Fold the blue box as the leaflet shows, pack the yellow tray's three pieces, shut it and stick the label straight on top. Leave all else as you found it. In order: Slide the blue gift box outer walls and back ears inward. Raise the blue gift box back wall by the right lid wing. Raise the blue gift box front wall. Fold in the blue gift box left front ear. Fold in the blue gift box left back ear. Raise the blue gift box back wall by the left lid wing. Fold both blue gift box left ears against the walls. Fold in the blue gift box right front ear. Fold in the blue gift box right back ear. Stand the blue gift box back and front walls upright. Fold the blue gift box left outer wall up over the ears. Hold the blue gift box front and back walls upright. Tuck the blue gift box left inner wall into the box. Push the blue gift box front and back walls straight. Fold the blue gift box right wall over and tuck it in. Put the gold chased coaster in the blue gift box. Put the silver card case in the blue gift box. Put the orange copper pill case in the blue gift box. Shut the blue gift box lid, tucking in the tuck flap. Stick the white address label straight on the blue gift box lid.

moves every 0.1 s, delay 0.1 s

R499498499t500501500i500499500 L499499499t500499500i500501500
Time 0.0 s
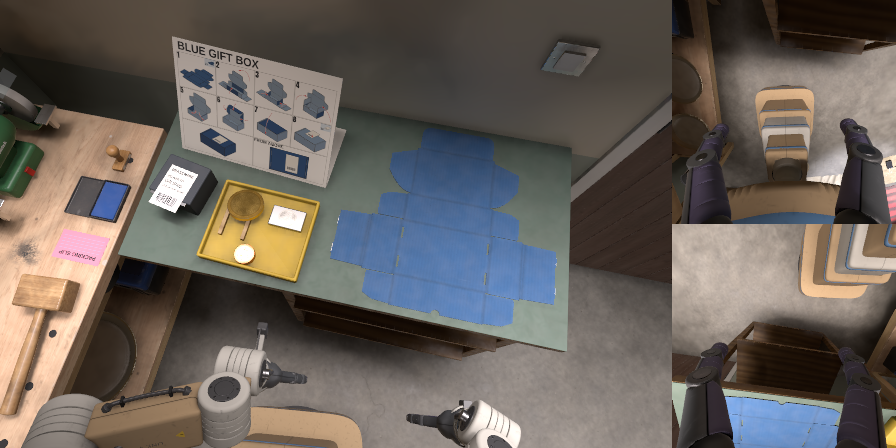C569 R555731233500600500400500509126t500426646i500574647e577650183 L465729254500600500600500491126t500575646i500426647e413653231

R499497499t500512500i500488500 L499498499t500488500i500512500
R499496499 L498496499
R498496499t500511500i500489500 L498496499t500489500i500511500
R498497499t500507499i500490499 Lt500493499i500510499
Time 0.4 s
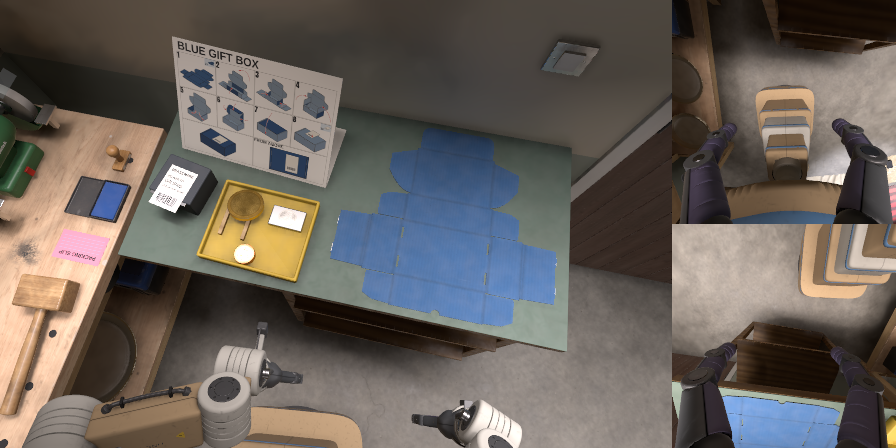C569 R555730233500600500400500509110t500436646i500563647e577649182 L465728254500600500600500490110t500564646i500437647e414653231

Rt500506500i500489500 Lt500494500i500511500
Rt500505500i500489500 Lt500495500i500511500
Rt500506500i500488500 Lt500494500i500512500
Rt500507500i500489500 Lt500493500i500512500
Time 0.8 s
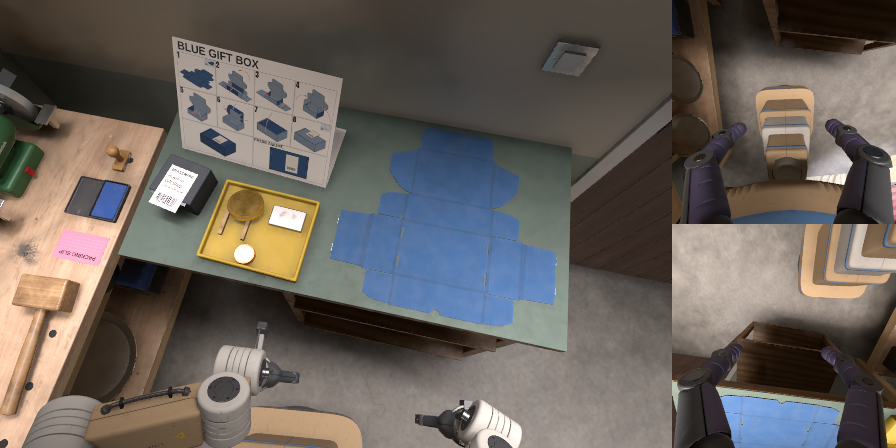C569 R555730233500600500400500509088t500444646i500550647e577649182 L465728254500600500600500491089t500556646i500450647e414653230

R499498498t500508500i500489500 L499498498t500492500i500512500
R498497498t500508500i500488500 L498498497t500492500i500512500
R498497498t500508500i500488500 L497498497t500492500i500512500
Rt500508500i500488500 Lt500492500i500511500
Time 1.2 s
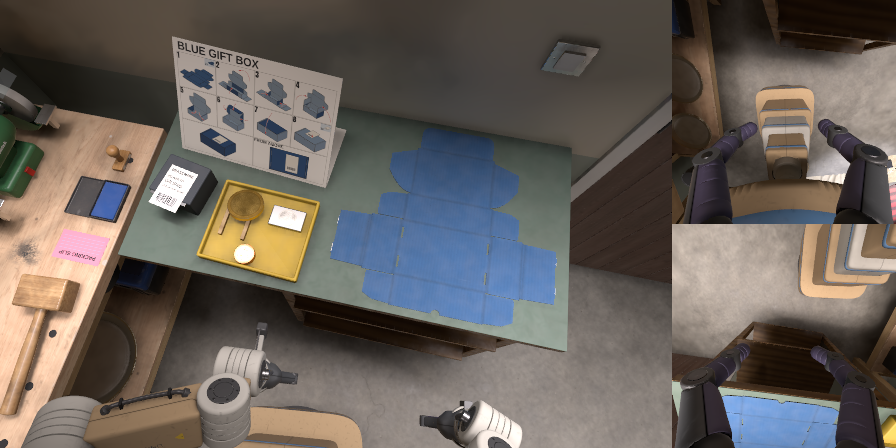C569 R555730233500600500400500509068t500453646i500538647e577649182 L465728254500600500600500491069t500547646i500462647e413653230

Rt500508500i500495500 Lt500492500i500505500
Rt500510500i500495500 Lt500490500i500505500
Rt500512500 L499499499t500488500
Rt500504499i500491498 Lt500496499i500508498
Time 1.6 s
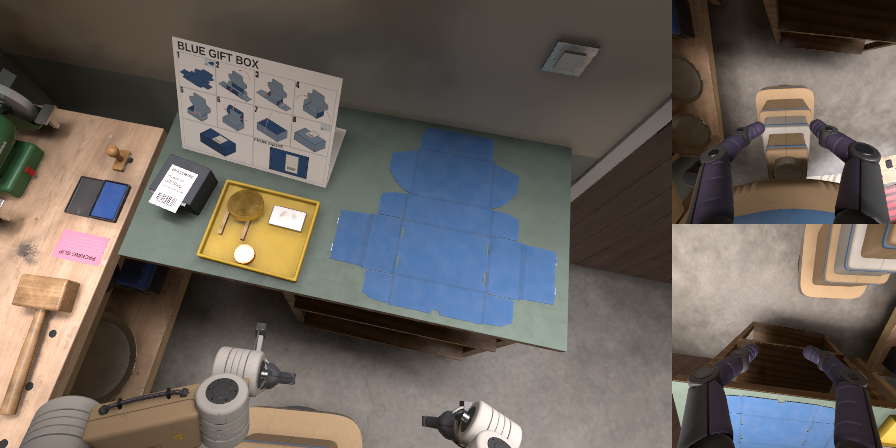C569 R555729233500600500400500509047t500466646i500529647e577649182 L464728254500600500600500491047t500535646i500471647e413653230

R498495499t500504500i500499500e498494500 L499495499t500496500i500501500e501494497
R498488499t500508498i500488497e496486499 L498489499t500492498i500512497e501488496
R499481498t500519495i500478492e495479499 L498482498t500481495i500524492e501483498
R499476499t500502500i500503500e494474498 L499477498t500497500i500503500e502480497
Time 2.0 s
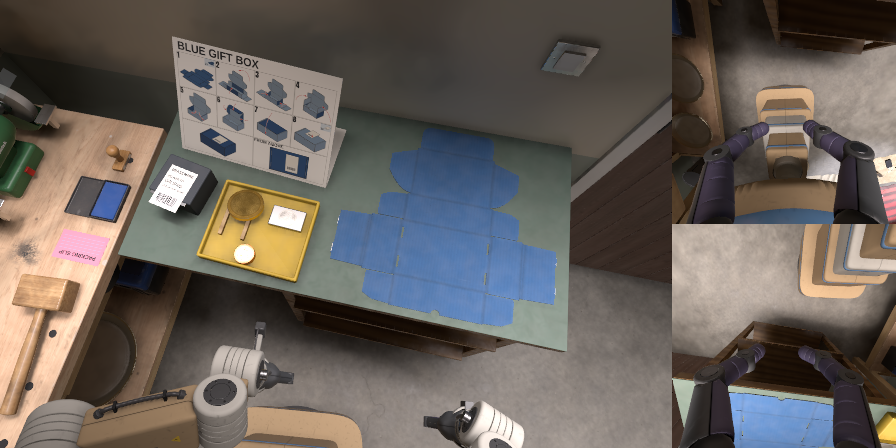C569 R555725233500600500400500509026t500476644i500518644e575644181 L464724254500600500600500491026t500524644i500482644e413648229

R499472499e493472498 L499472499t500504502i500490503e503477495
R499474499e495475499 L499474499i500483505e503478496
R499477499i500508502e497476500 L499477499e502479498
R499477499e497476500 L499478499e502480498
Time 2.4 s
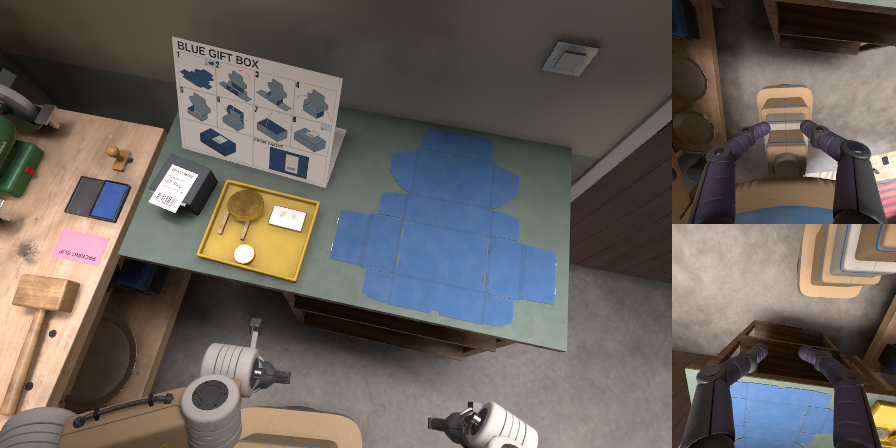C569 R555714233500600500400500509038t500472646i500527646e573632180 L464712254500600500600500491038t500528646i500474647e414637227

R499478499e497478500 L498478499e502481498
R498480499e498479501 L498480499e502482499
R498480499e498479501 L499480498e502482499
R499479499e499479501 L499480498e502481499
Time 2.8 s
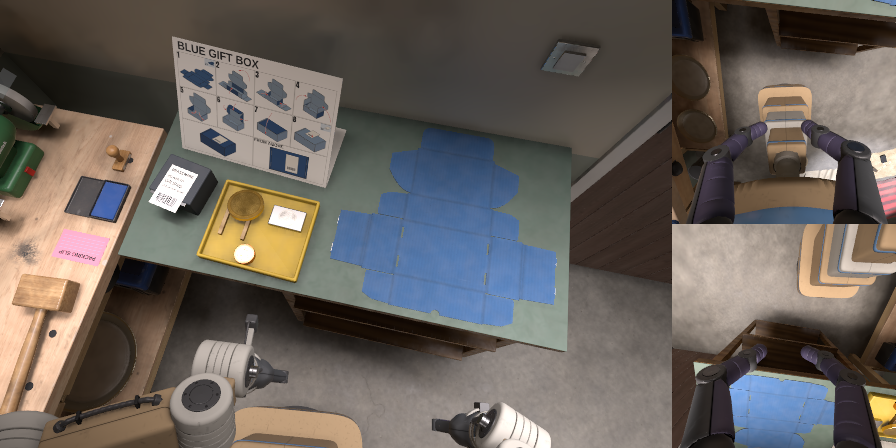C569 R555707233500600500400500509039t500472646i500528647e572625180 L464705254500600500600500491039t500528646i500473647e414631227

R499479499e499479501 L498480499e502481499
R499479499e498479501 L498480499e502481499
R499479499e498479501 L499480499e502481499
R498484499e499480503 L499485499e501483502
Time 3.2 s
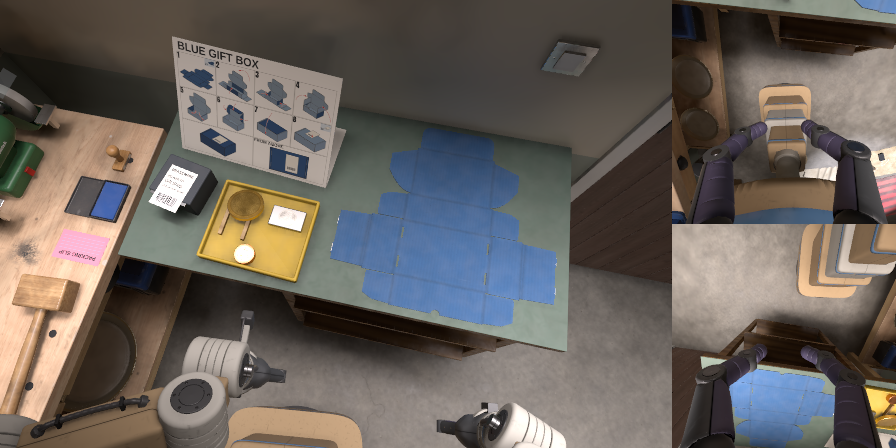C569 R555698233500600500400500509039t500472646i500528647e571615179 L464696254500600500600500491039t500528646i500472647e414622226

R498490499e500486504 L499491499e501489503
Re500495502
hold
hold
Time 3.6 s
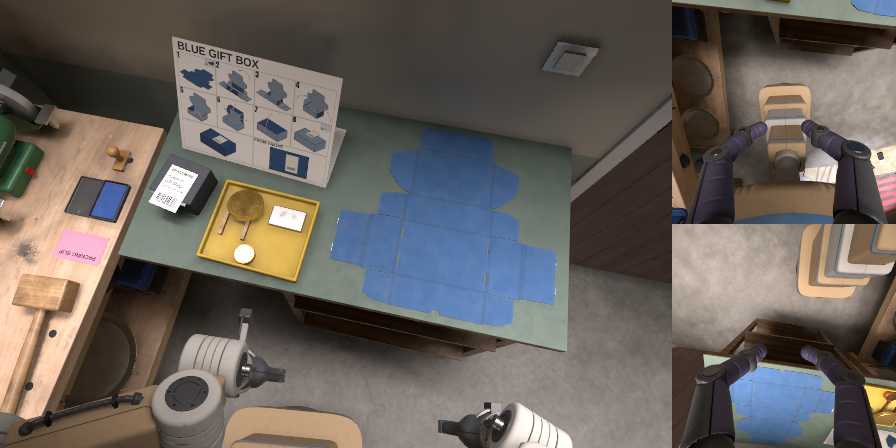C569 R555695233500600500400500509039t500472646i500528647e571609180 L465693254500600500600500491039t500528646i500472647e414617227

hold
hold
B501498500
B504491498
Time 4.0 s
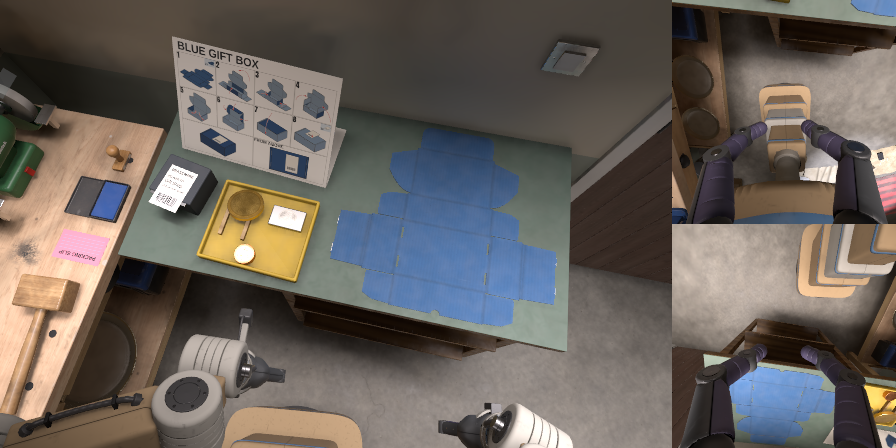C569 R555695233500600500400500509039t500472646i500528647e571609180 L465693254500600500600500491039t500528646i500472647e414617227

R500499499 B508480496
B512470495
L503499499 B516461494
B519454493
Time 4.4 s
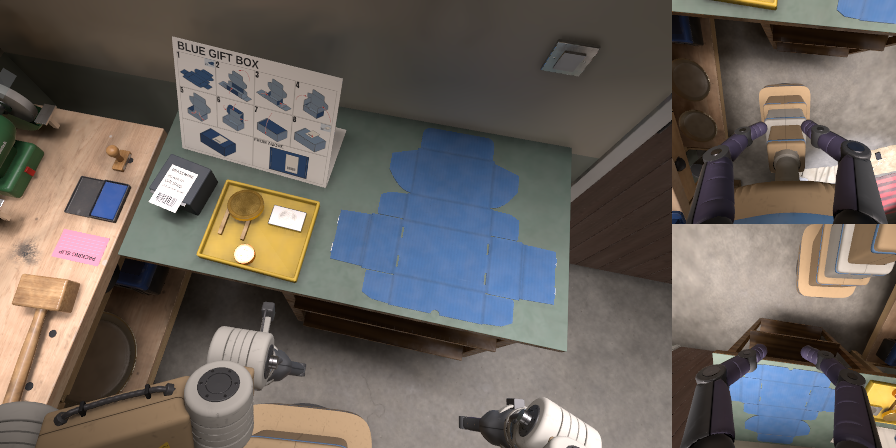C569 R566695235501600500401501510039t500472646i500528647e579609181 L476693257500600500599500489039t500528646i500472647e423617230

B521448491
B523443490
B525440490
B525439490
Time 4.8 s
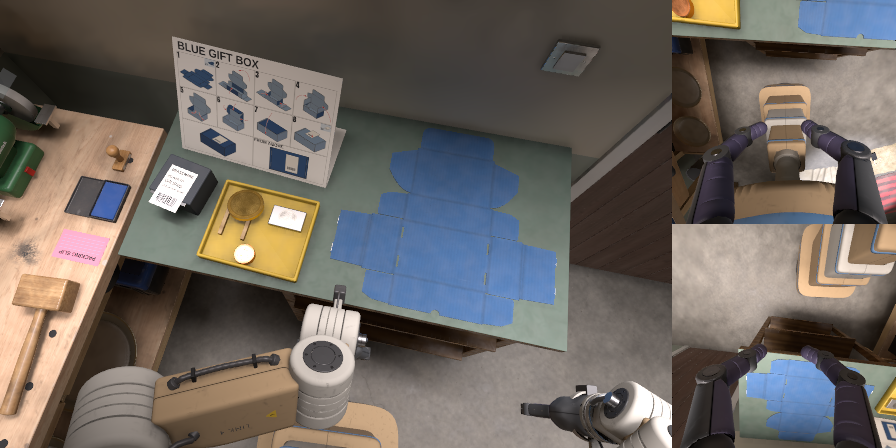C569 R592695239500600500401500513039t500472646i500528647e603609185 L503693264500600500599500487039t500528646i500472647e448617237

B524440490
B523443491
B521448491
B518455492
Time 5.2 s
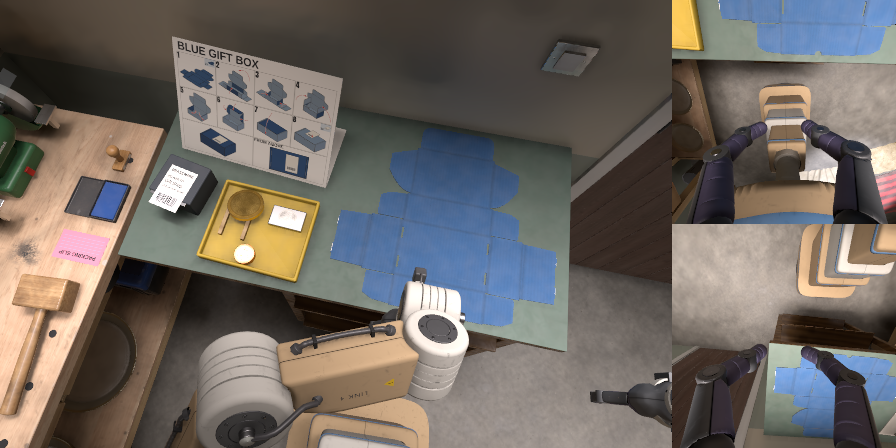C569 R624695243500600500401500516039t500472646i500528647e636609189 L535693271500600500599500483039t500528646i500472647e482616247

B515463494
B512473496
B508483497
B503493499
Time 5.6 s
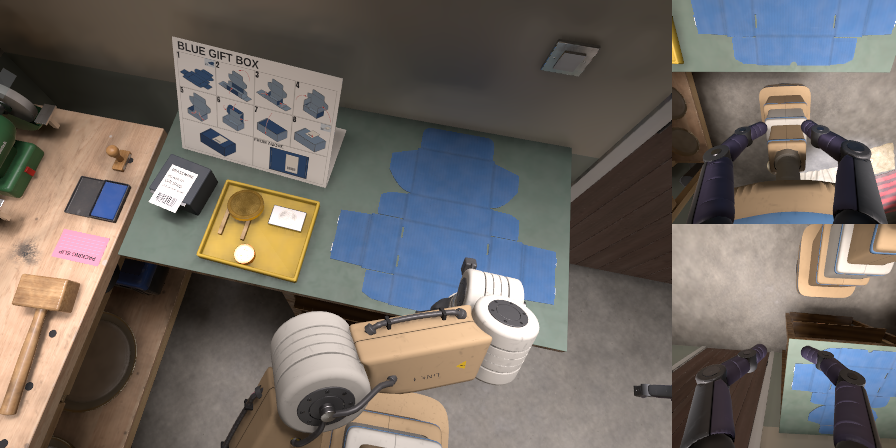C569 R638695245500600500402500518039t500472646i500528647e649609190 L550693274500600500598500482039t500528646i500472647e496616251

hold
hold
hold
hold
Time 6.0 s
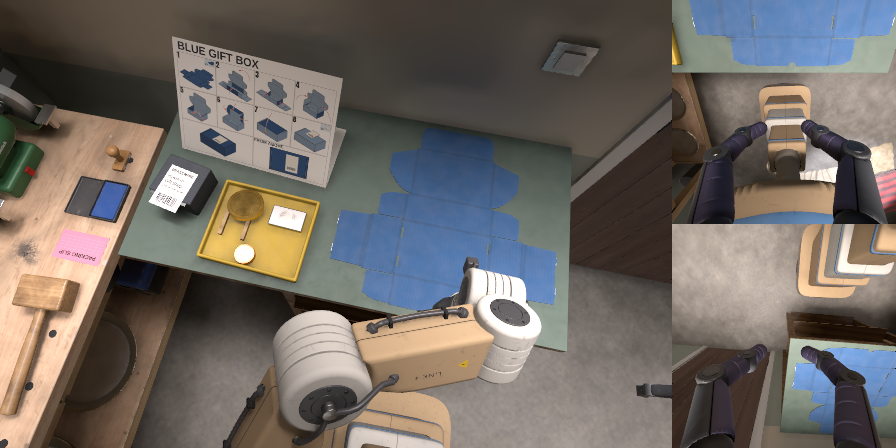C569 R637694244501600500402501517039t500472646i500528647e649609190 L549693273500600500598500482039t500528646i500472647e497616251

hold
hold
hold
R498498499
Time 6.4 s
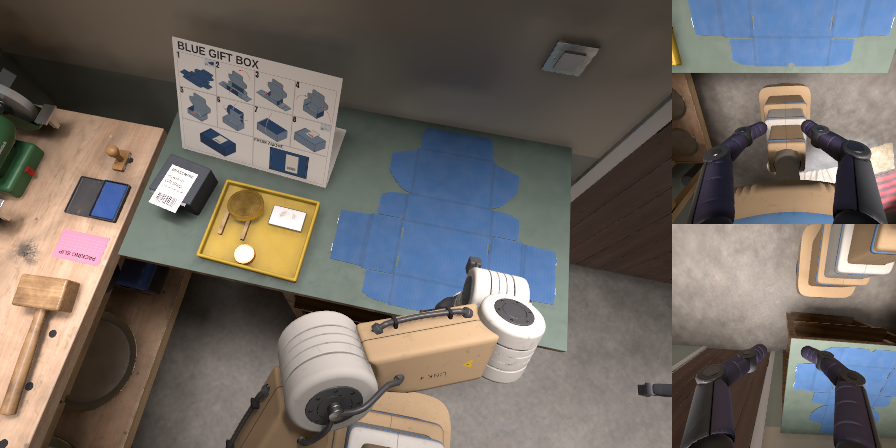C569 R638695245500600500402500518039t500472646i500528647e649609190 L550693274500600500598500482039t500528646i500472647e497616251

R500498500501500500500
R504498504503501501500
R508497508507503503500
R513495513510504504500
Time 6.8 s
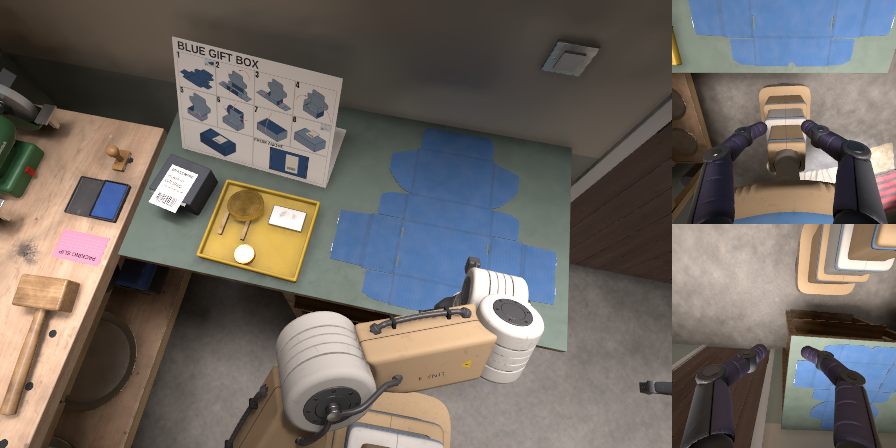C569 R640694247498600505402497519039t500472646i500528647e652611188 L550693274500600500598500482039t500528646i500472647e497616251

R519494516513505504500
R525494520516506505500
R530494522519508505500
R535496523520509505500
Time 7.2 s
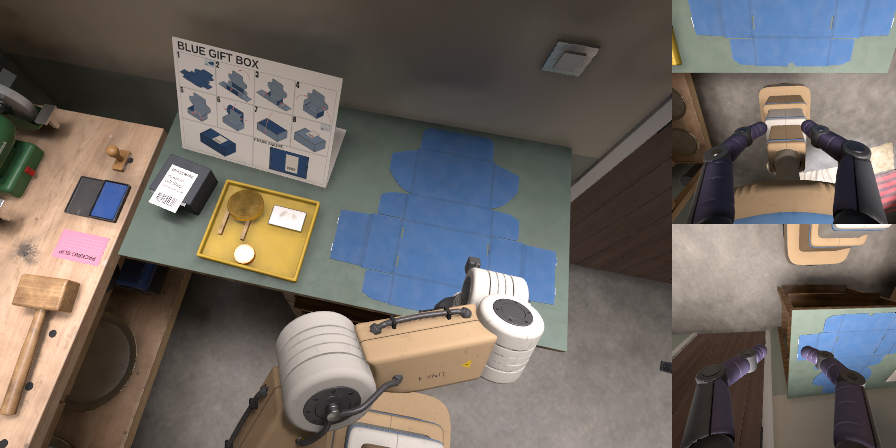C569 R651692256492596528405484526039t500472646i500528647e661620180 L550693274500600500598500482039t500528646i500472647e497616251

R540500523520510506500
R544506523520512506500
R543513524520513505500
R541521524518513505500
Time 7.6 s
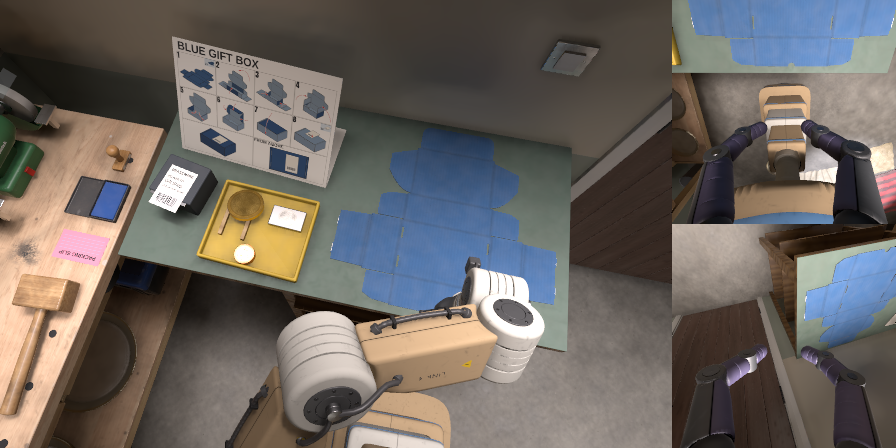C569 R668694266489584553411468533039t500472646i500528647e669634174 L550693274500600500598500482039t500528646i500472647e497616251

R535530526516513505500e516561501
R527540530513512505500e513567511
R515546534510510504500e507566520
R502552539506508503500e500562530
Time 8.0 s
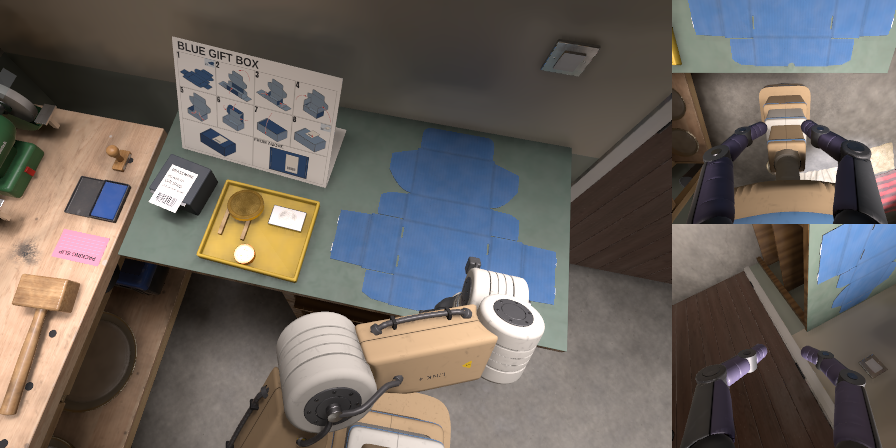C569 R683712281494569572422451540039t500472646i500528647e677667176 L550693274500600500598500482039t500528646i500472647e496616251

R487554545504506501500
R473549547501502497500
R461547548498498494500
R451541550497494491500e476533556
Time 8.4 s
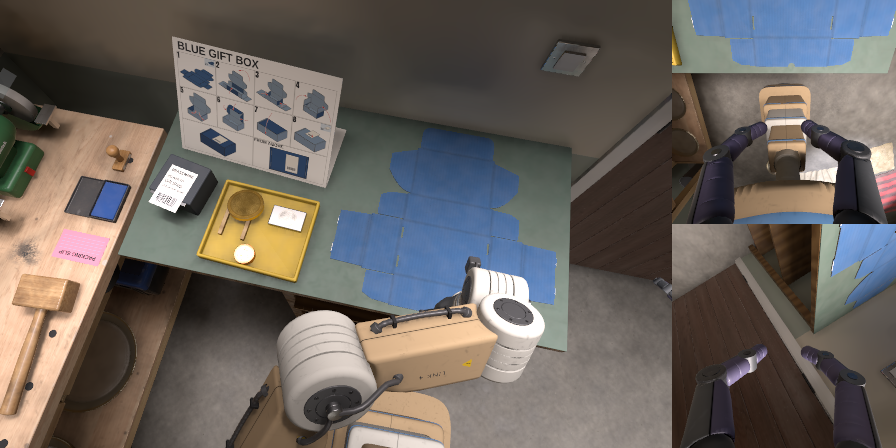C569 R676733299497567574423451541039t500472646i500528647e674685190 L550693274500600500598500482039t500528646i500472647e496616251

R447531547496491487500
R444522544495488483500
R444513540495486481500
R448504535496486480500
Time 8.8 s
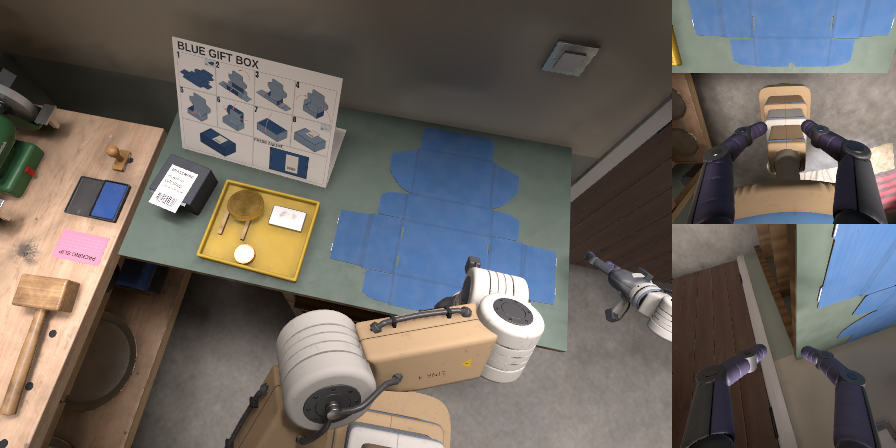C569 R651747321500573568408474529039t500472646i500528647e659696219 L550693274500600500598500482039t500528646i500472647e497616251

R451498530496486479500 L499499498
R459493524497488481500
R466490520498490483500
R472489515499491485500
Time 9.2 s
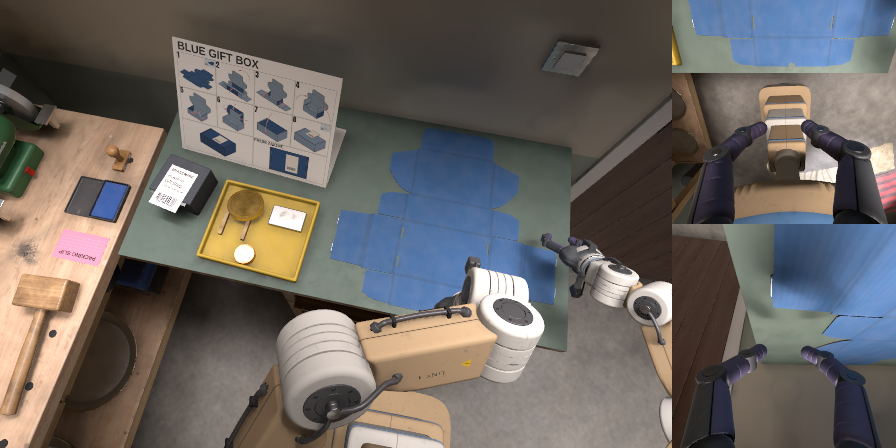C569 R633746333509575565401503511039t500472646i500528647e646694235 L550693274500600500598500482039t500528646i500472647e497616251

R480489510499493488500
R486491507500496492500
R492495503500498496500
hold
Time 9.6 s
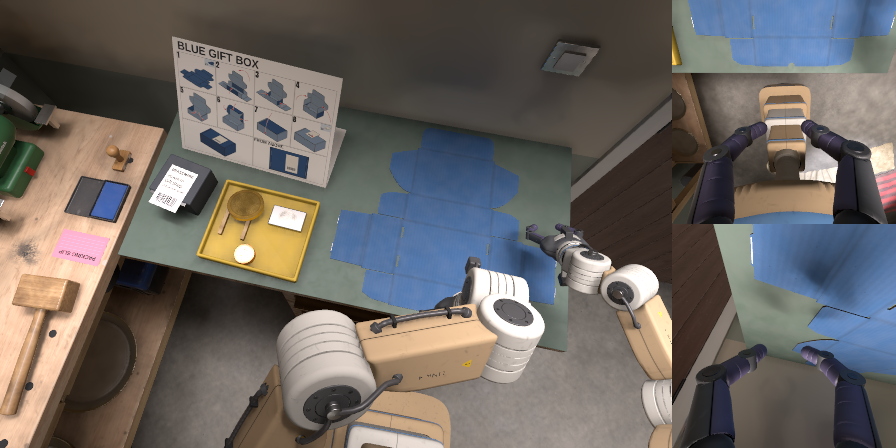C569 R627743337514575565401516503039t500472646i500528647e641691240 L550693274500600500598500482039t500528646i500472647e497616251

hold
hold
L500500500500500499500
L506501502500498496500
L516503506500494491500
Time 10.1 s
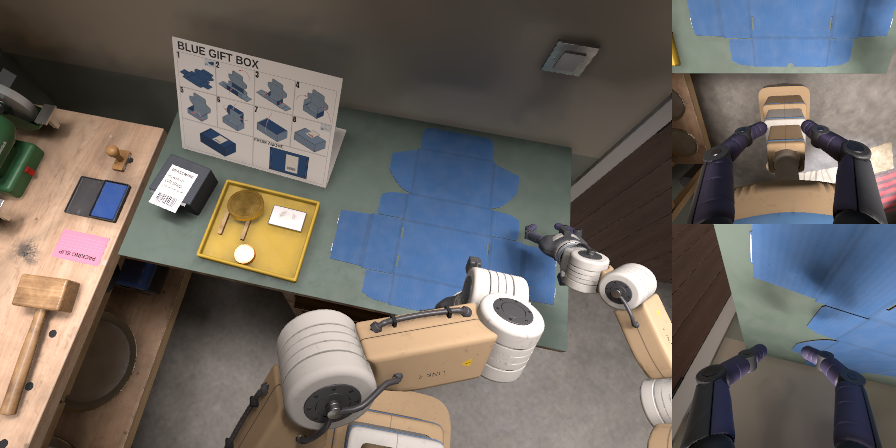C569 R627743337514575565401516503039t500472646i500528647e641691240 L551694274502600500599498483039t500528646i500472647e497617252

L527505512500490486500
L536505519500485480500e493524526
L542503527498479475500e489532531
L543500537496470470500e486539534
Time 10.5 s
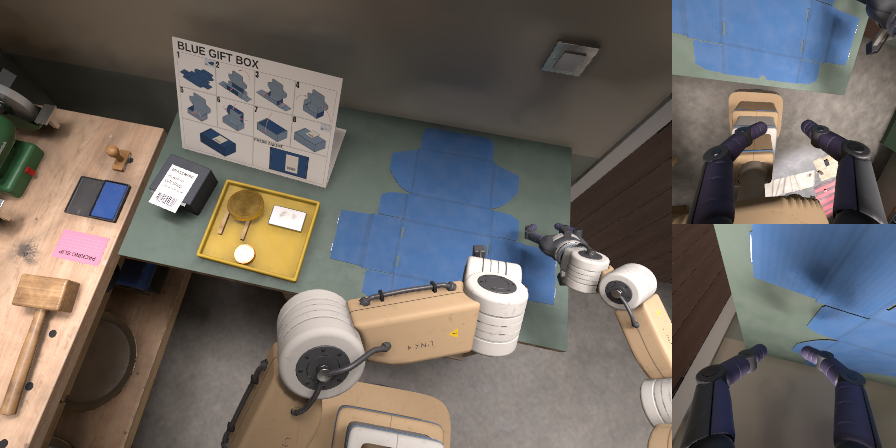C569 R627743337514575565401516503039t500472646i500528647e641691240 L568696283530596502595470505039t500528646i500472647e494626262

L539498549493462468500e483545533
L528498564489454467500e481552531
L510504579485447467500e478559528
L486515589482442469500e474562522
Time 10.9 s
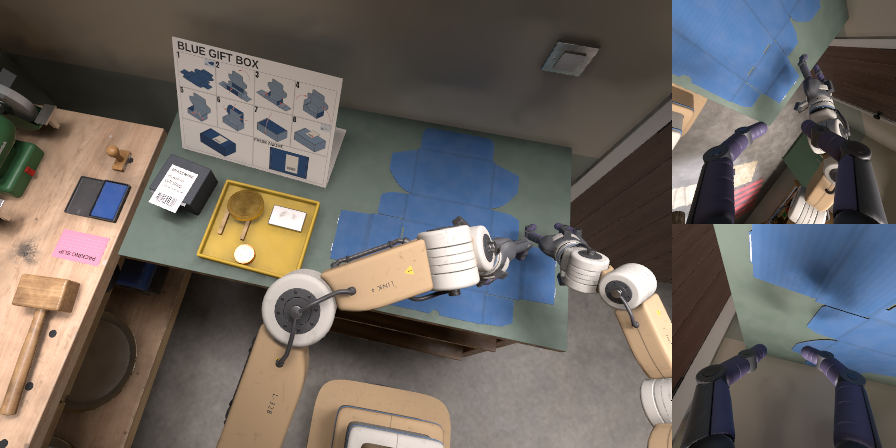C569 R627743337514575565401516503039t500472646i500528647e641691240 L581695306561578517559442556040t500528646i500472647e489641272

L461530593480438472500e474564516
L438545587481438477500e474560509
L419559576481438481500e475558503
L411565556483443486500e478551498
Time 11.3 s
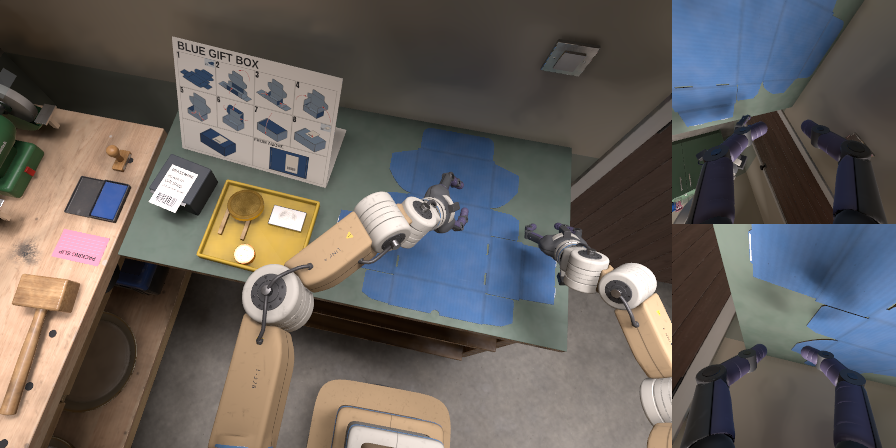C569 R627743337514575565401516503039t500472646i500528647e641691240 L558714349552565556458463583040t500528646i500472647e475672279

L411565538485449491500e482544494
R499498498 L422556520489459494500e486535493
L437545508491468497500e490526493
L458528502495480499500
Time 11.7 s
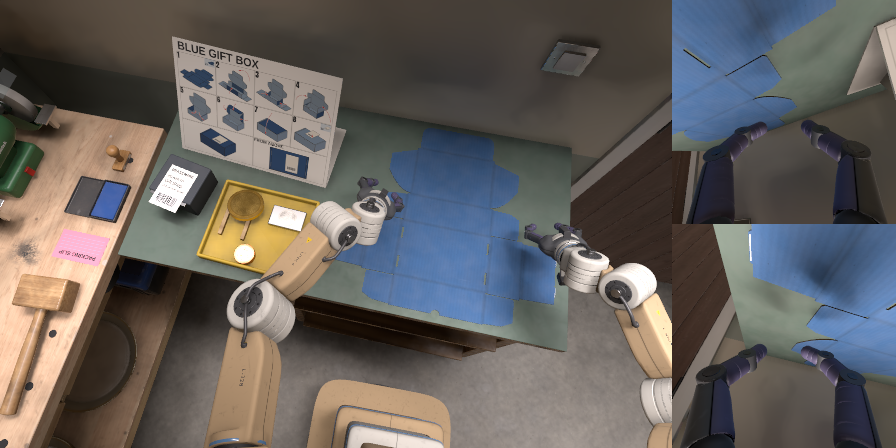C569 R627743337514575565401516503039t500472646i500528647e641691240 L523739361520573565413483546040t500528646i500472647e467688276

L480513499498491500500
hold
L499498498500499500500
hold
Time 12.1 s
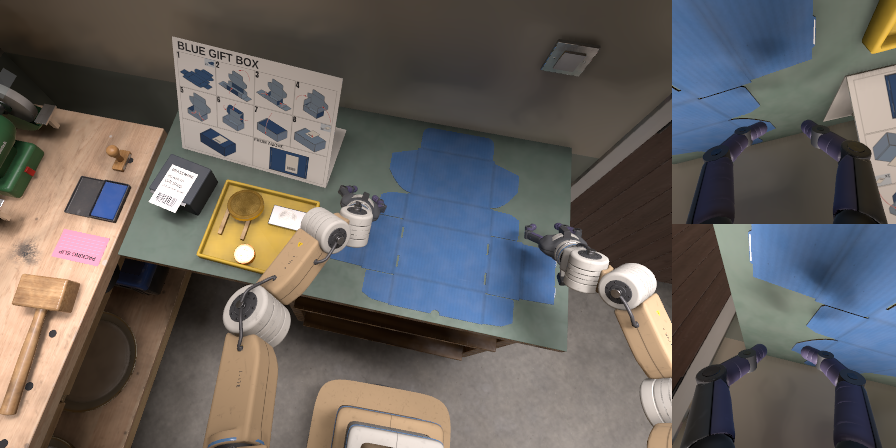C569 R627743337514575565401516503039t500472646i500528647e641691240 L518743361515574565409484539040t500528646i500472647e466690276

hold
hold
L500498498
L501497498
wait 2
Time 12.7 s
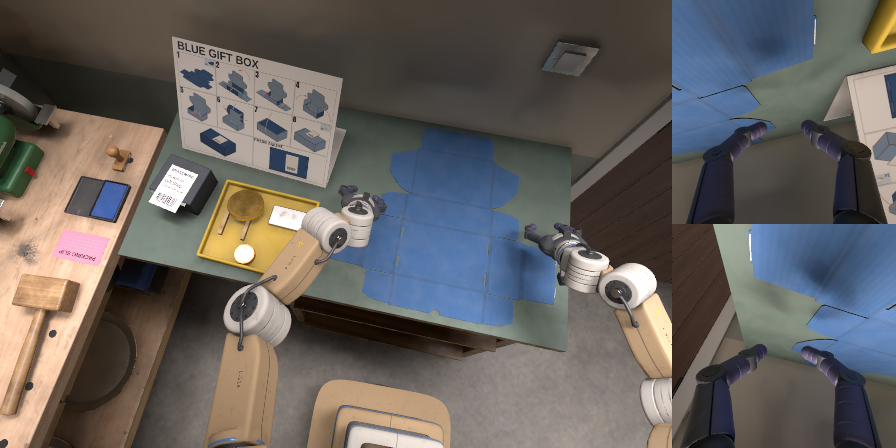C569 R627743337514575565401516503039t500472646i500528647e641691240 L519742361514574565409484538040t500528646i500472647e466690276

R500502498 L500502498
R501520497 L501520498
R501537496 L503538498
R501533497501501499500 L502534498
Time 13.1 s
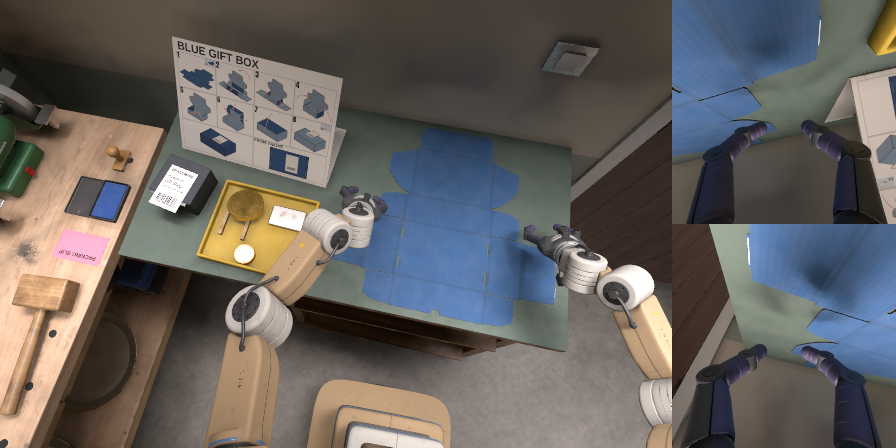C569 R627749337514575565401516503039t500472646i500528647e640695238 L519749361515575565409484538040t500528646i500472647e469693274

R500520497 L501521497501501501500
R499510497 L499512497
R498507497 L500508497500500500500
L498507497
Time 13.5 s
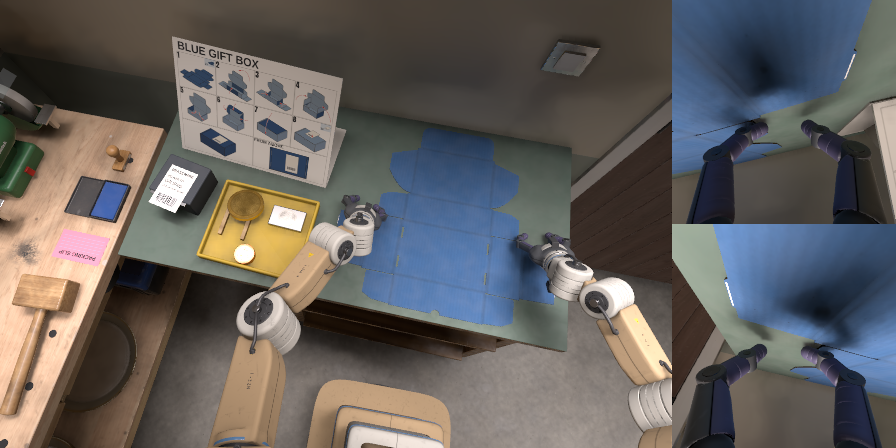C569 R628757336515574566401516504039t500472646i500527646e639697238 L521757361515574566409484539037t500528646i500475646e471695273

R499504498 Li500496502
R500503498 Li500494502
Ri500503501
R500503497i500504501 L497506497i500493503
R497503494 L498506493i500492503
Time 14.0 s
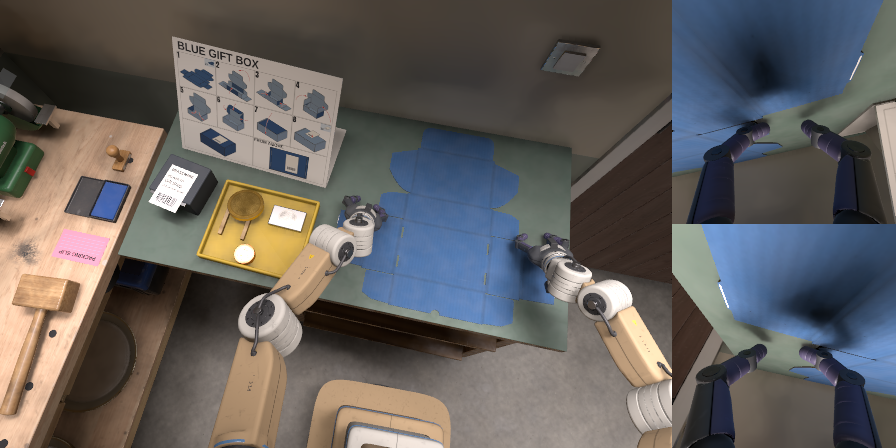C569 R627758337515573566401516504037t500472646i500526646e639698238 L521757361516574566409485539036t500528646i500476645e471695273

R493503490i500505502 L499506487i500491503
R491502483i500506502 L497506480
R491502477i500508503 L493506475i500487503
R492502474i500509503 L491506472i500486503
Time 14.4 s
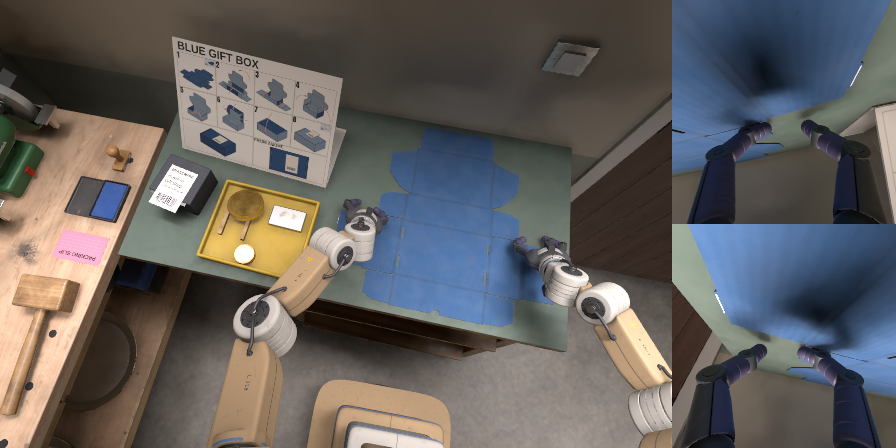C569 R625758334515573566401516505035t500472646i500524645e641699236 L521757358515573566409484538034t500528646i500478645e467697273

R492503472i500510503 L490506471i500485503
R491503470i500510502 L489506469i500485503
R490503467i500510502 L489507467i500485503
R490504467i500511502 L489507466i500485503
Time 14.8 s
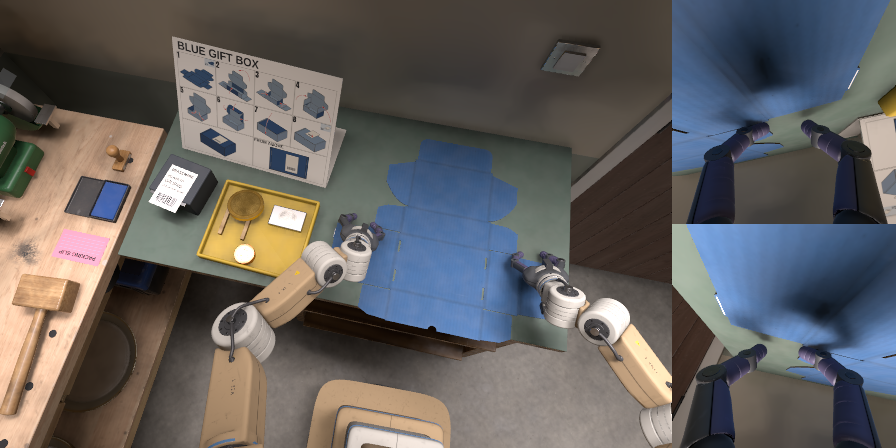C569 R621758321515573566401516505037t500472646i500525646e647703228 L517757345515573566409485538037t500528646i500475646e454703268

R490504468i500511502e508505489 L489507466
R491504470i500511502 L490507469i500485503
R492504473i500512502 L490507472
R493504478 L492507478i500485502
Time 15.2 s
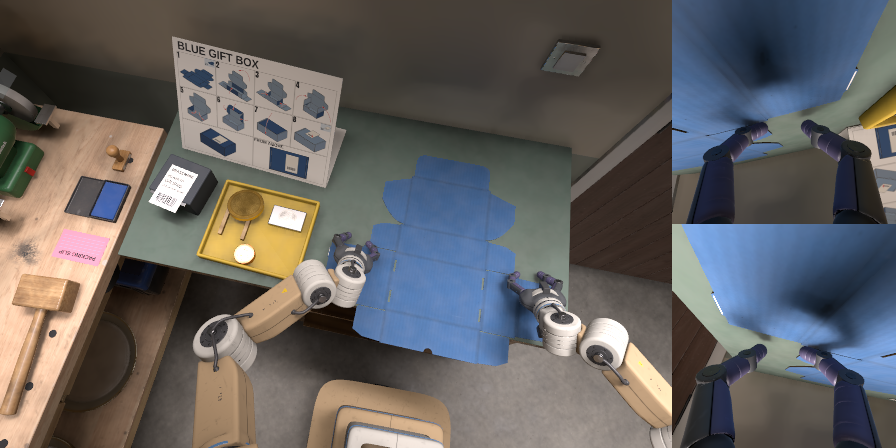C569 R618757310515573567401516505038t500472646i500526646e650704223 L514757334516573566409485538039t500528646i500473646e448706265

R495504483i500512502 L494508483
R497503489i500512502 L496508488
Ri500512502
R499504497i500512502
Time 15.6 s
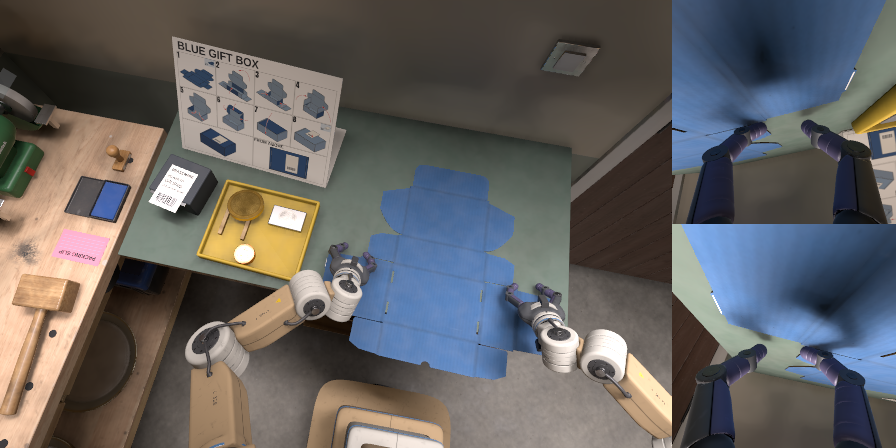C569 R616757304515573566401516505039t500472646i500527646e651706221 L512757328516573566409485538040t500528646i500472647e445708263

hold
hold
R500495500498499502500i500512502 L501499489498502501500i500487502
R501487504498499506500 L505491481496503498500t500499500i500494502
R502483509498500512500 L513488470494503494500t500494499i500507499e508507496
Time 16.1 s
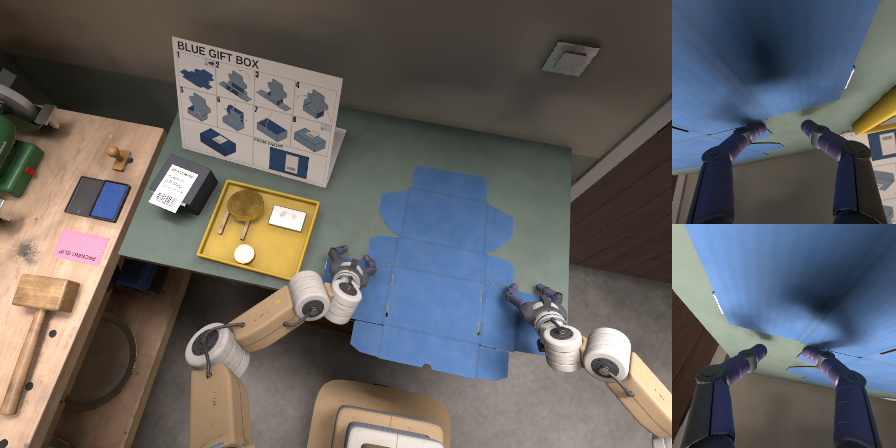C569 R617756304512575565401513504044t500472646i500532648e651706221 L512756326517574565409487539043t500528646i500469647e445709262

R503486510498501518500i500499499 L518489458493502491500t500487497i500523494e510510494
R503488511498501521500i500492498 L521491452492502489500t500479492i500536486e508507497
R502489511498501522500i500490498 L522492452492503489500t500501501i500502500e503497504
R502489512498501522500 L521492452492503489500e499489509
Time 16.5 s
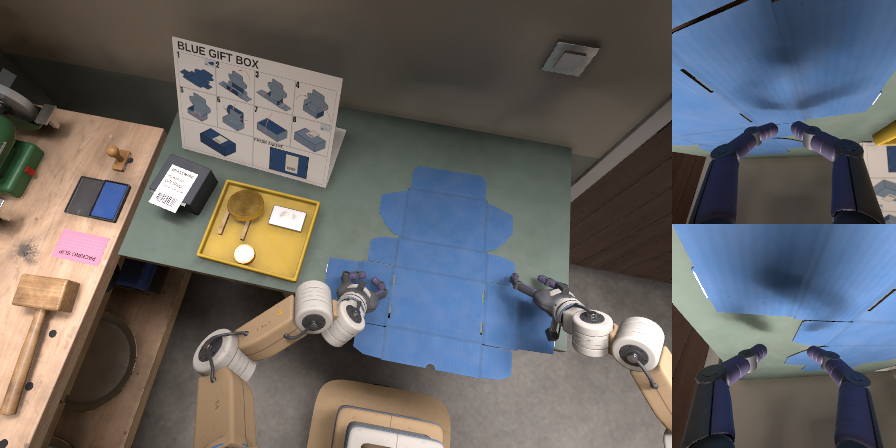C569 R617751310489577563402481506044t500472646i500532647e654703220 L523752305533577555410507544003t500512642i500493640e448712260

R502490512498501521500 L520493452491503489500t500510505i500485507e497486510
R502490512498501522500 L521493452491503488500e497485510
R502490512498501522500 L521494452491503488500t500499500i500499501e498487509
R501490512498501521500 L521499453492502490500i500501500e501494506
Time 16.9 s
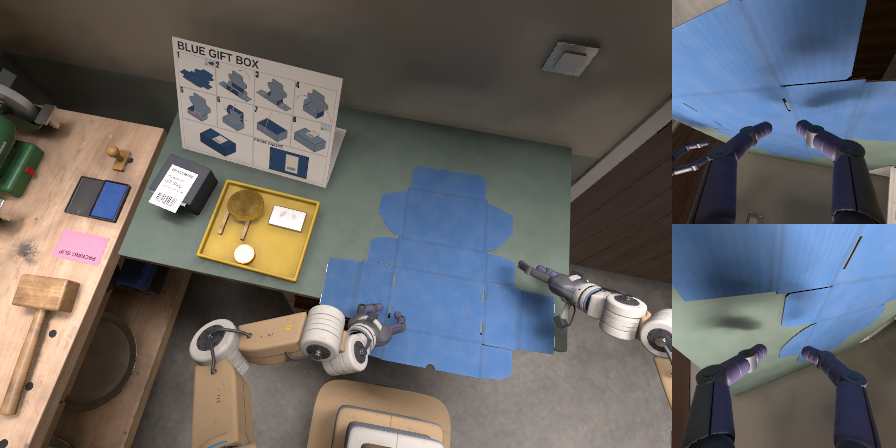C569 R618747315468573561412454509040t500472646i500529646e655701220 L531750287546576545414525545028t500522646i500478647e447708264

R501491511499501521500 L520506455494502492500t500498500e504506496
R501491512499501522500 L516513465496502495500t500495499i500506498e501518487
R501493512498500521500 L511517478t500499500i500501500e496522482
R499496514498500520500 L505514489e492517485
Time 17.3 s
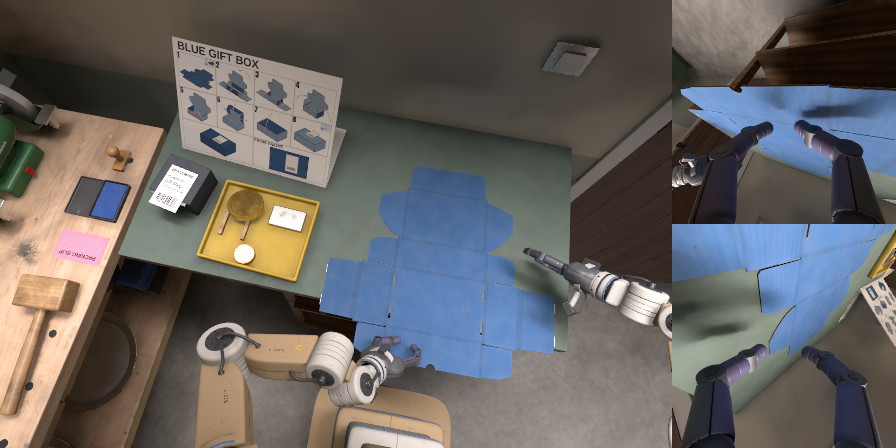C569 R618744321444558559434426511040t500472646i500528646e652699226 L540756270554575538418537545020t500518646i500482646e448712260

R497500515498501520500 L500510496
R496507514498501514500e470474538 L499507499500500499500t500502500
R498512514499502506500e466477534 L499505499
R501514514500502502500e468492523 L498504499t500502501
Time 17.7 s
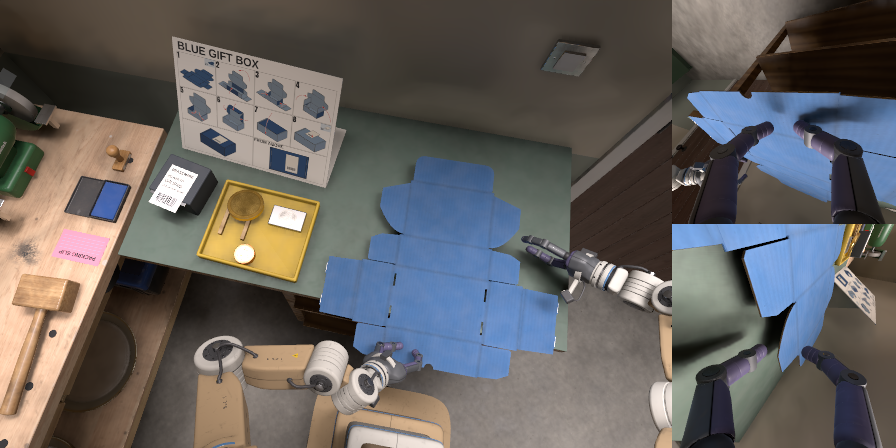C569 R617746328434547558451414514040t500472646i500528646e644692237 L540759269554575538418537544023t500519645i500480647e446715257

R499514512500501501500 L498503499t500503501
R497508505500500501500 L499502499
R497502499
Lt500503501
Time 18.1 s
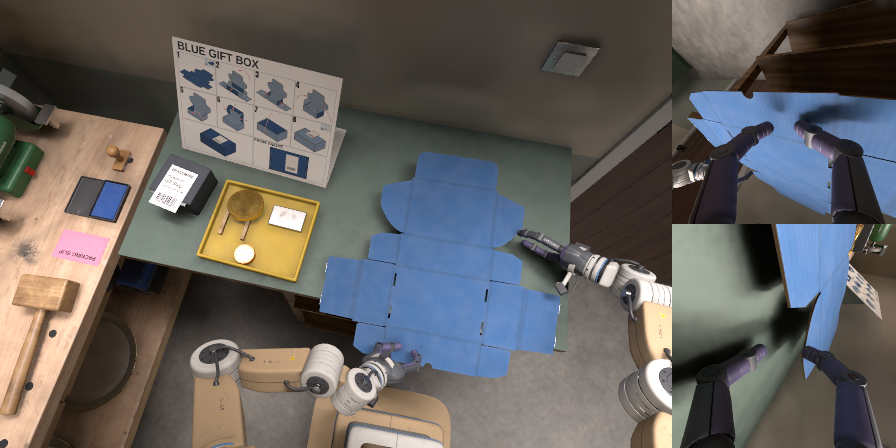C569 R617750333433545559453413514040t500472646i500528646e633692244 L540761269555574538419537545023t500520646i500480647e444716255

R498499497
Lt500503501
hold
hold
hold
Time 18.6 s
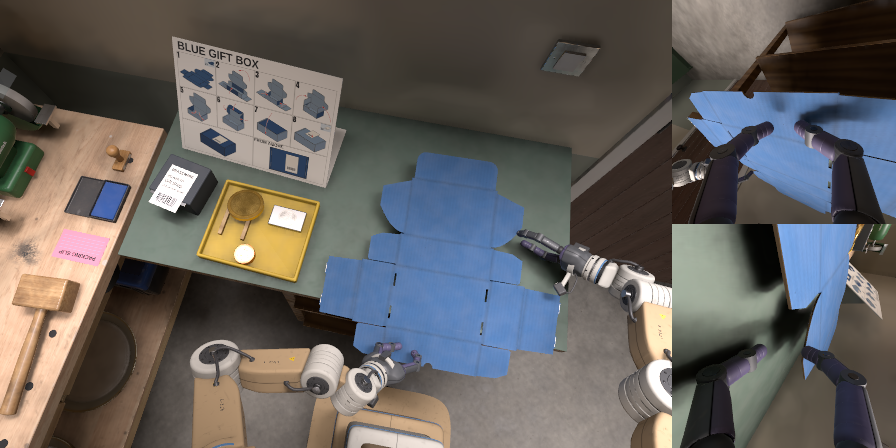C569 R617751333433545559453413514040t500472646i500528646e633692244 L540761269555574538419537545024t500520646i500480647e444716255

R486497500i500499501e503500498
R474496503e505500497
R470495504e502502498 Lt500503501
R471495503e499503499
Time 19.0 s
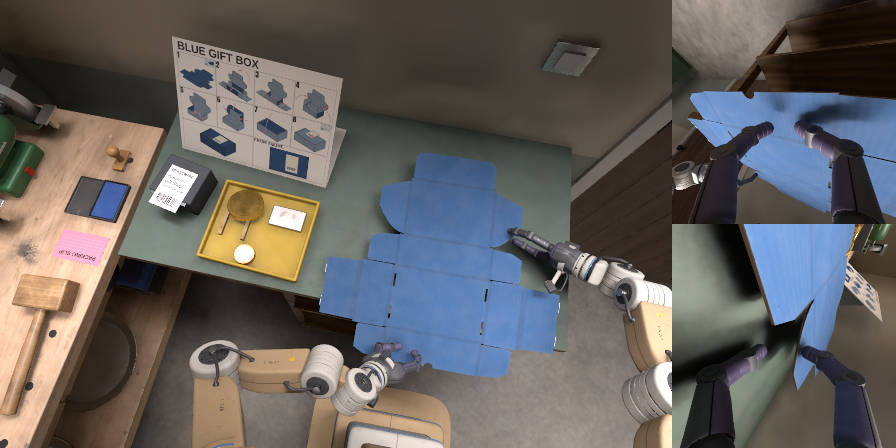C569 R610750334433545559453413514040t500472646i500528647e635692243 L540761269555574538419537545024t500520646i500480647e444716255

R475495500503498498500i500500499e502504497 Lt500504501
R480494497507496495500e507505494
R488493494510494493500e512505491
R494492491511494492500e515504490 L500498499
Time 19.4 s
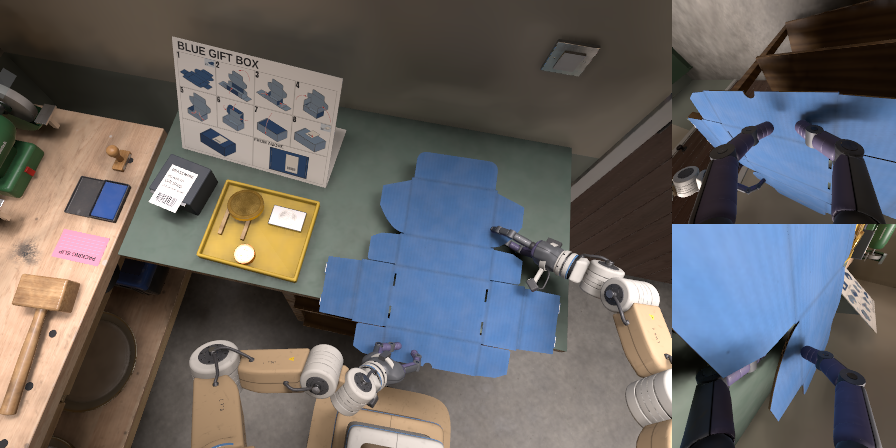C569 R600748335433545559447415504039t500472646i500528646e639694239 L540761269555575538419537544025t500522646i500480647e444716255

R497494493507496495500 L500490499t500502501
R499496496 L501482501t500501500i500501500
L504481508501497497500t500495498i500506498
L510483513503494494500t500489497i500513496
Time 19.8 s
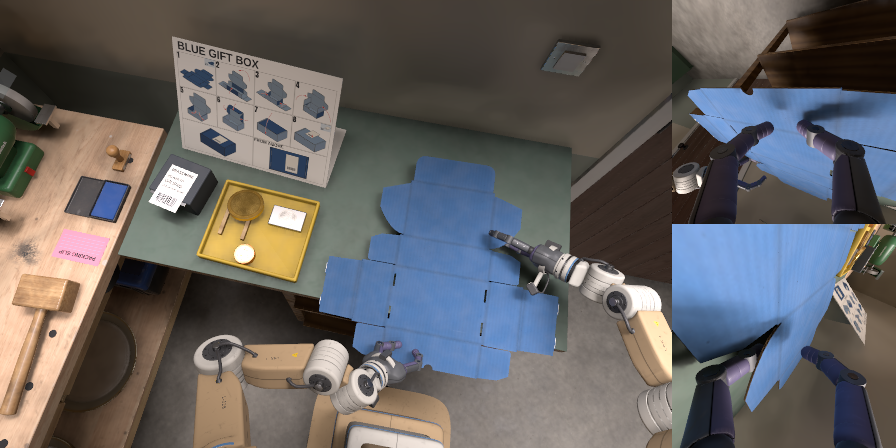C569 R600747333433544560443418497040t500472646i500528646e642695237 L541755271556573539419538543025t500522646i500481646e447714258

L516486517504492492500t500482493i500523490e499510491
R499498498 L518490522504490490500t500498499i500504499e498511489
L519491526505488489500t500495499i500507498
L519490528506487488500t500507504i500488506
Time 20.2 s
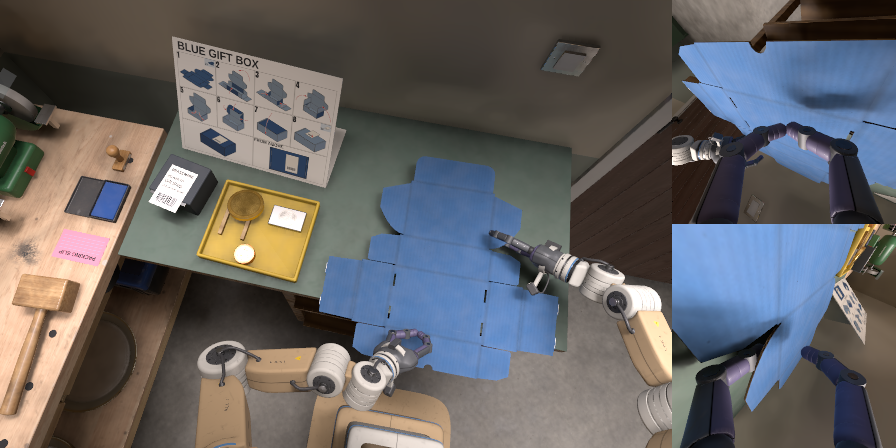C569 R600747333433544560443418497040t500472646i500528646e642695237 L549751280558563551419547534002t500512643i500494642e448718255

L519492530506488488500t500504502i500494503
L518497532506489489500t500504503i500491504
L514503529505491491500t500501501
Rt500500501 L509510524
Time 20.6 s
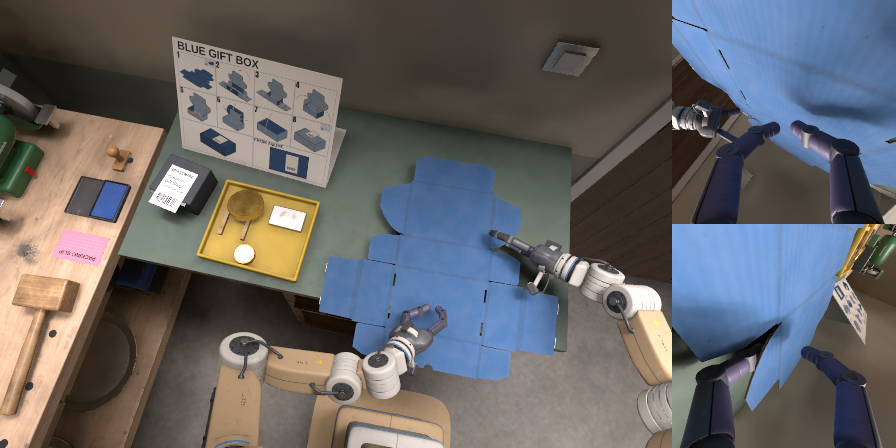C569 R600747333433544560443418497040t500472646i500528646e642695237 L556750293558552563422557525012t500516646i500487646e455716259

L504514515
L501513506
L499511501
L499512499t500503501
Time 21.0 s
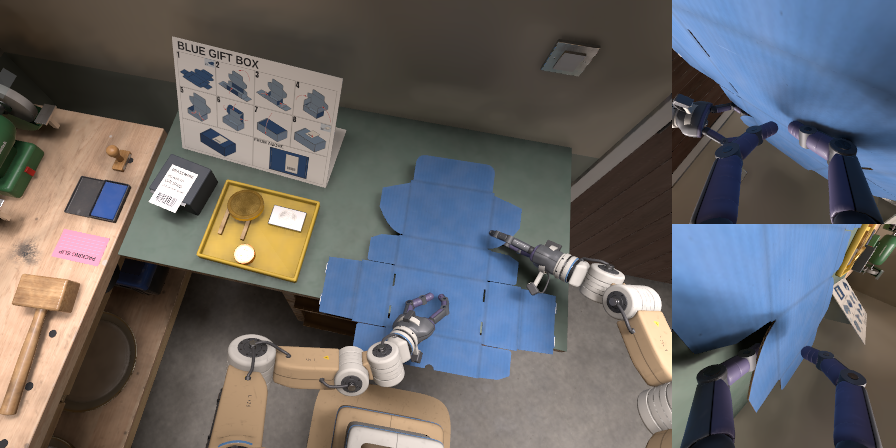C569 R600747333433544560443418497041t500470647i500528646e642695237 L558755299557549566422558524011t500512645i500485647e459718258

R498495497503497498500t500503499 L500511498t500505502
R498490493509493495500 Lt500508503
R498487490513491492500t500506498i500497499 Lt500510504
R498487489514491491500t500512497i500488497 Lt500511504
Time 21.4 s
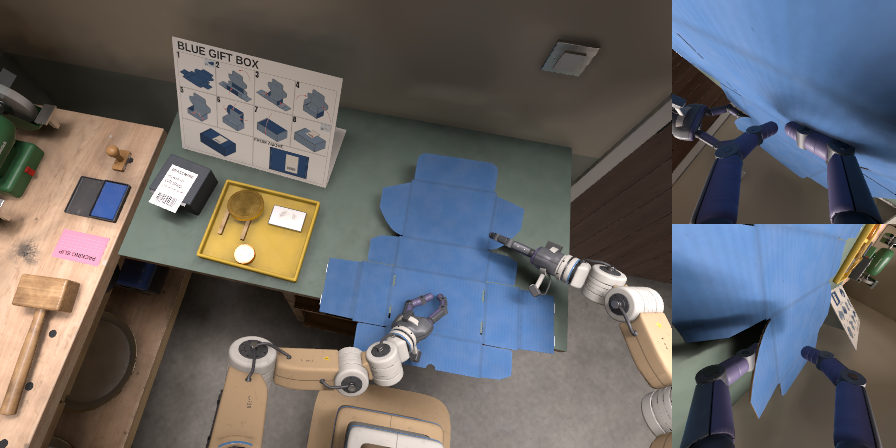C569 R599745331431542559440422486042t500469647i500528646e644695236 L558757299557548566422558524007t500509643i500485647e459718257

R498487488514490492500t500519494i500478493 Lt500513505
R497487487515490492500t500526490i500469487 Lt500514505
R497488487515490492500t500499501i500507503 Lt500515506
R497490486515490492500t500491503 Lt500516506
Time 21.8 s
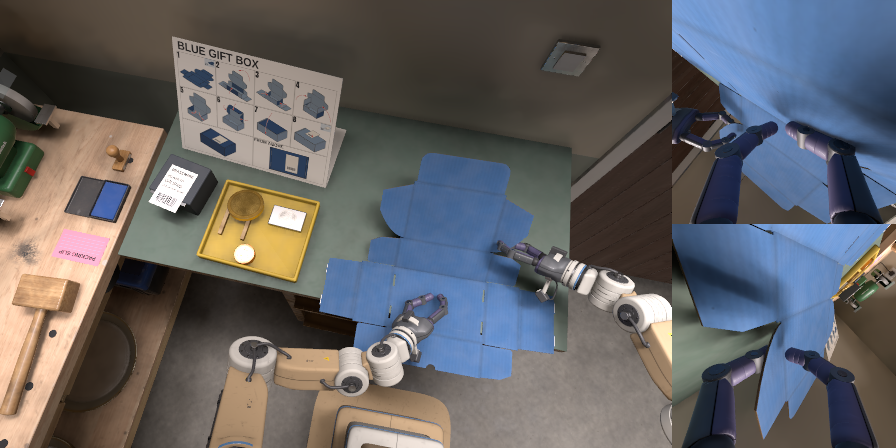C569 R598740326428538557434438458002t500486642i500504638e651693231 L558757299557548566422558524008t500510644i500485647e459718257

R497491486514491492500t500486505 Lt500517506
R497492485514491492500t500494502 Lt500518505
R498492485515491492500t500500501i500502501 Lt500519505
R498492485515491492500t500503500 Lt500519505
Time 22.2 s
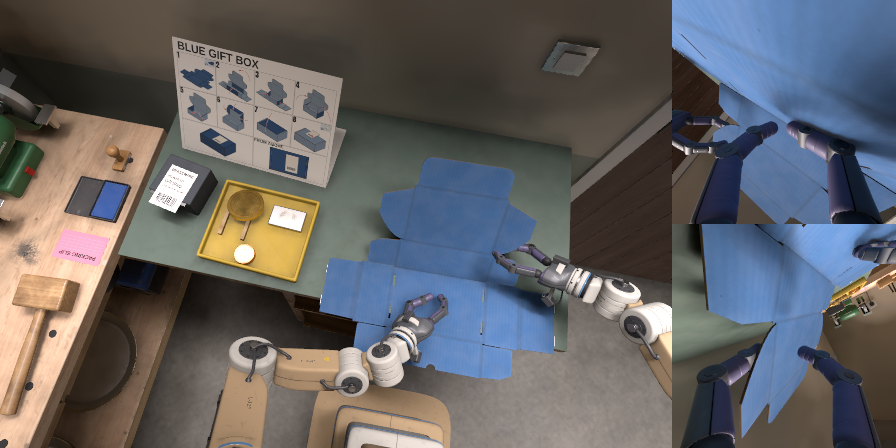C569 R597737321425536556434455440038t500469647i500524647e654693228 L558756299557548566423558525009t500511645i500485647e459718257

R498492484515491491500t500507498i500495499 Lt500520505
R498493484514491491500t500514496i500484495 Lt500520505
R497495483514491491500t500520493i500476490 Lt500521505
R497496482514491491500t500504500i500504501 Lt500521505
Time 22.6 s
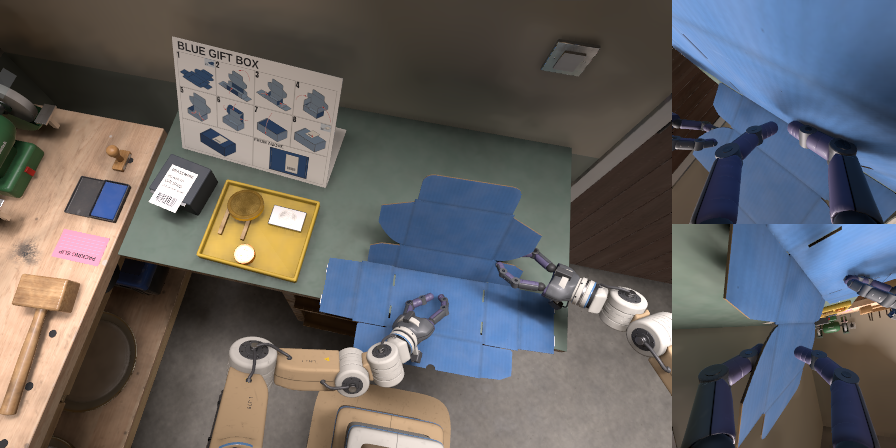C569 R597735313422534552440482422017t500478645i500512643e660690222 L559756299557548566423558525011t500513645i500485647e459718257

R497497482514491491500 Lt500522505
R497498482514491491500t500494503
R496499481514491491500t500498501i500507502 Lt500522505
R496500480514492491500t500501499 Lt500523505
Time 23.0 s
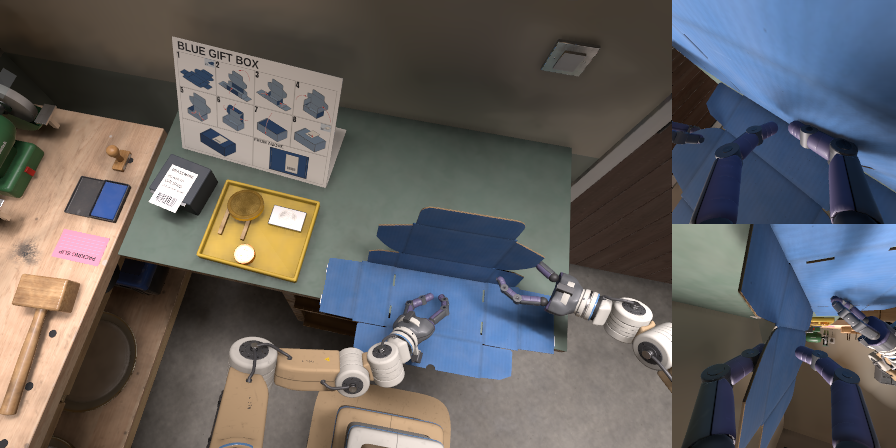C569 R596734306420534549450508414032t500473647i500522646e663688218 L559756298558548566423558525012t500514645i500485647e459718257

R496501480515491492500
R496503481515491492500t500504499
R496505481515492491500t500504499
R497506481515492491500t500505499 Lt500523506
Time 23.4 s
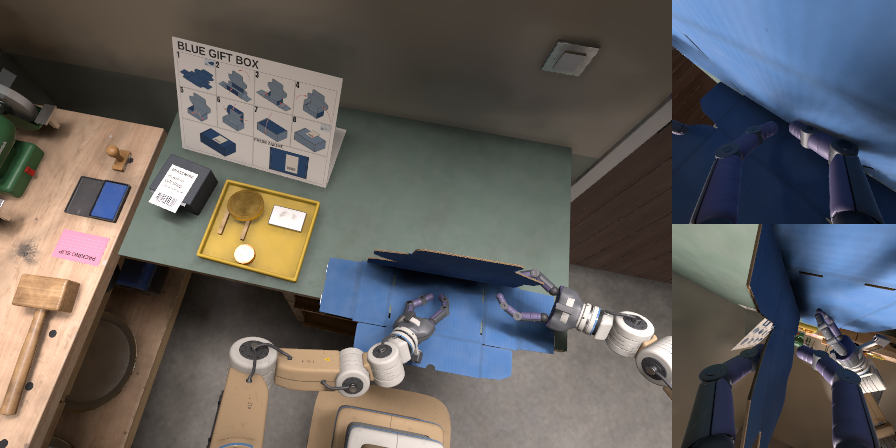C569 R595736298418534547462531413033t500473647i500523647e666688215 L559756298558548566423558525012t500514645i500485647e459718257

R497507482514491492500e504495494
R497509482514491491500t500505499
R497510483513492490500
R498511484513492489500t500504499 Lt500522505
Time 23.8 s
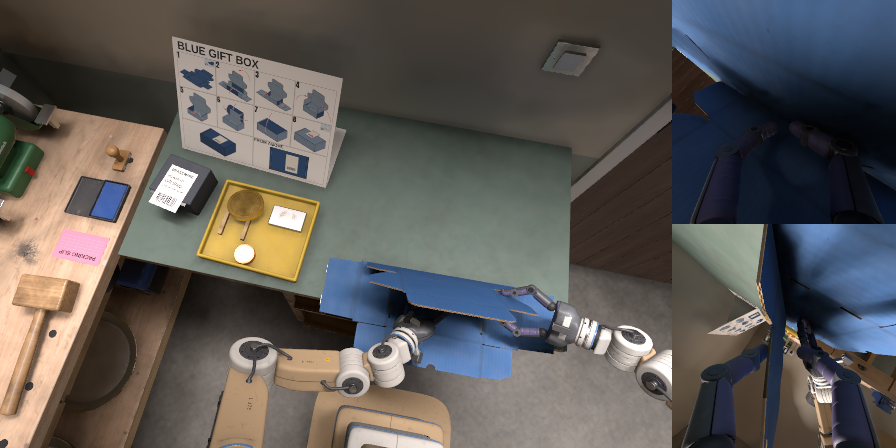C569 R594740290417536544481555419030t500476646i500523647e668686211 L559756298558548566423558525013t500515646i500485647e459718257

R498511485513491489500
R498512486512491489500
R498510489509493491500t500503499
R499504495
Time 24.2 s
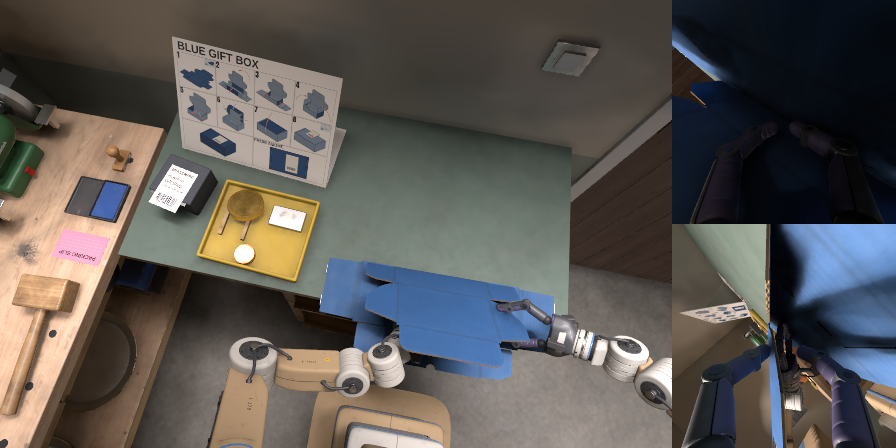C569 R593745284418541541499570428029t500477646i500523647e668686210 L559756298558548566423558525013t500514646i500485647e459718257

hold
hold
R499493504495503504500 Lt500522504
R499488510490507509500
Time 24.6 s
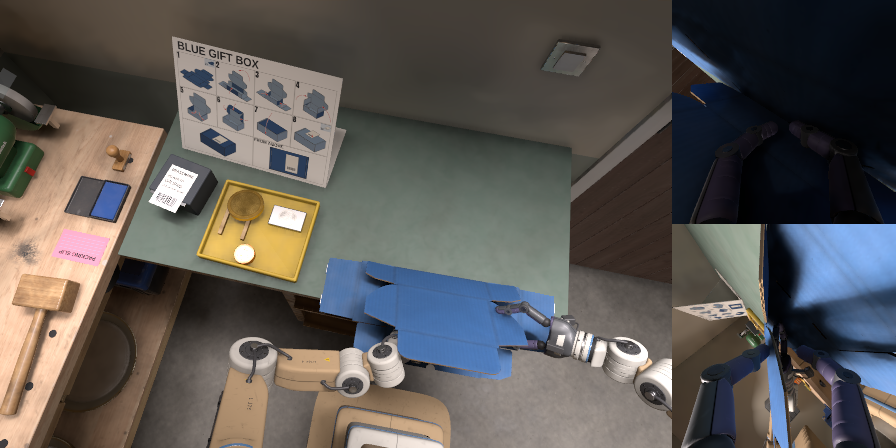C569 R593745284418541540499569428029t500477646i500523647e668685210 L559756298558548566423558525013t500514646i500485647e459718257

R500486513487509511500
R500486514487509511500 Lt500522505
R500487515487508510500t500501499
R501488516487508510500
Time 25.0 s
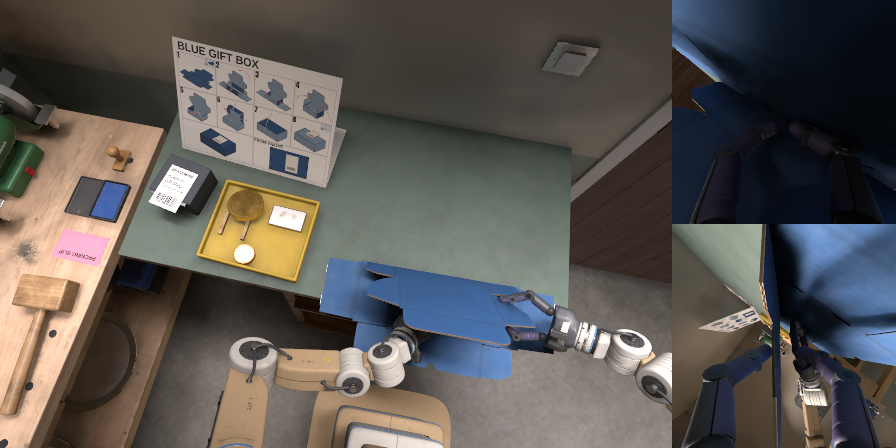C569 R594739291417536543479552417027t500479645i500523647e668686212 L559756298558548566423558525012t500514645i500485647e459718257

R501489516487508509500t500499500
R501490516486509509500
R501492517485509508500t500499501
R501494517486508508500
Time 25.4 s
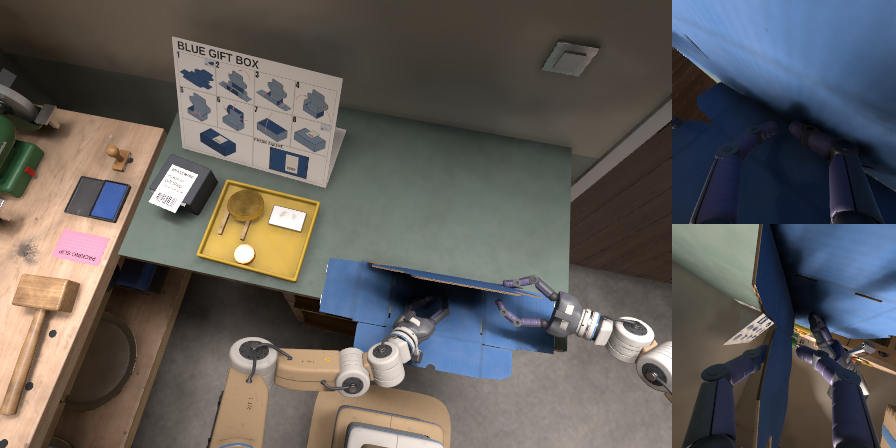C569 R594736298418534547462530412029t500477645i500523647e666687214 L559756298558548566423558525012t500514645i500485647e459718257

R501494518486508508500t500499500
R501495518486508508500
R501497518486508508500
R501498516487508508500
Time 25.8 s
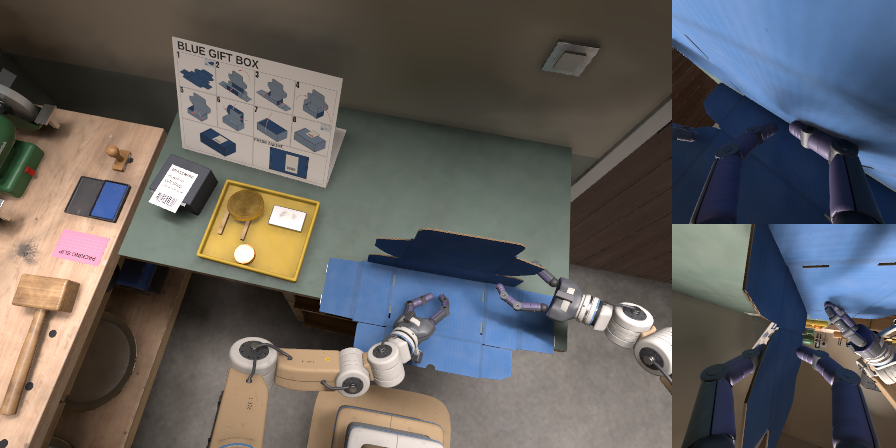C569 R596734306420534549449505414030t500476646i500523647e663688219 L559756298558548566423558525012t500514645i500485647e459718257

R501499516486509508500t500501500
R502500516487509508500t500500501i500501500 L497507499
R501502515487509509500 L497497499
R502502514487508509500 L497486499t500521505
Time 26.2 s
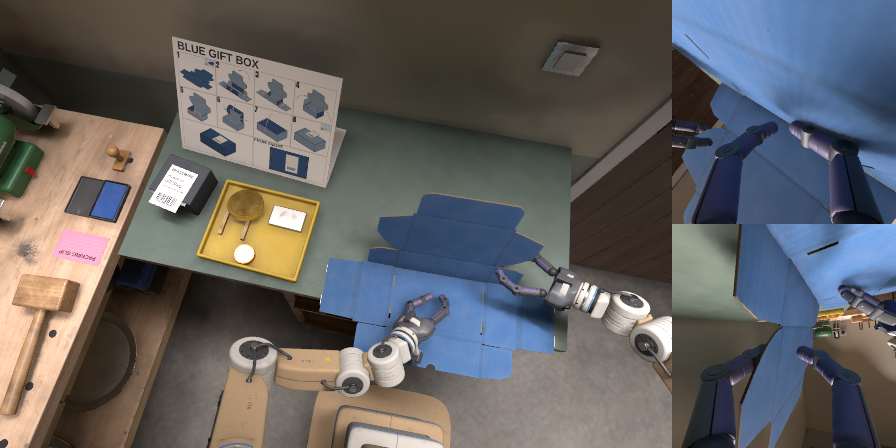C569 R597735313422534552441484421030t500476646i500523647e660690222 L559755298558548566423558525014t500516646i500485647e459718257

R511501509489507507500 L497476500
R523500503491506505500 L498473499t500506501
R537499495 L499481498t500487498
R544499490499501501500i500499500 Lt500482496
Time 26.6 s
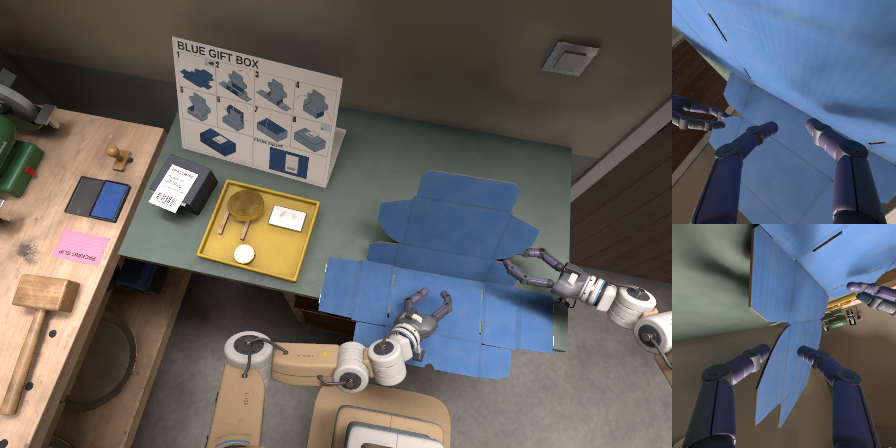C569 R607736316423534554436465431031t500476647i500524647e660690222 L558746299557549566422558524030t500532650i500485647e458716259

R530499492 Lt500484496
hold
Rt500501499
hold
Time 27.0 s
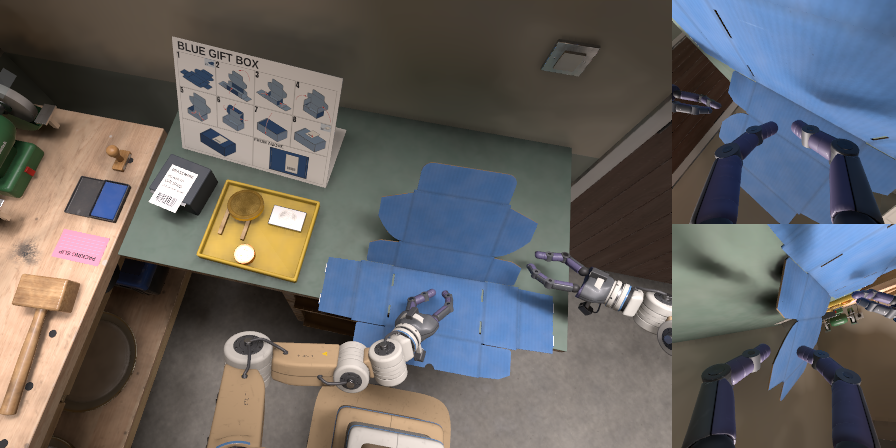C569 R615736314423534555436465431030t500476647i500523647e662689220 L558746299557549566422558524015t500516646i500485647e457716259

hold
hold
hold
L499500499
hold
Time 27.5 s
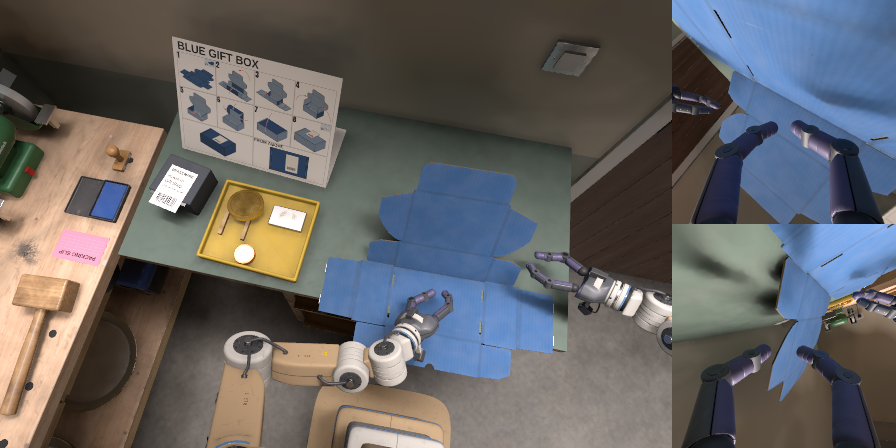C569 R615736314423534555436465431029t500477646i500523647e662689220 L559746299557549566422558524014t500516646i500485647e458716259

hold
hold
R492498487493504498500 L488499496507506506500t500501500i500498500
R486497476486507495500e516487481 L477500494514512512500t500502500i500497500
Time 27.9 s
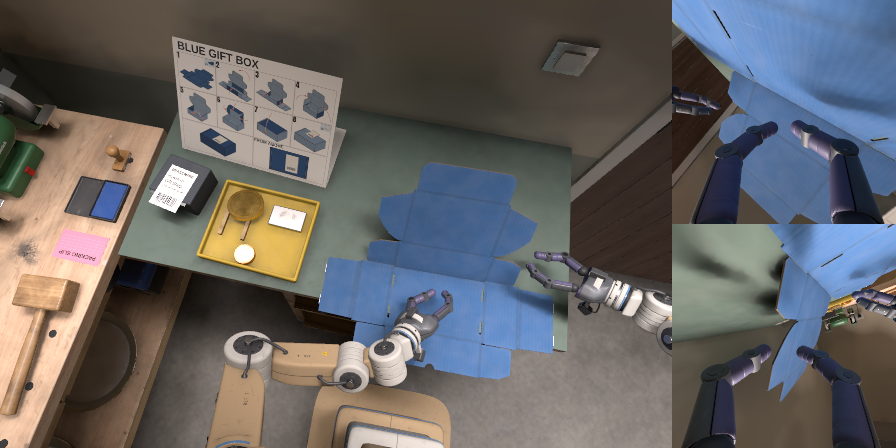C569 R614736313425537555434463434029t500477646i500523647e663689218 L557746298558549565421554529015t500516646i500485647e456715260

R484496470484508494500 L472499493517514514500e475481510
R483497471484508494500 L473500493517514514500t500503500i500497500
R482498473484508495500 L474500493517515514500t500502500
R481500476484508495500i500499500 L474500493517514514500t500502500i500497500
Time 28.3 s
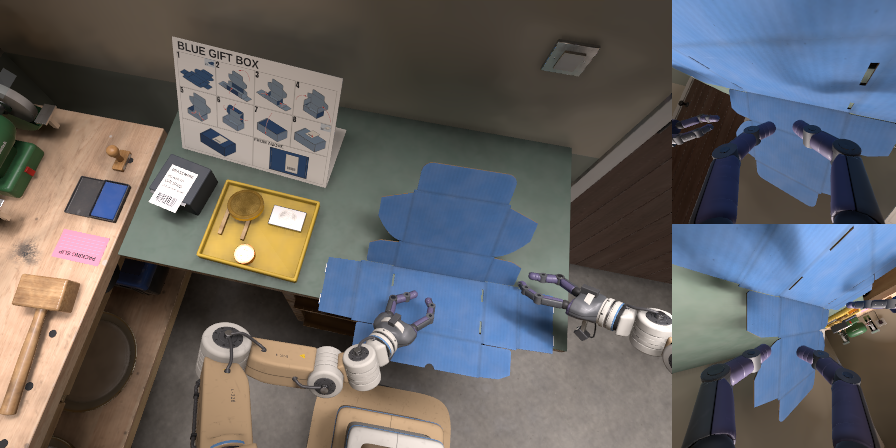C569 R608736302434554553425456451029t500477646i500523647e668684212 L547746296561545565421530554020t500519646i500482647e447709262

R478500481484508494500 L473500494517514514500
R475502486484507494500t500499500 L474500494517514514500t500502500i500497500
R471503492484507494500t500505499i500492498 L473500494517515515500t500502500
R469505497484508495500t500503500i500498500 L473500493517515515500t500503500i500497500
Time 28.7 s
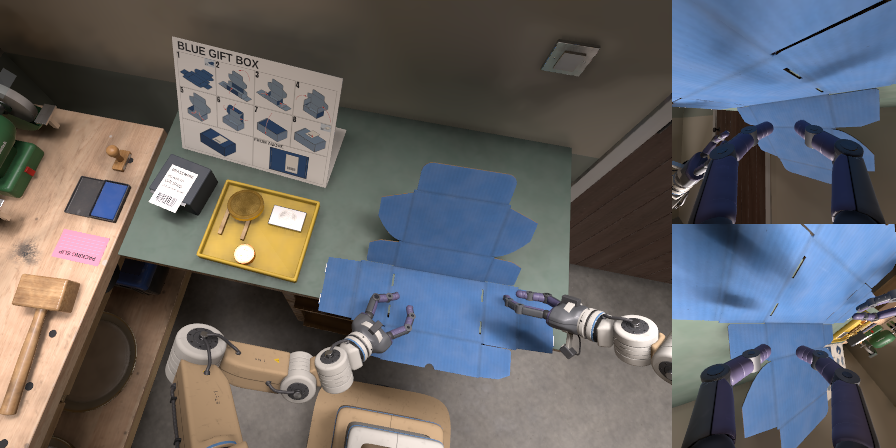C569 R597738294447572544415453474027t500477646i500521646e665680219 L534747293566543562434493575026t500521646i500479647e433703261

R467506501484508495500t500508498i500488496 L474500493516514514500i500498500
R467507503485507495500t500501501i500501501 L474500493516514514500t500503500i500498500
R467507504485507494500t500505499i500491498 L474500494517514514500e478482494
R467507504485507494500t500500501i500503502 L475499493517514514500t500502500i500497500
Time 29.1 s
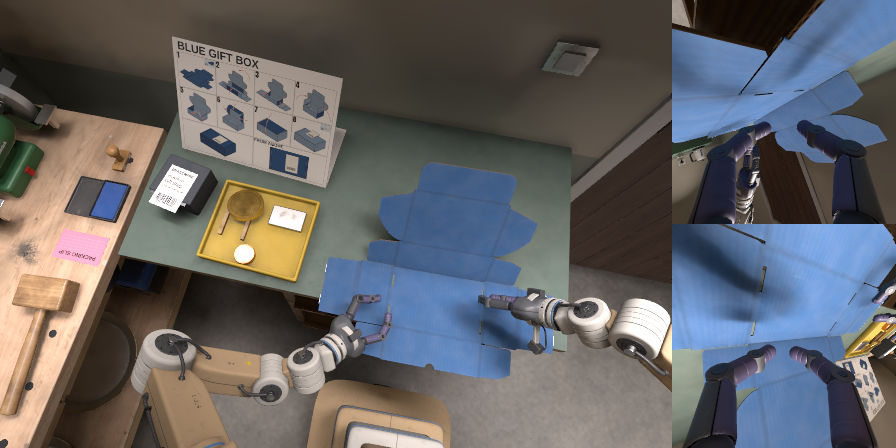C569 R585741295456583533411455492016t500482645i500515645e656679231 L524747291569543558454465581030t500524646i500477647e425698258

R468507504486508495500t500504499i500494498 L475500494516514514500i500498500
R469509503487508495500t500498501i500503501 L475500493517515515500t500502500i500497500
R478512502491505496500t500499501i500503501 L475499493516514514500t500502500
R486516501494503498500 L475500493516514514500t500503500i500497500
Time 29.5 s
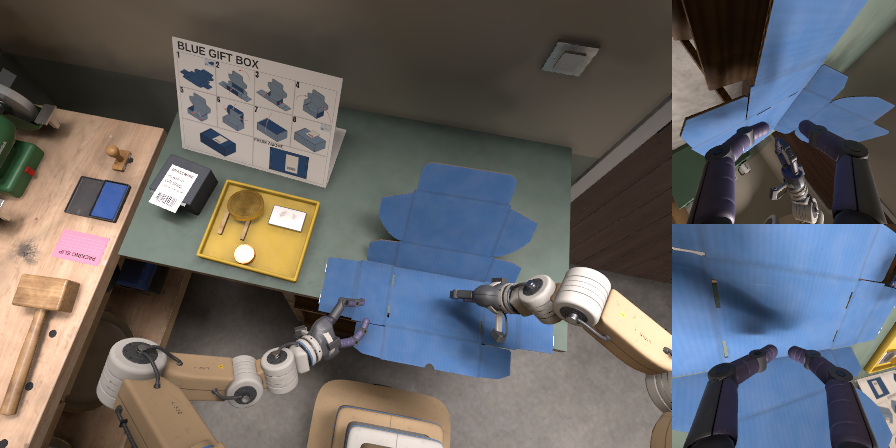C569 R570747297466592519408463512014t500483646i500514645e633677248 L512747288572544553485435574036t500526646i500474647e413688251

R494519499 L476503494516514514500
R499518499 L479509495515513513500t500503500i500497500
R501513499e498504500 L486521497510509508500e497505493
R501508498 L493530502504504504500t500502500i500498500
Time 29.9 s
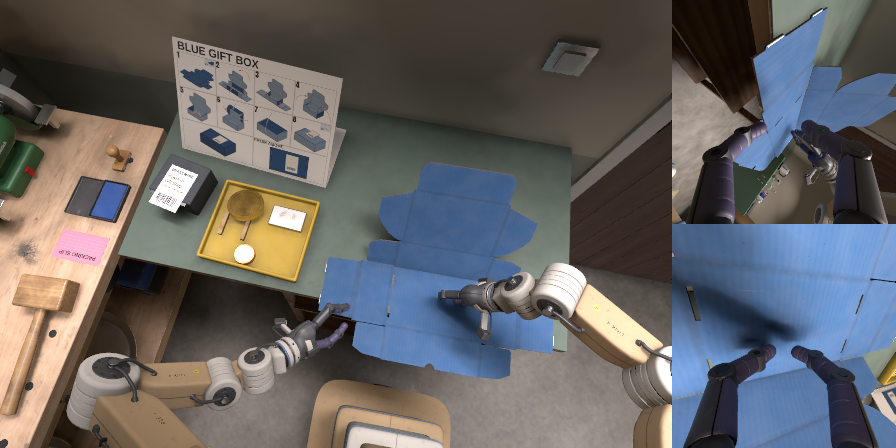C569 R569755297467593517408464514017t500483646i500516646e630680249 L503753286573546550510420559042t500529646i500471647e408686246

R501505499 L499526509
R501505499 L503515516
R501506499 L504506520
R500507499t500497501 L504501521
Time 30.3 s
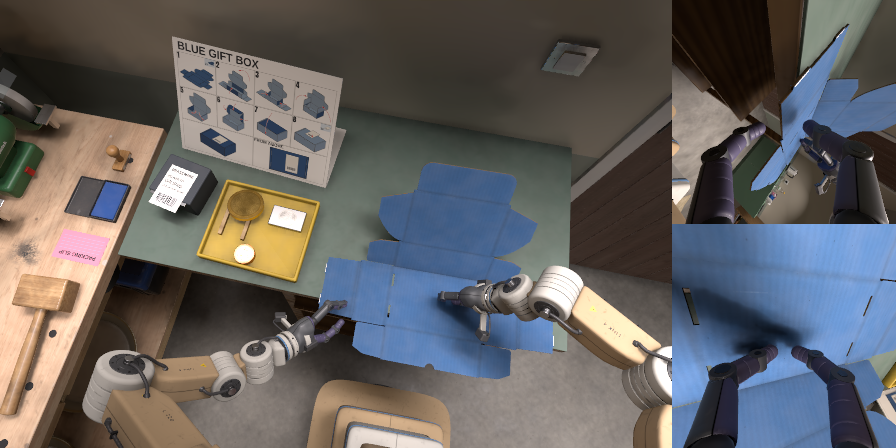C569 R569757297467593517408464514013t500486644i500516646e630681249 L503761293573547549511420559044t500530646i500470647e412690249

R499506499t500495502 L503499514
Rt500493503
Rt500491504
R499504498t500489505
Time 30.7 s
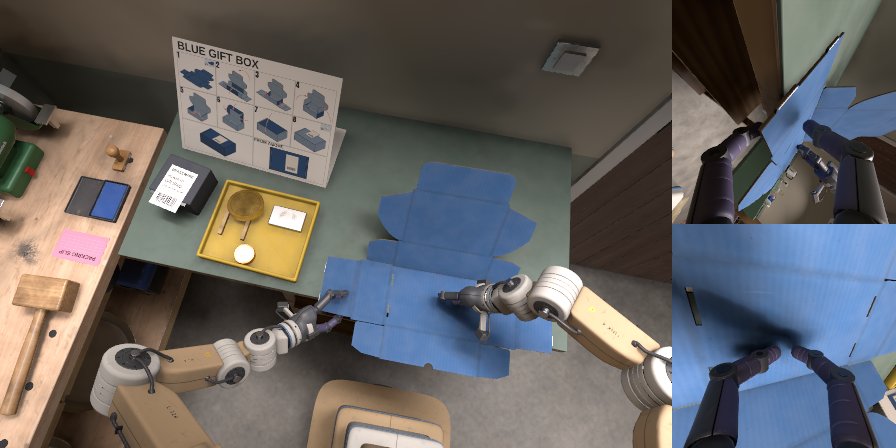C569 R569757297467593517408464514011t500488643i500516646e629681249 L504761296573547549511420559044t500530646i500470647e413690251

Rt500488505
Rt500487506 L501496499
Rt500486506 L501486500
Rt500485506 L501477500
Rt500484506 L502474500
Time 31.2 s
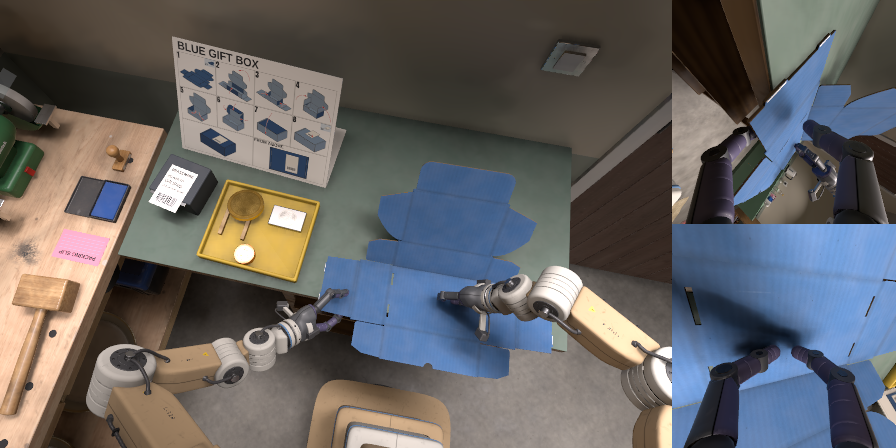C569 R569757297467593517408464514012t500487644i500516646e629681249 L504756296573547549511420559044t500530646i500470647e411687250

Rt500483505 L504473501
Rt500483505 L507473500
Rt500482505 L509473499
Rt500482505 L512474498i500503499e500489504
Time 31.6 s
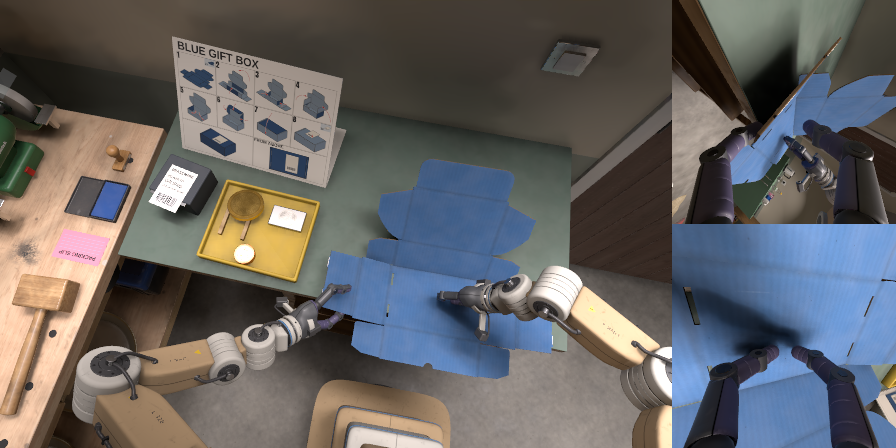C569 R569756298467593517408464514014t500486645i500516646e629681249 L505747297573547549512420559046t500530646i500468647e409683249

Rt500481505 L514476497e502490506
Rt500481505 L516477496i500504499e504493507
Rt500480505 L513484495i500505499e504496506
Rt500480506 L499506496e500503499
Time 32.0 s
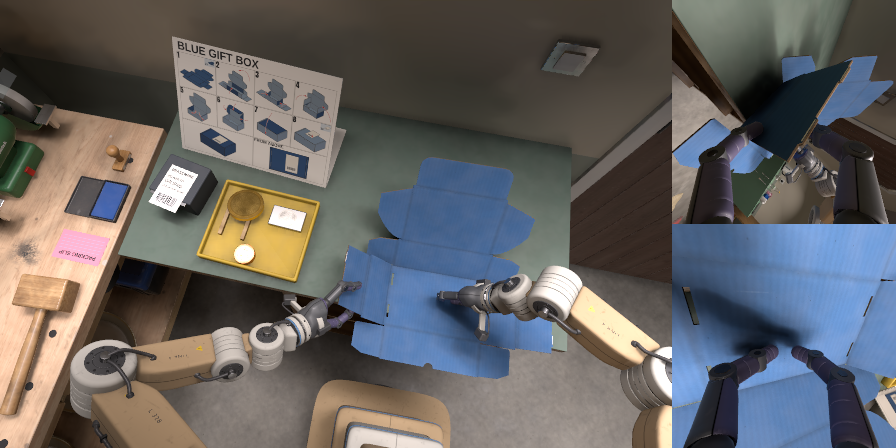C569 R569756298466593517408464514014t500485645i500516646e629681249 L511737296573547550511420559046t500530646i500468647e410679251

Rt500479506 L484526496e496509492
L479535492
L483534485
Rt500480505 L487533477i500499501
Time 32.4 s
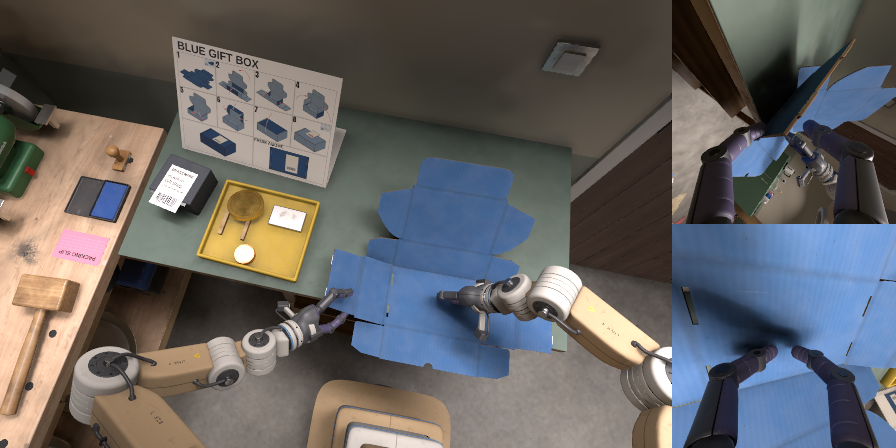C569 R568756298466593517408464514015t500484645i500516646e629681249 L505748293573547549512420559042t500530646i500472646e409682249

L493528469498499501500i500498501
L501521460492499503500
L512512456487498504500i500499500
L529506462489498503500
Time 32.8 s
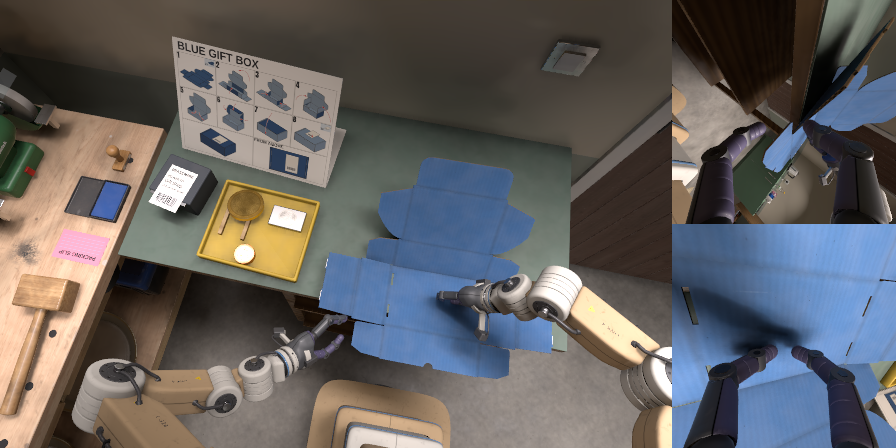C569 R568756298466593517408464514015t500484645i500516646e629681249 L503760279571553546513425565043t500531646i500471647e408689245

L544503472493499502500
L552500481
L553499486499500501500
L552498490
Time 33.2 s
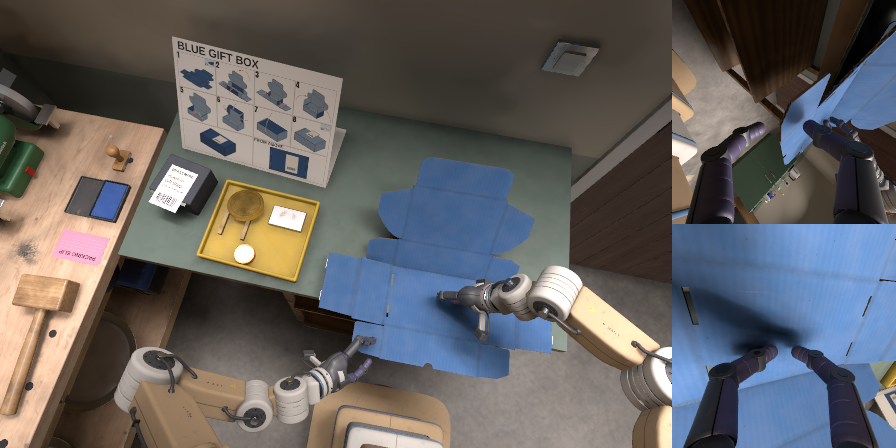C569 R568756298466593517408464514015t500485645i500516646e629681249 L525761267569559542514432572044t500531646i500470647e424704253

L547498495
L535497505
L523495512
L512489512499500500500
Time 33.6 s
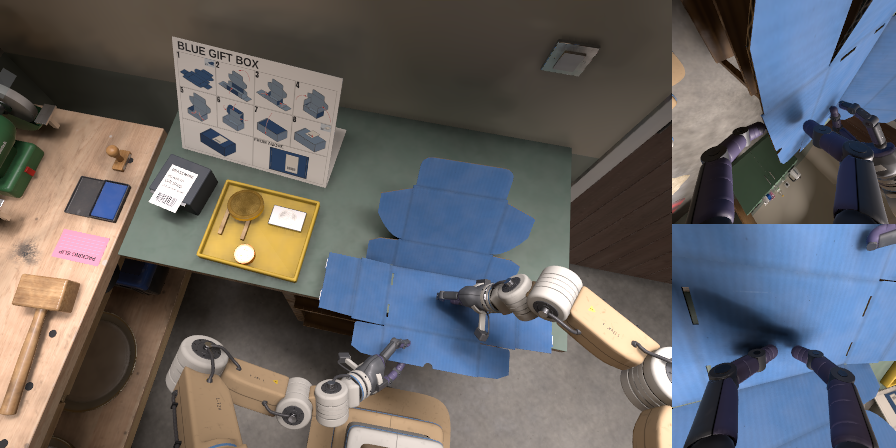C569 R568756298466593517408464514015t500485645i500516646e629681249 L540761268569559542514432572044t500531646i500470647e436710257

L504482506497501501500
Rt500479504 L501478504495500501500
L502476505494500502500
L503476509493500502500e511458527
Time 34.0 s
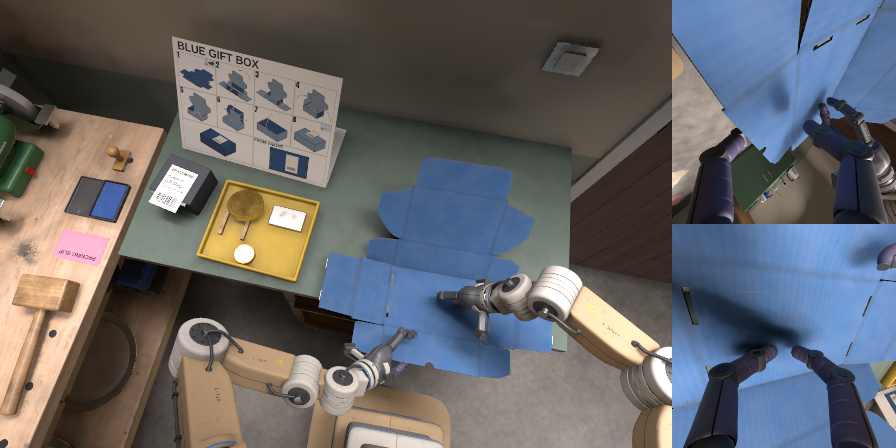C569 R568756298466593517408464514015t500484645i500516646e629681249 L542754271569561539514436576047t500531646i500467647e438702264

Rt500480505 L503477512493500502500i500505499
L503480516493499503500i500509499
L504483519493499503500i500512498
L505485522493499503500i500513498
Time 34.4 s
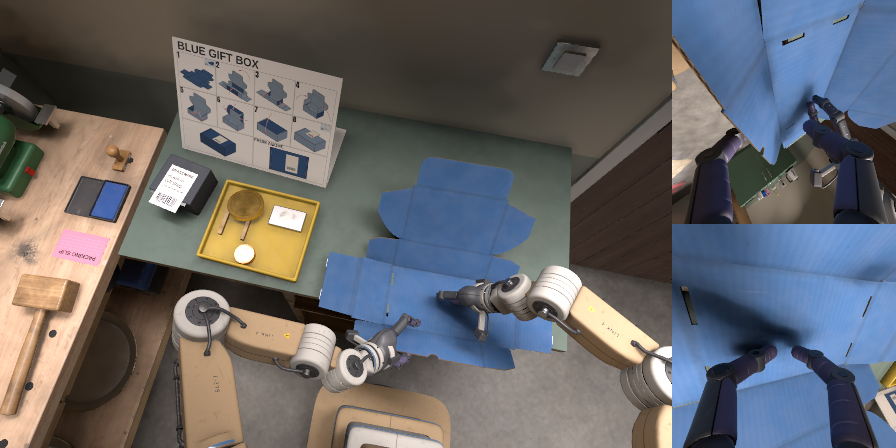C569 R568756298466593517408464514016t500484644i500516646e629681249 L543745278566568532516445582052t500531646i500462648e444683274

L506489524493499503500i500515498
L506494526493499504500i500516498
Rt500480506 L506498526492499504500i500515498
L505502525491499504500i500514497
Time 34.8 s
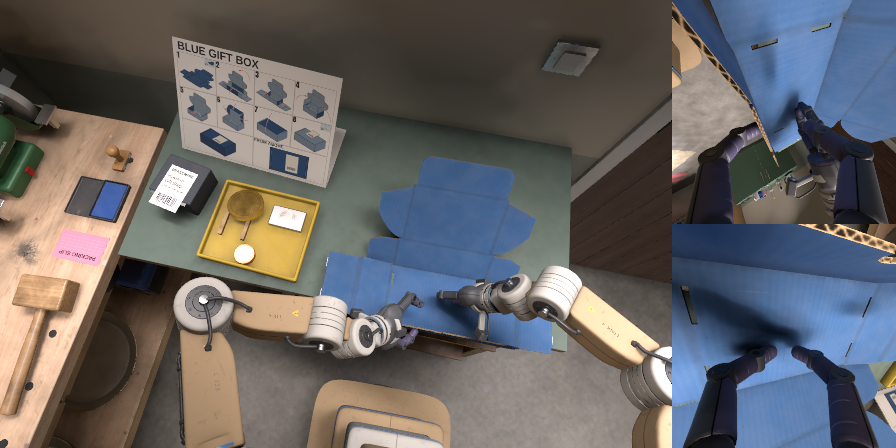C569 R568756298466592517408464514016t500484644i500516646e629681249 L545742287562574525518456588046t500531646i500468647e448675277

L505505525492498504500
L505508524492498504500i500512497
L505509520493499504500
L503506511
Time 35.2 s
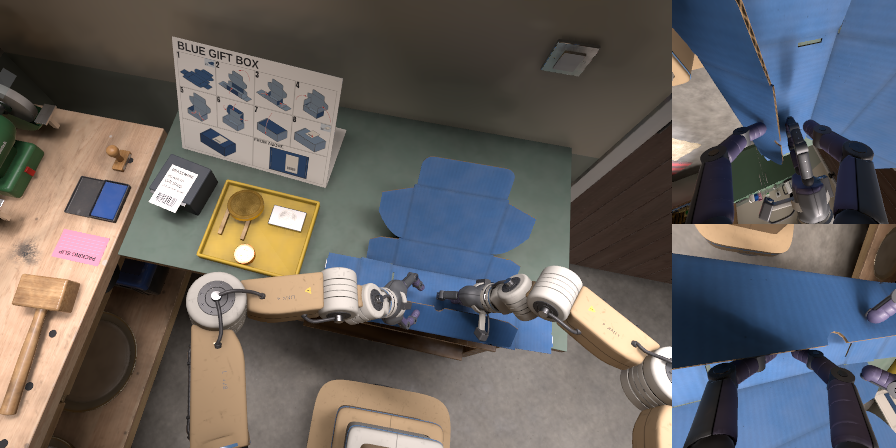C569 R568756298466593517408464514015t500484645i500516646e629681249 L547746297557580516518469593042t500531646i500473645e455673279

Li500508499
hold
hold
Rt500481505 L498495490505500498500i500508500e492497499
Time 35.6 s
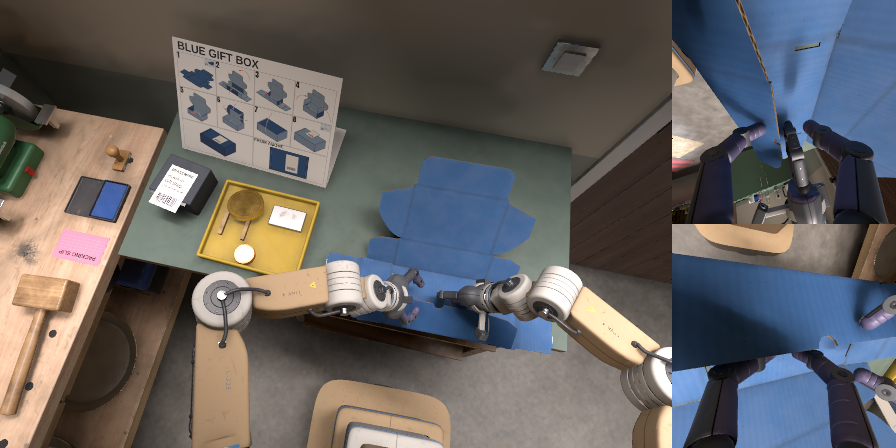C569 R568756298466592518408464514016t500484645i500516646e629681249 L547746297557581515518470593043t500531646i500471646e455673279

L496489477510501495500
L494490469513502494500
L494495466513502495500i500502500
L494502465511501495500i500499501
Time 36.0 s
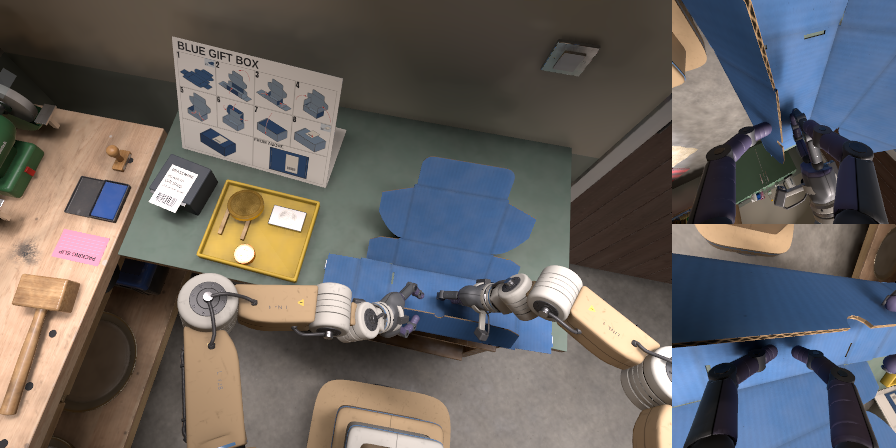C569 R568756298466593517408464514015t500484645i500516646e629681249 L545742286563573527517453587036t500531646i500478646e448675277

L493509468508501496500i500497501
L488512477501500496500i500495501
L481511488494499495500t500499500i500495500
L477508498488498494500i500495500
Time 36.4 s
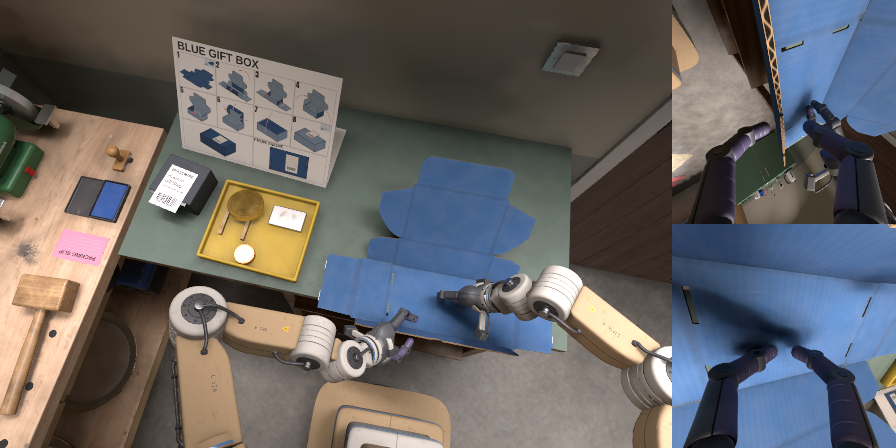C569 R568756298466592517408464514015t500484645i500516646e629681249 L539747277567568529513450586040t500530646i500474647e439684272

L475506504484498495500t500498500i500497500
L475505507483498495500t500499500i500499500
L474505508483498495500i500501500
L475505508483498495500t500499500i500501500
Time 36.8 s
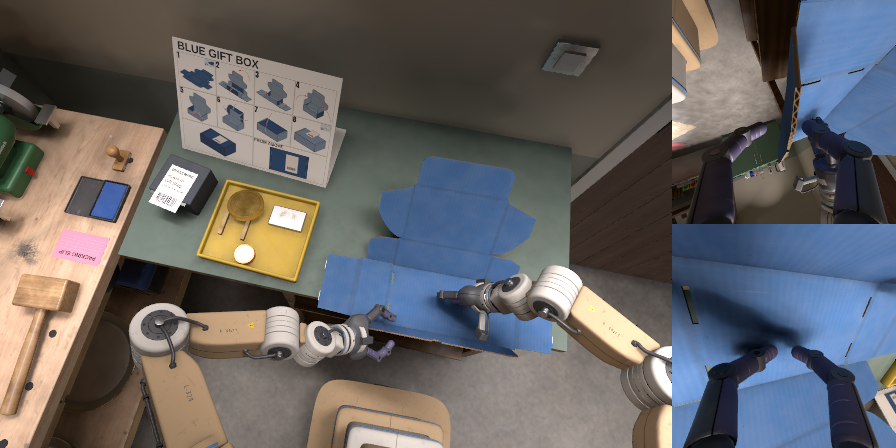C569 R568756298466593517408464514015t500484645i500516646e629681249 L528750279572568515507472596041t500529646i500472647e425682265

L475505508483497495500e483493489
L474505508482497495500t500495499i500506499
L477504507484498496500t500499500i500501500
L486502503490499498500
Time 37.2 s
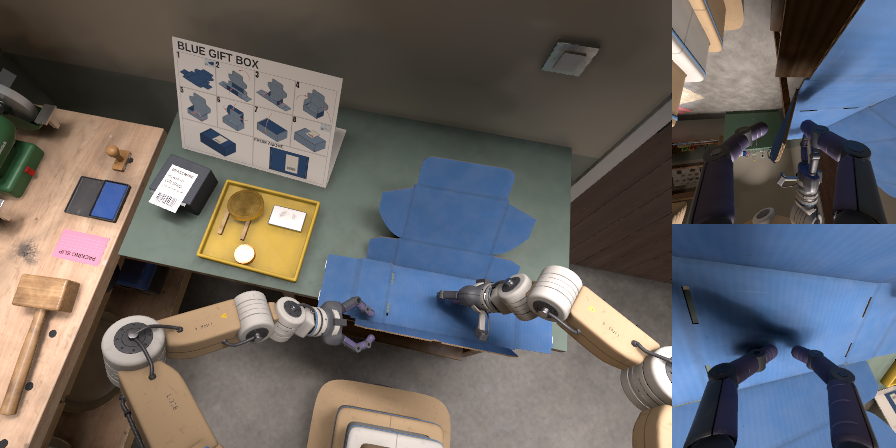C569 R568756298466593517408464514015t500484645i500516646e629681249 L518752283576565502502494600035t500526646i500475646e420680261

hold
L501499499i500498500
hold
hold
hold
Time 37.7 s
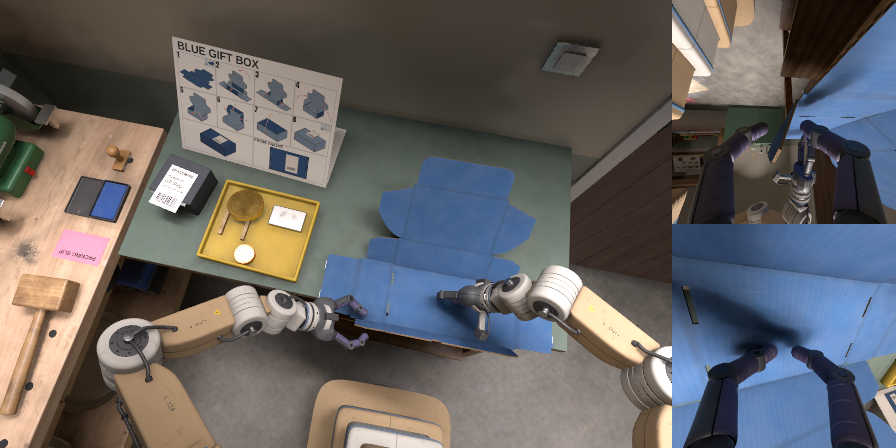C569 R568756298466593517408464514015t500484645i500516646e629681249 L515752283576564499502500600038t500527646i500473646e418680260

L502498500
hold
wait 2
L501498510500501500500
L501496520500502500500
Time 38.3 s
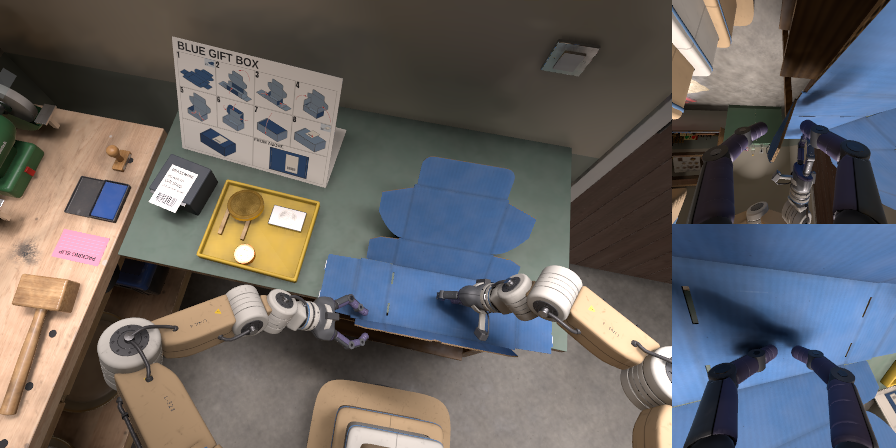C569 R568756298466593517408464514015t500484645i500516646e629681249 L516752284576564499502500600038t500527646i500473646e419680261

L503495524500503500500
L506495522500503500500
L510494521500504500500
L513494520500504500500i500503500
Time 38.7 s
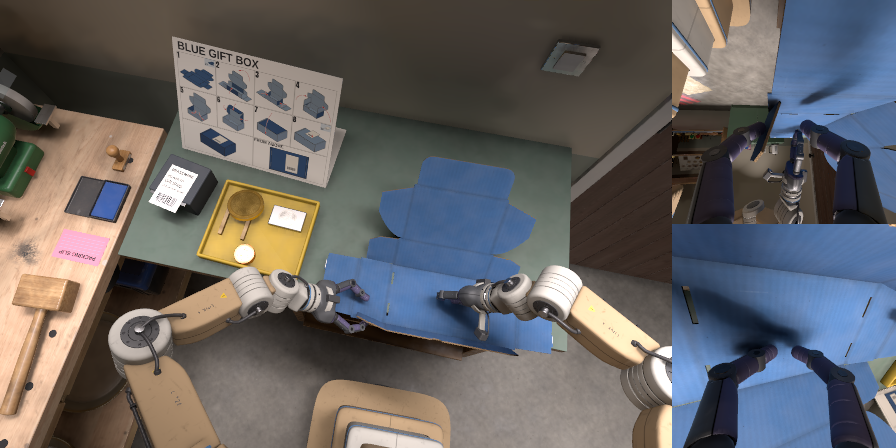C569 R568756298466593517408464514015t500484645i500516646e629681249 L517751294577564495507500600040t500527646i500470647e426679266

L518495516501504500500
L521496512501504500500i500505500
L523497508500505500500
L524498504500505501500i500505500
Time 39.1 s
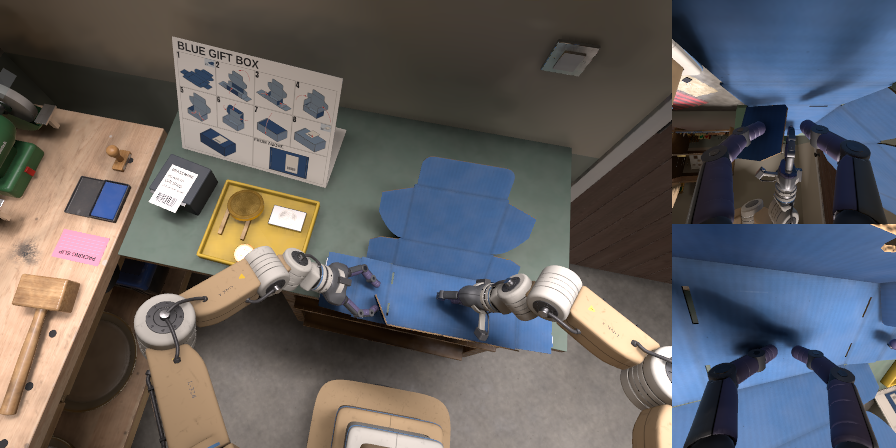C569 R568756298466593517408464514015t500484645i500516646e629681249 L524749300576564490513500599040t500527646i500471647e433679271

L525499499501506501500
L524500495501507500500
L523502491500507500500i500501499
L522503488500508500500
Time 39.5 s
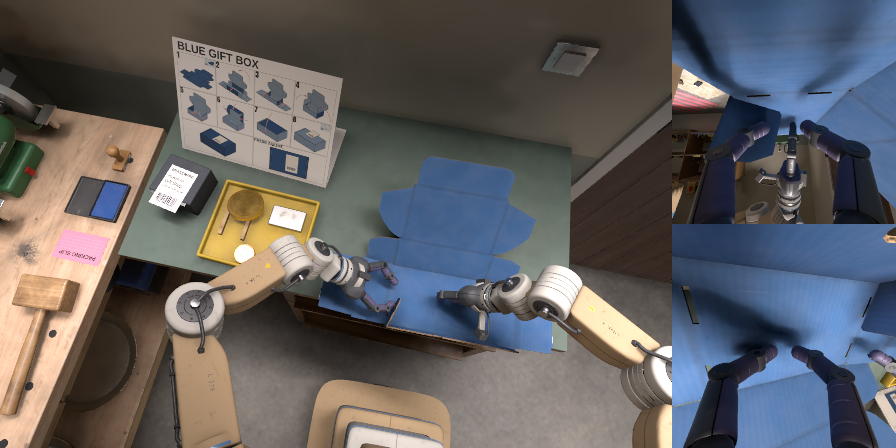C569 R568756298466593517408464514015t500484645i500516646e629681249 L534749300575564483522499597035t500527646i500475647e444679275

L518504486500507500500i500499500
L515505484500506500500i500498500
L511505484500505500500i500497501
L507504486500504500500i500497501
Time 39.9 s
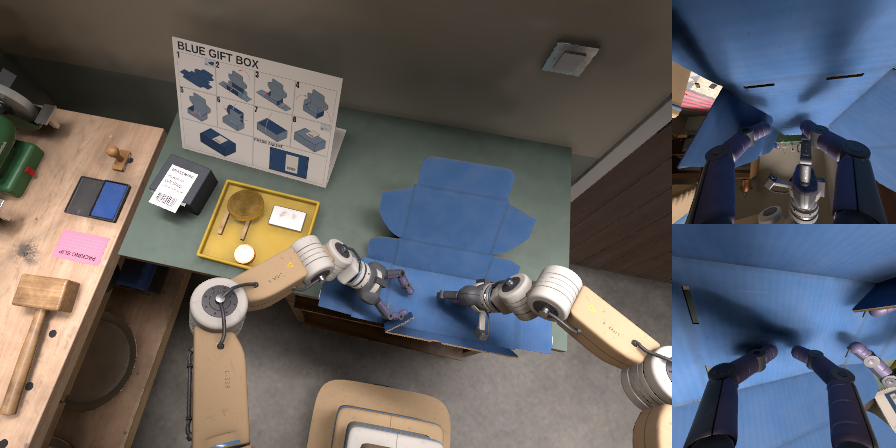C569 R568756298466593517408464514015t500484645i500516646e629681249 L541751295573564475533500594035t500527646i500476646e452680277

L496499500500499500500i500497501
L485493515500493500500i500497500
L477491519500490500500
L473492516500490500500
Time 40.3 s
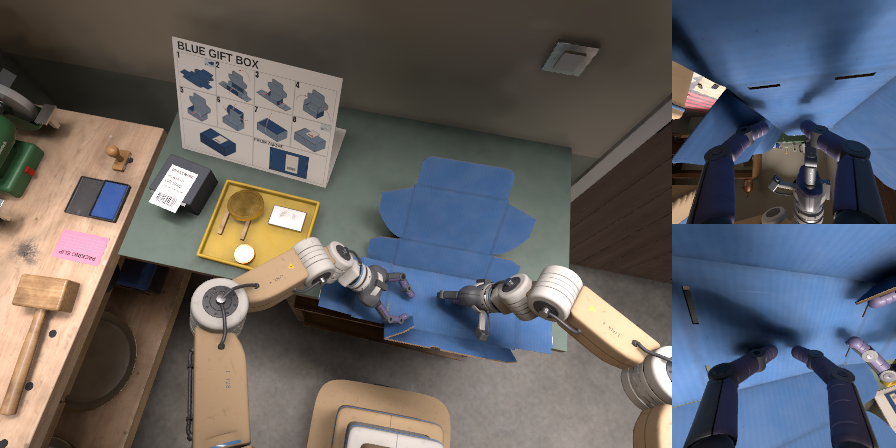C569 R568756298466592517408464514015t500484645i500516646e629681249 L540751295573564476531500595037t500527646i500474647e450680277

L471494512500490500500i500499500e473494492
L469496508500490500500i500501500
L467497504500492500500i500501500
L469497501500495500500
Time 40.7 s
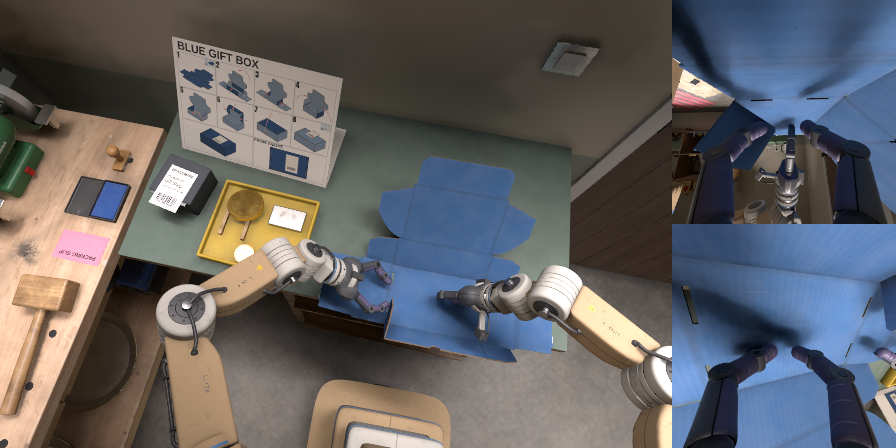C569 R568756298466593517408464514015t500484645i500516646e629681249 L527749302576564488516500599038t500527646i500472646e438678273

L482498499
L495499499500499500500
L501499499
hold
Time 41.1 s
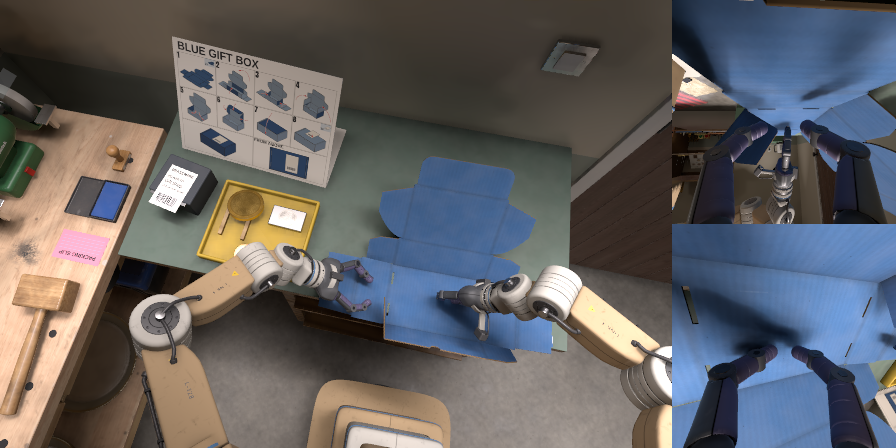C569 R568756298466593517408464514015t500484645i500516646e629681249 L518749302576564492511500599038t500527646i500473646e430678269

L501499502500499501500
L501503518500490501500
L501507536501481500500
L501510543501478500500
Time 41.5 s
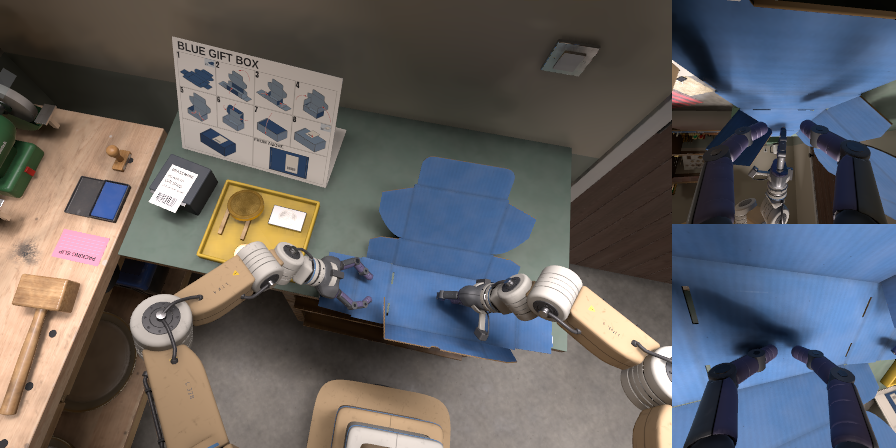C569 R568756298466593517408464514015t500484645i500516646e629681249 L518750308577564499501500600038t500527646i500473646e431680269

L503510545500479500500
Rt500481504 L510510542500485500500
L517508533501493500500
L523502515t500504501
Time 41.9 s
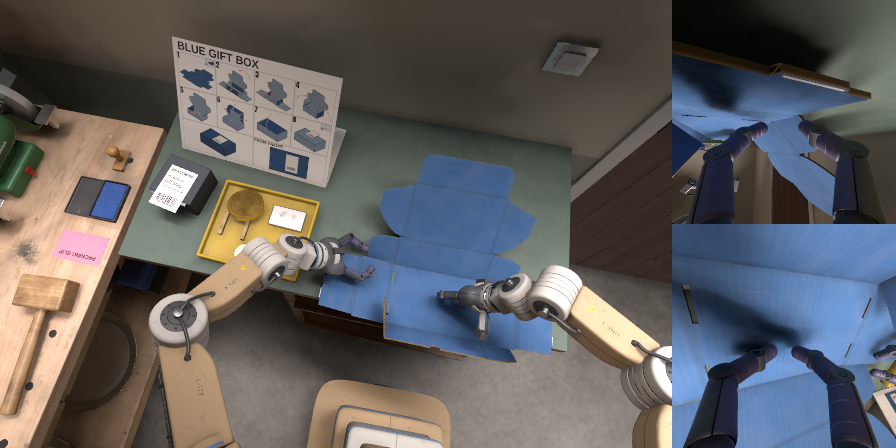C569 R569756298467593518408464514016t500484645i500516646e629681249 L521755327575564518476500597035t500524645i500473646e441685273

Rt500482505 L525497496
L513491484500502501500t500501500
L498487480500504500500t500499500i500501500
L494486479500507500500t500494498i500509498
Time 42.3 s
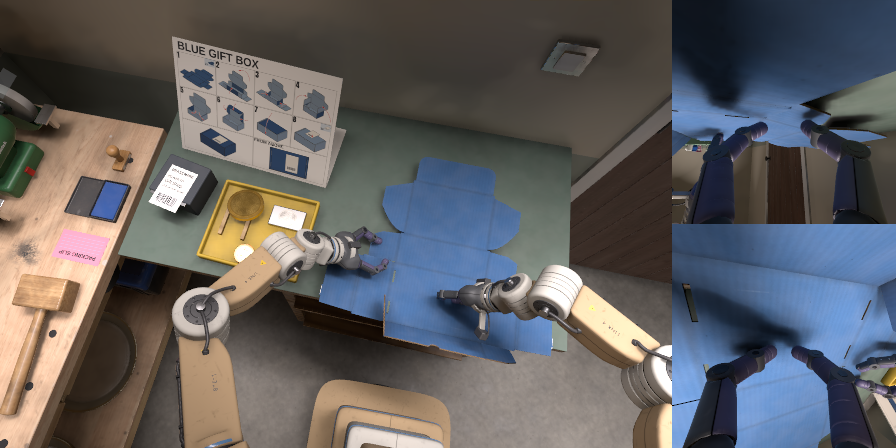C569 R569756298466593518408464514016t500484644i500516646e629681249 L527753326574565517477500597038t500528646i500473646e441684273

L497487478500510500500t500496500i500503500
L503489479500511500500t500490497i500514496
Rt500483505 L509490480500511500500t500499501i500500501
L515492482500510500500t500495499i500509498e510492506
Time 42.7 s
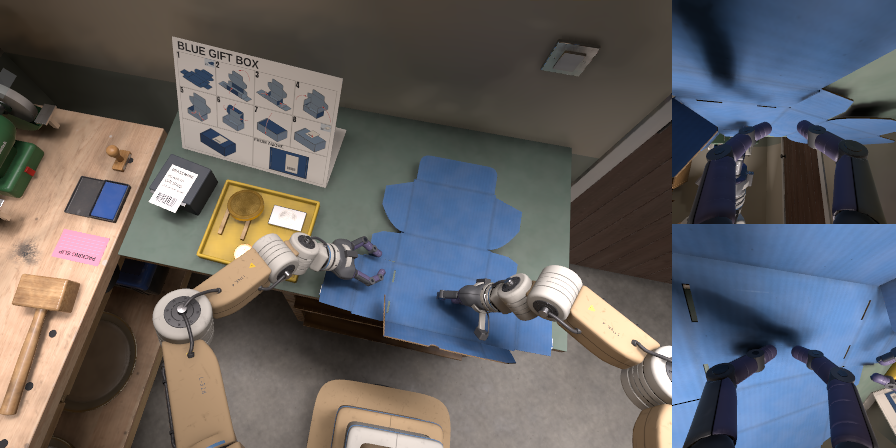C569 R569756298467593518408464514016t500483645i500516646e629681249 L526749318576564509489499599027t500522645i500479646e438681272

Rt500483506 L520494485500507500500t500504502i500496502
L522497490500502500500t500496499i500506499
Rt500483506 L524500493500497500500t500502501i500497502
L524502497500494500500t500500501
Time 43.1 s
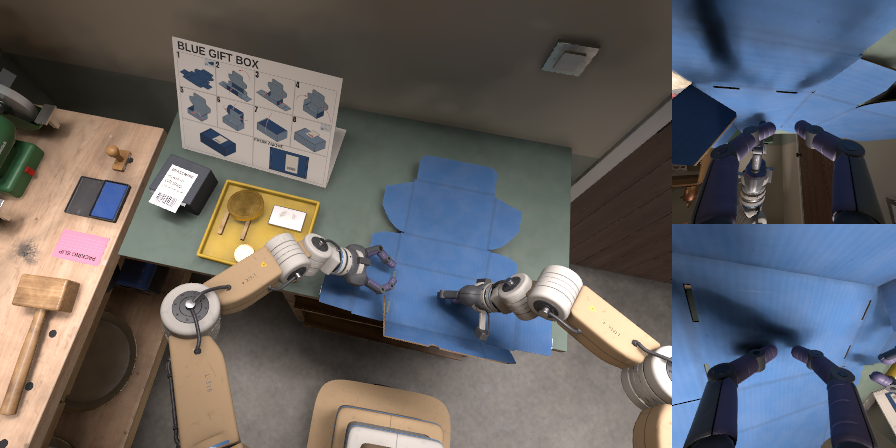C569 R569756298467593518408464514015t500484645i500516646e629681249 L535747311577564502498500600020t500520645i500483645e443680275

L524504500500494500500i500496501
L522507503500494500500
L519509505500494500500
L515509506500495500500
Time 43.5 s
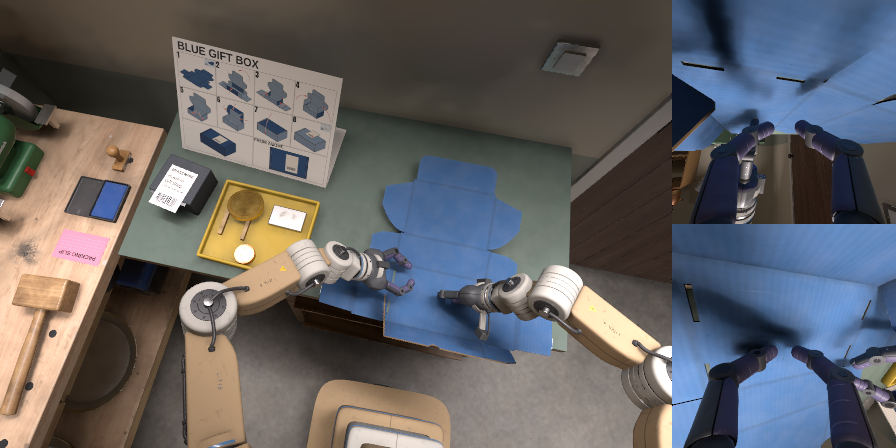C569 R569756298467593518408464514015t500485645i500516646e629681249 L544749312576564507491500600024t500521646i500481646e448683276

Rt500482505 L513508505500497501500
L510505496501502507500
R501506495 L507501486501507513500
R501496495 L506499482500509516500
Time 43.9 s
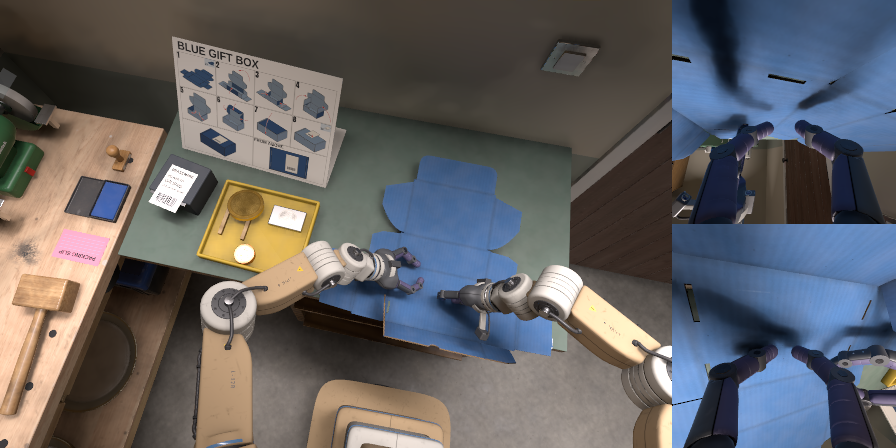C569 R569756298467593518408464514015t500485645i500516646e629681249 L550753313573567509488499599024t500521646i500480646e456684277

R503486494501498500500t500481504i500502500 L505499481500510517500
R511483491507491501500 L506499480501510517500
R518483488512484502500t500498499i500503500 L506499480501510517500t500498499
R522487485515480502500t500510497 L506499480500510517500i500501500
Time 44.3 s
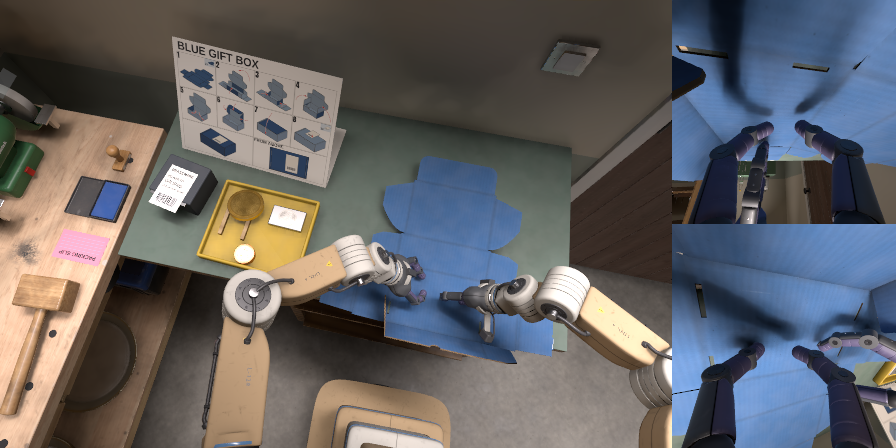C569 R571752296465592519407464507034t500467650i500517646e634679247 L552754306556583501503498600024t500521646i500480646e467675279

R523491485516479502500t500511497i500503500 L506500481500509516500t500499500
R523493485517479502500 L503504486500506512500
R522493486517478502500t500502499i500503500 L501507492500503507500
R522494485516478501500 L499509497
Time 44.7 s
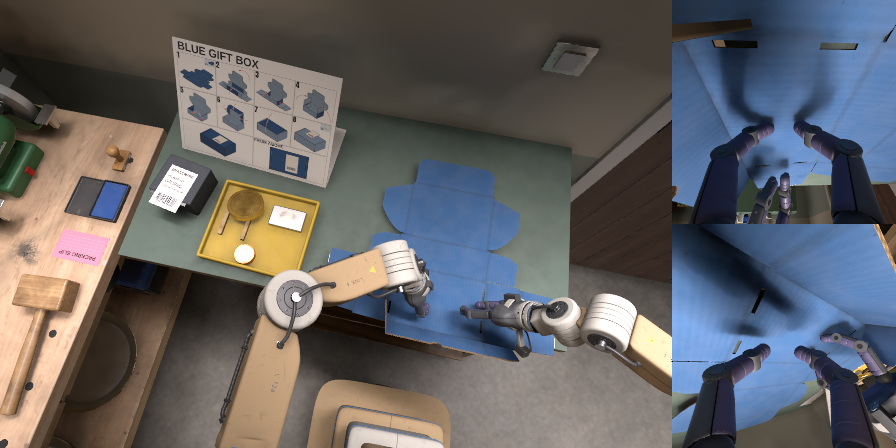C569 R581748291456585529412464470027t500477647i500520646e651680236 L554755298536593495516499599022t500520646i500481646e483669278

R523495485516479501500t500498499i500503500 L498510498
R524500483516479502500 L498509498
R527505482517479502500t500497500i500503500 Li500500501
R530509480517478502500t500498500 L498509498499501501500t500497499i500504499
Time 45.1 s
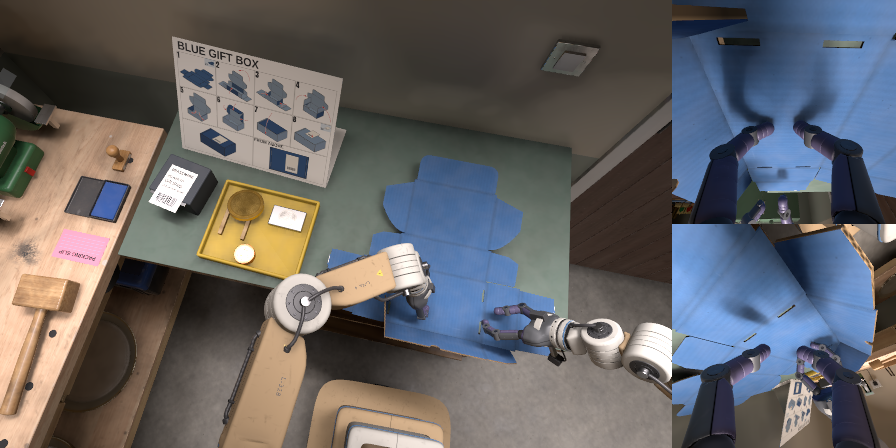C569 R592746283443575532430476432031t500475646i500523646e667681216 L554757298534594495516499599022t500519645i500481646e485670277

R531512479517478502500t500497500i500503500 Lt500492497i500512496
R530513478517479501500t500498500 Lt500487495i500521492
R529512479516480501500 Lt500483493i500525489
R517506486510487501500i500501500 Lt500486495i500516493
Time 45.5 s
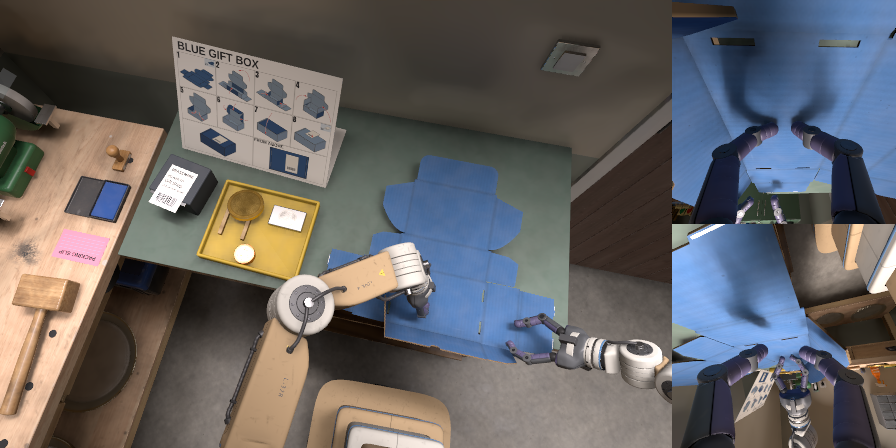C569 R604751275432567531453493412037t500473646i500526646e671682206 L555757299534594496517499599009t500515643i500490643e486670277

Lt500511506i500484507
Lt500515507
Lt500517507
Lt500518507i500488504
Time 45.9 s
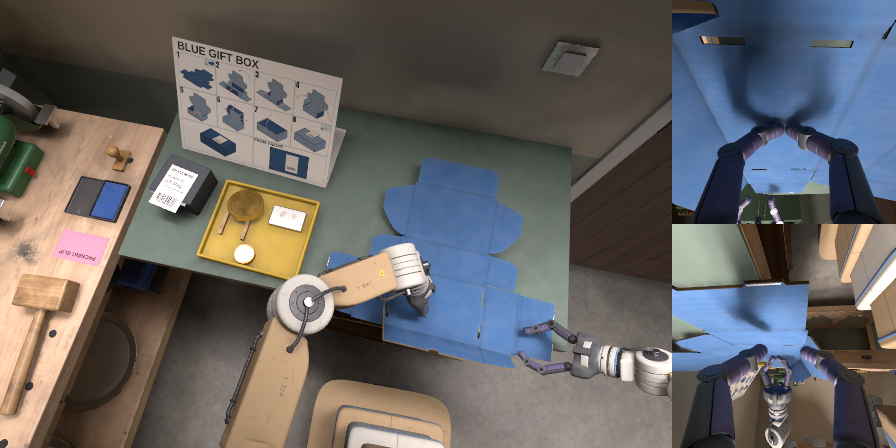C569 R609753271428564529463500407038t500472646i500527646e672682203 L554758298534594495517499598004t500511642i500490643e485670277

Lt500518507i500488504
L499499500500500500500t500520506i500487504
Lt500521506i500487504
Lt500517504i500493502
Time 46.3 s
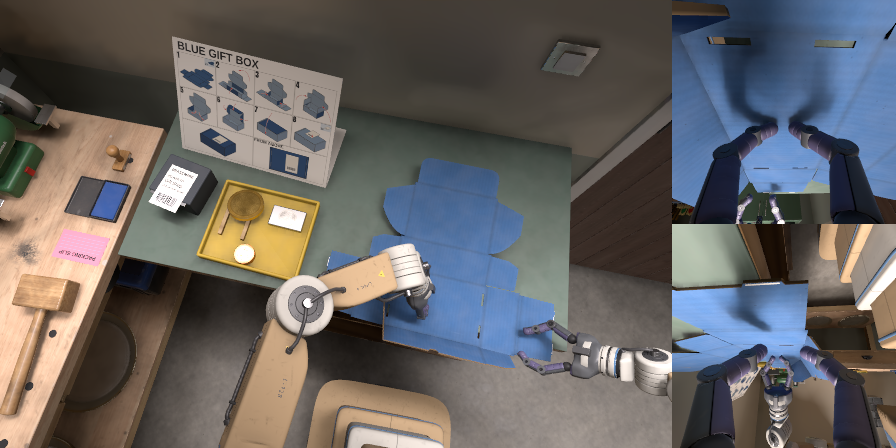C569 R609753272428564529463500407038t500472646i500527646e672682203 L554757298534594495517499598025t500521647i500480647e485670277

Li500499501
Lt500510502
Lt500508502i500501500
L497507499t500506502i500502500
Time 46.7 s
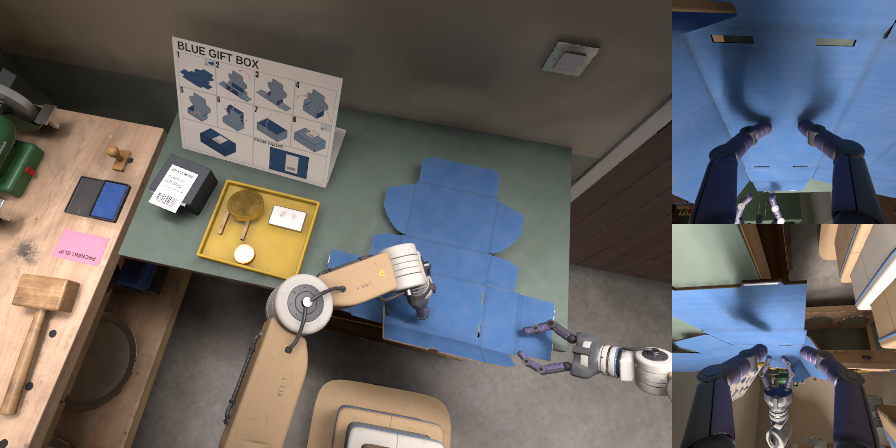C569 R609753272428564529463500407038t500472646i500527646e672682203 L554756298534594495517499598031t500525648i500478648e485670277

R499500500 L496513499498499500500t500505501
R499500500500500499500 L495514499t500504501i500503499
Lt500503501
L495514499t500501501i500504499
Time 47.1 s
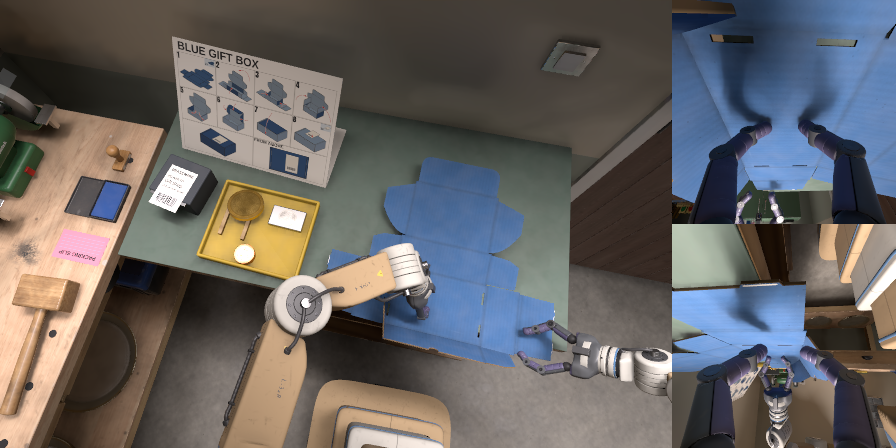C569 R609753271429564529463500407038t500472646i500527646e672682203 L554757298535594495517499599031t500525647i500478647e485670277

Lt500501501
Lt500500501i500506500
Lt500500501i500507500
R497498500499502501500t500501500i500498500 Lt500499501
R491498502498508502500t500506499i500491498 Lt500498501i500508500
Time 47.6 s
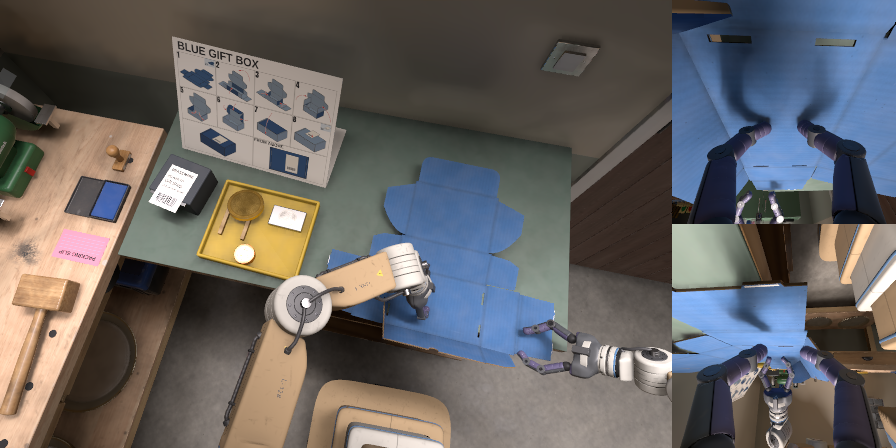C569 R609753272429564529463500407038t500472646i500527646e672682203 L554757298535594495517499599030t500524647i500477647e485670277

R486497505497514504500t500501500i500498500 Lt500497501
R484496506496516505500t500511497i500484495 Lt500496500i500509499
R483497506496516505500t500500501i500500501 Li500510499
R483497506496517504500t500506499i500491498 Lt500495500
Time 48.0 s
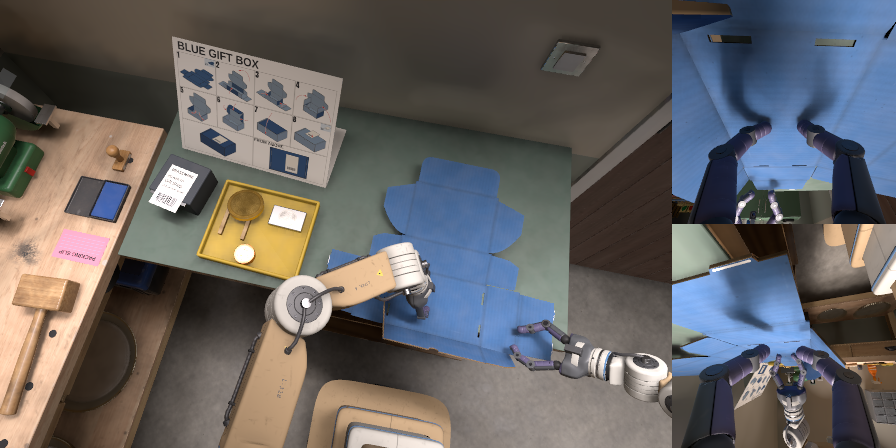C569 R603752274432562539445493417022t500479645i500518644e672684201 L554757298535594495517499599027t500523647i500480647e485670277

R483497505496517504500t500497501i500504502 Lt500495500i500507499
R483497505496516505500t500500501i500504502
R483496506496517505500t500499501i500502502 Lt500496500
R483497505497517505500t500504499i500494499 Li500501500
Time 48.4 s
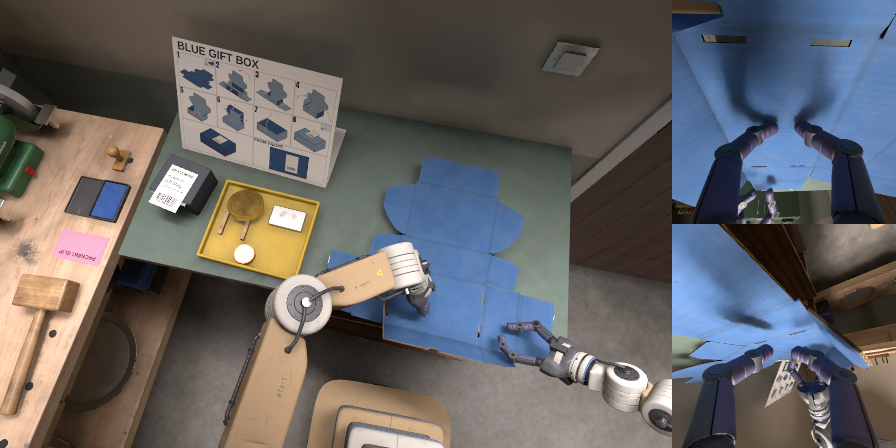C569 R597752277438561550429485431023t500479645i500518646e671687201 L555757299535593496517498599018t500520646i500486646e485670277

R483497505497517505500t500501500i500498500 Li500499500
R482497506496516505500t500508498i500489496 Li500498500
R481497506496516504500t500500501i500501501 Li500497501
R479497506496517504500t500507498i500490497 Li500496501
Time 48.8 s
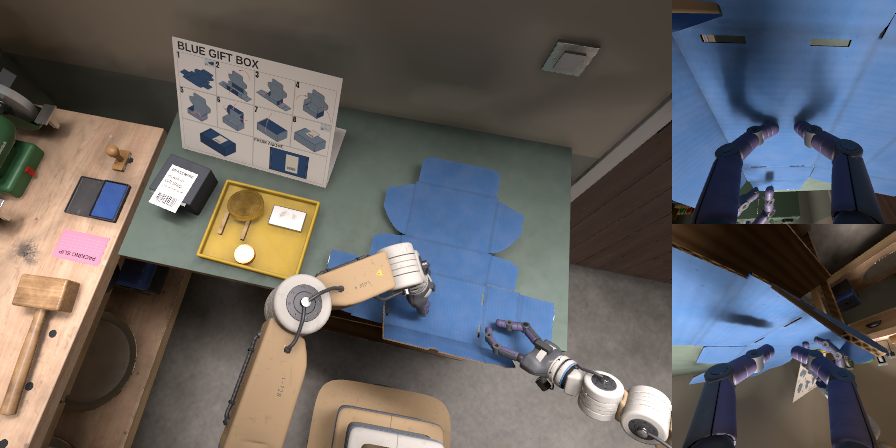C569 R589751281449560562415474455013t500483645i500513645e667694205 L555757299535593497517497599017t500520646i500486645e484670277

R474500506496515504500t500499501i500503502e483517521 Li500495501
R464506507498511503500t500507498i500491497e475523526 Lt500497501i500494502
R461511507499506501500t500499501i500505502e472525523 Li500493502
R475512504t500499501 Li500493502
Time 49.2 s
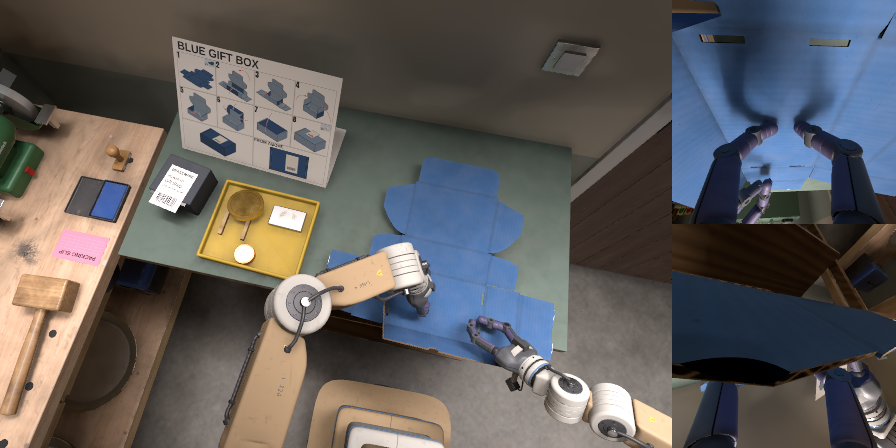C569 R577753284459560568409468473006t500487645i500509645e657703215 L555757299535593497517497599018t500519646i500485646e484670277

R492511500 Li500493502
R499511499 Li500493502
R499510499 L494509493t500499500i500491502
R498507498 L494497494i500491502
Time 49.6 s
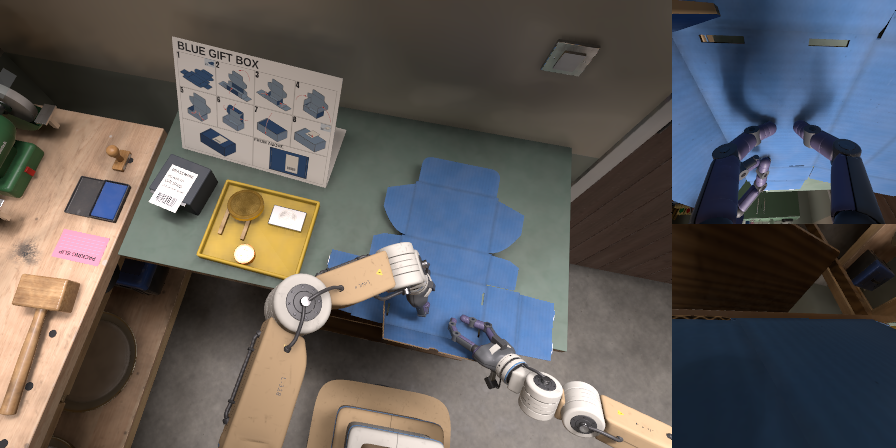C569 R573757285459560569409468474012t500486645i500514646e655706215 L555757299535593497517497599019t500519646i500483646e485670277

L492484499496497500500t500499500i500491502
Rt500495503 L488474512494489494500i500496501
Rt500494503 L482475522490482489500t500503499i500501499
L477481530488476485500t500503499i500504498
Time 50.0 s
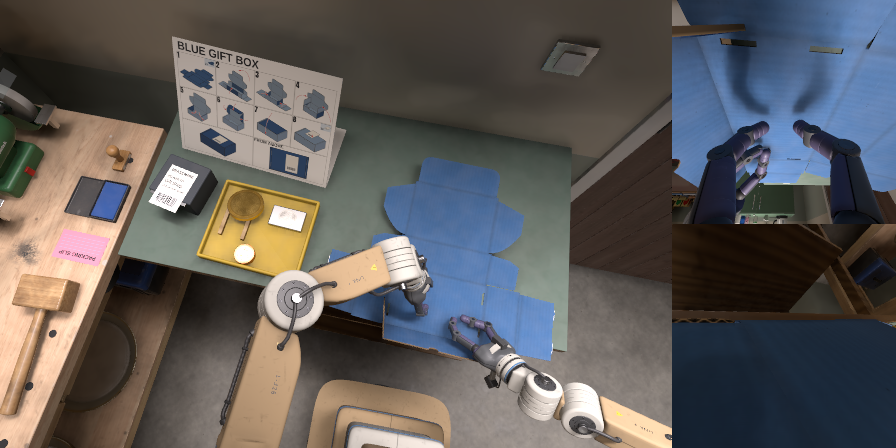C569 R574757285460560570409468474010t500488644i500515646e655707214 L552751300538593494510502600028t500519647i500474648e480668278

Rt500493503 L474486533487473484500t500504500i500503499
Rt500493504 L473487535487471483500t500502500
L475488534487472483500t500502500i500499500
Rt500492504 L475490534487471483500i500499500
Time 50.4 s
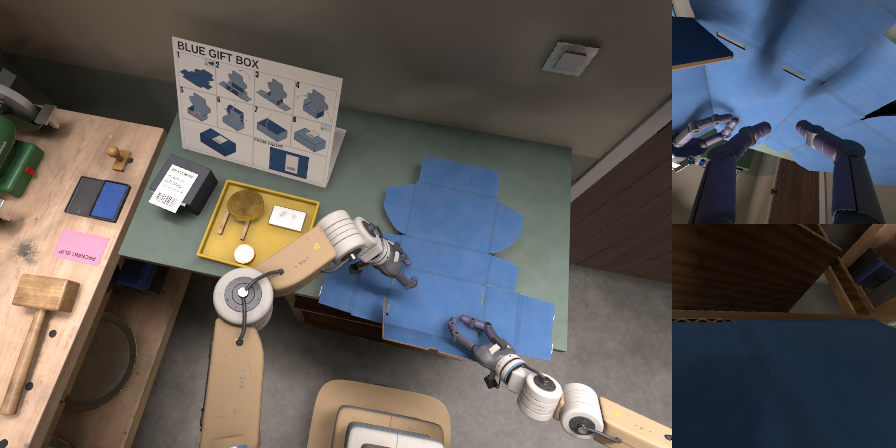C569 R574757285460560570409468474011t500487645i500515646e655707214 L542744315560580497474523594029t500523646i500477647e461673279

L477493532488472483500t500502500
Rt500491503 L478497530487471483500i500499500
L481501526487472484500t500502500i500498500
Rt500490503 L482505525488472483500
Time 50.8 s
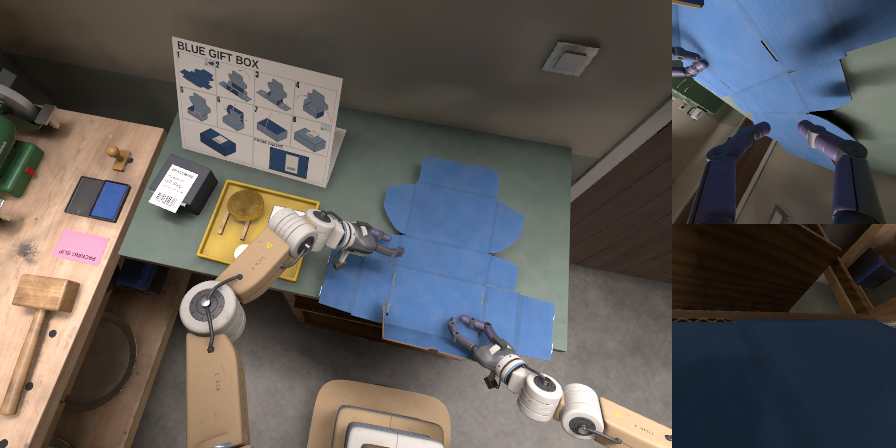C569 R574757285460560570409469474011t500487645i500515646e655706214 L533741330576564513447550569032t500524646i500476647e448682276

Rt500490504 L484508524488471483500t500502500i500498500
Rt500490504 L485510523488471483500t500501500
Rt500490504 L488512521488472484500t500502500i500498500
L497514519490477487500t500501500
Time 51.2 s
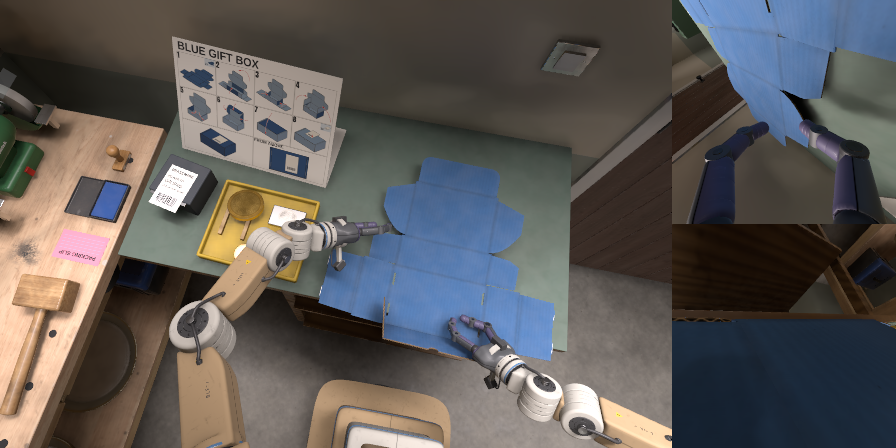C569 R573757285460560570409468474012t500486646i500515646e655706214 L525744341580549536441574531036t500526646i500474647e442695269

Rt500489504 L506516517493483490500t500502500i500498500
L515516512497491495500
L522513507
L523507503
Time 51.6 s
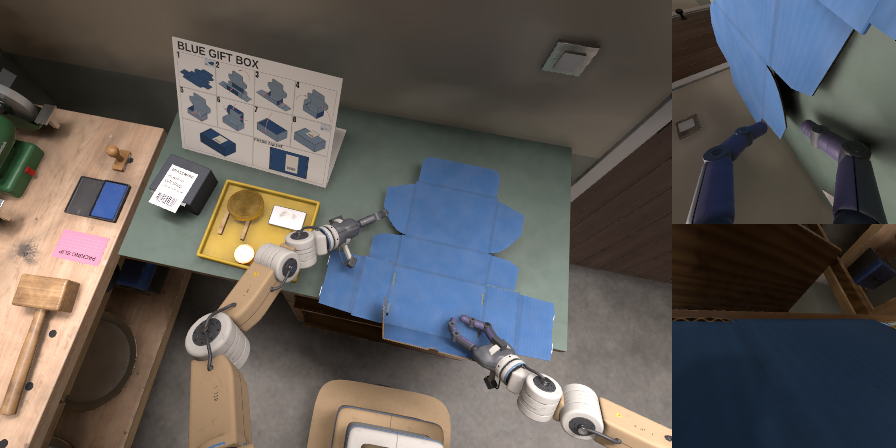C569 R573757285460560570409469474012t500486646i500515646e655706214 L528751350576542550448585508040t500528646i500472647e451704267

Rt500488504 L522503501
L523502500
L521502499
L512502498
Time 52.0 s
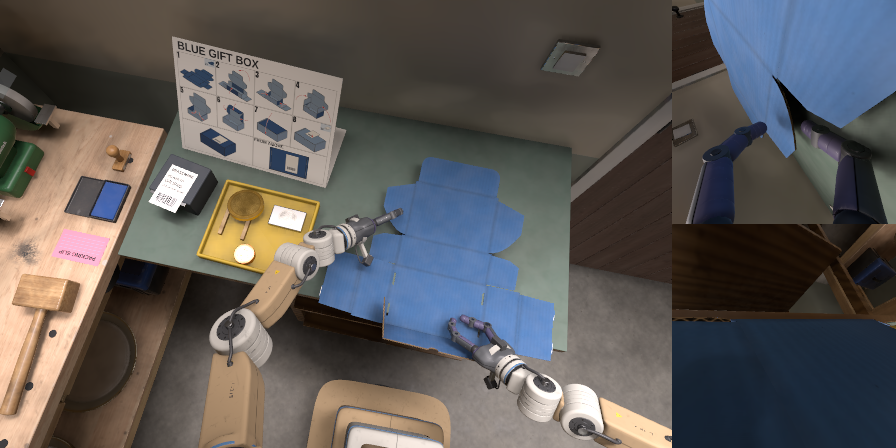C569 R573757285460560570409469474013t500485646i500515646e655706214 L536752351575542551447584508040t500528646i500472647e458703269

L504502498
Rt500488503
hold
Rt500488503 L501500497
L501493496500502499500
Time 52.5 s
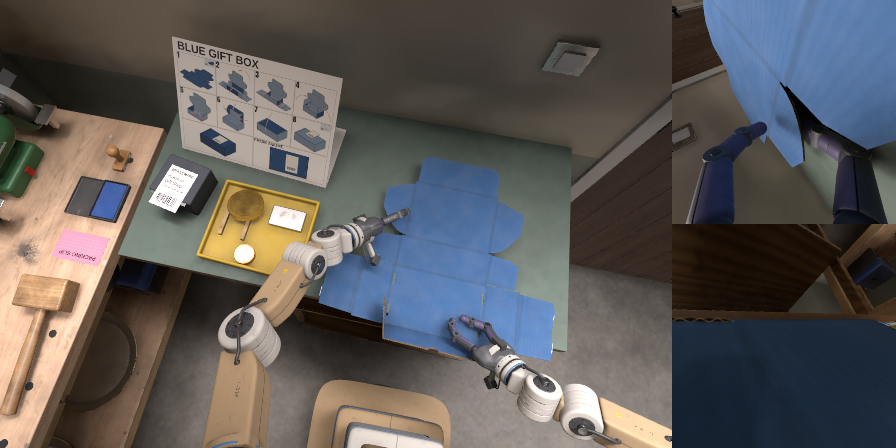C569 R573757285460560570409468474013t500485645i500515646e655707214 L539752351575543551446584508040t500528646i500472647e461703269

L501485494500505499500i500501500
Rt500488504 L500478491503510500500
L499478487507513501500t500499500
L498482486509515502500
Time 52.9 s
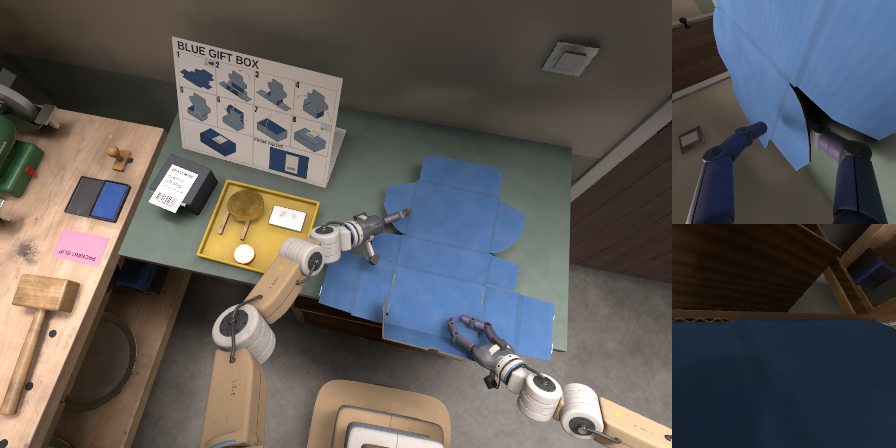C569 R573757285460560569409468474013t500485645i500515646e655707214 L540746348579542544447584515040t500529646i500473647e456700270

L498485486511516503500i500503500
L498488487512515503500t500498500i500501500
L498491488513514502500i500502499
L498493489514514502500i500500499
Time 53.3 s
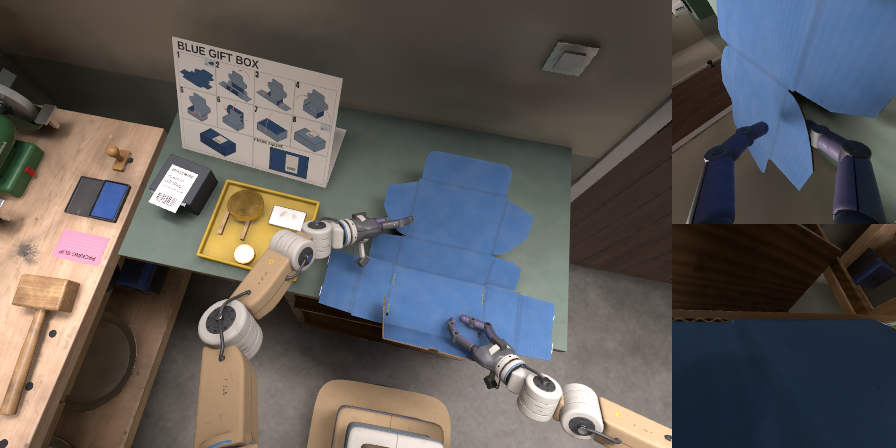C569 R573757285460560569409468474013t500485645i500515646e655707214 L539741343585540534449578537037t500528646i500474647e453697271

L498493489514513502500t500498500i500501500
L498494490513512503500
L497495489514513503500i500501500
L497495489515512502500
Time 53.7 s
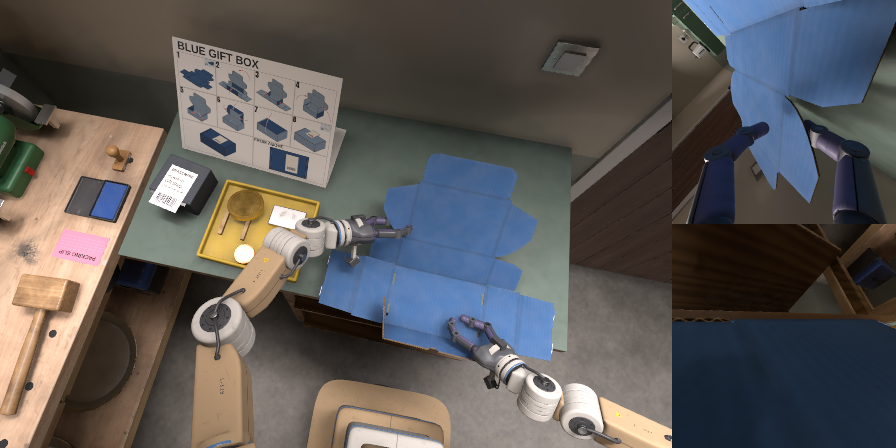C569 R573757285460560570409468474013t500485645i500515646e655707214 L539739338590537524457563564035t500526646i500475647e450694272

Rt500489505 L497495489515511501500t500498500i500501500
L497495489515511501500
L496495489515511502500i500501500
L496494487516511502500t500494498i500508498e491491501
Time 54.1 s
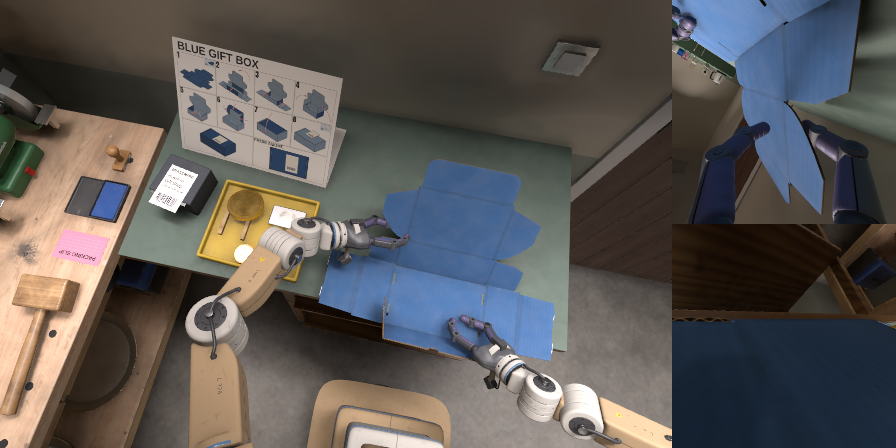C569 R573757285460560570409468474013t500485646i500515646e655706214 L538737334592534517467548581033t500526646i500476646e448693272

L495494486516510502500t500491497i500513496
L494495485516509502500t500499500i500500501
Rt500488503 L494496485517508502500
L493496484517509501500t500504502
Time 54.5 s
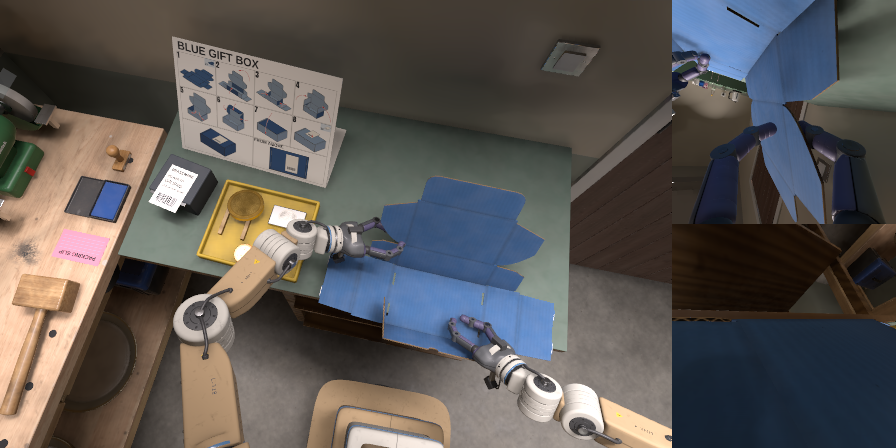C569 R573757285460560570409468474013t500486646i500515646e655707214 L535735327593534511481521596022t500521645i500483645e441689271

L493496483516509501500t500502501
L494498482516509502500
L494499482517509501500i500499500
L493500482517509501500t500498499
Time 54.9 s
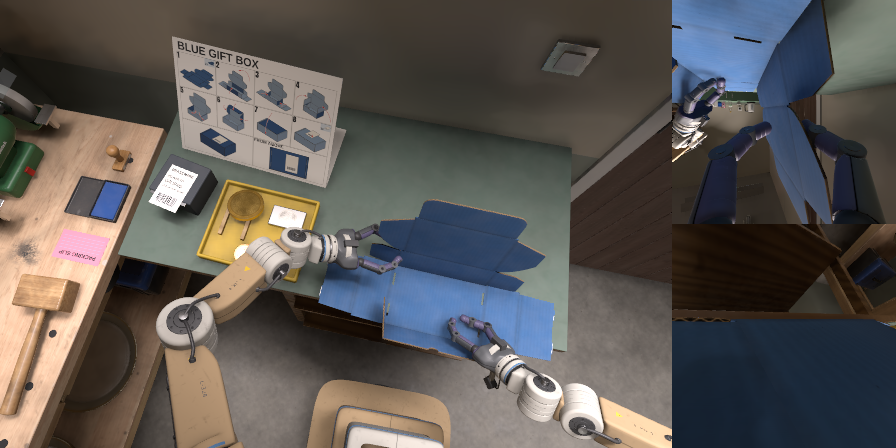C569 R573757285460560570409468474013t500485646i500515646e655707214 L533734321594534508492499600032t500526647i500478647e437687270

L493502481516509501500
L493503481517509501500t500497499
L493505482517508501500t500497499
Rt500489504 L493506482516508501500t500497499
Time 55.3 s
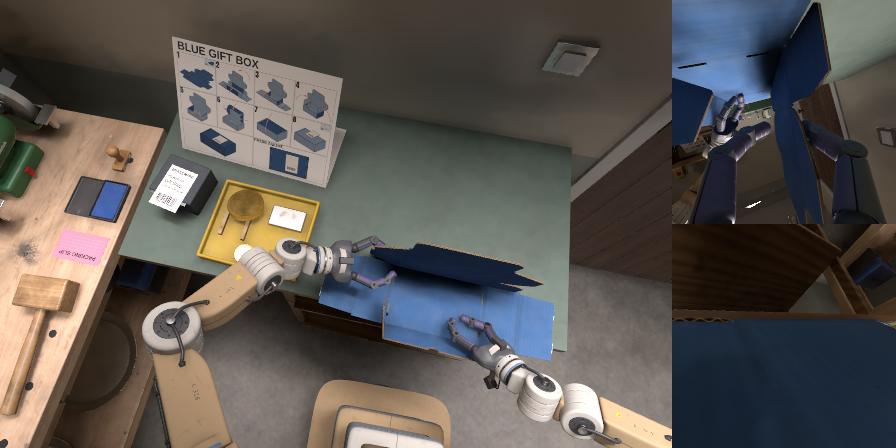C569 R573757285460560570409468474013t500485646i500515646e655707214 L530736312594534504507470595032t500526647i500477647e430686267

L493507482517509501500t500496499
L493509483517509501500
L494510484516509502500t500496499
L494511484516509503500
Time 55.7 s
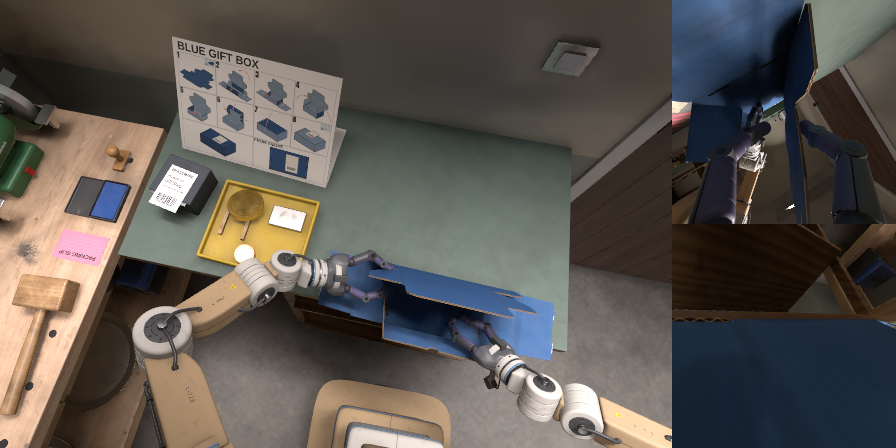C569 R573757285460560570409468474013t500485646i500515646e655707214 L527740305594535501519447583031t500524646i500477647e427685266

L494511486516509504500
L494513486516509505500
L495513488514508505500t500497499
L497508492i500490502
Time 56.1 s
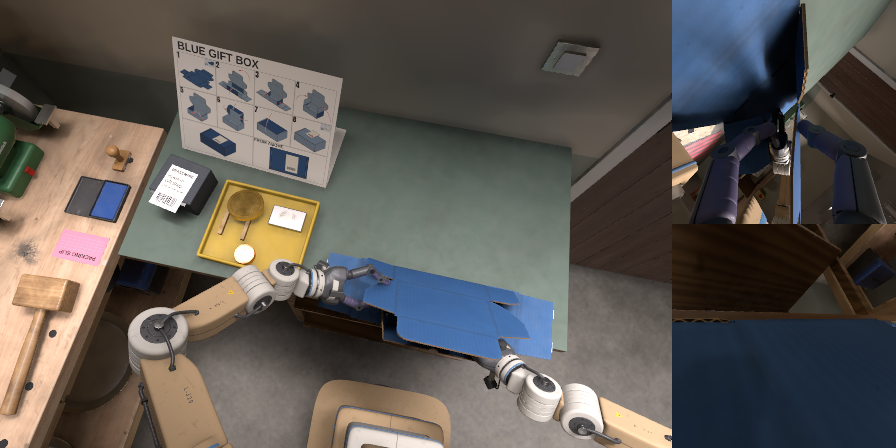C569 R573757285460560569409468474012t500486645i500515646e655707214 L525745300591541498532431564020t500523646i500487644e426684265

L499504496i500486503
L500502498500500501500i500485504
Li500485504
Li500484504
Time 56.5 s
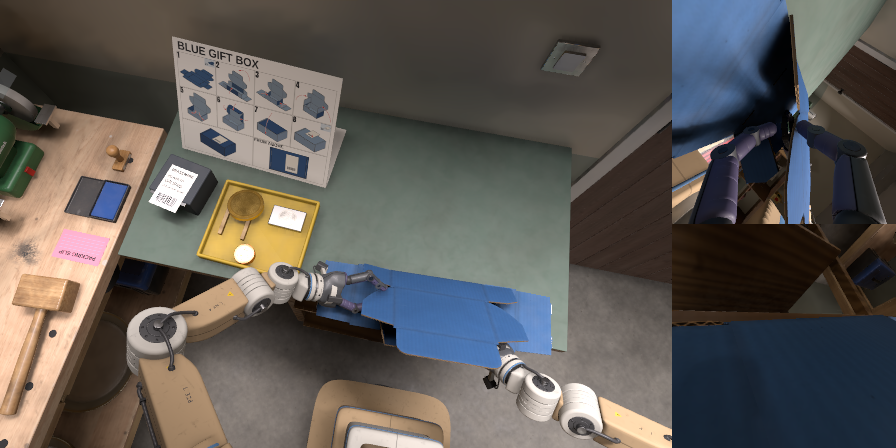C569 R573757285460560569409468474012t500486645i500515646e655707214 L524746299590543498535428560022t500523645i500484644e426684265

Rt500487504 L501501497499500500500t500499500i500484503
Li500484503
R501507499499500500500 L501499499497499500500i500485503
Rt500486504 L503494503491495498500t500500501i500486503
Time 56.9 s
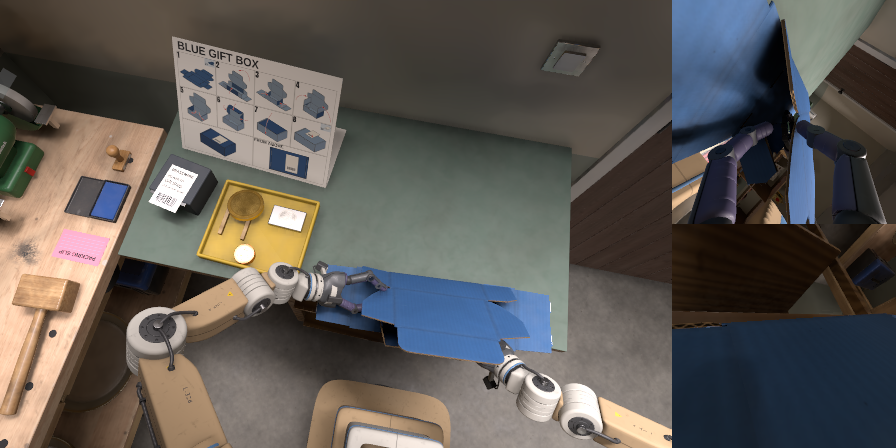C569 R573757285459560569409468474011t500487645i500515646e655707214 L524746299590543498535428561028t500522646i500478646e426684265

L506489508486492496500
Rt500485504 L507487510483491496500
L507486512483491496500i500501500
L506487514484491496500i500509498
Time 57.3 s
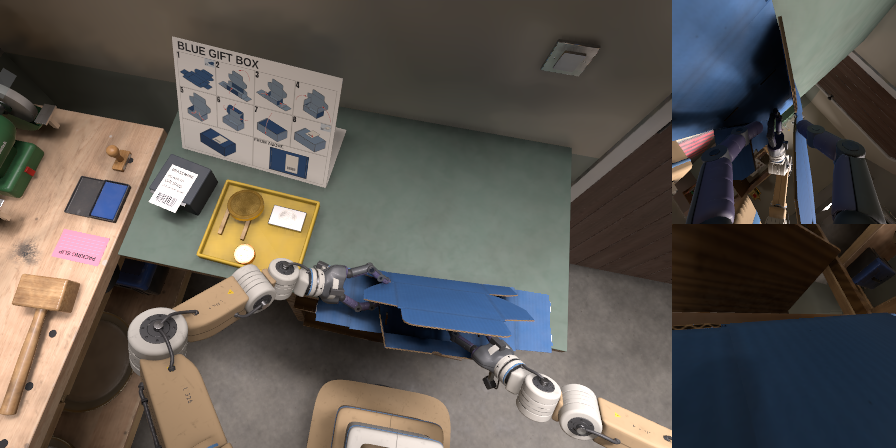C569 R573757285459559569409468474011t500487645i500515646e655707214 L526742302592538499526439575041t500523647i500466649e427685265

Rt500484505 L506487515483491496500t500500499i500511498
L507489515483492498500
L507491515484492499500
Rt500484505 L506492516484492499500
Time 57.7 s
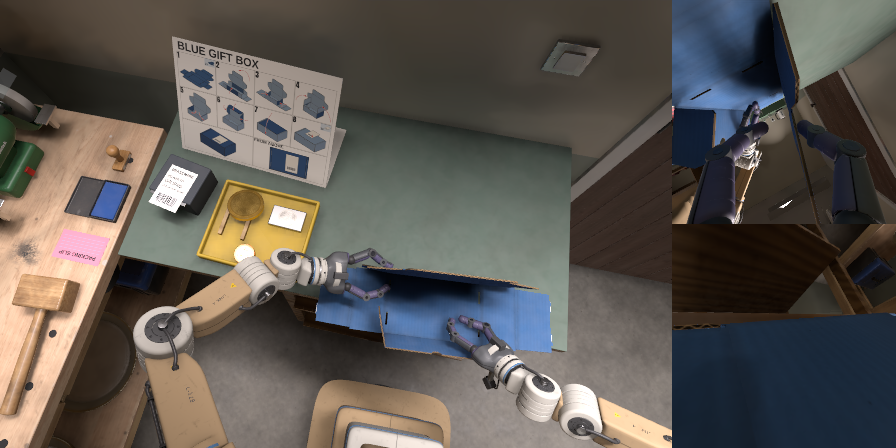C569 R573757285459559569409468474011t500487645i500515646e655707214 L529737309594534502513460591032t500523646i500475647e429686266

Rt500483505 L506493516483492499500
L507494517483491499500
L507496517484491500500
L506497516484491499500
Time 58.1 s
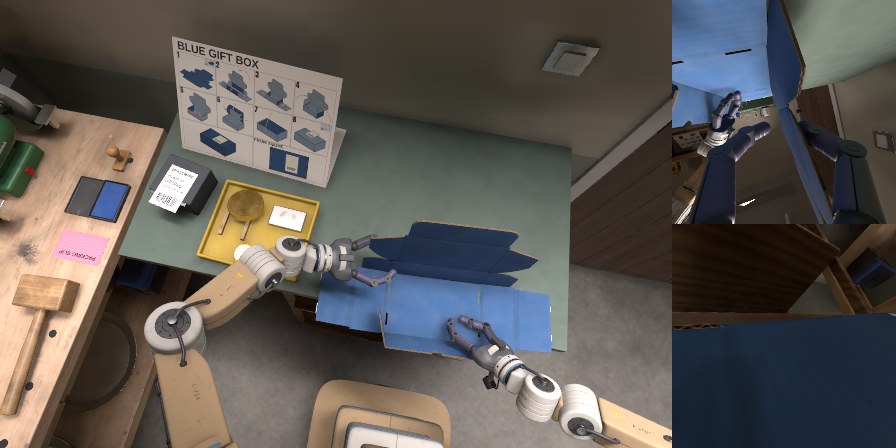C569 R573757285459559569409468474011t500487645i500515646e655707214 L531735316594533505500484599031t500523646i500476647e434687269

Rt500483505 L506498516484491499500
L506500515484491499500
Rt500482505 L506501515484491499500t500501501
L506501514484491498500
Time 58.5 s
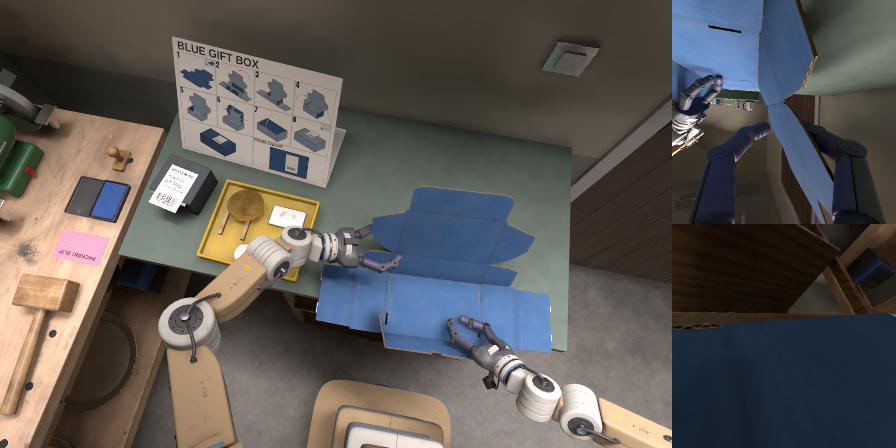C569 R573757285459559569409468474011t500487645i500515646e655707214 L534735324594534509487509599031t500523646i500476647e439689271

L502502514484492498500t500501500
L490502515487493499500
L475501515491495499500t500499500
L461499513t500499500
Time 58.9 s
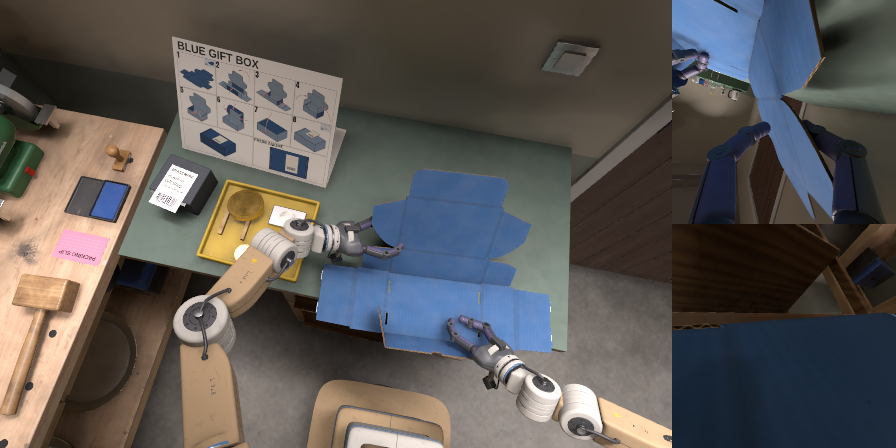C569 R573757285459559569409468474012t500487645i500515646e655707214 L532736332593534512476533591032t500524646i500476647e443690272

Rt500481505 L458499511
L473499506
hold
R502507500
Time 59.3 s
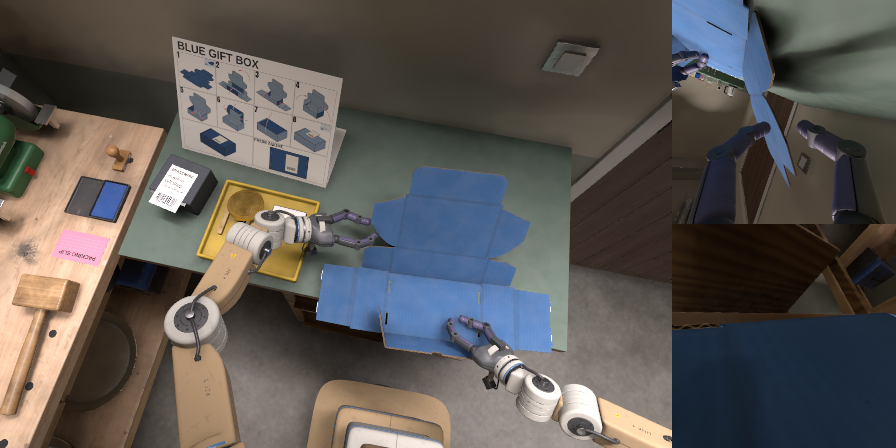C569 R572757285459559569409468474012t500486645i500515646e655707214 L518736336593533513475535590031t500524646i500476647e441689271

hold
Rt500482506 L500502498501499502500t500501500
L498511494505500509500
R501508500 L496518489509501514500t500502500i500499500
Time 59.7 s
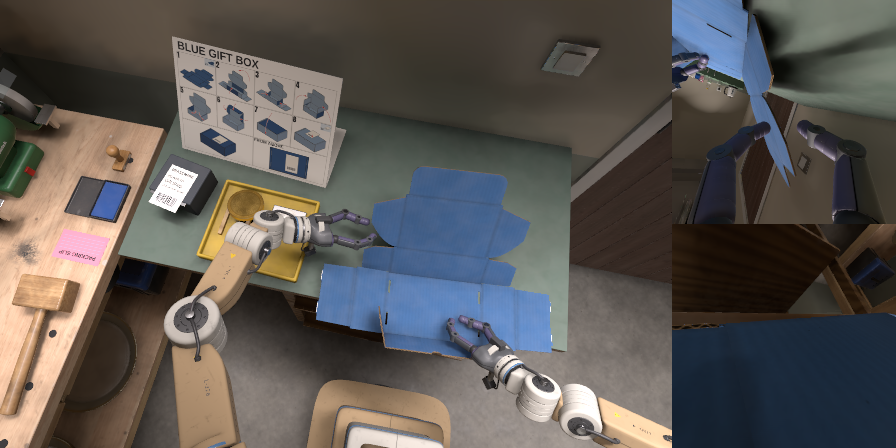C569 R572757285459559569409468474012t500486645i500515646e655707214 L518738335592536514473533591031t500524646i500476647e439688271

R501509500 L495521488510501517500e488490499
R501510500 L495523488510501517500t500502500i500498500e490489499
L496523487510501517500
R501511500t500481505 L499521486509501515500t500502500i500498500
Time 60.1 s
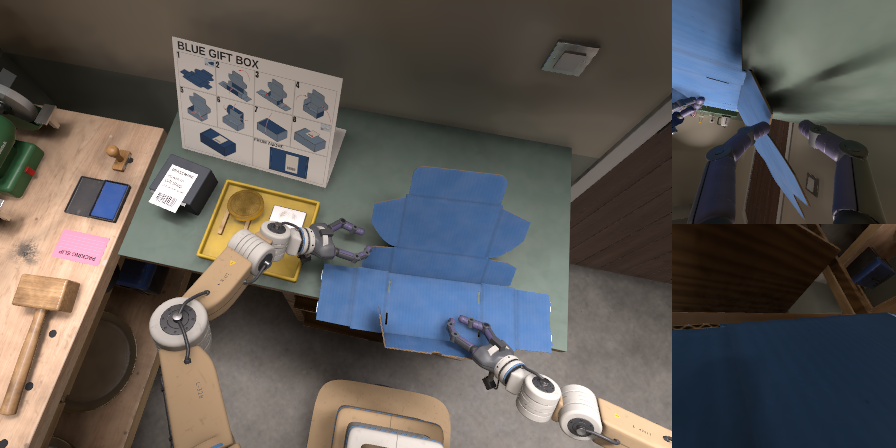C569 R573757285459559570409468474011t500487645i500515646e655707214 L516748330581555519469512594034t500526646i500475647e434684270

L505517483506501511500
L512511481503500506500
L518503485501500502500
L518496487500501500500t500499500
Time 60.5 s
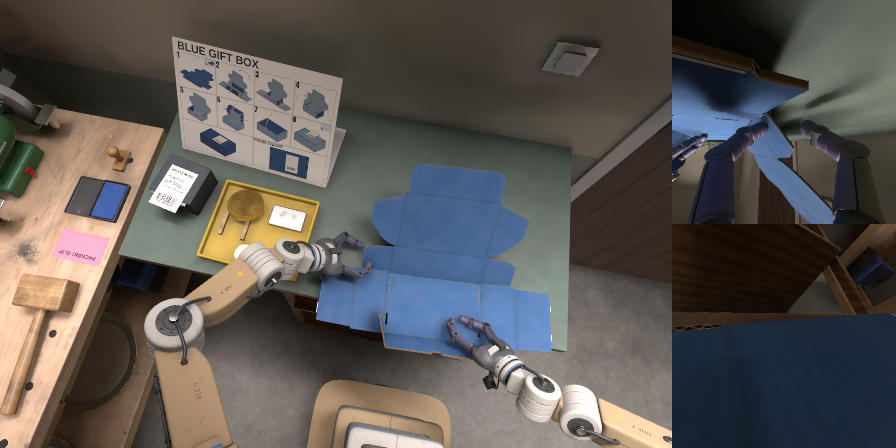C569 R573757285460559570409468474011t500487645i500515646e655707214 L519755323573564524469500595037t500528646i500474647e434685270

L508490484500503500500
Rt500479505 L497487482500505500500t500498500i500501500
L496487479500508500500
L499489477499510500500t500497499i500503499
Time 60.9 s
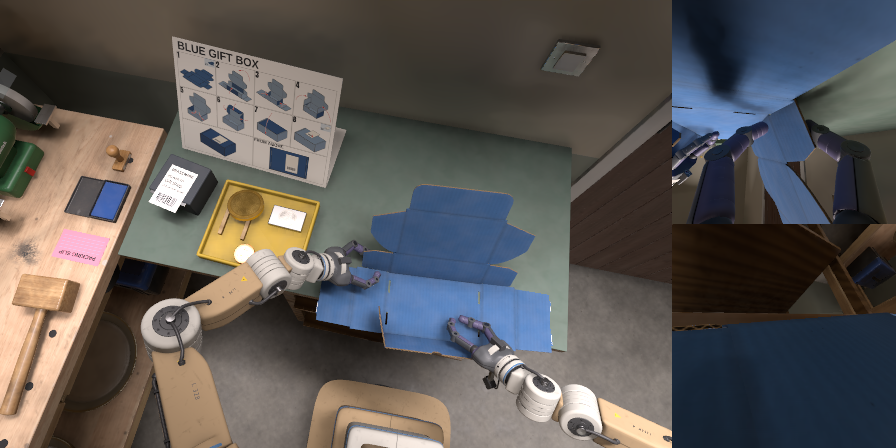C569 R573757285459559570409468474011t500487644i500515646e655707214 L521751317574564520474500597038t500528647i500474647e430682268

Rt500479506 L505489478500511500500t500491497i500513496
L510491481500511500500t500484495i500523492
Rt500479506 L516493484500510500500t500476490i500533484
L521495487500507500500i500526487
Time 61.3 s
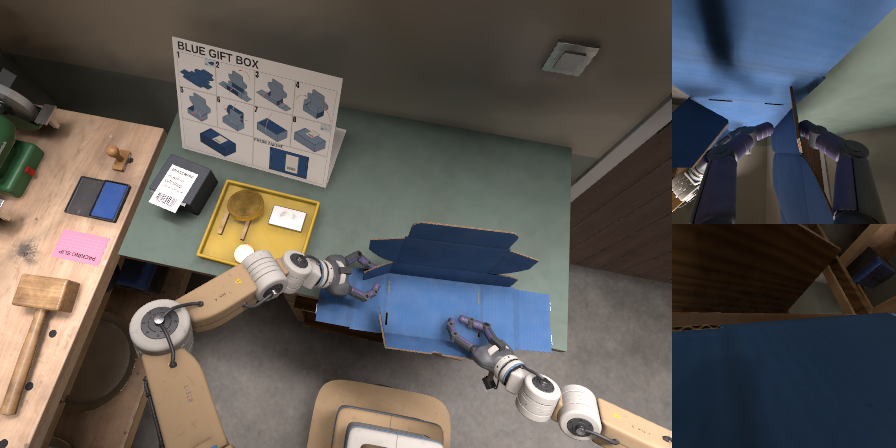C569 R573757285459559570409468474011t500487644i500515646e655707214 L524748308576564508490500599013t500519644i500489642e431680269

L523498492500501499500t500506504i500485507
L529498493499498499500t500506505i500483507
Rt500480506 L532500495500496499500t500505505i500483505
L530505499500496499500i500491501
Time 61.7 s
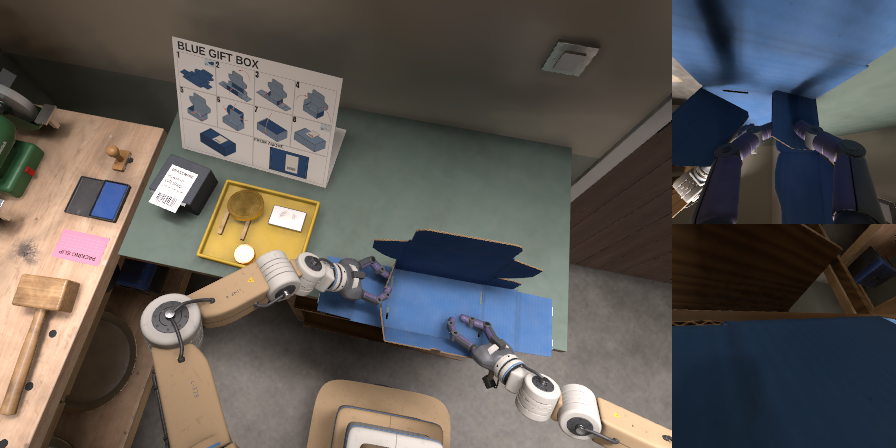C569 R573757285460559570409469474014t500484645i500515646e655707214 L533747305576564508489500599027t500523647i500480647e437682272

Rt500483505 L523509504500495500500
L517510508500495500500t500499500i500497500
Rt500483505 L514509509501495500500i500500499
L512508506501498502500i500505499
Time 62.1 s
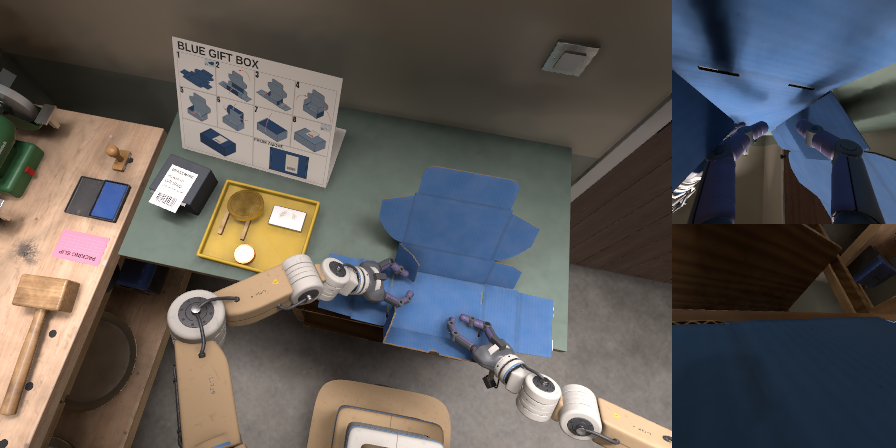C569 R573757285460559570409468474014t500484645i500515646e655707214 L543751308576564513482501598032t500522648i500473648e445686274

Rt500484505 L510504496500503508500t500499499i500506499e521489509
R500508497 L508501488499508514500t500498499i500503499
R500498497 L506500484499509517500t500499499i500504500
R502487498498498500500i500501500 L506499483499509517500
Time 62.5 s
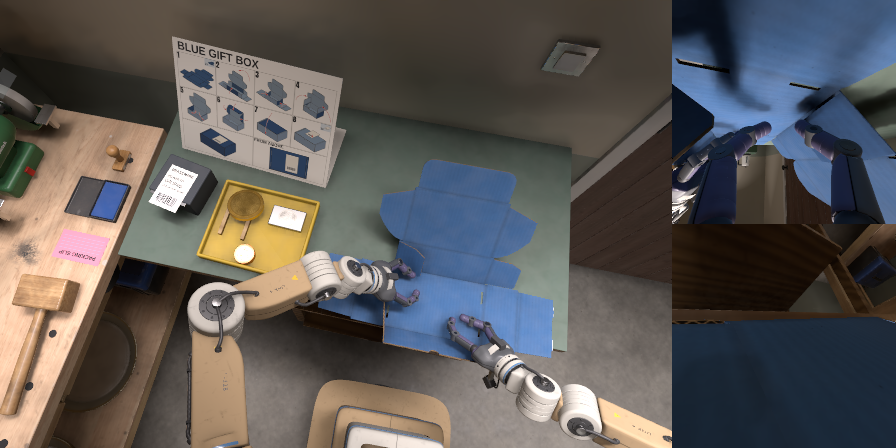C569 R573757285460559570409468474015t500483646i500515646e655707215 L547754305566574509488499599026t500520647i500478647e455680278

R506478499500495499500t500488503 L507498482499510516500i500502500
R510474498502490498500t500500499i500503500 L507499482499510517500i500502500
R517479496504483496500t500509497 L506499482500509517500t500499500
R522483496505478494500t500508496i500505500 L506501484500508515500
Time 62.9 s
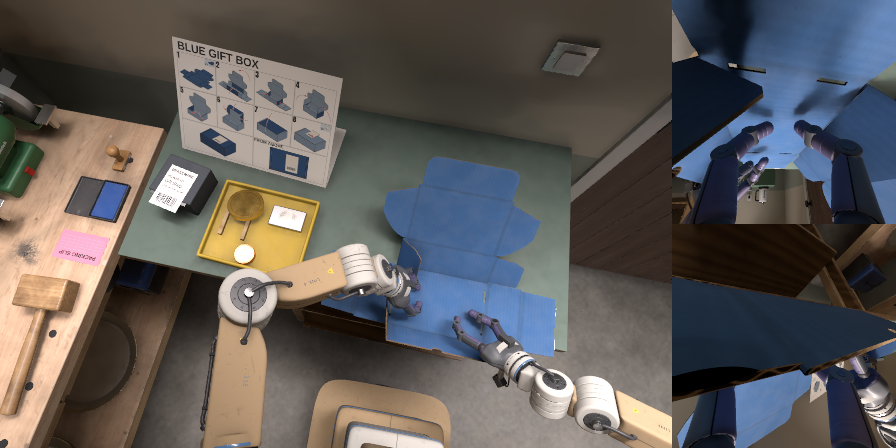C569 R575749285456560567410470467029t500470650i500516646e659700215 L549754299549587500501499600024t500520646i500480647e466673279

R525485497506475493500t500506497 L504505488500506510500
R525487497506475494500t500500498i500505500 L501508494500503505500
R526491494505476494500 L499509497499501502500
R530498490505476493500t500496500i500504500 L498509498t500501500
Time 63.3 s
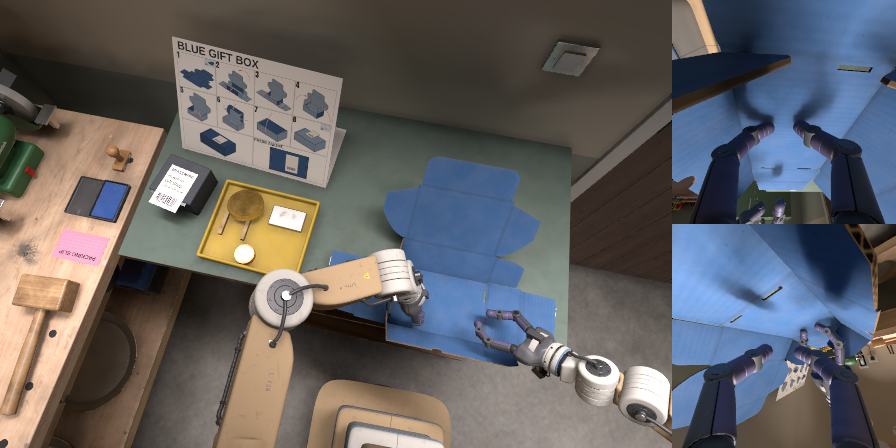C569 R587743283438560551428484432026t500478646i500521646e669686208 L551757294535594497510500599022t500519646i500481647e479670279

R534509485506476494500i500503500 L498509498
R537517481506476494500t500496500i500505500
R539521478505477494500e503492497
R535520479504480495500t500498500e502492501
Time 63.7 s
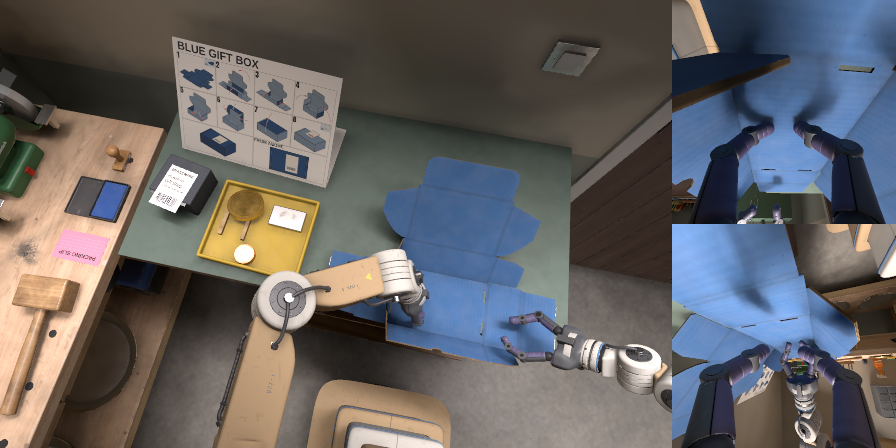C569 R603748275429563532456496410035t500474646i500525647e672682204 L551757294535594496510500599022t500519645i500481646e479670278

R518510488503489497500i500501500e500498502 Lt500498500i500506499
R504502496501496499500e499501502 Lt500493498i500512496
Lt500489496i500519493
R498499500 Li500516494
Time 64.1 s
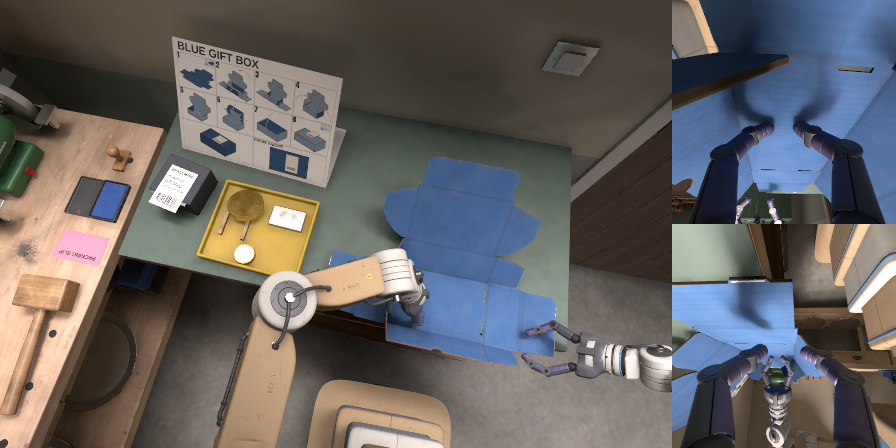C569 R610752271427564524469500405038t500473646i500527647e672681204 L551757295535594497510500600014t500517644i500487644e479670278

R497500494500501499500 Lt500504503i500491504
R495505478500504499500 L497506494t500509505i500485506
R495506476500505500500 Lt500512506
R497502487 Lt500512505i500489503
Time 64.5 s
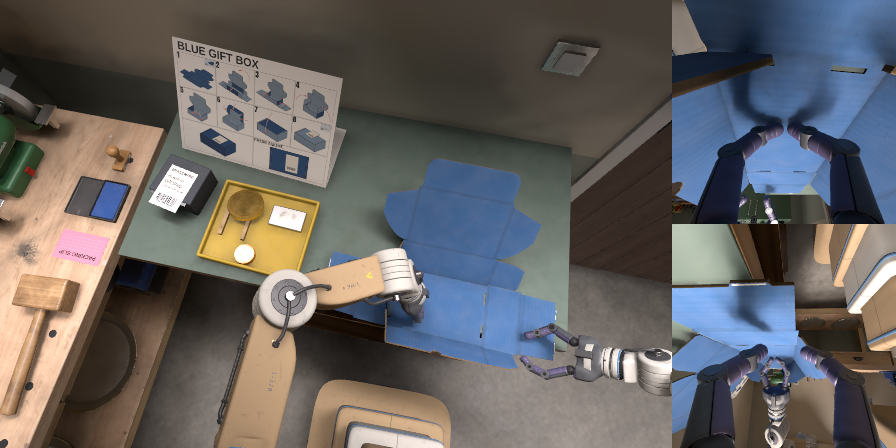C569 R609754265428565526466500406038t500473646i500527647e674681198 L551757295535594497510499599008t500513643i500489644e479670279

Lt500512505i500490503
R499499501 Lt500512505i500491503
L499499500500500500500t500513505i500490503
Lt500515505i500490503
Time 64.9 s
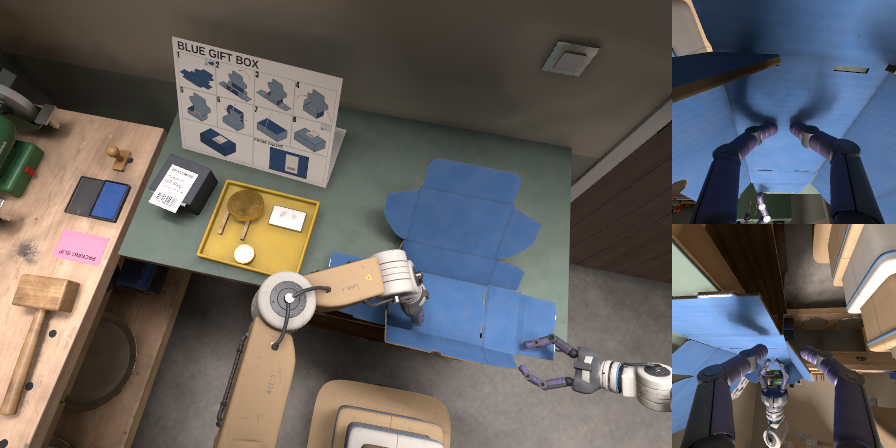C569 R609754264428564527464500407038t500473646i500527647e674681198 L551757294535594497510500599015t500515645i500484646e479670279

Lt500512503
Li500501500
Lt500507501
Lt500506501i500503500
R498500496500501500500 L498506499t500505501
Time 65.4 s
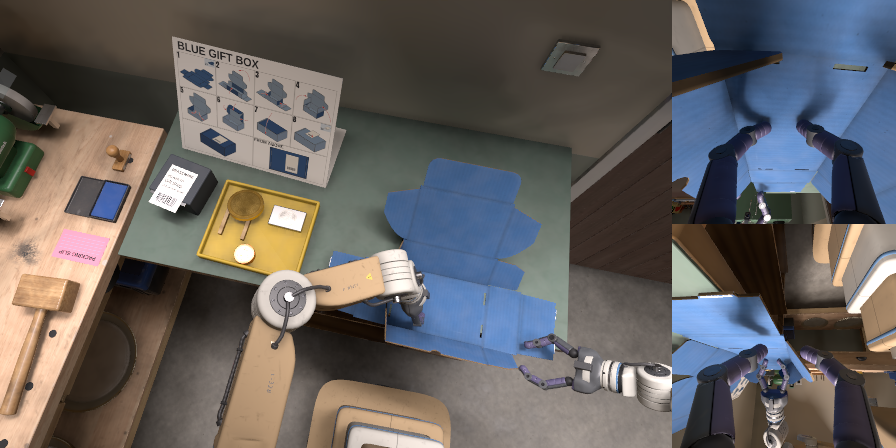C569 R609754264428564527464500407038t500473646i500527647e674681198 L551756294534594497510499599029t500523648i500478647e479670279

R496501493500502500500 L498509498499500500500t500504501i500503499
R489500494500502499500 L498510498t500503501
R482499498500502500500 Lt500502501i500504499
R479497504 Lt500501501
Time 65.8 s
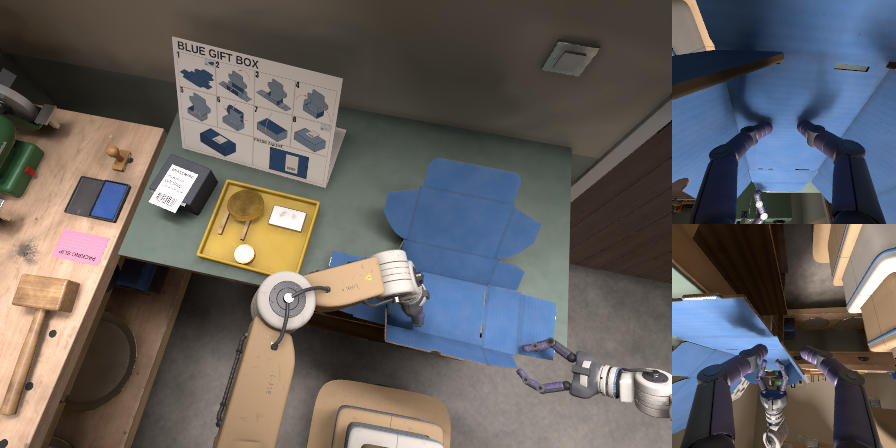C569 R606755262429565529462500407038t500473646i500527647e674682197 L551757294535594497510499599028t500524647i500479647e479670279

R479495509 Lt500501501
R489491513 Lt500500501i500504500
R500489516500499499500 L497510498
R503488519500497499500 Lt500499501i500505500
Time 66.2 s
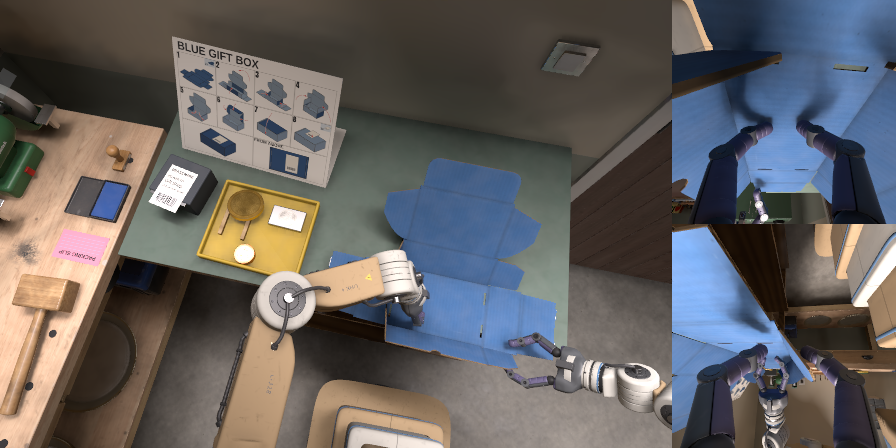C569 R600753267429564529462500408038t500473646i500527647e672683202 L551757295535594498510499599027t500523647i500479646e479670279

R501489521500496500500 L497511497
R497490522500496500500
R493491521500496500500i500498500 Lt500498500i500506499
R488492519500496500500 Lt500497500
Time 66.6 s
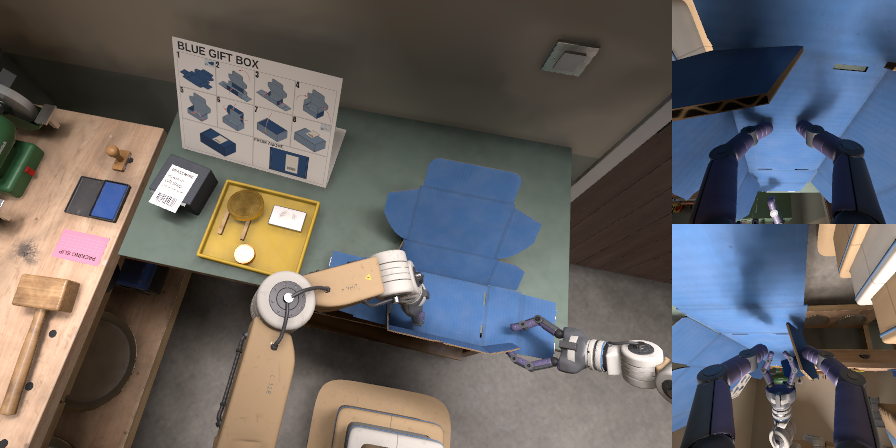C569 R600749274428564526466500406039t500473646i500529647e670682208 L551757295535594498510499599027t500522647i500479647e479670279

R485493517500496500500
R482495514501495499500i500498499 L497511497t500497500i500505500
R479497511500494499500i500497499
R477499508500494500500 Lt500497501
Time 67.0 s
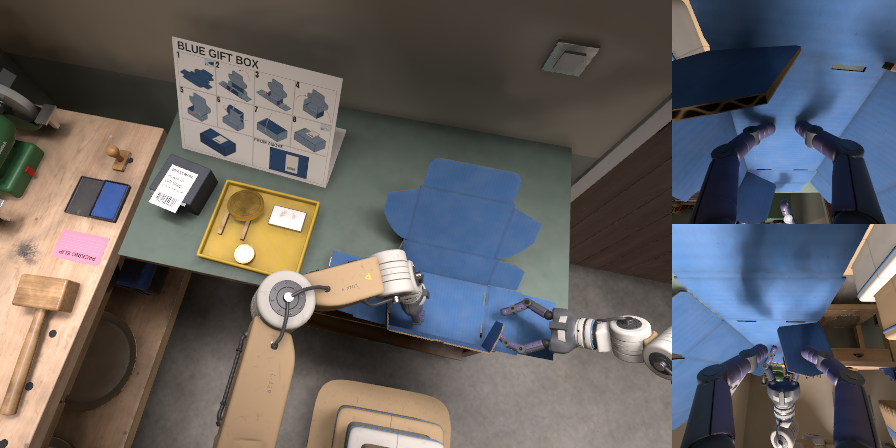C569 R595747282426564521473500404039t500473646i500528647e665683218 L551757295535594498510498599022t500521646i500482646e479670279

R476501504500494500500 L497511496i500503501
R477503501500493500500 Li500502501
R478505499500492500500 Lt500497500
R479507496500493500500
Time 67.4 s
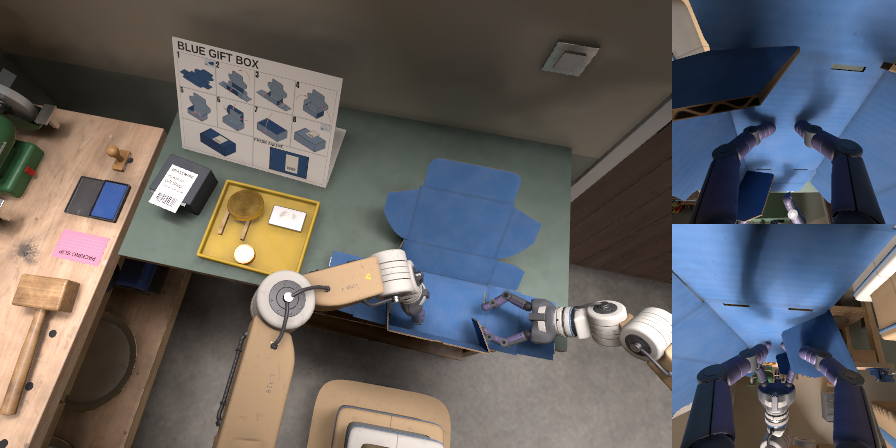C569 R584748284424564512485500401036t500473646i500525646e657684228 L551757295535594498510498599021t500521647i500483646e479670279

R481507493500494499500i500501501 Lt500496500i500501501
R484507492501495499500i500502501
R488506492501496500500
R502499498500501500500i500502501 Lt500496499i500500501
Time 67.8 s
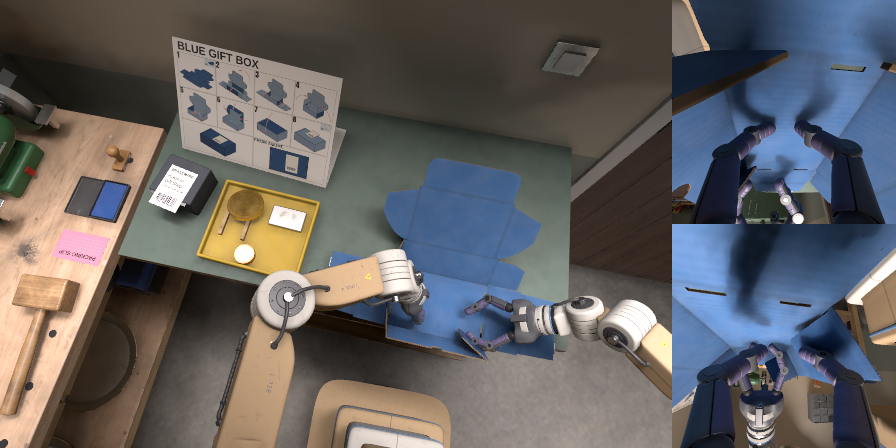C569 R577751282424565505494500400036t500473646i500526646e654686231 L551757295535594498510498599021t500520647i500482647e479670279

R519490505500507500500
R528487506500510500500i500502500
R531489503500511500500i500502500 Li500499500
R531492498500510500500i500501500e519492478 Lt500495499
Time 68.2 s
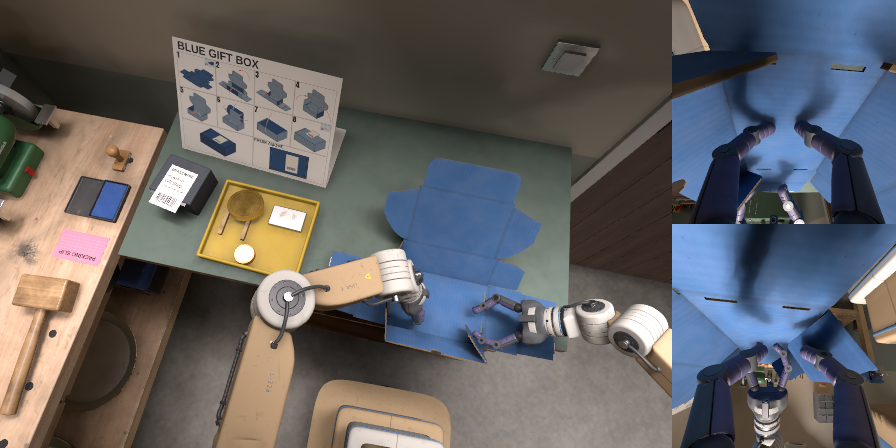C569 R585748283425565513484500401037t500473646i500527647e660684225 L551757295535594498510499599022t500521646i500483646e479670279

R532494494500509500500
R531496490500508500500 Li500499501
R529499487500506500500i500499500
R518499491500503500500
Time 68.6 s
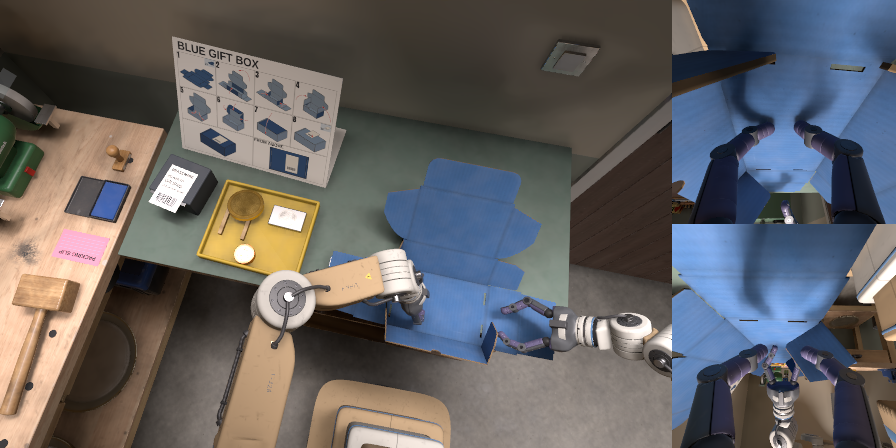C569 R598747282427565522472500404038t500473646i500528647e667682216 L551757295535594498510498599022t500520646i500481646e479670279

R505499496 Li500499502
hold
hold
R509505518500510500500 Lt500495500
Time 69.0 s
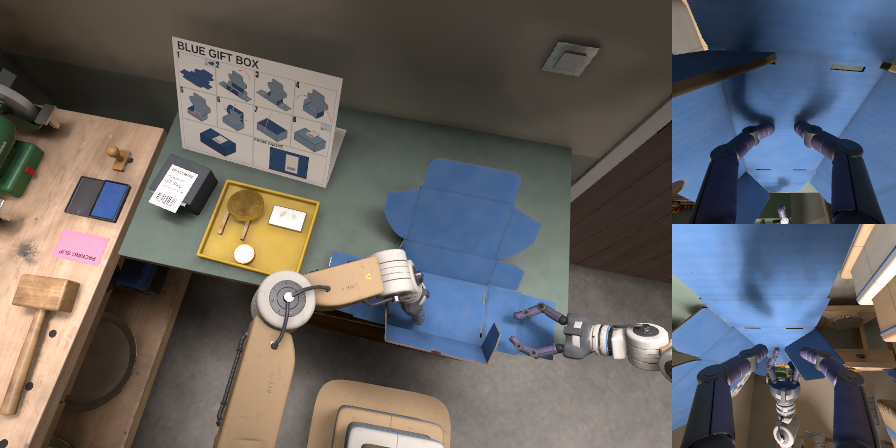C569 R603747279428565524469500405038t500473646i500527647e669681212 L551757295535594498510498599022t500520646i500482646e479670279

R520512537500520500500
R524515545500524500500 Li500498502
R521514544501522500500
R515512539501515500500 Li500498502
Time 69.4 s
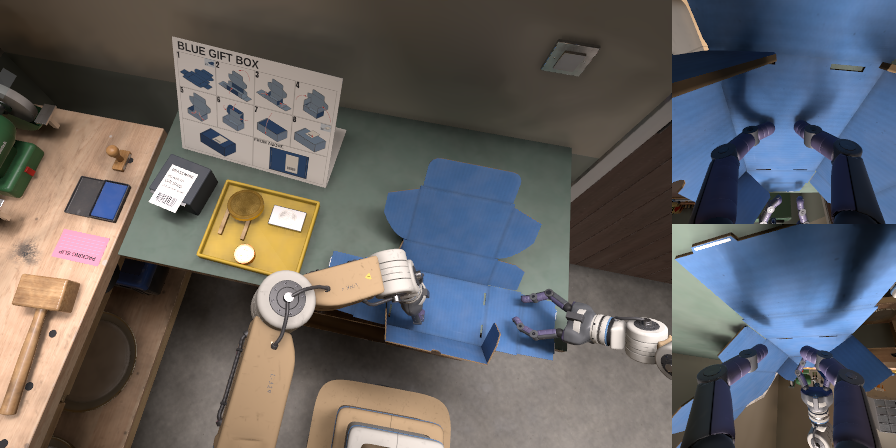C569 R611752295436565542445499417038t500473646i500527647e666686215 L551757295535594498510498599022t500520646i500482646e479670279

R507508532500508499500
R496504524
R485500515
R477497507 Li500497502
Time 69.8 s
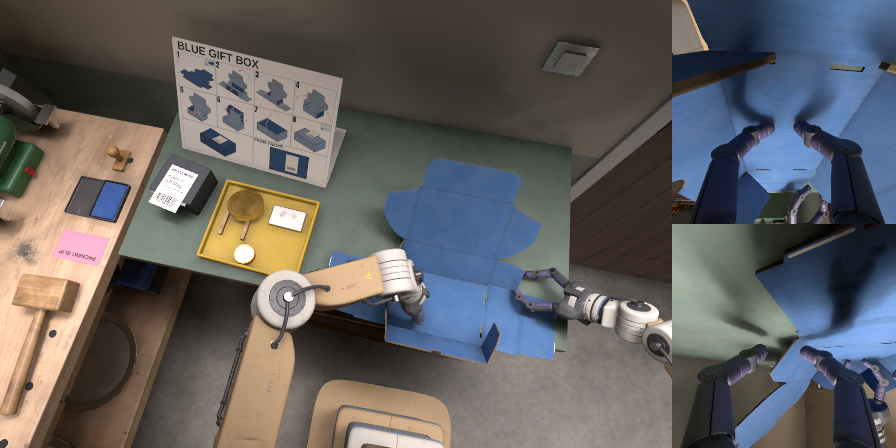C569 R613756308441565548437500423038t500473646i500527647e660688223 L551757295535594498510498599022t500519646i500481646e479670279

R475494501501500500500
R484490491501498500500
R494487483500496500500i500498499
R497486480500493500500t500505499i500492498
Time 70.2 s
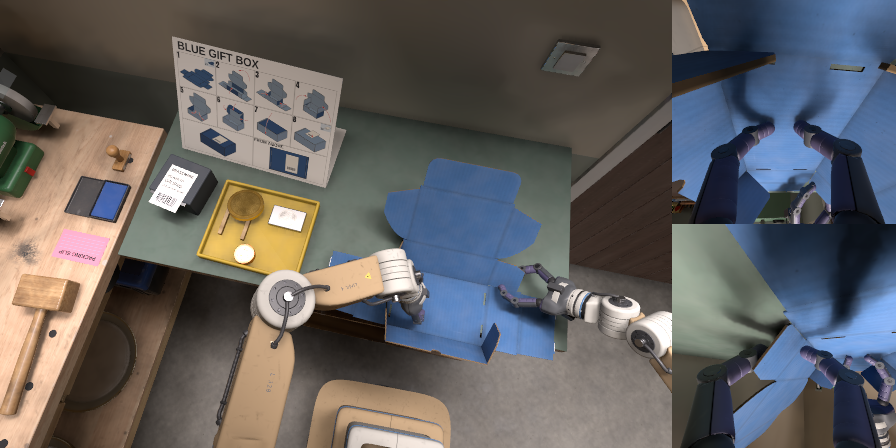C569 R605754308441564548437500422038t500473646i500527647e660689223 L551757295535594498510498599022t500519646i500481646e479670279

R494487480500491500500t500511497i500483495
R489488482500489500500t500520493i500472489 Lt500496499
R484490483500488500500t500520492i500473488
R480492489500490500500t500496502i500510504e496493509
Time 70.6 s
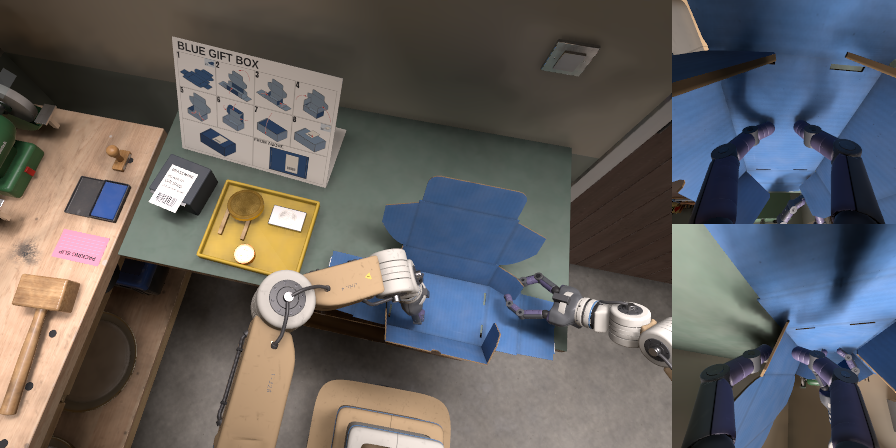C569 R602748299434564539449500414006t500485642i500507640e663685220 L551757295535594498510498599022t500520646i500482646e479670279

R476493494500493500500t500491505 Li500496503
R474494500500497500500t500490506i500518507
R474499504500502500500i500511504
R474503508500504500500t500502500i500494499
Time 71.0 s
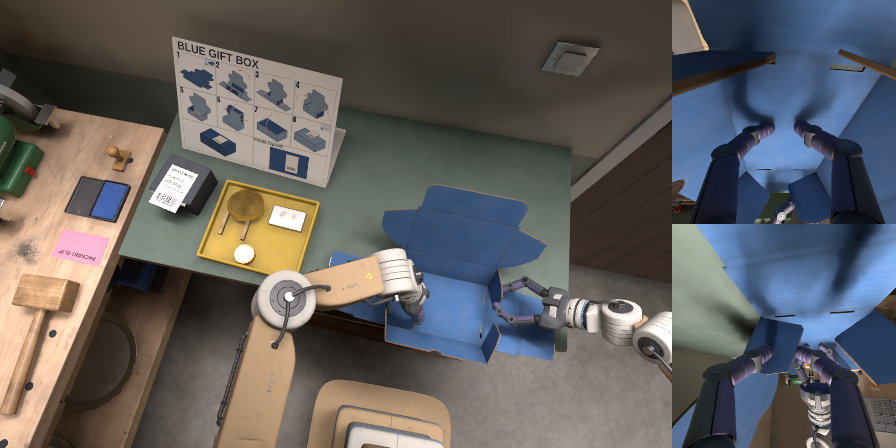C569 R594746296432565534456500410028t500478646i500522647e662684223 L551757295535594498510499599021t500520646i500482646e479670279

R477505510500506500500t500503499i500497499
R481506511500506500500t500504498i500496498 Li500495503
R484508511500505500500 Lt500495499
R488509512500505500500 Li500494503
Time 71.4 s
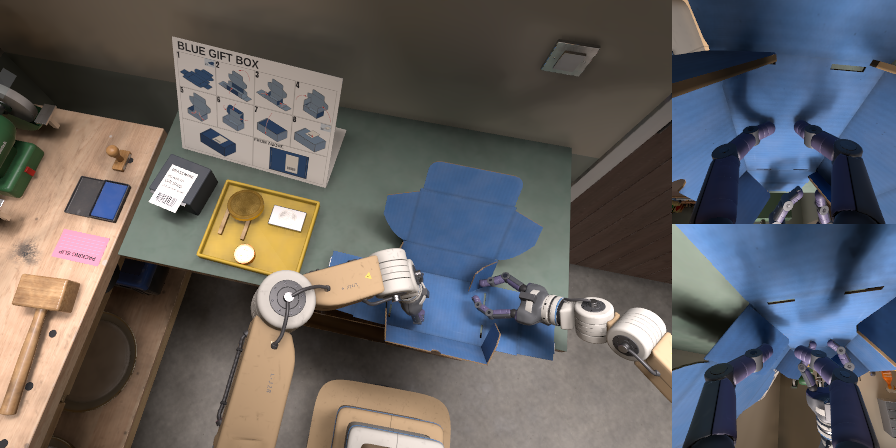C569 R584748301434565539449500414024t500479646i500520647e657687227 L551757295535594497510499599021t500520646i500482646e479670279

R492507509
R504497497500499500500
R517487484500494500500t500498500i500501500
R526486481501492500500 Li500494503
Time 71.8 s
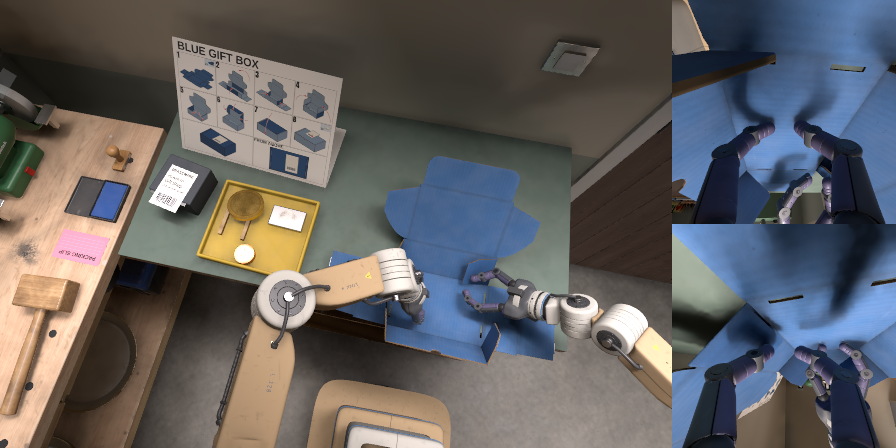C569 R584750303435565540448500415023t500481645i500520646e657688227 L551757295535594497510499599021t500520646i500482646e479670279

R530490483501492500500t500495501i500503501
R533493487500495500500t500497501 Li500493503
R533497490499498500500t500497500i500503500
R528504493500496500500t500499500
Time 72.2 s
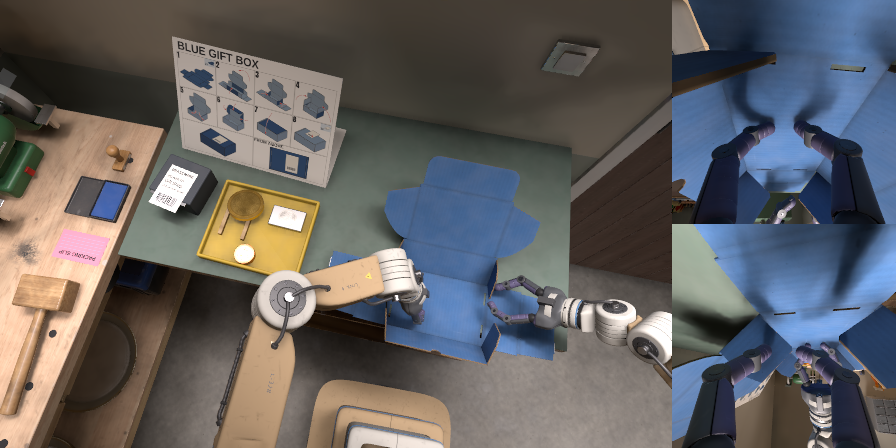C569 R595747297432564535455500411029t500477646i500522647e662684222 L551757295535594497510499599021t500520646i500482646e479670279

R519511495500491500500
R511515497500486500500 Li500492503
R504516498500483501500
R501516498500482501500
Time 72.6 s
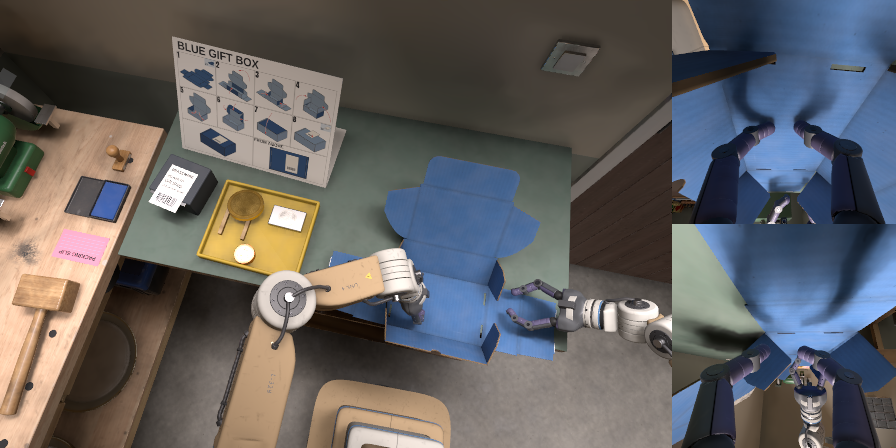C569 R605751294428564526467500406032t500476646i500524646e661683223 L551757295535594497510499599021t500519646i500482646e479670279

R501515497500483500500 Li500492503
R501507498501490499500
hold
Li500492503
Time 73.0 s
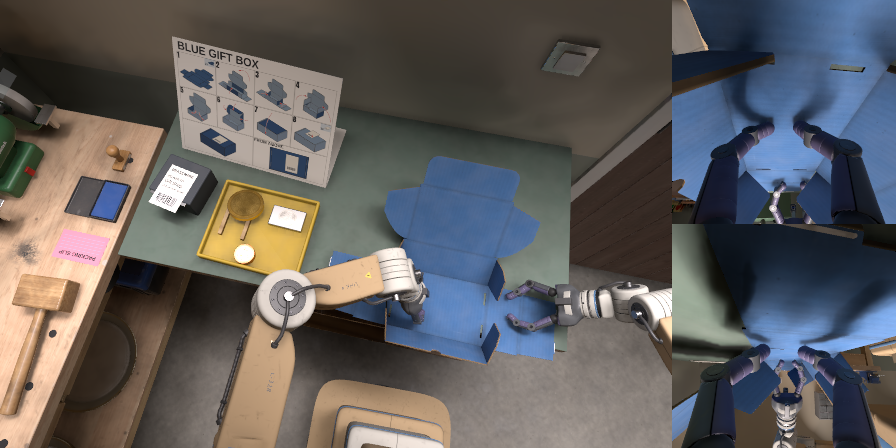C569 R606757293423563509488500401032t500476646i500524646e651683235 L551757295535594497510499599021t500519646i500481646e479670279

hold
Rt500499500 Lt500497499
Rt500488503i500512503
Rt500461501i500538501 Lt500497500
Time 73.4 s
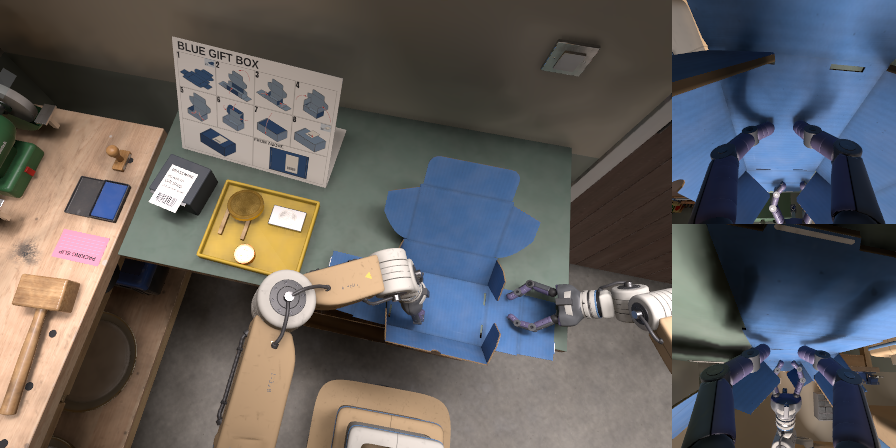C569 R606757293423563509488501401035t500473647i500526647e652683235 L551757295535594497510499599021t500519646i500481646e479670279

Rt500438491i500559493
Rt500438479i500566480
Rt500459479i500548479 Li500491504
Rt500480485
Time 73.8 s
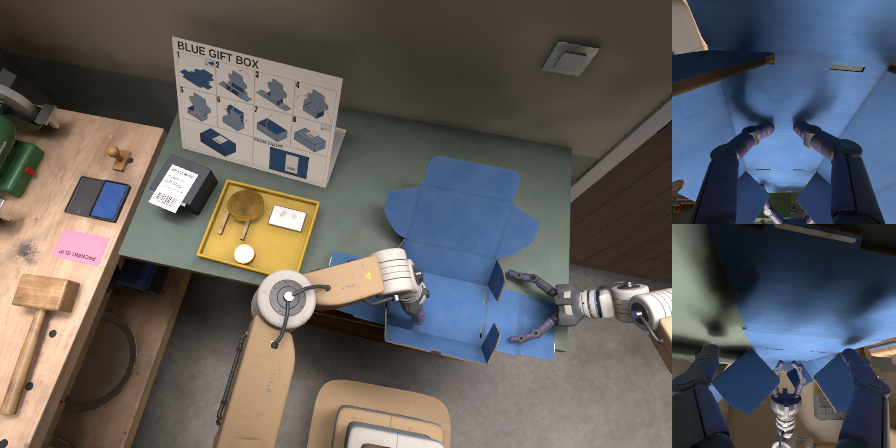C569 R606757293423563509488501401126t500408634i500593636e652683235 L551757295535594498510499599021t500519646i500481646e479670279

Rt500491493
Rt500492493
hold
R496499500 Lt500498500
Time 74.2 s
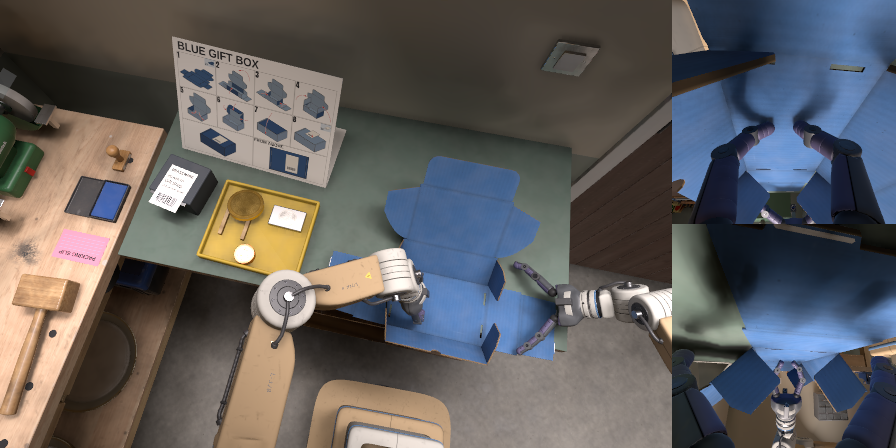C569 R606757293423563509488501401126t500398627i500601629e652683235 L551757295535594497510499599021t500519646i500481646e479670279

R481499503
R466499506
R466499506
R473497504500500500500 Li500490504
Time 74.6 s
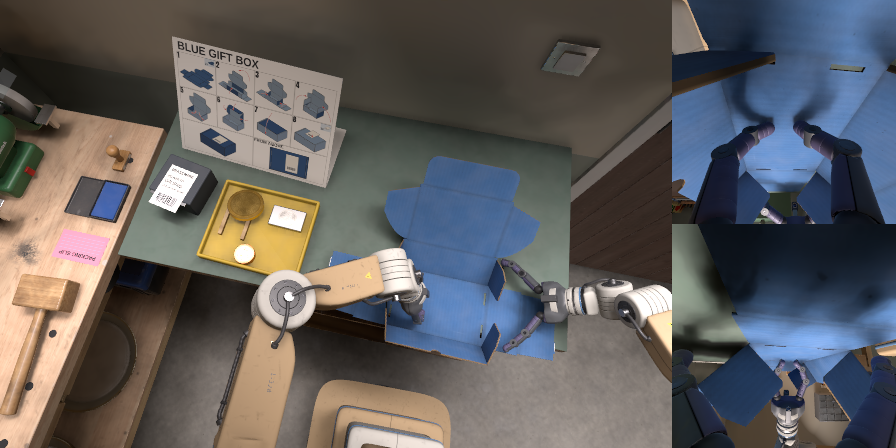C569 R596757295423563509489500401126t500398626i500601629e649684236 L551757295535594497510499599021t500519646i500481646e479670279

R482496498
R488495491
R493495486
R495495484
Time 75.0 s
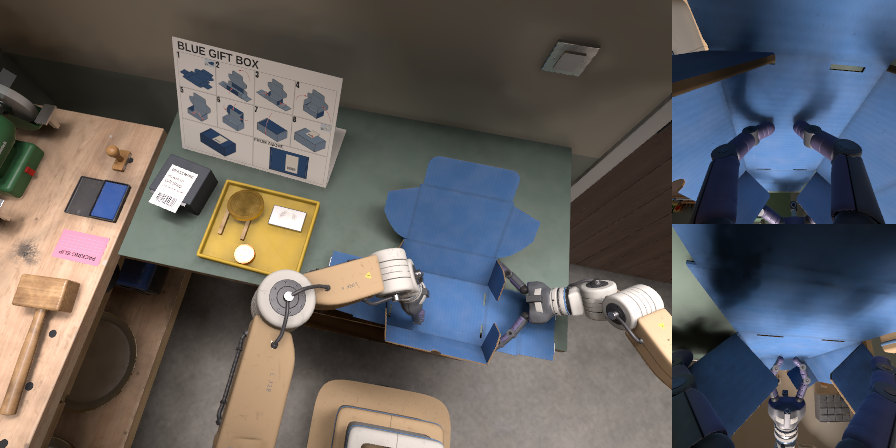C569 R590756294423564509488500401126t500398626i500601629e649685236 L551757295535594497510499599021t500519646i500481646e479670279

R495496484500501500500
R493498485500502500500
R492500489500504500500 Lt500499500
R490499493500506501500t500502501i500499501 Li500489504
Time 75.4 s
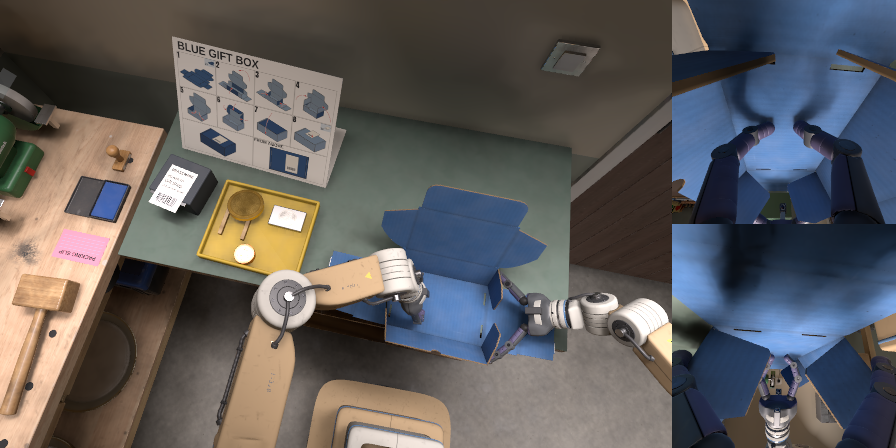C569 R587755288424564511486500401126t500398626i500601629e655686230 L551757295535594497510499599021t500519646i500481646e479670279

R491497496500507501500t500503502
R493496499500506500500t500501501
R496496501t500505504i500492507
R499497502t500510507i500482512
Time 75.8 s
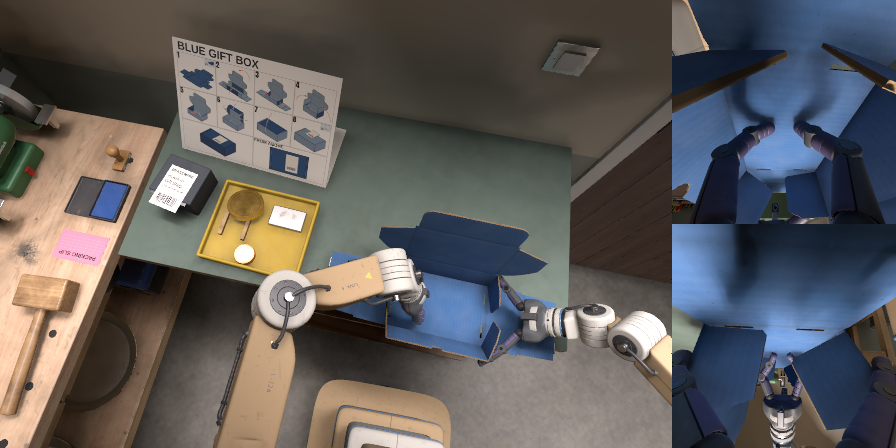C569 R585754287425563518477500403126t500399627i500602629e658689226 L551757295535594497510499599021t500519646i500482646e479670279

R499497503t500513509i500475515
R499497503i500478513 Li500488504
R499497503t500511507i500483508
R499497502t500516509i500483506
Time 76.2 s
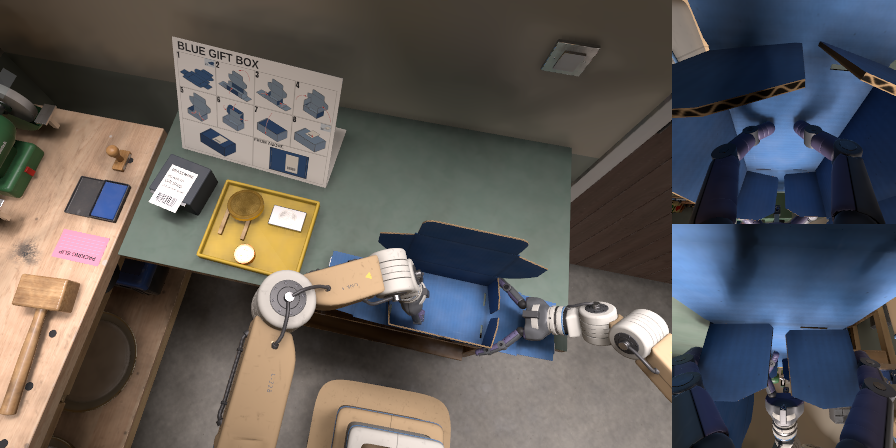C569 R586754288425563518477500403126t500410634i500583641e657688226 L551757295535594497510499599021t500519646i500482646e479670279

R499497502t500512507i500489503
R499497501t500512507i500489504
R499497501t500512506i500486504 Li500487504
Rt500506503i500492503 Lt500499500
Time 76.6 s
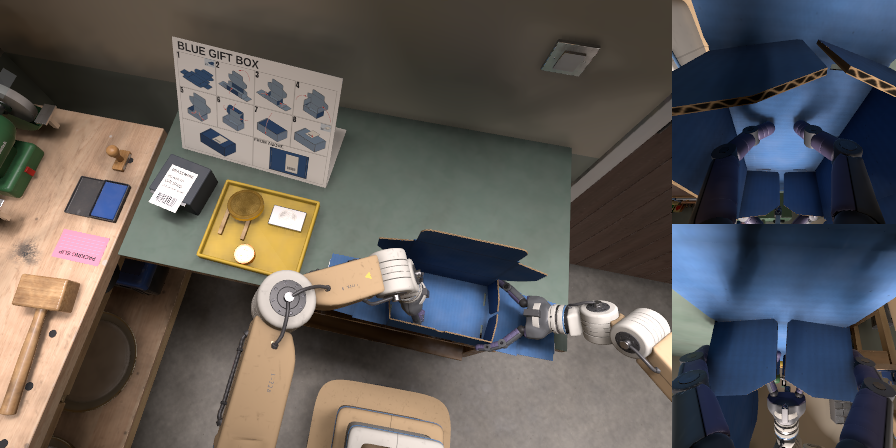C569 R586753289425563519476501403126t500416639i500579642e658688226 L551757295535594497510499599021t500519646i500482646e479670279

R500497500t500501500i500497501
R500496500t500499499i500499500
Rt500497499i500505498
R501496500t500504503i500494504
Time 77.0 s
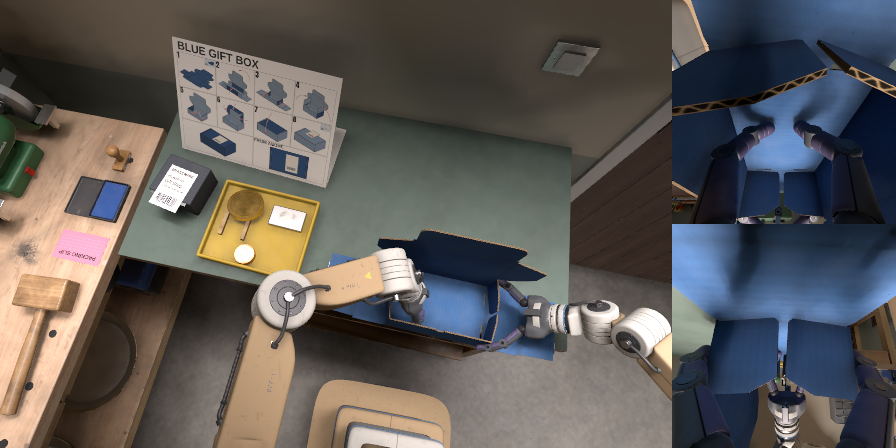C569 R587753289425563519476501403126t500415638i500580641e658688226 L551757295535594497510499599021t500519646i500482646e479670279

R501497500t500511506i500481507
Rt500515507i500474509 Li500486504
R500498500i500475508
R501497500t500513506i500475508
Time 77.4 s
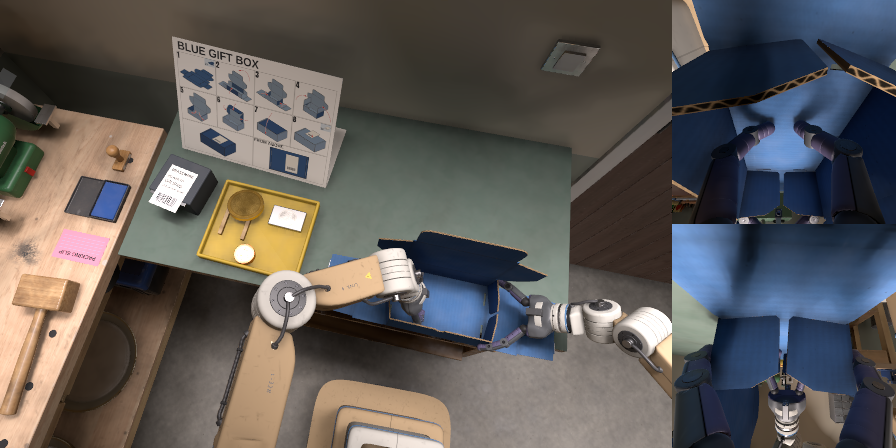C569 R587752289425563518476500403126t500417640i500579642e658687226 L551757295535594497510499599021t500519646i500482646e479670278

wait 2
Rt500513505i500476507
Li500485504
L497507496t500502501i500482504
L497487499499502501500t500503501
L497464502499505501500t500506501i500479503
R500499498t500512505i500475508 L500446506500506500500t500504500i500490500
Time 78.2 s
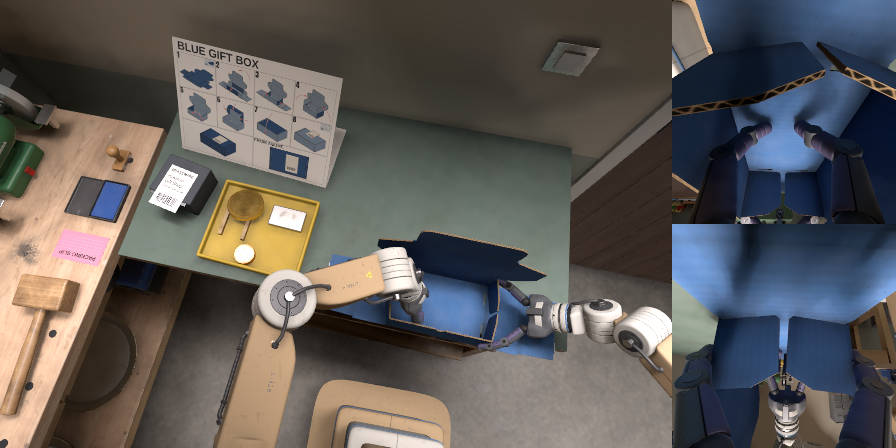C569 R587752289425563518477501403126t500418641i500579642e658687226 L550753296534594495513500599036t500521647i500469650e479666279

R499501498 L496443506502506499500t500505499i500497498
L483459504509508496500i500508497
R498501498 L468475503518511492500t500505500i500507498
R498502499 L455490501525514489500i500506498
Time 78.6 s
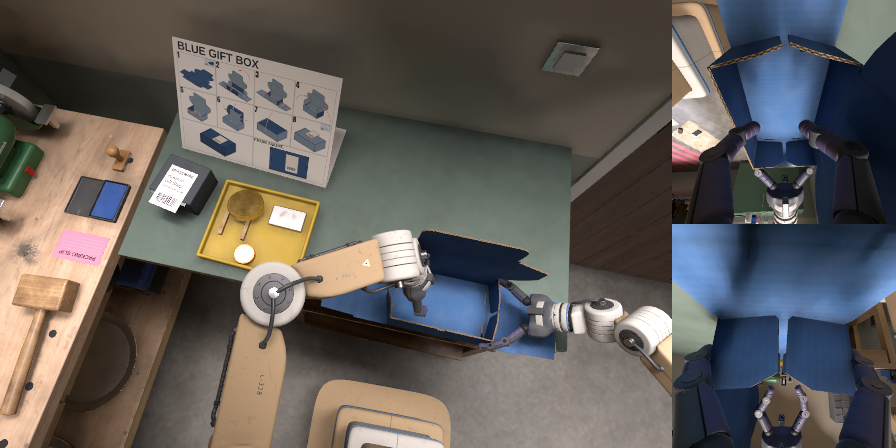C569 R588752289425563518477500403126t500417640i500578643e658687226 L548734298536593498521494597045t500526646i500465648e473656279

R498503499 L449500498529515487500t500505500i500500499e418510489
L448505496530516487500
R499504498 L449505495530516487500t500505500i500496500
R499505498 L448506496530515486500t500503500
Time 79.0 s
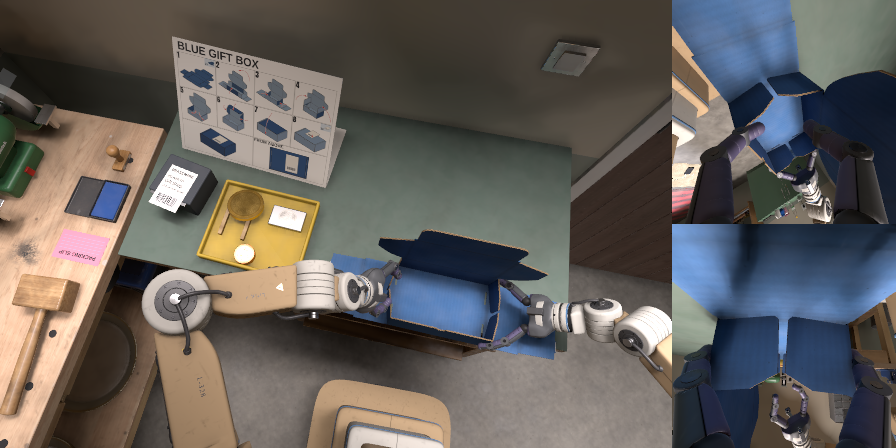C569 R588752289425563518477500403126t500417640i500578643e658687226 L528732299554580525536451579046t500531646i500469647e438659274

L448507497530515486500t500505500i500495500
R499505498 L450509498528513485500
L453512496526510482500t500505500i500494500
L467520489516503477500i500496500
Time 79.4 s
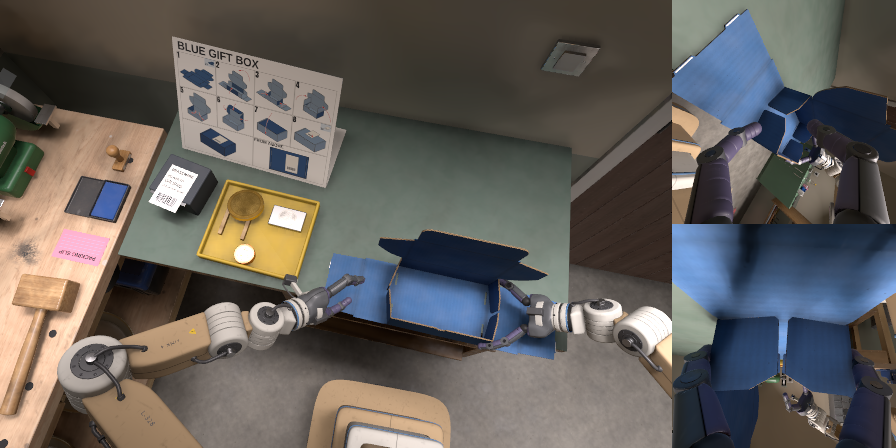C569 R588752289425563519477501403126t500417640i500578643e658687226 L504735298577548542533414538056t500537646i500464647e404677244

L482529481503498473500t500505500i500495500
L496535475493494470500i500496500
R499505498 L505539470486491469500t500505500i500495500
L509540468482490468500i500496500e533568492
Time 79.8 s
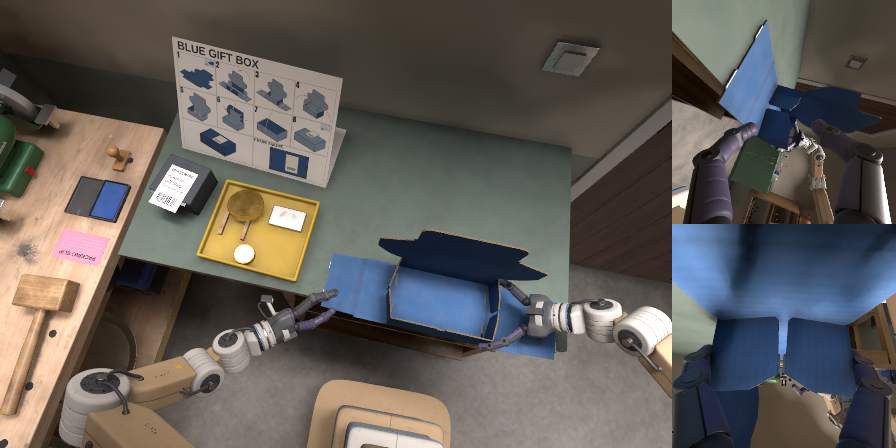C569 R588752289425563519477501403126t500417640i500578643e658687226 L497745292587519547502406534065t500541646i500460647e406688241

L510541469482490469500t500505500i500494500
L508545478487492475500
L504548488491495482500t500504500i500496500
L502541500494497491500
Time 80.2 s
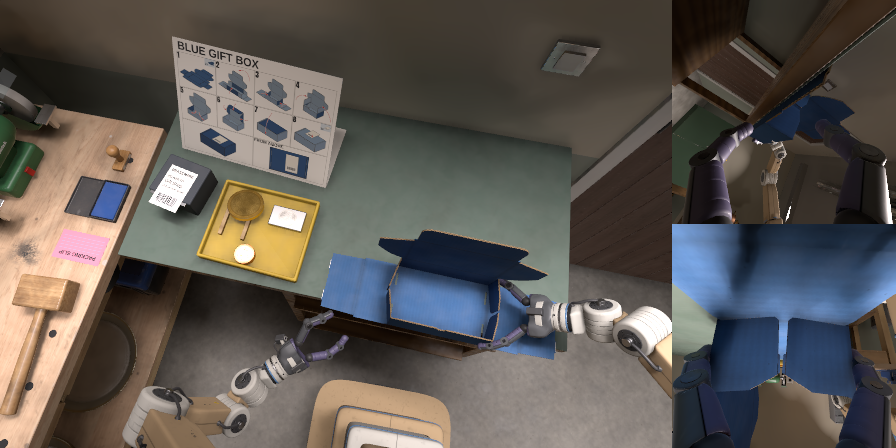C569 R588752289425563519477501403126t500417640i500578643e658687227 L499763282582494557459425552075t500546646i500454647e422717233

L502531511
L504517517
L505506516
L503501511
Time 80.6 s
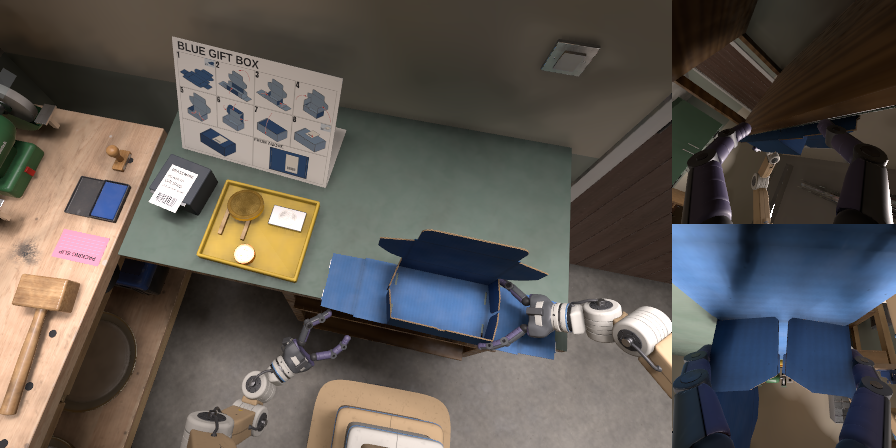C569 R588752289425563518477501403126t500417640i500578643e658687227 L500776285580491559452431554079t500548646i500453647e439731225

L501499503
hold
hold
hold
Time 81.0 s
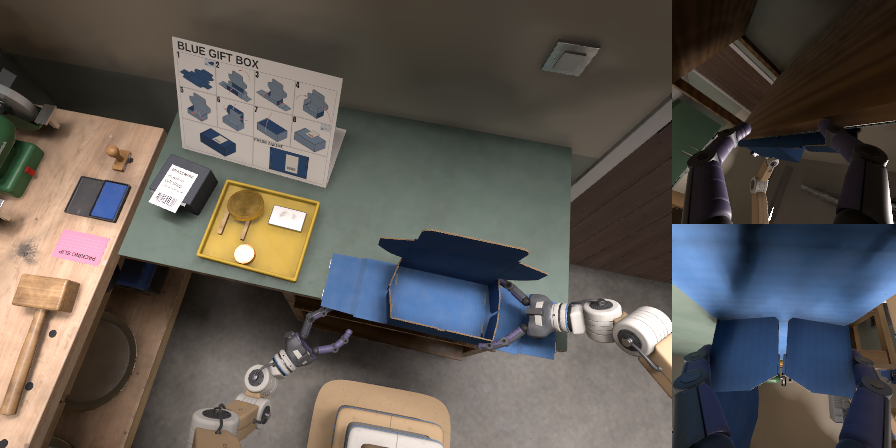C569 R588752289425563518477501403126t500417640i500578643e658687227 L501776288580491559452431554079t500548646i500453647e440731226

hold
hold
L499499500
hold
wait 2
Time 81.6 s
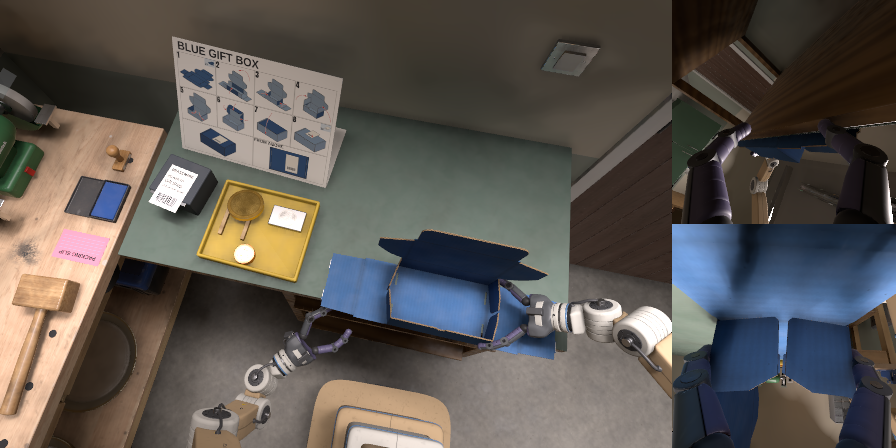C569 R588752289425563518477501403126t500417640i500578643e658687227 L501776288580491559452431554079t500548646i500453647e440731226

L499487501504502506500
L496478502508503512500
L491480502509503515500
L492485502509504516500
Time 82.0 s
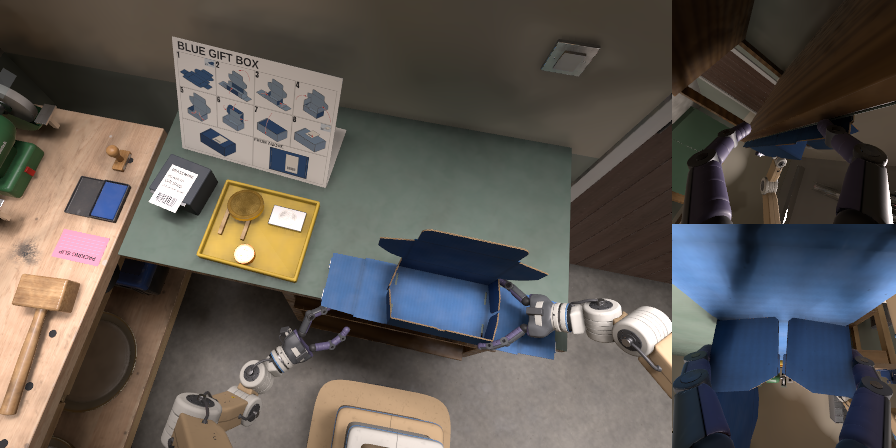C569 R588753289425563518477500403126t500417640i500579643e658687227 L500771289582496557462422550079t500548646i500453647e432725233

L493486503509505516500
L493485504510505516500
L494484505510506516500t500502500
L495484505509506516500
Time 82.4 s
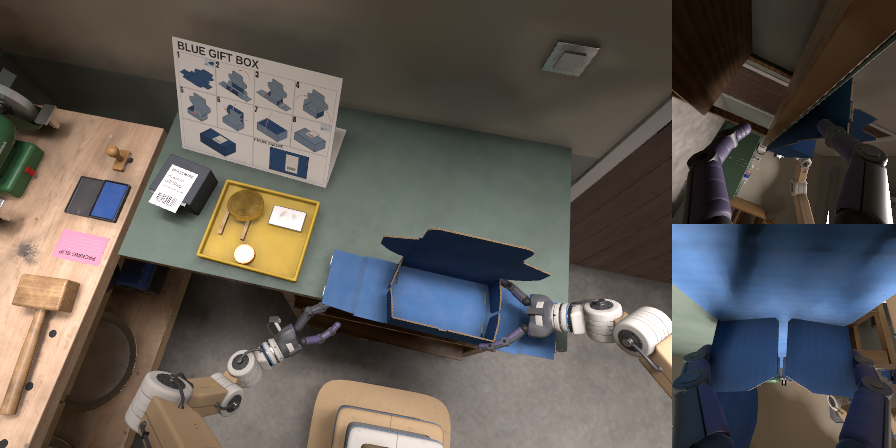C569 R588753289425563519476500403126t500416640i500579643e658687226 L497766291585509552485409540078t500548646i500453647e420711242

L496484505509506516500
L496483505509506516500
L497482504509507516500t500502500e482469499
L498481504509507516500
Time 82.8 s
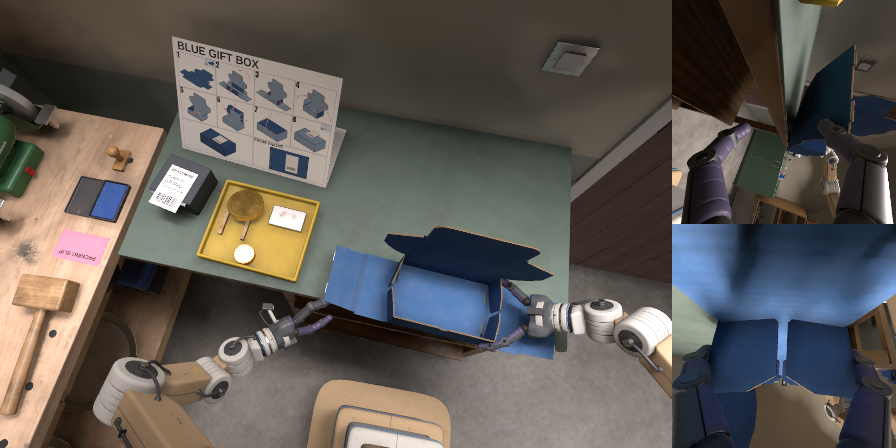C569 R588753289425563519476500403126t500416639i500579643e658687226 L495760293585523547511404527079t500548646i500453647e413696246

L500481504508507516500
L501480505508507517500
L502480505508508517500
L503480506508508516500
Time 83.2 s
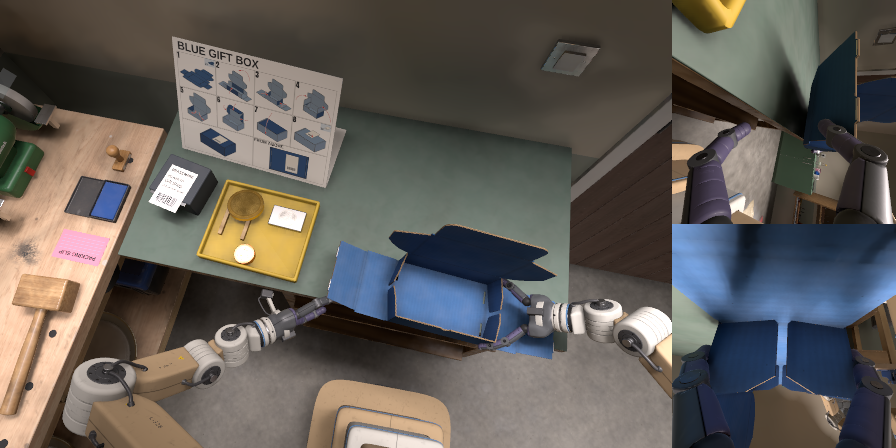C569 R588753289425563519476500403126t500415639i500579642e658687226 L495751295581540542540409511080t500548646i500453647e406681245

L508477508508509514500
L513475509509510513500t500501500i500501500
L520474509509509511500t500495500i500507500
L526476507508507508500t500490499i500515499
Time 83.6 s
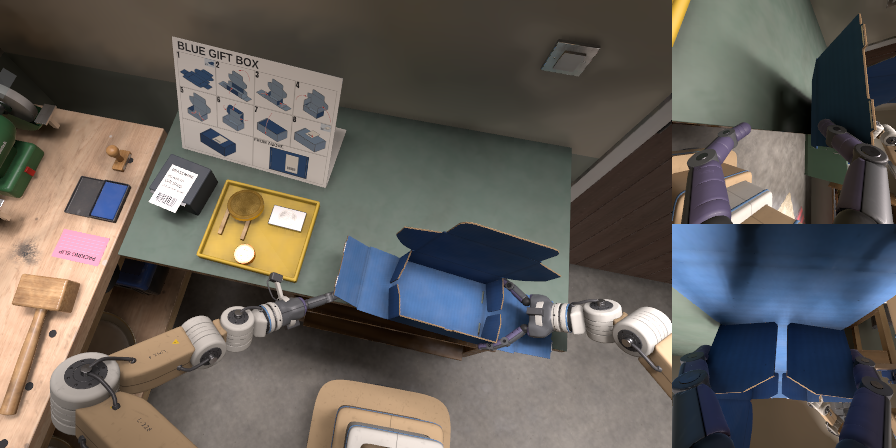C569 R588753289425563519476500403126t500414638i500579642e658687226 L500741299578550537557418492077t500547646i500454647e406674247

L530479505506504505500t500483499i500525497
Ri500476508 L532482503t500481497i500525495
L534486502t500507501i500490501
L536490501t500510501i500486502
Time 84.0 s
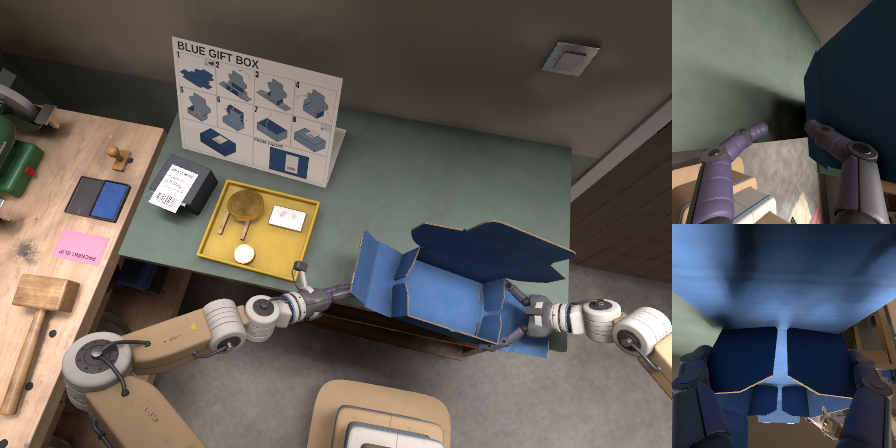C569 R588754289425563518476500403126t500414638i500580642e658688226 L513734301577552537560421486038t500531645i500476644e413672256

L536494503t500517502i500481503e528498527
Rt500518507i500475507 L534499506t500507500i500495500
Rt500522509i500471507 L533504509i500498500
Rt500517506i500479504 L530509510501500502500t500499500i500502500
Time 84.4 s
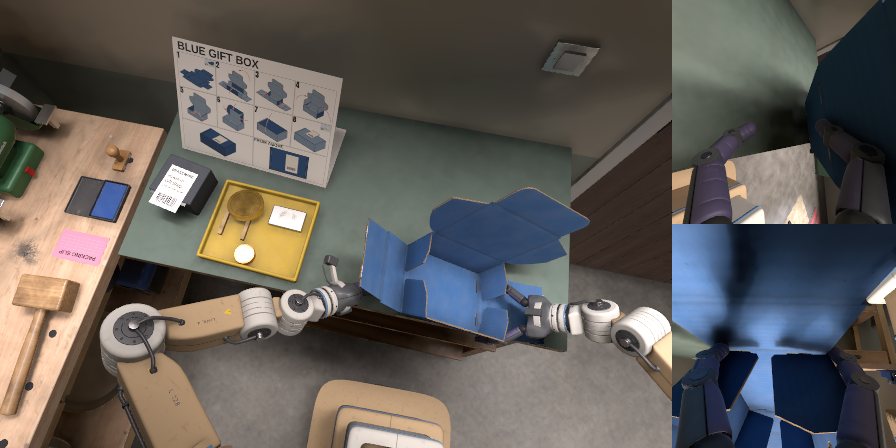C569 R587754289425563518477500403113t500429645i500559649e658688226 L527733304577552537560421486070t500546646i500459647e422672264

Rt500514505i500483503 L523510508502500508500t500496500
Ri500491500 L516510504503500514500i500503500
Rt500503499i500500498 L512507501504500516500t500496500
Rt500499498i500507497 L510506499504499516500t500495500i500502500
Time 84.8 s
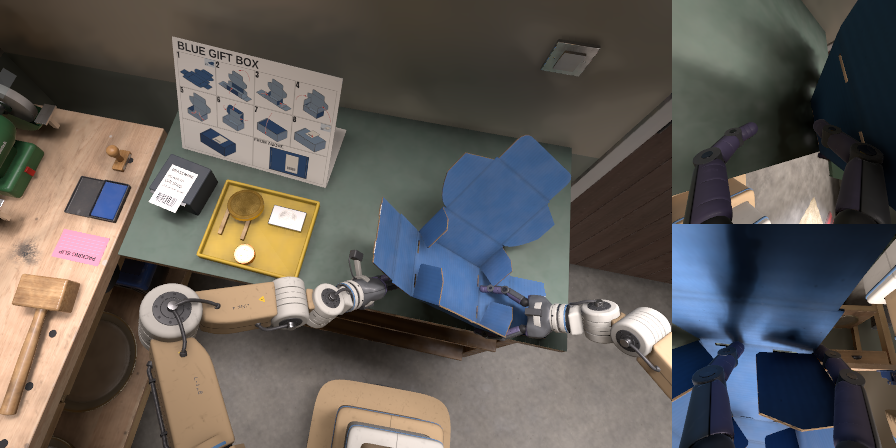C569 R587754289425563519477501403083t500444651i500543652e658688226 L537739307568562539572433483064t500542646i500462647e438671274

Rt500499497i500508497 L508507499505499517500t500499500i500501500
Rt500490496i500520496 L506509500505499518500t500493499i500511499
Rt500481496i500524497 L505512501506499519500t500485497i500524495
Rt500480496 L504512500505499516500t500477494i500533490
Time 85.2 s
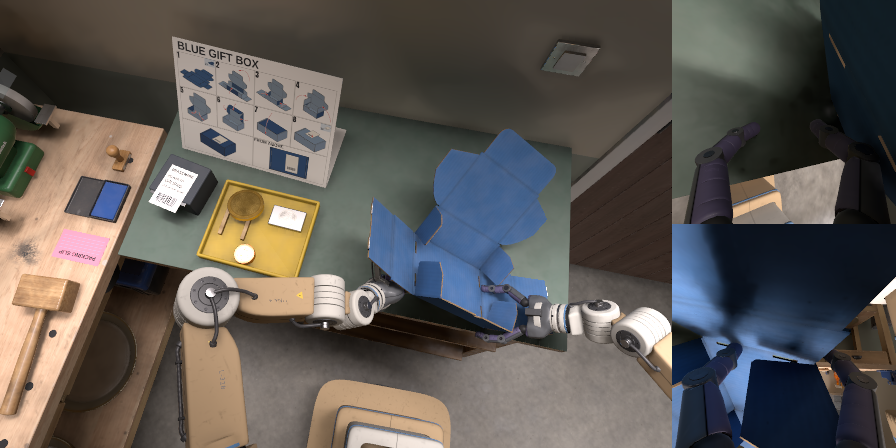C569 R587754289425563519477501403109t500436647i500561648e658688226 L540744307550574545587454479047t500534646i500471646e455665279

Rt500485496 L501506500t500503501i500493501
Rt500497499
Rt500503502 Lt500514503
Rt500505503
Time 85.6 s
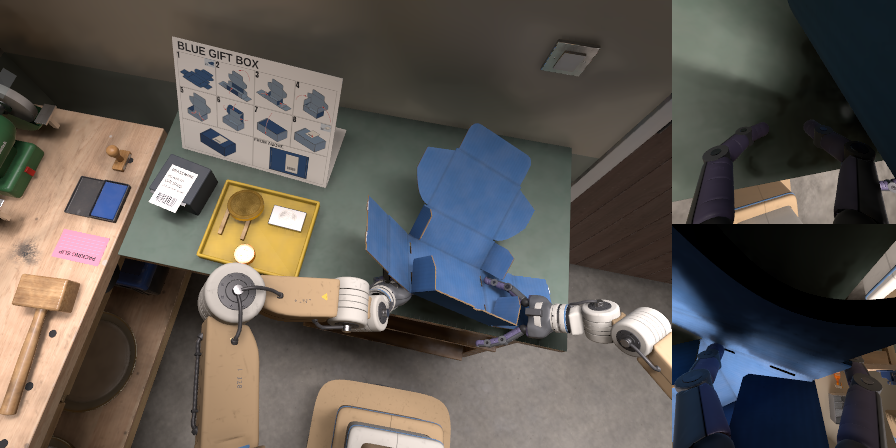C569 R588754289425563518477500403126t500423644i500572647e658688226 L540746308544577547590461479051t500535646i500468646e460665280

Rt500505502
R498497498
R495495497t500504501i500499500
R494493497t500505502i500494502
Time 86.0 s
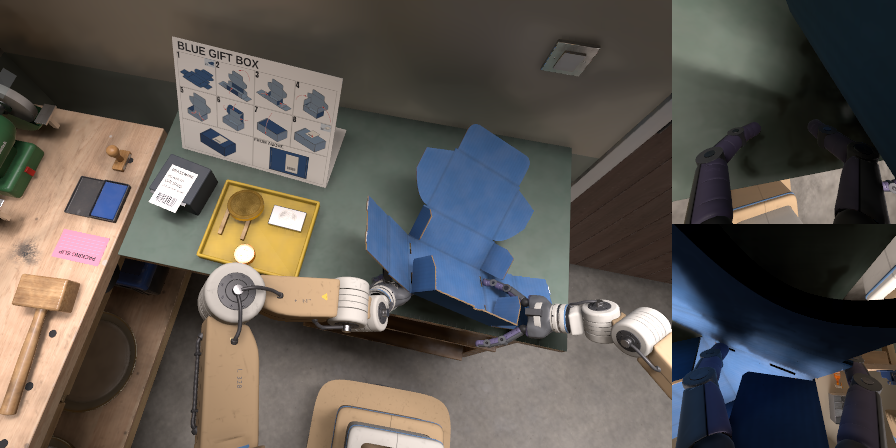C569 R587753289425563519477501403126t500427646i500572647e658688226 L540746308544577547590461479056t500536646i500464647e460665280

R494493497t500509503i500486504 Lt500499500i500501500
R495495497t500514504i500478505 L496499499500500498500
R496497498499500499500t500498499i500504498 L492499500499500497500t500498500i500502500
R496498498t500494497 L486500501499500495500t500496499i500505499
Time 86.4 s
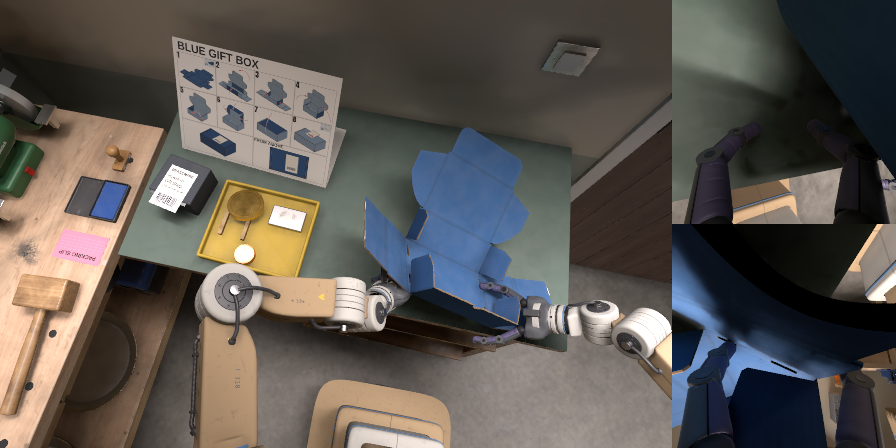C569 R585752288425564518476500403103t500437649i500556651e658687226 L539746308546576546589459479054t500536646i500465647e457665279

R496499497498499499500t500489496 L483500500498500492500t500499500i500501500
R496499496498499499500t500496498 L480501500498500491500t500494499i500508498
R495499497498499499500 L477501501498500490500t500500501i500501500
R495500497497499499500t500502501 L475501501497500488500t500494499i500510498
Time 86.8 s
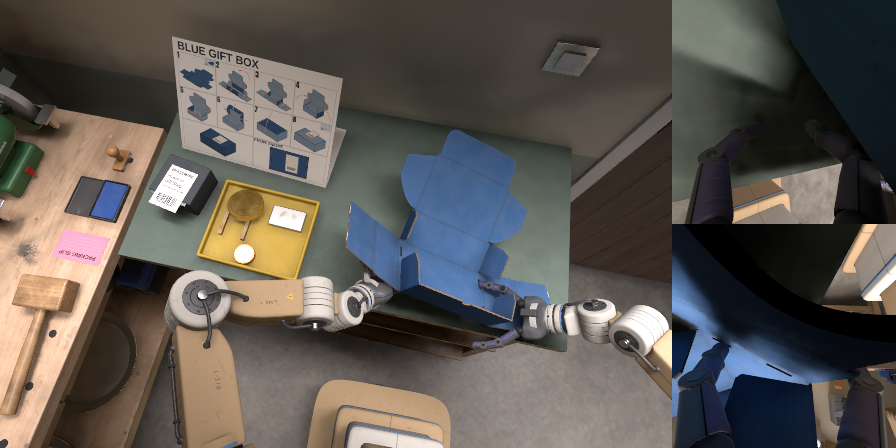C569 R584752287426565516477498403126t500427645i500570647e657687228 L531747308555571544583447481044t500531645i500471646e441670275

R495500496497500499500 L474502501497500487500t500484496i500523494
R496500496497500499500 L474502501497500488500t500475492i500534487
R496501496497499499500t500502501 L474501501497500488500t500476492i500532487
R496501496497499498500 L474501501497500487500t500510504i500485505
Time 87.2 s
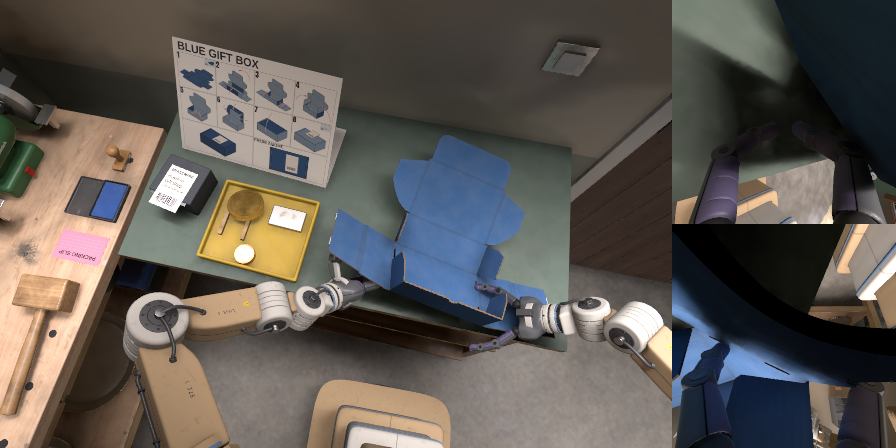C569 R582752286427567512478494403126t500427646i500571647e656686229 L520748309567562541572432484000t500510640i500498637e425675267

R496502496497499498500 L474502501498500487500t500517508i500479510
R497503496497499499500t500502500 L475502500498500488500t500516506i500478509
R497503496497500499500 L476501501497500488500t500503501i500492503
R498502496497500499500 L478501501497500489500
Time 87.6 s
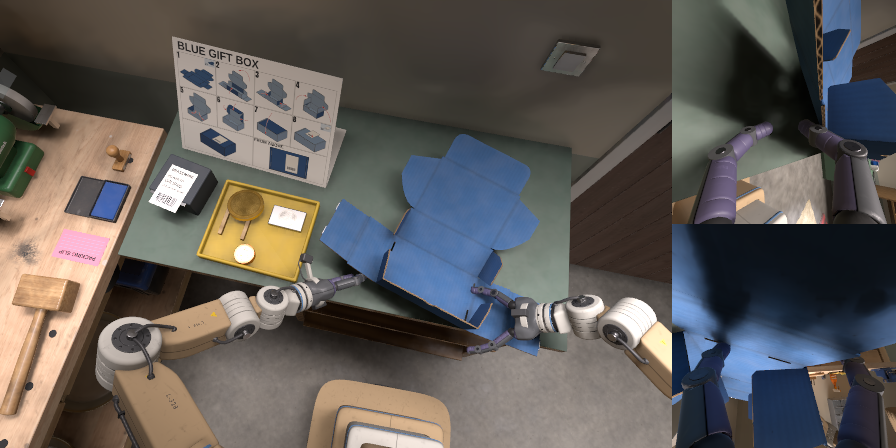C569 R581754285429569509479490403125t500429646i500571647e654686231 L509748310578550539558419487032t500526647i500477647e416679258

R498502497498499499500 L479501501498499489500t500496499i500501500
R498502498498499499500t500499500 L481501500498499490500t500496499i500505499
R499502497498500499500 L482501499498500492500t500499500i500501500
R499501497499500499500 L486501500499500494500t500496499i500507498
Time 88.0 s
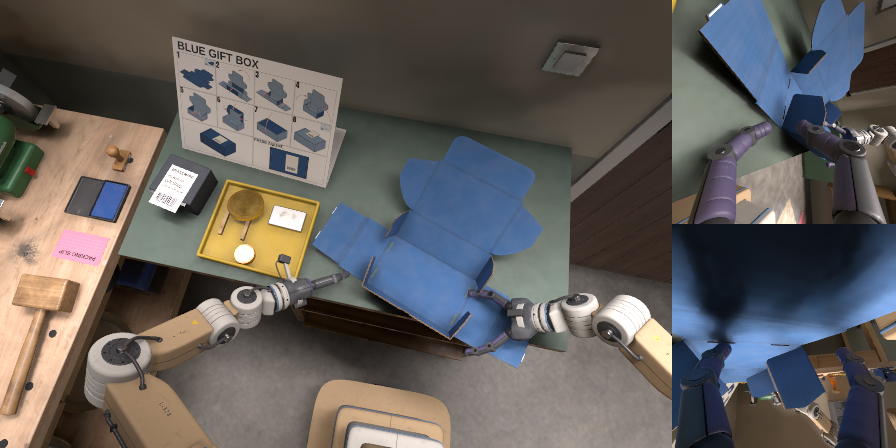C569 R580755284430571506479487403125t500429646i500571647e652686233 L500749311584539538546412490026t500522646i500480646e412682253

R500500497499500499500 L491500500499500495500t500500501i500499500
R500502498 L495499499
R501504499 L498499499500500499500i500497501
R501505498
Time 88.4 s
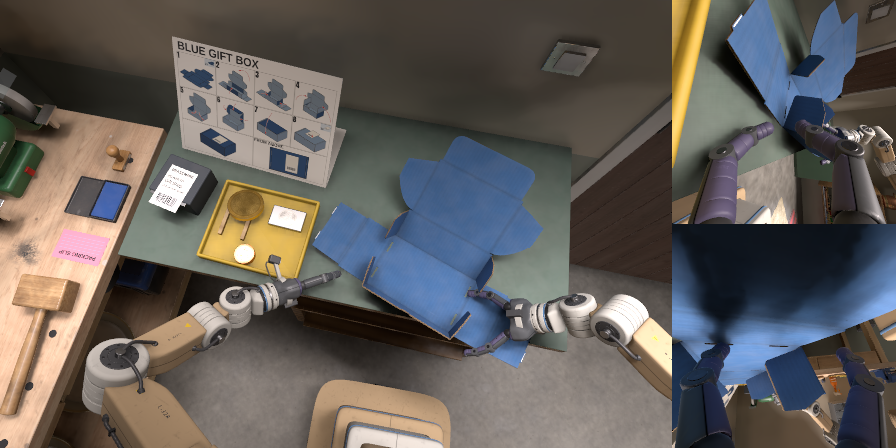C569 R580756284430571506479488403126t500428646i500571647e652686233 L497749311586536538542410491026t500522646i500479646e412684252

R501506498
R500507498
hold
hold
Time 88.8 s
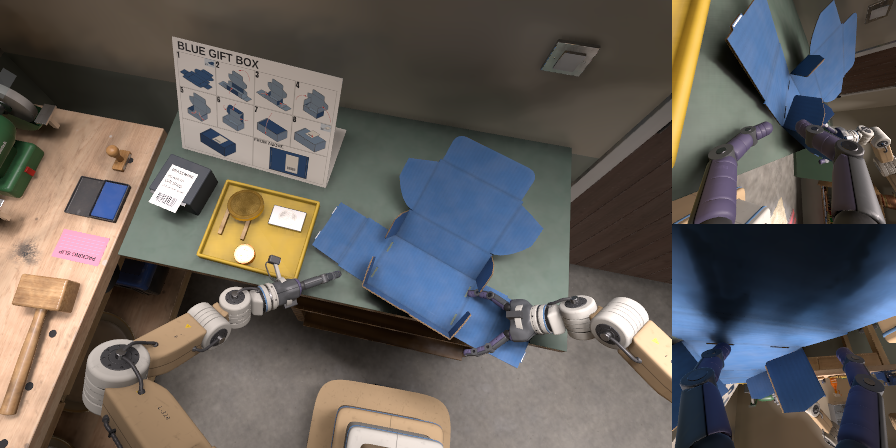C569 R580756284430571508479490403125t500429646i500571647e652687232 L497749311586535537541409491026t500522647i500479646e412684252

hold
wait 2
L501498500
Rt500499500
hold
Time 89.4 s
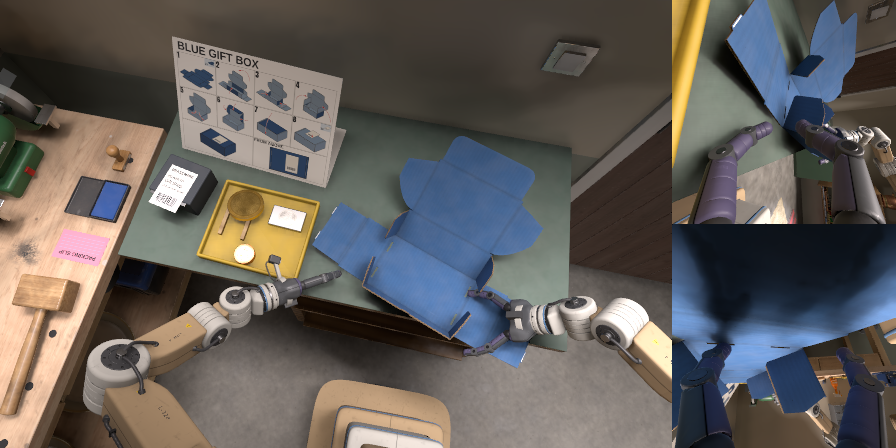C569 R580756284430571508479490403125t500429646i500571647e653687232 L497749311586536538541409491026t500522647i500479646e412684252

Rt500498500
hold
L500493498e500495502
L499477496499499500500
L503465496494497502500
L516466501484493506500
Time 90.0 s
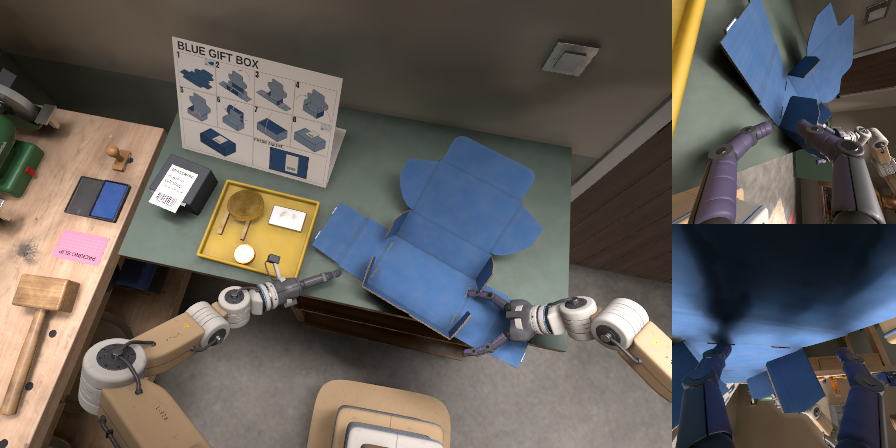C569 R580756284430571508479490403125t500430647i500571647e653687232 L497745310585536538541409492026t500522647i500479646e410681252

Rt500497499 L527472507475488509500
L533478510471486511500
L534482512470485512500
L534484512470484512500
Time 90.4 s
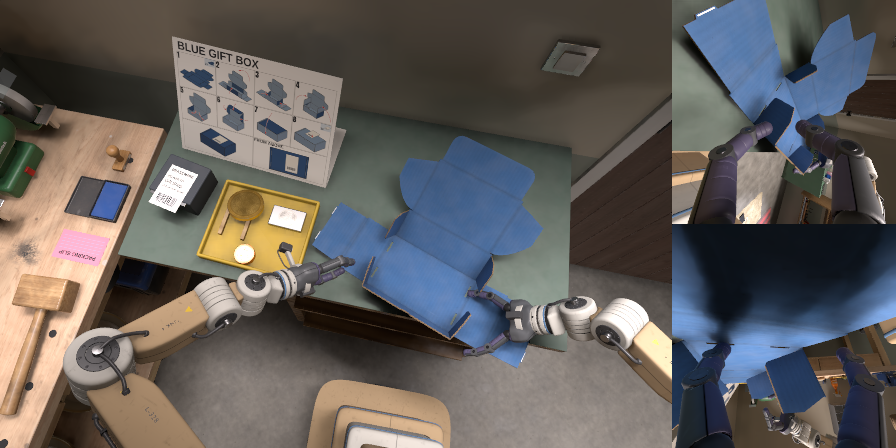C569 R580756284430571508479490403125t500429646i500571647e653687232 L508733313572560534550420533026t500522647i500479646e418667262

L536486512470484512500e560466539
L538492509470484512500
Rt500497499 L542498506470484512500
L545504503471485511500
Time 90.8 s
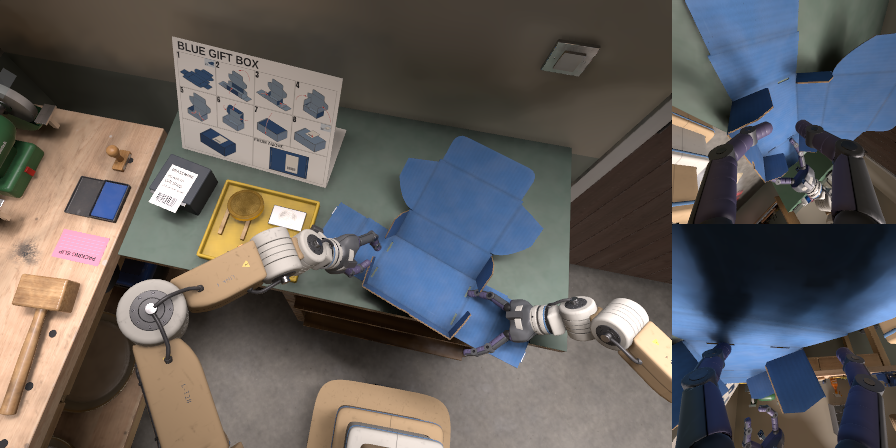C569 R580756284430571508479490403125t500429646i500571647e653687232 L524729318554583516548454574026t500522647i500479646e448655277

L545509500473486510500
L539518499477487509500
Rt500496499 L531527500482490507500e586523488
L521535500489494504500
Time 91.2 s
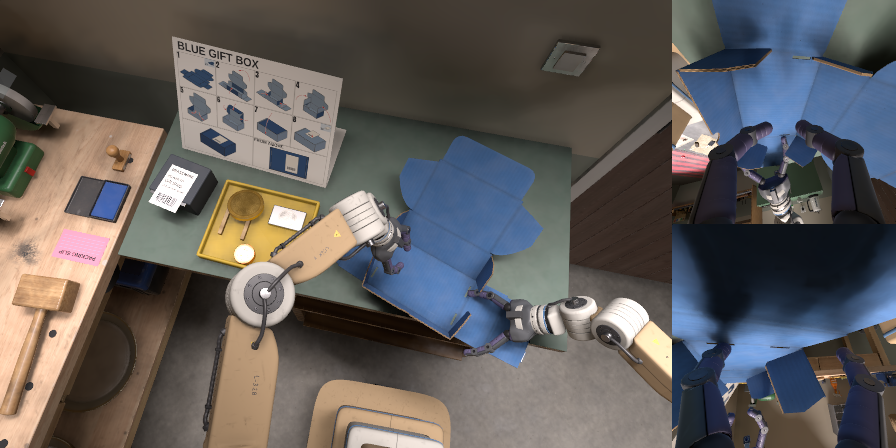C569 R580756284430571508479490403125t500429646i500571647e653687232 L542736318541591491535494593026t500522647i500479646e486660277

L510542501
L501540500
L498528500
R500505498 L498516500
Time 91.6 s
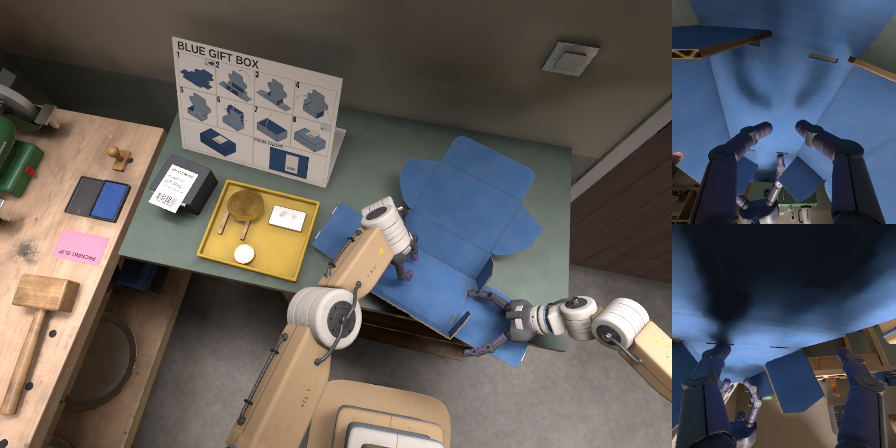C569 R580756284430571508479490403125t500429646i500571647e653687232 L546753318538591486533501595026t500522647i500479646e496675273

L499512499
L499508498501499500500
R501505497 L499505495500498500500t500501500
R503505497 L499505493500496500500
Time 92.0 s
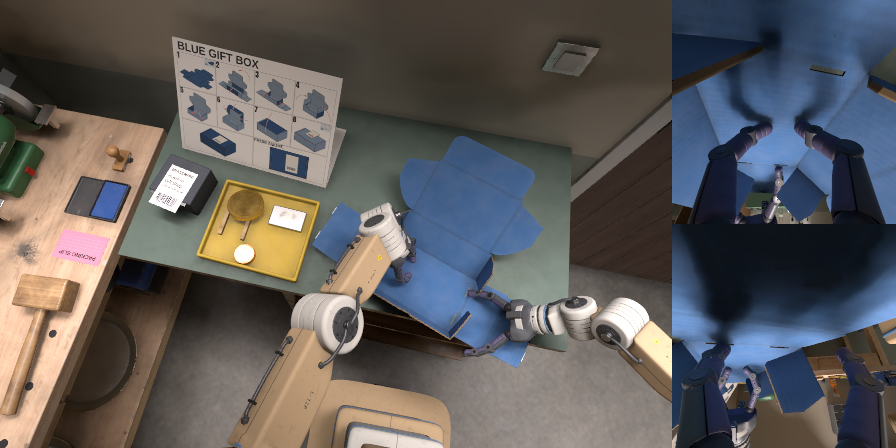C569 R580756284430571507479490403126t500428646i500571647e653687232 L546757318539591487532500595025t500520646i500479646e496677272

R505505497 L500505490499495500500
R507505497 L500506485499495501500i500499501
R509505496 L501505482498494501500t500499500i500500501
R510505495 L502505479498493501500t500492498i500507498
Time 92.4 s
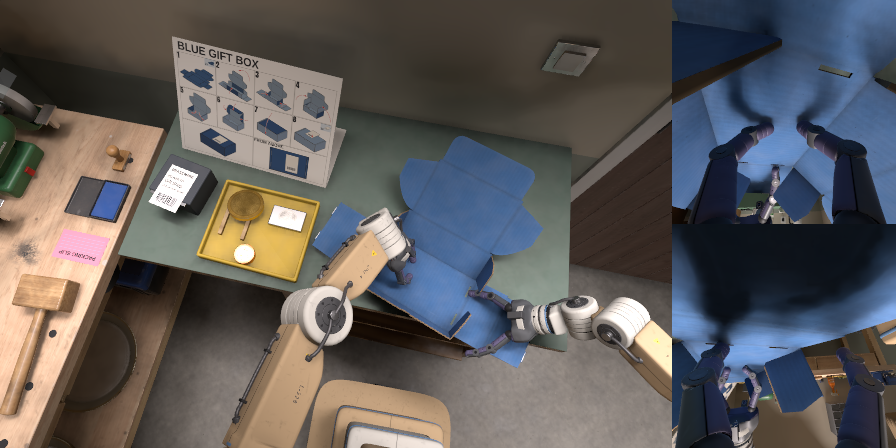C569 R581756284430571507481490402126t500427646i500571647e653686232 L546757316540591492524498597028t500525646i500481646e489673276

R510505495t500499499 L503505478498493501500t500484495i500516494
R510505494t500500499 L503505478498492501500t500478493i500522490
R510505494 L502504480498492500500t500500501i500492502
R509504494t500501500 L502502482498492500500t500509504
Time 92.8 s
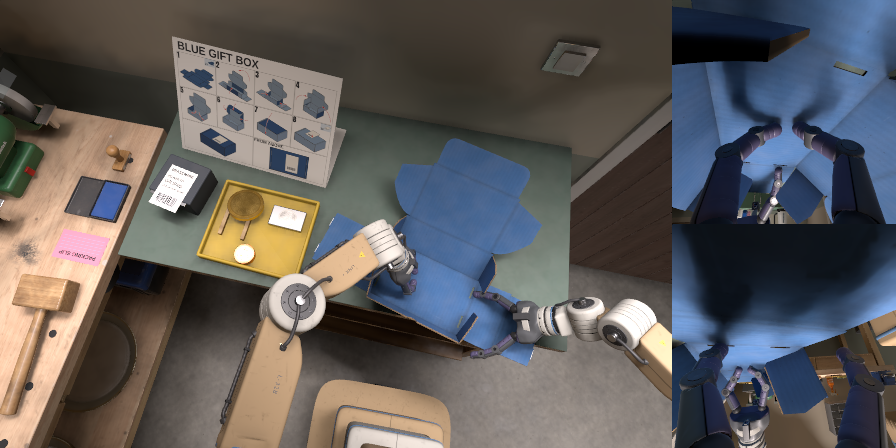C569 R584756283430571506481490402126t500426645i500571647e655686230 L548758309540591496512499599000t500511641i500497640e480673278

R509504494t500502501 L502501484499493500500t500514506
R509504495 L502503485499493501500t500511505i500492503
R508504495t500503502 L501504487499494501500t500508503i500495502
Rt500503502 L501504489499496501500i500498501
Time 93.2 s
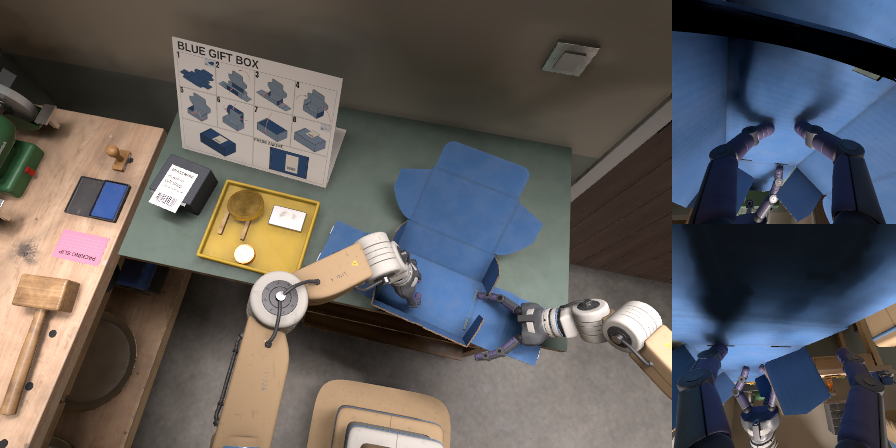C569 R586756282429571506481490402126t500426645i500571647e656686230 L549757305541591500502499600025t500522646i500480646e476674279

R506505496t500504502 L500505491498497500500
R506505496 Lt500500501
Rt500504501 Lt500497500
L499505496498500501500t500496500
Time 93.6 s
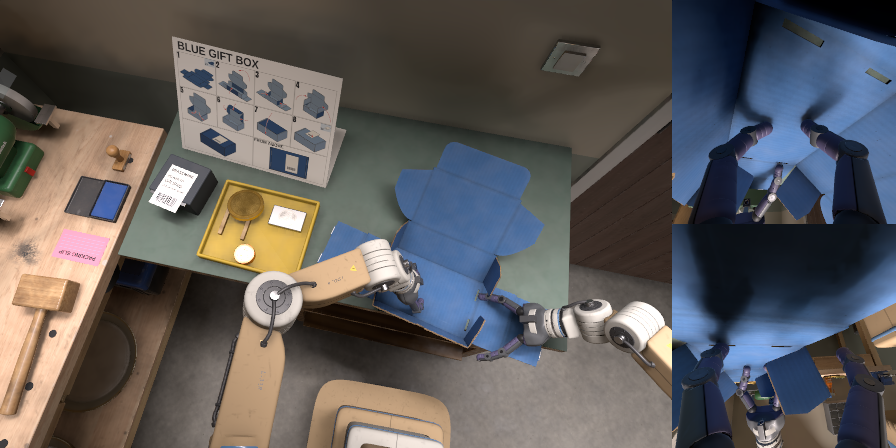C569 R586756282429570506482490402126t500427646i500571647e656686229 L550757303542591503497498600033t500528648i500479647e474674279

Rt500504501 Lt500495500
Lt500494499
R502500491t500505501 Lt500493499i500501500
R498493485495503499500 Lt500492499
R487485487489504500500t500505502 Lt500492499
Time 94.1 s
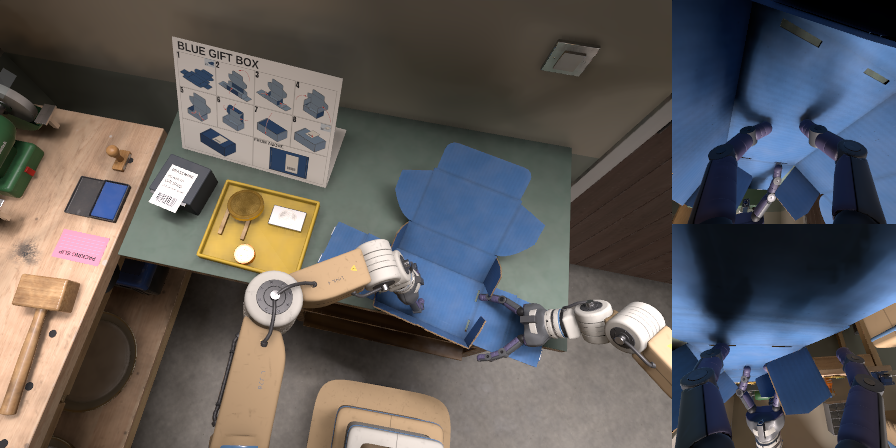C569 R586756281430571506481489402126t500427646i500571647e657686229 L550757303542591503497499600031t500526647i500478647e475674279

R473479496482506501500t500501501 Lt500492499
R466480506479507501500t500498500 Lt500492498
R465483511479507502500t500497499 Lt500492498
R470489514484506502500 L497505495t500492498
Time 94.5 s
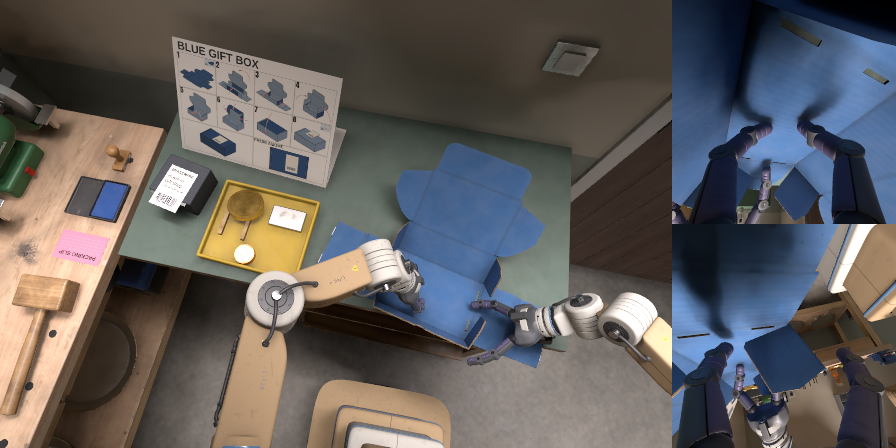C569 R577749279429570495474468409123t500431647i500571647e651684235 L551757303541591503497499600028t500523647i500479647e475674279

R476495515489504502500
R484500512493502502500
R493506506 Lt500497499
R498510502500501499500 Lt500498500
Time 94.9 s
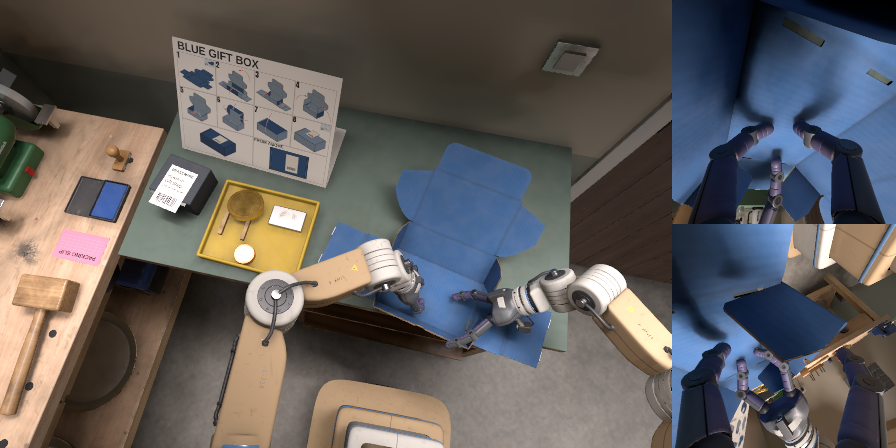C569 R567747285426566487470450419125t500429646i500571647e637683245 L551757302541591502497500600022t500519645i500480646e475675279

R500510500 Lt500499500i500498501
R500509499500501499500 L497489497t500501500
Rt500496499 L497466498i500497501
Rt500493498 L496447500502500500500t500503500i500498500
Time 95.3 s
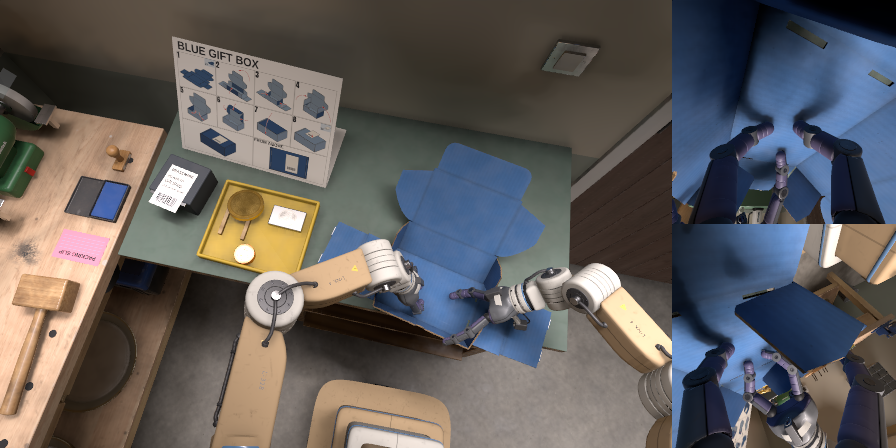C569 R567749287427567490468452418120t500435648i500571646e637684244 L550754301541591501497500600023t500518645i500479647e474671279

Rt500491497 L490444500504500499500t500503501i500499500
Rt500490497 L476457502510500497500t500504501
Rt500488497 L458475503519500495500
Rt500487497 L446488503524501493500i500499500
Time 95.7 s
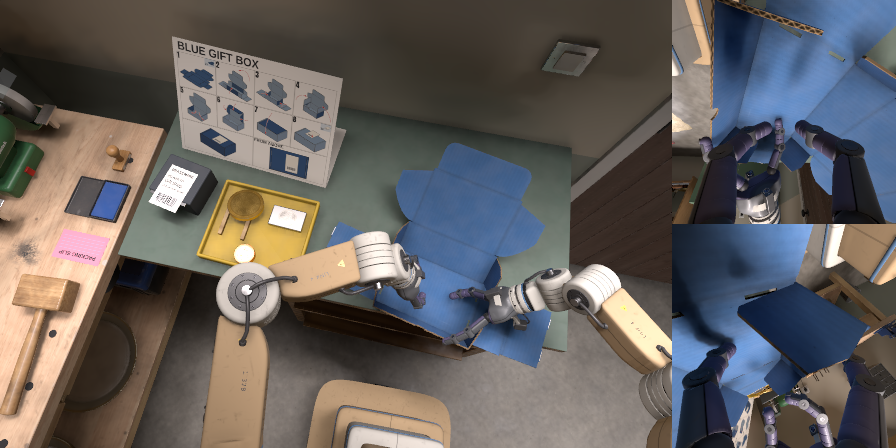C569 R567750287427567490468453418120t500435647i500571646e637684244 L543733303544589513496488599028t500522646i500478647e457662279

Rt500486496 L443494503526501492500
Rt500485495 L444496503526500492500t500501500
L445496503526500491500
Rt500484494 L447501503523500492500t500501500i500499500
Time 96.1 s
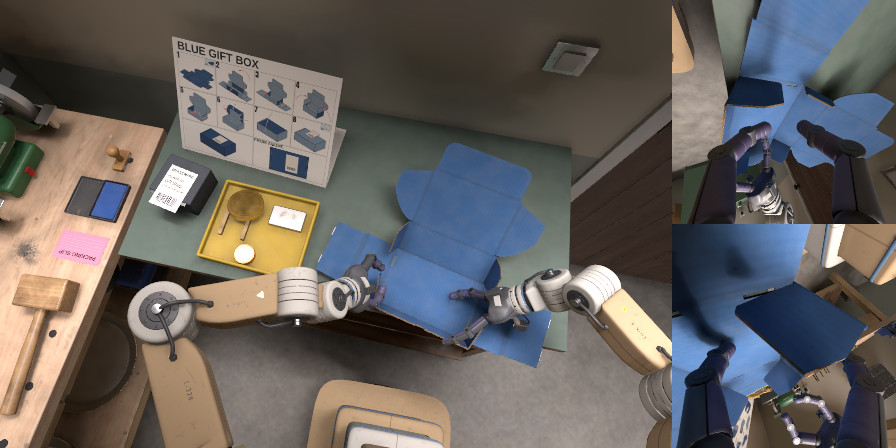C569 R567749287427568490467453418121t500434648i500571646e637684244 L522731305552575541494456589030t500523646i500477647e432667271

Rt500483493 L445509505521500494500
Rt500482493 L450520508515500496500t500501500i500499500
Rt500482493 L455531511508499498500
Rt500482493 L464537511504500499500t500501500i500499500
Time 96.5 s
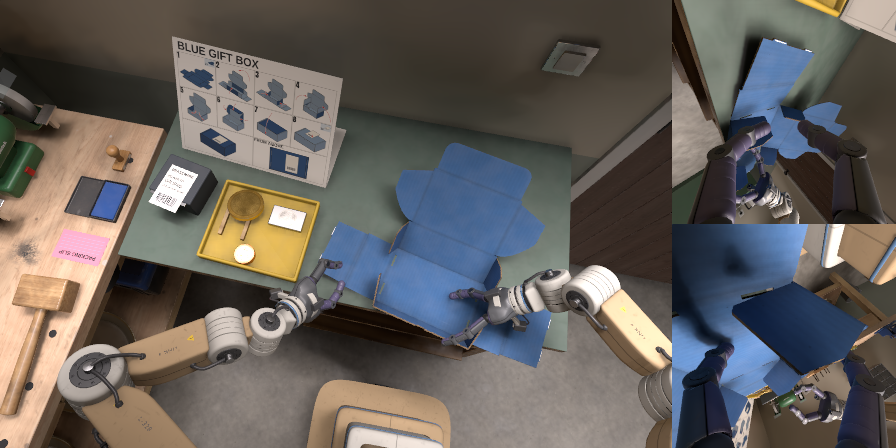C569 R567749286427568490467453418123t500432647i500571646e637684244 L499734307558556560488433573031t500524646i500477647e407678248

Rt500482493 L472539510
Rt500481492 L484530511
L496520513e508508510
L505511514e510504514
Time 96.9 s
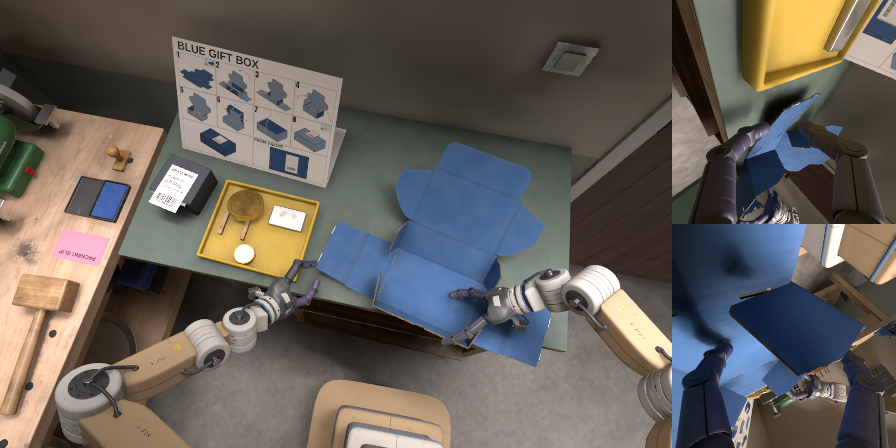C569 R566749286427568490467453418124t500431647i500571646e637684244 L486750313558553562488430571033t500525646i500476647e405683243

L509504516e511506513
L509501518e510504512
L509500517
L508498513
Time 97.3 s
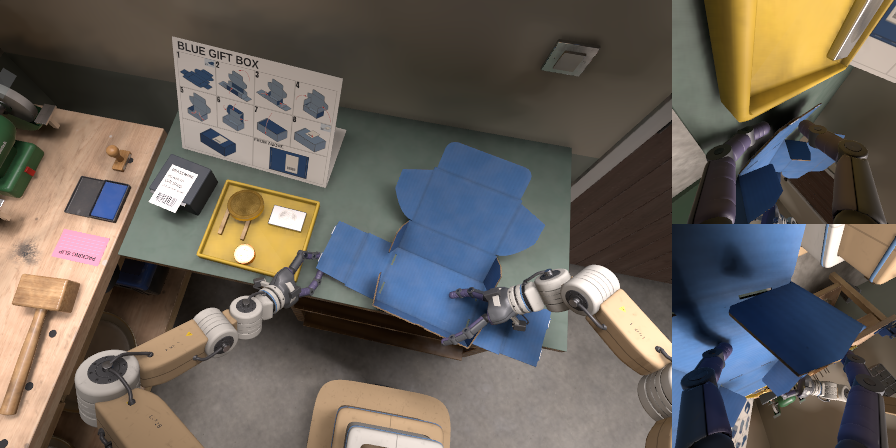C569 R566749286427568490468453418124t500431646i500571646e637684244 L489753320558553562488431571033t500525646i500476647e410685249

Rt500482493
L501498501
hold
hold
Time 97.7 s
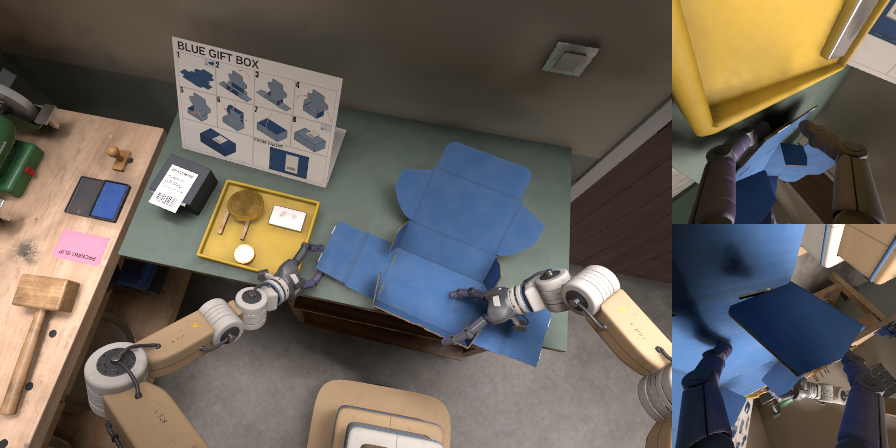C569 R566749286427568490468453418125t500430646i500571646e637684244 L491753323558553562488430571033t500525646i500476647e412686252

L501495499
Rt500482492 L502489499
Rt500481492 L505482499
L507476498
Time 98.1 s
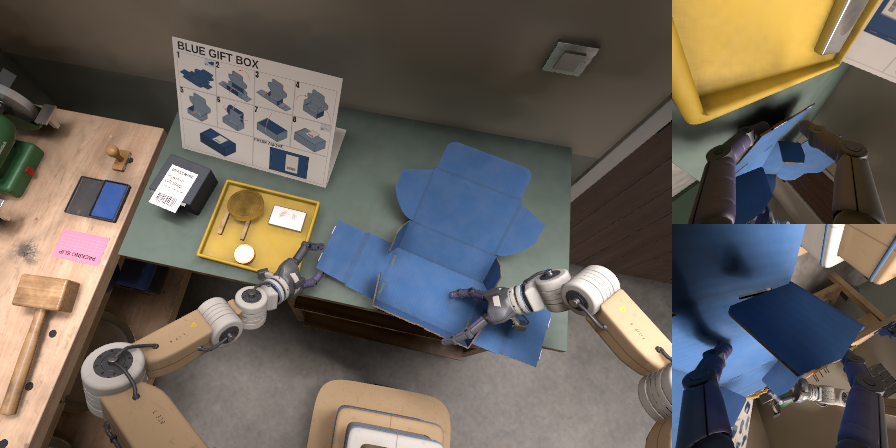C569 R566749286427568490468453418124t500430647i500571646e637684244 L491750323558553562488430571033t500525646i500476647e411685251

L510472497
Rt500481492 L513470496
Rt500481492 L516471494
L519473493
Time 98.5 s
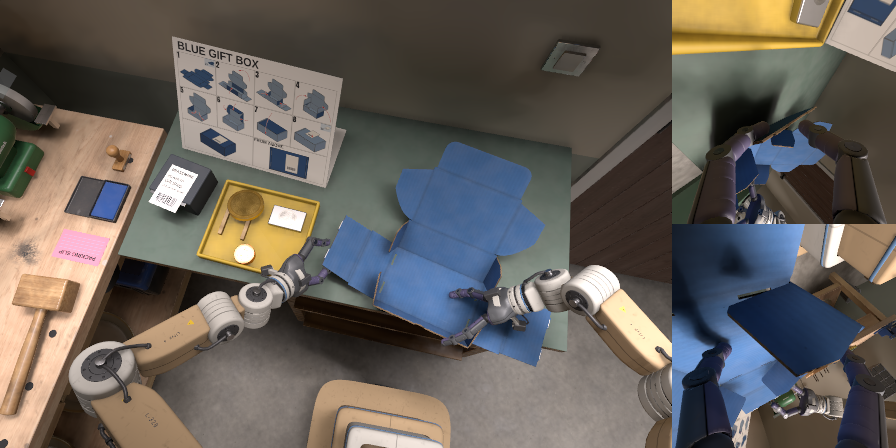C569 R566749286427568490468453418125t500429646i500571646e637684244 L496737322558553562488430571034t500525646i500475647e410680252

L521475492
Rt500481491 L522477491i500500499
L524480490
Rt500481491 L526482489
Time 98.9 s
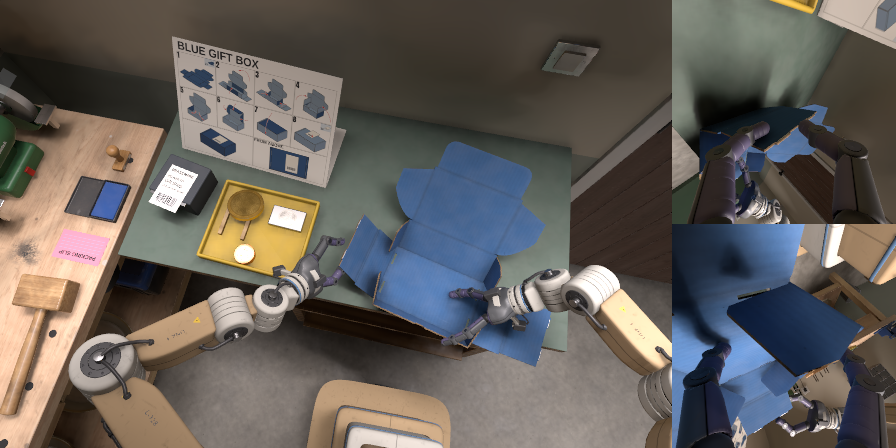C569 R566749286427568490468453418126t500429646i500571646e637684244 L506728318558553562488430571033t500525646i500475646e413677256

L527485488e515494516
L528488487e518493518
L529491486
L530494486
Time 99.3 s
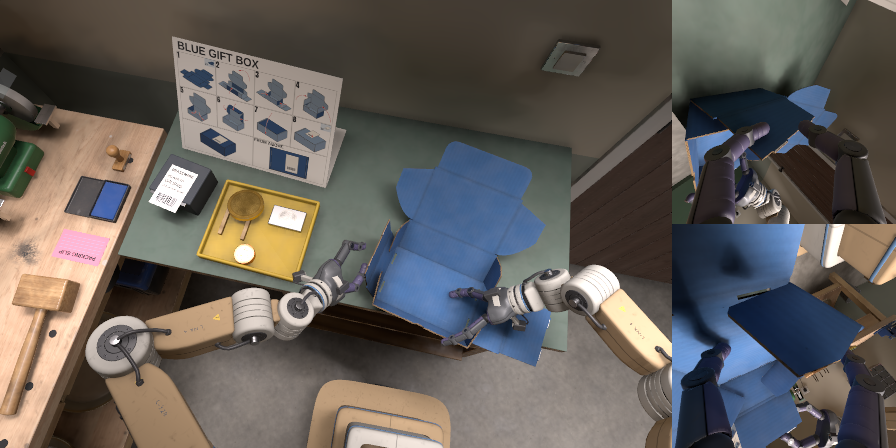C569 R566749286427568490468453418126t500429646i500571646e637684244 L517723313558553562488430571033t500525646i500475646e421675263

L530498486
L529500486i500500501
Rt500481491 L522501489
L510500495
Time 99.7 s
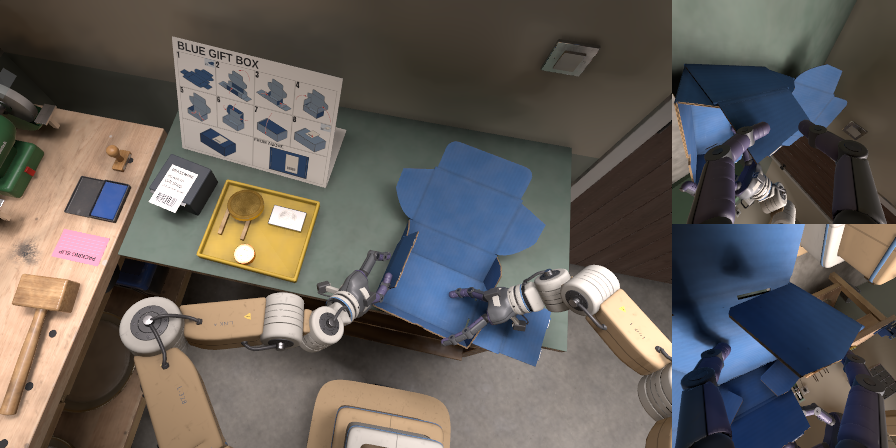C569 R566749286427567490468453418126t500429646i500571646e637684244 L529723307558553562488430571033t500525646i500476647e431676270

hold
Rt500480492
Li500499500
L491498505
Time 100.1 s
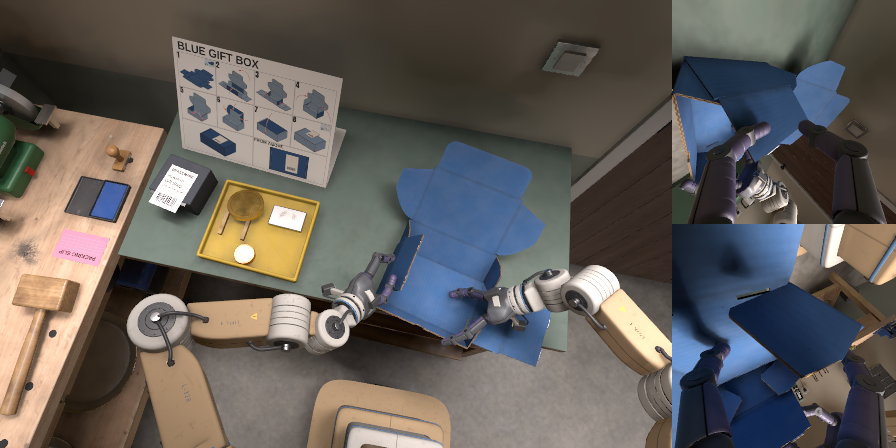C569 R566749286427567490468453418126t500427646i500571646e637684244 L529723307558553562488430571033t500525646i500476647e431676270

L477497513i500498500
Rt500486492 L467499517500501500500
Rt500487492 L464503517
Rt500488493 L465508516500500500500
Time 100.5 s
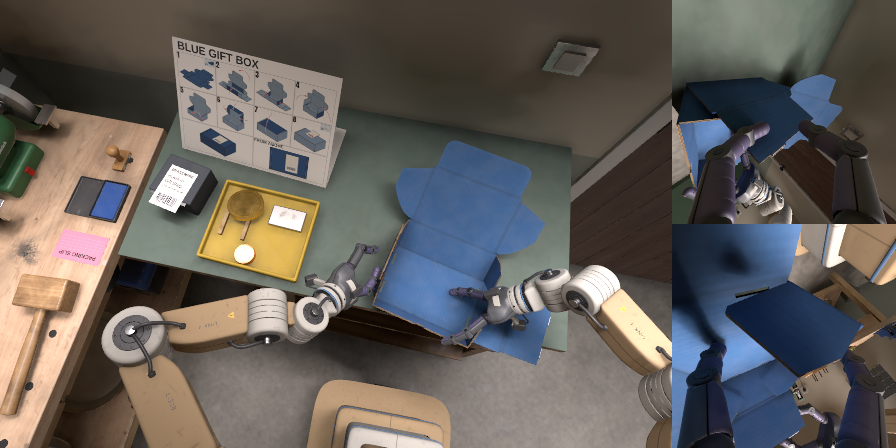C569 R566749287427568490468454417126t500424645i500571646e637684244 L517723314559553561489431571034t500525646i500475647e420676263

Rt500489494 L467512515t500499500i500501500
Rt500489495 L473507505499500501500
Rt500490495 L481495490498501502500
Rt500490495 L504491484492504504500t500497499i500504499e505481507
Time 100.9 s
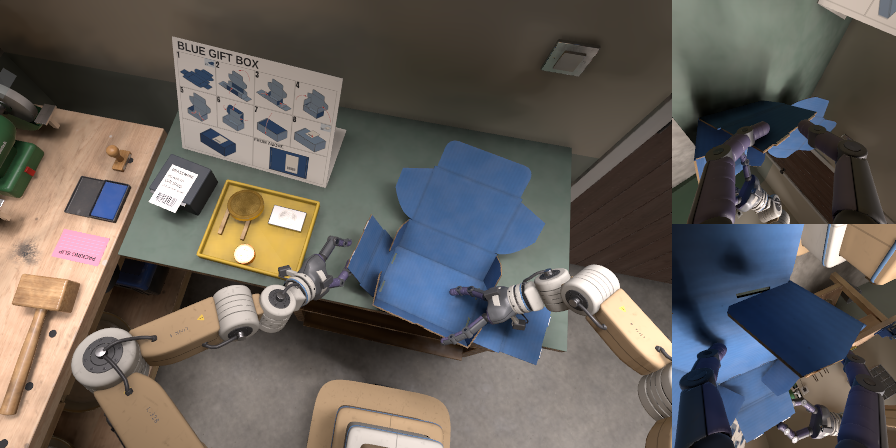C569 R566749287427568491468454417126t500425645i500571646e637684244 L506726317558554560489431572033t500524646i500475647e414676256

Rt500491496 L532496489484508508500t500498500i500501500
R503508496t500493497 L547501494479510512500t500497499i500504499
L551503496477510514500t500493498i500510497
Rt500493497 L551503496478509514500t500488496i500517494
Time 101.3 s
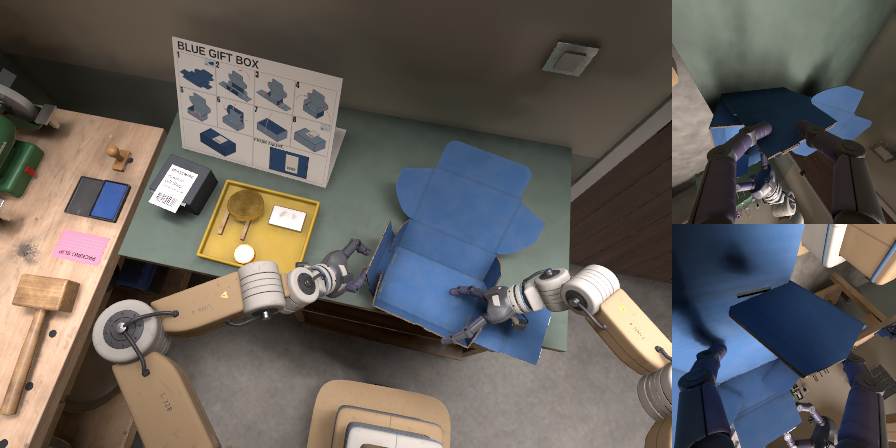C569 R566749287427568491468454417126t500425645i500571646e637684244 L519726312556573538507450587027t500522646i500478646e424667267

Rt500493497 L550502495478509513500t500487495i500519493
Rt500494498 L547504495480509512500t500493498i500510497
L544506494481509511500t500509504i500486506e586485507
L540511495483508509500i500479508e588489496
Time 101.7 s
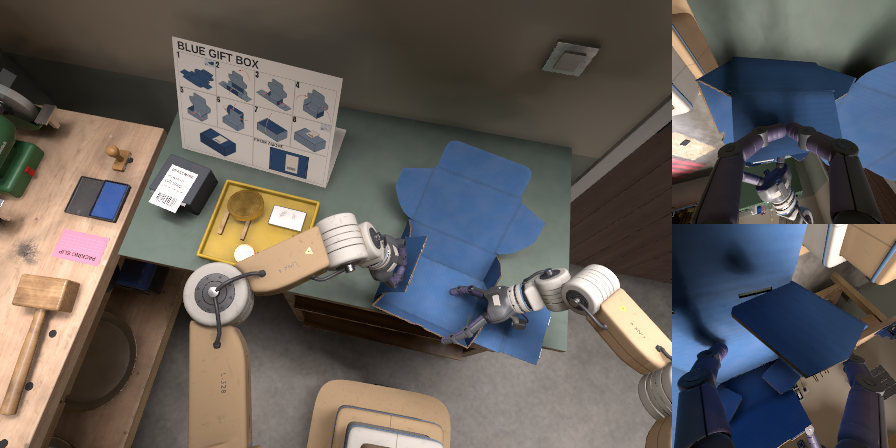C569 R566749287427568491468454417126t500426645i500571646e637684244 L539729310543590504526483595000t500510642i500495640e458659279

Rt500495499 L529526497489505506500i500477508
L517542498495503504500i500482505
Rt500495499 L505550499t500501500i500487503
L500551499500501500500
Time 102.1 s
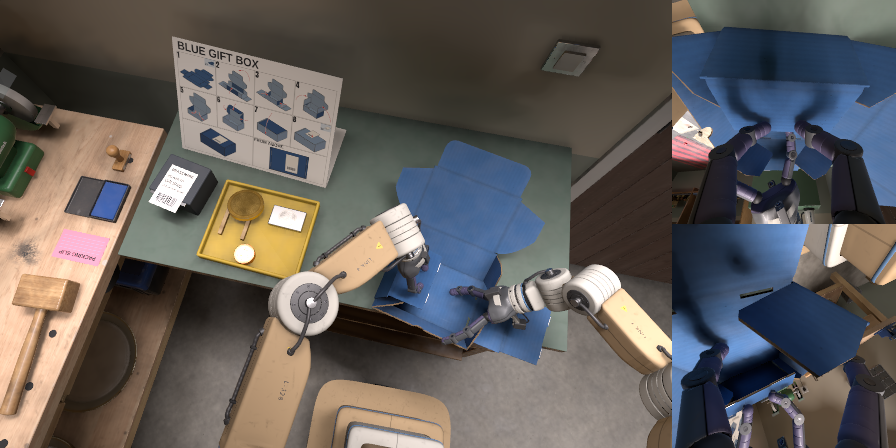C569 R567749287427567491469454417126t500427646i500571646e637684244 L550745308535593487533501594032t500520646i500472649e490665276

Rt500496498 L498537500i500505498
L496525500i500509498
Rt500497499 L494519500i500509498
R500506494t500495499i500502500 L492519500t500505502i500506499
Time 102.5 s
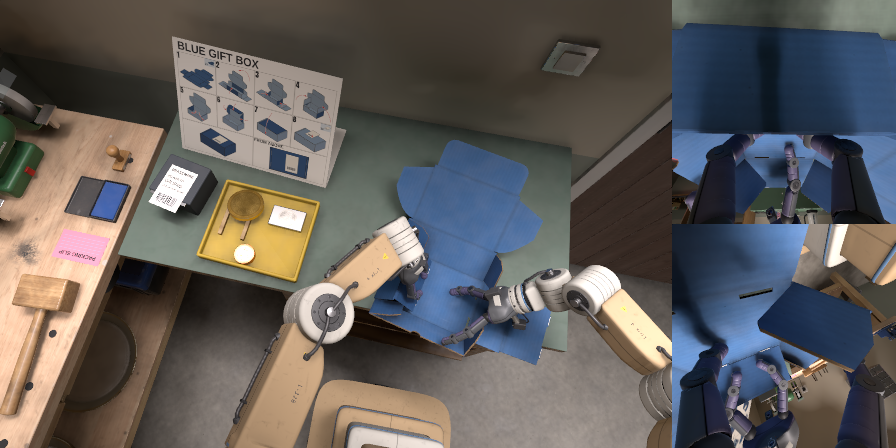C569 R567749287426567491469454417126t500426645i500571646e637684244 L552754308537592487535500594024t500517644i500477647e493671274

R500500494 L490516501
R500494493t500492498i500505499 Lt500507503
R502490493 Lt500508504
R507487490498501501500t500495498i500505498 Lt500508503
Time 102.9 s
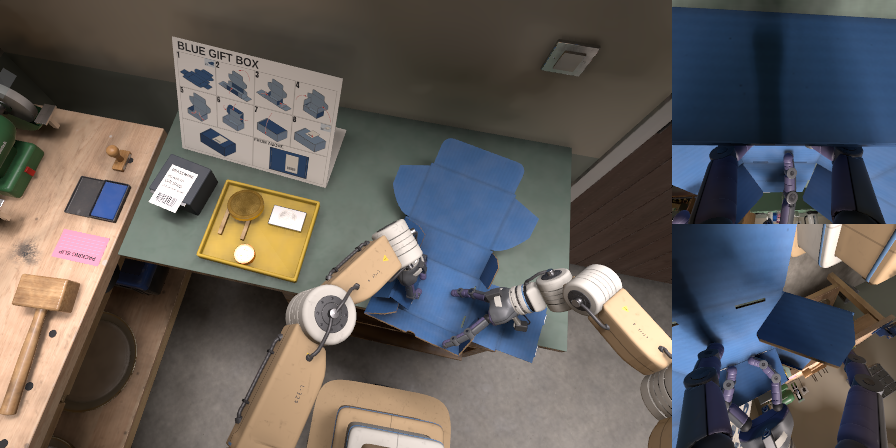C569 R567748286427567489468452418126t500420644i500575646e637684244 L551757308536592487535500594022t500518645i500480646e493673274

R516490485501501502500t500501499
R523493482503501503500t500500498i500504497 Lt500509503
R525495482503500503500i500504497 Lt500509503i500499500
R525497482504500502500 Lt500510503
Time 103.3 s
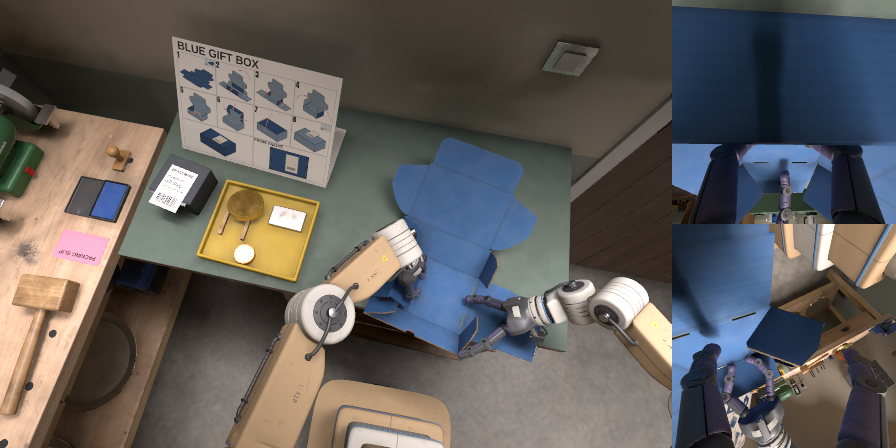C569 R576744279424565492469453417126t500418642i500579643e651684235 L551757308536592487534500594021t500518645i500480647e493673274

R522499487506500502500t500497498i500505497
R520502491508500501500t500496497i500505497
R519503495509500500500t500495496i500506496 Lt500511503
R517504497510500499500t500496497i500505497
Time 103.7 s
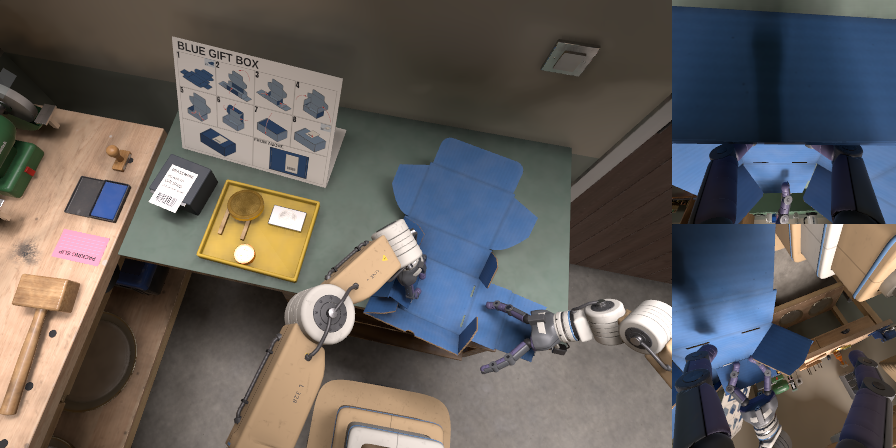C569 R585745275424564499469461413126t500415640i500584640e658685227 L551757308536592487534500594022t500519645i500480646e493673274

R516505499511499499500t500495496i500505496 Lt500512503
R517506500511499500500t500494496i500506496
R516507502511500499500t500495496i500505496
R513507506510501499500t500494496i500507496 Lt500513504
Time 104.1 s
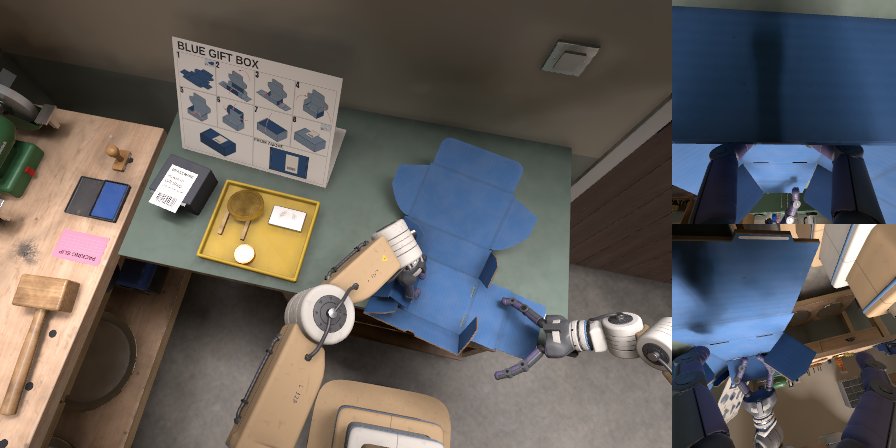C569 R594748275424565510469478407126t500408634i500591636e664685218 L551757308536592487534500594023t500519645i500480646e493673274

R508509514509501499500t500496497
R505510522508500499500t500495495i500506496 L494507500
R502511526508500499500t500496496i500504497
R501512527508501499500t500495495i500506496 Lt500512503
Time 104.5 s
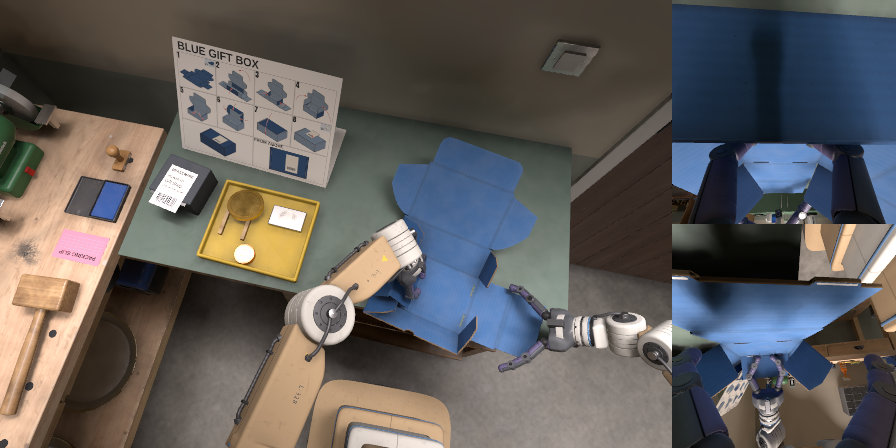C569 R597753284425564518469490405126t500402629i500597632e662687220 L551757308536592487534500594024t500520646i500480646e493673274

R501513529508501498500t500496497
R501511527507501498500i500505497
R500506517
hold
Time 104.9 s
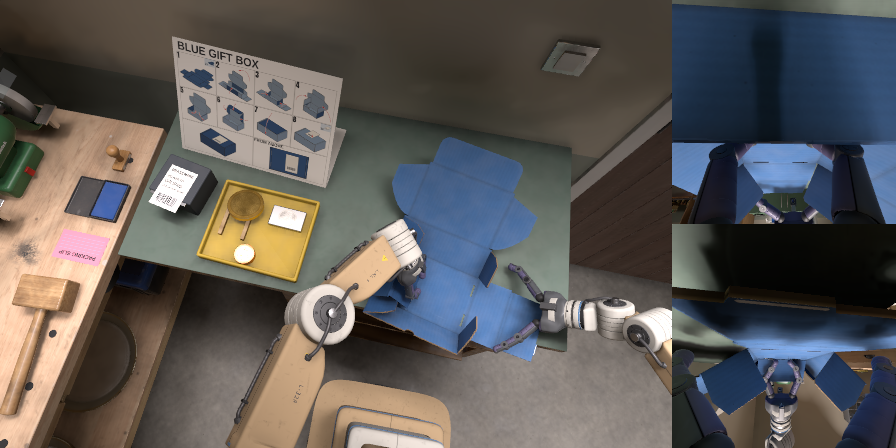C569 R598758294426563524469499405126t500399627i500602629e657690226 L551757308536592487534500594024t500520646i500479646e493673274

Li500501500
R499498499501500500500
hold
hold
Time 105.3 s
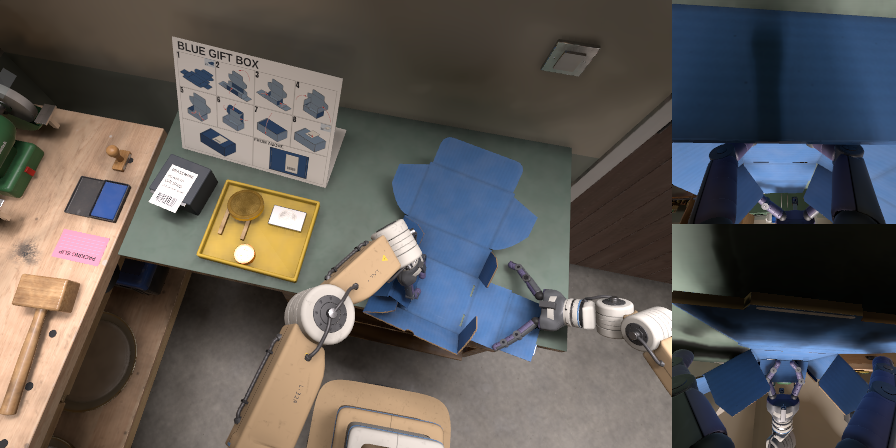C569 R598758295426563525468500405126t500399627i500603628e657690226 L551757308536592487534500594024t500521646i500480646e493673274

R488491482495501498500e508494494 Li500500501
R477485465490502496500e514491488 Lt500511503
R473488463491502497500
R473495470494501499500
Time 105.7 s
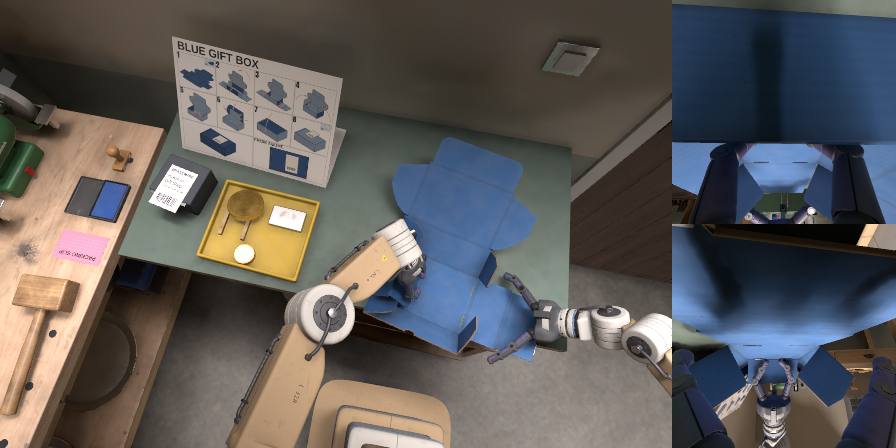C569 R590754284429568520466492406126t500399627i500603629e661688222 L551757308536592487534500594024t500521646i500481647e493673274

R473501477 Lt500510502
R475505482
R484508489
R493510495 Lt500509502
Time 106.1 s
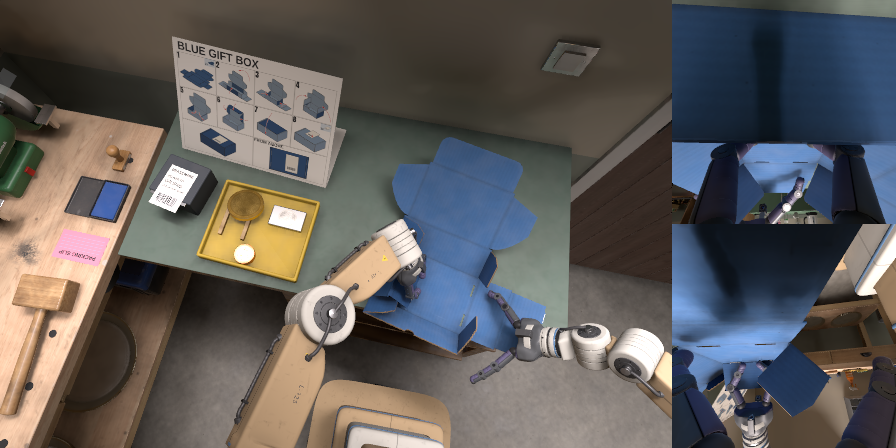C569 R581756276429568518466490407126t500399627i500603629e661690221 L551757308536592487534500594024t500521646i500481647e493673274

R498510498 Li500498500
R499509499 L495506500
R499506499 L496501499t500508502
L497496498i500498501
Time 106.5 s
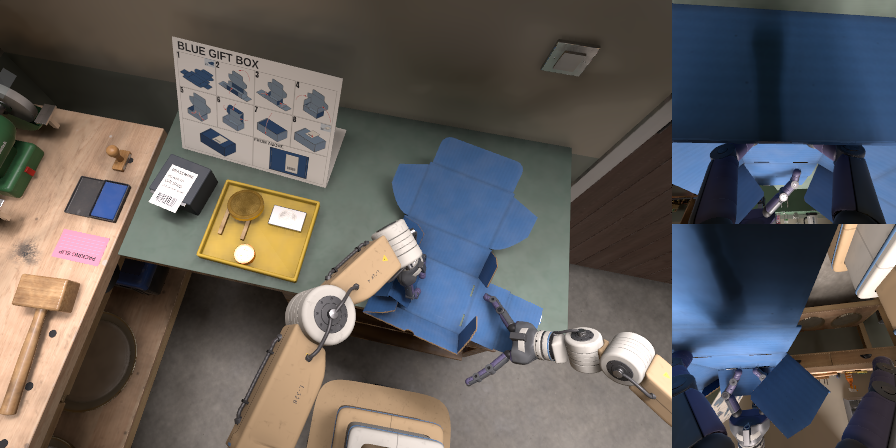C569 R581760276429568520466491406126t500398626i500603629e660693220 L551757308535593487534500594027t500523646i500480646e493673274

L499490499501499500500t500506502
L501486498502499500500t500501501i500501500
L502482496504497501500t500499501i500501500
R500502498497500500500 L503478495507496500500t500497500
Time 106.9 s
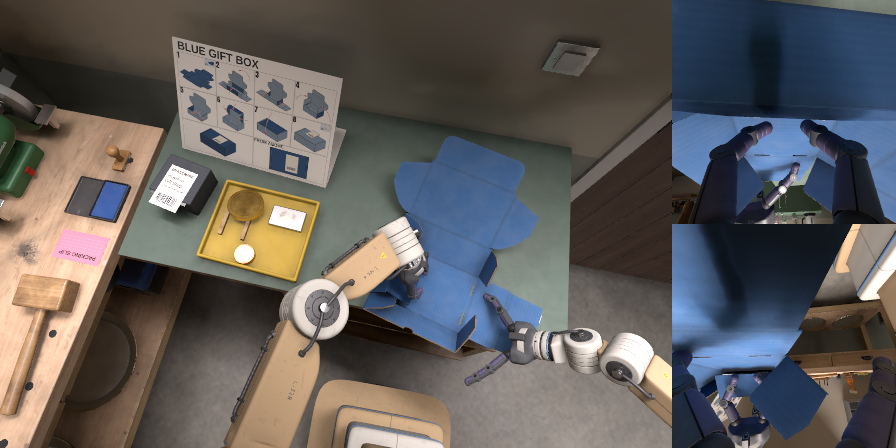C569 R580760276429568520466492406126t500398626i500603629e660693220 L552751308535593491532497595032t500527648i500479647e490668276

L503475495508495500500t500496499
L503473496509496500500t500496499
L503471496508497501500t500497499
Rt500501501 L503468496508498501500t500497499
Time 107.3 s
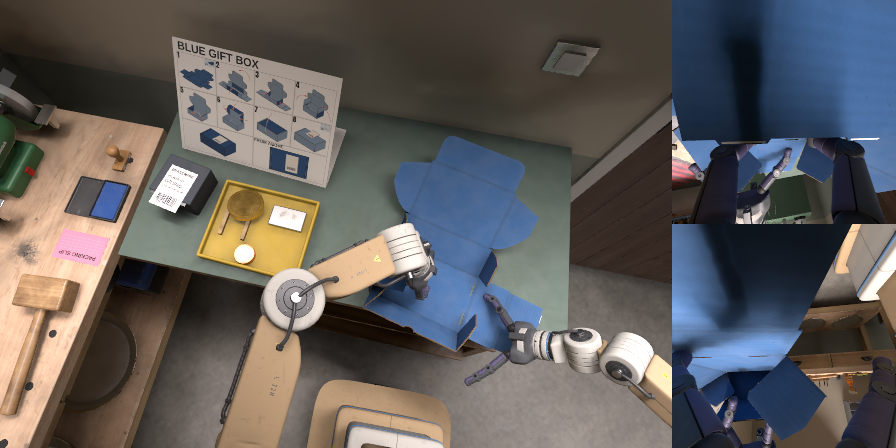C569 R580760276430568520466492406126t500398626i500603629e660693220 L554740307535594505526485595027t500523647i500480647e483661278

L503467496508499501500
Rt500502501 L502469497506499501500
L501480498504499501500
hold
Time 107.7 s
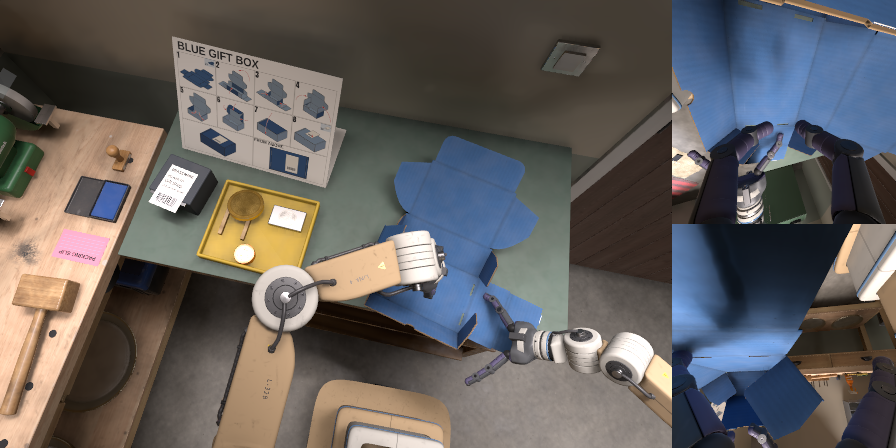C569 R581760276430568520466492406126t500398626i500603629e660693220 L555728306533593515524477594025t500521646i500480647e482655277

hold
hold
L498499498
hold
L499501500503507501500
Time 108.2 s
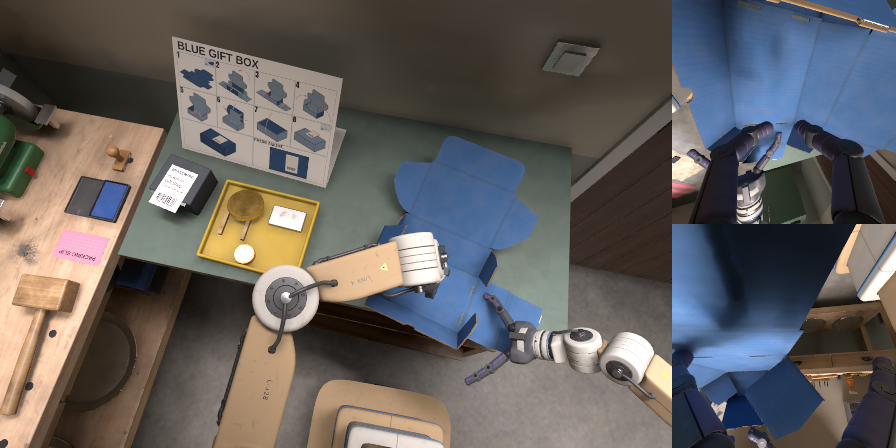C569 R581760277430568520466492406126t500399626i500603629e660693220 L555728306533593515524476594025t500521646i500480647e482654277

L501505501509518503500
L502508501513525505500
L501508501514527505500
L501508502515528505500
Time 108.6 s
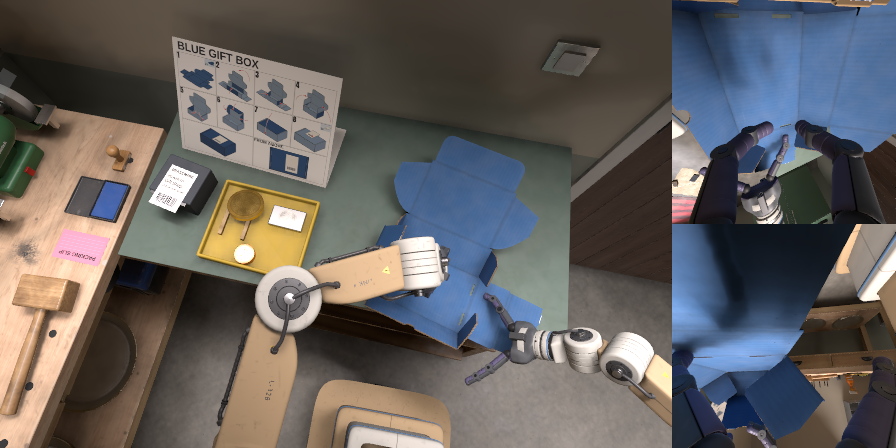C569 R581760277430568520466492406126t500399626i500603629e660693220 L556730307532593518546468583025t500521646i500480647e483653277

Rt500501500 L502508502515527504500
L502509502515528505500
L501509502515528505500
L501509501515528505500
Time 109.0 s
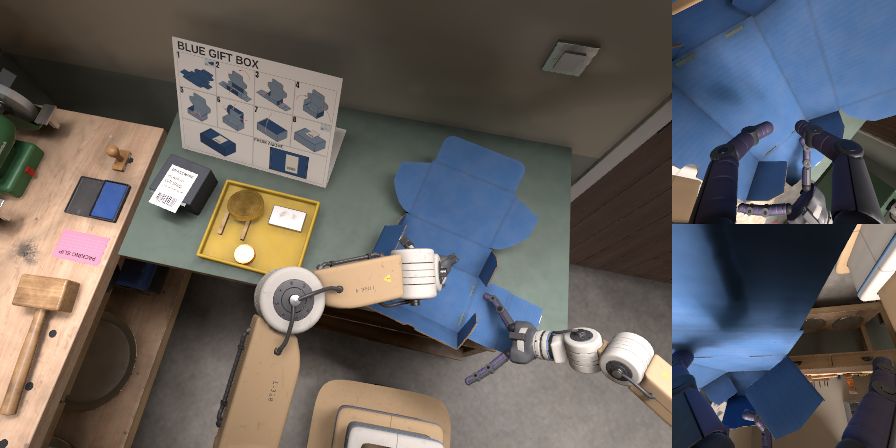C569 R581760277430568520466492406126t500399626i500603629e660693220 L557735309535590525580457542025t500521646i500480647e483653277

L501510502515528505500
Rt500499500 L502511502514527504500
L501513501512523504500e502503500
L500520500510518503500
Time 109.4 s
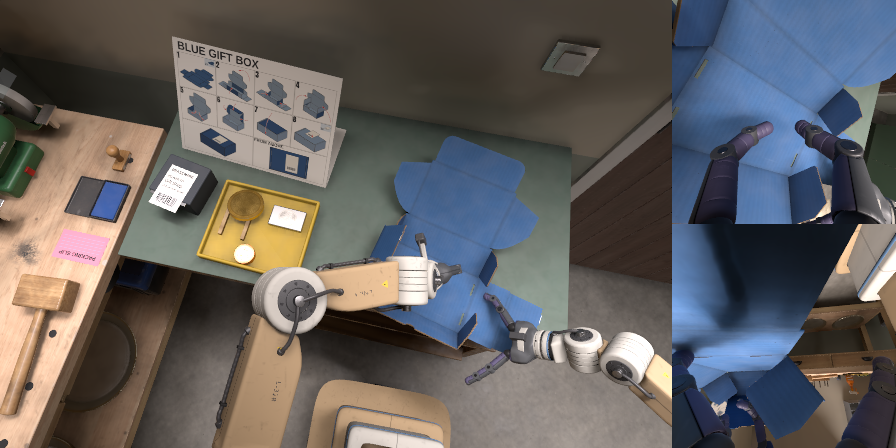C569 R581760277430568520466492406126t500399626i500603629e660693220 L558740310540587529591459498025t500521646i500480647e483654277

L500529500506511502500
L499530500503506501500
L499522500
L499513500
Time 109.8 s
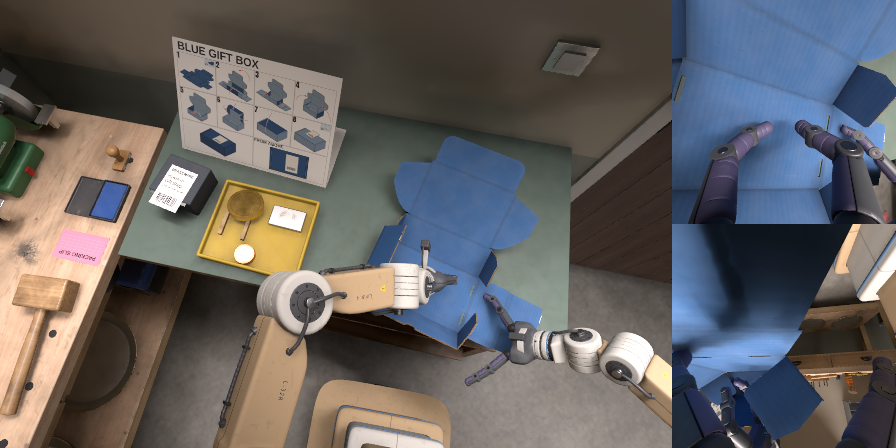C569 R581760276430568520466492406126t500398626i500603629e660693220 L559751310541586530591463481025t500521646i500480647e485660277

Rt500501501 L498511499
R503498500498500501500 L499507499
R510491503499500501500 L499504498
R519488516502500502500 Li500496502
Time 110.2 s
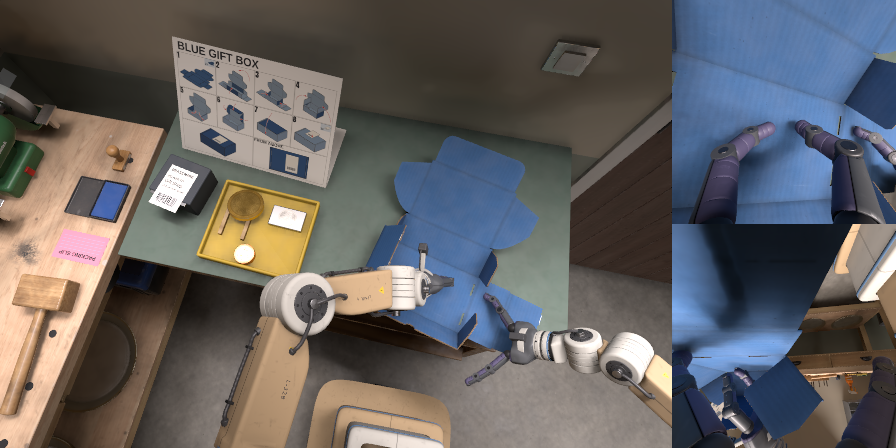C569 R582759277430568519466492406126t500398627i500603629e661692220 L559756311541586531591463480021t500521646i500484645e485664277

R526492532506500503500 Li500494502
R525497544507499503500
R520500551505499502500t500500499 Li500493503
R512500540502500501500 Li500492503
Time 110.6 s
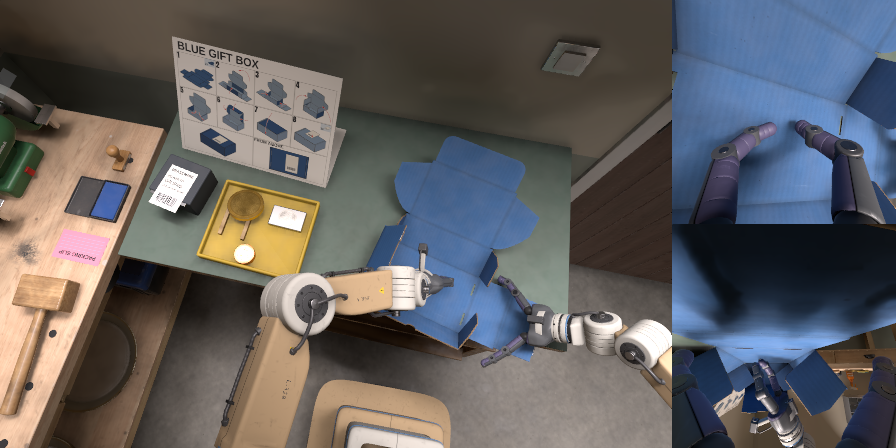C569 R592757292427564523468498405126t500399627i500603629e656690227 L559756311541586531591464480021t500521646i500483645e485664277

R505499519 Li500491504
hold
Li500490504
Li500489504
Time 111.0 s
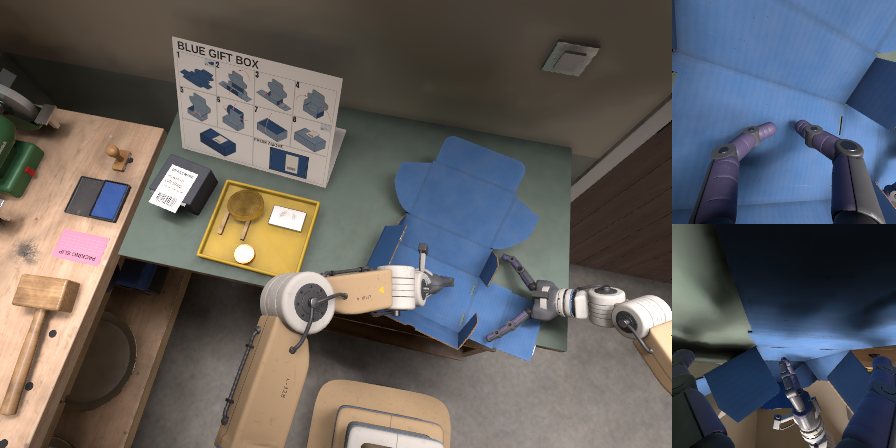C569 R595757300426563524468498405126t500400627i500603629e653689231 L559756311541586531591463480021t500521646i500483645e485664277

R493499502 L499503498i500489504
R484499506500498500500 L499504498i500488504
R479499507500497500500 L499505498
R479499505501497499500 Li500487505
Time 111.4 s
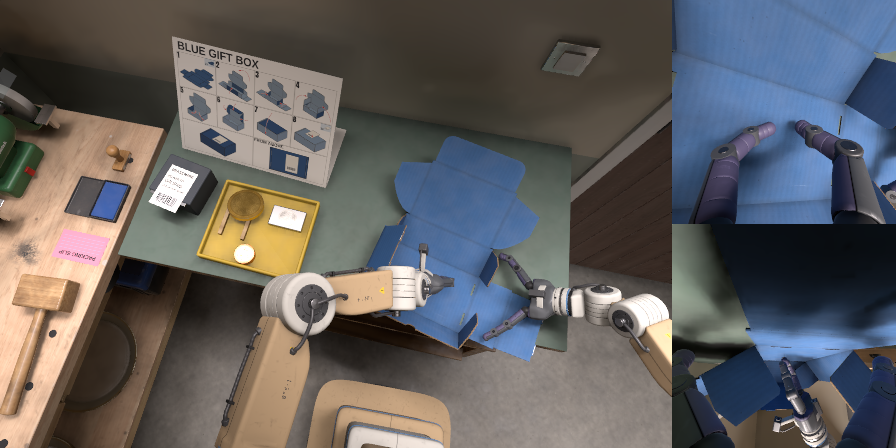C569 R590757302426563523469498405126t500400627i500603629e649690234 L559756311541586531591463480022t500521646i500483645e485664277

R483498499502498498500 L499505498i500486505
R489497491503499498500 Li500485505
R491497486504500499500 Li500483506
R492497485504500499500
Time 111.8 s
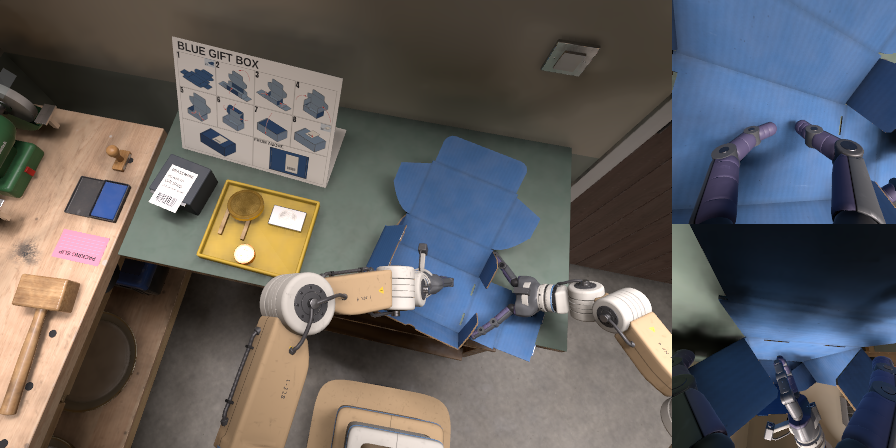C569 R584757300427564523472502404126t500400627i500603629e650691233 L559756311541586531591463480021t500521646i500484645e486664277

R491499485504501499500 Li500482506
R490499487504503499500t500498499 Li500481505
R489499490502504499500
R490499496501506500500 Li500480505
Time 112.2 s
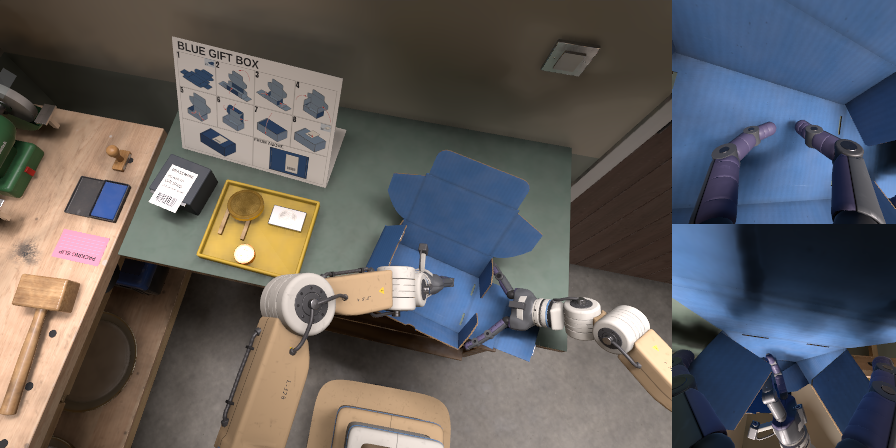C569 R581757295429564529469508405126t500398626i500603629e654693227 L559756311541586531591463480021t500521646i500483646e486664277

R491498500501508501500t500501501i500499501 L499506498i500479505
R492498501501508501500 Li500479505
R494497501500506501500t500502502i500497502 Li500478505
R497496501t500506505i500491507
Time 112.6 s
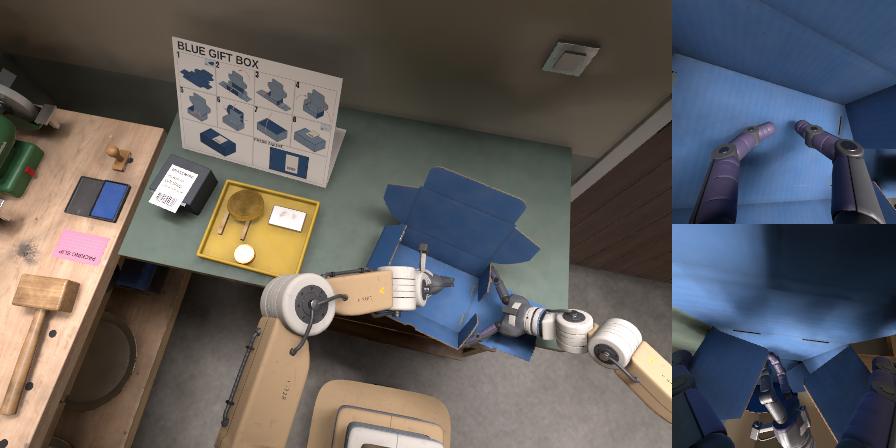C569 R578757295432563538458508410126t500398626i500602629e655696225 L559756311541586531591463480022t500521646i500483646e486664277

R499495501t500510507i500485510 Li500477505
R500494501499500500500t500514509i500479513 Li500477505
R500494501 Li500476505
R500494501499500500500t500512507i500483508
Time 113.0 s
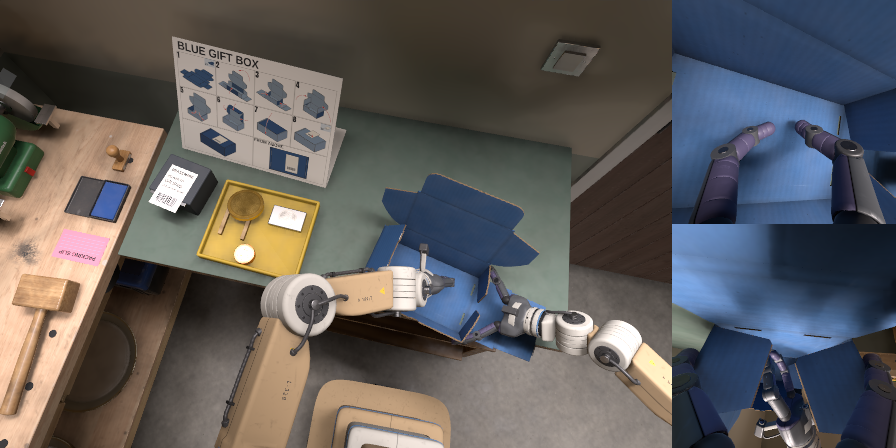C569 R578755296432563538456507410126t500407632i500590637e655695225 L559756310541586531591463480023t500521646i500482646e486664277

R499494501498500501500t500517510i500480507 Li500476505
R499494501t500513508i500486505 Li500475505
R499495501499500500500t500513507i500485505
R499495501498500501500t500511505i500485505 Li500474505
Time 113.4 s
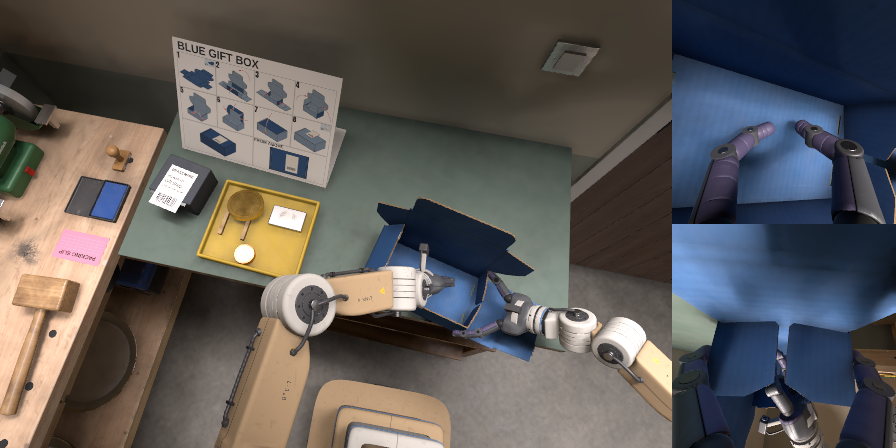C569 R579754296431563537456505410126t500416639i500579642e655695225 L559756310541586531591463480023t500521646i500482646e486664277

R499494500t500513506i500482506
R500494500498500501500 Li500473505
R500493500i500481506
R500493500498499501500t500513506
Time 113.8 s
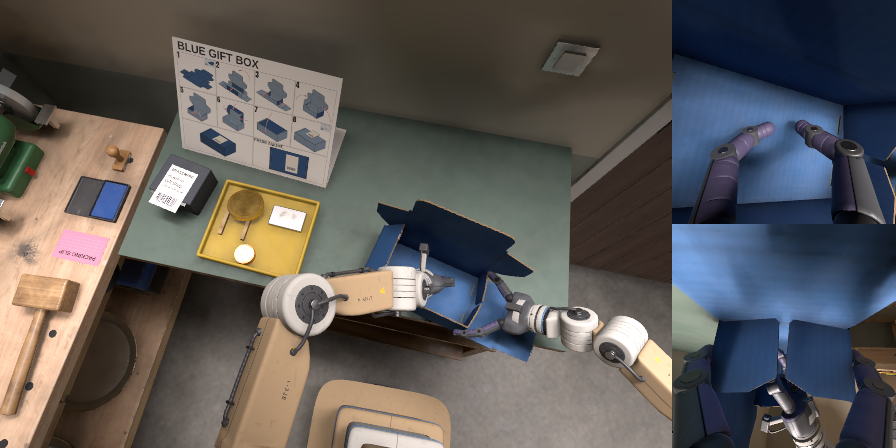C569 R579753296431563536455502411126t500418640i500579642e656694225 L559756311541586531591463480023t500521646i500482646e486664277

R500493500 Li500472506
R501493499 Li500472505
R501493498 Li500471505
hold
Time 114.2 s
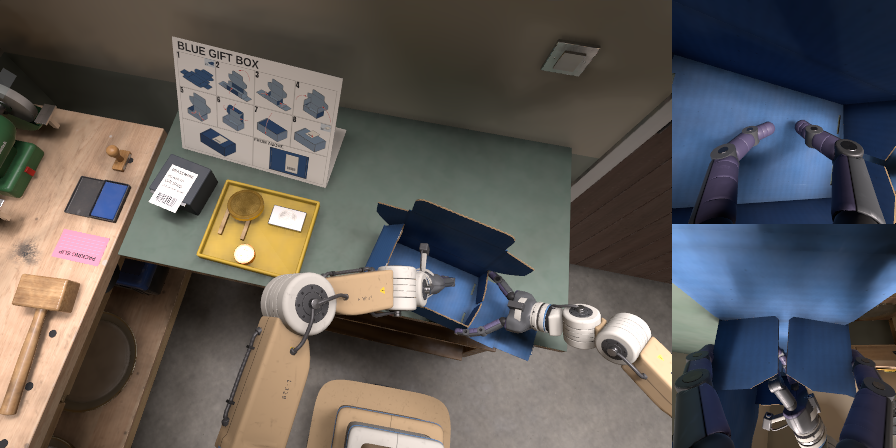C569 R579752296430563535456500410126t500418641i500579642e656693226 L559755311542586531591463480023t500521646i500482646e486663277

hold
Rt500512505i500480507 Li500470505
hold
R500497498
R500498498
R500499499 Li500470505
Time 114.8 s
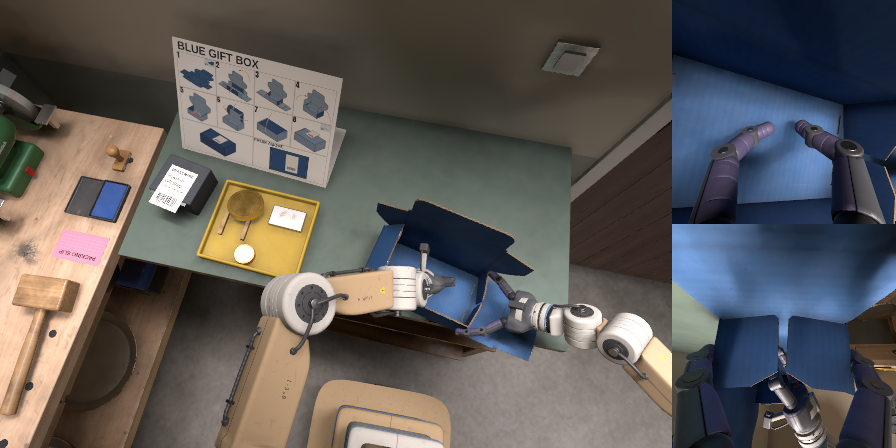C569 R580752296430563534456500410126t500417641i500579643e656693225 L559755311542586531591463480023t500521646i500481646e486663277

R500500499 Li500470505
R500501499 L497500498t500502500i500467504
R500502499 L497487498
L494470500499500499500t500504500i500466501
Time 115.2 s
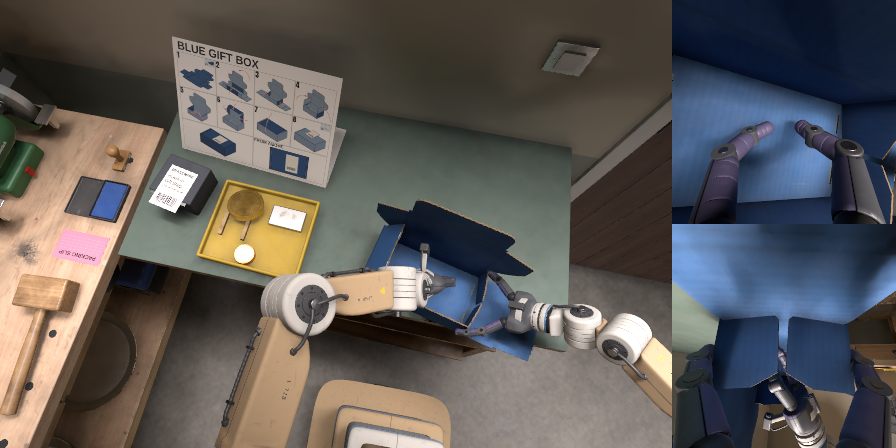C569 R580752296430562535456500410126t500417641i500579642e656694225 L559754310542586530591463480031t500522646i500474649e485661277

L493454500499500497500i500479499
L494444500499500496500t500504500i500511498
L493442500499500496500i500523498
L485449504499501494500t500500499i500495498
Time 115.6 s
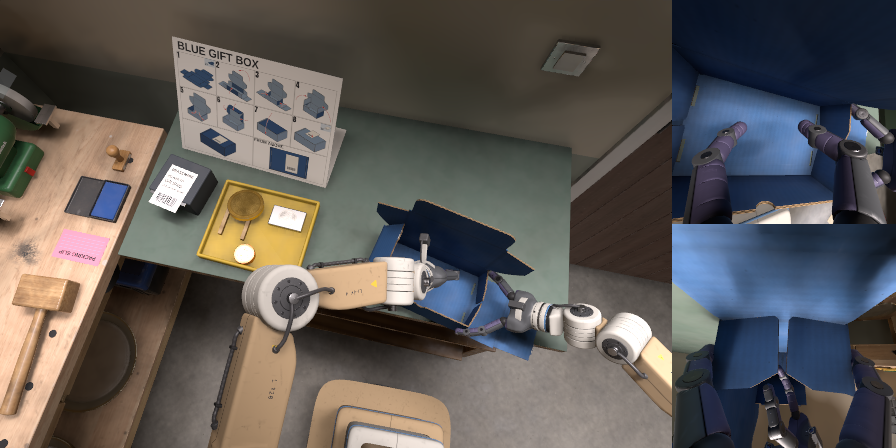C569 R580752296430562534456500410126t500417641i500579642e656693225 L557735311545584530589459480056t500526646i500454650e476648277

L471460511499502491500t500503500i500492498
Rt500511504i500479506 L458473517498502488500t500505500i500500498
L451485520498502487500i500506498
L449497521498503485500t500506500i500509499
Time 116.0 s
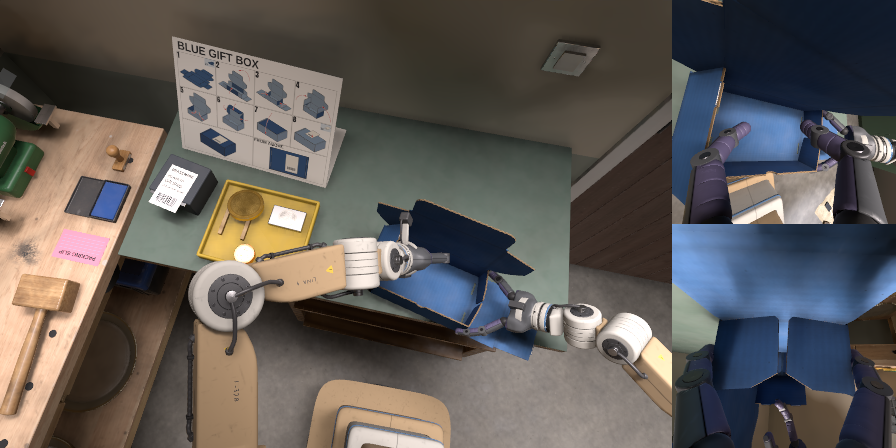C569 R580752296430563534456500410126t500417640i500579642e656693225 L544719316557577527582447479057t500530646i500456647e452646276

L448506521497503482500t500501499i500501499
L452518517497503479500t500501500i500501500
L461532510497503477500t500501500i500501500
L474537506498503479500t500504500i500502500
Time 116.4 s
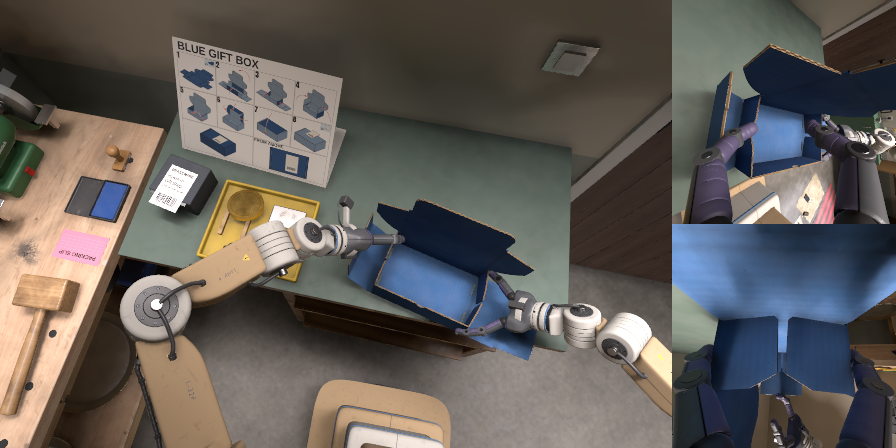C569 R580752296430563534456500410126t500417640i500578642e656693225 L526722324575562522566428479055t500532646i500461647e434658272

L488536505498503483500t500505500
L504528504499502489500i500502500
L516518502500500495500
L516508501
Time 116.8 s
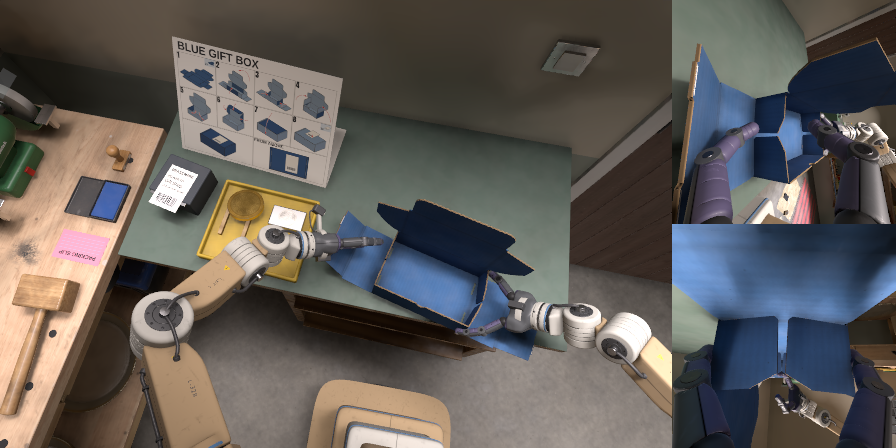C569 R580752296430563534456500410126t500417640i500578642e656693225 L521738327589542517545413478058t500537646i500463647e433679271

L508502500
hold
hold
hold
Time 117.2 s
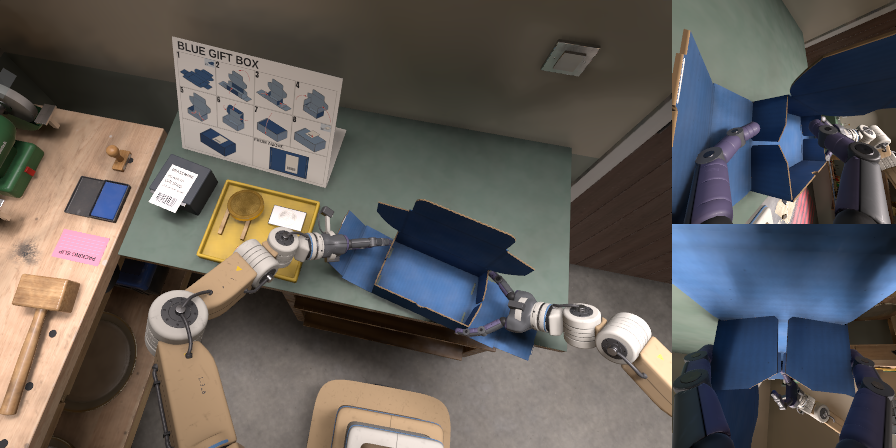C569 R580752296430563534456500410126t500417640i500578642e656693225 L524739328589541518545413479057t500537646i500464647e435680271

hold
hold
Ri500479507 L499499498
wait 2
Li500499500
hold
L494496501
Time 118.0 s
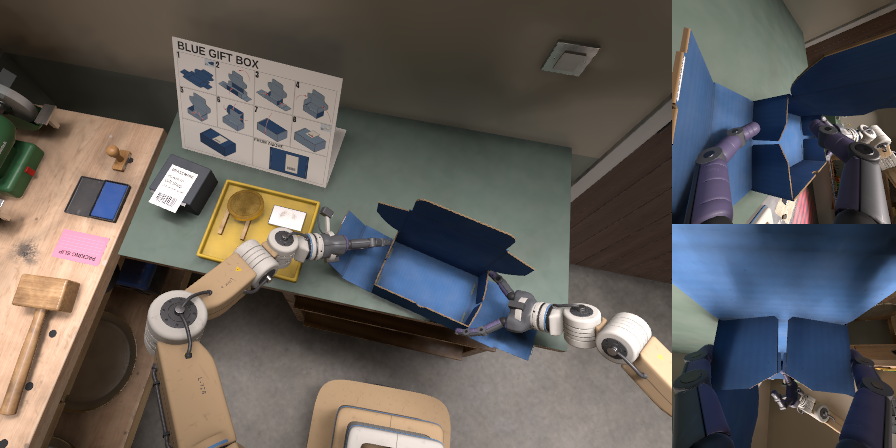C569 R580752296430563534456500410126t500417640i500578642e656693225 L524739327589541518545413479057t500537646i500464647e434680271

L484491505
L477487508
L475486509
L474486509
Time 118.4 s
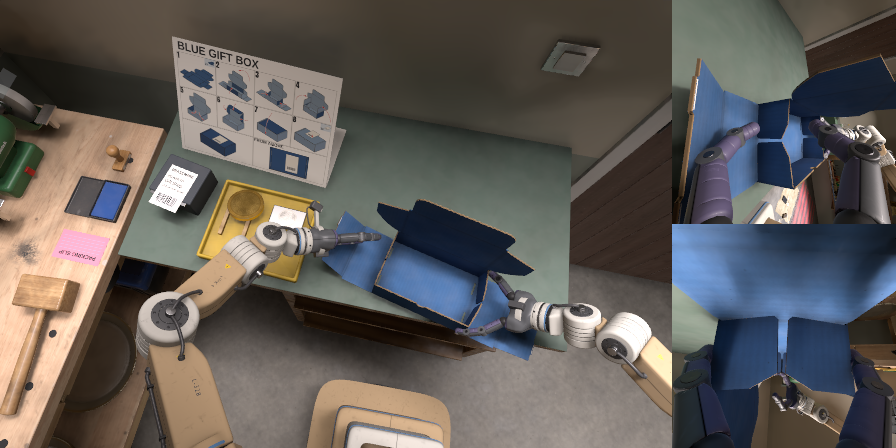C569 R580752296430563534456500410126t500417640i500578643e656693225 L516736330589541518545413479058t500537646i500463647e432678270

L475486509
L476486509
L476486508
L475486508
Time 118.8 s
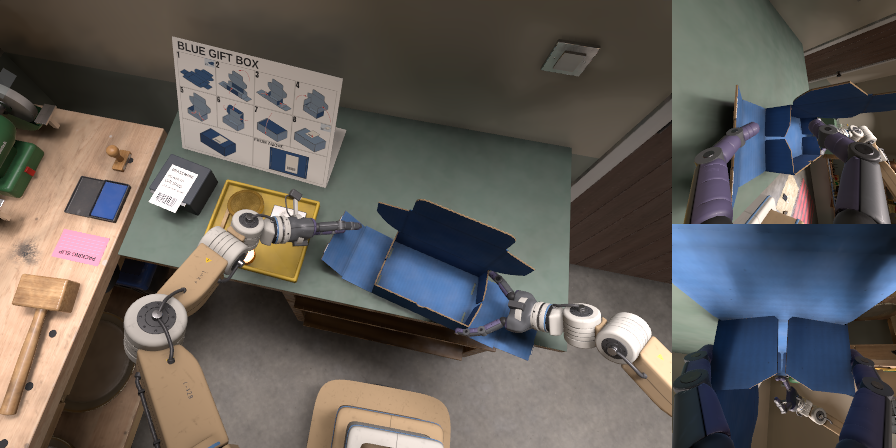C569 R580752296430563534456500410126t500417640i500578642e656693225 L504730335589541518545413479058t500537646i500463647e428674268

L475486509
L482489506
Rt500510505i500478507 L492493502
hold
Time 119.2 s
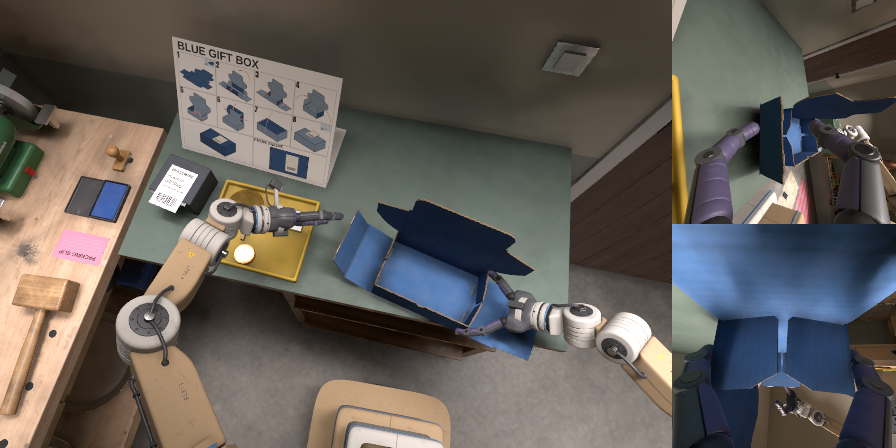C569 R580752296430563534456500410126t500417640i500578643e656693225 L496726338589541518545413479058t500537646i500463647e427673268

hold
Rt500521509i500468509
Rt500523510i500466510
hold
Rt500521508
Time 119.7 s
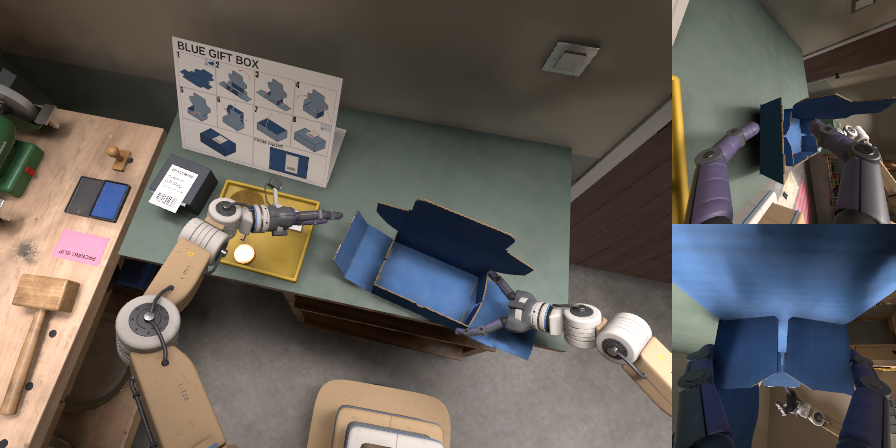C569 R580752296430563534456500410126t500417641i500579644e656693225 L496726338589541518545413479058t500537646i500463647e427673268

hold
hold
R499503498 L497508498502500505500
R499504498 L493517498505500511500
R500506497 L492521498507500514500
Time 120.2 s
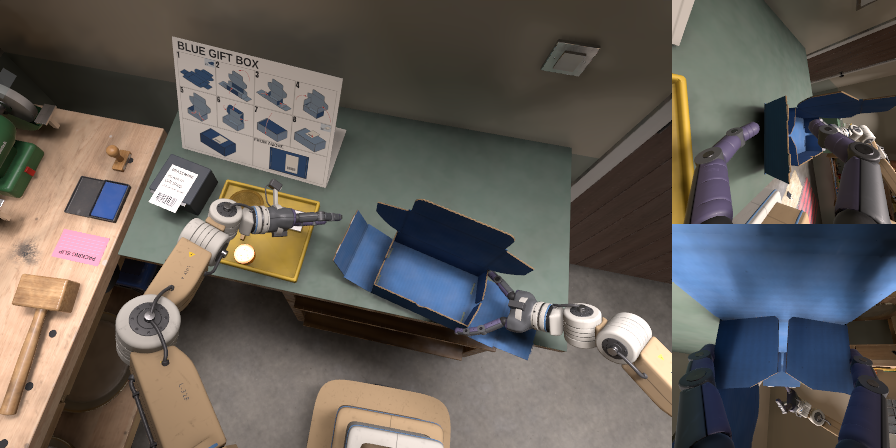C569 R580752296430563534456500410126t500417641i500579643e656693225 L495730338586547519551417476058t500537646i500463647e427671268

R500507497 L493521498507500514500
L497520497505500511500
R500508497 L502519497504500509500
L506518496504500508500
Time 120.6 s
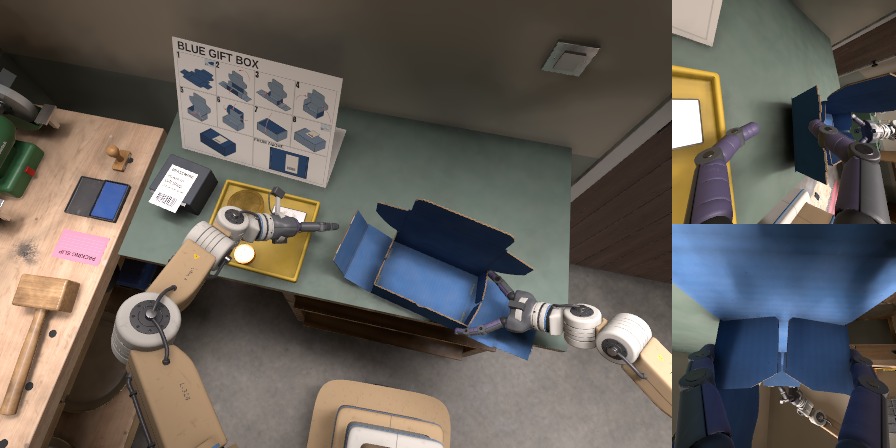C569 R580752296430562535456500410126t500417641i500579643e656694225 L493740338577560524564430469058t500537646i500463647e428669269

L507516495503499506500
Rt500520508i500463509 L511508494501499502500
L515499493499500499500t500501500i500499500
L516493493498500497500
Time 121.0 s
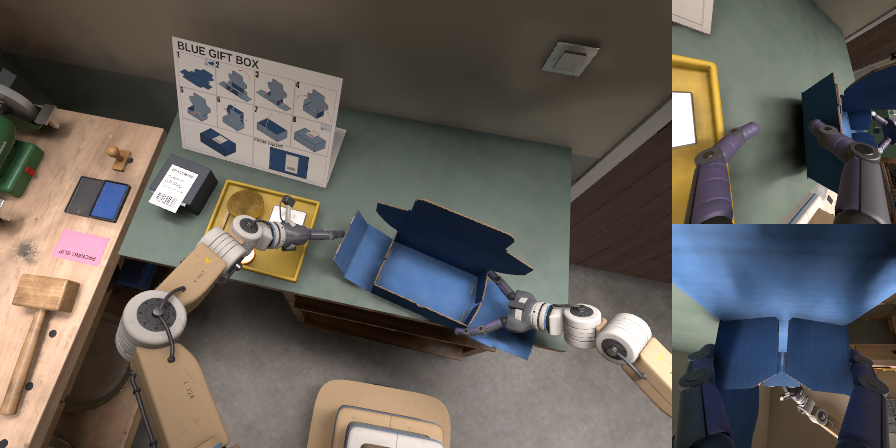C569 R580752296430562535456500410126t500417641i500579643e656694225 L498744336574562525567433468058t500538646i500463647e429670270

L516490494498500496500
L516489494498500495500
L516490494498500495500
L516491494498500496500
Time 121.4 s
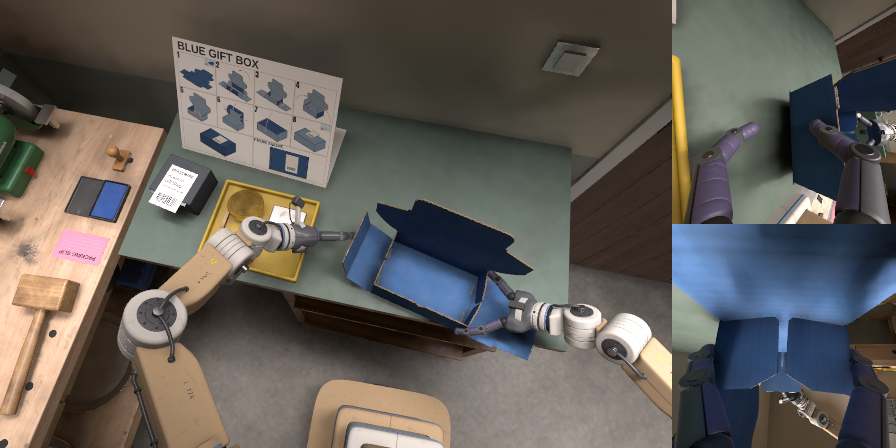C569 R580752296430562535456500410126t500417641i500579643e656694225 L505740333578558523563428471059t500538646i500462647e429670270

L517492493498500496500
L517493493498500496500
L517494493499500496500t500501500i500499500
L517495493
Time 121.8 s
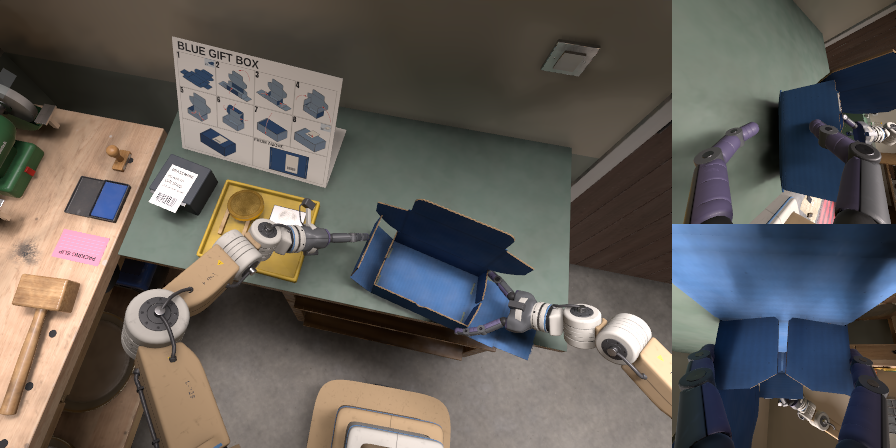C569 R580752296430562535456500410126t500417641i500579643e656694225 L512738331581554522558424473059t500538646i500462647e430671270

L516495493499500499500
L510496496499500499500
L504498498
hold
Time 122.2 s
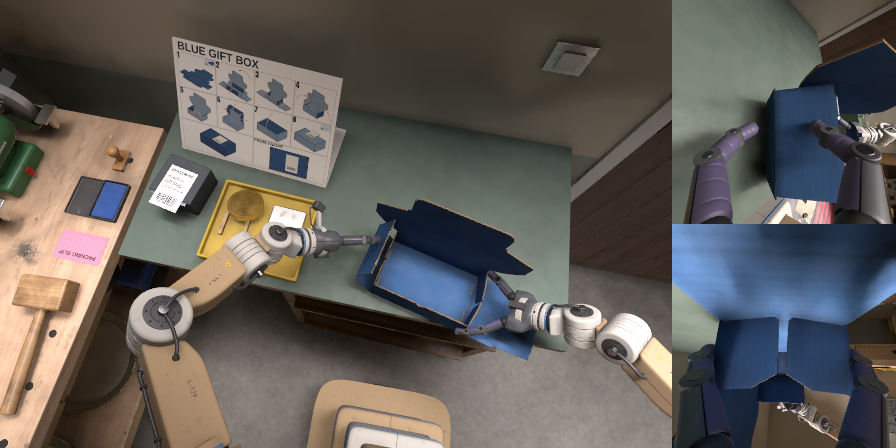C569 R580752296430562535456500410126t500417641i500579643e656694225 L517737329582553521557422473060t500539646i500462647e431671271

L500499499
L502499499
L509498496501500501500
Rt500519507i500462509 L518498493501500502500
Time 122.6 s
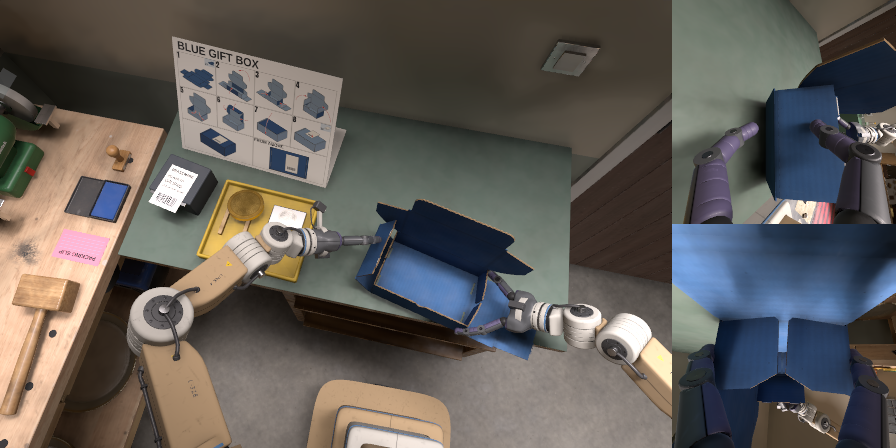C569 R580752296430562535456500410126t500417641i500579643e656694225 L518737329582553522558423473061t500539646i500462647e432671271

L522499491502500503500
L523500492503500506500
L523500492504500509500
L523502491505500512500t500499500i500502500
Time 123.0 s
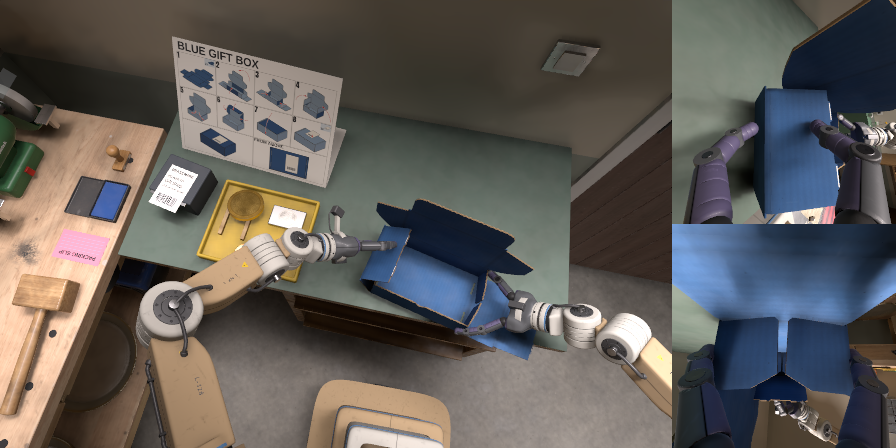C569 R580752296430562534456500410126t500417641i500578644e656694225 L527737326578558523563428470061t500539646i500462647e436669273

L521504492506500513500i500501500
L519506493507500514500t500496500i500507500
L515509495508500515500t500490499i500517498
L511512497509500516500t500483497i500527495
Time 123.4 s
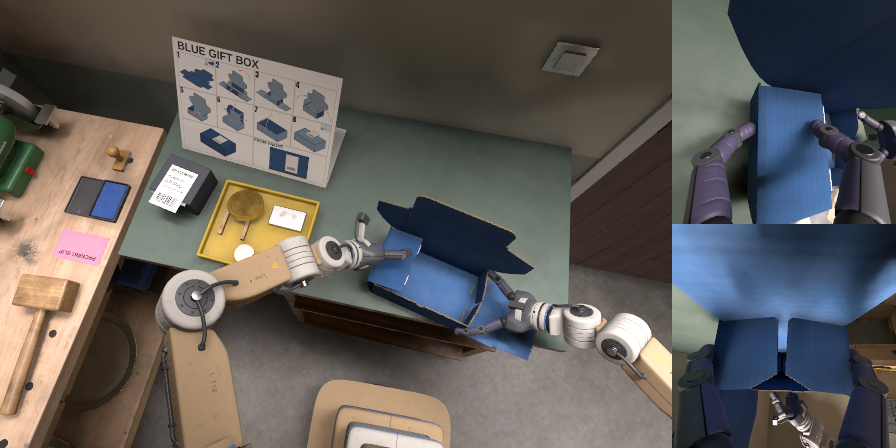C569 R580752296430562534456500410126t500416641i500578644e656694225 L535740324563571531577447464059t500536646i500461646e448663277

L508516499509500516500t500483496i500529493
L507517500508499515500t500483496i500527493
L506517499507500513500t500491498i500517497
L505515499506500510500t500498500i500509500
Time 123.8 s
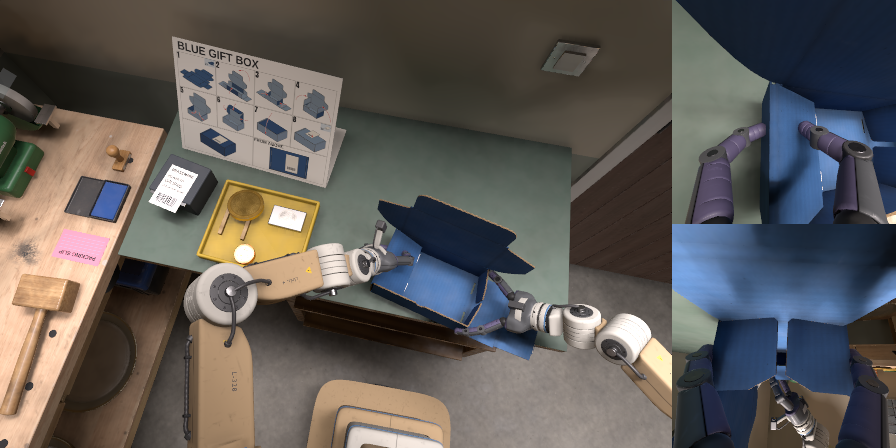C569 R580752296430562535456500410126t500416640i500578644e656694225 L535747325546579542587471459030t500521643i500475643e460661279

L505513499504500507500t500503501i500501501
L503511499503500506500t500508504i500498503
L501509500503500505500t500505503i500499502
L499507501503500504500t500496500i500508499
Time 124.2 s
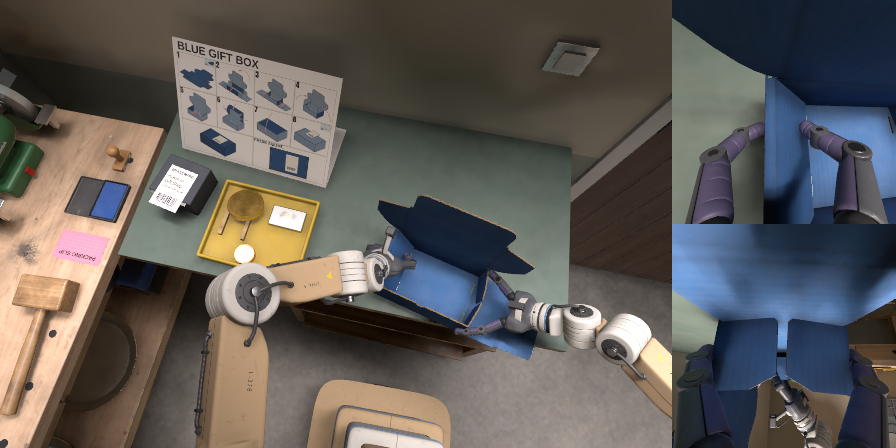C569 R580752296430562535456500410126t500416640i500579644e656694225 L537751325538580547589482457042t500529646i500470646e466662280

L498505501502500504500t500485496i500518495
L497504501502500504500t500480494i500525492
Le501506501
Re499498502 Lt500487496i500520494
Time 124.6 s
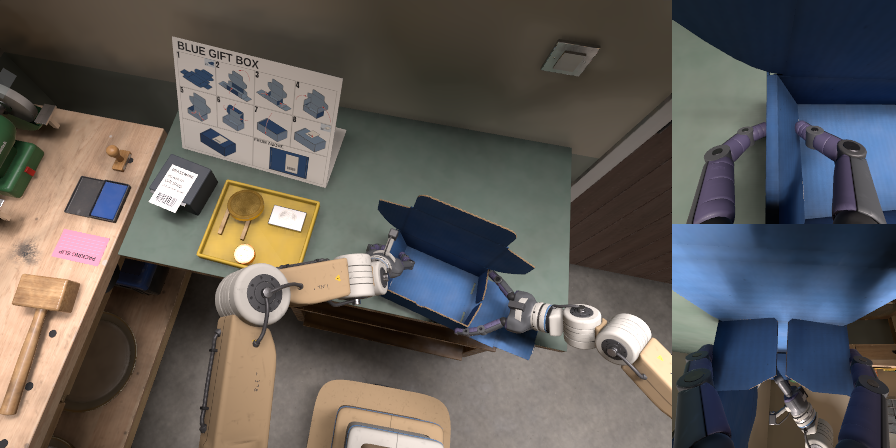C569 R580752296430562535456500410126t500416640i500579644e656694225 L536753326534580549590488457023t500518644i500478644e469662280

L501500498t500496499i500513497
Rt500527510i500466509 Lt500500501i500508499
Lt500503501i500504500
Lt500504501i500502500
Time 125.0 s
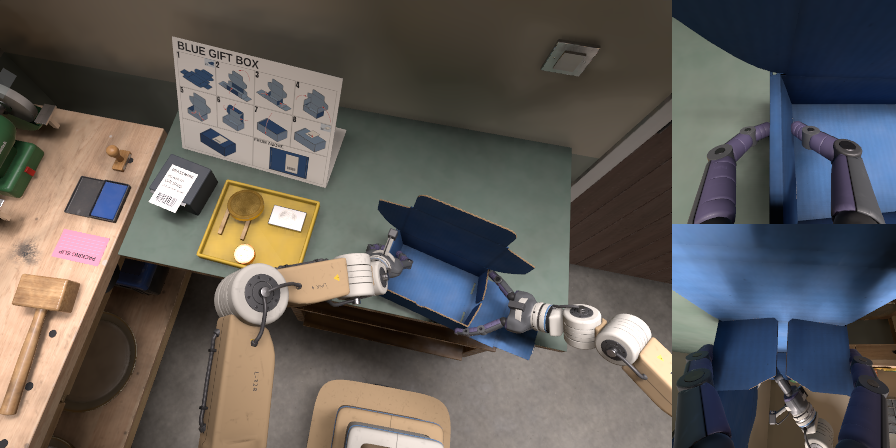C569 R580752296430562535456501410126t500417641i500579643e656692226 L535753326534580549590489457021t500516644i500479645e468663280

Li500502500
Lt500502501i500501500
Lt500502501i500500501
hold
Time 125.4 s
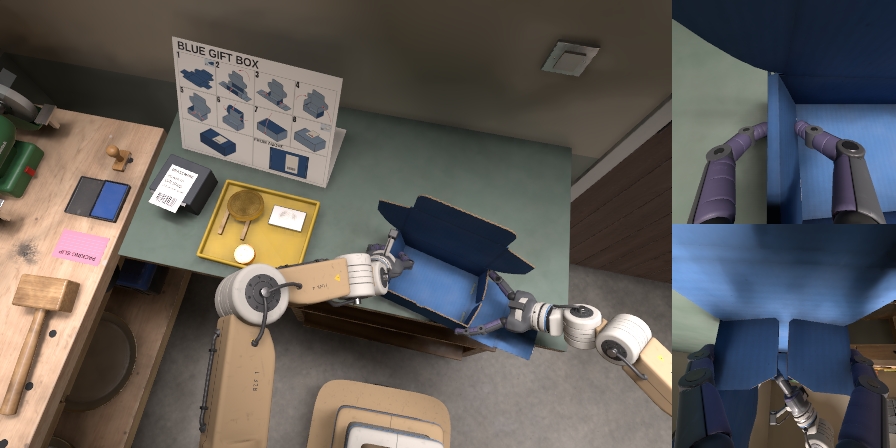C569 R580752296430562535456501410126t500417641i500580643e656693226 L536753326534580549590488457027t500520645i500477646e468663280

Lt500501500i500500501
Lt500501500i500501500
hold
Li500501499
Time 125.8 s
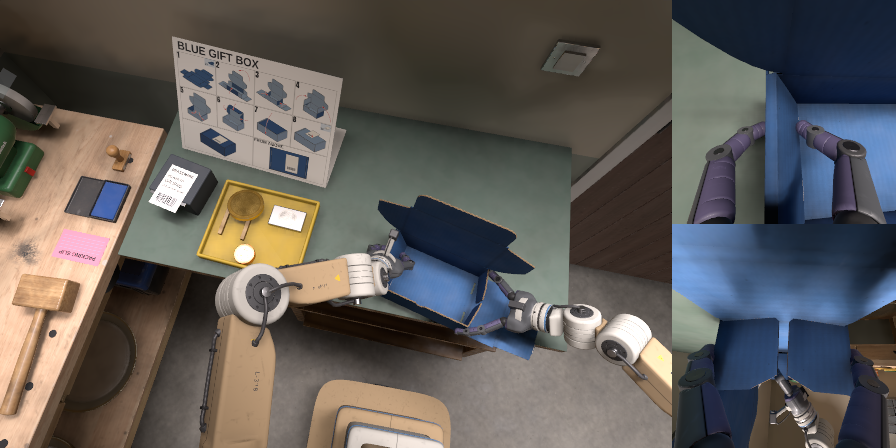C569 R580752296430562535456501410126t500417641i500580643e656693226 L536753326534580549589488457030t500522645i500475647e468663280

Lt500501500
R499499499500500500500
Li500501500
Rt500524509i500464509
hold
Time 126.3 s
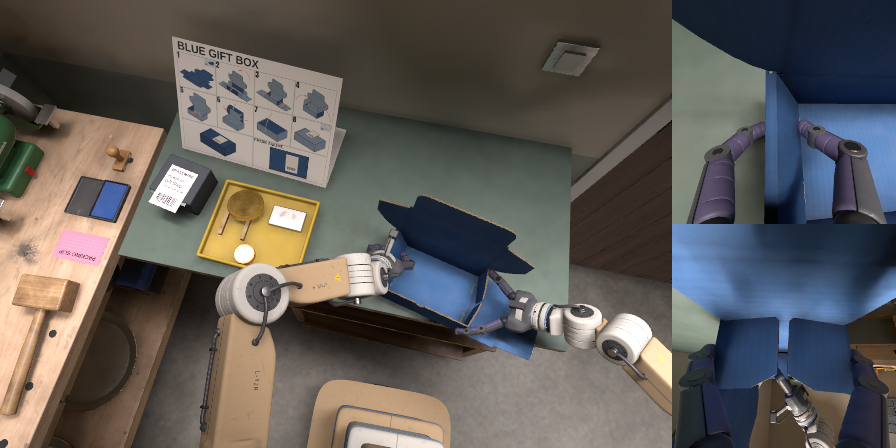C569 R580752297430562535456501410126t500418641i500580643e656692226 L536753326534580549589488457032t500523645i500475646e468664280

hold
R499498499
hold
hold
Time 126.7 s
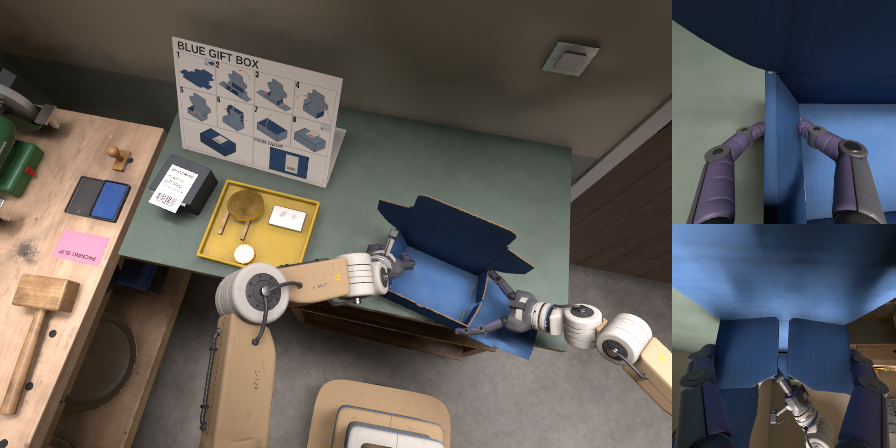C569 R580752296430562535456501410126t500417641i500580643e656692225 L536753326534580549589488457032t500523645i500475647e468663280

hold
Rt500519508i500471509 L499499500
Rt500507503i500489504 L498499501t500493498i500509497
Rt500499500i500501500 L498499502500500501500t500483494i500524491
Rt500498498i500503498 L498499502t500473488i500538482
Rt500496497i500504497 L499498501t500473486i500539478
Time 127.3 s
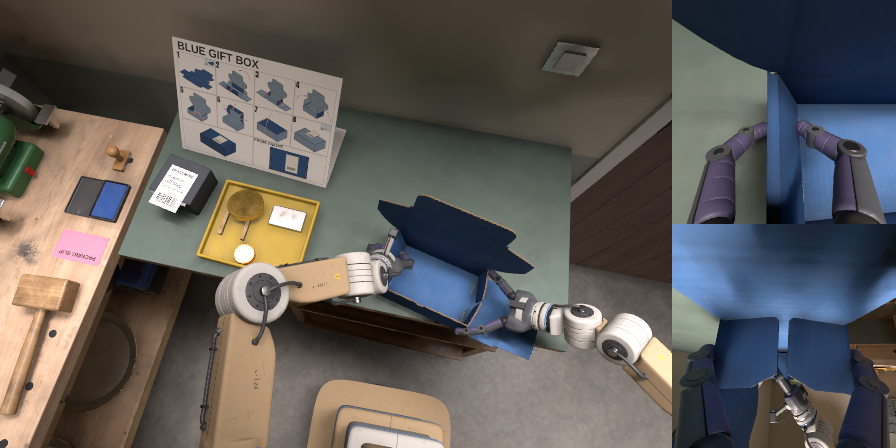C569 R580752296430562535456501410126t500415640i500582642e656692225 L535753327533581549590489457018t500516643i500481644e468663280

Rt500489491i500511491 L500498500501501500500t500477488i500536480
Rt500489491i500511491 L499497501500501499500t500480490i500531483
Rt500493493i500510492 L498497501t500484493i500524489
Rt500500499i500503498 L498497501499500498500t500489496i500516494
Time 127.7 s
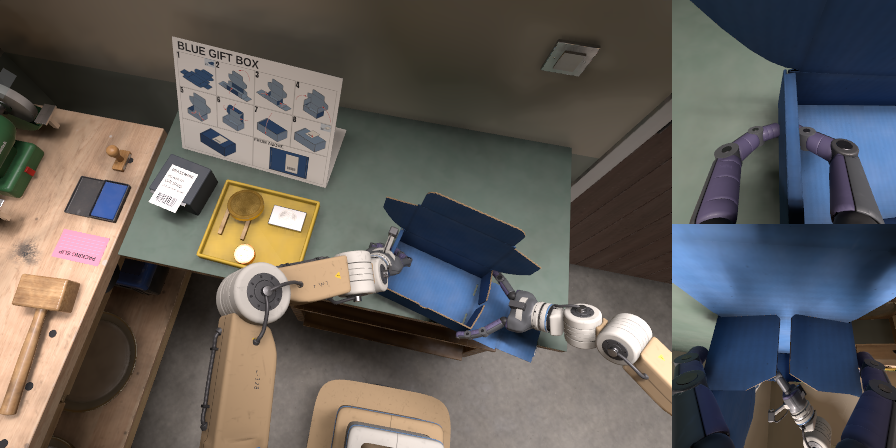C569 R580752296430562535456501410126t500405632i500592634e656692225 L535753328534580549589488456003t500510642i500490643e468663280

Rt500502502 L498497501499500497500t500491496i500513494
Rt500502502i500501500 L498497501499500497500t500491496i500512494
L498497501499500497500t500493497i500509496
L498497500498500496500
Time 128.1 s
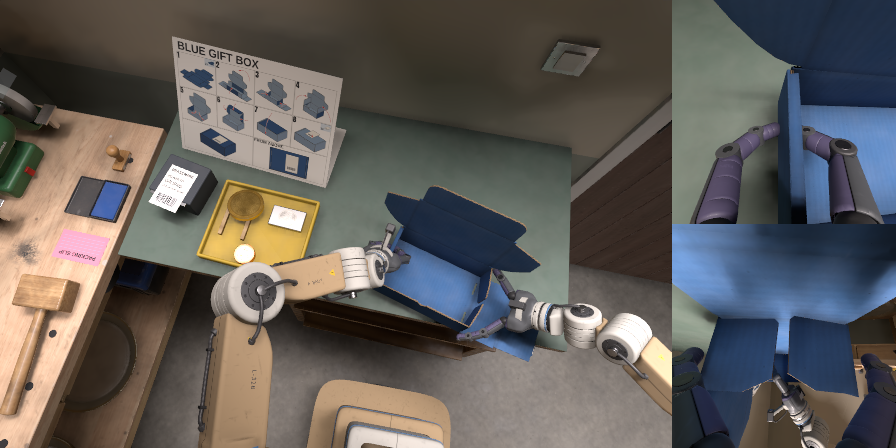C569 R580752296430562535456501410126t500406633i500593634e656692225 L535752329537580548589485456005t500510643i500489643e466663280

L498496499498500495500t500490497i500512496
L498496499498500495500
L498497500498500496500t500488495i500515494
L498498500499500497500t500485492i500520491
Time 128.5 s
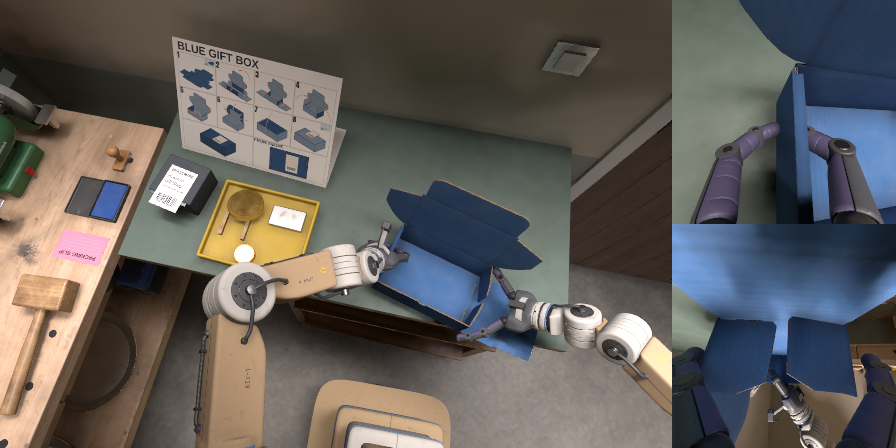C569 R580752296430562535456501410126t500406633i500593634e656692225 L535751329542579545588479457005t500510644i500489644e462664280

Lt500482490i500524488
Lt500480488i500527485
Lt500477486i500531482
Lt500475484i500534479
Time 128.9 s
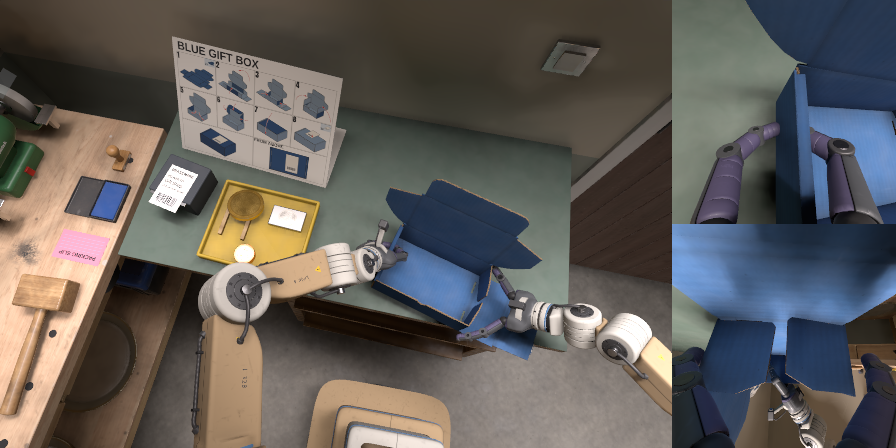C569 R580752296430562535456501410126t500406633i500593634e656692225 L535751329543578544587476457004t500510644i500489644e461665280

Li500534478
Lt500474484i500535478
L498498499
hold
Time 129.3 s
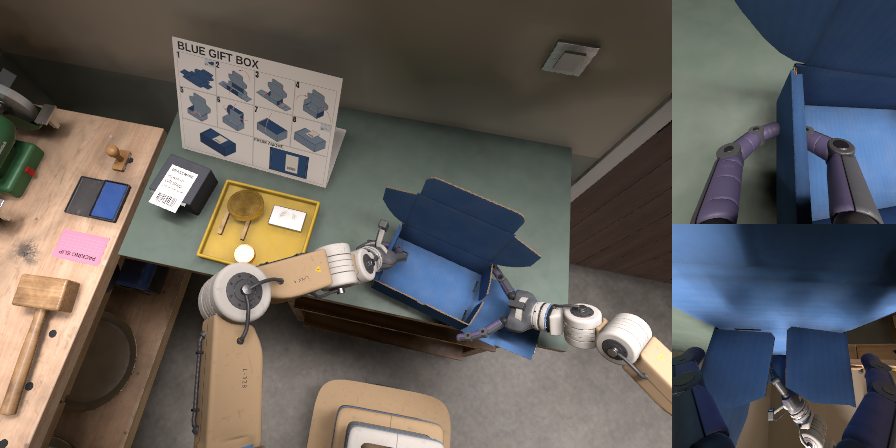C569 R580752296430562535456501410126t500406633i500593634e656692225 L534751329543578545587476457003t500509643i500489644e461664280

hold
hold
L499500499502500505500t500479488i500529484
L500502499505500511500t500483491i500523489
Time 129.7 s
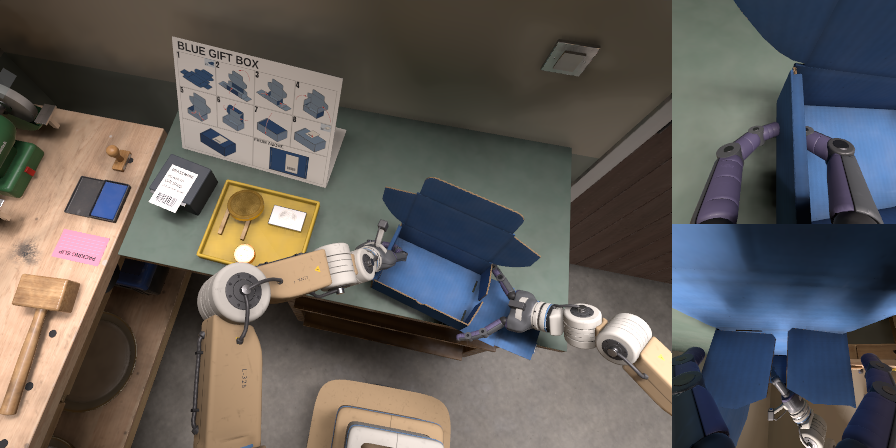C569 R580752296430562535456501410126t500406633i500593634e656692225 L534751329542579545587477457003t500509643i500489644e462664280

L501503498508499513500t500487494i500518493
L500504497509499512500t500491496i500512496
L500505497510500509500e517508500
L499506498511500507500t500496498i500506498e511514500
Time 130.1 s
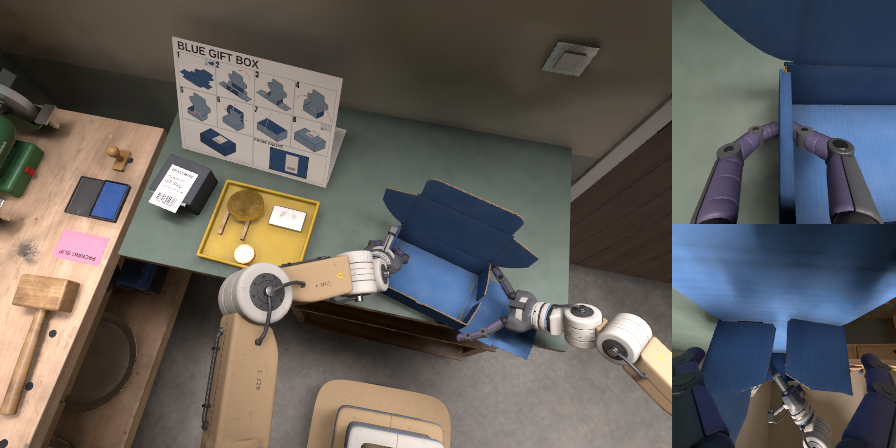C569 R580752296430562535456501410126t500406633i500593634e656692225 L534753329528579555590498456004t500509644i500488645e472664280

L499506498509500501500t500498500i500503499e502514500
L498508498506500496500t500497499i500505498
L498506499503500496500t500496499i500507497
Lt500495498i500509497
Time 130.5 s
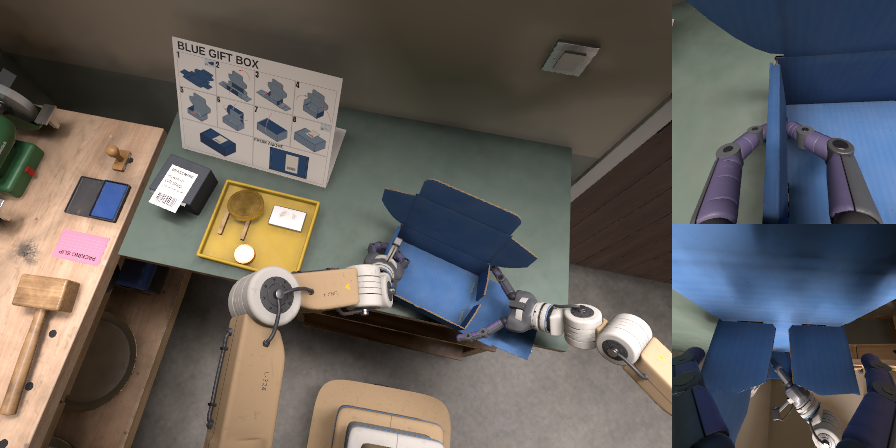C569 R580752296430562535456501410126t500406633i500593634e656692226 L534756329527573563590504456006t500509644i500487646e472668280

R499499499 Lt500494497i500510496
Lt500493497i500512496
L498502499501501499500i500512495
Lt500493497i500513495
hold
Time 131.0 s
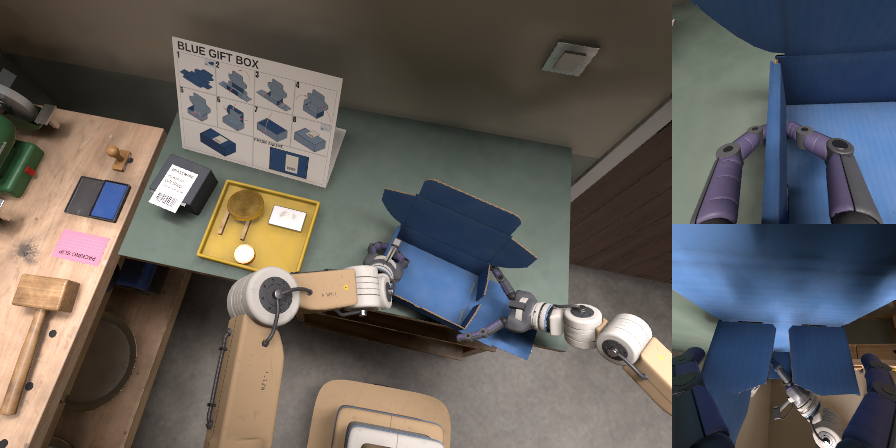C569 R580752296430562535456501410126t500406633i500593634e656693226 L534756329527572563590504457005t500509644i500487645e471668280

L498503498503501495500e489510500
L498504498505501492500e480517500
L497504498505500494500e486517499
hold
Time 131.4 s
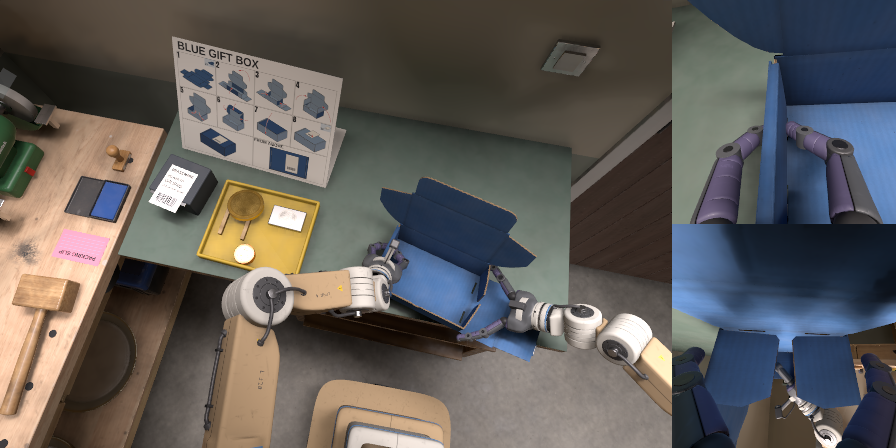C569 R580752296430562535456501410126t500406633i500593634e656693226 L534756329531569566590501457004t500508643i500487645e467672280

hold
hold
hold
Rt500506504i500495503
Rt500512509i500489508
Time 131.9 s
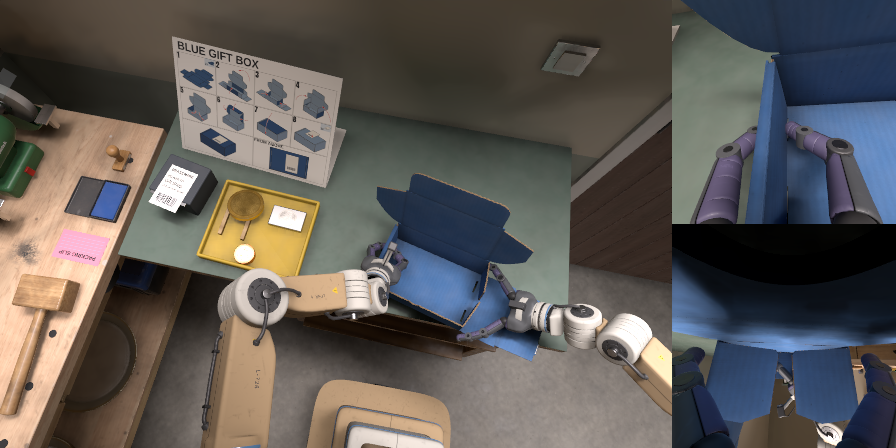C569 R580752296430562535456501410126t500406633i500593634e656692226 L534756329531567567590501457004t500508643i500487646e467672279

hold
Rt500503503i500494504
Rt500500499i500497502
Rt500503501i500493503
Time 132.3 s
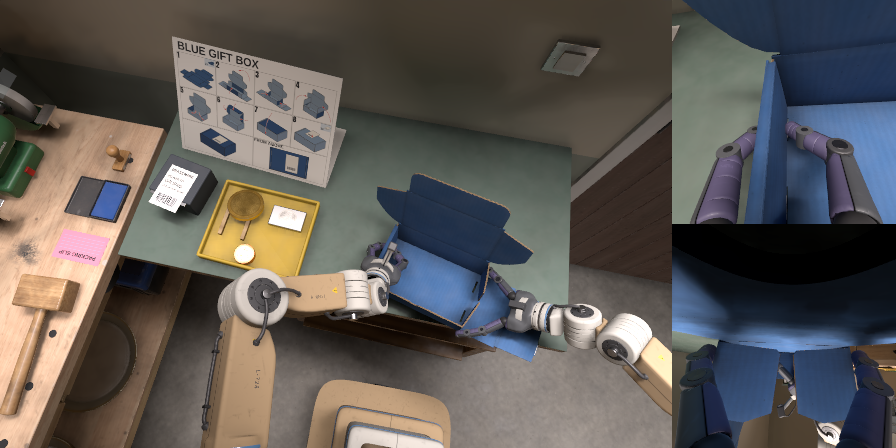C569 R580752296430562535456501410126t500416640i500585641e656692226 L534756329531567567590501457004t500508643i500487646e467672279

Rt500506503i500488505
hold
Rt500505503
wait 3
L498504498503501497500
L498505498505501496500
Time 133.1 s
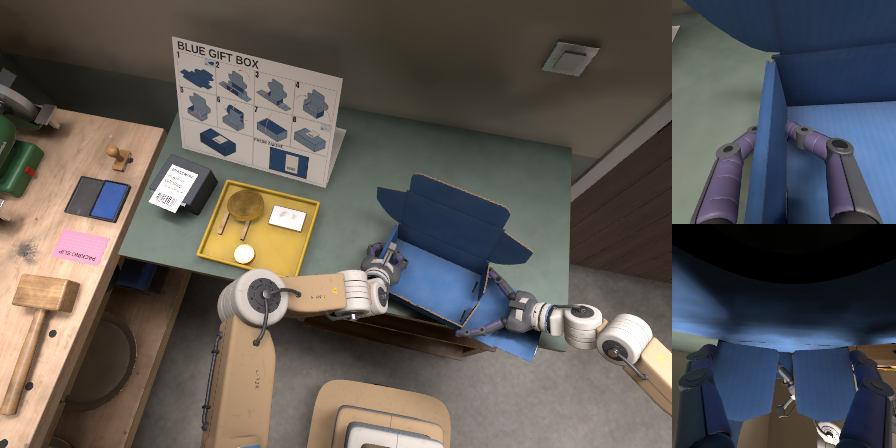C569 R580752296430562535456501410126t500417641i500583641e656692226 L534756329532566568590501457004t500508643i500487646e466673279

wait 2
L498504498501502498500
hold
Lt500495498i500515494
hold
Rt500504502i500492504
Rt500501500i500497501
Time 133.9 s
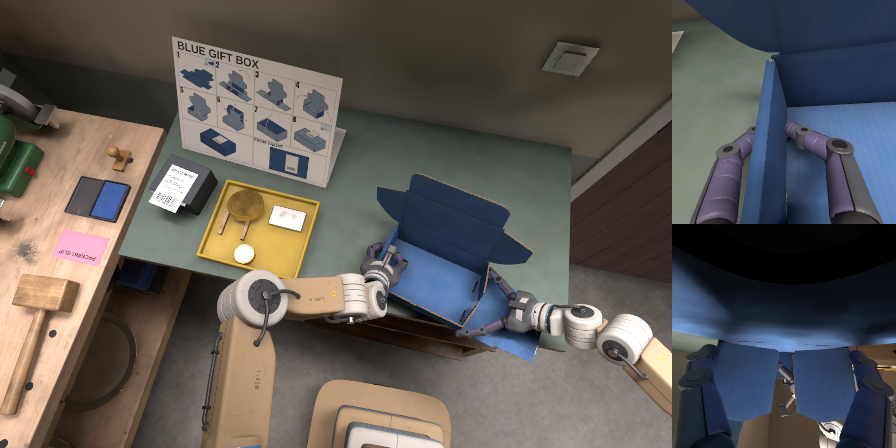C569 R580752296430562535456501410126t500417641i500584641e656692226 L534756329532564570590501457004t500508643i500487646e466673279

Rt500499499i500501499
Rt500497498i500503498
Rt500495496i500505496
Rt500490493i500510493 L498504498
Ri500508494
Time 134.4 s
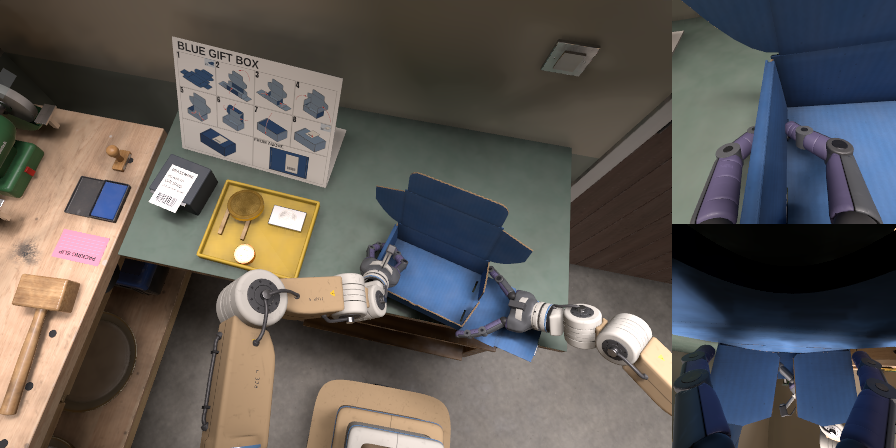C569 R580752296430562535456501410126t500413638i500587638e656692226 L534756329532564570590501457004t500508643i500487646e466673279

hold
Rt500498498i500502499
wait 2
L498503498499501498500
L498501499496501499500
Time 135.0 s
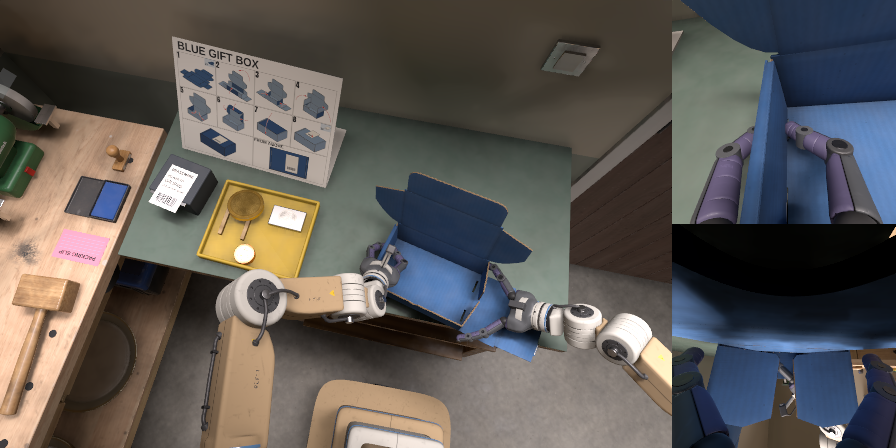C569 R580752296430562535456501410126t500406632i500594634e656692226 L534756329533564569590501457004t500508643i500487646e466673279

L499500499494501499500
L499498499494501499500
L499497499494501499500
L499496499494501500500t500496499i500511496
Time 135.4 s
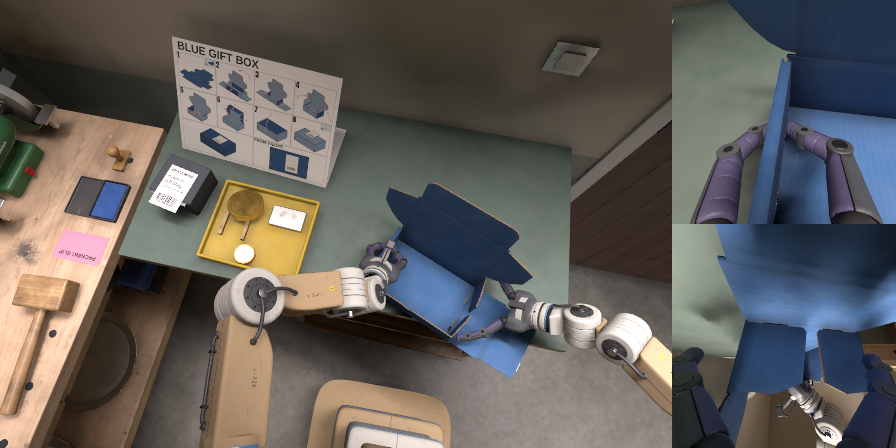C569 R580752296430562535456501410126t500406632i500594634e656693226 L534756329533570563590497456005t500509644i500488646e465671280

L499496499496500500500t500498500i500504499
Lt500501500i500499500
Lt500503500i500496500
Lt500505499i500495499
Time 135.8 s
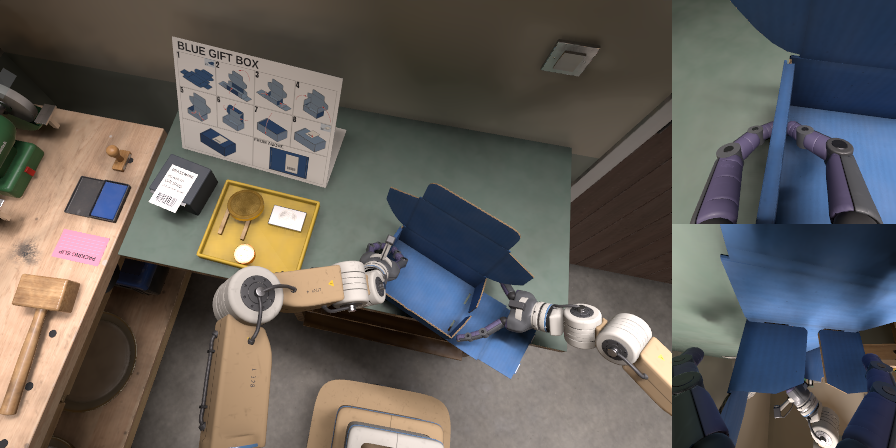C569 R580752296430562535456501410126t500406632i500594634e656692225 L534755329533573560590495456007t500510645i500486646e465670280

Lt500509500i500493500
Lt500509501
Li500497501
L499497498t500503501
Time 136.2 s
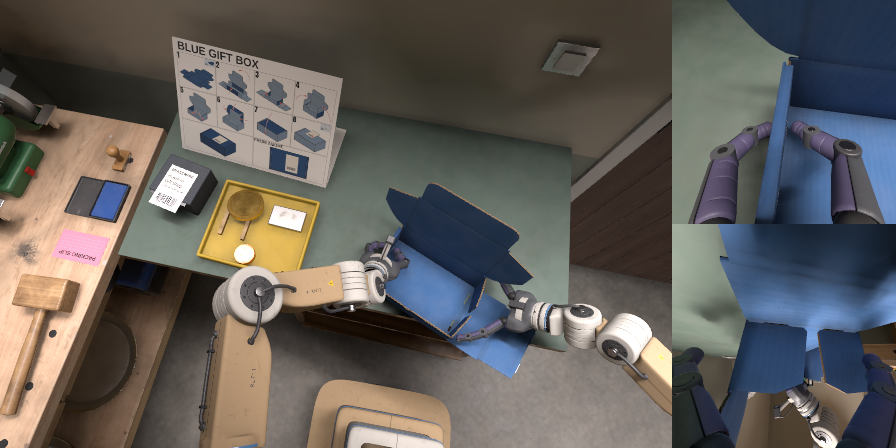C569 R580752296430562535456501410126t500406632i500594634e656692225 L534755329533573560590495456023t500519645i500480646e465670280

L497485494
L494471490499500501500
L493465488
L494466487
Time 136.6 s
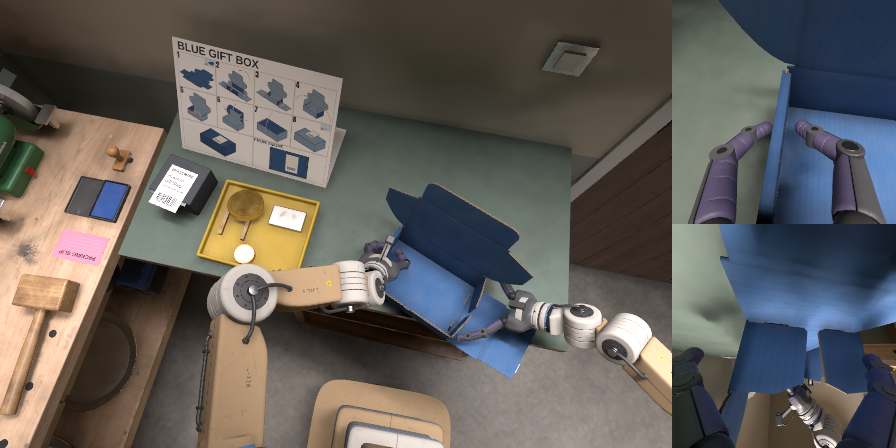C569 R580752296430562535456501410126t500406632i500594634e656692225 L533747327533573560590496456025t500521645i500479647e462663280

L496467486499500501500
L498470486
L504482484499500499500
L509491484499500498500
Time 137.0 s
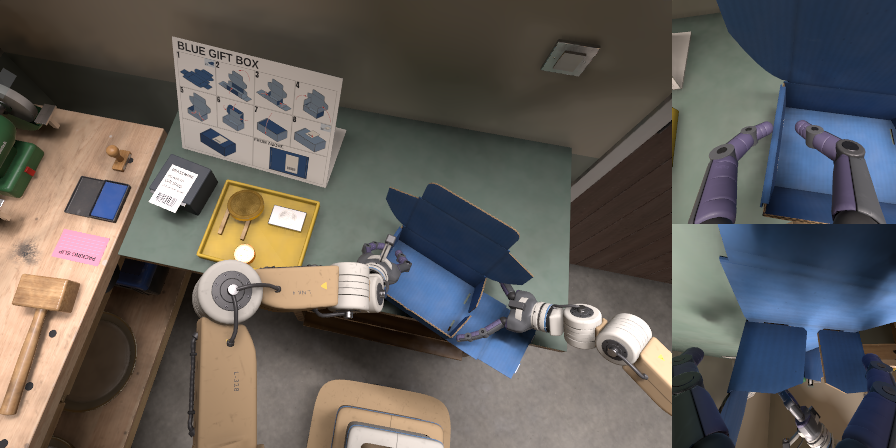C569 R580752296430562535456501410126t500406632i500594634e656693225 L531736321532574559590496456025t500521646i500480647e460656279

L507497489
L502499495499500499500
hold
hold
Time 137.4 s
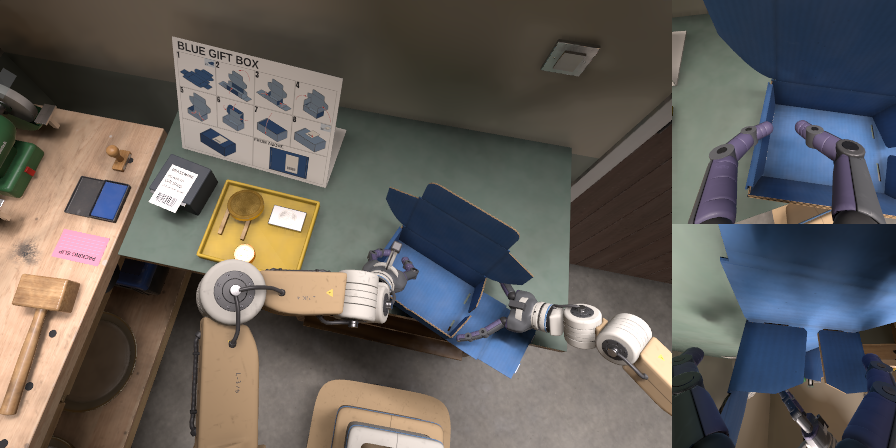C569 R580752296430562535456501410126t500406632i500594634e656693226 L534734317534574558590493456025t500521646i500480647e461655279

hold
hold
L497501501500505500500
L495503504500510500500
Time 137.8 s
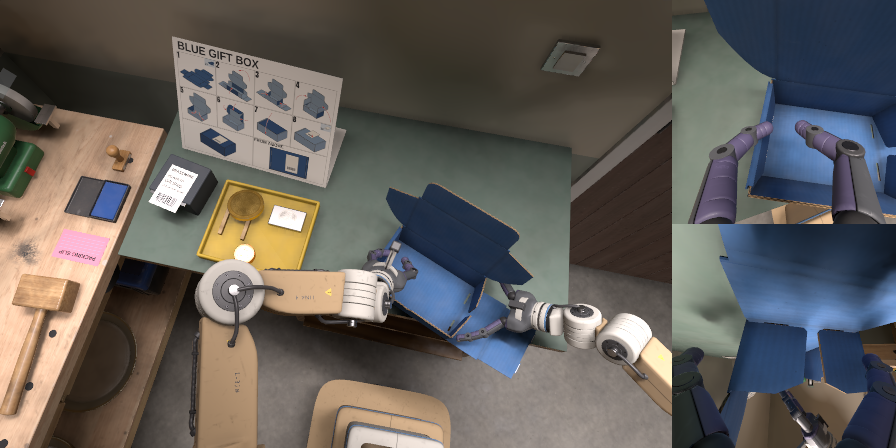C569 R580752296430562535456501410126t500406632i500594634e656692225 L534734317536574557588493453025t500521646i500480647e460656279

L494505504500511500500i500499500
R498499498t500497498i500503498 L495505503500510500500
R495505492499500499500 L497504501
R492510485499501498500t500495496i500505497 L499504500
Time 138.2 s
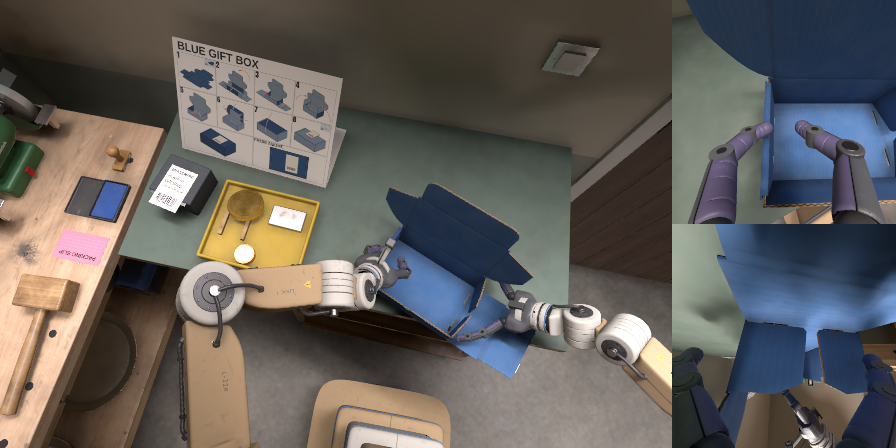C569 R579753295430563535456500410126t500404631i500596633e656693225 L532737319543574552582493442026t500521646i500479647e453658278

R489508484499502499500t500497497 L500505498
R489503488499504499500i500503498 L500506498
R490501496500506500500 L500507498
R491500501500508500500t500501501i500499501 L500508497499501500500i500499502
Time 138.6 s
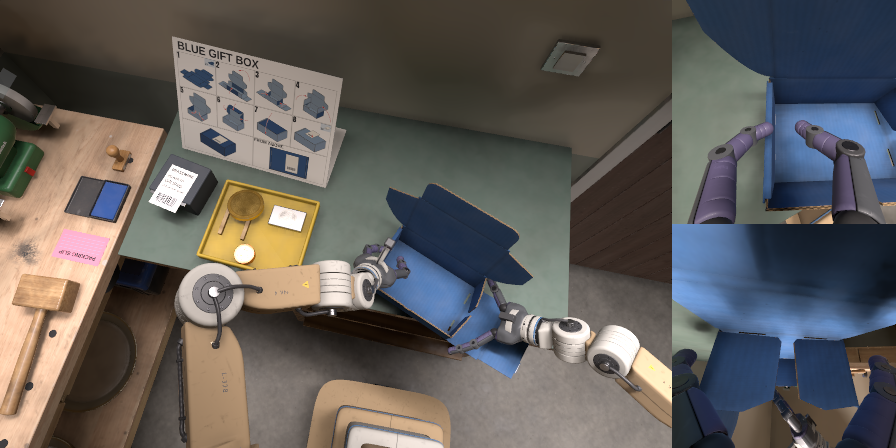C569 R575756291433564538450500413126t500401628i500600630e656696223 L532737320543574553582494443024t500521646i500480645e453659278

R492499502500508500500t500501501i500499501 L500509497
R494498502500507500500i500498501 L500510497i500498503
R497498501500504501500t500503502i500495503 Li500497503
R499498499t500505504 Li500496504
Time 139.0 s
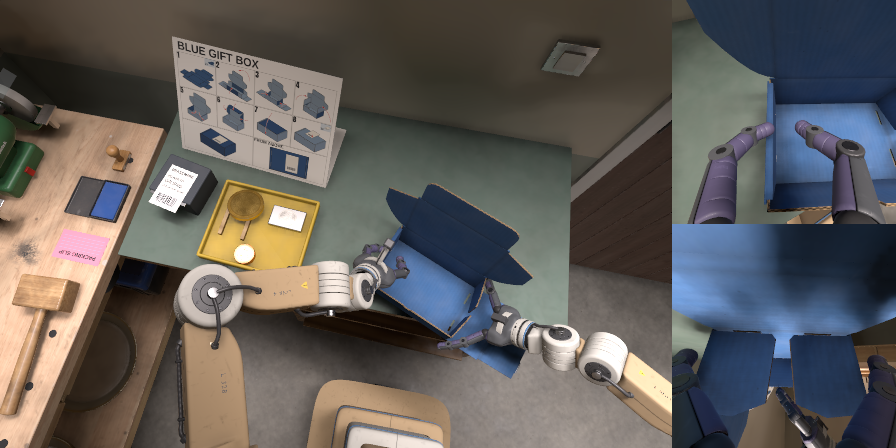C569 R572756292437564544442500418126t500402629i500597632e655698223 L532738320543573553581494442023t500521646i500481645e453659278

R501497499t500503502i500498501
R501497499t500502502i500496503 Li500495504
Rt500503503i500496502 Li500494505
R501498499i500496502
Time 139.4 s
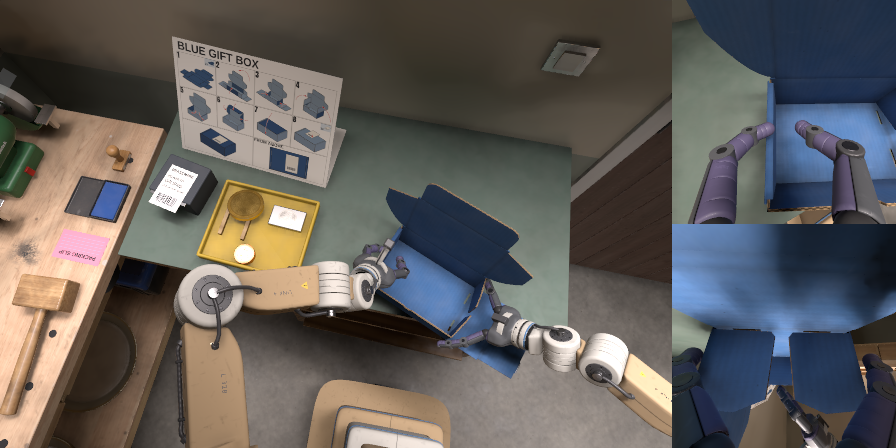C569 R573755292437563544442499418126t500405632i500594634e655698223 L532738320543573553581495442023t500521646i500481645e453659278

R501497498t500504504i500497502 Li500493505
R501497498t500505504i500494504
R501498499t500501500i500495504 Li500492505
R501498499i500489507
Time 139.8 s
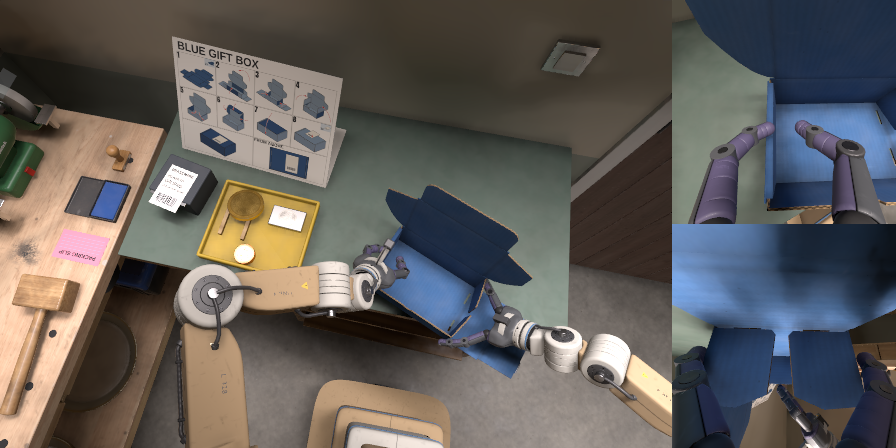C569 R573754291437563544442499418126t500409636i500588638e656697222 L532737320543573553581495442023t500521646i500481646e453659278

R501497498t500504502i500497501 Li500491505
R501497498t500509505i500492503 Li500490504
R501497499t500512507i500488504 Li500490504
Ri500487505 Li500489504
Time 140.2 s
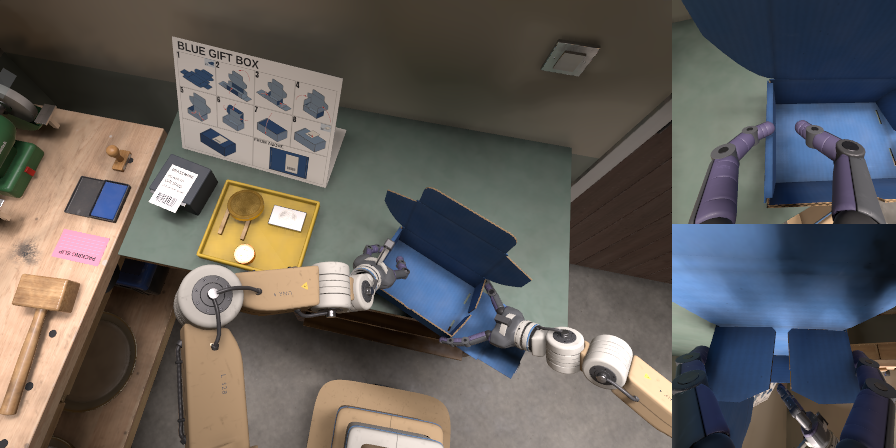C569 R574754291437563545442500418126t500412637i500583640e656697222 L532737319543573553581495442023t500521646i500481646e453659278

Ri500488505
hold
Rt500508504 Li500489504
Ri500490504
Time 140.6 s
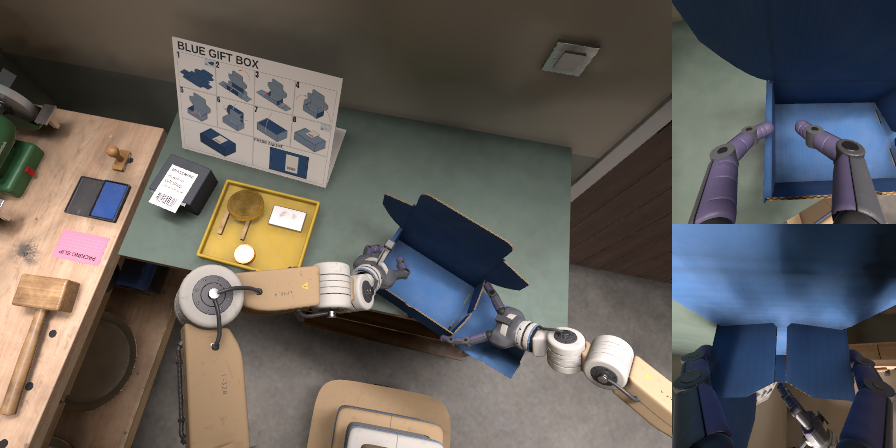C569 R574754291437563545442500419126t500415639i500579642e657697222 L532737319543573553581495442024t500521646i500480646e453659278

Rt500508504 Li500488504
Ri500489505
L500507498i500488505
L501502497
Rt500509505i500487505 L501497497
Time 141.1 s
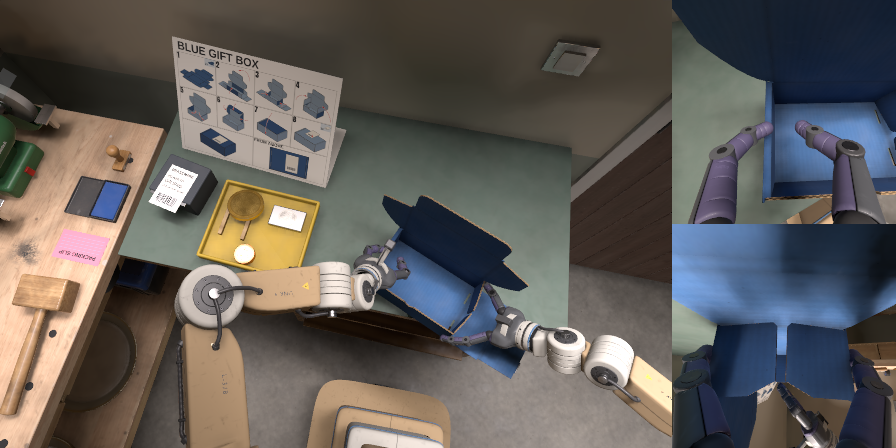C569 R574754291437563545442500418126t500415639i500579643e657697222 L532737319543574553581494442025t500521646i500479647e453659278

L501493498i500489503
Ri500486505 L502490496498498498500i500493501
R500500498500498500500 L505488492495495497500i500502499
R501500498500496500500 L507491489492492496500i500508497
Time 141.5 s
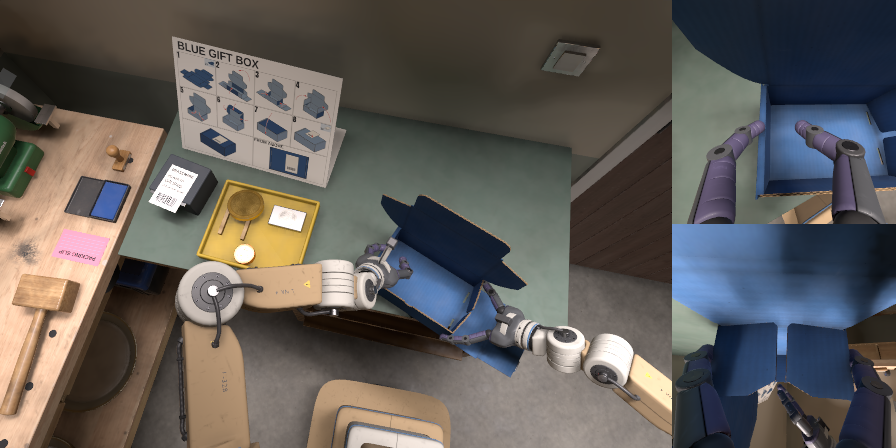C569 R574754291436563544443500418126t500415640i500579643e657697222 L534734318543575551583490445035t500521646i500469650e454656278

R502500499499495500500 L510494488489490495500i500509497
R501500500499494500500i500485506 L510497488488489494500i500507497
R501499500500494500500 L510497488488489494500
R501500500500494500500 L510498488489489494500
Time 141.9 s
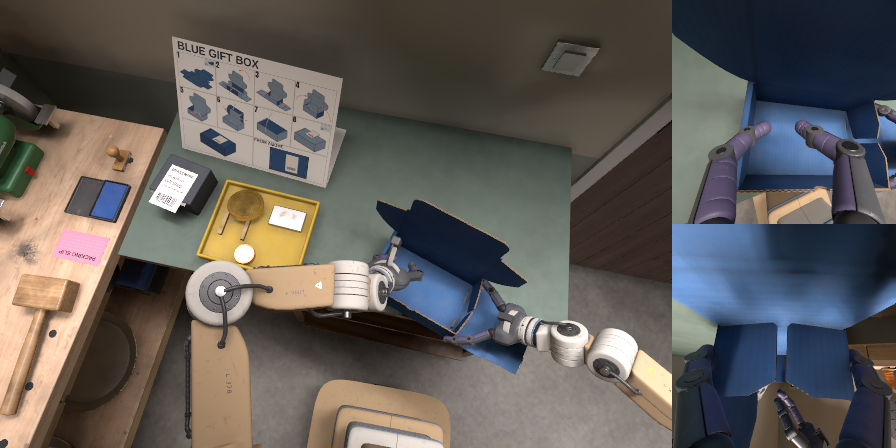C569 R575753291433563539450500414126t500415640i500579643e657695223 L538733313542580544589475461027t500521646i500478647e458655279

R501500500500493500500 L510498488488488494500
R501500500500492499500 L510500489489487493500
R501500500500492499500 L508503490490487494500e509504501
R501500500500493500500 L506506490491488495500e509505501
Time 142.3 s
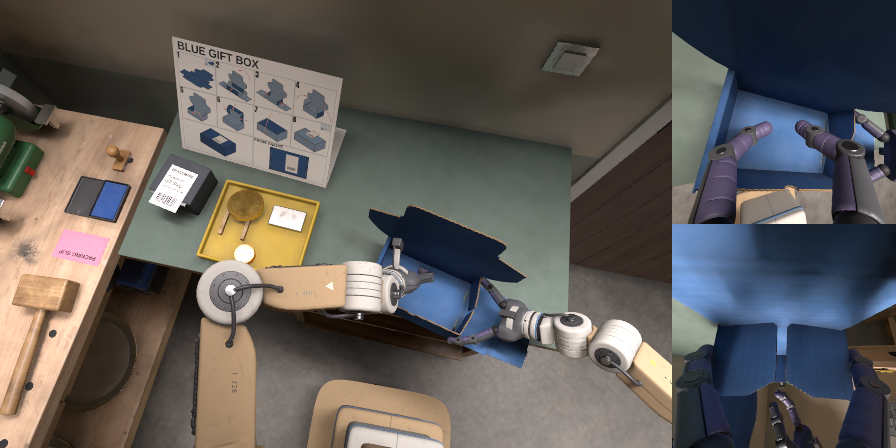C569 R575754292430564532458500409126t500415640i500579643e656694225 L543733308542582539591463481026t500521646i500479647e461656279

R501500500500493500500 L505508491492488495500e507508501
R502500500500493500500t500508504i500484506 L504511492493489495500
R502500500500493500500 L503513494493489495500
R501500500500493499500 L503515494493489496500
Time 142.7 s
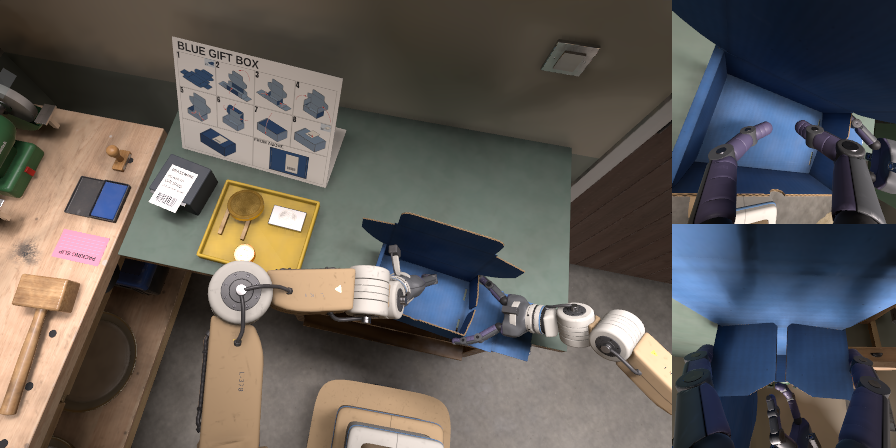C569 R576754292426563524469499405126t500415640i500578643e654692228 L545739305541584536589454505026t500521646i500479647e465661280

R500500500500494499500 L504515495494490496500
R500500500500495500500 L504515495494491495500
R501500500500495500500 L503515496493491495500
L502516498495493496500
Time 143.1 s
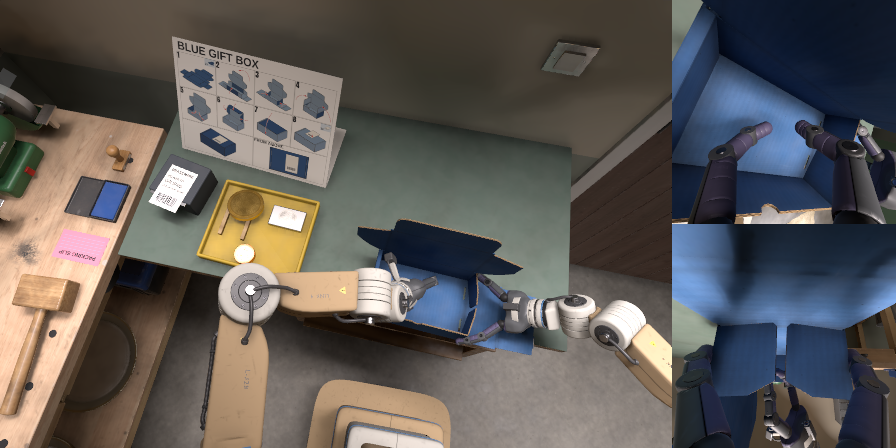C569 R576753292425563518476499403126t500415640i500578644e652691231 L547746303542585533584450523026t500521646i500479647e466667280

L501519499
L499518499
L499514498500500500500
L499510499
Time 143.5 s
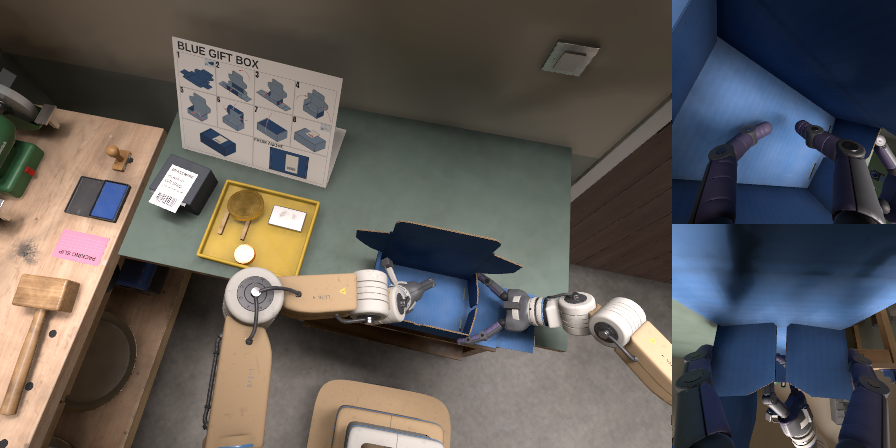C569 R577753292425564517477499403126t500415640i500578644e652690232 L547754303542585533582449526026t500521646i500479647e467673279

L499509499
L499506499
hold
Li500494503
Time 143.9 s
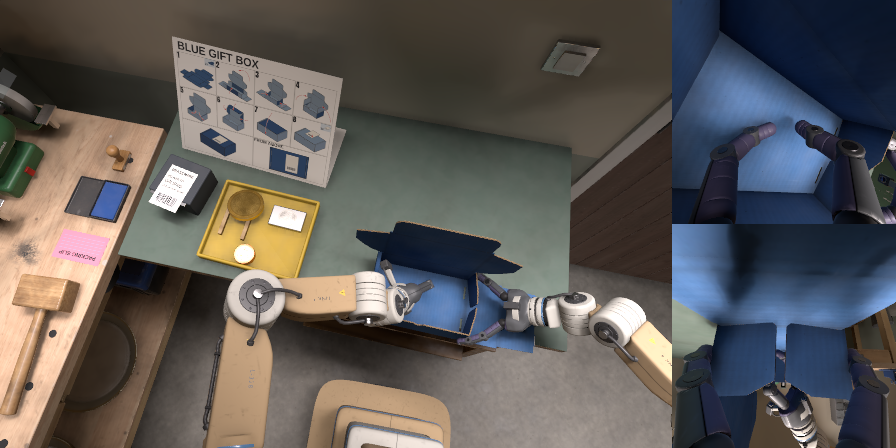C569 R577753292425564517477499403126t500414639i500578644e652690232 L547756303542585533582449526021t500521646i500484644e467675279

hold
Li500492504
R500499499i500483505 Li500491504
Li500490504
L501503499i500489504
Li500488504
Li500487505
Li500486505
Li500485505
Li500485505
Rt500506503i500489504 Li500484505
Rt500502501i500497501 L500507499i500483504
R502498499t500499499i500501500 L500509499i500483504
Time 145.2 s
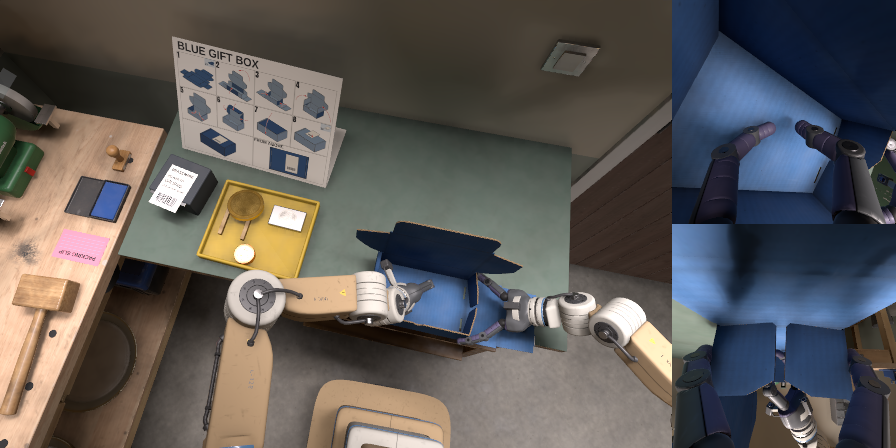C569 R577753292425564517477499403126t500414639i500577644e651690232 L547755303542585533582449526022t500521646i500483646e467674279

R509496497t500497498i500503500 Li500482504
R517493495t500495496i500506498 Li500480505
R523490491t500485487i500519487 Li500478506
R526488488t500491492i500515489 Li500477506
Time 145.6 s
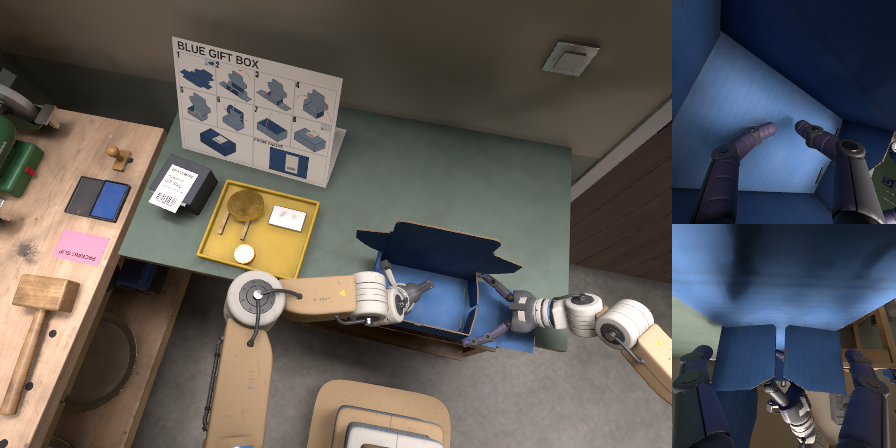C569 R580752291425564517477499403126t500411637i500581643e654689230 L547756303542585533582449526020t500521646i500484645e467675279

R529485484t500498498i500511492 Li500476506
R529484482i500503498 Li500475506
R518490487500500501500 Li500474506
R505496496 Li500474506
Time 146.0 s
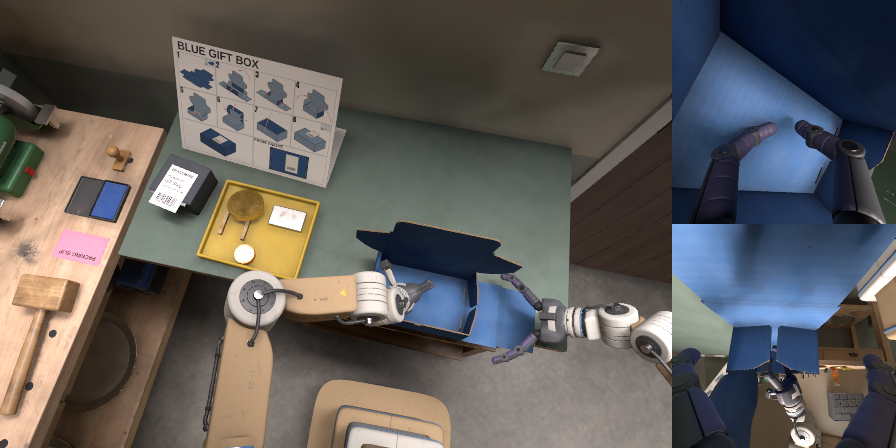C569 R593747284425564518477500403126t500404631i500595633e663685221 L547756303542585533582449526021t500521646i500484645e467675279

Li500473505
Li500472505
R499499499 Li500471505
hold
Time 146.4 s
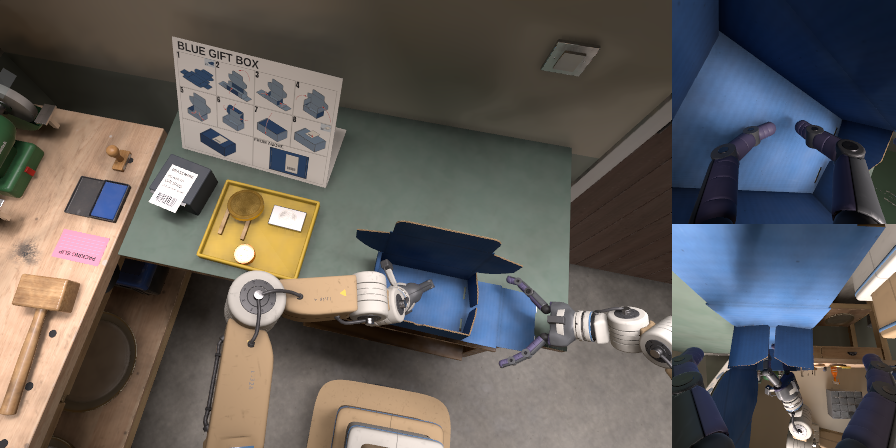C569 R594746283424563518477500403126t500405632i500595634e664684220 L547755303542585533582449526022t500521646i500482646e467674279

Rt500501501i500498501 Li500470505
Rt500506505i500493505
Rt500513510i500486509 Li500469505
Rt500517512i500482511
Rt500515509i500485509 Li500469505
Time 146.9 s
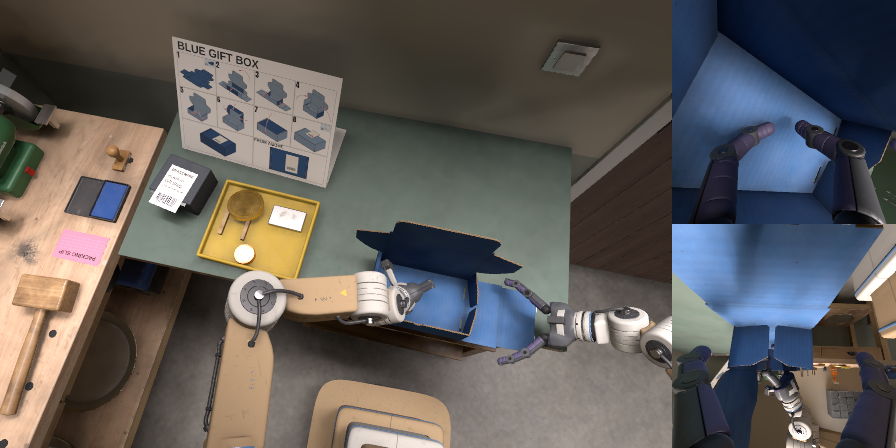C569 R595746283424563518477499403126t500417641i500584641e664684220 L548755303542585533582449526023t500521646i500482646e467674279

Rt500509505 Li500468505
hold
hold
R499499500t500501500i500497501
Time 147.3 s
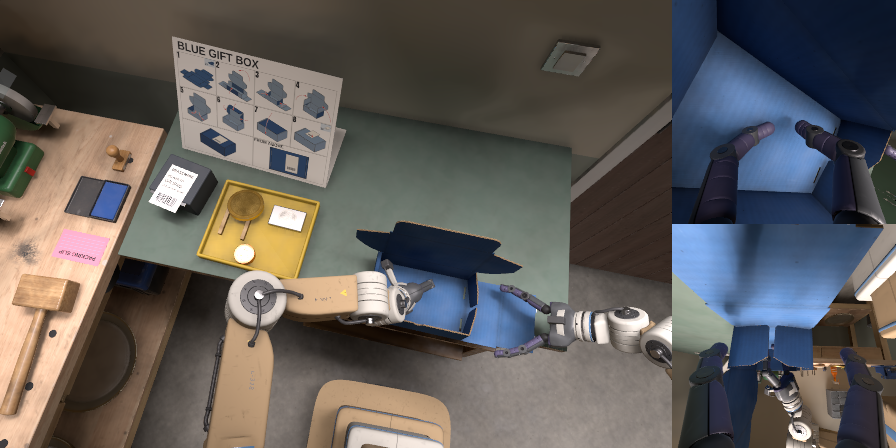C569 R594746283424563518477499403126t500426646i500575646e664684220 L548755303542585533582449526023t500521646i500481646e467674279

R498500501t500503501i500494502 Li500468504
R496500502t500511503i500482505 Li500467504
R495501503t500504501i500495502
R495501503t500511503i500482504
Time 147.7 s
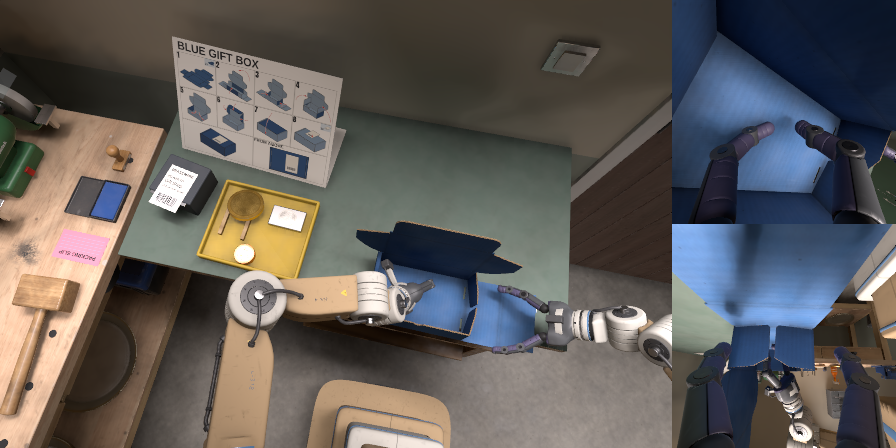C569 R593746285424563518477499403113t500433648i500563650e663685221 L548755303542585533582449526024t500521646i500481646e467674279

R495501503t500498498i500504497 Li500467504
R495501503t500499498
R495501503t500498497i500507496
R496500503t500503499i500501498 Li500466504
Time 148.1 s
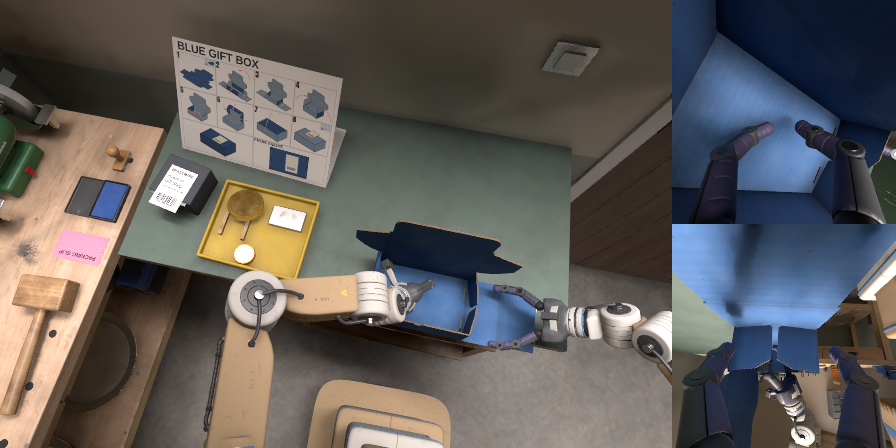C569 R592747286424563518477499403115t500433647i500565648e661686223 L548755303542585533582449526024t500521646i500481646e467674279

R496500503t500506499i500498499
R495501503t500506500i500496500
R495501503i500496500
R495501503i500496500
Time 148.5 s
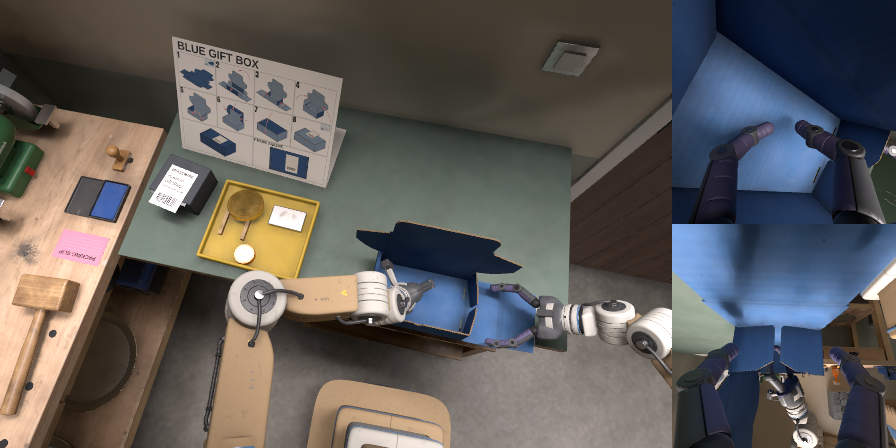C569 R590748287424563518477499403106t500439646i500562647e660686224 L548755303542585533582449526024t500521646i500481646e467674279

R495501503t500501500i500496500
R495501502t500502500i500496500 Li500465504
R495501503t500502500i500496500
R495501503t500498500i500496500
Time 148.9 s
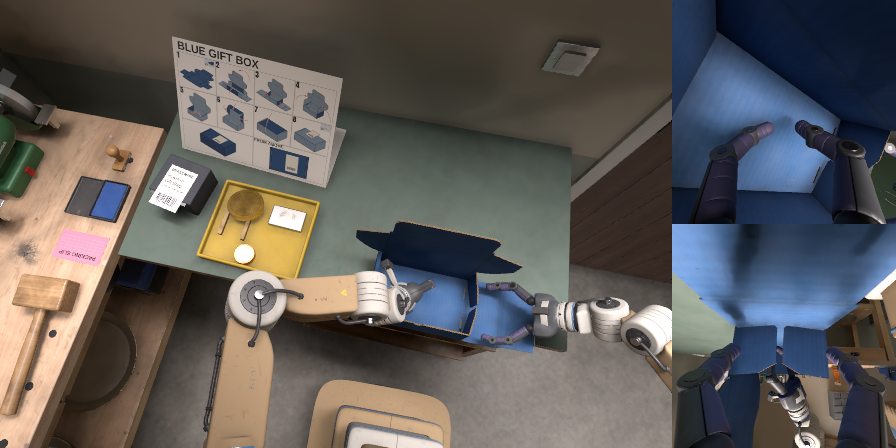C569 R588749289424563518477499403100t500441646i500558647e659687226 L548755303542585533582449526024t500521646i500481646e467674279

R493501503t500497500i500496500
R490501503i500495500
R485501504i500495500
R481501505i500495500
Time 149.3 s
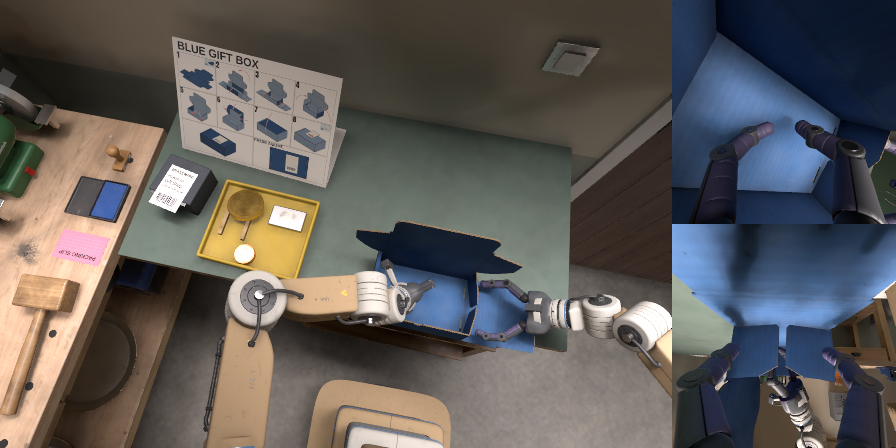C569 R584750291424563518477499403096t500439646i500552647e656688229 L548755303542585533582449526024t500521646i500481646e467674279

R477501505i500495500 Li500464503
R480500504t500511500i500489500
R496498500t500526500i500470497
R517496496t500538496i500453488
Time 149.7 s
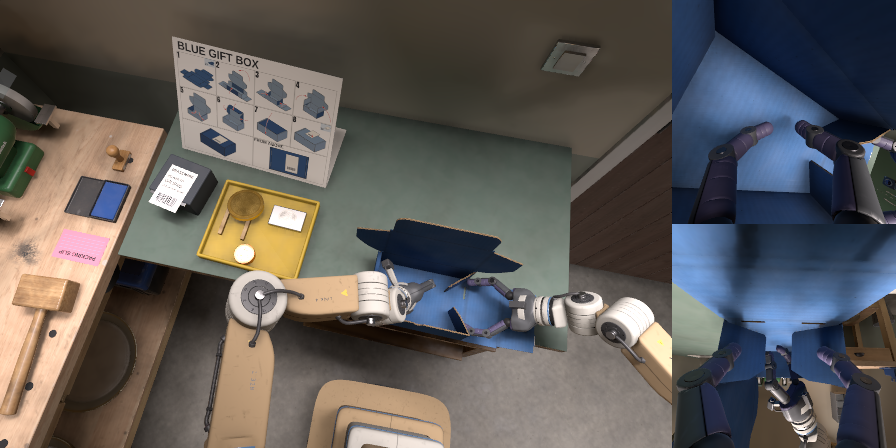C569 R579751292424563518477499403074t500449647i500540647e653689231 L548755303542585533582449526025t500521646i500480646e467674279

R529493490t500536493i500457486
R530490486t500490500i500522502
R527486480
R515489484
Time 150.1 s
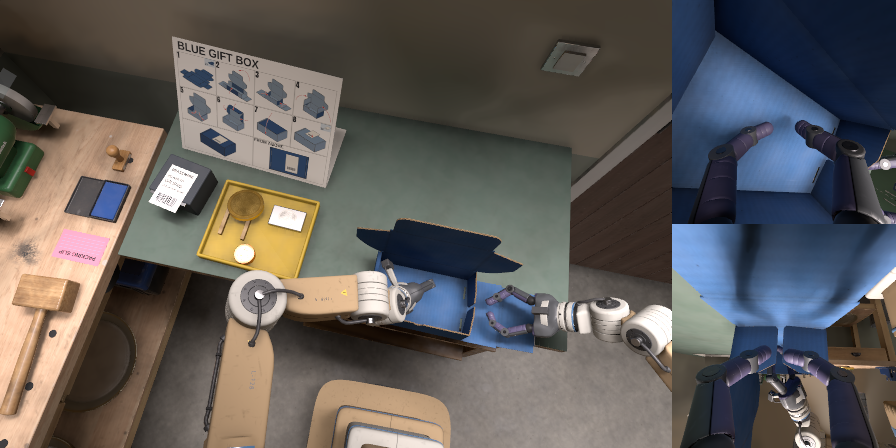C569 R590748288425563518477500403032t500469645i500518643e659687226 L548755303542585533582449526025t500521646i500480646e467674279

R504496494t500491500
Li500466504
R499499500 L499499500
hold
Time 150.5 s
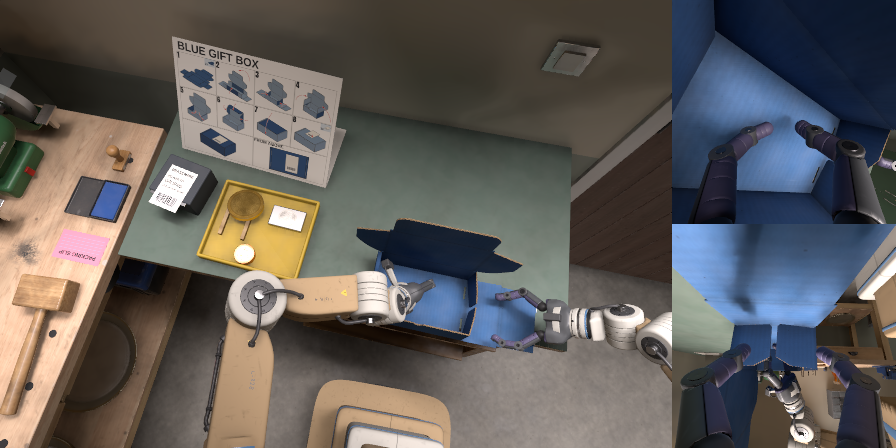C569 R593746285424563518477500403077t500453646i500546646e662685222 L548755303542585533582449526026t500521646i500479646e467674279

hold
R498498498 Li500473502
Li500475502
Li500476502
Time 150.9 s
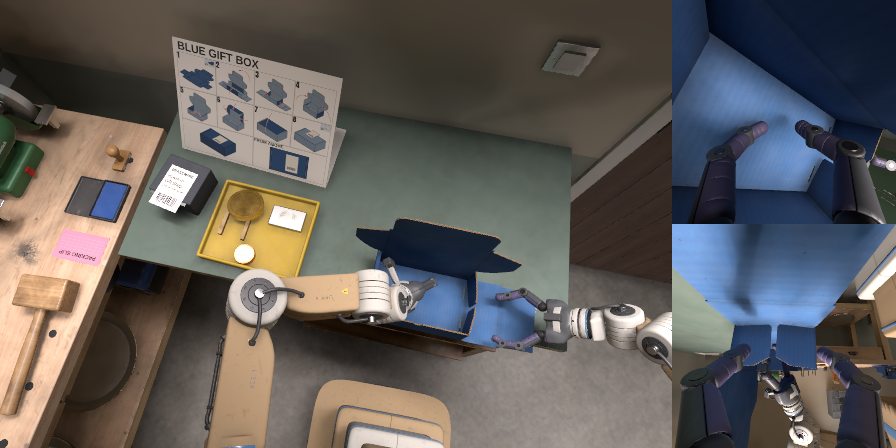C569 R593746285424563518477499403078t500453646i500547646e663685221 L549753304543584533582449526031t500521646i500473648e467673279

R502496495 L495511497i500477502
R506493490501500500500 L493520496i500478502
R506493491 L493521496i500477502
hold
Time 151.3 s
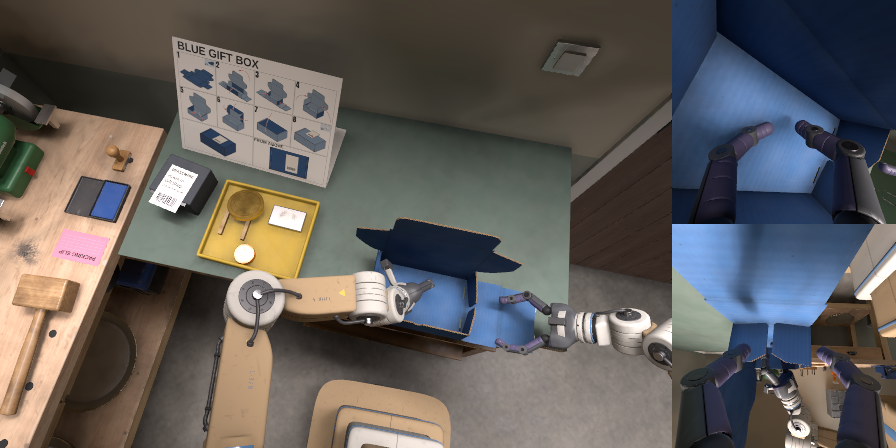C569 R595744282425563518477500403078t500453646i500547646e664684219 L547755303542584533582449526022t500521646i500482645e467675279

hold
R499499500 Li500466507
Li500464507
Li500462507
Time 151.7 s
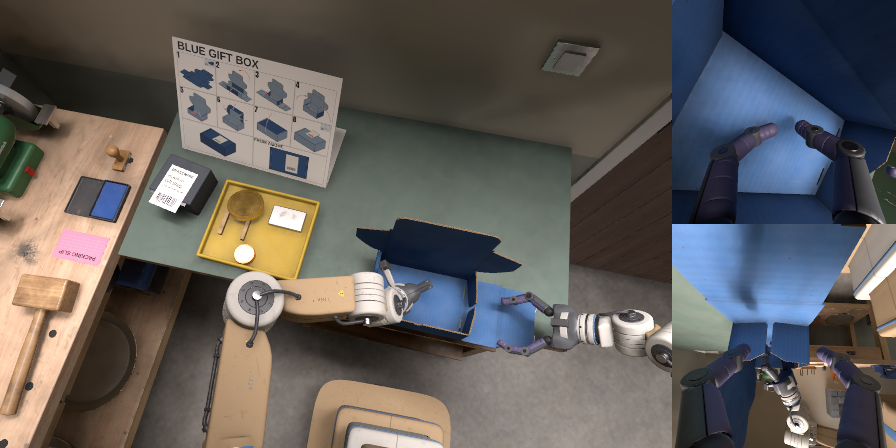C569 R595744282424563518477500403078t500453646i500547646e665684218 L546756303542585533582449526019t500521646i500486643e466675279

R500505493507504500500
R500511484517509502500 L500511498
R500513477523512503500
R499513476525513503500 Li500461507
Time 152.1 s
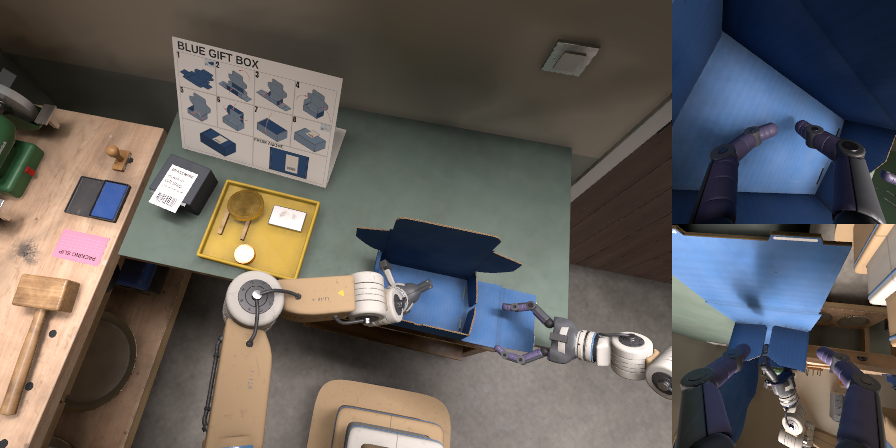C569 R595747278426558534469515406078t500452646i500547646e668687209 L547756303542585533582449526020t500521646i500485643e467675279

R499514477525514504500
R499514478524514504500
R500515478524514503500 Li500461506
R500516478525514503500
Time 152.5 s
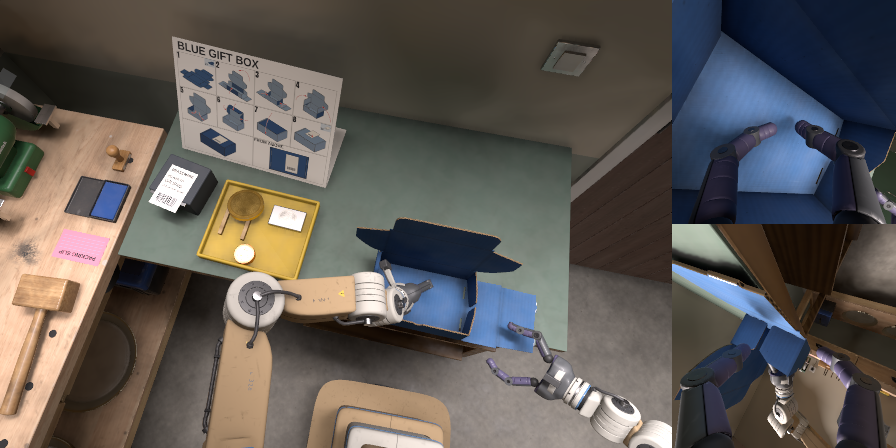C569 R595754268435533568449547428078t500452646i500547646e670697187 L547756303542585533582449526020t500521646i500484644e467675279

R500517478525515503500
R500518478525515503500t500499500i500501500 Li500461505
R501524481523514502500 Li500460505
R503530484521512502500
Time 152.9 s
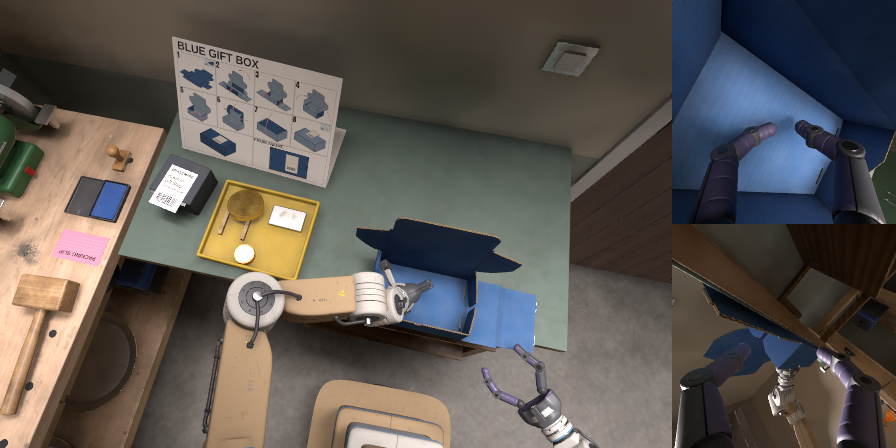C569 R596760261447507585437564456078t500452646i500547646e662710180 L547756303542585533582449526021t500521646i500484644e467675279

R504535491515508501500
R505535500506504500500 Li500460505
R505526510 Li500459505
R505512516500501500500
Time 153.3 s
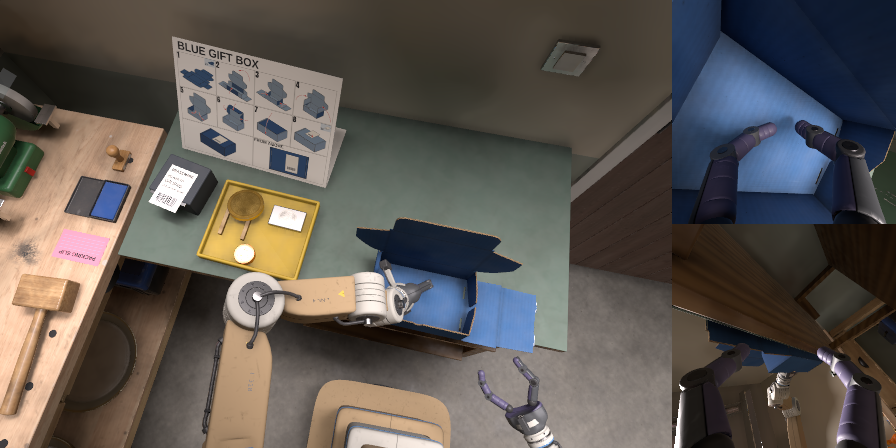C569 R598774259455491589433569473079t500452646i500548646e642728176 L547756303542585533582449526021t500521646i500484644e467675279

R505499517500500498500
R505490513500500495500
R506485507500499490500 Li500458505
R507484502500497485500
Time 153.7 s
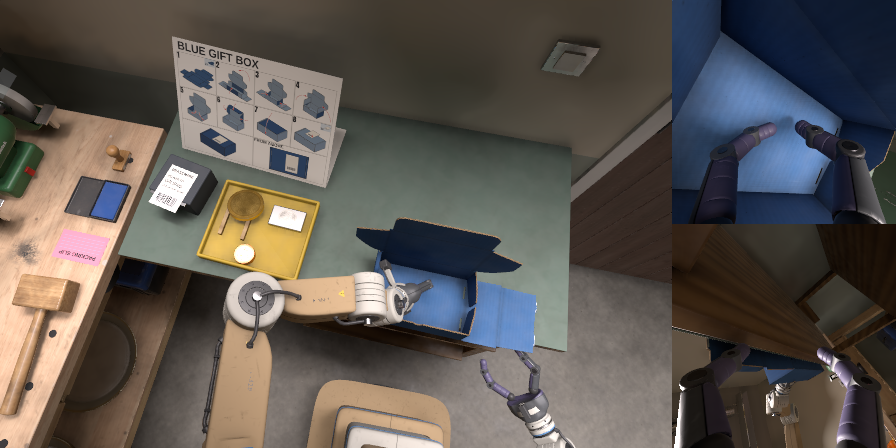C569 R601772265455494589438574474079t500452646i500548646e645727180 L547756303542585533582449526021t500521646i500484644e467675279

R507485500501496482500 Li500458504
R507486500501495482500e530473510 Li500457504
R507486500501495482500
R507485501501495481500
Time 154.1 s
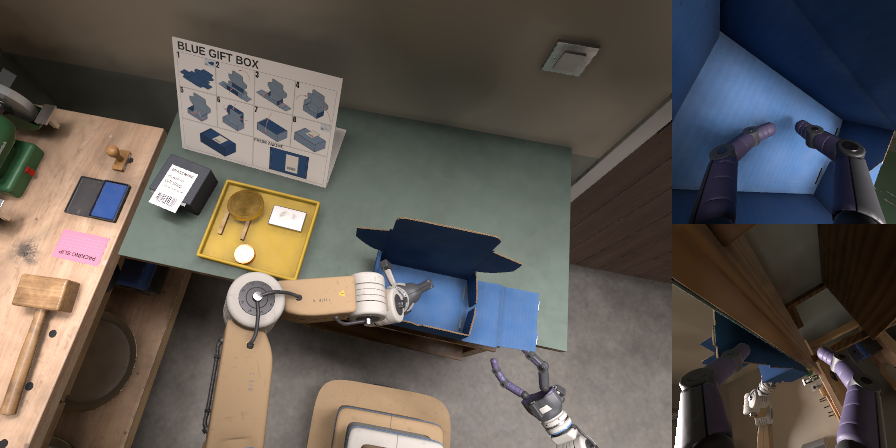C569 R604767265449504586459587472079t500452646i500548646e655718182 L547756303542585533582449526022t500521646i500483644e467675279

R506485502502495481500
R505484502501494481500
R505483502501494481500
R504483503501494482500
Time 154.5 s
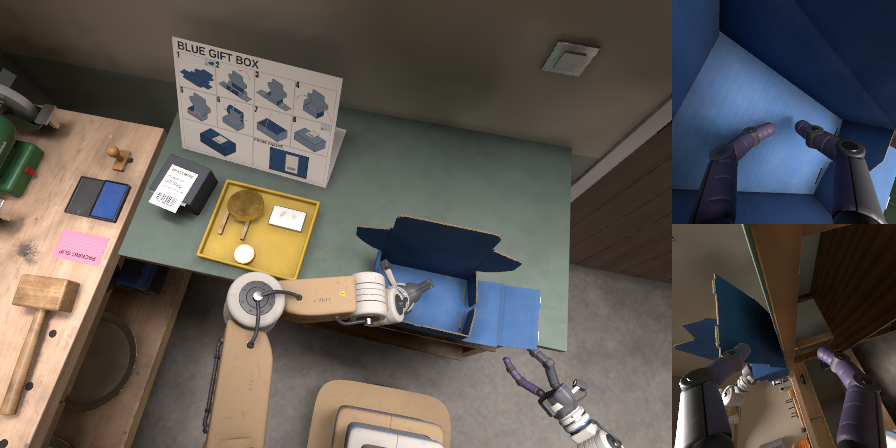C569 R607761266446518582488595471079t500452646i500548646e665705184 L547756303542585533582449526022t500521646i500483644e467675279

R503483504500493482500
R502481504500493482500
R501480505500493482500
R500480505500493483500t500498500
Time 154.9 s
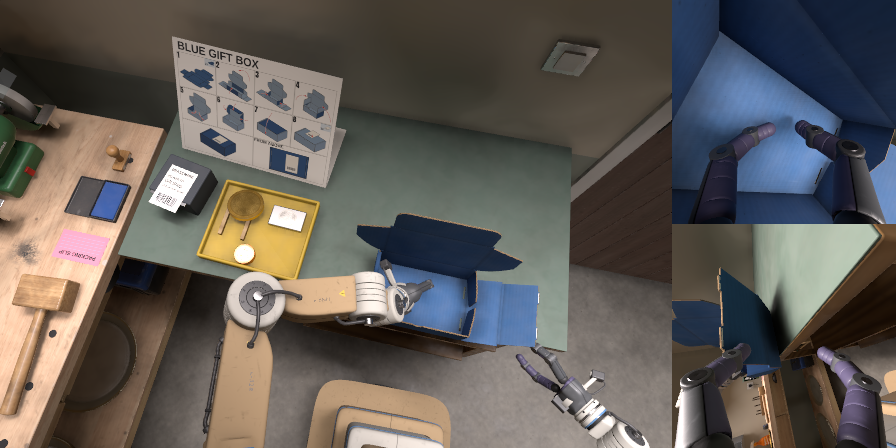C569 R609754268446535577521594472078t500453646i500548646e673690184 L547756303542585533582449526022t500521646i500483644e467675279

R500480507500492483500
R499479508500492483500
R499484506500494487500
Rt500497500
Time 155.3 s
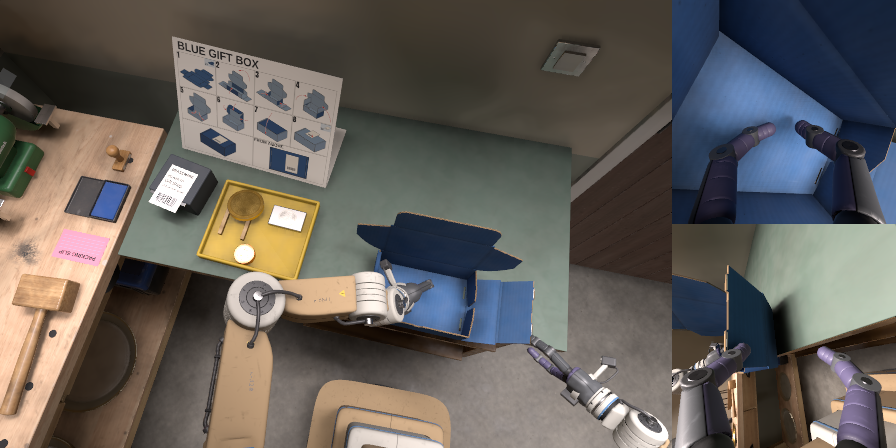C569 R609747270448546572543587475079t500452646i500548646e675684184 L547756303542585533582449526022t500521646i500483644e467675279

hold
L498513497500501500500
hold
hold
R498499500
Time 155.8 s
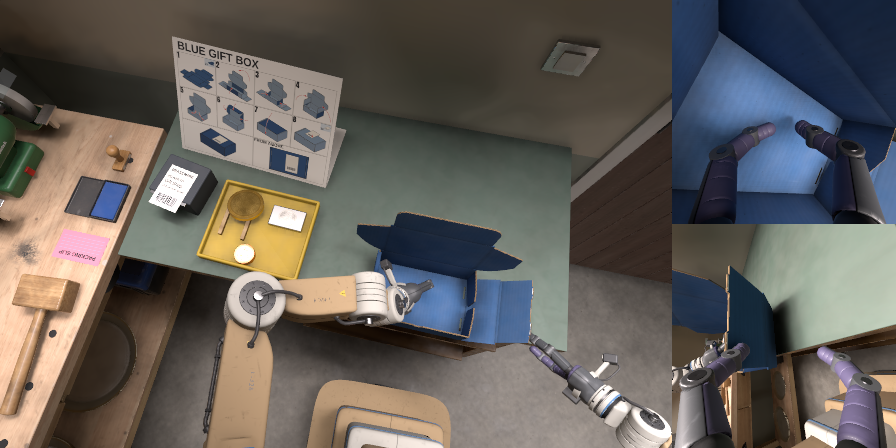C569 R609746270448548571545586476080t500451646i500548646e675682184 L547756303542585533582449526022t500521646i500483644e467675279

R498499501t500499500
R498499501
hold
Li500457504
hold
R497496502501499498500t500501500
R491488510503495493500
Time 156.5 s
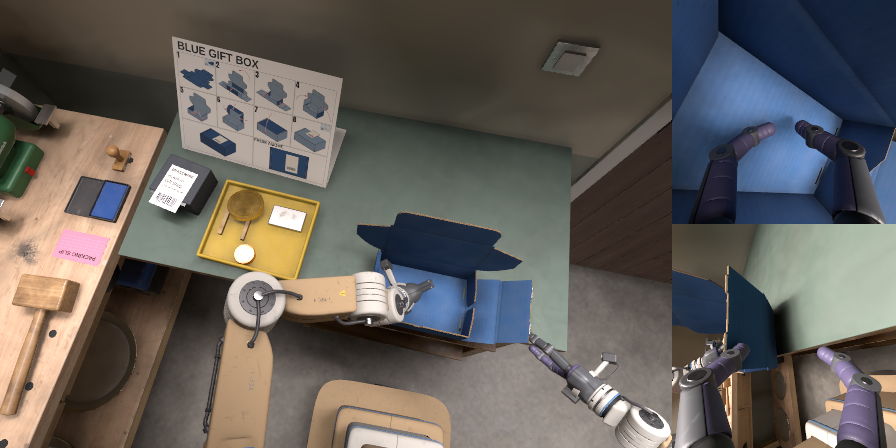C569 R609746271448548571545586476080t500451646i500548646e675682185 L547756303542585533582449526022t500521646i500483644e467675279

R485480516504492489500t500501500i500497500
R480478518504493490500t500505500i500490500
R477481517503496493500t500511500i500481499
R474483516t500501500i500501500
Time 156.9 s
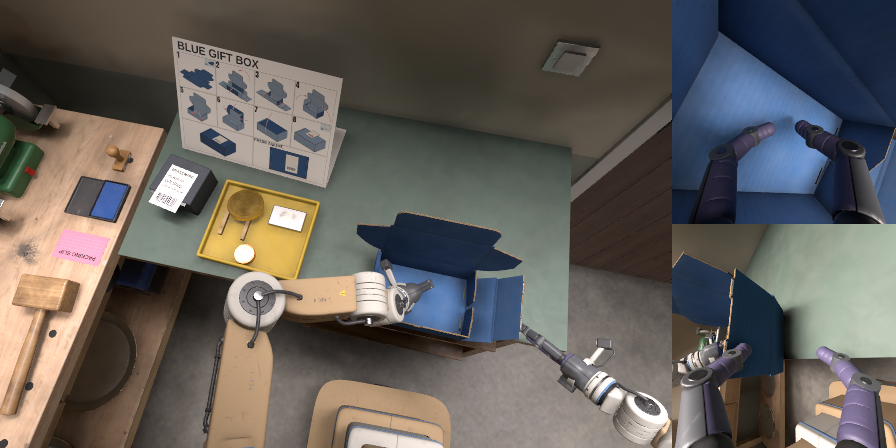C569 R602739278448550569558580485070t500456646i500543646e674683193 L547756303542585533582449526022t500521646i500483644e467675279

R473486516500500499500t500499500i500503500
R471490516t500493500i500509501
R471493516t500497500i500502500
R472496519e486507533
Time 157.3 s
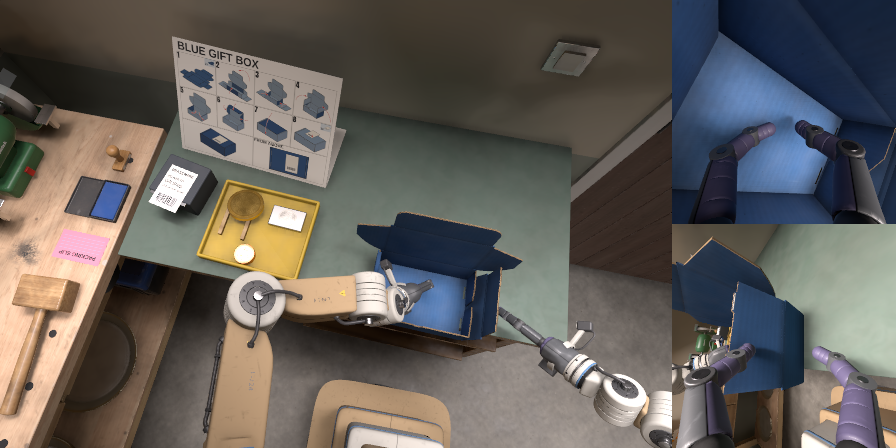C569 R592734284448551569560579486068t500458646i500542647e671686202 L547756303542585533582449526022t500521646i500483644e467675279

R475500522t500501500i500498500
R478504523500500499500t500511499i500485498
R480508522499500496500t500520497i500472495
R484510515497500490500t500530493i500458487
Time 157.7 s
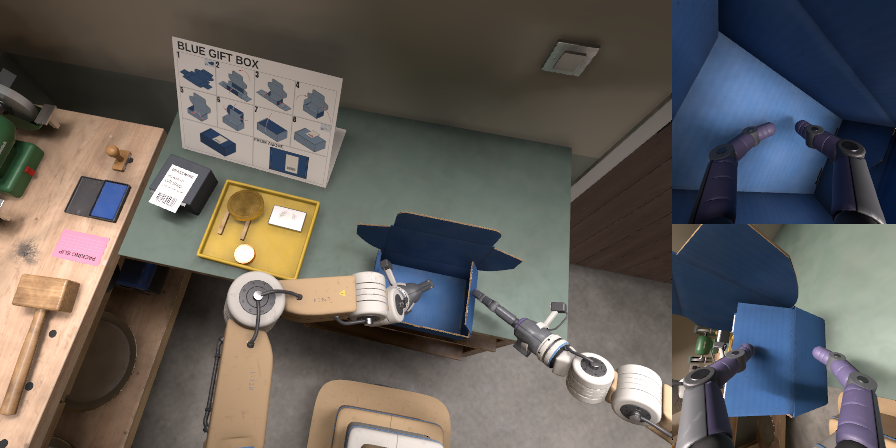C569 R580735295448552568560579486058t500462646i500536646e663691218 L547756303542585533582449526022t500521646i500483644e467675279

R487510508496500484500t500498501i500506501
R488506505497500484500t500488503i500516504
R485506505497500485500t500480505i500521506 L498514497
R489510505496500483500t500485502i500514502
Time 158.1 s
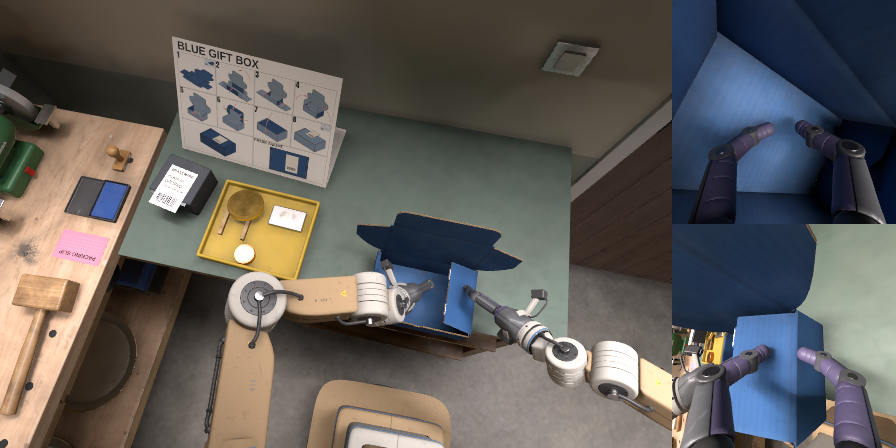C569 R576739298461564566575564483049t500467646i500532646e653687232 L547756304542585533582449526023t500521646i500482644e467675279

R493512503496501482500
R496515503497501481500t500502499i500496499
R498517504497501481500t500511498i500487498 Li500458504
R499517504497501482500t500513498i500485498
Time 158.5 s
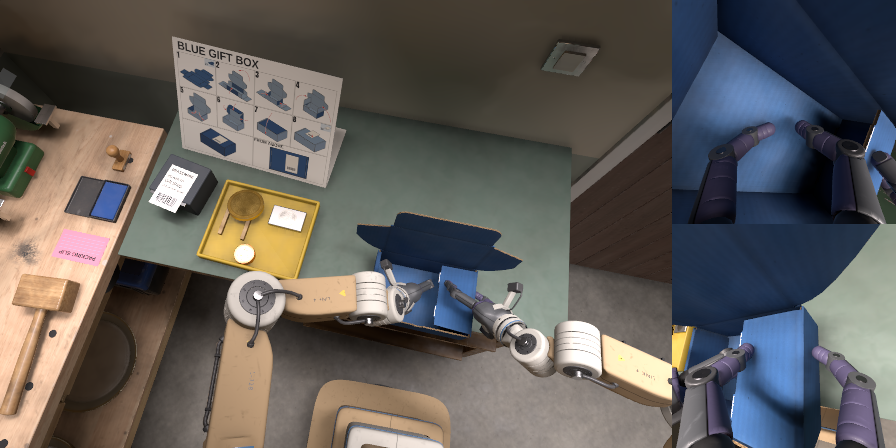C569 R574744300477574563587544480067t500457647i500541647e643684241 L547756304542585533582449526022t500521646i500482644e467675279

R500514502498501485500t500508499i500491499
R501511501499501489500t500505500i500493500
R501510501499501491500i500494499
R502508501499501493500t500506500i500491499
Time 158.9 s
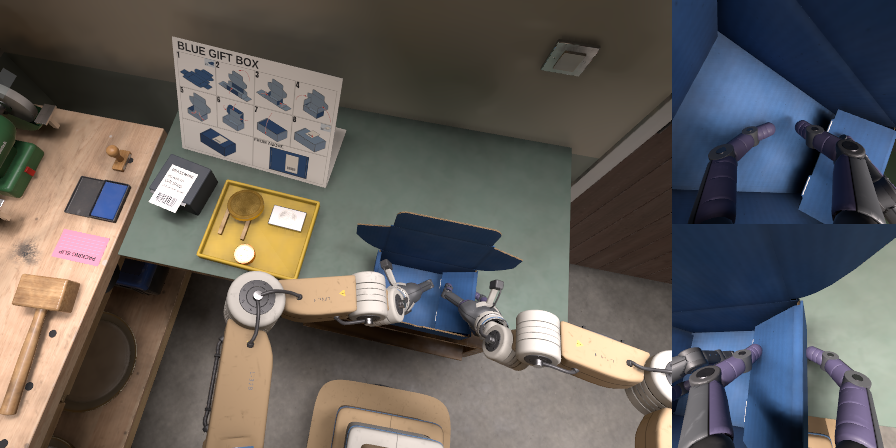C569 R575751301496579561595522478048t500467645i500532646e628683249 L547756304542585533582449526022t500521646i500482644e467675279

R502507500499500494500t500507499i500489498
R502505499499500495500t500508499i500489499
R502504499499500496500t500509499i500488498 Li500459504
R501503500t500509499i500488498
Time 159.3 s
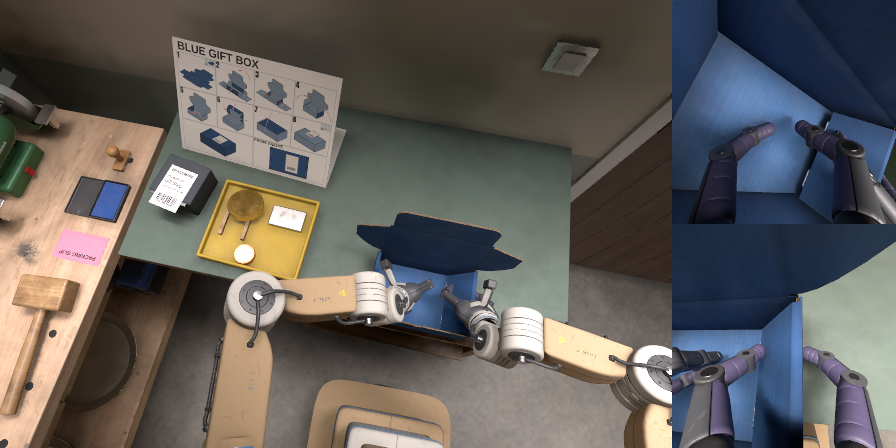C569 R576753301503580560597514478037t500472645i500526645e624683250 L547756304542585533582449526022t500521646i500482644e467675279

Rt500510498i500486497
Rt500509498i500484496
Rt500509498i500483496
Rt500509498i500482496
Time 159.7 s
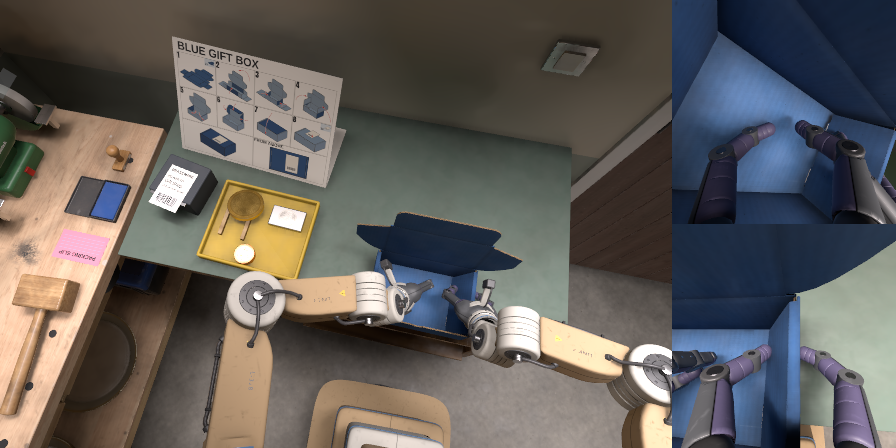C569 R576753302504580560597512478027t500479644i500523645e624683250 L547756304542585533582449526022t500521646i500482644e467675279

Rt500509498i500481495
R497500499t500507498
Rt500503499i500489497
R498500500500500500500t500501499i500496499
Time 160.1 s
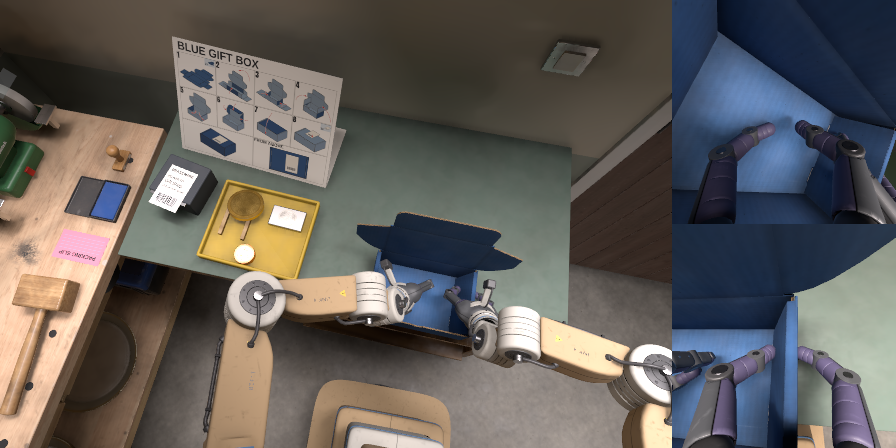C569 R577754301504580560597512477021t500483644i500521645e624683250 L547756304542585533582449526022t500521646i500482644e467675279

Rt500499501i500498500 Li500460504
R499500500t500507498i500487496
R501500501499500500500t500516494i500473490
R502500501t500526487i500460479
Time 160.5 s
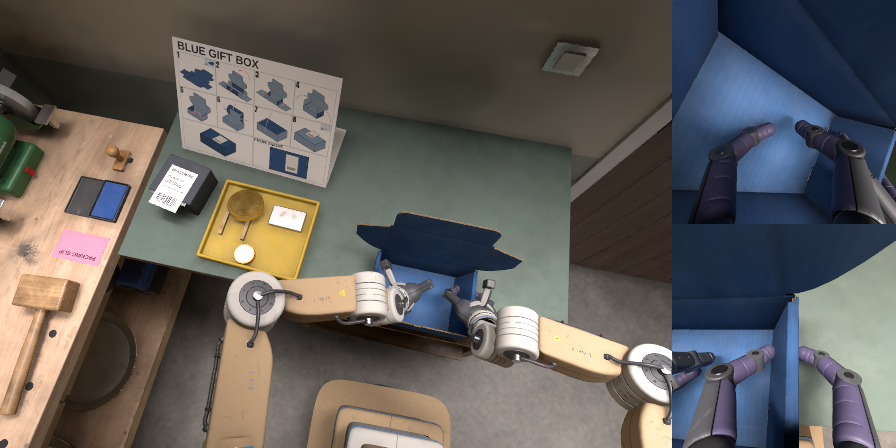C569 R577754302505580560597511477022t500483645i500521645e624683250 L547756304542585533582449526022t500521646i500483644e467675279

Rt500527486i500459477
R501499501500500501500t500527486 Li500460505
R502499501501500502500t500526486i500460477
R502498502501500503500
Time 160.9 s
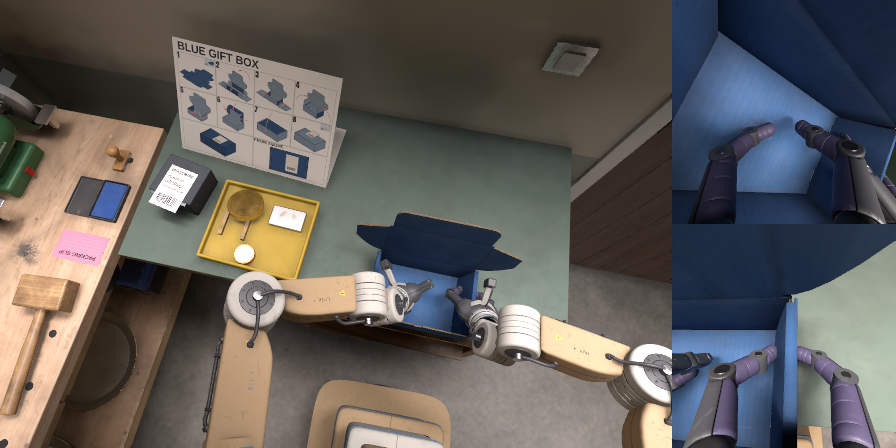C569 R578754302505580559597511477014t500488643i500518645e624683250 L547756304542585533582449526022t500521646i500483644e467675279

R502497502501500503500t500521488
R499496501501500504500t500518490i500463477
R499495501501500504500
R500494501501500505500
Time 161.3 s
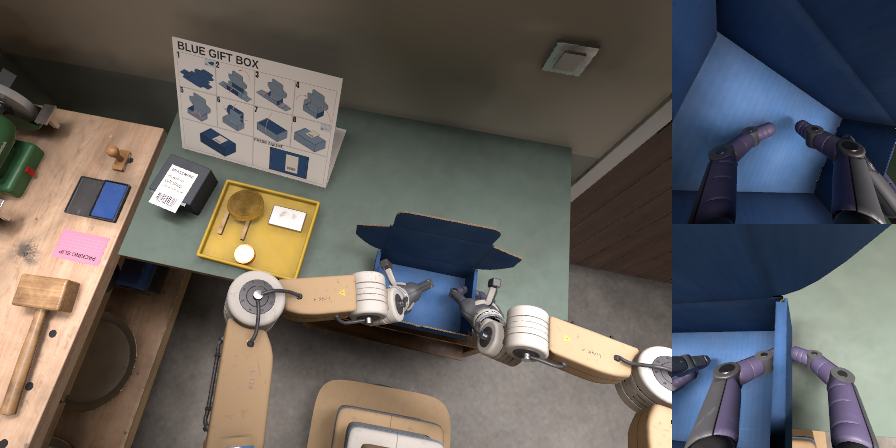C569 R579754302502580560596515477003t500493642i500513644e628683249 L547756304542585533582449526022t500521646i500483644e467675279

R500493500502500506500
R500493500502500506500 Li500460505
R500493500502500506500t500522487i500463476
hold
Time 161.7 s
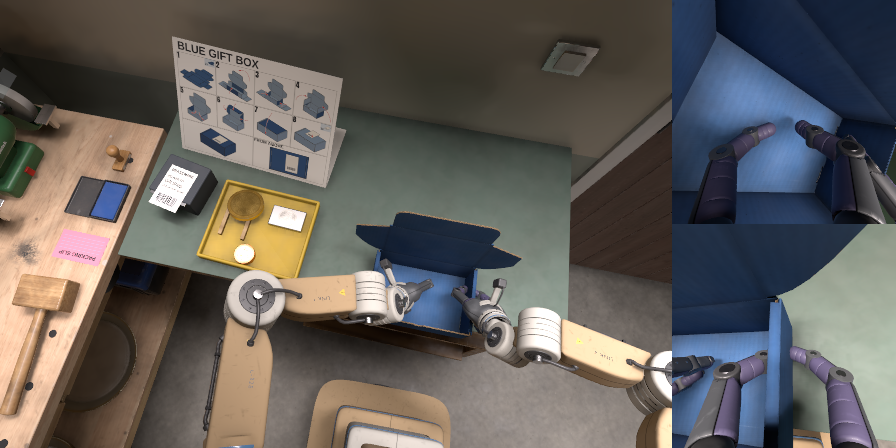C569 R579753302496579561595523477004t500492643i500512644e633684246 L547756304542585533582449526022t500521646i500483644e467675279

hold
hold
hold
R499497500499500494500t500517491i500469482
R499499499498500488500t500514493i500474486
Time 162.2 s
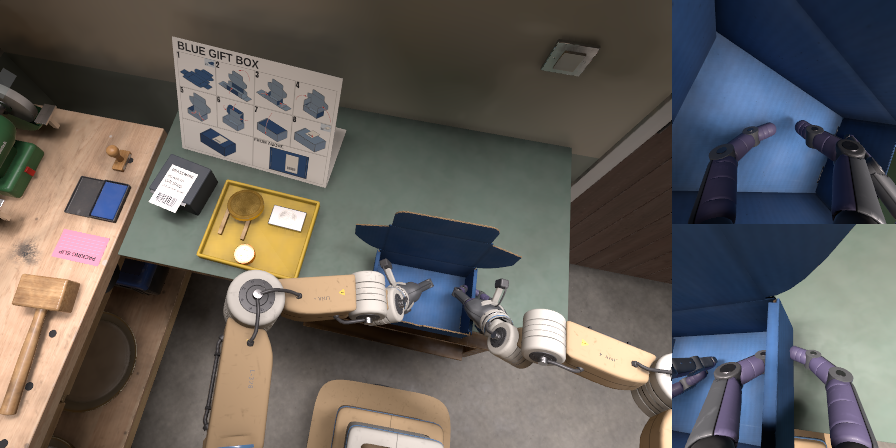C569 R579753303495579562594524477004t500492643i500512644e634684246 L547756304542585533582449526021t500521646i500483644e467675279

R499500499498500486500t500511495i500478489e467489514
R499503499499500485500t500509496i500480491e464485514
R499505498501500485500t500507497i500483492e462489511
R499507498503500487500t500506498i500484493e465495507
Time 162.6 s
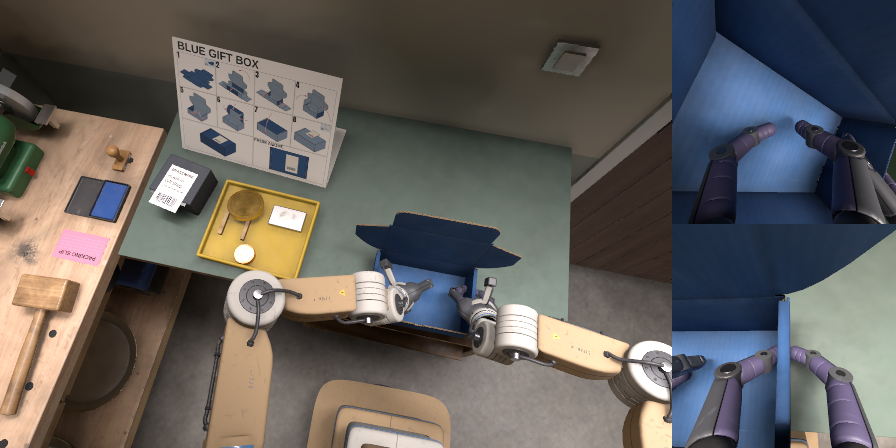C569 R579754303512579560597503477004t500492643i500513645e617679253 L547756304542584533582449526021t500521646i500483644e467675279

R500510498506500492500t500505498i500485493e477498504
R501511497507500498500i500486494e489500501
R501509497t500505498i500487495
Rt500504498
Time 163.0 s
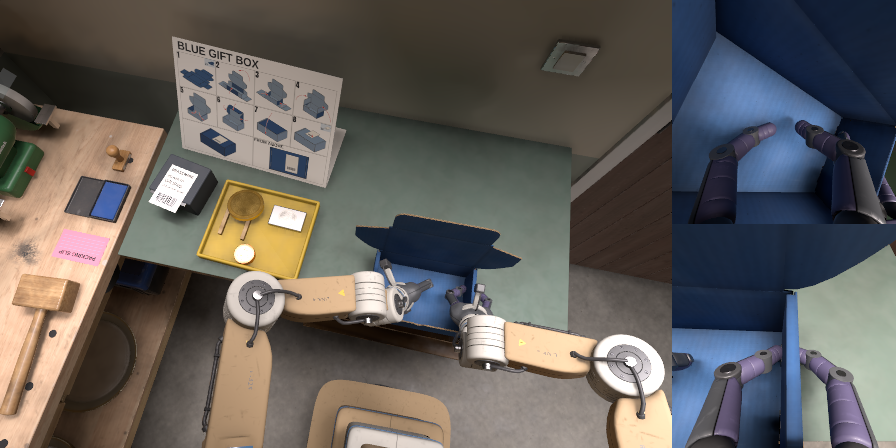C569 R579756303518571567597496477004t500492643i500512644e611678254 L547756304542584533582449526021t500521646i500484644e467675279

hold
R501506497500500500500i500488496
hold
Li500459505
R500505497t500503499i500491497
R500503498t500501500i500497499
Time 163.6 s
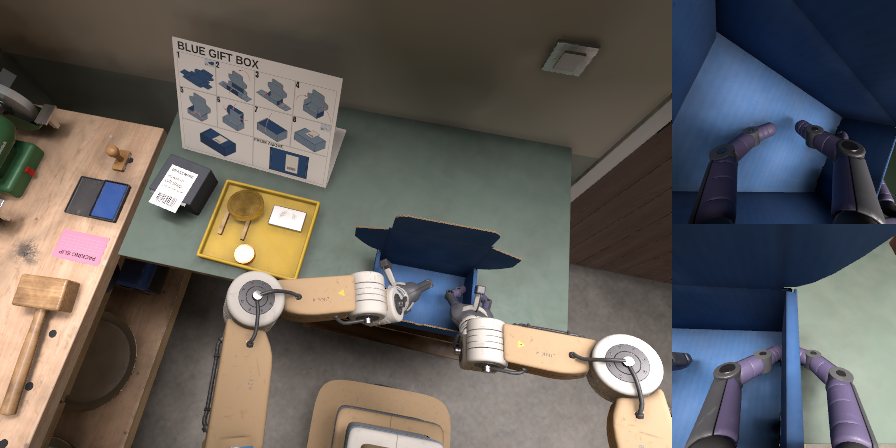C569 R579756303518572567597497477005t500491643i500513644e611678254 L547756304542584533582449526021t500521646i500484644e467675279

R500498497t500499500i500501500e497493502
R500481495t500497500i500503500e492474504
R500462493t500495500i500504500e489455504
R501453491499501500500t500496500e491446500
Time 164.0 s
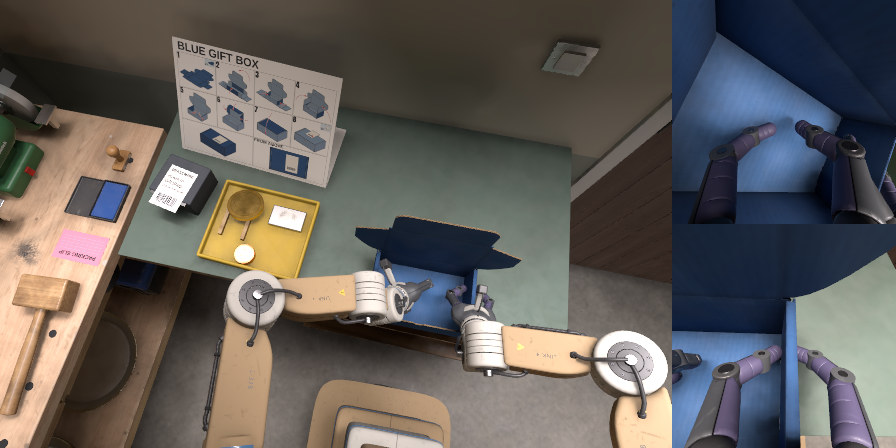C569 R578747302517572568597497478011t500488644i500516645e609666255 L547756304542584533582449526021t500521646i500483644e467675279

R503455491498503503500t500495501i500503500e496443495 L499511495t500502500i500457504
R509464493494506510500t500494501i500502501e516448490 L498503495499499500500
R514473494490509517500t500493501i500503501e538463487 L497495496498497500500t500503500i500455503
R515479494488511521500t500494501i500503501 L492495498496489502500i500457502
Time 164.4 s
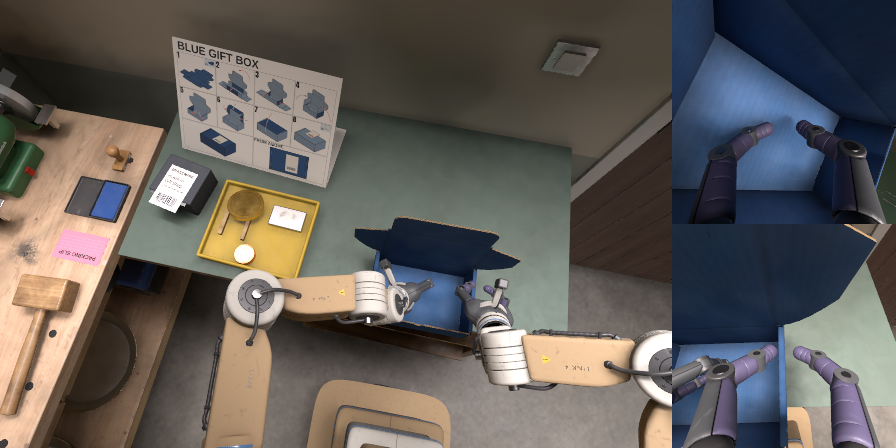C569 R580733300513577563596507472019t500483645i500519645e610649253 L547755304542585533582449527029t500523646i500477646e467674279

R515482494488511522500t500496501i500503501 L487498499493481504500t500503501i500462500
R515483495488511523500t500497501i500503501 L484502499492478505500i500468499
R514483496489511523500 L483503500492477504500t500501500i500486500
R514482496489511523500i500502500 L483504500491476504500t500493498i500514497
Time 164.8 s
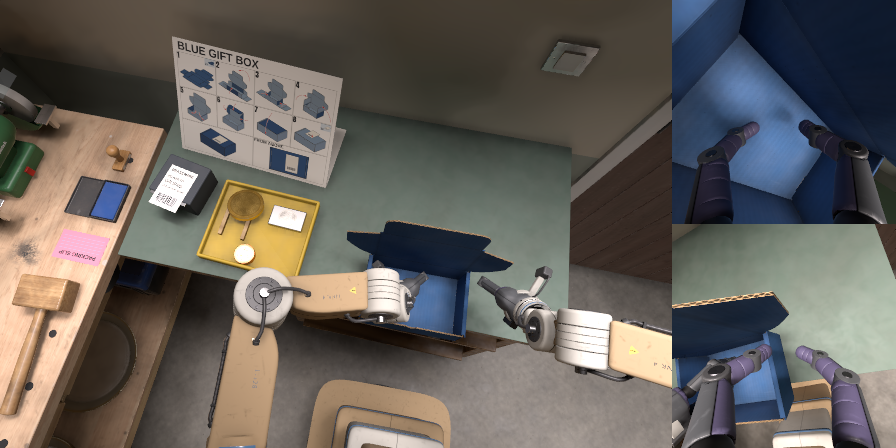C569 R587724297491588547581534451028t500477646i500522647e637644243 L541753304527590534571458557048t500526646i500461648e472672279

R514483496489510523500t500498500i500502500 L483504501491476505500t500486495i500531492
R514484496489510523500 L484502501492476505500t500479491i500541485e518496498
R514484496489511523500 L486499501492476504500i500533486e519487498
R514484495488511523500i500501500 L486498502492476504500t500496498i500512495e519484497
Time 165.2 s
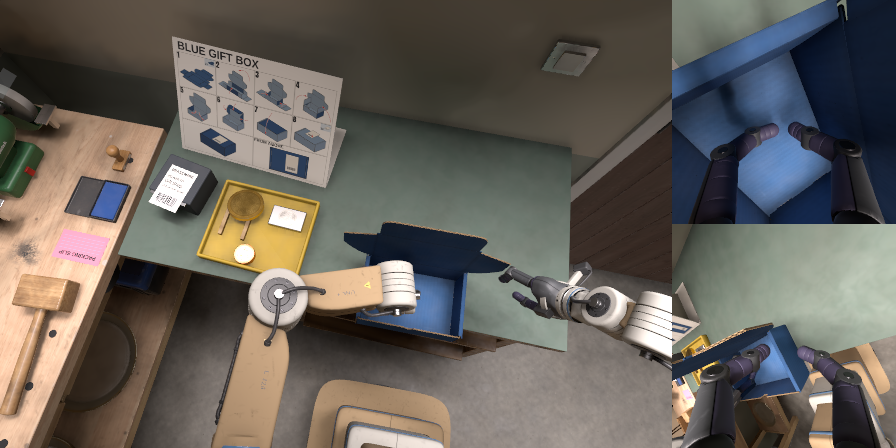C569 R592718296470588536560547435032t500475646i500524647e650647235 L535754305511595528551470581000t500509640i500493639e477671279

R513484495488510522500t500499500i500501500 L485498502493478505500t500510505i500490506e519486496
R512484497489510522500 L483498502494482504500t500521506i500475509e513490498
R512485498489511523500t500499500i500502500 L482499503495486503500t500516505i500479508e505494498
R511485500489511523500t500499500i500501500 L481499505497492501500t500515502i500480504
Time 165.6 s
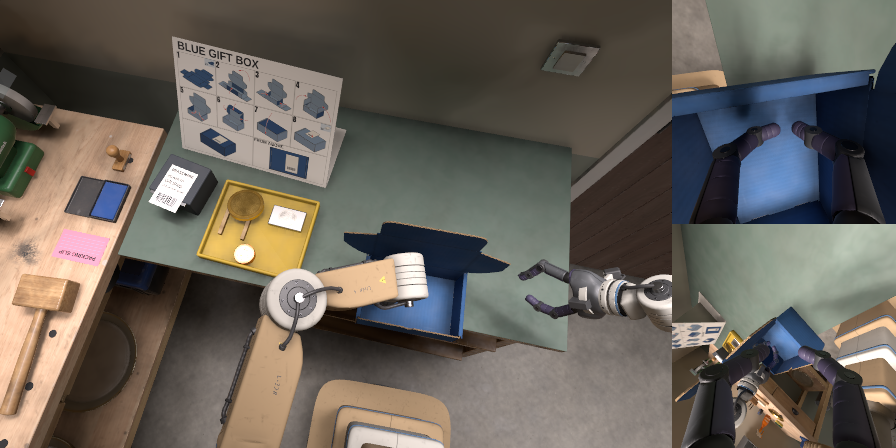C569 R598710294443577528526550417034t500474646i500525647e662653224 L527754306497598519523482596029t500525645i500479645e483664278

R510486502489510522500t500499500i500502500 L481499508498498500500t500506501i500492501
R508486505489511523500t500499500i500501500 L477499514498500501500t500508500i500492500
R506486508489511523500t500499500i500501500 L474498519497500501500t500507500i500494500
R505487512489511523500t500499500 L471499522497501501500t500506500
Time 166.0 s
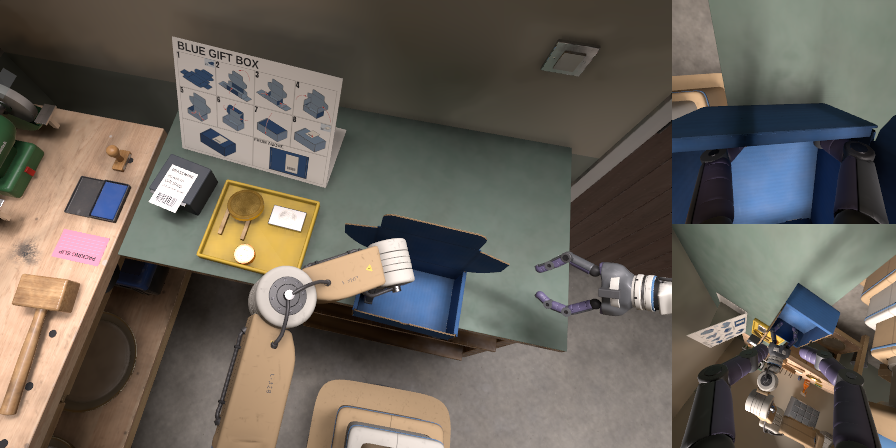C569 R602705296426561528500541409036t500474646i500526647e666658221 L520754311496599516521485597046t500532646i500469646e479664279

R503487516490511522500t500499500i500501500 L470499523497501501500t500504500i500495500
R501487519489511523500t500499500 L469499523496500501500i500497500
R499487521489511523500t500499500i500502500 L470499523496500500500t500502500i500497500
R498488522490511523500t500499500i500501500 L476499518497501500500
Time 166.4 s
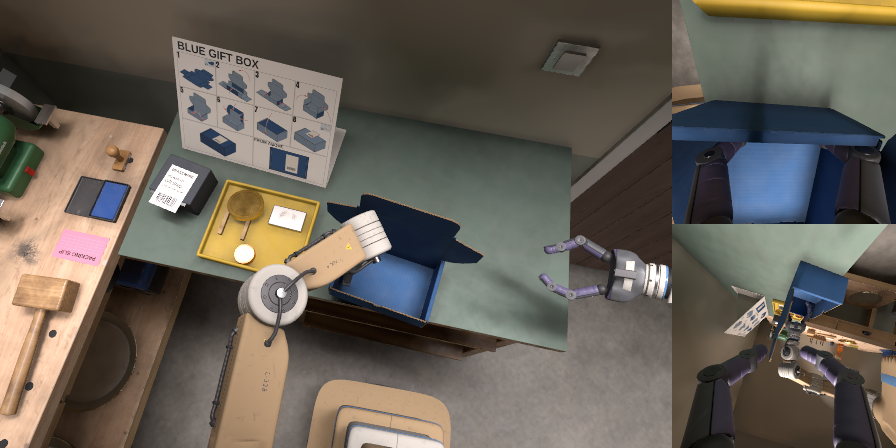C569 R603699304414539532474521406038t500472646i500527647e666666221 L507754322495599510522491597056t500537646i500464646e475664279

R498489521490511522500 L483495511t500503500i500496500
R499493512494507513500 L496476501500500501500
L504455494t500505500i500495500
L503445490e499460495
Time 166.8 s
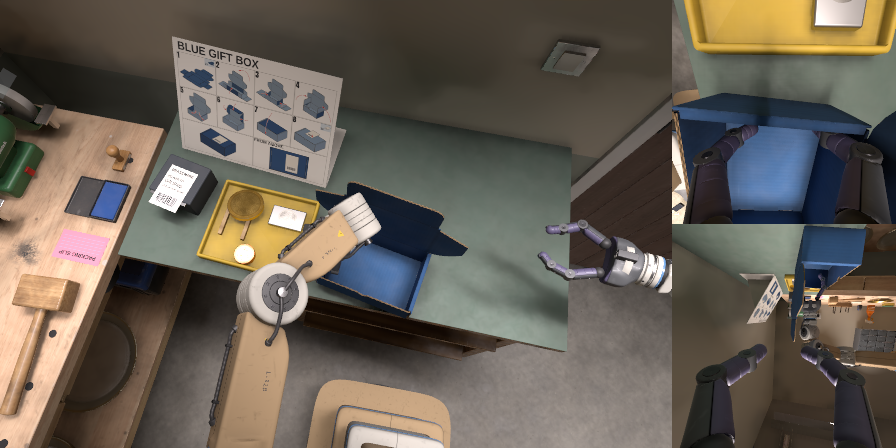C569 R603696312411521540460502408039t500472646i500528647e664675223 L503744326494599508523493597063t500541646i500461646e475658279

L495447491500497500500t500505500i500495500e496459493
R498498499500500500500 L480461495499487499500e491473495
R498498499 L468477500498476498500t500504500i500495500e488484497
L459492503497468498500
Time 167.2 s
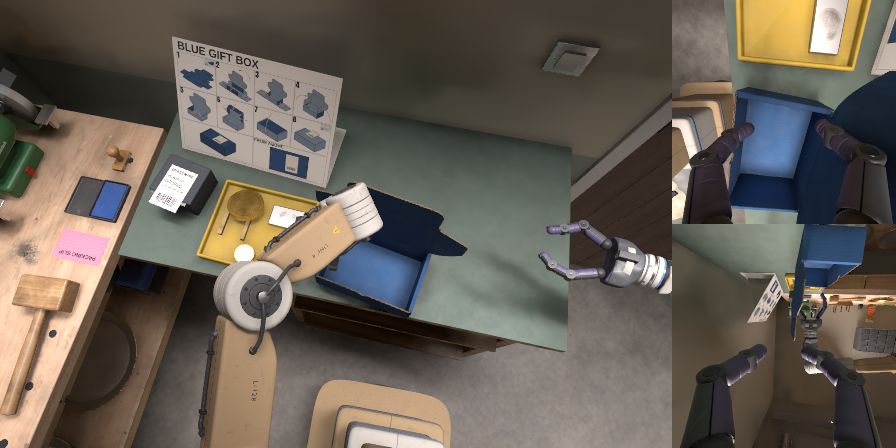C569 R603695312411521540460501408039t500472646i500528647e664675223 L497728324495600507504494600073t500545646i500456646e469645277

L455500505497463498500t500504500i500495500
L451504502498463498500e480507502
L447504498498464499500t500504500i500495500e472502498
L446503492499470499500e466501496
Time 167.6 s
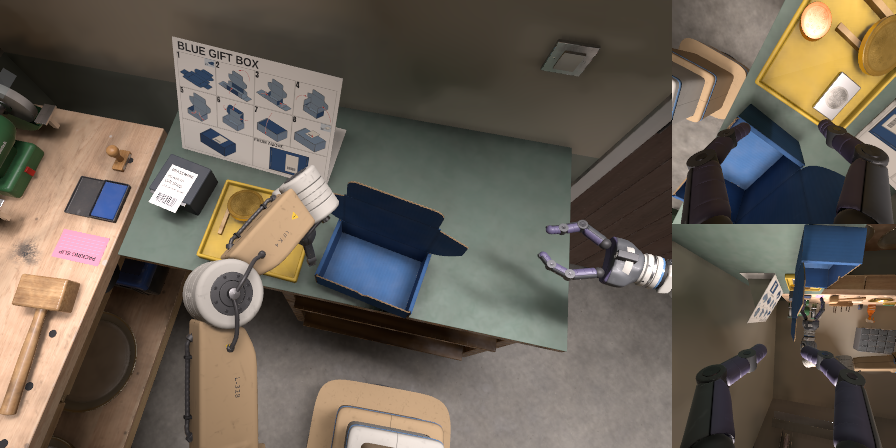C569 R603696312411521540460502408039t500472646i500528647e664675223 L476729326496600500451498587082t500549646i500451646e457646276

L446503487499476499500t500504500i500496500
L446503482499482499500
L446503478499485499500t500504500i500496500
L447503477499487500500
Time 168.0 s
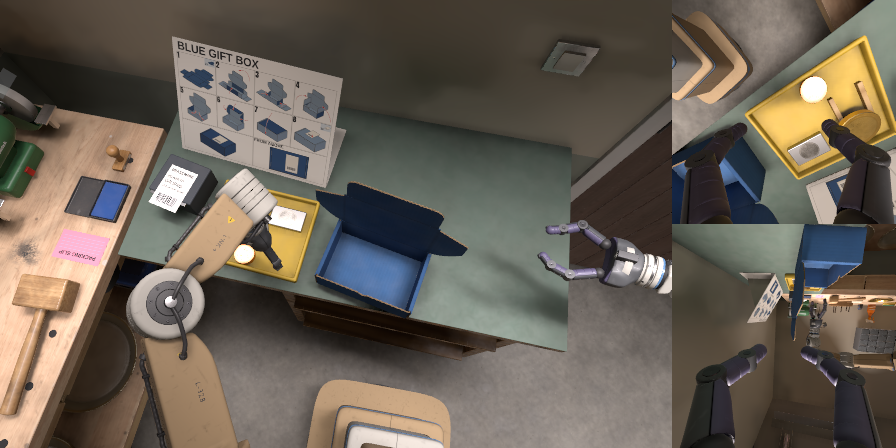C569 R603696312411521540460502408039t500472646i500528647e664675223 L453731319498600498427500568089t500553646i500448647e437646271

L448502477499488500500t500504500i500496500
L449502478499488500500i500497500
L448502478499488500500t500504500i500496500
L449502477499488500500
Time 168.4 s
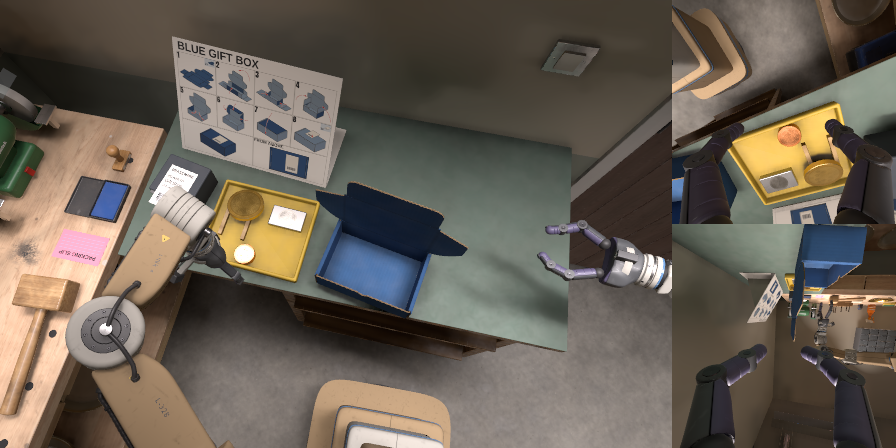C569 R603695312411521540460502408039t500472646i500528647e664675223 L432732311500600497417501555096t500557646i500444647e424648264

L449502477499487500500t500504500i500496500
L450502478499488500500e483504484
L452501479499489500500e487502486
L471500487500493500500
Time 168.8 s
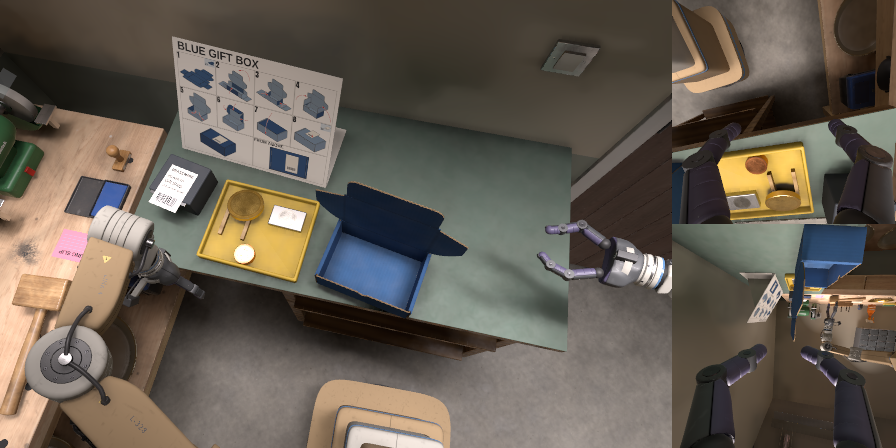C569 R603695312411521540460502408039t500472646i500528647e664675223 L410733302502600495408503538104t500561646i500440647e412651254

L492499495i500499500
hold
hold
hold
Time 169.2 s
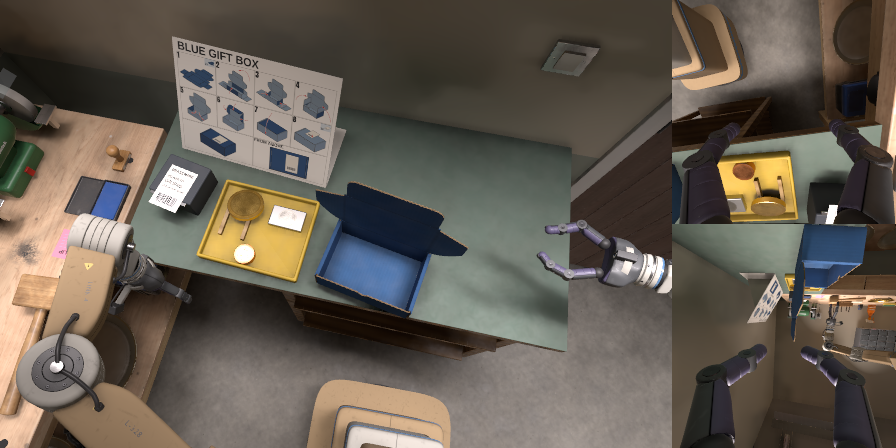C569 R603696312411521540460502408039t500472646i500528647e664675223 L405734300502600495406503535105t500561646i500440647e410651251

hold
R501498498
R502498497 L502498498
hold
R501499497
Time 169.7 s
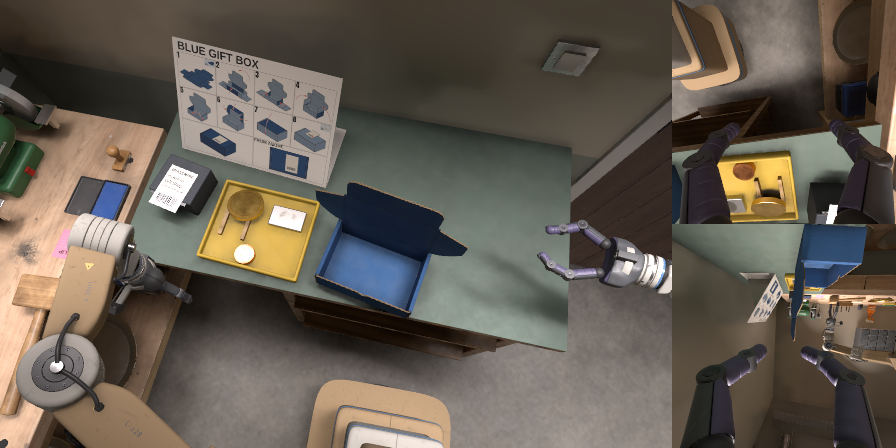C569 R603695311411521540460502408039t500472646i500528647e664675223 L405734300502600495406503535105t500561646i500440647e410651251

hold
hold
hold
B500504492
B501511478
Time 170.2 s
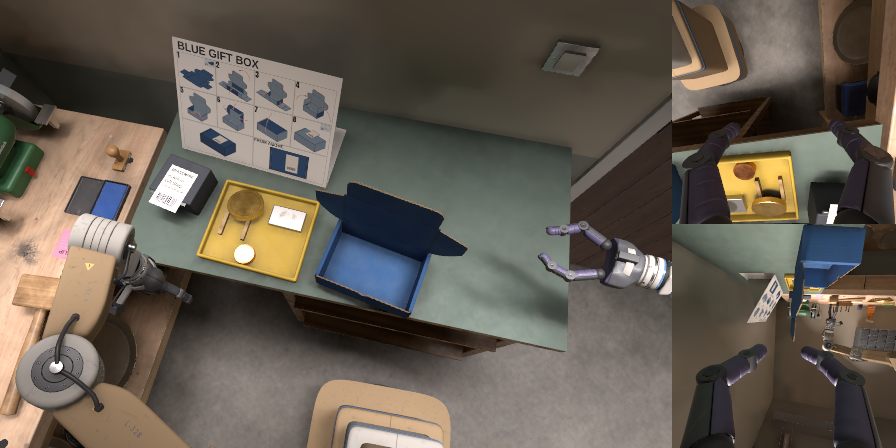C569 R603695311411521540460502409039t500472646i500528647e664675221 L405734300502600495406503535105t500561646i500440647e410651252

B503518463
B504523450
B504528440
B505532433
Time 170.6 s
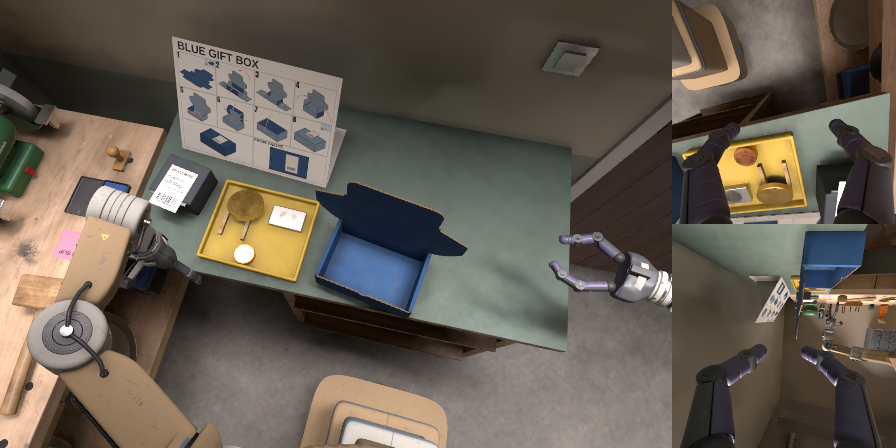C569 R610695304416521551448502414039t500472646i500528647e658675206 L412734318501600495411503546105t500561646i500440647e411651273

B506533430
B506532432
B505530436
B504526444
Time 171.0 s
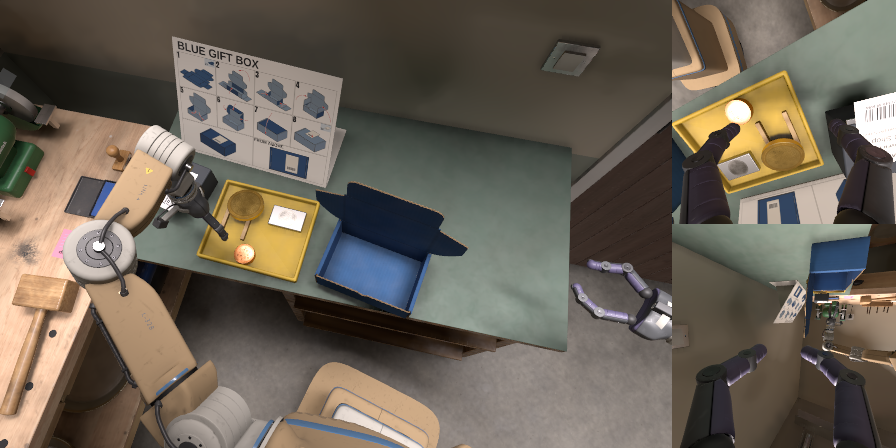C569 R619695292429521567432502427039t500472646i500528647e646675186 L428734346500600495423503564105t500561646i500440647e418651302

B503521455
B502515468
B501507485
hold
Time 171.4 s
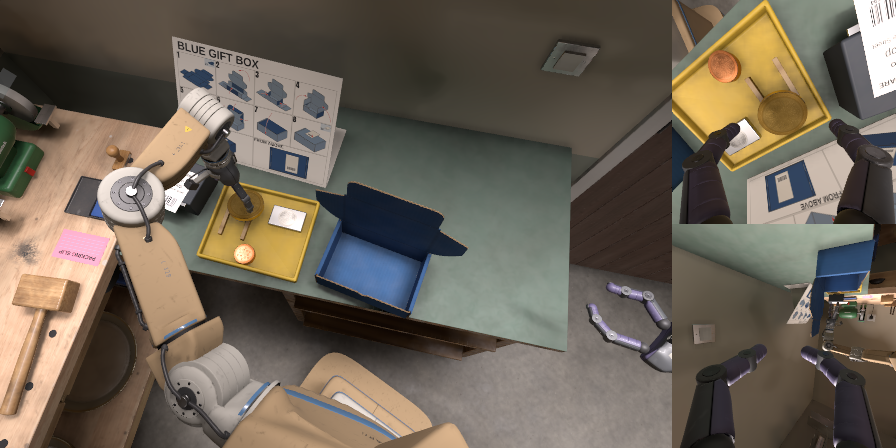C569 R623695283437521575423502436039t500472646i500528647e638675176 L440734360499600495431503573105t500561646i500440647e424651315

hold
hold
hold
hold
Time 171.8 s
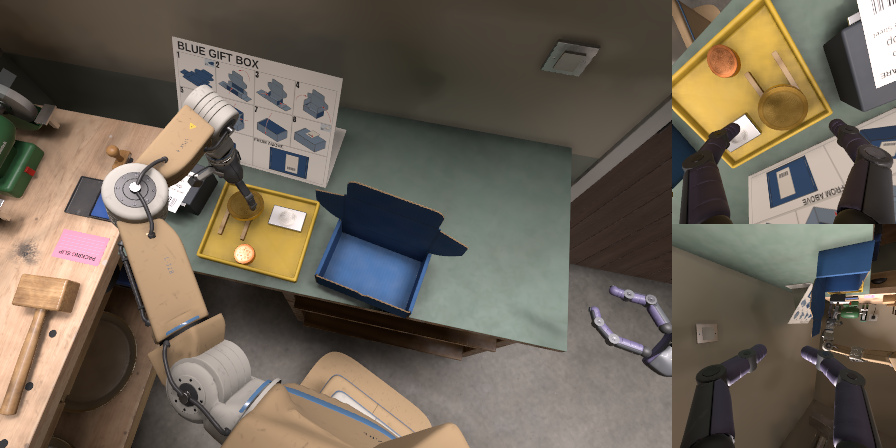C569 R623695283437521575423502436039t500472646i500528647e639675177 L441734360499600495431503573105t500561646i500440647e423651315

hold
hold
L503515499495501501500t500499500i500501500
L505531499490503502500t500498500
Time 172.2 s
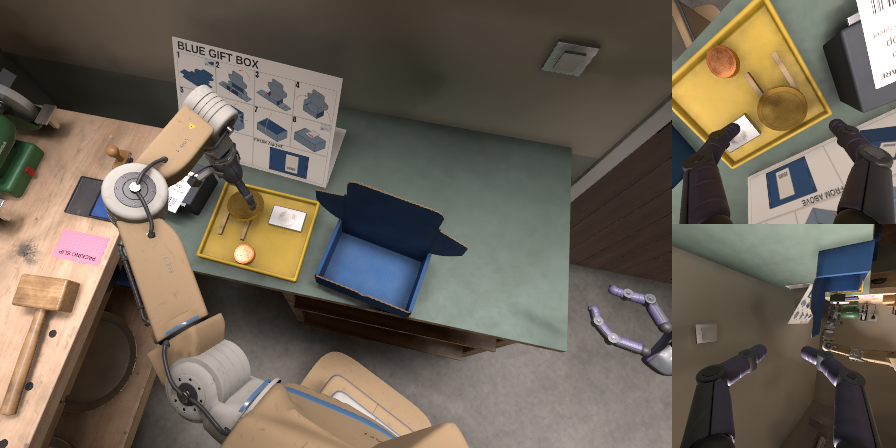C569 R623695283437521575423502436039t500472646i500528647e639675177 L441736360499600492432505573105t500561646i500440647e427652317

L505534500490503502500t500499500
L504528500492502502500
L501519499
L500513498
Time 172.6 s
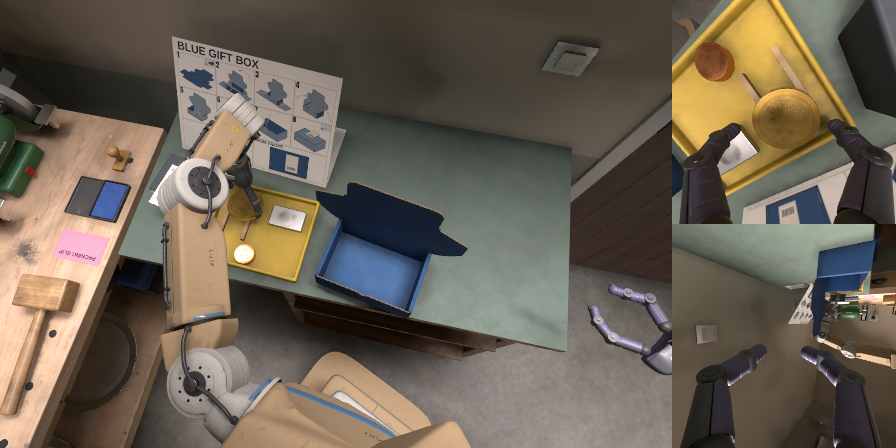C569 R623696283437521575423502436039t500472646i500528647e639675177 L442749361495598480434512574104t500560646i500440647e443662322

L499510497
L500509498
L500505498500500500500
hold
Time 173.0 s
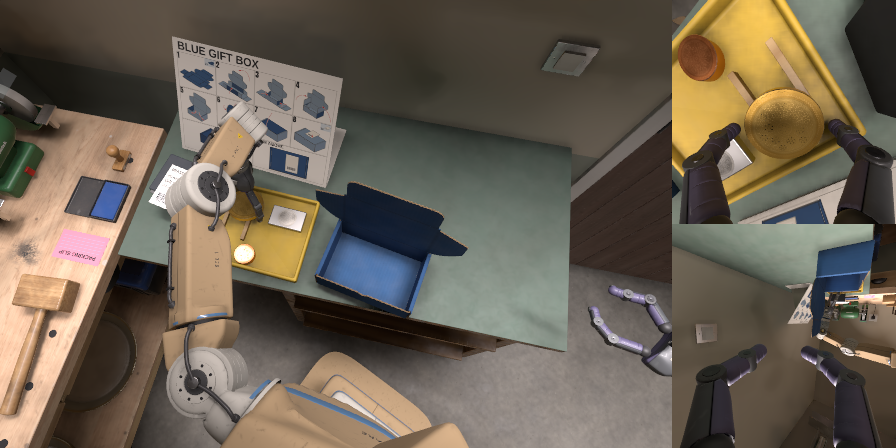C569 R623695283437521575423502436039t500472646i500528647e639675177 L442754361496598480434512574104t500560646i500440647e444665323

hold
Lt500495500i500506500
Lt500489500i500512500
Lt500489500i500512500
Lt500492500i500505500
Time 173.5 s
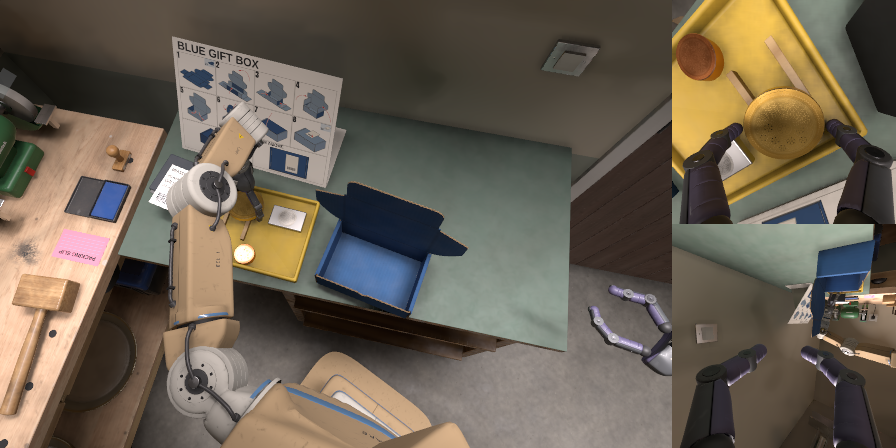C569 R623695283437521575423502436039t500472646i500528647e639675177 L442754361496598480434512574091t500554646i500447647e444665323

Lt500502501i500505501
Lt500496501i500514500
Lt500491501i500523500
Lt500487500
Lt500483500i500522499
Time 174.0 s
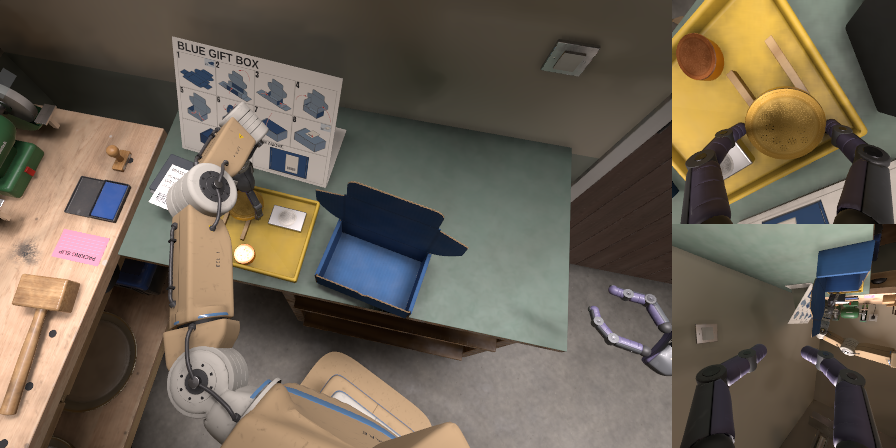C569 R623695283437521575423502436039t500472646i500528647e639675177 L442754361496598480434512574088t500555646i500451647e444665323

Lt500482500
hold
Lt500484500i500522498
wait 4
L500499497
hold
hold
L500491497
L500481497501500500500
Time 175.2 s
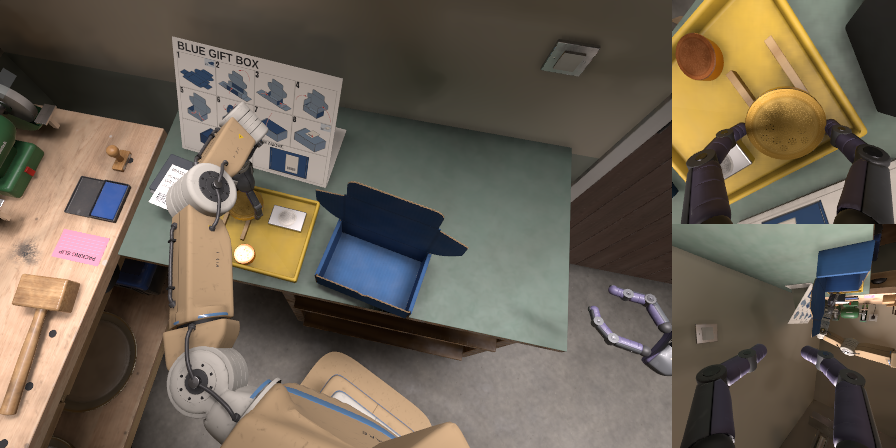C569 R623695283437521575423502436039t500472646i500528647e639675177 L442753360496598480434512574088t500554646i500450647e443664322

L500464496506500499500
L501450494511500497500
L508447487512501497500e451470478
L518454479510503498500e468475481
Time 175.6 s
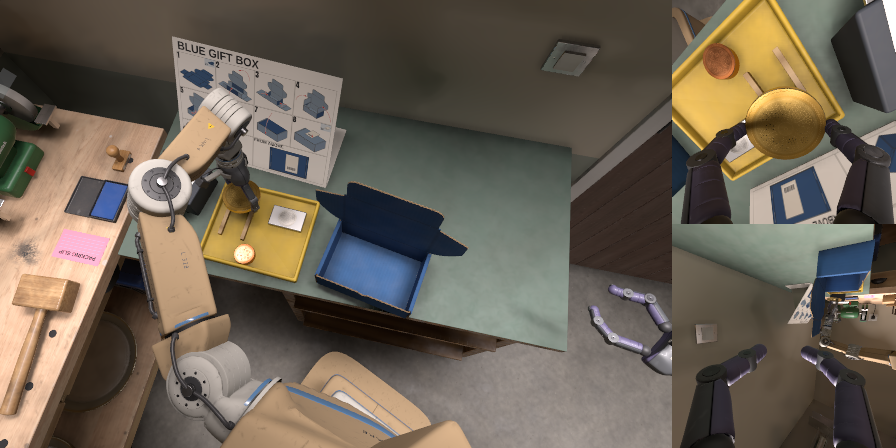C569 R623695283437521575423502436039t500472646i500528647e639675176 L444735359498600494434504575088t500554646i500450647e425652316

L531471470504505499500e487482489
L540488464499506500500e503490499
L544497461496507500500e512493504
L544499461496507500500e519493507
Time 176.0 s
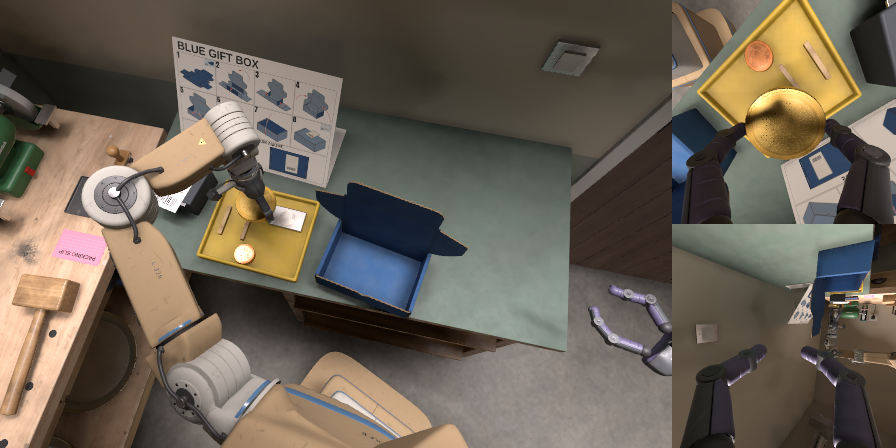C569 R623695283437521575423502436039t500472646i500528647e639675177 L457727347499600498440501580088t500554646i500450647e420647312

L546500463496506500500e525492509
L547501466497506500500e532493511
L550503470498505500500e538493511
L552503474499504499500e543493510
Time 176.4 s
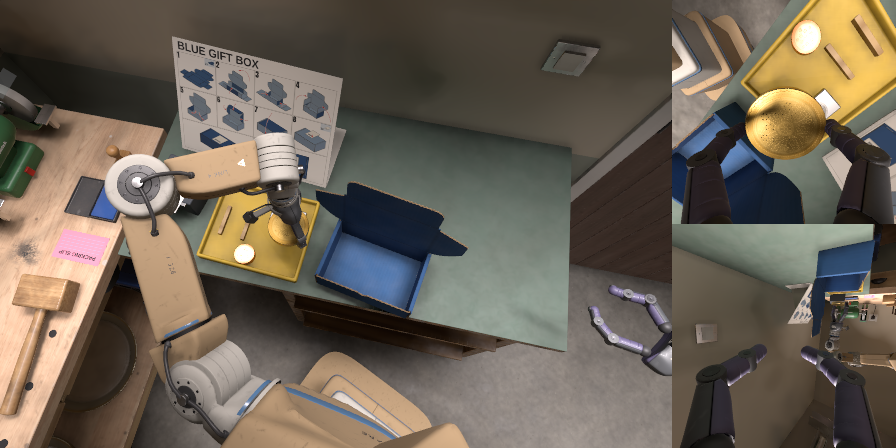C569 R623695283437521575423502436039t500472646i500528647e639675177 L476728333497600495447502585088t500554646i500450647e429644315

L554504478499504499500e547495509
L554505481500504498500e550498506
L555505481501504498500
L555504482501503498500
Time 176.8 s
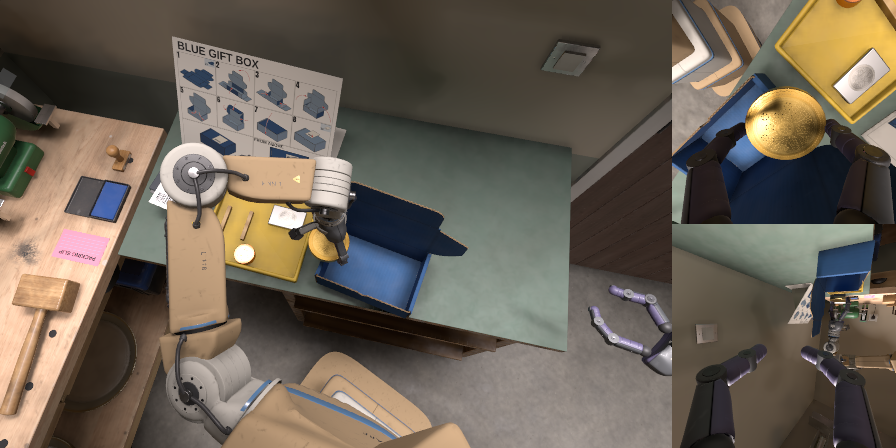C569 R623696283437521575423502436039t500472646i500528647e639675177 L500730325498600496452502588088t500554646i500450647e449641319

L553504483501503499500
L553504483502503499500
L553504483502503498500
L548504484502502498500
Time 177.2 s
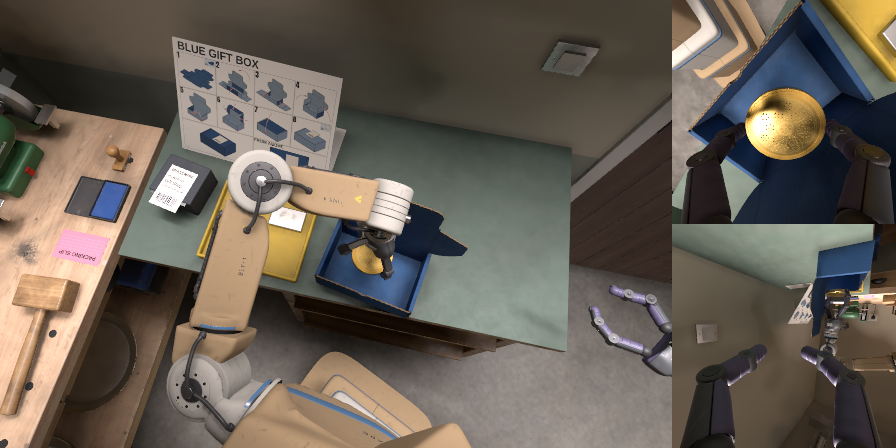C569 R624695283437521575423502436039t500472646i500528647e639675176 L527732317499600499456500590088t500554646i500450647e477643316

L530502490
hold
hold
hold
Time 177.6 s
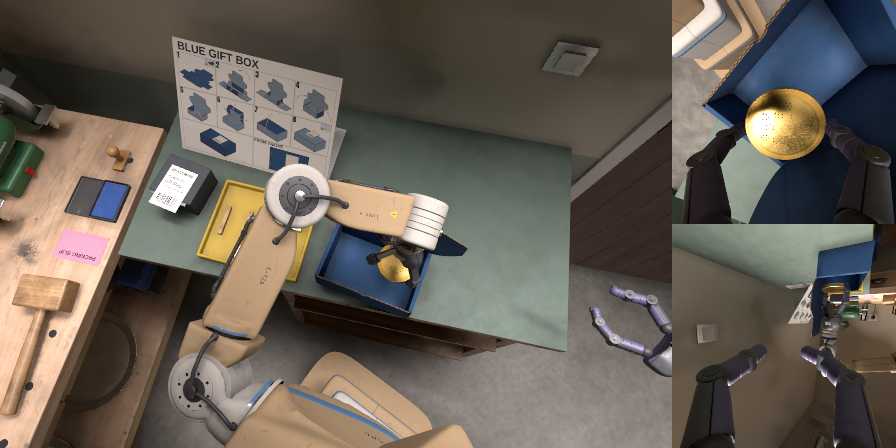C569 R624695283437521575423502436039t500472646i500528647e639675176 L535733314500600500457500590088t500554646i500450647e484644313

hold
L499498499
L498498500
L497498501
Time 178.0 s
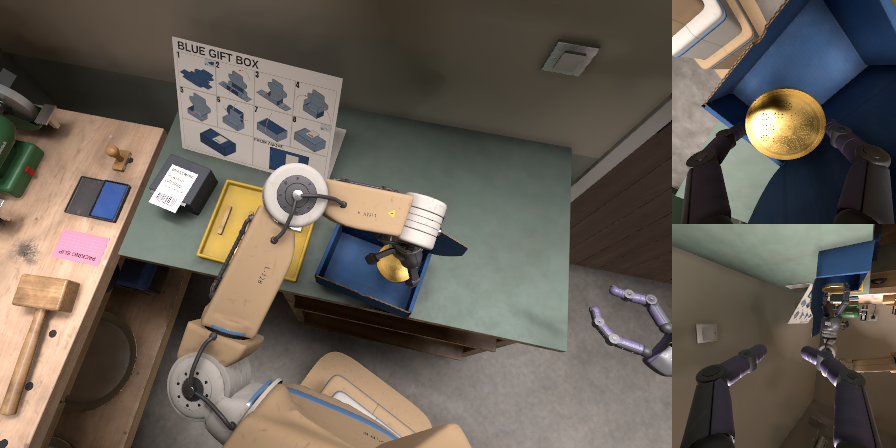C569 R624696283437521575423502436039t500472646i500528647e639675176 L535733314500600500457500590088t500554646i500450647e484644313

Le502497498
hold
hold
hold
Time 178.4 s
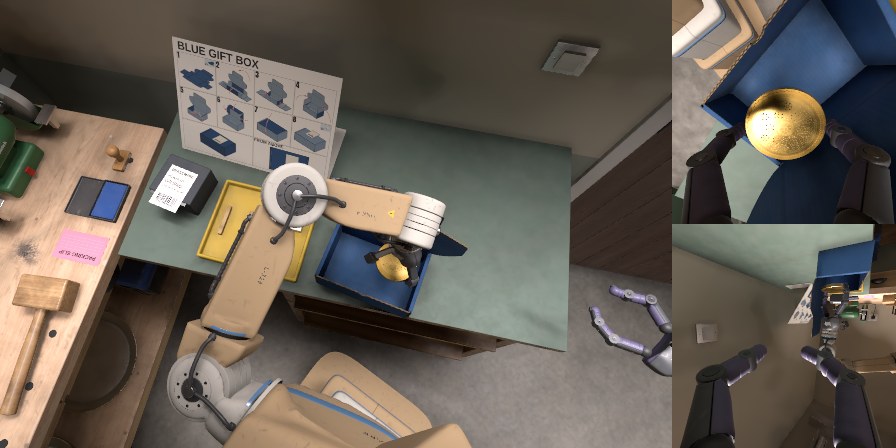C569 R624695283437521575423502436039t500472646i500528647e639675176 L535733315500600500457500590088t500554646i500450647e484643313

L499514500
L499529499
L498537499
L498536500
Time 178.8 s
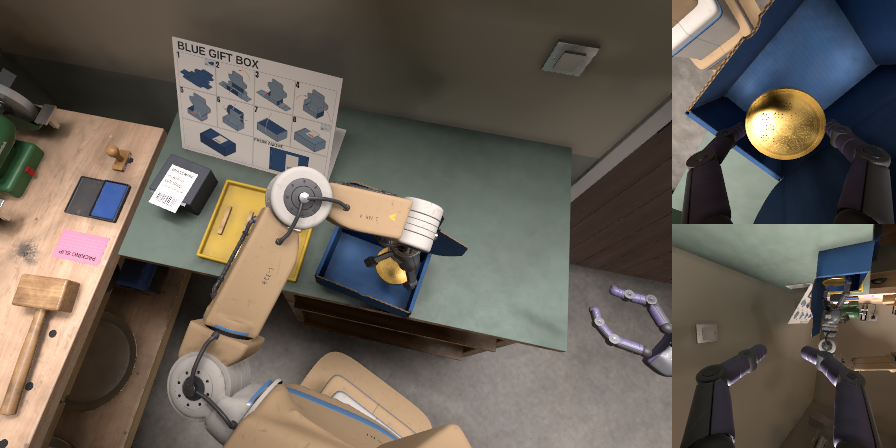C569 R624696283437521575423502436039t500472646i500528647e639675177 L535744315500600500457500590088t500554646i500450647e486650314

L499530499
L498522499
L498516499
L498511500
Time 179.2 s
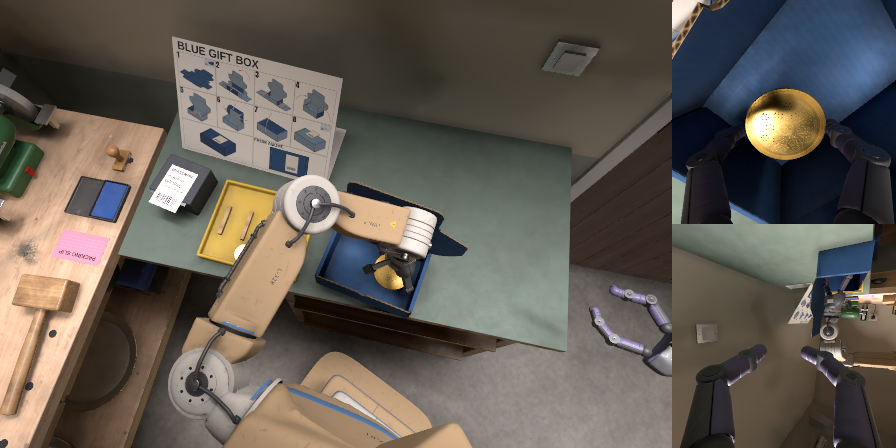C569 R624695283437521575423502436039t500472646i500528647e639675176 L535755315500600500457500590088t500554646i500450647e488658314

L499506500
hold
hold
Lt500488500i500516500
Lt500496500i500506500
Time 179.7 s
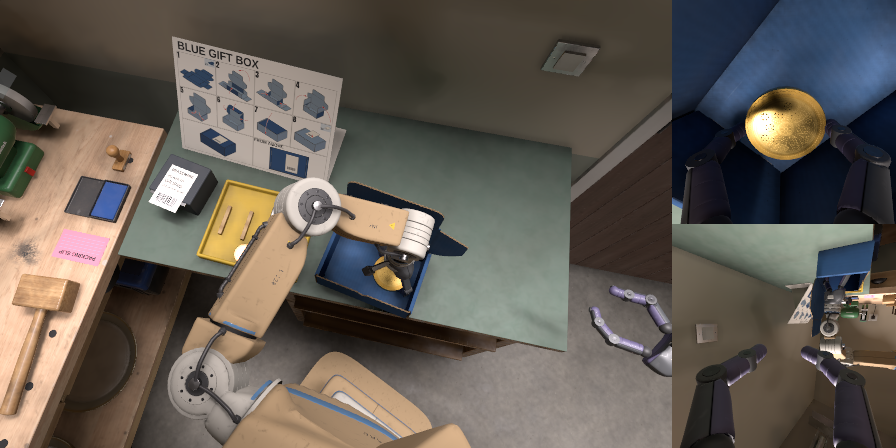C569 R623695283437521575423502436039t500472646i500528647e639675176 L535757315500600500457500590088t500554646i500450646e488659315

Lt500501500i500499500
Lt500503500i500497500
L498499499t500505500i500495500
Lt500505500i500491500
Lt500503500i500491500
Lt500499500i500492500
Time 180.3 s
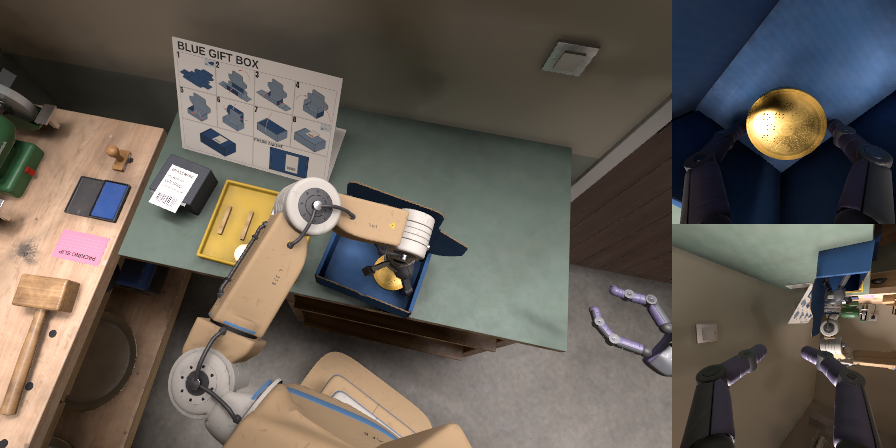C569 R624695283437521575423502436039t500472646i500528647e639675176 L535757315500600500457500590100t500561646i500444647e488659315

Li500495500
hold
L499497500
L499485500i500500499
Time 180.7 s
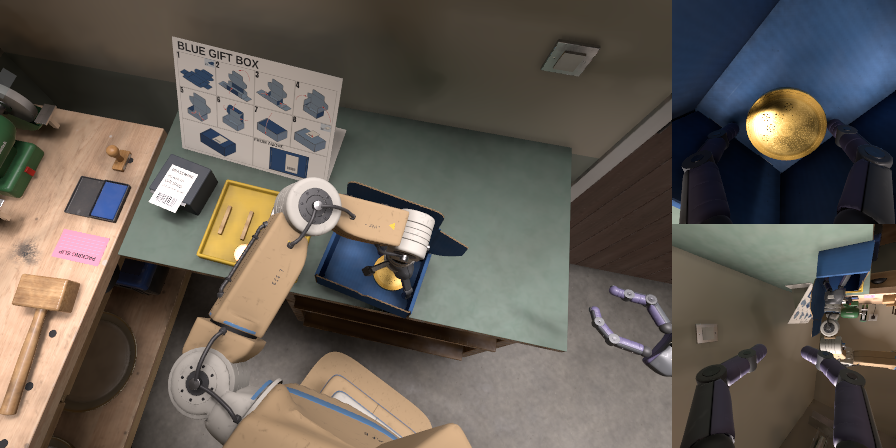C569 R624695283437521575423502436039t500472646i500528647e639675176 L535757315500600500457500590105t500559646i500438647e488659315

L498471499i500503500
L498458499e496472497
L497451500500501500500
L488450502500502500500t500496501i500507501
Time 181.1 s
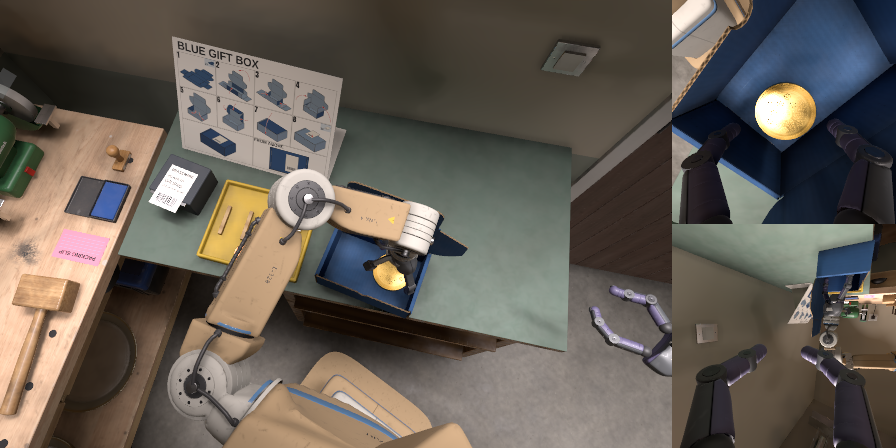C569 R624695283437521575423502436039t500472646i500528647e639675176 L535741315500600501457500591102t500559646i500440646e485648314

L476457505499504500500t500496500i500505500
L462475510499506501500t500497501i500506501
L451490513500508501500t500499500i500503500
L447497514500508501500t500499500
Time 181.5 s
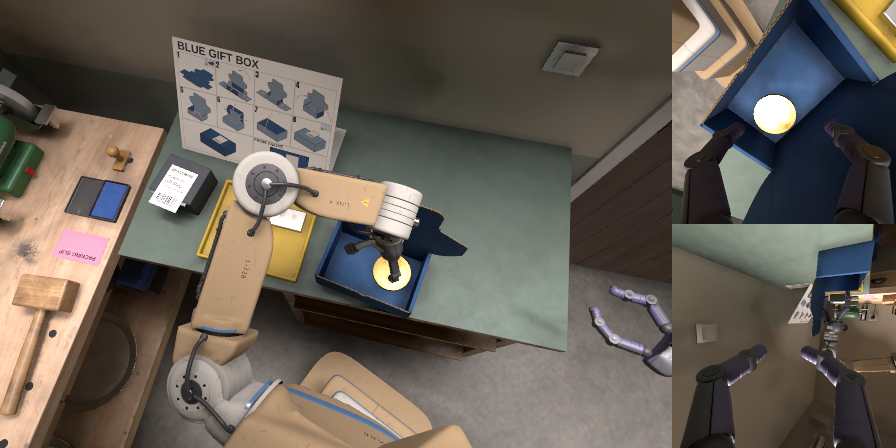C569 R624695283437521575423502436039t500472646i500528647e639675177 L523729318500600500464500593093t500556647i500446647e474640316

L446498514499508500500t500498499i500503499e453498505
L446497514499509500500t500497499e453498501
L446497514500509501500t500496500i500504500
L447498515500509501500t500496500i500503500
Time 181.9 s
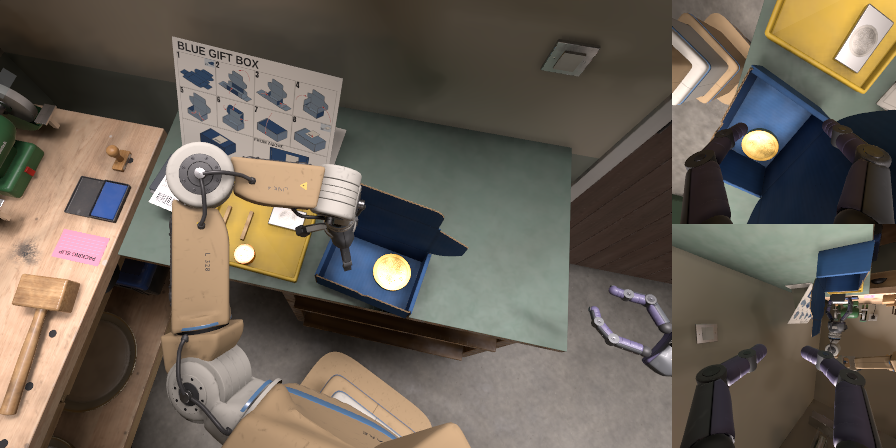C569 R623695283437521575423502436039t500472646i500528647e639675177 L500728325501600500477500597087t500553646i500449646e452639318

L449499516500510501500i500505500
L451500521500513501500t500497500
L455501528500516501500t500497500i500505500
L467505538501520500500t500497500i500504500e490504498
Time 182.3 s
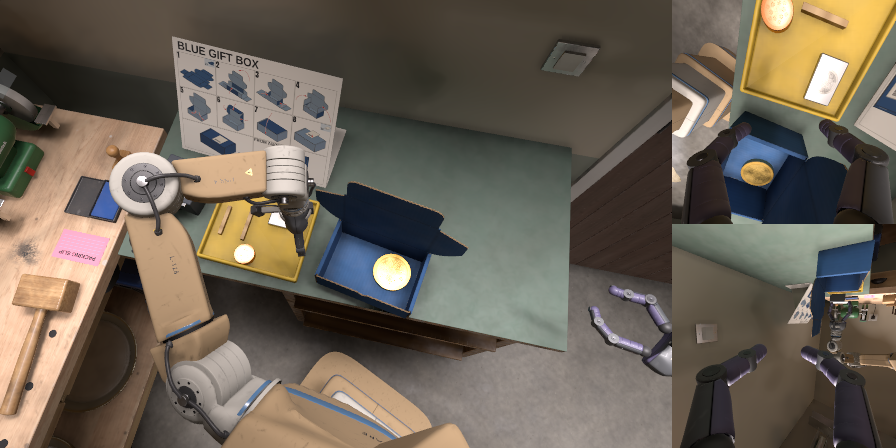C569 R623695283437521575423502436039t500472646i500528647e639675177 L476728335501600499497501600078t500549646i500454646e428644315

L479511544501523500500t500499500i500505500
L488523537501520501500t500494500i500511499
L494532524501514501500t500497500i500503500e514518510
L498523511t500496500e508516507
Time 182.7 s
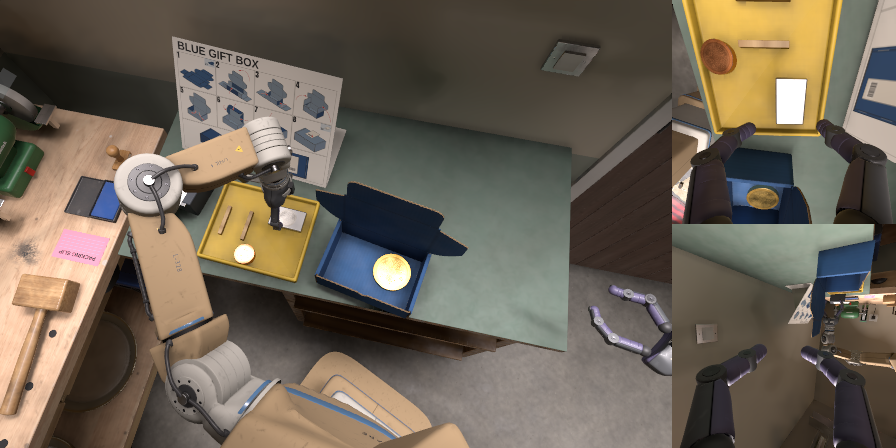C569 R623696283437521575423502436039t500472646i500528647e639675177 L469736349500600499523501597067t500545646i500461646e430646316

L499507503t500499500i500500501
Lt500497500i500499500
L500498499501500500500
L501499499i500499500
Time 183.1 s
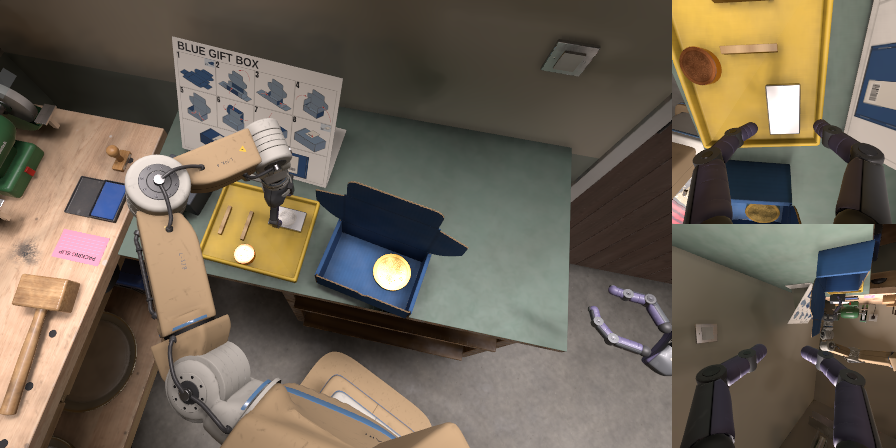C569 R623695283437521575423502436039t500472646i500528647e639675177 L469740351500600500526500596064t500542646i500461646e432650318

hold
L501499498
L502499498
hold
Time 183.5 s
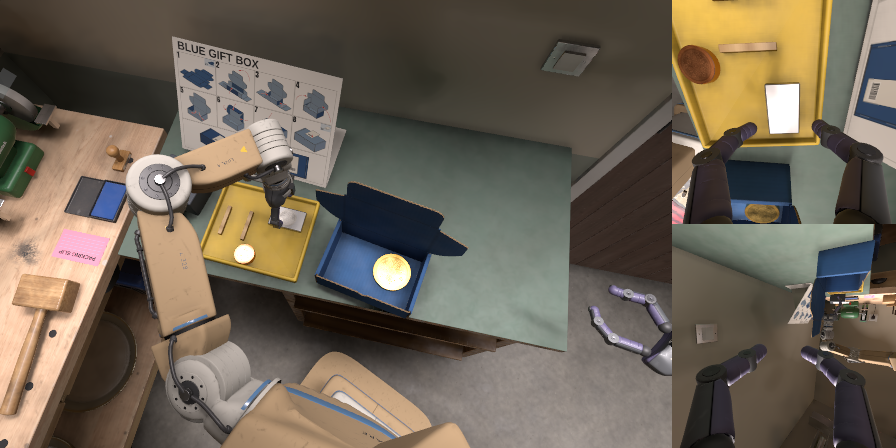C569 R623695283437521575423502436039t500472646i500528647e639675177 L470741351500600500526500596064t500541646i500460647e432650318

hold
hold
L500517498e504514504
L500532498e505524506
L499529499e503520504
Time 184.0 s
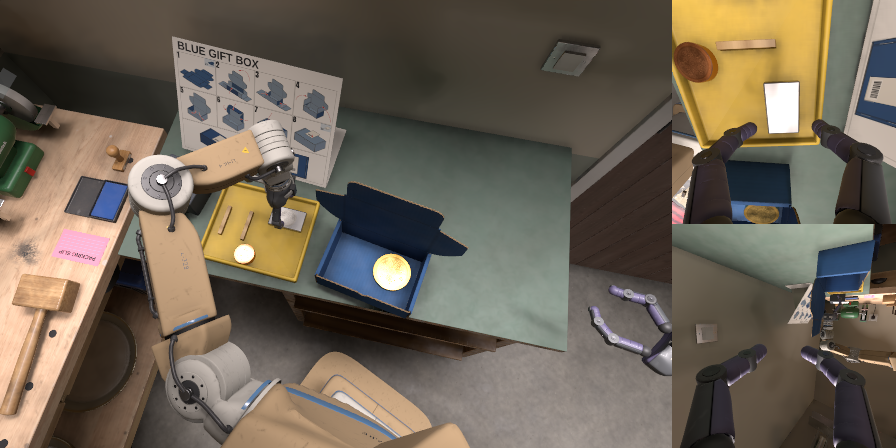C569 R623695283437521575423502436039t500472646i500528647e639675177 L470746351500600500526500596064t500541646i500460647e433655319

L499518499e503515503
L499513498
L499512498
L499507499
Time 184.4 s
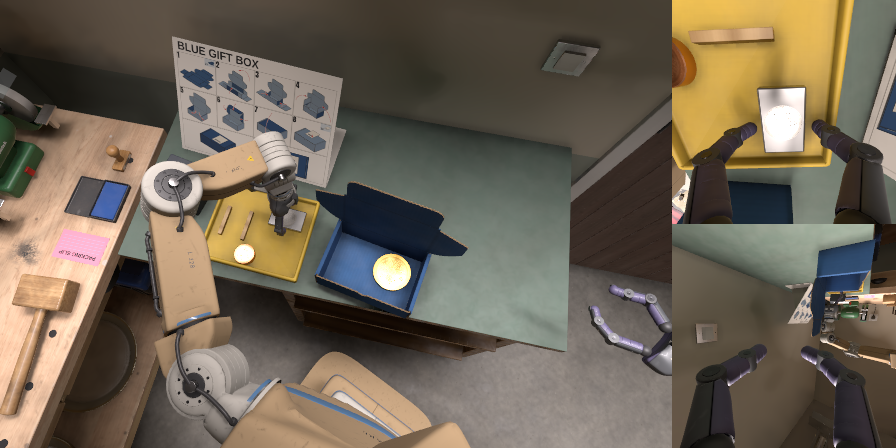C569 R623695283437521575423502436039t500472646i500528647e639675177 L470754351500600500526500596064t500541646i500460647e433659320

L500501499
L500500499
Lt500494500i500506500
Lt500488500i500512500
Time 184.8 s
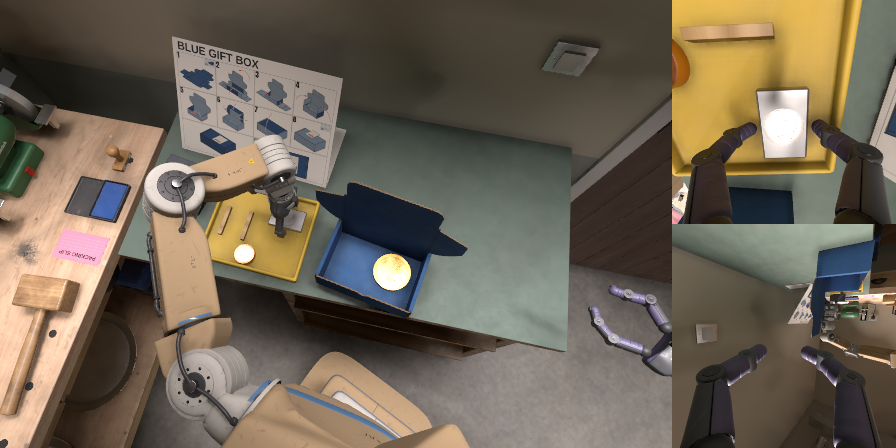C569 R623695283437521575423502436039t500472646i500528647e639675177 L470756351500600500526500596064t500541646i500460646e433660320

hold
Lt500490500i500512500
Lt500496499i500507499
Lt500491498i500514497
Lt500487496i500521495
hold
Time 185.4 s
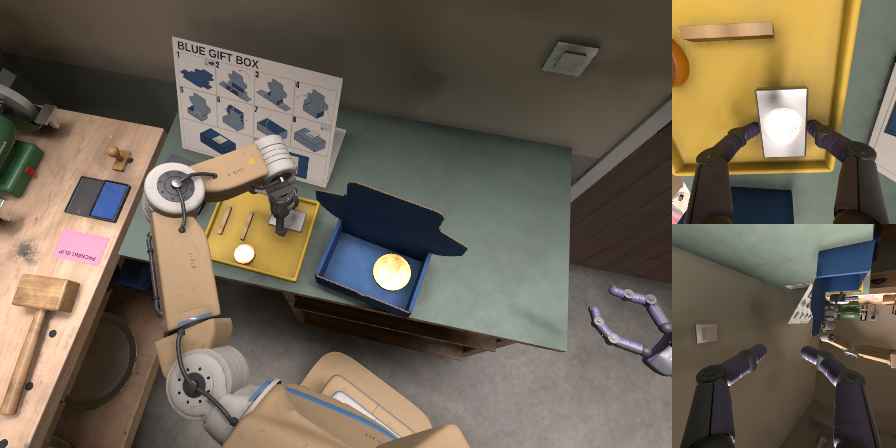C569 R623695283437521575423502436039t500472646i500528647e639675177 L470756351500600500526500596051t500533646i500466646e433660320

Lt500485496i500521495
Lt500486497
hold
L499499499
L499493499
L499484499
L500470499
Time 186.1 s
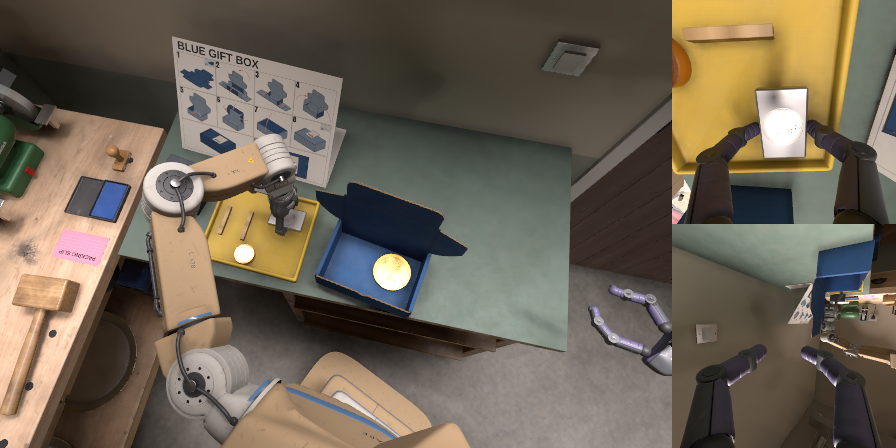C569 R623695283437521575423502436039t500472646i500528647e639675177 L470754351500600500526500596051t500533646i500466646e433660320

L500458498
L501452494
L502454487500498500500e497476494
L506464474500495500500e496477493
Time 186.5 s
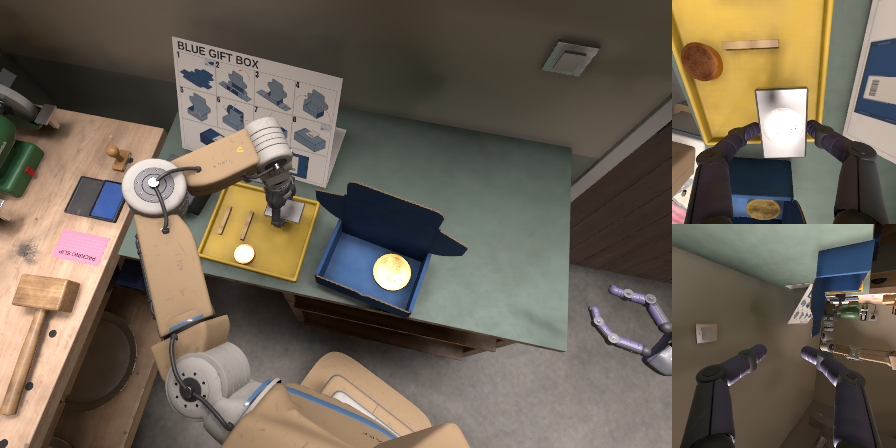C569 R623695283437521575423502436039t500472646i500528647e639675177 L470737350501600500526499597051t500533646i500466646e430653318

L510476462500493501500e497482494
L520488459499492501500e507487499
L530497462499492500500e520490504
L539502469499493500500
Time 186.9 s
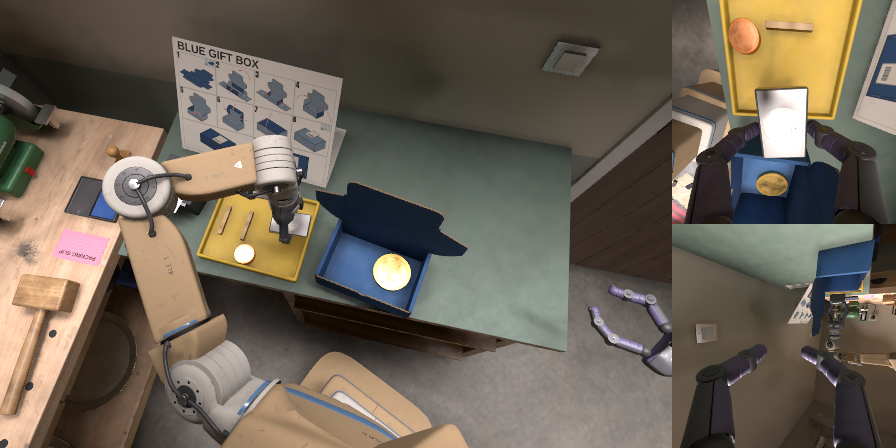C569 R623695283437521575423502436039t500472646i500528647e639675177 L479729333500600501514499599051t500533646i500466646e431644316

L544504477499494500500
L547506482499494500500
L547506484499495499500
L547506484500495499500
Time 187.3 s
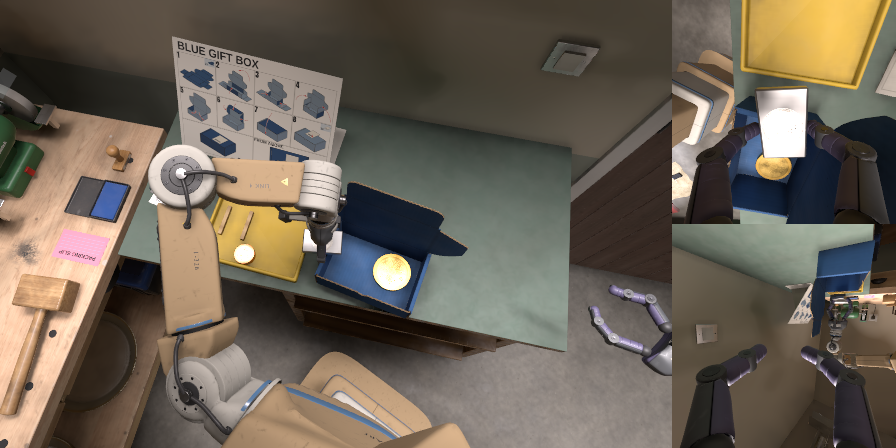C569 R623695283437521575423502436039t500472646i500528647e639675177 L499731325499600500506500600051t500533646i500466646e449643319

L543505486500496499500e545499499
L527503491500498499500e529499498
L508500496e509502500
Le501503501
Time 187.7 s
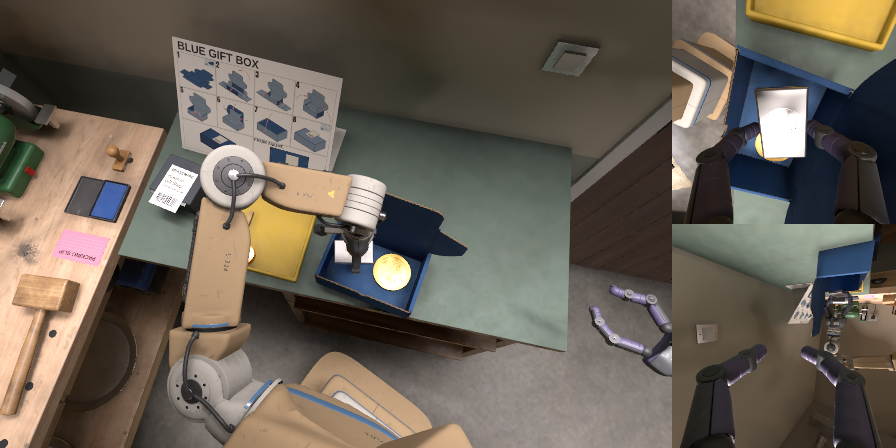C569 R624696283437521575423502436039t500472646i500528647e639675177 L512733321499600500502500600051t500533646i500466646e461643319

hold
L498501500
L498513500
L497527500
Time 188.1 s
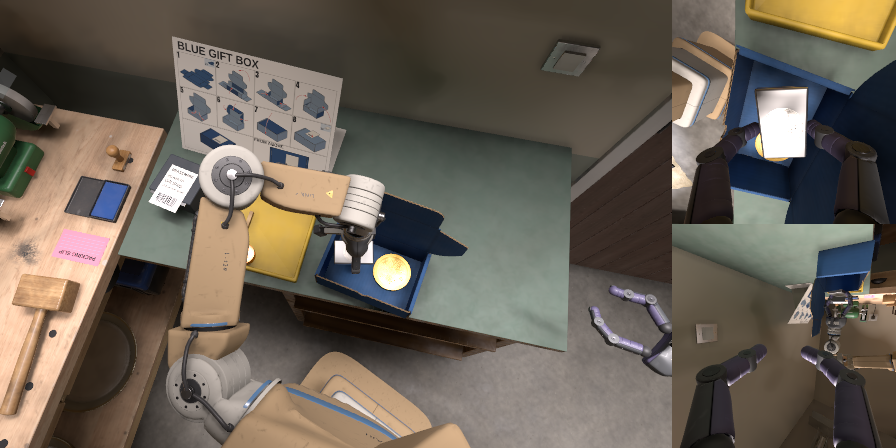C569 R623695283437521575423502436039t500472646i500528647e639675176 L511734321500600500502500600051t500533646i500466646e461644319

L497535500
L498537500
L498531500
L498522499
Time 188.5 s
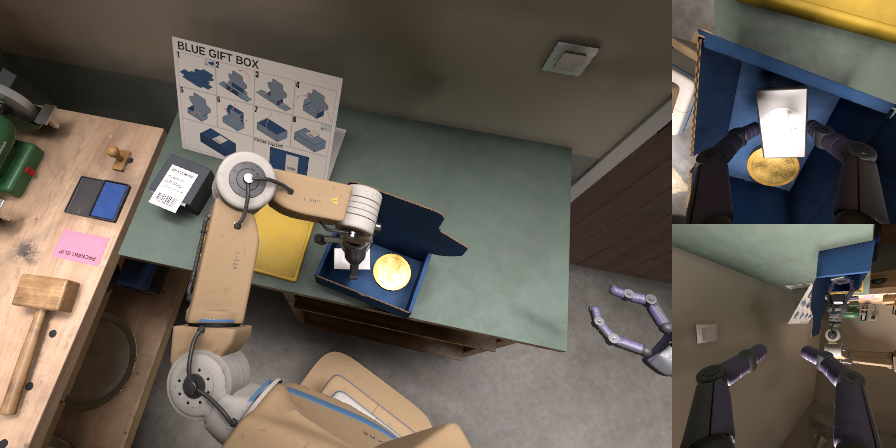C569 R623695283437521575423502436039t500472646i500528647e639675177 L511750321500600500502500600051t500533646i500466646e463653322

L499516499
L499512499e505507500
L499506499e506502499
hold
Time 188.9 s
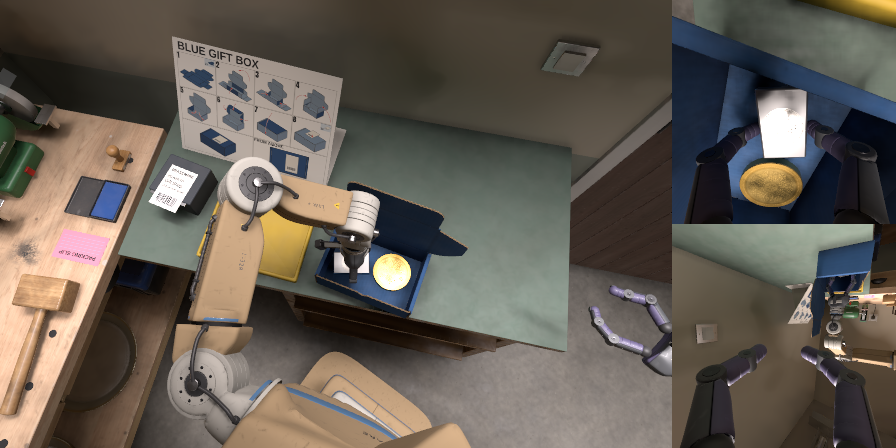C569 R623696283437521575423502436039t500472646i500528647e639675176 L511757321500600500502500600050t500533646i500466646e465658322

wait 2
Lt500489498i500516497
Lt500496499i500505499
Lt500501500i500499500
Lt500503500i500497500
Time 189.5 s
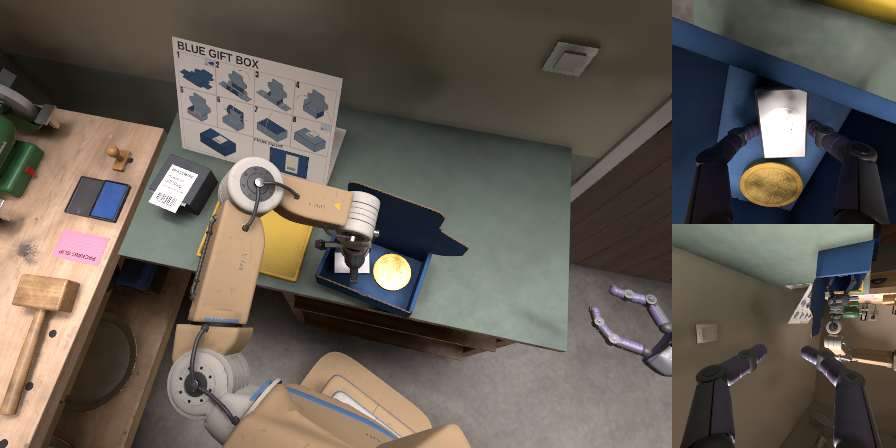C569 R623695283437521575423502436039t500472646i500528647e639675177 L511757321500600500502500600052t500534646i500466646e465657322

Lt500503500i500497500
hold
L498497499
L498485499t500501500
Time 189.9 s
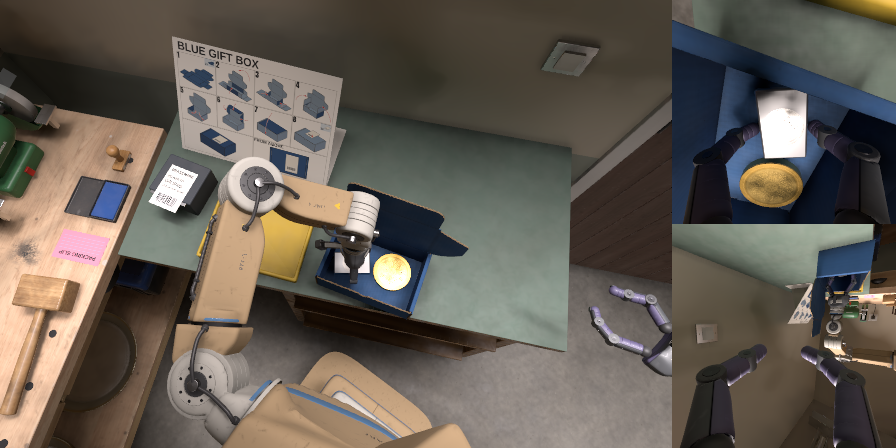C569 R623695283437521575423502436039t500472646i500528647e639675177 L511757321500600500502500600057t500537646i500463646e465657322

L499470500t500501500
L500455500t500501500
L497447500500498500500t500501500i500499501
L483454503499493502500t500501500
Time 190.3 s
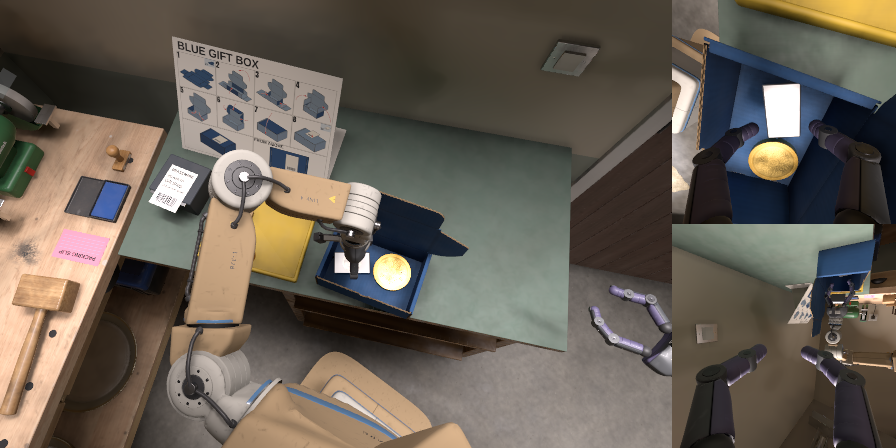C569 R623695283437521575423502436039t500472646i500528647e639675176 L510740322501600501501499600059t500538646i500462646e461647321

L468465508498487504500t500502501e477479495
L456481512497481505500t500501500e472487496
L447493515497478506500t500501500i500499500e468498498
L444501514497477506500e468501497
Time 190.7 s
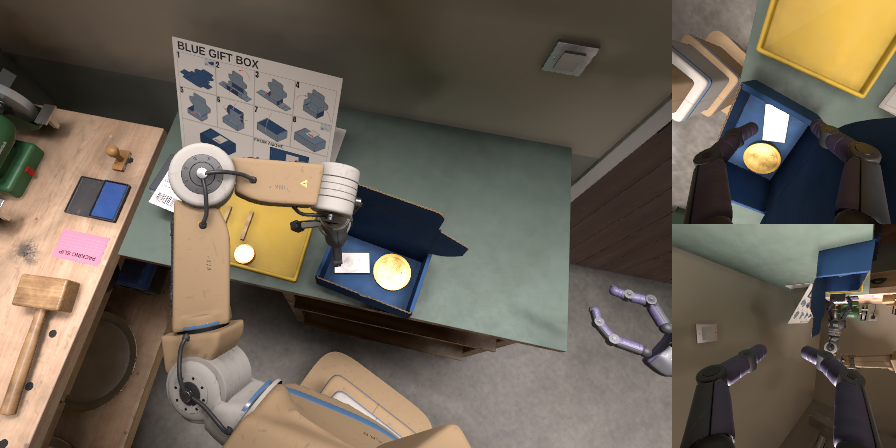C569 R623695283437521575423502436039t500472646i500528647e639675177 L493730327495600496475502597061t500539646i500461647e447642319

L445504511497477506500t500501500e470500495
L444508508498478506500t500501500i500499500e469505495
L444512504498480506500t500502500i500499500
L445516499498481505500
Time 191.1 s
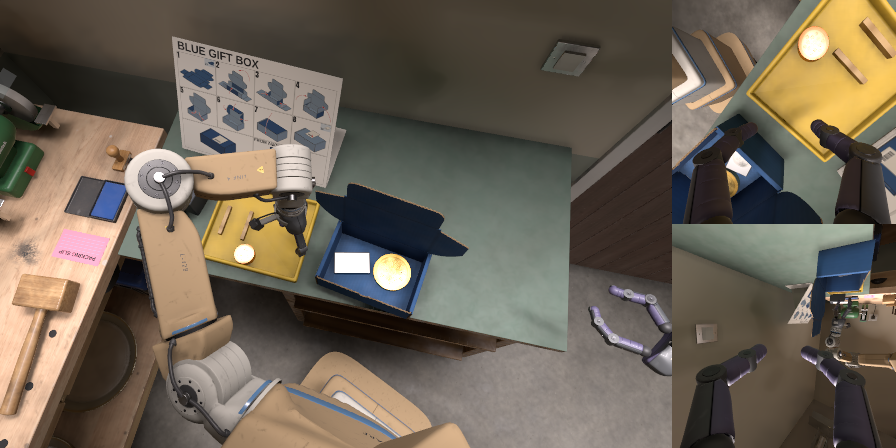C569 R623695283437521575423502436039t500472646i500528647e639675177 L468734330489599489444503583063t500540646i500461647e431645316

L447519495498482505500i500498500
L449521493499483505500
L451520493499484505500
L469512495499490503500
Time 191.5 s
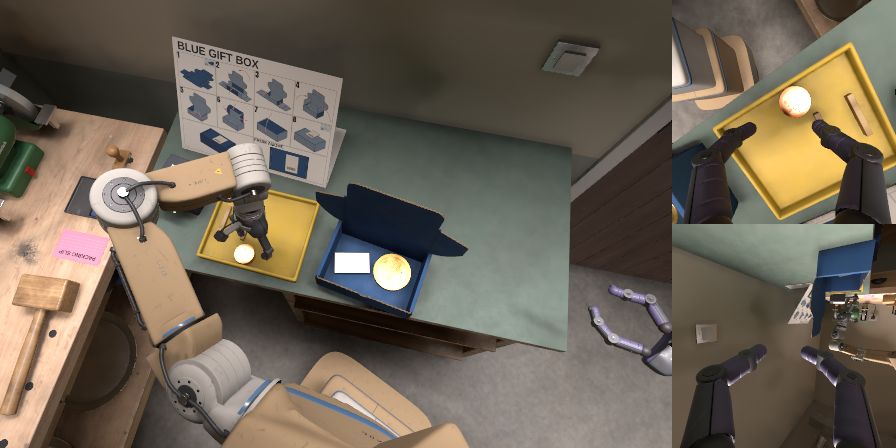C569 R623695283437521575423502436039t500472646i500528647e639675177 L449743328487598484426501568065t500541646i500459647e420652313

hold
hold
hold
hold
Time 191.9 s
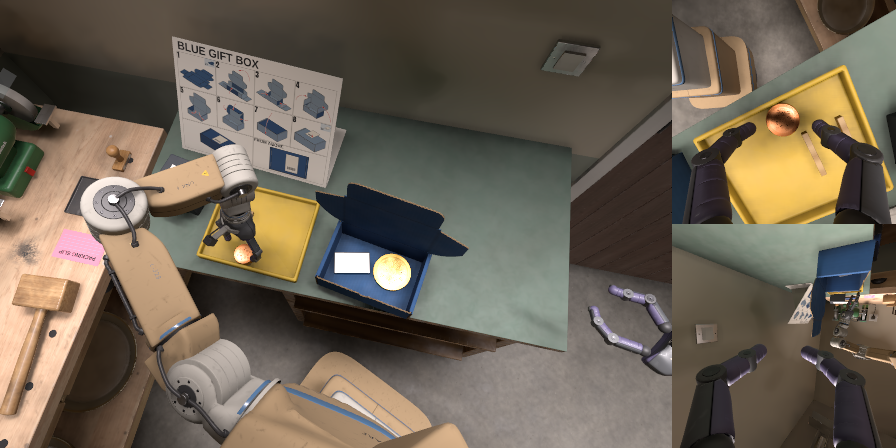C569 R623695283437521575423502436039t500472646i500528647e639675177 L444745328486597482423500563066t500541646i500459647e415655311

hold
L499498499
L498498499
hold
hold
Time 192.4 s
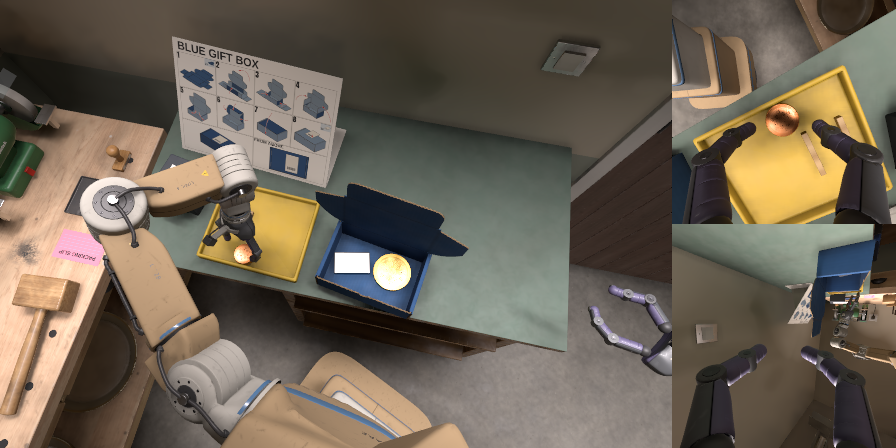C569 R623695283437521575423502436039t500472646i500528647e639675177 L443745328486597482423500563066t500541646i500459647e415655311

hold
L500508498502492499500i500501500
L499518498504486498500
L499519498504489498500
L499516498502494498500
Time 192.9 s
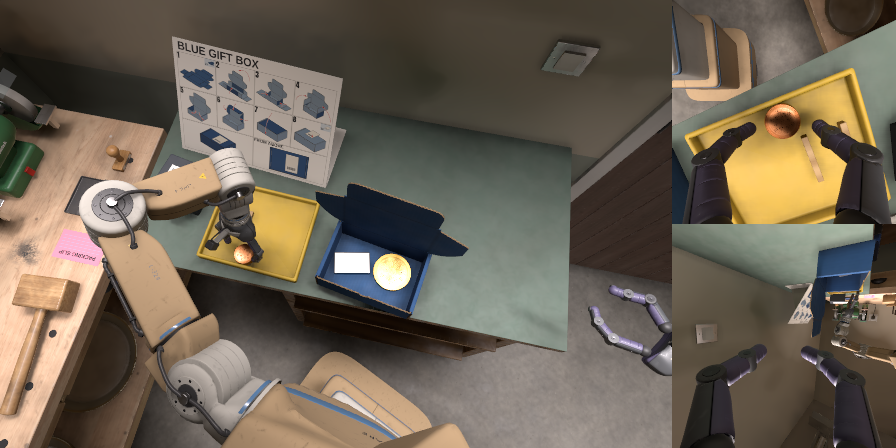C569 R623695283437521575423502436039t500472646i500528647e639675177 L443749328489598484416500555065t500541646i500459647e413657310

L500513498501498499500
L500510499e503505503
L500506499e501505502
hold
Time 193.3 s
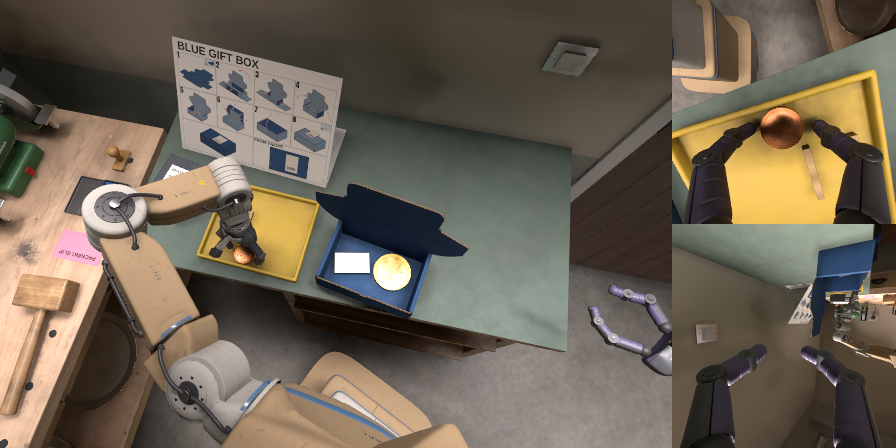C569 R623695283437521575423502436039t500472646i500528647e639675177 L443756328491598485414500550065t500541646i500460646e412661310

hold
Lt500494500i500506500
Lt500488500i500512500
Lt500488500
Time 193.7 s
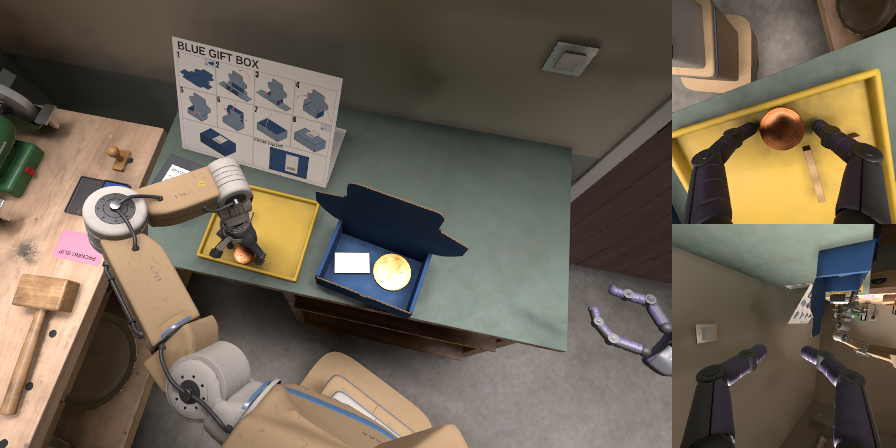C569 R623695283437521575423502436039t500472646i500528647e639675177 L443756328492599485414500550062t500539646i500460646e412661310

Lt500493500i500512500
Lt500495500i500505500
Lt500497499i500505499
Lt500492498i500513498
Lt500487496i500521495
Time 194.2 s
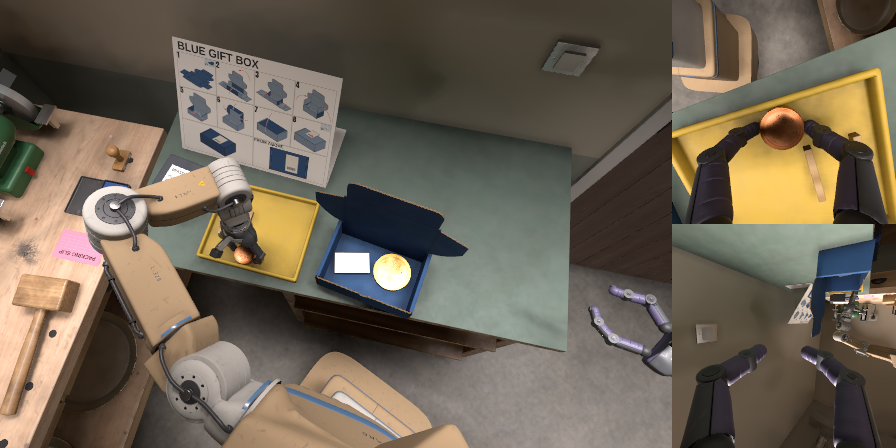C569 R623695283437521575423502436039t500472646i500528647e639675177 L443756328492599485414500550048t500530646i500466647e412661310

Li500522495
Lt500488497i500523495
Li500522495
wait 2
L499492499
L502483498
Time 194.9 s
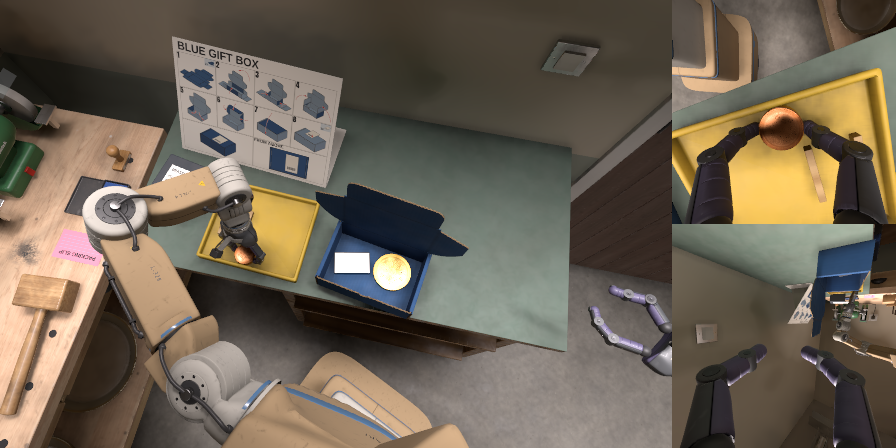C569 R623695283437521575423502436039t500472646i500528647e639675177 L443755327492599485414500550046t500529646i500467646e412661310

L515472496
L528465493
L539463494500499500500
L546466497500498500500e536472515
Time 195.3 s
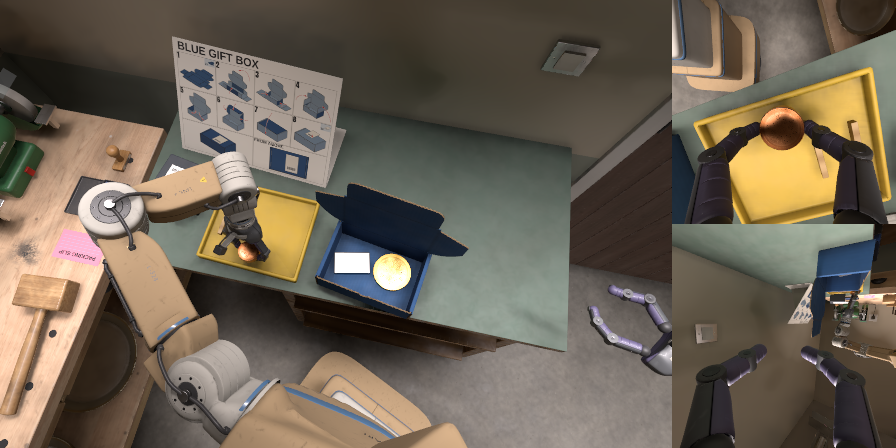C569 R623695283437521575423502436039t500472646i500528647e639675177 L452743326491599486414500550046t500529646i500467646e417655312

L548472499499498500500e543468514
L550475499499498500500
L551482494500498500500
L553488487500498499500e546485507
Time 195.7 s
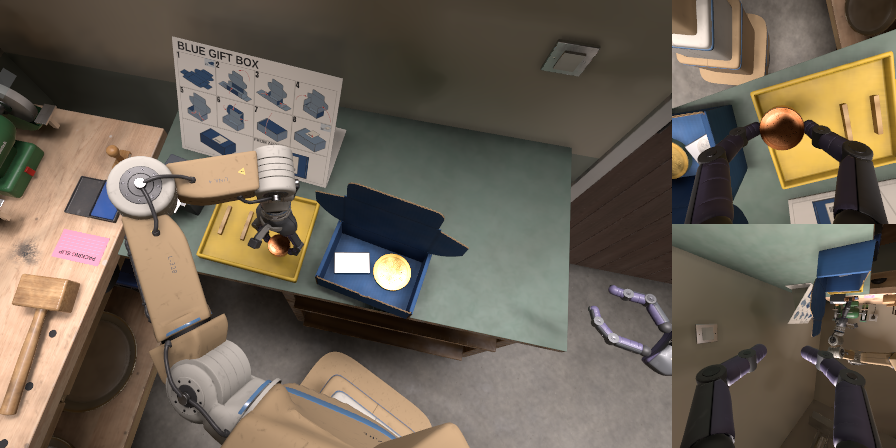C569 R623695283437521575423502436039t500472646i500528647e639675177 L473732326491598485412499548046t500529646i500467646e435644317

L552495481500498499500e547487504
L549501477e545494503
L548503474499499499500e545500502
L549504473e547503500
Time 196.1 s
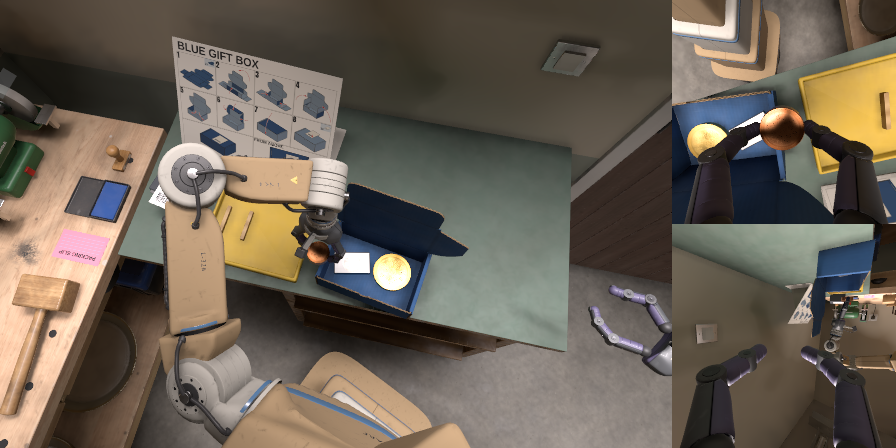C569 R623695283437521575423502436039t500472646i500528647e639675177 L493731319491599485411499546046t500529646i500467646e450640318

L550504474500499499500e548504497
L546504475e545505494
L528502484500499499500
hold
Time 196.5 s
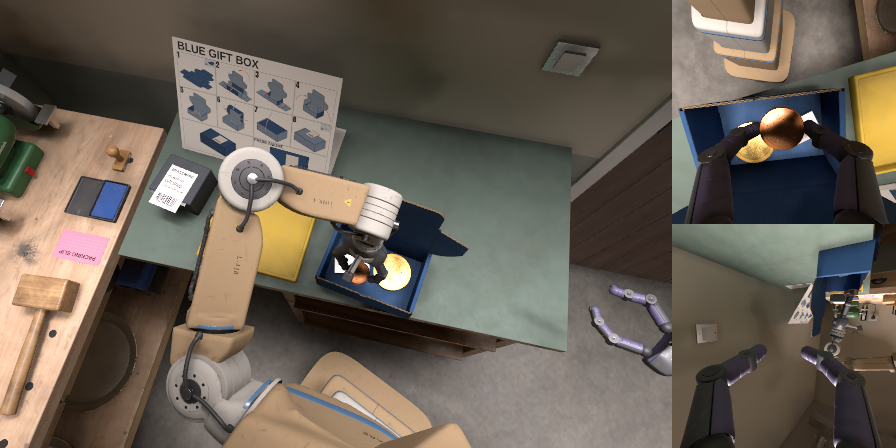C569 R624696283437521575423502436039t500472646i500528647e639675177 L516733306491598485411499545046t500529646i500467646e473642317

L498499500
hold
hold
hold
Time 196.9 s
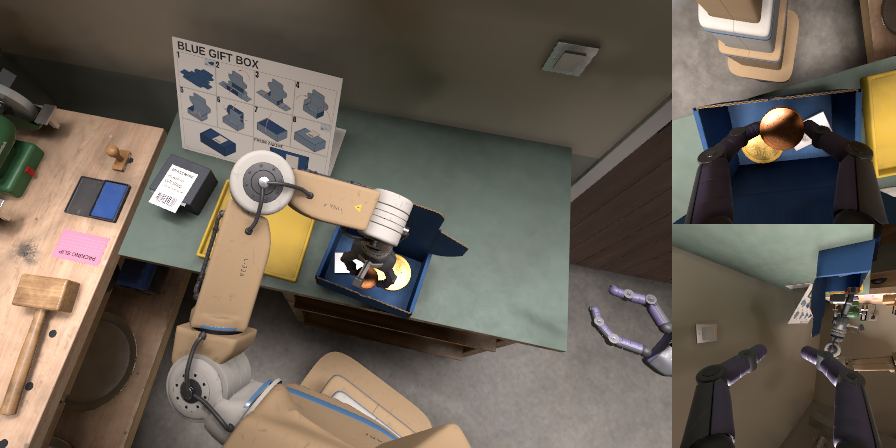C569 R623695283437521575423502436039t500472646i500528647e639675176 L517733306492598485410500544046t500529646i500467646e472642317

hold
L498499501
hold
hold
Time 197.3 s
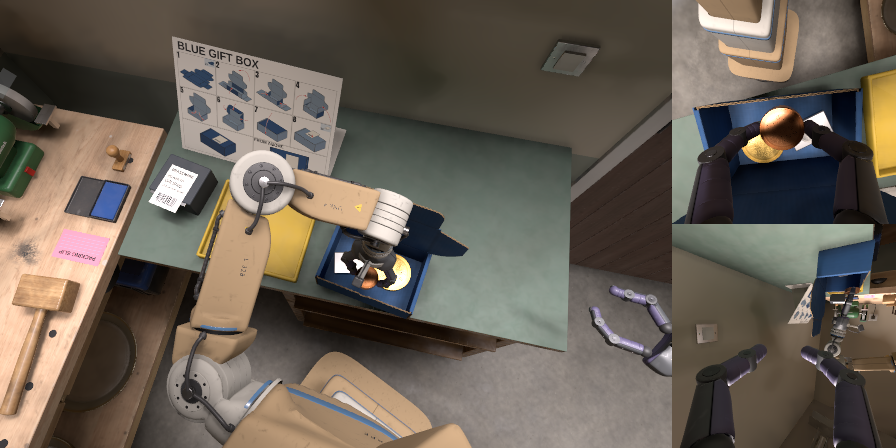C569 R624695283437521575423502436039t500472646i500528647e639675177 L517733306492598485410500544046t500529646i500467646e472642317

L498499499
hold
L498507499
L498521500
L498532500
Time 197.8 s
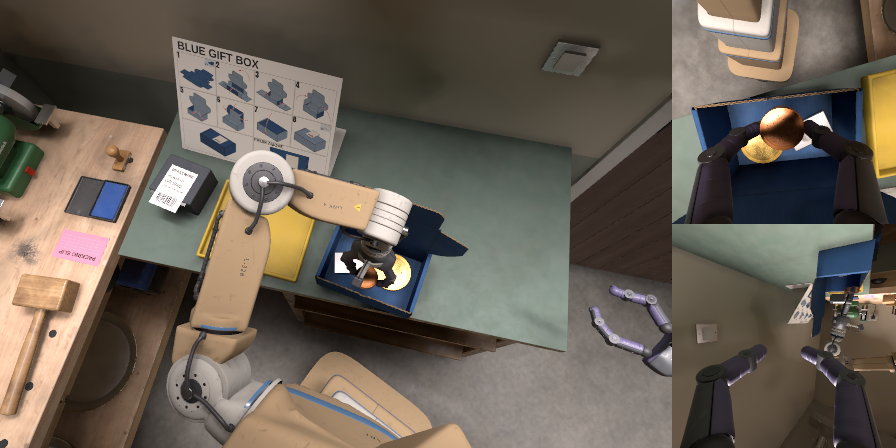C569 R624695283437521575423502436039t500472646i500528647e639675177 L517736307492598485410500544046t500529646i500467646e473645318

L498537500
L498534500
L498527499
L499519499
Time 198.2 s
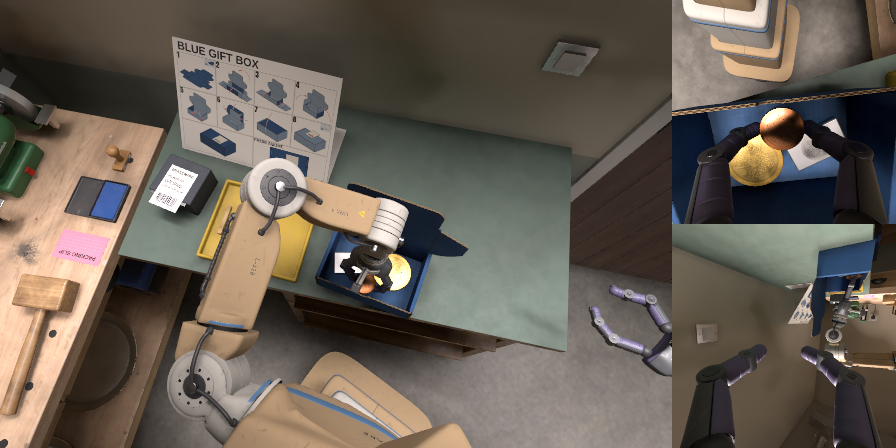C569 R624696283437521575423502436039t500472646i500528647e639675176 L517751307492598484410499544046t500529646i500467646e476655319

L498514499
L499509500
hold
L498500500
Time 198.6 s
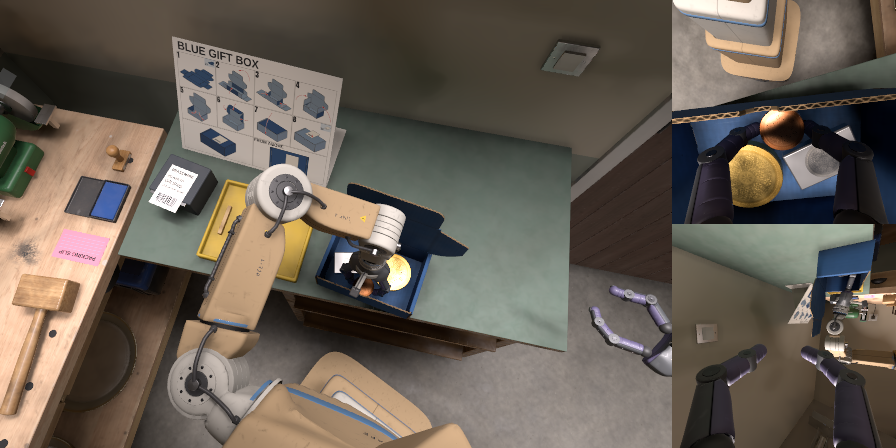C569 R624695283437521575423502436039t500472646i500528647e639675176 L517757307492598484410500544045t500529646i500468646e477658319

hold
hold
L499499500500500500500
hold
hold
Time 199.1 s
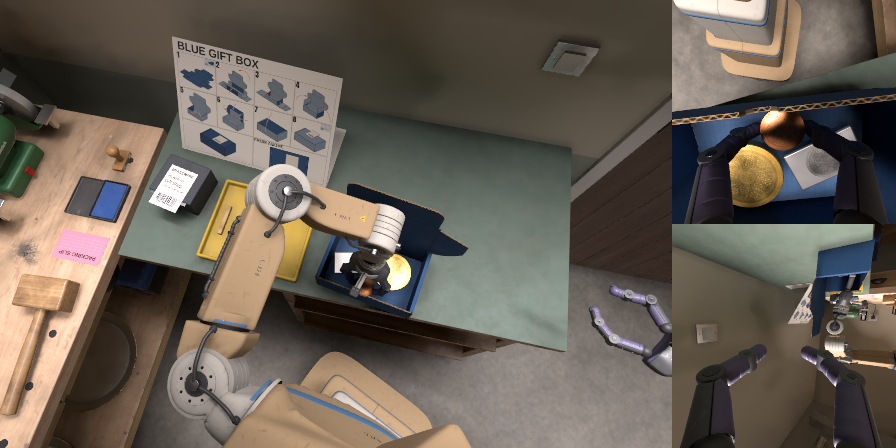C569 R624696283437521575423502436039t500472646i500528647e639675177 L517757307492598484410500544045t500530646i500468646e476658319

L498499499
hold
L499499500
L499499500
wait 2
Lt500489497i500516496
Lt500496499i500506499
Lt500501500i500499500
Lt500503500i500497500
Lt500504500i500496500
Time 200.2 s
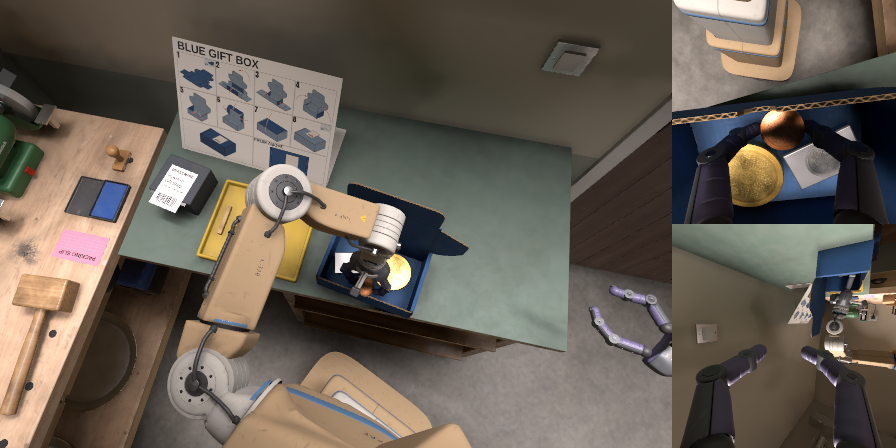C569 R624695283437521575423502436039t500472646i500528647e639675177 L517757307492598484410500544048t500531646i500467646e476658319

hold
hold
Li500498500
L499497499
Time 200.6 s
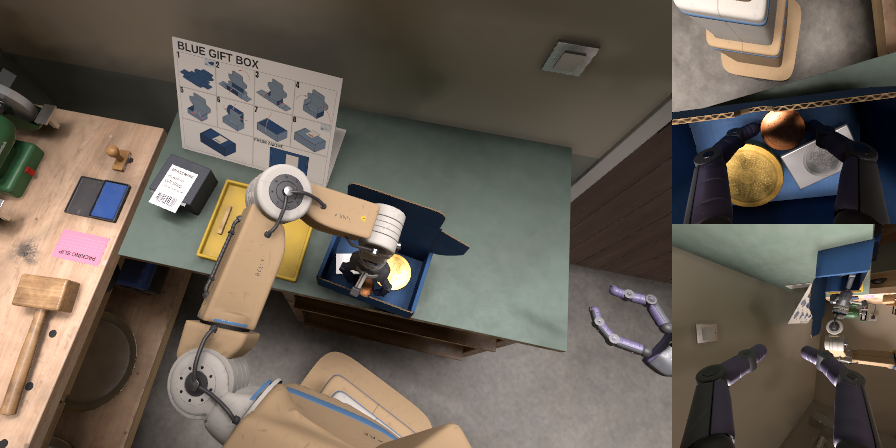C569 R624695283437521575423502436039t500472646i500528647e639675177 L517757307492598484410500544054t500535646i500464646e476658319

L498487499501500500500
L498473499502500499500t500502500i500501500
L498459498505500498500
L497448498508500496500
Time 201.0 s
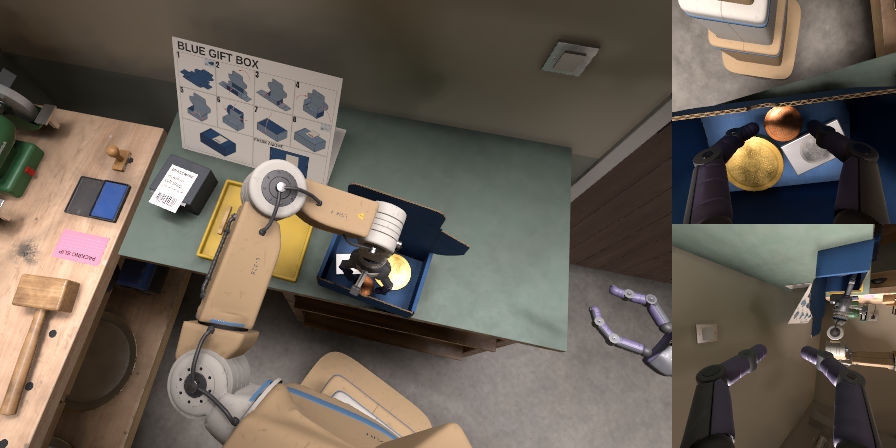C569 R624695283437521575423502436039t500472646i500528647e639675177 L517749307493599487410500544056t500535646i500463646e475654319

L497444498509500496500e485462493
L498445498508500496500e487462490
L499465498505500498500
L499487500
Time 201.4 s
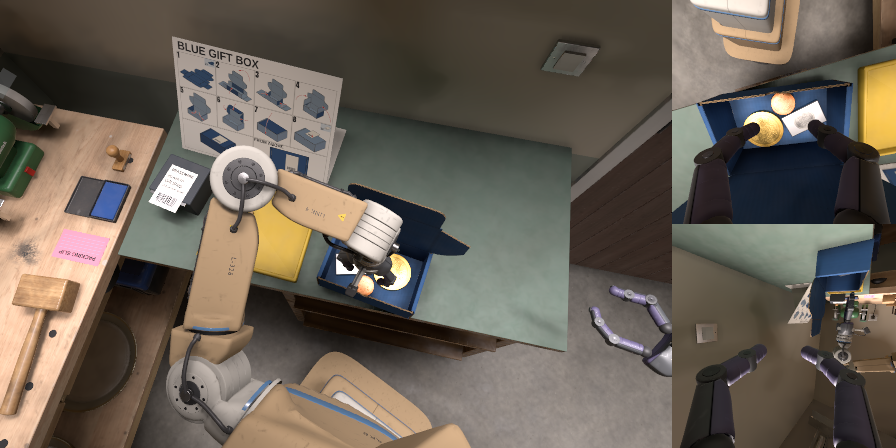C569 R623695283437521575423502436039t500472646i500528647e639675177 L517726306500600500410500544056t500536646i500464646e467636316

hold
L498500500500500500500
hold
hold
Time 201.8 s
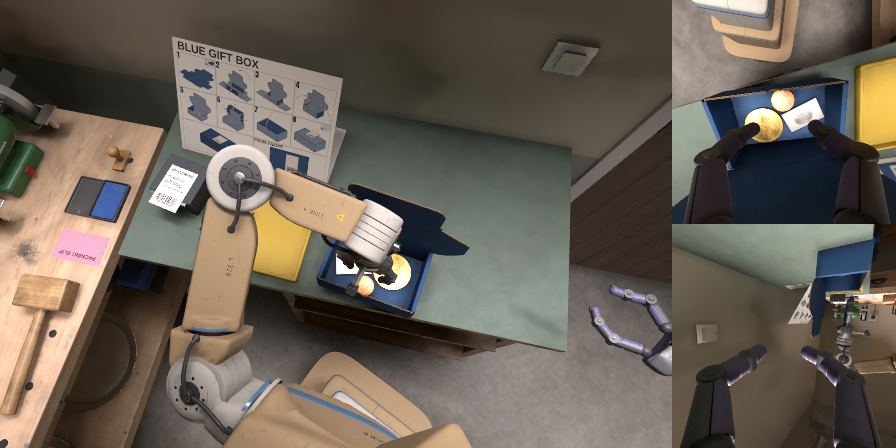C569 R624695283437521575423502436039t500472646i500528647e639675177 L516725307500600500410500544056t500536646i500464646e467636316

hold
hold
B499502504
B497510516
B493522534
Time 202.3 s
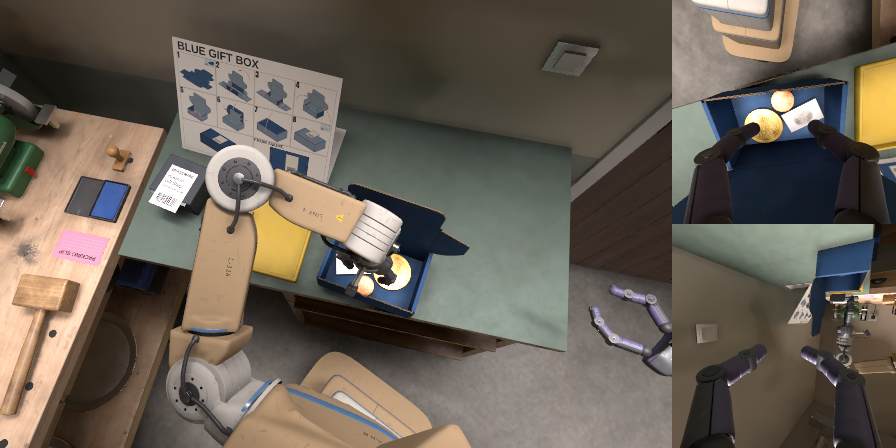C569 R623696283437521575424502435039t500472646i500528647e638675177 L516725307500600500410500544056t500536646i500464646e466636316

B489532549
B486537557
B487537558
B488534554
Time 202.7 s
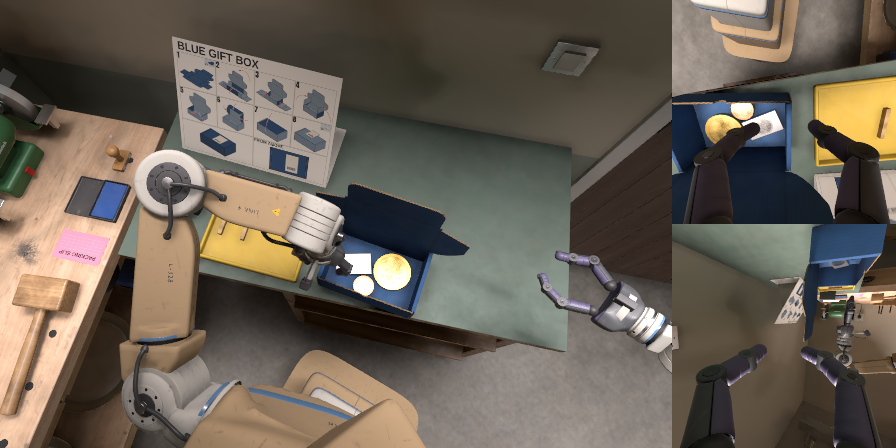C569 R598695302428521566433502426039t500472646i500528647e628675198 L489726311500600500405500532056t500536646i500464646e438636313

B491526541
B495515523
hold
hold
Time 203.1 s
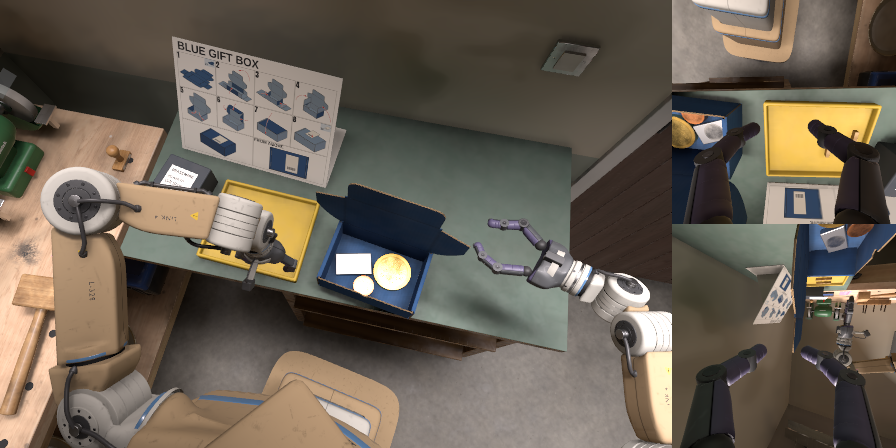C569 R573695316420521556443502418039t500472646i500528647e616675217 L464726311500600500402500519056t500536646i500464646e415636307

hold
hold
hold
R483498504t500502500i500496499 L496493508503511493500t500498500i500503500
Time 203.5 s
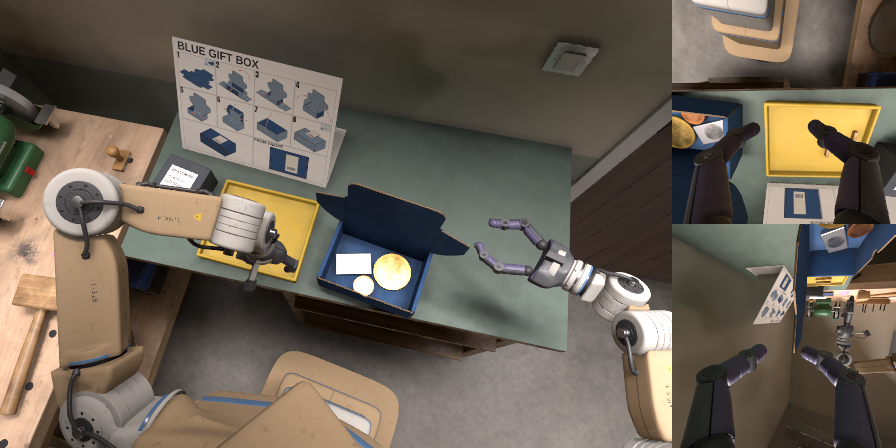C569 R574695316420521556443502418039t500472646i500528647e616675217 L465725311500600500402500519056t500536646i500464646e414636307

R470498509501500499500t500507498i500489497 L496487518507522487500t500493499i500510499
R462498511502500499500t500502499i500497499 L495485522508526484500t500497500i500504500
R463498511502500499500t500508498i500489497 L495485522508526484500t500492499i500511499
R469498509t500501501i500499501 L496485521509526484500t500501501i500498501
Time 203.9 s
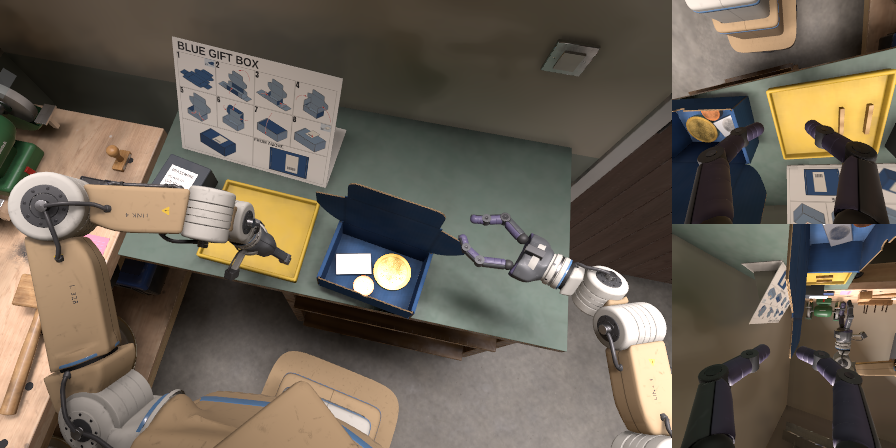C569 R562695320420521556443504418029t500476645i500521645e614678221 L464721319519598506414514549046t500532645i500470646e397638304

R475499507t500507499i500490498 L497485521509527484500t500500501i500499501
R479498506t500497501i500505502 L498486522509527485500
R481498506t500502501i500499502 L499487522509526485500t500499500i500499500e478512492
R488499503t500502501i500500502 L502488522509527484500e488511496
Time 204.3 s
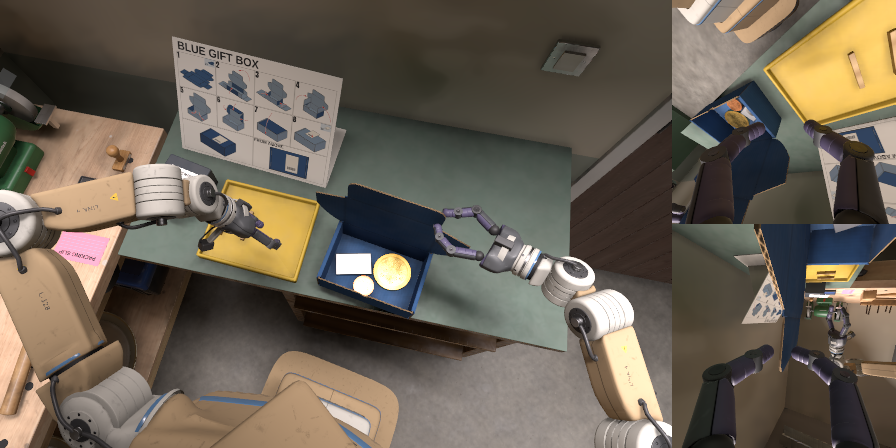C569 R552695324420521557443504418022t500479645i500517645e611679226 L464715329544590506445522580045t500532646i500470647e383644300

R496499500t500503501 L506488523509527484500i500501500e496510501
Rt500504500i500495500 L510490523508526485500t500495499i500508499
Rt500504500i500495500 L515491524509526484500t500497500i500503500
Rt500505500i500495500 L519493524509526484500t500494499i500507499
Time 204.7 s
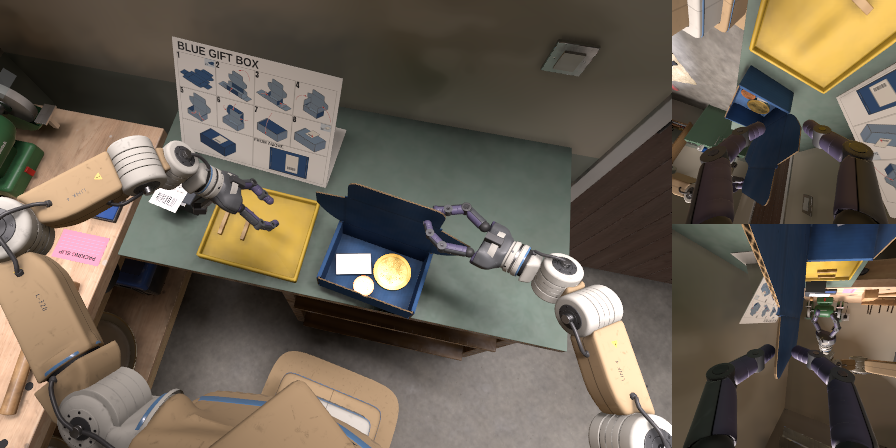C569 R549695325420521557443504418016t500483646i500515646e611679226 L467710339564577494486520597039t500528646i500473646e384648302

R500498498t500504500i500495500 L522494525509527484500t500501500i500499500
Rt500504500i500495500 L523495525508525484500t500496499i500507499
Rt500504500i500495500 L522495524508523485500t500501501i500499501
Rt500504500i500495500 L513495513506514491500
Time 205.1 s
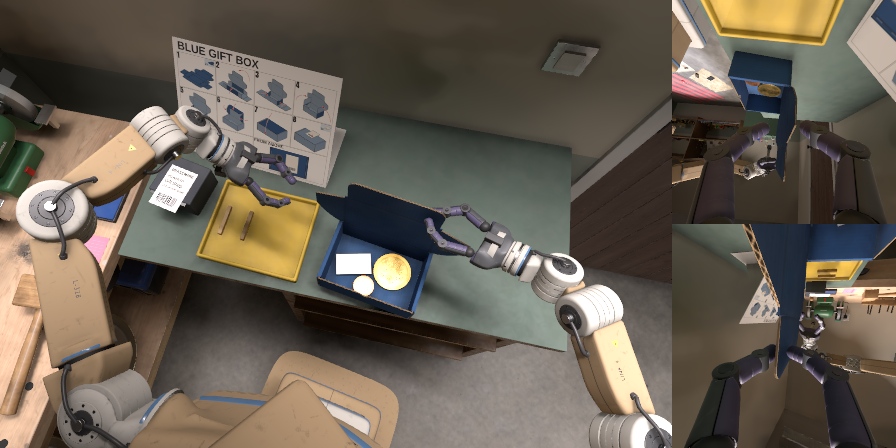C569 R549695325420521557443504418005t500488646i500510647e611679226 L477708350574562474529506596032t500525645i500477646e405653311

Rt500504500i500495500
Rt500501500i500499500 L499497498500500499500i500498500
Rt500506497i500491495
Rt500511494i500482490
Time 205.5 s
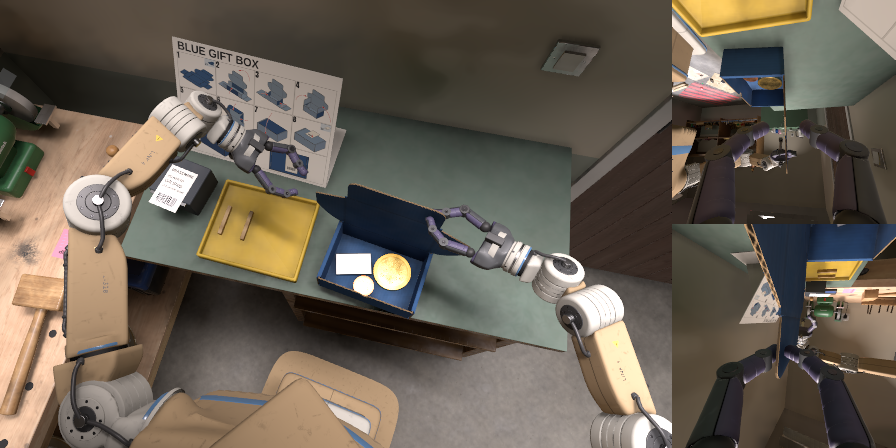C569 R549695324420521557443504418001t500490646i500508647e611679226 L479707352575559469537501593036t500527646i500475647e408654312

Rt500516492i500476486
Ri500478488
L499499497
R500498499 L499498496
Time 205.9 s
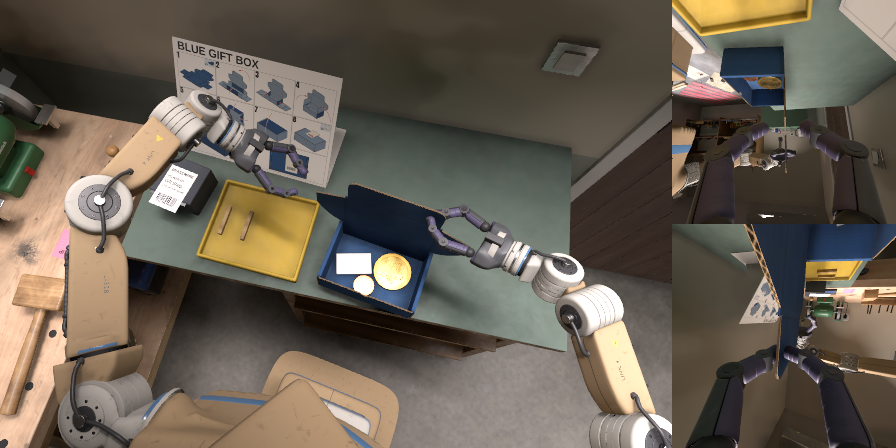C569 R549695325420521557443504418000t500491645i500506646e611679226 L480707353575559470537501593036t500527646i500474646e408654312

hold
hold
hold
R498499496509500494500
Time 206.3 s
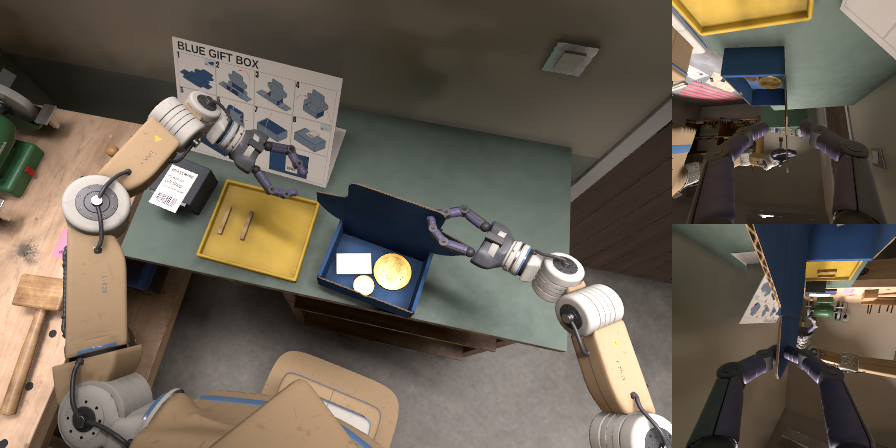C569 R550695325420521556443504418000t500491645i500506646e611679226 L479707352575559470537501593036t500527646i500474646e408654311

R497501492517500488500
R497502490520501486500
R496503491520501486500
R496504491520500486500
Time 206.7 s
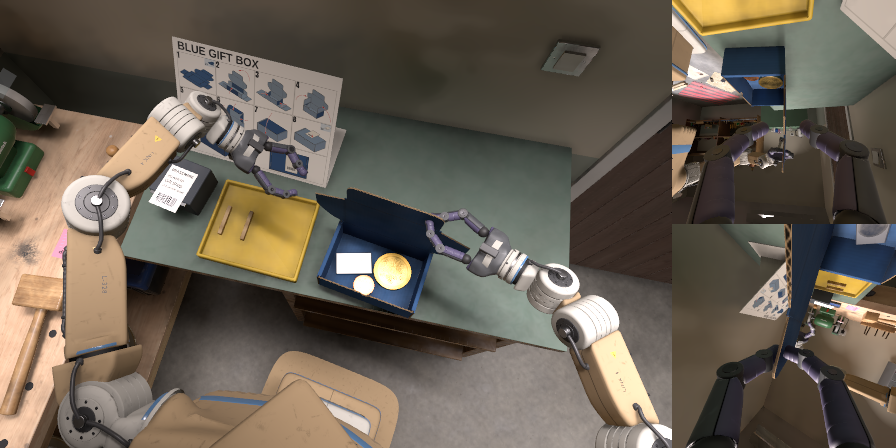C569 R548696322425519563447537424000t500491645i500506646e613681221 L479707352575559470537501593036t500527646i500474646e408654311

R496505490520500485500
R496506490520500485500
R496507489520500485500
R496508489520501486500
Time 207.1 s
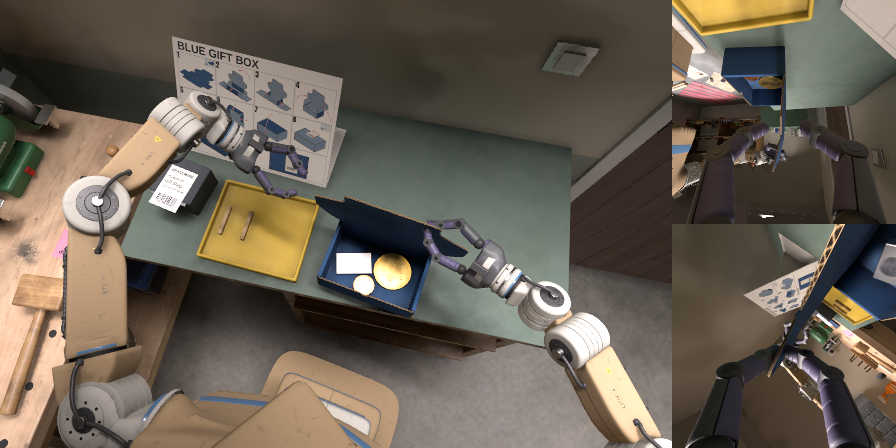C569 R547697318428515568459569440000t500490646i500506646e615682216 L479707352575559470537501593036t500527646i500474646e408654311

R496509490520501486500
R496511490520501485500
R496513491520501485500t500518491i500480489e500507494
R496514491520501485500
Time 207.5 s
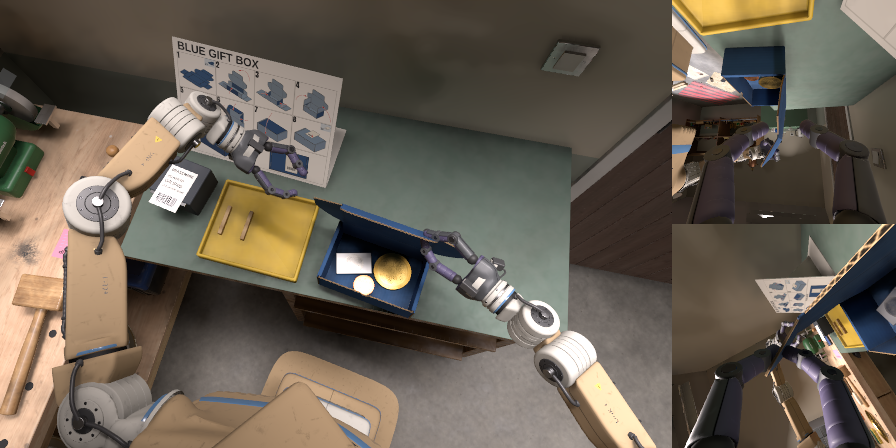C569 R545699315431510572473588462000t500488646i500504645e616685213 L479707352575559470537501593036t500527646i500474646e408654312

R496515491519501486500i500482490
R497517492520500486500
R498519493520500485500
R498519495520501485500
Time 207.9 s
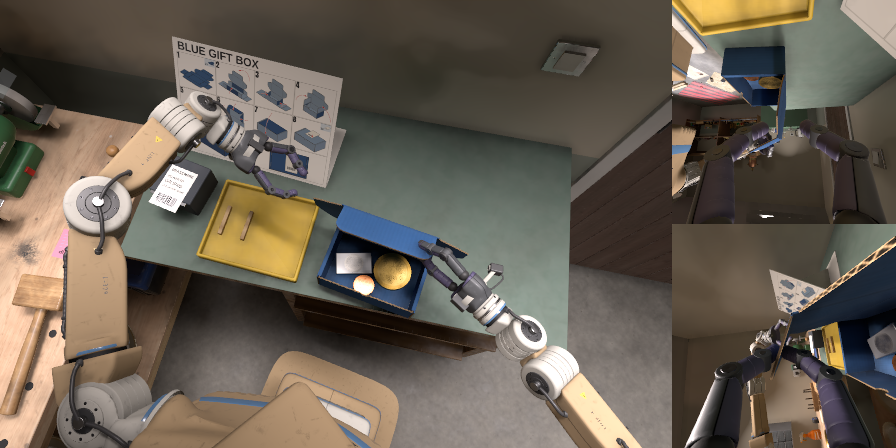C569 R544705311432501574496600495000t500489646i500503645e615690209 L479707352575559470537501593036t500527646i500474646e408654312

R499519498520501486500
R500517500520500486500
R501516502519500486500
R501516503520500486500
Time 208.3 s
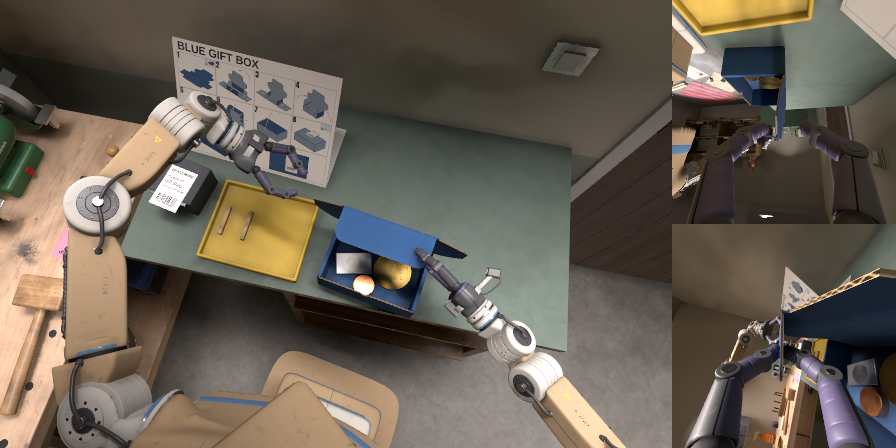C569 R544711311432493573517595525000t500490646i500504645e612696211 L479707352575559470537501593036t500527646i500474646e408654312

R502514504518500487500t500513494i500487493
R501508502510501492500t500504498i500495498
R499503499501501498500t500499500i500501500
R499500498497500501500t500497500i500503500
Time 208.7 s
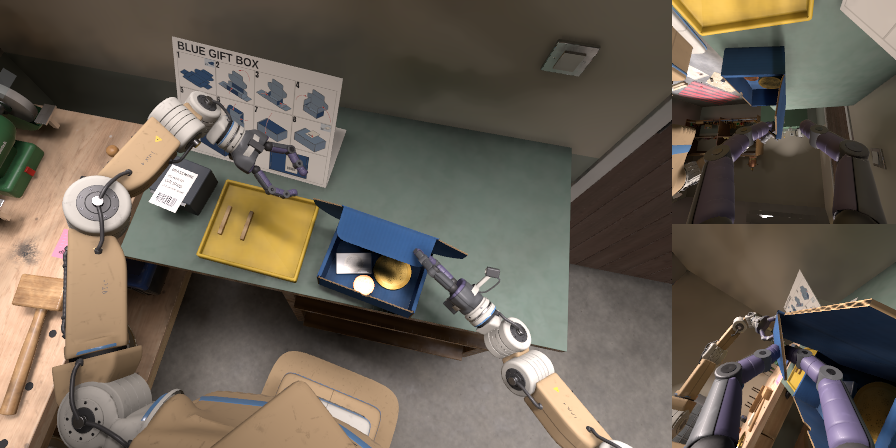C569 R545714313431489572528587541000t500489646i500504646e611698212 L479707352575559470537501593036t500527646i500474646e408654312

R499498498496500502500t500501500i500501500
R499498498496500502500t500500499i500503500
R499498498496500502500t500497499i500508500
R499498497496500503500t500493499i500511501
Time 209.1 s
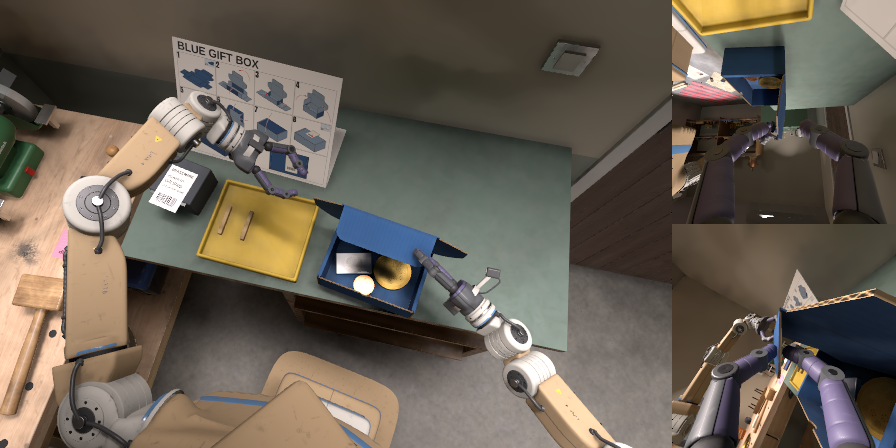C569 R545713312431490572525590536005t500484647i500506646e611697212 L479707352575559470537501593036t500527646i500474646e408654311

R500497496497500502500t500495499
R506496493497499502500t500493499i500510501
R514495488496500502500t500494499i500509500
R525492482492501503500t500495499i500507500 L500499498
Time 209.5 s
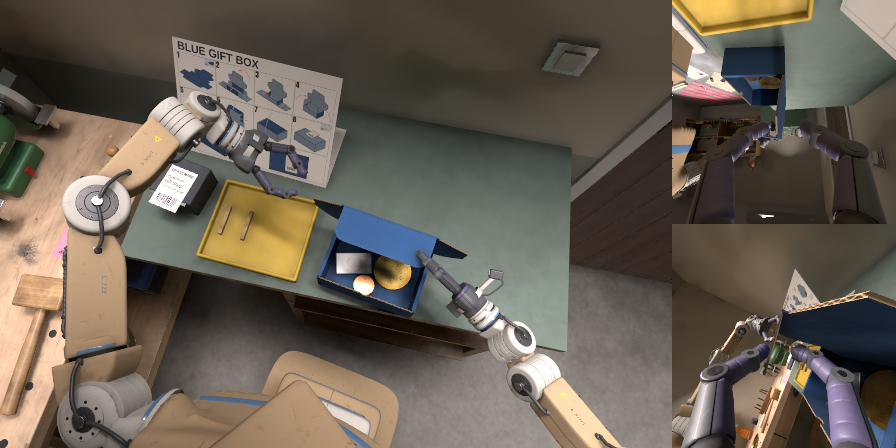C569 R546712310432491572522592532027t500474646i500518647e612696210 L479707352575559470537501593036t500527646i500474646e408654311

R533490480486501505500t500497499
R532489486478502508500t500499500
R525490495471504511500t500503501i500502500
R520491500468504512500t500503501i500501500
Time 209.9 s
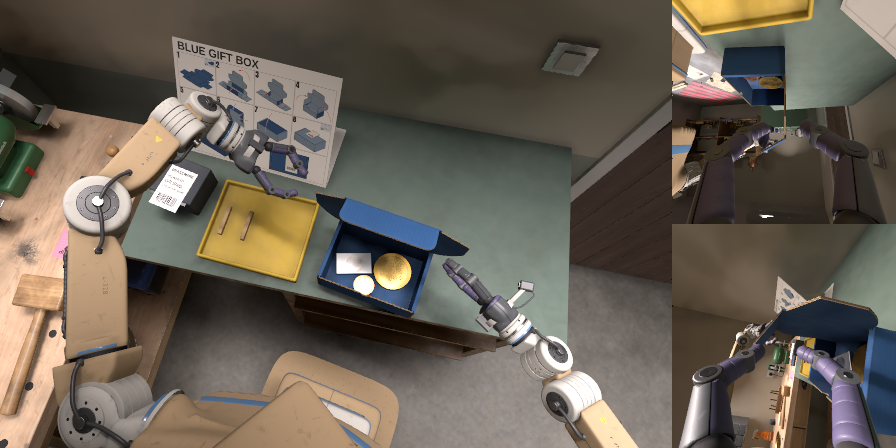C569 R560709304434504575513599506036t500470645i500523646e618688199 L480707352575559470537501593036t500527646i500474646e408654311

R519492501468504511500t500504500i500501500e506474501
R520491501468504511500t500501499i500497499
R520492501468504511500t500502500i500501500
R520492502467504512500
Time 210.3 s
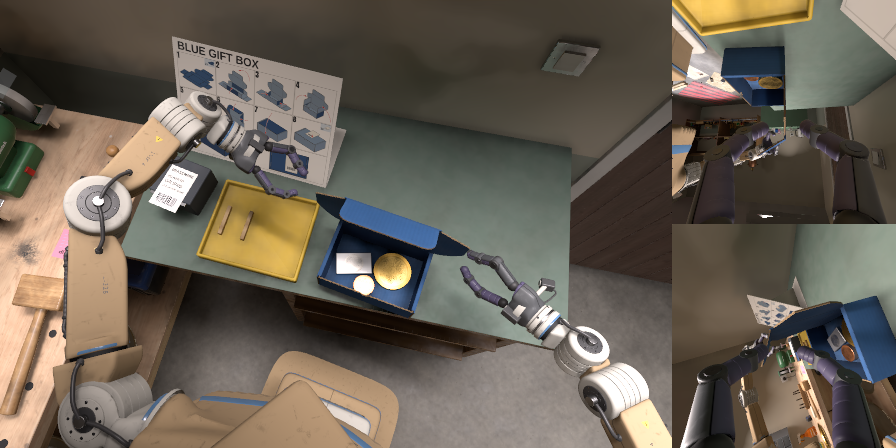C569 R569706305436528572494591459033t500474645i500523646e621677197 L480707352575559470537501593036t500527646i500474646e408654312

R518493503467504511500t500500501
R516495504468504511500
R513497506468504511500t500499500i500502500
R509500509468504511500i500501500
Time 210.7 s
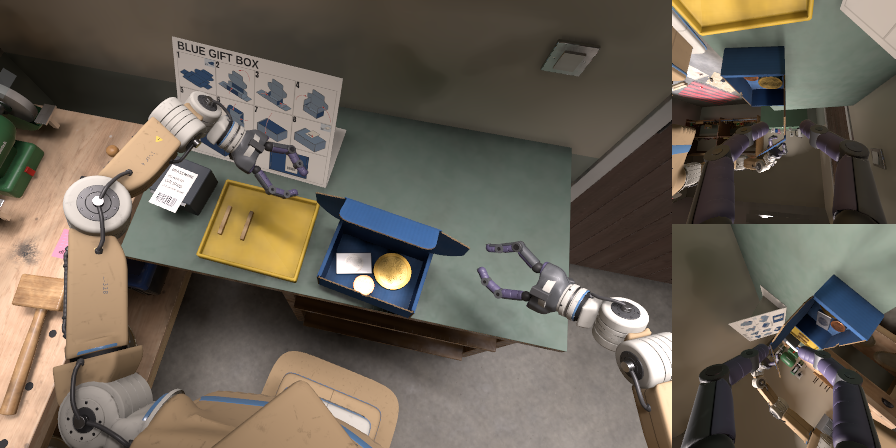C569 R577705306433548557476559423034t500474646i500524646e620669206 L480707352575559470537501593036t500527646i500474646e408654311

R506503512467504511500i500501500
R503506513469503510500
R501505514471503509500e452474567
R501501509481503505500e461484547
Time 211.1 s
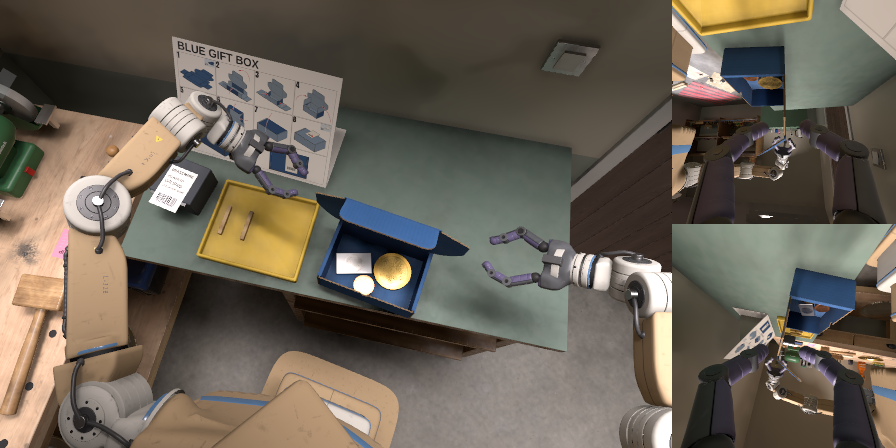C569 R580707312425557533464506407035t500474646i500525646e605657235 L480707352575559470537501593036t500527646i500474646e408654311

R501498502e480495521
Re493501508
hold
hold
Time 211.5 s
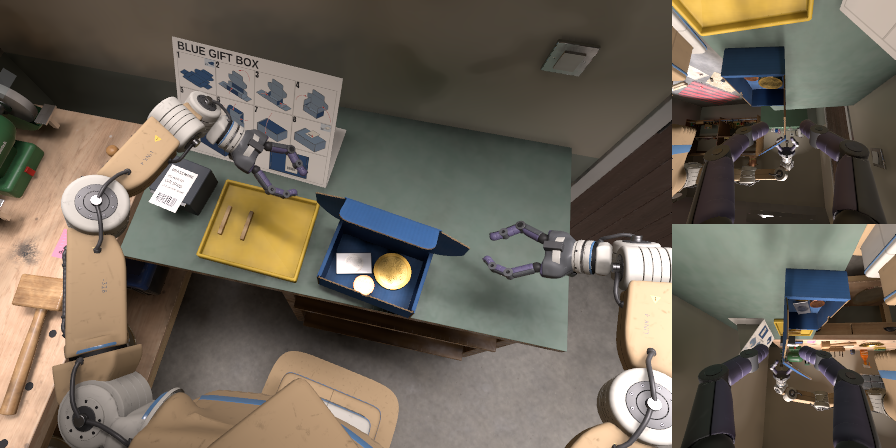C569 R580707313425559530463500407035t500474646i500525646e601656240 L479707352575559470537501593036t500527646i500474646e408654311

hold
hold
R496500497
hold
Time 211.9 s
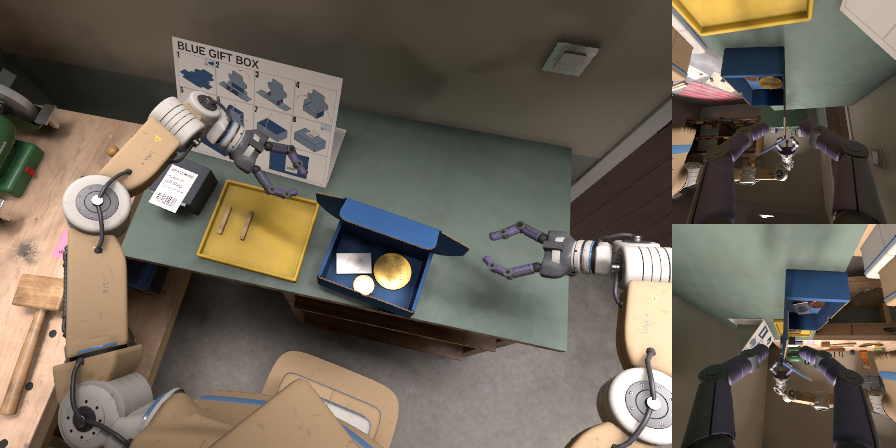C569 R580707313425559530463500407035t500474646i500525646e601656240 L479707352575559470537501593036t500527646i500474646e408654311

hold
hold
R490507501t500501500 L509506494501500500500t500499500i500501500
R481514504500501500500i500499500 L518513490501501499500
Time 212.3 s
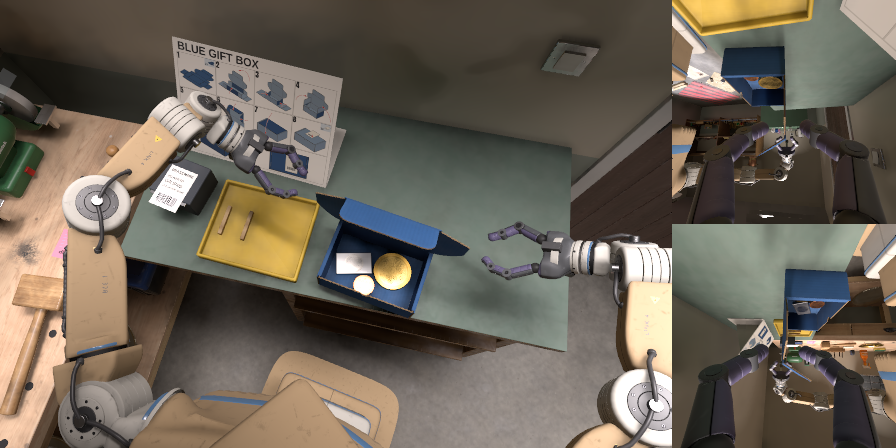C569 R578709314425559530463500407035t500474646i500525646e601657240 L481708352575559470537501593036t500527646i500474646e408654312

R477515504t500505499i500493499 L521515490t500494498i500507498
R478515504501502501500t500502500i500498500 L521515490t500498500i500502500
R478515504t500505499i500493498 L521515489501500499500t500495499i500507499
R480514504t500503501i500497501 L519514490501501499500t500497501i500502501
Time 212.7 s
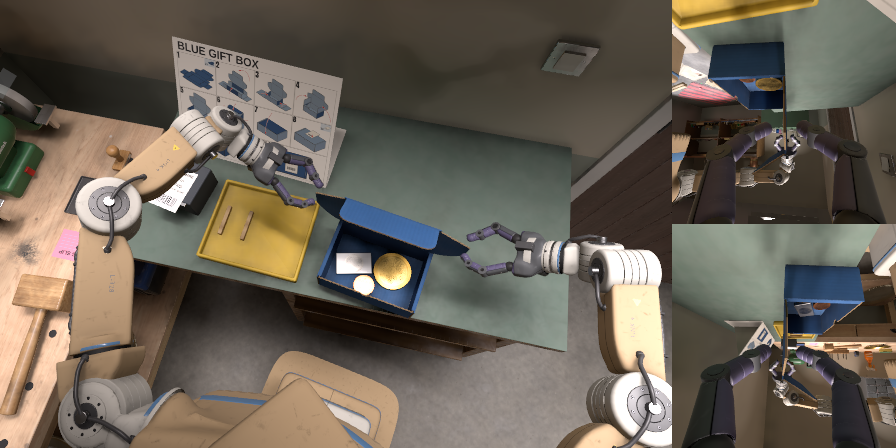C569 R570715316425558532461501408028t500477646i500522646e602663239 L489715348575558469538500593028t500523646i500478646e410658312

R487508502500501500500t500504501i500496501 L511508493t500496500i500503501
R494501499t500504501i500497501 L503502497501500500500t500496501i500503501
R498498497t500505500i500495500 Lt500495500i500504500
Rt500506500i500495500 Lt500495500i500505500
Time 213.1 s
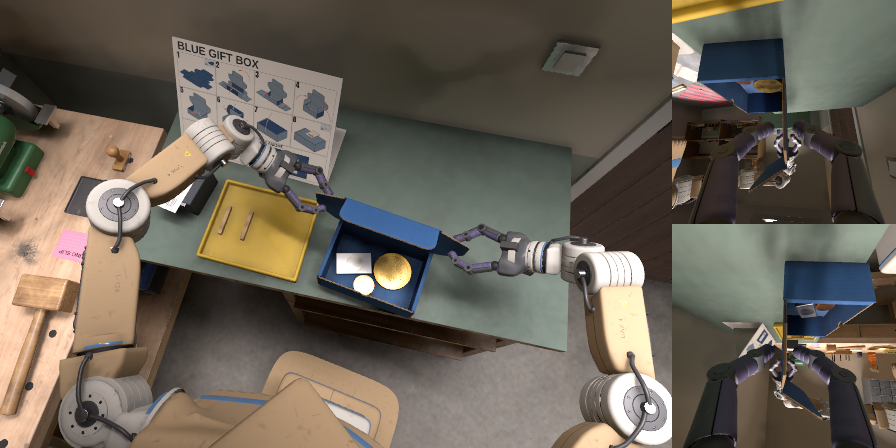C569 R566719318426558532461500408018t500482646i500517647e603667239 L494718347575558469539499592019t500518646i500482647e413660313

Rt500506500i500495500 Lt500494500i500505500
Rt500506500i500495500 Lt500495500i500505500
Rt500506500i500495500 Lt500495500i500505500
Rt500506500i500495500 Lt500495500i500505500
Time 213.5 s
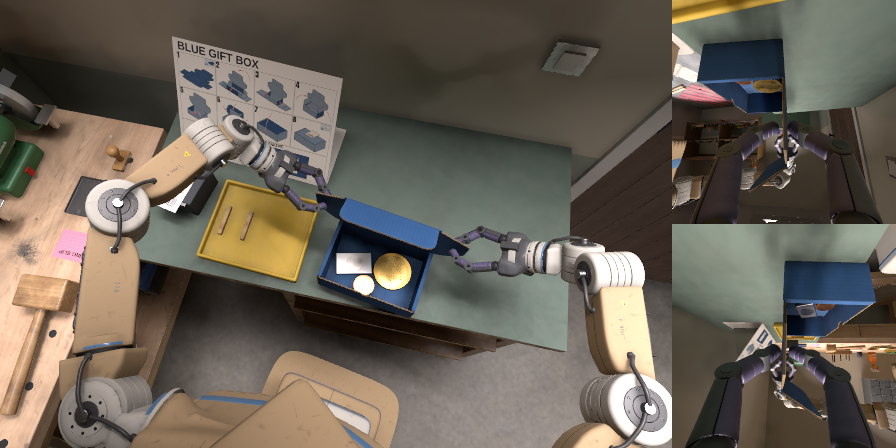C569 R566719318426558532461500408007t500489646i500512647e603667239 L494718347575558469538499592008t500512646i500487647e413660313

Rt500506500i500495500 Lt500495500i500505500
Ri500495500 Lt500495500i500505500
Rt500504498i500494498 Lt500499500i500502500
Rt500509495i500485493 Lt500494497i500509496
Rt500515491i500477487 Lt500489494i500518491
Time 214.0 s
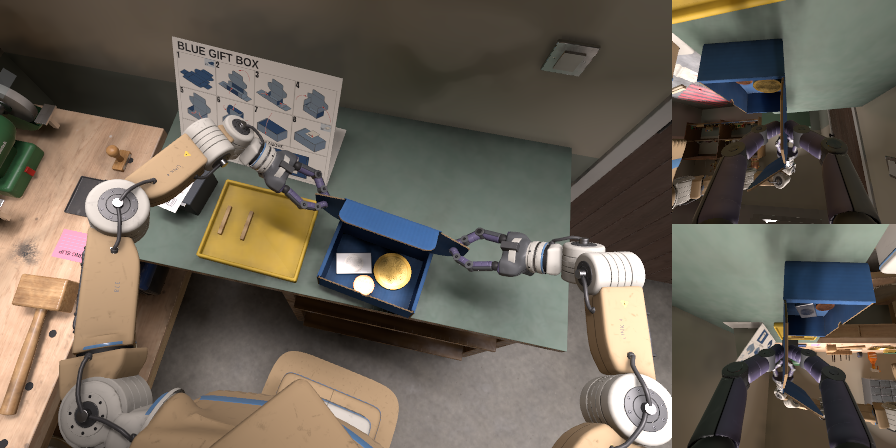C569 R566719318426558532461501408000t500493647i500509647e603667239 L493718347575558469538499592000t500507646i500491647e412660313

R498500497501501500500t500516491i500476486 L500499497500498500500t500484491i500524486
R496501495503508498500t500517491 L499499495503491500500i500523487
R495500492505517495500t500516492i500476487 L498500492507483499500t500485492
R495500491506521494500 L497500489508479499500e455502490
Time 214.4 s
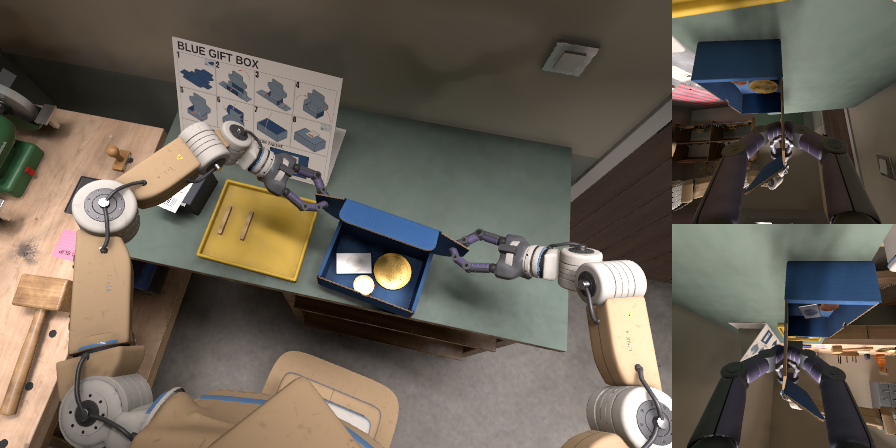C569 R565719317432560543450506414000t500494646i500508646e610673230 L494718346579559482526494596000t500506645i500493646e402661311

R495500492507522496500 L497500489507478499500e465503488
R494500493506522497500 L499500490506477499500
R492501491503522499500 L500500489504477499500
R490501490500523503500 L500500487500478498500
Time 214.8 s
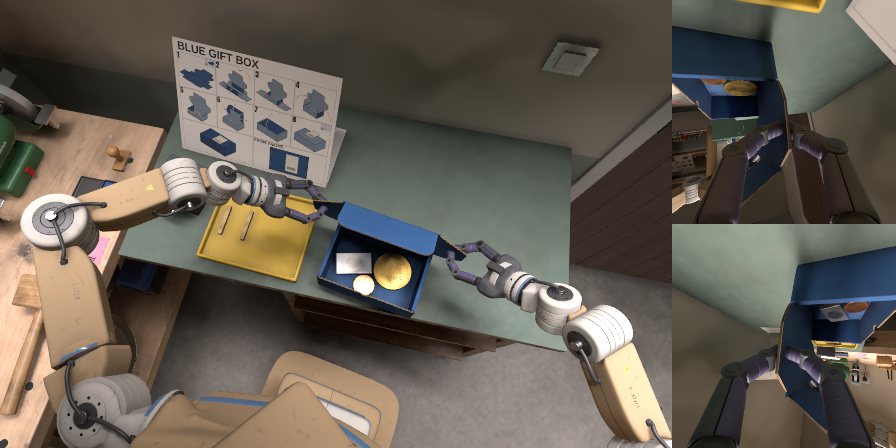C569 R564719314454559566426515435000t500493646i500507646e615680216 L493718342580558514493486599000t500507646i500493645e388662306

R488501489498522506500e501507494 L501500485495478498500
R485500490498521508500i500478489e498505501 L504500484493478497500i500521490
R484500492498521508500 L506500483493479496500
R484501494497520509500 L507500484492480495500
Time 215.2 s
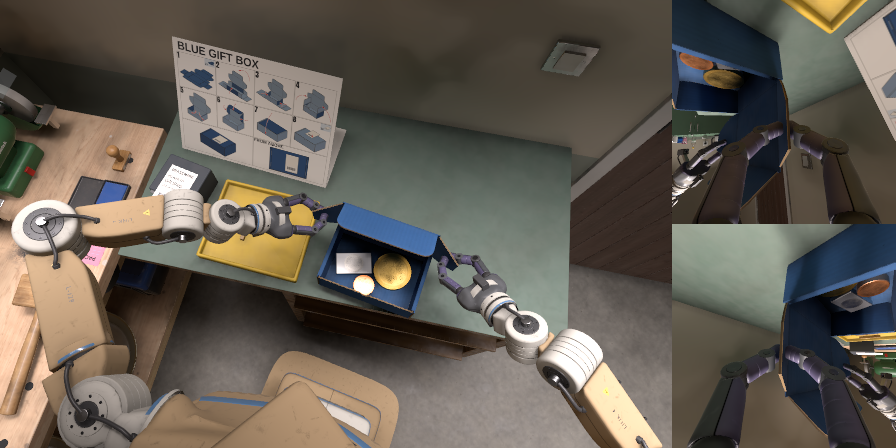C569 R560719311470558576409506459000t500493646i500507646e616682214 L493719337575557533464494593000t500507646i500493645e386664305

R483501494497520510500 L509501485492480495500
R483501496497520510500 L511501486492480495500
R483501498498520510500 L511501488491479494500e534493512
R484501499499520510500 L512501489491479494500
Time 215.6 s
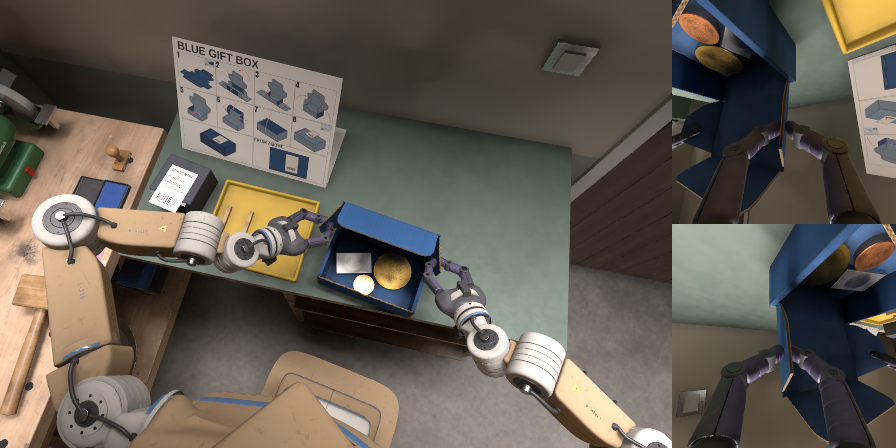C569 R554720309487557581401490492000t500494646i500508647e610685225 L496719332566557550434510575000t500507645i500493646e396663310

R485502500499520510500i500476487 L513501490492480494500
R485501502499520511500e469482545 L513500492493480493500
R486500503499518510500e466472544 L512499494493481493500i500522487
R491500502499511506500e475480527 L508499497496488495500
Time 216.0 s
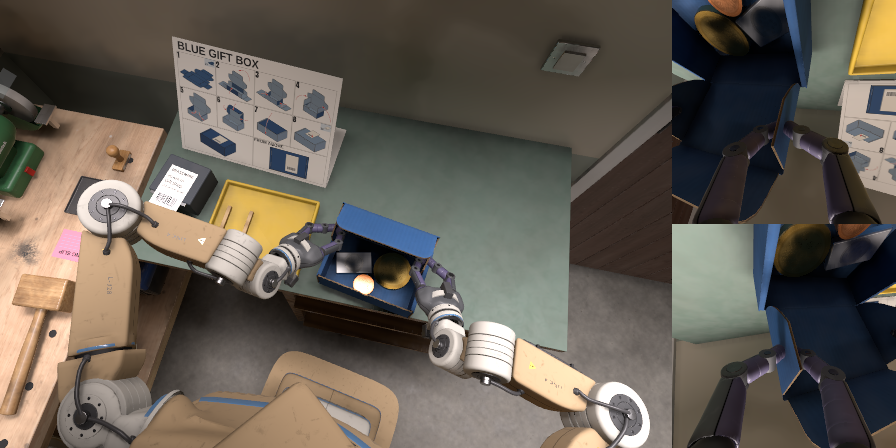C569 R549720310502556583405474520000t500495645i500509647e598678242 L501720328556556561418526551000t500506645i500492647e418658313

R496500499500504502500e491493509
R497500498e498499502 L501499499
R497500498499500500500e499501501
hold
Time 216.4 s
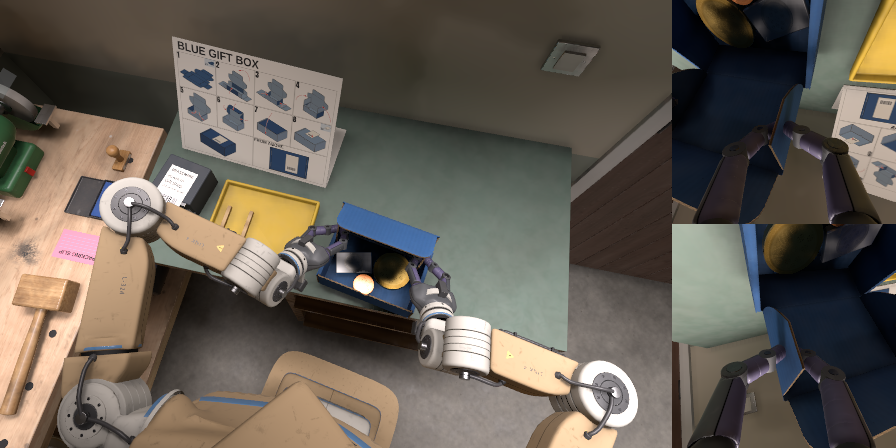C569 R548720311505556583407473524000t500495645i500509647e596676244 L501720329554556563417528548000t500506645i500492647e421658313

hold
R496498495502495508500t500511495i500480490e525512473 L500497495497505493500t500489495i500518491
R494495494506491514500t500504498i500493497e543527447 L500494493495509486500t500496498i500506497
R495492494509491514500t500499500i500501500 L500492494497509484500t500501500i500499500
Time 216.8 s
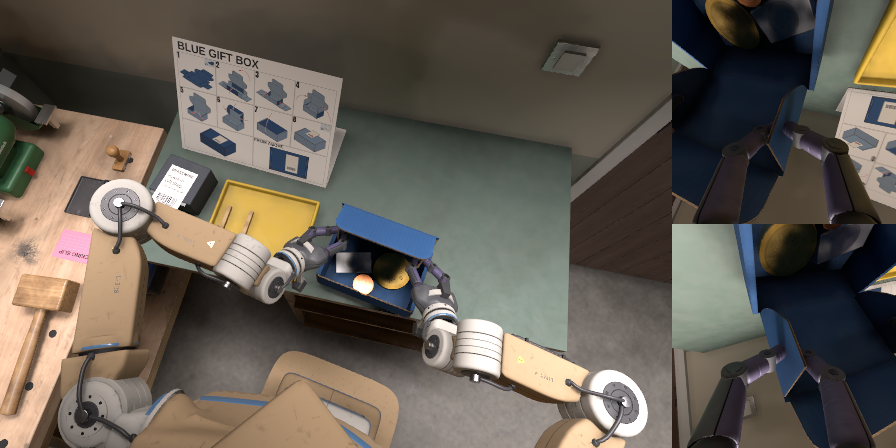C569 R548720310497555584408465520000t500495645i500509648e600677241 L501720328560554559421535550000t500506645i500492647e416660313

R497492496510493511500 L500492496500507485500
R498493497510494508500t500498500i500502499 L500494498501505487500t500502500i500499499
R499494499509495507500t500501499i500499499 L501495498501504489500t500498499i500501499
R498496499508497507500t500495499i500506499 L502496497501503490500t500505499i500494499
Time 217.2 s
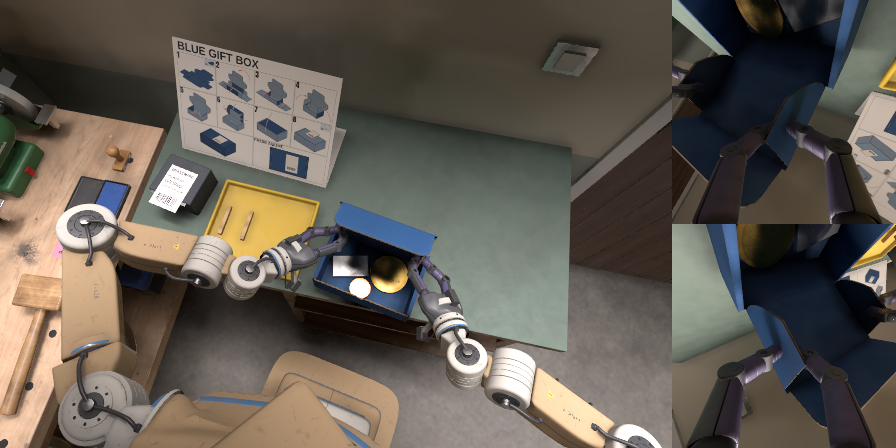C569 R546718309483543589413451507006t500490647i500512648e611690220 L501717326574542553433549555006t500511646i500488647e395675308

R498496498508498506500t500495499 L502497497501503491500t500505499
R499496498507497507500t500487499i500514499 L500497498500503490500t500512499i500487499
R500497498507497511500t500487499i500509500 L499497499498503487500t500512499i500491500
R502498498507496517500t500489499i500505500 L498497500494504483500t500510499i500494500
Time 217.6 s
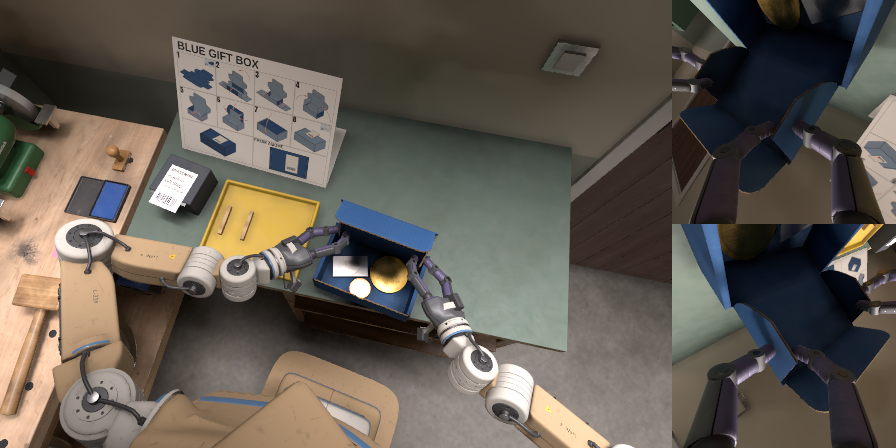C569 R546717309475532592419442498024t500480646i500520647e611697212 L502716326581531549443558557023t500520646i500481646e389683305

R503498498507495521500t500492499i500502500 L497497501491505480500t500508500i500498500
R505497498507494522500 L495498501490506479500i500499500e490510491
R504497497507493523500t500496500i500503500 L495498501489507479500t500504500i500497500
R504498497506493523500 L496497501488507480500t500502500
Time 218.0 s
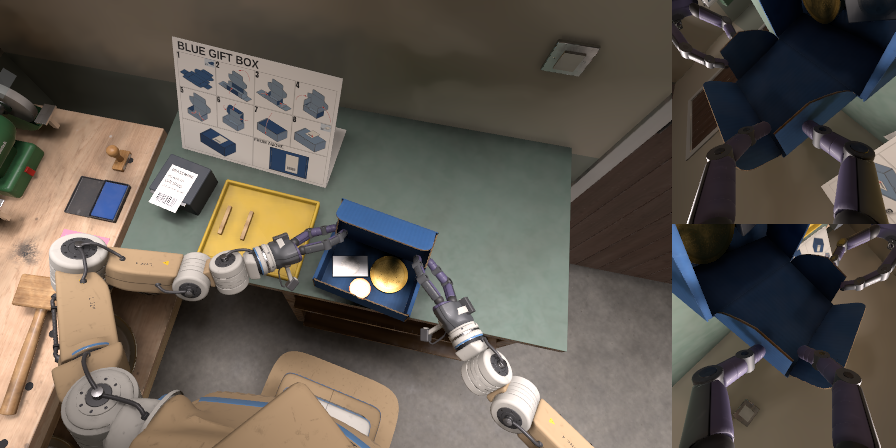C569 R547716308460510591444419484039t500469645i500524647e612701202 L500715326592509538471581550038t500531645i500476647e383689299

R504498498505492523500t500499501i500503500 L496497500488508480500t500502500i500497500
R504497498502492522500t500501501 L496498501486508482500t500500501i500498500
R503497499499492522500t500498500i500500499 L497497502484507484500t500502501i500500499
R503497500497493522500t500505499i500492497e497504504 L497497502482507486500t500494499i500509497
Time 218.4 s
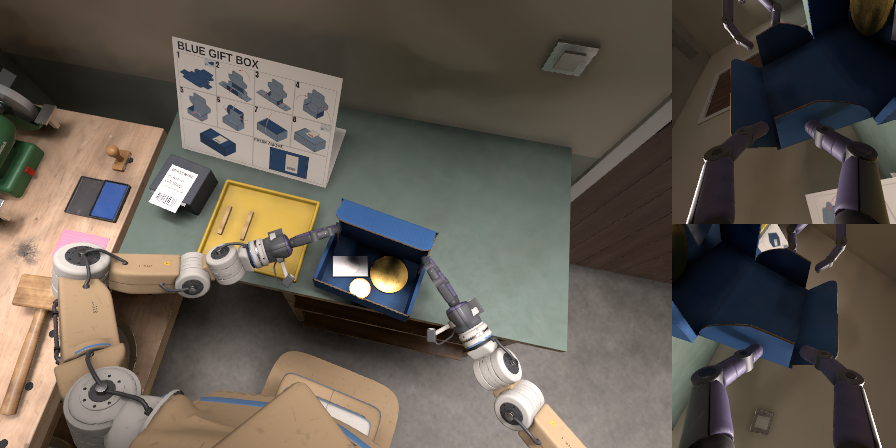C569 R549715308450492586476405477043t500467646i500527647e610705200 L499714327596491528499595532043t500534646i500474646e383694297

R504497500495493522500t500508499i500488497 L497497503481507488500t500490498i500514496
R505497501494492522500t500507499i500493498 L497497504481507488500t500492499i500508498
R505498501493492522500t500501501i500504501 L497498504481508489500t500499500i500496501
R504498502490492518500t500496501i500512502 L499498505480508494500t500505502i500486503
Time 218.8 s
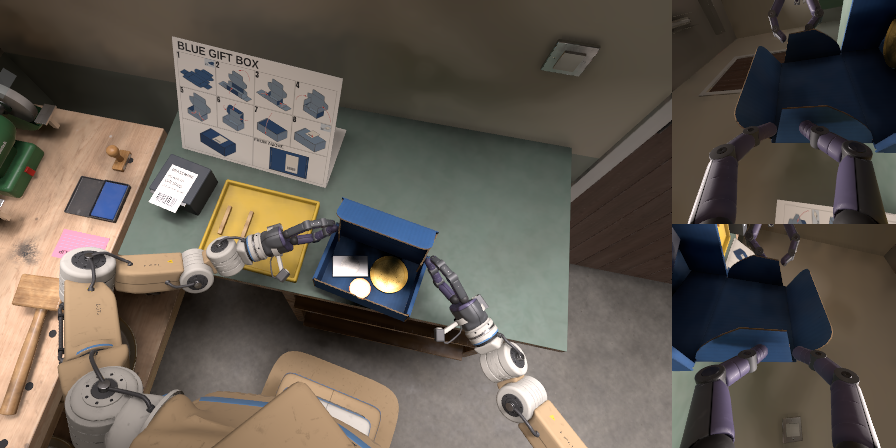C569 R551714308445483582507402484028t500473645i500518644e609706200 L497713329596483522516598507025t500525644i500484643e384697296

R504497504486491514500t500495501i500513502 L500497506479508499500t500506502i500486503e502492505
R504497505482491512500t500495501 L500497506479508503500t500507502i500490502e500486507
R503498505481492511500t500493501i500507501 L501498506479509505500t500508501i500493501
R503498505480492511500t500493501 L502498506478509505500t500508500
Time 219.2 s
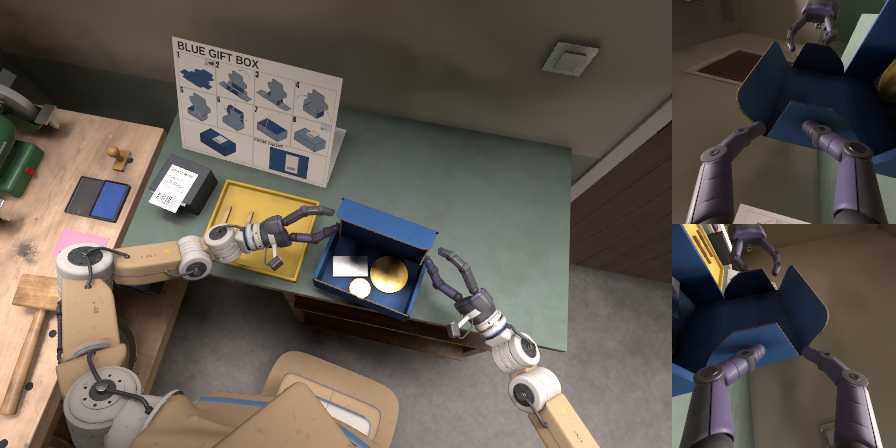C569 R553714310437490577531406513046t500469646i500531646e611703203 L497713332599490513514594469046t500532646i500469647e384693298

R503498506480492511500t500493500i500504500 L502498506478508506500t500508500i500496500
R503499506480492509500t500494500i500502500 L502498506479507507500
R502499506479493508500t500495500i500502500 L502499506479506509500t500505500i500497500
R501499506478495507500i500502500 L503500505479505510500
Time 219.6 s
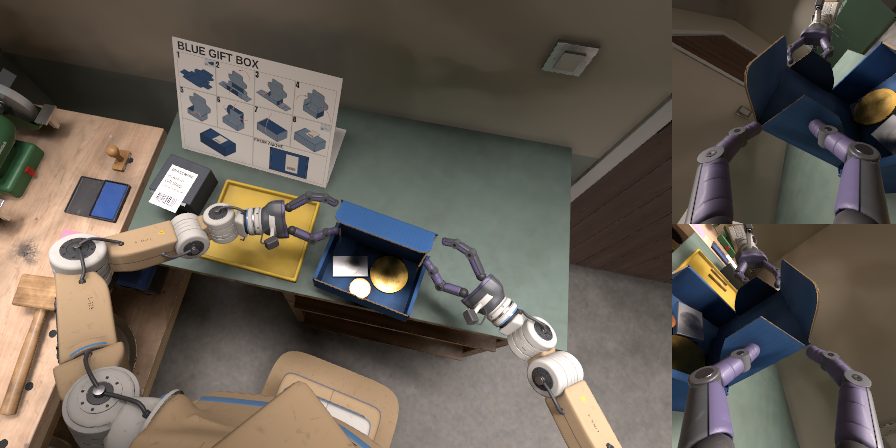C569 R555714313429503571541420544056t500462646i500534647e613698207 L498713335600503503500580440057t500539646i500465647e385688301

R500500506478495505500t500497501i500502500 L504500504481505511500t500503500i500498500
R499500506480493501500 L505499504485507513500t500501500
R497499506484490497500t500499500 L506499503490510514500
R495498505489485492500i500501500 L506498501497514513500t500499500
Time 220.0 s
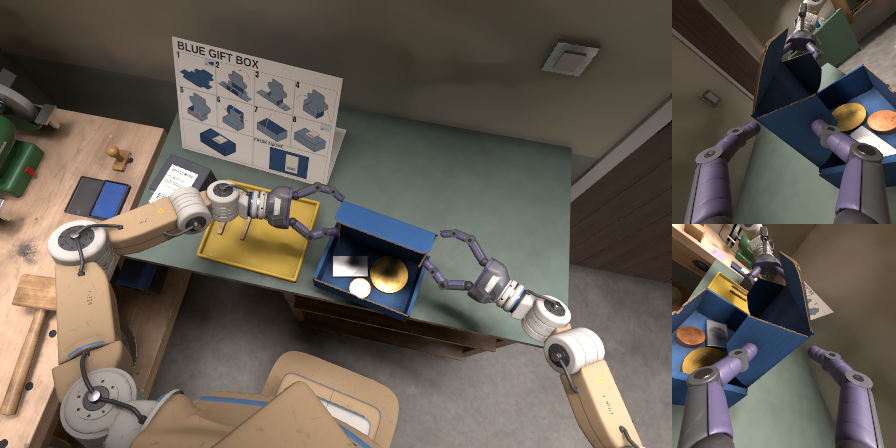C569 R554715316422520559537438569060t500460647i500536647e612690216 L501714337597521490479562424061t500541646i500464647e390681306

R494497504493482488500 L507497499503517512500i500499500
R493497502498483487500t500501500i500501500 L506497497507517510500t500498500
R493498498504486488500i500502500 L504497494511514507500i500499500
R494499492513492490500 L500499489516509499500
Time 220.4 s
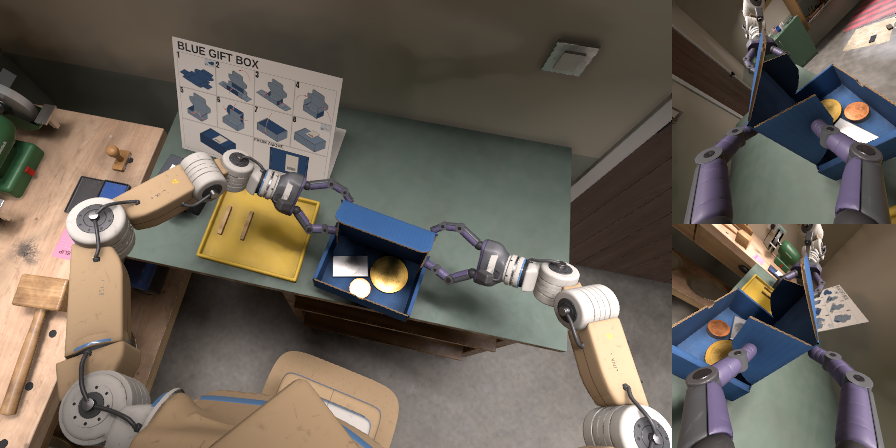C569 R552715317415535540511438578060t500460646i500536647e609680228 L503714336589535472455562435060t500540646i500463647e400673310

R494501487520496492500i500501500 L496502485520504492500t500499500e487499497
R493507483523497493500t500501500 L494507483522503489500t500499500
R493512483523498493500i500501500e509513479 L493512483522503489500i500500499
R494516484523498493500e507512481 L494517484521503489500
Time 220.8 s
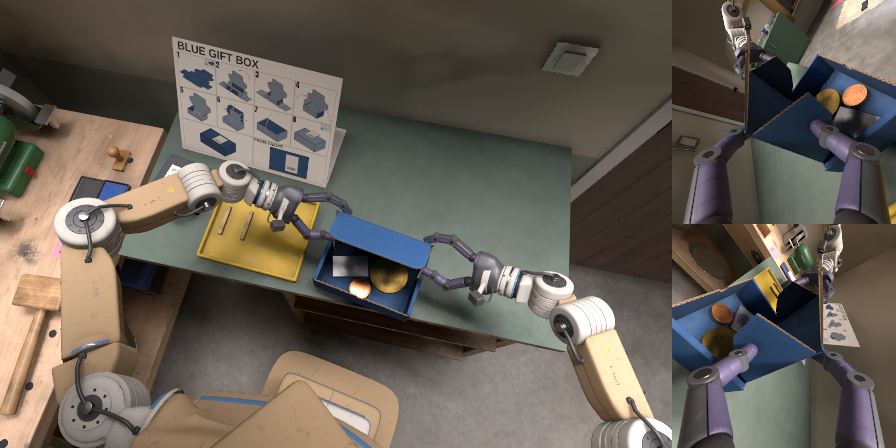C569 R549717311417534544497418557060t500461646i500538647e612681224 L501716330591533475459582461061t500539646i500461647e396671309

R494518485523497494500t500499500i500501500 L494518485521503489500i500500499
R494519487523496494500t500499500 L495519486521503490500t500501501
R495518488522496493500 L495519488521503490500i500502500
R497510492513498496500 L497511493513502494500i500503500
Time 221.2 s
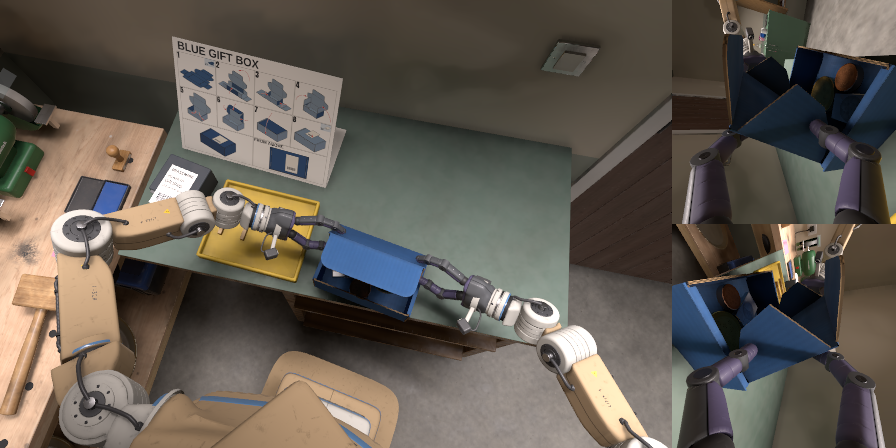C569 R547725306418526550485405526063t500460646i500540647e614687216 L499725325595526481472595491064t500539646i500458646e390677306

Lt500501500
R500499499501500500500 Li500504501
hold
L500499498i500505501
R499499499i500498500
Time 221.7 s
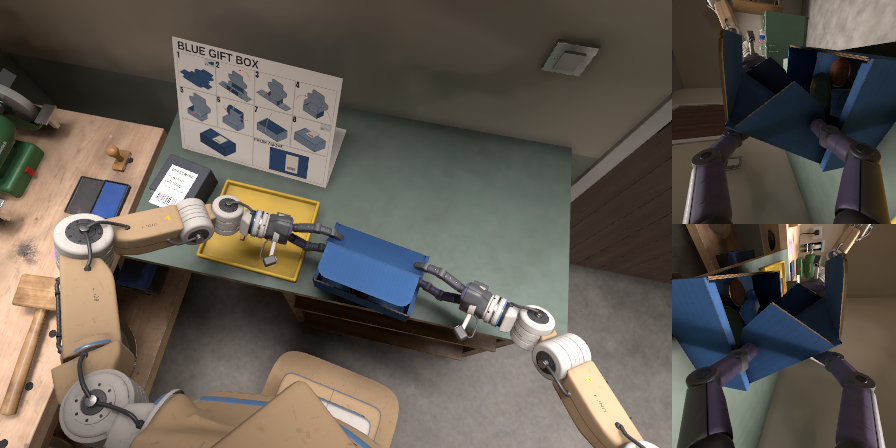C569 R547727305418524551483403518063t500460646i500540647e614689214 L498727324595524482475597498064t500540646i500460647e390680306

Rt500501500
R500498500 Lt500500499i500504499
Li500504499
Lt500499499
Ri500500499 Lt500499500
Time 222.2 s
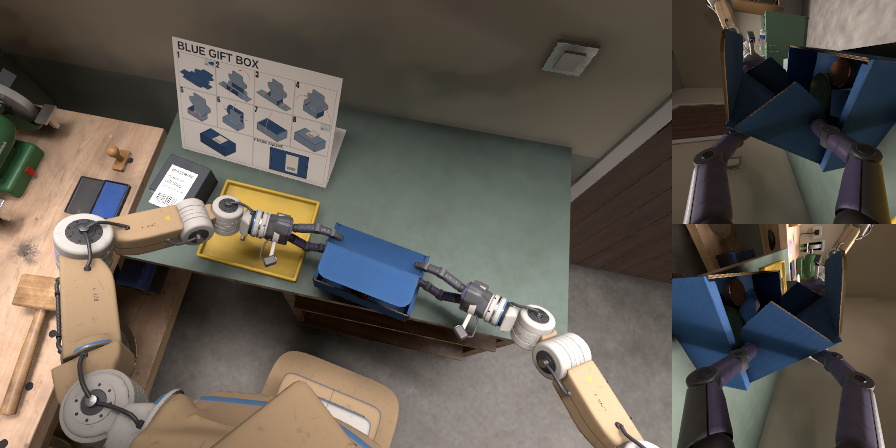C569 R547727305418524551483403518062t500460646i500538647e614689214 L498727324595524482475597498063t500540645i500461647e390680306

Ri500501500
Ri500501500
R499497498495501499500 L498498498497500504500i500505499
R498495496485502497500 L496496498492499512500
R498494495478503495500 L494494497488498518500t500499501
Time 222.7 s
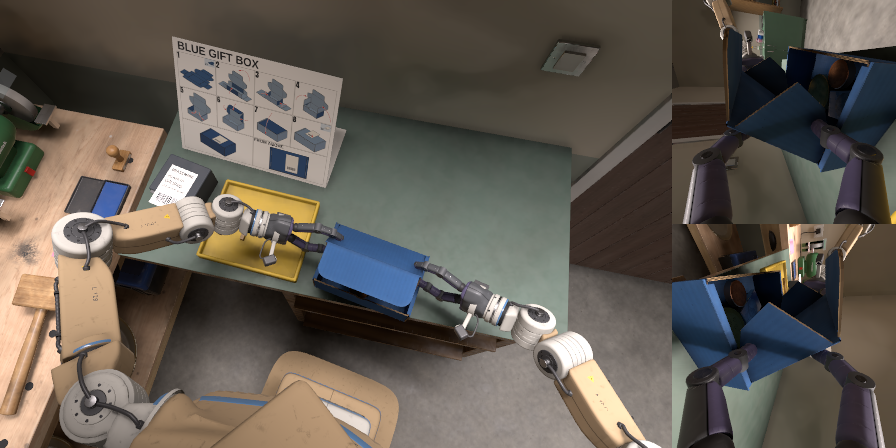C569 R547727304419531550481406528062t500460646i500539647e615686215 L498726324593531481467594492062t500540646i500461646e389676306

R498494495476503495500 L493494497486498520500i500504500
R497494495476502495500 L493494497486498521500
R498495495476502495500 L494494498486499521500t500499500e518474509
R498495495476503498500 L496494498484498518500i500503500e521478507
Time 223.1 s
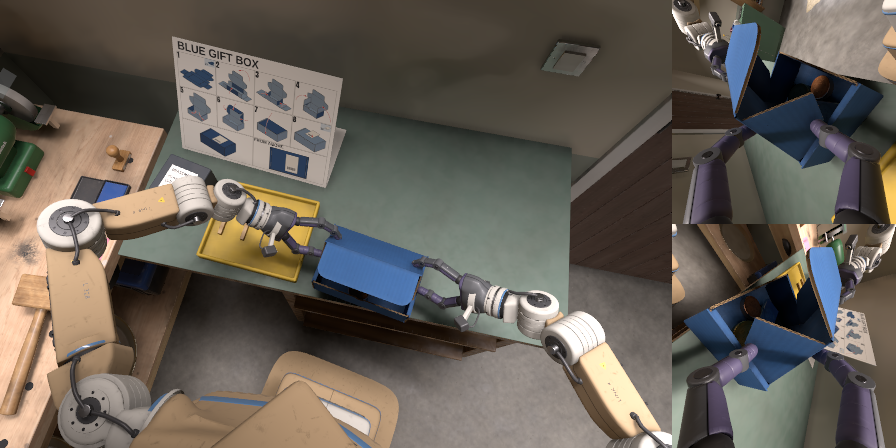C569 R546725302424553538477424561062t500461646i500540647e614677221 L494725323581553474441576472061t500539647i500462646e393665308

R498494496476503502500 L498495496481497514500t500500499
R497494496476504506500i500499500 L498494495479496512500t500501500i500502500
R497495495477505508500 L499494495478496511500t500501500
R498495495478504508500t500498500i500501500 L499495495479496509500t500503500i500499500
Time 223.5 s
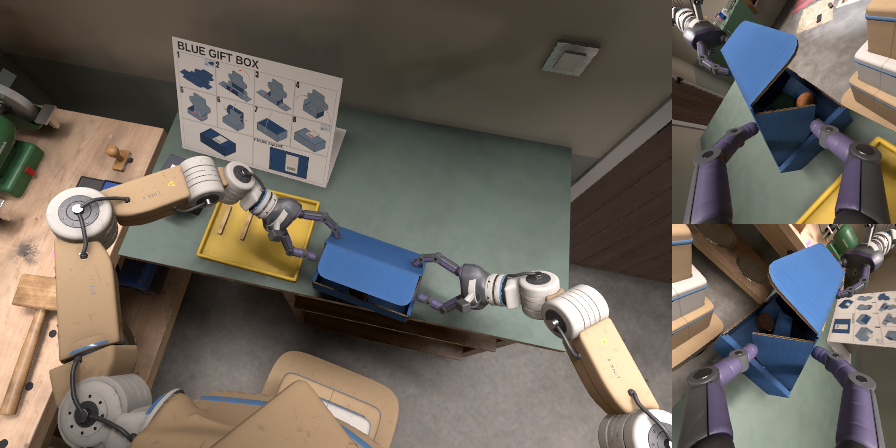C569 R546724301421557523487448585063t500461646i500540647e610674228 L493723321572558461431551449061t500540646i500462646e400662311

R498495495479504509500i500501500 L499495495479495508500t500502500i500498500
R497495496480504508500t500497500i500502500 L499495495480496508500t500503500i500497500
R498495496480503508500i500502500 L499495495480497508500i500497500
R499494497480503509500t500498500i500502500 L499494497479497507500t500502500i500497500
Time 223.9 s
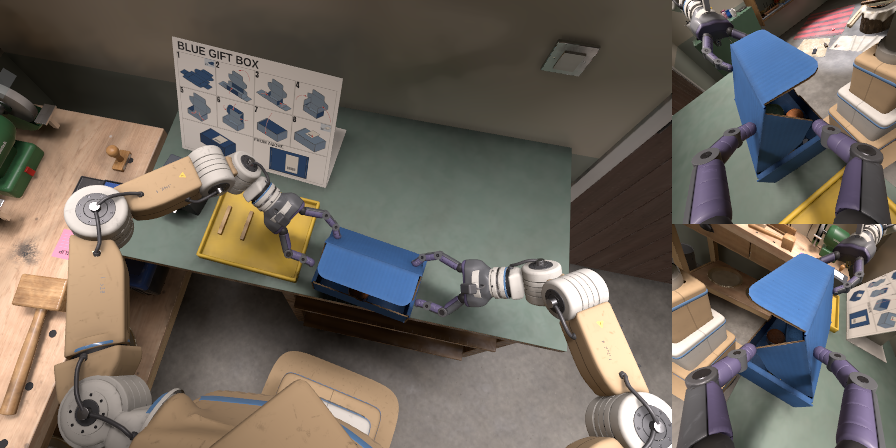C569 R545722299416553512496473596067t500459646i500542647e607674233 L493722320568553450430527434066t500542646i500459646e404664312

R498494498480503510500 L500493498478497507500i500497500
R498493498479502511500t500497500i500502500e479493522 L500493498478497507500t500503500i500496500
R499492498479503512500i500502500e479496521 L500493497477497506500t500502500
R499493498480504511500t500495500i500504500e480501517 L500493497477496505500t500504500i500496500
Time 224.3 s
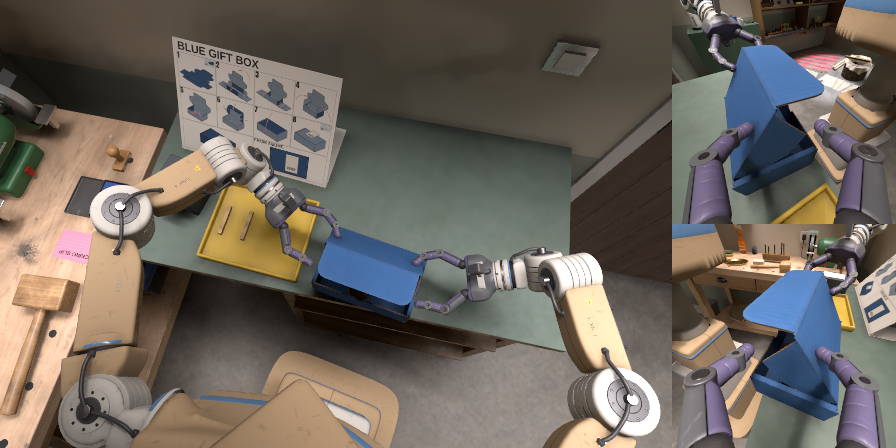C569 R545719299408538500503508600074t500456646i500546647e599672243 L493719319566539436433492426073t500545646i500455646e414668313

R497494497482504511500 L500493497479496504500
R497494496485504510500t500495500i500506500 L499494497482496504500t500505500i500495500
R498494496487505509500 L499494496485495503500
R494495497489507506500t500497500i500504500 L502495495489493503500t500503500i500496500
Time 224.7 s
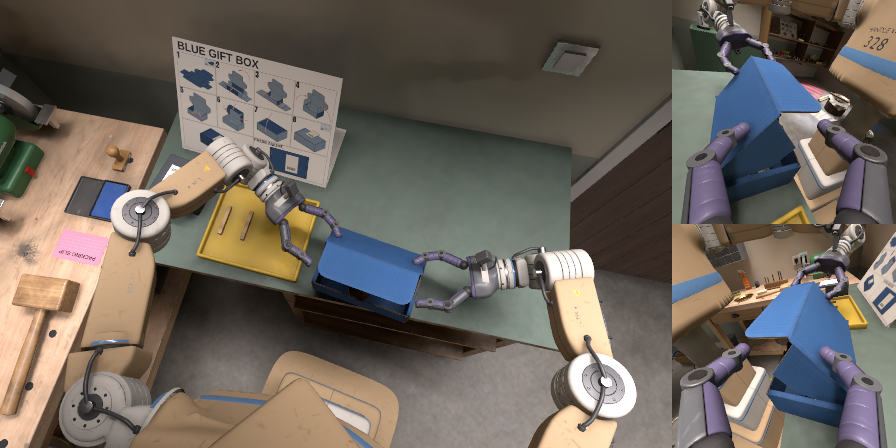C569 R544717299403525498506530595083t500451646i500551647e595674245 L493716319568525431438470428081t500549646i500451646e417671313

R489497497493510502500e513523485 L505497492494490504500
R485498497496512498500e521535471 L509498490499487505500t500501500
R486498498498514493500i500499500e519540465 L511498489503486506500e466519491
R487497501500516491500i500498500e512535468 L511498490505485506500
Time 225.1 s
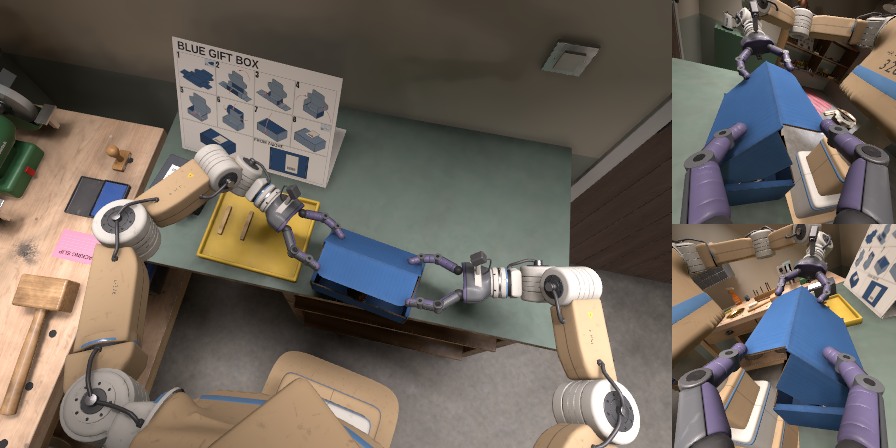C569 R540716299404525511520539590089t500449646i500554646e601684238 L496715316577526441453461421087t500551646i500448646e408678311

R491497502501512494500t500502500i500499500 L507497494504489504500i500501501
Rt500506500i500491501 L502498498502496501500i500502501
R499498500500501500500t500513500i500482500
Rt500519499i500473499 L501499499i500501500
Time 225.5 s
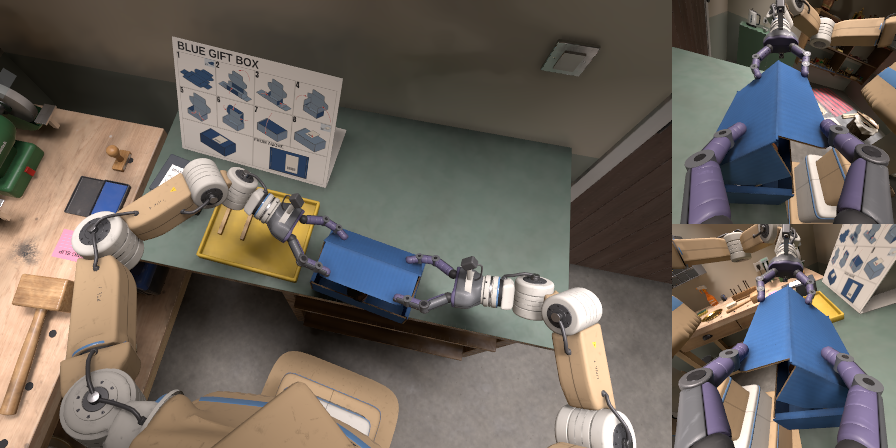C569 R537716300408532523535537586082t500451646i500550647e604694228 L499715315582532453465463414087t500551646i500448647e399683308

Rt500513499i500481499 Lt500492500i500512500
Rt500508499i500490499 Lt500484499i500523498
Rt500510499i500493499 Lt500481498i500528497
Rt500508499i500496499 Lt500507500i500492500
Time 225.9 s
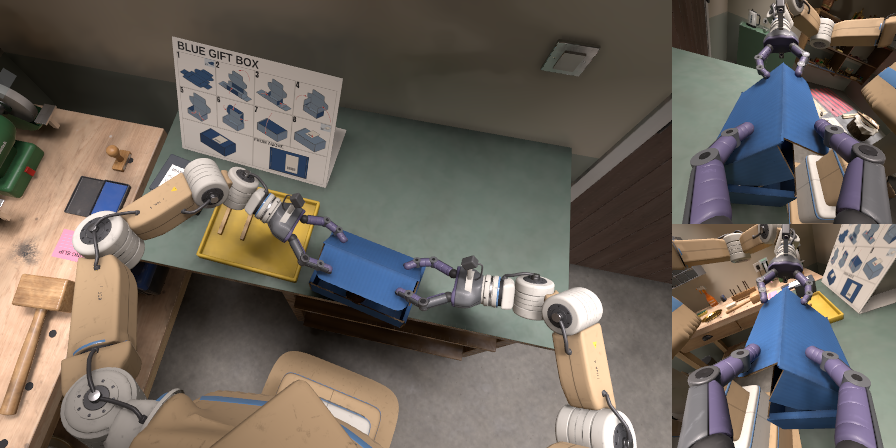C569 R537716300408532524535537586052t500465645i500533646e604694228 L499715315582532453465463414063t500540646i500461647e399683308

Rt500507500i500497500 Li500482500
Rt500505500i500498500 Lt500516501i500475500
Rt500504500i500499500 Lt500506500i500490499
Rt500503500i500499500 Li500499500
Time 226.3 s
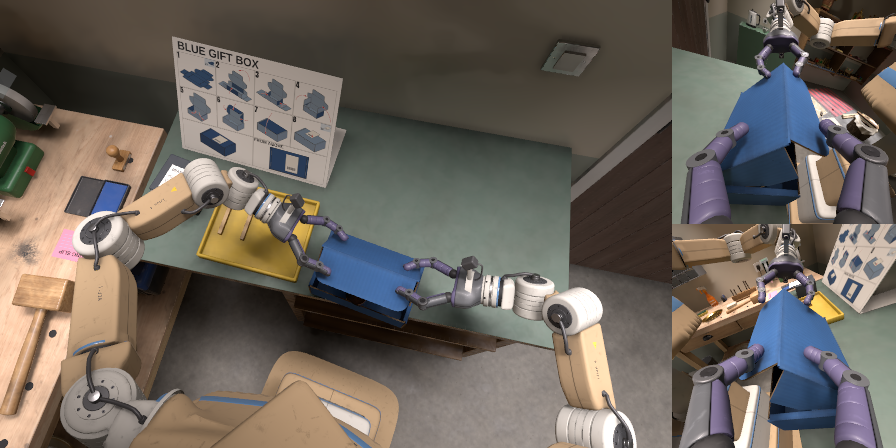C569 R537716300408532524535537586045t500469646i500531646e604694228 L499715315582532452465463414087t500551646i500448647e399683308

Ri500501500
R500500499t500502500i500500501
R499501499501500500500t500501500i500499500 L499500498501499500500i500502500
R499502499502500499500t500499500i500501500 L499502498502499499500i500501500
R499503499t500497500i500504500 L499502499502500499500
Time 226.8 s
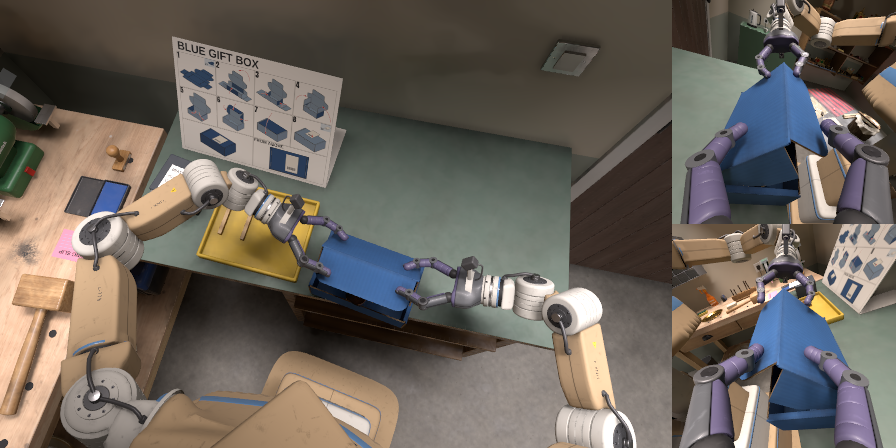C569 R537716300408532524535536587047t500468646i500531646e604694228 L499716315582532453465464413086t500551646i500449647e398683308

R499503499502500499500t500493500i500508500 L499502499502500500500
R498503499502500499500t500480499i500520500 L499502499502500500500
R498503499502500499500t500476499 L499502499502500499500t500501500i500499500
R499502499502500499500t500478498 L499502498502500499500
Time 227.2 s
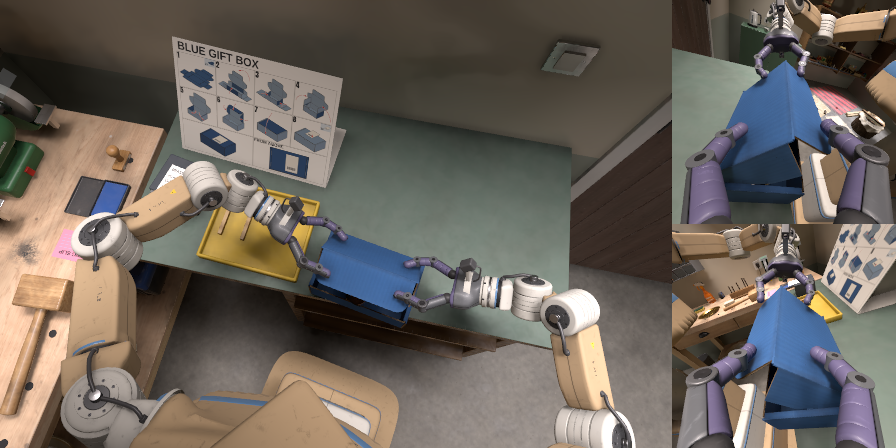C569 R537718300409532524535534587072t500455646i500543647e604695228 L499717315582533454465466413086t500551646i500449647e398684308

R499502499502500499500t500487498 L499502498502500500500
R499501498502500498500t500501500 L499502498502500500500
R499501498t500507501 L499502498502500500500
R499502499501499499500t500508501 L499502498502500500500
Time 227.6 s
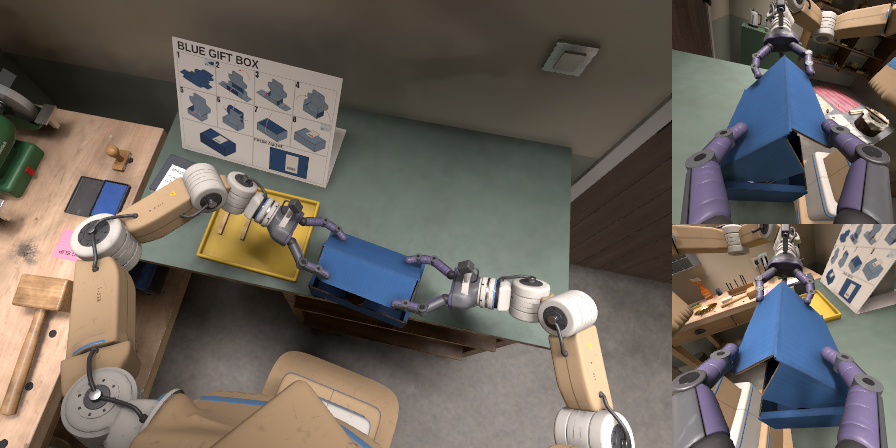C569 R537719300409534525536531588093t500442645i500552646e604695227 L499719315583534455465469412087t500552646i500449647e397684307

R499502499501499499500t500505501 L499502499502500500500
R499500499501500499500
hold
Rt500502500
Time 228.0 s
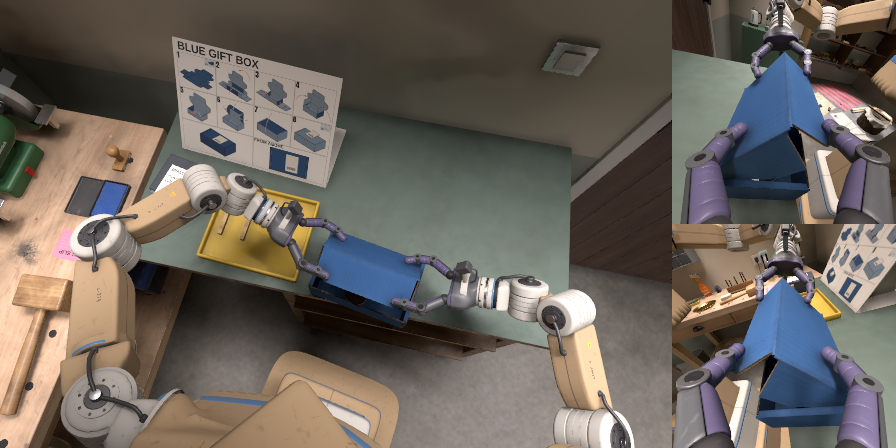C569 R537720300409534525536529589089t500446646i500552646e604695228 L498720315583535456465470411088t500553646i500449647e397684307

hold
R500500499 L500500499
R502504501498500501500 L502503501498500501500t500500499
R503507503497500502500 L503507504496500501500
R503509504497500502500t500502500 L503509505496500500500
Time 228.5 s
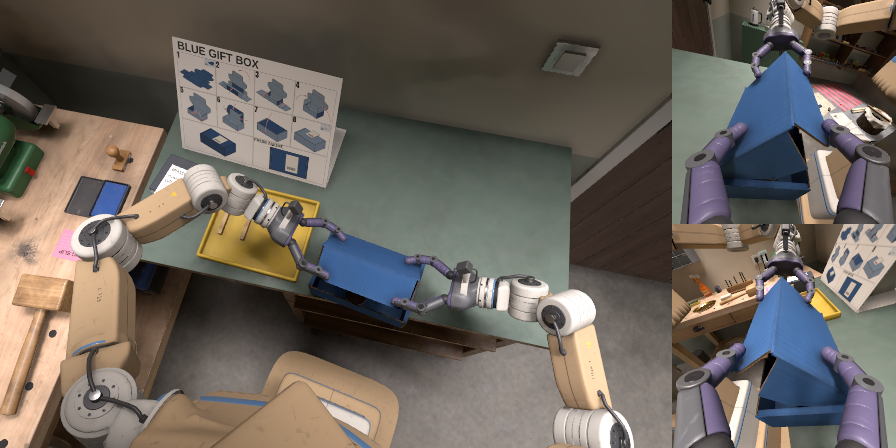C569 R537721301409534524535531588089t500447646i500552646e604695228 L499720315583535455465469412088t500553646i500448647e398684308

R503510503498500501500t500503501 L503509504i500499500
R501509502501500499500 L502509502501500500500t500500501
R500510501503500498500 L501510500503500500500
R500510500503500498500 L501510500504500500500t500499501
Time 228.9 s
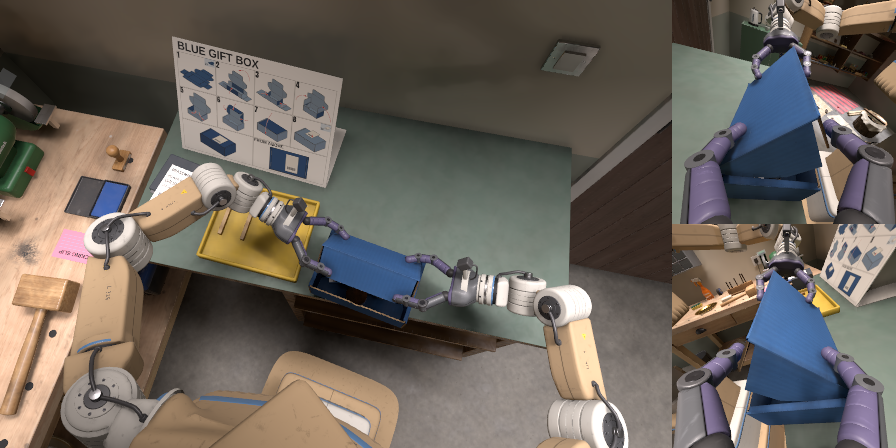C569 R538726303409533524535533588089t500446646i500552646e602695231 L500725318582533454465467412090t500554646i500447647e402686308

R500509500503500497500 L501509500504500500500
R500505500t500504500
L499501499t500498500i500501500
Ri500500501 L499500499500500500500
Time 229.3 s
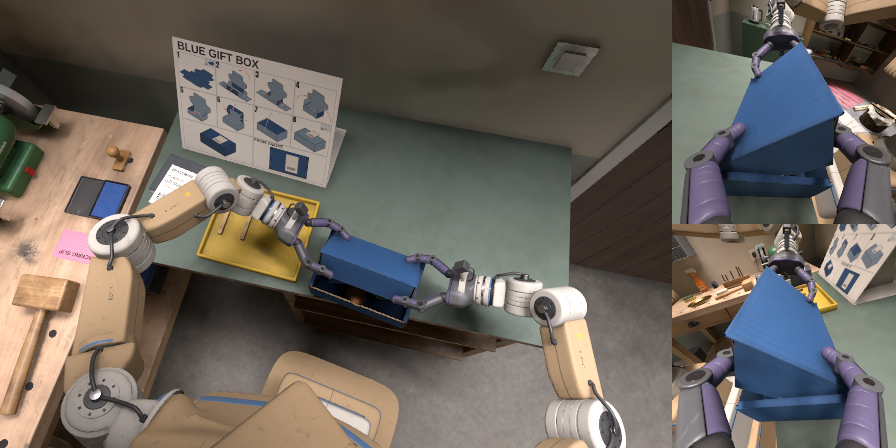C569 R538729303410535525535529589089t500446646i500552646e601695231 L500729318583535456464471411091t500554646i500447646e403687308

Rt500504500
hold
R499500498502500499500 L499500498501500500500
R499503496506500498500t500503500i500501500 L499503496505500498500i500501500
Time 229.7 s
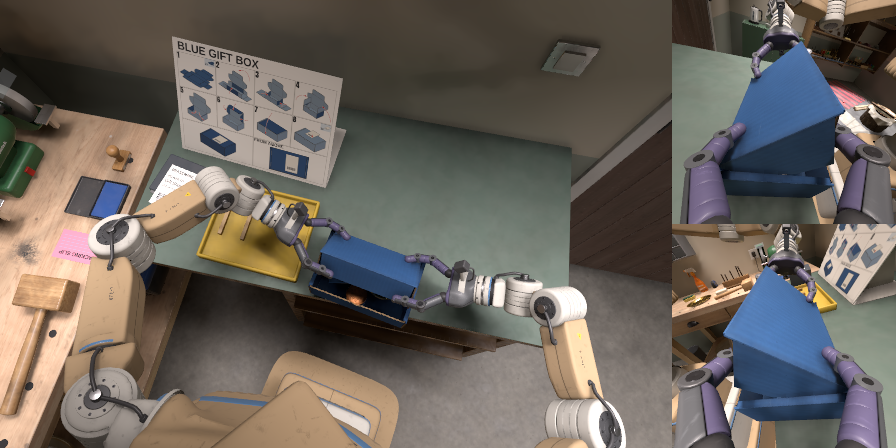C569 R538729303410535525535529589089t500447646i500553647e601695231 L500729318583535456464472411090t500553646i500447646e403687308

R498506494509500496500t500506500i500494500 L498506493510500497500t500498500
R497508493510500494500t500510500i500486500 L497508492512500498500
R497508493511500493500t500515500i500477499 L497508493512500498500i500502501
R497508493510500493500t500512500i500481500 L497508493511501498500t500501500i500503501
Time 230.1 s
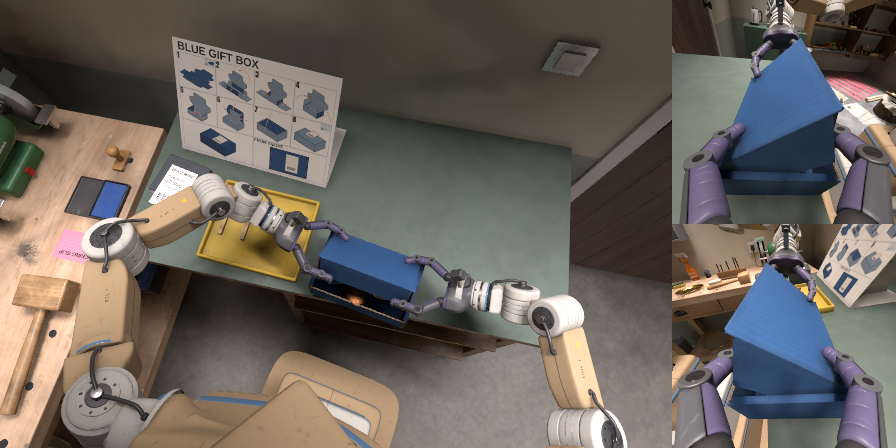C569 R538732302412538530537513592085t500450646i500552647e603699225 L500732317584538461463487408089t500552646i500446646e398689306

R497508492509500493500t500505500i500489500 L497509493511500499500
R497509492508500494500t500498500i500498500 L497509493510500499500
R497509492506499496500t500495500i500502500 L497509492508500499500t500502500i500503501
R497509491502499498500 L497509492503500501500
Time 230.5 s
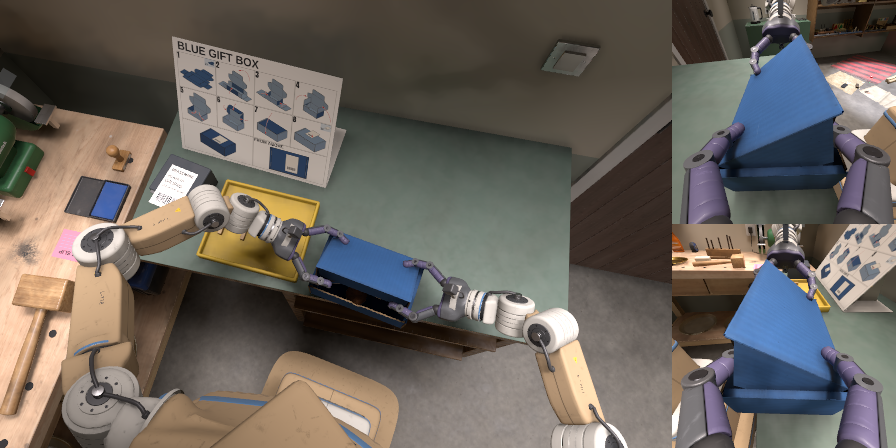C569 R537735300416541535537497593083t500453646i500553647e605701221 L499735315585541467463503407091t500553646i500445647e395689305

R497508491496500500500i500498501 L497508492496500503500t500504500i500502501
R497505492490500503500t500499500i500499501 L497506492490500504500
R498503493486500506500t500496500i500500501 L497504492486500505500t500505500i500502501
R498502494485500507500t500496500 L497502493484500505500
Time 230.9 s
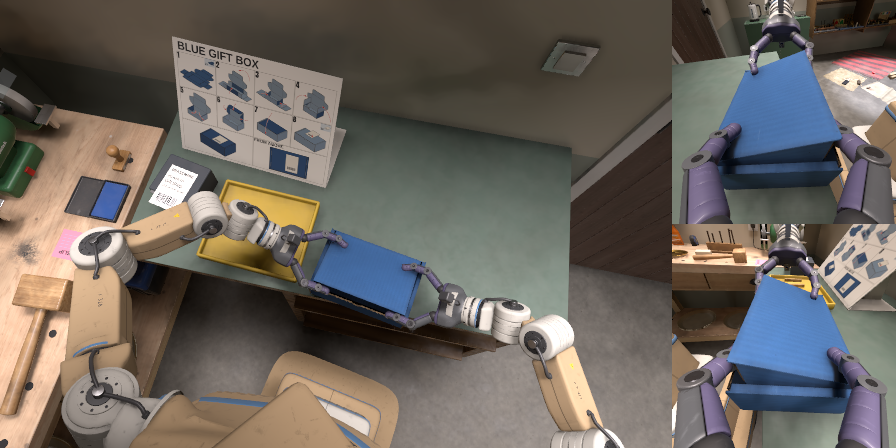C569 R536738298416542534537499593099t500445646i500560646e605702220 L498737313585542467463501407100t500557646i500440646e394691304

R498500495487500507500 L497500495485500504500
R498500495492500504500i500496501 L498500495491500503500i500507501
R498502495495500501500i500495501 Lt500499500
Ri500493501 Li500509501
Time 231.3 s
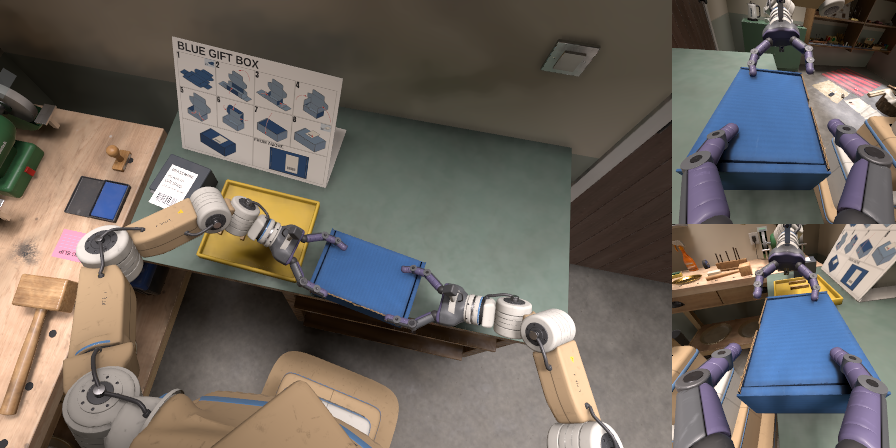C569 R536737297412539528536515592105t500441646i500563646e603702222 L498737312583539460463485408106t500560646i500437646e396691305

Li500510502
R498503496498500499500i500491501 L498503496499500502500i500510502
R497501494504500496500i500490502 L497501494504500501500i500510502
R497500492510500493500i500490502 L497500493510501499500i500510501
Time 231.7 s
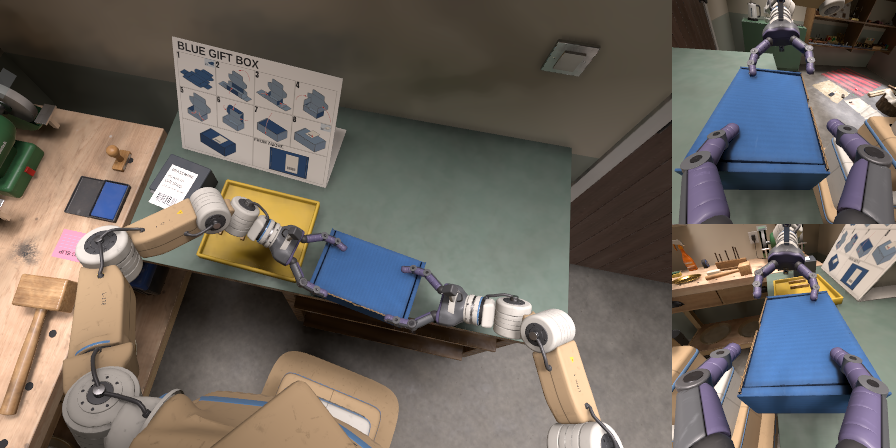C569 R535737297413540529537514592105t500441646i500563646e604702222 L498737311583539461463486408103t500559646i500439646e395691304

R497498494514500492500 L498499494513501497500
R497500495515500493500i500501500 L498499496513500496500i500498500e490497497
R498503496516500493500i500504499e505502487 L498501497513499496500i500494499
R499505497516500493500 L498502497514500496500
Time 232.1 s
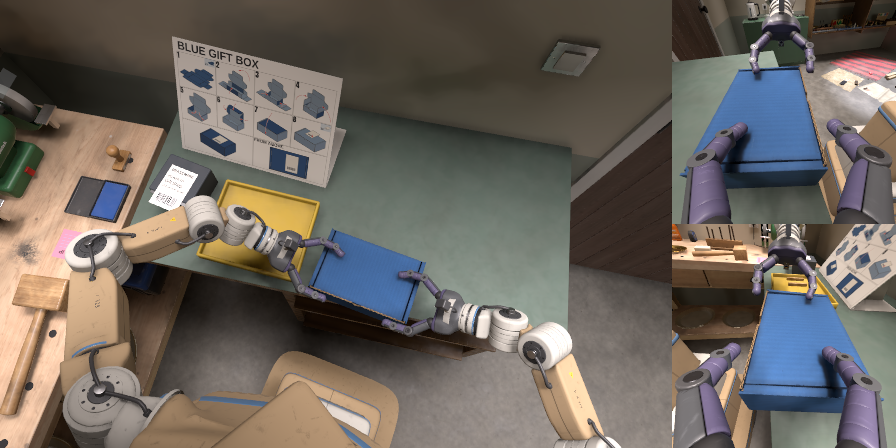C569 R534738295417543537537492593096t500441646i500554648e606704215 L497737310585542468463504407094t500559646i500448647e390691303

R500505498516500493500i500503499 L499504496514500495500i500496499
R500505500514500494500 L499504497514500495500
R501503505510499496500i500501500 L500504499513500495500
R504501509506499498500 L501504503511499496500
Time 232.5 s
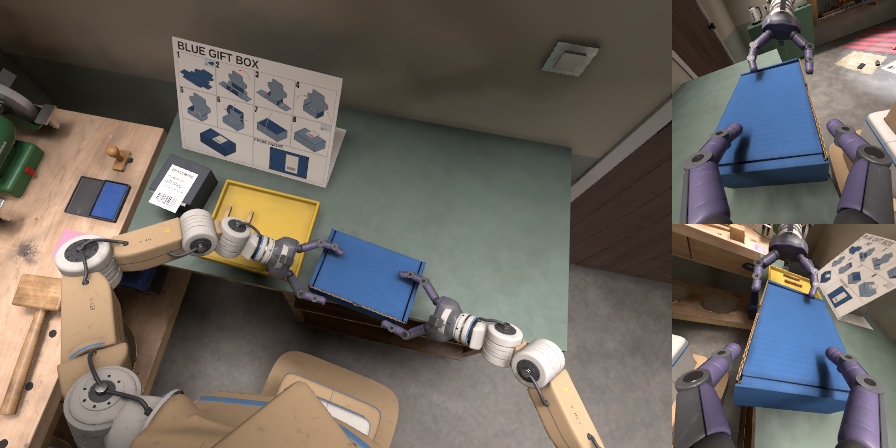C569 R534741295422542547534465587100t500441646i500558647e607706210 L496740309588542478464529411100t500559646i500442647e386692300

R505499512503497499500 L502502506507498497500
R506499515501496500500 L503500508504497498500
R506499516500496500500t500503501 L504500510502496499500
R506499514500496499500 L505499510501494500500
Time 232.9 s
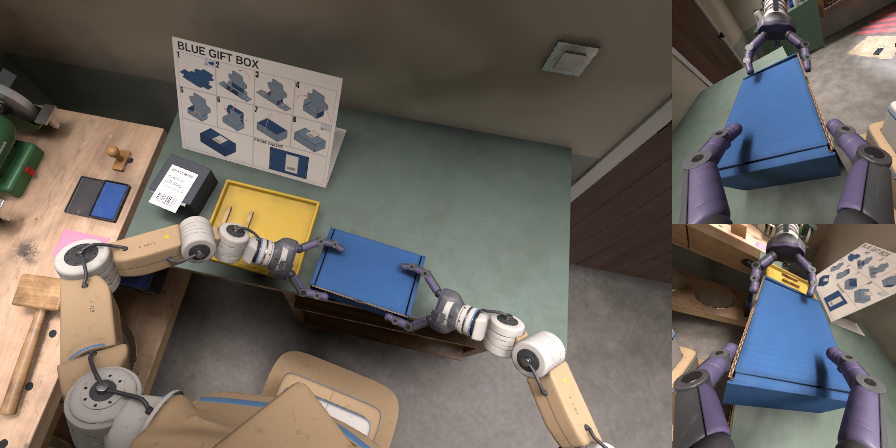C569 R537741301420540544529462588103t500439646i500558647e605704217 L498741312590541485468539413100t500559646i500442646e386694299

R505499511500496499500t500504501 L504499508500494500500
R503499507 L503498506500496500500
R501498503501499500500t500503500 L502498503
hold
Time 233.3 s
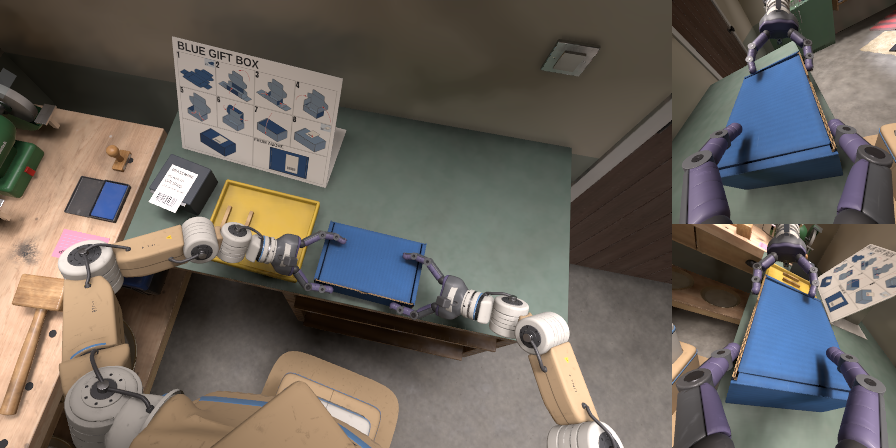C569 R539742305418541541525462589100t500441646i500558647e604702222 L499741316591541491474539411101t500560646i500442646e386695299

Rt500501500
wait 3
Rt500499500
L500499499
hold
R500499498
hold
Rt500502500i500498500 Lt500497500i500502500
R500496498499500500500t500505500i500493501 L494491498t500494501i500506501
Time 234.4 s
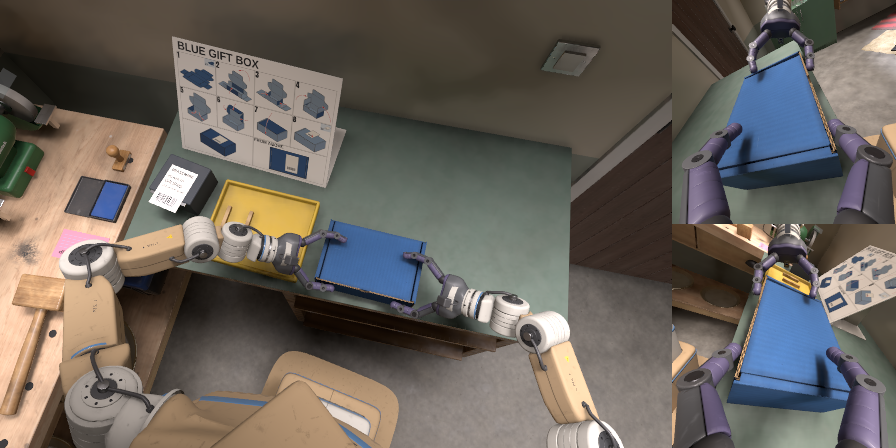C569 R539742305418541541525461589100t500441646i500558647e604702222 L500741316591541491474539411101t500559646i500442646e387695299

R500494497498501500500t500501500i500499500 L486481496t500489501i500513501
R499492496498501500500t500503500i500494500 L479477495501499500500t500481500i500526500
R499492495498500500500t500514501i500479500 L475478496502499500500t500473498i500539495
R499492495497500500500t500525499i500464497 L468483499504498501500t500474496i500536493
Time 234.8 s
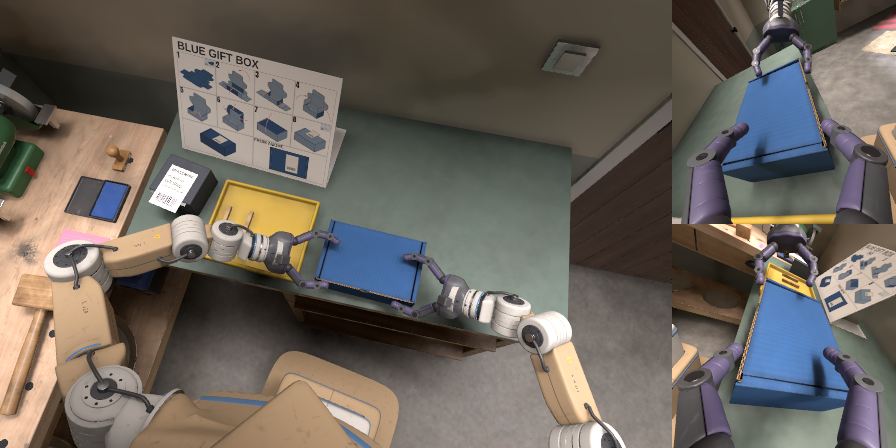C569 R539739304418542540526463589092t500445646i500554647e605701221 L493734315591541493475539411069t500545647i500459647e378689296

R499492495497501500500t500497500i500500499 L461490501507497502500t500508500i500487500
R500492496498501499500t500492499i500509499 L454496502510496503500
R499492495498500500500t500495499i500514500 L451498503511495504500t500511502i500481504
R499492495497500500500 L451498504511495504500t500502500i500492500
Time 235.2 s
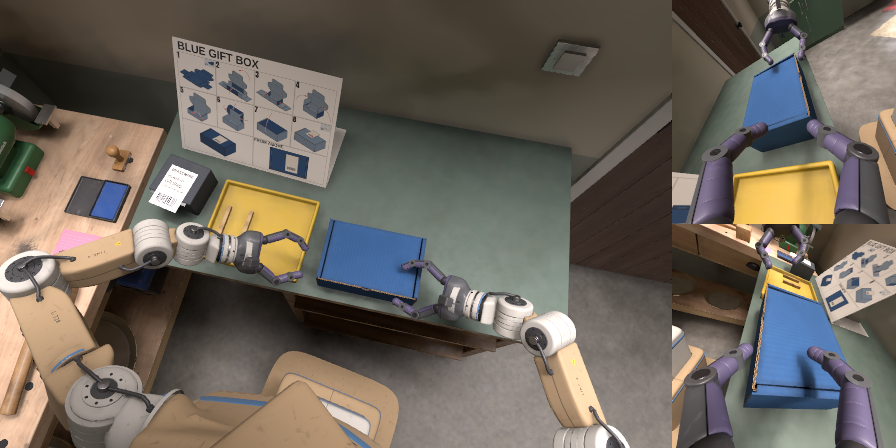C569 R539737303419543540526466591073t500451647i500540647e605700221 L478730316590544501478547415059t500541646i500466647e367683289

R500492495497500500500t500503500i500498500 L451499505512495503500
R501492496498501500500t500501500 L451499504512495503500
R500492496498501500500t500510500i500485499 L451499504512495504500t500498500i500502500
R500493495497500500500t500505500i500496500 L452499504511495504500t500495499i500507499
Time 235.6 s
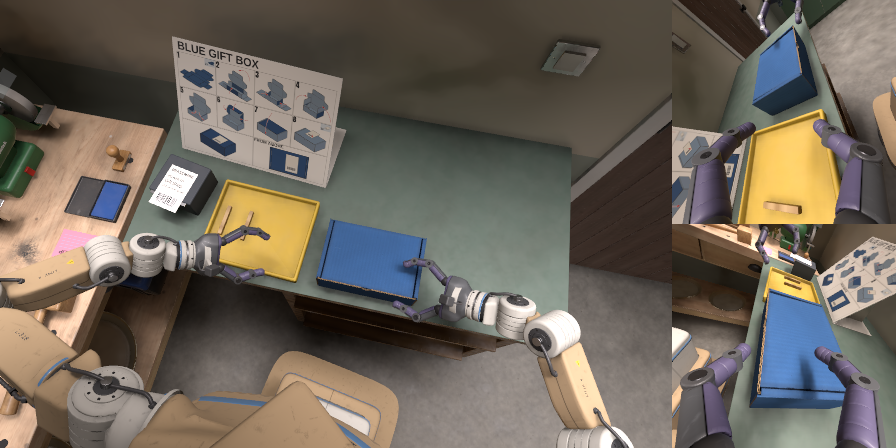C569 R539734302419545538527470592075t500453646i500544646e606699220 L456730319586547517482561423068t500543646i500458647e355672275

R500492496497500500500t500505500i500496500 L451499504511495503500t500499500i500501500
R500493497497500500500t500502500i500497500 L452499504512495503500t500496499i500506499e491479475
R501494498497500500500t500508499i500488498 L452499504512495504500t500486498i500520496
R503495501497501500500t500505500i500497500 L451498504512494504500t500495500i500504500
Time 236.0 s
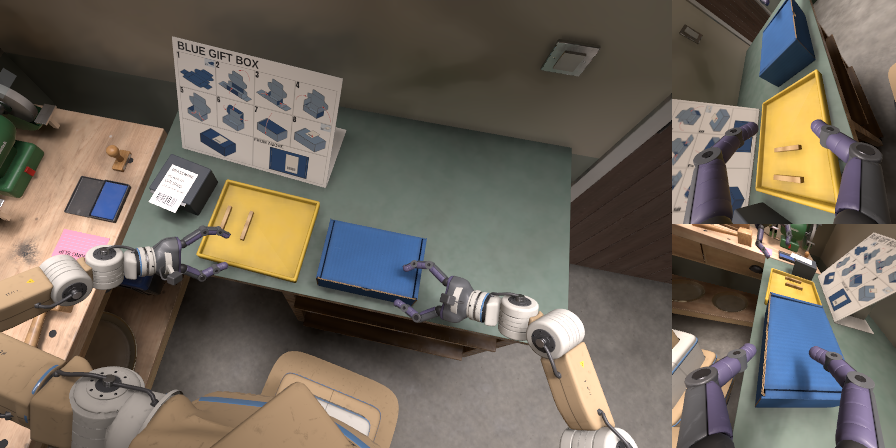C569 R538731300420547537527474593061t500459646i500537646e607698221 L434731321582548531484572433062t500540646i500462647e350661263

R504496503497501500500i500497500 L452499504511494503500t500494499i500509499
R505498506497501500500t500511498i500485497 L452500505511495503500t500501501i500496502
R506499509496501499500t500505500i500498501 L453501506511495504500t500499501i500500501
R507499510496501499500t500504500 L458503510510495504500t500497500i500505500
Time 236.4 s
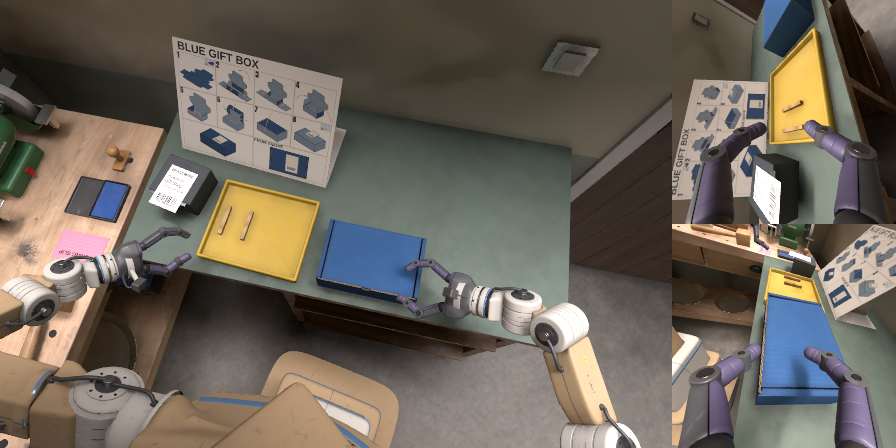C569 R540730302420548535528479593046t500466646i500529646e606696223 L412731324576545546484582445043t500531645i500472646e348654256

R506500510496501500500t500502501i500498501 L465506515509496503500t500499500i500501500
R507500510495501500500t500500501i500500501 L472511522508496502500t500497500i500501500
R507499510496501499500t500505499i500491498 L479515528507496502500t500489498i500515496
R507500510496501499500t500501500i500500501 L483518533506497502500t500496500i500504500
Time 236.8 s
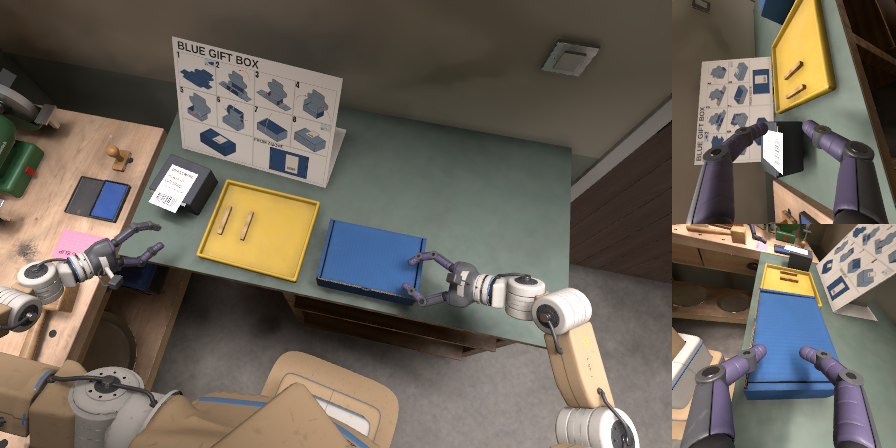C569 R543731307421551533530485594036t500472646i500525646e604692229 L396734332571542557483588456040t500530646i500473646e348658257

R507500510496501500500t500507499i500491498 L486519534505497501500t500496501i500502501
R506500509495501500500t500499501i500501501 L491514525503498501500t500494499i500508499
R507499510496501499500t500504501i500496501 Lt500500501i500498501
R507499509496501499500t500503501 L501499500t500501500
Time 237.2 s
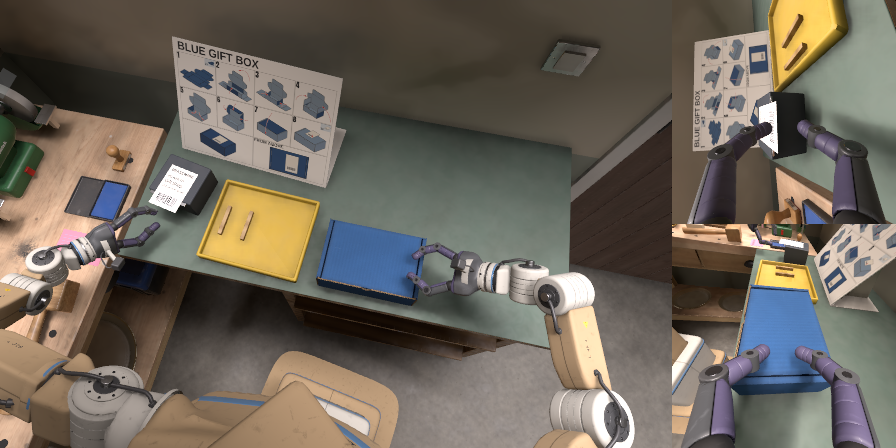C569 R545731312421553531531491595027t500476645i500520646e601688236 L389742345569539561483591461027t500523646i500479646e351669267

R506499509496501500500t500505500
R505499506497501500500t500503499i500495498
Rt500509497i500487495
R501499499t500502500i500500499 Li500499500
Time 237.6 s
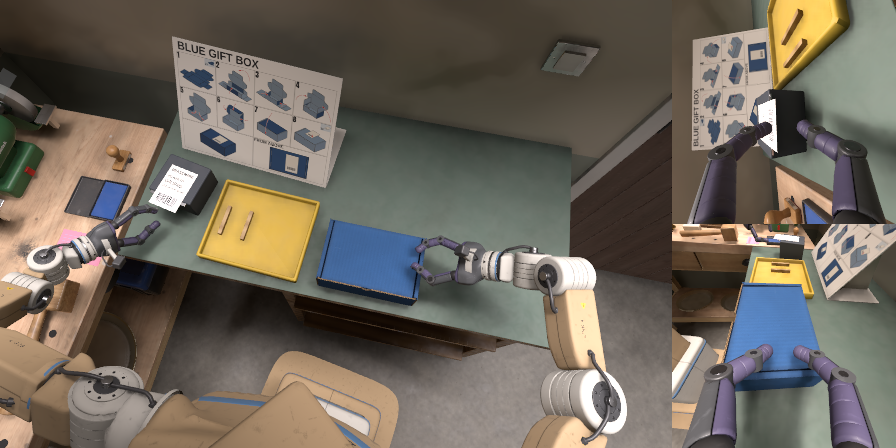C569 R548731316422555528532497595021t500480646i500517646e596683242 L389742346568539562483591461029t500524646i500478646e351669267

Ri500503501
hold
hold
L503499506i500501500
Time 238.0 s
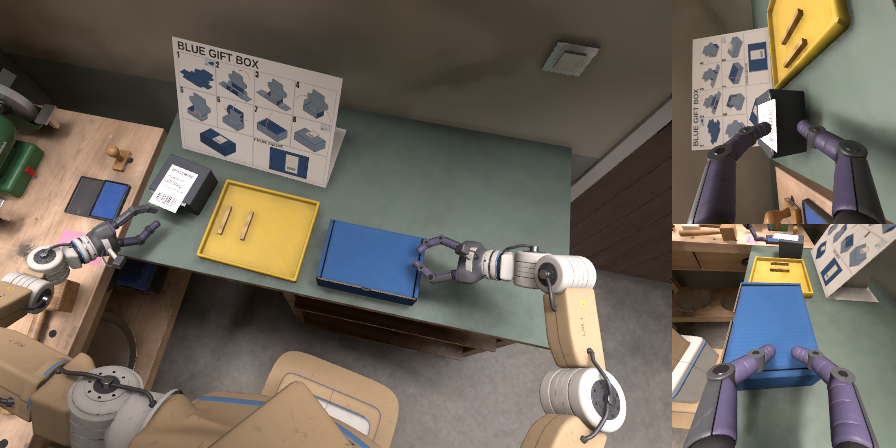C569 R548731317422556528532497595019t500482646i500517646e596683243 L389742346568539562483591461030t500524646i500477646e351669267

L506499512t500496499i500506498
L507499514t500496500i500504500
L507499513t500496500i500504500
L506499511t500497501i500502501
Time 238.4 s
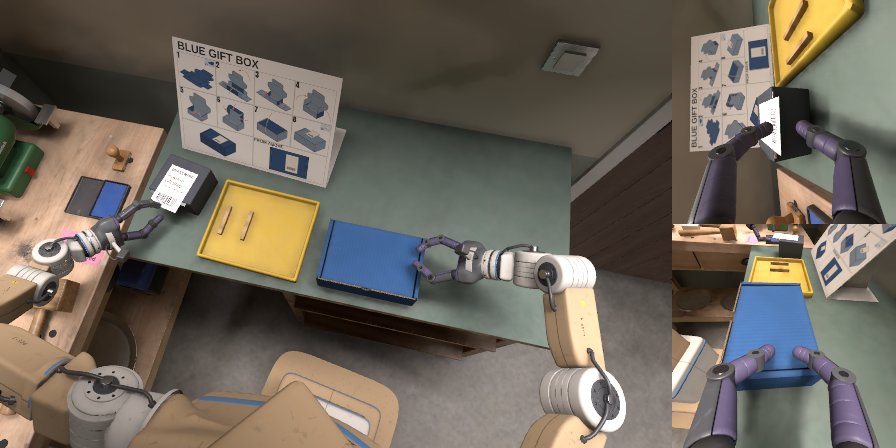C569 R548732317422556528532497595019t500482646i500518646e596683243 L391742351568539562483591461023t500521645i500481646e353672270

L506499509t500498500i500503500
L504499507t500497500i500502500
L504498506t500497499i500505499
L503498503t500501500i500499500
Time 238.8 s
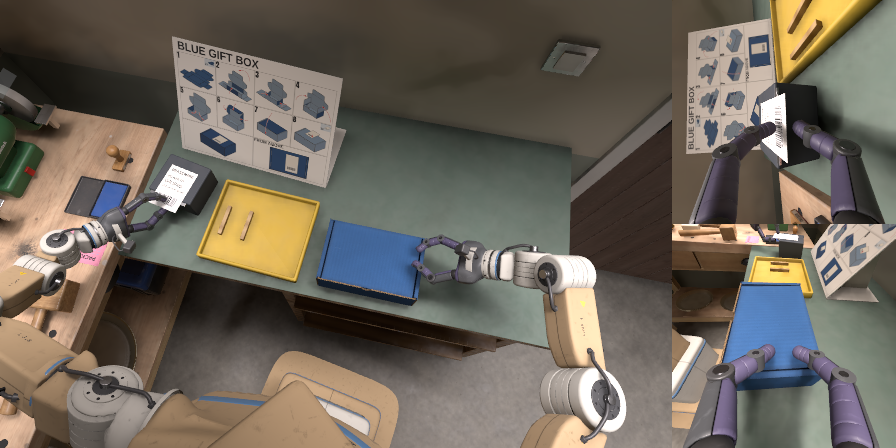C569 R548732317422556528532497595019t500482646i500518646e596683243 L393743356568539562483591461018t500518646i500483646e354673272

Lt500496499i500506498
Lt500501501i500499501
Lt500497499i500505499
Lt500497501i500502502
Li500503501
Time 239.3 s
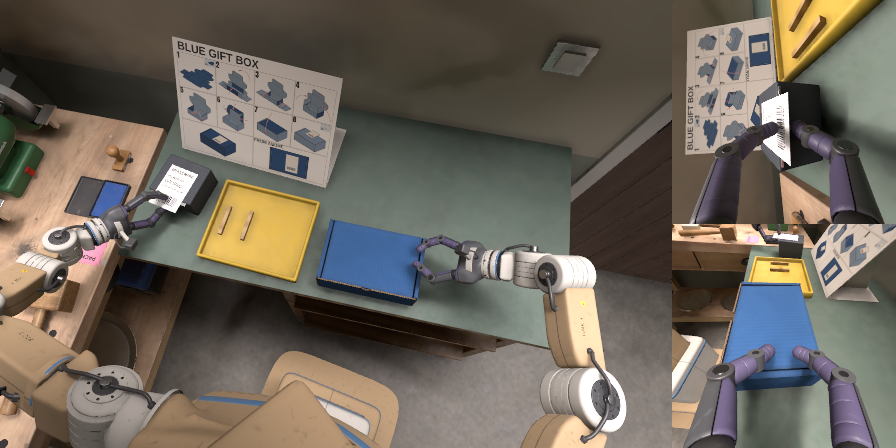C569 R548731317422556528532497595019t500482646i500518646e596683243 L394743356568539562483591461012t500516645i500487646e354673272

Lt500497501i500503501
Lt500495500i500505500
Lt500495500i500506500
Lt500495500i500501500
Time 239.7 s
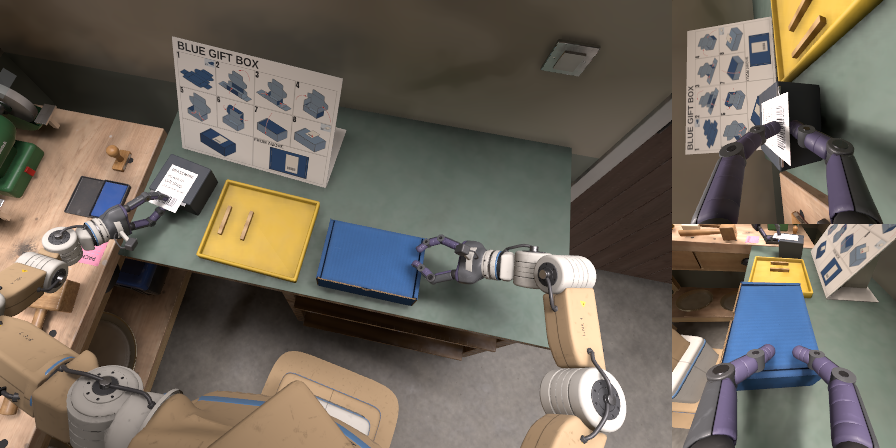C569 R548732317422556528532497595019t500482646i500518646e596683243 L394742356568539562483591461005t500510646i500489647e354673272

Li500503499
Lt500497498i500509496
Lt500494497i500514494
Lt500496497i500512495
Lt500496498i500512495
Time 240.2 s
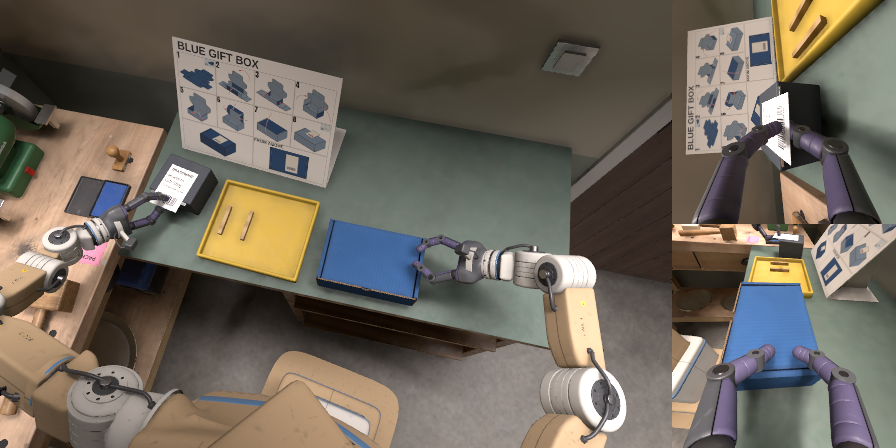C569 R548732317422556528532497595019t500482646i500518646e596683243 L394742357568539562483591462000t500506645i500491647e354673272

L500499498t500495497i500513494
Lt500493497i500515493
Lt500492496i500516492
Li500517492
L500495498499499501500
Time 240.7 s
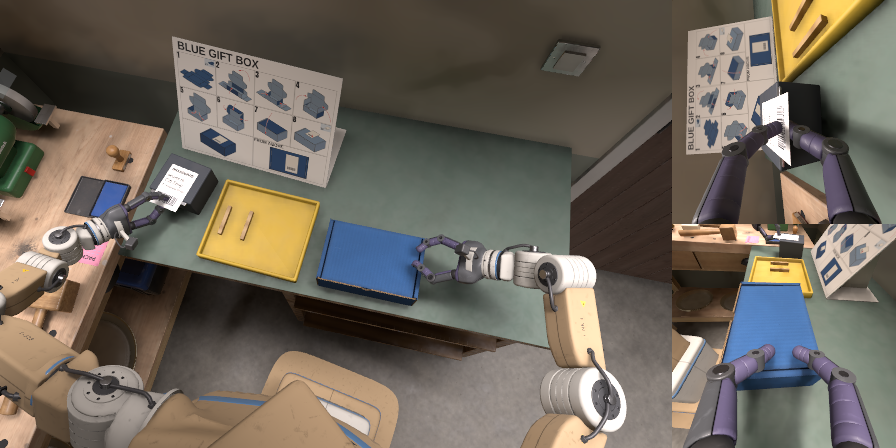C569 R548732317422556528532497595019t500482646i500518646e596683242 L394742357568539562483591462000t500506645i500491647e354673272

L500491498498500501500
L500488499497500502500
L500486499495500502500t500492496i500516492
L501483500495500502500
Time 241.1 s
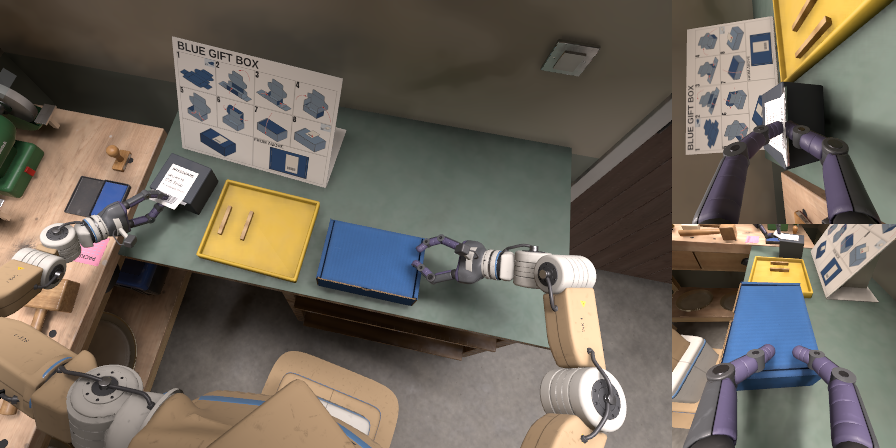C569 R548732317422556528532497595019t500482646i500518646e596683242 L394739357567542561482589458000t500506645i500493646e352670270

L502483502494500503500
L502481503494500503500t500495498i500510495
L502479503494500503500t500498499i500506497
L502476502495500502500
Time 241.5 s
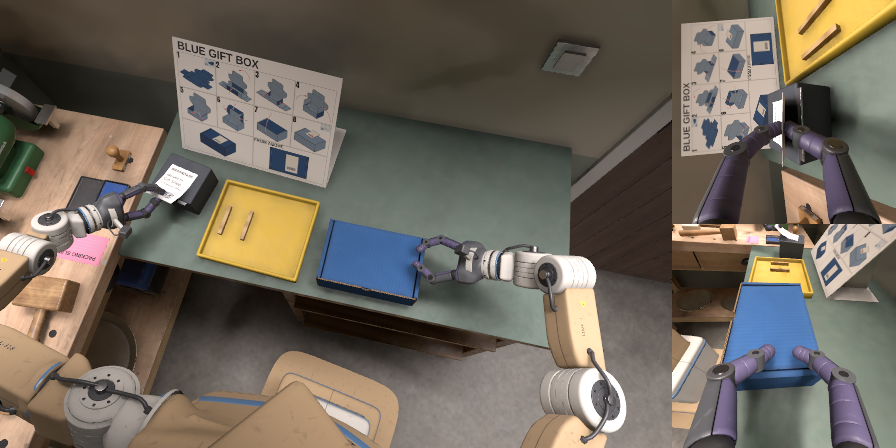C569 R548732317422556528532497595019t500482646i500518646e596683243 L394733358565550557479584451000t500506645i500494646e351666267

L502473501495501502500
L502469501496501502500
L502467501496500502500
L502479500
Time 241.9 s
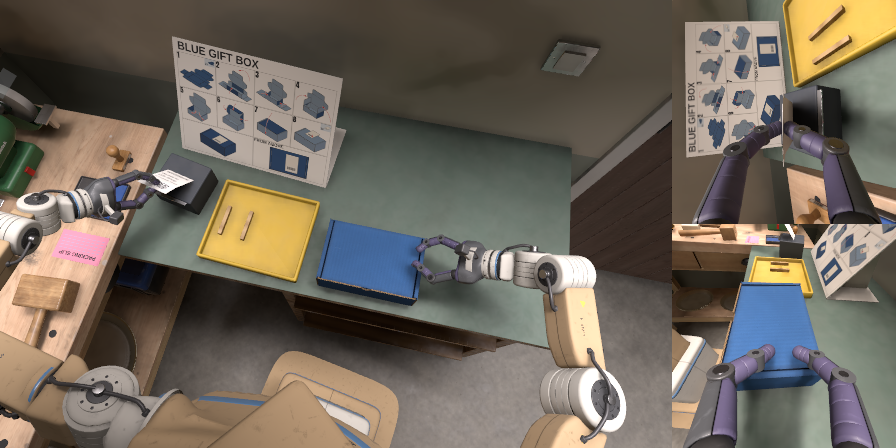C569 R548731317422556528532497595019t500482646i500518646e596683243 L395722359564555553476581446000t500506645i500493646e350664266

hold
L501498499
hold
hold
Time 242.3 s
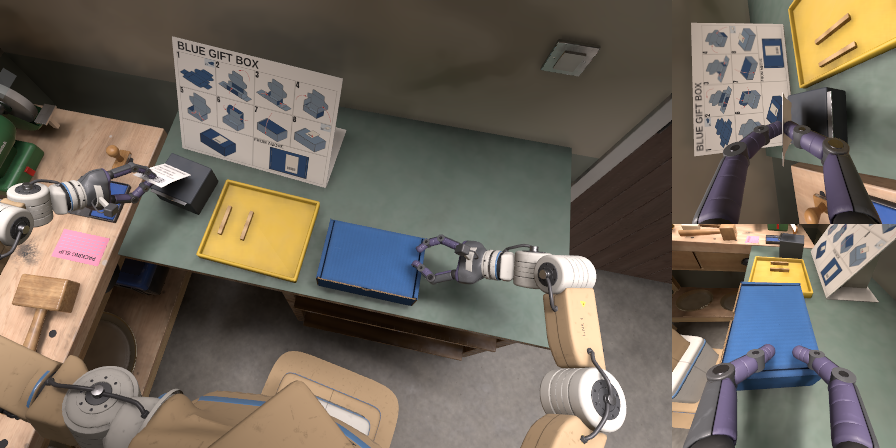C569 R548732317422556528532497595019t500482646i500518646e596683243 L395718360564557552475579444000t500506645i500493646e351663266

hold
L501498498
L501498497
hold
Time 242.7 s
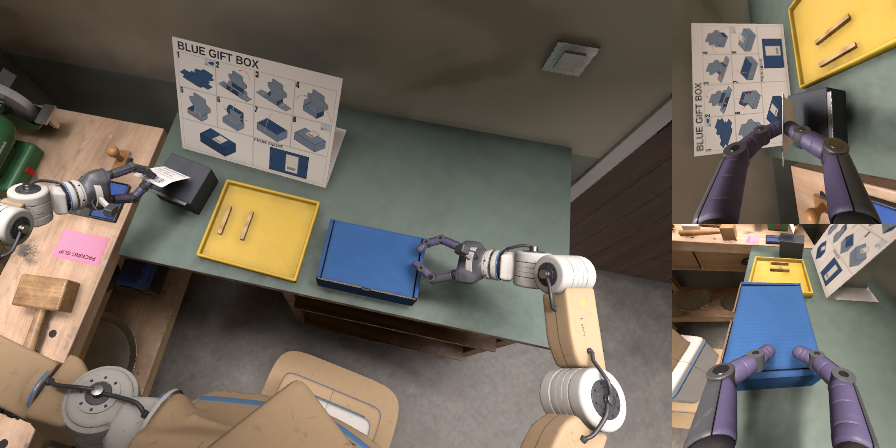C569 R548732317422556528532497595019t500482646i500518646e596683243 L395717360564557552475579444000t500506645i500493646e350663265

L501498498
hold
hold
B498497505
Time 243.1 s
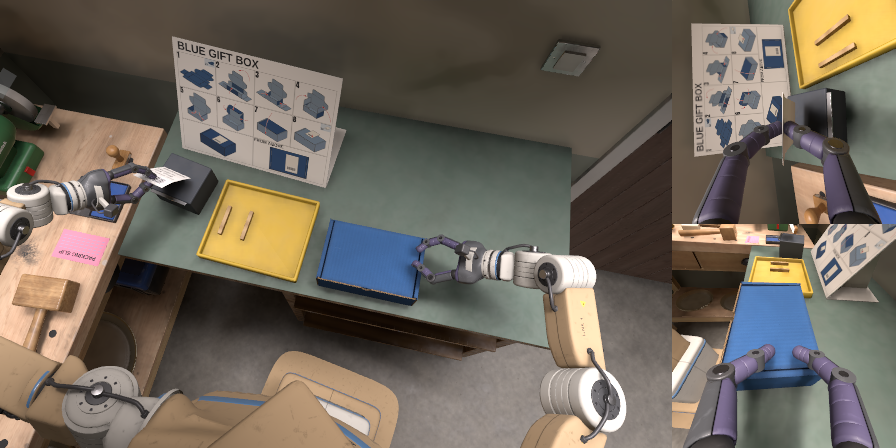C569 R548732317422556528532497595019t500482646i500518646e596683243 L395717359564557552475579444000t500506645i500493646e350663265

B493489519
B487478537
B483470550
R501498495500500500500 B481467556
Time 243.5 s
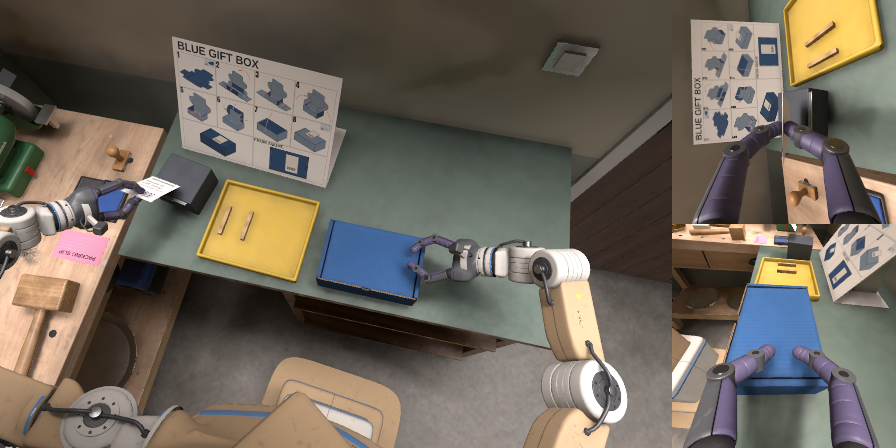C569 R543731315419556520522497597019t500482646i500518646e599683246 L387718342558557558481579442000t500506645i500493646e352662243

B483470550
B486477539
B493488520
hold
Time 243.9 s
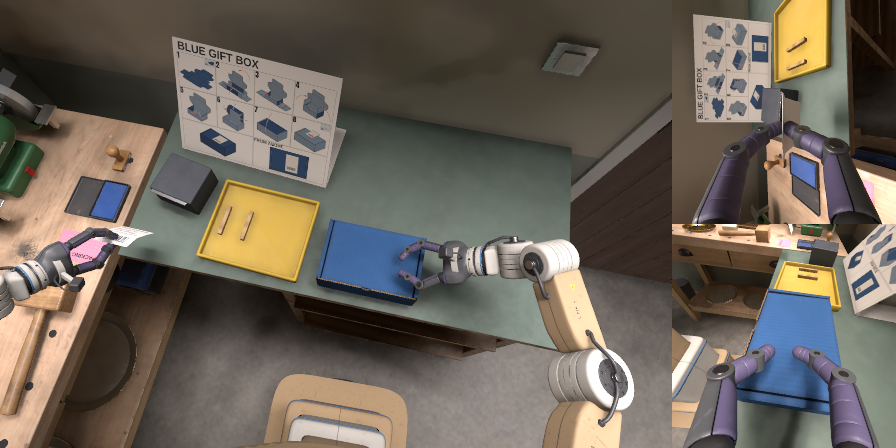C569 R538731312418556511511497599019t500482646i500518646e600682251 L380717321551557565488579440000t500506645i500493646e356663221

hold
hold
hold
hold
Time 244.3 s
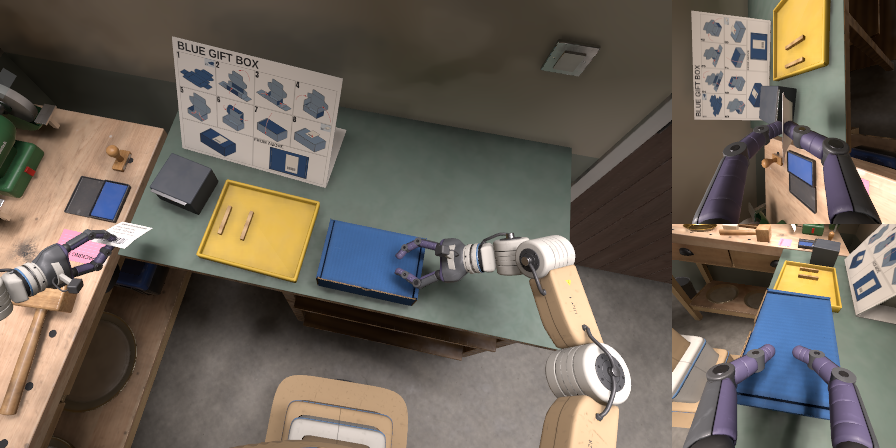C569 R538732313418556511511497599019t500482646i500518646e600682251 L379718322551557565488579440000t500506645i500493646e356663220

hold
hold
hold
hold
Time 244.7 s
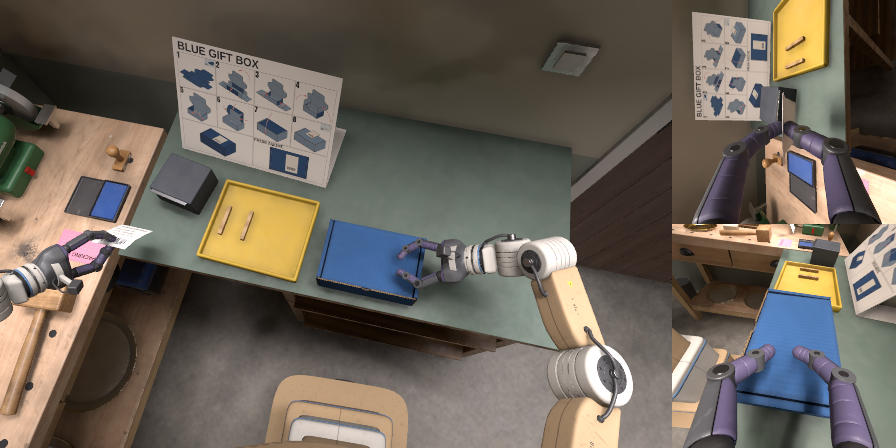C569 R538732313418556511511497599019t500482646i500518646e601682251 L380717322551557565488579440000t500506645i500493646e356663220

R507500503500505500500 L527498502
R513502509500510500500 L553497506
R516504512500513501500 L565496508
R515503512501512501500 L562497507501501500500t500496499i500507497
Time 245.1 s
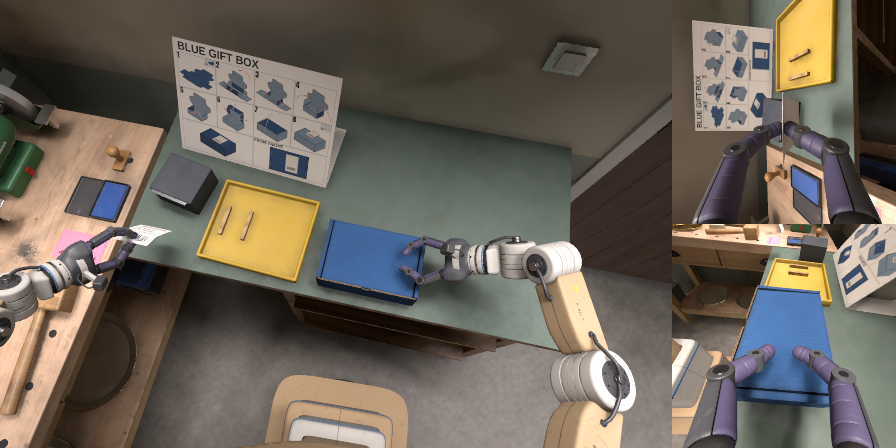C569 R541732316419556519521497598019t500482646i500518646e603684249 L394717324551557565488579440000t500506645i500493646e356663222

R509501507501507500500 L561497507t500497499i500506498
L560497507
L562497507
L563497506i500507497
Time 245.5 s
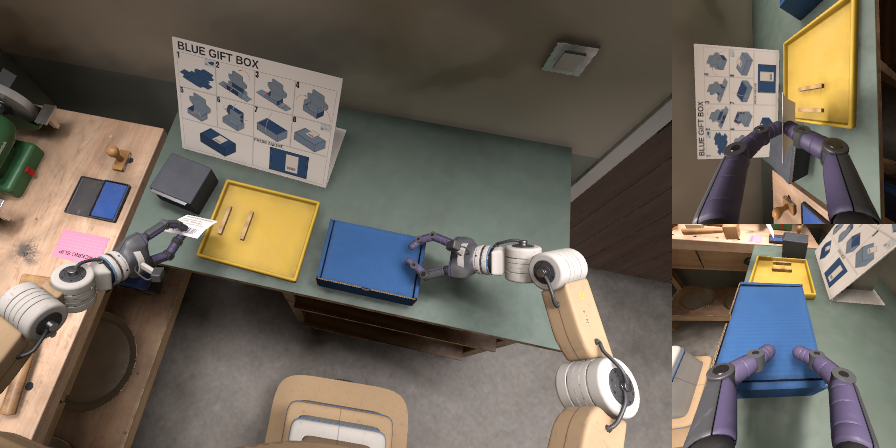C569 R544734319421556526529497596019t500482646i500518646e605687246 L424717328552556564488579440000t500506645i500493647e360670235

L562497504
L562497502501500500500e523512541
L562496500501501500500
L561496498
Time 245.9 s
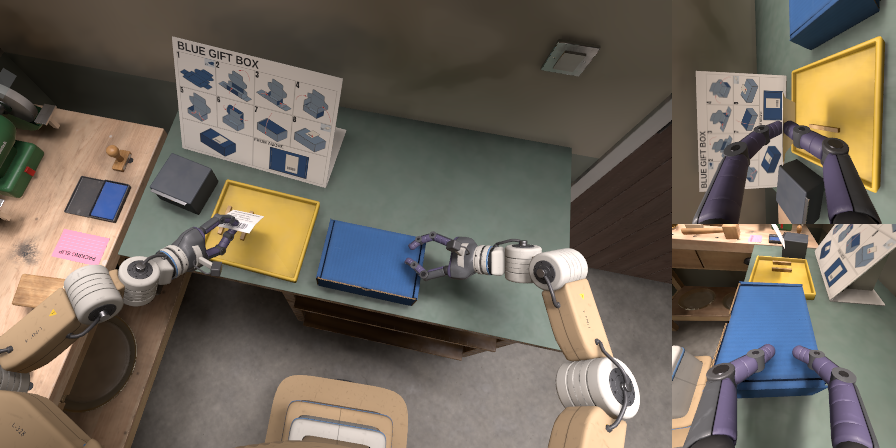C569 R545734319421556526529497596019t500482646i500518646e606687246 L448716330552556565487580441000t500506645i500493647e366674248

L561497495
L562497492
L562497488501500500500e546505537
L560498486e550502533
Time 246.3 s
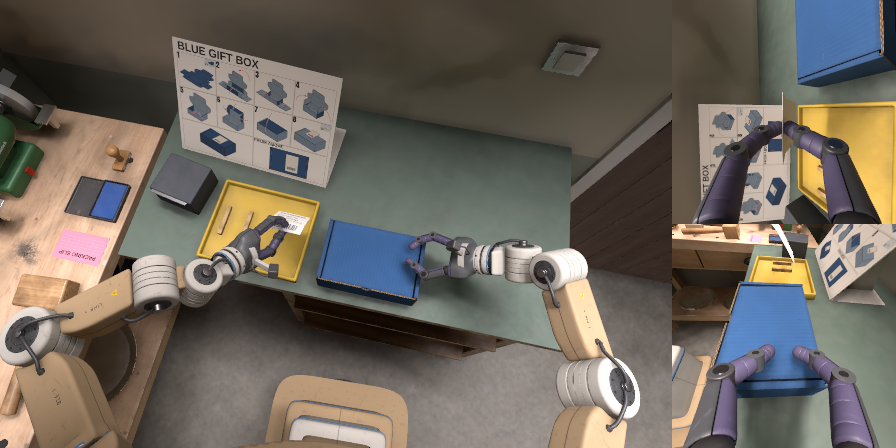C569 R545734319421556526529497596019t500482646i500518646e606687246 L475716328552556564487580441000t500506645i500493647e382679266

L560497483e555501530
L560497480500501500500e559500525
L559497478e560500520
L556498478e561499514
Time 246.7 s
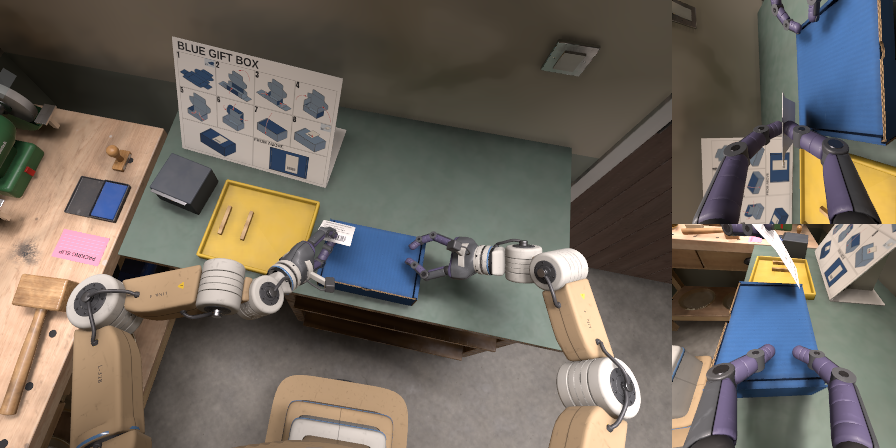C569 R545734319421556526529497596019t500482646i500518646e606687246 L502715321553555564487580442000t500506645i500493647e405679279

L553500480501500500500e557500508
L547503482e550504502
L528510488t500496499e527508499
L510515494t500495498i500509496e505511499
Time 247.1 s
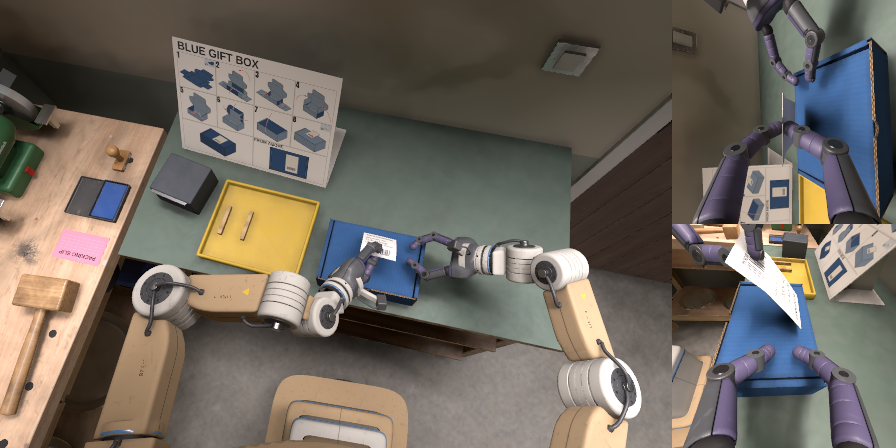C569 R545734319421555526529497596019t500482646i500518646e606687246 L524718313553555565487581442000t500506645i500493647e433680282

L499510498t500496499i500507497e496507499
Lt500497499
hold
hold
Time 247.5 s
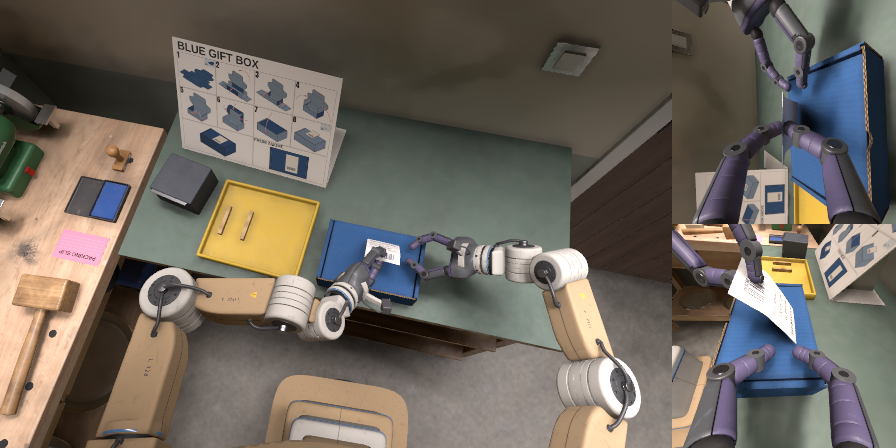C569 R545734319421555526529497596019t500482646i500518646e606687246 L524721313553555565487581443000t500506645i500493647e432682282

hold
hold
R498498498 L498498499
R497498497 L497498499
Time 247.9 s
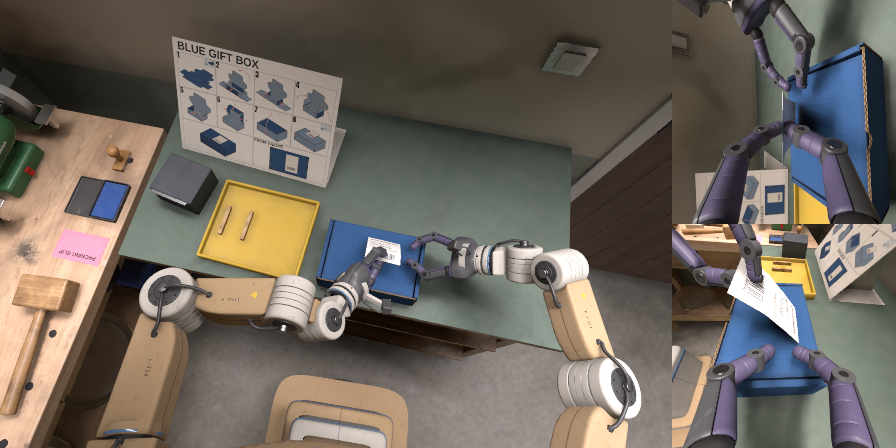C569 R545734319421555526529497596019t500482646i500518646e606687246 L524721313553555565487581443000t500506645i500493647e432682282

hold
hold
hold
L498506497
L498513494
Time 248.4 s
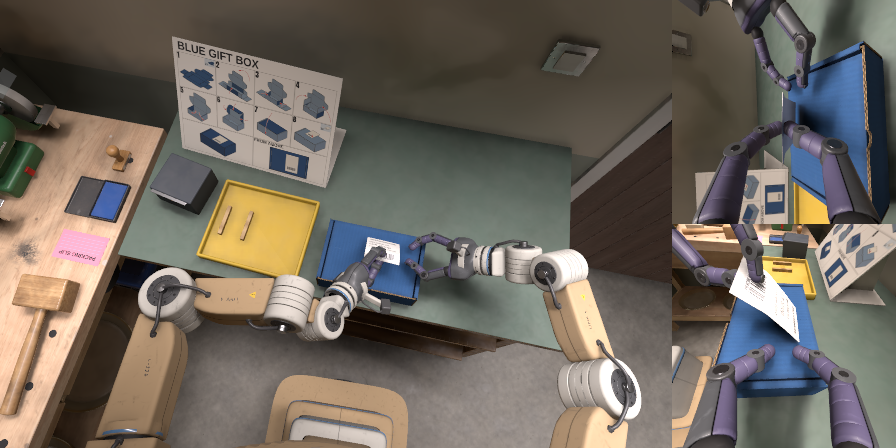C569 R545734319421555526529497596019t500482646i500518646e606687246 L524721313553555565487581443000t500506645i500493647e431683281

L497515493499500500500
L497513493498501500500
L497512492497501500500
R497499499 L498513492497500501500
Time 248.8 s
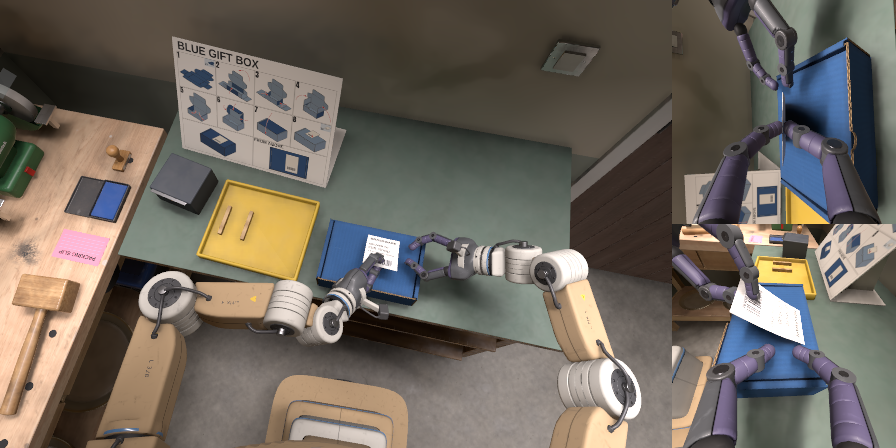C569 R545734319421555526529497596019t500482646i500518646e606687246 L523727311553556564486580441000t500506645i500493647e430685281

R488500501 L498512495497500501500
R478500503 L498510497497500500500e500500499
R474501504 L498510497497500500500
R475502504 L498509497
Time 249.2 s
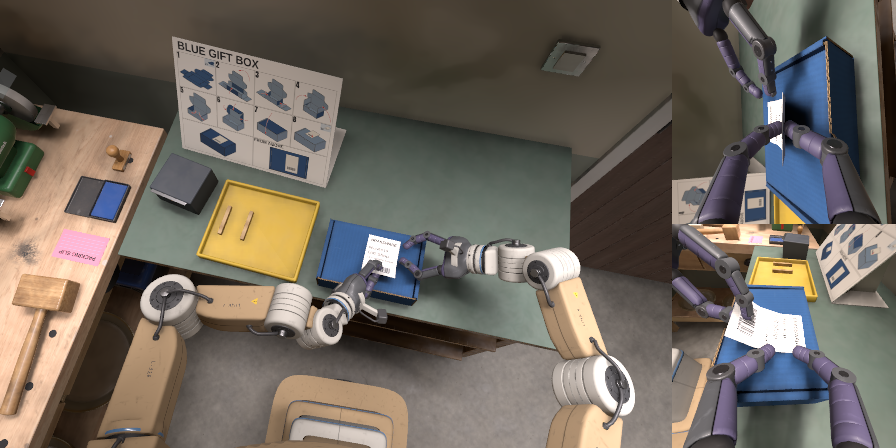C569 R540734320421555526529497596019t500482646i500518646e603688247 L523733309552559561485577438000t500506645i500493647e430688280

R478503502 L499505498499500501500
R481504502
R488506501
R492507500
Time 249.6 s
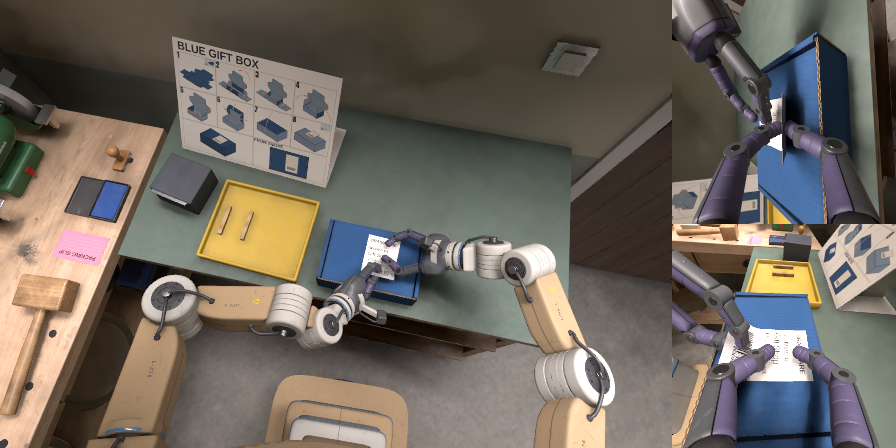C569 R530737322421555526529497596019t500482646i500518646e596690250 L523736309552561560485575436000t500506646i500493647e430688280

R497507499
R499506499i500501500 L500498500
R499506498t500499500 L500498501t500495497i500508496
R499506498 L500497501t500495497i500506497
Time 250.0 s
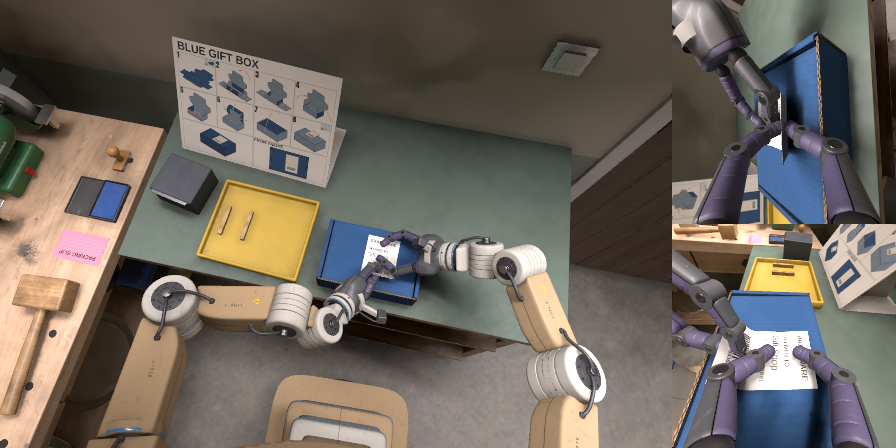C569 R529739322420555526529497596020t500481646i500518646e595691251 L523736309552561560485575436000t500508646i500494647e430688280

R499506498 L500496501t500498499i500502499
Rt500498501i500501501 L500495501t500501500i500498500
L500495502500500499500t500502500i500495500
L500494502t500499499i500497500
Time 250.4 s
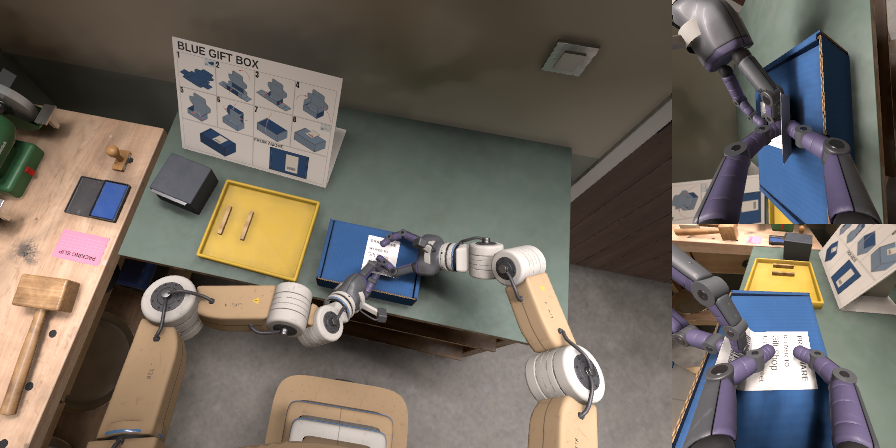C569 R529739322420555526529497596020t500481645i500518646e594690251 L523735310552561560485575436000t500511647i500494646e430688280

Ri500502501 L500494501t500500499i500496500
Rt500498502i500503501 L500494500t500505499i500492501
Rt500497502
L500496498t500503498
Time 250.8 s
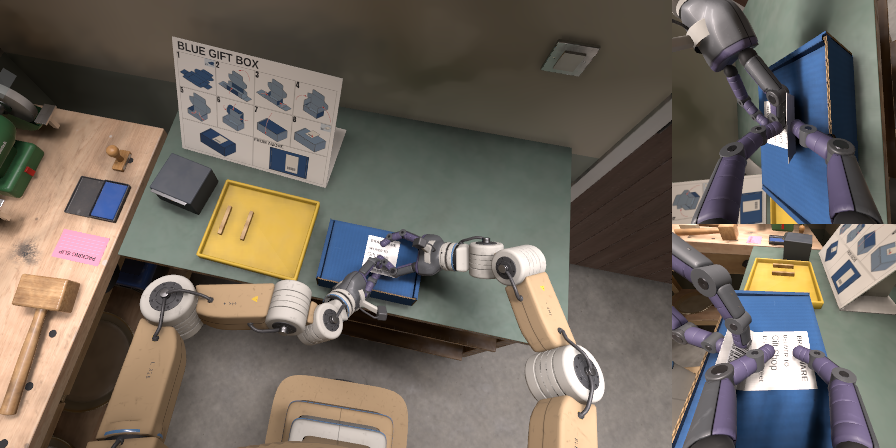C569 R529739322420555526529497596020t500481646i500518646e594690251 L523734311552561560485575436013t500518647i500488646e430687280

R499506498i500503501 Li500497500
Rt500496501i500504501 Lt500499498
Rt500495501 Lt500497498
Ri500505501 Lt500496498
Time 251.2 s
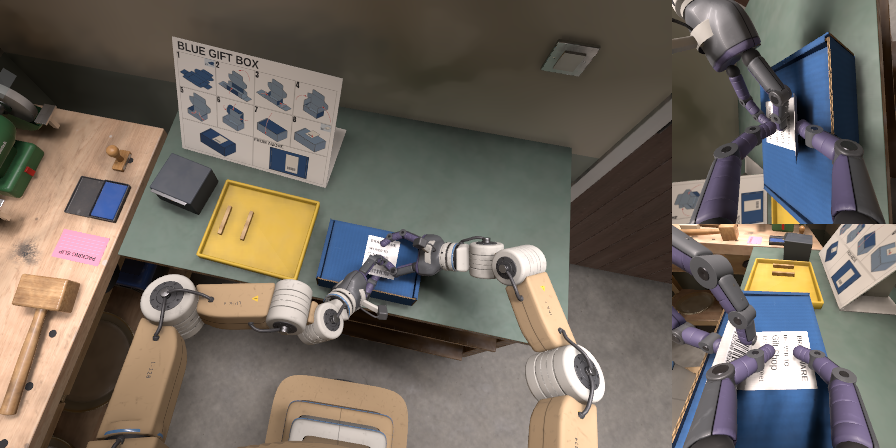C569 R529739322420554526529497596021t500481646i500518646e594690251 L523734310552561560485576436022t500522646i500483647e430687280

Lt500495498
Rt500495502i500506501
Lt500495499
Lt500495499
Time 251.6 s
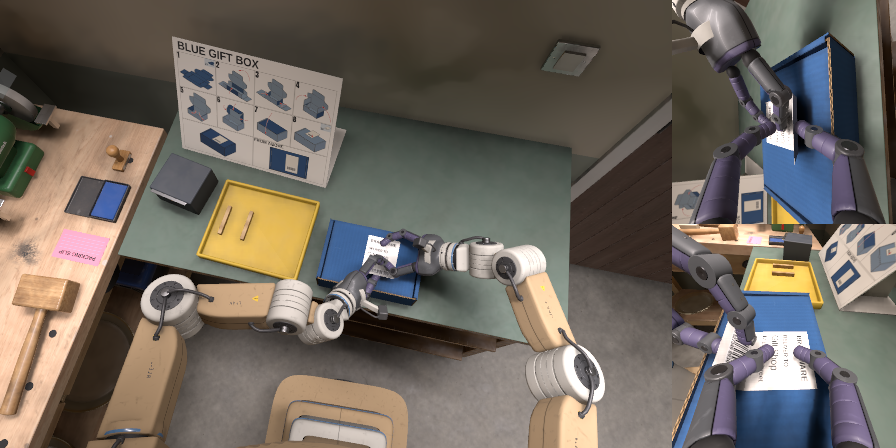C569 R529739323420554526529497596022t500481645i500519646e594691251 L523734310552561560485576436020t500520646i500483647e430687280

Lt500495499
Rt500494502 L499499499t500495499
L499500501
hold
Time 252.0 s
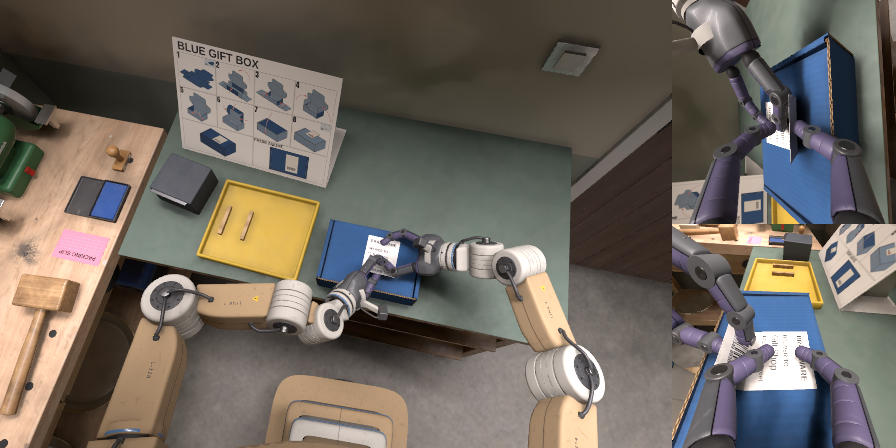C569 R529739323420554526529497596024t500480646i500521646e594690251 L523734310552561560485575436017t500517645i500483647e430687280

Ri500503501 L498500502
L499500502
Rt500493503 L499500503t500498500
hold
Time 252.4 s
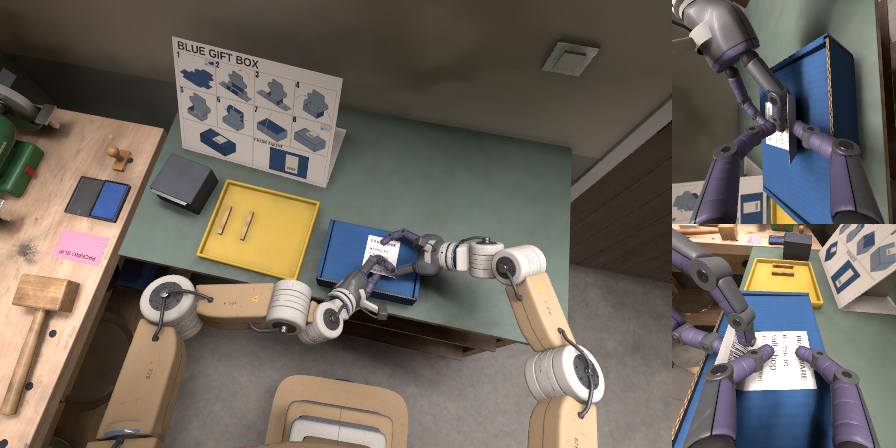C569 R529739323420555526529497596024t500480646i500521646e594690251 L524734310553561559485575436016t500516645i500483647e430688280

Ri500502501 L498500502
Rt500493502i500501501 L498499501t500499501
Lt500500501
L498498500
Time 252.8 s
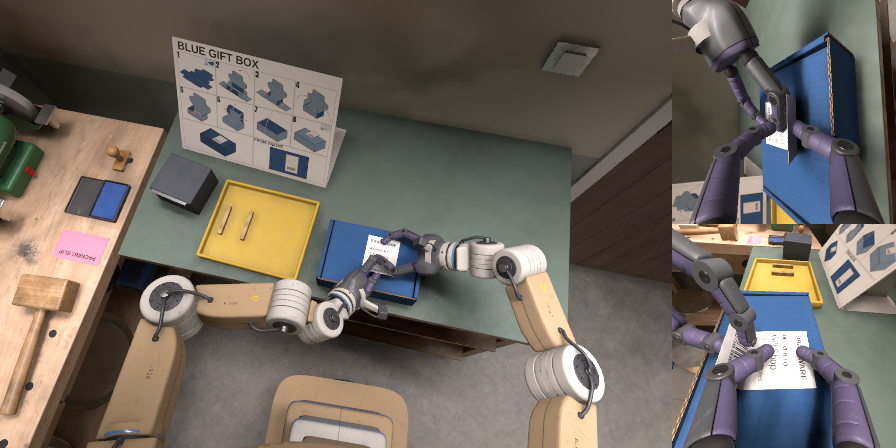C569 R529739323420555526529497596025t500480646i500522647e594690251 L524734311553561559485575436016t500516646i500483647e430688280

Ri500500501 L498498499t500501500
L498497498
Rt500493501 L498497497
hold
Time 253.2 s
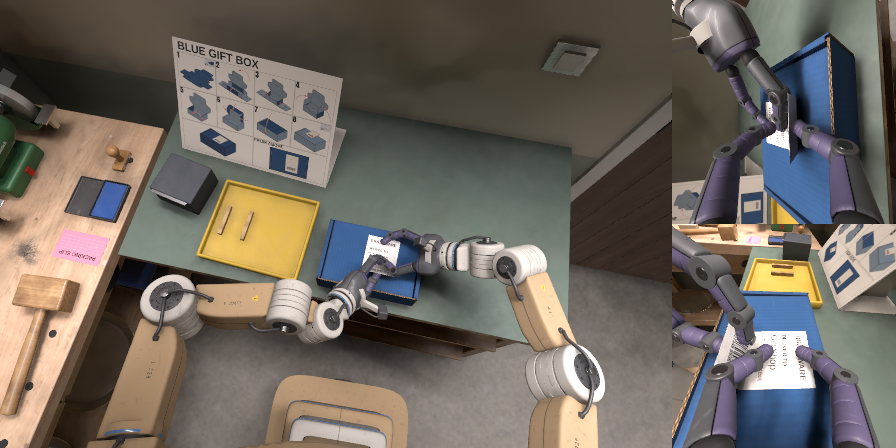C569 R529739323420554526529497596025t500479646i500521647e594690251 L523734310552561560485575436018t500518647i500483647e430688280

hold
Ri500501500
Lt500498499
Rt500495502
Ri500501500
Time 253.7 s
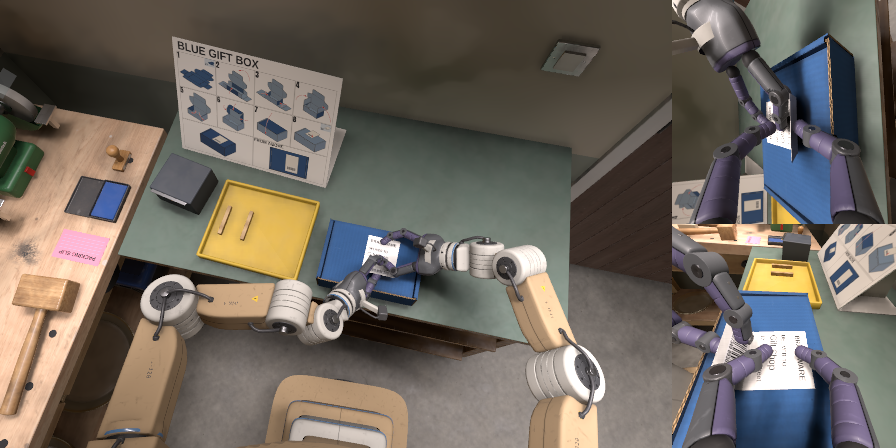C569 R529739323420554527529496596025t500479646i500520647e595691251 L523733310552561560485575436019t500519647i500483647e430688280

Ri500499500 L499499500
Ri500499500 Lt500498499
L499499500t500498499
hold
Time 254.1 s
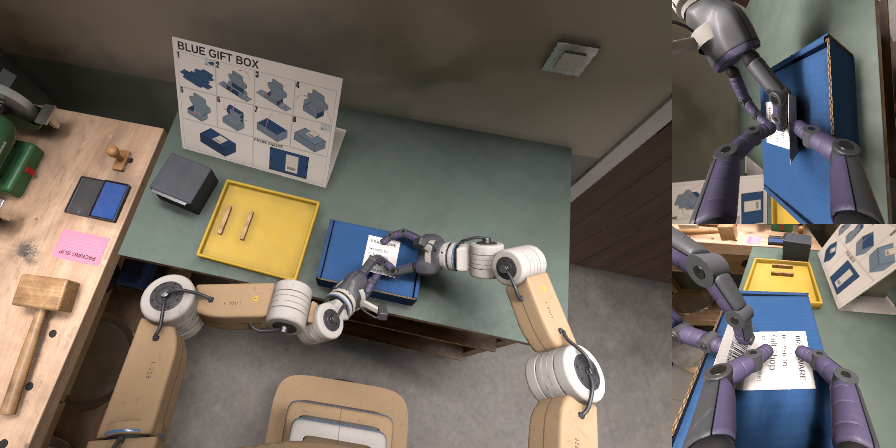C569 R529739323420554526529496596025t500479646i500521647e594690251 L523734310552561560485575436018t500518646i500483647e430688280

L499499500
hold
L499499500
Ri500498499 Lt500499500
L499498499
Rt500495502 L498497498
L498497497t500499500
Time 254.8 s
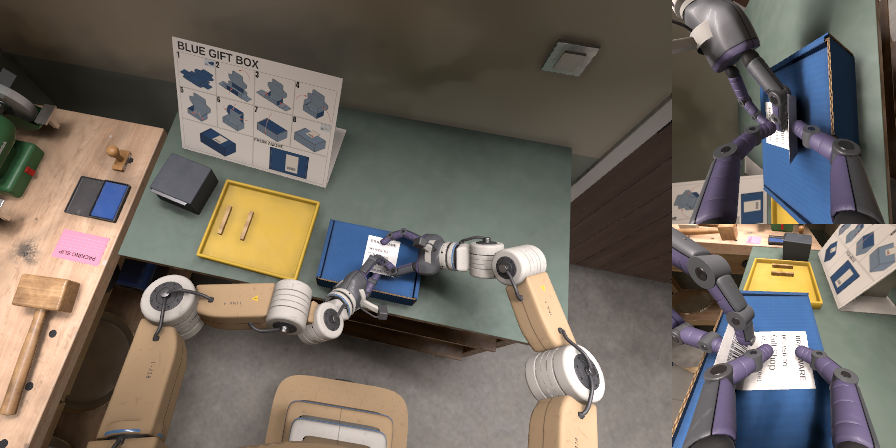C569 R529739323420554526529497596024t500479646i500520646e594690251 L523734310552561560485575436018t500517646i500483647e430688280

L498496497
Ri500501500 L498496496
hold
L499497497
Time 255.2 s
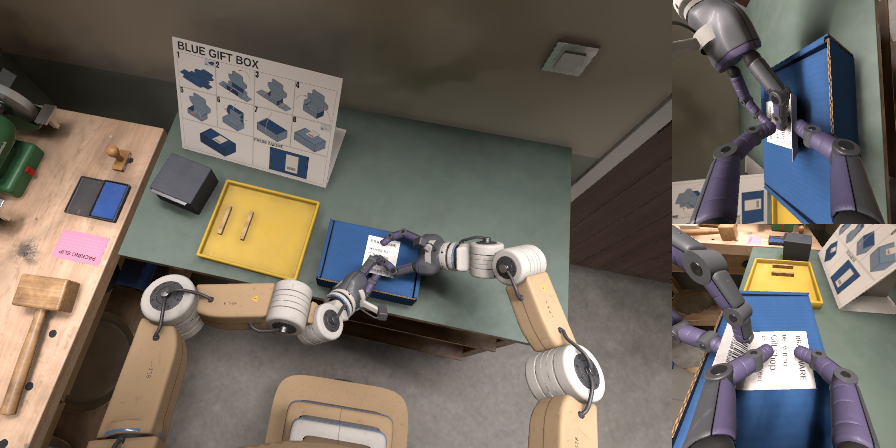C569 R529739323420554526529497596023t500480646i500520646e594690251 L523733310552561560485576436020t500520647i500483647e430688280

Lt500496498
hold
Lt500495498
L499498499
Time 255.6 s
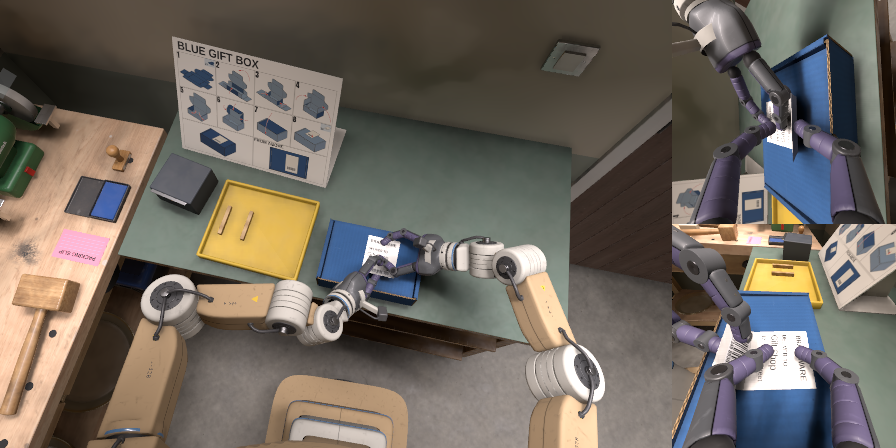C569 R529739323420554526529497596024t500480646i500520646e594690251 L523733310552561560485576436019t500519647i500483647e430688280

L499500500
L499500501t500496498
L499500501
L499500502
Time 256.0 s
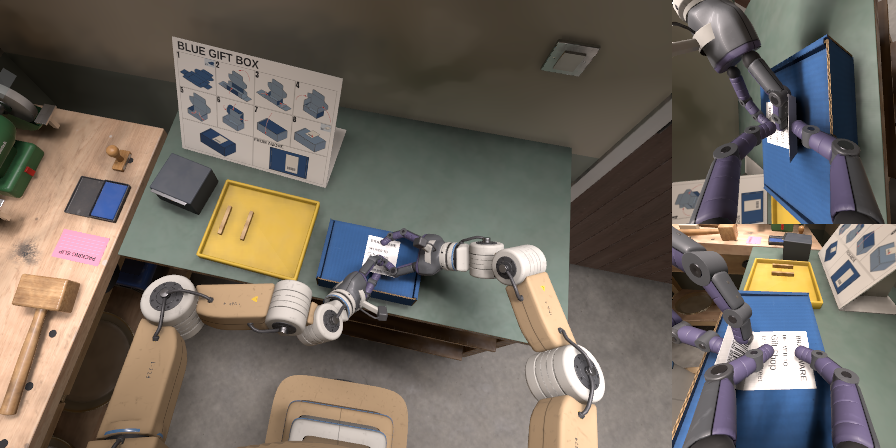C569 R529739323420554526529497596024t500480646i500520646e594690251 L523733310552561560485575436017t500517645i500483647e430688280

hold
Lt500499500
hold
Lt500500501
L498498500
L498498499
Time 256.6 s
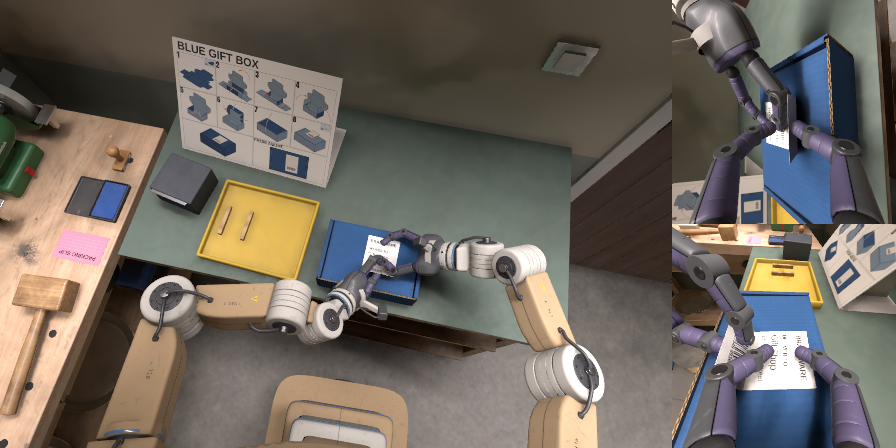C569 R529739323420555526529497596024t500480646i500520646e594690251 L523734310552561559485575436016t500516645i500483647e430688280

L498497498t500500501e501496501
L498497497
L499496497
Rt500495501 Lt500500499
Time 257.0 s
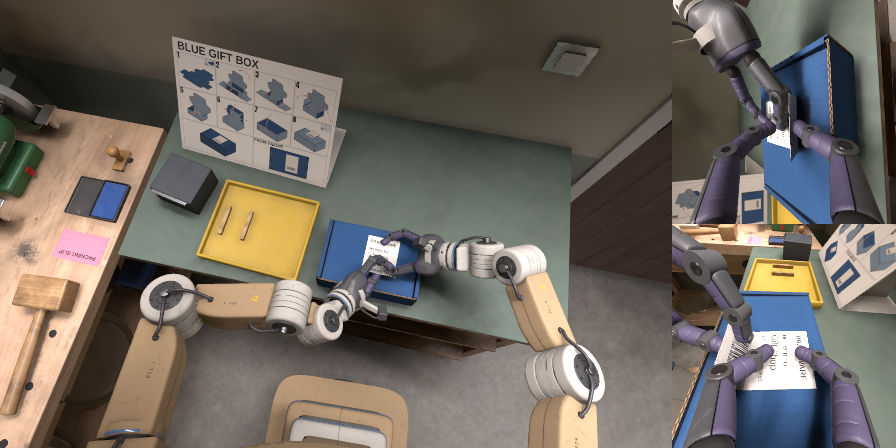C569 R529739323420554526529497596024t500480646i500520646e594690251 L523733310552561560485575436018t500518647i500483647e430687280

L499497498
hold
R499506497i500500501 L499498498t500497499
Rt500501500i500496499
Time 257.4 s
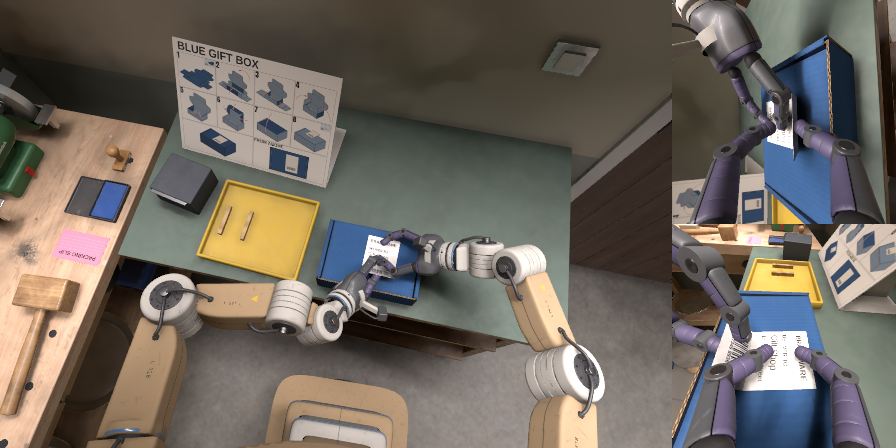C569 R529739323420554526529497596024t500480645i500520646e594690251 L523733310552561560485575436020t500520647i500483647e430687280

Rt500508498i500488496 L499499499t500496499
Rt500513496i500481493 L499500500t500497498
Ri500485494 L499500501t500497498
Rt500496502i500509504 L499500501
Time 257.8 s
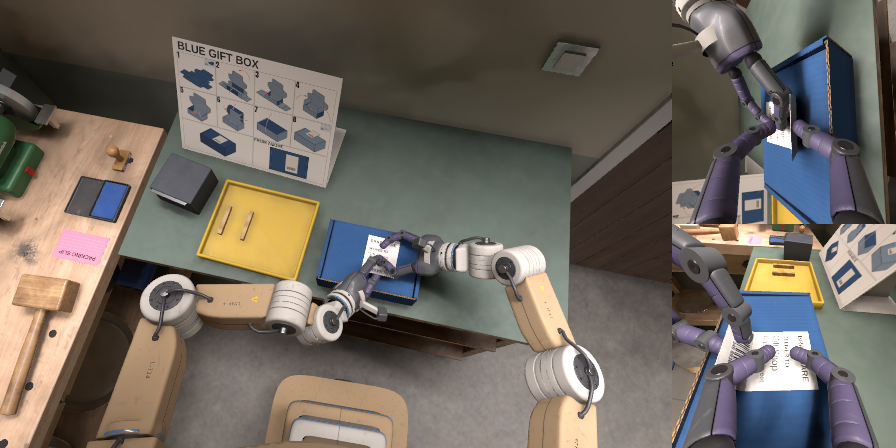C569 R528739322420554526529497596011t500483644i500511643e594691251 L523733310552561560485576436018t500518646i500483647e430687280

Rt500491503i500515506 L499500501
Rt500490504
Rt500490503 Lt500499500
Rt500490503i500506501
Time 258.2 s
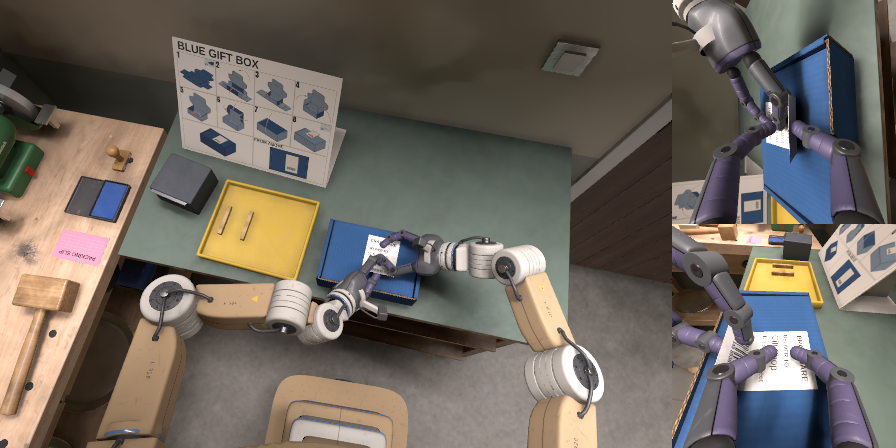C569 R529739323420554526529497596016t500484645i500516646e594690251 L523733310552561560485575436016t500516645i500483647e430687280

Rt500490503i500506501 Lt500500501
Rt500489503i500506501 L499498499
L499497498t500501501
Rt500488504i500505502 L499496497
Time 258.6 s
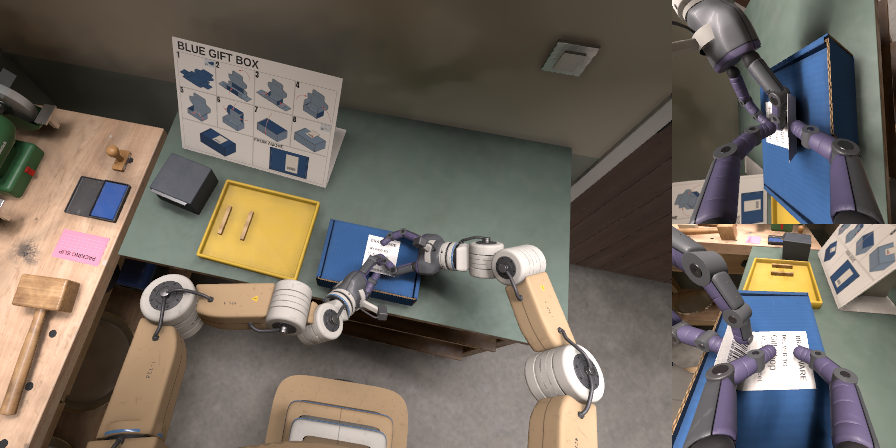C569 R529739323420554526529497596020t500483645i500519646e594690251 L523733310552561560485575436016t500516645i500483647e430687280

L499496497t500501501
Rt500488504 L499496496
hold
Lt500498499
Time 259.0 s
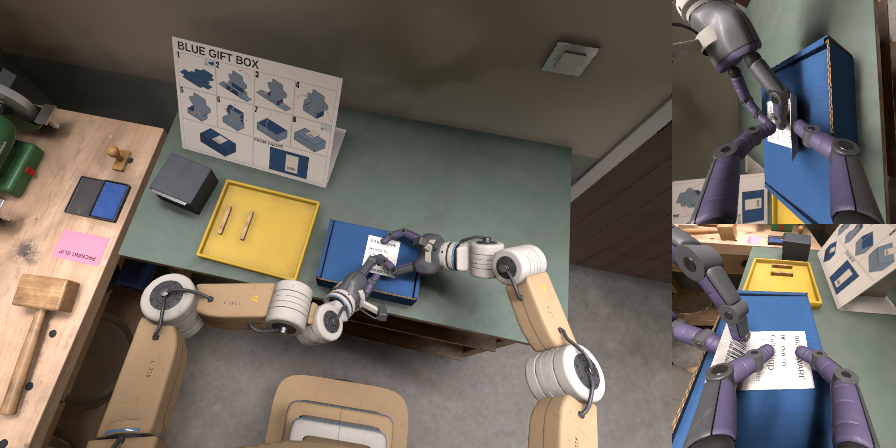C569 R529739323420554526529496596024t500481646i500521647e595690251 L523732310552561560485576436020t500519647i500483647e430687280

Rt500489503i500502501
hold
Rt500488503 Lt500497498
Ri500501500 L499499499
Rt500488502 L498500500
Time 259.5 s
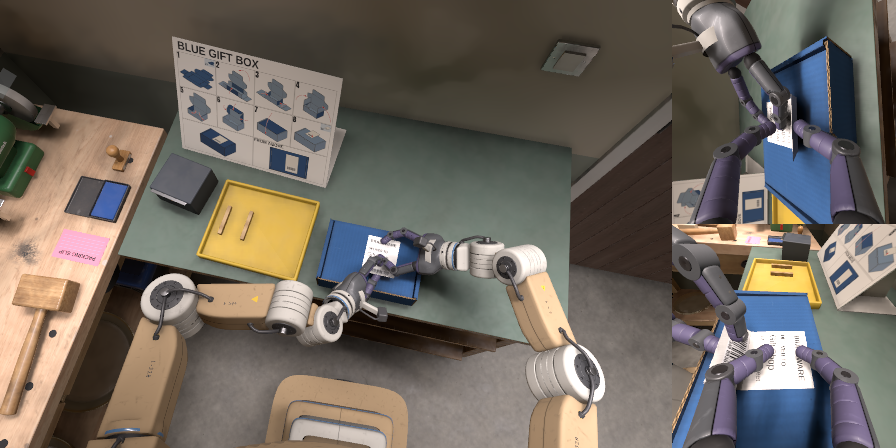C569 R529739323420554527529496596025t500480646i500521647e595690251 L523733309552561560485575436019t500519646i500483647e430687280

L497500501
L497500501t500498499
Ri500500501 L497500501
Ri500500501
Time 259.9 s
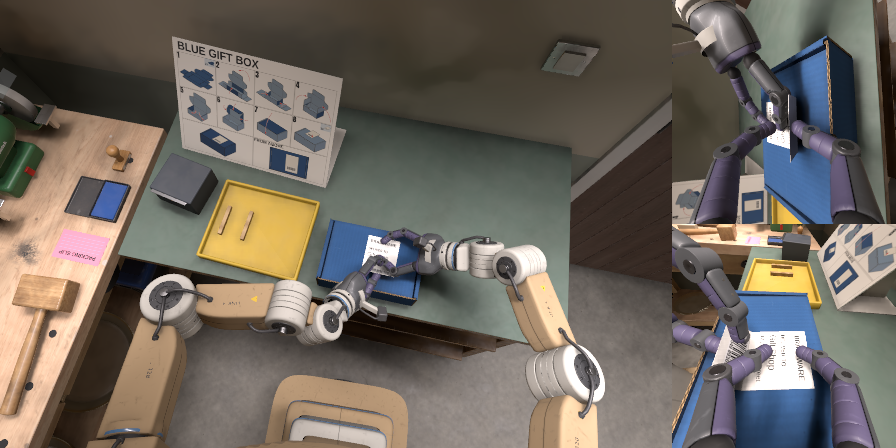C569 R529739323420554527529496595026t500478646i500521647e594690251 L523733310553561559485575436017t500516645i500483647e430687280

hold
Ri500499500
Rt500492503 Lt500500501
L498498500
Rt500493502i500499499 L498497499t500501501
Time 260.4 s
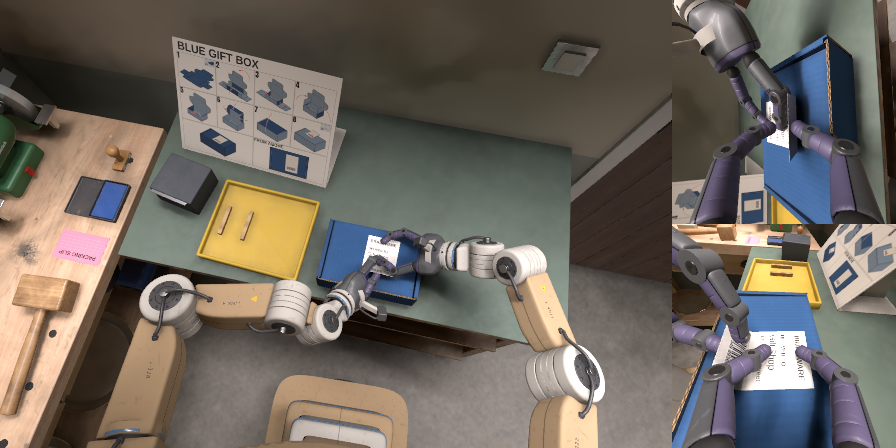C569 R529739323420554527529496596027t500478646i500521647e594690251 L523733310552561560485575436016t500516646i500483647e430687280

Rt500493502 L498497498
Rt500493502 L498497497t500501500
Rt500493502 L498496496
Rt500494502
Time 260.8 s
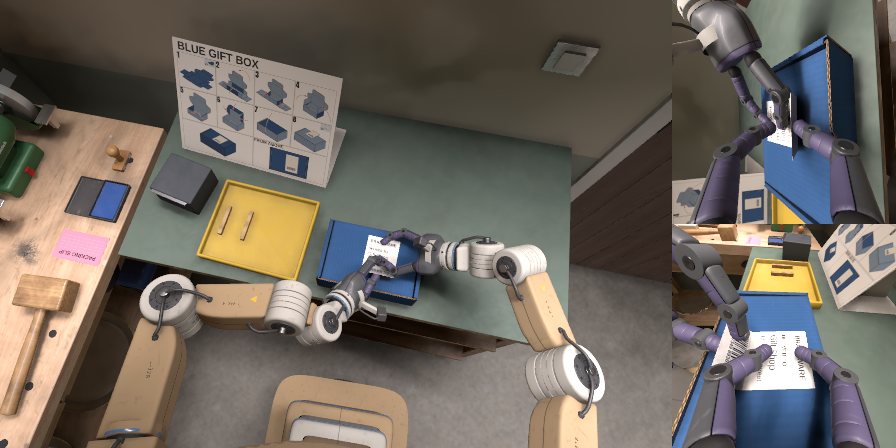C569 R529739323420554526529497596025t500478646i500520646e594690251 L523732309552561560485575436019t500519647i500483647e430687280

hold
Lt500497499
Rt500495502 Lt500496498
hold
L499501500t500499500
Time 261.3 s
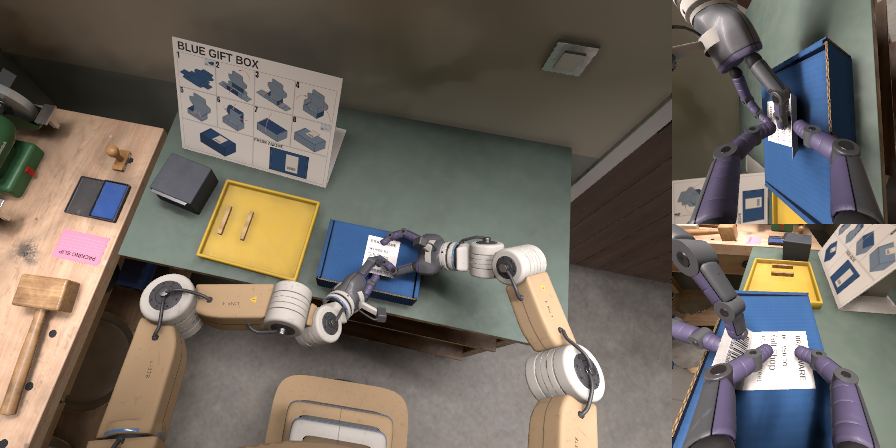C569 R529739323420554526529497596024t500479646i500520646e594690251 L523732309552561560485576436018t500517646i500483647e430687280

L499504501
Rt500495501 L498504500t500501501
L498503499
hold
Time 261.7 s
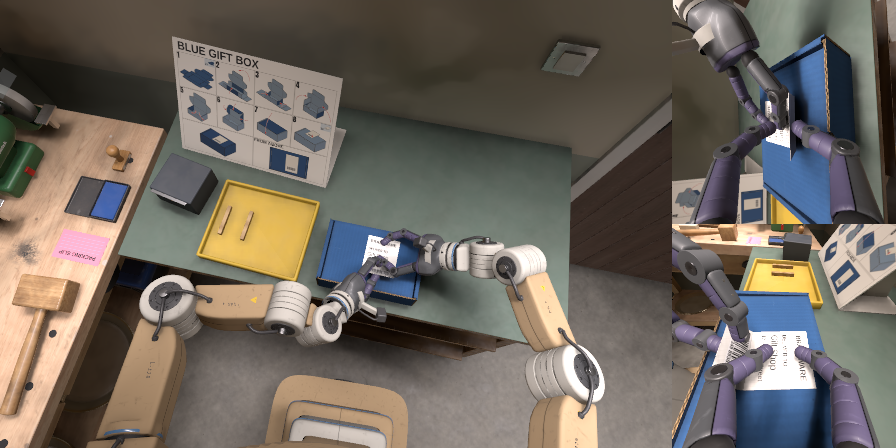C569 R529739323420554526529497596024t500479646i500520646e594690251 L522733309552561560485575436017t500517646i500483647e429688280

L499500499
Ri500500501
hold
Rt500496502
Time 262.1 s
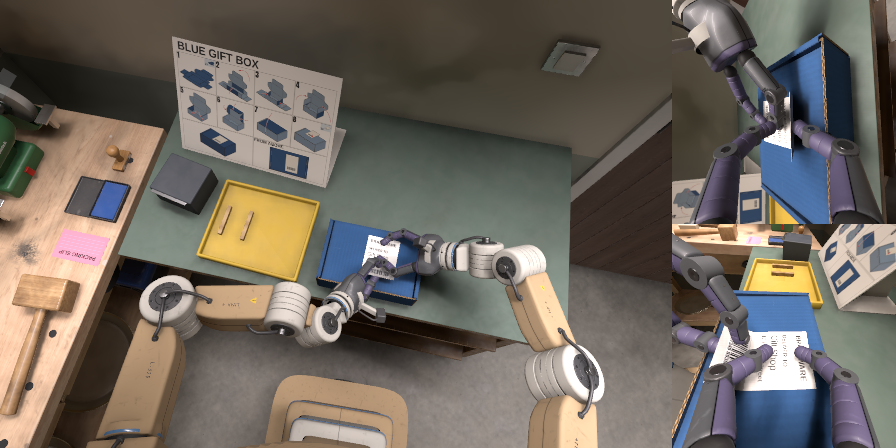C569 R529739323420554526529497596024t500479646i500519646e594690251 L522734309552561560485575436018t500517646i500483647e429688280

hold
hold
L498499496
L497499492
L497499490
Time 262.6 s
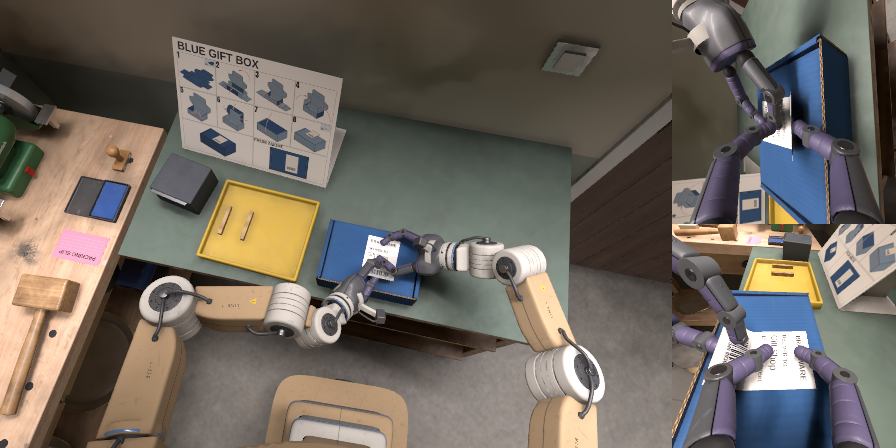C569 R529739323420554526529497596024t500479646i500520647e594690251 L522734308552561560485575436018t500517646i500483647e429689280

Ri500501501 L497499489e502500500
Rt500497502 L497499489
Ri500501500 L497498491
L498498494
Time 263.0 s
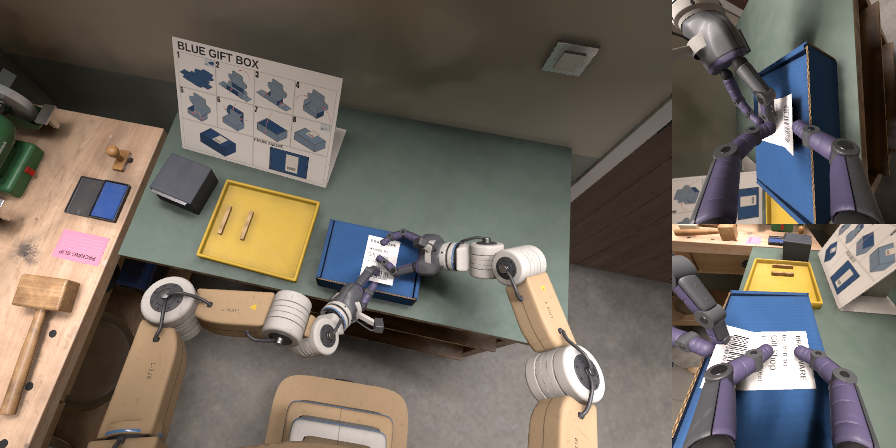C569 R529739323420554526529497596023t500480646i500520647e594691251 L521734303552561560485576436018t500517646i500483647e430689280

Ri500501500
Rt500496501
hold
hold
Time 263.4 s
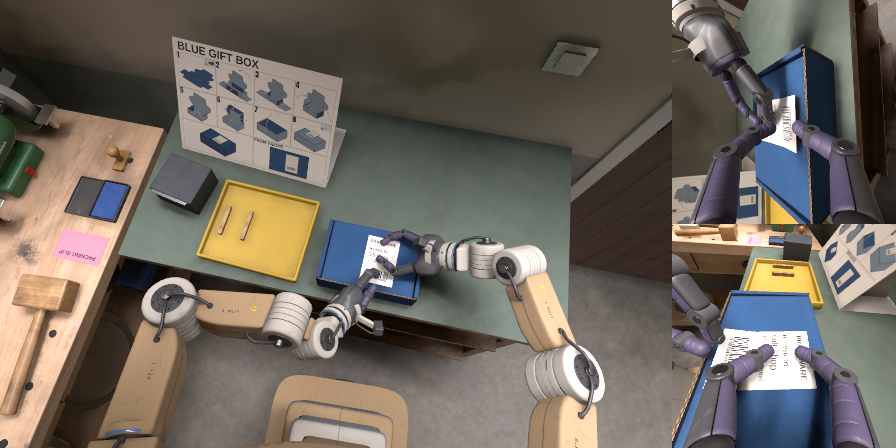C569 R529739323420554526529497596024t500480646i500520647e594690251 L521734303552561560485575436018t500517646i500483647e430690279

hold
Ri500501500 L499499499
hold
L499499499
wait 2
R499506498497500499500 L483493504503505499500t500501500i500499500
R499506498495500499500 L467487509506510497500t500502500i500498500
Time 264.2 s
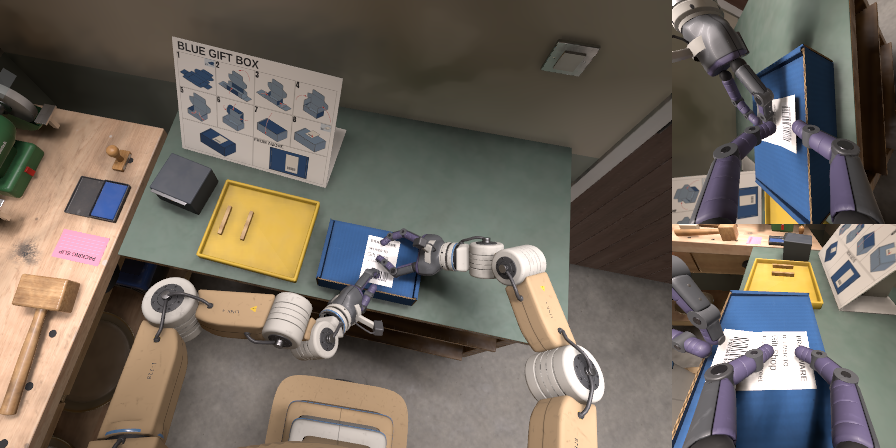C569 R529739323420554526529497596024t500480646i500520646e593690252 L521734303553561559484576437018t500517646i500483647e425689280

R498506497494501499500 L459483511508512496500e431486492
R499506496494501500500 L460483511508512496500t500502500i500498500e435489485
R500506496495500500500t500501500i500502502 L462483511508512496500e440492479
Rt500503499 L462483511508512496500t500502500i500498500e445495474
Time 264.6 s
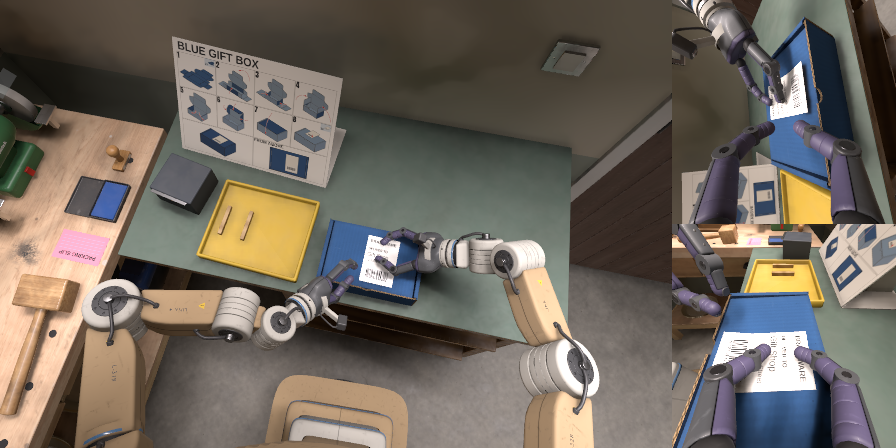C569 R529739323419555523530504595026t500476647i500519645e590687254 L504728308565552556478583448022t500520646i500481647e397684274

Ri500503503 L463483512509512496500e453493473
L465485511508511496500e462491475
L478490506505507497500
Ri500504503
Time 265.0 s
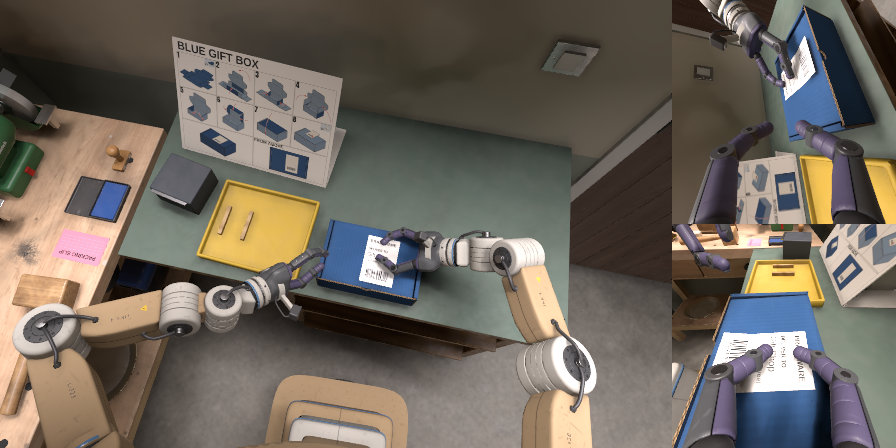C569 R529739323419555523529504595023t500479646i500518645e590687254 L489721313576542550476589462025t500521646i500480647e381681264

hold
Ri500505504
L500499499
Ri500506504
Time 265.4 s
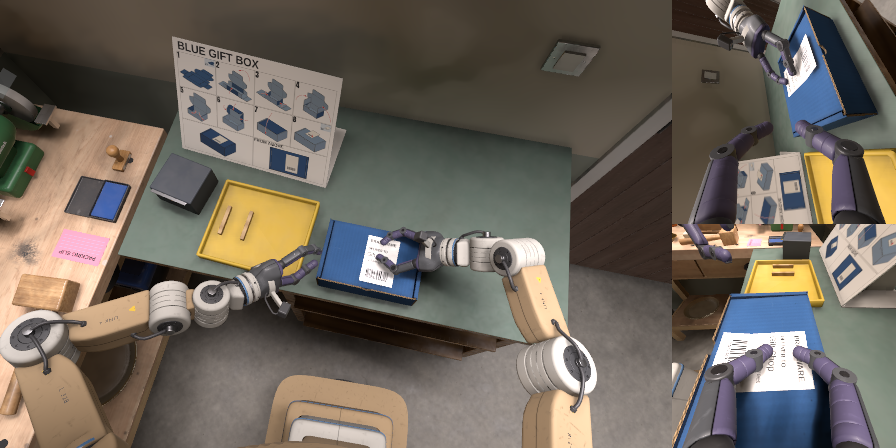C569 R529739324419555523529504595022t500479646i500518646e590687254 L488721313577541549476590463025t500521646i500480647e381681264

R499504494i500507503
R498499494
R498495493499500499500i500508502
R498492490501500499500
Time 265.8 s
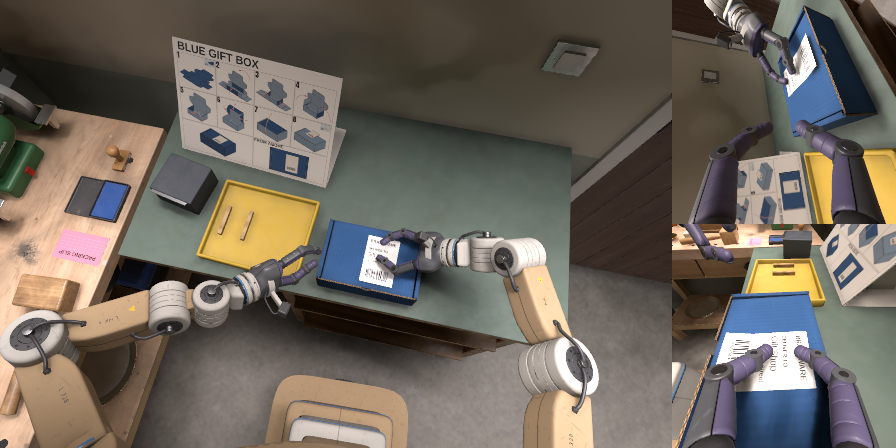C569 R529738323420556522530505595027t500479646i500522648e592688253 L488721313577541549476590463025t500521646i500480647e381681264

R498490485504499499500i500502500
R498492480506499499500i500497498
R497496479506500499500t500499500i500496498
R496499480505500499500
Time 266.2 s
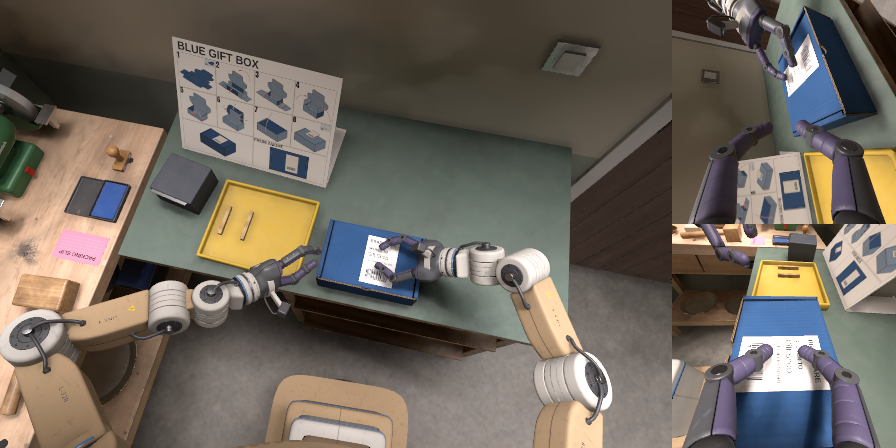C569 R527736316421556526529497596027t500479646i500523647e601695246 L488721313577541549476590463025t500521646i500480647e380681264

R497503485503500500500i500498499
R498506491
R499508495
R500507498
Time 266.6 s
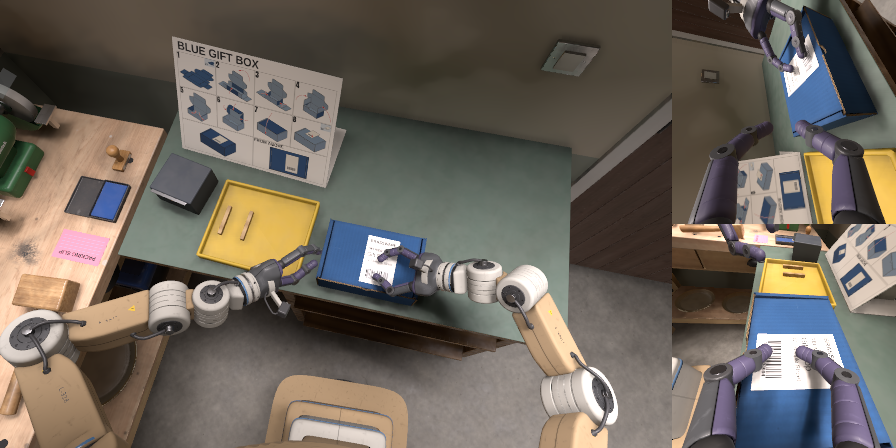C569 R526738312422555528529494595026t500478646i500521647e603699242 L488721313577541549476590463025t500521646i500480647e381681264

R500507498
R501506498
R501506498t500499500i500501500
hold
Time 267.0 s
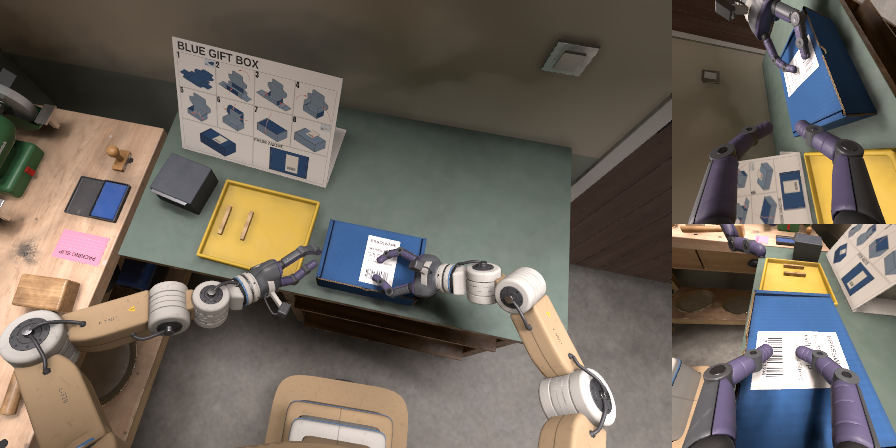C569 R526739312421554527529494595025t500479646i500521647e603699242 L488721313577541549476590463025t500521646i500480647e381681264

R501506499
Rt500498501
Rt500498501
hold
Rt500498501
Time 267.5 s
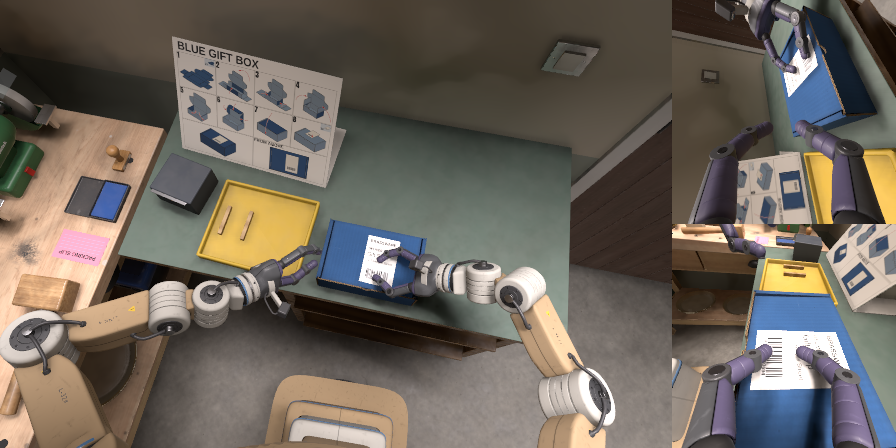C569 R526739312421554527529495595027t500478645i500522647e602699242 L488721313577541549476590463025t500521646i500480647e381681264

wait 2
R503498497t500496501i500502500
R505490497t500494501i500503500
R505483497t500493501
R504481497t500498500
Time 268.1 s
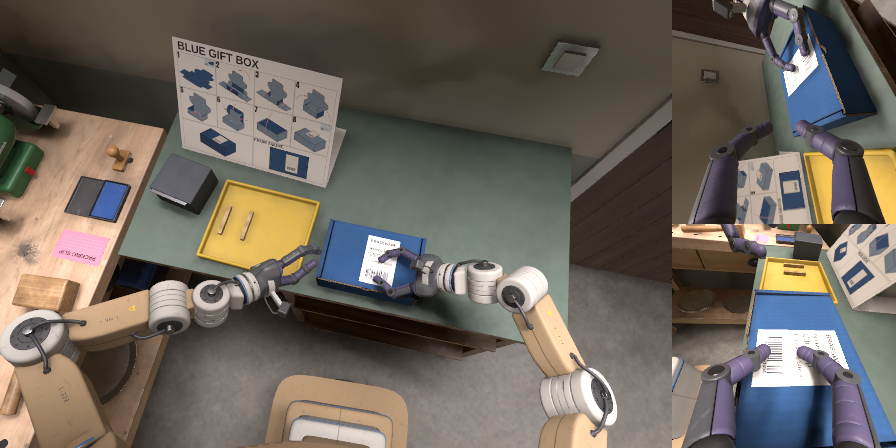C569 R528737312421555527529495595033t500474646i500524647e604698242 L488721313577541549476590463025t500521646i500480647e381681264

R503487498t500501500
hold
R500498499
hold
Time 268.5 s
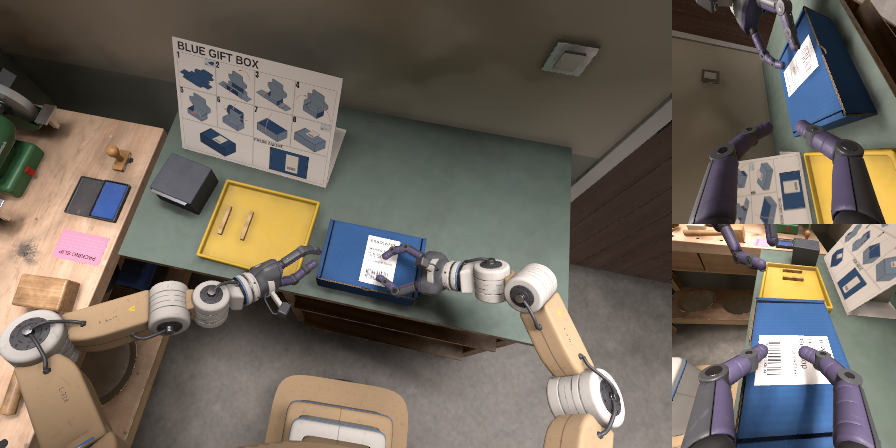C569 R528733311421555527529494595034t500474646i500525647e605697242 L488721313577541549476590463025t500521646i500480647e381681264

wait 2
R501499498
R502499498
hold
R501499499
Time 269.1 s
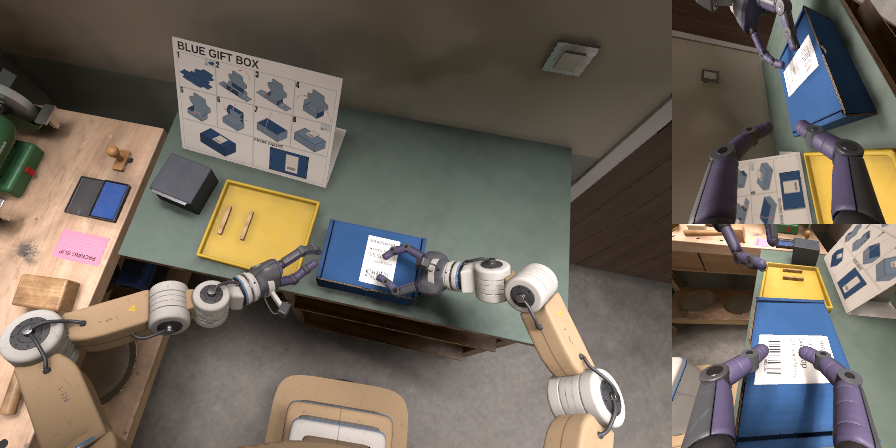C569 R529733311421555527529494595034t500474646i500525647e605697242 L488721313577541549476590463025t500521646i500480647e381681264

hold
hold
R493503501499500500500
R486507503497500500500
R486509503497500501500
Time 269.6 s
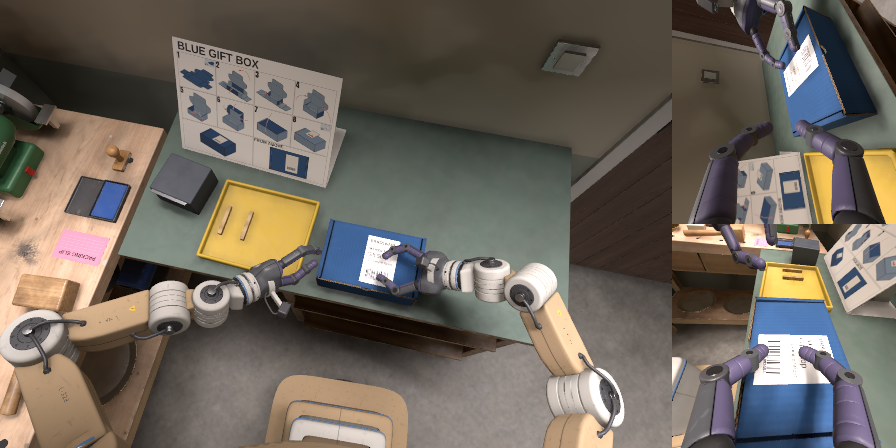C569 R528734312421556527529495596034t500474646i500525647e604697243 L488721313577541549476590463025t500521646i500480647e381681264

R489509503498500501500
R493508501
R497505500i500501500
R500504499
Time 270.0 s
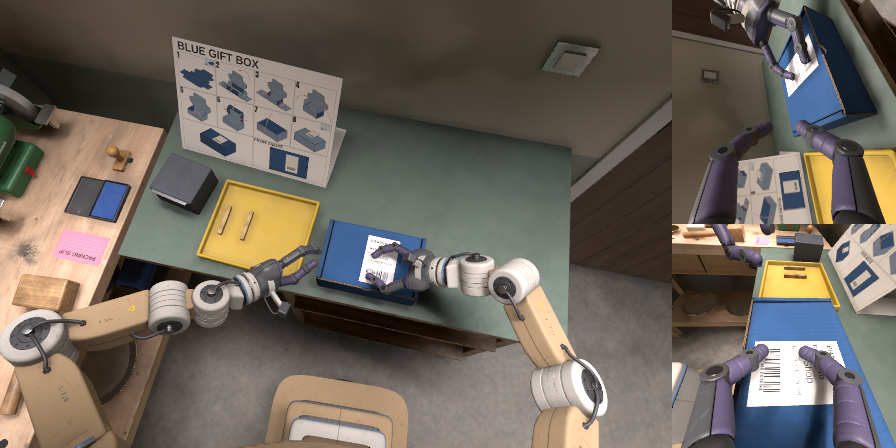C569 R523738313421556525529499596034t500474646i500525647e599698246 L488721313577541549476590463025t500521646i500480647e381681264

R500504498
R501505498
R501506498t500499500i500502501
hold
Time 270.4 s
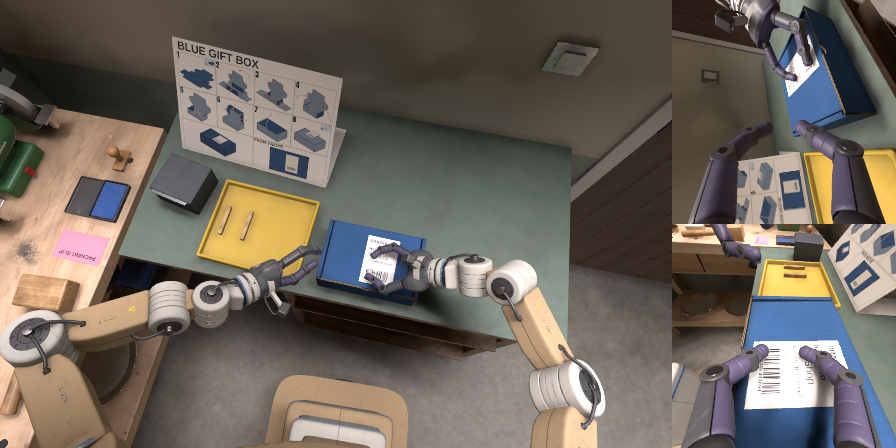C569 R522739314420555525529498596034t500474646i500525646e598698245 L488721313577541549476590463025t500521646i500480647e381681264

hold
R501507498t500499500i500503501
hold
Ri500504501
Rt500499500
Ri500505502
hold
R501504497t500497500i500509502
R503493496t500496500i500510502
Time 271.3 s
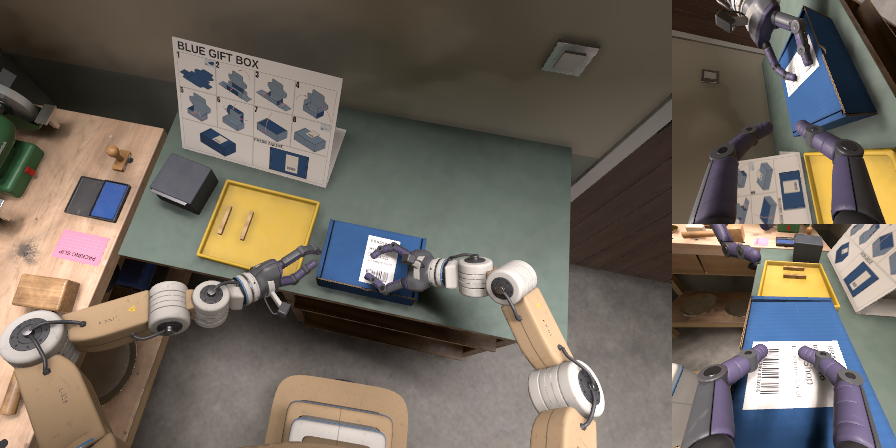C569 R523739314420554526529498596035t500473646i500524646e598698246 L488721313577541549476590463025t500521646i500480647e381681264

R508480494t500493500i500513502
R524474489t500497500i500507500e522488493
R540478482t500497500i500502499e532488484
R548482478i500499499
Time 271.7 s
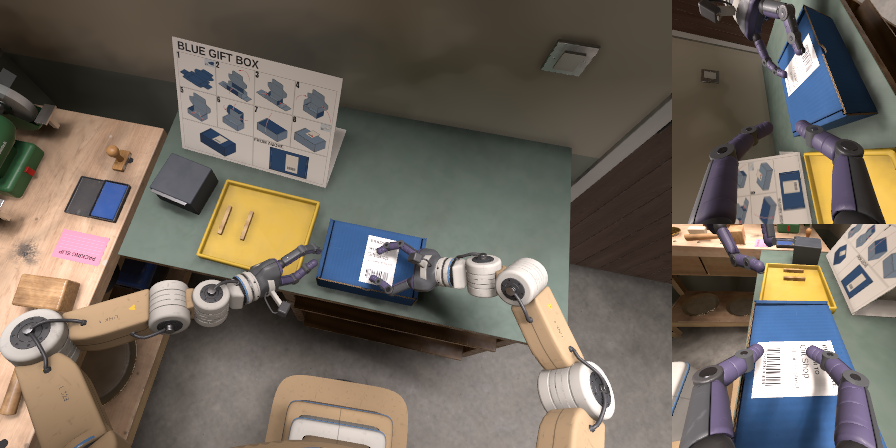C569 R530732311421556525530498596051t500467646i500535648e608695241 L488721313577541549476590463025t500521646i500480647e381681264

R550484478t500496500i500501499
R550485479i500501500
R550485479t500495500i500504500
R550485478t500497500i500503500
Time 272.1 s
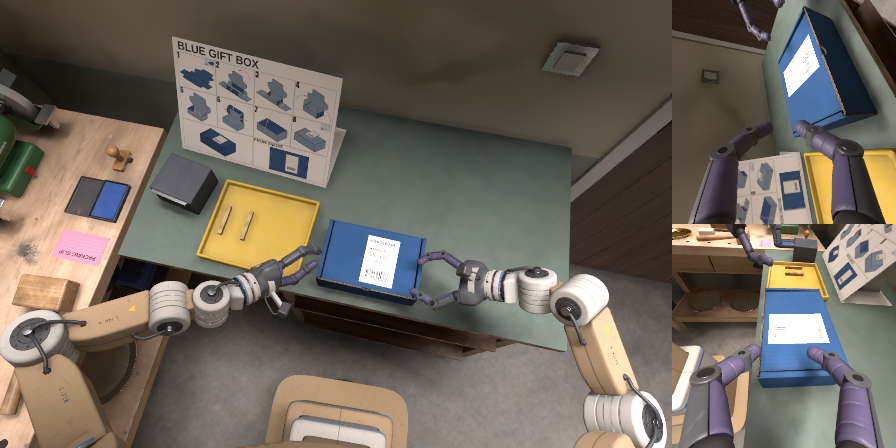C569 R552726302421556526530498595055t500464646i500535647e621690230 L488721313577541549476590463025t500521646i500480647e381681264

R546486480e523478479
R528491487
hold
hold
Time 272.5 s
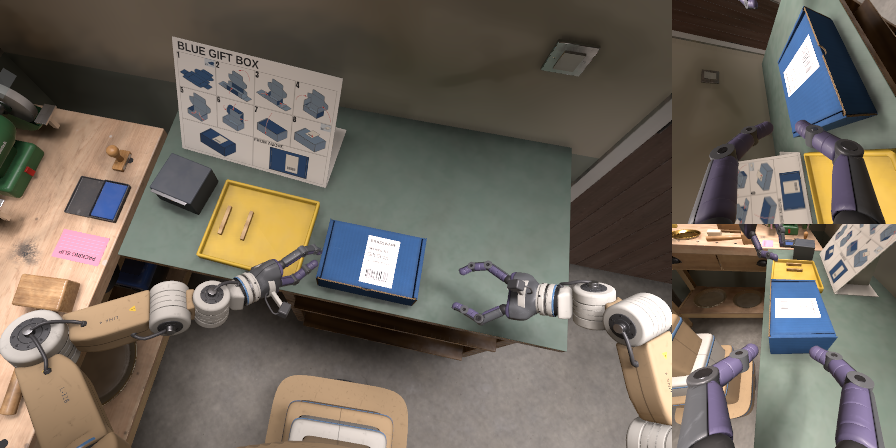C569 R568721295421556525529498596060t500462646i500538647e628685223 L489721313577541549476590463025t500521646i500480647e381681264

hold
hold
R500498498
R493501503t500503500i500495500 L496497500t500502500i500497500
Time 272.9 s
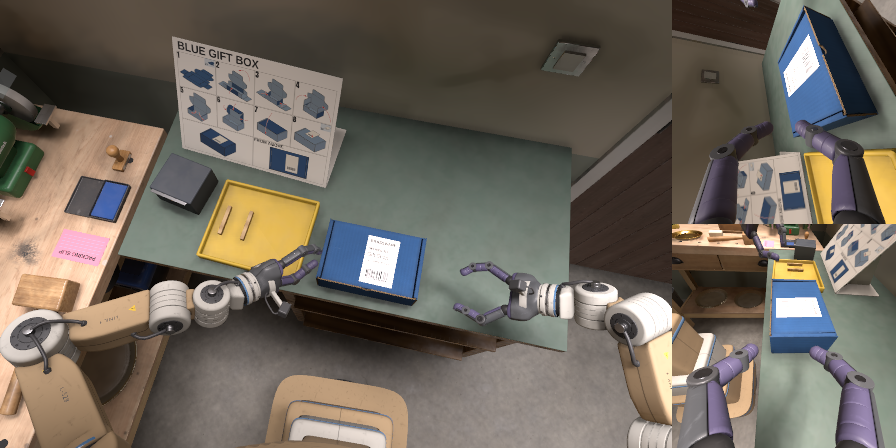C569 R567722295421556525529499596060t500462646i500538647e628685223 L489721313577541549476590463025t500521646i500480647e381681264

R479506513t500512498i500482497 L490494501
R469510520t500505500i500495500 L486492502t500504500i500495500
R467511521t500511498i500486497 L485492503
R468510520t500499501i500502501 L485492502t500505500i500495500
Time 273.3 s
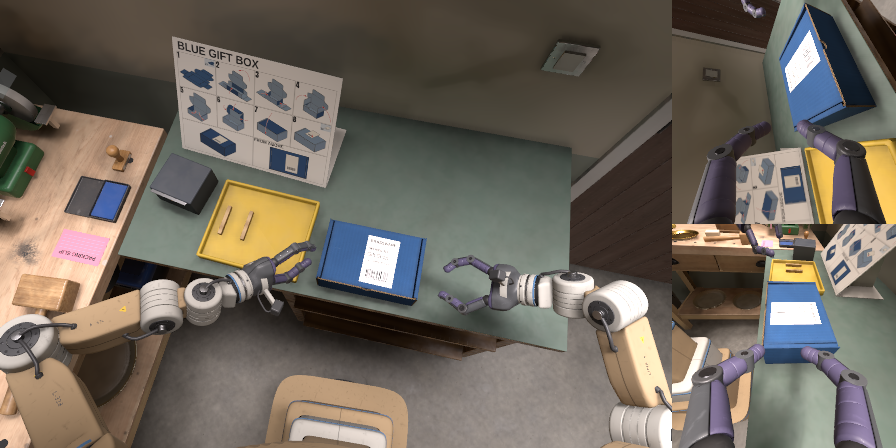C569 R556726303421556525529499596042t500470645i500528646e621688232 L484718315577541549476590463033t500525646i500476647e377679261

R468510520t500500501i500502501 L486491501
R468510520t500499501i500500501 L486491502t500505500i500495500
R469510520t500507499i500489498 L486491503
R469510520t500504500i500496500 L486491502t500505500i500495500
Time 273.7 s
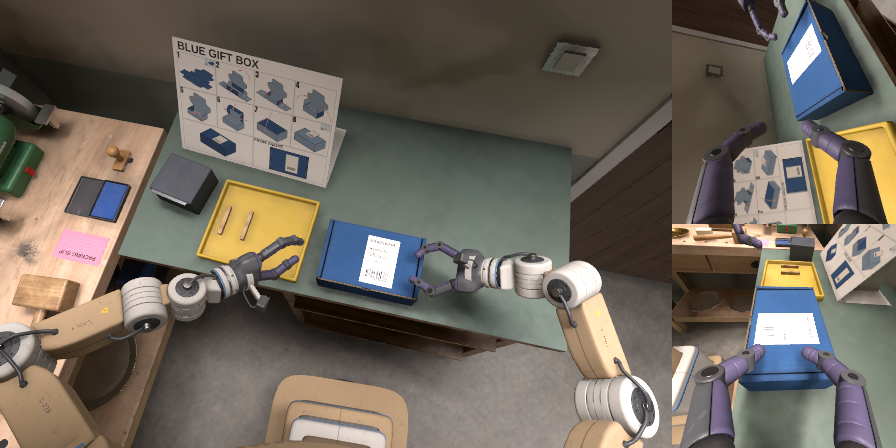C569 R542731313420555524529499596037t500472646i500525646e610690242 L477715316577541549476590463043t500530646i500471647e373676257

R469510521t500503500i500496500 L486492501
R473511516t500512497i500484495 L486492502t500505500i500495500
R482511508t500500501i500502501 L486492502
R491510503500501500500t500498501i500505501 L487491502t500505500i500495500
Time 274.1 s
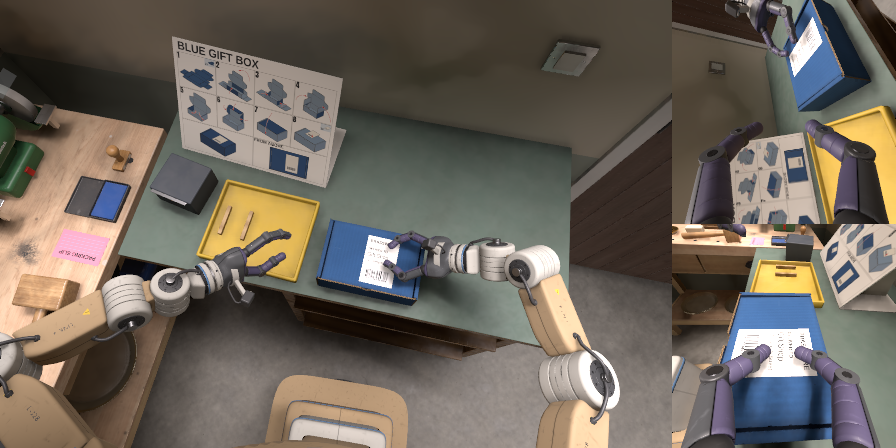C569 R531736320421556524529499596016t500481644i500514644e598690249 L471712317577541549476590463052t500535646i500466647e370674253

R497508500i500511503 L487490502i500496500
R500505498 L490493501
R501504498 L496497500
R501504498t500499500i500502500
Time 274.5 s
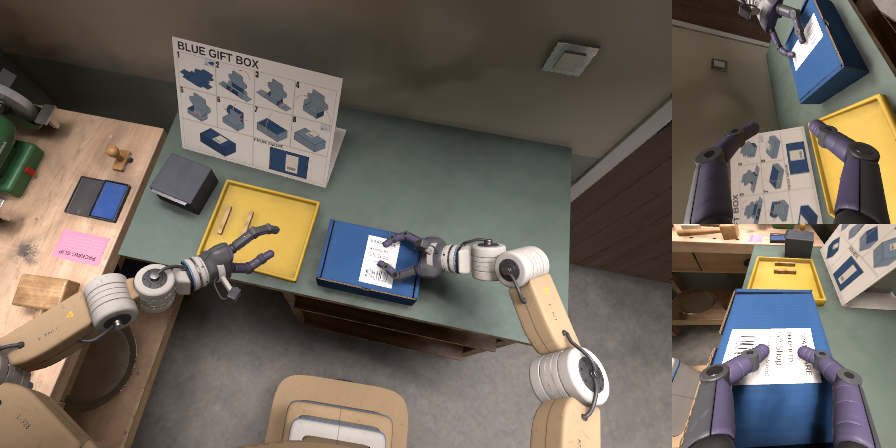C569 R530739321421555525529499596032t500475646i500523646e597691250 L466710318577541549476590463059t500538646i500463647e367672251

R501505498i500503501 L501498499
R501506498
Ri500504501
R501507498t500499500i500505502
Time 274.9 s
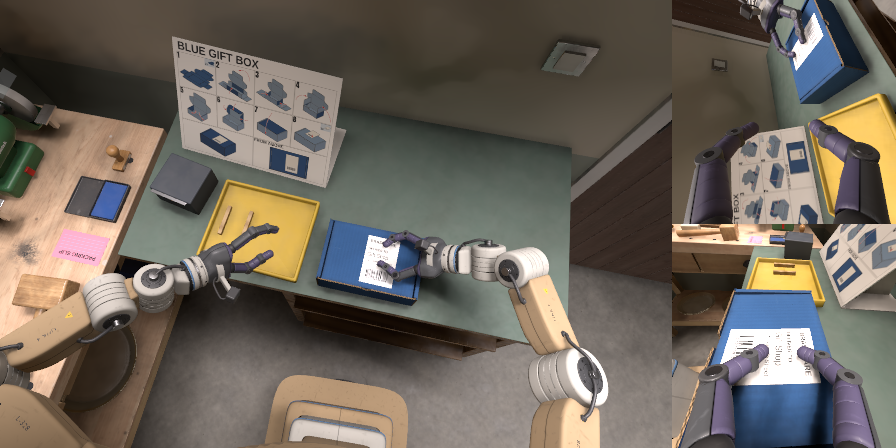C569 R530739321420555525529498596032t500474646i500523645e596691250 L466709318577541549476590463059t500538646i500463647e368672251

Ri500506502
Rt500499500i500507502
Ri500508502
Rt500499501i500509503
hold
Ri500510503
Rt500498501i500511503
hold
Ri500512503 L502499500
Ri500513503 L503499500
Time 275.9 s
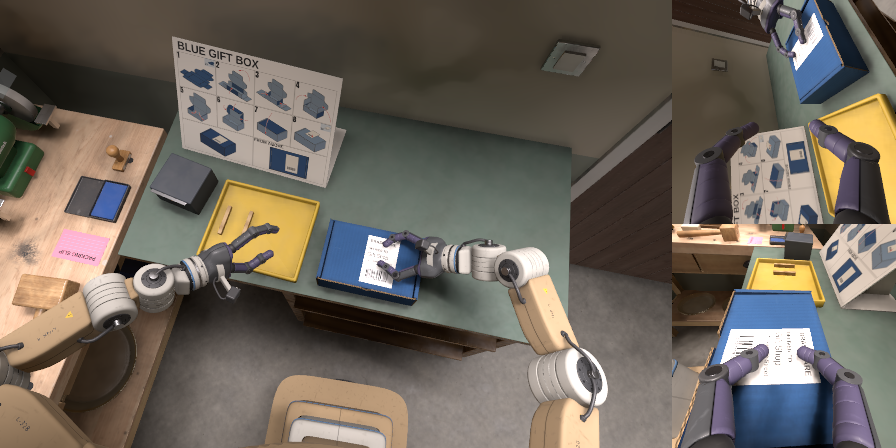C569 R530739321420554525529498596032t500474646i500523646e596691250 L466710318577541549476590463059t500538646i500463647e368672251

hold
Ri500514503
Ri500515503
R501505497t500494500i500518503
R501496497i500519503
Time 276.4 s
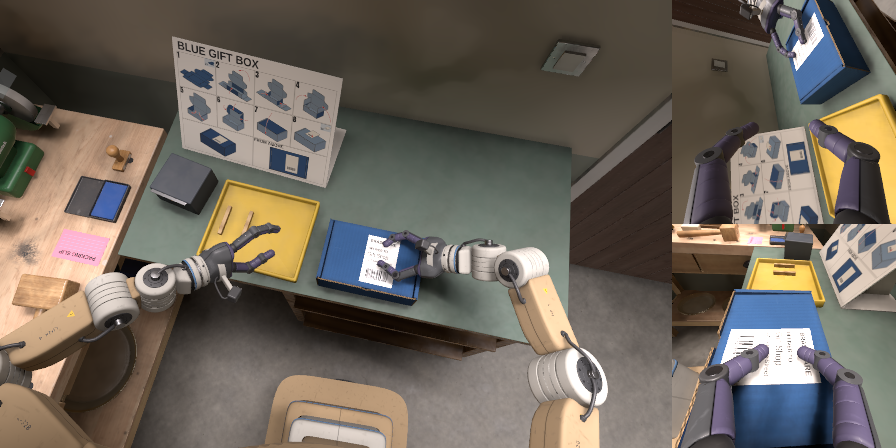C569 R530739321420555525529498596032t500475646i500523646e596691250 L467710318577541549476590463059t500538646i500463647e368672251

R504486497t500491500i500522502
R511479493t500497500i500514501
R521478486t500497500i500498499
R530482482t500499500i500492499
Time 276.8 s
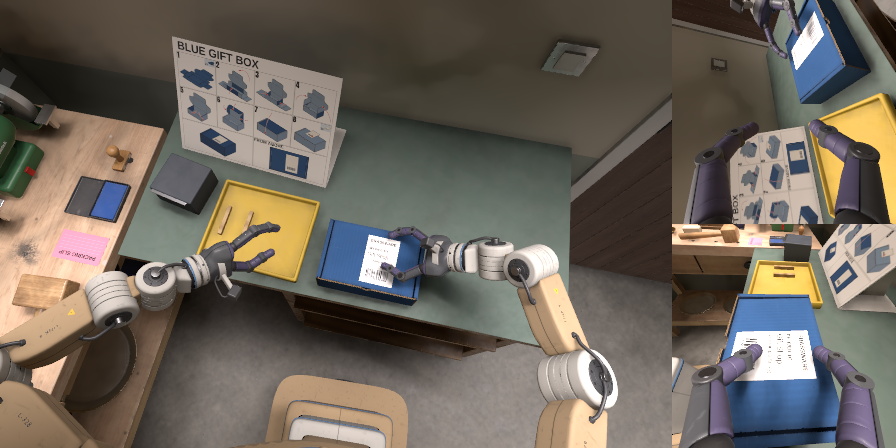C569 R533734320421556525530499595060t500467646i500544648e599690249 L467710319577541549476590463059t500538646i500463647e368672251

R535485480t500500499i500499498e528492484
R536486480t500510498i500485497
R537486480t500495500i500501499
R537486479i500501500
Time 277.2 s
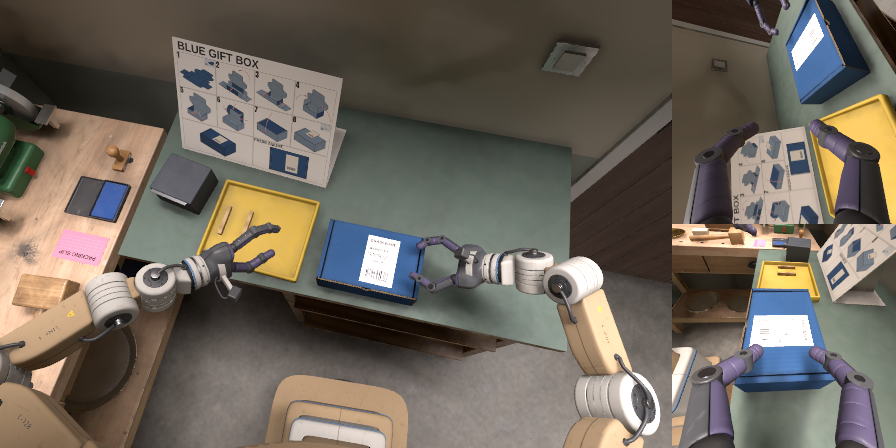C569 R550726311421556526530499595045t500471645i500532646e615687239 L467710318577541549476590463059t500538646i500463647e368672251

R536486479
R536486480t500494500i500506500
R537486480t500495500i500506500e519483483
R537486480e518481482
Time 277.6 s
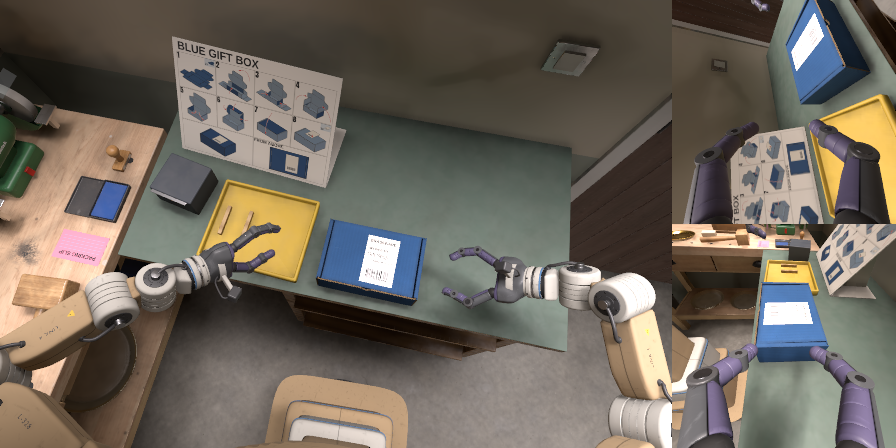C569 R565721303421556526530499595062t500460646i500539646e622684232 L467710318577541549476590463059t500538646i500463647e368672251

R533487481t500497500e515481484
R520491488e508487492
R507496495
hold
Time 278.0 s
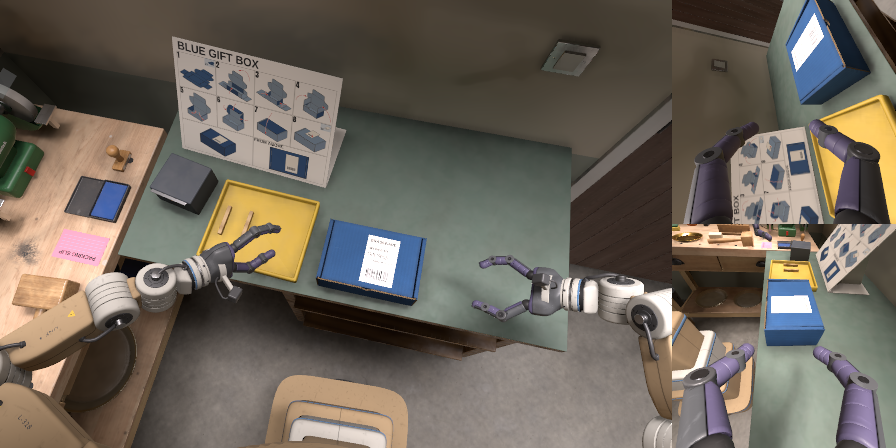C569 R576717297421555525530499595069t500457646i500543646e629677224 L467710318577541549476590463059t500538646i500463647e368672251

L499498499
hold
hold
hold
R498499499
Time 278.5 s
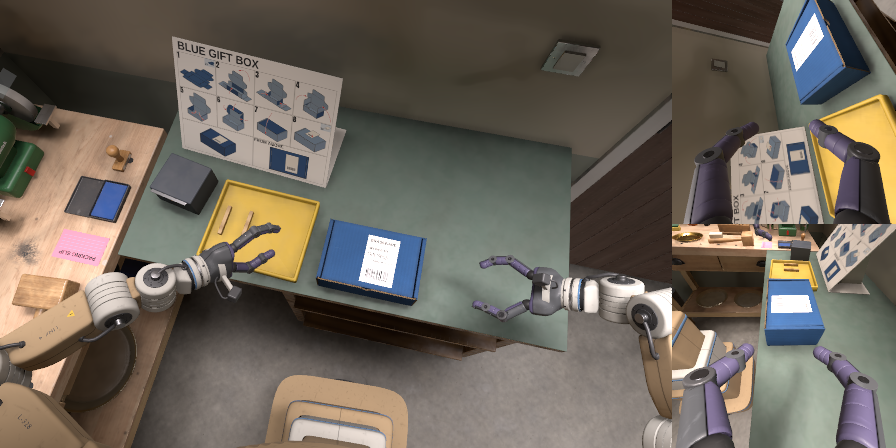C569 R576717297421556525529499596069t500457646i500543646e629677224 L467709318577541549476590463059t500538646i500463647e368672251

hold
hold
hold
hold
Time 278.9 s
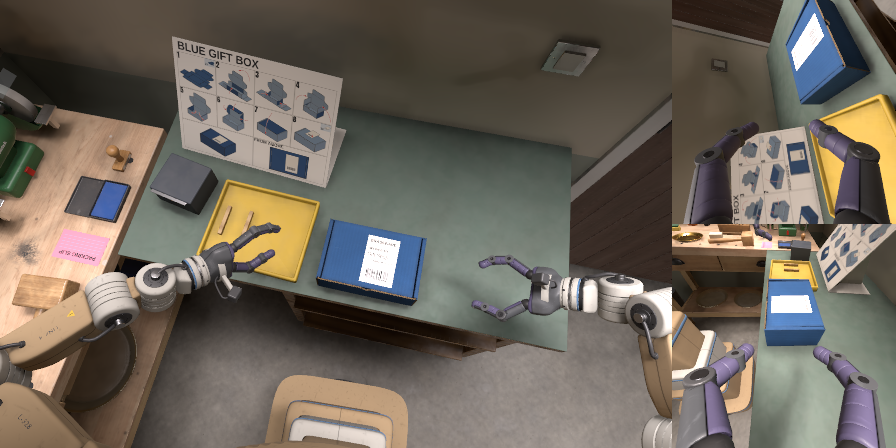C569 R576717297421556525529499596069t500457646i500543646e629677224 L467710318577541549476590463059t500538646i500463647e368672251

hold
hold
hold
hold
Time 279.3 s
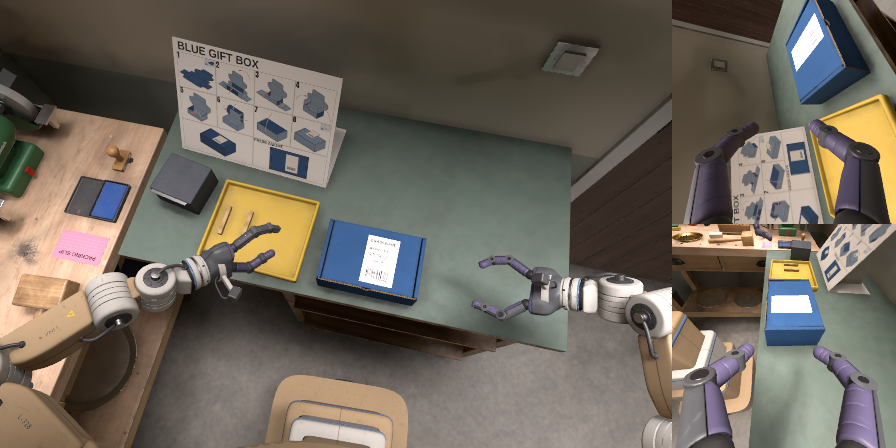C569 R576718297421556525529499596069t500457646i500543646e629677224 L467710318577541549476590463059t500538646i500463647e368672251

hold
hold
hold
hold
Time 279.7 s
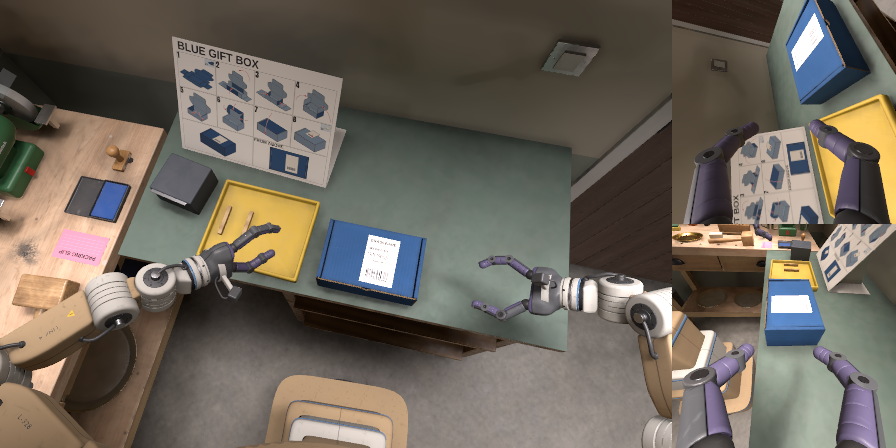C569 R576718297421556525529499596069t500457646i500543646e629677224 L467710318577541549476590463059t500538646i500463647e368672251

done
